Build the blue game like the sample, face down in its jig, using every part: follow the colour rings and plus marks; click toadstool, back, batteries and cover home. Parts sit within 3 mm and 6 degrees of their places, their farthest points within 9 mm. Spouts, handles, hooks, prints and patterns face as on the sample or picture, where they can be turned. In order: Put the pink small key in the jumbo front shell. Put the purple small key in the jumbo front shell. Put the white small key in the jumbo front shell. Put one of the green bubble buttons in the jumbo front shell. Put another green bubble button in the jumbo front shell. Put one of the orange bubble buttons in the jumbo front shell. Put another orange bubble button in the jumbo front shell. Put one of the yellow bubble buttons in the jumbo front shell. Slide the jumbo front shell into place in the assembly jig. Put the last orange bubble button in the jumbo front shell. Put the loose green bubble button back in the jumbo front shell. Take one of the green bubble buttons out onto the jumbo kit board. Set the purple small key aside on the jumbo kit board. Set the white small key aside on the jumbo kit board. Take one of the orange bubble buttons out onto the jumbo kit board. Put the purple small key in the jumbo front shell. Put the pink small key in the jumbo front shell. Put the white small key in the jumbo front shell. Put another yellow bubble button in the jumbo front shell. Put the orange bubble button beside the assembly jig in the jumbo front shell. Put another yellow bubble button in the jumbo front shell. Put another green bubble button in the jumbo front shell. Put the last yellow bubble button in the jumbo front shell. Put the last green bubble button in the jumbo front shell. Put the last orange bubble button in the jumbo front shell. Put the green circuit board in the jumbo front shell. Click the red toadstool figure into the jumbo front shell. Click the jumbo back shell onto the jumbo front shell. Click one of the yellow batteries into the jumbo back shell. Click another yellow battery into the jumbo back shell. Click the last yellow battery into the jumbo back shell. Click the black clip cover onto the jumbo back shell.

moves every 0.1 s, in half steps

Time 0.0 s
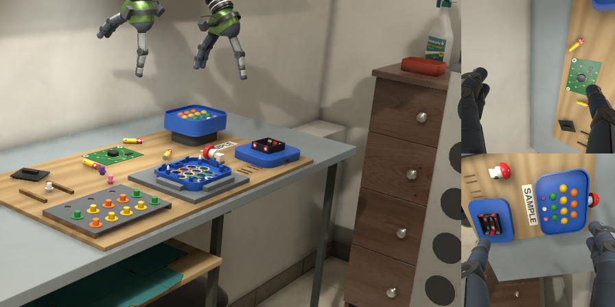C519 R501593691500600500424500565126t500425646i512574647m488574647e566511674 L440584671464588531567548443126t500575645i512426647m488426647e515521607

R506498499t500501500i500499500m500499500 L503498499t500499500i500501500m500501500
R508502503504522505500t500509500i500491500m500491500 L511508490503488492500t500491500i500509500m500509500
R516508508510556514500t500512500i500488500m500488500 L523526479503468481500t500488500i500512500m500512500
R538512515511588516500t500511500i500489500m500489500 L537546464504446467500t500489500i500511500m500511500
R577512516506602513500t500510499i500490499m500490499 L550566451505426456500t500489500i500511500m500511500
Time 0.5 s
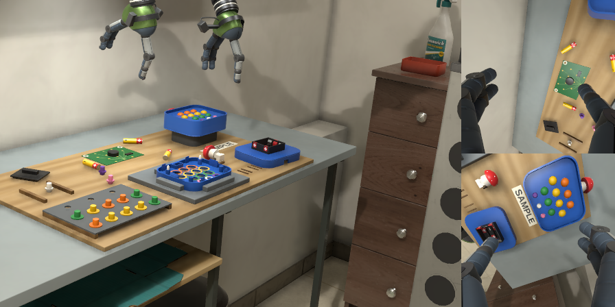C519 R502595692496600505440494580109t500436646i512562647m488562647e574520673 L442587669467590528577543453110t500564646i512437647m488437647e514521606

R612510517497602508500t500511500i500489500m500489500 L559578441503410450500t500489500i500511500m500511500
R634510517492600502500t500511500i500489500m500489500 L563586436500398448500t500489500i500511500m500511500
R641510517488600500500t500501500i500499500m500499500 L565588435496392450500t500489500i500511500m500511500
R640510518488602500500t500505500i500497500m500497500 L565590435491390454500t500489500i500511500m500511500
R637512519489604498500i500496500m500496500 L563588436488394459500t500489500i500511500m500511500
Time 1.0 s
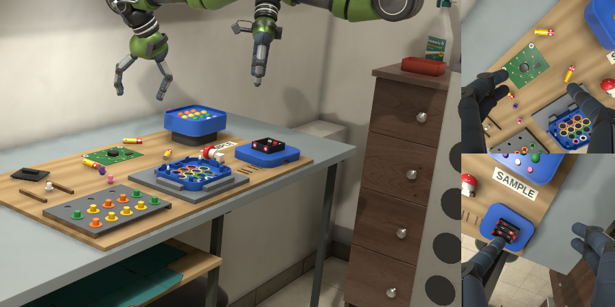C519 R529597696497600504513497599087t500447646i512552647m488552647e604539667 L455606655487599509597510521075t500546646i512455647m488455647e514524600

R635512520492604497500i500496500m500496500 L558578442487406465500t500489500i500512500m500512500
R630514519494606498500t500500499i500500499m500500499 L545560455488424474500t500489500i500512500m500512500
R630514519496608500500t500505500i500497500m500497500 L530536472492452483500t500488500i500512500m500512500
R627514520496610500500t500501500i500499500m500499500 Lt500488500i500512500m500512500
R627514520497610498500t500506500i500495500m500495500 Lt500487500i500513500m500513500
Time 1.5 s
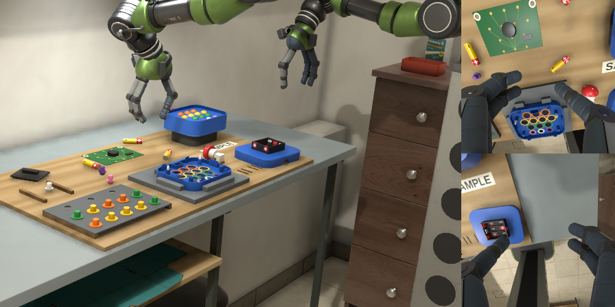C519 R554600700499600500576500565079t500452646i512548647m488548647e629546654 L462616648500600500581500558041t500529646i512472647m488472647e516528595

R620512520497604498500t500499500i500499500m500499500 Lt500487500i500513500m500513500
R606510516498592499500t500499500 Lt500497499i500502499m500502499
R582508512501572498500t500498500 L501498498t500494498i500505499m500505499
R551504506501546498500 Lt500495500i500505500m500505500
R527502503 Lt500495499i500504499m500504499
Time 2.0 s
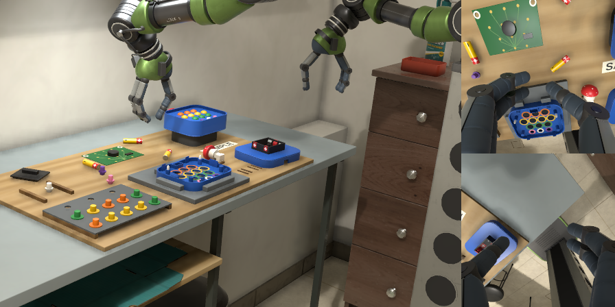C519 R571602703500600499598500518078t500452646i512547647m488547647e643545639 L462616648500600500581500559019t500518645i512482647m488482647e516528595

Lt500493498i500505498m500505498
Lt500500501i500501500m500501500
Lt500497500i500502500m500502500
Lt500495498i500505499m500505499
Lt500501500i500499500m500499500
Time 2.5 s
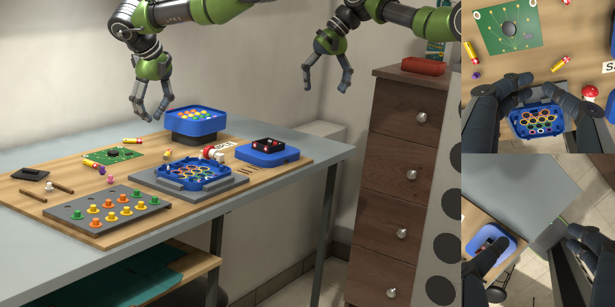C519 R572602703500600500599500516078t500452646i512547647m488547647e643545638 L462616648500600500581500558009t500512644i512487645m488487645e516528595

Lt500503501i500499501m500499501
L504496498
R504498498
hold
hold
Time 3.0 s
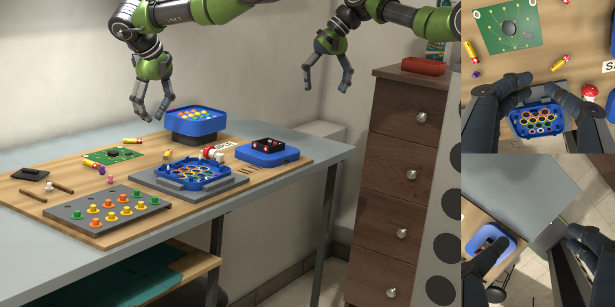C519 R572602703500600500599500516078t500452646i512547647m488547647e644545638 L462616648500600500581500558015t500516645i512484647m488484647e516528594

hold
hold
B500505500
B499517500
B499531500
B499543500
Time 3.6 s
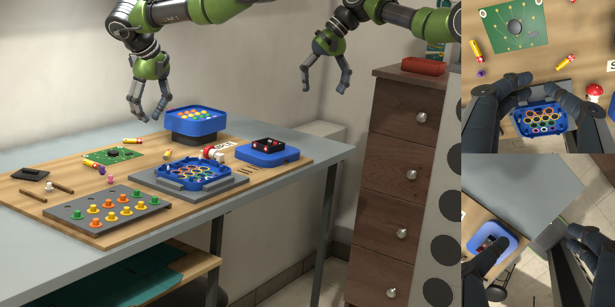C519 R569603699500600499599500516078t500452646i512547647m488547647e640545633 L460615644500600499581500558015t500516645i512484647m488484647e512528590

B499552500
B498557500
B498557499
R503500502 B498552499
B499544500
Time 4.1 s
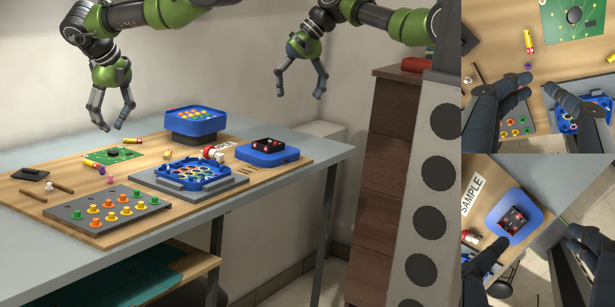C519 R552602677501600500599499516078t500452646i512547647m488547647e622545611 L442616622501600500581499558015t500516645i512484647m488484647e495528568

L508496505499500502500 B499533500
B500520500
hold
hold
hold
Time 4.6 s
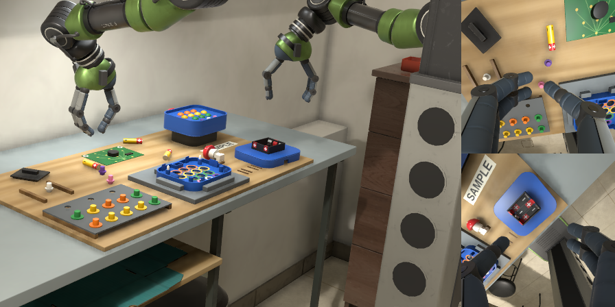C519 R544602668500600500599500516078t500452646i512547647m488547647e616545604 L434616613500600500581500558015t500516645i512484647m488484647e489529560

hold
hold
hold
hold
hold
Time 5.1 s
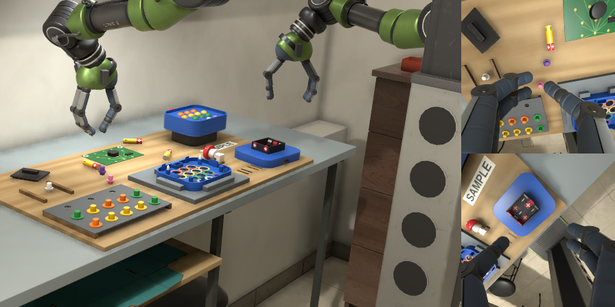C519 R545602669500600500599500516078t500452646i512547647m488547647e616545604 L435616614500600500581500558015t500516645i512484647m488484647e489528560

hold
hold
L510510495499490502500
L517524485497478501500
L525540476496464502500
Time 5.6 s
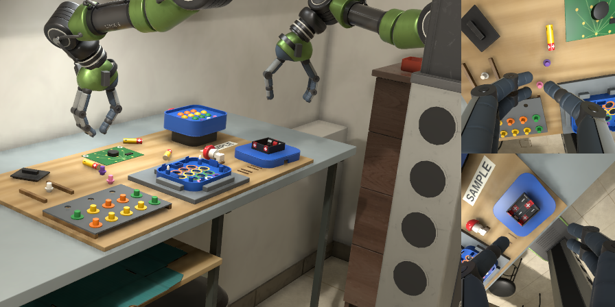C519 R545602669500600500599500516078t500452646i512547647m488547647e616545604 L435617613500600500579501562015t500516645i512484647m488484647e490530560

L528548471495456504500
L532554468494450506500
L534554469494448506500
L533554471494450506500
L531550474497456505500
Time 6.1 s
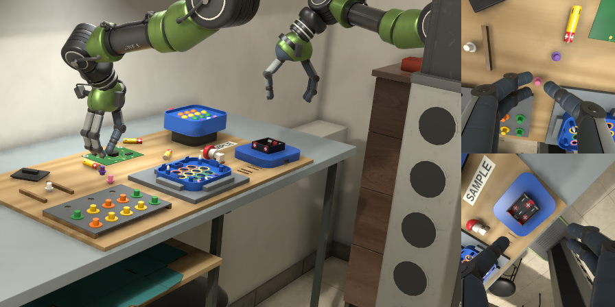C519 R545602669500600500599500516078t500452646i512547647m488547647e616545604 L440626608498600496558505581015t500516645i512484647m488484647e500536553

L522548481498470503500
L512544489
L506532494499492502500
hold
hold
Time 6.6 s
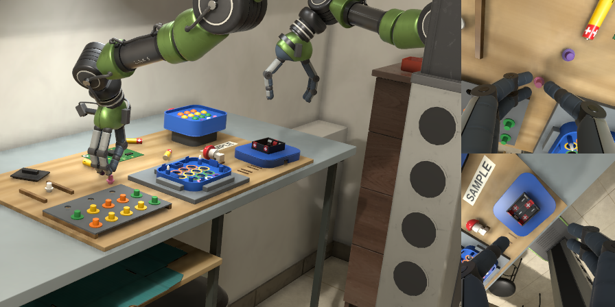C519 R545602669500600500599500516078t500452646i512547647m488547647e616545604 L443635605497600493543507590015t500516645i512484647m488484647e502537552

hold
hold
hold
L503508499
L502516501
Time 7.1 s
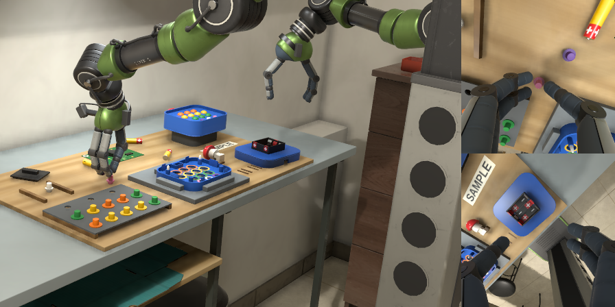C519 R545602669500600500599500516078t500452646i512547647m488547647e616545604 L444636605497600493543507590015t500516645i512484647m488484647e502537552

L502520501
L500516500
L501510498
hold
hold
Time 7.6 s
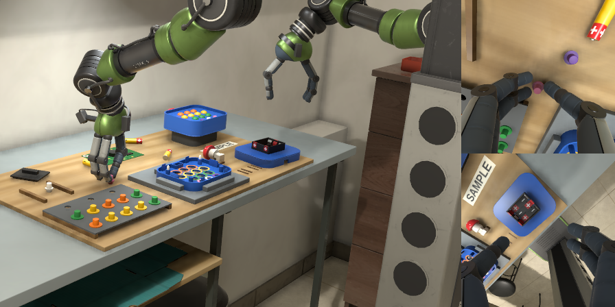C519 R545602669500600500599500516078t500452646i512547647m488547647e616545604 L444639605497600493543507590015t500516645i512484647m488484647e500536554

Lt500496500i500504500m500504500
Lt500495500i500505500m500505500
Li500505500m500505500
Lt500497499i500502499m500502499
L503496499t500499500i500502500m500502500
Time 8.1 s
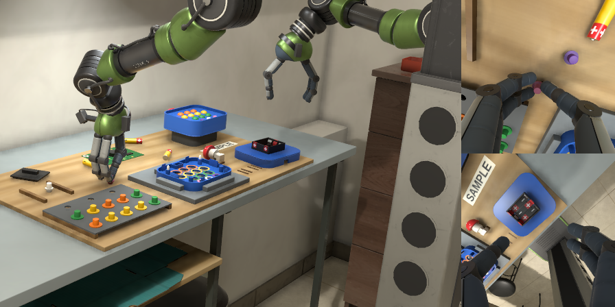C519 R545602669500600500599500516078t500452646i512547647m488547647e616545604 L443639605497600493543507590006t500512645i512489646m488489646e500536554

L503482499t500497499i500502499m500502499
L507466500t500497499i500503499m500503499
L529456499500504500500t500496499m500504499
L556454498500510500500
L570462498500522500500
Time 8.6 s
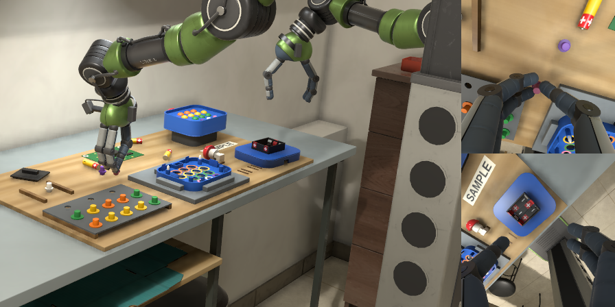C519 R544602669500600500599500516078t500452646i512547647m488547647e616545604 L448633605497600494546507589003t500510645i512492645m488489647e506539550

L575472498501534498500i500501500m500505498
L584480499501542498500
L595484499501546498500
L608486498500548500500
L614484497500548500500
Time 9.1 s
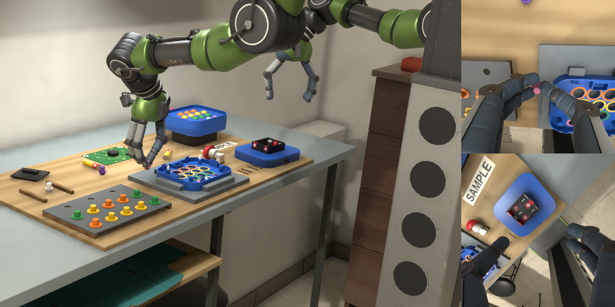C519 R544602669500600500599500516078t500452646i512547647m488547647e616545604 L466629605495600495569507572002t500510645i512493645m488489646e519544544

L615484498500548500500
L613484498500548500500m500504499
L599486497500548500500t500498499
L585492497500546500500
L579502498501536498500m500503499
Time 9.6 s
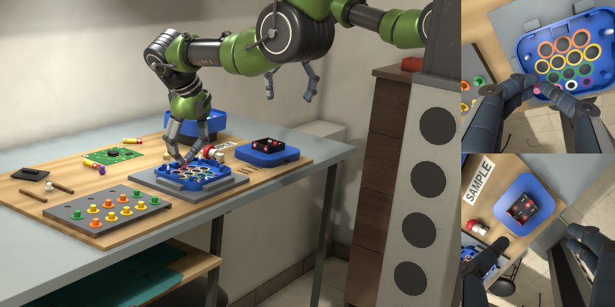C519 R545602669500600500599500516078t500452646i512547647m488547647e616545604 L484626605493600497587508549002t500510645i512493645m488489647e529546538

L578512497499526497500t500499500i500499501
L560528498m500504499
L537538498t500498499
L515534498500502500500m500503499
Lt500498499
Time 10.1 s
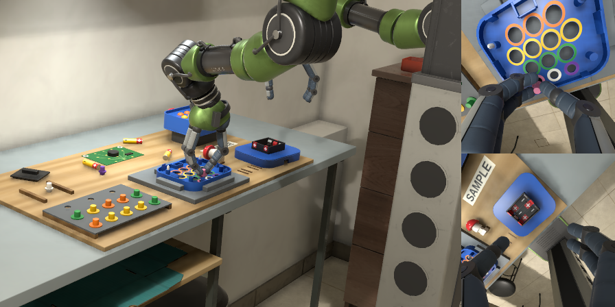C519 R545602669500600500599500516078t500452646i512547647m488547647e616545604 L495632605494600497592507539003t500510645i512492646m488489647e532546535

Lt500499500
Lm500502499
hold
Li500499500
hold
Lt500499500
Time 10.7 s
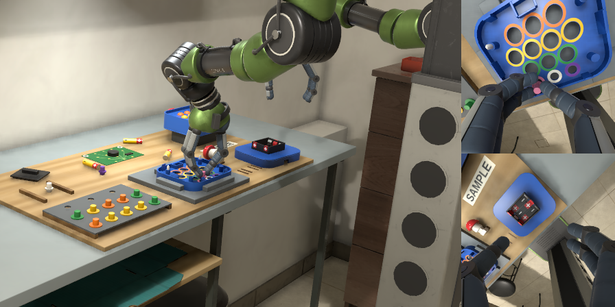C519 R545602669500600500599500516078t500452646i512547647m488547647e616545604 L495632605494600497592507539004t500511646i512491646m488489647e532546536

L500500500
hold
hold
hold
L500506500
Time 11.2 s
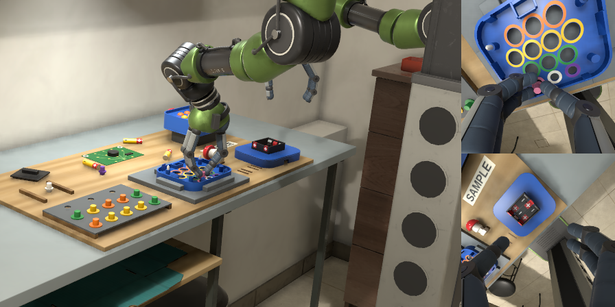C519 R545602669500600500599500516078t500452646i512547647m488547647e616545604 L494633605494600497592507539004t500511646i512491646m488489647e532546536

L500512500m500501499
L500512500t500499500m500501500
Lt500501500i500499500m500499500
Lt500503500i500497500m500498500
Lt500504500i500496500m500496500
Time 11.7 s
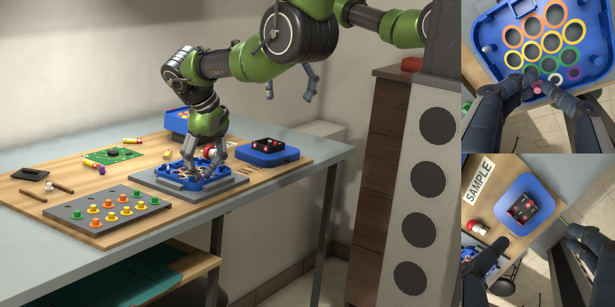C519 R545602669500600500599500516078t500452646i512547647m488547647e616545604 L494634605494600497592507539007t500513646i512489646m488488647e531546537

Lt500505500i500495500m500496500
Lt500503500i500497500m500496500
Lm500496500
L501496498
L501484498m500496501
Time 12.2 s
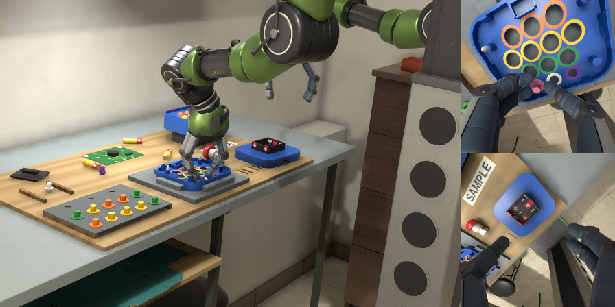C519 R545602669500600500599500516078t500452646i512547647m488547647e616545604 L494634605494600497592507539015t500517646i512486646m488485646e531546537

L496470500
L476468504501494498500t500501500m500499501
L450472511502488497500i500499500m500502500
L425478516505478496500t500500499
L409484520503470495500
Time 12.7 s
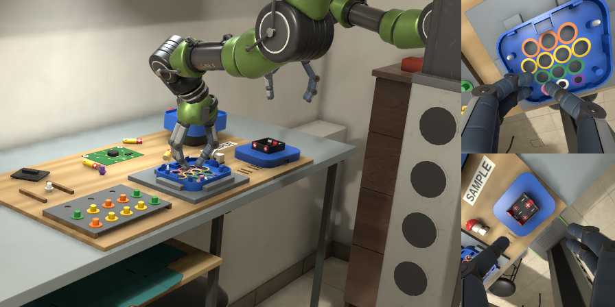C519 R545602669500600500599500516078t500452646i512547647m488547647e616545604 L488629607495600498590505544016t500517646i512485646m488484647e529545538

L396486521503466495500
L392488524504464493500
L402490520503468495500
L420492518503474495500
L449494510501482498500
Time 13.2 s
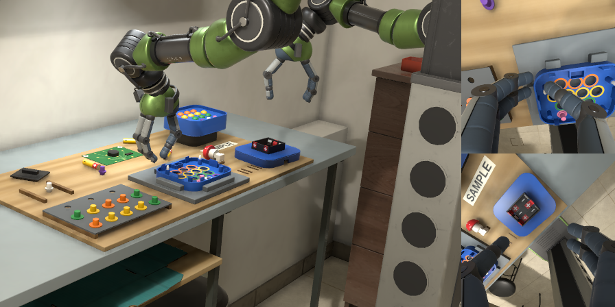C519 R544602669500600500599500516078t500452646i512547647m488547647e616545604 L469627611500600499578500562015t500517645i512485646m488484647e517543547

L473498504
hold
hold
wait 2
R501498498
Re499510502 L501498498e501510498
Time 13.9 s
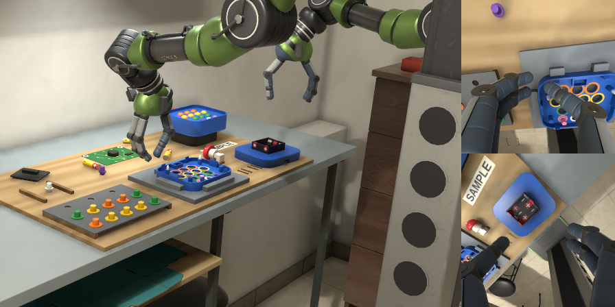C519 R545602669500600500599500516078t500452646i512547647m488547647e616545604 L466627612500600500575500566015t500517645i512485646m488484647e515542548

Re499518502 Le505518496
Re499528502 Le506530494
Re499534502 Le507536493
Re498540503 Le509544494
R501496498e497546505 Le510550492
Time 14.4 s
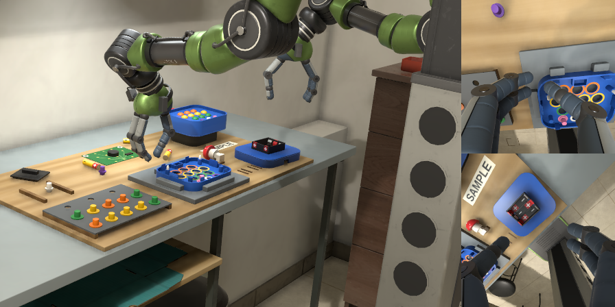C519 R545602669500600500599500516078t500452646i512547647m488547647e616550604 L466627612500600500575500566015t500517645i512485646m488484647e516547547

Re496552507 Le510554492
Re496556507 Le509558494
Re493558507 Le506560494
Re492560509 Le505560496
Re491560511 Le505560496
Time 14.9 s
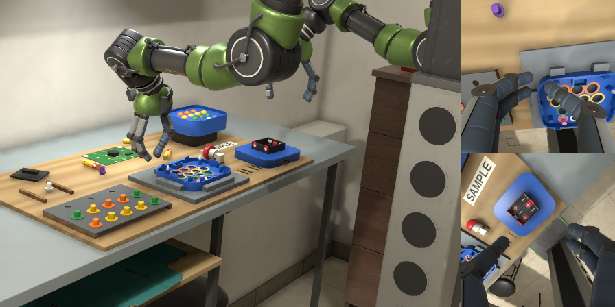C519 R545602668500600500599500516078t500452646i512547647m488547647e615560605 L466627612500600500575500566015t500517645i512485646m488484647e518559546

Re490560512 Le502558497
Re490556512 Le501556498
R503500499e490552512 Le500550500
Re490546512 Le500544500
Re491540511 Le499538502
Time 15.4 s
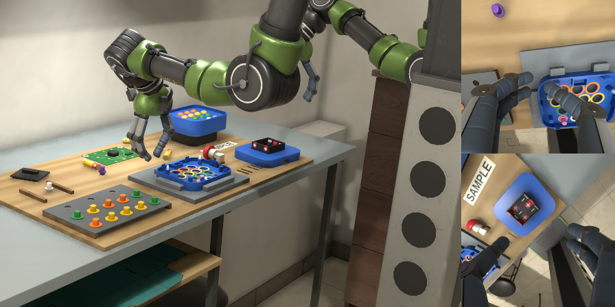C519 R545602669500600500599500516078t500452646i512547647m488547647e614571607 L466627612500600500575500566015t500517645i512485646m488484647e519569545

R501502498
Re493522507 L501500498e497522501
hold
hold
hold
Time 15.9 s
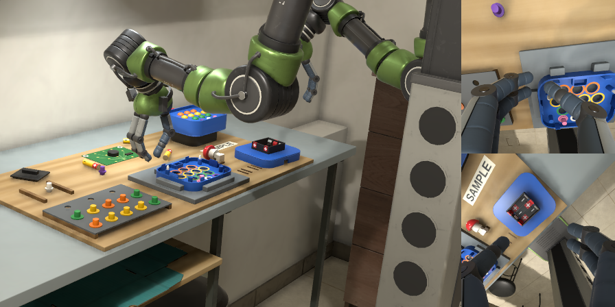C519 R545602669500600500599500516078t500452646i512547647m488547647e613576608 L466627612500600500575500566015t500517645i512485646m488484647e519574545

hold
L503484499
L496474502
L466482509499496502500
L430502517498490503500
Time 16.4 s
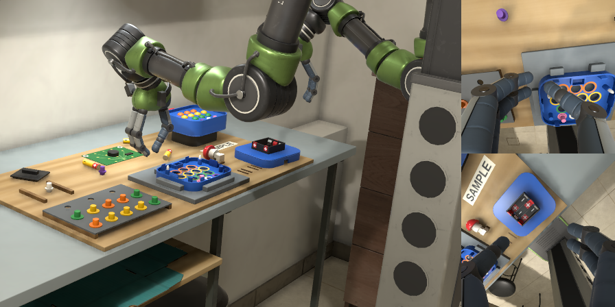C519 R545602669500600500599500516078t500452646i512547647m488547647e613576608 L465625612500600500575500566015t500517645i512485646m488484647e518573546

L398522523495484504500
L380532528494482506500
L378534527493482507500
L388534523495484508500
L421536516497488505500
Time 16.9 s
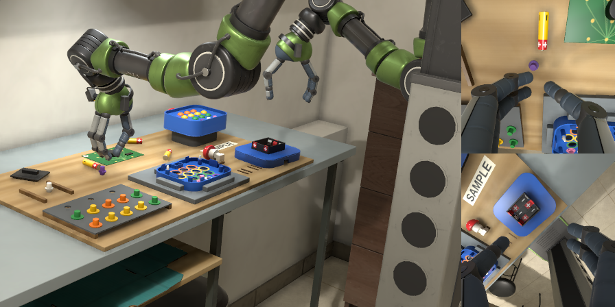C519 R544602669500600500599500516078t500452646i512547647m488547647e613576608 L443630617497600495567505574015t500517645i512485646m488484647e502567556

L457538508
L485528502
hold
hold
hold
hold
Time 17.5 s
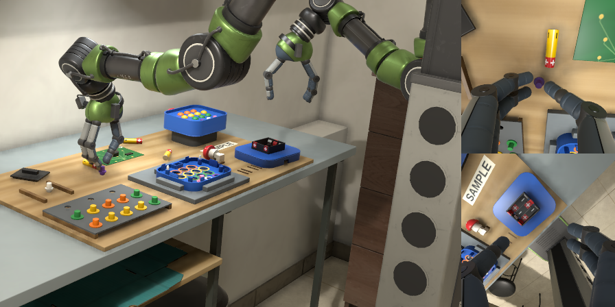C519 R545602669500600500599500516078t500452646i512547647m488547647e613576608 L437636619496600495565507576015t500517645i512485646m488484647e497564559

L502510501
L502516501
L502520501
L502516501
hold
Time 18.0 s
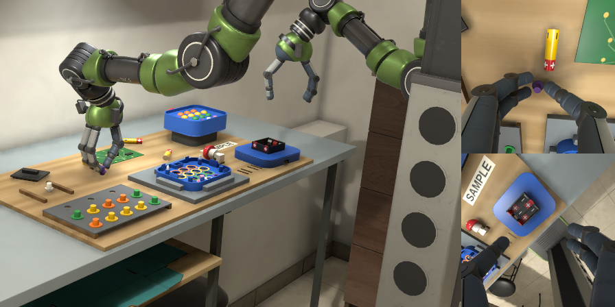C519 R545602669500600500599500516078t500452646i512547647m488547647e613576608 L437638619496600494565507576015t500517645i512485646m488484647e497563559

hold
hold
Lt500497500i500504500m500505499
Lt500496500m500506499
Li500504500
Lt500500501i500501500m500501500
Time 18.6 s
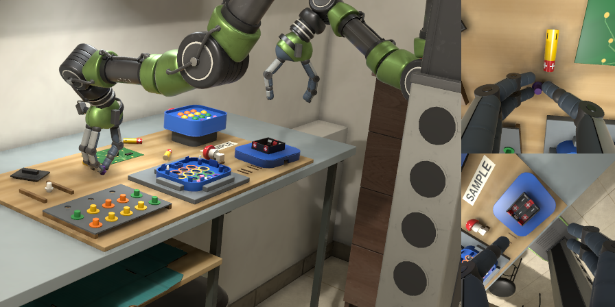C519 R545602669500600500599500516078t500452646i512547647m488547647e613576608 L437639619496600495565507576008t500513645i512488646m488489646e497563559

Lt500497499i500503499m500502499
Lt500496498i500503499m500503499
L501496498
L501482498t500498499
L507466497
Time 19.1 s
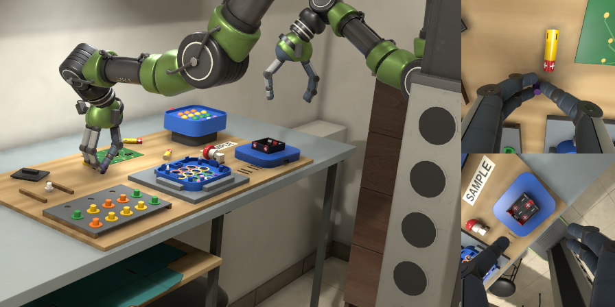C519 R545602669500600500599500516078t500452646i512547647m488547647e613576608 L437639619496600495565507576004t500511644i512491646m488489646e497563559

L537454498500502500500t500499500m500503499
L574452495500506500500
L613460494500510500500
R503498499 L634470491500512500500
L646478491500514500500
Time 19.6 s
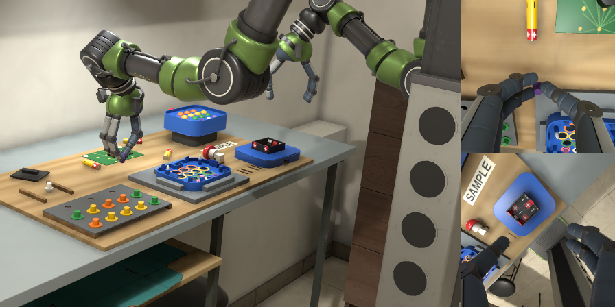C519 R545602669500600500599500516078t500452646i512547647m488547647e613576608 L451631618495600495568507573004t500512644i512491646m488490646e508569553

L648484490500514500500
L648486490500514500500
L648486490500514500500
L648486490500514500500
L647488489501514498500
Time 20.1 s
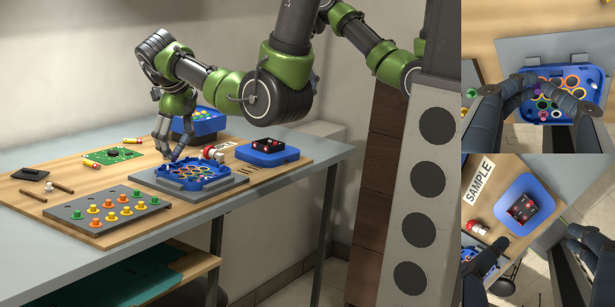C519 R545602669500600500599500516078t500452646i512547647m488547647e613576608 L480628617494600495575508566004t500512644i512491645m488490646e526575542

L640498489499512497500m500503499
L624510491499510497500
L587526494
L550536496
L520530498
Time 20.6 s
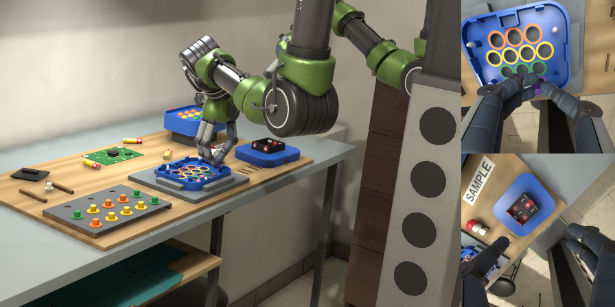C519 R545602669500600500599500516078t500452646i512547647m488547647e613576608 L502630615494600495579507561004t500512645i512491645m488490646e534576533

L506518499
hold
hold
hold
hold
L499500497
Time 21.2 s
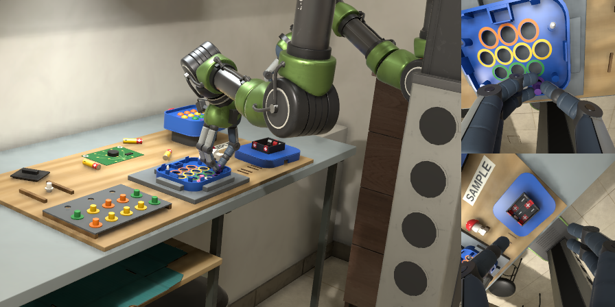C519 R545602669500600500599500516078t500452646i512547647m488547647e613576608 L502632615495600495579507561004t500512645i512491645m488490646e535576532

L497502498
L497508498
L498514499t500499500
Lm500501500
L501508498t500501500i500499500m500499500
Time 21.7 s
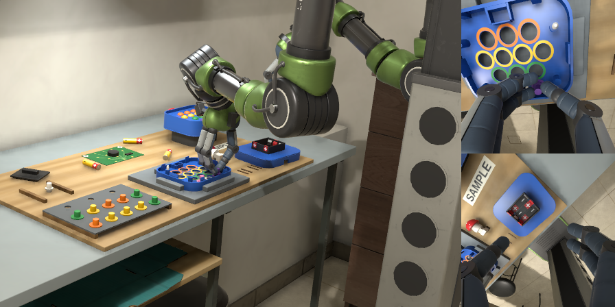C519 R545602669500600500599500516078t500452646i512547647m488547647e613576608 L502634615495600495579507561004t500512645i512491645m488490646e534576533

Lt500502500i500497500m500498500
Lt500503500m500497500
hold
hold
Lt500502500
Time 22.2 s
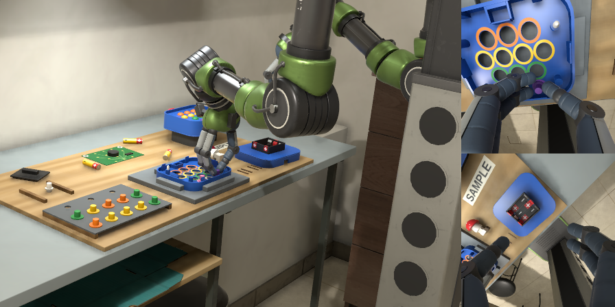C519 R545602669500600500599500516078t500452646i512547647m488547647e613576608 L502635615495600495579507561009t500514645i512489646m488487646e534576533

L501496498
L501480498
L495464497
L470458488502498501500i500498500m500499500
L440460478500492500500t500500501i500497501
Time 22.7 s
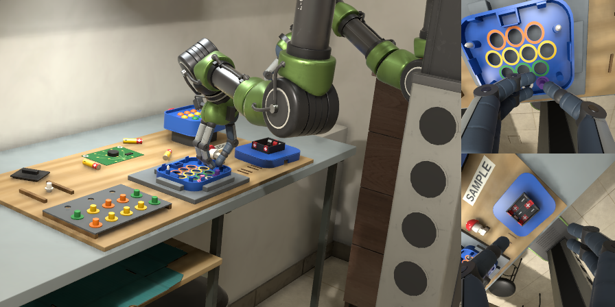C519 R545602669500600500599500516078t500452646i512547647m488547647e613576608 L499630615495600496578507562012t500516645i512488646m488486646e534576533

L418472472500478500500
L406484469500466500500t500501501i500498501m500499500
L392494462500456500500
L376500456500452500500i500499500
L365502452500452500500
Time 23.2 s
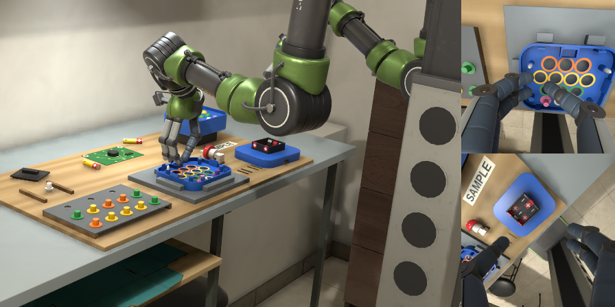C519 R545602669500600500599500516078t500452646i512547647m488547647e613576608 L479628608497600495561506579014t500516646i512485646m488485646e532576535

L359502450502452501500
L357504449499454502500
L355504448499452502500
L357504449499454502500
L357502449499452502500
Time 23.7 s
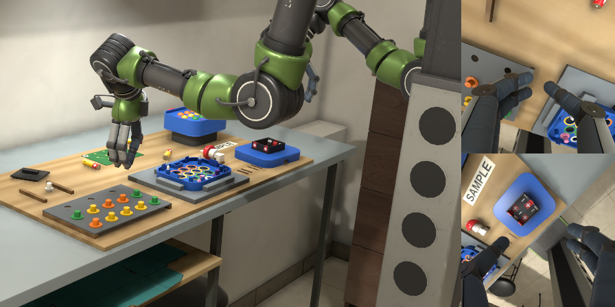C519 R545602669500600500599500516078t500452646i512547647m488547647e613576608 L451629598499600494533506594014t500516646i512485646m488485646e521575540

L357502449499452502500
L359502450499452502500
L373502454499452502500
L388502459499452502500
L399510464499462502500
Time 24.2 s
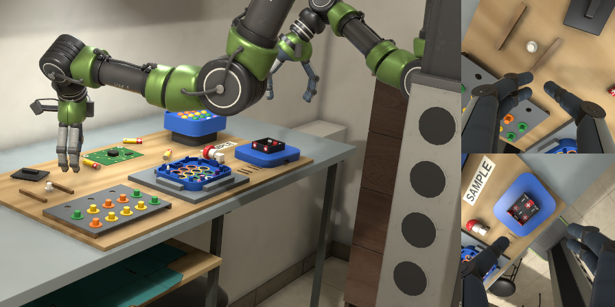C519 R545602669500600500599500516078t500452646i512547647m488547647e613576608 L425630590501600494501506600014t500516646i512485646m488485646e506571543

L409518468499474502500
L434530477
L464536486
L487528494
hold
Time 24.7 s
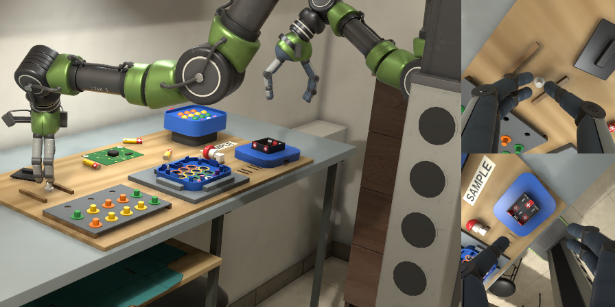C519 R544602669500600500599500516078t500452646i512547647m488547647e613576608 L414635586501600493493507599014t500516646i512485646m488485646e496567545

L503504499
L503500499
hold
hold
L502508501
L501516503
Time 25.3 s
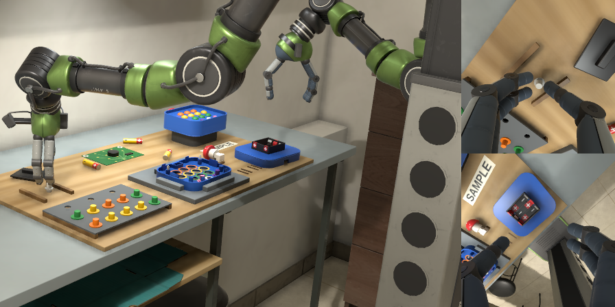C519 R545602669500600500599500516078t500452646i512547647m488547647e613576608 L414636586501600493493507600014t500516646i512485646m488485646e496567545

L501520503
L502516501
hold
hold
hold
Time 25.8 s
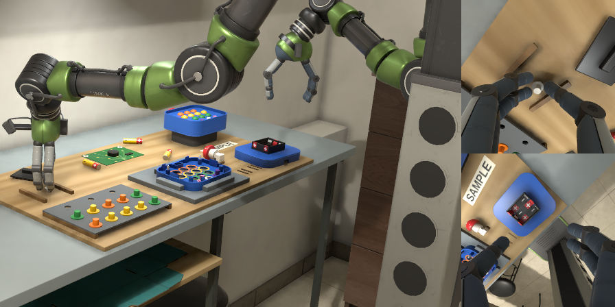C519 R545602669500600500599500516078t500452646i512547647m488547647e613576608 L414639587501600493493507600014t500516646i512485646m488485646e495566545

Lt500495500i500504500m500503500
Lm500504500
Li500504500m500504500
Lt500497499
L503496499t500495498i500503499m500503499
L503484499i500503499m500503499
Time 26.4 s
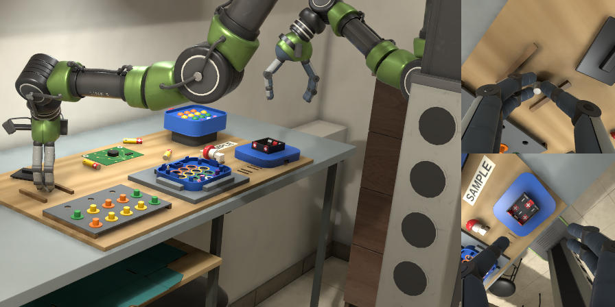C519 R545602669500600500599500516078t500452646i512547647m488547647e613576608 L414639587501600493493507600005t500511645i512489646m488488647e495566545

L509470501m500504499
L537462509499502502500
L571464519500506500500
L608472528500514500500
L626478533500522500500
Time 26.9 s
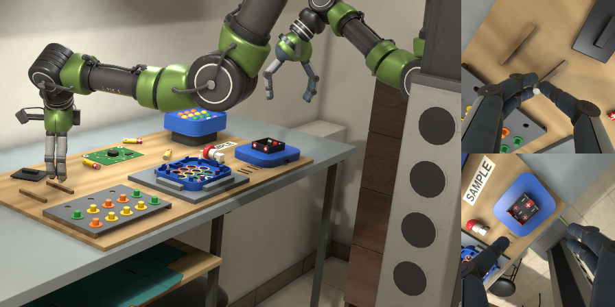C519 R544602669500600500599500516078t500452646i512547647m488547647e613576608 L420634588500600493494507600003t500510645i512492646m488489647e503570544

L638482536500526500500
L640484537500524500500
L642486538501524498500
L642488538501522498500
L642488538501522498500
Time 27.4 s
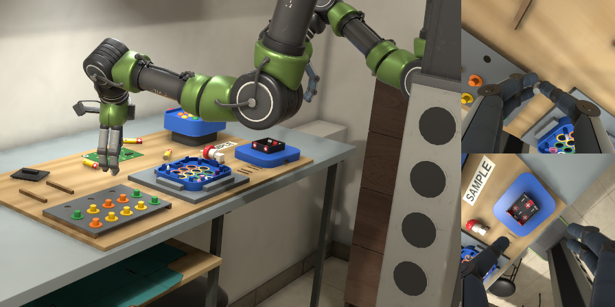C519 R545602669500600500599500516078t500452646i512547647m488547647e613576608 L449630596499600493512507599003t500510645i512492646m488489647e522575539

L643486537500522500500
L641486536500522500500
L641486536501524498500
L640488537501526498500
L637490538501528498500t500498500m500505498
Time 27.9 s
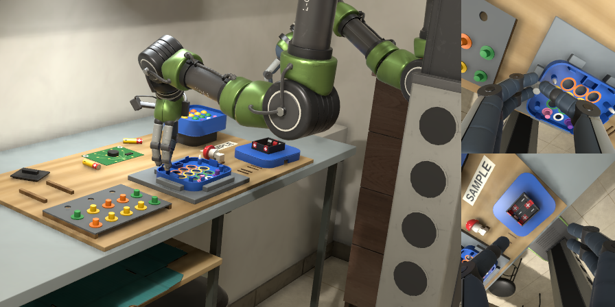C519 R545602669500600500599500516078t500452646i512547647m488547647e613576608 L474628603498600493525507596003t500510645i512492646m488489647e536576531

L629498535499522497500
L617510529499516497500
L581524521
L546534510m500504499
L517528504t500498499m500503499
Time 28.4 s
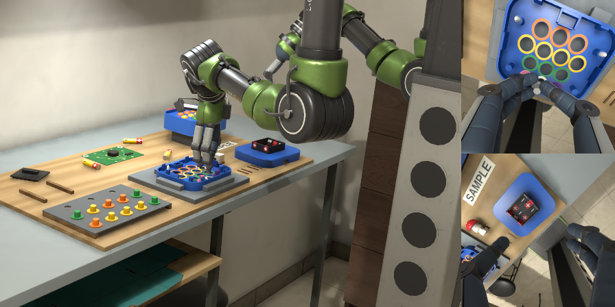C519 R545602669500600500599500516078t500452646i512547647m488547647e613576608 L496629609497600493537507592003t500510646i512492646m488489646e539576525

Lt500499499
Li500499500
L502502497t500499500m500502500
Lt500497499i500501500m500504499
Lt500496499
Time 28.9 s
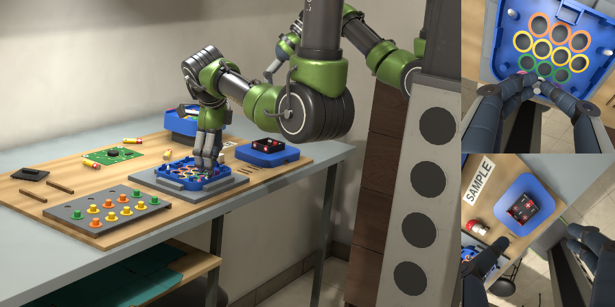C519 R545602669500600500599500516078t500452646i512547647m488547647e613576608 L498633610498600493538507592004t500511645i512491646m488489647e540576525

hold
L500500500t500498499
L499502502i500499500m500503498
L499506502t500499500m500503499
L499510502t500499500m500502499
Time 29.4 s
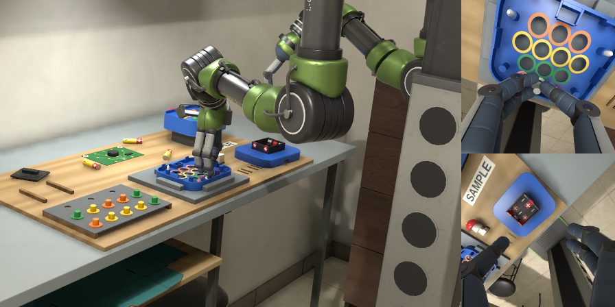C519 R545602669500600500599500516078t500452646i512547647m488547647e613576608 L497633610498600493538507592003t500510645i512492646m488489647e539576525

Li500501500m500501500
Lt500500499i500501500m500499500
L501502498t500502500i500498500m500498500
Lt500504500i500496500m500497500
Lt500504500i500495500m500496500
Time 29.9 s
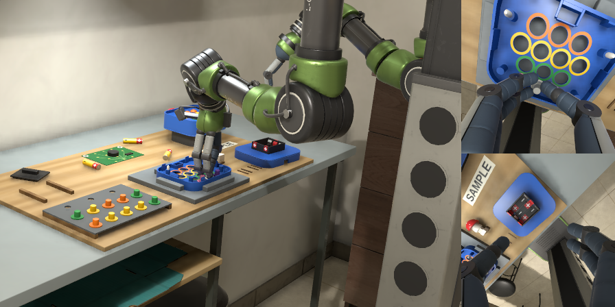C519 R545602669500600500599500516078t500452646i512547647m488547647e613576608 L497634610498600493538507592007t500512646i512491646m488487647e539576525

Lt500504500m500497500
Li500497501
L501496498i500497501
L501484498
L497470493
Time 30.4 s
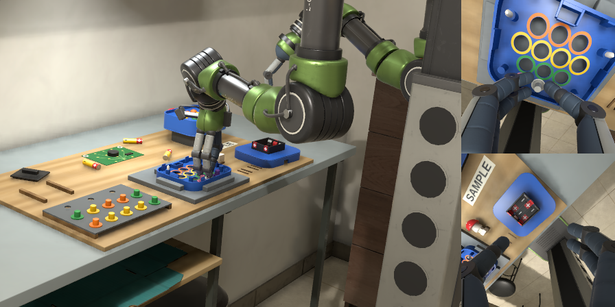C519 R545602669500600500599500516078t500452646i512547647m488547647e613576608 L497634610498600493538507592014t500516646i512486646m488484647e539576525

L477472466502496501500
L452482434502490501500m500501500
L431494404500484500500
L417498388500482500500
L412498382499480502500
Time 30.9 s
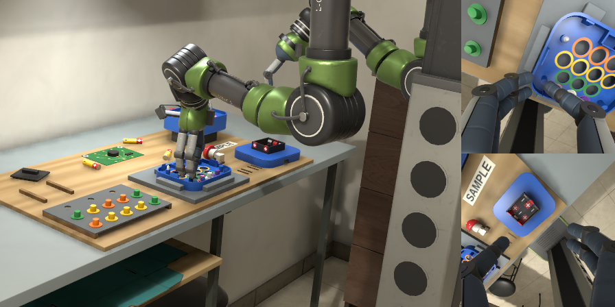C519 R545602669500600500599500516078t500452646i512547647m488547647e613576608 L488630598499600494531506595014t500516646i512485646m488485647e544575523

L410500381499480502500
L415500384499482502500
L423502394497484501500
L446514425497488501500
L469526456
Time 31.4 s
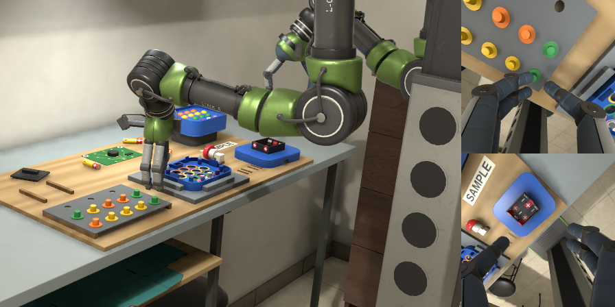C519 R545602669500600500599500516078t500452646i512547647m488547647e613576608 L471632576499600494519506598014t500516646i512485646m488485647e547575526

L489526481
hold
hold
hold
hold
L502508501
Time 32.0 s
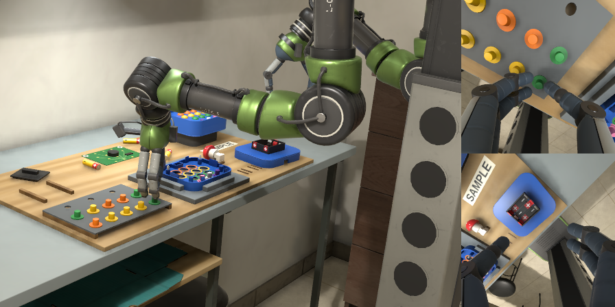C519 R545602669500600500599500516078t500452646i512547647m488547647e613576608 L470634575499600493519507598014t500516646i512485646m488485647e546575526

L502516501502500501500
L502518501
L502516501
hold
hold
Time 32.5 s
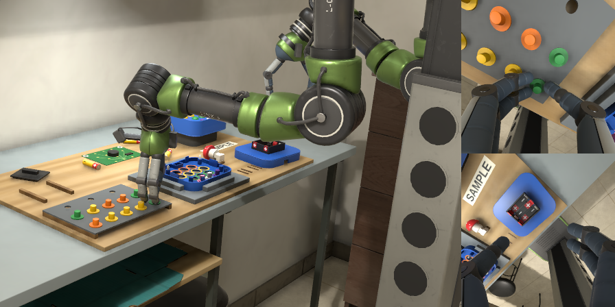C519 R545602669500600500599500516078t500452646i512547647m488547647e613576608 L470637575499600493519507598014t500516646i512485646m488485647e546575526

hold
L501500498t500496500i500504500m500505500
Lt500497499i500502499m500502499
Lt500495498i500503499m500504498
Lt500496498i500503499m500503498
Lm500503499
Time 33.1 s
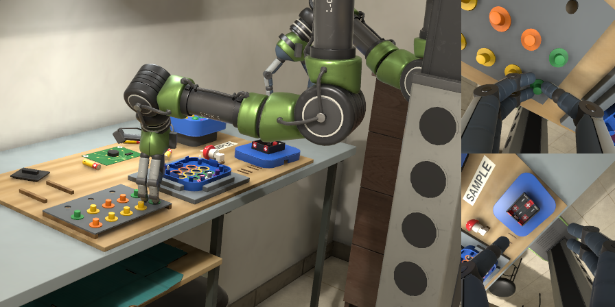C519 R545602669500600500599500516078t500452646i512547647m488547647e613576608 L470638575499600493519507598008t500513644i512488646m488488646e546575526

hold
L501496498t500498500
L501484498
L505468503
L518460528500504500500
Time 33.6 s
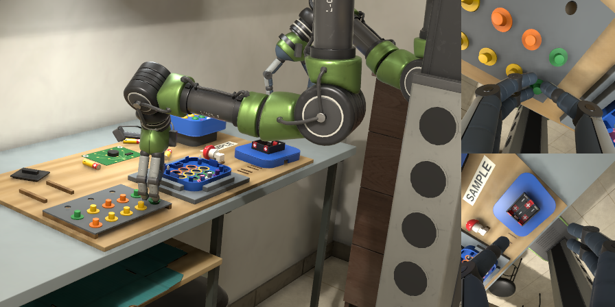C519 R545602669500600500599500516078t500452646i512547647m488547647e613576608 L470636575499600493518507598006t500512645i512490645m488488646e546575526

L536458559500508500500
L551464587500514500500
L559470604500518500500
L564474612500522500500
L565480613500524500500
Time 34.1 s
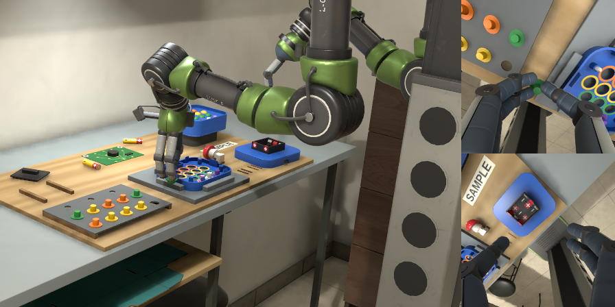C519 R545602669500600500599500516078t500452646i512547647m488547647e613576608 L479629591498600493527508596006t500512645i512490645m488488646e543575525

L563492606501522498500
L557506593501516498500
L540528564
L523544534
L511540512503502499500
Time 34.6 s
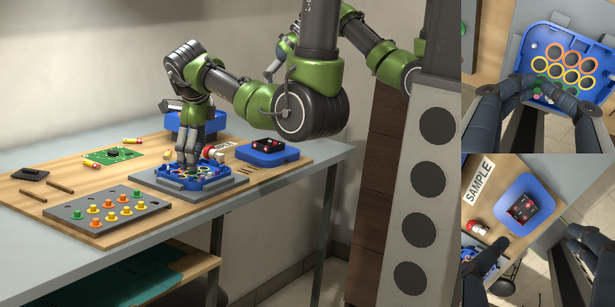C519 R545602669500600500599500516078t500452646i512547647m488547647e613576608 L488631607497600493537508593006t500512645i512490645m488488646e538576528

L503524502
hold
hold
hold
hold
Lt500499500m500502500
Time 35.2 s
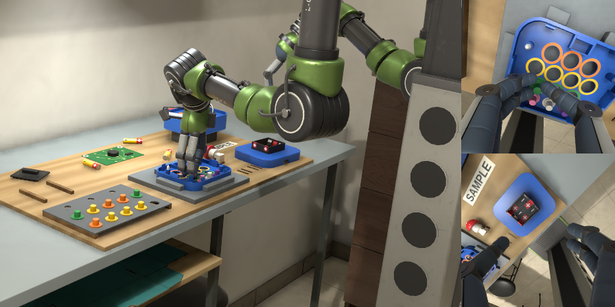C519 R545602669500600500599500516078t500452646i512547647m488547647e613576608 L489634608497600494537507593006t500512645i512490645m488488646e538576528

Lt500499500m500501500
Lt500502500i500498500m500498500
hold
Lt500502500i500498500
Lm500499500
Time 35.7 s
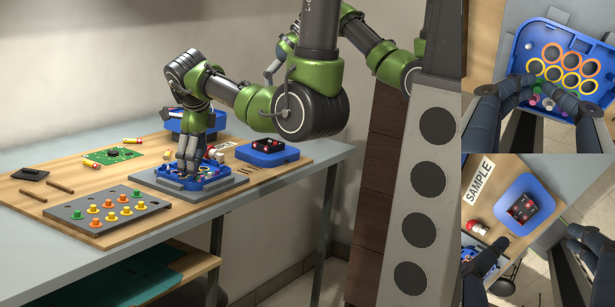C519 R545602669500600500599500516078t500452646i512547647m488547647e613576608 L489634608497600494537507593009t500513645i512489645m488487646e538576528

L501490498
L501476498
L490466489500496500500t500501500i500499500
L472468470500488500500t500502500i500498500m500499500
L454478457500476500500i500497501
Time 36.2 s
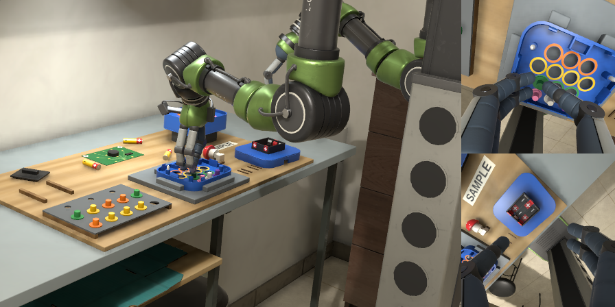C519 R545602669500600500599500516078t500452646i512547647m488547647e613576608 L487630607498600494536507593011t500515645i512487645m488486646e538576528

L450490452500464500500
L447498449500454500500
L443504445500450500500m500499501
L437506439500446500500t500501501
L434508436499446502500
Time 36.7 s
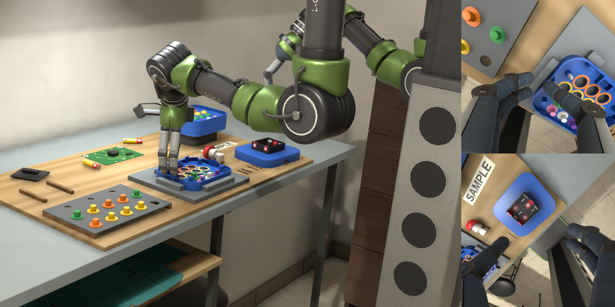C519 R545602669500600500599500516078t500452646i512547647m488547647e613576608 L476630597500600494508506600014t500516645i512485646m488485647e541576527

L436508437499446502500
L445508446499446502500
L448510448499452502500
L446516447499460502500
L452526453499472502500
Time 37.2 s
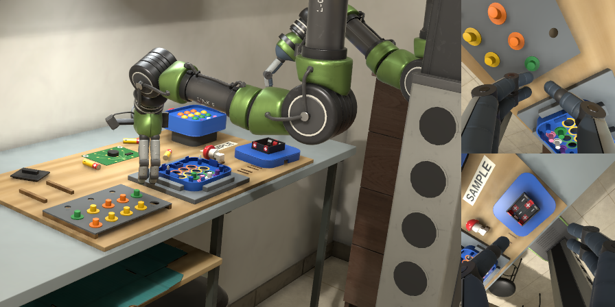C519 R545602669500600500599500516078t500452646i512547647m488547647e613576608 L466632587502600494476507597015t500517646i512485646m488484647e542576527

L467536467
L484534485
hold
hold
L501502498
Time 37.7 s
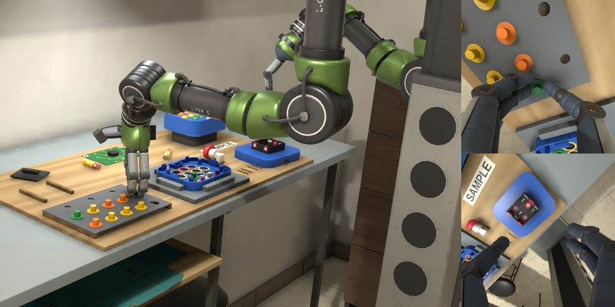C519 R545602669500600500599500516078t500452646i512547647m488547647e613576608 L460637582502600494467507594015t500517646i512485646m488484647e541576528

hold
hold
Lt500495500i500503501m500505500
Li500504501
Lt500497499i500502500m500502499
Lt500495498i500504498m500504498
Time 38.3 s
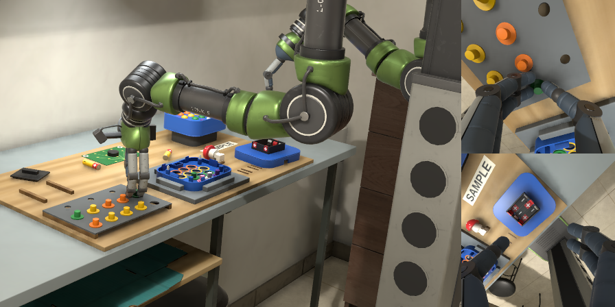C519 R545602669500600500599500516078t500452646i512547647m488547647e613576608 L460638582502600494467507594008t500513645i512488647m488488647e541576528

L503498499t500495498m500505498
L503480499i500503499
L505462503
L521452518500504500500
L540454537500510500500t500497499
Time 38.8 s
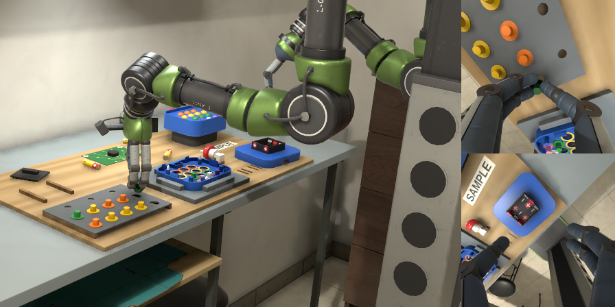C519 R545602669500600500599500516078t500452646i512547647m488547647e613576608 L461633583502600494468507594005t500511645i512491645m488488646e541576528

L550466548500522500500
L552476552500534500500
L559486559501542498500
L568490567501546498500
L579492577501548498500
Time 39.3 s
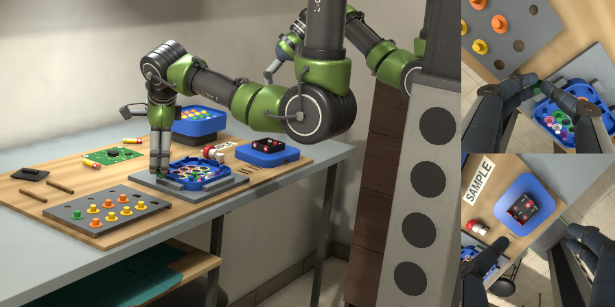C519 R545602669500600500599500516078t500452646i512547647m488547647e613576608 L473629595500600493491507599005t500511645i512491645m488488646e541576527

L583492582501548498500
L585492583500548500500
L583492579500548500500
L572494570501548498500
L562498559501546498500
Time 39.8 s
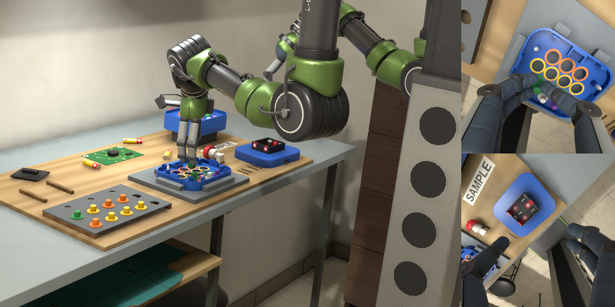C519 R545602669500600500599500516078t500452646i512547647m488547647e613576608 L487627609498600493520508598005t500511645i512491645m488488646e538576528

L557508555501536498500
L555518554501524498500
L544534540501514498500
L527542524
L511534509
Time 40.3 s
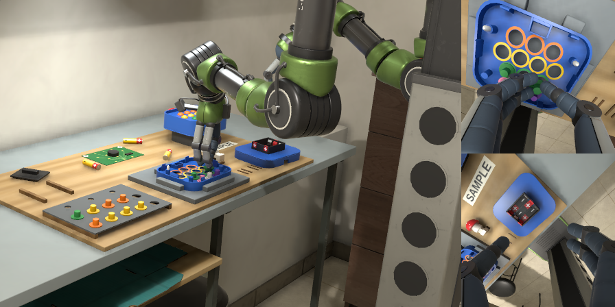C519 R545602669500600500599500516078t500452646i512547647m488547647e613576608 L497633618498600493537507592005t500511645i512491645m488488646e535576531

L503520502
hold
hold
hold
hold
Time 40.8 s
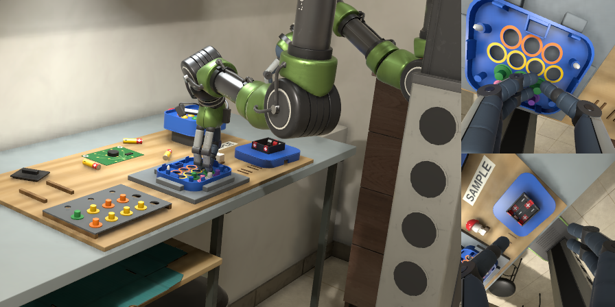C519 R545602669500600500599500516078t500452646i512547647m488547647e613576608 L497634619498600493537507593005t500511645i512491645m488488646e535576531

Lt500499499m500502499
Lt500499500m500501500
Lt500502500i500498500m500498500
Lt500503500i500497500m500497500
Lt500503500i500496500m500497500
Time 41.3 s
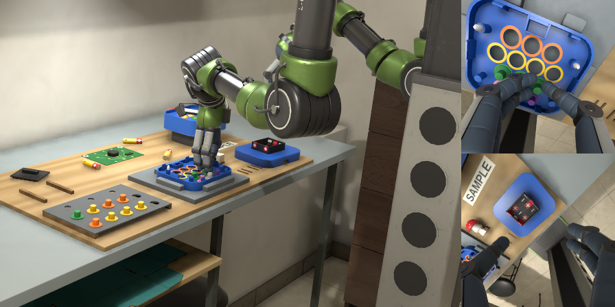C519 R545602669500600500599500516078t500452646i512547647m488547647e613576608 L497634619498600493537507593009t500514645i512490645m488486647e535576531

hold
Lt500502500i500497501
Li500497501
L501492498
L501476498
L490468486500498500500
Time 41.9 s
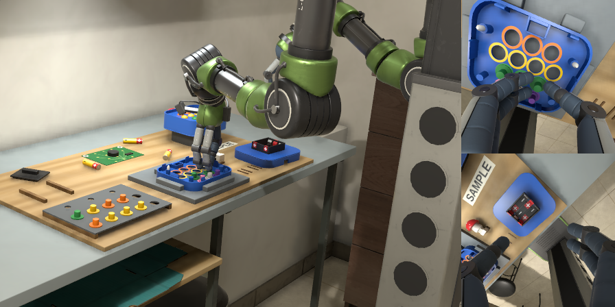C519 R545602669500600500599500516078t500452646i512547647m488547647e613576608 L497633619498600494537507593014t500516645i512486646m488485647e535576531

L472470466500494500500
L456480446500484500500
L447490438500472500500
L440498431500462500500
L430502420499456502500
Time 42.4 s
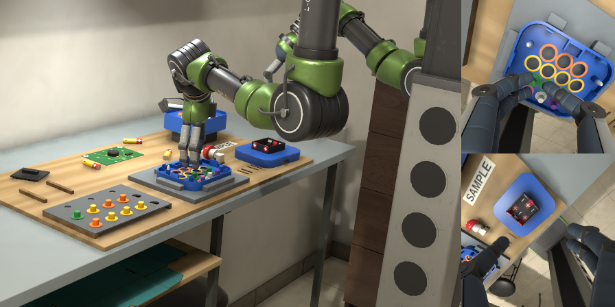C519 R545602669500600500599500516078t500452646i512547647m488547647e613576608 L489630610499600494526506596014t500516645i512486646m488485647e538576528

L421504409499452502500
L414506400499452502500
L411506398499452502500
L409508397499452502500
L417508404499452502500
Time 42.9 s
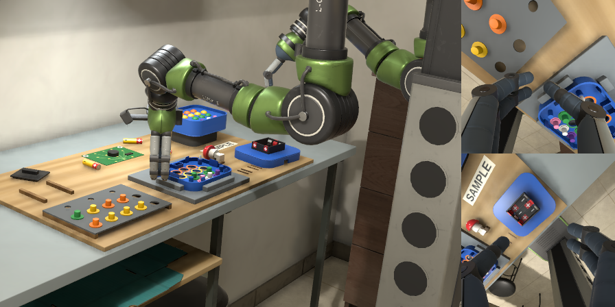C519 R545602669500600500599500516078t500452646i512547647m488547647e613576608 L470631590501600494491506599014t500516645i512485646m488485647e542576526

L430506417499452502500
L439508428499458502500
L442514432499470502500
L451522443499482502500
L467532462
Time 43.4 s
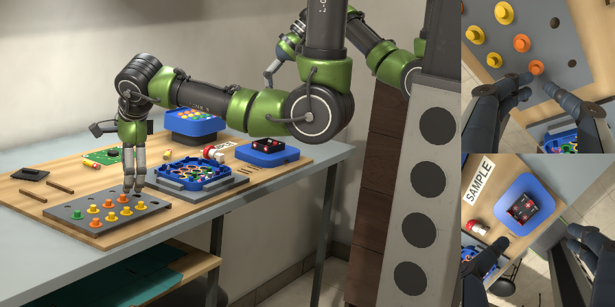C519 R545602669500600500599500516078t500452646i512547647m488547647e613576608 L459633577503600494469506595014t500516645i512485646m488485647e542576528

L484532480
L495524492
hold
hold
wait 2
L503498499
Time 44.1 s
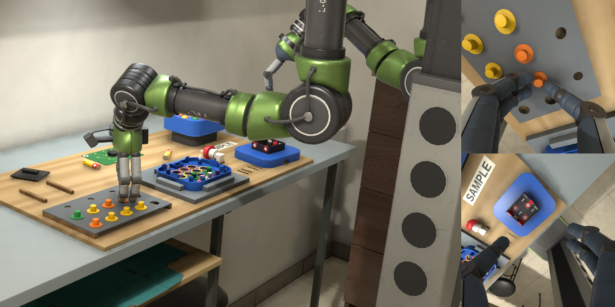C519 R545602669500600500599500516078t500452646i512547647m488547647e613576608 L457638575502600494467507594014t500516645i512485646m488485647e541576529

Lt500497500i500503500m500504500
Lt500496500i500504500m500505500
Li500504500
Lt500499500i500501500m500502499
Lt500497499i500503499m500503499
hold
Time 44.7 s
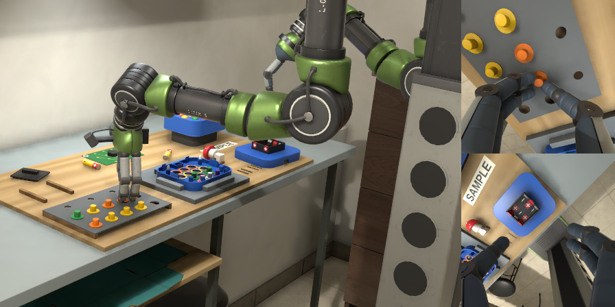C519 R545602669500600500599500516078t500452646i512547647m488547647e613576608 L457637575502600494467507594007t500513645i512488647m488490646e541576529

L503496499t500496499
L503482499t500497499i500504499
L505466503m500501500
L517456522500502500500
L531456544500508500500
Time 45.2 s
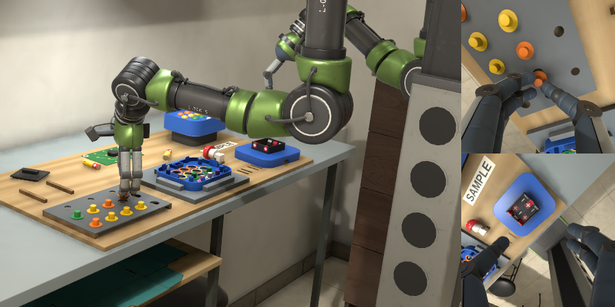C519 R545602669500600500599500516078t500452646i512547647m488547647e613576608 L458634576502600494467507594005t500512645i512488647m488492646e542576529

L542464557500522500500m500501500
L545474564500534500500
L550482570501542498500
L556484583501546498500
L564486593501548498500
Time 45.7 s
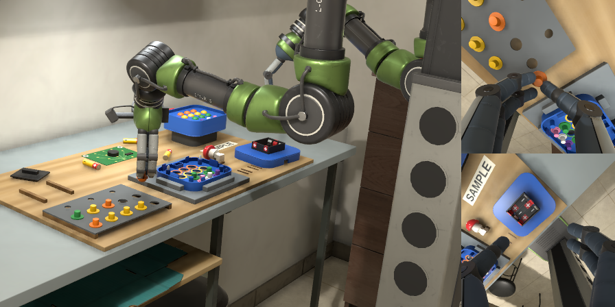C519 R545602669500600500599500516078t500452646i512547647m488547647e613576608 L466628588501600493488507599004t500512645i512488647m488493646e541576528

L568486598500548500500
L568486598500548500500
L567486595501548498500
L559488583501548498500
L550494570501546498500
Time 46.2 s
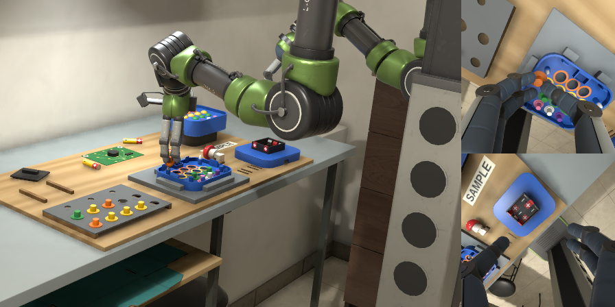C519 R545602669500600500599500516078t500452646i512547647m488547647e613576608 L479626607498600493520508598004t500512645i512489647m488493646e535576531

L546506565501536498500
L545520564503526499500
L532540551
L516554531
L503546514500502500500
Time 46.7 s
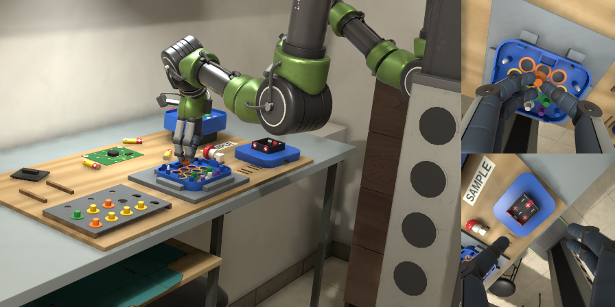C519 R545602669500600500599500516078t500452646i512547647m488547647e613576608 L486631619497600493537507593004t500512645i512489647m488493646e532576536

hold
hold
hold
hold
Li500503499
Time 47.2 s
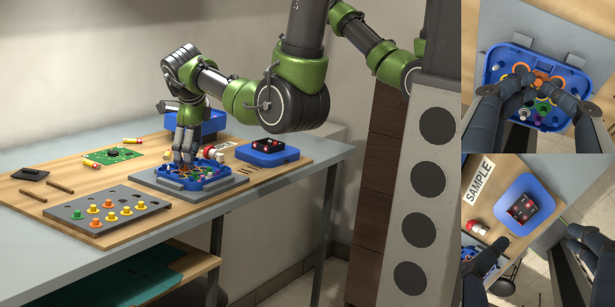C519 R545602669500600500599500516078t500452646i512547647m488547647e613576608 L486634620497600493538507592004t500512645i512489647m488493646e531576537

Lt500499500i500501500
Lt500501500i500499500m500499500
Lt500503500i500498500m500497500
Lt500504500i500496500m500496500
Li500497500
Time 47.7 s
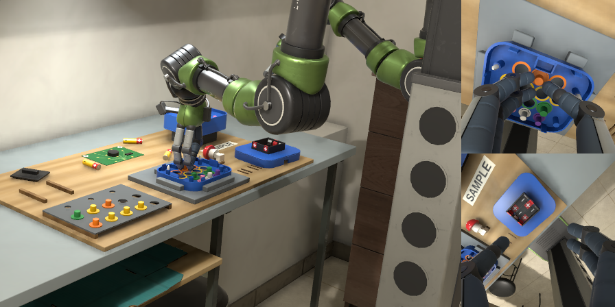C519 R545602669500600500599500516078t500452646i512547647m488547647e613576608 L486634619497600493537507592010t500515645i512486647m488490646e531576537

Lt500501500i500498500m500495500
Lt500501500m500496501
L500496500
L500480500m500498501
L499464494
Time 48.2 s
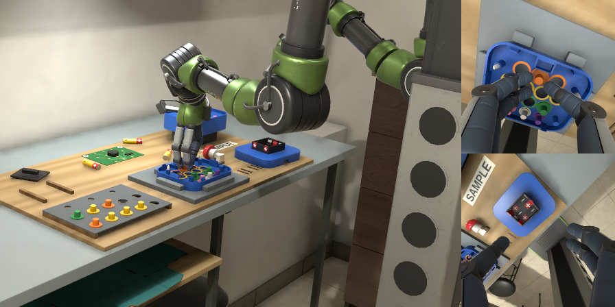C519 R545602669500600500599500516078t500452646i512547647m488547647e613576608 L486633619497600493538507592014t500516645i512485647m488486647e531576537

L483456470500496500500m500499500
L464462441500490500500
L443476411500480500500
L431492392500472500500
L424504381500466500500
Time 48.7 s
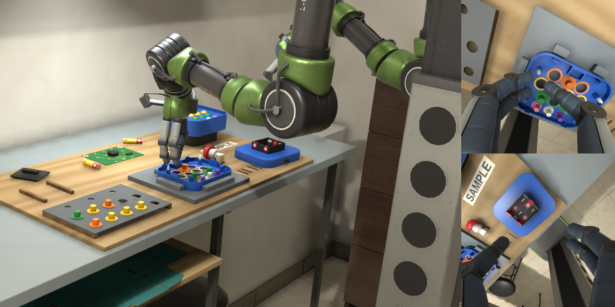C519 R545602669500600500599500516078t500452646i512547647m488547647e613576608 L479628608498600494530507595014t500516645i512485647m488485647e534576533

L422508374500466500500
L420510373499468502500
L420510373499468502500
L422512374499466502500
L424514378499464502500
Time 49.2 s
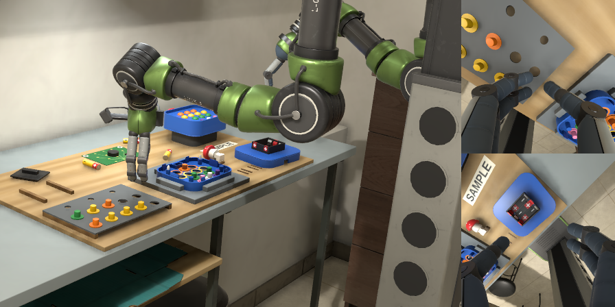C519 R545602669500600500599500516078t500452646i512547647m488547647e613576608 L461630582500600494505506600014t500516645i512485647m488485647e538576530

L428520385497470501500
L439528399497478501500
L457536430
L477540462
L491530485499498502500
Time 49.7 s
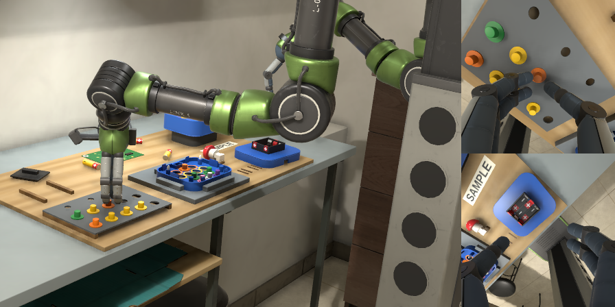C519 R545602669500600500599500516078t500452646i512547647m488547647e613576608 L451635567501600493493507600015t500516645i512485647m488485647e536576531

hold
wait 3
L503498499
Lt500497500i500504500m500504500
Lt500496500i500505500m500505500
hold
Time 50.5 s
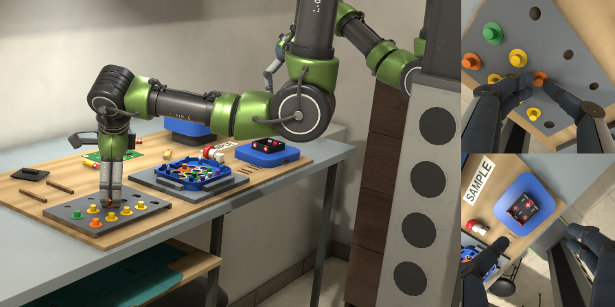C519 R545602669500600500599500516078t500452646i512547647m488547647e613576608 L451637566501600493493507599010t500514645i512487647m488487647e536576531

L502500501t500499500i500502500m500501500
Lt500497499i500504499m500503499
Li500503499m500502499
L503498499
L503484499i500504498
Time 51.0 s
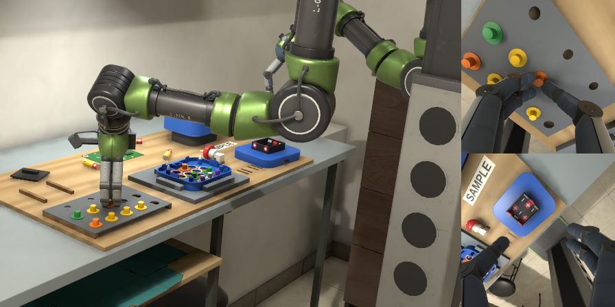C519 R545602669500600500599500516078t500452646i512547647m488547647e613576608 L451637566500600493493507599006t500512645i512488647m488491646e536576531

L505470503500502500500
L517466522500514500500t500497499m500502500
L530470545500526500500
L543476566501540498500i500503499
L551480576503546499500
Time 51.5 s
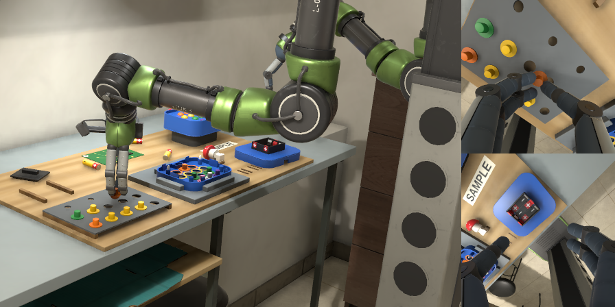C519 R545602669500600500599500516078t500452646i512547647m488547647e613576608 L455632572500600493504507600004t500512645i512489646m488493646e536576531

L553480581503550499500t500497499i500504499
L554480582503550499500i500503499
L554480582500550500500t500498499m500499500
L556480583500550500500
L556480583500550500500
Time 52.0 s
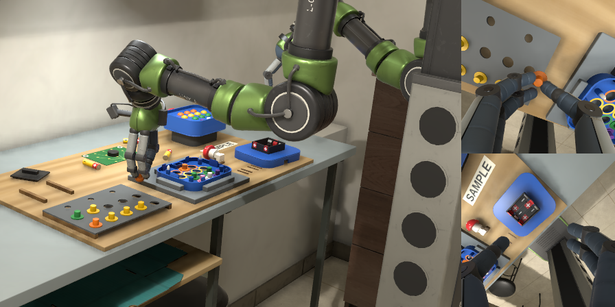C519 R545602669500600500599500516078t500452646i512547647m488547647e613576608 L465629588497600494537507593005t500512645i512489647m488492646e535576532

L556480583501550498500
L552482578501550498500
L548482573501552498500
L543486563500552500500
L537492554500548500500
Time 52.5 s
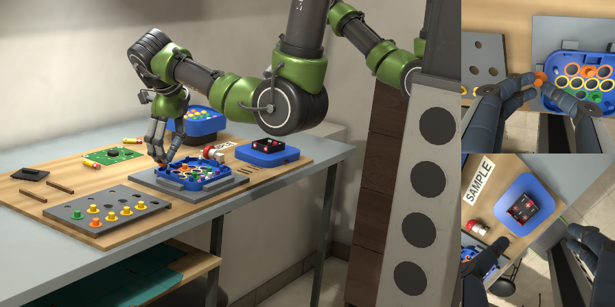C519 R545602669500600500599500516078t500452646i512547647m488547647e613576608 L474626602496600494563507577005t500512645i512489647m488492646e530576536

L537506554500538500500
L539520558501526498500
L530544545
L521558527
L509550508
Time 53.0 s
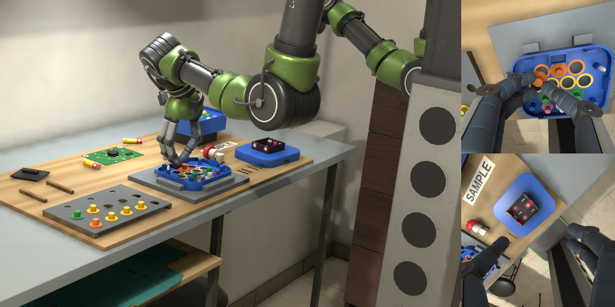C519 R545602669500600500599500516078t500452646i512547647m488547647e613576608 L481630613495600495579507562005t500512645i512489647m488492646e527575540

hold
L501512498
hold
hold
hold
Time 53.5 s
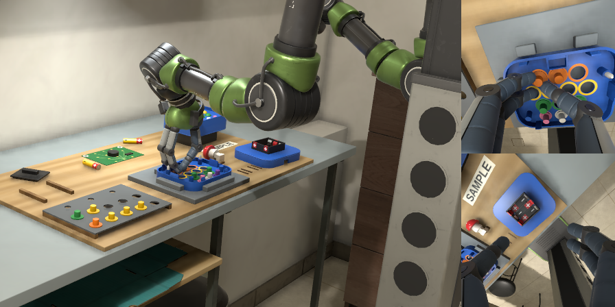C519 R545602669500600500599500516078t500452646i512547647m488547647e613576608 L481634613495600496579507562005t500512645i512489647m488492646e527575540

Li500502500
Lt500499500i500501500
Lt500501500i500499500m500499500
Lt500503500i500498500m500497500
Lt500503500i500497500
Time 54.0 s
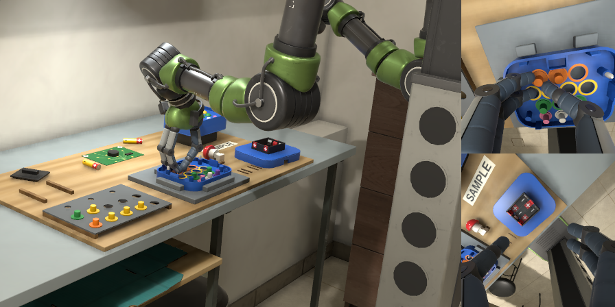C519 R545602669500600500599500516078t500452646i512547647m488547647e613576608 L481634613495600496579507562008t500514645i512487647m488491646e527575540

Lm500497500
Lm500496500
Lm500496501
L501496498t500501501
L501478498
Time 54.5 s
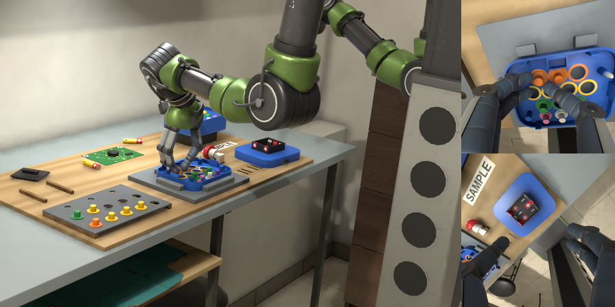C519 R545602669500600500599500516078t500452646i512547647m488547647e613576608 L481634613495600496579507562013t500516645i512485647m488486647e527575540

L500458493m500499500
L494452472500496500500m500499500
L487460446500488500500
L480476430500476500500
L480492423500464500500
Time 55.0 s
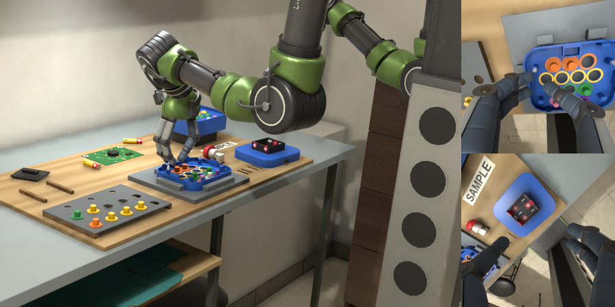C519 R545602669500600500599500516078t500452646i512547647m488547647e613576608 L479627606495600496574506567014t500516646i512485647m488485647e530576537

L477504414500454500500
L474514403500450500500
L469518392499448502500
L468520387499450502500
L467520384499450502500
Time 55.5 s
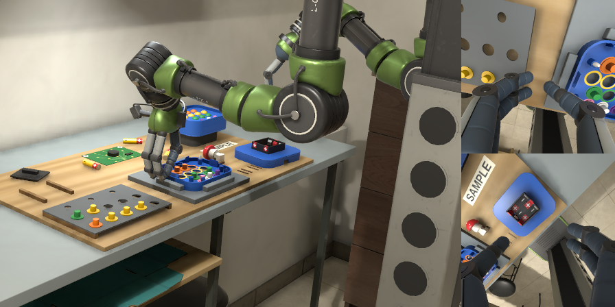C519 R545602669500600500599500516078t500452646i512547647m488547647e613576608 L473630587497600495548506588014t500516646i512485647m488485647e539576529

L467520384499450502500
L469520388497452501500
L473520397497456501500
L481526429497468501500
L491532459
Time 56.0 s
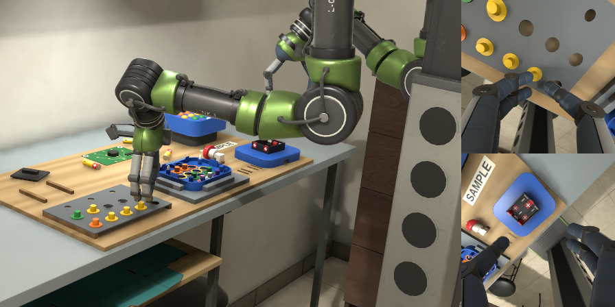C519 R545602669500600500599500516078t500452646i512547647m488547647e613576608 L467635567499600493520507598014t500516646i512485647m488485647e546575528

L498528485
hold
L501506498
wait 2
Lt500498499i500502499m500501500
Lt500495498i500505498m500503499
hold
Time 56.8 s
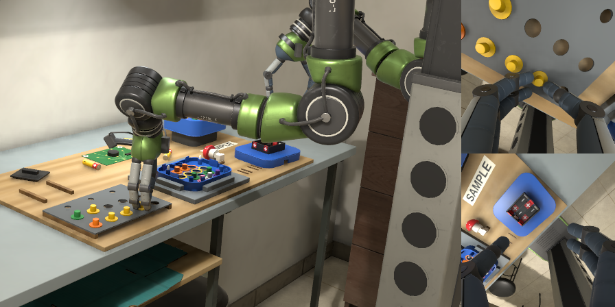C519 R545602669500600500599500516078t500452646i512547647m488547647e613576608 L467638566499600493518507598011t500514645i512487646m488486646e547575528

Lm500503499
hold
hold
L501490498
L501476498
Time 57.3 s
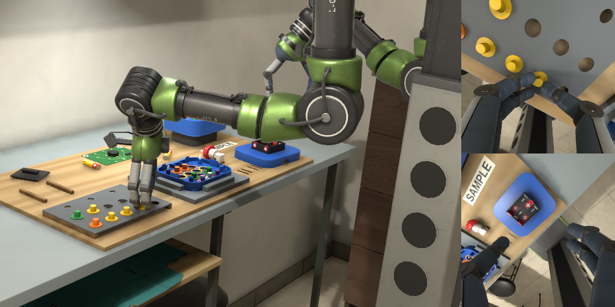C519 R545602669500600500599500516078t500452646i512547647m488547647e613576608 L467637566499600493519507598007t500512644i512488646m488488646e547575528

L507464514502502501500
L519462541502508501500
L531466570500518500500
L541472592500530500500
L546476606500538500500
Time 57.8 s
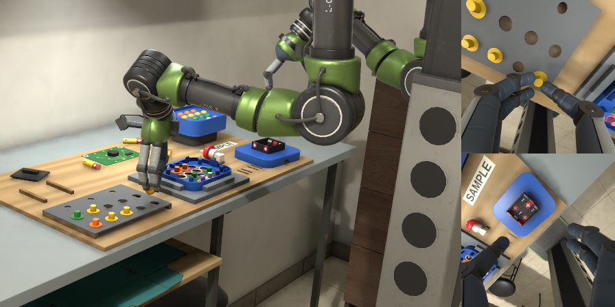C519 R545602669500600500599500516078t500452646i512547647m488547647e613576608 L472631577498600493528508596007t500512644i512488646m488488646e546575527

L551478618501542498500
L552480619501544498500
L550482615501546498500
L548492607503542499500
L543504596503532499500
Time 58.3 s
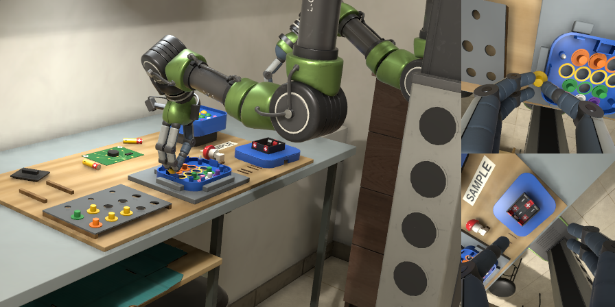C519 R545602669500600500599500516078t500452646i512547647m488547647e613576608 L480628597496600493553508585007t500512644i512488646m488488646e538576529

L535522575503520499500
L523540546
L512542522
L506532506
hold
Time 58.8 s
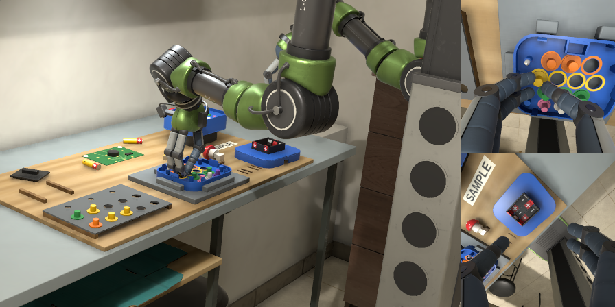C519 R545602669500600500599500516078t500452646i512547647m488547647e613576608 L485634607496600494560507580007t500512644i512488646m488488646e534576532

L501504498500500500500
hold
hold
hold
Lt500499500i500501500
Lt500501500i500501500
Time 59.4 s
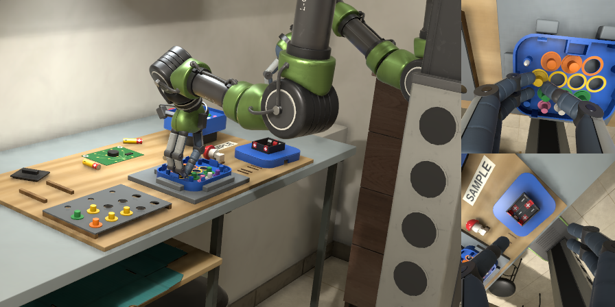C519 R545602669500600500599500516078t500452646i512547647m488547647e613576608 L485634607496600494560507580007t500512644i512488646m488488646e534576532

L501490498i500499500m500499500
L501476498
L494468484500496500500
L481472459500490500500m500499500
L474482441500480500500
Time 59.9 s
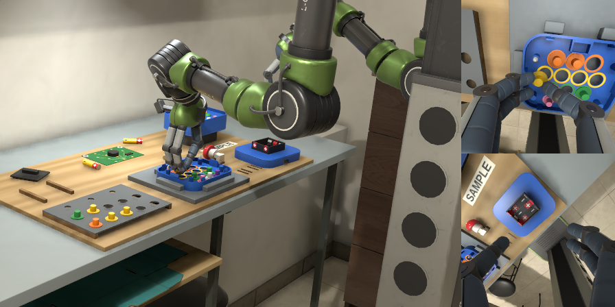C519 R545602669500600500599500516078t500452646i512547647m488547647e613576608 L483630604496600494558507581009t500513644i512487646m488487646e535576532

L472492437502466501500
L472498437502456501500
L467504429500450500500
L460508418500448500500t500491497
L459508412500446500500t500496499i500499500
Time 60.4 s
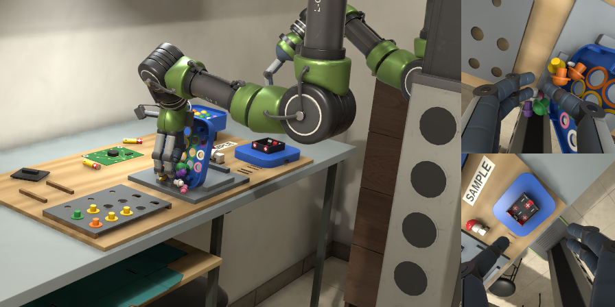C519 R545602669500600500599500516078t500452646i512547647m488547647e613576608 L476630591499600495531506595009t500513644i512487646m488487646e541576527

L457506411500446500500t500501500i500498500m500499500
L460506410497446501500t500502501m500498500
L460506410497446501500t500503501i500498501m500498501
L461506413497448501500t500502501
L462506421499448502500
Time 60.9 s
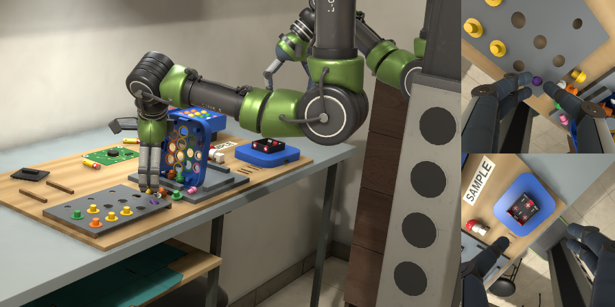C519 R545602669500600500599500516078t500452646i512547647m488547647e613576608 L468632574501600494495506600014t500516645i512485647m488485646e547575526

L468506432499448502500
L473506435497452501500
L469508430497462501500
L472516437497474501500
L481528455
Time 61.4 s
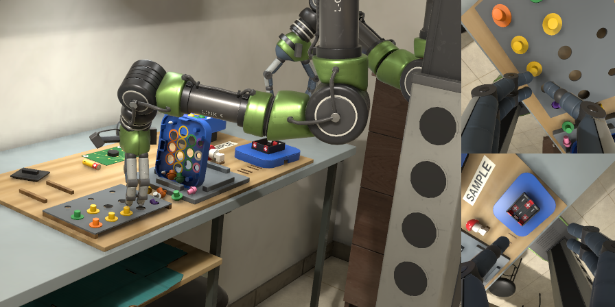C519 R545602669500600500599500516078t500452646i512547647m488547647e613576608 L462633562503600494470507595014t500516645i512484647m488485647e550575528

L491530477
L498522492
hold
hold
hold
hold
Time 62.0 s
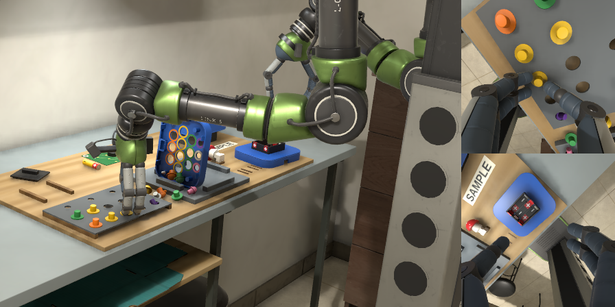C519 R545602669500600500599500516078t500452646i512547647m488547647e613576608 L461637559503600493467507594014t500516645i512484647m488485647e549575528

Lt500499500i500502500m500502500
L501500498t500496500i500506500m500505500
hold
Lt500498499i500502499m500502499
Lt500496498i500503498m500503498
Lm500502499
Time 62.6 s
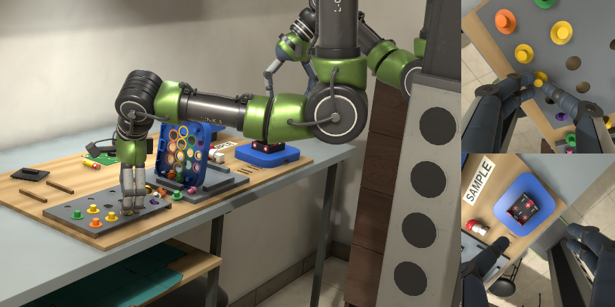C519 R545602669500600500599500516078t500452646i512547647m488547647e613576608 L461638559503600493467507594007t500513645i512488646m488489646e549575528

Li500504499m500502500
L503488499t500498500i500503499
L503472499
L514462523
L529460554502504501500
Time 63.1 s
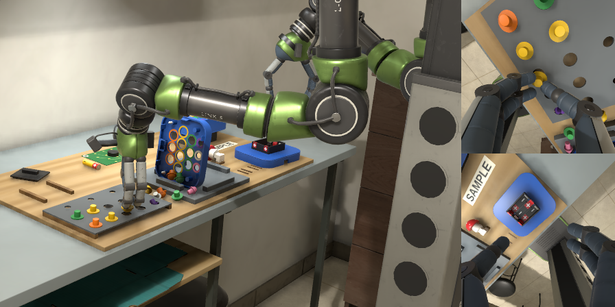C519 R545602669500600500599500516078t500452646i512547647m488547647e613576608 L462634561503600493467507594005t500512645i512489646m488491646e550575528

L545466586502508501500
L555474607500512500500
L561480617500514500500
L565484622501514498500
L563484624503514499500
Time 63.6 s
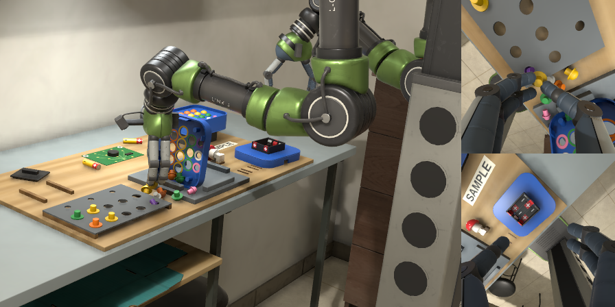C519 R545602669500600500599500516078t500452646i512547647m488547647e613576608 L472629582502600492475508597005t500512645i512489646m488491646e549575523

L565484625503512499500
L563486624502514501500
L565486625502514501500t500497499
L563496616501514498500t500498499
L557508608501510498500t500497499
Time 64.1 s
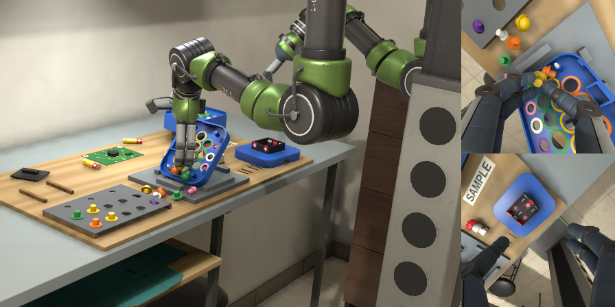C519 R545602669500600500599500516078t500452646i512547647m488547647e613576608 L484627606501600492484508598005t500512645i512488646m488491646e541576524

L542528579i500504499
L525546547503504499500
L513544518
Lt500498499i500503499
hold
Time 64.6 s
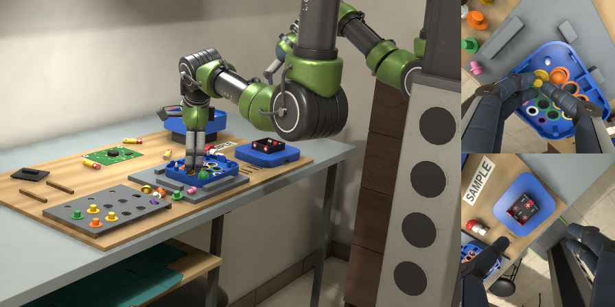C519 R545602669500600500599500516078t500452646i512547647m488547647e613576608 L489634614501600493486507599005t500512645i512489646m488491646e537576528

L502506497500500500500
L502504497i500502500
hold
hold
Lt500499500i500502499
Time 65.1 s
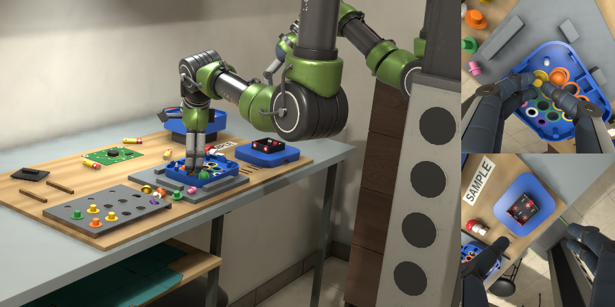C519 R545602669500600500599500516078t500452646i512547647m488547647e613576608 L489634614501600493486507599005t500512645i512488647m488491646e537576528

Lt500501500i500500499
Lt500502500i500499500m500498500
Lt500503500i500497500m500497500
Lm500497500
Lm500496500
L501490498
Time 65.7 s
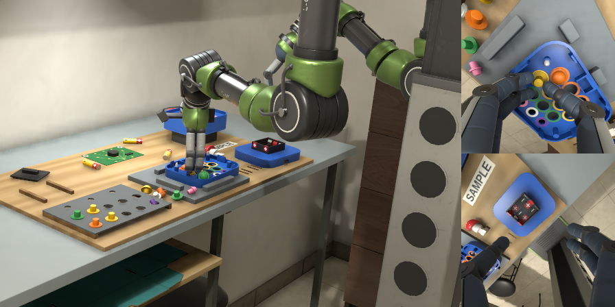C519 R545602669500600500599500516078t500452646i512547647m488547647e613576608 L489634614501600493486507599011t500515645i512486647m488488646e538576528

L501476498i500499500m500497501
L492468483500498500500t500501501
L476470456500492500500
L461480430500480500500m500499500
L454490416502466501500
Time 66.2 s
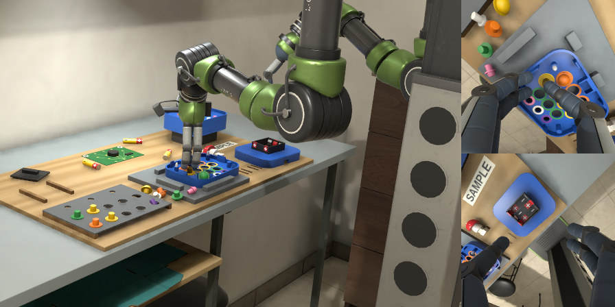C519 R545602669500600500599500516078t500452646i512547647m488547647e613576608 L486630609501600493483507598014t500516646i512485647m488485647e539576526

L447498405502456501500
L440504390500450500500
L431506378500446500500
L426508370499446502500
L425508364499446502500
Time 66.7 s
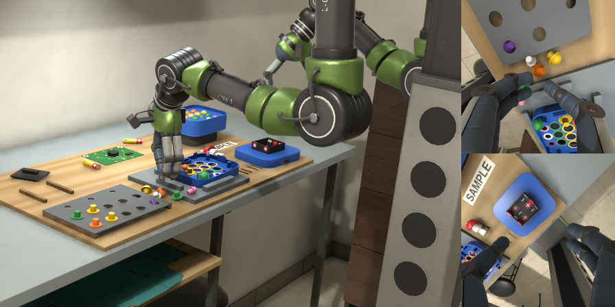C519 R545602669500600500599500516078t500452646i512547647m488547647e613576608 L473630588504600495452506588014t500516646i512485647m488485646e547575522

L425506364499446502500
L425506362497446501500
L424508363497446501500
L428508371497446501500
L437506386497444501500
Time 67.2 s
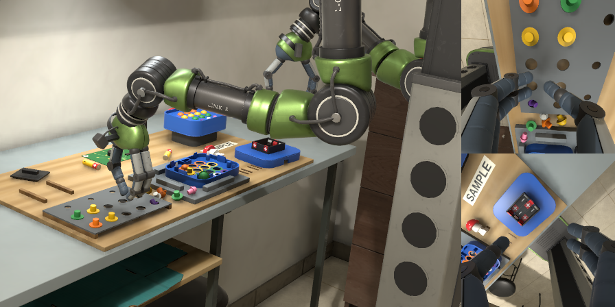C519 R545602669500600500599500516078t500452646i512547647m488547647e613576608 L458632562506600497424506565014t500516646i512485647m488485646e551575526

L445506401497450501500
L449508406497462501500
L455516422497476501500
L472528447
L487530473
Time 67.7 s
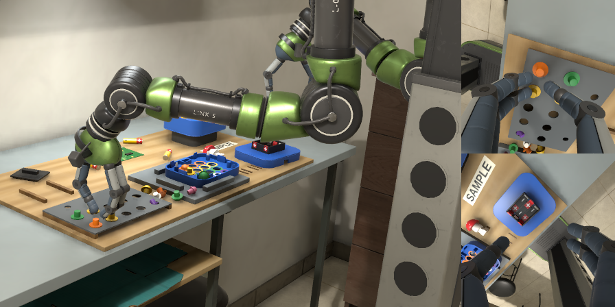C519 R545602669500600500599500516078t500452646i512547647m488547647e613576608 L449635545507600497410507544014t500516646i512485647m488485646e546575530

L496522491
hold
hold
hold
hold
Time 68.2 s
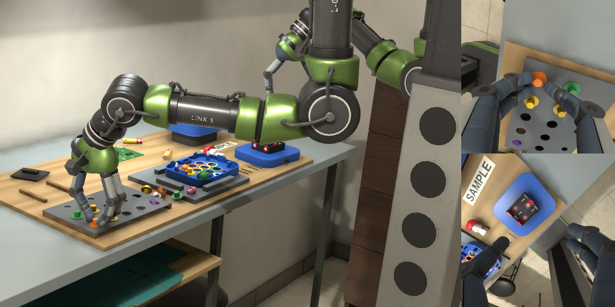C519 R545602669500600500599500516078t500452646i512547647m488547647e613576608 L448637544506600497410507543014t500516646i512485647m488485646e546575531

hold
Rt500497500i500503500m500503500 Lt500501499
Rt500484499i500516499m500516499
Rt500464493i500537493m500537493
Rt500455486i500542488m500542488
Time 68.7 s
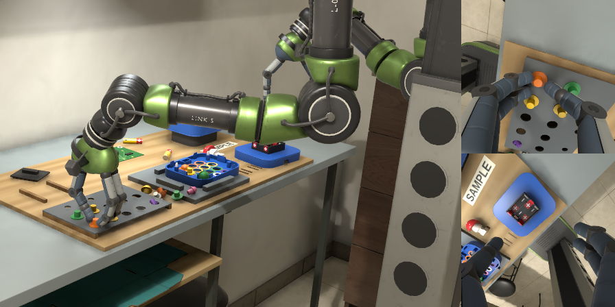C519 R545602669500600500599500516108t500437645i512562646m488562646e613576608 L448638544506600497410507543015t500517645i512485647m488485646e546575531

Rt500461482i500537485m500537485
Rt500477486i500522488m500522488 Lt500500501
Rt500489492i500513492m500513492
Rt500496497i500507495m500507495
hold
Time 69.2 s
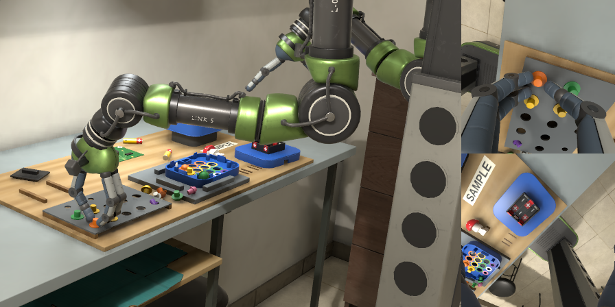C519 R545602669500600500599500516126t500398627i512600630m488600630e613576608 L448637544506600497410507543015t500516645i512485647m488485646e546575531

R499500494500498500500t500505503i500496502m500496502
R481510478500490500500t500509507i500492505m500492505
R459520457500482500500t500504503i500498502m500498502
R435532435500472500500t500503502i500497502m500497502
R419540419503464499500t500503502i500495502m500495502
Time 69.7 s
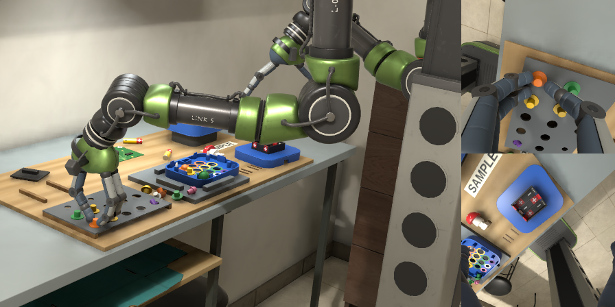C519 R539605664501600500597499523126t500403631i512598632m488598632e613576609 L448637544506600497410507543015t500516646i512485647m488485646e546575530

R411544410503460499500t500504502i500496501m500496501
R407548405502458501500t500504503i500496502m500496502
R407548405500458500500t500501500
R404548405500458500500t500509505i500491505m500491505
R404546405500458500500t500501501i500499501m500499501
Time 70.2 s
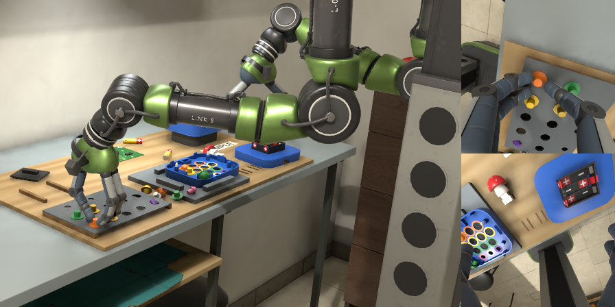C519 R523613648502600501588498547126t500408634i512591635m488591635e610576614 L448637544506600497410507543015t500516646i512485647m488485646e546575531

R404546405500456500500
R405546404500456500500
R407546405500458500500
R409544409500460500500
R418542417499464502500
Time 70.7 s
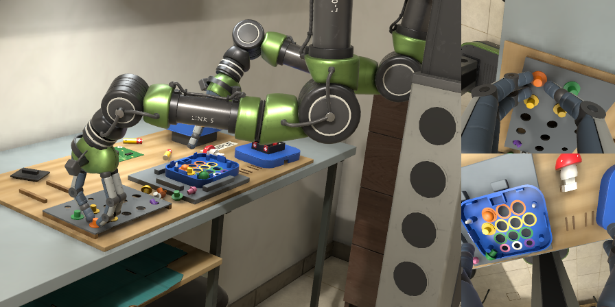C519 R504623630503600503571496570126t500408635i512590636m488590636e596575618 L448637544506600497410507543015t500516646i512485647m488485646e546575531

R442542442499474502500
R469540466
R490528486
Lt500501500
L503500499
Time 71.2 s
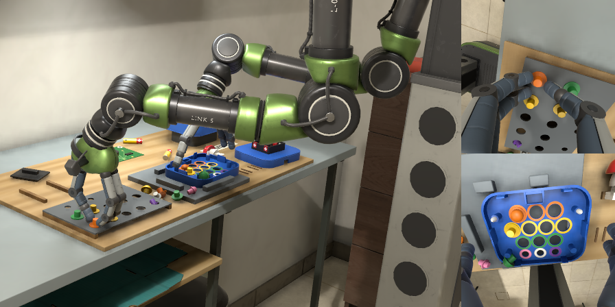C519 R494630621502600503561497579126t500408635i512590636m488590636e589574618 L448637544506600497410507543015t500516646i512485647m488485646e546575531

hold
hold
R502500501
R503506502
R503516502
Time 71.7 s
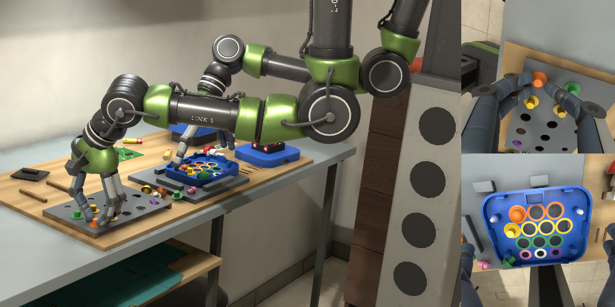C519 R494631621502600503561497579126t500408635i512590636m488590636e589574618 L448638544506600497410507543015t500516645i512485647m488485646e546575531

R503524502
R502528501
R502524501
R502520501
R502512501
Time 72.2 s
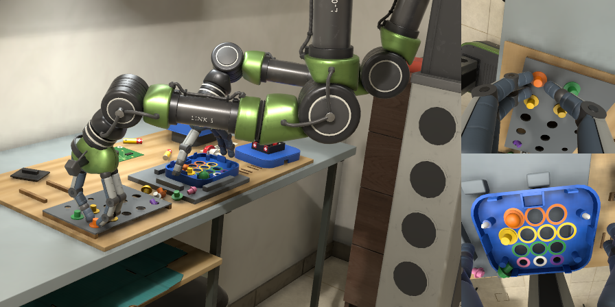C519 R495636621502600503561497579126t500408635i512590636m488590636e589574618 L448638544506600497410507543015t500516645i512485647m488485646e546575530

hold
hold
R501500498
Rt500510507i500491506m500491506
Rt500514509i500487509m500487509
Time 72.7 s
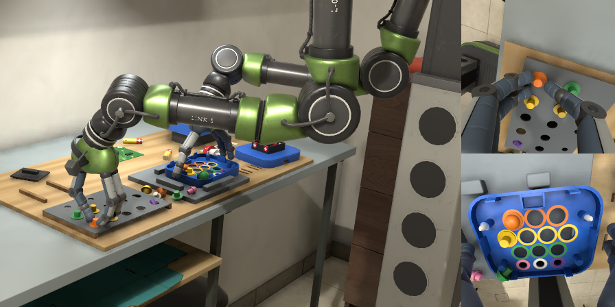C519 R495637621502600503561497579126t500410636i512589637m488589637e589574618 L448638544506600497410507543015t500516645i512485647m488485646e546575531

R503500499
Rt500505502i500497501m500497501 Lt500500501
Rt500511504i500493502m500493502
Rt500519506i500487504m500487504
Rt500520507i500486505m500486505
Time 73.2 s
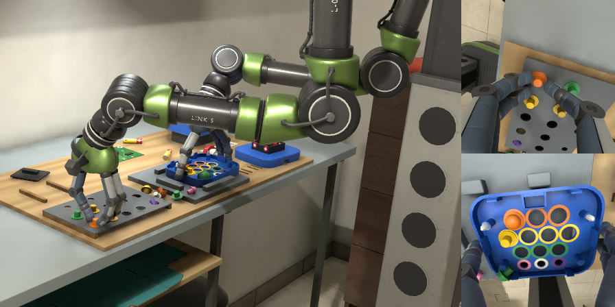C519 R494637621501600503561497579126t500418641i512582641m488582641e589574618 L448637544506600497410507543014t500516646i512485647m488485646e546575531

Ri500485506m500485506 Lt500500499
R503498499
R502496501
R502492501
R502488501497498501500
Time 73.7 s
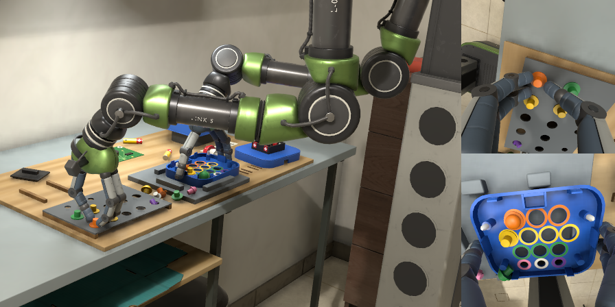C519 R495636621502600503561497579126t500419641i512582641m488582641e589574618 L448638544506600497410507543014t500516645i512485647m488485646e546575531

R502484501496498502500 Lt500501501
R502482501
R503484499496500502500
hold
hold
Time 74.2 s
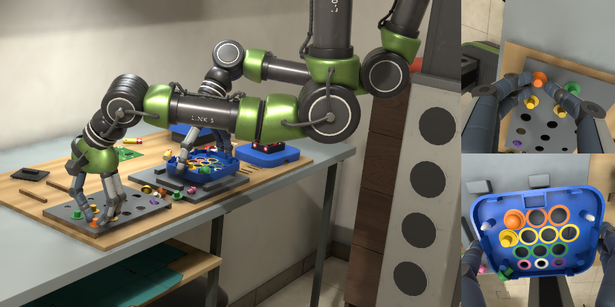C519 R495634621500600500560500580126t500419641i512582641m488582641e590574618 L448637544506600497410507543014t500516645i512485647m488485646e546575531

hold
hold
hold
R497498493499500502500
R490496486
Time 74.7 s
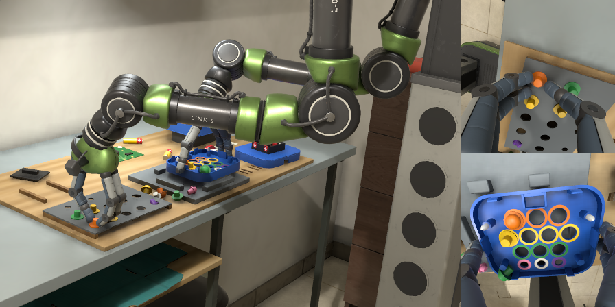C519 R495634621500600500560500580126t500419641i512582641m488582641e590574619 L448637544506600497410507543014t500516645i512485647m488485646e546575531

R483496478
R481496474
R481498474
R483498478
R489500484
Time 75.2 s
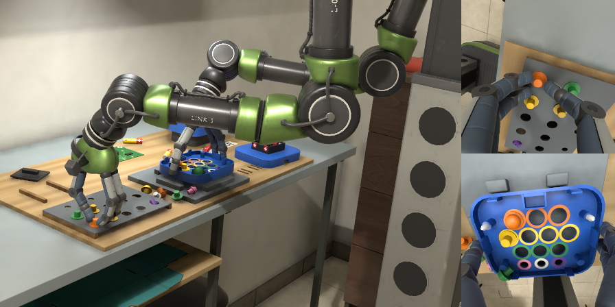C519 R491633617500600500560500580126t500419641i512582641m488582641e587574618 L448637544506600497410507543014t500516645i512485647m488485646e546575531

R495502490
R498504496
R499504497
R500508500 Lt500502500
R503510499
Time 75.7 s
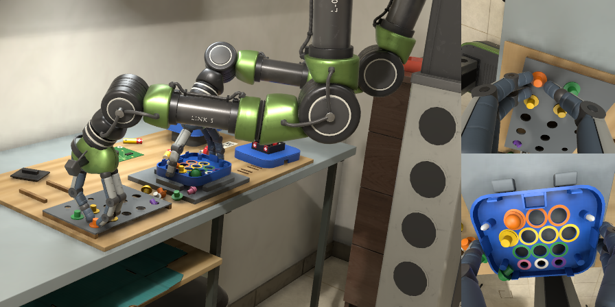C519 R490634615500600499560501580126t500419641i512582641m488582641e586574618 L448637544506600497410507543014t500516645i512485647m488485646e546575531

R503510499
R503508499
R503506499 Lt500501501
R502504501
R502502501
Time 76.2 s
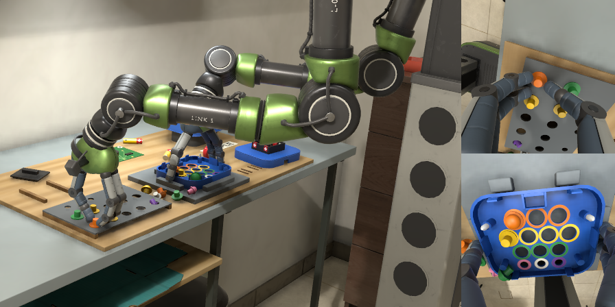C519 R490636615500600499560501580126t500419641i512582641m488582641e586574618 L448638544506600497410507543015t500516645i512485647m488485646e546575531

hold
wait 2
R503500499
R503502499t500513506i500489505m500489505
Rt500504502i500496502m500496502
Rt500499499i500501499m500501499
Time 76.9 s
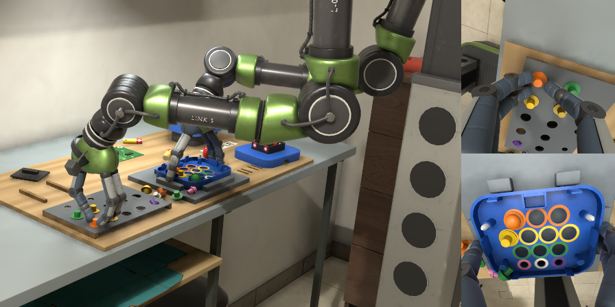C519 R490637615500600500560501580126t500418641i512583641m488583641e586574618 L448637544506600497410507543015t500516646i512485647m488485646e546575531

Rt500498498i500502498m500502498
Rt500497498i500503498m500503498
R503500499t500496497i500505497m500505497
Rt500493495i500507495m500507495
Rt500493496
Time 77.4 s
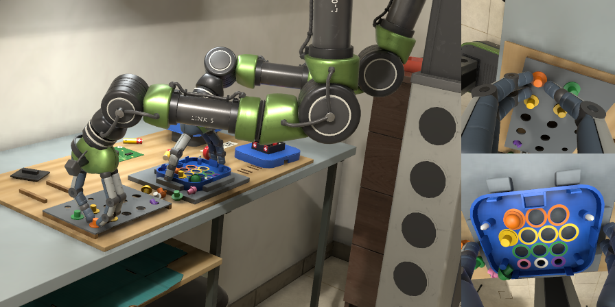C519 R490637615500600499560501580126t500412636i512589637m488589637e586574618 L448637544506600497410507543015t500516646i512485647m488485646e546575531

Rt500494497i500504497m500504497
Rt500497498
hold
Rt500499499
hold
R502492501
R503482499
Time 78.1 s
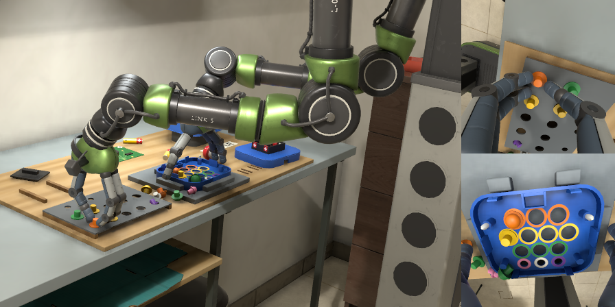C519 R490636615500600499560501580126t500407634i512591635m488591635e586574618 L448637544506600497410507543015t500516646i512485647m488485646e546575531

R503466499 Lt500502500
R503452502
R513428513
R527412529
R545410548500508500500
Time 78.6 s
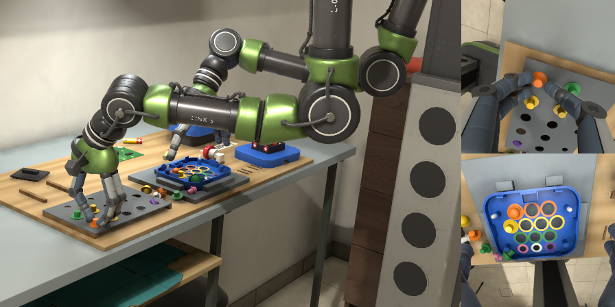C519 R492625618499600499560501580126t500407633i512591635m488591635e588574618 L448638544507600497410507543015t500517645i512485647m488485646e546575531

R560420562500518500500
R575438579500528500500 Lt500501501
R587452591500536500500
R596464602501538498500
R600468607501540498500
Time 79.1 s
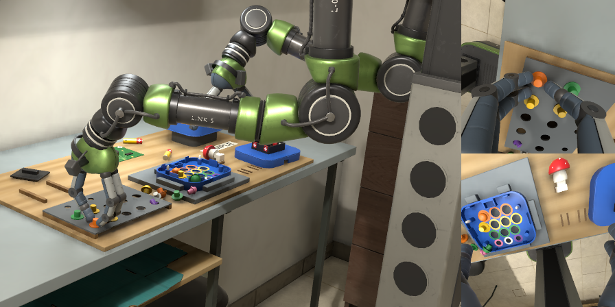C519 R507614634499600499575501566126t500407633i512591635m488591635e599576618 L448637544506600497410507543015t500517646i512485647m488485646e546575531

R602470608501538498500
R602470608501538498500
R602470608501538498500
R602470608501538498500
R602472608501538498500
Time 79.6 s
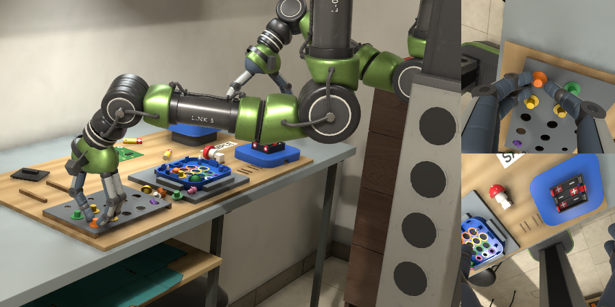C519 R527608655499600499590501544126t500407633i512591635m488591635e609576614 L448637544506600497410507543015t500516646i512485647m488485646e546575531

R600472604502538497500
R589474595502534497500
R575478579502528497500
R551486554503518499500
hold
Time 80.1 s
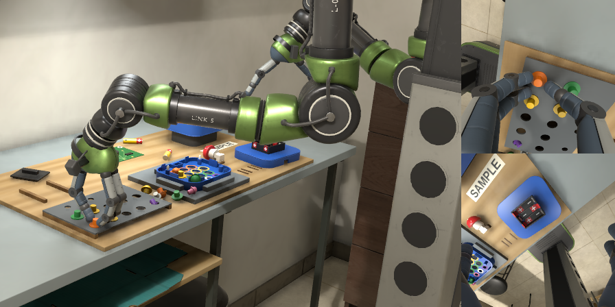C519 R542604671500600500597500526126t500407633i512591635m488591635e610576612 L448637544506600497410507543015t500517646i512485647m488485646e546575531

hold
R503498502501502498500
hold
hold
hold
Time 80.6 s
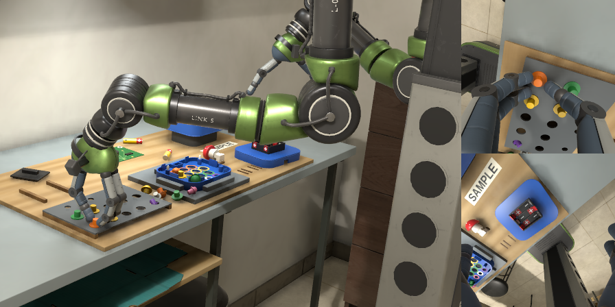C519 R543603672500600500597500525126t500407633i512591635m488591635e610576612 L448637544506600497410507543015t500517646i512485647m488485646e546575531

hold
hold
hold
hold
hold
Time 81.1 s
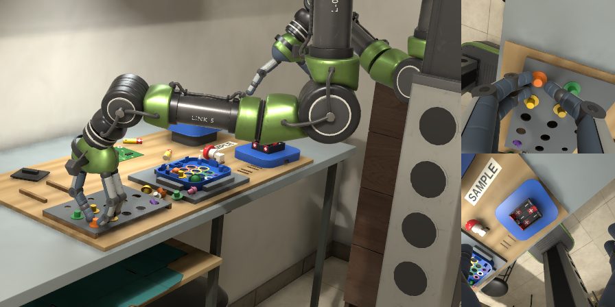C519 R543603672500600500597500525126t500407633i512591635m488591635e609576612 L448637544506600497410507543015t500517646i512485647m488485646e546575531

Lt500495500i500505500m500505500
hold
Lt500495500
R501498498 Lt500496499i500503499m500502499
L503492499t500496498i500504498m500502499
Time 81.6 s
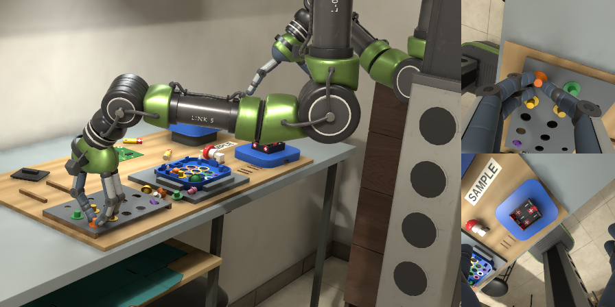C519 R543603672500600500597500525126t500407633i512591635m488591635e609576612 L448637544506600497410507543007t500512646i512488647m488489646e546575531

L503476499t500495498i500505498m500503499
L509462515500502500500
L524456541500504500500
L535462568500514500500
L543474582502528501500
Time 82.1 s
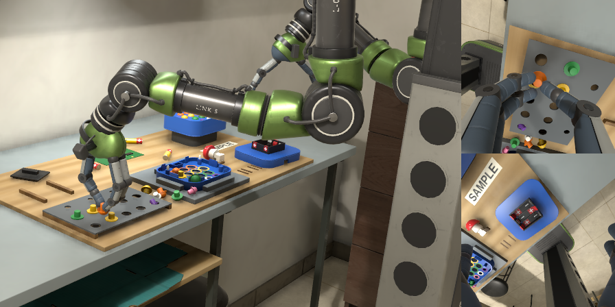C519 R542603672500600500597500525126t500407633i512591635m488591635e609576612 L451631550506600496412507547004t500511645i512489646m488492645e548575529

L548484595502540501500
L559490609502546501500
L565490622502548501500
L568492631502548501500
L570492635503548499500
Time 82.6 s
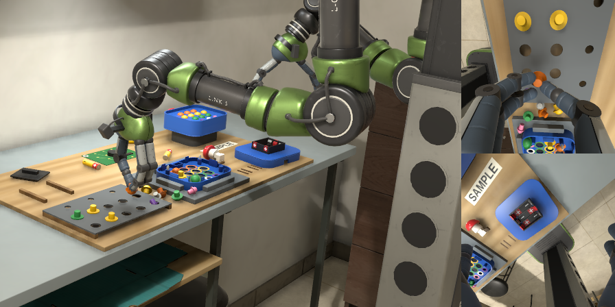C519 R542603672500600500597500525126t500407633i512591635m488591635e609576612 L463629573504600495430507571004t500511645i512489646m488492645e550575525

L572492636503548499500
L572492636501548498500
L572492636501548498500
L572492636501546498500
L572492636501546498500
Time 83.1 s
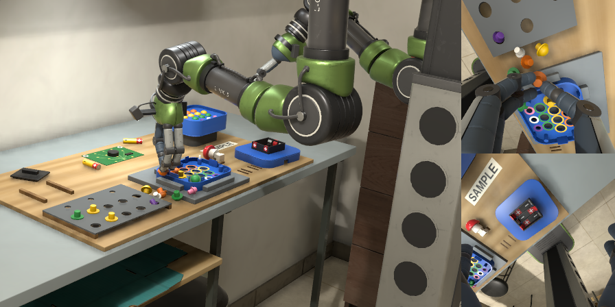C519 R542603672500600500597500525126t500407633i512591635m488591635e609576612 L476628600502600493456507590004t500511645i512489646m488492645e543575524

L567492628501548498500
L558494613501550498500
L551502599501544498500
L548512592501532498500
L540526575501520498500
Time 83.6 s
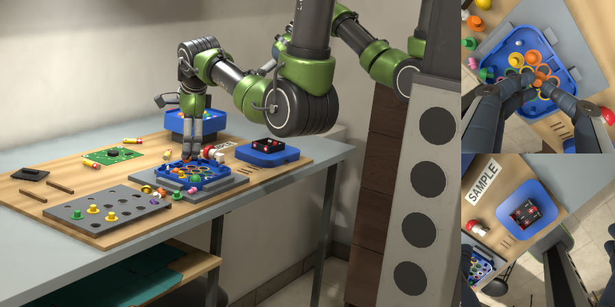C519 R543603672500600500597500525126t500407633i512591635m488591635e610576612 L487628621501600492484508598004t500511645i512489646m488492645e534576533

L527540551
L514540523
L506528506
hold
L501504498
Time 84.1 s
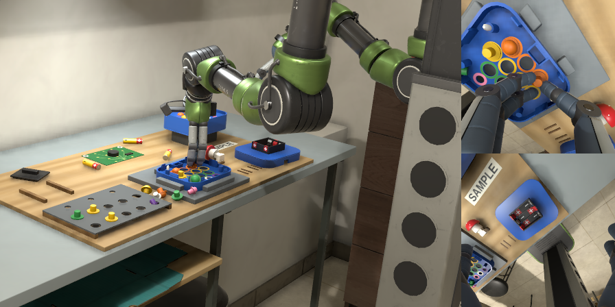C519 R543603672500600500597500525126t500407633i512591635m488591635e610576612 L490634626501600493487507599004t500511645i512489646m488492645e533576536

hold
hold
Lt500497499i500503499
Lt500499500i500501500
Lt500501500i500499500m500499500
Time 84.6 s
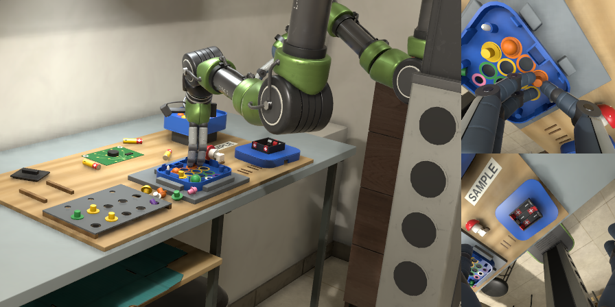C519 R543603672500600500597500525126t500407633i512591635m488591635e610576612 L490634626501600493487507599004t500511645i512488647m488492645e533576536

Lt500502500i500498500m500497500
Lt500504500i500497500m500496500
hold
Lm500497501
Lm500497501
L501494498t500501500m500497501
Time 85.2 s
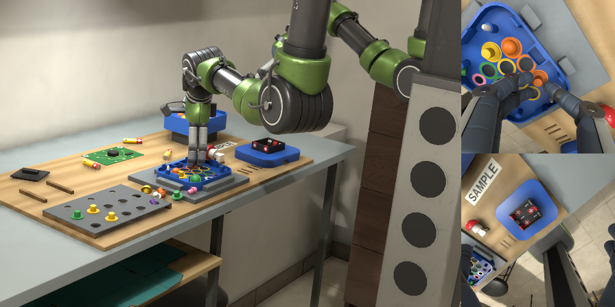C519 R543603672500600500597500525126t500407633i512591635m488591635e610576612 L490634626501600493487507599012t500516645i512485647m488487646e533576536

L501474498
L500454493m500498501
L492452464506498494500
L484464428512498489500m500499500
L473484390521498478500
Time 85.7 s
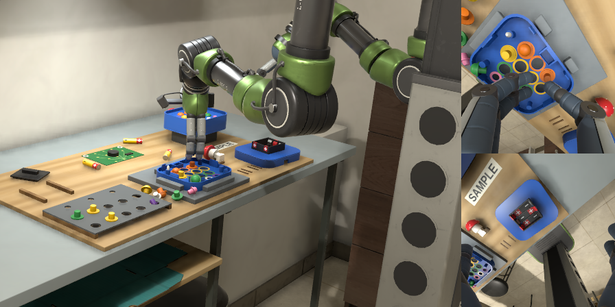C519 R543603672500600500597500525126t500407633i512591635m488591635e610576612 L488628620505600496486504599014t500516646i512485647m488485647e534576533

L469498366528498471500
L467508355534496465500
L467512355534496465500
L471518367531496470500
L473524386524498477500
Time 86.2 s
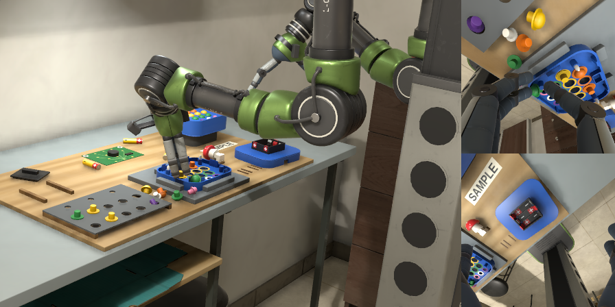C519 R543603672500600500597500525126t500407633i512591635m488591635e609576612 L482630593526595518483487598014t500516646i512485647m488485646e546575525

L484534421
L492538457
L497530482501500498500
hold
L501506498
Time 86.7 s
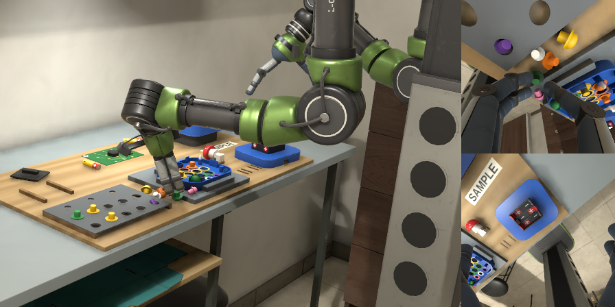C519 R542603672500600500597500525126t500407633i512591635m488591635e609576612 L480635586530593522482483597014t500516646i512485647m488485646e547575527

L501502498
hold
hold
L503508499
L502516501
L502520501
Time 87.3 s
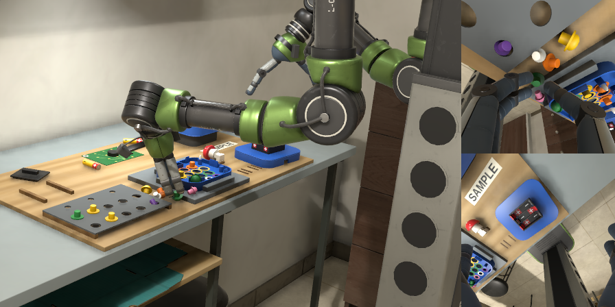C519 R542603672500600500597500525126t500407633i512591635m488591635e609576612 L480636586530593522482483597014t500516646i512485647m488485646e547575527

L500518500
hold
hold
hold
Lt500496500i500505500m500504500
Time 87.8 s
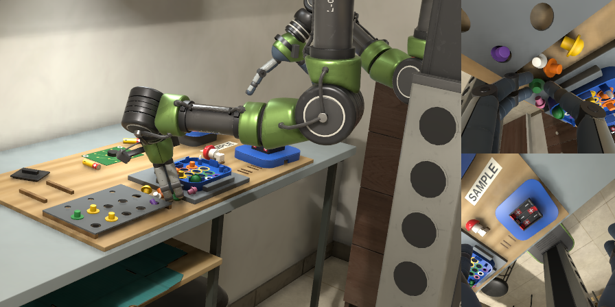C519 R542603672500600500597500525126t500407633i512591635m488591635e609576612 L480639586530593522482483597014t500516646i512485647m488485646e546575527

Lt500495500
Lt500498500i500502500m500502500
Lt500496499i500503499m500503499
L503494499t500496498i500503498m500503499
L503470499t500497499i500503499
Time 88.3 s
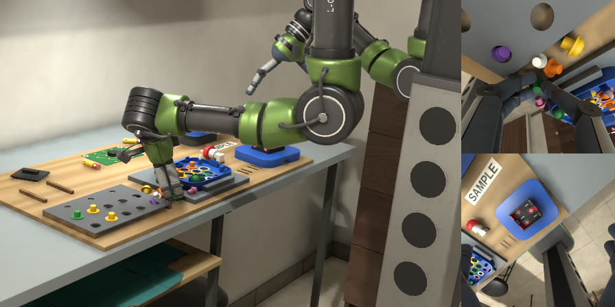C519 R542603672500600500597500525126t500407633i512591635m488591635e609576612 L480639586530593522482483597006t500512645i512490646m488488646e546575527

L505444503
L514428523498504503500
L527428551494508506500
L542444579490518512500
L551462602485526519500
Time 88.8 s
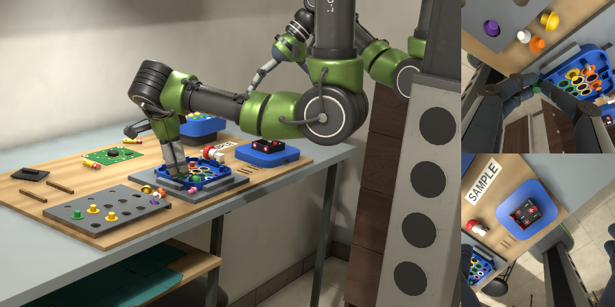C519 R542603672500600500597500525126t500407633i512591635m488591635e609576612 L482628590529594519485485598005t500511645i512491646m488488646e547575525

L559476616482534521500
L561486620480536523500
L559502611484532518500t500498499m500503499
L552518597489524514500t500497499m500504499
L536536566i500501500
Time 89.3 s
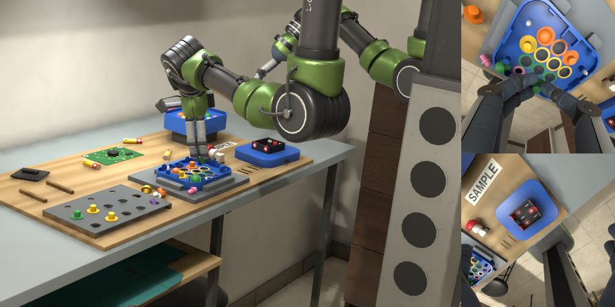C519 R542603672500600500597500525126t500407633i512591635m488591635e609576612 L493625612518598502507497600005t500511645i512491646m488488646e538576528

L521546535498506503500
L510540511
hold
hold
hold
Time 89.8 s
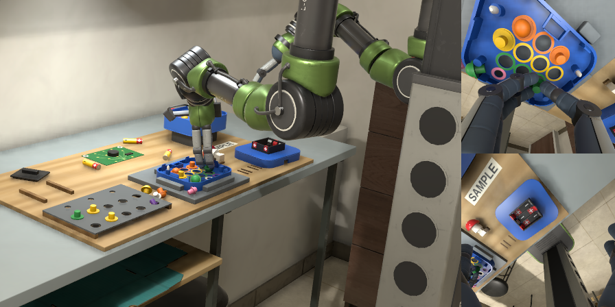C519 R543603672500600500597500525126t500407633i512591635m488591635e610576612 L496632618516599499511499599004t500511645i512492646m488488647e536576530

hold
hold
L502500501t500494498i500503499m500507498
L502502501t500491496i500506497m500509496
L502506501
L503510499t500493497i500503498m500507497
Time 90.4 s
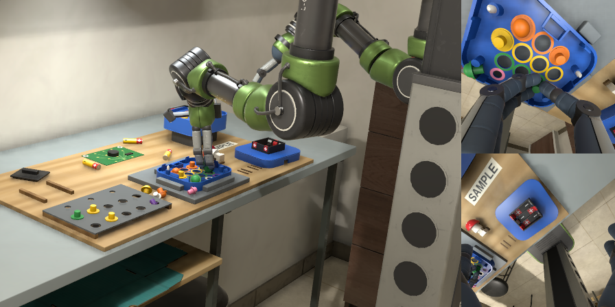C519 R543603672500600500597500525126t500407633i512591635m488591635e610576612 L497633618516599499511499599000t500510644i512496644m488489646e536576530

L503510499t500498499i500498501m500503499
Lt500502500i500495502m500499500
L501502498t500503500i500493502m500498500
Lt500504500i500493501m500497500
Li500495501m500497500
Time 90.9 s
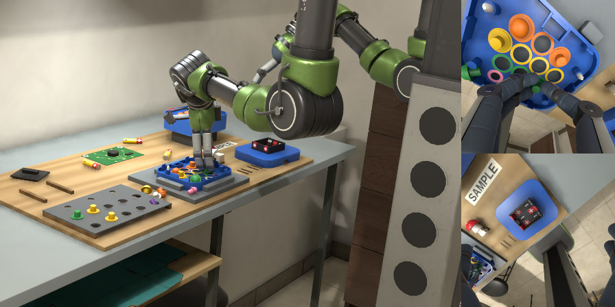C519 R543603672500600500597500525126t500407633i512591635m488591635e610576612 L497634618516599500511499599007t500513644i512491645m488486646e536576530

Li500495501m500498500
Lt500502501
L501494498i500497501
L501474498
L500454496499502502500t500505500i500494500m500496500
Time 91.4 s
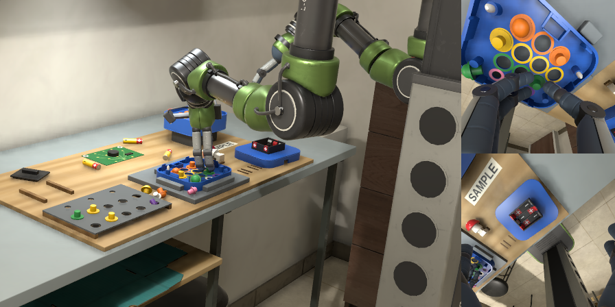C519 R543603672500600500597500525126t500407633i512591635m488591635e610576612 L497633618516599499511499599014t500516645i512486646m488484646e536576530

L497454486498510506500t500507500i500493500m500494500
L494468472495520511500t500506500m500495500
L490484460492530516500
L488492452490534520500
L486496448490536520500
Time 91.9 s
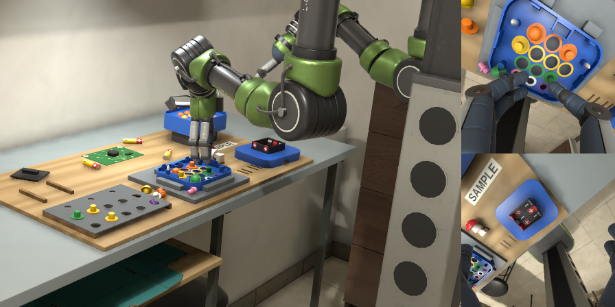C519 R543603672500600500597500525126t500407633i512591635m488591635e610576612 L495627612506600494526504596026t500522645i512479646m488479647e537576529

L484498447487538520500
L484498447485538519500
L486498448484538518500
L487498449485536516500
L489500455486532515500
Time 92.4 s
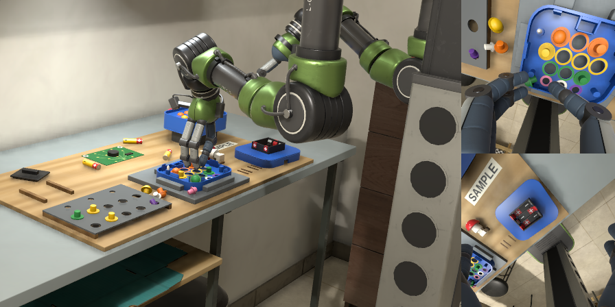C519 R543603672500600500597500525126t500407633i512591635m488591635e609576612 L492627603492599486547516587026t500522645i512479646m488479647e539576526

L492512469489522510500
L496524483494512506500
L500524493
hold
hold
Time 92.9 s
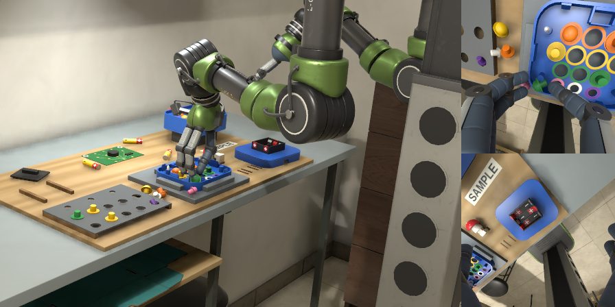C519 R542603672500600500597500525126t500407633i512591635m488591635e609576612 L490630599486597482554522581026t500522645i512479646m488479647e540576525

hold
hold
L501508498499498502500
L503514499
L503520499497498501500
L501516498
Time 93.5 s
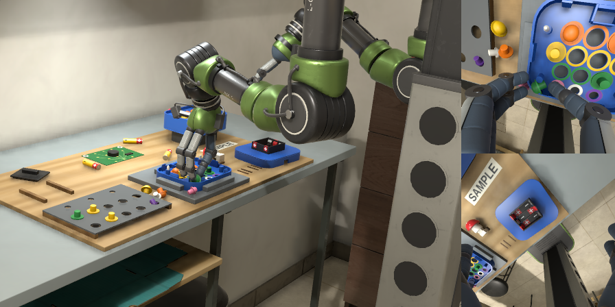C519 R543603672500600500597500525126t500407633i512591635m488591635e609576612 L490632599486597482553523581026t500522645i512479646m488479647e540576525

L501512498
hold
hold
L501500498t500496500i500504500m500504500
Li500505500m500505500
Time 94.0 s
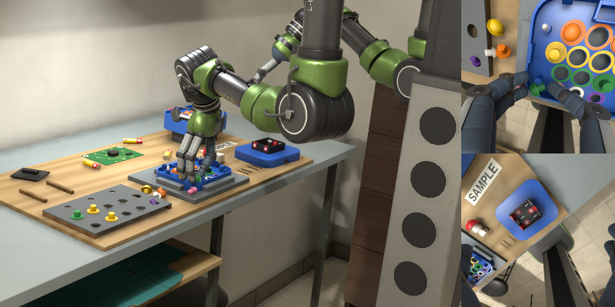C519 R543603672500600500597500525126t500407633i512591635m488591635e609576612 L490634599486597481553523581023t500520645i512481646m488480647e539576525

Lt500496500
Lt500499500i500501500m500501500
Lt500497499i500502499m500503499
Li500501499m500502499
Lt500497499i500502500m500503499
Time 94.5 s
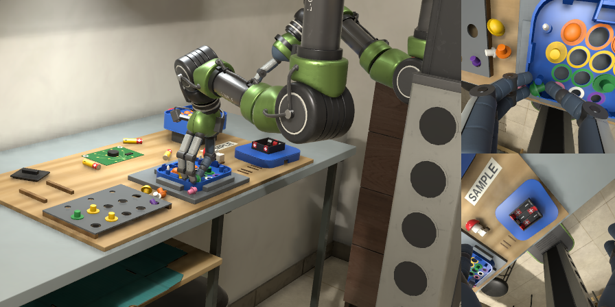C519 R543603672500600500597500525126t500407633i512591635m488591635e609576612 L490634599486597481553524581018t500518645i512484646m488482647e540576525

Li500501500
hold
L501496498
L501490498
L501484498
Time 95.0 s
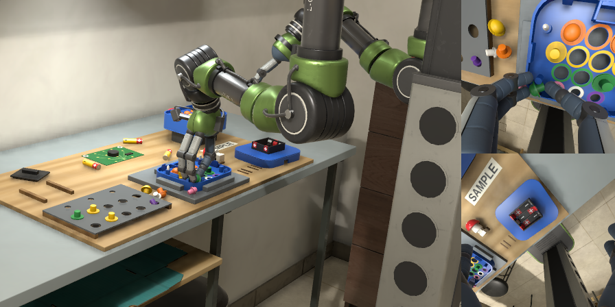C519 R543603672500600500597500525126t500407633i512591635m488591635e609576612 L490633599486597481553524581017t500517645i512485646m488483646e540576525

L501478498
L501472498
L501468498
L501474498
Lm500503499
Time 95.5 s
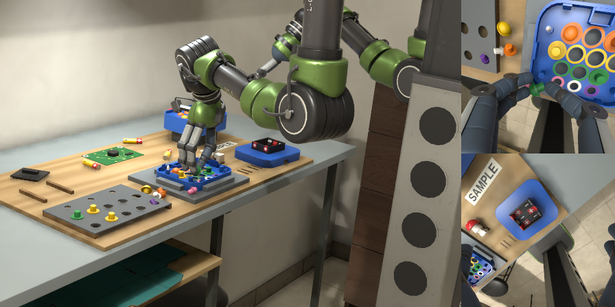C519 R543603672500600500597500525126t500407633i512591635m488591635e609576612 L490628599486597481553523581017t500517645i512485646m488483646e539576525

hold
hold
hold
L500494500
L498490499502500501500
L483490501512504508500
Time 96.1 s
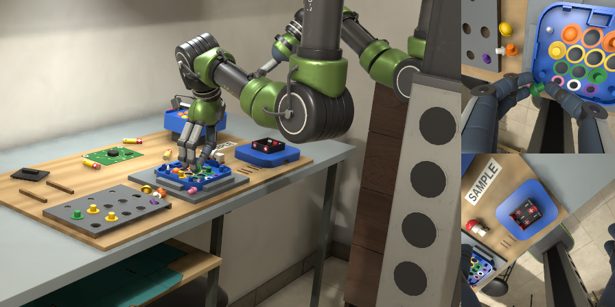C519 R543603672500600500597500525126t500407633i512591635m488591635e609576612 L490627599486597481553523581017t500517645i512485646m488483646e539576526

L464498501522508514500
L447506502532514520500
L438510503537516524500
L433510505540518526500
L431512504539518528500
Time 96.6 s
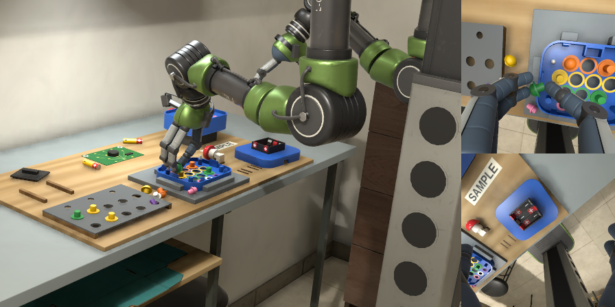C519 R543603672500600500597500525126t500407633i512591635m488591635e609576612 L480628600474597502558514581017t500517645i512485646m488483646e544575522

L431512504540516530500
L431512504540516530500
L431512504539516532500
L431512504539516532500
L431514504538516534500
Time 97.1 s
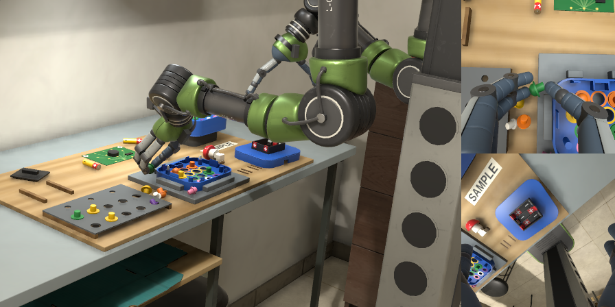C519 R543603672500600500597500525126t500407633i512591635m488591635e609576612 L466631602458586530565505576017t500517645i512485646m488483646e548575522

L431514504538514534500
L431514504537514535500
L430514505537514535500
L430514505537514535500
L430514505535512534500
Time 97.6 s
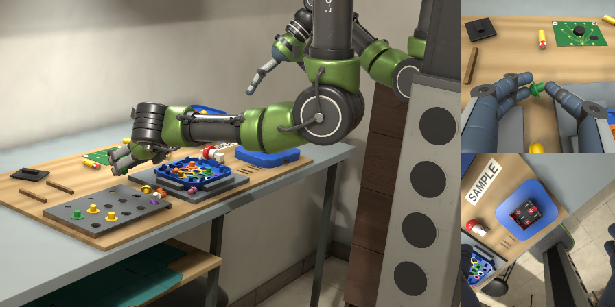C519 R542603672500600500597500525126t500407633i512591635m488591635e609576612 L451634604445561557572501569017t500517645i512485646m488483646e546575527

L433512505533510533500
L440514505530508531500
L458520502521506523500
L477528499
L491526499
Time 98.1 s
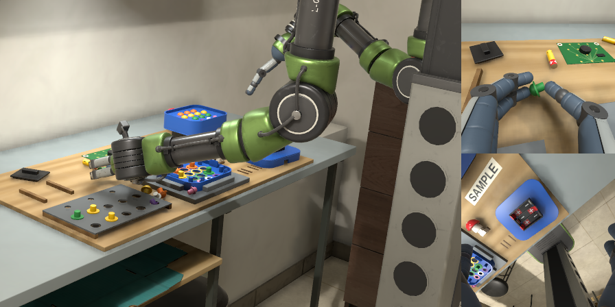C519 R542603672500600500597500525126t500407633i512591635m488591635e609576612 L441637605439542568575502566017t500517645i512485646m488483646e536576531

L500520500
L501510498
hold
hold
hold
Lt500497499i500501500m500504499
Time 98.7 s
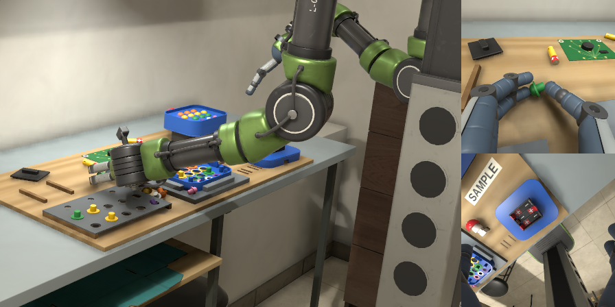C519 R542603672500600500597500525126t500407633i512591635m488591635e610576612 L441639605439541568575502566017t500517645i512485646m488483646e534576532

Lt500496499i500502499
Lt500499500i500501500m500502500
Lt500501500i500499500m500499500
L503500499t500503500i500496501m500498500
Lt500504500i500495500m500496499
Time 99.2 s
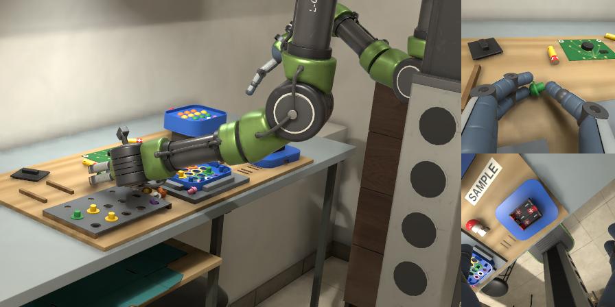C519 R542603672500600500597500525126t500407633i512591635m488591635e609576612 L441639605439541568575503566019t500519645i512484646m488481647e534576532

Lt500505500i500494500m500495500
Lt500511500i500488500m500490500
Li500489500m500491500
hold
Lt500503500i500496500
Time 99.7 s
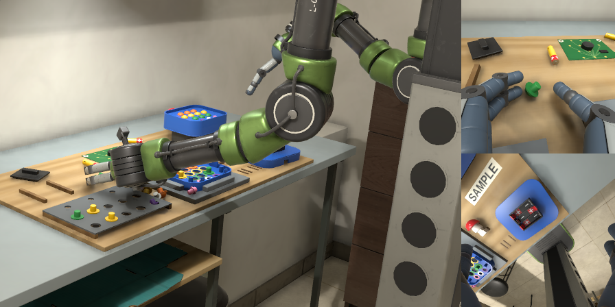C519 R542603672500600500597500525126t500407633i512591635m488591635e609576612 L441640605439541568575502566042t500530645i512472646m488471646e534576532

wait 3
L501496498
L505492496
L508484491
L514472485
L516460482
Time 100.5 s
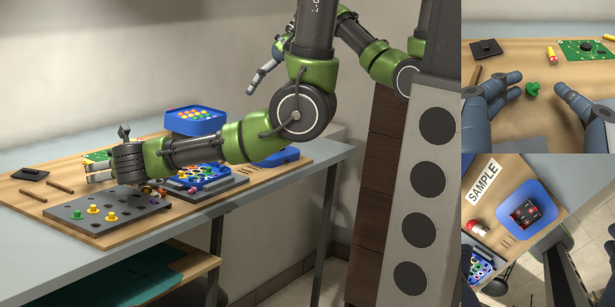C519 R542603672500600500597500525126t500407633i512591635m488591635e609576612 L442638604439542568575502566043t500530645i512471646m488470646e536576531

L512452484
L513454487498500499500t500505500i500495500m500495500
L529460473477504488500t500509500i500491500m500492500
L555468452452508474500
L574470429431510463500
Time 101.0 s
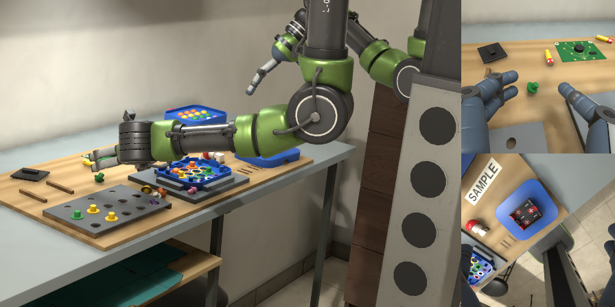C519 R542603672500600500597500525126t500407633i512591635m488591635e609576612 L447630600443551565577505564056t500537645i512464646m488464646e544576529

L586474413419512456500
L591476406414514450500
L589476405413516447500
L579480413422514450500
L565482428436514459500
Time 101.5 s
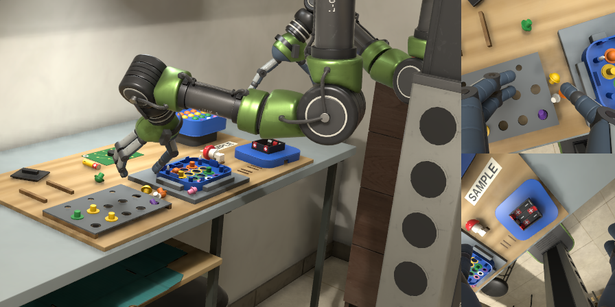C519 R543603672500600500597500525126t500407633i512591635m488591635e609576612 L464626583471591529585511551060t500539645i512462646m488463646e546575527

L545488453456510472500i500500501
hold
hold
hold
hold
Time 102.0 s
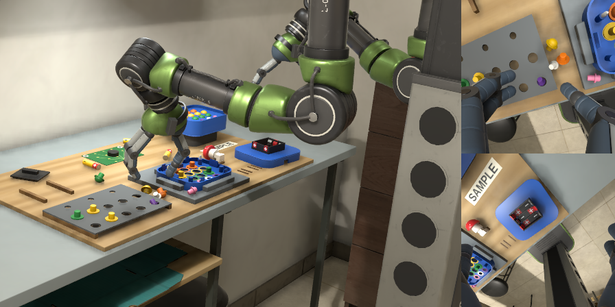C519 R543603672500600500597500525126t500407633i512591635m488591635e609576612 L470625576483598512588510546060t500539645i512462647m488463646e543576528

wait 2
L501498498t500500501i500499500
Lt500505502i500494501m500494502
Lt500517503i500483502m500483503
Lt500528501i500472501m500473501
Lt500528499i500472499m500474499
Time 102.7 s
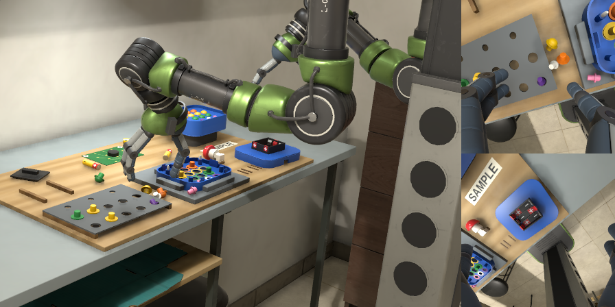C519 R542603672500600500597500525126t500407633i512591635m488591635e609576612 L470625576483598512589509545090t500554648i512447649m488448649e543576528

Lt500521497i500479497m500478497
Li500489498
Lm500494499
hold
Lt500496500i500504500m500505500
Lt500488500i500512500m500512500
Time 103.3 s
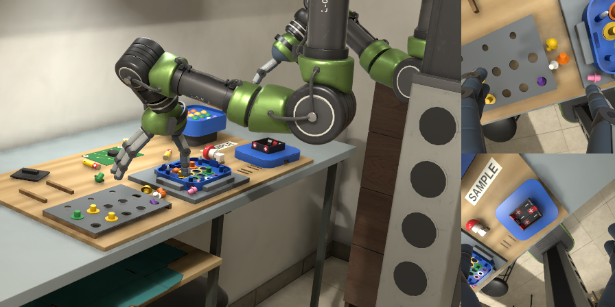C519 R542603672500600500597500525126t500407633i512591635m488591635e609576612 L470625576483598512589509545126t500575645i512426647m488426647e543576528

Lt500488500m500511500
Lt500489500i500511500m500511500
Lt500489500i500511500m500511500
Lt500488500i500511500m500511500
Lt500489500i500511500m500511500
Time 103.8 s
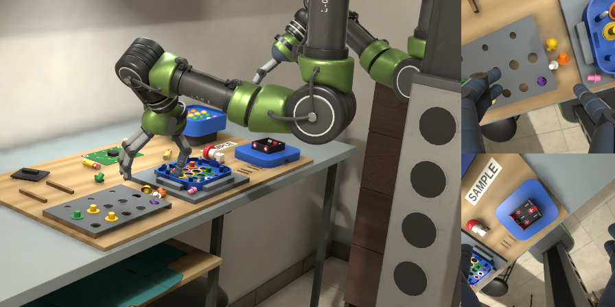C519 R542603672500600500597500525126t500407633i512591635m488591635e609576612 L470625576483598512589509545093t500555646i512445647m488446647e543576528

Lt500489499i500511500m500511499
Lt500489493i500511495m500511494
Lt500488489i500511491m500512490
Lt500487485i500513484m500513485
Lt500488490i500511488m500511489
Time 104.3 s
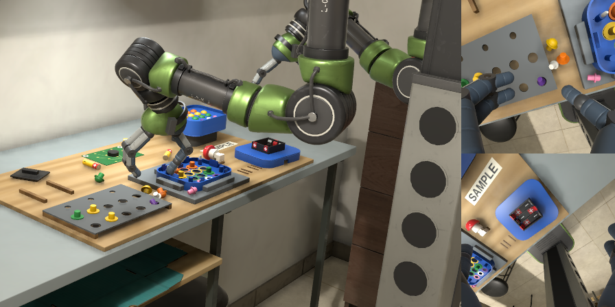C519 R542603672500600500597500525126t500407633i512591635m488591635e609576612 L470625576483598512589509545060t500539638i512461641m488462640e543576528

Lt500489494i500511492m500510493
Lt500490498i500510498m500510498
Lt500489499i500511499m500512499
Lt500496498i500503499m500503499
Lt500487493i500509496m500509496
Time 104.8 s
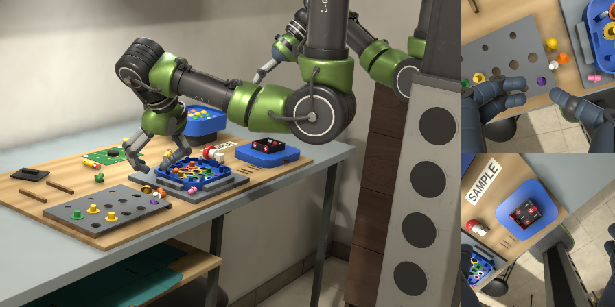C519 R542603672500600500597500525126t500407633i512591635m488591635e609576612 L470625576483598512589509545026t500522629i512478631m488479630e543576528

Lt500498500i500502500m500501500
Lt500490495i500508497m500509497
Lt500502504i500501502m500501502
Lt500495498i500505499m500504499
Lt500504504i500499502m500498502
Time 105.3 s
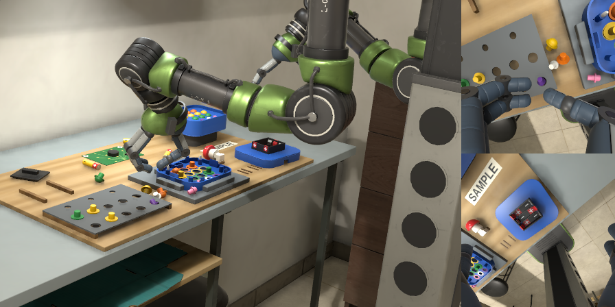C519 R542603672500600500597500525126t500407633i512591635m488591635e609576612 L470625576483598512589509545012t500514627i512485629m488485629e543576528

Lt500503502
hold
L501502498
L500516500
L500532500
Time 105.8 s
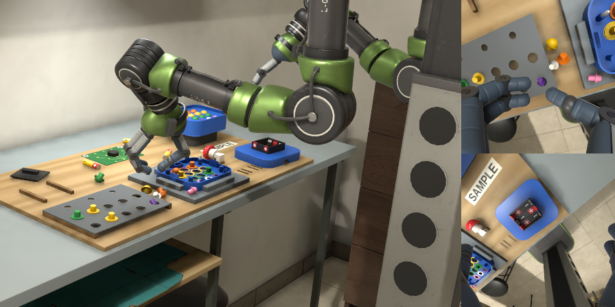C519 R542603672500600500597500525126t500407633i512591635m488591635e609576612 L470626576483598512589509545017t500518629i512483630m488483630e543576528

L500544500
L500550500
L500552500
L500548500
L500534500
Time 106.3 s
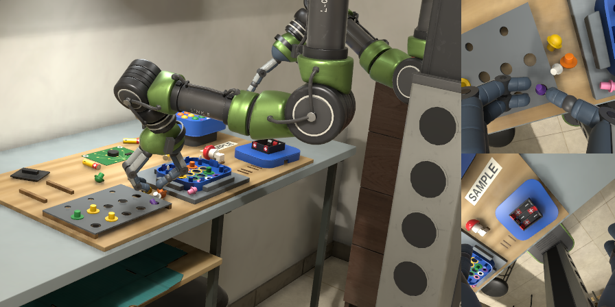C519 R542603672500600500597500525126t500407633i512591635m488591635e609576612 L469636577484598512589509545017t500518629i512483630m488483630e543576528

hold
hold
L503502499
hold
hold
L501508498495496492500
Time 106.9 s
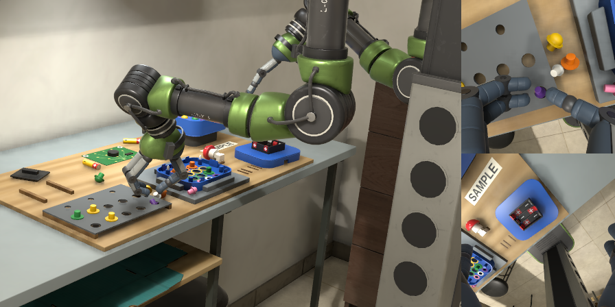C519 R542603672500600500597500525126t500407633i512591635m488591635e609576612 L469638577483598512589509545017t500518629i512483630m488483630e543576528

L501514498491494485500
L498518499487492480500
L498518499485492479500
L501514498489494484500
L501510498494496491500
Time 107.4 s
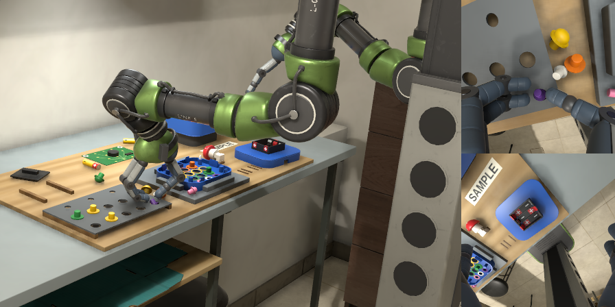C519 R542603672500600500597500525126t500407633i512591635m488591635e609576612 L469641576495600504587503549018t500518629i512483630m488483630e536576531

L503506499
L503504499
hold
hold
R500500500
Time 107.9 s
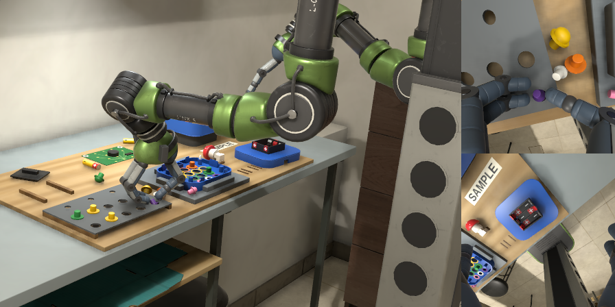C519 R543603672500600500597500525126t500407633i512591635m488591635e610576612 L470642576496600503587502550017t500517629i512483630m488483630e535576531

Lt500501501
hold
Lt500502501
hold
hold
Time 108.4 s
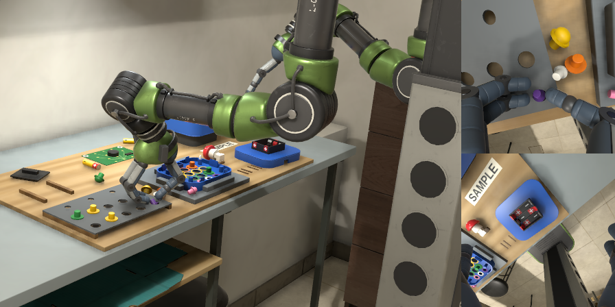C519 R542603672500600500597500525126t500407633i512591635m488591635e609576612 L470642576496600503587502550017t500517629i512483630m488483630e535576531

hold
Lt500502501
Lt500502502
hold
hold
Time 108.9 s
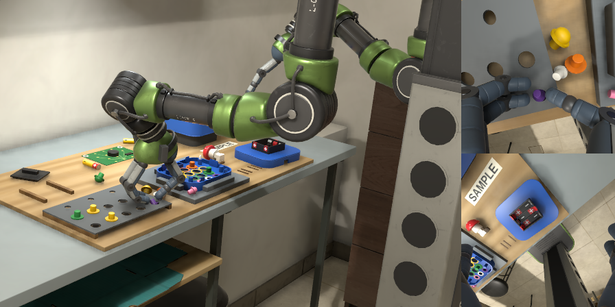C519 R542603672500600500597500525126t500407633i512591635m488591635e609576612 L470642576496600503587502550017t500517629i512483630m488483630e535576531

Lt500503502
hold
hold
hold
hold
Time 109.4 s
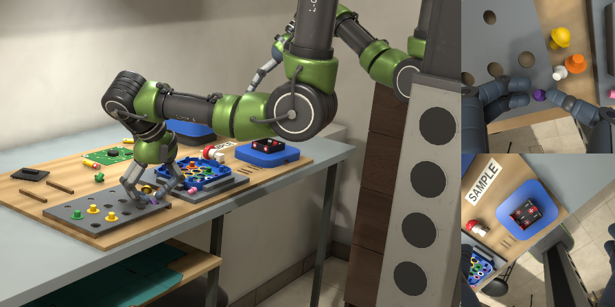C519 R542603672500600500597500525126t500407633i512591635m488591635e609576612 L470642576496600503587502550017t500518629i512483630m488483630e535576531

hold
hold
hold
hold
hold
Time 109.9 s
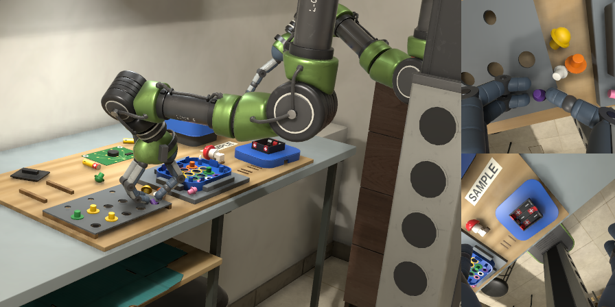C519 R542603672500600500597500525126t500407633i512591635m488591635e609576612 L470642576496600503587502550017t500518629i512483630m488483630e535576531

Lt500504502
hold
hold
hold
hold
hold
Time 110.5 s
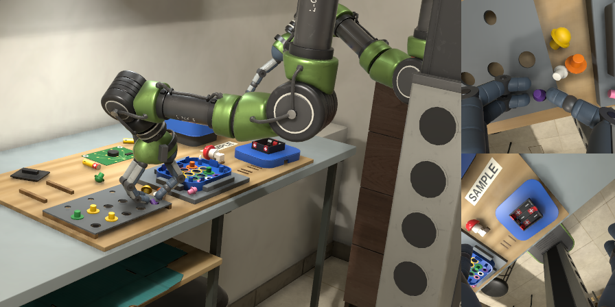C519 R542603672500600500597500525126t500407633i512591635m488591635e609576612 L470642576496600503587502550018t500518629i512483630m488483630e535576531

hold
hold
Lt500496501i500505500m500505500
Lt500495500
Lt500495500
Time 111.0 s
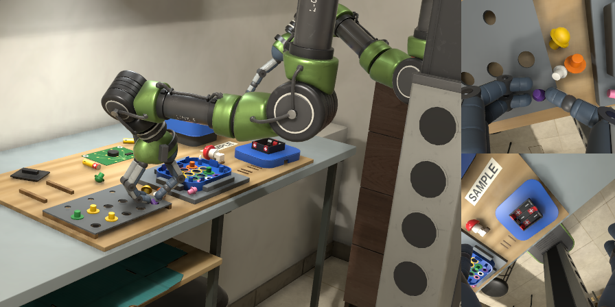C519 R542603672500600500597500525126t500407633i512591635m488591635e609576612 L470642576496600503587502550013t500516630i512486630m488486630e535576531

Lt500495500i500505500m500505500
L499500497t500495500i500505500m500505500
Lt500495500i500505500m500505500
Lt500495500i500505500m500505500
L500500500t500499500i500499500m500501499
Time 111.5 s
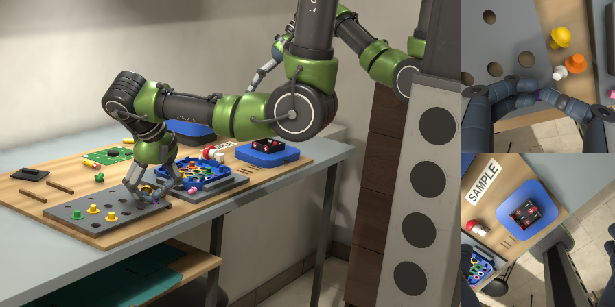C519 R542603672500600500597500525126t500407633i512591635m488591635e609576612 L470642576496600503587502550001t500509630i512493630m488491632e535576531

Lt500499498i500500499m500503497
L500502500t500498498i500500499
Lt500497498i500502499m500504497
Lm500504498
hold
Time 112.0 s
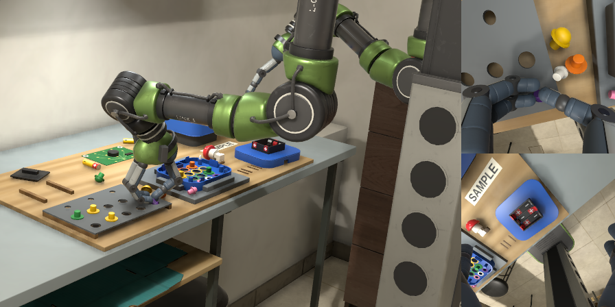C519 R542603672500600500597500525126t500407633i512591635m488591635e609576612 L470642576496600503587502550000t500509629i512493630m488490631e535576531

L501502498
hold
hold
hold
hold
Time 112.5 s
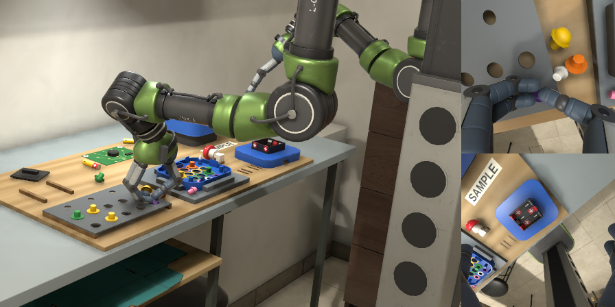C519 R542603672500600500597500525126t500407633i512591635m488591635e609576612 L470642576496600503587502550000t500509629i512494629m488490631e535576531

hold
hold
hold
hold
hold
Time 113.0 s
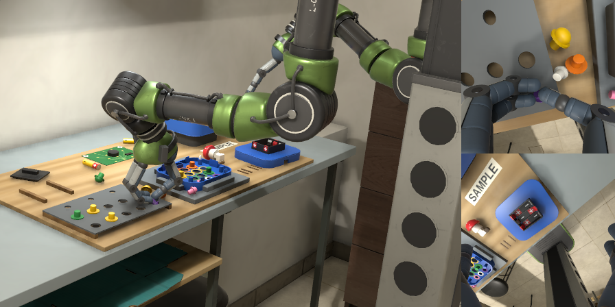C519 R542603672500600500597500525126t500407633i512591635m488591635e609576612 L470642576496600503587502550000t500509629i512494629m488490631e535576531

hold
hold
hold
hold
hold
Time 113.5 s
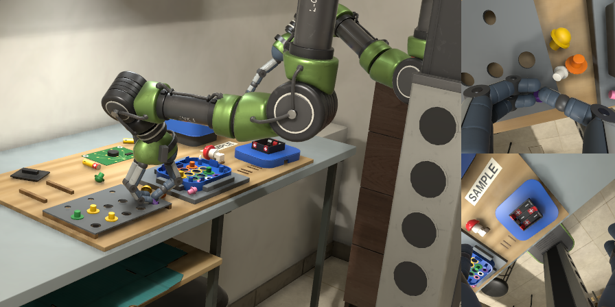C519 R542603672500600500597500525126t500407633i512591635m488591635e609576612 L470642576496600503587502550000t500509629i512494629m488490631e535576531

hold
hold
hold
hold
hold
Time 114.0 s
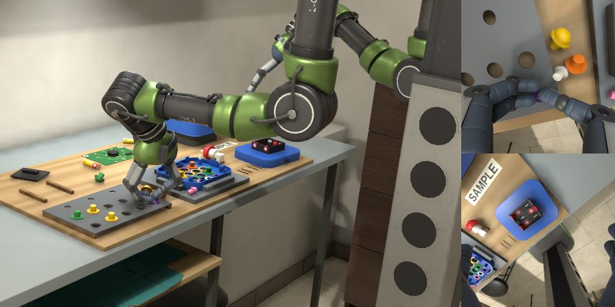C519 R542603672500600500597500525126t500407633i512591635m488591635e609576612 L470642576496600503587502550000t500509629i512494629m488490631e535576531

hold
L501498498t500498500m500505497
L501494498
L501490498
L501484498
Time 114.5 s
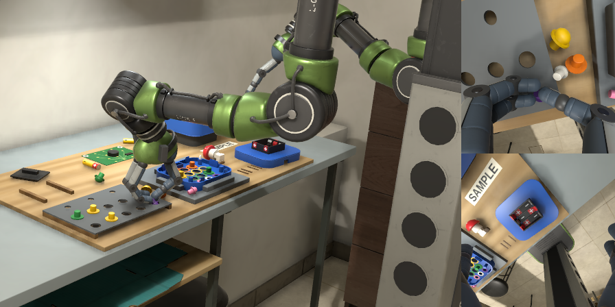C519 R542603672500600500597500525126t500407633i512591635m488591635e609576612 L469642576496600503587502550000t500509629i512494629m488490631e535576531

L503478499502500504500
L503474499503500507500
L503472499508500510500
L503470499509500513500
L504476498
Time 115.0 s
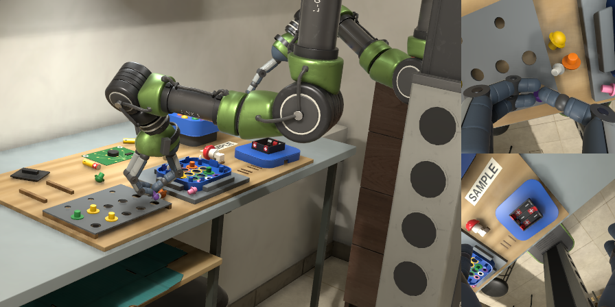C519 R542603672500600500597500525126t500407633i512591635m488591635e609576612 L469637576492600505587504550000t500509629i512494629m488490631e538576530

hold
L501494498
hold
hold
L501490498
L501480503
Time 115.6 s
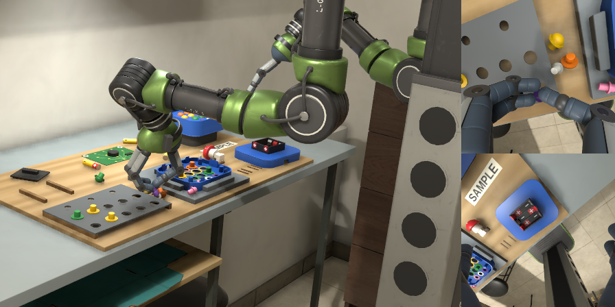C519 R542603672500600500597500525126t500407633i512591635m488591635e609576612 L469635576489599507586506550000t500509629i512494629m488490631e540576529

L493476526501498503500
L482480550499494509500
L479488563498486518500
L480494561497478527500
L481498564497472534500
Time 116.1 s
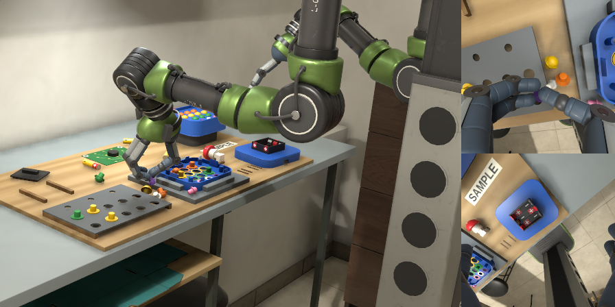C519 R542603672500600500597500525126t500407633i512591635m488591635e609576612 L466632585481598505583513555000t500509629i512494629m488490631e538576530

L479498570498470537500
L474500581501470539500
L470502588501470539500
L468504591503472540500
L467504596505472541500
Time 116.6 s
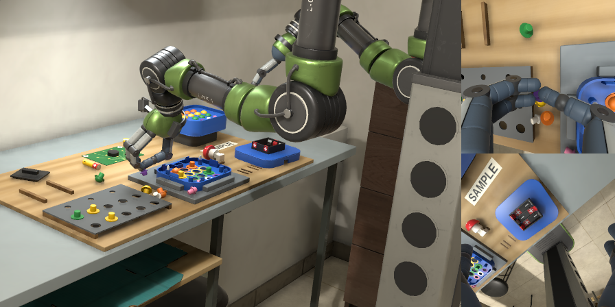C519 R542603672500600500597500525126t500407633i512591635m488591635e609576612 L460632600457590498564532570000t500509629i512494629m488490631e537576530

L469504594506474542500
L469504594508474543500
L471504590509476541500
L472504584511476543500
L478504571511478543500
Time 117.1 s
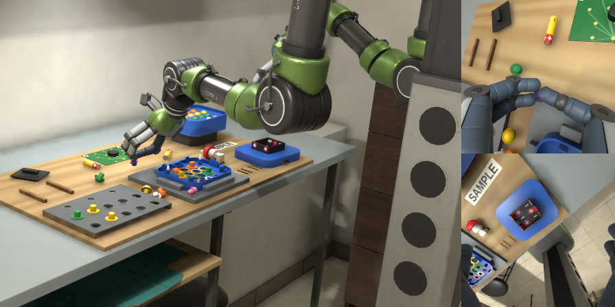C519 R542603672500600500597500525126t500407633i512591635m488591635e609576612 L453633618434575491539544581000t500509629i512494629m488490631e531576537

L482504562512480541500
L481508564510486533500
L479512567509490523500
L482522555
L488530533503498507500
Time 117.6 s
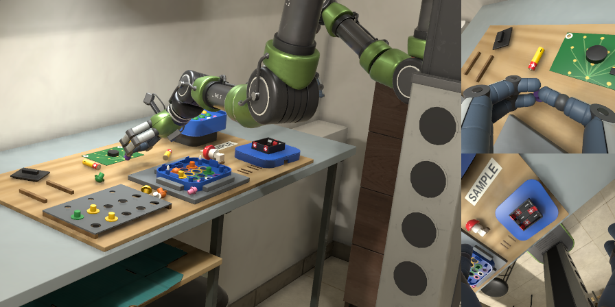C519 R542603672500600500597500525126t500407633i512591635m488591635e609576612 L449634630422561488522545587000t500509629i512494629m488490631e527574547

L497526512
hold
L501504498
hold
hold
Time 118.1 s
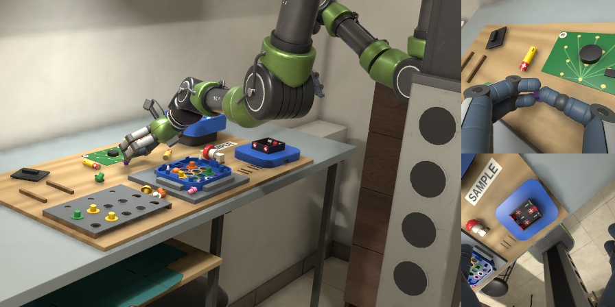C519 R543603672500600500597500525126t500407633i512591635m488591635e610576612 L448638633421559488520545587000t500509629i512494629m488490631e526574549

hold
L501504498i500501500m500507496
L501510498t500496498i500502499m500508495
L501512498t500495498i500503499
L501510498m500509495
hold
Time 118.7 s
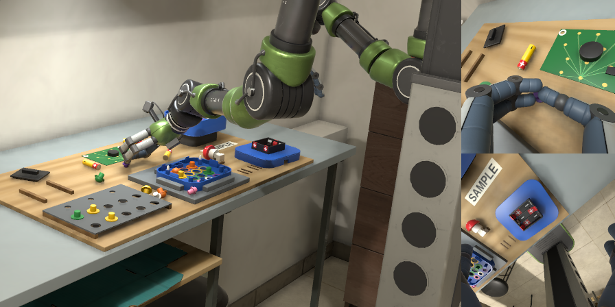C519 R542603672500600500597500525126t500407633i512591635m488591635e609576612 L448640633421560488520545587000t500509629i512497628m488490631e526574550

Lt500497498m500507496
Lt500499499i500499500m500503498
Lt500501500m500499500
Lt500503500i500497500m500498500
Lt500504500i500496500m500496499
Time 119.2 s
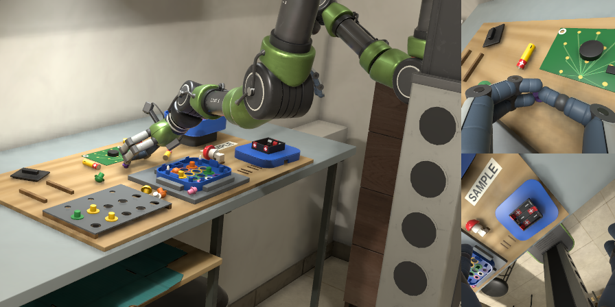C519 R542603672500600500597500525126t500407633i512591635m488591635e609576612 L448640632421560488521545587000t500509629i512496628m488489632e526574550

Lt500505500i500495500m500495499
Lt500507500i500490501m500494499
Li500491502m500496500
Li500493502
Li500496501
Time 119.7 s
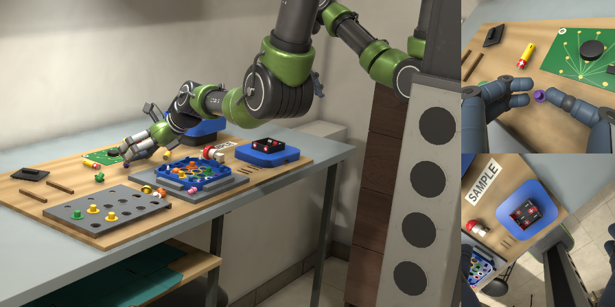C519 R542603672500600500597500525126t500407633i512591635m488591635e609576612 L448640632421560488520545587015t500517629i512486630m488483630e526574550

hold
hold
L501494498
L501488498
L501478498
L501472498
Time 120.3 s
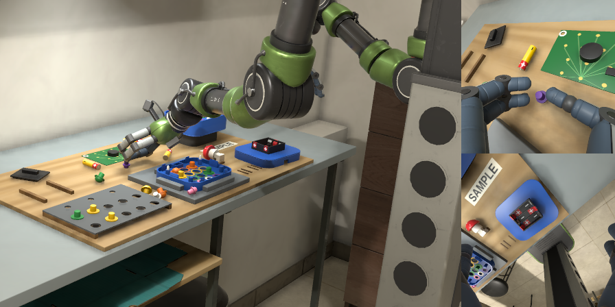C519 R542603672500600500597500525126t500407633i512591635m488591635e609576612 L448639632421560488521545587018t500518629i512483630m488483631e526574549

L501464498
L503460492502498497500
L515470462519486486500
L531482425537470472500
L546494391553454458500
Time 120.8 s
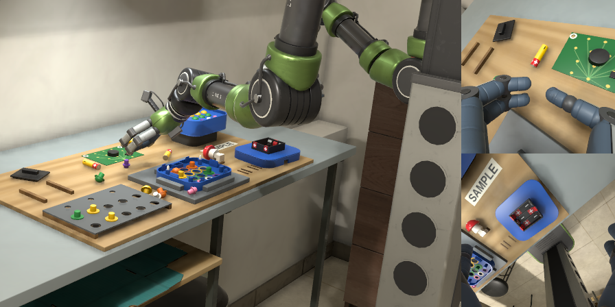C519 R542604672500600500597500525126t500407633i512591635m488591635e609576612 L450633628425565488518537591018t500518629i512483630m488483631e529575543

L552498374560444451500
L555498366559438448500
L556500365553432446500
L557500366547428445500
L556502367541426443500
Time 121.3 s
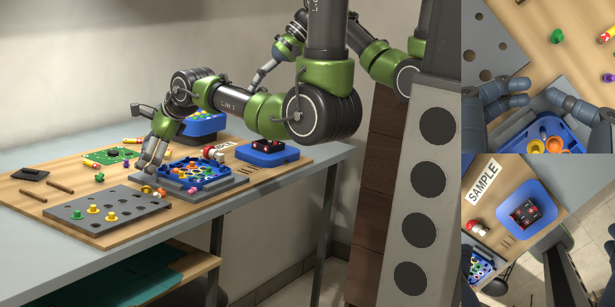C519 R542603672500600500597500525126t500407633i512591635m488591635e609576612 L462634600461592494478497598018t500518629i512483630m488483631e542575523

L553502372536426444500
L548504384528432449500
L536516418516450463500
L520526454
L509524482
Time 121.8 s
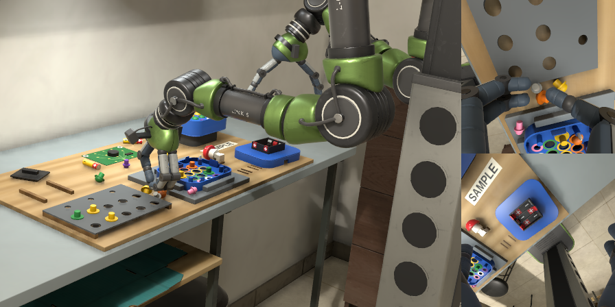C519 R542603672500600500597500525126t500407633i512591635m488591635e609576612 L470636583489599500444494583018t500518629i512483630m488483631e554573517

hold
L501506498
hold
hold
hold
L500508500
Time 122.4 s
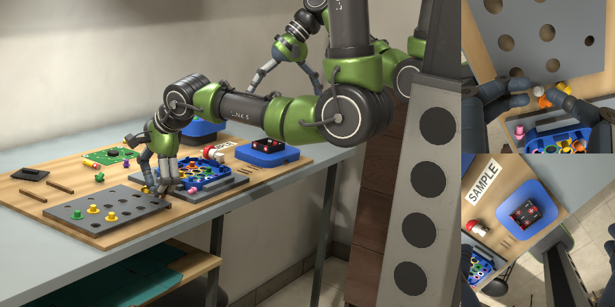C519 R542603672500600500597500525126t500407633i512591635m488591635e609576612 L470638582490599500443495582018t500518629i512483630m488483631e555573517

L500516500
L500520500
L502518501
hold
L503506499
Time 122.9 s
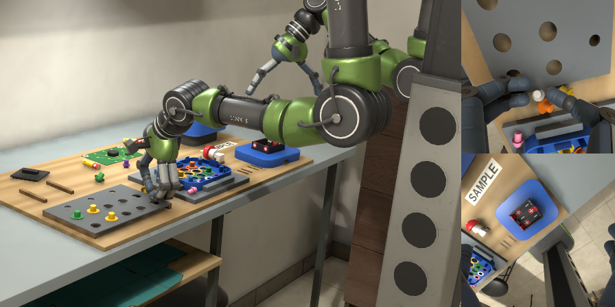C519 R542603672500600500597500525126t500407633i512591635m488591635e609576612 L470642583490599500443495582018t500518629i512483630m488483631e554573517

hold
hold
Lt500498500i500502500m500502500
Lt500496500i500505500m500505500
Lt500496500
Lt500496500i500505500m500505500
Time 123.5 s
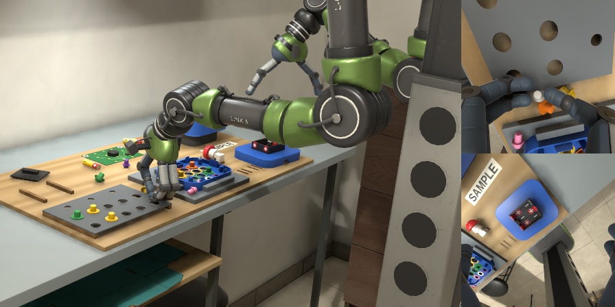C519 R542603672500600500597500525126t500407633i512591635m488591635e609576612 L470642583490599500443495582013t500515629i512486630m488486630e554573517

Lt500496500i500505500m500505500
Lt500496500i500505500m500505500
Lt500496500i500505500m500505500
Lt500501500i500505500m500499500
L501500498t500499499i500500499m500501499
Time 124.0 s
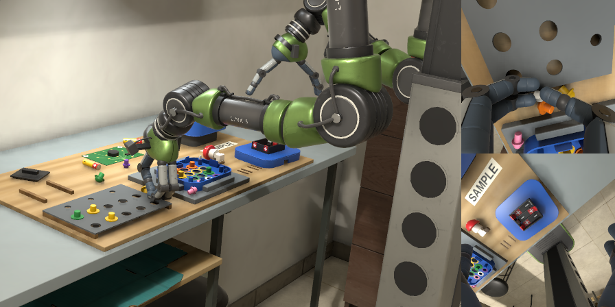C519 R542603672500600500597500525126t500407633i512591635m488591635e609576612 L470642583490599500443495582002t500511630i512494630m488491631e554573517

Lt500497498i500500499m500503498
hold
L501502498
Li500501500
L501502498
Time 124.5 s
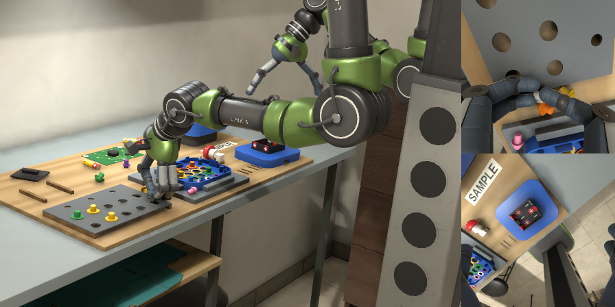C519 R542603672500600500597500525126t500407633i512591635m488591635e609576612 L470642583490599500443494582001t500510628i512494630m488491631e554573517

Lm500504498
hold
hold
hold
hold
L501502498
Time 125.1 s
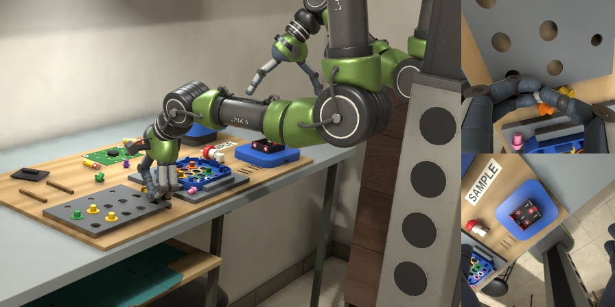C519 R542603672500600500597500525126t500407633i512591635m488591635e609576612 L470642583490599500443494582000t500510628i512494630m488491631e554573517

hold
hold
hold
hold
hold
hold
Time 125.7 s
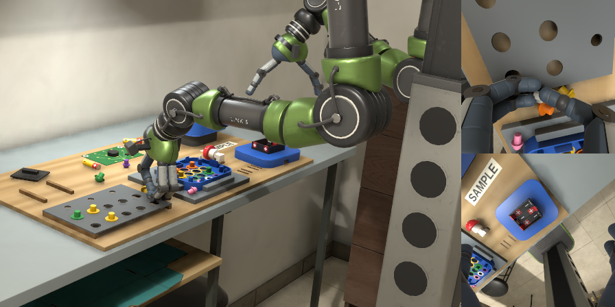C519 R542603672500600500597500525126t500407633i512591635m488591635e609576612 L470642583490599500443494582000t500510628i512494630m488491631e554573517

hold
hold
hold
hold
hold
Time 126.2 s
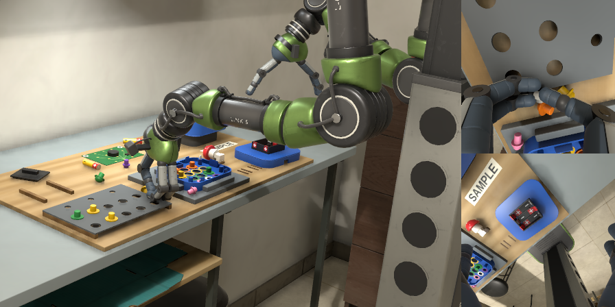C519 R542603672500600500597500525126t500407633i512591635m488591635e609576612 L470642583490599500443494582000t500510628i512494630m488491631e554573517

hold
hold
hold
hold
hold
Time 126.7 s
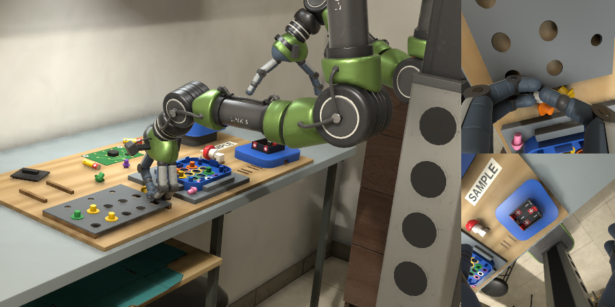C519 R542603672500600500597500525126t500407633i512591635m488591635e609576612 L470642583490599500443494582000t500510628i512494630m488491631e554573517

hold
Lt500499501
hold
hold
hold
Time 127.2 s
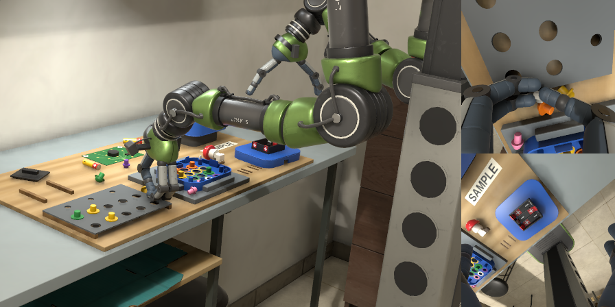C519 R542603672500600500597500525126t500407633i512591635m488591635e609576612 L470642583490599500443494582000t500510629i512494630m488491631e554573517

hold
hold
Lm500505497
hold
hold
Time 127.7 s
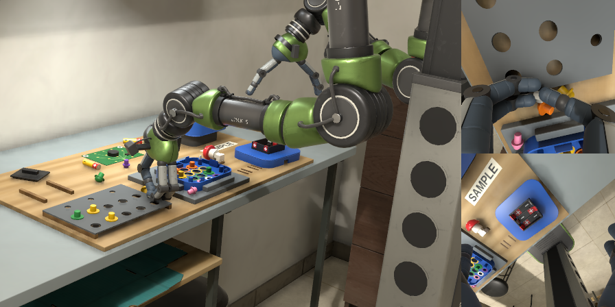C519 R542603672500600500597500525126t500407633i512591635m488591635e609576612 L470642583490599500443494582000t500510629i512494630m488491631e554573517

hold
hold
L501500498
L501496498
L501490498
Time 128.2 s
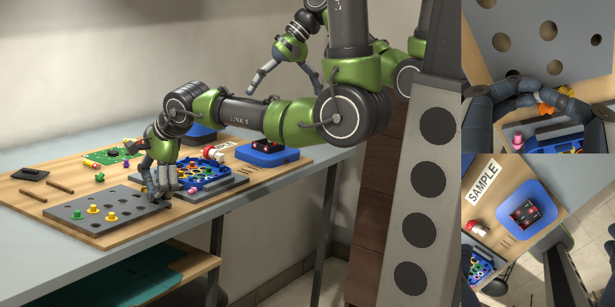C519 R542603672500600500597500525126t500407633i512591635m488591635e609576612 L470642583490599500443495582000t500510629i512494630m488491631e554573517

L501484498
L501478498
L501474498
L501468498
L501464498
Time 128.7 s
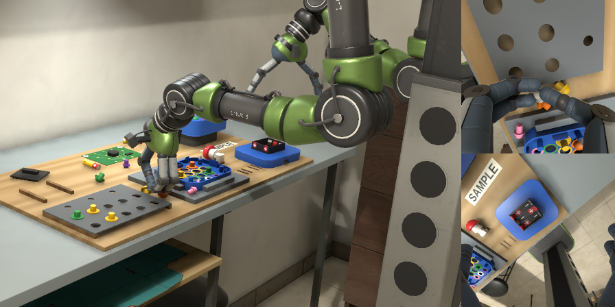C519 R542603672500600500597500525126t500407633i512591635m488591635e609576612 L470637583490599500443494582001t500510630i512494630m488491631e554573517

L501470498
hold
hold
hold
hold
L501492498
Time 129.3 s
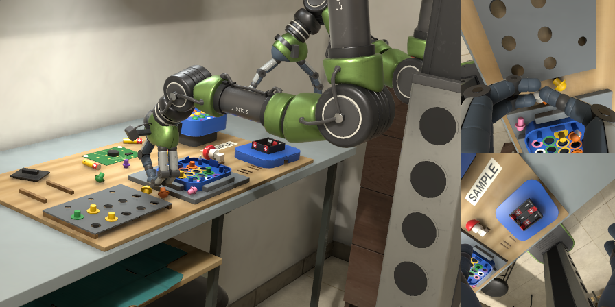C519 R542603672500600500597500525126t500407633i512591635m488591635e609576612 L470635583490599500443495582001t500510630i512494630m488491631e555573517

L498484503500502500500
L483484523500514507500
L466488545502530515500
L457496560501558529500
L452502567497580541500
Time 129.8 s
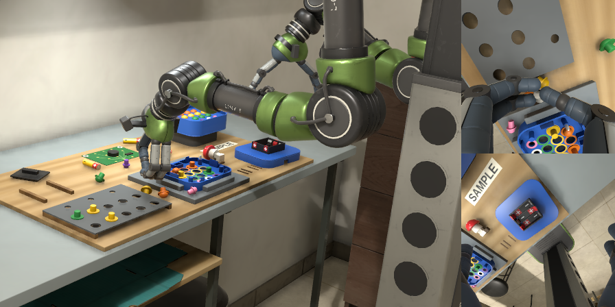C519 R542603672500600500597500525126t500407633i512591635m488591635e609576612 L465633589481598502460490591001t500510630i512494630m488491631e551574519

L447504575491594551500
L442506584485600557500
L434506593477600561500
L433506595471598564500
L438506586465594566500
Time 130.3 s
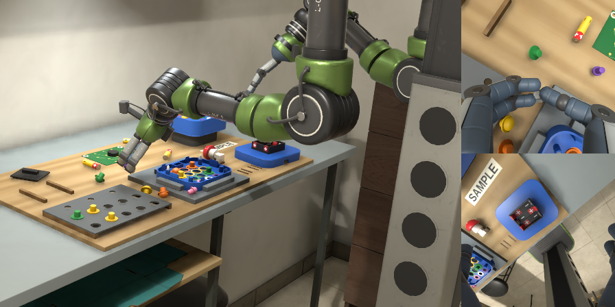C519 R542603672500600500597500525126t500407633i512591635m488591635e609576612 L452634606450585513527502596001t500510630i512494630m488491631e542576526

L446506577461588565500
L452506571463572557500
L453510570471554546500
L465518551482532529500
L479526529
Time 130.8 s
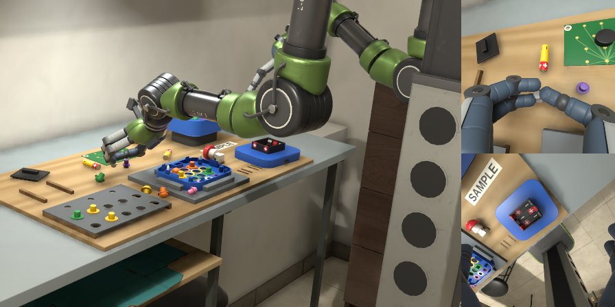C519 R542603672500600500597500525126t500407633i512591635m488591635e609576612 L442636620431569522557534575001t500510630i512494630m488491631e532576534

L492524509
hold
hold
hold
hold
hold
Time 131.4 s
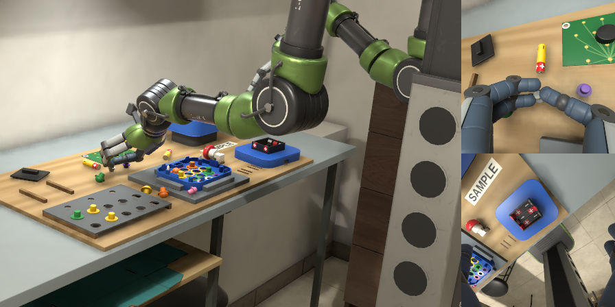C519 R542603672500600500597500525126t500407633i512591635m488591635e609576612 L442639621430568522558535574001t500510630i512494630m488491631e531576536

L502504501t500496497i500501499m500506497
L502510501t500495496i500502498m500507496
L503512499
L501510498t500495498i500502499
Lm500508496
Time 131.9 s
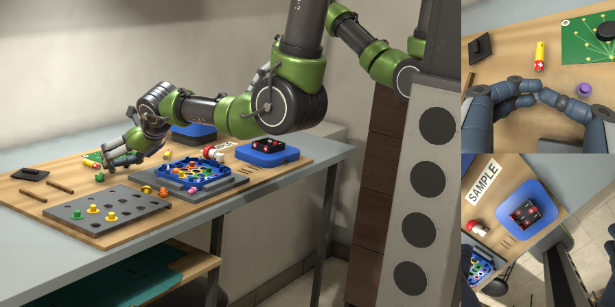C519 R542603672500600500597500525126t500407633i512591635m488591635e609576612 L442640621430568522558535574000t500509628i512496628m488491631e530576536

Lt500497499m500506497
Lt500499499i500499500m500502499
Lt500501500m500499500
Lt500503500i500497500m500498500
Lt500504500i500496500m500497500
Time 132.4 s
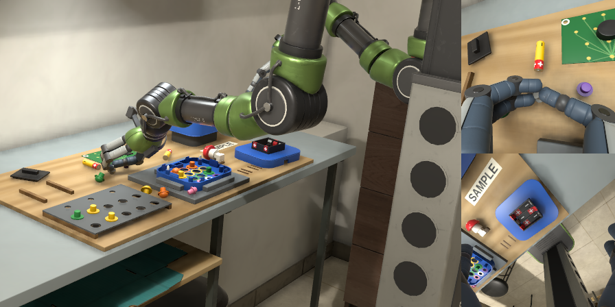C519 R542603672500600500597500525126t500407633i512591635m488591635e609576612 L442641621430568522558535574000t500510628i512496628m488489631e530576536

Lt500505499i500495500m500496499
Lt500507500i500491501m500495499
Lt500505501i500492502m500496500
Li500493502
Li500496502
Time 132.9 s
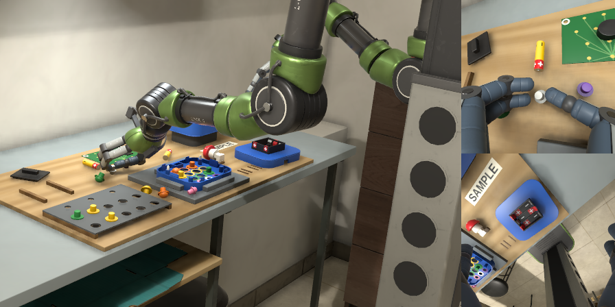C519 R542603672500600500597500525126t500407633i512591635m488591635e609576612 L442641621430568522558535574015t500517629i512486629m488484631e530576536

hold
hold
L501494498
L501488498
L501480498
L501470498
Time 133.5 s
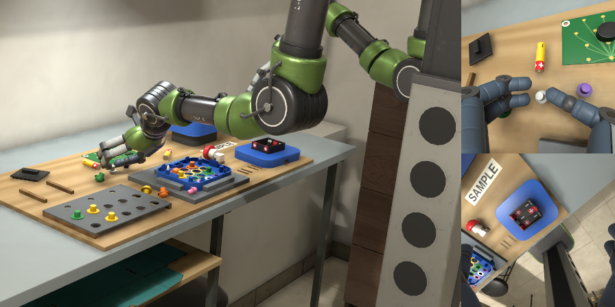C519 R542603672500600500597500525126t500407633i512591635m488591635e609576612 L442640621430568522558535574017t500517629i512484630m488484631e530576536

L501460498
L506452499498502499500
L524452496490510501500
L544456495480522502500
L549468493461544501500
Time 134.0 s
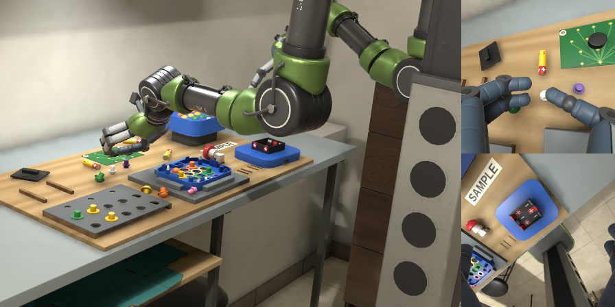C519 R542603672500600500597500525126t500407633i512591635m488591635e609576612 L444631620431569522561538569017t500517629i512484630m488484631e532576534

L542478494447564502500
L529488495437580502500
L524492496431588504500
L524494496433592505500
L528494494435596506500
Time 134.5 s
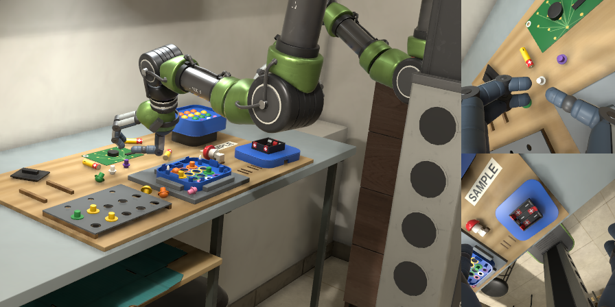C519 R542603672500600500597500525126t500407633i512591635m488591635e609576612 L451629620441577525581558513017t500517629i512484630m488484631e528575539

L533494493437598505500
L536492492440598505500
L539494494445600505500
L542494494448602507500
L544494495452604508500
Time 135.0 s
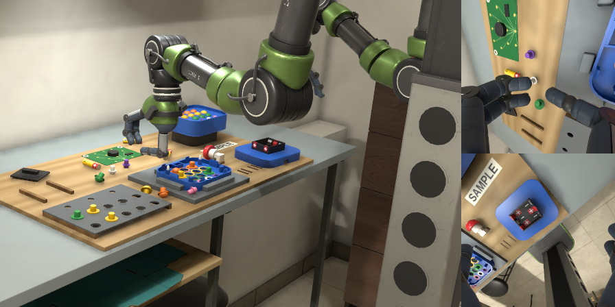C519 R542603672500600500597500525126t500407633i512591635m488591635e610576612 L458628619456585528561552439017t500517629i512484630m488484631e525574545

L545494493456606510500
L542494494460606510500
L540496493464608512500
L538496493466608512500
L536498492471610512500
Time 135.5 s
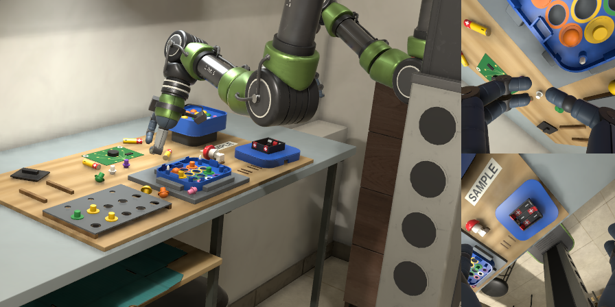C519 R542603672500600500597500525126t500407633i512591635m488591635e609576612 L466627618471591531498532405017t500517629i512484630m488484631e528575543

L530496493475612513500
L528498494477612514500
L523498493483614515500
L525500495486610515500
L539506491491592513500
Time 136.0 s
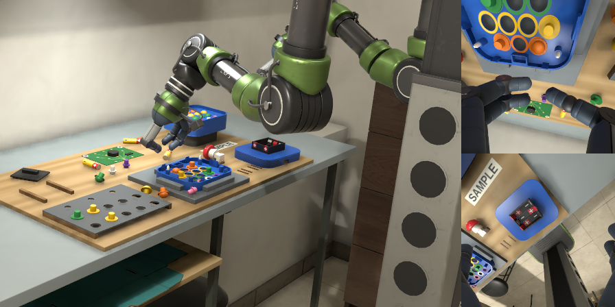C519 R542603672500600500597500525126t500407633i512591635m488591635e609576612 L472627617488593534430516431017t500517629i512484630m488484631e533576535

L551512490495570511500
L546528491497542508500
L530542493
L514536497
hold
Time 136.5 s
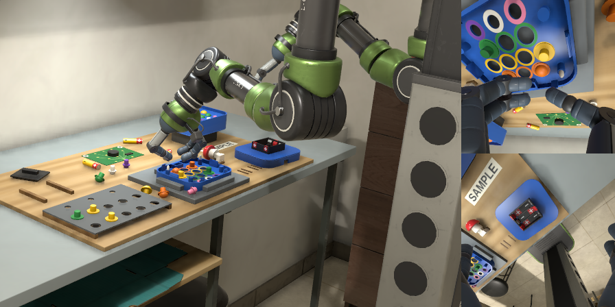C519 R543603672500600500597500525126t500407633i512591635m488591635e609576612 L479633616494594534411510455017t500517629i512484630m488484631e537576528

hold
L501502498
hold
hold
L501500498502502501500
L501502498505504503500
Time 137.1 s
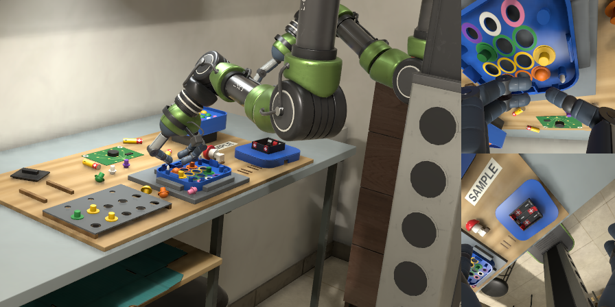C519 R542603672500600500597500525126t500407633i512591635m488591635e609576612 L479634616494594534411510456017t500517629i512484630m488484631e537576528

L501506498508504503500
L499510497
L499514497
L501514498
L501514498
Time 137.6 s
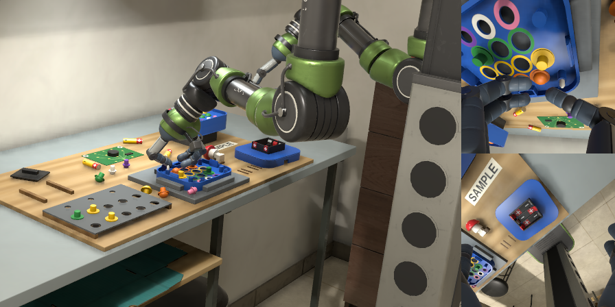C519 R542603672500600500597500525126t500407633i512591635m488591635e609576612 L479636616494593537410511458017t500517629i512484630m488484631e538576526

L501514498
L500512500
hold
hold
hold
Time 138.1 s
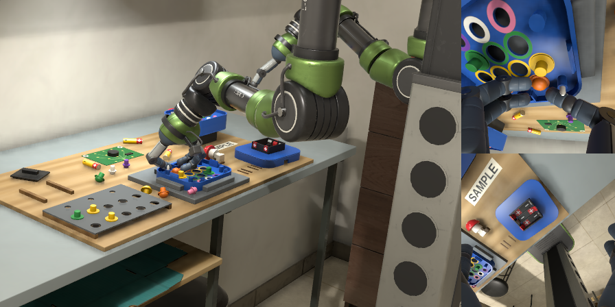C519 R542603672500600500597500525126t500407633i512591635m488591635e609576612 L479638616493593537410511458017t500517629i512484630m488484631e538576526

hold
Lt500496501i500505500m500505500
hold
Lt500495500i500505500m500505500
Lt500500499i500500499m500505500
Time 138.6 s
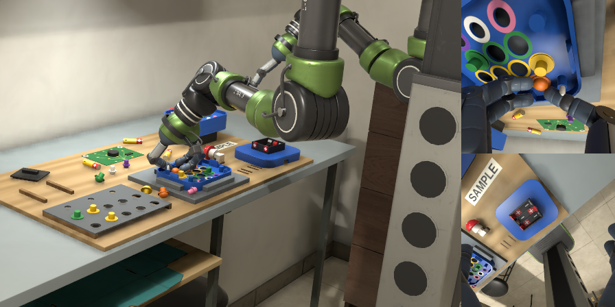C519 R542603672500600500597500525126t500407633i512591635m488591635e609576612 L479638616493593537410511458012t500515631i512486632m488488631e538576526

Lt500500499i500500499m500505500
Lm500505500
Lm500505500
Lt500497499i500502499m500501499
L501500498
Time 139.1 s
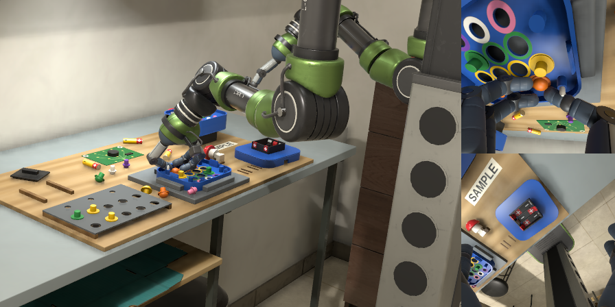C519 R542603672500600500597500525126t500407633i512591635m488591635e609576612 L479638616494593537410511458009t500515630i512485631m488494631e538576526

Li500503499
hold
hold
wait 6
Lt500497499m500501500
Li500504499
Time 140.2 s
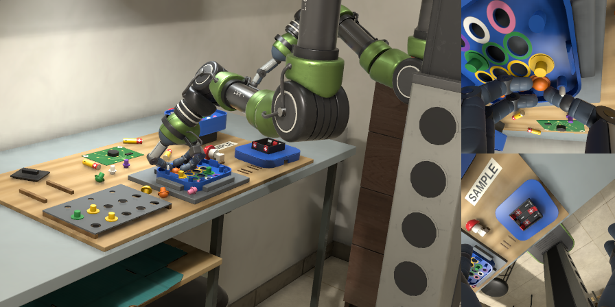C519 R542603672500600500597500525126t500407633i512591635m488591635e609576612 L479638616494593537410511458009t500515630i512485631m488493630e538576526

Lt500496498m500501499
L501498498
L501494498
L501490498
L501486498i500505498
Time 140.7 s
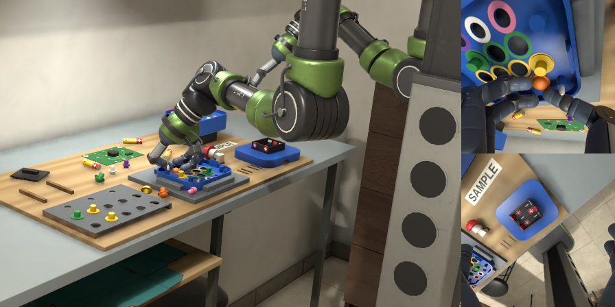C519 R542603672500600500597500525126t500407633i512591635m488591635e609576612 L479638616494593537410511458006t500513629i512486631m488494629e538576526

L501484498
L503484499m500501500
Lt500497502i500504501m500502502
hold
L500498500t500497501i500504501m500501501
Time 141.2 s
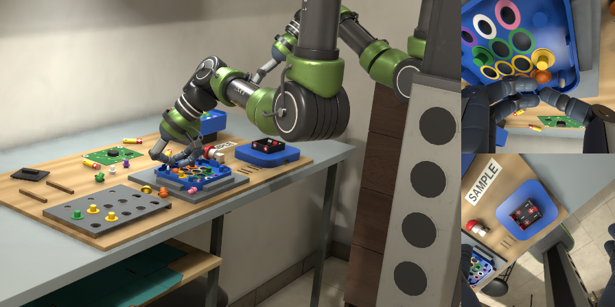C519 R542603672500600500597500525126t500407633i512591635m488591635e609576612 L479635616493593537410511458000t500510629i512491630m488496631e538576526

Lt500497500i500502500
Lt500498499i500502499m500502499
L501498498497502501500t500498499
L502498497489508498500t500501499i500498499m500498499
L502498497482514495500t500506500i500494500m500492500
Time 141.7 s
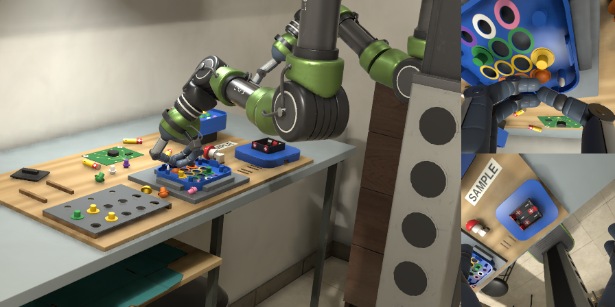C519 R542603672500600500597500525126t500407633i512591635m488591635e609576612 L479635616494593536410510459000t500507629i512494630m488496630e538576526

L502500497t500508501i500492501m500490501
L501502498489508498500m500491501
L501506498m500495500
L501508498
L501510498
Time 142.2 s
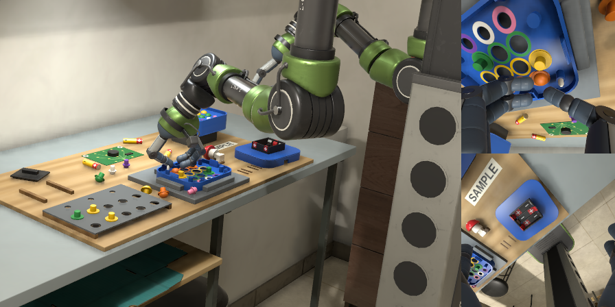C519 R542603672500600500597500525126t500407633i512591635m488591635e609576612 L479636616497596529408509463012t500515630i512486631m488486631e536576529

L501510498
L501510498
hold
L501504498
hold
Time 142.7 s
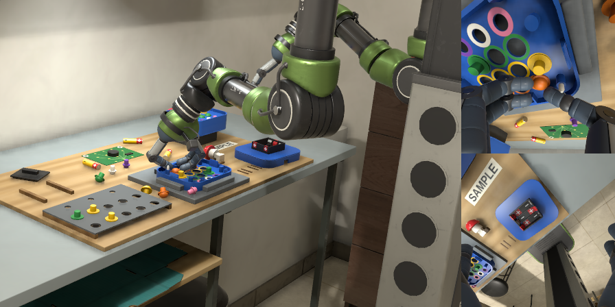C519 R542603672500600500597500525126t500407633i512591635m488591635e609576612 L479638616497596529408509463012t500515630i512486631m488486630e536576529

hold
hold
hold
Lt500495500i500505500m500505500
hold
Lt500495500i500502500
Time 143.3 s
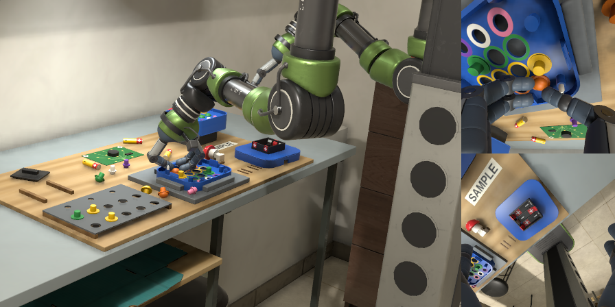C519 R542603672500600500597500525126t500407633i512591635m488591635e609576612 L479638616497596529408509463007t500512630i512487631m488489631e536576529

Lt500500499i500500499m500505500
Lm500505500
Lt500501499m500505500
Lt500497499i500502499m500500499
Lt500495498i500504499m500499499
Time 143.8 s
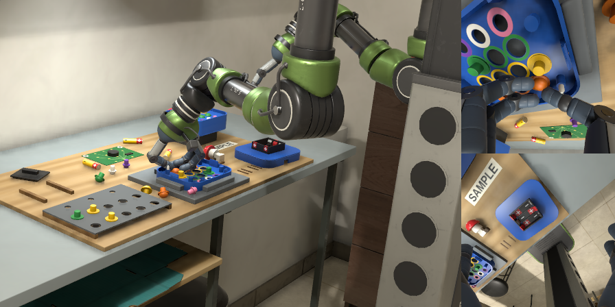C519 R542603672500600500597500525126t500407633i512591635m488591635e609576612 L479638616497596529408509463005t500512629i512487631m488495630e536576529

Lm500499499
hold
hold
hold
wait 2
L501498498
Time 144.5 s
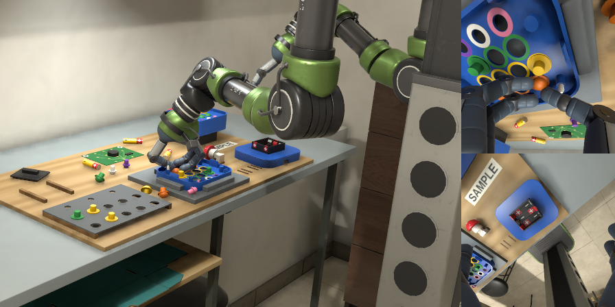C519 R542603672500600500597500525126t500407633i512591635m488591635e609576612 L479638616497596529408509463005t500512629i512486631m488494629e536576529

L501496498
L501492498
L501488498
L500484500
L501482498
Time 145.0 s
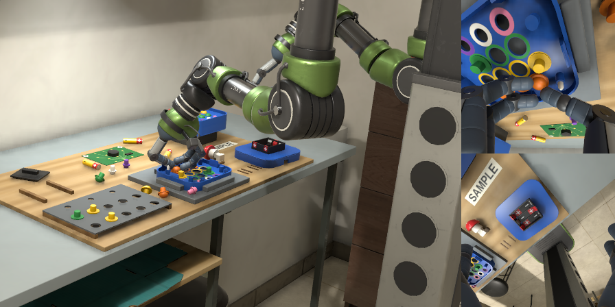C519 R542603672500600500597500525126t500407633i512591635m488591635e609576612 L479637616497596529408509463004t500511629i512486632m488494629e536576529

Lt500497499i500506497
L501492498
hold
hold
L500492500
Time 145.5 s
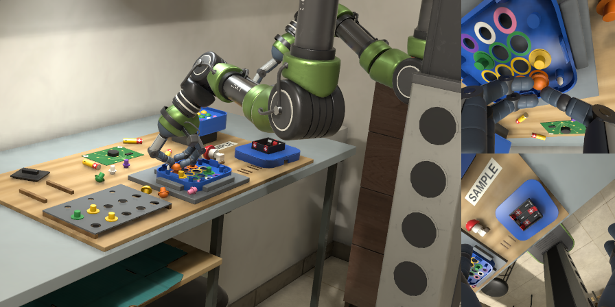C519 R542603672500600500597500525126t500407633i512591635m488591635e609576612 L479635616497596529408509463004t500511630i512486632m488494629e536576529

L500486500
L501472498
L499464502
L489466517496506502500
L478474538490512505500
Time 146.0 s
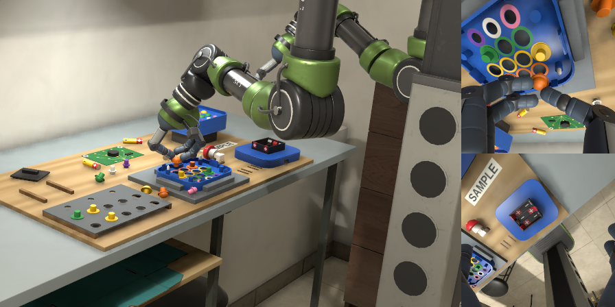C519 R542603672500600500597500525126t500407633i512591635m488591635e609576612 L479630616497596529407508463004t500511630i512486632m488494629e536576530

L475486543482520510500
L478496543474528514500
L480502539469532516500
L480506539467536515500
L476508544465536513500
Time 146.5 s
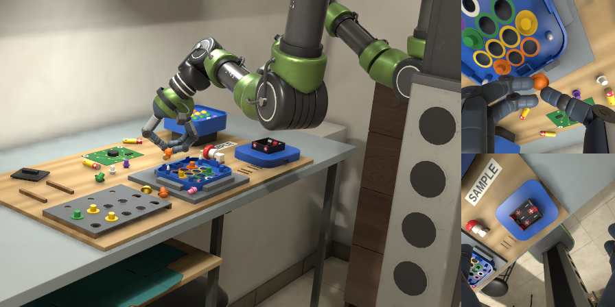C519 R542603672500600500597500525126t500407633i512591635m488591635e609576612 L474630624493599514402496480004t500511630i512486632m488494629e531575541

L473510549466536512500
L471512553465536511500
L469512552466536509500
L473512549465538506500
L474510545463538505500
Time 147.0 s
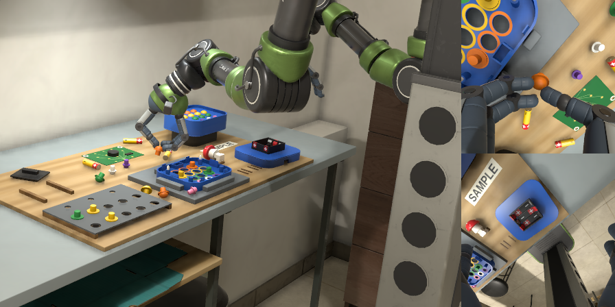C519 R542603672500600500597500525126t500407633i512591635m488591635e609576612 L469632633487599494401488504004t500511630i512486632m488494629e525572557

L478510538465536503500
L480510535465534503500
L479518541470528502500
L474526548477522499500
L478536538486514500500
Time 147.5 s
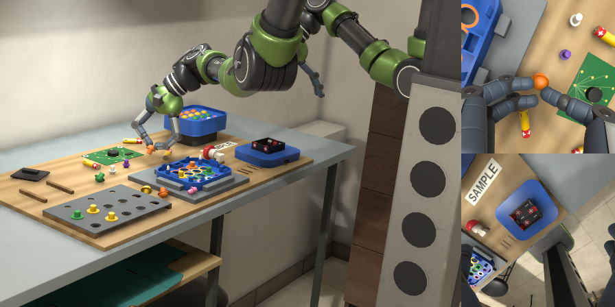C519 R543603672500600500597500525126t500407633i512591635m488591635e610576612 L463635642481595473405490531004t500511630i512486632m488494629e520565572

L486540522
L494536506
L498524499
L501514498
L501508498
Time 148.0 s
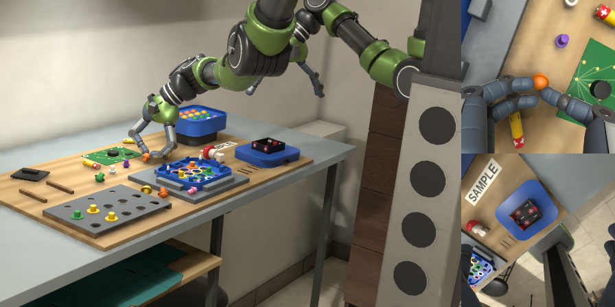C519 R542603672500600500597500525126t500407633i512591635m488591635e610576612 L461642645480594471406491534004t500511630i512486632m488494629e517561579

hold
Lt500498499i500504498
Lt500499500i500501500
Lt500501500i500499500m500499500
Lt500502500i500497500m500497500
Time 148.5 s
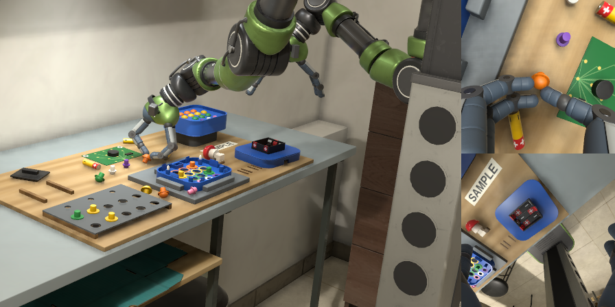C519 R543603672500600500597500525126t500407633i512591635m488591635e610576612 L462642645480594471406491534004t500511630i512487631m488494629e517561579

Lt500504500i500496500m500496500
Lt500505500i500495500m500495500
Lt500507500i500495500m500490501
Li500497500
Lm500493501
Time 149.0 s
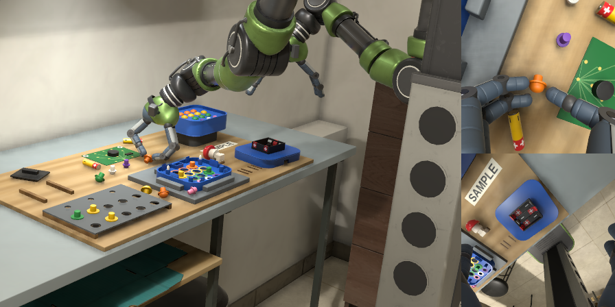C519 R542603672500600500597500525126t500407633i512591635m488591635e610576612 L462643645480594471406491534019t500519630i512481631m488484630e517561579

Li500500499
hold
L501492498
L501486498
L501474498
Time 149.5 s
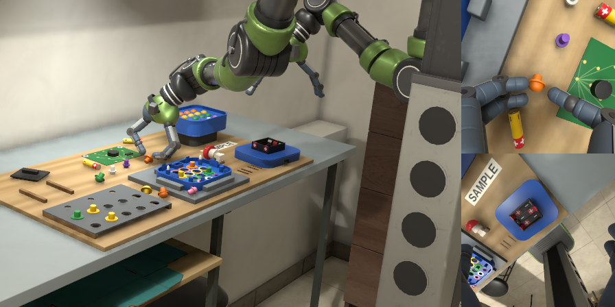C519 R542603672500600500597500525126t500407633i512591635m488591635e610576612 L462641645480594471406491534022t500520630i512481630m488481631e517561579

L499464497501500498500
L499458497513500491500
L499456494524500485500
L498456492533500478500
L497454493537500476500
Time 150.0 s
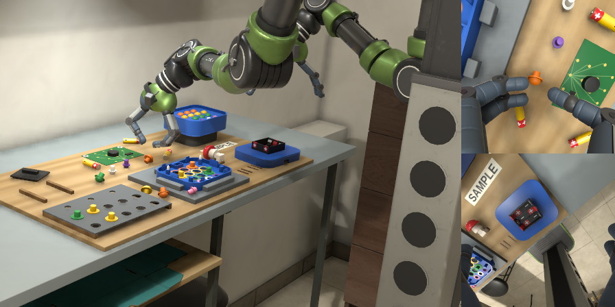C519 R543603672500600500597500525126t500407633i512591635m488591635e610576612 L462634645488598482406495533022t500520630i512481630m488481631e518565571

L497454493537500476500
L499460494533500478500
L499472497523500486500
hold
L501492498
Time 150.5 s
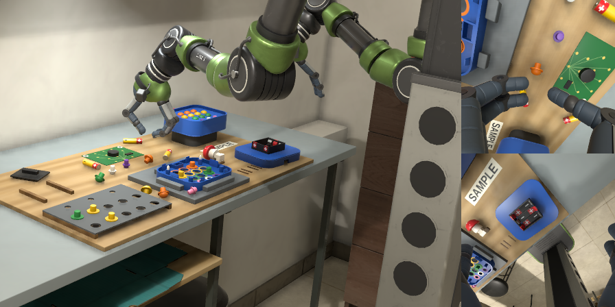C519 R542603672500600500597500525126t500407633i512591635m488591635e610576612 L461628645499600500405500533022t500520630i512481630m488481631e519569563

L501496498501500498500
hold
hold
hold
Lt500505504i500496504m500496504
Lt500520514i500481514m500481514
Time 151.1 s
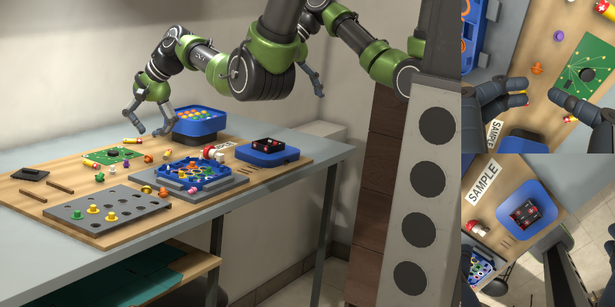C519 R542603672500600500597500525126t500407633i512591635m488591635e610576612 L461628645500600500405500533024t500521631i512480631m488481631e519569563

Lt500540517i500461517m500461517
Lt500546511i500457512m500456512
Li500464503m500463503
Lt500520498i500479499m500479498
hold
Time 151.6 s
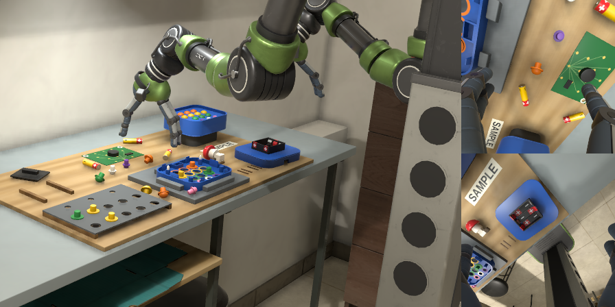C519 R542603672500600500597500525126t500407633i512591635m488591635e610576612 L461628645500600500405500533125t500571646i512429647m488429648e519569563

hold
Lt500501500
Rt500502501i500499501m500499501
Rt500507505i500494505m500494505
Rt500513509i500488509m500488509
Rt500515510i500485510m500485510
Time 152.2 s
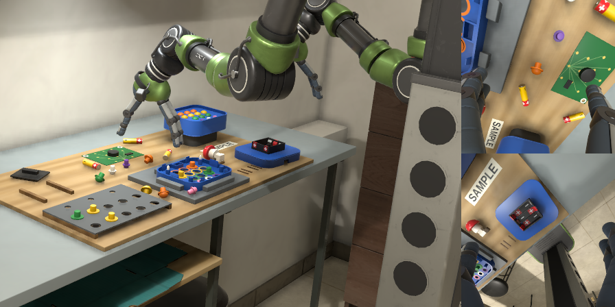C519 R542603672500600500597500525126t500413638i512587639m488587639e610576612 L461628645500600500405500533126t500575645i512426647m488427647e519569563

Rt500512508i500487508m500487508
hold
Ri500496502m500496502
hold
Rt500503500i500497500m500497500 L499500497t500497500i500503500m500503500
Rt500511500i500489500m500489500 L493500488501492498500t500489500i500511500m500511500
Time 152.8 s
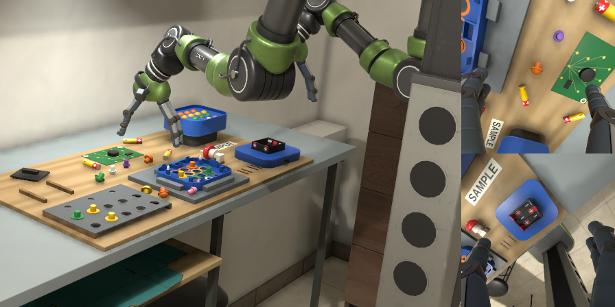C519 R542603672500600500597500525126t500426646i512572647m488572647e610576612 L461628645500600500405500533126t500574646i512428647m488428647e519569563

Rt500512500i500488500m500488500 L483502475501482498500t500488500i500511500m500512500
Rt500511500i500489500m500489500 L471504460500470496500t500489499i500510499m500511499
Rt500510499i500489499m500489499 L462504452500462493500t500489499i500510499m500511499
Rt500511500i500489500m500489500 L456506446500458493500t500489500i500510500m500512500
Rt500511500i500489500m500489500 L456504443498456492500t500488500i500512500m500513500
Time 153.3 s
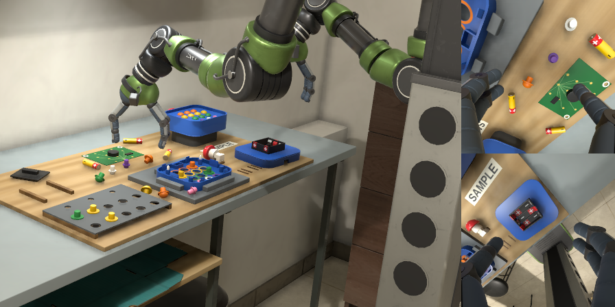C519 R542603672500600500597500525092t500445646i512553647m488553647e610576612 L455629637504600501401504512092t500555645i512445647m488448646e517569562

Rt500511500i500488500m500488500 L460504448497460493500t500487500i500512500m500513500
Rt500511500i500488500m500488500 L467502455499466494500t500488500i500511500m500512500
Rt500511500i500488500m500488500 L479502470499476497500t500488500i500512500m500512500
Rt500511500i500488500m500488500 Lt500488500i500512500m500512500
Rt500512500i500488500m500488500 L495500492t500488500i500512500m500512500
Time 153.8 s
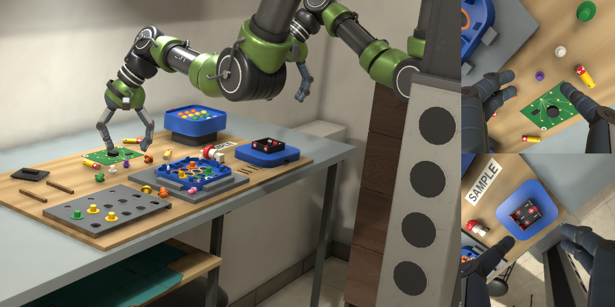C519 R542603672500600500597500525058t500461646i512536647m488536647e610576612 L450630630507600501401507493056t500537645i512463647m488466646e514569561

Rt500512500i500490500m500490500 Lt500488500i500512500m500506500
Rt500504499i500497499m500497499 Lt500489500i500512500m500510500
Rt500502500i500498500m500498500 Lt500495500i500505500m500505500
Rt500503500i500498500m500498500 Lt500496500i500506500m500505500
Rt500508498i500494499m500494499 Li500502500m500501500
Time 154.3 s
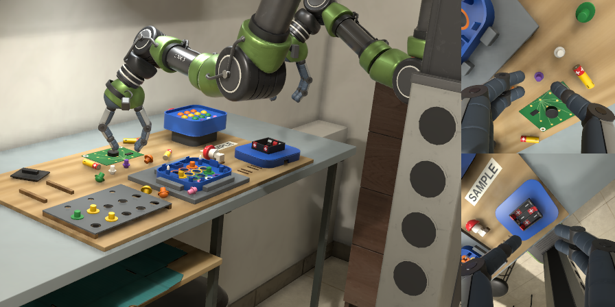C519 R542603672500600500597500525042t500470646i512529647m488529647e610576612 L450630630507600501401507492033t500525646i512475647m488475646e514569561

Rt500501500i500499500m500499500 Lt500494499i500505499m500503500
Rt500499500i500499500m500499500 Lt500499500i500501500m500501500
Rt500498501i500501501m500501501 Lt500496499i500504499m500503499
Lt500496500i500504500m500504500
Li500505500
Lt500496501m500503501
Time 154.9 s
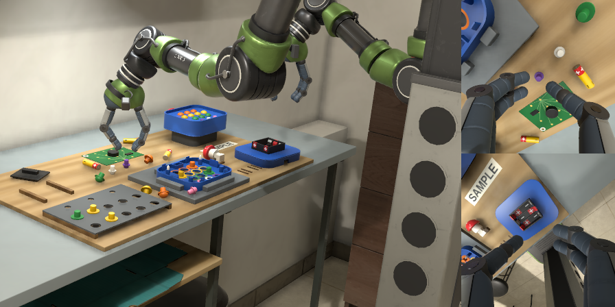C519 R542603672500600500597500525040t500471646i512528647m488528647e610576612 L450630630507600501401507492021t500518645i512482646m488480646e514569561

Li500504500m500504500
Lm500505500
Lt500497499m500503500
Lt500499500
Lm500501500
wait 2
L501508498
L501518498
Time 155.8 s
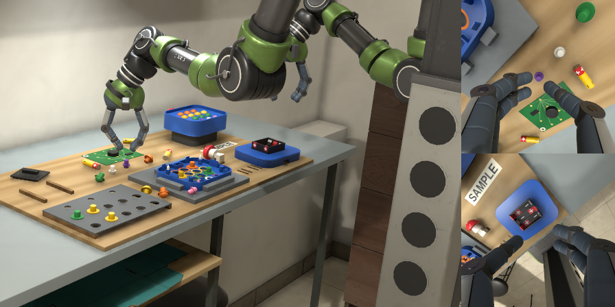C519 R542603672500600500597500525040t500471646i512528647m488528647e610576612 L450630630507600501401507492015t500516646i512484646m488484646e514569561

L501530498
L501536498
L501530498500500500500
hold
hold
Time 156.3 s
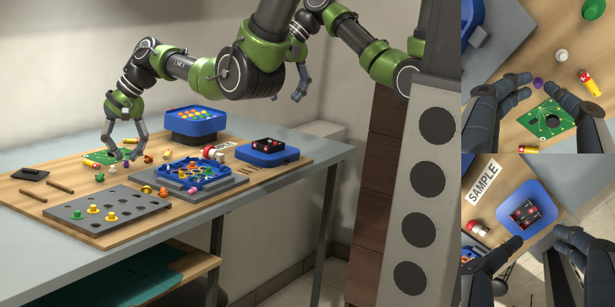C519 R542603672500600500597500525040t500471646i512528647m488528647e610576612 L450636630507600500401507492015t500516646i512484646m488484646e513568562

hold
hold
L503506499
L503514499
L503518499
L501516498
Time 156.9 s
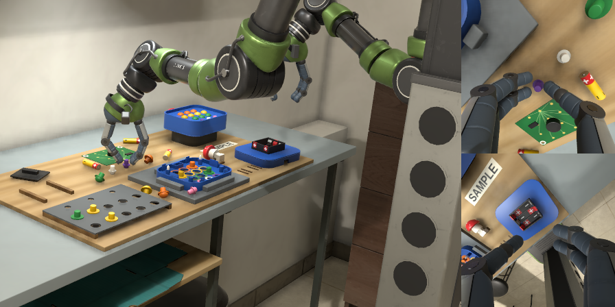C519 R542603672500600500597500525040t500471646i512528647m488528647e610576612 L450638630507600501401507492015t500516646i512484646m488484646e513568562

hold
L501504498
hold
Lt500495499i500503500m500504500
Li500504500
Lt500496500i500504500m500505500
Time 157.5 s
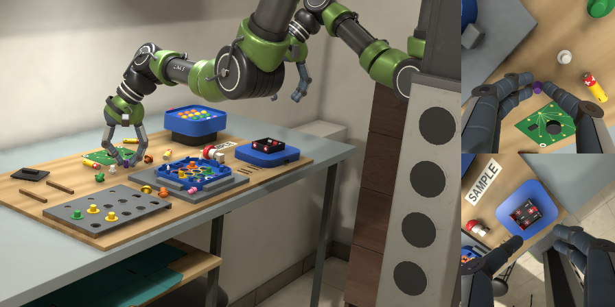C519 R542603672500600500597500525040t500471646i512528647m488528647e610576612 L450639630507600501401507492012t500514645i512485646m488486646e513568562

Lt500499500i500500501m500501500
Lt500497499i500502499m500503499
Lt500496498i500502499
L501496498i500503499m500503499
L501484498t500497499
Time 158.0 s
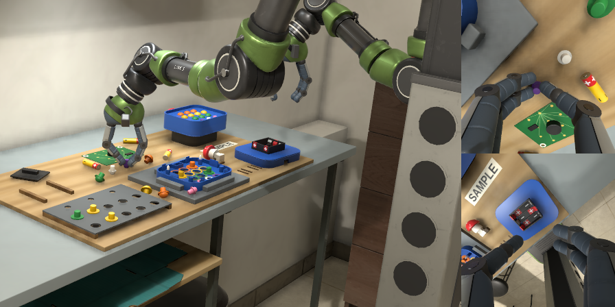C519 R542603672500600500597500525040t500471646i512528647m488528647e610576612 L450639630507600501401507492004t500510644i512489646m488488646e513568562

L507468497
L537460486500496500500m500504499
L576458475500490500500
L612466462500482500500
L633472455500476500500
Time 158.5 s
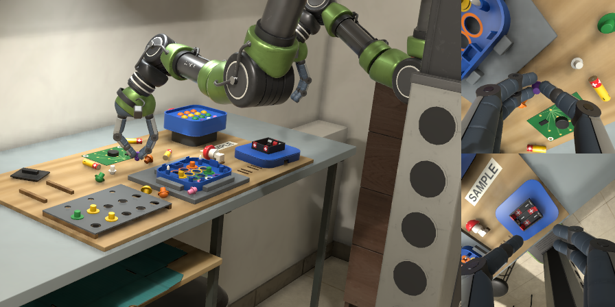C519 R542603672500600500597500525040t500471646i512528647m488528647e610576612 L458633628507600501401507488004t500510645i512490646m488489647e519571556

L643478451500474500500
L647480449498474499500
L647482449498474499500
L644486449498474499500
L638492451499476497500
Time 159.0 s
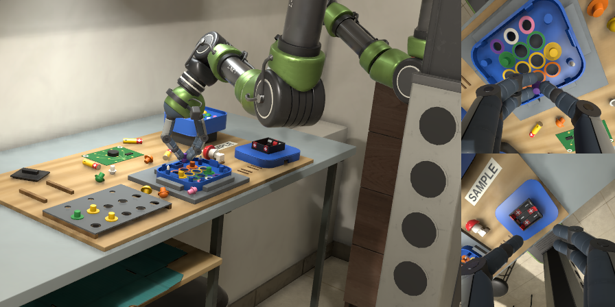C519 R542603672500600500597500525040t500471646i512528647m488528647e609576612 L487629618506600502404506471004t500510645i512490646m488489647e531575542

L625502456501480498500
L589518469501486498500
L550530482
L520528491
hold
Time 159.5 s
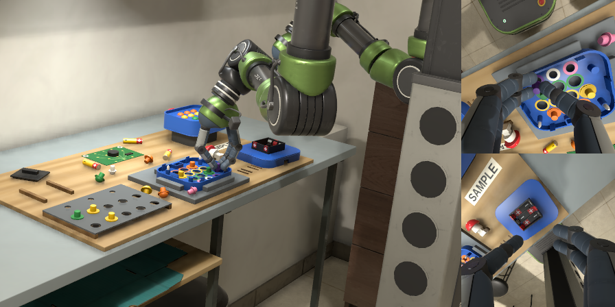C519 R543603672500600500597500525040t500471646i512528647m488528647e609576612 L503632612506600503408507462004t500510645i512490646m488489647e535576533

hold
hold
hold
L503502499t500497499i500501499m500505498
L503506499t500496499i500502499
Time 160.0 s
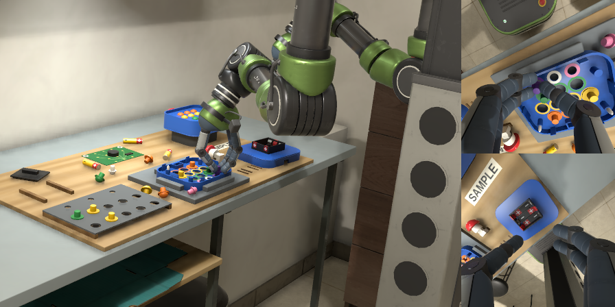C519 R542603672500600500597500525040t500471646i512528647m488528647e609576612 L503633612506600503408507462004t500510645i512490646m488489647e535576533

L503508499t500499500i500501500m500502500
Lt500501500i500498501m500499500
Lt500503500i500496501m500498500
Lt500504500i500494501m500497500
hold
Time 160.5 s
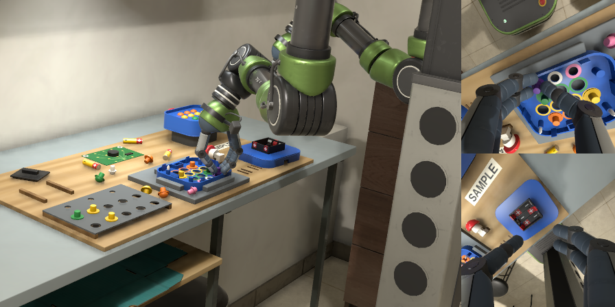C519 R542603672500600500597500525040t500471646i512528647m488528647e609576612 L503634613506600503408507462007t500512645i512491644m488487647e535576533

Lm500498500
Li500495502
L502496497i500495502
L502476497i500494502
L498456492t500504500i500490502m500496500
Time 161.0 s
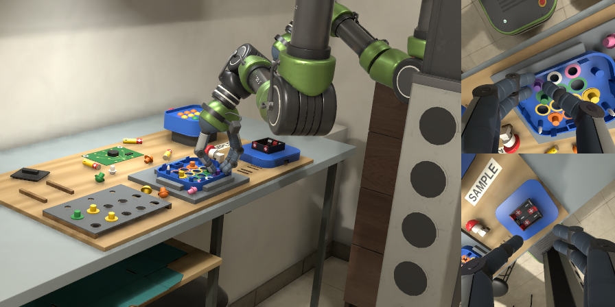C519 R542603672500600500597500525040t500471646i512528647m488528647e609576612 L503633612506600503408507462011t500514645i512488645m488485647e535576533

L484458469501504503500t500506500m500495500
L469478437501506503500i500496500
L454500409501510506500t500504500i500499500
L446510395503512507500
L446514392503512507500
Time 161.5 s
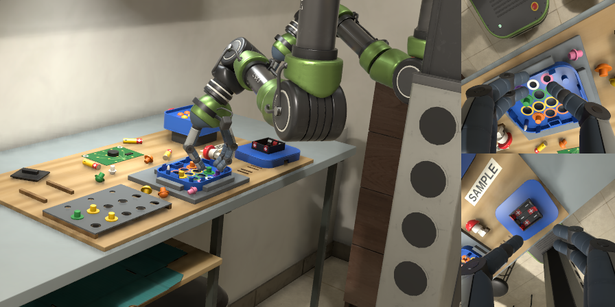C519 R542603672500600500597500525040t500471646i512528647m488528647e609576612 L497629601505600504406506466023t500521645i512480646m488480647e538576523

L449516401503512507500
L464524430
L480530461
L494526484
hold
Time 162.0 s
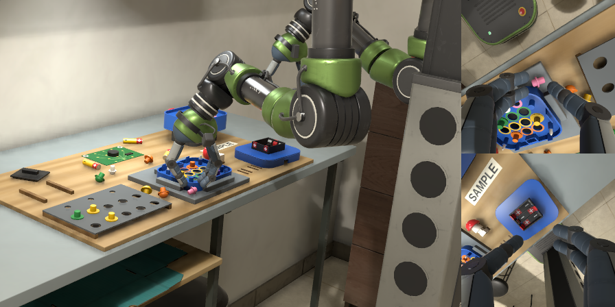C519 R542603672500600500597500525040t500471646i512528647m488528647e609576612 L490634588502600505404504471024t500521645i512480646m488480647e544574514

hold
hold
hold
L504508498
L504514498
L503518499
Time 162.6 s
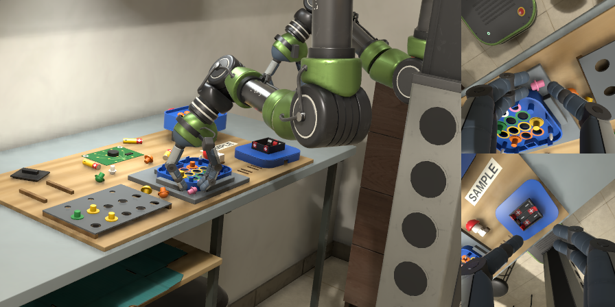C519 R542603672500600500597500525040t500471646i512528647m488528647e609576612 L490635588502600505404503471024t500521645i512480646m488480647e544574513

L503518499
hold
hold
hold
L501500498t500497500i500504500m500505500
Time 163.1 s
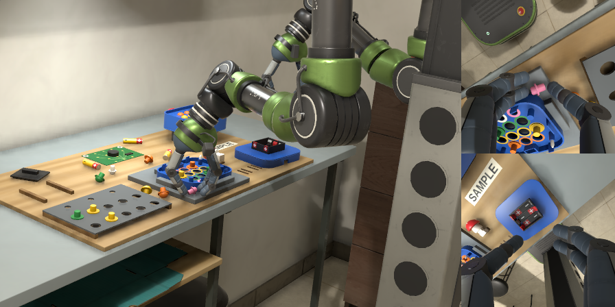C519 R542603672500600500597500525040t500471646i512528647m488528647e609576612 L490638588502600505404503471024t500521645i512480646m488480647e544574513

Lt500496500i500505500
Lm500505500
Lt500496501i500504500m500503500
Lt500499500i500501500m500502499
Lt500496498i500502499m500504498
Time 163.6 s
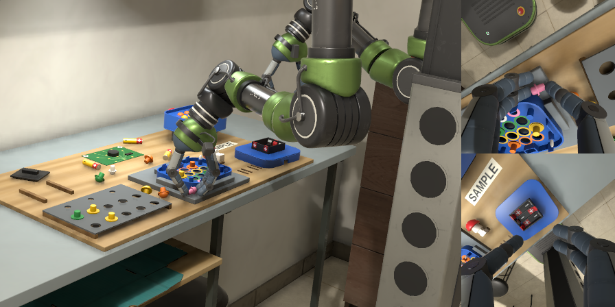C519 R542603672500600500597500525040t500471646i512528647m488528647e609576612 L490638588502600505404503471016t500518646i512485646m488484647e544574513

Lt500495497i500503498m500506497
Lm500505498
Lt500495498i500503499m500507498
L501494498t500496499
L501490498
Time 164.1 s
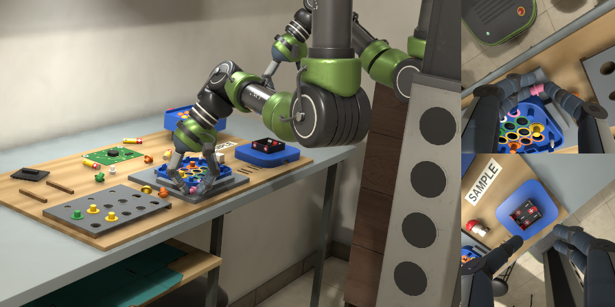C519 R542603672500600500597500525040t500471646i512528647m488528647e609576612 L490638588502600505404503471013t500516644i512489645m488484647e544574513

L501482498
L501474498
L501464498
L503460499
L503468499
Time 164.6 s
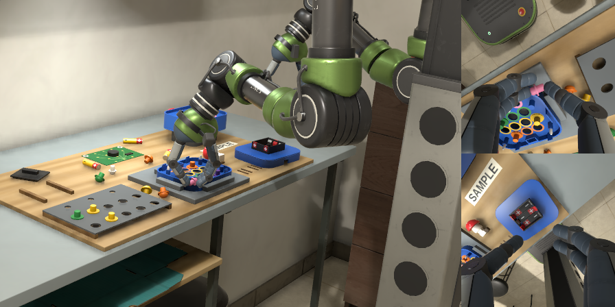C519 R542603672500600500597500525040t500471646i512528647m488528647e609576612 L490632588502600505404503471012t500516644i512489645m488485647e544574513

L503480499
hold
hold
hold
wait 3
L501478498
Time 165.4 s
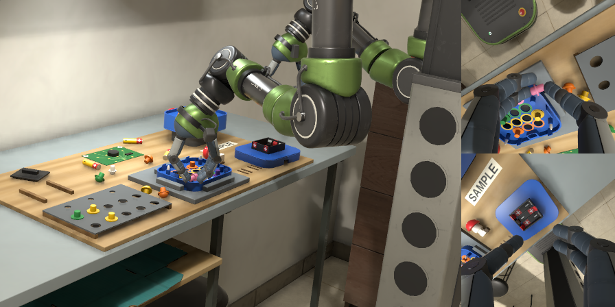C519 R542603672500600500597500525040t500471646i512528647m488528647e609576612 L491630588502600505404503471012t500516644i512489645m488485647e544574513

L496458502
L480452520500496500500
L458460544500492500500
L439482566500480500500
L426500579500470500500
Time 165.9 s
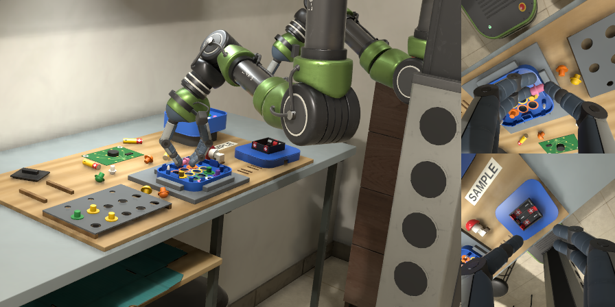C519 R542603672500600500597500525040t500471646i512528647m488528647e609576612 L484624595502600505406503466012t500516644i512489645m488485647e541575520

L417512589499464502500
L411518595499464502500
L407520597500464500500
L407522597502464501500
L411522595502460501500
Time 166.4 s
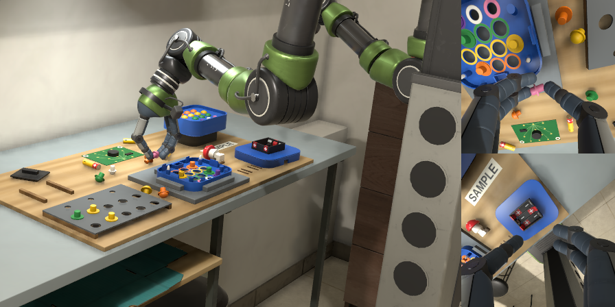C519 R542603672500600500597500525040t500471646i512528647m488528647e609576612 L467628614501600505417503444012t500516644i512489645m488485647e527575545

L416524587502460501500
L425530580500468500500
L435540568500480500500
L455552547
L476556523
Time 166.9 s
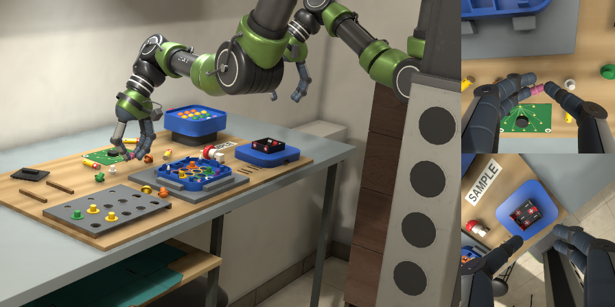C519 R542603672500600500597500525040t500471646i512528647m488528647e610576612 L453636628500600504428503430012t500516644i512489645m488485647e513567565

L493546507502498501500
L500528500
L500514500
Lt500497499m500506498
Lt500499500m500502500
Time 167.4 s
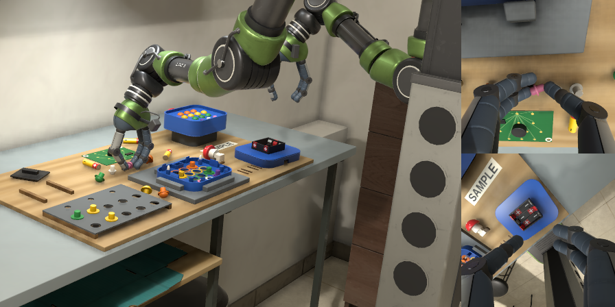C519 R543603672500600500597500525040t500471646i512528647m488528647e610576612 L453641629500600505429503430013t500516644i512489645m488484647e511565568

Lt500501500i500499500m500499500
Lt500502500i500498500m500498500
Lt500503500i500497500m500497500
Li500497500
hold
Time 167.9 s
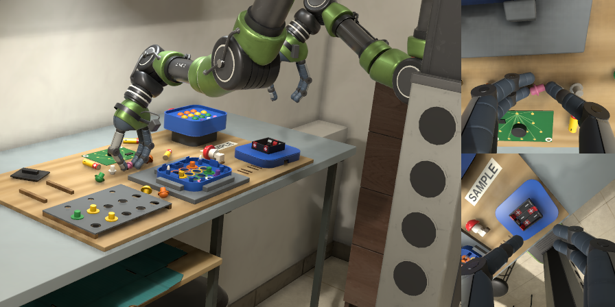C519 R542603672500600500597500525040t500471646i512528647m488528647e610576612 L453641629500600505429503430017t500518644i512487645m488482647e511565568

Lt500502500
hold
Lt500502500
hold
Lt500502501
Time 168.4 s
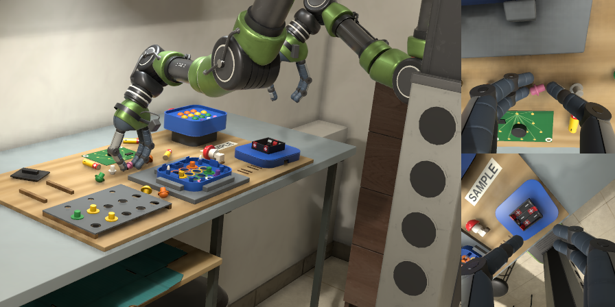C519 R542603672500600500597500525040t500471646i512528647m488528647e610576612 L453641629500600505429503430020t500520644i512486645m488481647e511565568

hold
hold
L501482498
L501468498500506500500t500503501i500496502m500501499
L499468502498534499500t500500501i500495502
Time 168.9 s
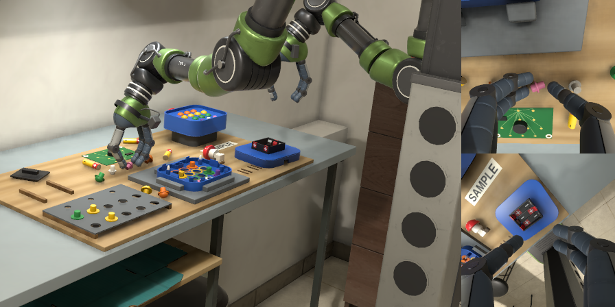C519 R542603672500600500597500525040t500471646i512528647m488528647e610576612 L453638629500600505428503431022t500522645i512484646m488481647e512566567

L497478508497566498500
L495492511496596495500t500498500
L494498513497610493500m500499500
L494500510497598493500
L495500508500574496500
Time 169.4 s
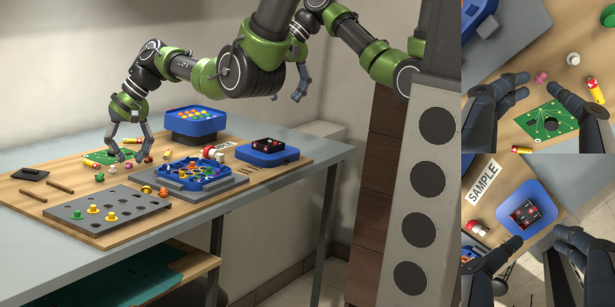C519 R542603672500600500597500525040t500471646i512528647m488528647e610576612 L452637631506600501401506485022t500520645i512481647m488481646e514568563

L496500502501544498500
hold
L500498500500508500500
hold
hold
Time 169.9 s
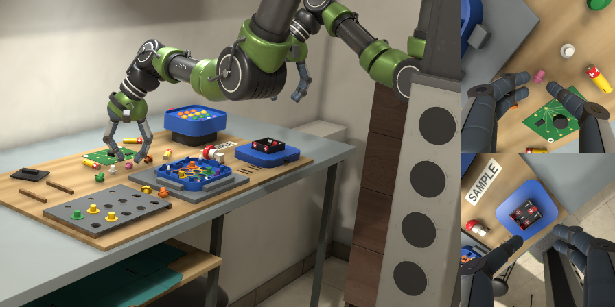C519 R542603672500600500597500525040t500471646i512528647m488528647e610576612 L451637632507600500400507499022t500520645i512481647m488481646e514569562

hold
L501500498500510500500
L503502499500518500500
L503510499
L503518499
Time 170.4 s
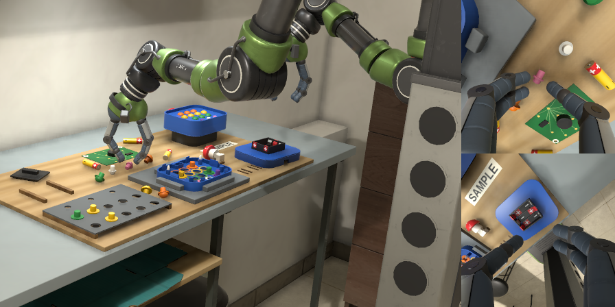C519 R542603672500600500597500525040t500471646i512528647m488528647e610576612 L451638632507600499400507506022t500520645i512481647m488481646e514569561

L501520498
L501518498
hold
hold
hold
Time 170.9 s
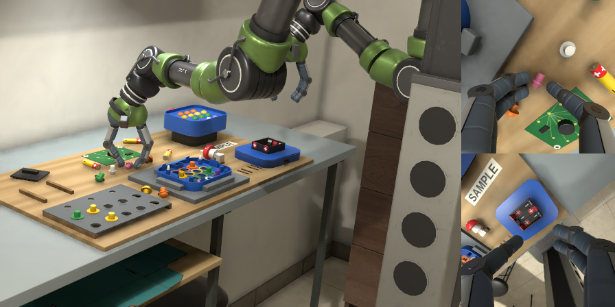C519 R542603672500600500597500525040t500471646i512528647m488528647e610576612 L451640632507600499400507507022t500520645i512481647m488481646e514569561

Lt500496500i500504500m500503500
Li500505500m500504500
Lt500495500i500505500m500504500
Lt500495500i500504500m500504500
Lt500498500i500501500m500501500
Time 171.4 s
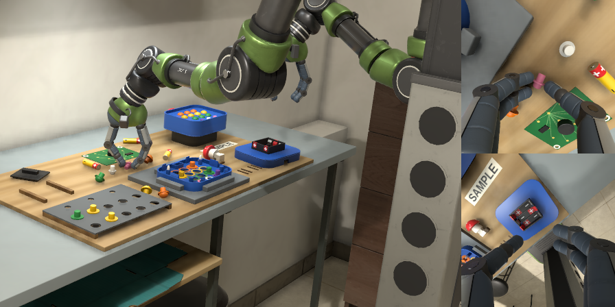C519 R542603672500600500597500525040t500471646i512528647m488528647e610576612 L451640632507600499400507507014t500516646i512486647m488486646e514569561

Lt500495498i500503499m500503499
hold
L504502500i500504498m500503499
L504500505i500505499
L505500508
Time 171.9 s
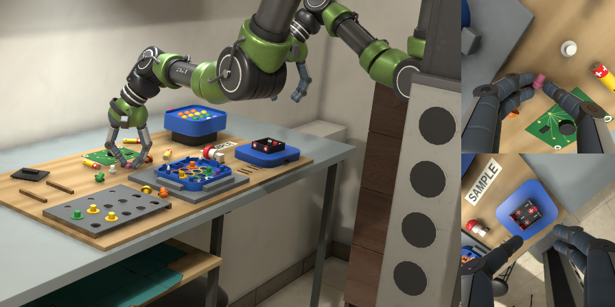C519 R542603672500600500597500525040t500471646i512528647m488528647e610576612 L452641632507600499400507507010t500514645i512486646m488488645e514569562

L506500509
L506500509i500505498
L506500509
hold
hold
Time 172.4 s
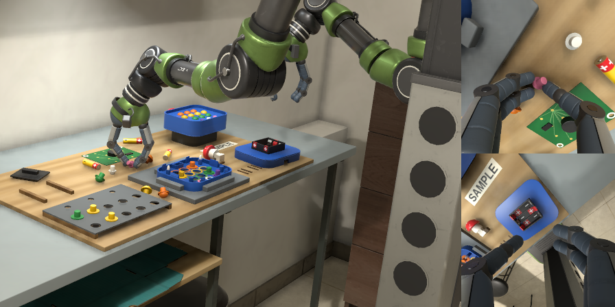C519 R542603672500600500597500525040t500471646i512528647m488528647e610576612 L453641634507600499400507507009t500514644i512487646m488489645e514568563

hold
Lt500498500i500503499
Li500504499
Li500503499
Li500504499
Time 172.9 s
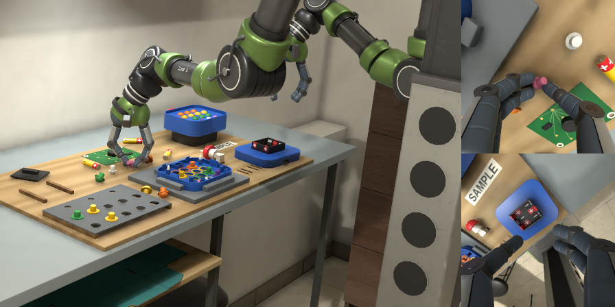C519 R542603672500600500597500525040t500471646i512528647m488528647e610576612 L453641634507600499400507507009t500514645i512487646m488489645e514568563

hold
hold
hold
hold
hold
hold
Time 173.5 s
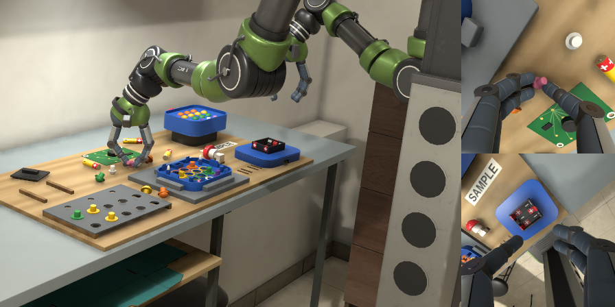C519 R542603672500600500597500525040t500471646i512528647m488528647e610576612 L453641634507600499400507507009t500514645i512487646m488489645e514568563

Lt500499500i500502500
Lt500501500i500499500
Lt500502500i500498500m500498500
Lt500504500i500497500m500496500
Lt500505500i500496500m500495500
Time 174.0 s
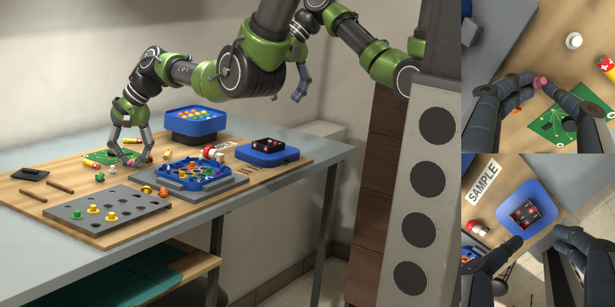C519 R542603672500600500597500525040t500471646i512528647m488528647e610576612 L453641634507600499400507507012t500515644i512485647m488487645e514568563

hold
Lt500505501
hold
L499496497t500504501
L499492497t500504501
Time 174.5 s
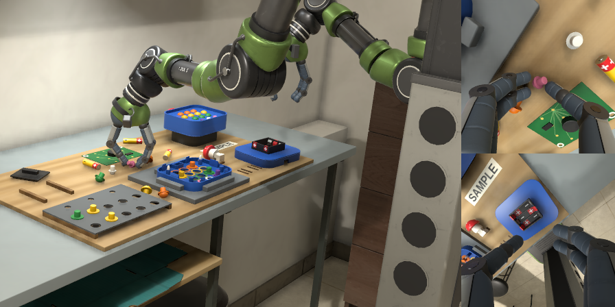C519 R543603672500600500597500525040t500471646i512528647m488528647e610576612 L453641634507600499400507507019t500518644i512482647m488484645e514568563

L499484497
L501474498t500500501i500499500
L501464498t500499500m500498501
L503456499t500499500i500502500m500499501
L501462498506504494500t500499500i500502500m500498501
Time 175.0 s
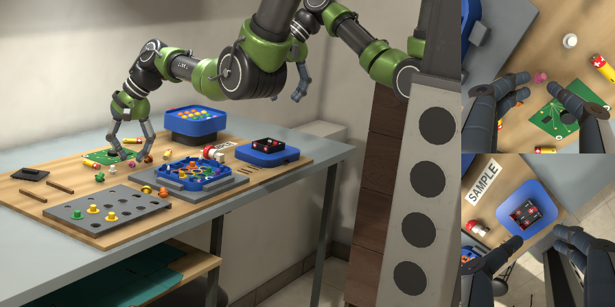C519 R542603672500600500597500525040t500471646i512528647m488528647e610576612 L453636634507600499400507507021t500520645i512482647m488483646e514569562

L498474496515508488500t500496499i500504499m500502500
L495488492522512481500t500496500i500502500
L494494491529516476500t500497499i500503499
L492498490534518472500t500501500i500500501m500500501
L492498490537518472500t500498500i500502500m500501500
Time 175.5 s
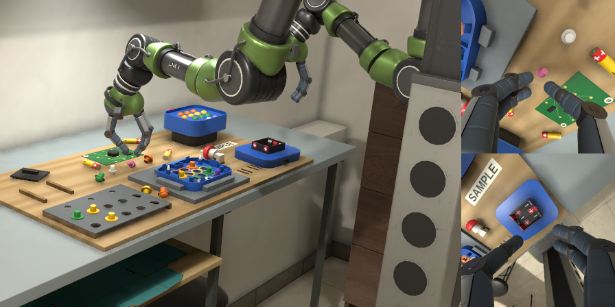C519 R542603672500600500597500525040t500471646i512528647m488528647e610576612 L452633634520597512403517516015t500517645i512485646m488484646e514570557

L492498490539518473500t500501500i500499500m500500501
L494498491539516473500t500499500i500502499m500502499
L494498491541516474500t500500501i500499500m500501500
L494498491541516474500
L494498491538514477500
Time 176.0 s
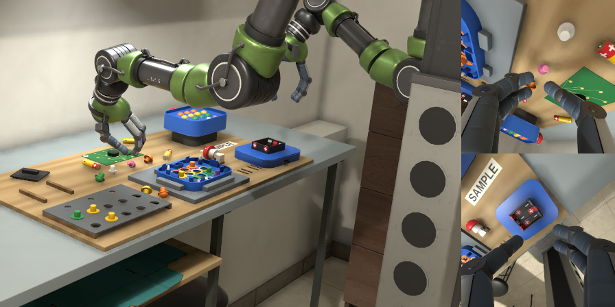C519 R542603672500600500597500525040t500471646i512528647m488528647e610576612 L451633633540586532410529533014t500517646i512486646m488485646e510570553

L494498491533512481500
L497508493525508487500
L498522496
L501526498
hold
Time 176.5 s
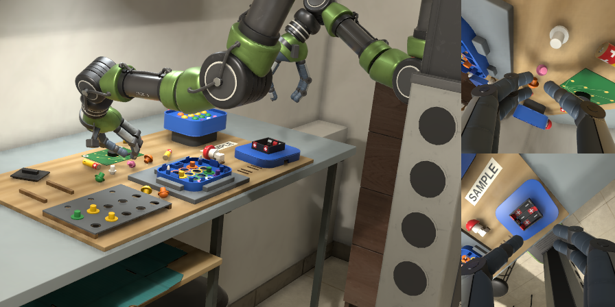C519 R542603672500600500597500525040t500471646i512528647m488528647e610576612 L450635632549576543415531543015t500516646i512485647m488485646e507570551

L501508498
hold
hold
L502500501497504498500
L502502504495506497500
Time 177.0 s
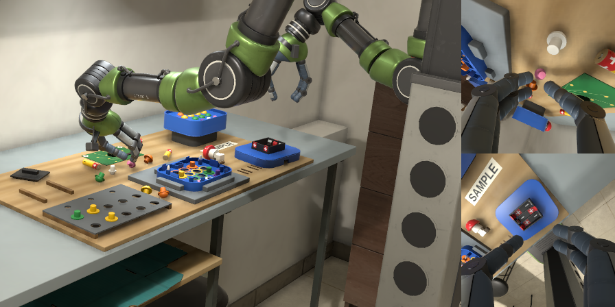C519 R542603672500600500597500525040t500471646i512528647m488528647e610576612 L450636632550576542416531544015t500516646i512485647m488485646e507569552

L502506504495506497500
L502512501
L501516498
L501514498
hold
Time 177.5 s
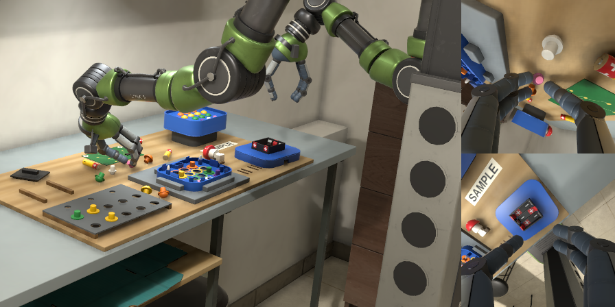C519 R542603672500600500597500525040t500471646i512528647m488528647e610576612 L451639632552576539417533545015t500516646i512485647m488485646e504568554

hold
hold
Lt500495500i500504500m500504500
Li500505500m500505500
Lt500498499i500501500m500501500
Lt500495498i500504499m500503499
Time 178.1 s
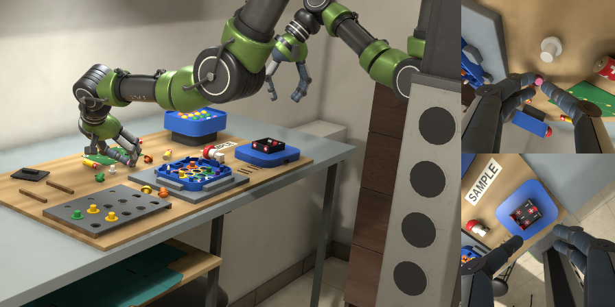C519 R542603672500600500597500525040t500471646i512528647m488528647e610576612 L451639632552576539417533545008t500513646i512488647m488488647e504568554

Lt500499500i500501500m500501500
Lt500496499i500503499m500503499
Lt500496499i500503499
Lt500497499
hold
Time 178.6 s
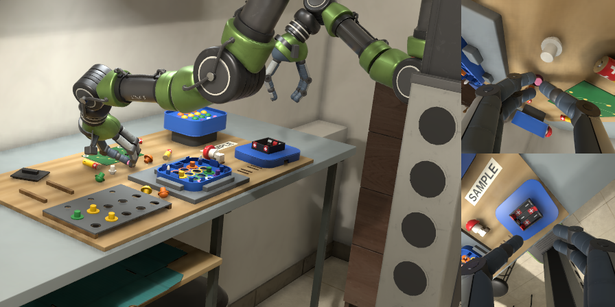C519 R542603672500600500597500525040t500471646i512528647m488528647e610576612 L451639632552576539417533545003t500510645i512489647m488491646e504568554

hold
L501482498
L507464497499500502500
L530450483488496504500
L559448467473490509500
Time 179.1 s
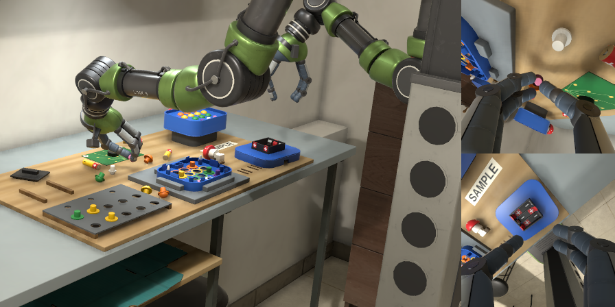C519 R542603672500600500597500525040t500471646i512528647m488528647e610576612 L452634631550578538416533543003t500510645i512489647m488491645e506569552

L592456449448478519500i500504499
L613464439427468529500t500498499m500501500
L625470430416458539500
L630474426413452547500t500497499
L630476426415448555500
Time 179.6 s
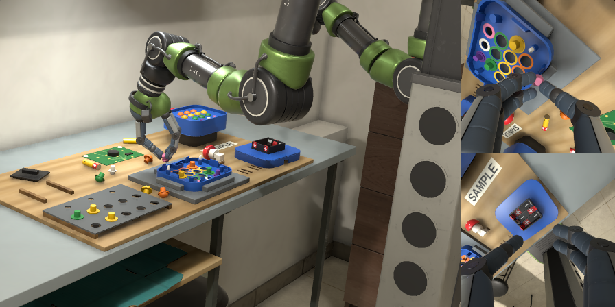C519 R543603672500600500597500525040t500471646i512528647m488528647e610576612 L474629618526596503404526506002t500510645i512489647m488492645e525574545

L623480429419448560500
L613490435434456555500
L600506443450468544500
L572526458470482528500
L541538474
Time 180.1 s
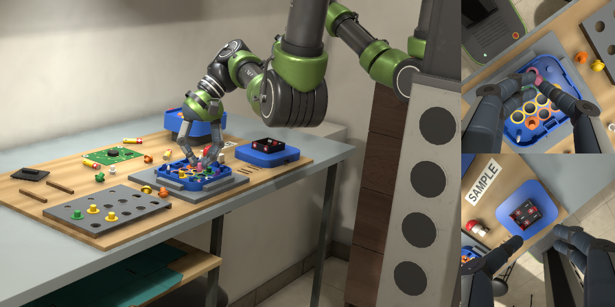C519 R542603672500600500597500525040t500471646i512528647m488528647e609576612 L492628607500596471402493479002t500509645i512489647m488492645e532575543

L516532489492496505500
L505520496
hold
hold
hold
hold
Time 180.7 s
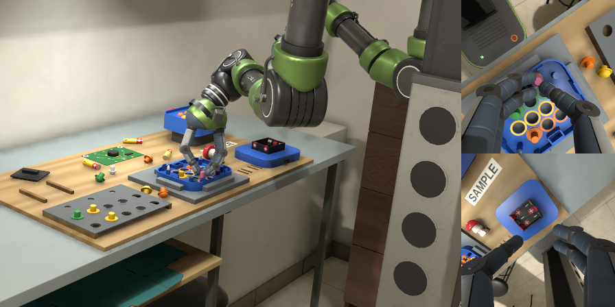C519 R542603672500600500597500525040t500471646i512528647m488528647e609576612 L494633605498595468403491477002t500509645i512489647m488492645e532575543

L501504498i500505498m500501500
L503508499t500498500i500504499
Lt500499500i500501500m500501500
L503504499t500501500i500499500m500499500
Lt500502500i500498500m500497500
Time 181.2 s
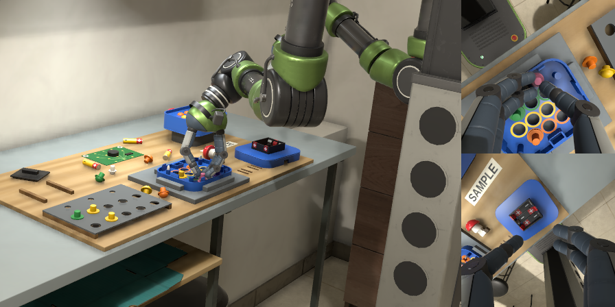C519 R542603672500600500597500525040t500471646i512528647m488528647e609576612 L494634606498595468403491477003t500510645i512488647m488492645e532575543

Lt500504499i500497499m500495500
Lt500504500i500496500
hold
Li500498500m500498500
L501496498
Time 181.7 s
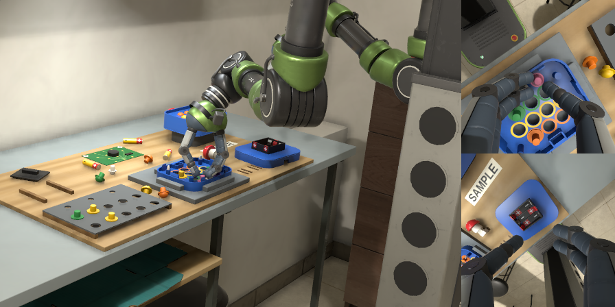C519 R542603672500600500597500525040t500471646i512528647m488528647e609576612 L494634605498595468403491478011t500514645i512485646m488488645e532575543

L501474498
L496454500
L470454507504498500500t500501500m500499501
L441470514507494500500m500498501
L415488522516486501500t500502500
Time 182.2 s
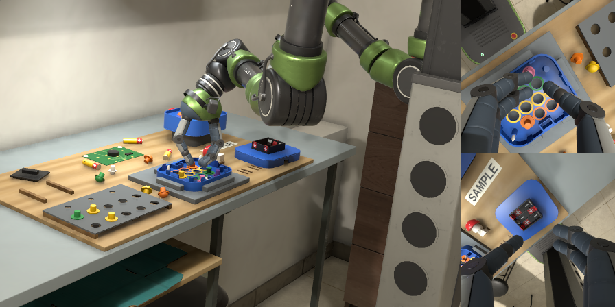C519 R543603672500600500597500525040t500471646i512528647m488528647e609576612 L489628607499595470403492476013t500515645i512484646m488486646e532575544

L400500526522478502500
L389506529527474503500i500501500
L381508531526474500500
L375508532526474500500
L372508532526474500500
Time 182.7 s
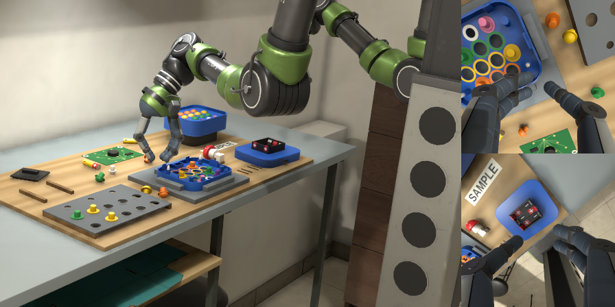C519 R542603672500600500597500525040t500471646i512528647m488528647e609576612 L467629614503599487409497459014t500516645i512485646m488485646e524573552

L379510530527472498500
L386510527527470498500
L396510526523476498500
L406512525517482499500
L434522517
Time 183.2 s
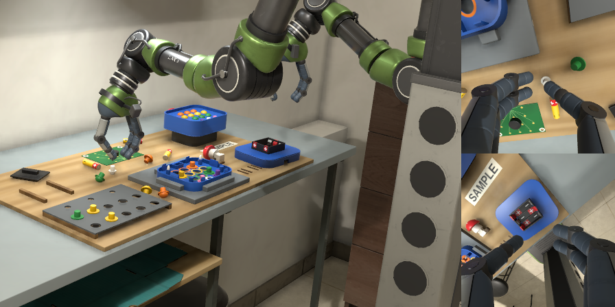C519 R542603672500600500597500525040t500471646i512528647m488528647e610576612 L446632620506600502417506445014t500516645i512485646m488485646e512568560

L463530510
L487528501
hold
hold
hold
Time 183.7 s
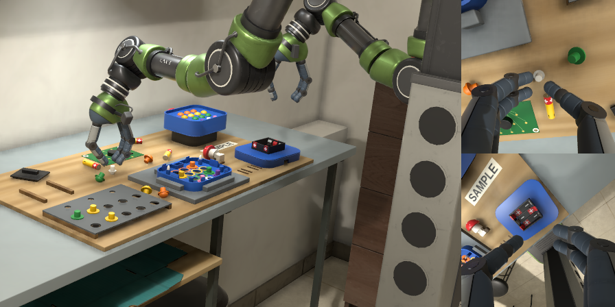C519 R542603672500600500597500525040t500471646i512528647m488528647e610576612 L442636621505600504418507444014t500516645i512485646m488485646e509567563

hold
hold
L501508498
L501514498
L501518498
L500516500
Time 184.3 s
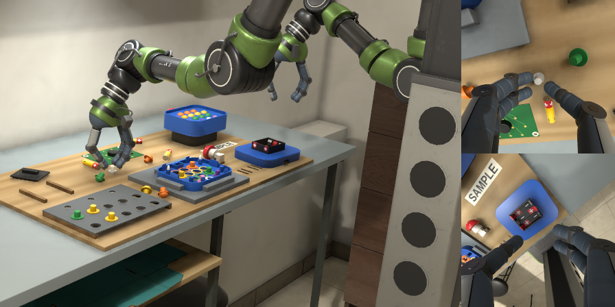C519 R542603672500600500597500525040t500471646i512528647m488528647e610576612 L442638621505600504418507444014t500516645i512485646m488485646e509567563

hold
hold
hold
Lt500497500i500504500m500504500
Lt500496500i500505500
Lt500496500m500504500
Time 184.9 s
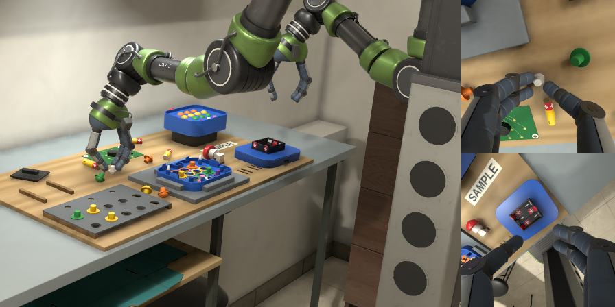C519 R542603672500600500597500525040t500471646i512528647m488528647e610576612 L442639621505600504418507444010t500514645i512488647m488488646e508566563

Lt500499500i500501500m500501500
Lt500496499i500503499m500503499
Lm500503499
L501496498
L501480498i500504499
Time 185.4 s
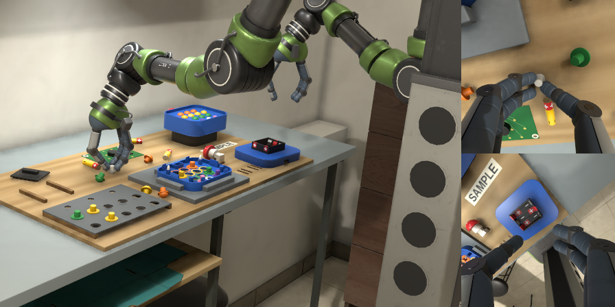C519 R542603672500600500597500525040t500471646i512528647m488528647e610576612 L442639621505600504418507444004t500511645i512489646m488491646e508566563

L509462496
L539448491m500501500
L577446483501498498500
L615456476m500501500
L637468471500496500500t500497499
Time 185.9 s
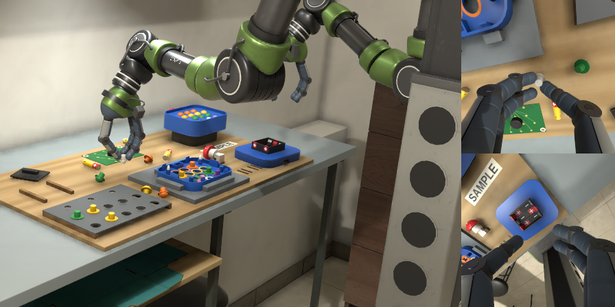C519 R542603672500600500597500525040t500471646i512528647m488528647e610576612 L451631619505600504418507443003t500511645i512490647m488492646e515570558

L650476470500496500500
L654480468498494499500
L654482468
L652486466499494497500
L644496468
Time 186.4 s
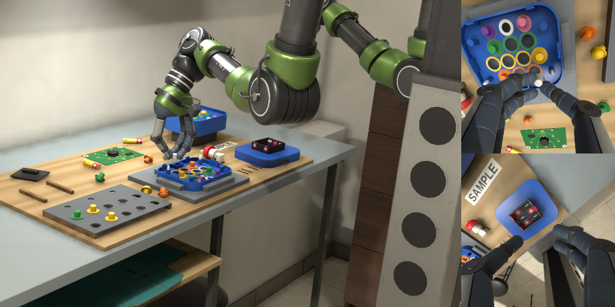C519 R542603672500600500597500525040t500471646i512528647m488528647e609576612 L480627613505600504420506441003t500511645i512490647m488493645e529575544

L630510471
L591528480
L552540488
L520536494
hold
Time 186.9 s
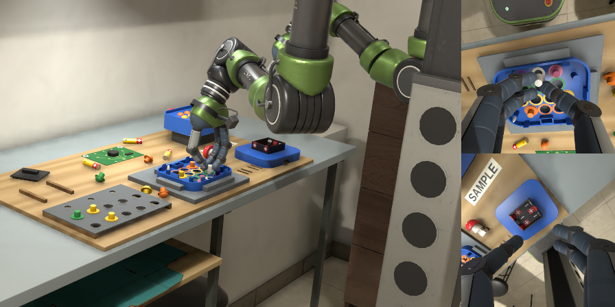C519 R543603672500600500597500525040t500471646i512528647m488528647e609576612 L498631610505600504421507440003t500511645i512490647m488493645e534576536

hold
hold
hold
L503506499
L503510499t500498500
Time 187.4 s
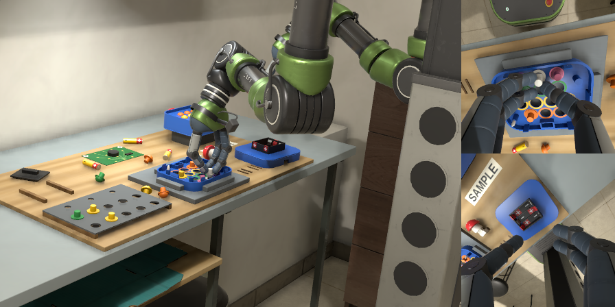C519 R542603672500600500597500525040t500471646i512528647m488528647e609576612 L498633610506600504421507440003t500511645i512490647m488493645e534576535

L503510499t500499500i500501500
L503506499t500501500i500499500m500499500
Lt500502500i500498500m500497500
Lt500504500i500497500m500496500
Li500497500m500496500
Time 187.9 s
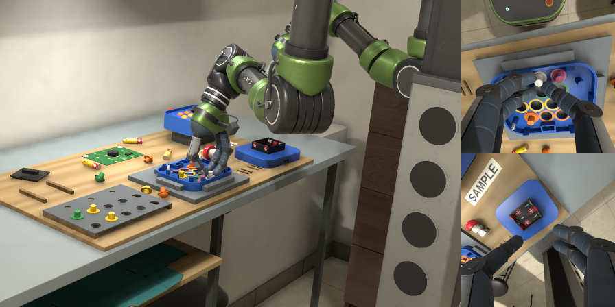C519 R542603672500600500597500525040t500471646i512528647m488528647e609576612 L498634610506600504421507440007t500513645i512488647m488491645e534576535

Li500496500
hold
L501496498i500496500
L501474498
L497454493500498500500t500499500i500497501
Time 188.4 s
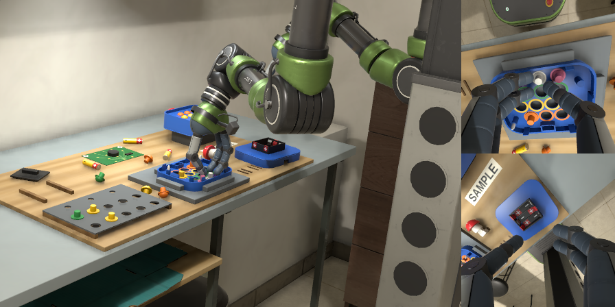C519 R542603672500600500597500525040t500471646i512528647m488528647e609576612 L498634610506600504421507440011t500515645i512485646m488488645e534576535

L480456468499488502500t500500499m500499501
L457476437499478502500t500501500i500501500m500498501
L438496408499468502500m500497501
L427506394500464500500
L423510387500462500500
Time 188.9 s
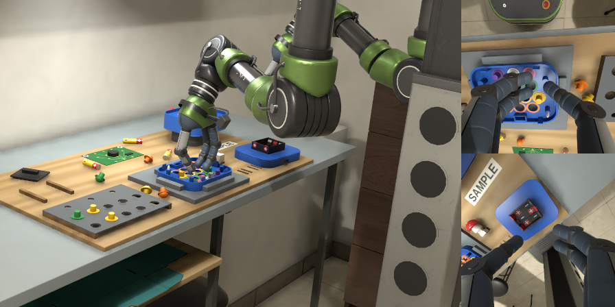C519 R542603672500600500597500525040t500471646i512528647m488528647e609576612 L490629599505600505430507429014t500516645i512484647m488486646e536576530

L421510386500460500500
L421510386499460502500
L421510386499460502500
L421512386499460502500
L422512384499460502500
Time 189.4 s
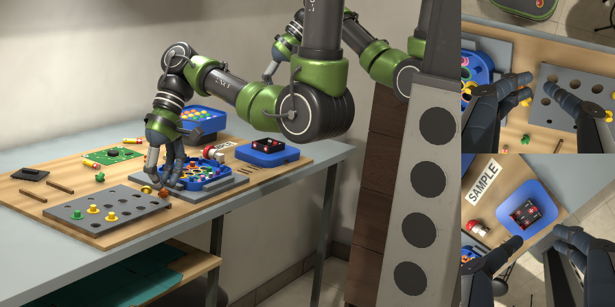C519 R542603672500600500597500525040t500471646i512528647m488528647e609576612 L474631577504600506451507413014t500516645i512485647m488485647e540576526

L421512383499460502500
L422512384499460502500
L423510389499462502500
L430510401499466502500
L450520430499476502500
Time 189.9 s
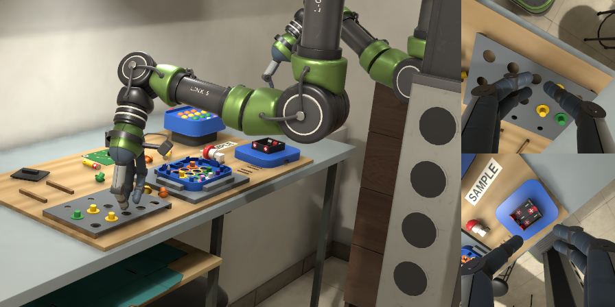C519 R542603672500600500597500525040t500471646i512528647m488528647e609576612 L459633555502600507476508403014t500516645i512485647m488485647e539576529

L473528461
L489526484
L499516494
hold
hold
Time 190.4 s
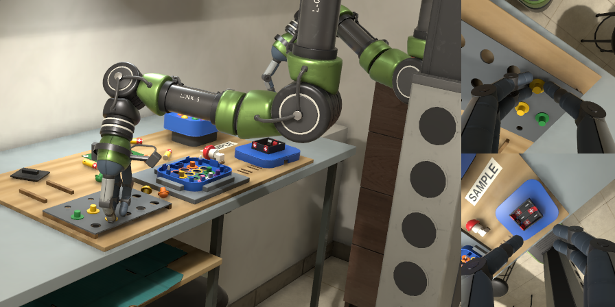C519 R542603672500600500597500525040t500471646i512528647m488528647e609576612 L455637550501600507481507402014t500516645i512485647m488485647e537576531

hold
hold
hold
Lt500501501
Lm500501500
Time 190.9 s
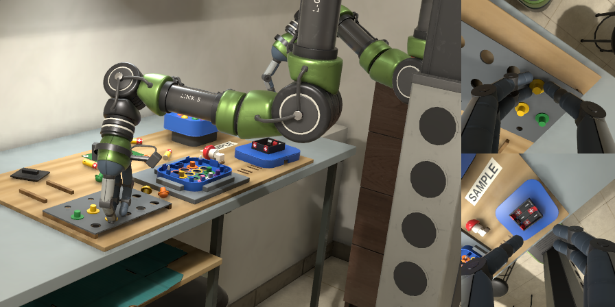C519 R542603672500600500597500525040t500471646i512528647m488528647e609576612 L455638550501600507481507402014t500516645i512485647m488485647e537576531

Lt500496500i500505500m500505500
Lt500495500
Lt500498500i500502500m500501500
Lt500497499i500502499m500503499
Lt500496498i500502499
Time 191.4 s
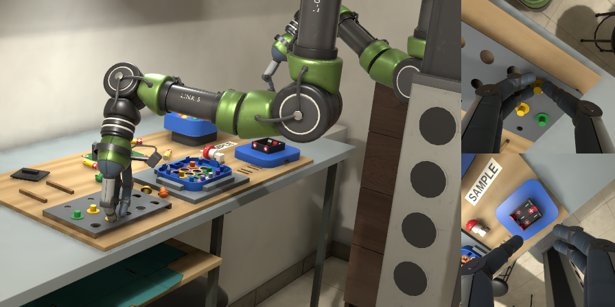C519 R542603672500600500597500525040t500471646i512528647m488528647e609576612 L455638550501600507481507402008t500513646i512488646m488488647e537576531

Li500503499m500504499
L501490498
L500474500
L511460516500502500500
L526456545500504500500m500504498
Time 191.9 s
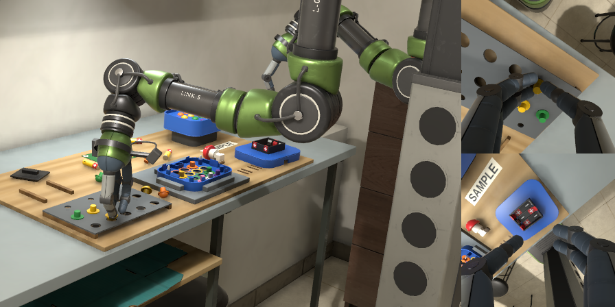C519 R542603672500600500597500525040t500471646i512528647m488528647e609576612 L455635550501600507481507402005t500512645i512491646m488488647e537576530

L543464575500514500500
L554474594500526500500
L561482608500536500500
L569488618500540500500
L572490625500540500500
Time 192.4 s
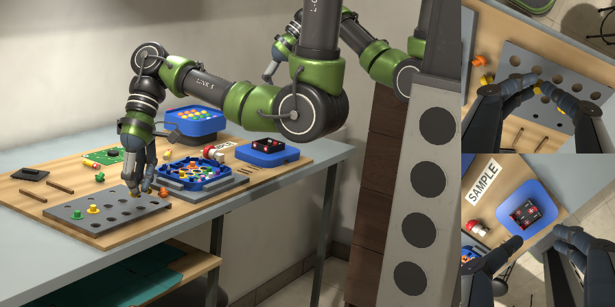C519 R542603672500600500597500525040t500471646i512528647m488528647e609576612 L465630568502600506465506406005t500512645i512491646m488489646e539576529

L575492628500538500500
L575492631501538498500
L575490631501538498500
L575490631501538498500
L575490631501538498500
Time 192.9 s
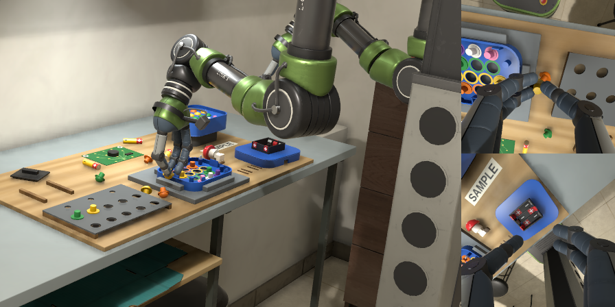C519 R542603672500600500597500525040t500471646i512528647m488528647e609576612 L478628591503600504444505417005t500512645i512491646m488489646e534576533

L573492627503540499500
L568494620504542498500
L563502609504538498500
L558512599501528498500
L546528577501518498500
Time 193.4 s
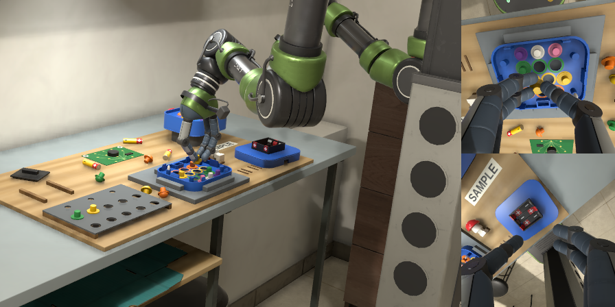C519 R542603672500600500597500525040t500471646i512528647m488528647e609576612 L492628615505600504425506435005t500512645i512491646m488489646e531575544

L529542547
L513542520
hold
hold
L501504498
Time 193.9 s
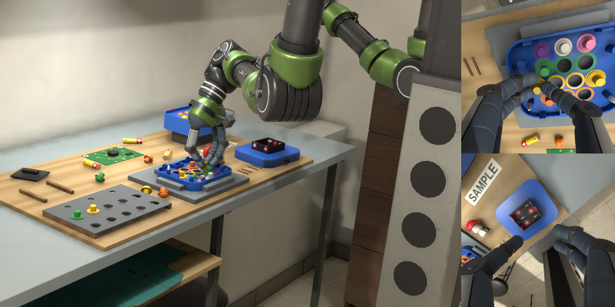C519 R542603672500600500597500525040t500471646i512528647m488528647e609576612 L496634623506600504421507439005t500512645i512491646m488489646e530574548

hold
hold
hold
L502496501t500494498i500502499m500506498
Lt500491497i500505498m500509497
hold
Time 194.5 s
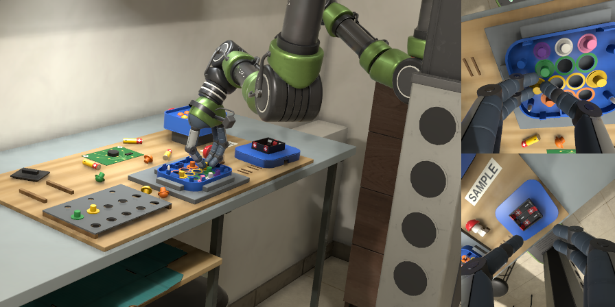C519 R542603672500600500597500525040t500471646i512528647m488528647e609576612 L496634623506600504421507439003t500511645i512493645m488489646e530574548

Lt500494497i500502499m500507497
L502498501t500498499i500498501m500502499
Lt500501500i500496501m500499500
Lt500502500i500495501m500498500
Lt500503500i500495501m500497500
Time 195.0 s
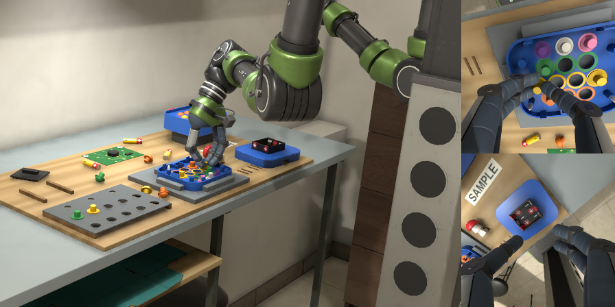C519 R542603672500600500597500525040t500471646i512528647m488528647e609576612 L496634623506600504421507439006t500512645i512492645m488487647e530574549

hold
Li500498500
Lm500498500
L501494498m500498500
L501474498
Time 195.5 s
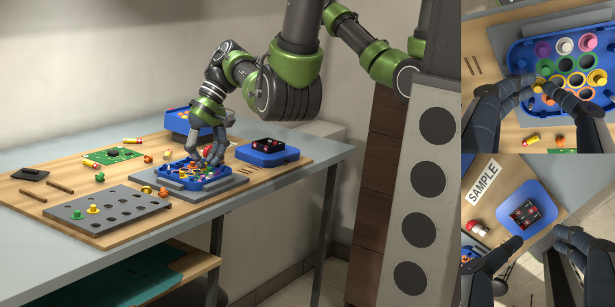C519 R542603672500600500597500525040t500471646i512528647m488528647e609576612 L496634623506600504421507439010t500515645i512489645m488486646e530574549

L499454494m500498501
L485456476493508493500t500501500i500498500
L468472453487516487500i500497501
L452492434480522480500
L444502424477526476500t500501501m500501500
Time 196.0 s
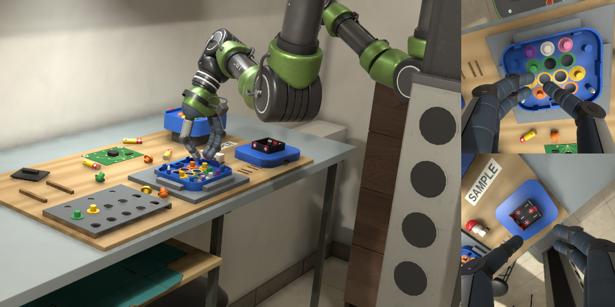C519 R543603672500600500597500525040t500471646i512528647m488528647e609576612 L493628618511599498418508444013t500515645i512487646m488484647e530574547

L442504420476528475500i500498501
L441506417475528472500
L443506418478528472500
L445506422479528470500
L452506434479528470500
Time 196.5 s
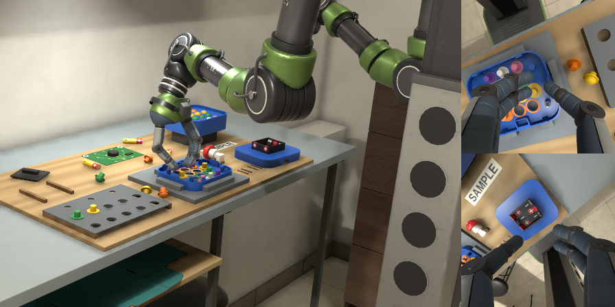C519 R542603672500600500597500525040t500471646i512528647m488528647e609576612 L482629602528594479411517458014t500516646i512485647m488485647e526574547

L458506443481528471500
L460510444485522476500
L461516442490516482500
L471526453
L483534470496504495500
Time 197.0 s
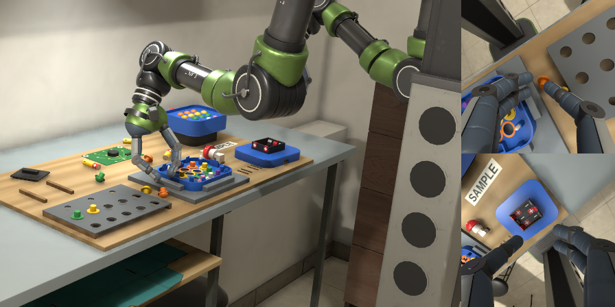C519 R542603672500600500597500525040t500471646i512528647m488528647e609576612 L473632591538586466409528468014t500516646i512485647m488485647e522574548

L494528487
hold
hold
hold
hold
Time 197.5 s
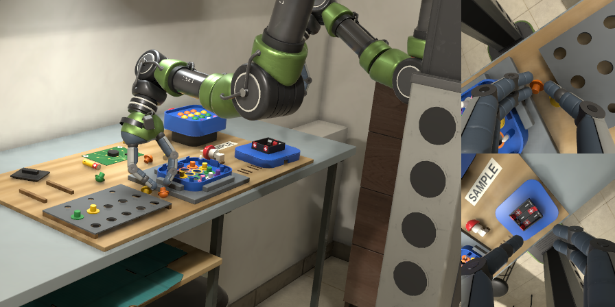C519 R542603672500600500597500525040t500471646i512528647m488528647e610576612 L472635590539585464409528469014t500516646i512485647m488485647e521573548

L501484498
L501470498505496503500
L503470499518482516500
L506480499537464531500
L507490500554446542500
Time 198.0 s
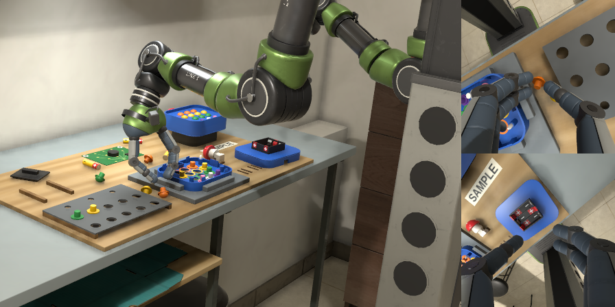C519 R542603672500600500597500525040t500471646i512528647m488528647e609576612 L473632590534592478411524462014t500516646i512485647m488485647e524574544

L507494500566434545500
L507496500570432540500
L506498502566438530500
L504512500549456520500
L503524502
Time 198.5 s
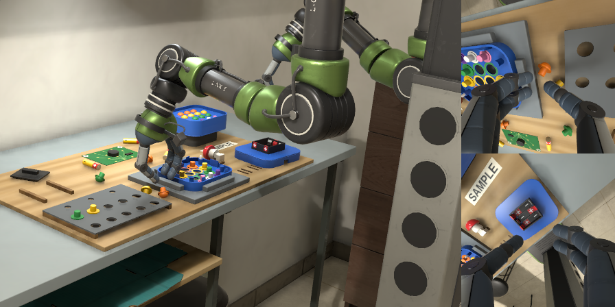C519 R543603672500600500597500525040t500471646i512528647m488528647e609576612 L473632591511596527426526438014t500516646i512485647m488485647e540576526

L502524501
hold
hold
hold
hold
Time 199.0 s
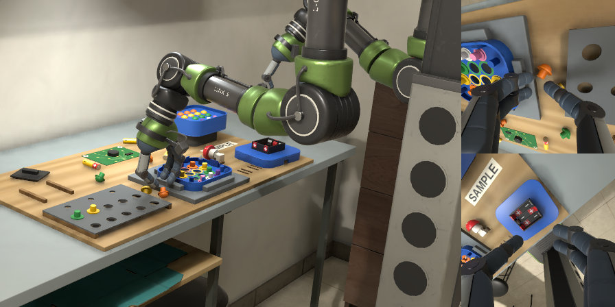C519 R542603672500600500597500525040t500471646i512528647m488528647e609576612 L473635592509595530427527437014t500516646i512485647m488485647e542576525

hold
L501506498
L500514500498498499500
L500518500
L500516500
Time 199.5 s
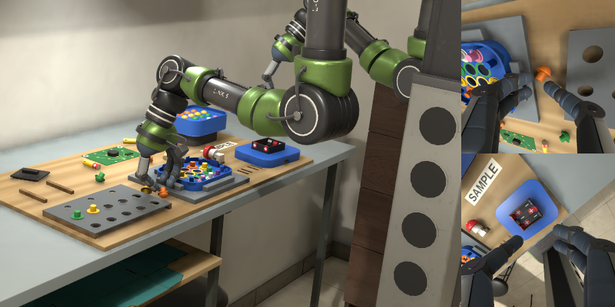C519 R542603672500600500597500525040t500471646i512528647m488528647e609576612 L473637592509595530427527437014t500516646i512485647m488485647e542576525

L503512499500500500500
hold
hold
L501500498t500495500i500504500m500504500
Li500505500m500505500
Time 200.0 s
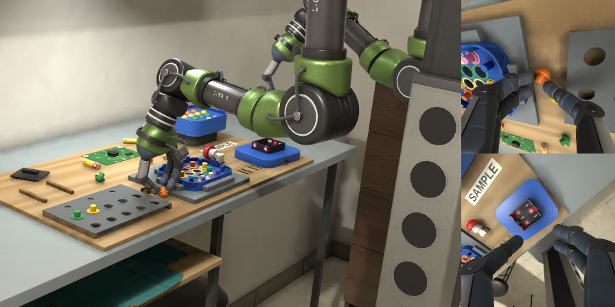C519 R542603672500600500597500525040t500471646i512528647m488528647e609576612 L473638592509595530427527437011t500514646i512486647m488487647e541576525

Lt500498500i500501500m500501500
Lt500495498i500503499m500504499
Lt500495498i500504499
Lt500495498m500504499
Li500504499
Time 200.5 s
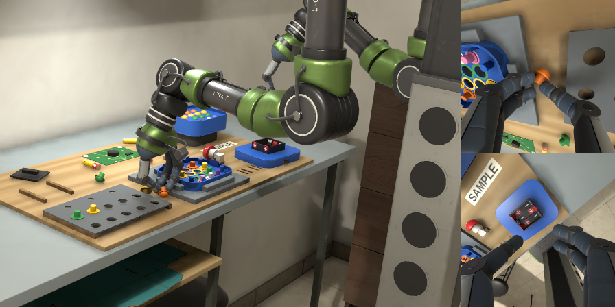C519 R542603672500600500597500525040t500471646i512528647m488528647e609576612 L473638592509595530427527437004t500510645i512488647m488491646e541576525

L501496498i500505498
L505494496
L509492489
L517494480
L523496472
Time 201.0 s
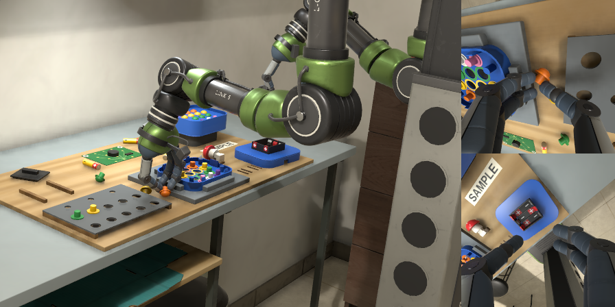C519 R542603672500600500597500525040t500471646i512528647m488528647e609576612 L474637590509595530427527437003t500510645i512488647m488492646e543575524

L527498470
L523500472
L518502479
L511504486
L506504494
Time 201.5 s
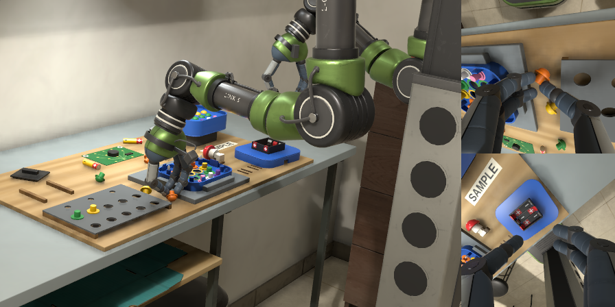C519 R542603672500600500597500525040t500471646i512528647m488528647e609576612 L478638586509595530427527437003t500510645i512488647m488492646e547575520

hold
L501502498
hold
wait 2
Lt500495498i500507497m500503499
L501500498i500506498
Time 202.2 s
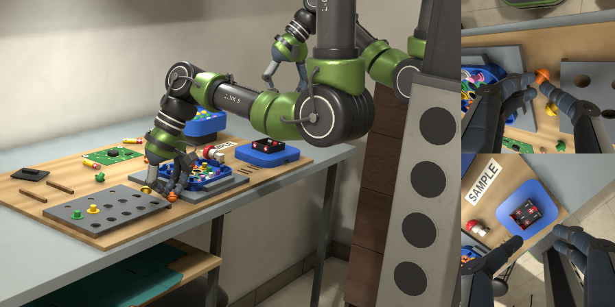C519 R542603672500600500597500525040t500471646i512528647m488528647e609576612 L478638586509595530427527437003t500510645i512488647m488492646e547575520

Lt500498500i500502500m500501500
Lt500501500i500499500m500497500
Lt500503500i500498500m500495501
Lt500504500i500497500m500494501
Li500497500
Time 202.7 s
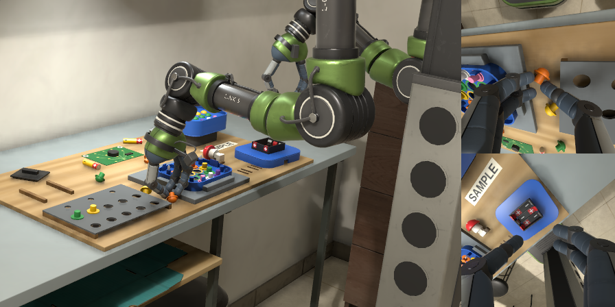C519 R542603672500600500597500525040t500471646i512528647m488528647e609576612 L478638586509595530427527437007t500512645i512486647m488490646e547575520

Lt500503500i500498500m500496500
Lm500497500
Lt500502500m500497500
hold
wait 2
L503494499i500501500
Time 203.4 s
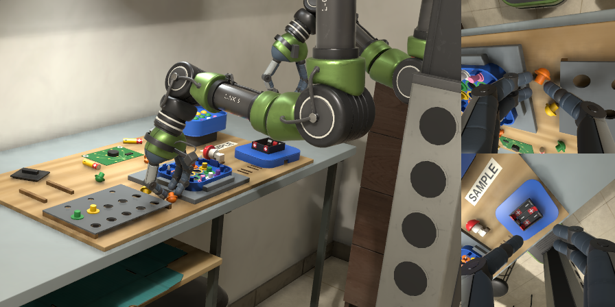C519 R542603672500600500597500525040t500471646i512528647m488528647e609576612 L478638586509595530427527437014t500516645i512484647m488485646e547575520

L503488499
L503476499
L501466498497504501500
L500468500483520501500
L501476503463540502500
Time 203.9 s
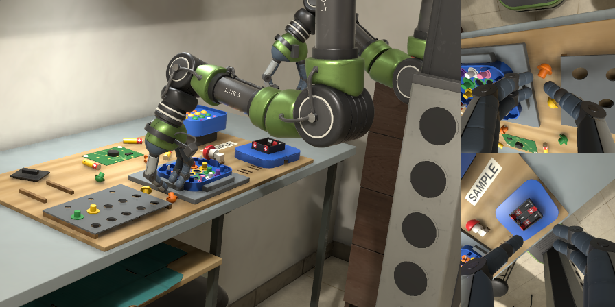C519 R542603672500600500597500525040t500471646i512528647m488528647e609576612 L478634586510596528426526438014t500516645i512485647m488485646e547575520

L501486506444562498500
L500492507433576493500
L500494507427582484500
L501494506425584476500
L503494507427582465500
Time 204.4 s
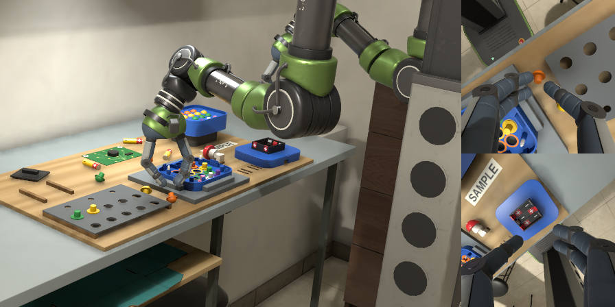C519 R542603672500600500597500525040t500471646i512528647m488528647e609576612 L478633586517596479404511473014t500516645i512485647m488485646e535576531

L504496505430578458500
L501496506436568455500
L501500503445556456500
L501512503463538469500
L500524500
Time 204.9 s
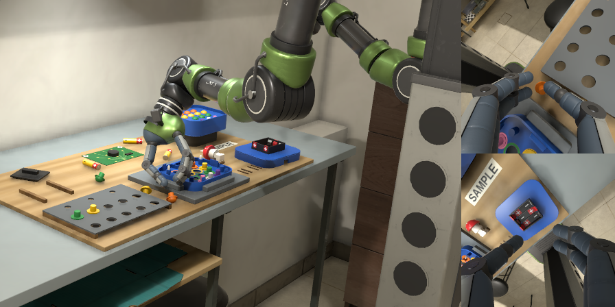C519 R542603672500600500597500525040t500471646i512528647m488528647e609576612 L479633586521571432407535508014t500516645i512485647m488485646e526574547

L501524498
L502516497499502497500
hold
hold
hold
hold
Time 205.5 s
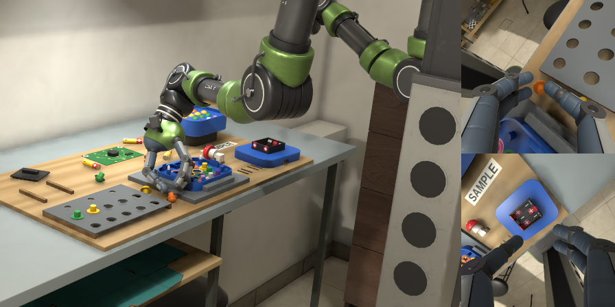C519 R542603672500600500597500525040t500471646i512528647m488528647e609576612 L479636586521569431408537509014t500516645i512485647m488485646e525574549

L499498497502492501500
L498498496504484500500
L496500495506478502500
L498502496508476503500
L498508496506482502500
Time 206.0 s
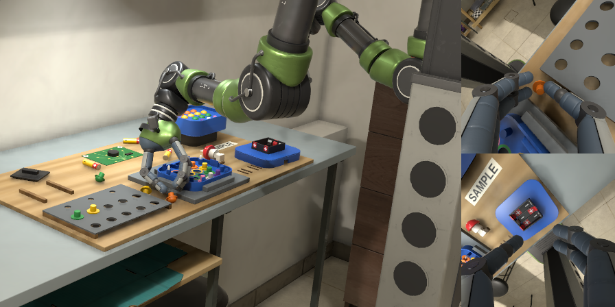C519 R542603672500600500597500525040t500471646i512528647m488528647e609576612 L478636585528571436407536500014t500516645i512485647m488485646e524574549

L499514497
L501516498
L501514498
L501510498
hold
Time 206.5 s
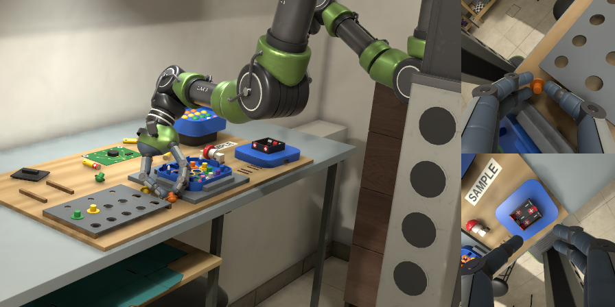C519 R542603672500600500597500525040t500471646i512528647m488528647e609576612 L478638585530572437407536498014t500516645i512485647m488485646e524574549

hold
Lt500497501i500505500m500503501
Lt500496501m500504501
L501498498t500495500m500504500
Lt500497499i500503499m500503499
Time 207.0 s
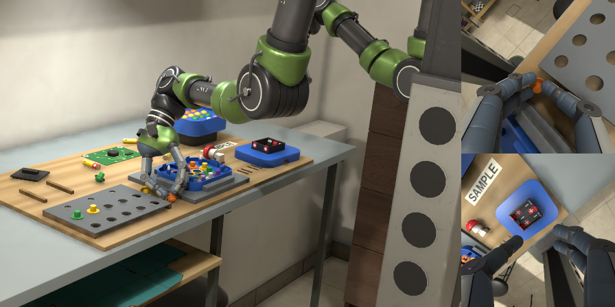C519 R542603672500600500597500525040t500471646i512528647m488528647e609576612 L478639585530572438407536498007t500513646i512489647m488488647e524574549

L501496498t500495498i500505498m500505498
L501478498
L502458501
L506446520505498503500
L512446541512496508500
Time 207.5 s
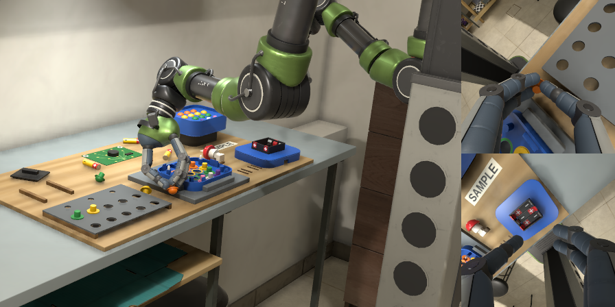C519 R542603672500600500597500525040t500471646i512528647m488528647e609576612 L478633587530573439407536498003t500511645i512494645m488488647e524574549

L514456549521492516500
L513468546531488522500
L515480543538484526500
L516484546542484527500
L516486553543484525500
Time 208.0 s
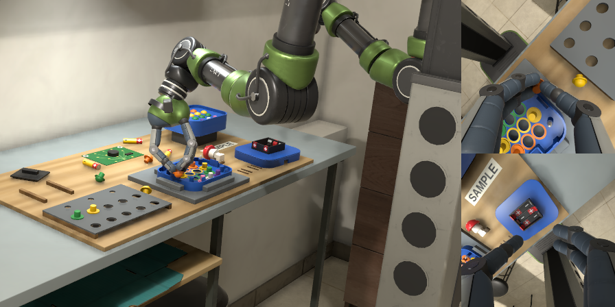C519 R542603672500600500597500525040t500471646i512528647m488528647e609576612 L481628596523587456403523496003t500511645i512494645m488488647e527575545

L516486557543482525500
L517488558544482524500
L517488556544482524500
L515492547547482523500
L514494542546482520500
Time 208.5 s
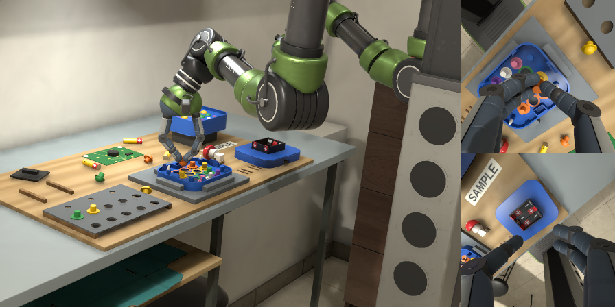C519 R542603672500600500597500525040t500471646i512528647m488528647e609576612 L483626608511598486401509489003t500511645i512494645m488488647e531576539

L516502546540484516500
L516512553530488512500
L509528546519492507500
L501540532
L498534515
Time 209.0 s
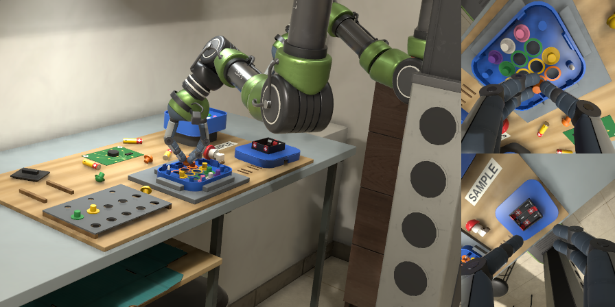C519 R542603672500600500597500525040t500471646i512528647m488528647e609576612 L485631618503600506402504483003t500511645i512494645m488488647e533576537

hold
hold
hold
hold
hold
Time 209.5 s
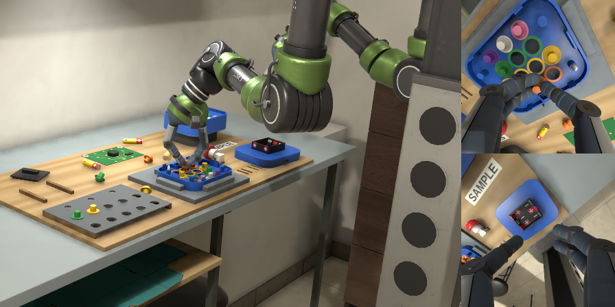C519 R542603672500600500597500525040t500471646i512528647m488528647e609576612 L485632618503600507402504483003t500511645i512494645m488488647e533576537

L500500500500486500500
L499502502500474500500
L499504502500474500500
L499508502t500498499m500503499
Lt500499500m500501500
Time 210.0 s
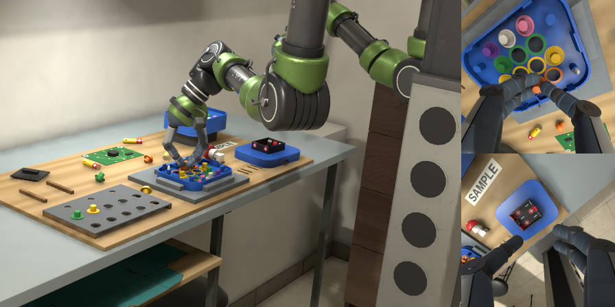C519 R542603672500600500597500525040t500471646i512528647m488528647e609576612 L485633618502600507404504471003t500511645i512494645m488488647e532576539

Lt500501500i500499500m500499500
Lt500502500i500497500m500498500
Lt500503500i500496500m500497500
Lt500503500
Li500496501m500499500
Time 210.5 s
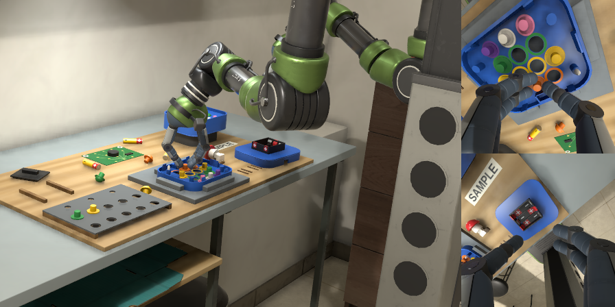C519 R542603672500600500597500525040t500471646i512528647m488528647e609576612 L485634619502600507405504470010t500514645i512490645m488485647e532576539

hold
L501494498i500497501
L501474498
L500454493500498500500t500501500i500498500m500499500
L481458467500492500500i500498500
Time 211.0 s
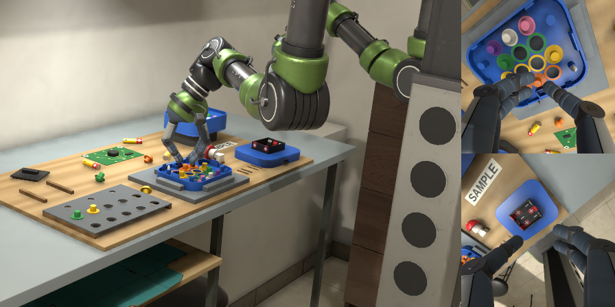C519 R542603672500600500597500525040t500471646i512528647m488528647e609576612 L484629618502600507405504470012t500515645i512487646m488485647e532576539

L461476435498484499500t500501500i500498500
L442498406499476497500
L432508390499472497500
L427512384499470497500
L426512382497470498500
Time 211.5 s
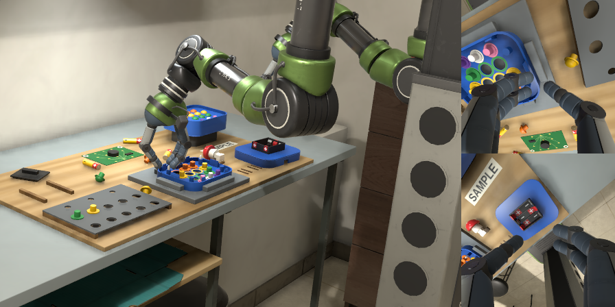C519 R542603672500600500597500525040t500471646i512528647m488528647e609576612 L474629602503600507410506457014t500516645i512486646m488484647e534576533

L426512382497470498500
L428512383497470498500
L428512383497470498500
L426512382497470498500
L426512382497470498500
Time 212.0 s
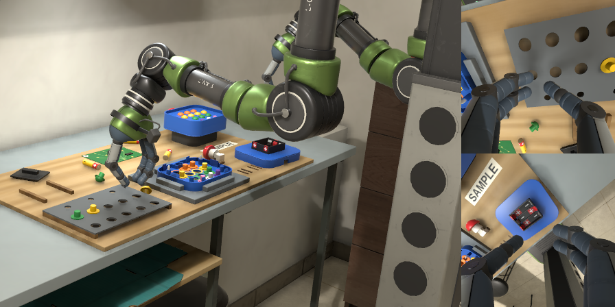C519 R542603672500600500597500525040t500471646i512528647m488528647e609576612 L458632577504600506422507438014t500516645i512485646m488484647e536576530

L426512382497470498500
L430512387497470498500
L437512398497474498500
L455520429498482499500
L475530461
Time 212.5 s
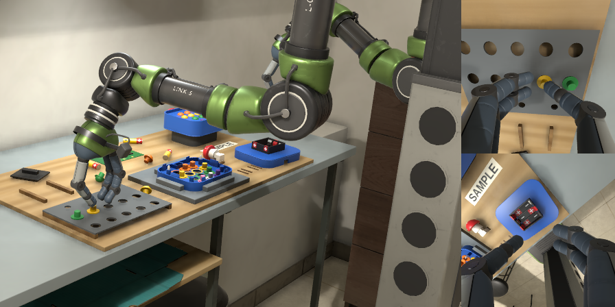C519 R542603672500600500597500525040t500471646i512528647m488528647e609576612 L445635558505600506434508425014t500516645i512485646m488484647e533576532

L491526485
L499516494499498502500
hold
hold
hold
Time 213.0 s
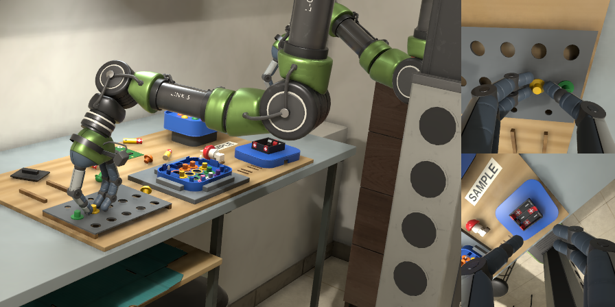C519 R542603672500600500597500525040t500471646i512528647m488528647e609576612 L444638557504600506435507424014t500516645i512485646m488484647e532576533

hold
hold
Lt500501501
hold
hold
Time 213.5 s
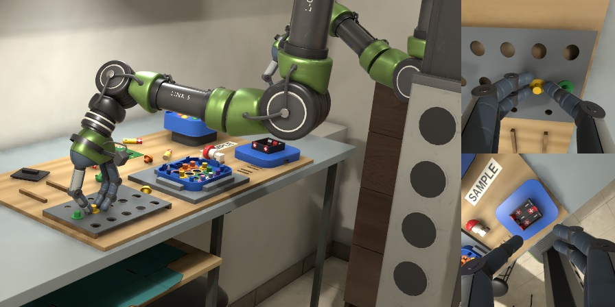C519 R542603672500600500597500525040t500471646i512528647m488528647e609576612 L444637557504600505435507424014t500516646i512485646m488484647e533576533

hold
Lt500502500
hold
hold
hold
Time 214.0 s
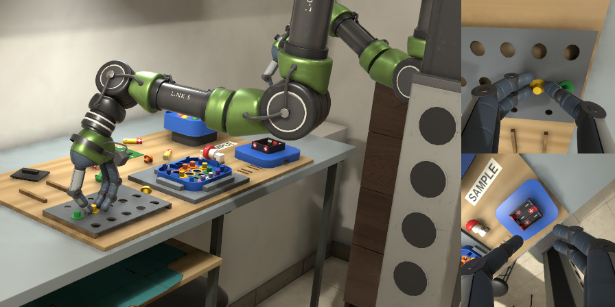C519 R542603672500600500597500525040t500471646i512528647m488528647e609576612 L445638557504600505435507424014t500516645i512485646m488484647e533576533

hold
Lt500498501i500503501m500505500
Lt500496501i500504501m500506500
Lt500496500i500504500
Lt500497499i500502499m500503499
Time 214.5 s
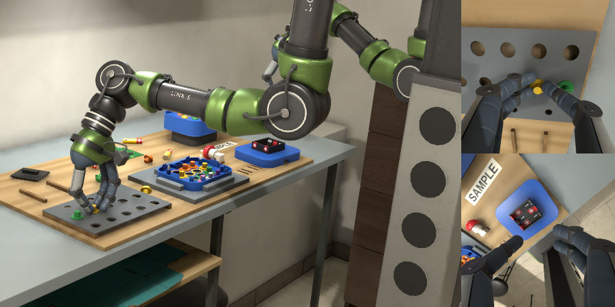C519 R542603672500600500597500525040t500471646i512528647m488528647e609576612 L445637557504600505435507424008t500513646i512489647m488487648e533576533

L500498500t500497498i500502499m500504498
L500484500t500498500i500501500m500503499
L502470504t500498500i500501500m500504499
L520460525500504500500t500496499i500502499m500506498
L540460549500508500500
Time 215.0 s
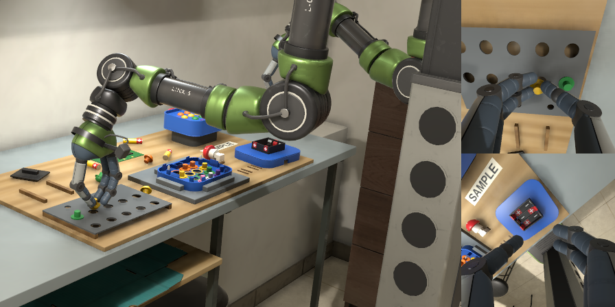C519 R542603672500600500597500525040t500471646i512528647m488528647e609576612 L445634558505600505435507424006t500512646i512490646m488489647e533576533

L556468569500522500500
L564478579500532500500i500501500m500504499
L572486588500540500500
L578490597500542500500
L584490606500542500500
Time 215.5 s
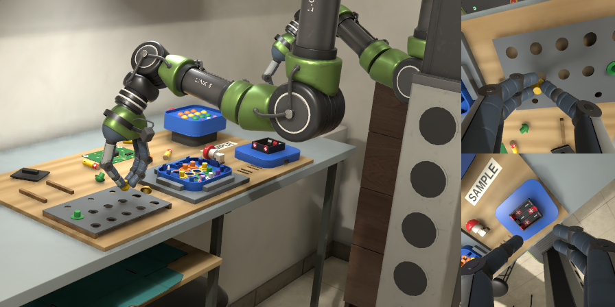C519 R542603672500600500597500525040t500471646i512528647m488528647e609576612 L457630573505600504421506439005t500512645i512492646m488489647e537576530

L586492610500540500500
L588490611501540498500
L587490613501540498500
L589490614501540498500i500501500m500505498
L588490611503542499500t500496498
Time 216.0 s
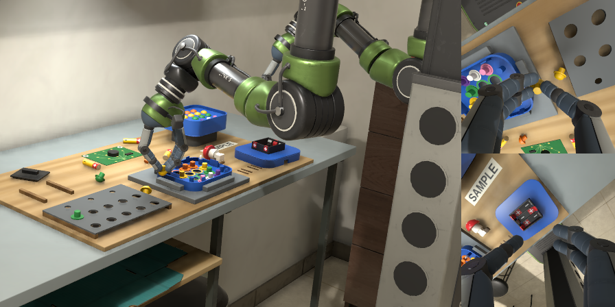C519 R542603672500600500597500525040t500471646i512528647m488528647e609576612 L476628597506600501406506465004t500512645i512492646m488489647e536576530

L580492601503544499500
L572496591502544497500
L566506582502534497500
L560518576501524498500
L544534554t500497499
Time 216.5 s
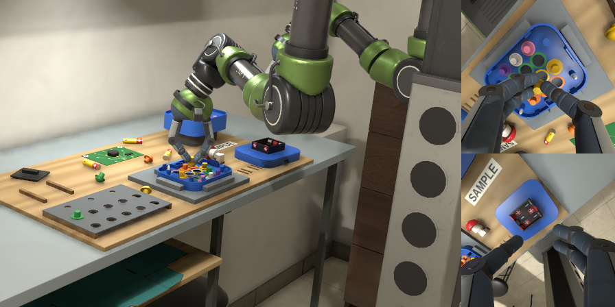C519 R542603672500600500597500525040t500471646i512528647m488528647e609576612 L488628613507600500401507487004t500512645i512493646m488489647e534576535

L526544531i500499500
L511536509
Lm500504499
L501508498
hold
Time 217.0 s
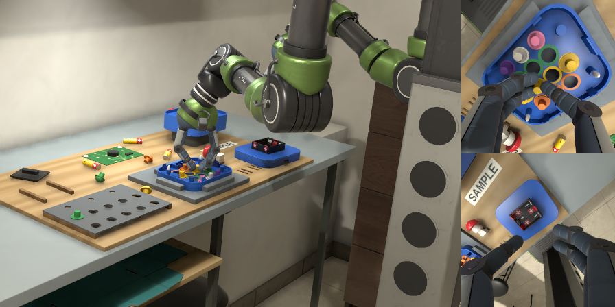C519 R542603672500600500597500525040t500471646i512528647m488528647e609576612 L491634617507600500401507490005t500512645i512492646m488489647e533576537

hold
hold
L503496499
Lt500498499m500503499
L503496499t500499500m500501500
Lt500501500i500499500m500499500
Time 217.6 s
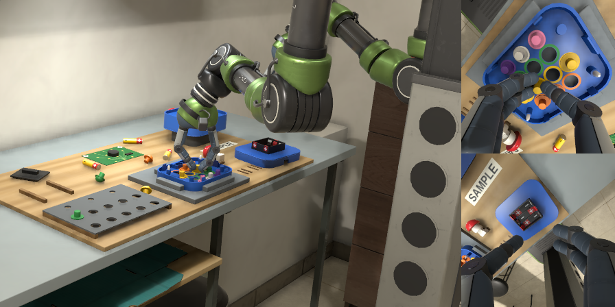C519 R542603672500600500597500525040t500471646i512528647m488528647e609576612 L492634617507600500401507490005t500512645i512492646m488488647e533576537

Lt500502500i500497500m500498500
Lt500503500i500496500m500497500
Li500497500
Li500497500m500498499
Li500498501
L501494498i500498501
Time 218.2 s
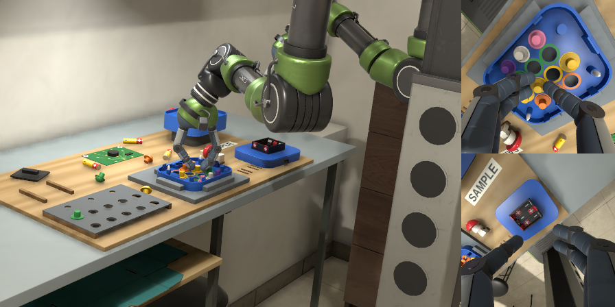C519 R542603672500600500597500525040t500471646i512528647m488528647e609576612 L492634618507600500401507490011t500515645i512488646m488485647e533576537

L501474498i500498501
L497454493500498500500t500501500i500498500
L477458469500490500500i500498500
L454476438500480500500t500501500
L435494409500472500500
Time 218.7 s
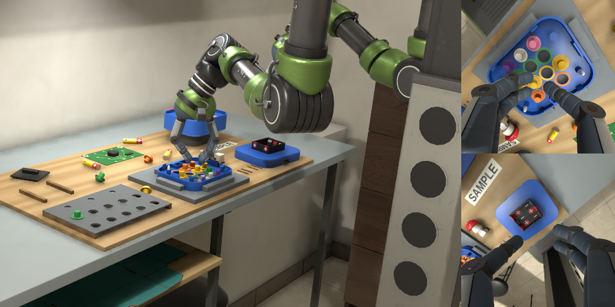C519 R542603672500600500597500525040t500471646i512528647m488528647e609576612 L490629616507600501401507487014t500516645i512485646m488485647e534576536

L421504393500468500500
L416508387500466500500
L415510384499464502500
L417510385499464502500
L417510385499464502500
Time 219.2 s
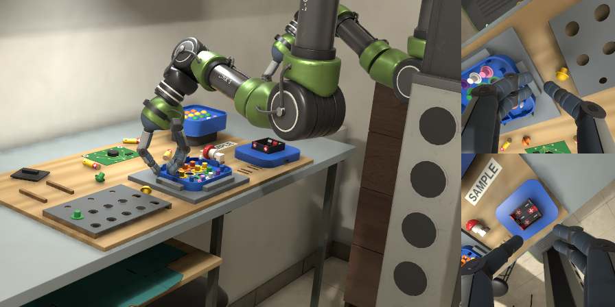C519 R542603672500600500597500525040t500471646i512528647m488528647e609576612 L473630593507600503407507464014t500516645i512485646m488485647e537576529

L415510384499464502500
L414510386499464502500
L415510384499464502500
L414510386499464502500
L415508384499464502500
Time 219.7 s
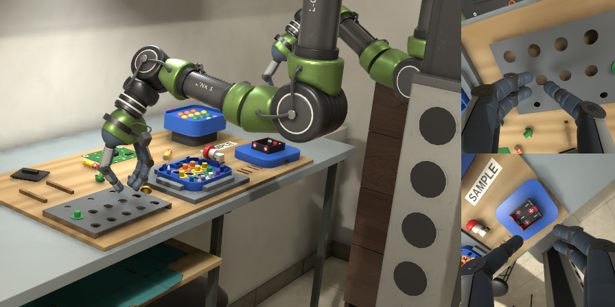C519 R542603672500600500597500525040t500471646i512528647m488528647e609576612 L457632573506600504417507444014t500516645i512485646m488485647e538576530

L414508386499464502500
L419508389499466502500
L426510400499468502500
L448520429
L471528460
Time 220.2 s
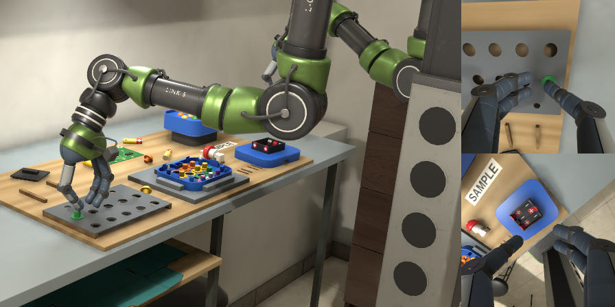C519 R542603672500600500597500525040t500471646i512528647m488528647e609576612 L440634551505600506433508426014t500516645i512485646m488485647e531576533

L489526484
hold
L501506498500498500500
L500500500
hold
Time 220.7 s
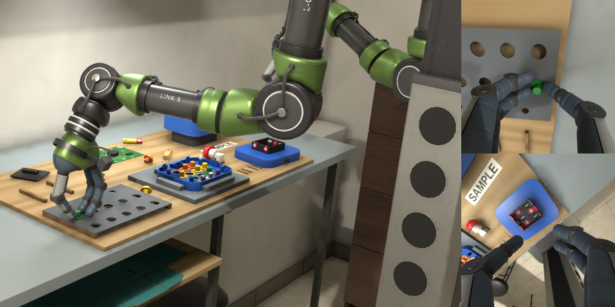C519 R542603672500600500597500525040t500471646i512528647m488528647e609576612 L439638549505600505435507424014t500516645i512485646m488485647e530576533

L500500500500500500500
hold
Lt500501501
hold
hold
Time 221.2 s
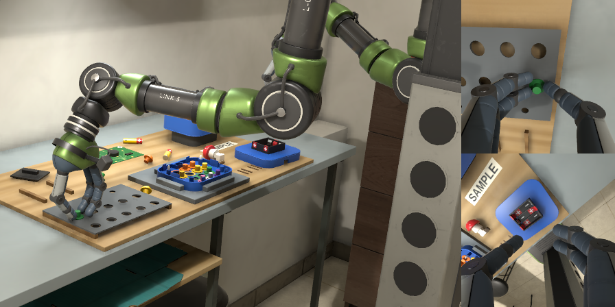C519 R542603672500600500597500525040t500471646i512528647m488528647e609576612 L438638549505600505435507424014t500516645i512485646m488485647e530576533

hold
hold
Lt500502500
hold
hold
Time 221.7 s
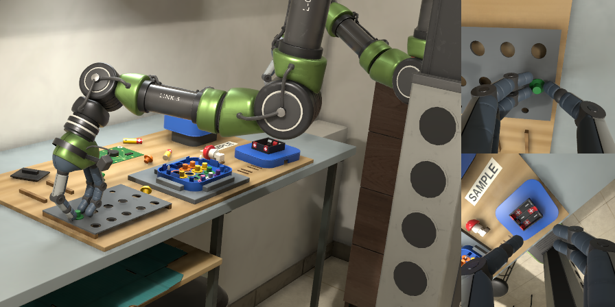C519 R542603672500600500597500525040t500471646i512528647m488528647e609576612 L438638549505600505435507424014t500516645i512485646m488485647e530576533

hold
hold
hold
hold
Lt500496500i500505500m500505500
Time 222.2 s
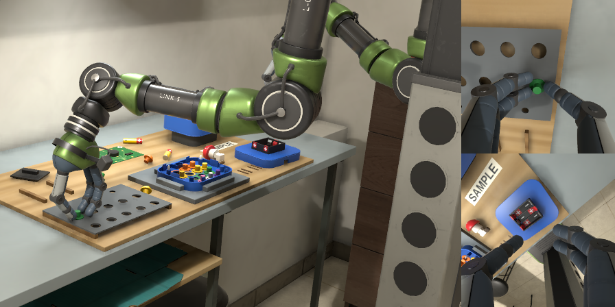C519 R542603672500600500597500525040t500471646i512528647m488528647e609576612 L438638549505600505435507424015t500516645i512485646m488485647e530576533

hold
Lt500496500
Lt500499499i500500499m500501499
Lt500498499i500501499m500503498
hold
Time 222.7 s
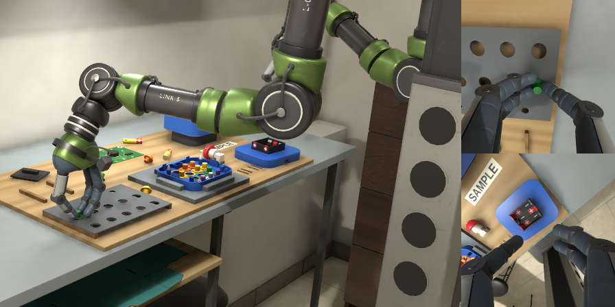C519 R542603672500600500597500525040t500471646i512528647m488528647e609576612 L438638549505600505435507424008t500513645i512489646m488487647e530576533

L501490498
L503476499
L514464511500502500500
L534462536500508500500
L548470552499518502500
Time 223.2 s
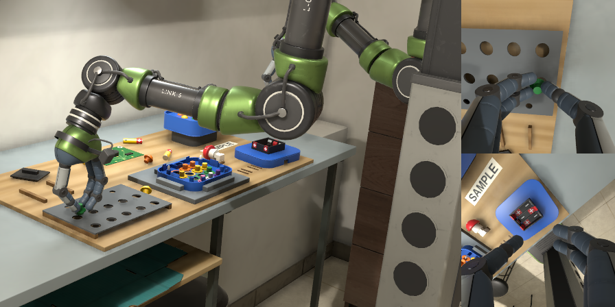C519 R542603672500600500597500525040t500471646i512528647m488528647e609576612 L440634550505600505434507425007t500512645i512490646m488487647e531576533

L552480557499532502500
L555488559499544502500
L561490568500550500500
L571492578500552500500
L577492587500552500500
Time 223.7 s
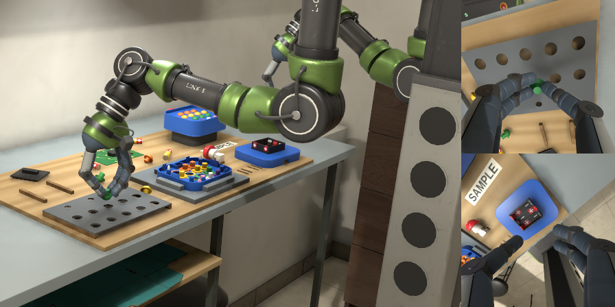C519 R542603672500600500597500525040t500471646i512528647m488528647e609576612 L451631563505600503416506445007t500512645i512490646m488487647e539576529

L582492590500554500500
L584490592500554500500
L584490592503554499500
L584490592503554499500
L584492592501554498500
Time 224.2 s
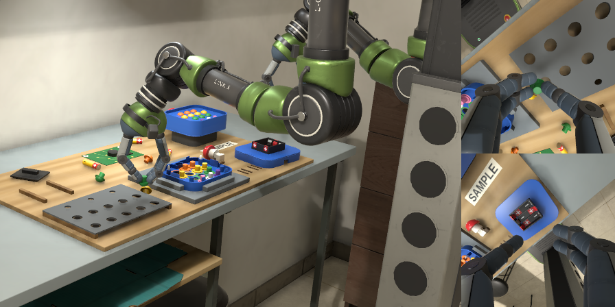C519 R542603672500600500597500525040t500471646i512528647m488528647e609576612 L467629581505600501402505479007t500512645i512490646m488487647e543575524

L584492592501554498500
L582492590501554498500
L581492589501554498500
L572492581502552497500
L560494567502552497500
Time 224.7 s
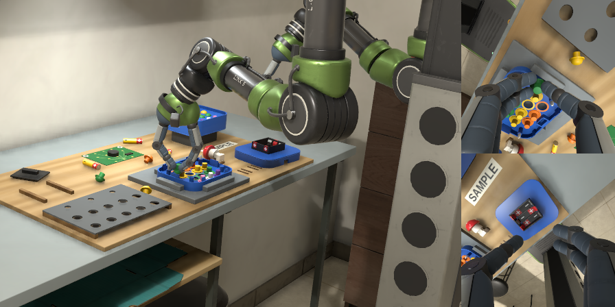C519 R542603672500600500597500525040t500471646i512528647m488528647e609576612 L483628599505600498401506515007t500512645i512490646m488487647e540575523

L555500559502546497500
L556510562501534498500
L550524556501522498500
L535536539
L520538517
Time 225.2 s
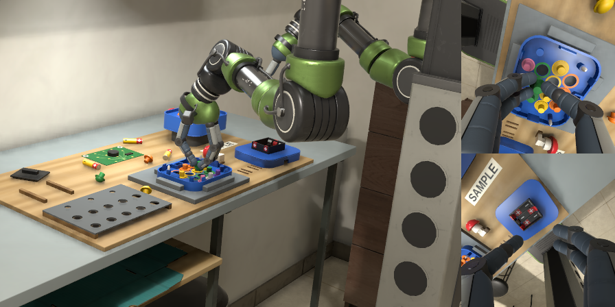C519 R542603672500600500597500525040t500471646i512528647m488528647e609576612 L493630610506600497407507537007t500512645i512490646m488487647e538576525

L508526505
hold
L501504498
hold
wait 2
Lm500503499
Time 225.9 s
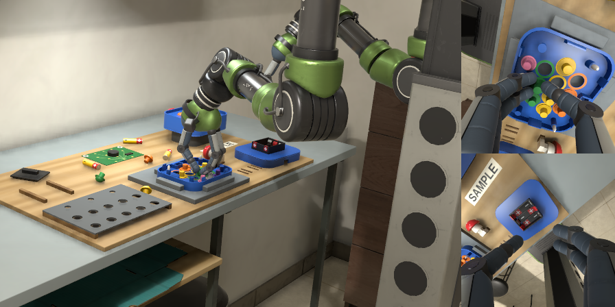C519 R542603672500600500597500525040t500471646i512528647m488528647e609576612 L494634611507600497408507538007t500512645i512490646m488487647e537576525

Lt500501500i500498500m500501499
L501498498t500504501i500495501m500498500
Lt500505501m500497500
Li500496501
Lt500502500
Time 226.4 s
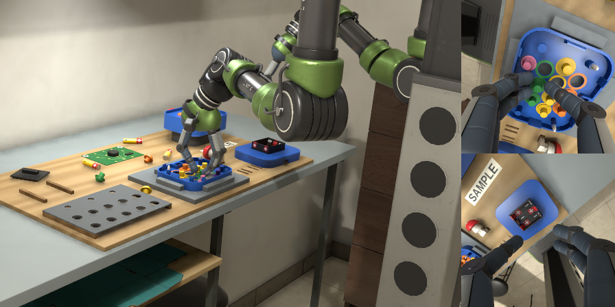C519 R542603672500600500597500525040t500471646i512528647m488528647e609576612 L494634611507600497408507538015t500517645i512485646m488485646e537576525

L501486498
L501462498
L483454486506494499500t500504500i500495500m500495500
L448470462515486495500
L414496438525478490500m500496500
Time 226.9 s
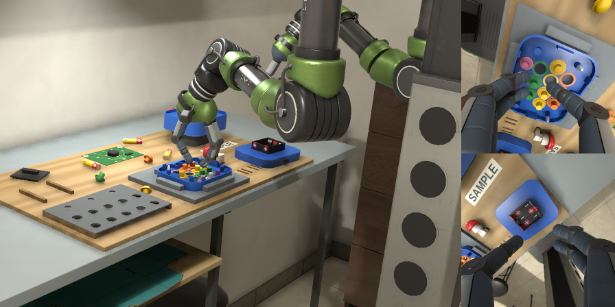C519 R542603672500600500597500525040t500471646i512528647m488528647e609576612 L491628610507600500407507536022t500520645i512481647m488481646e538576524

L391514418535472487500
L381520415537470486500
L384522414536468485500
L405526430528474489500
L441532455
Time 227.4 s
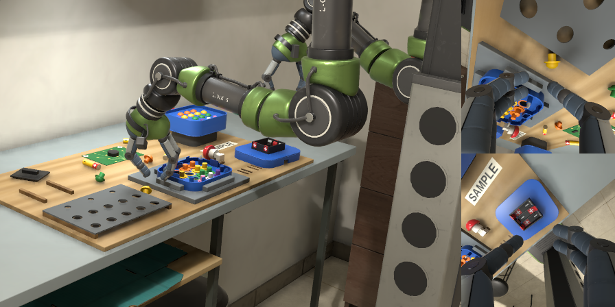C519 R542603672500600500597500525040t500471646i512528647m488528647e609576612 L470632595516596525402511519025t500521645i512480647m488480647e545575523

L472532477508492498500
L491522492
hold
hold
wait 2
L502506501
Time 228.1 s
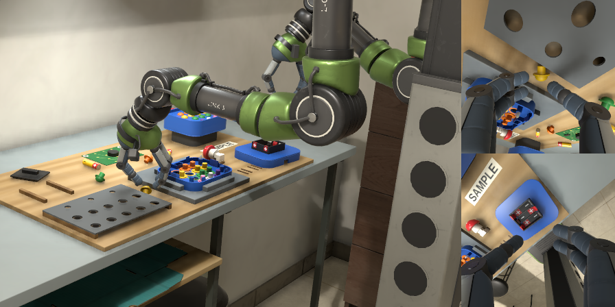C519 R542603672500600500597500525040t500471646i512528647m488528647e609576612 L466636593516595529402511516025t500521645i512480647m488480647e545575524

L503514502498500499500
L503518502
L502516501
hold
L501506498
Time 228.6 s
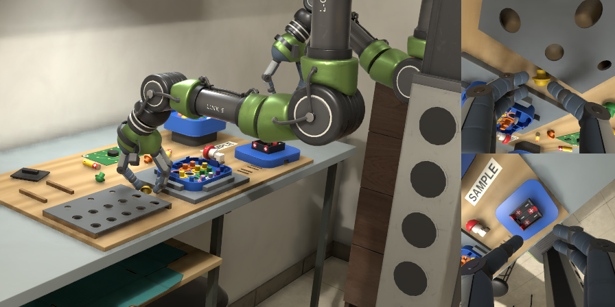C519 R542603672500600500597500525040t500471646i512528647m488528647e609576612 L466639593516595528402512516025t500521645i512480647m488480647e544575525

hold
Lt500496500i500504500m500504500
Lt500495500i500505500m500505500
Li500505500
Lt500499500i500501500m500501500
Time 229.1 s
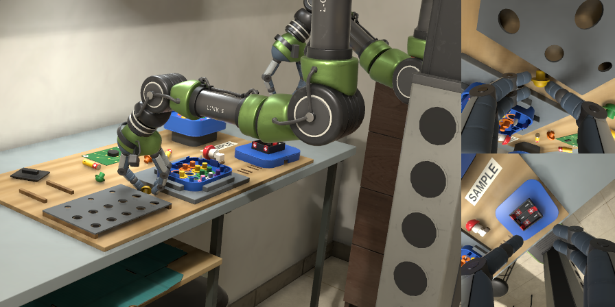C519 R542603672500600500597500525040t500471646i512528647m488528647e609576612 L466640593516595528402512516017t500517645i512483647m488484647e544575525

Lt500496499i500503499m500502499
Lt500497499
hold
Li500504499
Lm500501500
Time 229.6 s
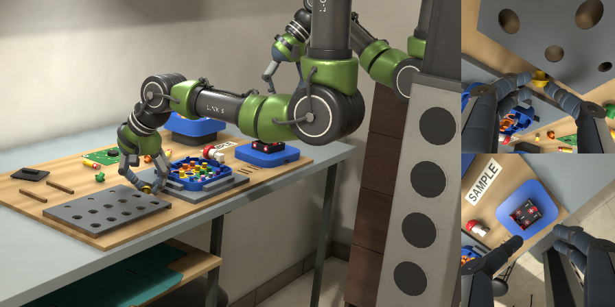C519 R542603672500600500597500525040t500471646i512528647m488528647e609576612 L466640593516595528402512516015t500516645i512483647m488485646e544575525

L501496498
L501490498
L501478498
L500468504500498500500
L485470531500488500500
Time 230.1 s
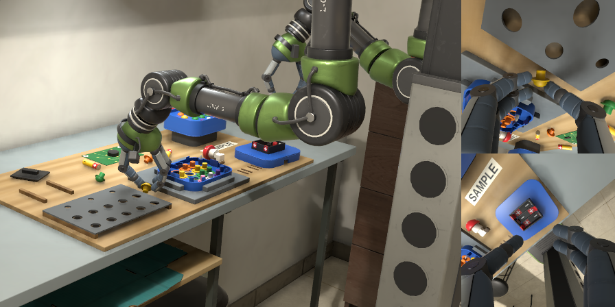C519 R542603672500600500597500525040t500471646i512528647m488528647e609576612 L466637593516595528402512516014t500516645i512484647m488486646e545575525

L470482562500478500500
L455492590500470500500t500497499m500501500
L448500604499464502500
L443500611499462502500i500504499
L443500611500460500500t500497499
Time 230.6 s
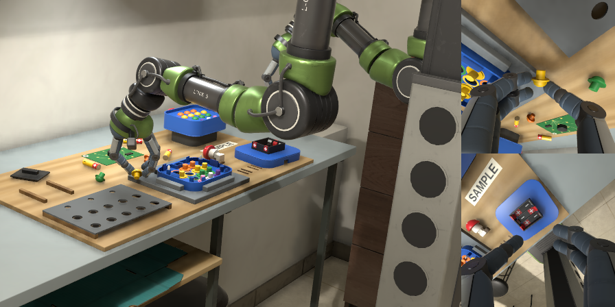C519 R542603672500600500597500525040t500471646i512528647m488528647e609576612 L458636609511595530401512497014t500516645i512483647m488487646e533576534

L446498608502462501500m500501500
L452502597502466501500t500496499i500505498
L467514567502476501500
L482524536i500506498
L494524513m500501500
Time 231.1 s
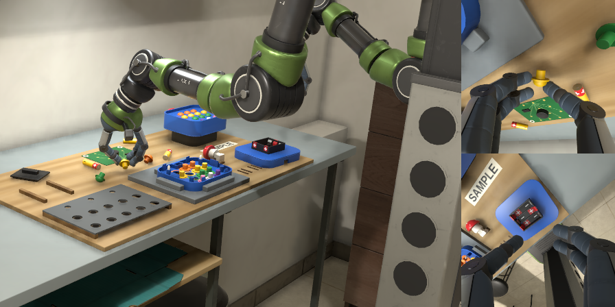C519 R542603672500600500597500525040t500471646i512528647m488528647e610576612 L449637626504595532403512477013t500515645i512484647m488488646e521574548

hold
hold
L501500498
hold
hold
Lt500498499i500503499
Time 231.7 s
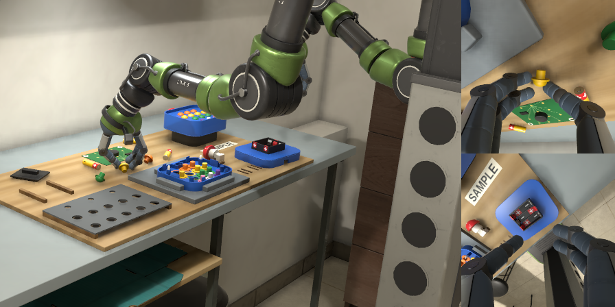C519 R542603672500600500597500525040t500471646i512528647m488528647e610576612 L449639627504595532404512476012t500515645i512484647m488488646e520573548

Lt500501500i500501500
Lt500502500i500498500m500498500
L501500498t500503500i500497500m500497500
Lt500504500i500496500m500495500
Lt500504500i500496500m500494500
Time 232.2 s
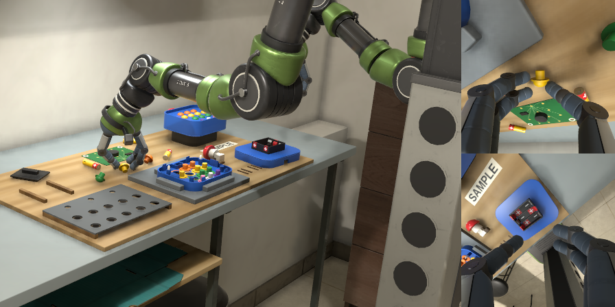C519 R542603672500600500597500525040t500471646i512528647m488528647e610576612 L449640626504595532404512476018t500518645i512481647m488486646e520573548

Li500498500m500494501
Lt500502500
L501496498t500503500i500499500m500496501
L501490498m500497500
L501488498496494500500
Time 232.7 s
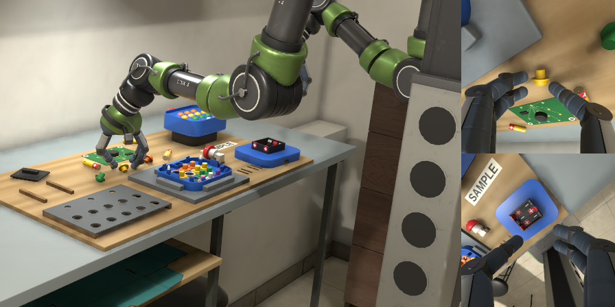C519 R542603672500600500597500525040t500471646i512528647m488528647e610576612 L449639626504595532404512476028t500523645i512478647m488479646e520573548

L501486498488484497500
L500488500480476494500
L500490500475470494500
L498494499472468492500
L498494499472466492500
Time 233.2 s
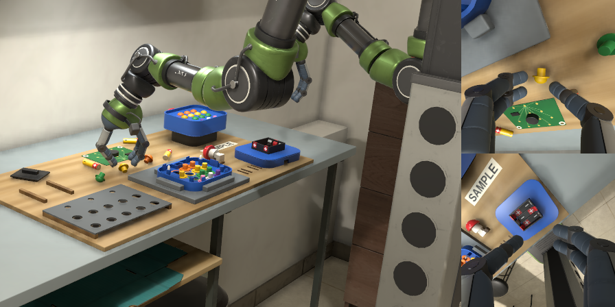C519 R542603672500600500597500525040t500471646i512528647m488528647e609576612 L449638626503598519410511459029t500523645i512478647m488478646e517571554

L499496497472466492500
L499496497472466492500
L499498497477472492500
hold
L501498498492492497500
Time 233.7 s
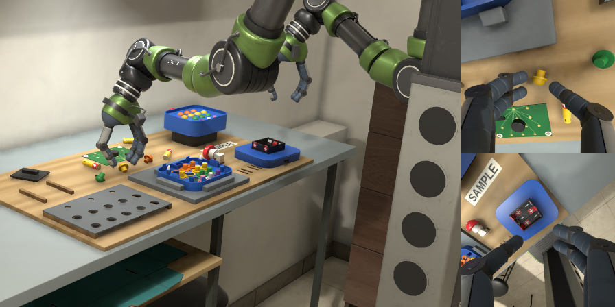C519 R542603672500600500597500525040t500471646i512528647m488528647e610576612 L448637626505600505419508442029t500523645i512478647m488478646e511567564

hold
hold
hold
hold
L499500497500490500500
L498500496500482500500
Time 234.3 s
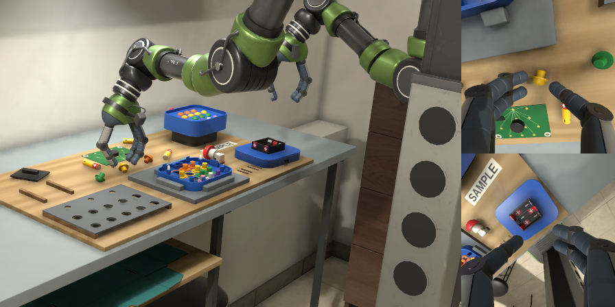C519 R542603672500600500597500525040t500471646i512528647m488528647e610576612 L448637626506600504420507440029t500523645i512478647m488478646e510566565

L498500496500474500500
L498500496500474500500
L499506497500480500500
L499514497
L501516498
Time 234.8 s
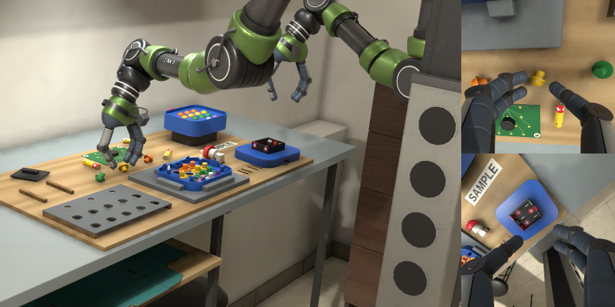C519 R542603672500600500597500525040t500471646i512528647m488528647e610576612 L448638625505600505430507429029t500523645i512478647m488478646e508565567

L501514498
hold
hold
hold
Lt500497500i500505499m500503500
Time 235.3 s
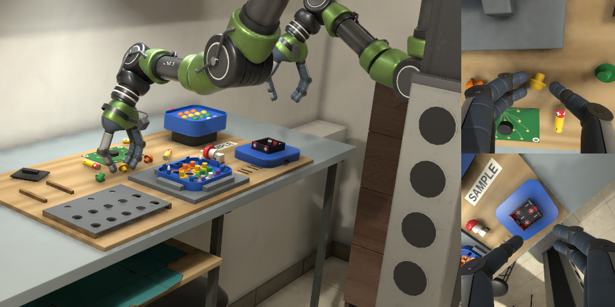C519 R542603672500600500597500525040t500471646i512528647m488528647e610576612 L448640625505600505430507429028t500523645i512478647m488478646e508565567

Lt500496500m500504500
Lt500496500i500505500m500504500
Lt500496500i500503500m500504500
Lt500498500i500501500m500501500
Lt500497499i500503499m500502500
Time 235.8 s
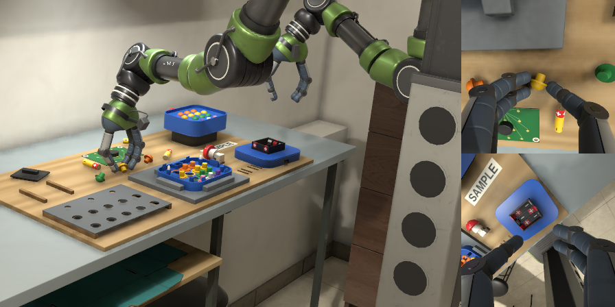C519 R542603672500600500597500525040t500471646i512528647m488528647e610576612 L448640625505600505430507429020t500519645i512482647m488483646e508565567

hold
L499498502t500496499i500505499m500502500
L497498505m500502499
L497498508
L497498508
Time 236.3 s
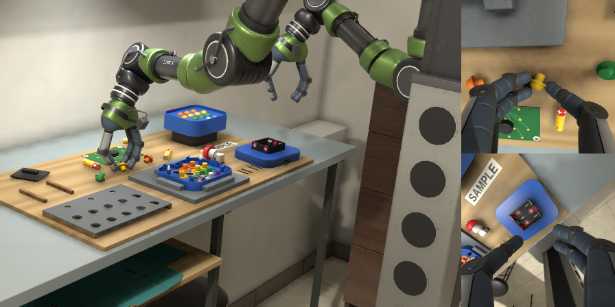C519 R542603672500600500597500525040t500471646i512528647m488528647e610576612 L447640626505600505430507429017t500518645i512482647m488485645e507564568

L497498508
L496498507i500506498
L495500508
L495500508
L496500510
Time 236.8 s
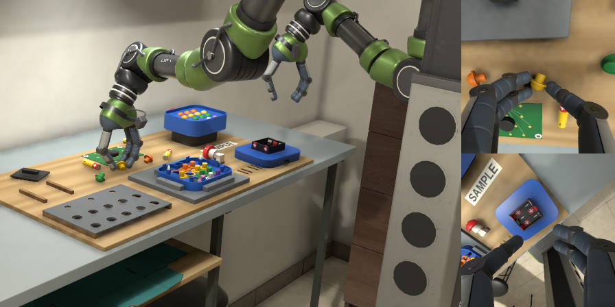C519 R542603672500600500597500525040t500471646i512528647m488528647e610576612 L446640628505600505430507429017t500518645i512483647m488485645e506563570

L497502508
L497502505
L497502505
hold
L499500502
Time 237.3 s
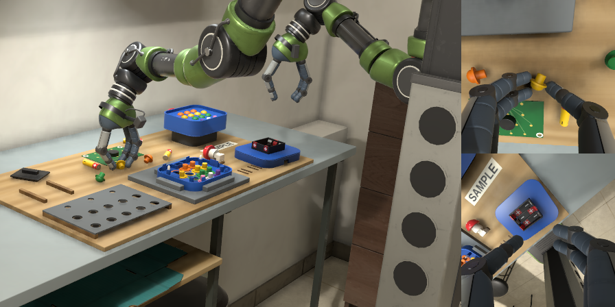C519 R543603672500600500597500525040t500471646i512528647m488528647e610576612 L446641629505600505430507429017t500518645i512483647m488485645e505561572

hold
hold
hold
hold
hold
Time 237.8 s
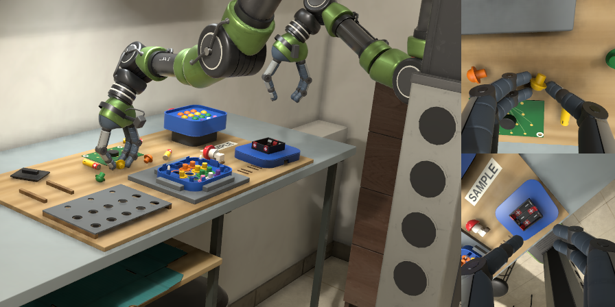C519 R542603672500600500597500525040t500471646i512528647m488528647e610576612 L446641630505600505430507429017t500518645i512483647m488485645e505561572

L500500500
L499500502
L498500503
L497500505
L498502506
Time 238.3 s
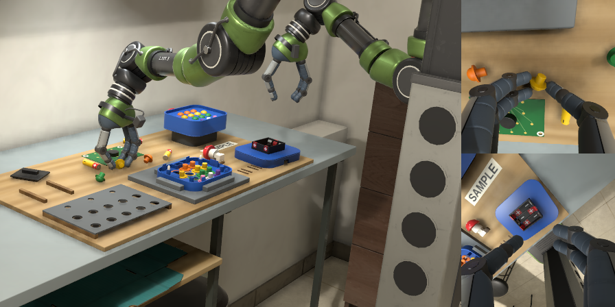C519 R542603672500600500597500525040t500471646i512528647m488528647e610576612 L445641630505600505430507429017t500518645i512483647m488485645e504561573

L498502506
hold
L498502503
hold
hold
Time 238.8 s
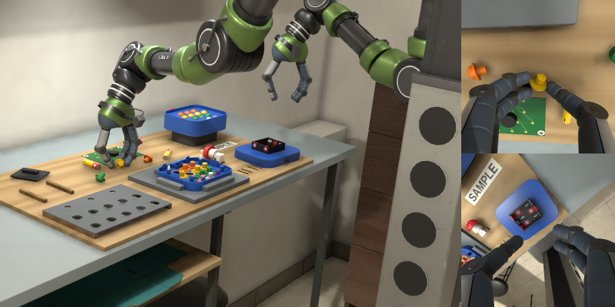C519 R542603672500600500597500525040t500471646i512528647m488528647e610576612 L445641631505600504430507428017t500518645i512483647m488485645e504560574

hold
hold
hold
hold
hold
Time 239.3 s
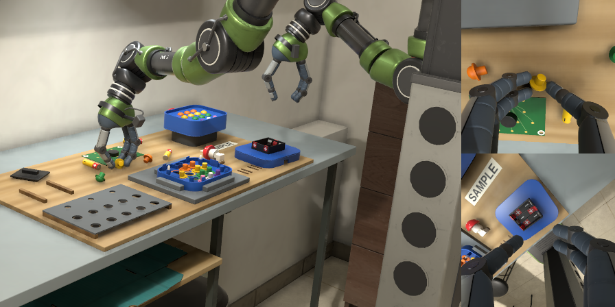C519 R543603672500600500597500525040t500471646i512528647m488528647e610576612 L445641631505600504430507428017t500518645i512483647m488485645e504560574

hold
hold
hold
hold
hold
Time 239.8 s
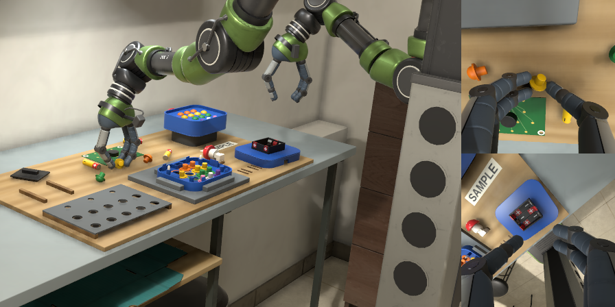C519 R543603672500600500597500525040t500471646i512528647m488528647e610576612 L445641631505600504430507428017t500518645i512483647m488485645e503560574

hold
hold
hold
hold
hold
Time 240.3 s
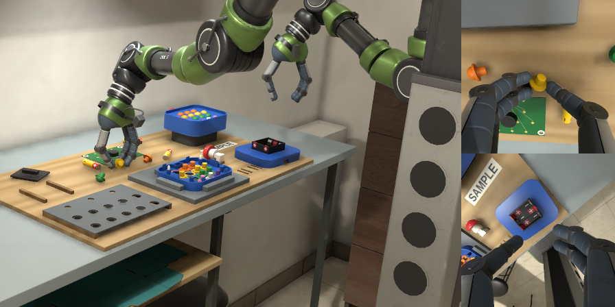C519 R543603672500600500597500525040t500471646i512528647m488528647e610576612 L445641631505600504430507428017t500518645i512483647m488485645e503560574

hold
hold
hold
hold
hold
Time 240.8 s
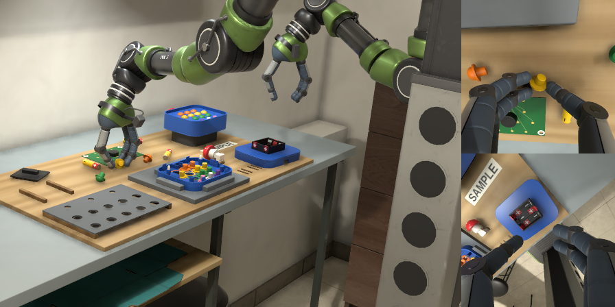C519 R543603672500600500597500525040t500471646i512528647m488528647e610576612 L445641631505600504430507428017t500518645i512483647m488485645e503560574

hold
hold
hold
hold
hold
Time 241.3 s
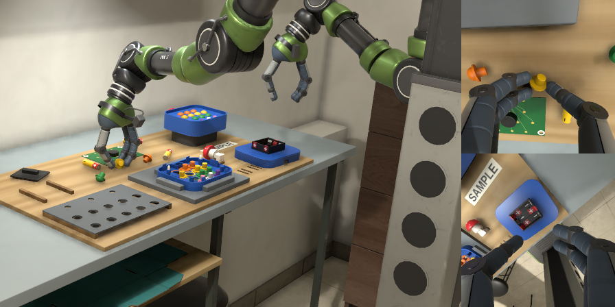C519 R543603672500600500597500525040t500471646i512528647m488528647e610576612 L445641631505600504430507428017t500518645i512483647m488485645e503560574

hold
hold
hold
L501498498500500500500
hold
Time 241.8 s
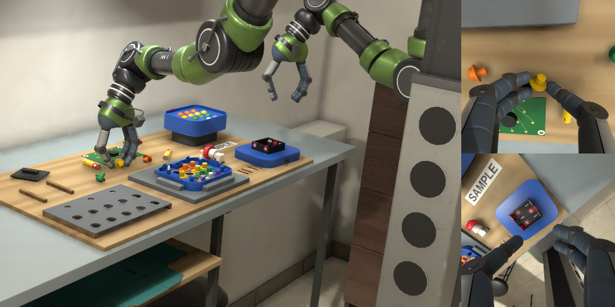C519 R542603672500600500597500525040t500471646i512528647m488528647e610576612 L445641631505600504431507428017t500518645i512483647m488485645e504560574

hold
hold
L501500498
Lt500499500i500503499
Lt500499500i500501500
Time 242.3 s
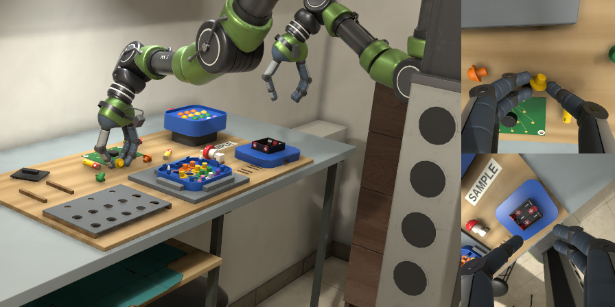C519 R542603672500600500597500525040t500471646i512528647m488528647e610576612 L445641631505600504430507428017t500518645i512483647m488485645e504560574

L501500498502500501500t500502500i500498500m500498500
Lt500503500i500497500m500497500
Lt500505500i500496500m500495500
hold
Lt500505500
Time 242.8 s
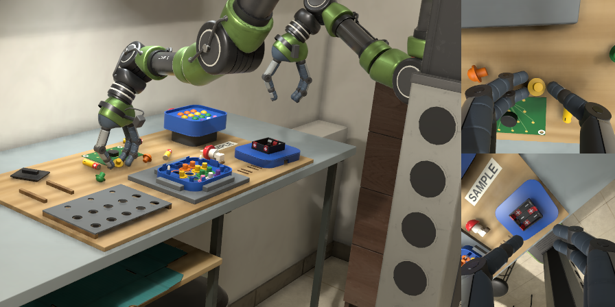C519 R542603672500600500597500525040t500471646i512528647m488528647e610576612 L445641631505600505430507428024t500521645i512479647m488481645e504560574

Lt500505501
L501496498
L501492498
L501482498
L500470500t500501500m500499500
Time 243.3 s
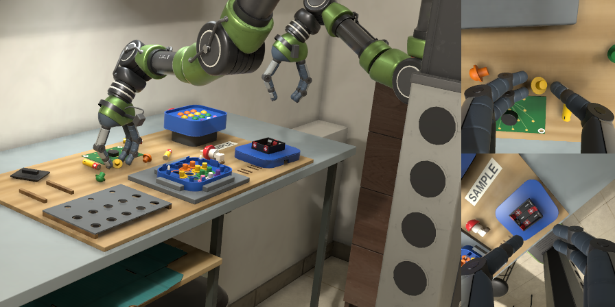C519 R542603672500600500597500525040t500471646i512528647m488528647e610576612 L445639631505600505430507428029t500525646i512478647m488480645e504560574

L501468498502506501500t500498499i500503499m500499501
L502474497502518504500t500494498i500505498m500502500
L504486493505530508500t500499500i500501500m500498501
L504492493505538510500t500497500i500502500m500501500
L505494492506540513500t500499501m500502501
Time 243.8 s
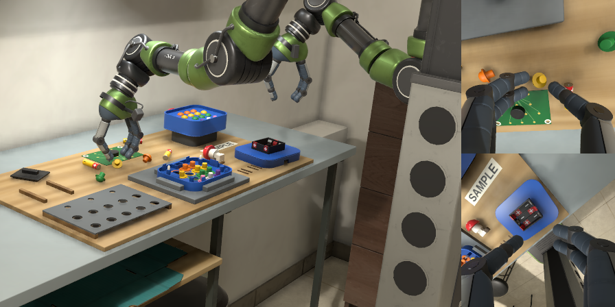C519 R542603672500600500597500525040t500471646i512528647m488528647e610576612 L445636631502600506422506438025t500522645i512480646m488480646e508564569

L505494492506542513500t500497501i500503501
L505496492506542513500t500496500i500504500m500504500
L504496493504542512500t500496500
L503498492504542512500t500497499m500503499
L503498492506540513500t500498500i500501500m500502500
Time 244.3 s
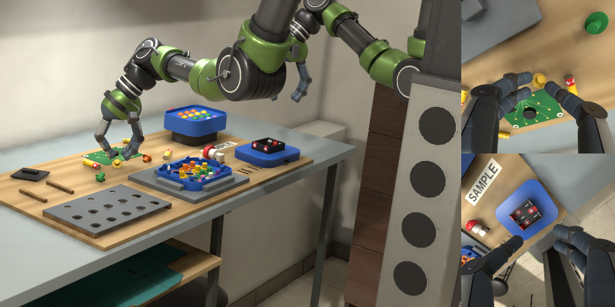C519 R542603672500600500597500525040t500471646i512528647m488528647e610576612 L446635630496599510406500465016t500517645i512484646m488484646e514569561

L503500492507540512500t500497499i500503499m500502499
L505500492507540512500t500494498i500506498m500505499
L505500492507542512500t500499500i500501500m500501500
L504502493506542513500t500502501i500498501m500499501
L503504492506542513500
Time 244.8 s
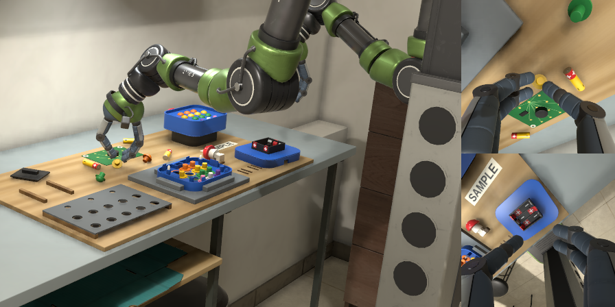C519 R542603672500600500597500525040t500471646i512528647m488528647e610576612 L446635629492598516401493492012t500515645i512486646m488486646e519572553

L503504492506540513500
L504502493505534510500
hold
hold
hold
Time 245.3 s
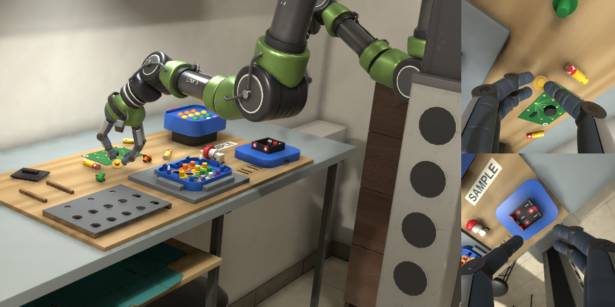C519 R542603672500600500597500525040t500471646i512528647m488528647e609576612 L446636628490597520401487510014t500516645i512485647m488485646e523574547

hold
hold
L495500497502512489500
L490500496504522479500
L483500496507530471500
L483502496508532469500
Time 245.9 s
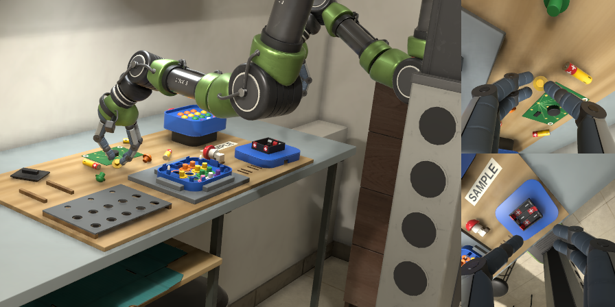C519 R542603672500600500597500525040t500471646i512528647m488528647e609576612 L445636628502597522402498520014t500516645i512485647m488485646e520573548

L488508497505524477500
L492514497504514486500
L499518497
L501514498
hold
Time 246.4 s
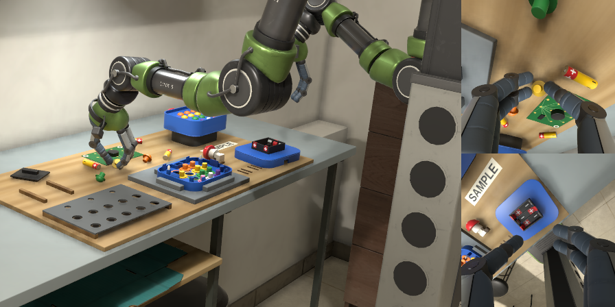C519 R542603672500600500597500525040t500471646i512528647m488528647e610576612 L444639627512596524404505529014t500516645i512485647m488485646e516572550

L501504498
hold
Lt500497500i500504500m500504500
Lt500496500i500505500m500505500
Lt500496500
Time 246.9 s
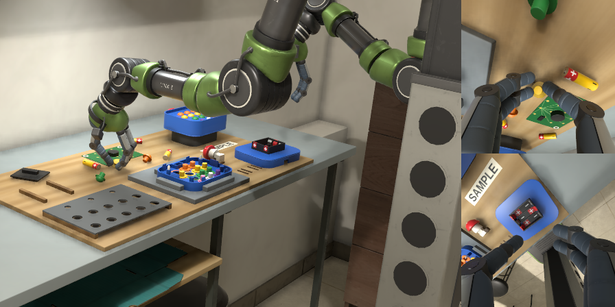C519 R542603672500600500597500525040t500471646i512528647m488528647e610576612 L444639627512596524404505528010t500514645i512487647m488488647e516572550

Lt500499499i500502499m500501499
Lt500496499i500503499m500503499
hold
L503496499
L501484498m500504499
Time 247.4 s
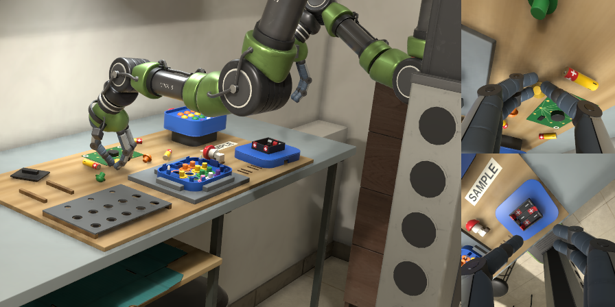C519 R542603672500600500597500525040t500471646i512528647m488528647e610576612 L444639627512596524404505528005t500512645i512492646m488488647e516572550

L507468497i500501500
L527460491496500500500t500497499m500505499
L550458485487500499500
L562466480473502497500
L564474482462502497500
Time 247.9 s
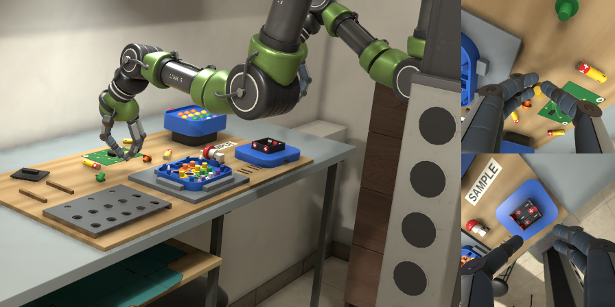C519 R542603672500600500597500525040t500471646i512528647m488528647e610576612 L451633625513598516404508528004t500512645i512492646m488489647e519573548

L568480482456502495500
L575482479451502495500
L584480476448502495500
L591480473447502494500
L593480474447502494500
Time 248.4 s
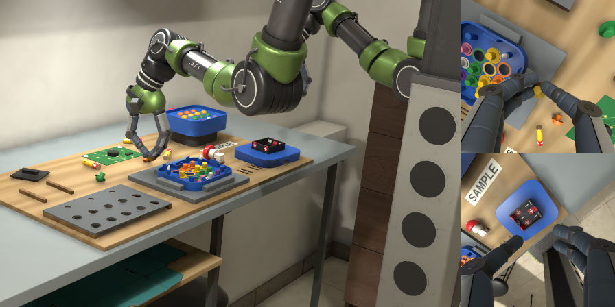C519 R542603672500600500597500525040t500471646i512528647m488528647e609576612 L464630621515598486405518525004t500512645i512492646m488489647e521573552

L588482473447504494500
L576486477448504493500
L567490481449504494500
L568498479458502495500
L569506478471500498500
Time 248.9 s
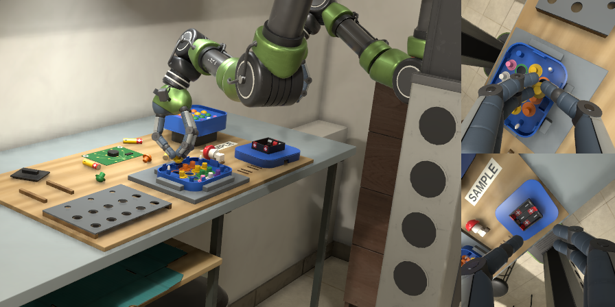C519 R542603672500600500597500525040t500471646i512528647m488528647e610576612 L481627615518586452406530519004t500512645i512492646m488489647e522571559

L555522481482500498500
L535532487
L514528493
hold
hold
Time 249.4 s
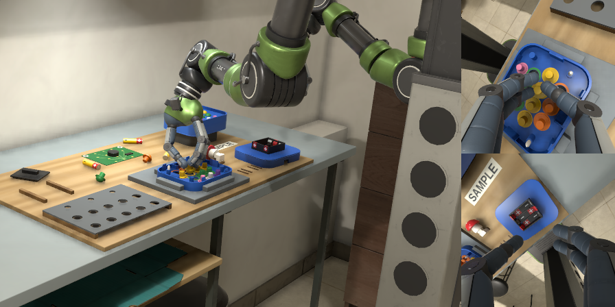C519 R543603672500600500597500525040t500471646i512528647m488528647e610576612 L487631613518583447407532517004t500512645i512492646m488489647e524571560

L500502500
hold
hold
L501506498t500495498i500502499m500506497
L501512498m500506498
L501512498t500498500i500501500m500502500
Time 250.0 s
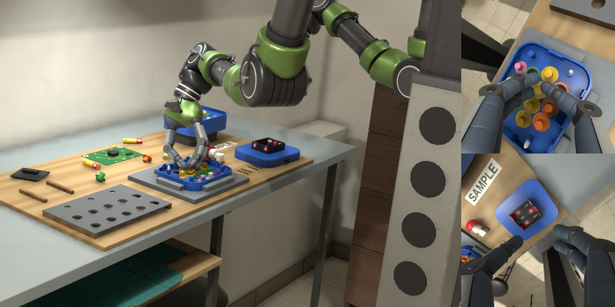C519 R542603672500600500597500525040t500471646i512528647m488528647e610576612 L487633613518583447407532517003t500511645i512494645m488489647e524571560

Lt500501500i500498500m500499500
Lt500503500i500496501m500498500
Lt500504500i500495501m500497500
Lm500497500
Lt500501500i500496500
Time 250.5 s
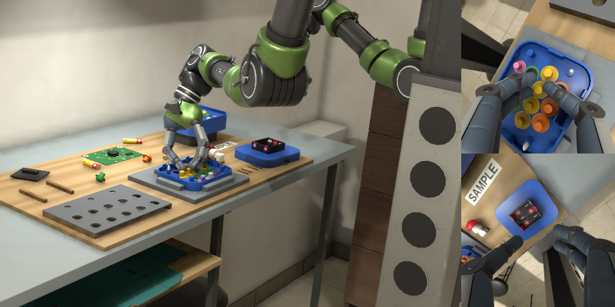C519 R542603672500600500597500525040t500471646i512528647m488528647e610576612 L487634613518583447407532517012t500516645i512489646m488485647e524571560

Li500497500
Li500497500
Lm500500499
Lt500501500
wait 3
L501474498
L494454498502498504500i500499500
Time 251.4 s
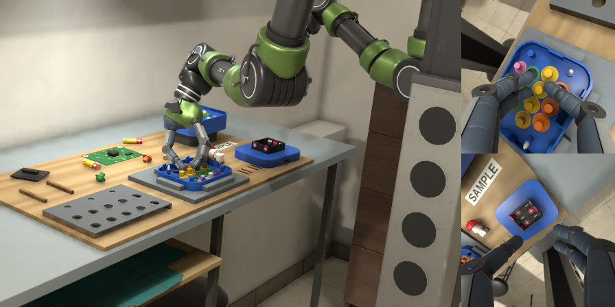C519 R542603672500600500597500525040t500471646i512528647m488528647e610576612 L486632613518583447407532517014t500516645i512486646m488485646e524571560

L458456495509488523500
L418478488518476547500
L380498483526462564500
L359508479534456574500
L349512480539452577500
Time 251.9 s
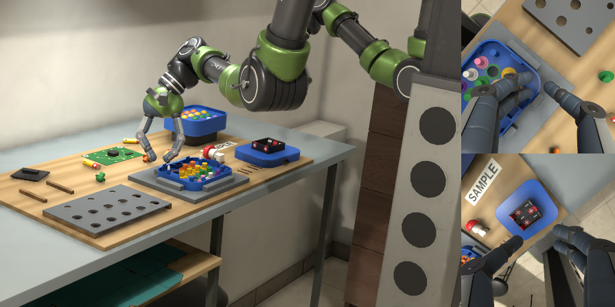C519 R542603672500600500597500525040t500471646i512528647m488528647e610576612 L468629612498592462400498499014t500516645i512485646m488485646e524572556

L349514480544452576500
L354514480546452572500
L367516482545456564500
L404524486533470545500
L446532492
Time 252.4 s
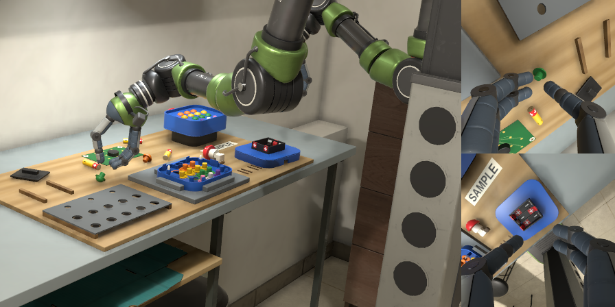C519 R542603672500600500597500525040t500471646i512528647m488528647e609576612 L443632609469593481412464468014t500516645i512485646m488485646e521572553

L479526496510494511500
L494516498
hold
hold
hold
L503508499497500501500
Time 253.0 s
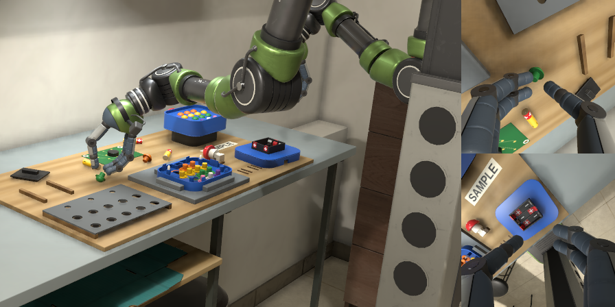C519 R542603672500600500597500525040t500471646i512528647m488528647e610576612 L440636609465592484415462464014t500516645i512485646m488485646e521572554

L502516501494498501500
L502520501
L502516501
L503510499
hold
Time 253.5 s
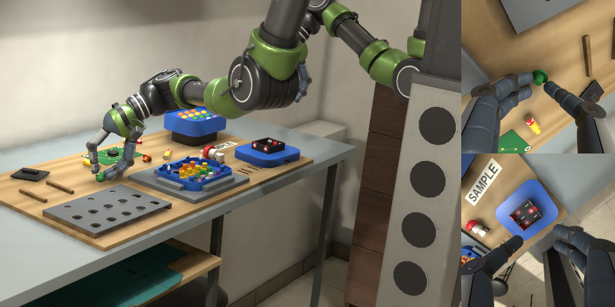C519 R542603672500600500597500525040t500471646i512528647m488528647e610576612 L440639609465592482416460464014t500516645i512485646m488485646e520572556

hold
Lt500496500i500503500m500504500
Lt500495500i500504500
Lm500504500
Lt500499500i500500501m500501500
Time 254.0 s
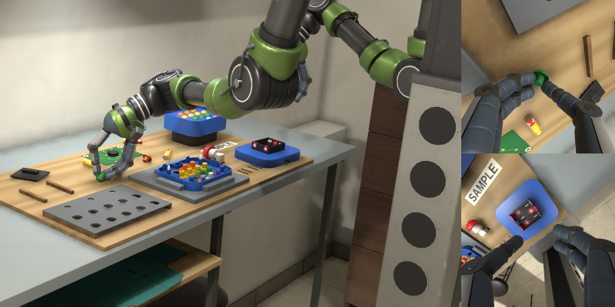C519 R542603672500600500597500525040t500471646i512528647m488528647e610576612 L440639609464592482416460464007t500513646i512488646m488489646e520572556

Lt500497498i500501499m500501499
Lt500498498i500501499
L501496498t500497499i500502499m500502499
L501482498i500503500
L506466499
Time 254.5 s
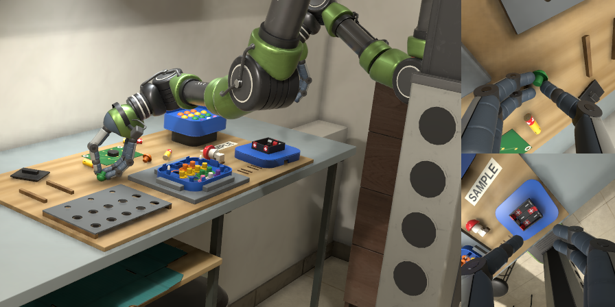C519 R542603672500600500597500525040t500471646i512528647m488528647e610576612 L440638609465592482416460464005t500511645i512487647m488490645e520572556

L527454498504498500500
L553452496510496499500i500503499
L564460493521490497500
L562470492532486494500
L565478492541482491500
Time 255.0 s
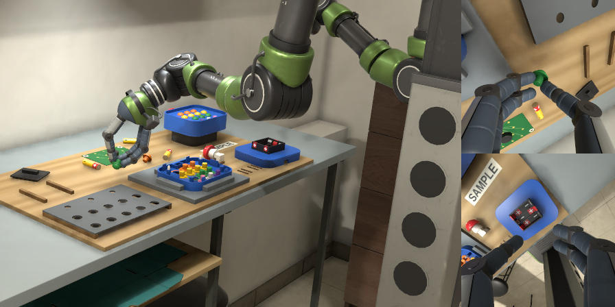C519 R543603672500600500597500525040t500471646i512528647m488528647e610576612 L449631609467594491417466455005t500511645i512488647m488491645e525574549

L571482493545480489500
L581482492545478486500
L588482492545478486500
L594482491543478485500
L594482491544478483500
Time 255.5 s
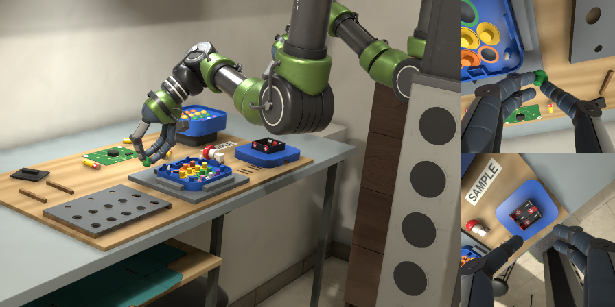C519 R542603672500600500597500525040t500471646i512528647m488528647e609576612 L464628608474596514422488438005t500511645i512488647m488491645e533576535

L591482492542478482500
L585484490543480480500t500497499i500503499m500501500
L572486491542480479500
L564492493542480479500
L565502494532484483500
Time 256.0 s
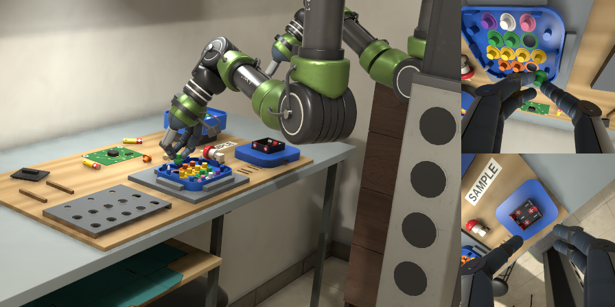C519 R542603672500600500597500525040t500471646i512528647m488528647e609576612 L480625607482591538432517428005t500511645i512488647m488491645e540575522

L570514495523488486500
L557532496
L534546495508498495500
L515542495
hold
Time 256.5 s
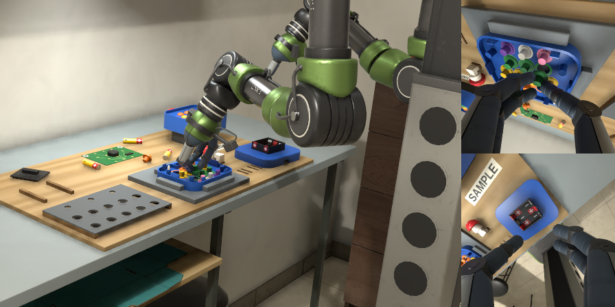C519 R542603672500600500597500525040t500471646i512528647m488528647e609576612 L489631607486587546437528427005t500511645i512488647m488492645e542574515

L501510498500500500500
L501502498
hold
hold
Lt500496499i500505498m500501500
L499500497t500493497i500507497m500504499
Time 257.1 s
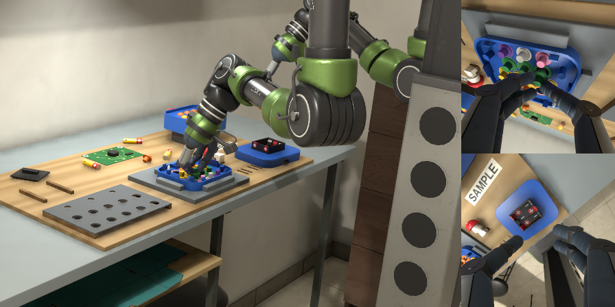C519 R542603672500600500597500525040t500471646i512528647m488528647e609576612 L489632607486588546437528427004t500511645i512488647m488492645e542574515

L499506497t500491496i500509496m500505498
L499512497t500493497i500507497m500503499
Lt500498499i500503499m500499500
Lt500501500i500499500m500496501
Lt500503500i500498500m500494501
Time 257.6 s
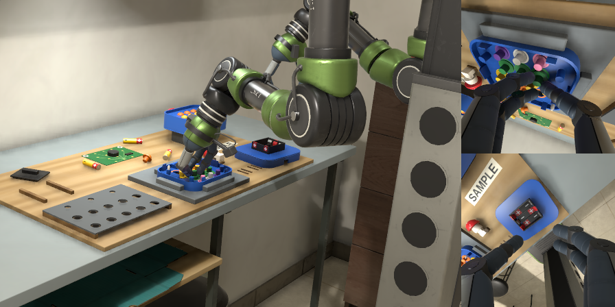C519 R542603672500600500597500525040t500471646i512528647m488528647e609576612 L489634607486588546437528427004t500511645i512487647m488493645e542574515

L501500498t500504500i500497500m500495501
Lt500503500i500498500
Li500499500m500497501
Lt500501501m500497501
Lt500501501m500497501
Lm500497501
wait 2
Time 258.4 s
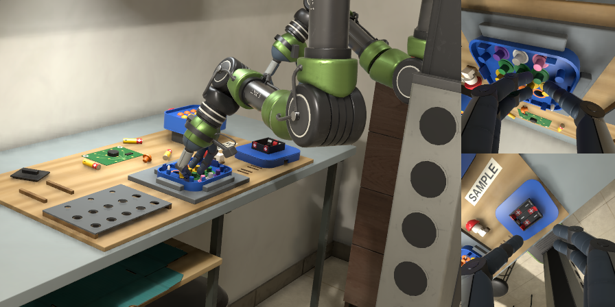C519 R542603672500600500597500525040t500471646i512528647m488528647e609576612 L489634607486588546437528427013t500516646i512485647m488486646e542574515

L501474498
L497454505497504501500t500504500i500497500m500496500
L475456536484528506500t500508500i500493500m500492500
L447478573468556513500
L422502607454580516500
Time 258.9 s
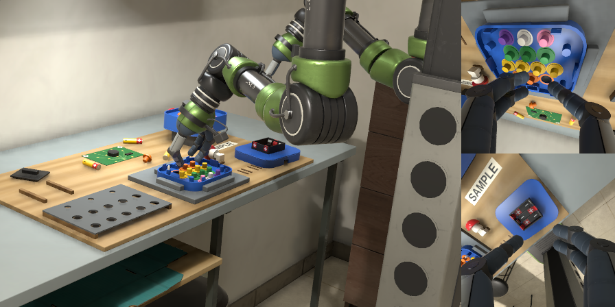C519 R543603672500600500597500525040t500471646i512528647m488528647e609576612 L486628611488590542429522433025t500522646i512480647m488480647e540575520

L409514624448594514500
L403516633447602509500
L403516633450606504500
L407514628454606497500
L415516614461598494500
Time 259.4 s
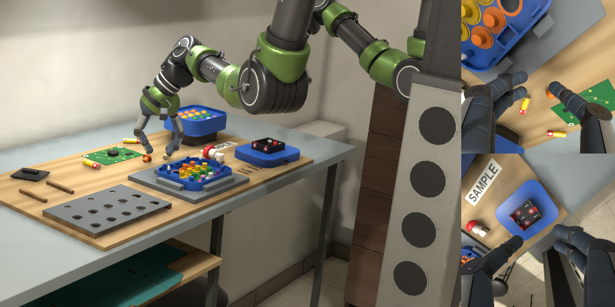C519 R542603672500600500597500525040t500471646i512528647m488528647e609576612 L467633638504600509400504496029t500523646i512478647m488478647e524573554

L438522582474570493500
L465530544486540496500
L488526516
hold
hold
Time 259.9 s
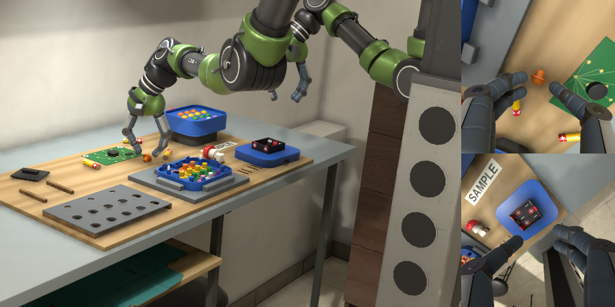C519 R542603672500600500597500525040t500471646i512528647m488528647e610576612 L460637646507600498402507520029t500523646i512478647m488478647e515566568

hold
hold
L501500498
L501502498
L501508498
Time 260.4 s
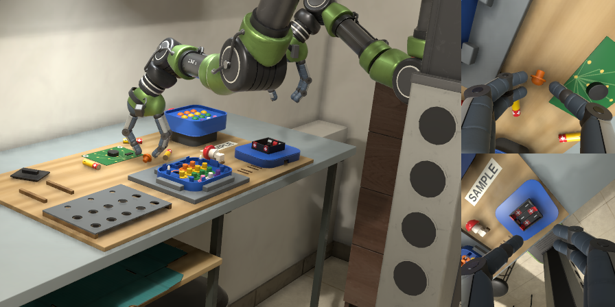C519 R542603672500600500597500525040t500471646i512528647m488528647e610576612 L460637646507600498402507520029t500523646i512478647m488478647e515566568

L501514498500498500500
L501516498
L501514498
L501510498
hold
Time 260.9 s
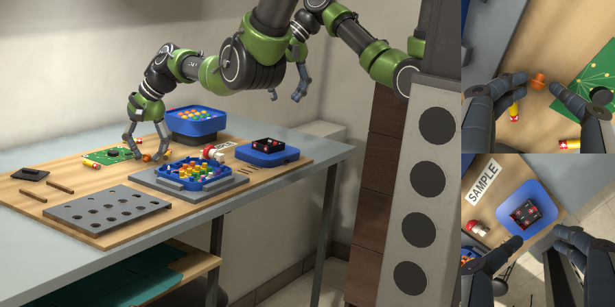C519 R542603672500600500597500525040t500471646i512528647m488528647e610576612 L461640646507600498402507519029t500523646i512478647m488478647e515566569

hold
Lt500495500i500504500m500504500
Li500505500m500505500
Lt500494500i500505500m500505500
Lt500498500i500501500m500501500
Lt500495498i500503499m500503499
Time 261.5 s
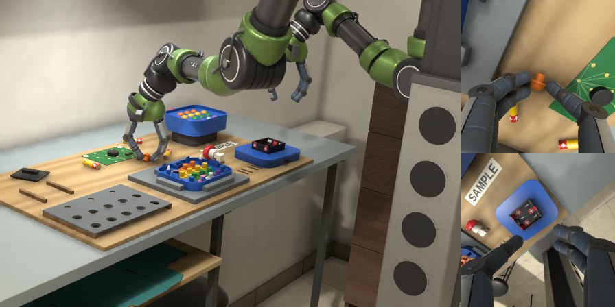C519 R542603672500600500597500525040t500471646i512528647m488528647e610576612 L460640646507600498402507519020t500519646i512482647m488482647e515566569

hold
Lt500495498i500505498m500503499
L499498497500494500500t500497499
L499496494500488500500
L498496489500476500500i500505499
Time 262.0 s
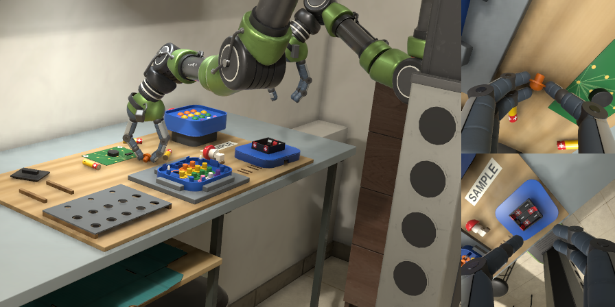C519 R542603672500600500597500525040t500471646i512528647m488528647e610576612 L460640646507600499401507515017t500517645i512482646m488485646e514566569

L498496485499466502500
L496496481499456502500
L495498478500450500500
L493498477500446500500
L495500475500446500500
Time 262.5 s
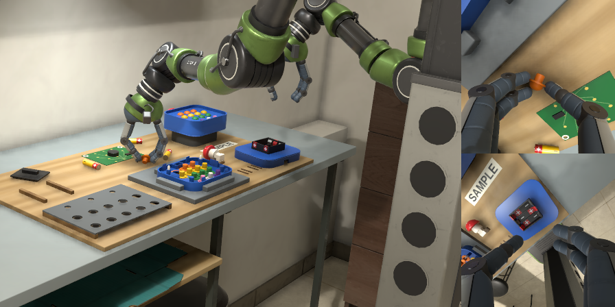C519 R542603672500600500597500525040t500471646i512528647m488528647e610576612 L459640642507600501401507485017t500517645i512481647m488485646e514565570

L495500478500448500500
L496500481498454499500
L497500486498468499500
L499500494
L500502500
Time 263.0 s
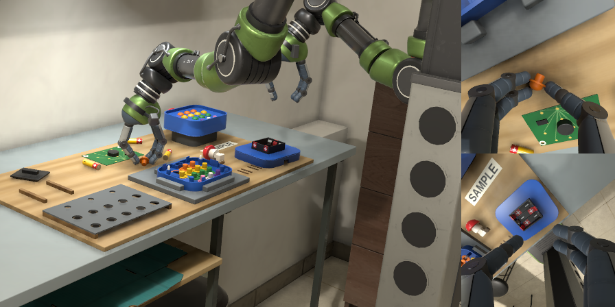C519 R542603672500600500597500525040t500471646i512528647m488528647e610576612 L459640640507600502408507462017t500517645i512481647m488485646e512564572

L500500504
L500500507
L499498509
L501500510
L501500510
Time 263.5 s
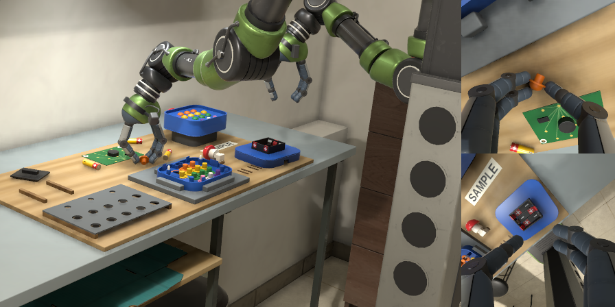C519 R542603672500600500597500525040t500471646i512528647m488528647e610576612 L458640641507600502408507461017t500517645i512481647m488485646e512563574

L501500510
L500500507
L500500507
L500500507
hold
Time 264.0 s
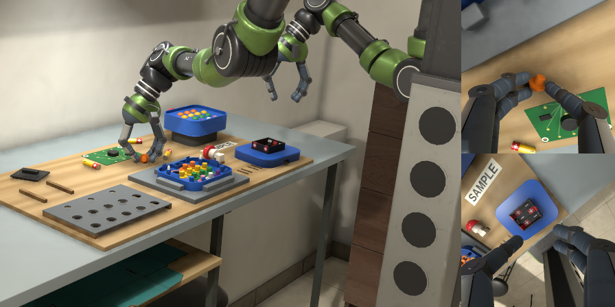C519 R542603672500600500597500525040t500471646i512528647m488528647e610576612 L458641643507600502408507461017t500517645i512482647m488485646e511561576

Lt500498500i500506498
hold
Lt500499500i500505498
Lt500498500
hold
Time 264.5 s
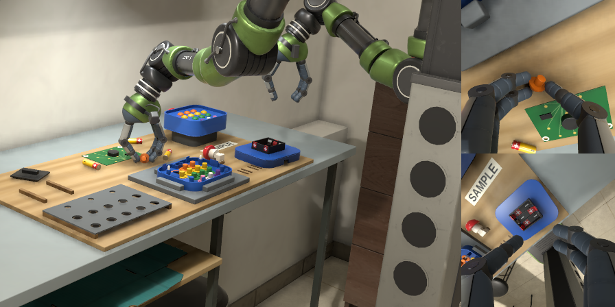C519 R543603672500600500597500525040t500471646i512528647m488528647e610576612 L458641644507600502408507461017t500517645i512482646m488485646e511561576

hold
L500500500
L501500503
L500500504
L500500507i500504499
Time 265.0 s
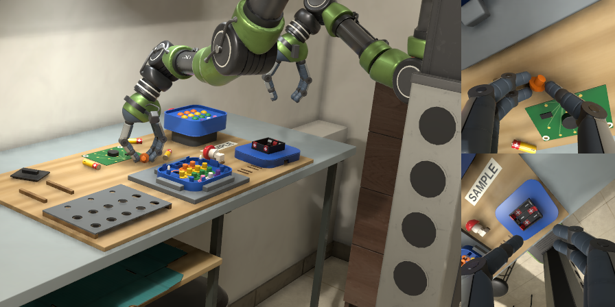C519 R542603672500600500597500525040t500471646i512528647m488528647e610576612 L458640644507600502408507461017t500517645i512482646m488485646e510561577

Lt500499500i500501500
Lt500501500i500499500m500499500
Lt500502500i500498500m500497500
Lt500504500i500497500m500496500
Lt500505500i500496500m500495500
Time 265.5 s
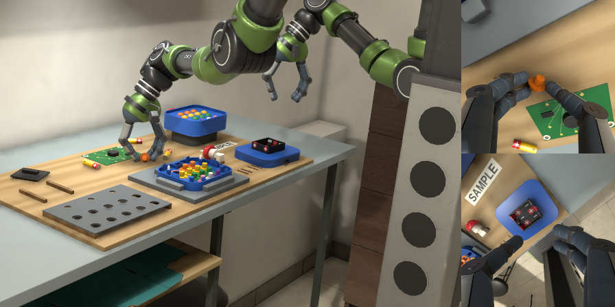C519 R542603672500600500597500525040t500471646i512528647m488528647e610576612 L458641645507600502408507461021t500519645i512479647m488482646e510560578

Lt500505500
Lt500505501i500499500
L499498497t500505501
L499494497t500505501
L499488497
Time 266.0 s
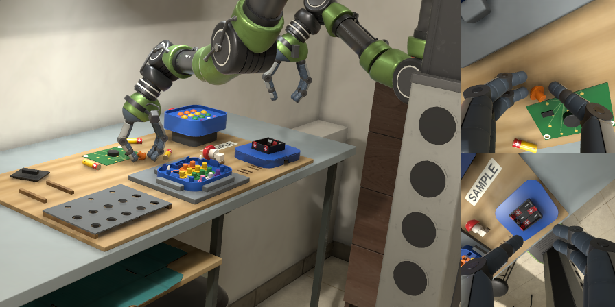C519 R542603672500600500597500525040t500471646i512528647m488528647e610576612 L458640645507600502408507461029t500524645i512477647m488480646e510560577

L499478497
L502468497502502501500t500498500i500502500m500500501
L502470494508510498500t500496499i500503499
L501480491515520498500t500497500i500503500m500501501
L501488487521530497500t500499500i500501500m500501500
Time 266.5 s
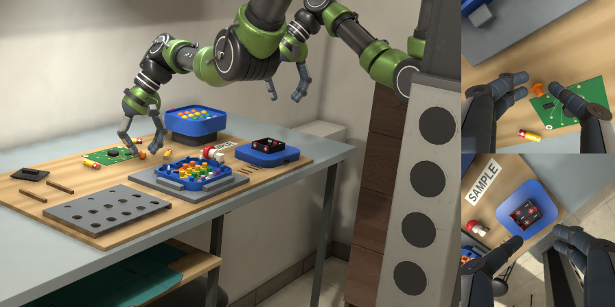C519 R542603672500600500597500525040t500471646i512528647m488528647e610576612 L458636645508600505407509465026t500522645i512480646m488479647e512563574

L500492486524534496500t500497499i500503499m500503499
L500494486527536496500t500495500i500505500m500505500
L499496487527536496500i500504500
L499498487527536496500i500503501
L500500488527536496500t500498500i500501500
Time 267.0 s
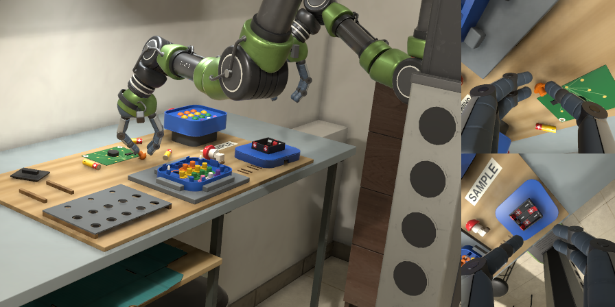C519 R542603672500600500597500525040t500471646i512528647m488528647e610576612 L458635643514597518402516490017t500518645i512484646m488484647e515569562

L500502488527536496500t500496499i500503499m500503499
L501504487527536496500t500498500i500501500m500501500
L499504487527536496500t500500501m500499500
L499504487524534496500t500501501m500499501
L499502490518524497500m500499500
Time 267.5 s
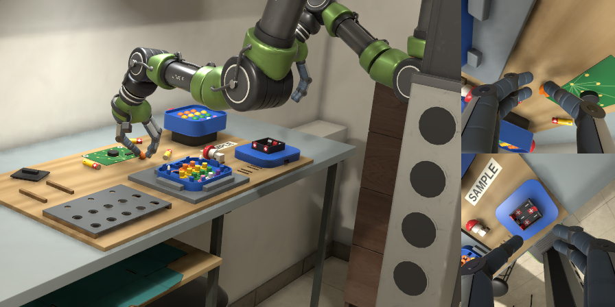C519 R542603672500600500597500525040t500471646i512528647m488528647e610576612 L458636641524592531404518520015t500516646i512485647m488485647e517571554

hold
hold
hold
hold
hold
L501496510496512507500t500506500i500494500m500494500
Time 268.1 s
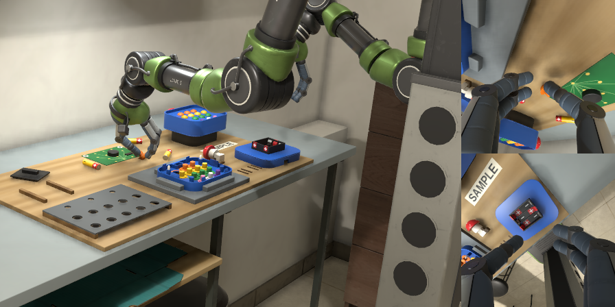C519 R542603672500600500597500525040t500471646i512528647m488528647e610576612 L458636640525591533405518524015t500516646i512485647m488485646e517572552

L500494519491522513500
L499492528488530519500
L499494531487534520500m500498500
L501496529485536519500
L501498532486536522500
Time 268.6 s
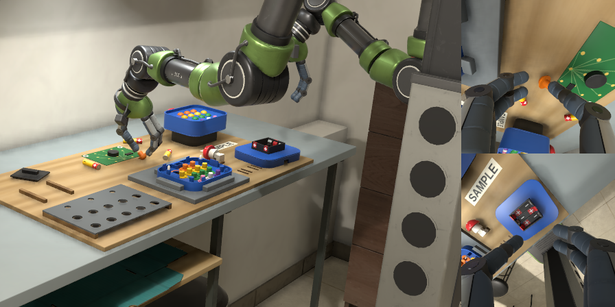C519 R542603672500600500597500525040t500471646i512528647m488528647e610576612 L458635645520596521410510542026t500522646i512479647m488479646e515570557

L501500529486536522500
L501502529487534520500
L502502520490524515500
L501500513
hold
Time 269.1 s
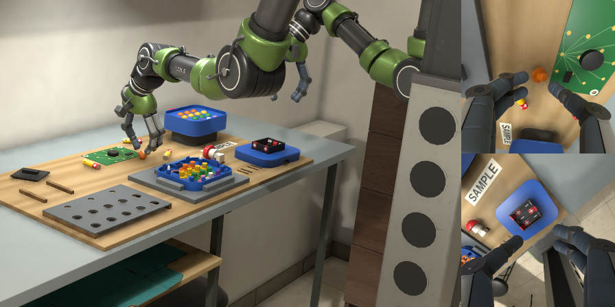C519 R542603672500600500597500525040t500471646i512528647m488528647e610576612 L458636650512599511418504557026t500522646i512479647m488479646e514568563

hold
hold
L500506496500504500500
L499514494
L499520494500506500500
L500518496
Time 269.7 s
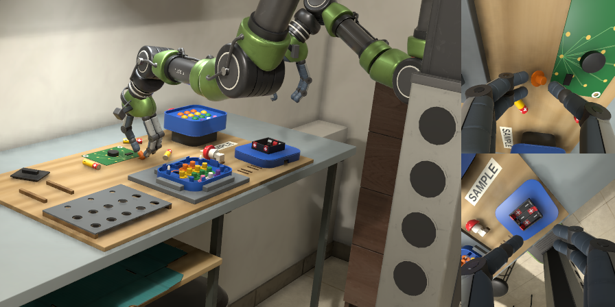C519 R542603672500600500597500525040t500471646i512528647m488528647e610576612 L457638650512599510419504559026t500522646i512479647m488479646e513568563

hold
hold
L501502498
Lt500495500i500504500m500504500
L501500498t500494500i500505500
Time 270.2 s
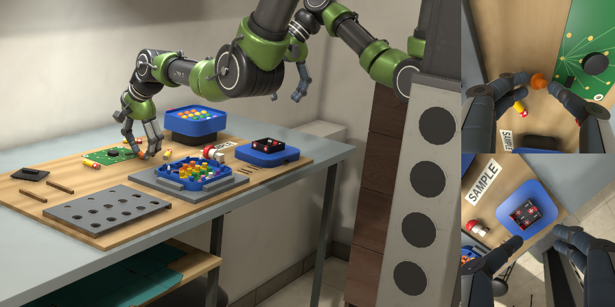C519 R542603672500600500597500525040t500471646i512528647m488528647e610576612 L457639649512599510420504560023t500520646i512481647m488481646e513568563

Lt500494500i500505500m500504500
Lt500498499i500501500m500501500
Lt500496498i500503499m500502499
Lt500497499
Lt500497499i500504499
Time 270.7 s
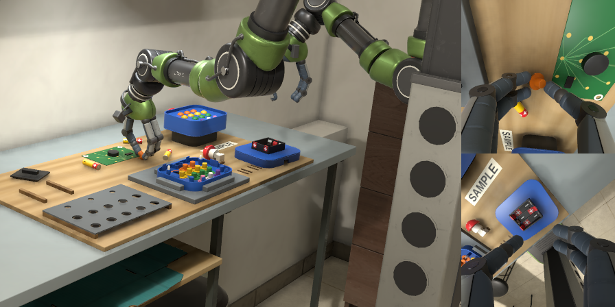C519 R542603672500600500597500525040t500471646i512528647m488528647e610576612 L457639649512599510420504560016t500516645i512482647m488484646e513568563

Lm500501500
hold
hold
hold
L501498498500498500500
L499496497500494500500
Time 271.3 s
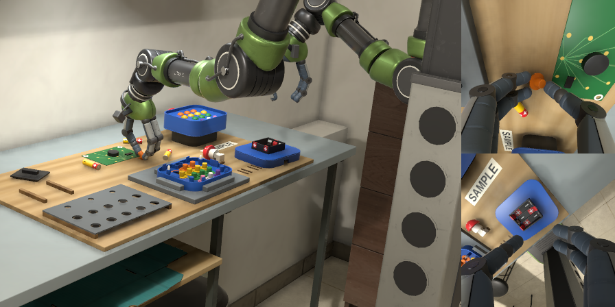C519 R542603672500600500597500525040t500471646i512528647m488528647e610576612 L457639649512599510420504559016t500516645i512482647m488485646e513568563

L500494496500490500500
L499494490500478500500
L497494486500466500500
L496496481500448500500
L493496477500436500500
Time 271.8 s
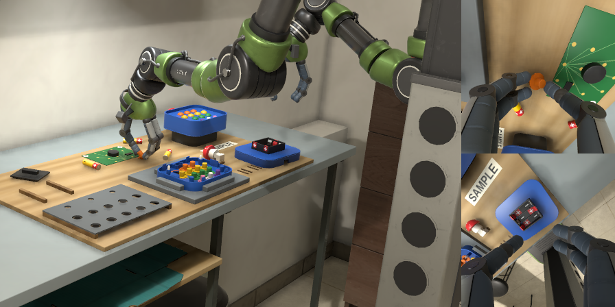C519 R542603672500600500597500525040t500471646i512528647m488528647e610576612 L457639648511599512413504549016t500516645i512482647m488485646e514568562

L491498473500424500500
L491498470500416500500
L489498469500410500500
L490498467501406503500i500505498m500501500
L488498466499404502500
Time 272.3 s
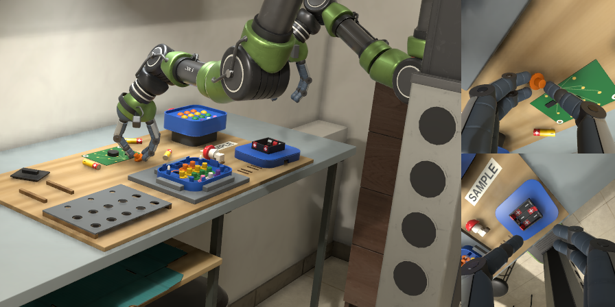C519 R542603672500600500597500525040t500471646i512528647m488528647e610576612 L455639642503599516400505491015t500516645i512482647m488485646e516569562

L490498467499402502500
L488498466499402502500
L489498465499402502500
L491498466500406500500
L490498467500412500500
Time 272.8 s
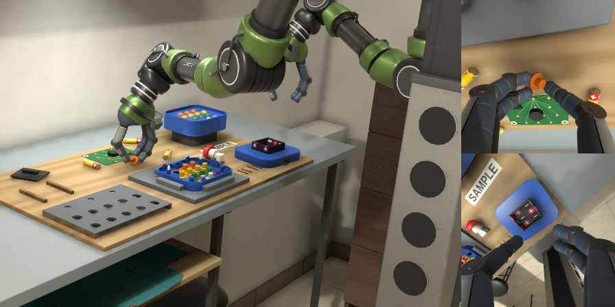C519 R542603672500600500597500525040t500471646i512528647m488528647e610576612 L452639636492599514427504432015t500516645i512483646m488486646e514566567

L492500471500422500500
L493500474500434500500
L496502481498448499500
L497500486500462500500
L499502490498474499500
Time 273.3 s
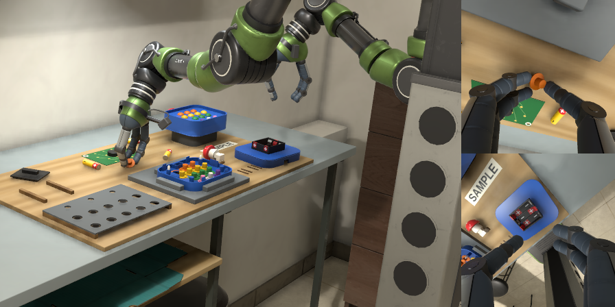C519 R542603672500600500597500525040t500471646i512528647m488528647e610576612 L451639632487599510461504408015t500516645i512483646m488486646e510563571

L500500493500484500500
hold
L499498497500496500500
hold
hold
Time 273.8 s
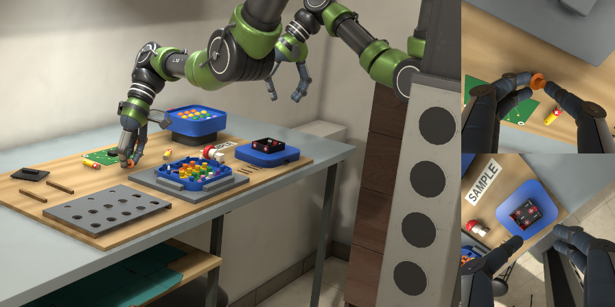C519 R542603672500600500597500525040t500471646i512528647m488528647e610576612 L450639631486599508470504405015t500516645i512483646m488486646e509563572

hold
L502500497
Li500504499
Lt500499500i500501500
L501500498t500501500i500499500m500499500
Lt500502500i500498500m500497500
Lt500504500i500497500m500496500
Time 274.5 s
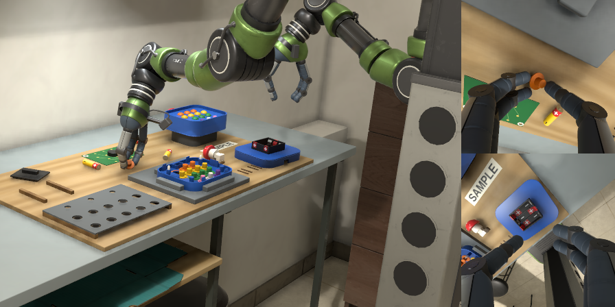C519 R542603672500600500597500525040t500471646i512528647m488528647e610576612 L451639631486599508470504405017t500517645i512481647m488485646e509563572

Lt500504500i500496500m500496500
Lt500504500i500498500m500497500
Lm500497501
L501498498
L501494498t500501500m500498501
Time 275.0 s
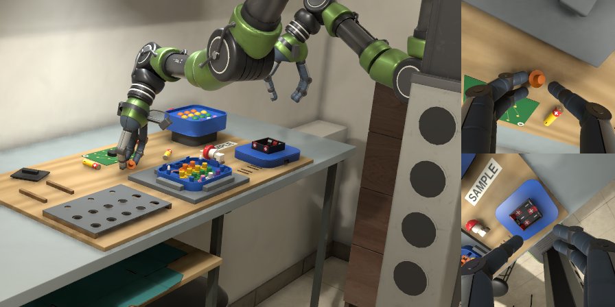C519 R542603672500600500597500525040t500471646i512528647m488528647e610576612 L451639631486599508470504405026t500522645i512479647m488480646e509563572

L501488498
L501478498
L501470498502502501500i500501500m500501500
L502472497504512500500t500496499i500504499m500503499
L502480494506526502500t500497500i500503500m500502500
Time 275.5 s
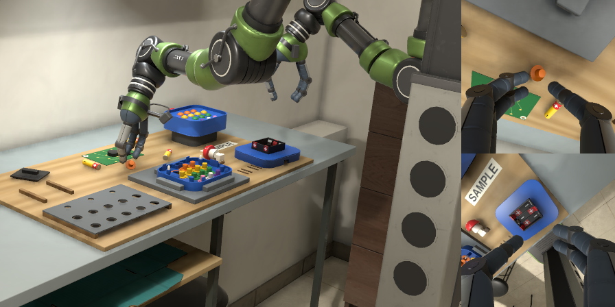C519 R542603672500600500597500525040t500471646i512528647m488528647e610576612 L451635631486599510467505406024t500521645i512480646m488481646e510564571

L501490491507536500500i500502499m500502499
L501494491509542501500i500502500m500502500
L500496493509544501500t500499500
L502496494511544502500t500497499i500503500m500502500
L502498494511544502500t500499500i500500501m500499500
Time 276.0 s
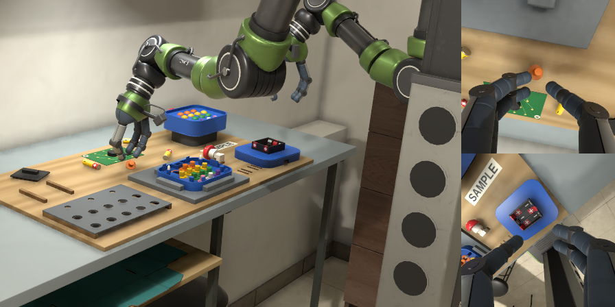C519 R542603672500600500597500525040t500471646i512528647m488528647e610576612 L451634630490598519442510419018t500518645i512483646m488483646e514568563

L502498494512542500500t500497499i500502499m500502499
L500498493512542500500t500499500i500501500m500502500
L500498493510542499500i500502499m500501500
L500500493509544501500t500498500i500503500m500502500
L500500493511544502500t500499501i500500501m500501501
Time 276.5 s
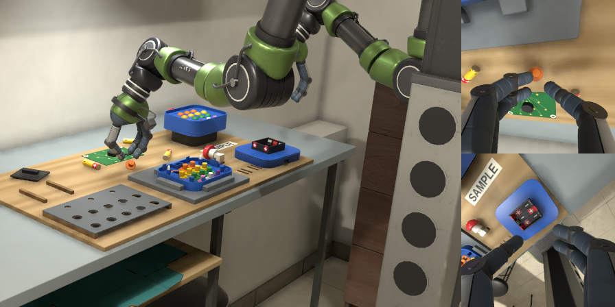C519 R542603672500600500597500525040t500471646i512528647m488528647e610576612 L451634629497596527423515438015t500517645i512485646m488484646e517571556

L501502491511544502500t500499500i500501500m500501500
L502500494512542500500t500501500i500499500m500499500
L502500494512542500500m500500501
L499500494511542502500m500500501
L500502493511544502500
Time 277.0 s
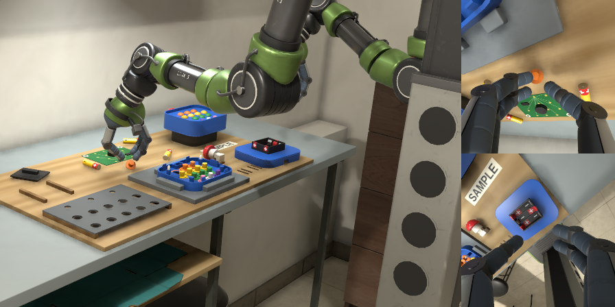C519 R542603672500600500597500525040t500471646i512528647m488528647e610576612 L451635628506594534407518467015t500517645i512485646m488485647e520573550

L500504493511544502500t500500501
L500504493511544502500
L499502494509542501500
L500502496510542499500
L499502494510540499500
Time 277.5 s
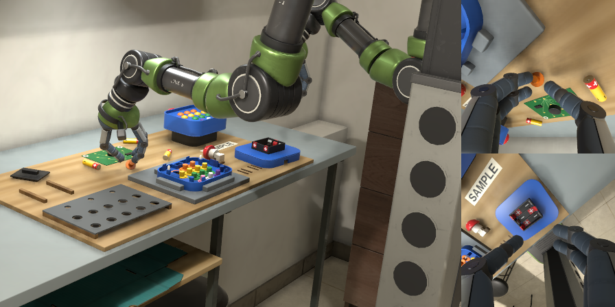C519 R542603672500600500597500525040t500471646i512528647m488528647e609576612 L451636627516592536402519497015t500517646i512485646m488485647e520574547

L500502496509530501500
hold
hold
hold
hold
hold
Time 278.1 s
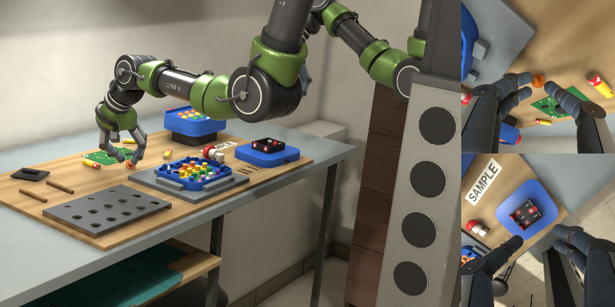C519 R542603672500600500597500525040t500471646i512528647m488528647e610576612 L451636627520591537402518507015t500517646i512485646m488485647e520574546

L508500498497490505500
L513500499494478510500
L520500498490470515500
L519500500490468515500
L514508500492476512500
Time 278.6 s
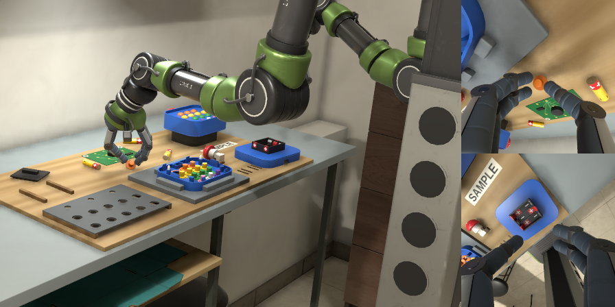C519 R542603672500600500597500525040t500471646i512528647m488528647e610576612 L453636627508593535401511492015t500517646i512485646m488485647e523574545

L507516500
L503518499
L501516498
L501510498
hold
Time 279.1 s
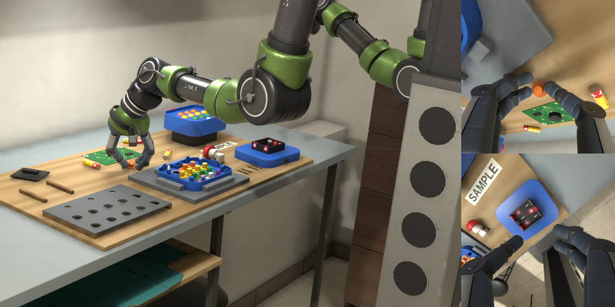C519 R542603672500600500597500525040t500471646i512528647m488528647e609576612 L454639627505594534401509488015t500517646i512485646m488485647e524574545

hold
Lt500495500i500503501m500505500
Lt500494500i500504501
Li500505500
Lt500497499i500503499m500504499
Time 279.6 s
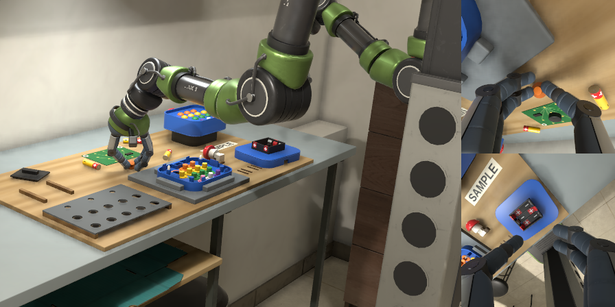C519 R542603672500600500597500525040t500471646i512528647m488528647e609576612 L454640627504594534401509488008t500512646i512488647m488488647e524574545

L500496500t500496498i500503498m500505498
L500482500t500497498i500501499m500504498
L504468498t500495498i500502499m500505498
L518460490494500498500m500506498
L535460482486502496500i500502500
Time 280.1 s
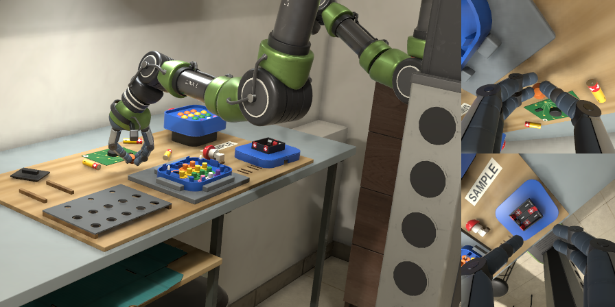C519 R542603672500600500597500525040t500471646i512528647m488528647e609576612 L455635626505594533401509487004t500510645i512491645m488489647e524575544

L543468480475504491500
L542476482465506487500
L541480484459506483500
L542482482456506484500
L547480478455508481500
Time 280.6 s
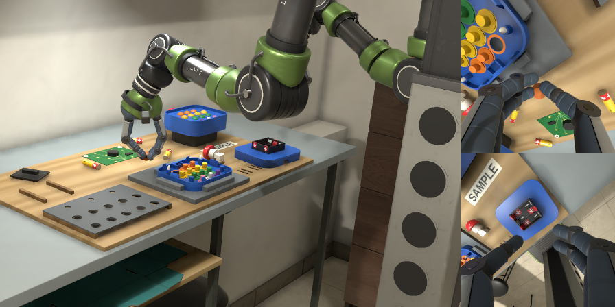C519 R542603672500600500597500525040t500471646i512528647m488528647e609576612 L462631623513598512402514488003t500510645i512492646m488489647e523574548

L551480476455508481500
L553480477455508481500
L550482477455508481500
L543486480455508481500
L539488484457506482500
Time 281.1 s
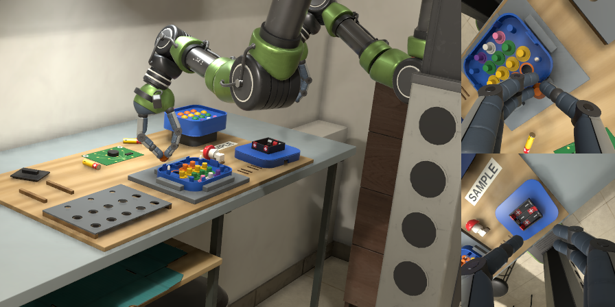C519 R542603672500600500597500525040t500471646i512528647m488528647e610576612 L472628618525595481403523488003t500510645i512492646m488489647e520572556

L542494482463506484500
L546504480471504486500
L538518481
L523530486
L510528492497500498500
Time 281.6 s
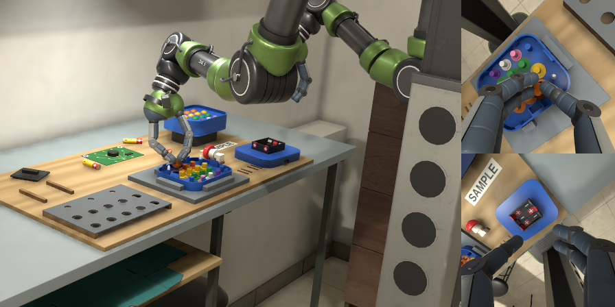C519 R542603672500600500597500525040t500471646i512528647m488528647e610576612 L479629614531588464405528486003t500510645i512492646m488489647e519570561

hold
hold
hold
hold
hold
L504498498498512506500
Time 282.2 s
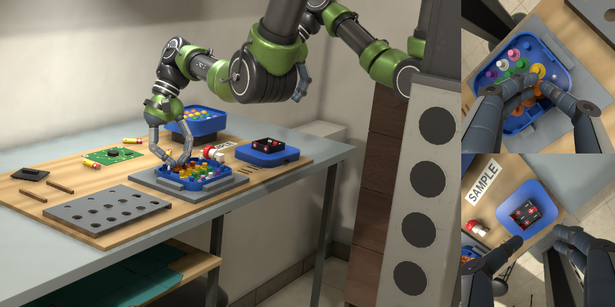C519 R542603672500600500597500525040t500471646i512528647m488528647e610576612 L480632614532587463405528485003t500510645i512492646m488489647e519570561

L504500498498524511500
L507500497496534517500
L507502497496536517500
L506504499497526512500
L501506498t500498500m500505498
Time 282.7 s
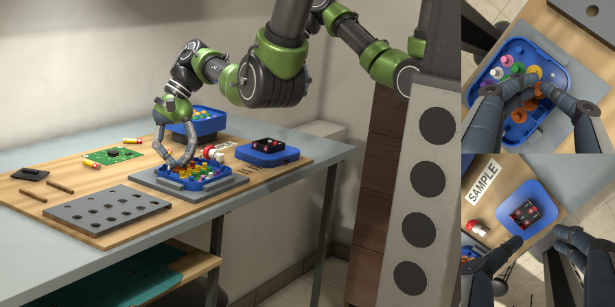C519 R543603672500600500597500525040t500471646i512528647m488528647e610576612 L480632614516589456402519504003t500510645i512492646m488489647e523571558

L501506498t500499500m500502500
L499504497t500501500i500499500m500499500
Lt500502499i500497500m500498500
Lt500503499i500496500m500497499
hold
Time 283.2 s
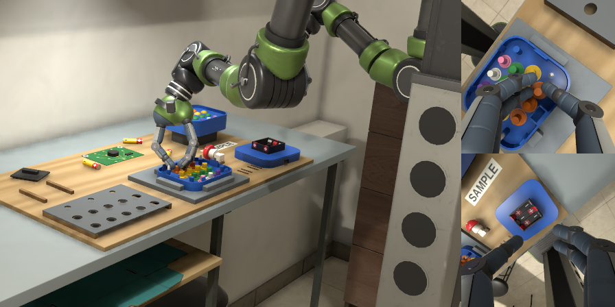C519 R542603672500600500597500525040t500471646i512528647m488528647e609576612 L480633614515589456402519505008t500513645i512490646m488487647e523571558

Lm500497500
Lt500501501i500498501m500499500
L501496498t500501501i500498501
L501474498t500501501i500498501
L496454502502502501500t500505500i500494500m500496500
L471458527510502504500t500513500i500487500m500488500
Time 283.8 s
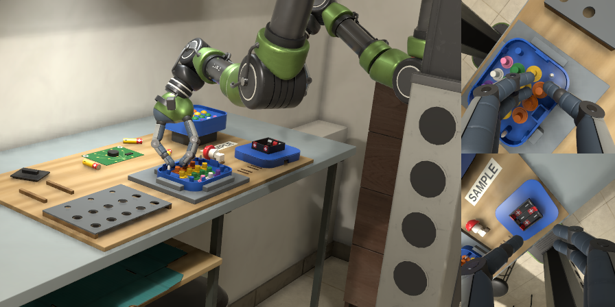C519 R542603672500600500597500525040t500471646i512528647m488528647e610576612 L480631614515589456402519505012t500515645i512487646m488485647e524571558

L441480552520502506500t500512500
L413500577528502508500i500491500m500492500
L398512589532504509500
L392514595536504511500
L393516598537504512500
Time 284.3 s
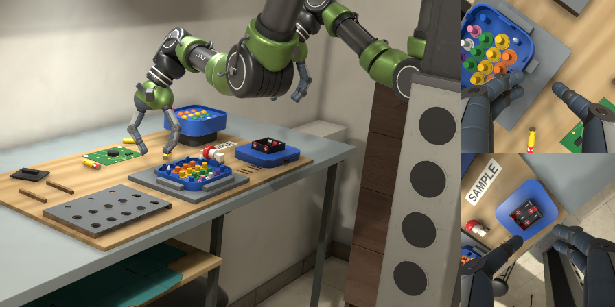C519 R542603672500600500597500525040t500471646i512528647m488528647e609576612 L467629626511594469401514509037t500528646i512474646m488474647e517568566

L391516596537504512500
L393516598537504512500
L395516594535504513500
L405518586533504512500
L432524561525502509500
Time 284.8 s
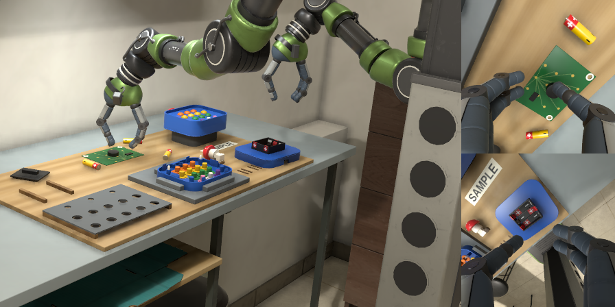C519 R542603672500600500597500525040t500471646i512528647m488528647e610576612 L443633648502600493401503514037t500528646i512474646m488474647e506559577

L462532533
L488526511
hold
hold
L501500498
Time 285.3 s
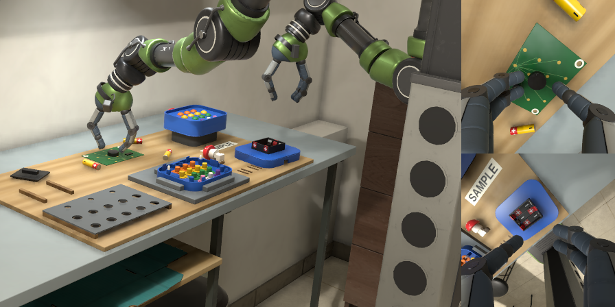C519 R542603672500600500597500525040t500471646i512528647m488528647e610576612 L439637652500600500401500515037t500528646i512474646m488474647e502555581

hold
hold
L501508498
L501516498500502500500
L501520498
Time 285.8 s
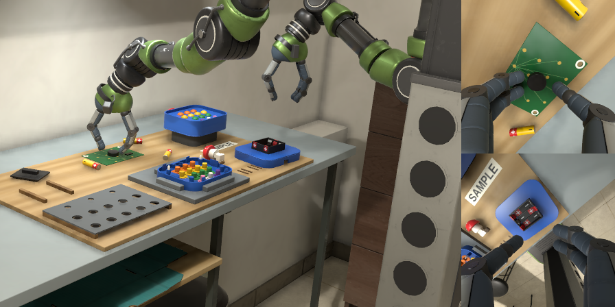C519 R542603672500600500597500525040t500471646i512528647m488528647e610576612 L439639652500600500401500515037t500528646i512474646m488474647e502554581

L500516500
hold
hold
hold
Lt500496500i500504500m500504500
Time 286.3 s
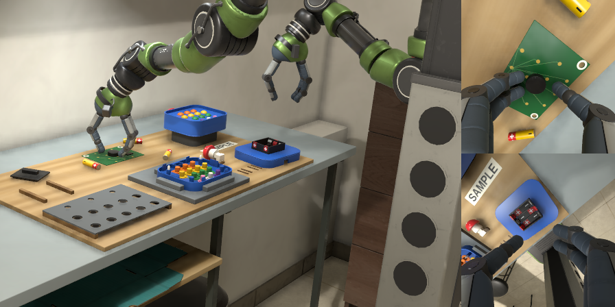C519 R543603672500600500597500525040t500471646i512528647m488528647e610576612 L438640652500600500401500515036t500528645i512474646m488475646e501553583

Lt500489500i500511500m500510500
Lt500494498i500504499m500504499
L503504495498500499500t500488496i500509497m500509497
L503500495t500486494i500511496m500511496
L500486496t500488496
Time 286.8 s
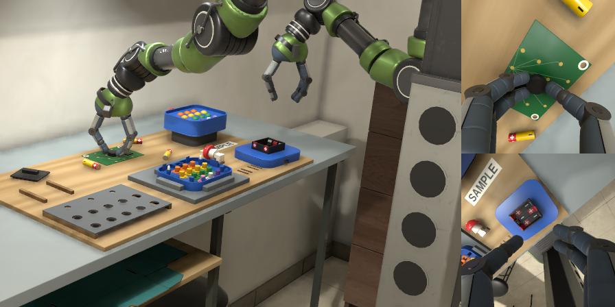C519 R543603672500600500597500525040t500471646i512528647m488528647e610576612 L439641652500600500401500515020t500518643i512480645m488482645e501553583

L506470494i500510498
L532460476t500489497m500509498
L566460452
L595464433500498500500t500488496i500510497m500510497
L610466421i500511497m500511497
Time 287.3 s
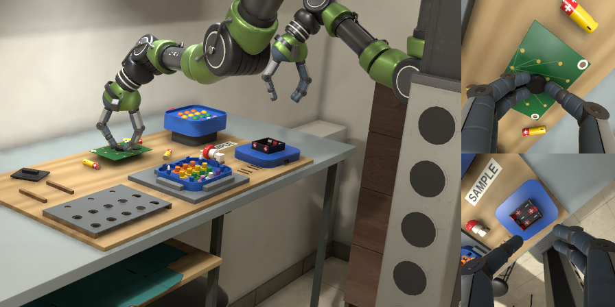C519 R542603672500600500597500525040t500471646i512528647m488528647e610576612 L446635647500600500401500515018t500517644i512481646m488483646e509562573

L615470417
L619472414500498500500
L619472414
L619472414
L618470416
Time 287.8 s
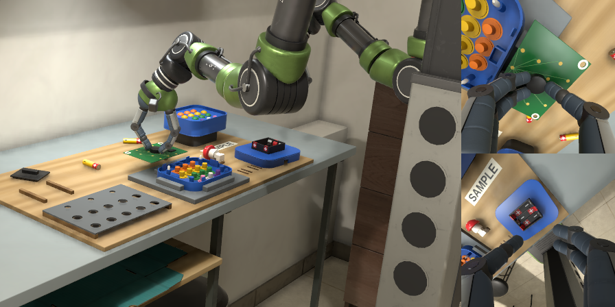C519 R542603672500600500597500525040t500471646i512528647m488528647e610576612 L468629631499600500401499514018t500517644i512482646m488483646e525573551

L616472415498498499500
L614476418
L602482425
L573502445501498498500
L541518469
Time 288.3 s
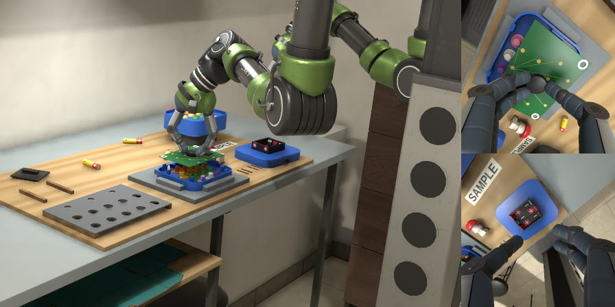C519 R543603672500600500597500525040t500471646i512528647m488528647e609576612 L489625616499600500401499513018t500517644i512482646m488483646e535576532

L518524487
hold
hold
hold
hold
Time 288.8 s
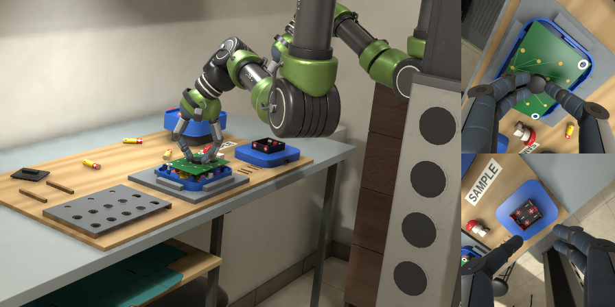C519 R542603672500600500597500525040t500471646i512528647m488528647e609576612 L491628615500600500401500512018t500517644i512482646m488483646e536576530

L501500498500502500500
L500504500498504499500
L500508500
L500512500
L500512500
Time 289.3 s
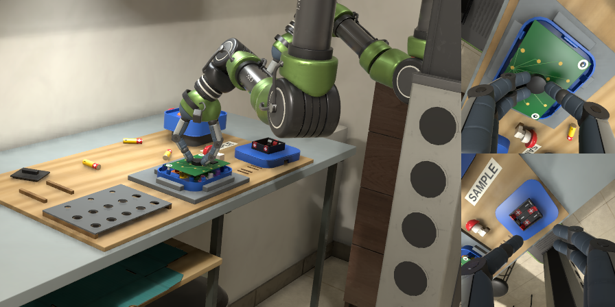C519 R542603672500600500597500525040t500471646i512528647m488528647e609576612 L491630615501600500401501514018t500517644i512482646m488483646e535576531

L501510498t500491497i500509497m500508497
L501506498t500497499i500503499m500503499
Lt500501500i500499500m500499500
Lt500502500i500498500m500498500
Lt500503500i500497500m500497500
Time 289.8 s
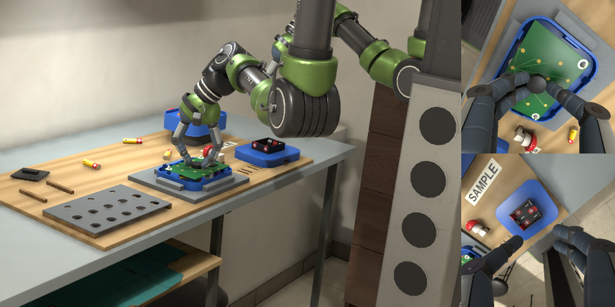C519 R542603672500600500597500525040t500471646i512528647m488528647e609576612 L491631615501600500401501514021t500519644i512480646m488482646e535576531

Lt500504500i500496500m500496500
Lt500505500i500495500m500494500
Lt500504501
Lt500503501m500496500
Lt500502501
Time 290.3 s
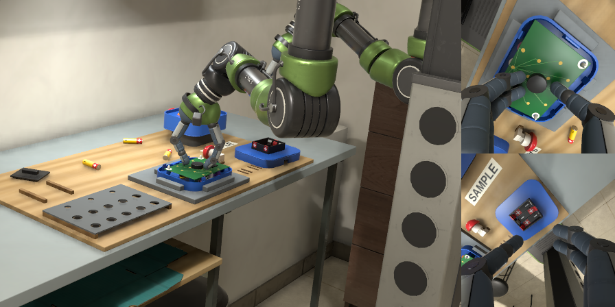C519 R542603672500600500597500525040t500471646i512528647m488528647e609576612 L491631615501600500401501514033t500525645i512475646m488476646e535576531

R498502496500498500500t500501500i500499500m500499500 L501496498
R476516485500488500500 L501484498
R451532473500476500500 L498470492t500496500i500504500m500504500
R423550460500462500500 L481466462502492501500
R407560452500454500500 L462470426500486500500i500504500m500504500
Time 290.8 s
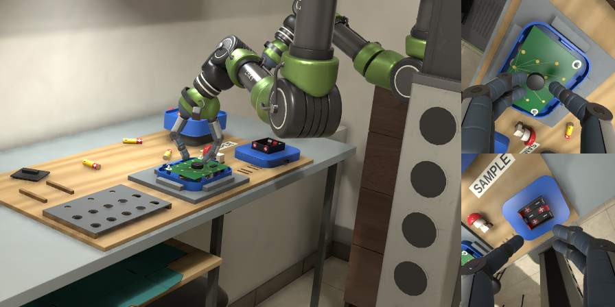C519 R535609669501600500593499537038t500472646i512527647m488527647e608576614 L490627613500600500401500512028t500523645i512478646m488478646e536576530

R397568446500448500500 L446476392500478500500t500496499i500503499
R393570444499448502500 L436478374500476500500t500499500i500501500
R392572443499446502500 L434478365499474502500t500495498i500504499m500504499
R393570444499446502500 L432478364499474502500t500501500i500499500m500499500
R397568446499448502500 L432478364499472502500t500501501i500500501m500500501
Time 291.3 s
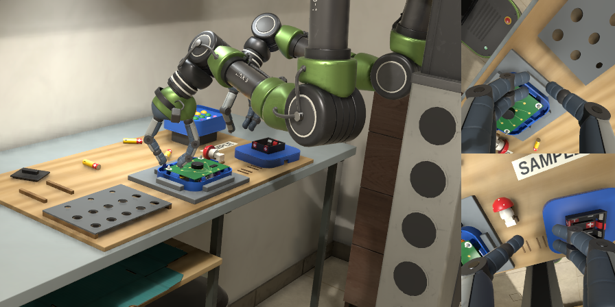C519 R513623658501600500574499568038t500472646i512527647m488527647e598575621 L477623588501600500400501496023t500520644i512480646m488480646e543575519

R408564451499454502500 L432476364499472502500i500499501m500499501
R435558464499468502500 L432476364499472502500
R464550479501482503500 L432478364499472502500
R488534490 L432478364499474502500
L434478365499474502500
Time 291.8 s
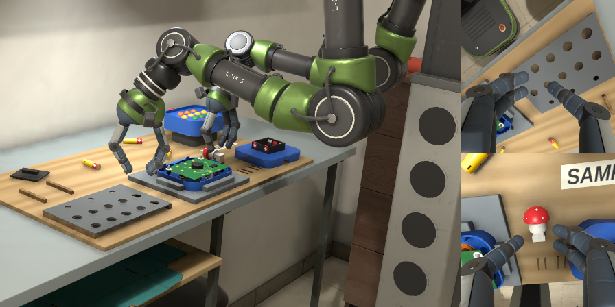C519 R503633653500600500560499580038t500472646i512527647m488527647e589574625 L463619562501600501403501478025t500521646i512480647m488479647e552574520

L442478380499476502500
L450482399499480502500
L467488434
L481494462497494501500
hold
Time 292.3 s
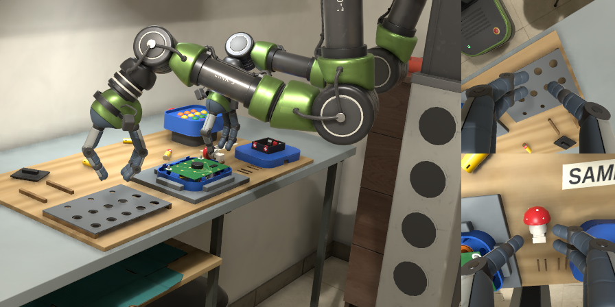C519 R503634653500600500560500580038t500472646i512527647m488527647e589574625 L455616547500600501405501468025t500521646i512480647m488479647e553574526

hold
hold
L502498501
R502500501
R502512501
R502522501
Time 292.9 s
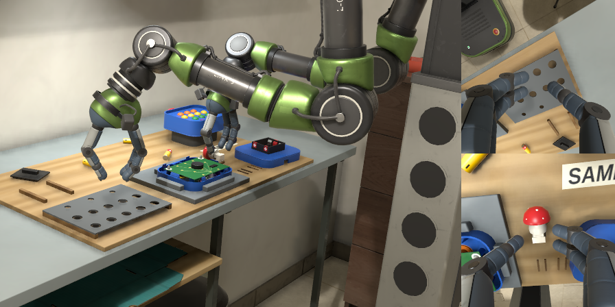C519 R503634653500600500560500580038t500472646i512527647m488527647e589574625 L455616546500600500405500467025t500521646i512480647m488479647e552574526

R502526501
R503520499
R503512499
hold
hold
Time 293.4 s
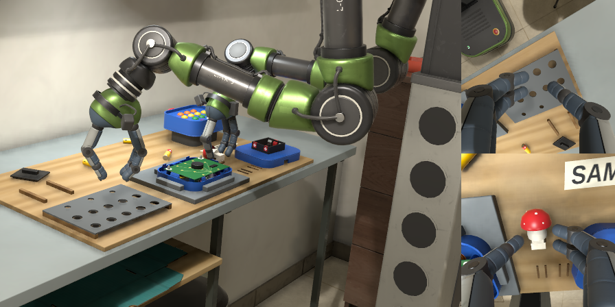C519 R503638653500600500560500580038t500472646i512527647m488527647e589574625 L455616546500600500405500467025t500521646i512480647m488479647e552574526

Rt500504500i500495500m500495500
Rt500512500i500487500m500487500
Rt500512500
Rt500506498i500495498m500495498
Rt500512495i500490496m500491496
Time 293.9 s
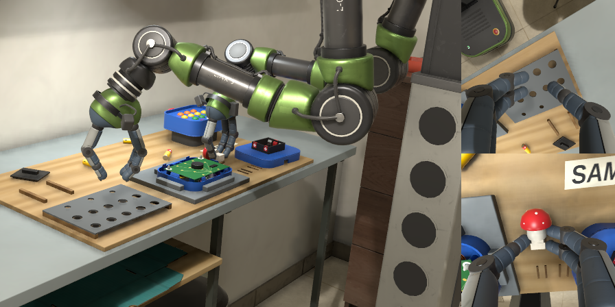C519 R503638653500600500560500580019t500481646i512519647m488516647e589574625 L455616546500600500405500467025t500521646i512480647m488479647e552574526

Rt500518491i500484493m500487494
R500496500t500519492i500482494m500486495
R500484500i500482493
R496470495t500511496i500487495m500492497
R479462473502498501500
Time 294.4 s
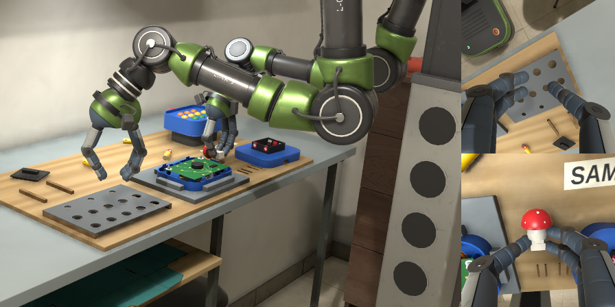C519 R503637653500600500560500580016t500484644i512518646m488515645e589574625 L455616546500600500405500467025t500521646i512480647m488479647e552574526

R459464445504496500500
R438468422506496502500
R426472408511494502500
R420474402511494502500
R421478400512494503500
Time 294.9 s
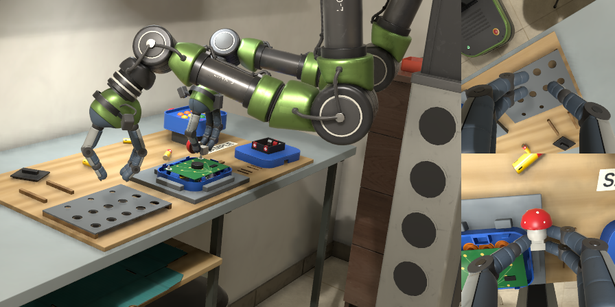C519 R491630639500600505558496581016t500483644i512518646m488515645e584573623 L455616546500600500405500467025t500521646i512480647m488479647e552574526

R424480404510494504500
R432488414508496503500
R452504438
R475520465
R493522486
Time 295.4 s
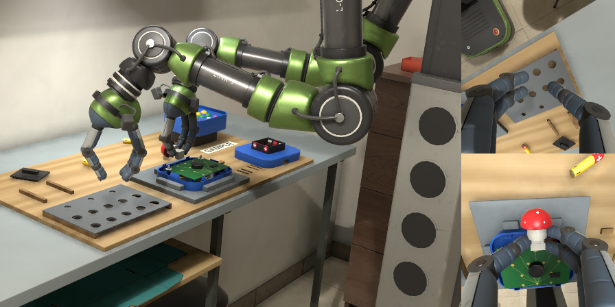C519 R479629625499599511556492582016t500483644i512518646m488515645e575570620 L455616546500600500405500467025t500521646i512480647m488479647e552574526

hold
hold
hold
hold
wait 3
R503498502
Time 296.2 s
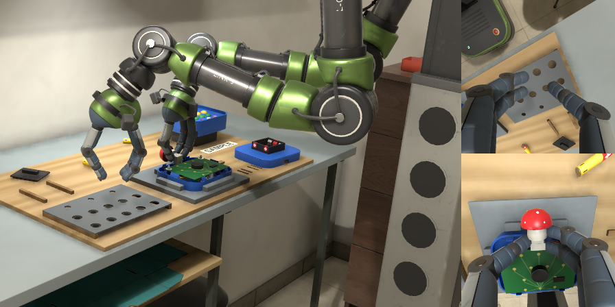C519 R479631624498599510556492583016t500483644i512518646m488515645e575570620 L455616546500600500405500467025t500521646i512480647m488479647e552574526

hold
hold
hold
R502500501497500501500
R503500502494500498500
R503502502
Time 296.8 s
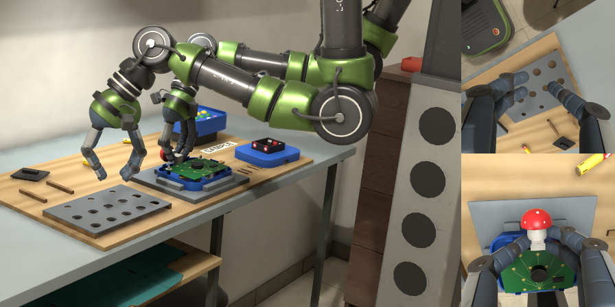C519 R479631624499600509556494583016t500483644i512518646m488515645e575570620 L455616546500600500405500467025t500521646i512480647m488479647e552574526

R503504502
R502508501t500511496
R502510501
R503508499
hold
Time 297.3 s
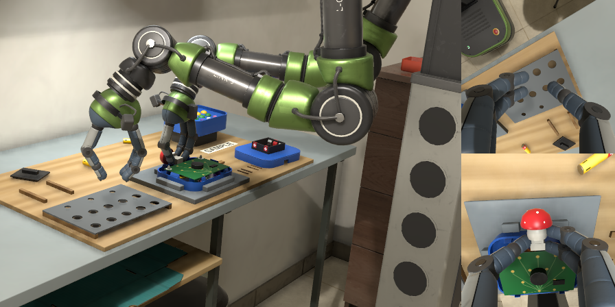C519 R479633625499600508556494583016t500483644i512518646m488515645e574570621 L455616546500600500405500467025t500521646i512480647m488479647e552574526

hold
Rt500508498i500490497m500494498
Rt500503499i500497499m500498499
Rt500499500i500501500m500501500
Rt500498500i500502500m500502500
Rt500496500i500503500m500503500
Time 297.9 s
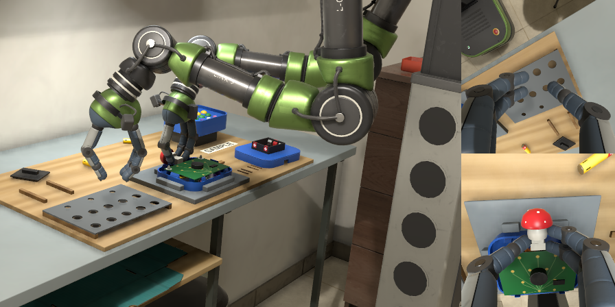C519 R479633624499600507556494583019t500482644i512520647m488516645e574570621 L455616546500600500405500467025t500521646i512480647m488479647e552574526

Rm500503500
hold
Rt500496501
R502498501
R502488501t500496501
R502474501t500493501i500503500m500504500
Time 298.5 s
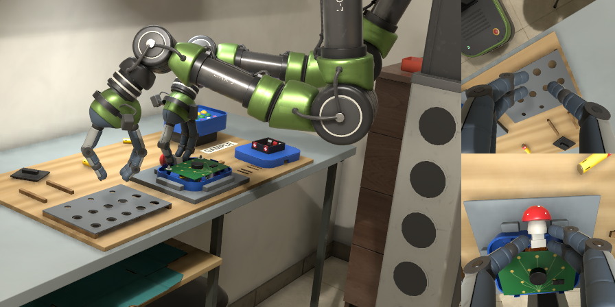C519 R479633625499600508556494583024t500479644i512522647m488519646e575570621 L455616546500600500405500467025t500521646i512480647m488479647e552574526

R510460506503502495500t500494501i500504500m500505501
R520454513506502490500t500497501m500505501
R529464518507502485500m500504501
R532478520508502484500
R525500516506502487500
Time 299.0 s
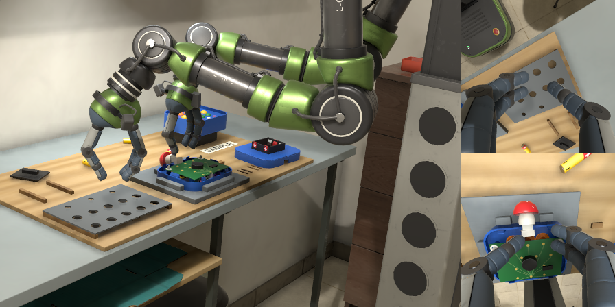C519 R482626627505599511556488582035t500473645i512526647m488525647e575570621 L455616546500600500405500467025t500521646i512480647m488479647e552574526

R515516510t500499500m500501500
R508524503502500497500
R504526500
R503526499
R503526499
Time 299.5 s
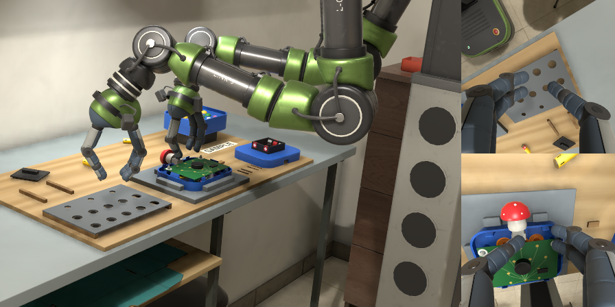C519 R484630628508599512556485581035t500474645i512526647m488526647e574570621 L455616546500600500405500467025t500521646i512480647m488479647e552574526

hold
R505522503
Rt500496502
Rt500495503
Rt500494503
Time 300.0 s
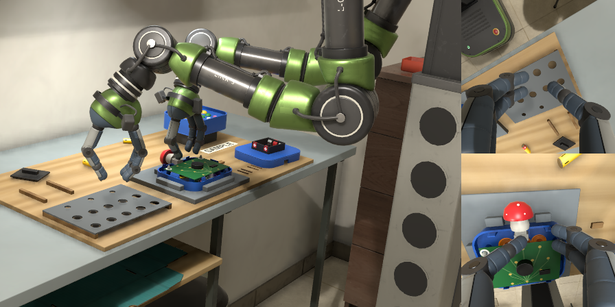C519 R484630628507599511556487582032t500477643i512526647m488526647e574570621 L455616546500600500405500467025t500521646i512480647m488479647e552574526

Rt500493504
R507518504t500492504
R507510504
R507500504t500491504
R505486503t500491503
R510476506t500488502i500503500m500503500
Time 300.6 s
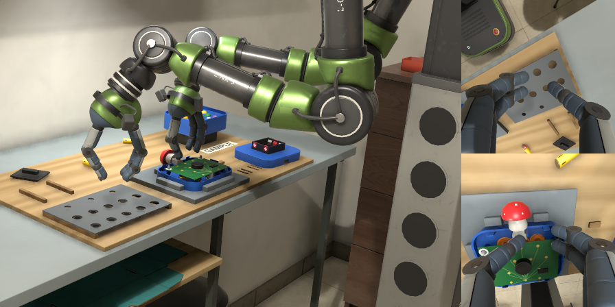C519 R484629628508599511556486582034t500474646i512526647m488526647e575570621 L455616546500600500405500467025t500521646i512480647m488479647e552574526

R533474526500502500500t500479500i500512500m500512500
R565480551498506503500t500479498i500519500m500520500
R593490574495508504500t500487498i500518500m500518500
R608496588494508506500t500496499
R615498595494508506500
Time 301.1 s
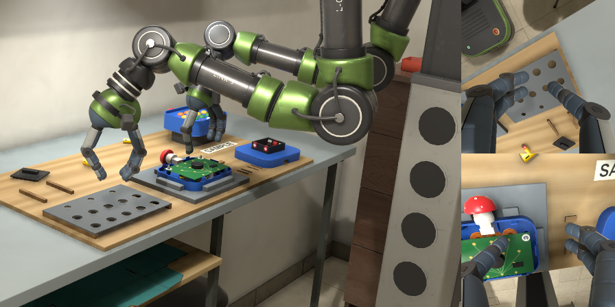C519 R495626638507599509559488580077t500451646i512545647m488545647e585573622 L455616546500600500405500467025t500521646i512480647m488479647e552574526

R614500597494510506500
R614500597494510506500
R615500595492510505500
R615500595492510505500
R616500593492510505500
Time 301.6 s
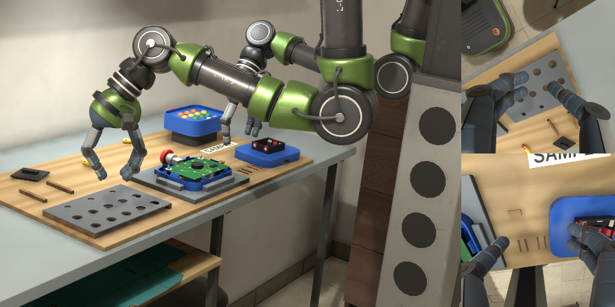C519 R518626657503600504564495576078t500452646i512547647m488546647e599576620 L455616546500600500405500467025t500521646i512480647m488479647e552574526

R611500590495510504500
R599502582495508504500
R572514558
R541526533
R517526511
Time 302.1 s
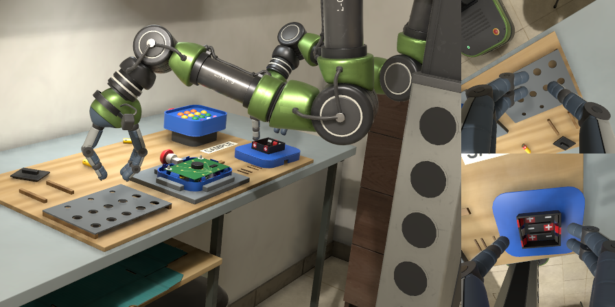C519 R534627670500600500568500573078t500452646i512547647m488546647e604576619 L455616546500600500405500467025t500521646i512480647m488479647e552574526

R505516503
hold
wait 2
R501500498
Re500494500 L501500498e501494498
Re500486500 Le503486499
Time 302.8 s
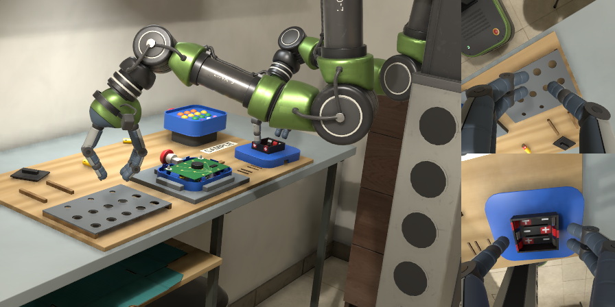C519 R535630671500600500568499573078t500452646i512547647m488546647e604576619 L455616546500600500405500467025t500521646i512480647m488479647e552574526

R501500498e500476500 Le504476498
Re500468500 L503502499e506466499
Re499460502 Le506460499
Re499454502 Le506454499
Re498448503 Le504448498
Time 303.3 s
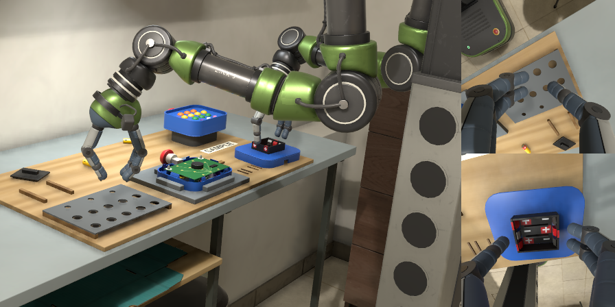C519 R535630671501600500568499573078t500452646i512547647m488546647e604570619 L455616546500600500405500467025t500521646i512480647m488479647e553568526

Re497444505 L501500498e503444499
Re497442505 Le503442499
Re494442506 Le500442500
Re493444507 Le500444500
Re493446507 Le498448499
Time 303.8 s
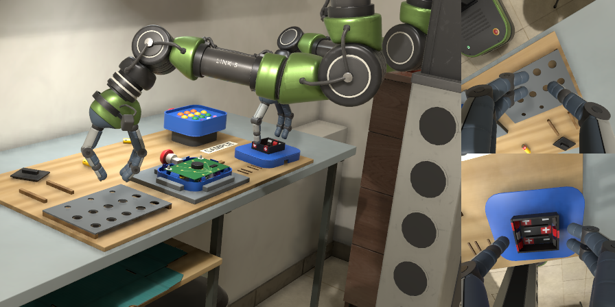C519 R535630671501600500568499573078t500452646i512547647m488546647e603559620 L455616546500600500405500467025t500521646i512480647m488479647e553557526

Re493450507 L501498498e497452501
Re493456507 Le497458501
Re494464506 Le497466501
L503496499
Re498482503 Le498482499
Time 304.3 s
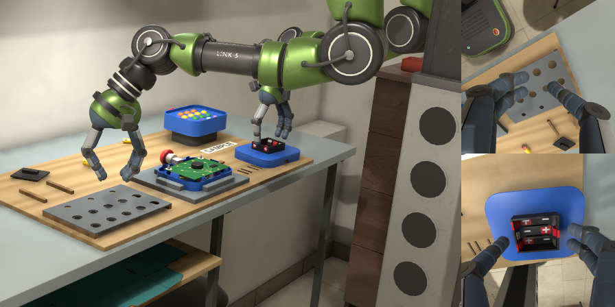C519 R535630671501600500568499573078t500452646i512547647m488546647e602550621 L455616546500600500405500467025t500521646i512480647m488479647e553549526

hold
hold
hold
hold
R501514498
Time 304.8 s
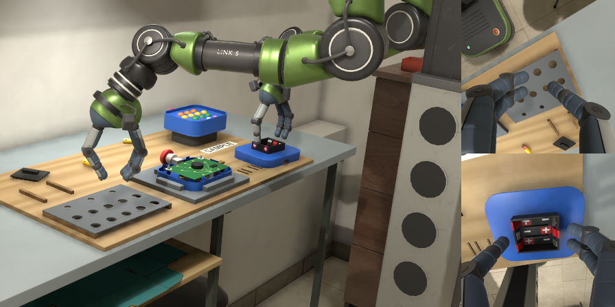C519 R535630671500600500568499573078t500452646i512547647m488546647e601549622 L455616546500600500405500467025t500521646i512480647m488479647e553548526

R500528496499502502500
R500532496
R499524497
R501514498
L501500498
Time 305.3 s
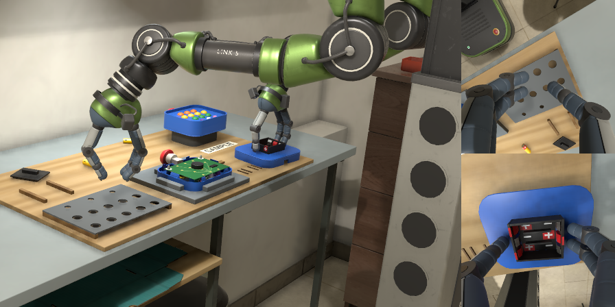C519 R535635671500600500569500573078t500452646i512547647m488546647e601549623 L455616546500600500405500467025t500521646i512480647m488479647e553548526

hold
Rt500503500i500496500m500496500
Rt500511500i500488500m500489500
Rm500489500
Rt500503500i500497500m500497500
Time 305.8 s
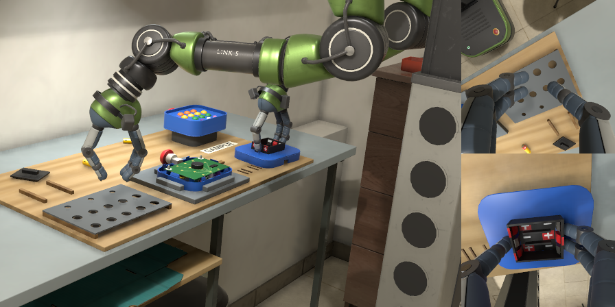C519 R535635671500600500569500573064t500458646i512539647m488539647e601549623 L455616546500600500405500467025t500521646i512480647m488479647e553548526

Rt500516497i500489498m500488498
Rt500531491i500477495m500476495
Rt500540485i500469492m500468491
Rt500538486
Rt500540485i500466491m500464490
Rt500538486m500465490
Rt500537487i500467491m500466491
hold
Rt500536488i500468492m500467492
R501496498i500469492
R501482498
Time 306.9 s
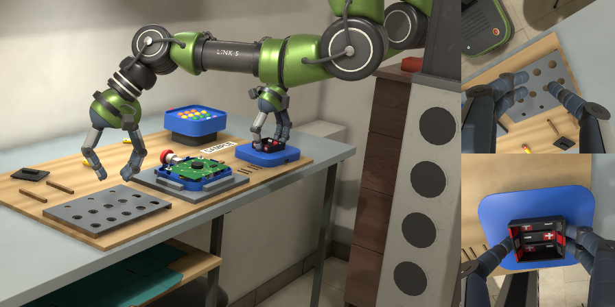C519 R535635671500600500569500573059t500462645i512538646m488539646e601549623 L455616546500600500405500467025t500521646i512480647m488479647e553548526

R498470496500494500500
R486466481499466502500
R470472465501434503500
R457476449502404504500
R448480441504388505500
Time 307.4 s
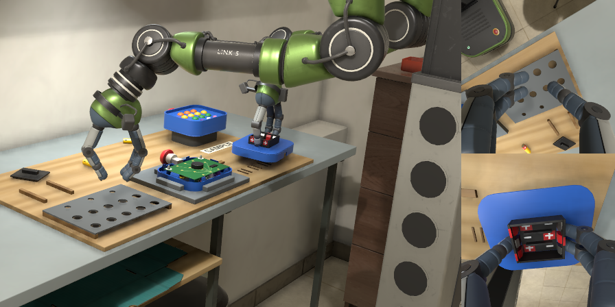C519 R531630666498600501540500592059t500462645i512538646m488539646e599549624 L455616546500600500405500467025t500521646i512480647m488479647e553548526

R445480437504382505500
R445480434506380506500
R445480434507380507500
R444480431509380508500
R443482433511378509500
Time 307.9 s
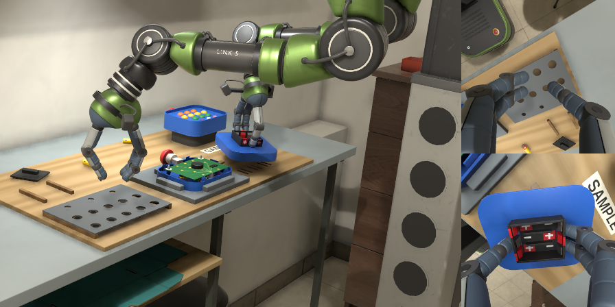C519 R519627653492600503460494592059t500462645i512538646m488539646e589547626 L455616546500600500405500467025t500521646i512480647m488479647e553548526

R443482433515378510500
R443482433517378511500
R443482433519378512500
R445482434516378508500
R444482436516376501500
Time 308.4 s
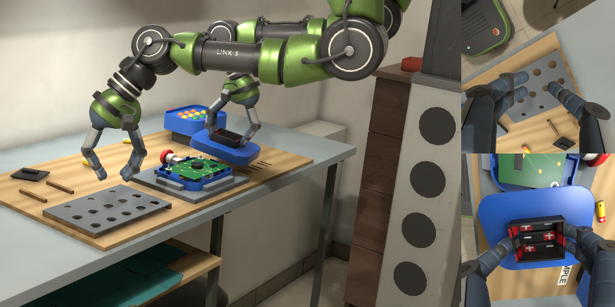C519 R507624641483598504407482531059t500462645i512538646m488539646e583546622 L455616546500600500405500467025t500521646i512480647m488479647e553548526

R447480435514376493500
R447478435514378485500
R448478433510380480500
R448478433510382478500
R451478435505386477500
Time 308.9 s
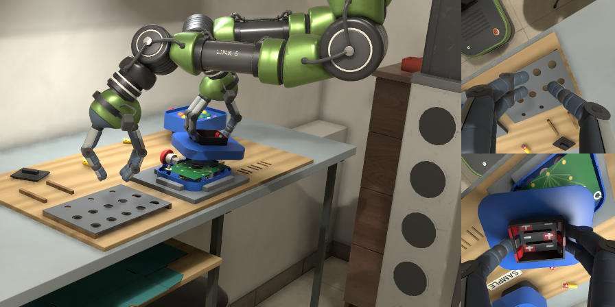C519 R496620628491600500413493451059t500462645i512538646m488539646e571542617 L455616546500600500405500467025t500521646i512480647m488479647e553548526

R457482441504396479500t500535489
R472500458502426485500
R486518477501458491500
R496520491
R501514498500494500500
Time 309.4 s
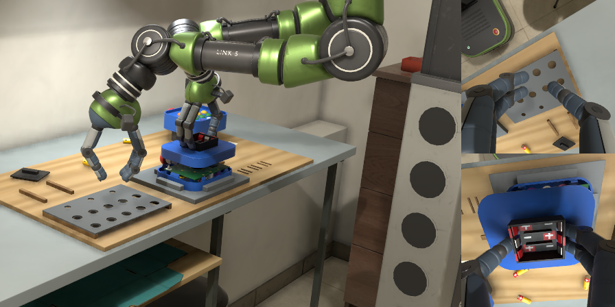C519 R492621621500600500439500421059t500462645i512538646m488538646e563538612 L455616546500600500405500467025t500521646i512480647m488479647e553548526

hold
hold
hold
hold
R498498477
R495502459499502502500
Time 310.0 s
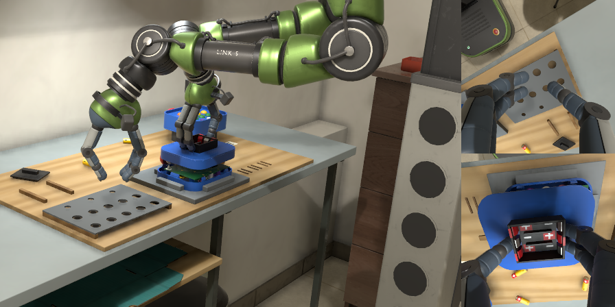C519 R491622620500600500440500420059t500462645i512538646m488538646e563538612 L455616546500600500405500467025t500521646i512480647m488479647e553548526

R495510459
R500520474
R502524489
R502524497
R503522499
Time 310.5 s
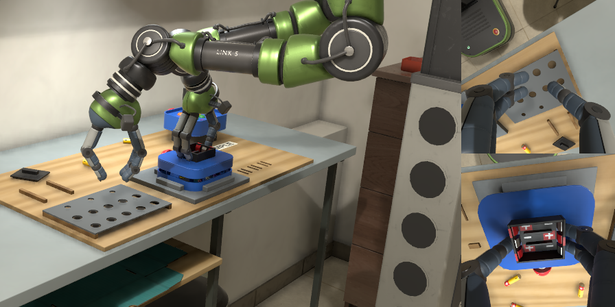C519 R490626616499600500439499421059t500462645i512538646m488538646e560537610 L455616546500600500405500467025t500521646i512480647m488479647e553548526

R503520499
R503520499
R503522499
R504526500
R506532502t500536488i500470493m500469492
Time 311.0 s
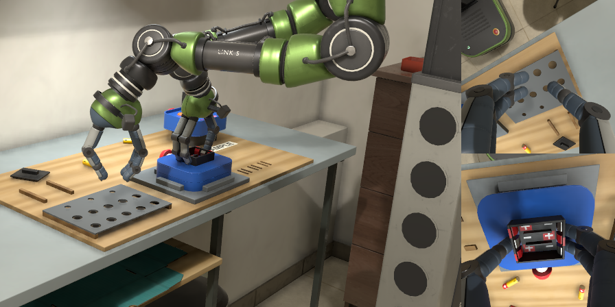C519 R490628615499600500439499421059t500461644i512538646m488538646e557535610 L455616546500600500405500467025t500521646i512480647m488479647e553547526

R506534502
Rt500538487i500469492m500468492
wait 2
Rt500538488i500471493m500470493
hold
R508528503t500536490i500473494m500472494
R508514503t500530494i500478496m500477496
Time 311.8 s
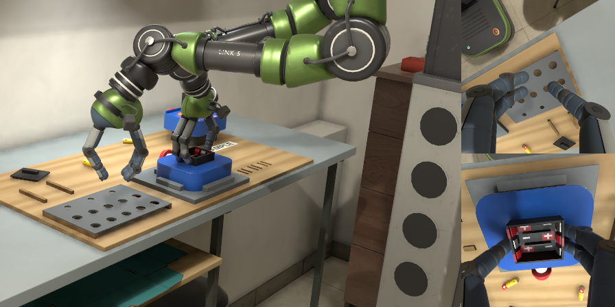C519 R490628615499600499439499421059t500460644i512537646m488537646e556534610 L455616546500600500405500467025t500521646i512480647m488479647e553548526

R508500503t500520497i500485498m500484498
R508498503t500507500i500495500m500494500
Rt500499500i500501500m500501500
Rt500498500i500502500m500502500
Rt500497500i500502500m500503500
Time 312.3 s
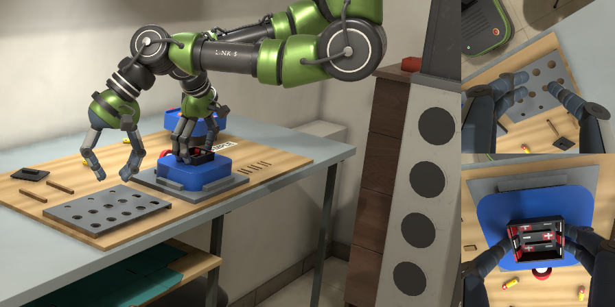C519 R490628615499600499439499421064t500459644i512539646m488539646e558536610 L454616546500600500405500467025t500521646i512480647m488479647e553548526

Rt500496500i500503500m500503500
Rt500494500i500508500m500507500
Rt500495501i500508500m500508500
hold
Ri500502500m500503500
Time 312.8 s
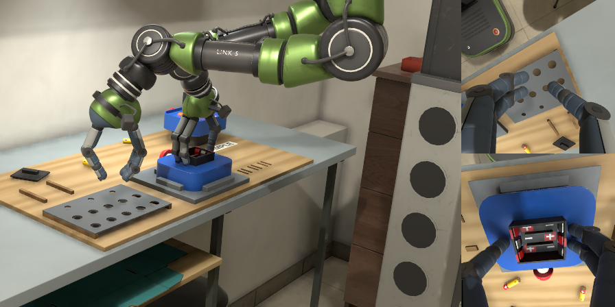C519 R491628616499600499439499421078t500452645i512548646m488548646e559536610 L455616546500600500405500467025t500521646i512480647m488479647e553548526

R503494499
R502474501t500500501i500499501m500499501
R501450506t500505501i500495501m500495501
R493438529500496500500t500513500i500487500m500487500
R486442555500492500500i500488500
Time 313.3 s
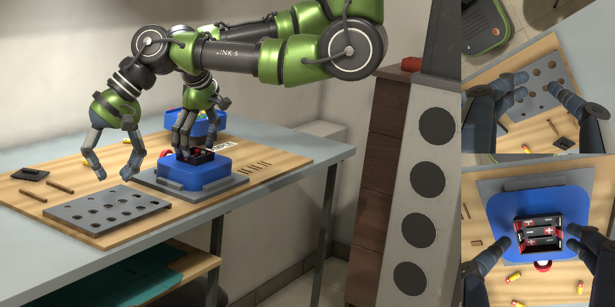C519 R490622617499600500439499421070t500457646i512544647m488544647e561537611 L455616546500600500405500467025t500521646i512480647m488479647e553548526

R477460585500480500500t500512500i500488500m500488500
R471478605500468500500t500512500i500488500m500488500
R464492619500460500500t500512500i500488500m500488500
R463500628503458499500t500501500i500496500m500496500 L502498501
R461502636503458499500t500504499i500496499m500497499
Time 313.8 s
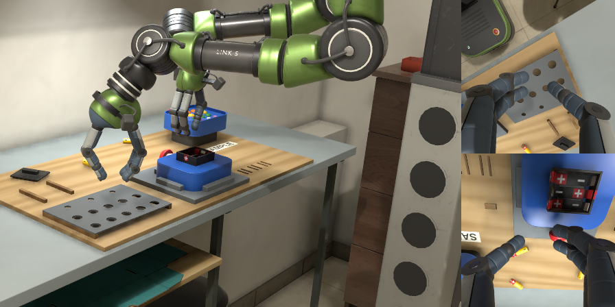C519 R484617636500600499456499410036t500473646i512527647m488527647e559536617 L455616546500600500405500467025t500521646i512480647m488479647e553548526

R463502636503460499500t500503500i500497500m500497500
R466502623502464501500i500498500m500498500
R473502602502470501500t500506498i500495499m500495499
R481500566t500501500i500497500m500497500
R492498535502490501500t500502500m500498500
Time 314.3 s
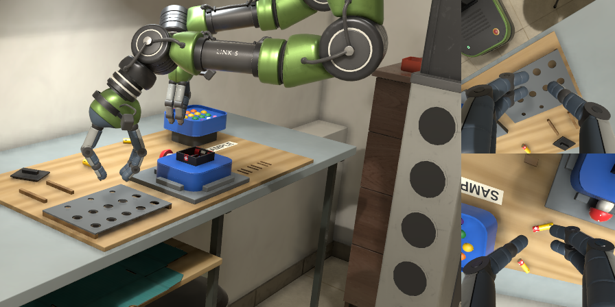C519 R478618657501600499476500403029t500478645i512523646m488524646e553531626 L455616546500600500405500467025t500521646i512480647m488479647e553548526

R499498513t500505499i500496499m500496499
Rt500501500i500499500m500499500
Rt500498501i500500501
Ri500502501m500501501
hold
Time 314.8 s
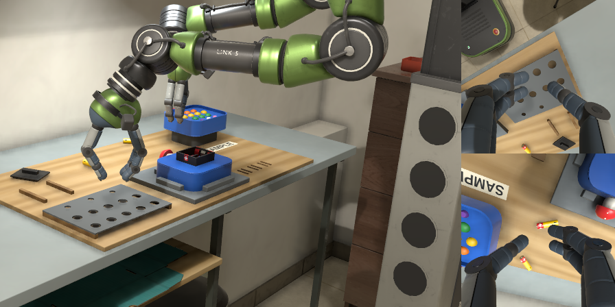C519 R477618660500600500479500402027t500477646i512522647m488522646e552531627 L455616546500600500405500467025t500521646i512480647m488479647e553548526

R503498499t500499500
hold
Re504514500 Le500510500
Re507522500 Le501516498
R503498499e510530499 L503498499e503524499
Re510534499 L503496499e501526498
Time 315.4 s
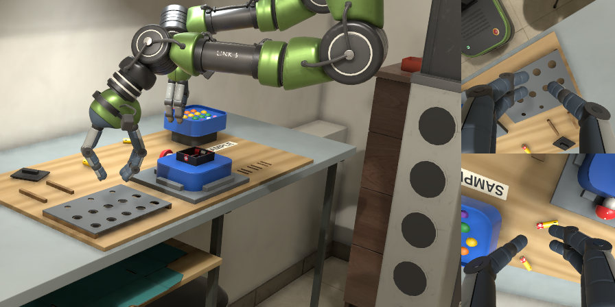C519 R477618660500600500479500402028t500477645i512522647m488522647e553534626 L455616546500600500405500467025t500521646i512480647m488479647e553550526

Re510538499 Le501530498
Re510542499 Le501534498
Re511546498 Le500538500
Re511550498 Le500542500
Re510554499 Le500548500
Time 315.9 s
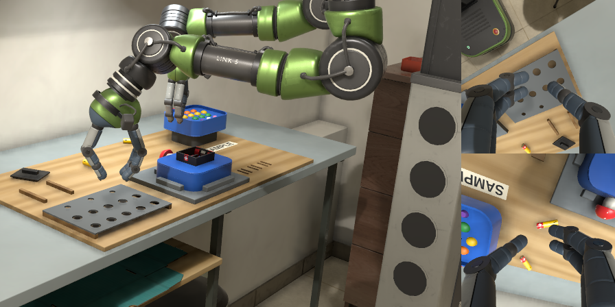C519 R477618660500600500479500402028t500477645i512522647m488522647e556542626 L455616546500600500405500467025t500521646i512480647m488479647e554556526

Re508556498 Le498552499
R503496499e507558500 Le497554501
Re506558499 Le494556501
Re504558500 Le494558501
Re503558499 Le492558502
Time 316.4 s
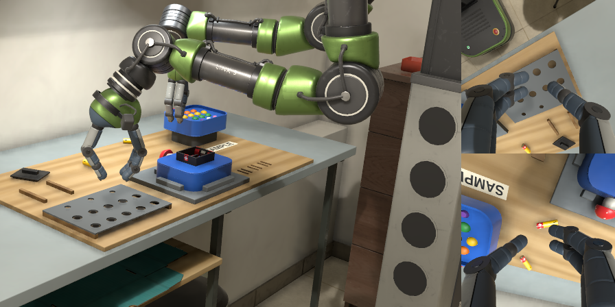C519 R477618660500600500479500402028t500477645i512522647m488522647e558554625 L455616546500600500405500467025t500521646i512480647m488479647e554566526

Re502558501 Le492558502
Re499556502 Le489560502
Re497556501 Le488560504
R502498501e496554502 Le485560505
Re494554501 Le483560504
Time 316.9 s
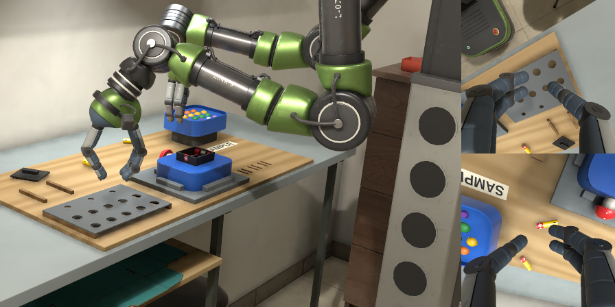C519 R477618660500600500479500402028t500477645i512522647m488522647e558565625 L455616546500600500405500467025t500521646i512480647m488479647e552578526

Re493552503 Le482560505
Re493552503 Le480560506
Re492552502 Le480560506
Re492552502 Le477560507
R503500499e489550502 Le474560507
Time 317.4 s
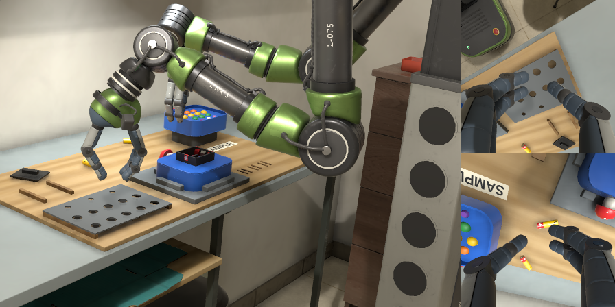C519 R477618660500600500479500402028t500477645i512522647m488522647e557576626 L455616546500600500405500467025t500521646i512480647m488479647e549590527

Re489548502 Le473560509
Re488548504 Le471560508
Re486548503 Le470560509
Re486546503 Le469558508
Re488538504 Le470550509
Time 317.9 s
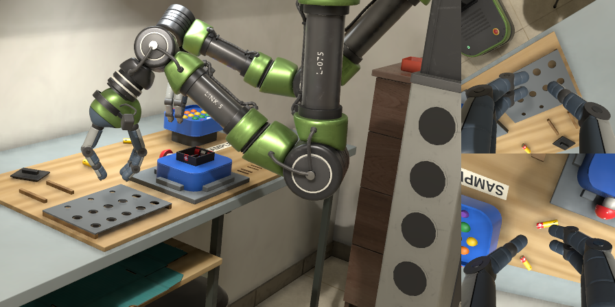C519 R477618660500600500479500402028t500477645i512522647m488522647e555585626 L455616546500600500405500467025t500521646i512480647m488479647e544601529

Re489532502 Le474542507
R503500499e491524504 L503500499e480534506
Re492520502 Le482528505
hold
Re494512501 L502500501e489516502
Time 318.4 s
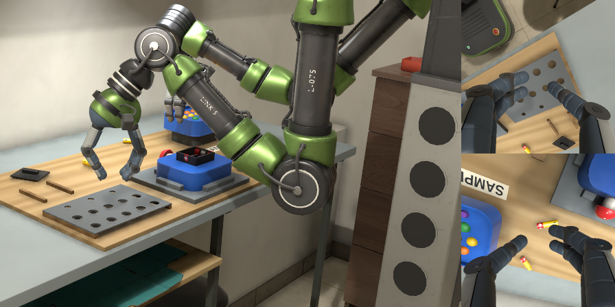C519 R477618660500600500479500402028t500477645i512522647m488522647e553590626 L455616546500600500405500467025t500521646i512480647m488479647e540608530

Le492510502
hold
hold
hold
R481514514500488500500
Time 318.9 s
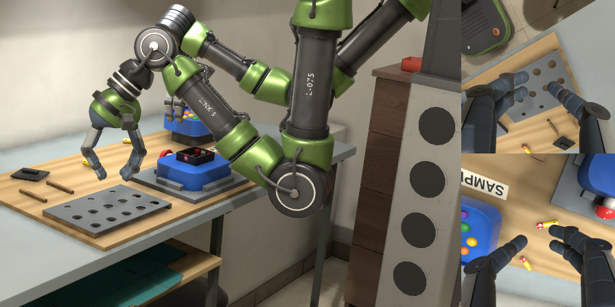C519 R477618660500600500479500402028t500477645i512522647m488522647e553591626 L455616546500600500405500467025t500521646i512480647m488479647e539609530

R456526529500476500500
R428540546500464500500
R411548557499458502500
R404554562499452502500
R401554565501452503500
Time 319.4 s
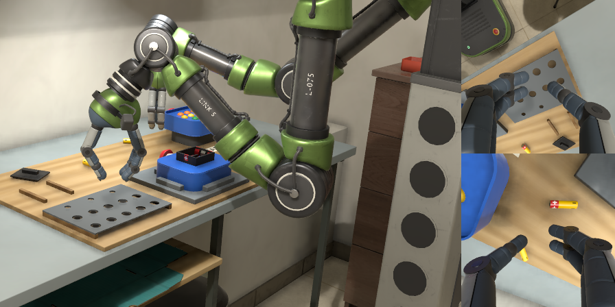C519 R462626670501600500504500400028t500477645i512522647m488522647e546585630 L454616546500600500405500467025t500521646i512480647m488479647e539609530

R404552562501452503500
R412550556501456503500
R439548539501468503500
R467544522
R490532508
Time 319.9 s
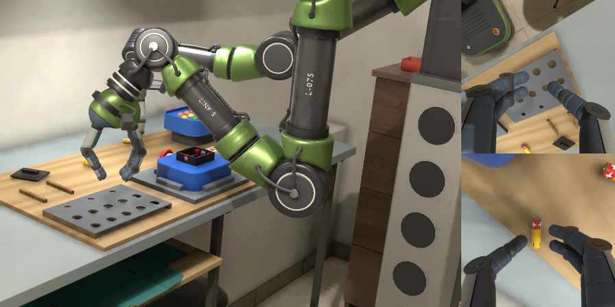C519 R448635678501600500527499404028t500477645i512522647m488522647e535572637 L454616546500600500405500467025t500521646i512480647m488479647e539609530

hold
hold
hold
hold
hold
R502506501
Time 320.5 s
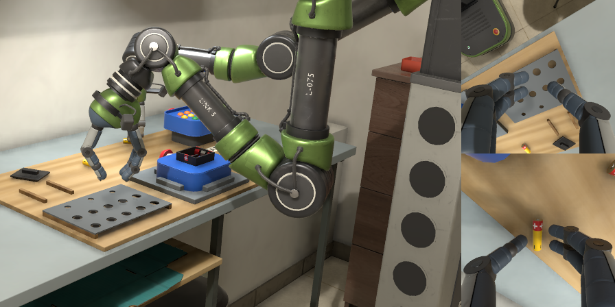C519 R448638679500600500528500404028t500477645i512522647m488522647e535572637 L454616546500600500405500467025t500521646i512480647m488479647e539609530

R502514501
R502518501
R502516501
hold
hold
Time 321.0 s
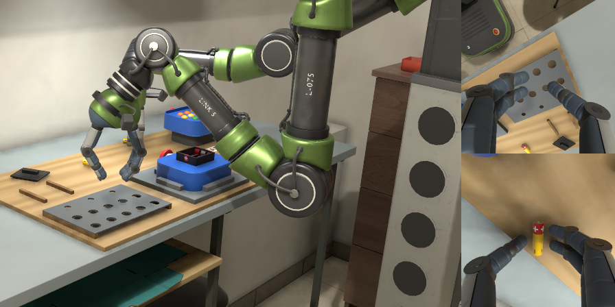C519 R448641679500600500528500404028t500477645i512522647m488522647e534571637 L454616546500600500405500467025t500521646i512480647m488479647e539609530

hold
Rt500504500i500495500m500496500
Rt500512500i500488500m500488500
Rt500504499i500497499m500497499
Rt500508497i500492498m500493498
Rt500512495i500489496m500490496
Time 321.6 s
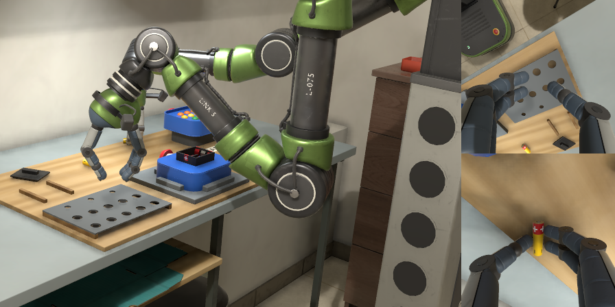C519 R448641679500600500528500404012t500486644i512515646m488515645e534571637 L454616546500600500405500467025t500521646i512480647m488479647e539609530

Rt500513496
R503496499
R503484499
R506470494i500491497
R520462472502492504500m500491497
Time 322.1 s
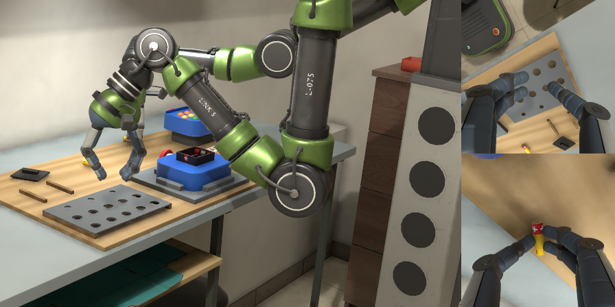C519 R448639679500600500528500404008t500488644i512513646m488513645e535572637 L454616546500600500405500467025t500521646i512480647m488479647e539609530

R540464445505484508500
R558468416508474510500
R573466397511470512500
R580462385513466513500
R585462378515464514500
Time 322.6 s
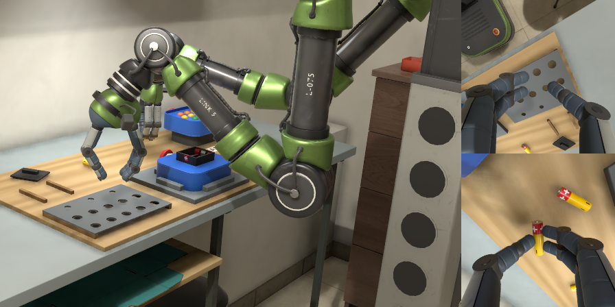C519 R459632661492599506544509411008t500488644i512513646m488513646e552591627 L455616546500600500405500467025t500521646i512480647m488479647e539609530

R586462377516464512500
R586464377516464512500
R586464377517464511500
R585464378517464511500
R581466384520462510500
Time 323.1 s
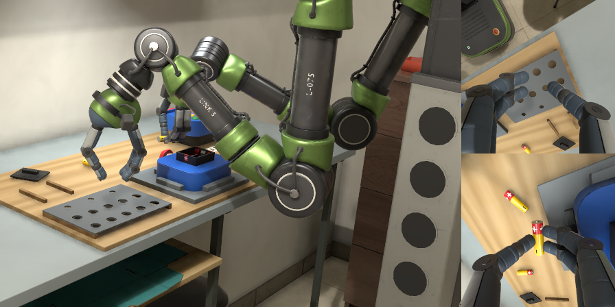C519 R474625638481597514563523426008t500488644i512513646m488513646e575604616 L455616546500600500405500467025t500521646i512480647m488479647e539609530

R575468389520462510500
R570472398519466507500
R566476404515472507500
R552492426510482504500
R535512453
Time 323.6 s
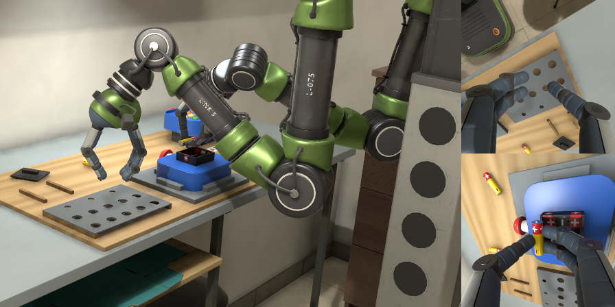C519 R486620619473594521574534442008t500488644i512513646m488513646e592608612 L455616546500600500405500467025t500521646i512480647m488479647e539609530

R516522479
hold
hold
R503502499
hold
hold
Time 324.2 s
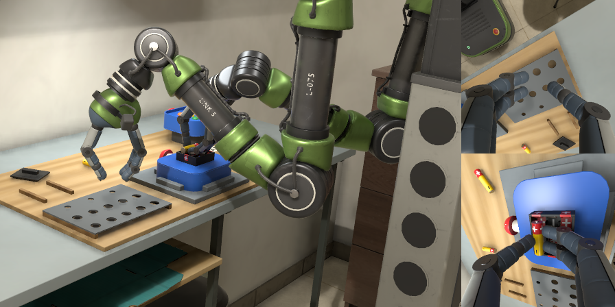C519 R487623617473594521575534443008t500488644i512513646m488513646e594609612 L455616546500600500405500467025t500521646i512480647m488479647e539609530

hold
R503500499 L503500499
Re504490500 Le509490496
Re508480503 Le516478494
R502500501e512468503 Le523464493
Re514462504 Le527458491
Re514460504 Le527456491
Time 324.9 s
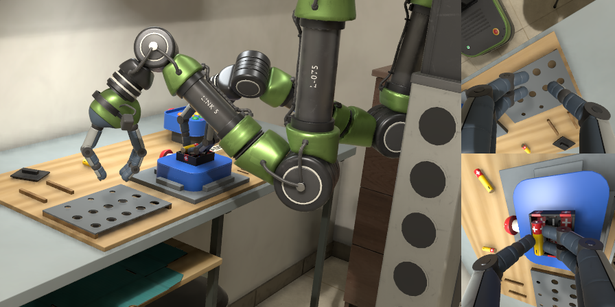C519 R487623617473594521575534443008t500488644i512513646m488513646e596605613 L455616546500600500405500467025t500521646i512480647m488479647e541605529

R503498499e512462503 Le523460493
Re509470501 L503498499
hold
hold
hold
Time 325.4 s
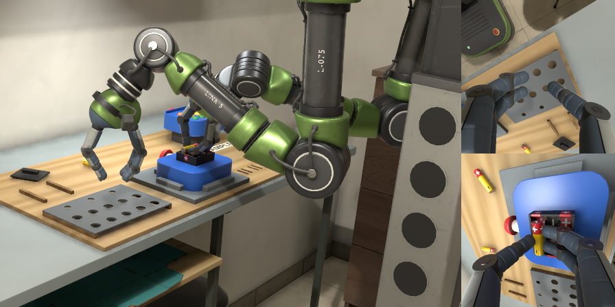C519 R487623617473594520575534443008t500488644i512513646m488513646e597599613 L455616546500600500405500467025t500521646i512480647m488479647e544599528

hold
R502502501502498501500
R502504501503496499500t500507497i500493498m500494498
Rt500502499i500498499m500498499
R502502501t500499500i500501500m500501500
Rt500498500i500502500m500502500
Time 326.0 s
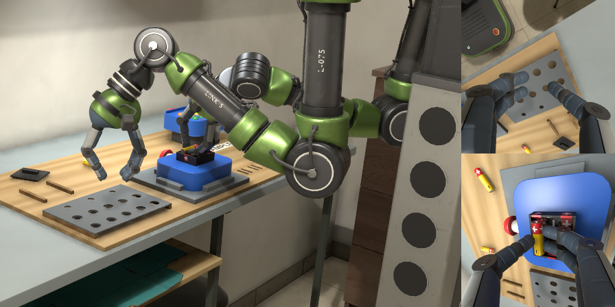C519 R487624618473594521576534445010t500487644i512514646m488514646e598599613 L455616546500600500405500467025t500521646i512480647m488479647e545599528

hold
hold
Rt500498500i500501500m500501500
Rt500497501i500501500m500502501
Rt500497501i500501500
Ri500501500
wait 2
R503484499
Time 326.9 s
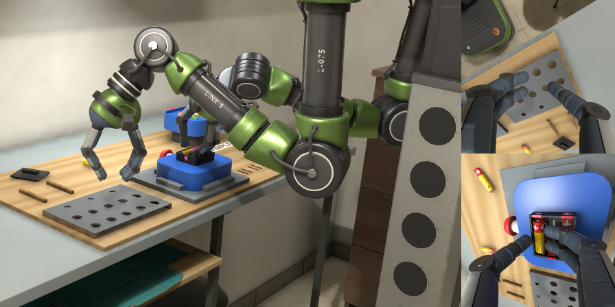C519 R487624618473594521576534445017t500483645i512517646m488516647e598599613 L455616546500600500405500467025t500521646i512480647m488479647e545599528

R503470499498502499500t500495500i500504500m500505500
R502462494486516496500t500490500i500509500m500510500
R502466489471534489500m500509500
R502478485458554480500
R504492483451568473500i500503500
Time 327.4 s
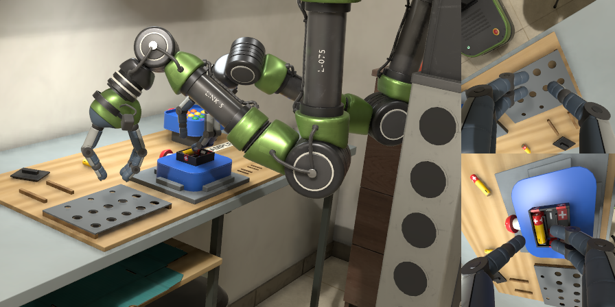C519 R487619616480597513569524431034t500474645i512525647m488525647e591598612 L455616546500600500405500467025t500521646i512480647m488479647e544599528

R504502479449576468500
R504506479453578465500
R504506483464564467500
R505504489474548474500
R504500493485528483500
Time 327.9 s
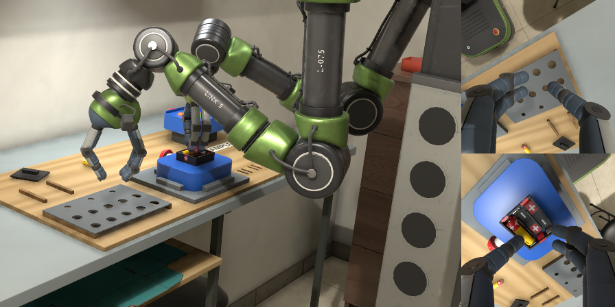C519 R488620612499600490533491406036t500473645i512526647m488526647e574593611 L454616546500600500405500467025t500521646i512480647m488479647e545599528

hold
hold
R503500499498502499500
hold
hold
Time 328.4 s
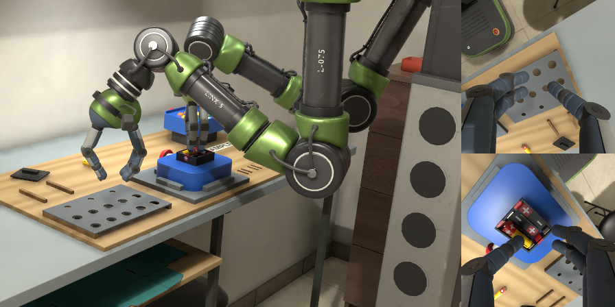C519 R488620612504599485524484404036t500473645i512526647m488526647e571593611 L455616546500600500405500467025t500521646i512480647m488479647e545599528

R502506501
R502512501
R503518499
R503520499
R503524499
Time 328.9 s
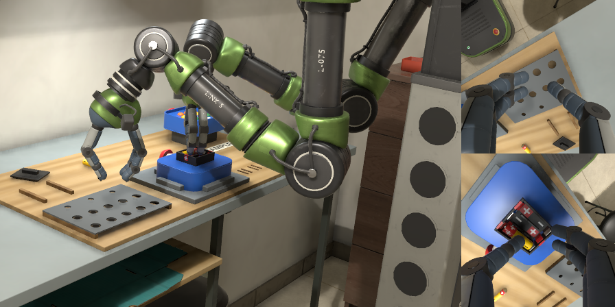C519 R488622612503599485524485404035t500474645i512526647m488526647e572593611 L455616546500600500405500467025t500521646i512480647m488479647e545599528

R501526498t500499501
R502524497
R502518497t500497502
hold
Rt500496503
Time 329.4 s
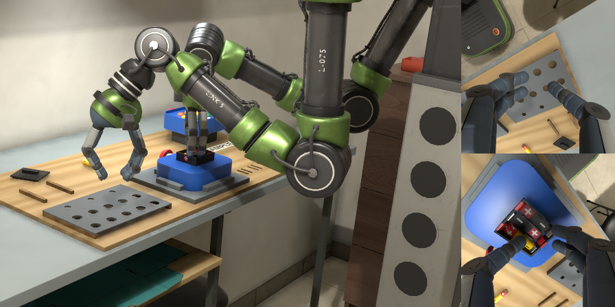C519 R488623612503599486523486404033t500476644i512526647m488526647e572593611 L455616546500600500405500467025t500521646i512480647m488479647e544599528

Rt500495503
hold
R502516497t500494503
R502508497t500493503
R502498497 L501500506
R502484497t500493502 L505502534500504500500
R507472504 L511506569500508500500
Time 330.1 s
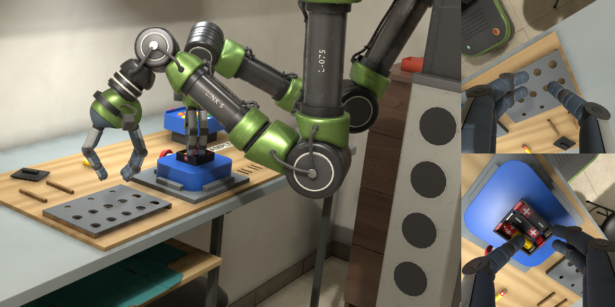C519 R488623611503599486524485404036t500472647i512526647m488526647e572593611 L455616547500600500405500468025t500521646i512480647m488479647e544599528

R533470530501504498500t500495501 L516508605500512500500
R563474561503508499500t500500499 L523510628500514500500
R594484586507510500500t500503499 L527510640502516501500
R608490602507512500500t500504498 L530512647502518501500
R614492608509514501500t500503499 L527512650502518501500
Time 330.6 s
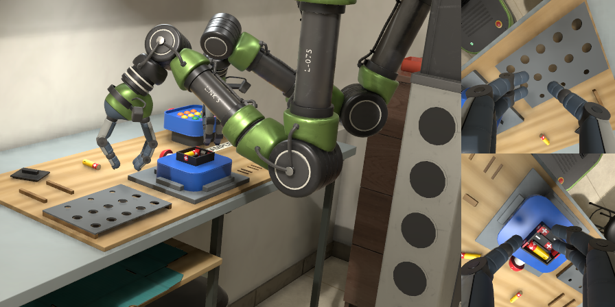C519 R497618621503599487520487403039t500470646i512526647m488526647e580596614 L458618568500600500403500475025t500521646i512480647m488479647e539600529

R614494608510514499500 L526514649500518500500
R614494608510514499500 L524514648500518500500
R614494608510514499500 L524514648501518498500
R614492608509514501500 L527512648503518499500
R615492609511516502500 L526512649503516499500
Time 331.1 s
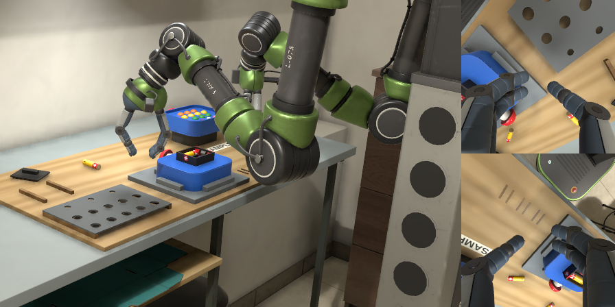C519 R521617644502600493510493401036t500472646i512526647m488526647e598599617 L463621600500600499401500489025t500521646i512480647m488479647e529599539

R615492609511516502500 L526512649502516501500
R612494607509514501500 L524512648502518501500
R601494595509512501500 L525512647502518501500
R584496580507510500500 L525514647501518498500
R557496553507508500500 L525514647501520498500
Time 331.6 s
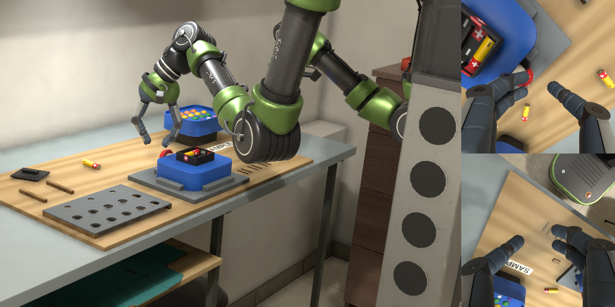C519 R542616665500600498501498400036t500472646i512526647m488526647e611600613 L468624629500600499400500500025t500521646i512480647m488479647e523596556

L524518644503522499500
L522528633503518499500
L518542613502512501500
L514560575
L509568539
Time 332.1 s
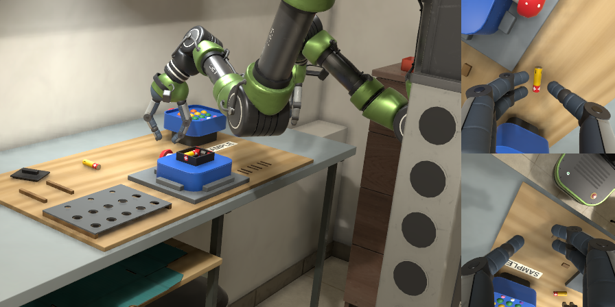C519 R546616668500600500498500400036t500472646i512526647m488526647e612600612 L472631654500600499401500511025t500521646i512480647m488479647e519589573

L504554512
hold
hold
hold
hold
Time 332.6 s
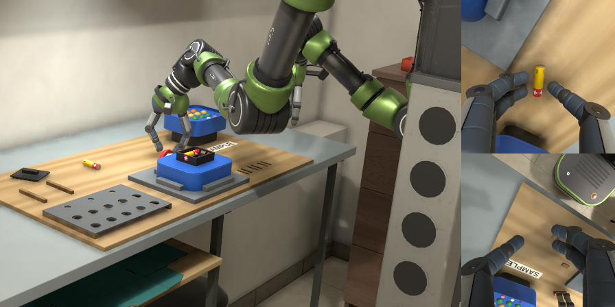C519 R546616668500600500498500400036t500472646i512526647m488526647e612600612 L472638656500600500401500511025t500521646i512480647m488479647e520588573

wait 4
R500500496
hold
hold
hold
L500508500
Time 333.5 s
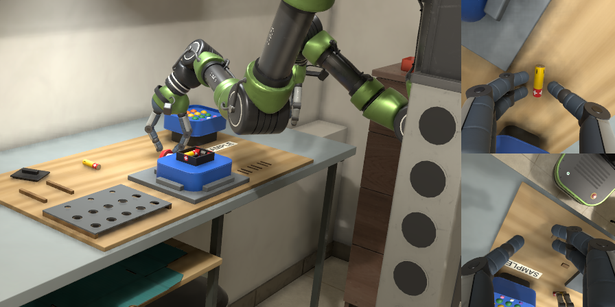C519 R546616668500600500498500400036t500472646i512526647m488526647e612600612 L472638656500600500401500511025t500521646i512480647m488479647e520589573

L500516500
L500518500
L501516498
hold
L501504498
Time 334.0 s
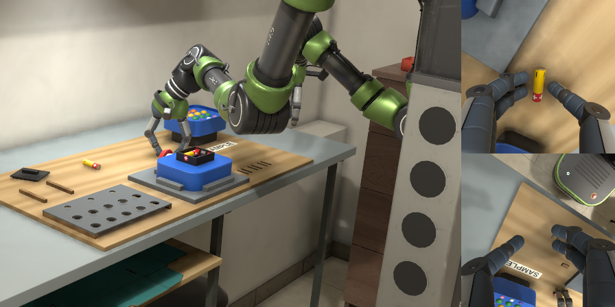C519 R546616668500600500498500400036t500472646i512526647m488526647e612600612 L472641656500600500401500511025t500521646i512480647m488479647e520588573

hold
Lt500495500i500504500m500505500
Li500505500
L501500498t500494500i500505500m500506500
Lt500494500i500505500m500506500
Lt500494500i500505500m500506500
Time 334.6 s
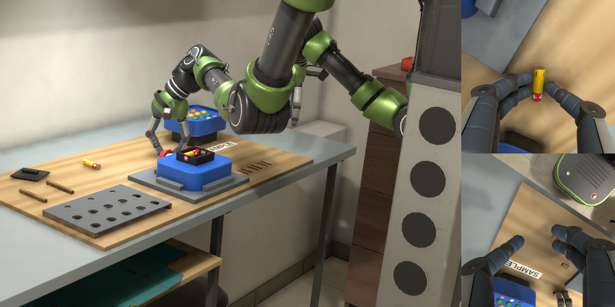C519 R546616668500600500498500400036t500472646i512526647m488526647e612600612 L472641656500600500401500511015t500516646i512485647m488485647e520588573

R501498498 Lt500497499i500502499m500502499
Lt500492497i500505498m500506498
Lt500487494i500508496m500509496
L501498498t500486494i500510497m500510496
L501482498
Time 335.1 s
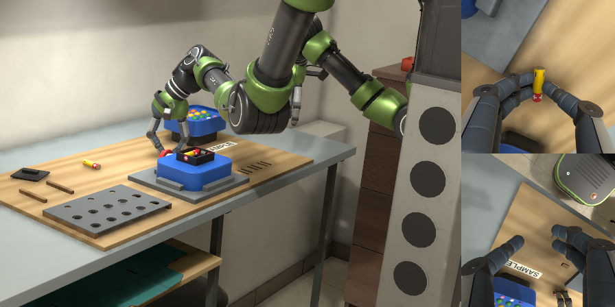C519 R546616668500600500498500400036t500472646i512526647m488526647e612600612 L472641656500600500401500511009t500513645i512487646m488487646e520588573

L503464495t500488495i500510497m500510496
L512446474499504497500i500510496
L524440451499508494500
L531444432493520488500
L535452423489530484500
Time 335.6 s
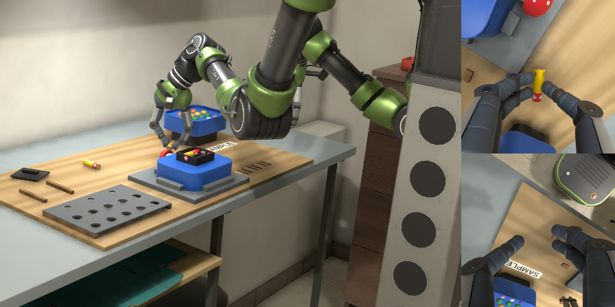C519 R546616668500600500498500400036t500472646i512526647m488526647e612600612 L475632651502600499401502515008t500513645i512487646m488487646e521591569

L542454413487538480500
L547454400487540475500
L552450389488542474500
L555450384489542472500
L552454393489542472500
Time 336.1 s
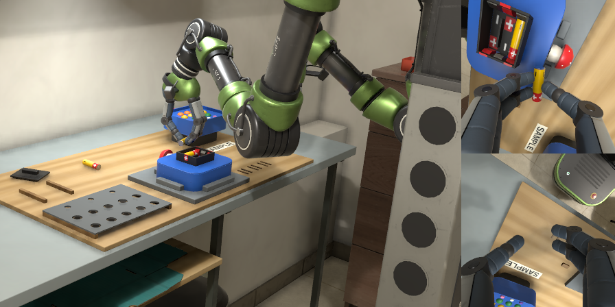C519 R546616668500600500498500400036t500472646i512526647m488526647e612600612 L484623632516598489410519539008t500513645i512487646m488487646e524596557

L544464405491542473500
L540476414492534476500
L537492419495524482500
L528514442496514488500
L517532466
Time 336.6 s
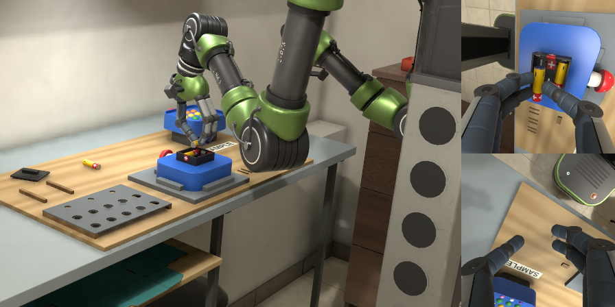C519 R546616668500600500498500400036t500472646i512526647m488526647e612600612 L491619616526595480424532556008t500513645i512487646m488487646e527598547

L508532484
hold
hold
hold
hold
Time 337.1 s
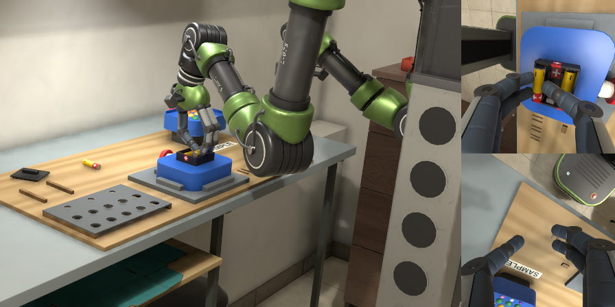C519 R546616668500600500498500400036t500472646i512526647m488526647e612600612 L493623613527594479425535557008t500513645i512487646m488487646e528599545

hold
L503500502499506502500
L504500505498510503500
L504504505498510503500
L503506502t500492497i500508497m500508497
Lt500497499i500503499m500503499
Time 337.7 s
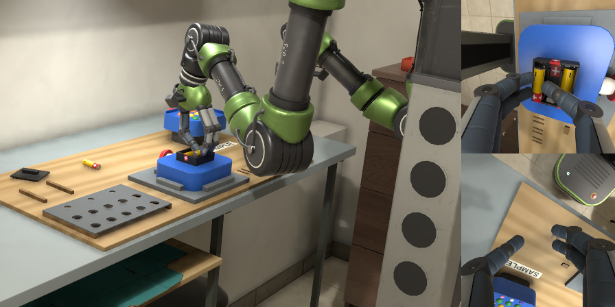C519 R546616668500600500498500400036t500472646i512526647m488526647e612600612 L493624614525594476427534560009t500513645i512487646m488487646e528599545

L501504498t500501500i500499500m500499500
Lt500502500i500498500m500498500
Lt500503500i500497500m500496500
Li500497500m500497500
hold
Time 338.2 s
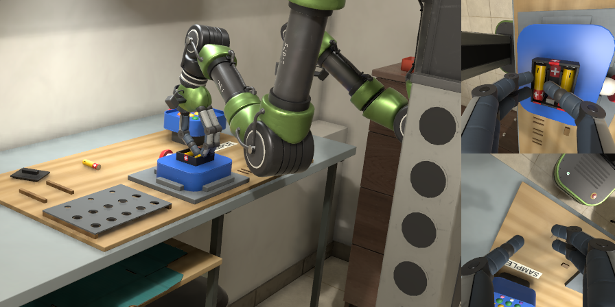C519 R546616668500600500498500400036t500472646i512526647m488526647e612600612 L493624614525594476428534560015t500516645i512485647m488484647e528599545

hold
L501496498t500501500
L501486498
L501474498499498502500t500504500i500496500m500496500
L506470499501488506500t500510500i500491500m500491500
L511472498502476508500t500509500m500491500
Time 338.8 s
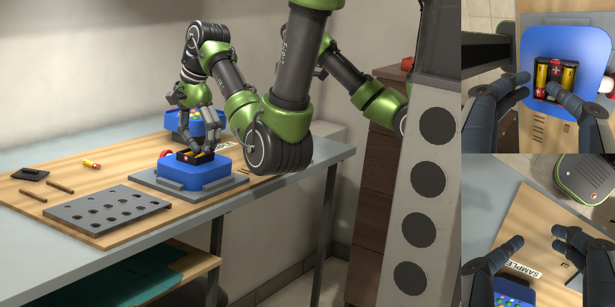C519 R546616668500600500498500400036t500472646i512526647m488526647e612600612 L493622614524594477426534559024t500521645i512480647m488480647e528598546

L517482496504464512500
L517490496505456515500
L517498496506450516500
L517500496507448514500
L517502496507448514500
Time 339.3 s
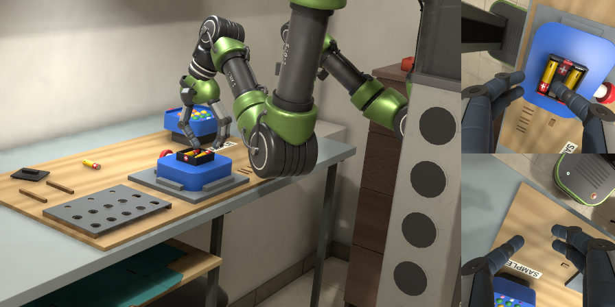C519 R546616668500600500498500400036t500472646i512526647m488526647e612600612 L496620613521597487410524536036t500527645i512474647m488474647e530599543

L518502495509448513500
L517502496507450512500
L517502496508454510500
L514502497506464506500
L509502496505474503500
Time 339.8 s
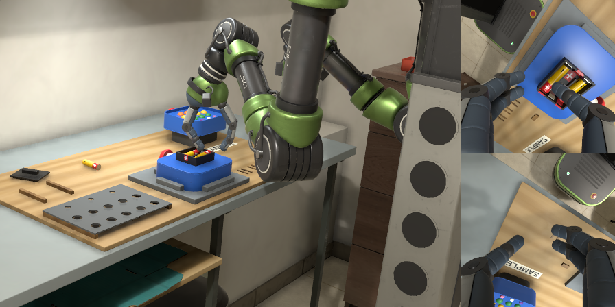C519 R546616668500600500498500400036t500472646i512526647m488526647e612600612 L499620613517599497402517508036t500527645i512474647m488474647e532599539

L506500499
hold
hold
hold
hold
L501506498
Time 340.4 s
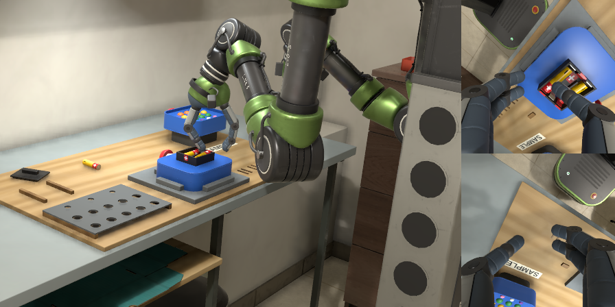C519 R546616668500600500498500400036t500472646i512526647m488526647e612600612 L500620613516599500401516500036t500527645i512474647m488474647e533599539

L501512498
L502518497
L502520497
L502524497
L503526495
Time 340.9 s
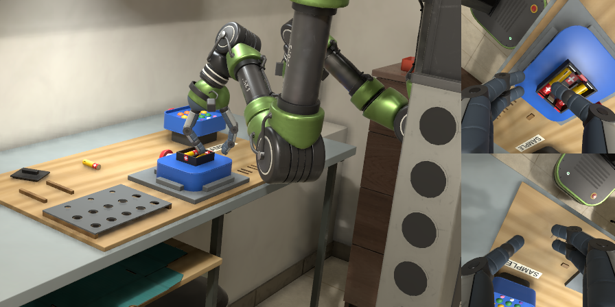C519 R546616668500600500498500400036t500472646i512526647m488526647e612600612 L499623613515599501401515500035t500526645i512474647m488474647e533599538

L503526495
hold
Lt500503502
Lt500504503
L506516494498500496500t500505503
Lt500506503
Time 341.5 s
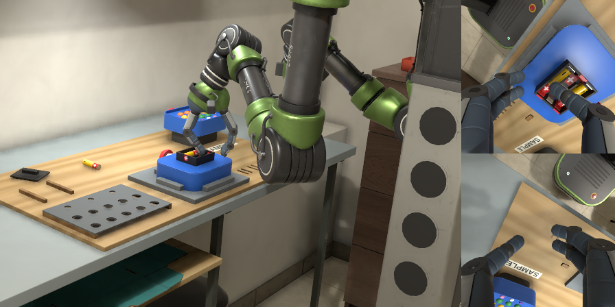C519 R546616668500600500498500400036t500472646i512526647m488526647e612600612 L499623613514599501401514500033t500524644i512474647m488474647e533599538

L506518494t500507503
L506516494t500507503
L504508493t500508503
L504496493
L503482495t500508503
L496468495t500499502i500505500m500504500
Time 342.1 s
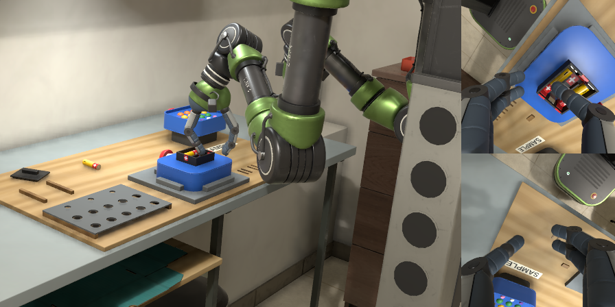C519 R546616668500600500498500400036t500472646i512526647m488526647e612600612 L500622613514599500401514500038t500529647i512474647m488474647e533600538

L470466502499494497500t500494499m500505500
L443472511499488502500t500494498i500501500m500502500
L425488516498476503500t500492497i500504499m500504499
L418502517496466507500t500498499i500501500m500501500
L404514520495456508500t500495499i500504499m500503499
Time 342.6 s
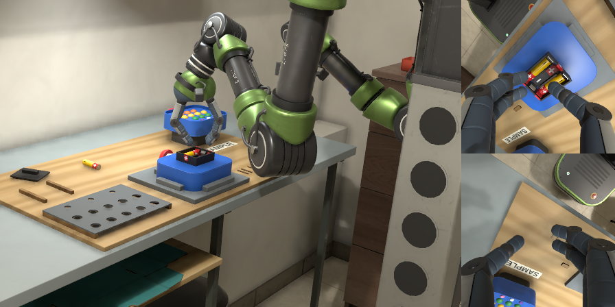C519 R546616668500600500498500400036t500472646i512526647m488526647e612600612 L490618615514599500402514490026t500521645i512479646m488479646e529599545

L389522522494452510500t500493498i500506499m500505499
L375526525494450510500t500490497i500508498m500508498
L368528528495450508500t500503501i500498501m500499501
L366528528496450510500i500496501
L367528526496450510500
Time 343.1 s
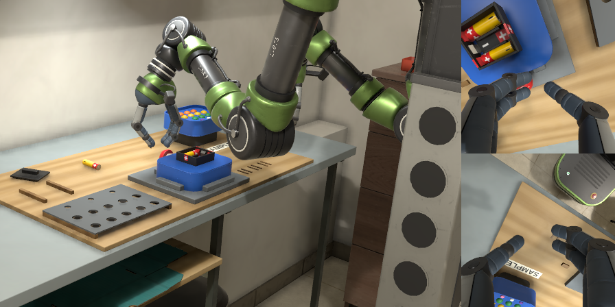C519 R546616668500600500498500400036t500472646i512526647m488526647e612600612 L466624621509600500410508458020t500519645i512482646m488482646e519594558

L367528526498450511500
L371528524498450511500
L386524522498450511500
L405522518498452511500
L414526516499462509500
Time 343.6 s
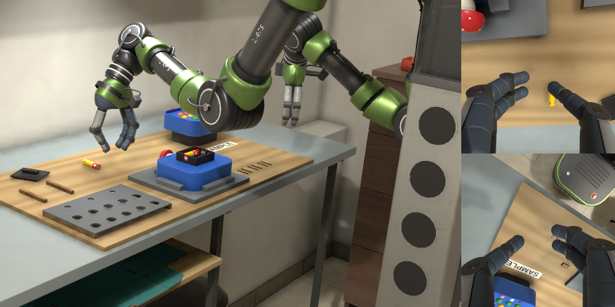C519 R546616668500600500498500400036t500472646i512526647m488526647e612600612 L443629626504600500427503432025t500522645i512480646m488480647e505586571

L419534515500474507500
L439542511
L465544506
L487532501
hold
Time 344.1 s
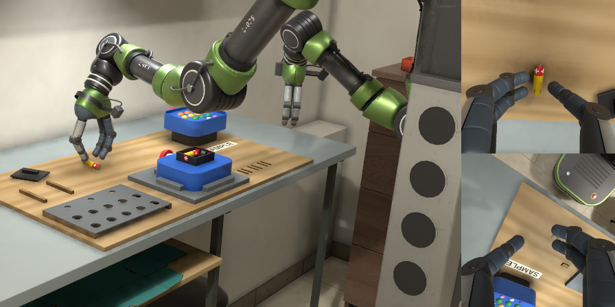C519 R546616668500600500498500400036t500472646i512526647m488526647e612600612 L430636628500600500437500422025t500522645i512480646m488480647e497579576

hold
hold
hold
L503508499
L503516499
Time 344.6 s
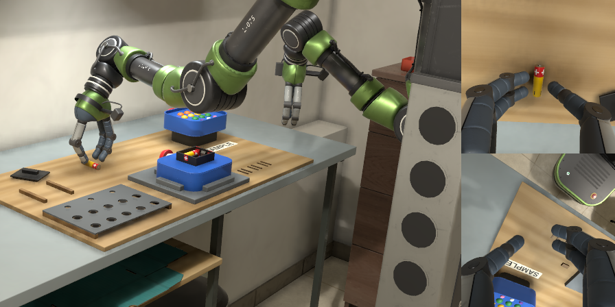C519 R546616668500600500498500400036t500472646i512526647m488526647e612600612 L430638628500600500437500422025t500522645i512480646m488480647e497580576

L503520499
L503516499
hold
hold
hold
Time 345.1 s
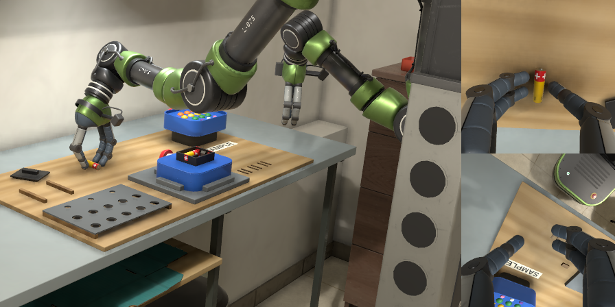C519 R546616668500600500498500400036t500472646i512526647m488526647e612600612 L431641628500600500437500422025t500522645i512480646m488480647e497579576

Lt500496500i500504500m500505500
Lt500490500i500505500
Lt500495500m500506500
Lt500495500i500505500m500506500
Lt500496500i500505500m500506500
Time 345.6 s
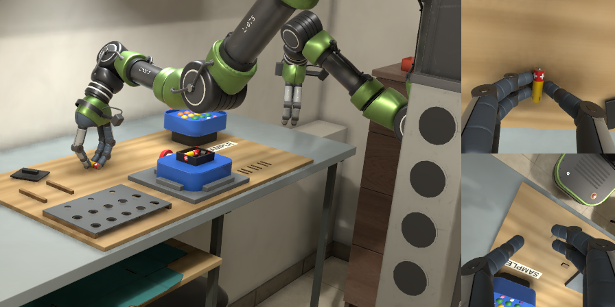C519 R546616668500600500498500400036t500472646i512526647m488526647e612600612 L431641629500600500437500422013t500515646i512485647m488485647e497579576

Lt500499500i500502500m500502500
Lt500495498i500503499m500505498
Lt500491495i500506497m500508496
Lt500487494i500509496m500510495
hold
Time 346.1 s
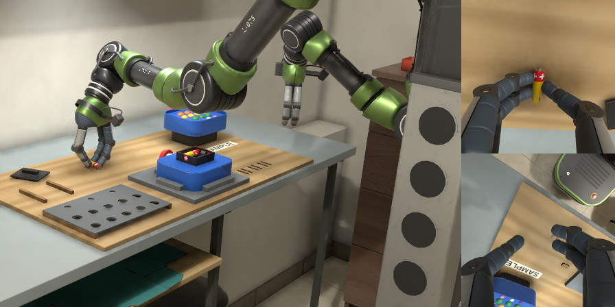C519 R546616668500600500498500400036t500472646i512526647m488526647e612600612 L431641628500600500437500422009t500512644i512487646m488487646e497579576

Li500509496m500510496
hold
Lm500510497
hold
hold
L501484498
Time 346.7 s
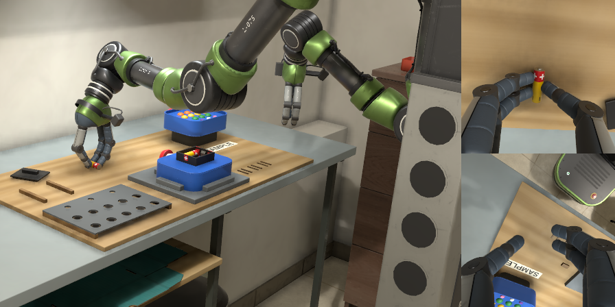C519 R546616668500600500498500400036t500472646i512526647m488526647e612600612 L431641628500600500437500422009t500512644i512487646m488487647e497579576

L507468497500502500500
L533458493500514500500
L566456485500532500500
L595458478500562500500
L615458472500590500500
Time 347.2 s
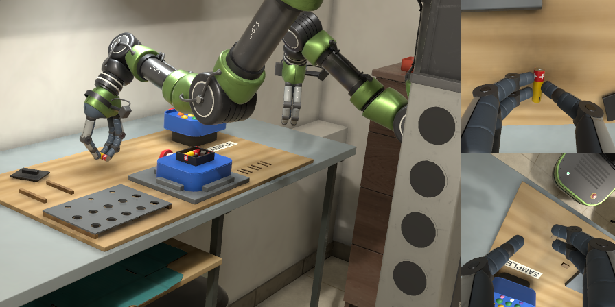C519 R546616668500600500498500400036t500472646i512526647m488526647e612600612 L438634627500600500427500432009t500512644i512487646m488487647e504585571

L629456469500608500500
L642454467500614500500
L649452464500614500500
L651452464500614500500
L643454466500616500500
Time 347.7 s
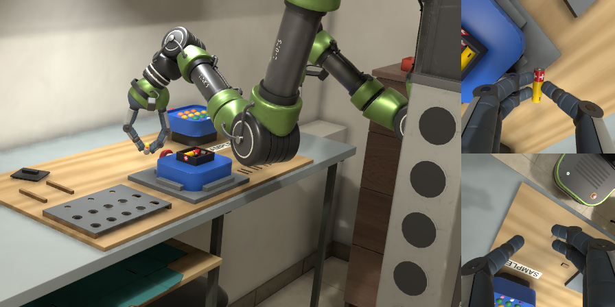C519 R546616668500600500498500400036t500472646i512526647m488526647e612600612 L462627622500600500400500491009t500512644i512487646m488487647e524597550

L632458468500616500500
L620464472500598500500
L606476475500576500500
L577498483501546498500
L544518490
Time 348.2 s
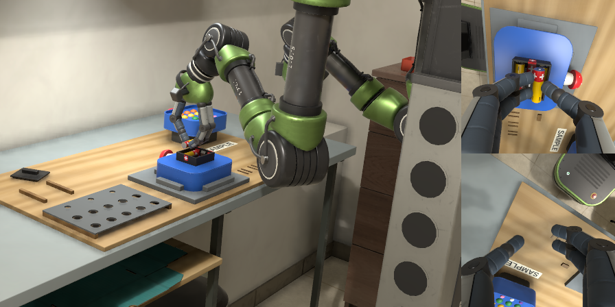C519 R546616668500600500498500400036t500472646i512526647m488526647e612600612 L487620616499600500417499555009t500512644i512487646m488487647e534600533

L518522495
hold
hold
hold
hold
L502500501
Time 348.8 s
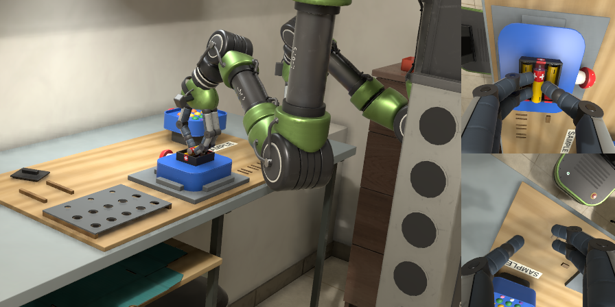C519 R546616668500600500498500400036t500472646i512526647m488526647e612600612 L490623615500600500420500561009t500512644i512487646m488487647e535600531

L501502503503500499500
L499504502
L500506500t500492497i500507498m500508497
Lt500497499i500502499m500503499
Lt500501500i500499500m500499500
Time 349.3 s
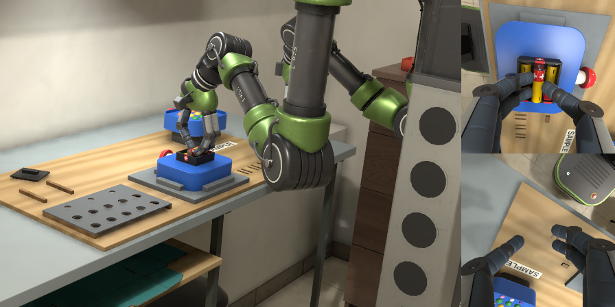C519 R546616668500600500498500400036t500472646i512526647m488526647e612600612 L490624616501600501421500561009t500513645i512487646m488487647e536600531

Lt500502500i500498500m500498500
Lt500502500i500498500m500498500
hold
Lt500502500m500498500
L501490498t500502500
L501484498500498500500t500505500i500496500m500496499
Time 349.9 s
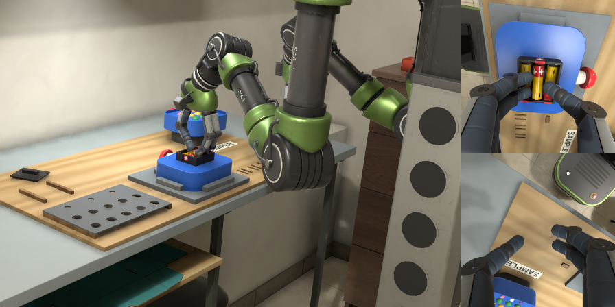C519 R546616668500600500498500400036t500472646i512526647m488526647e612600612 L490624615501600501420500561015t500516645i512484646m488484647e536600530

L504482500499488497500t500511501i500490501m500490500
L509488501499474494500i500491500m500491500
L512492500498462492500i500493500
L514496500498454489500
L517496499498450489500
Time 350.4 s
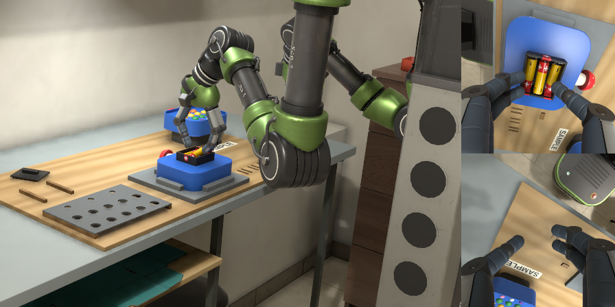C519 R546616668500600500498500400036t500472646i512526647m488526647e612600612 L492621616504600501412504547035t500527646i512475646m488474647e534600534

L517496499496446488500
L517496499496446488500
L517496499493448488500
L516496501495452490500
L514496500494456491500
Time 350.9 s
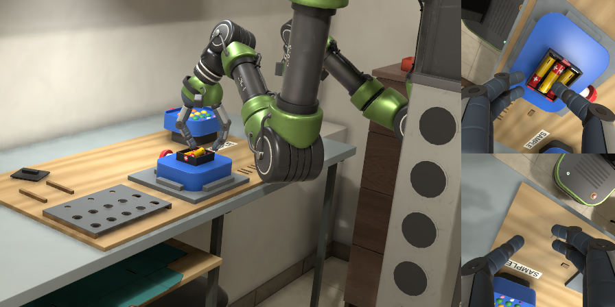C519 R546616668500600500498500400036t500472646i512526647m488526647e612600612 L495621616512599501402512513036t500527646i512474647m488474647e532599539

L512496500495466492500
L508496498496476495500
L506498499498486496500
hold
hold
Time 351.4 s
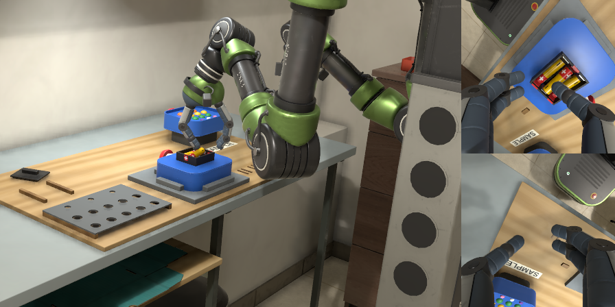C519 R546616668500600500498500400036t500472646i512526647m488526647e612600612 L496620616516599501401516496036t500527646i512474647m488474647e531599542

hold
hold
L501506498
L502512497
L502518497
L502522497
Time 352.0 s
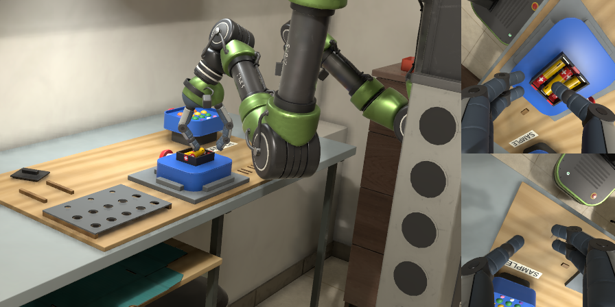C519 R546616668500600500498500400036t500472646i512526647m488526647e612600612 L496621616516599501401516495036t500527646i512474647m488474647e531599542

L502526497
L502530497
L505530496
Lt500504502
Lt500506503
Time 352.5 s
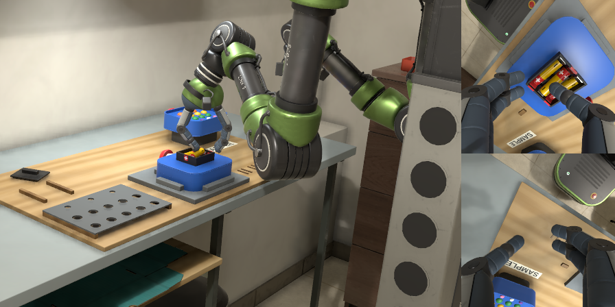C519 R546616668500600500498500400036t500472646i512526647m488526647e612599612 L495622616513599502401513495032t500523643i512474647m488474647e532599541

hold
Lt500507504
Lt500508504
L507528497t500509504
L507532497t500509504
L507538497t500510505
Lt500511505
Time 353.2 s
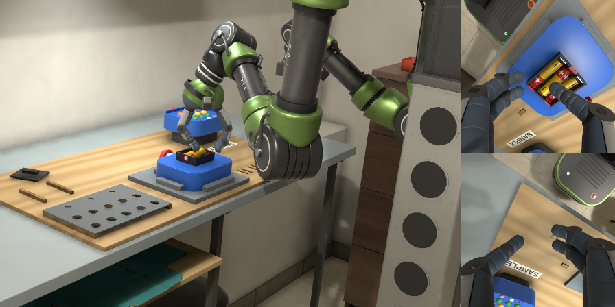C519 R546616668500600500498500400036t500472646i512526647m488526647e612600612 L495622616512599502401512495032t500523644i512474647m488474647e532599541

Lt500512505
Lt500513505
Lt500514505
hold
Lt500515505
L507540497t500516505
L507542497t500516505
L505544496t500517505
L505546496t500517505
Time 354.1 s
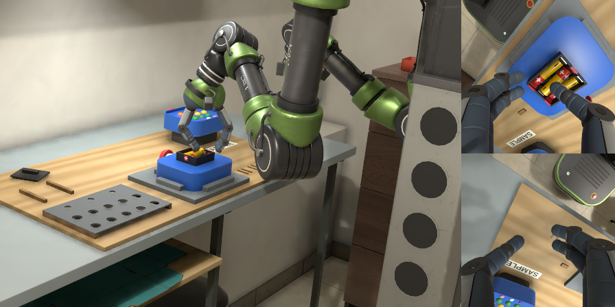C519 R546616668500600500498500400036t500472646i512526647m488526647e612600612 L496622616511599502401511495033t500524645i512474647m488474647e532599541

Lt500518505
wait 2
L505522496t500519505
L505502496
L504490498
L500486496
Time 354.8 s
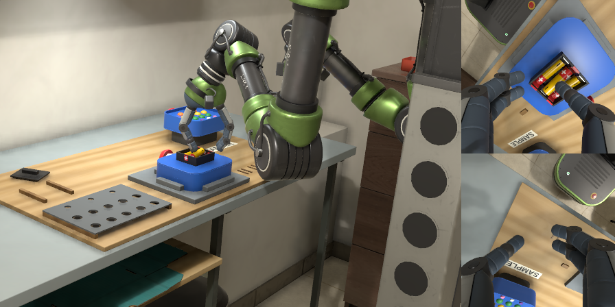C519 R546616668500600500498500400036t500472646i512526647m488526647e612600612 L497622616513599501401513495046t500537649i512474647m488474647e532599542

L499482497t500503500
Lt500496498
Lt500488497
Lt500488497
Lt500491498
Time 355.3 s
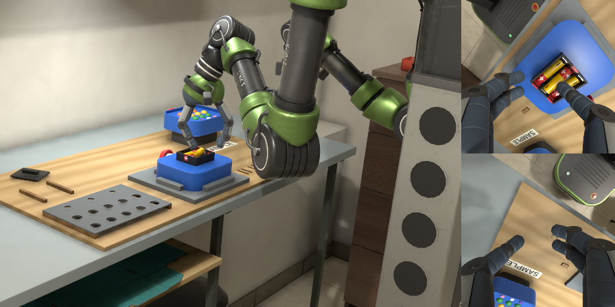C519 R546616668500600500498500400036t500472646i512526647m488526647e612600612 L496620616516599501401516495043t500534647i512474647m488474647e531599543

hold
L501500498t500498499
hold
L498498499501506503500
L492496502502518508500
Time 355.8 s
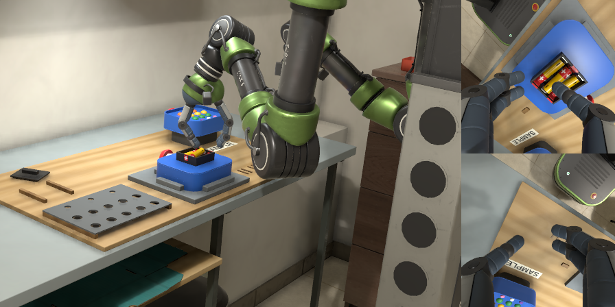C519 R546616668500600500498500400036t500472646i512526647m488526647e612600612 L496619616516599501401516496036t500527645i512474647m488474647e531599543

L485494502503528514500
L481494504505534518500
L479494503506536520500
L479496503506538520500
L479498503504538519500
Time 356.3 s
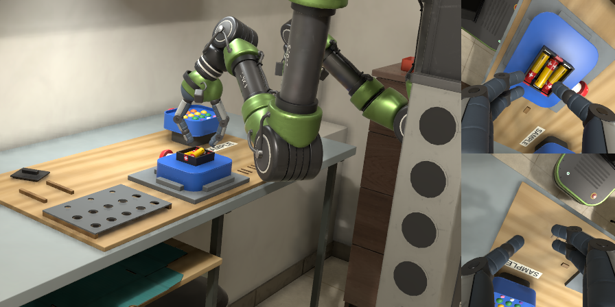C519 R546616668500600500498500400036t500472646i512526647m488526647e612600612 L492619617505600501402505517036t500527645i512474647m488474647e532599539

L478500505504538519500
L478502505504538519500
L477506502506538520500
L479506503507538519500
L479508503507538519500
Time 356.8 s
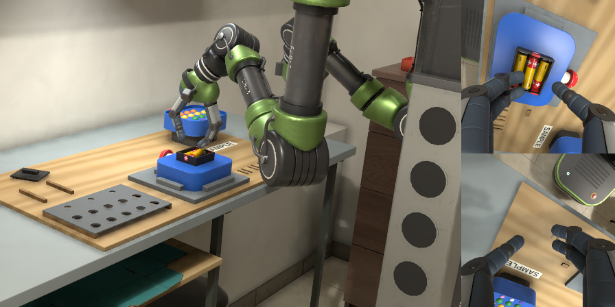C519 R546616668500600500498500400036t500472646i512526647m488526647e612600612 L488619618494600504408493540036t500527645i512474647m488474647e534600533

L482506503506532516500
hold
hold
hold
hold
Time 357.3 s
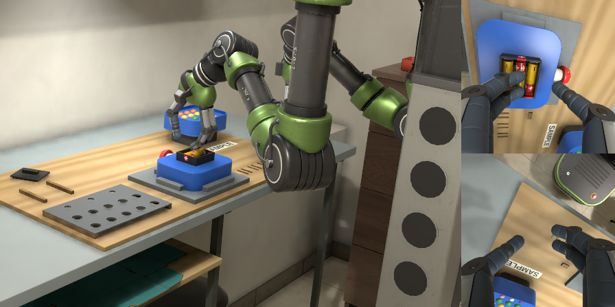C519 R546616668500600500498500400036t500472646i512526647m488526647e612600612 L485620618487599508417484554036t500527645i512474647m488474647e536600529

hold
L501502498
L501506498500502500500
L500508500
L500508500
L500506500
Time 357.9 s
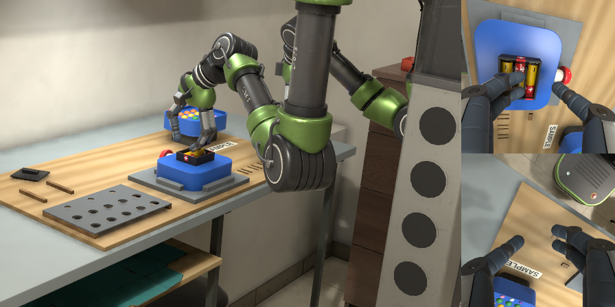C519 R546616668500600500498500400036t500472646i512526647m488526647e612600612 L485621618487599509418484555036t500527645i512474647m488475646e536600529

L500506500500502500500
L502506501500506500500
L502506501499508502500m500498501
L503504502499510502500
L503504502500510500500
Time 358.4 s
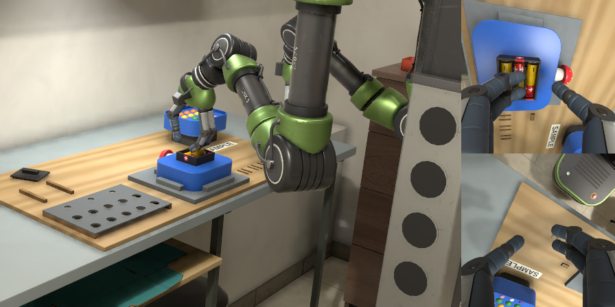C519 R546616668500600500498500400036t500472646i512526647m488526647e612600612 L485621619487599509420485558035t500527645i512474647m488476646e536600529

L502504501500508500500m500496502
hold
Lm500495502
L502504501m500494502
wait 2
L501504498m500493502
L502506497
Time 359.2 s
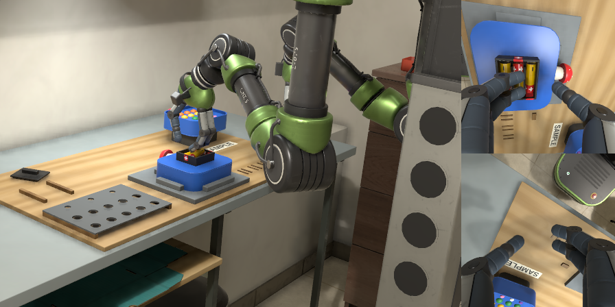C519 R546616668500600500498500400036t500472646i512526647m488526647e612600612 L485621619488599509422485561035t500527645i512474647m488476646e536600529

L502506494
L502508494m500492503
L502508494
L502510494m500491503
Lm500490503
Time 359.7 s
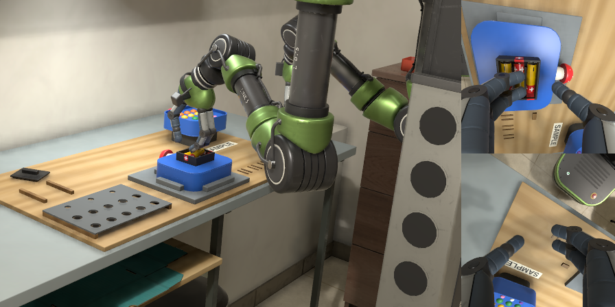C519 R546616668500600500498500400036t500472646i512526647m488526647e612600612 L485621619488599510422485560035t500527645i512474647m488477646e536600528

Lm500489503
Lm500488503
Lm500487503
hold
Lm500486503
Lm500485503
L502508497
L503506499m500484503
L504504500
L505504503m500483503
L508504505
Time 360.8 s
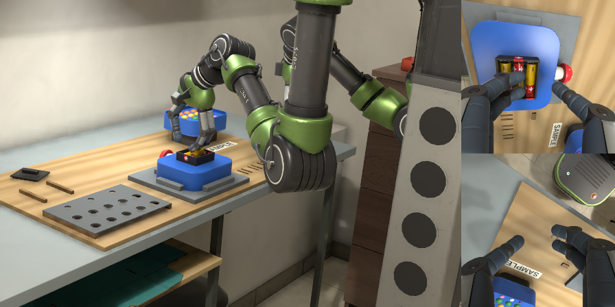C519 R546616668500600500498500400036t500472646i512526647m488526647e612600612 L485621619488599509422485560036t500527645i512474647m488475646e536600529

hold
L510506506m500484503
L510506506m500484503
L512506508
hold
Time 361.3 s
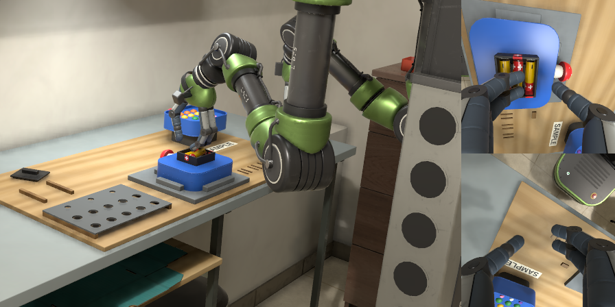C519 R546616668500600500498500400036t500472646i512526647m488526647e612600612 L486621620488599509422485561036t500527645i512474647m488474646e536600529

L510508504
hold
L508508503
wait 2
L506502499
L502496497t500497500i500503500m500495502
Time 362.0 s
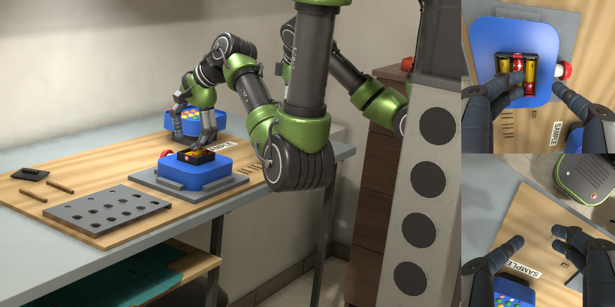C519 R546616668500600500498500400036t500472646i512526647m488526647e612600612 L486621620488599509422485561036t500527645i512474647m488474646e536600530

L500490496500494500500t500490497i500508498m500506499
L503488495499490497500t500478492i500517495m500517495
L507488497501484491500t500468484i500525490m500528489
L511492498504478483500t500466479i500529486m500532485
L513496499505472477500t500511507i500494504m500495504
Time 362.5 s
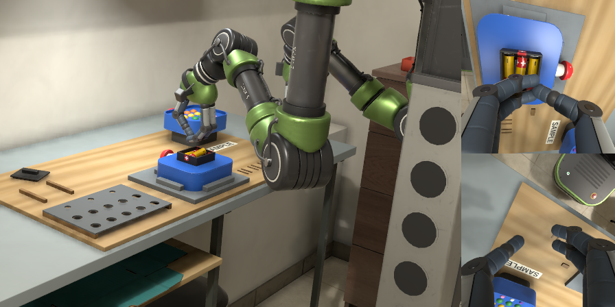C519 R546616668500600500498500400036t500472646i512526647m488526647e612600612 L487619620491599509417488555000t500498633i512496639m488495639e535600531

L515500498506470473500t500515512i500491507m500492507
L517502499506470473500t500516510i500490506m500491506
L518502497506470473500t500500501i500502500m500502500
L520502498507470474500t500497499i500502499m500503499
L518504497507470474500t500484493i500513495m500513495
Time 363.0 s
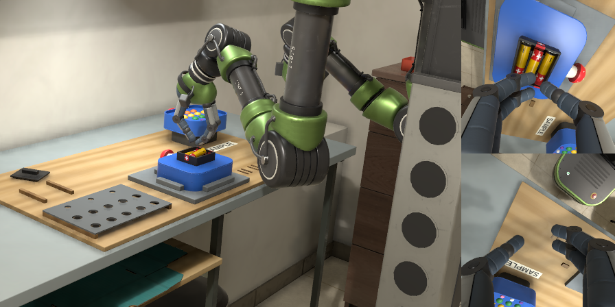C519 R546616668500600500498500400036t500472646i512526647m488526647e612600612 L490620620507599513407502537004t500510643i512489645m488490645e534600534

L517506499507470474500t500504503i500498502m500497502
L515506498507472474500t500496499i500503500m500504499
L513504499505480482500t500510504i500494503m500493503
hold
L504500498500496496500
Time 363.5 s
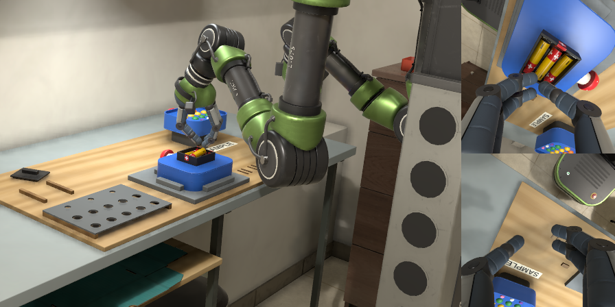C519 R546616668500600500498500400036t500472646i512526647m488526647e612600612 L493621620519596519404515522001t500509644i512491645m488491645e533600535

Lt500503501
hold
hold
L504506500
L506510502
L506514502
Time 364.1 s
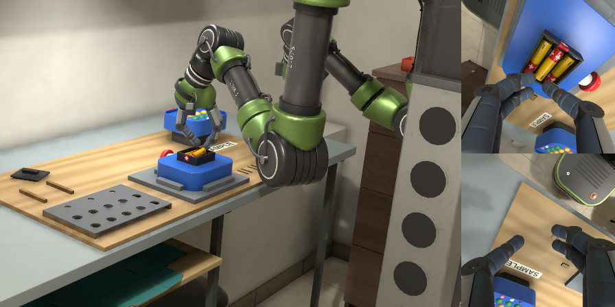C519 R546616668500600500498500400036t500472646i512526647m488526647e612600612 L493621620520596519404516521009t500514645i512488646m488488647e534600535

L504514500
L503512499
hold
L501504498
hold
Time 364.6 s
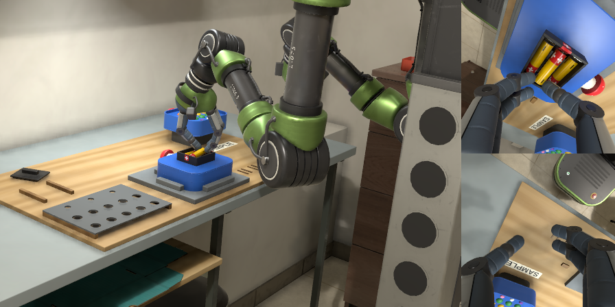C519 R546616668500600500498500400036t500472646i512526647m488526647e612600612 L494624620520596519404516521009t500514645i512488646m488488647e534600534

Lt500497500i500503500m500504500
Lt500496500i500504500m500505500
Lt500496500m500505500
Lt500501500i500505500m500505500
Lt500496499i500502499m500502499
Lt500494497i500504498m500503498
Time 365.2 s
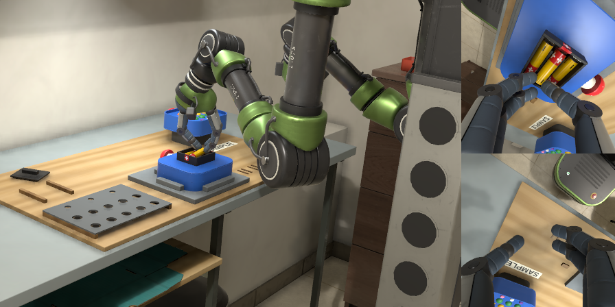C519 R546616668500600500498500400036t500472646i512526647m488526647e612600612 L494624620520596519404516521003t500512645i512490647m488494646e534600534

Lt500493497i500504498m500503498
Lt500494498
Li500505499
Lt500496499i500505498
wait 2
L503498499
hold
L503496499
L503494499
L504494500
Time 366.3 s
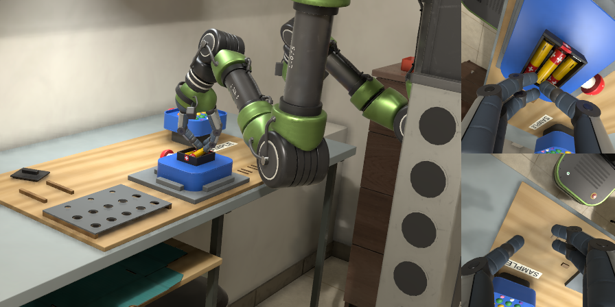C519 R546616668500600500498500400036t500472646i512526647m488526647e612600612 L494623621520596519403516521000t500510645i512491646m488496645e534600534

L504494500
hold
hold
Li500502500
Lt500497499
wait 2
L501492498500502500500t500498499i500500499m500499500
L501488498t500501500i500498500m500496501
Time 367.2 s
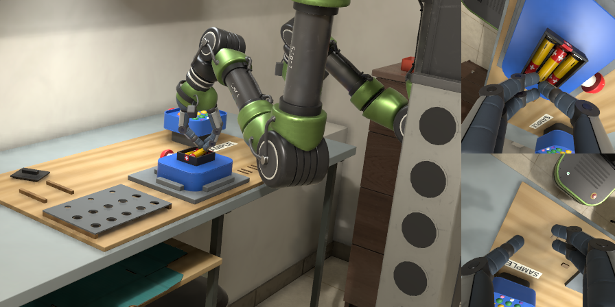C519 R546616668500600500498500400036t500472646i512526647m488526647e612600612 L494622621520596519404516521000t500508644i512493645m488496645e534600534

L504484500496494500500t500512501i500487501m500485502
L510486499490488501500t500519502i500481502m500479502
L514488500487480501500m500482501
L516490501485478502500i500490500
L516492501483476501500
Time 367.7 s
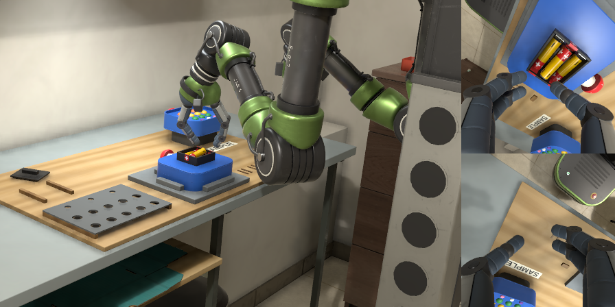C519 R546616668500600500498500400036t500472646i512526647m488526647e612600612 L496620621518597515402516513033t500526646i512476647m488476647e532600538

L517494499483478501500
L517494499483478501500
L517496499483478501500
L517498499483476501500
L516500501486478500500
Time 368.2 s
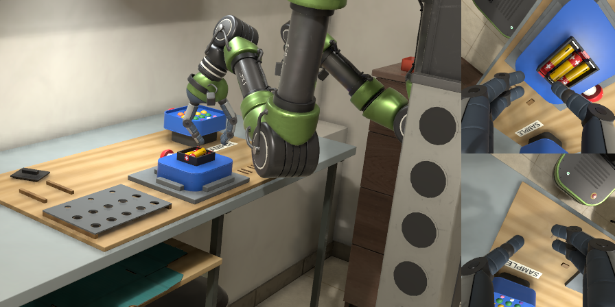C519 R546616668500600500498500400036t500472646i512526647m488526647e612600612 L499619621516599506401516495036t500527646i512474646m488474647e531599544

L513502499488484500500
L507504500
L504506498
L501508498
L499508497
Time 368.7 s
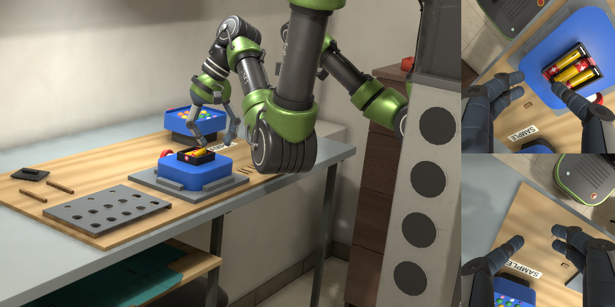C519 R546616668500600500498500400036t500472646i512526647m488526647e612600612 L500620621516599502402516488036t500527646i512474646m488474647e531598547

L500510496t500501499
L499512494
L500514496
L500512496t500502501
Lt500503502
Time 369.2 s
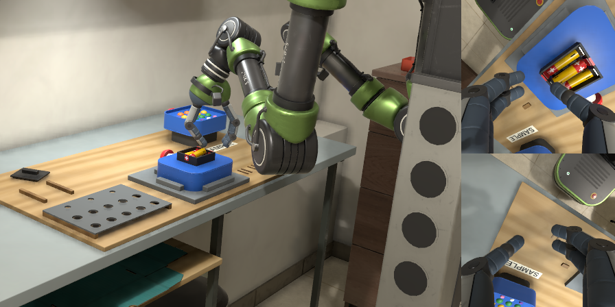C519 R546616668500600500498500400036t500472646i512526647m488526647e612600612 L500621621515599502402515488034t500525644i512474646m488474647e531598546

Lt500504502
Lt500505502
hold
Lt500506503
Lt500507503
L504508498
L506508499t500508503
L504506500
L506506502
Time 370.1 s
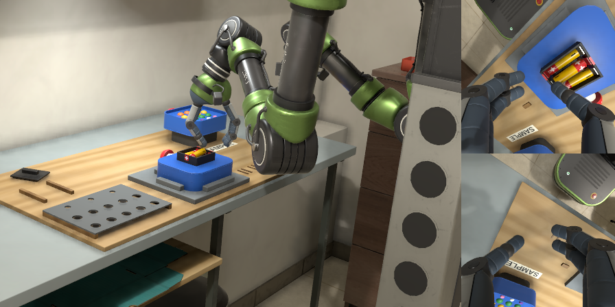C519 R546616668500600500498500400036t500472646i512526647m488526647e612600612 L500620621514599502402514488036t500527646i512474646m488474647e531598546

L505508503t500506501
hold
L505508503
hold
Lt500502501
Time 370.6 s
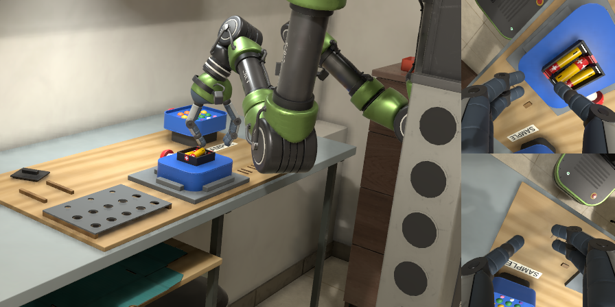C519 R546616668500600500498500400036t500472646i512526647m488526647e612600612 L500620622514599502402514487040t500531646i512474646m488474647e531598547

hold
Lt500500501
Lt500499500
hold
Lt500498500
Lt500498500
L503504499t500497500
L504500498
L504496498t500496500
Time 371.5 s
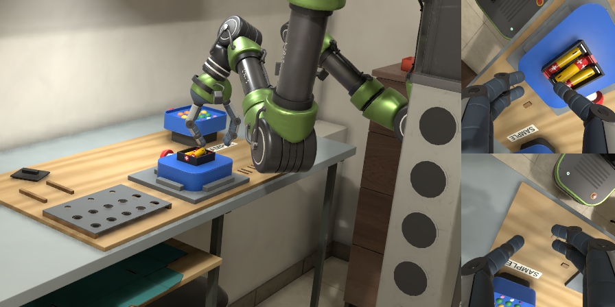C519 R546616668500600500498500400036t500472646i512526647m488526647e612600612 L500620622515599502402515487039t500530646i512474646m488474647e531598547

L504496498
Lt500496500
hold
Lt500500499
hold
Lt500502500
hold
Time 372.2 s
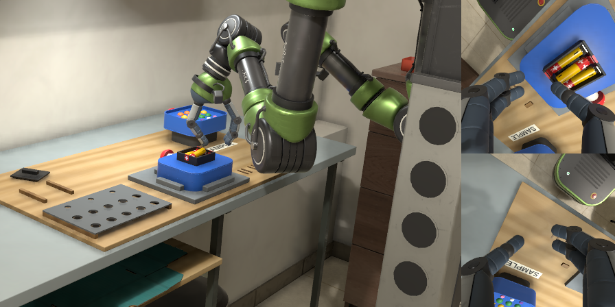C519 R546616668500600500498500400036t500472646i512526647m488526647e612600612 L501620622516599502402516488036t500527646i512474646m488474647e531598547

hold
L500498496
L499500494
L499500494500498500500
L499504494
L501504498
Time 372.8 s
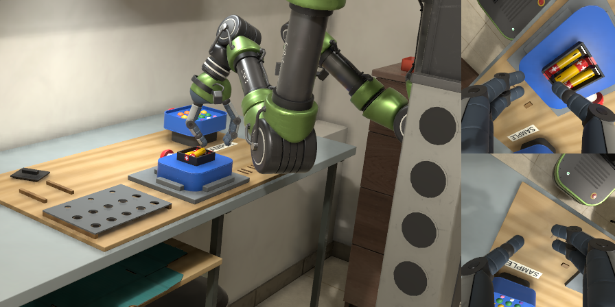C519 R546616668500600500498500400036t500472646i512526647m488526647e612600612 L500620621516599502402516487036t500527646i512474646m488474647e531598547

hold
L503506499
L504506500
L504508500
L506508502
hold
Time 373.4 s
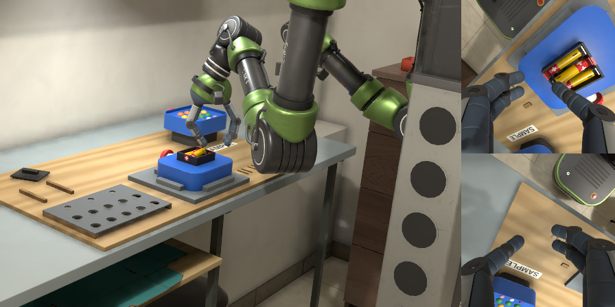C519 R546616668500600500498500400036t500472646i512526647m488526647e612600612 L500620621515599502402515487036t500527645i512474646m488474647e531598547

L506510502
hold
hold
hold
L506508502t500499500
L506506502
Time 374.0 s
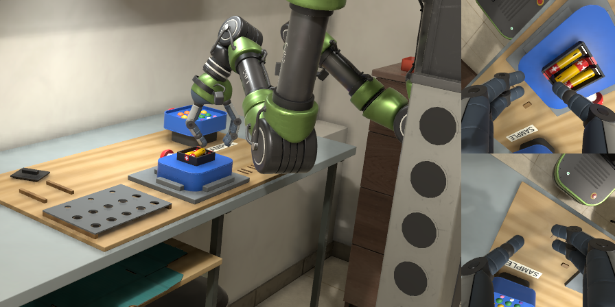C519 R546616668500600500498500400036t500472646i512526647m488526647e612600612 L500620621514599502402514486037t500528645i512474646m488474647e531598547

hold
L506504502
Lt500498501
hold
L508504503t500497500
hold
Lt500496500
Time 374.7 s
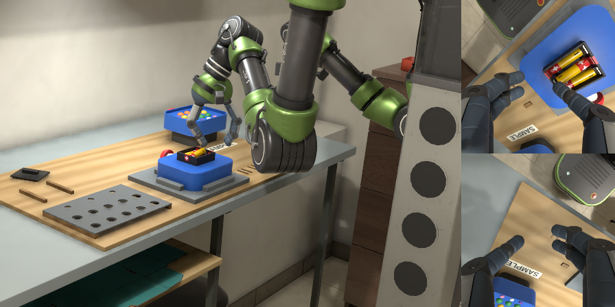C519 R546616668500600500498500400036t500472646i512526647m488526647e612600612 L501620622515599502402515486037t500528646i512474646m488474647e531598547

hold
hold
Lt500501500
hold
Lt500502500
hold
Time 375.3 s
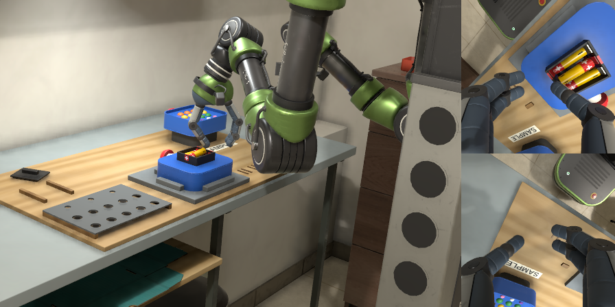C519 R546616668500600500498500400036t500472646i512526647m488526647e612600612 L502621622516599502402516487035t500526646i512474646m488474647e531598547

L501494498t500502500
L499490497502502501500t500496500i500504500m500505500
L493488496507508497500t500489500i500512500m500512500
L487490494514516493500
L482494491521520490500t500494498i500504499m500505499
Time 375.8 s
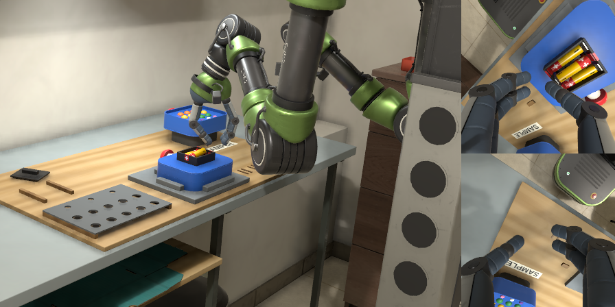C519 R546616668500600500498500400036t500472646i512526647m488526647e612600612 L500619622518598505402518492016t500517646i512484647m488484647e531598546

L479496492522524488500t500481492i500514495m500515495
L479498492525524487500t500494498i500504499m500505499
L479498492525526487500t500485493i500513495m500513495
L479502492525524487500t500508504i500496502m500495502
L479504492525524487500
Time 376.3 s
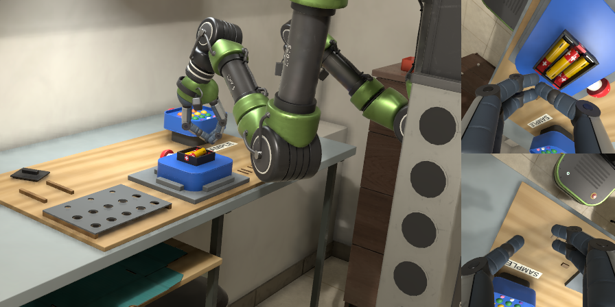C519 R546616668500600500498500400036t500472646i512526647m488526647e612600612 L497619621527595516404526510000t500505640i512493643m488494643e531599540

L481506493525524487500
L480506494524524489500i500497502
L486504496517518492500
hold
hold
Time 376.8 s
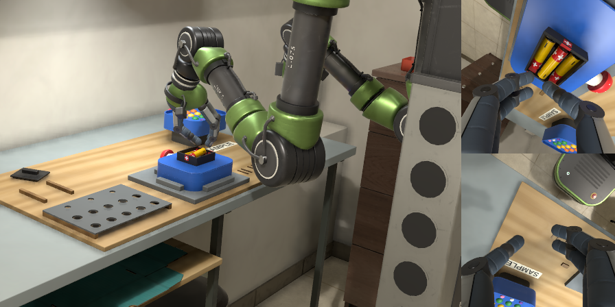C519 R546616668500600500498500400036t500472646i512526647m488526647e612600612 L493620620537590523409530527011t500514645i512486647m488487646e532600536

hold
L501500498
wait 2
L503508499
L503514499
L503518499
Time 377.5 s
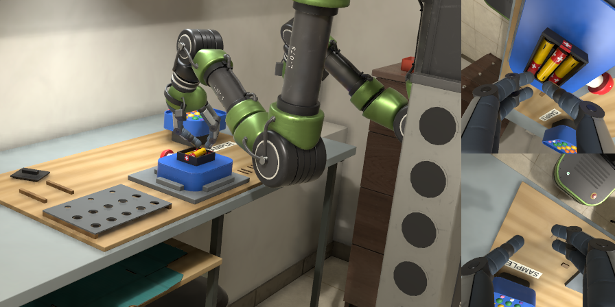C519 R546616668500600500498500400036t500472646i512526647m488526647e612600612 L493622620537590524409530528011t500514645i512486647m488486646e532600536

L503516499
L501514498
L501510498
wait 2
Lt500502501
Lt500497501i500505500m500504501
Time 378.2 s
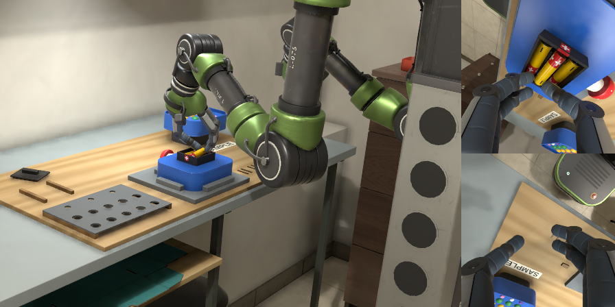C519 R546616668500600500498500400036t500472646i512526647m488526647e612600612 L493624620537590524409530528010t500513645i512486647m488486646e533600535

L503504499
Lt500502501i500505500m500505500
Li500501499m500506499
Li500501499m500506499
L503504499t500494498i500505498m500504498
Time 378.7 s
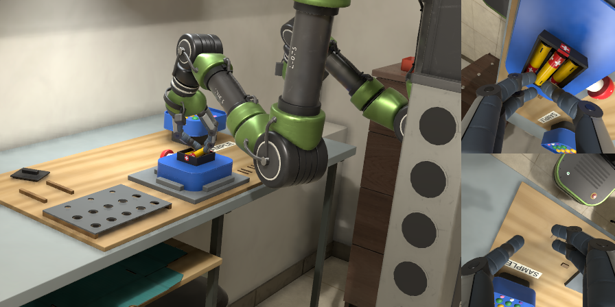C519 R546616668500600500498500400036t500472646i512526647m488526647e612600612 L493624620537590524409530528005t500513645i512489647m488493646e533600535

hold
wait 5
L503502499
L501500498
hold
L501498498
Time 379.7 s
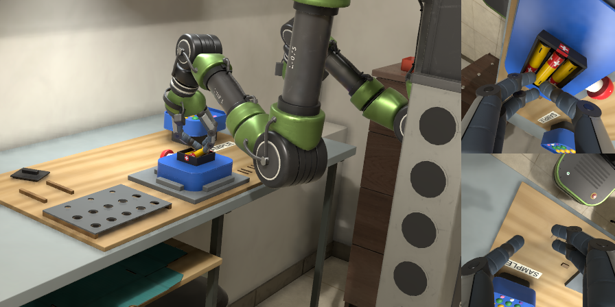C519 R546616668500600500498500400036t500472646i512526647m488526647e612600612 L493624620537590524409530528001t500510645i512489647m488495645e533600535

hold
L503496499
L502496501i500506498
L502494501t500497499
hold
L502496501
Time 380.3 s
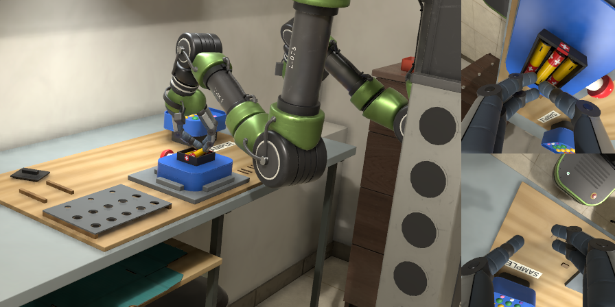C519 R546616668500600500498500400036t500472646i512526647m488526647e612600612 L493623620537590524409530528000t500509644i512490646m488495645e533600535

hold
hold
Lt500498499
hold
hold
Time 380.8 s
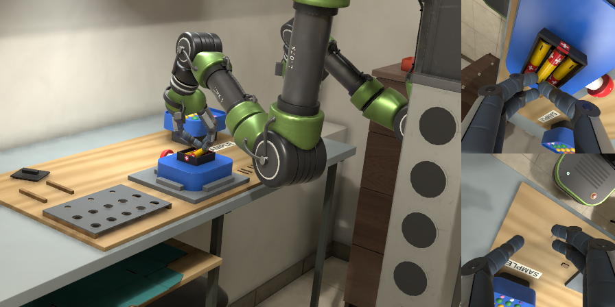C519 R546616668500600500498500400036t500472646i512526647m488526647e612600612 L493623620537590524409530528000t500508644i512492646m488495645e532600535

L503492499i500502499m500499500
L504484498499498502500t500502501i500499500m500496501
L510482499494492510500t500513502i500488501m500485502
L517486499485484519500t500519502i500482501m500480502
L521490501480476528500m500483501
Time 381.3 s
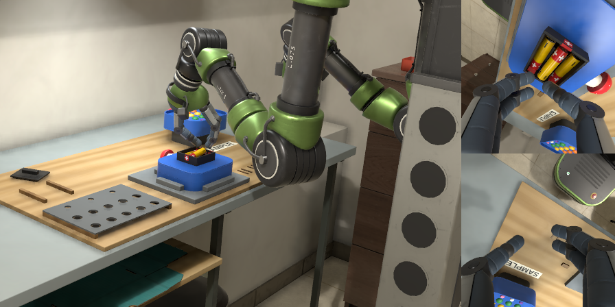C519 R546616668500600500498500400036t500472646i512526647m488526647e612600612 L494621620534591523408529525010t500515645i512487646m488488646e532600536

L525492502478474531500
L525494502478472534500
L525498502478472534500
L525502502478472534500
L525504502478472534500
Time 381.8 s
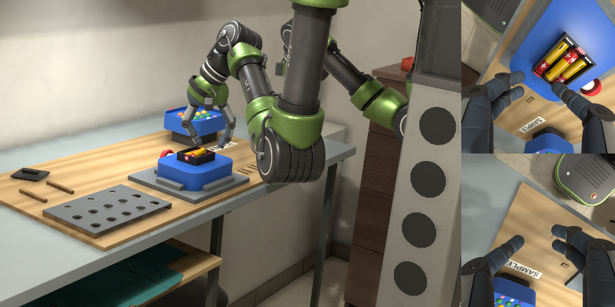C519 R546616668500600500498500400036t500472646i512526647m488526647e612600612 L498621621508599512400508503036t500527646i512474647m488474647e533599538

L525506502478472534500
L525506502478474534500
L518504502484480525500
L512502500
hold
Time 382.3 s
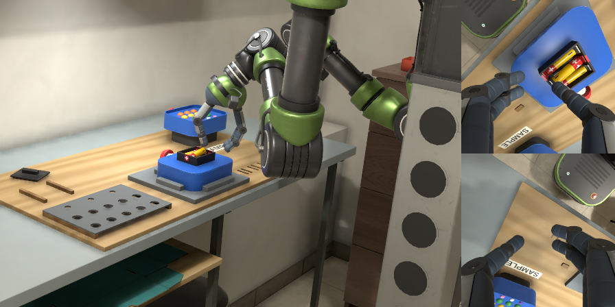C519 R546616668500600500498500400036t500472646i512526647m488526647e612600612 L501622621488599499402488487036t500527646i512474647m488474647e534599543

hold
hold
hold
L499502497
L498504499
L499506497499500497500
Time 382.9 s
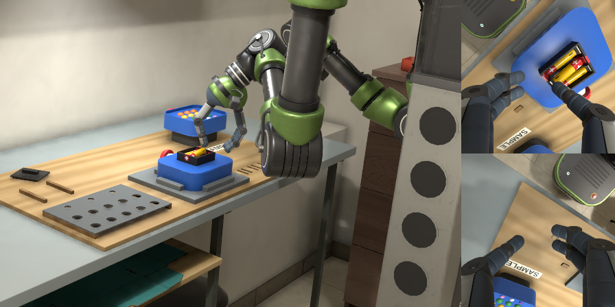C519 R546616668500600500498500400036t500472646i512526647m488526647e612600612 L501622621487599499402487487036t500527646i512474647m488474647e534599544

L499508497
L499510497
L500514496500500500500
L499518494
L499518494
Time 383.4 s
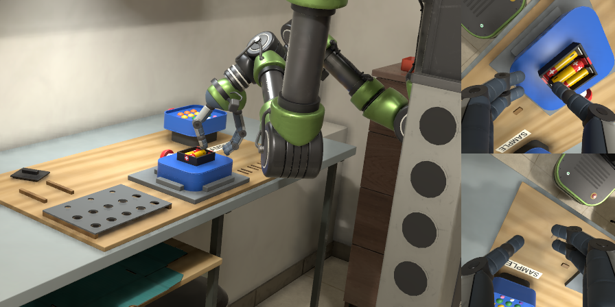C519 R546616668500600500498500400036t500472646i512526647m488526647e612600612 L501624621488599498402487487036t500527645i512474647m488474647e534599543

hold
hold
hold
hold
L502506494t500502501
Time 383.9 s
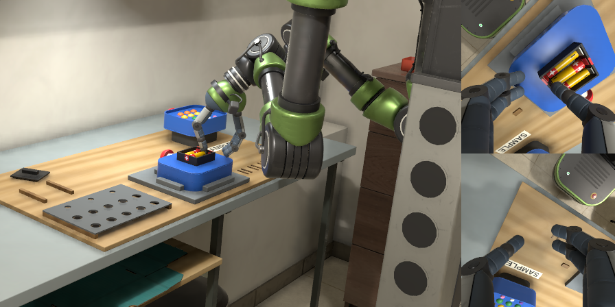C519 R546616668500600500498500400036t500472646i512526647m488526647e612600612 L501625621487599499402487487035t500526645i512474647m488474647e534599543

hold
hold
L497500493
L494496491
L490496486
L487496482t500502500
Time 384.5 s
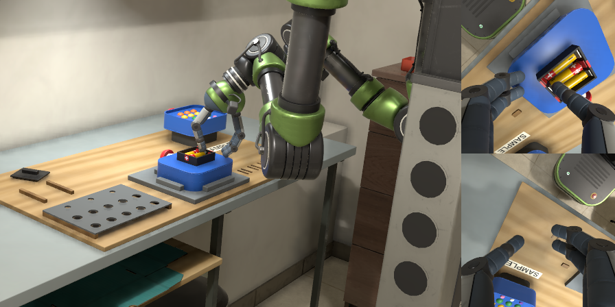C519 R546616668500600500498500400036t500472646i512526647m488526647e612600612 L500625620488599498402487487036t500527646i512474647m488474647e534599542

L489498481t500501500
L490500482t500499500
L493508486
L496514491
L499520494
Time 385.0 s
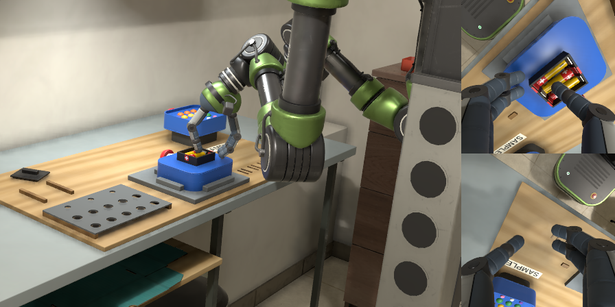C519 R546616668500600500498500400036t500472646i512526647m488526647e612600612 L498624617488599499402488487036t500527646i512474647m488474647e534599539

L500526496t500501500
L500524496
hold
hold
hold
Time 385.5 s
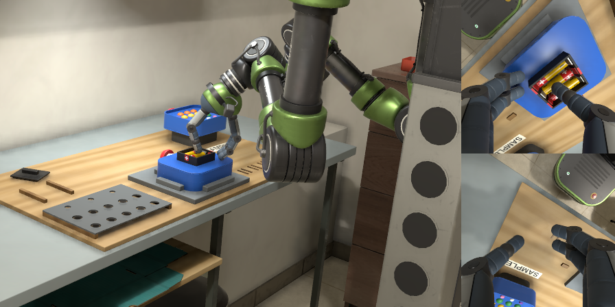C519 R546616668500600500498500400036t500472646i512526647m488526647e612600612 L498625617486599499402486487036t500527644i512474647m488474647e534599539

L500526496t500501502
L500530496
L500534496
L500538496t500501503
hold
L499538494t500501503
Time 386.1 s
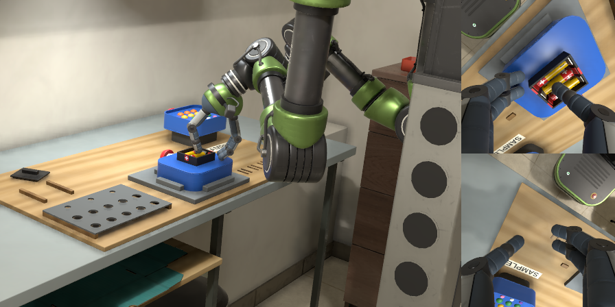C519 R546616668500600500498500400036t500472646i512526647m488526647e612599612 L498625617484599499402484486036t500527644i512474647m488474647e534599539

Lt500501503
hold
L499538494t500501504
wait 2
L499544494
L499546494
L499548494
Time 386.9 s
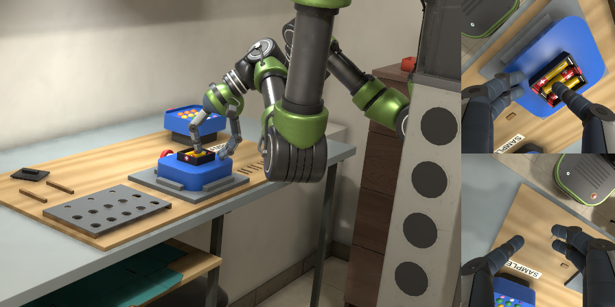C519 R547616668500600500498500400036t500472646i512526647m488526647e612600612 L498625617482598499403483486036t500527646i512474647m488474647e534599539

hold
Lt500501503
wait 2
L497530493
L497514493
L494504494t500500502
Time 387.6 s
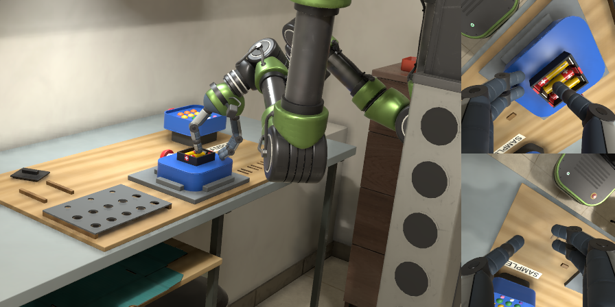C519 R546616668500600500498500400036t500472646i512526647m488526647e612600612 L499625617483598499402483487037t500528647i512474647m488474647e534600539

L494498494
L499492494
L500486496
Lt500502500
Lt500500498
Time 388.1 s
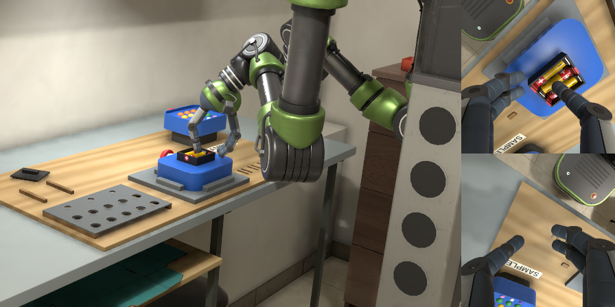C519 R546616668500600500498500400036t500472646i512526647m488526647e612600612 L498624617487599498402487487036t500528648i512474647m488474647e534600540

hold
hold
hold
hold
L500504500
L499510502
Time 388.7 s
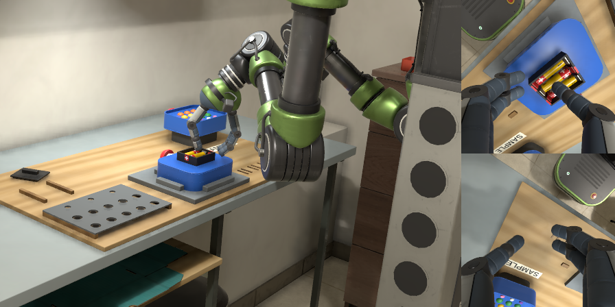C519 R546616668500600500498500400036t500472646i512526647m488526647e612600612 L498623617488599498402488487036t500527646i512474647m488474647e534599540

L499514502
L500514500
hold
L505506496
L506504494
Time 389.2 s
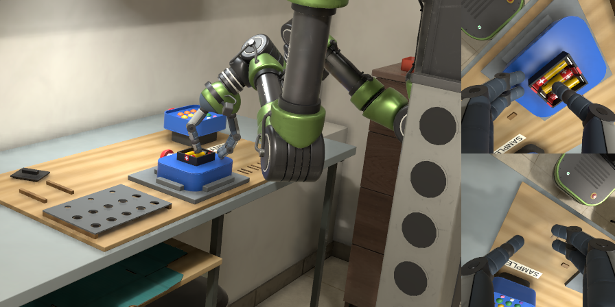C519 R546616668500600500498500400036t500472646i512526647m488526647e612600612 L498625617488599499402488487037t500528646i512474647m488474647e534599540

L507504493
L505504492
L505504492
Lt500498500
hold
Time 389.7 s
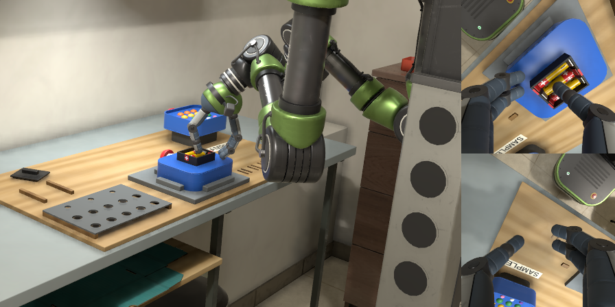C519 R546616668500600500498500400036t500472646i512526647m488526647e612600612 L499625617487599499402487487037t500529646i512474647m488474647e534599539

Lt500497499
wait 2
L499504497
L498502499
L496502502
L495502504t500498500
L494502506
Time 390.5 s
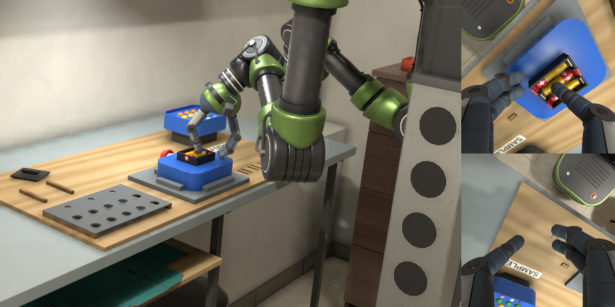C519 R546616668500600500498500400036t500472646i512526647m488526647e612600612 L498625617488599498402487487035t500526645i512474647m488474647e534599539

L494502506t500499501
L495502504t500500501
Lt500501501
Lt500502501
Lt500503501
L500504500t500504501
hold
L500502500t500505501
L501496498
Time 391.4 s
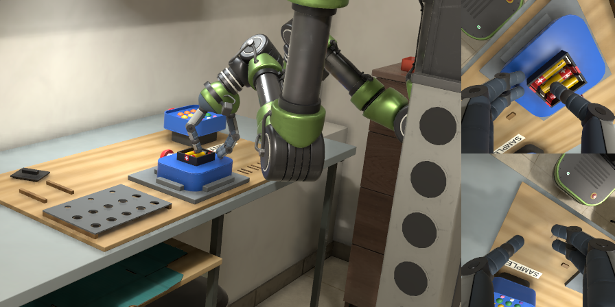C519 R546616668500600500498500400036t500472646i512526647m488526647e612600612 L497625618488599498402487486034t500525645i512474647m488474647e534599540

R503500502 L504486498t500505501
R518498516500508500500 L503472495t500504501
R541498533500518500500 L498462496t500496500i500504500m500504500
R563498554500528500500 L471464493500498500500t500496499i500502499m500502499
R577498566500536500500 L440472490501492498500t500492498i500505499m500505499
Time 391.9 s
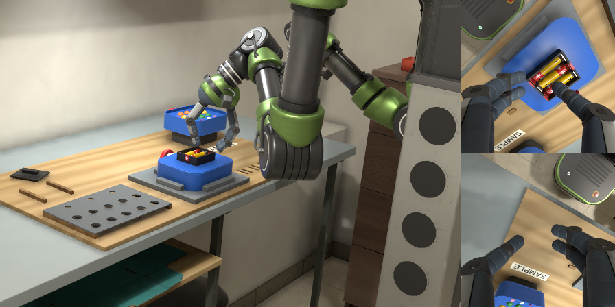C519 R550616672500600500491500400036t500472646i512526647m488526647e612600612 L497620617488599498402488487033t500526646i512476647m488476647e534599541

R574498566500534500500 L419486489504480498500t500498500i500501500m500501500
R563500554501530498500 L410498488505466496500t500496499i500503500m500503500
R541500536501520498500 L395508485505458496500t500500501i500500501m500500501
L380514483505454496500t500497500i500502500m500502500
L367518482504454498500t500500501i500499500m500500501
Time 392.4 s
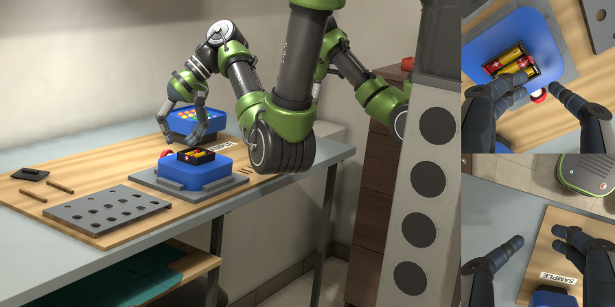C519 R561616682500600499474499404036t500472646i512526647m488526647e611600611 L481619616491600499405491469027t500522645i512479646m488478647e529598547

L360520482504454498500
L356520480504454498500t500501500i500499500
L356518480504454498500
L356518480504454498500m500500499
L356518480504454498500
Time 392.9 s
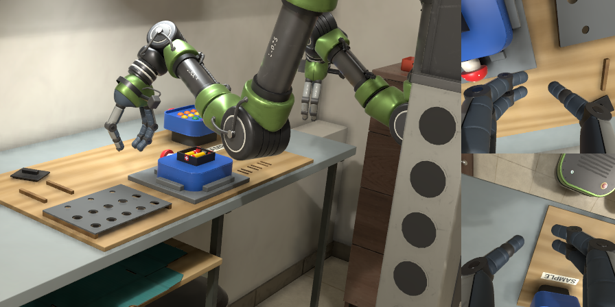C519 R562616683500600500473500404036t500472646i512526647m488526647e611600611 L453623612494600499419495441027t500522645i512478646m488478647e517594557

L356518480504454498500
L355518481502454497500
L357518482502454497500
L360518482502452497500
L379516482502452497500
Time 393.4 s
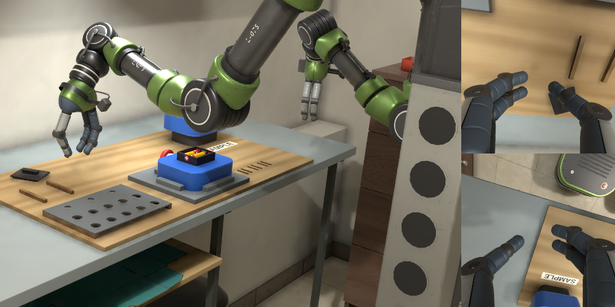C519 R562616683500600500473500404036t500472646i512526647m488526647e611600611 L422628609498600499444498417027t500522645i512478646m488479646e497584566

L396514484502452497500
L405516485502462497500
L409522487501476498500
L433530490500488500500
L462534492
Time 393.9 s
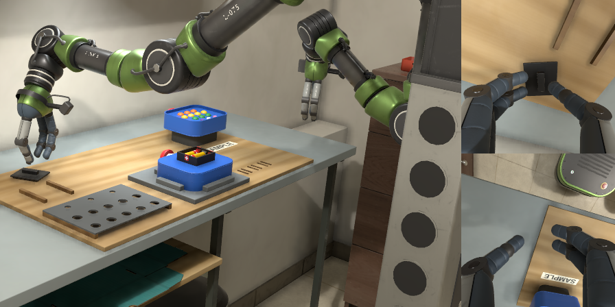C519 R562616682500600500473500404036t500472646i512526647m488526647e611600611 L402632607500600500465500406027t500522645i512478646m488479646e478568573

L489528495
hold
hold
hold
hold
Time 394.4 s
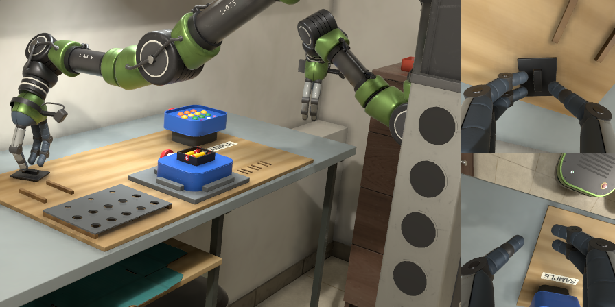C519 R562616682500600500473500404036t500472646i512526647m488526647e611600611 L401636606500600500465500406027t500522645i512478646m488479646e476566573

L502508501
L502516501
L502518501
L503516499
hold
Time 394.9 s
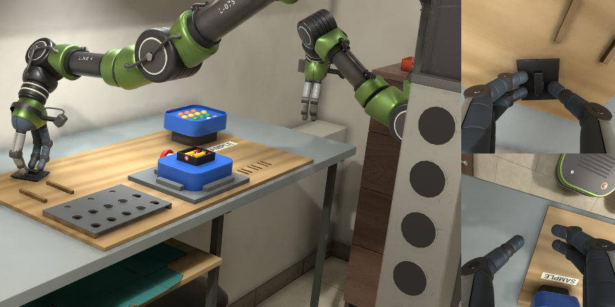C519 R562616683500600500473500404036t500472646i512526647m488526647e611600611 L401639607500600500465500406027t500522645i512478646m488479646e476565574

hold
hold
Lt500496500i500504500m500503500
Lm500504500
Lt500495500
Lt500495500i500504500m500504500
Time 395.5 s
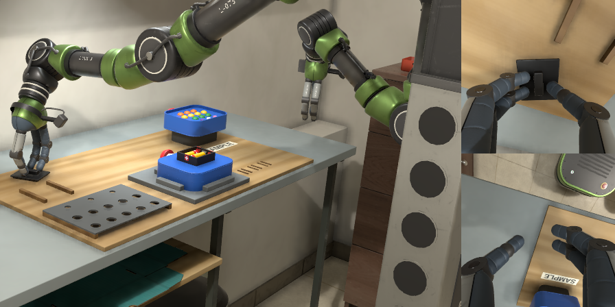C519 R562616682500600500473500404036t500472646i512526647m488526647e611600611 L401639607500600500465499406022t500520645i512481646m488481646e476565574

L504502498501500498500t500495500i500504500m500504500
Lt500495500i500504500m500504500
Lt500495500i500504500m500504500
Lt500495500i500504500m500504500
Lt500498500i500505500m500504500
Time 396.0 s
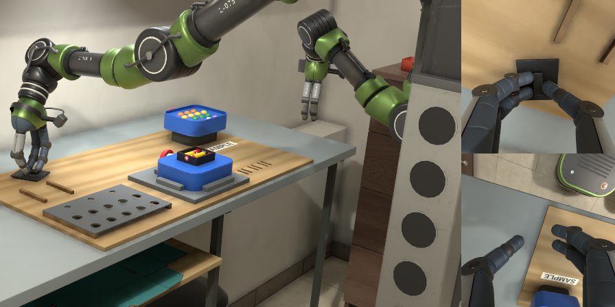C519 R562616682500600500473500404036t500472646i512526647m488526647e611600611 L401639607500600500465500406011t500514646i512486647m488487646e475565574

Lt500497499i500502499m500501500
L503504499t500491496i500507497m500505498
Lt500485493i500511495m500509496
Lt500485493i500512495m500510496
hold
Lm500509496
Lt500486494
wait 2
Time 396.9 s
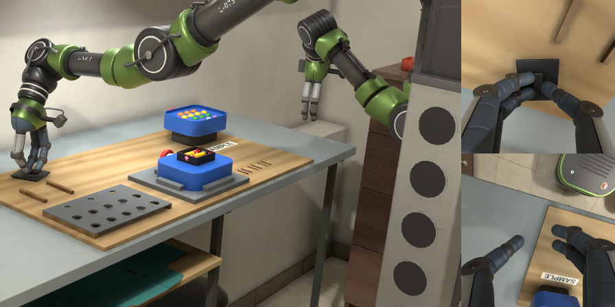C519 R562616682500600500473500404036t500472646i512526647m488526647e611600611 L401639607500600500466500406007t500512644i512487646m488490646e475565574

L503486499
L507472500500504500500
L534464503500520500500
L568466505500540500500
L604468507502560501500
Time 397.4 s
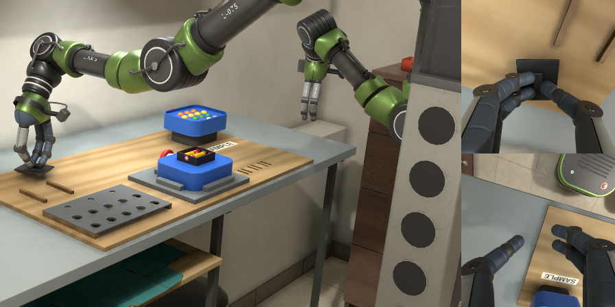C519 R561616683500600500473500404036t500472646i512526647m488526647e611600611 L402636607501600500461500408007t500512644i512487646m488489646e481571572

L628468511502574501500
L643466511500582500500
L649466512499586502500
L651466513500588500500
L651466513500590500500
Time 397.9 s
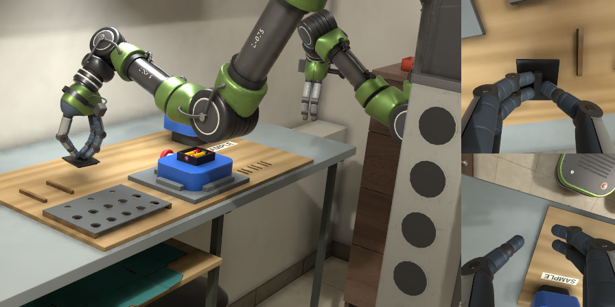C519 R562616683500600500473500404036t500472646i512526647m488526647e611600611 L430629610500600500418500443007t500512644i512487646m488489646e506590560

L651466513500590500500
L649468512500590500500
L649468512500590500500
L648468514500588500500
L648468514500588500500
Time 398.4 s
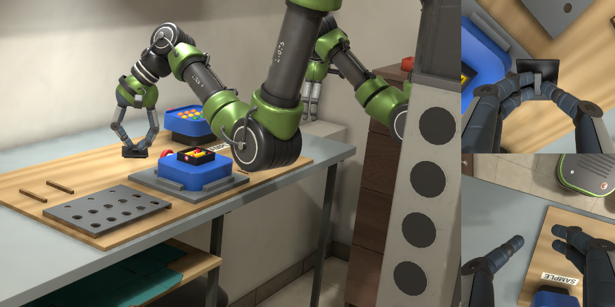C519 R562616683500600500473500404036t500472646i512526647m488526647e611600611 L459623613499600500400499501007t500512644i512487646m488489646e524598547

L648468514499588497500
L643468513499586497500
L637470512499582497500
L608486510501564498500
L568508505501540498500
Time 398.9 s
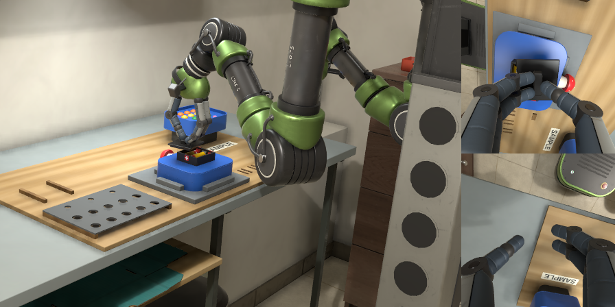C519 R562616683500600500473500404036t500472646i512526647m488526647e611600611 L486617615499600500416500554007t500512644i512487646m488489646e533600535

L532520502
L510518499
L503510499
hold
hold
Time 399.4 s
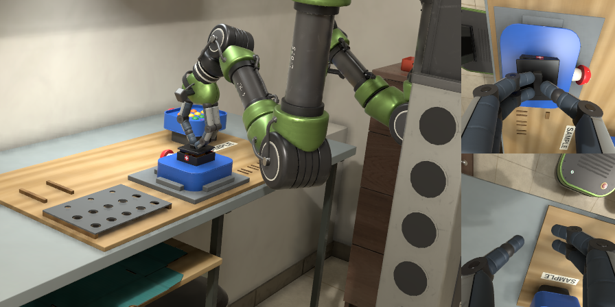C519 R562616683500600500473500404036t500472646i512526647m488526647e611600611 L490620616500600500421500561007t500512644i512487646m488489646e535600532

hold
L503500499502510501500
L503502499502516504500i500513495m500510496
L503504499502516504500
L503506499
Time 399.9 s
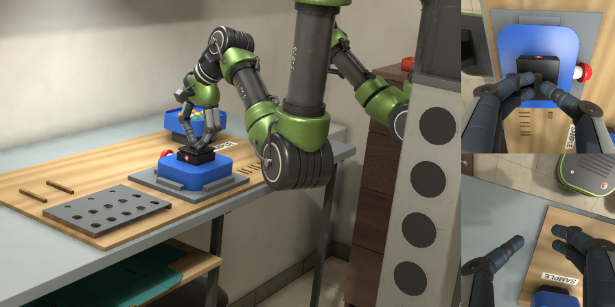C519 R562616683500600500473500404036t500472646i512526647m488526647e611600611 L491620616499600501425499566007t500512644i512487646m488489646e535600531

L501510498
L501516498
L501522498
L501524498
L501524498
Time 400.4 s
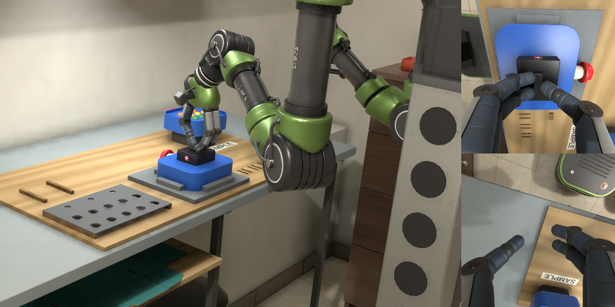C519 R562616682500600500473500404036t500472646i512526647m488526647e611600611 L491622616498600501425497567007t500512644i512488645m488489645e536600530

Li500511496
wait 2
L501510498
L501500498t500489496i500508498m500507498
L501498498t500496498i500503499m500503499
Lt500501500i500499500m500499500
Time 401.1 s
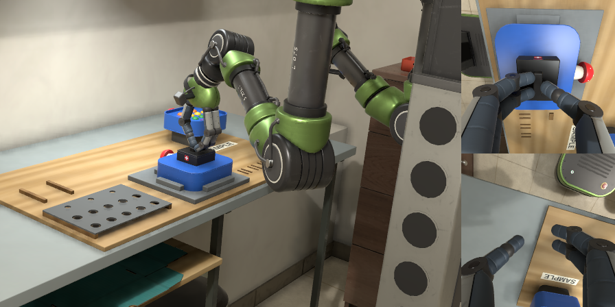C519 R562616682500600500473500404036t500472646i512526647m488526647e611600611 L491622616498600501425498567007t500512644i512487646m488489645e536600530

Lt500502500i500498500m500498500
Lt500503500i500497500m500497500
Lt500504500i500496500m500496500
L501498498t500508500i500493500m500494500
Lt500506501i500494501m500494501
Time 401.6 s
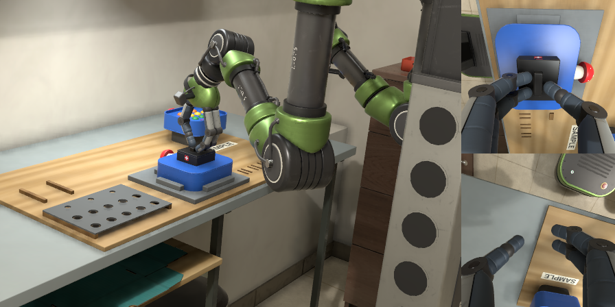C519 R562616683500600500473500404036t500472646i512526647m488526647e611600611 L491622616498600501425498567015t500516644i512483646m488485646e536600530

hold
Lt500502501m500497501
L501498498
L501484498i500498500m500498500
L497468493t500504500i500494500m500494500
L478454474500492500500t500513500i500487500m500487500
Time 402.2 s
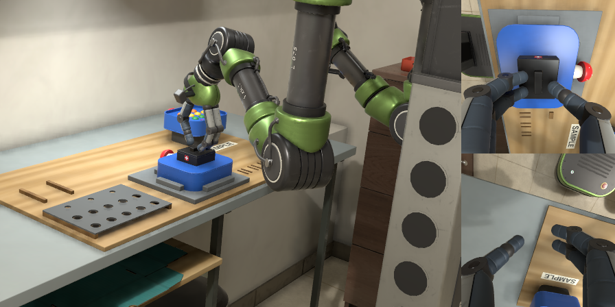C519 R562616683500600500473500404036t500472646i512526647m488526647e611600611 L490620616498600501425498567028t500522646i512477646m488479646e535600531

L459448450501480498500t500520500i500480500m500480500
L439444428499472497500t500518500m500482500
L431442415499466497500
L425440409498464499500
L428440409498464499500
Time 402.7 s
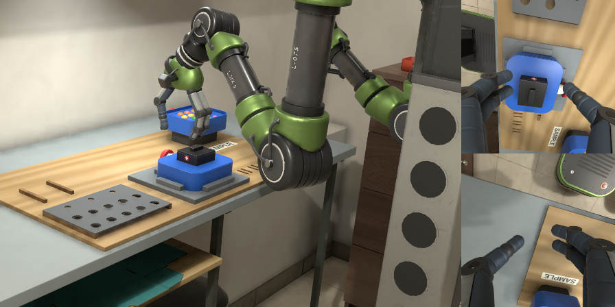C519 R562616683500600500473500404036t500472646i512526647m488526647e611600611 L480609603500600501415499553068t500543646i512458646m488458646e534600532

L436446419497468501500
L448454433497474501500
L464470456497482501500
hold
hold
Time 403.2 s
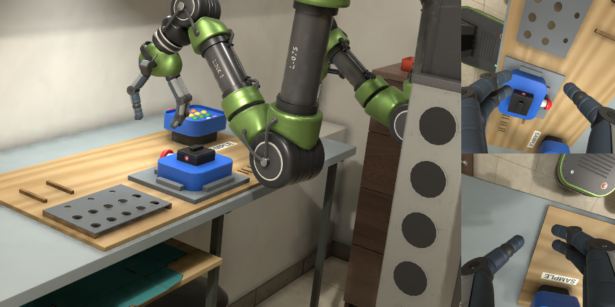C519 R562616683500600500473500404036t500472646i512526647m488526647e611600611 L469601591500600500408500538069t500544646i512458646m488458646e531600535

L500498496
hold
hold
hold
hold
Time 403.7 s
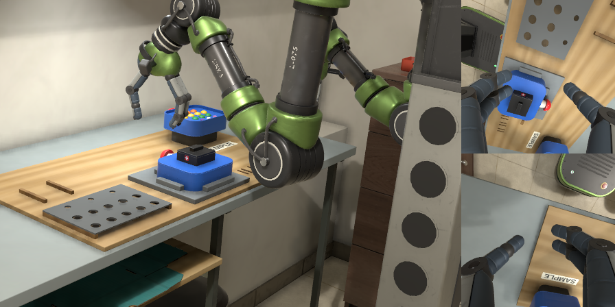C519 R562616683500600500473500404036t500472646i512526647m488526647e611600611 L469601591500600500407500538069t500544646i512458646m488458646e531600536

hold
hold
hold
hold
hold
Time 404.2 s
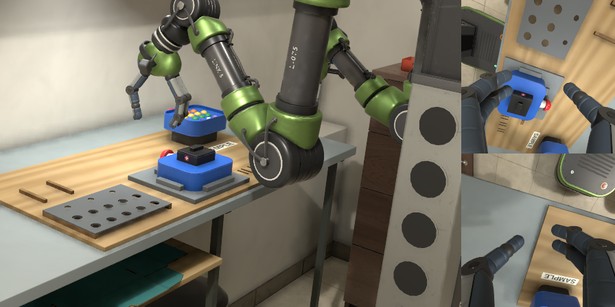C519 R562616683500600500473500404036t500472646i512526647m488526647e611600611 L469601591500600500407500538069t500544646i512458646m488458646e531600536

done
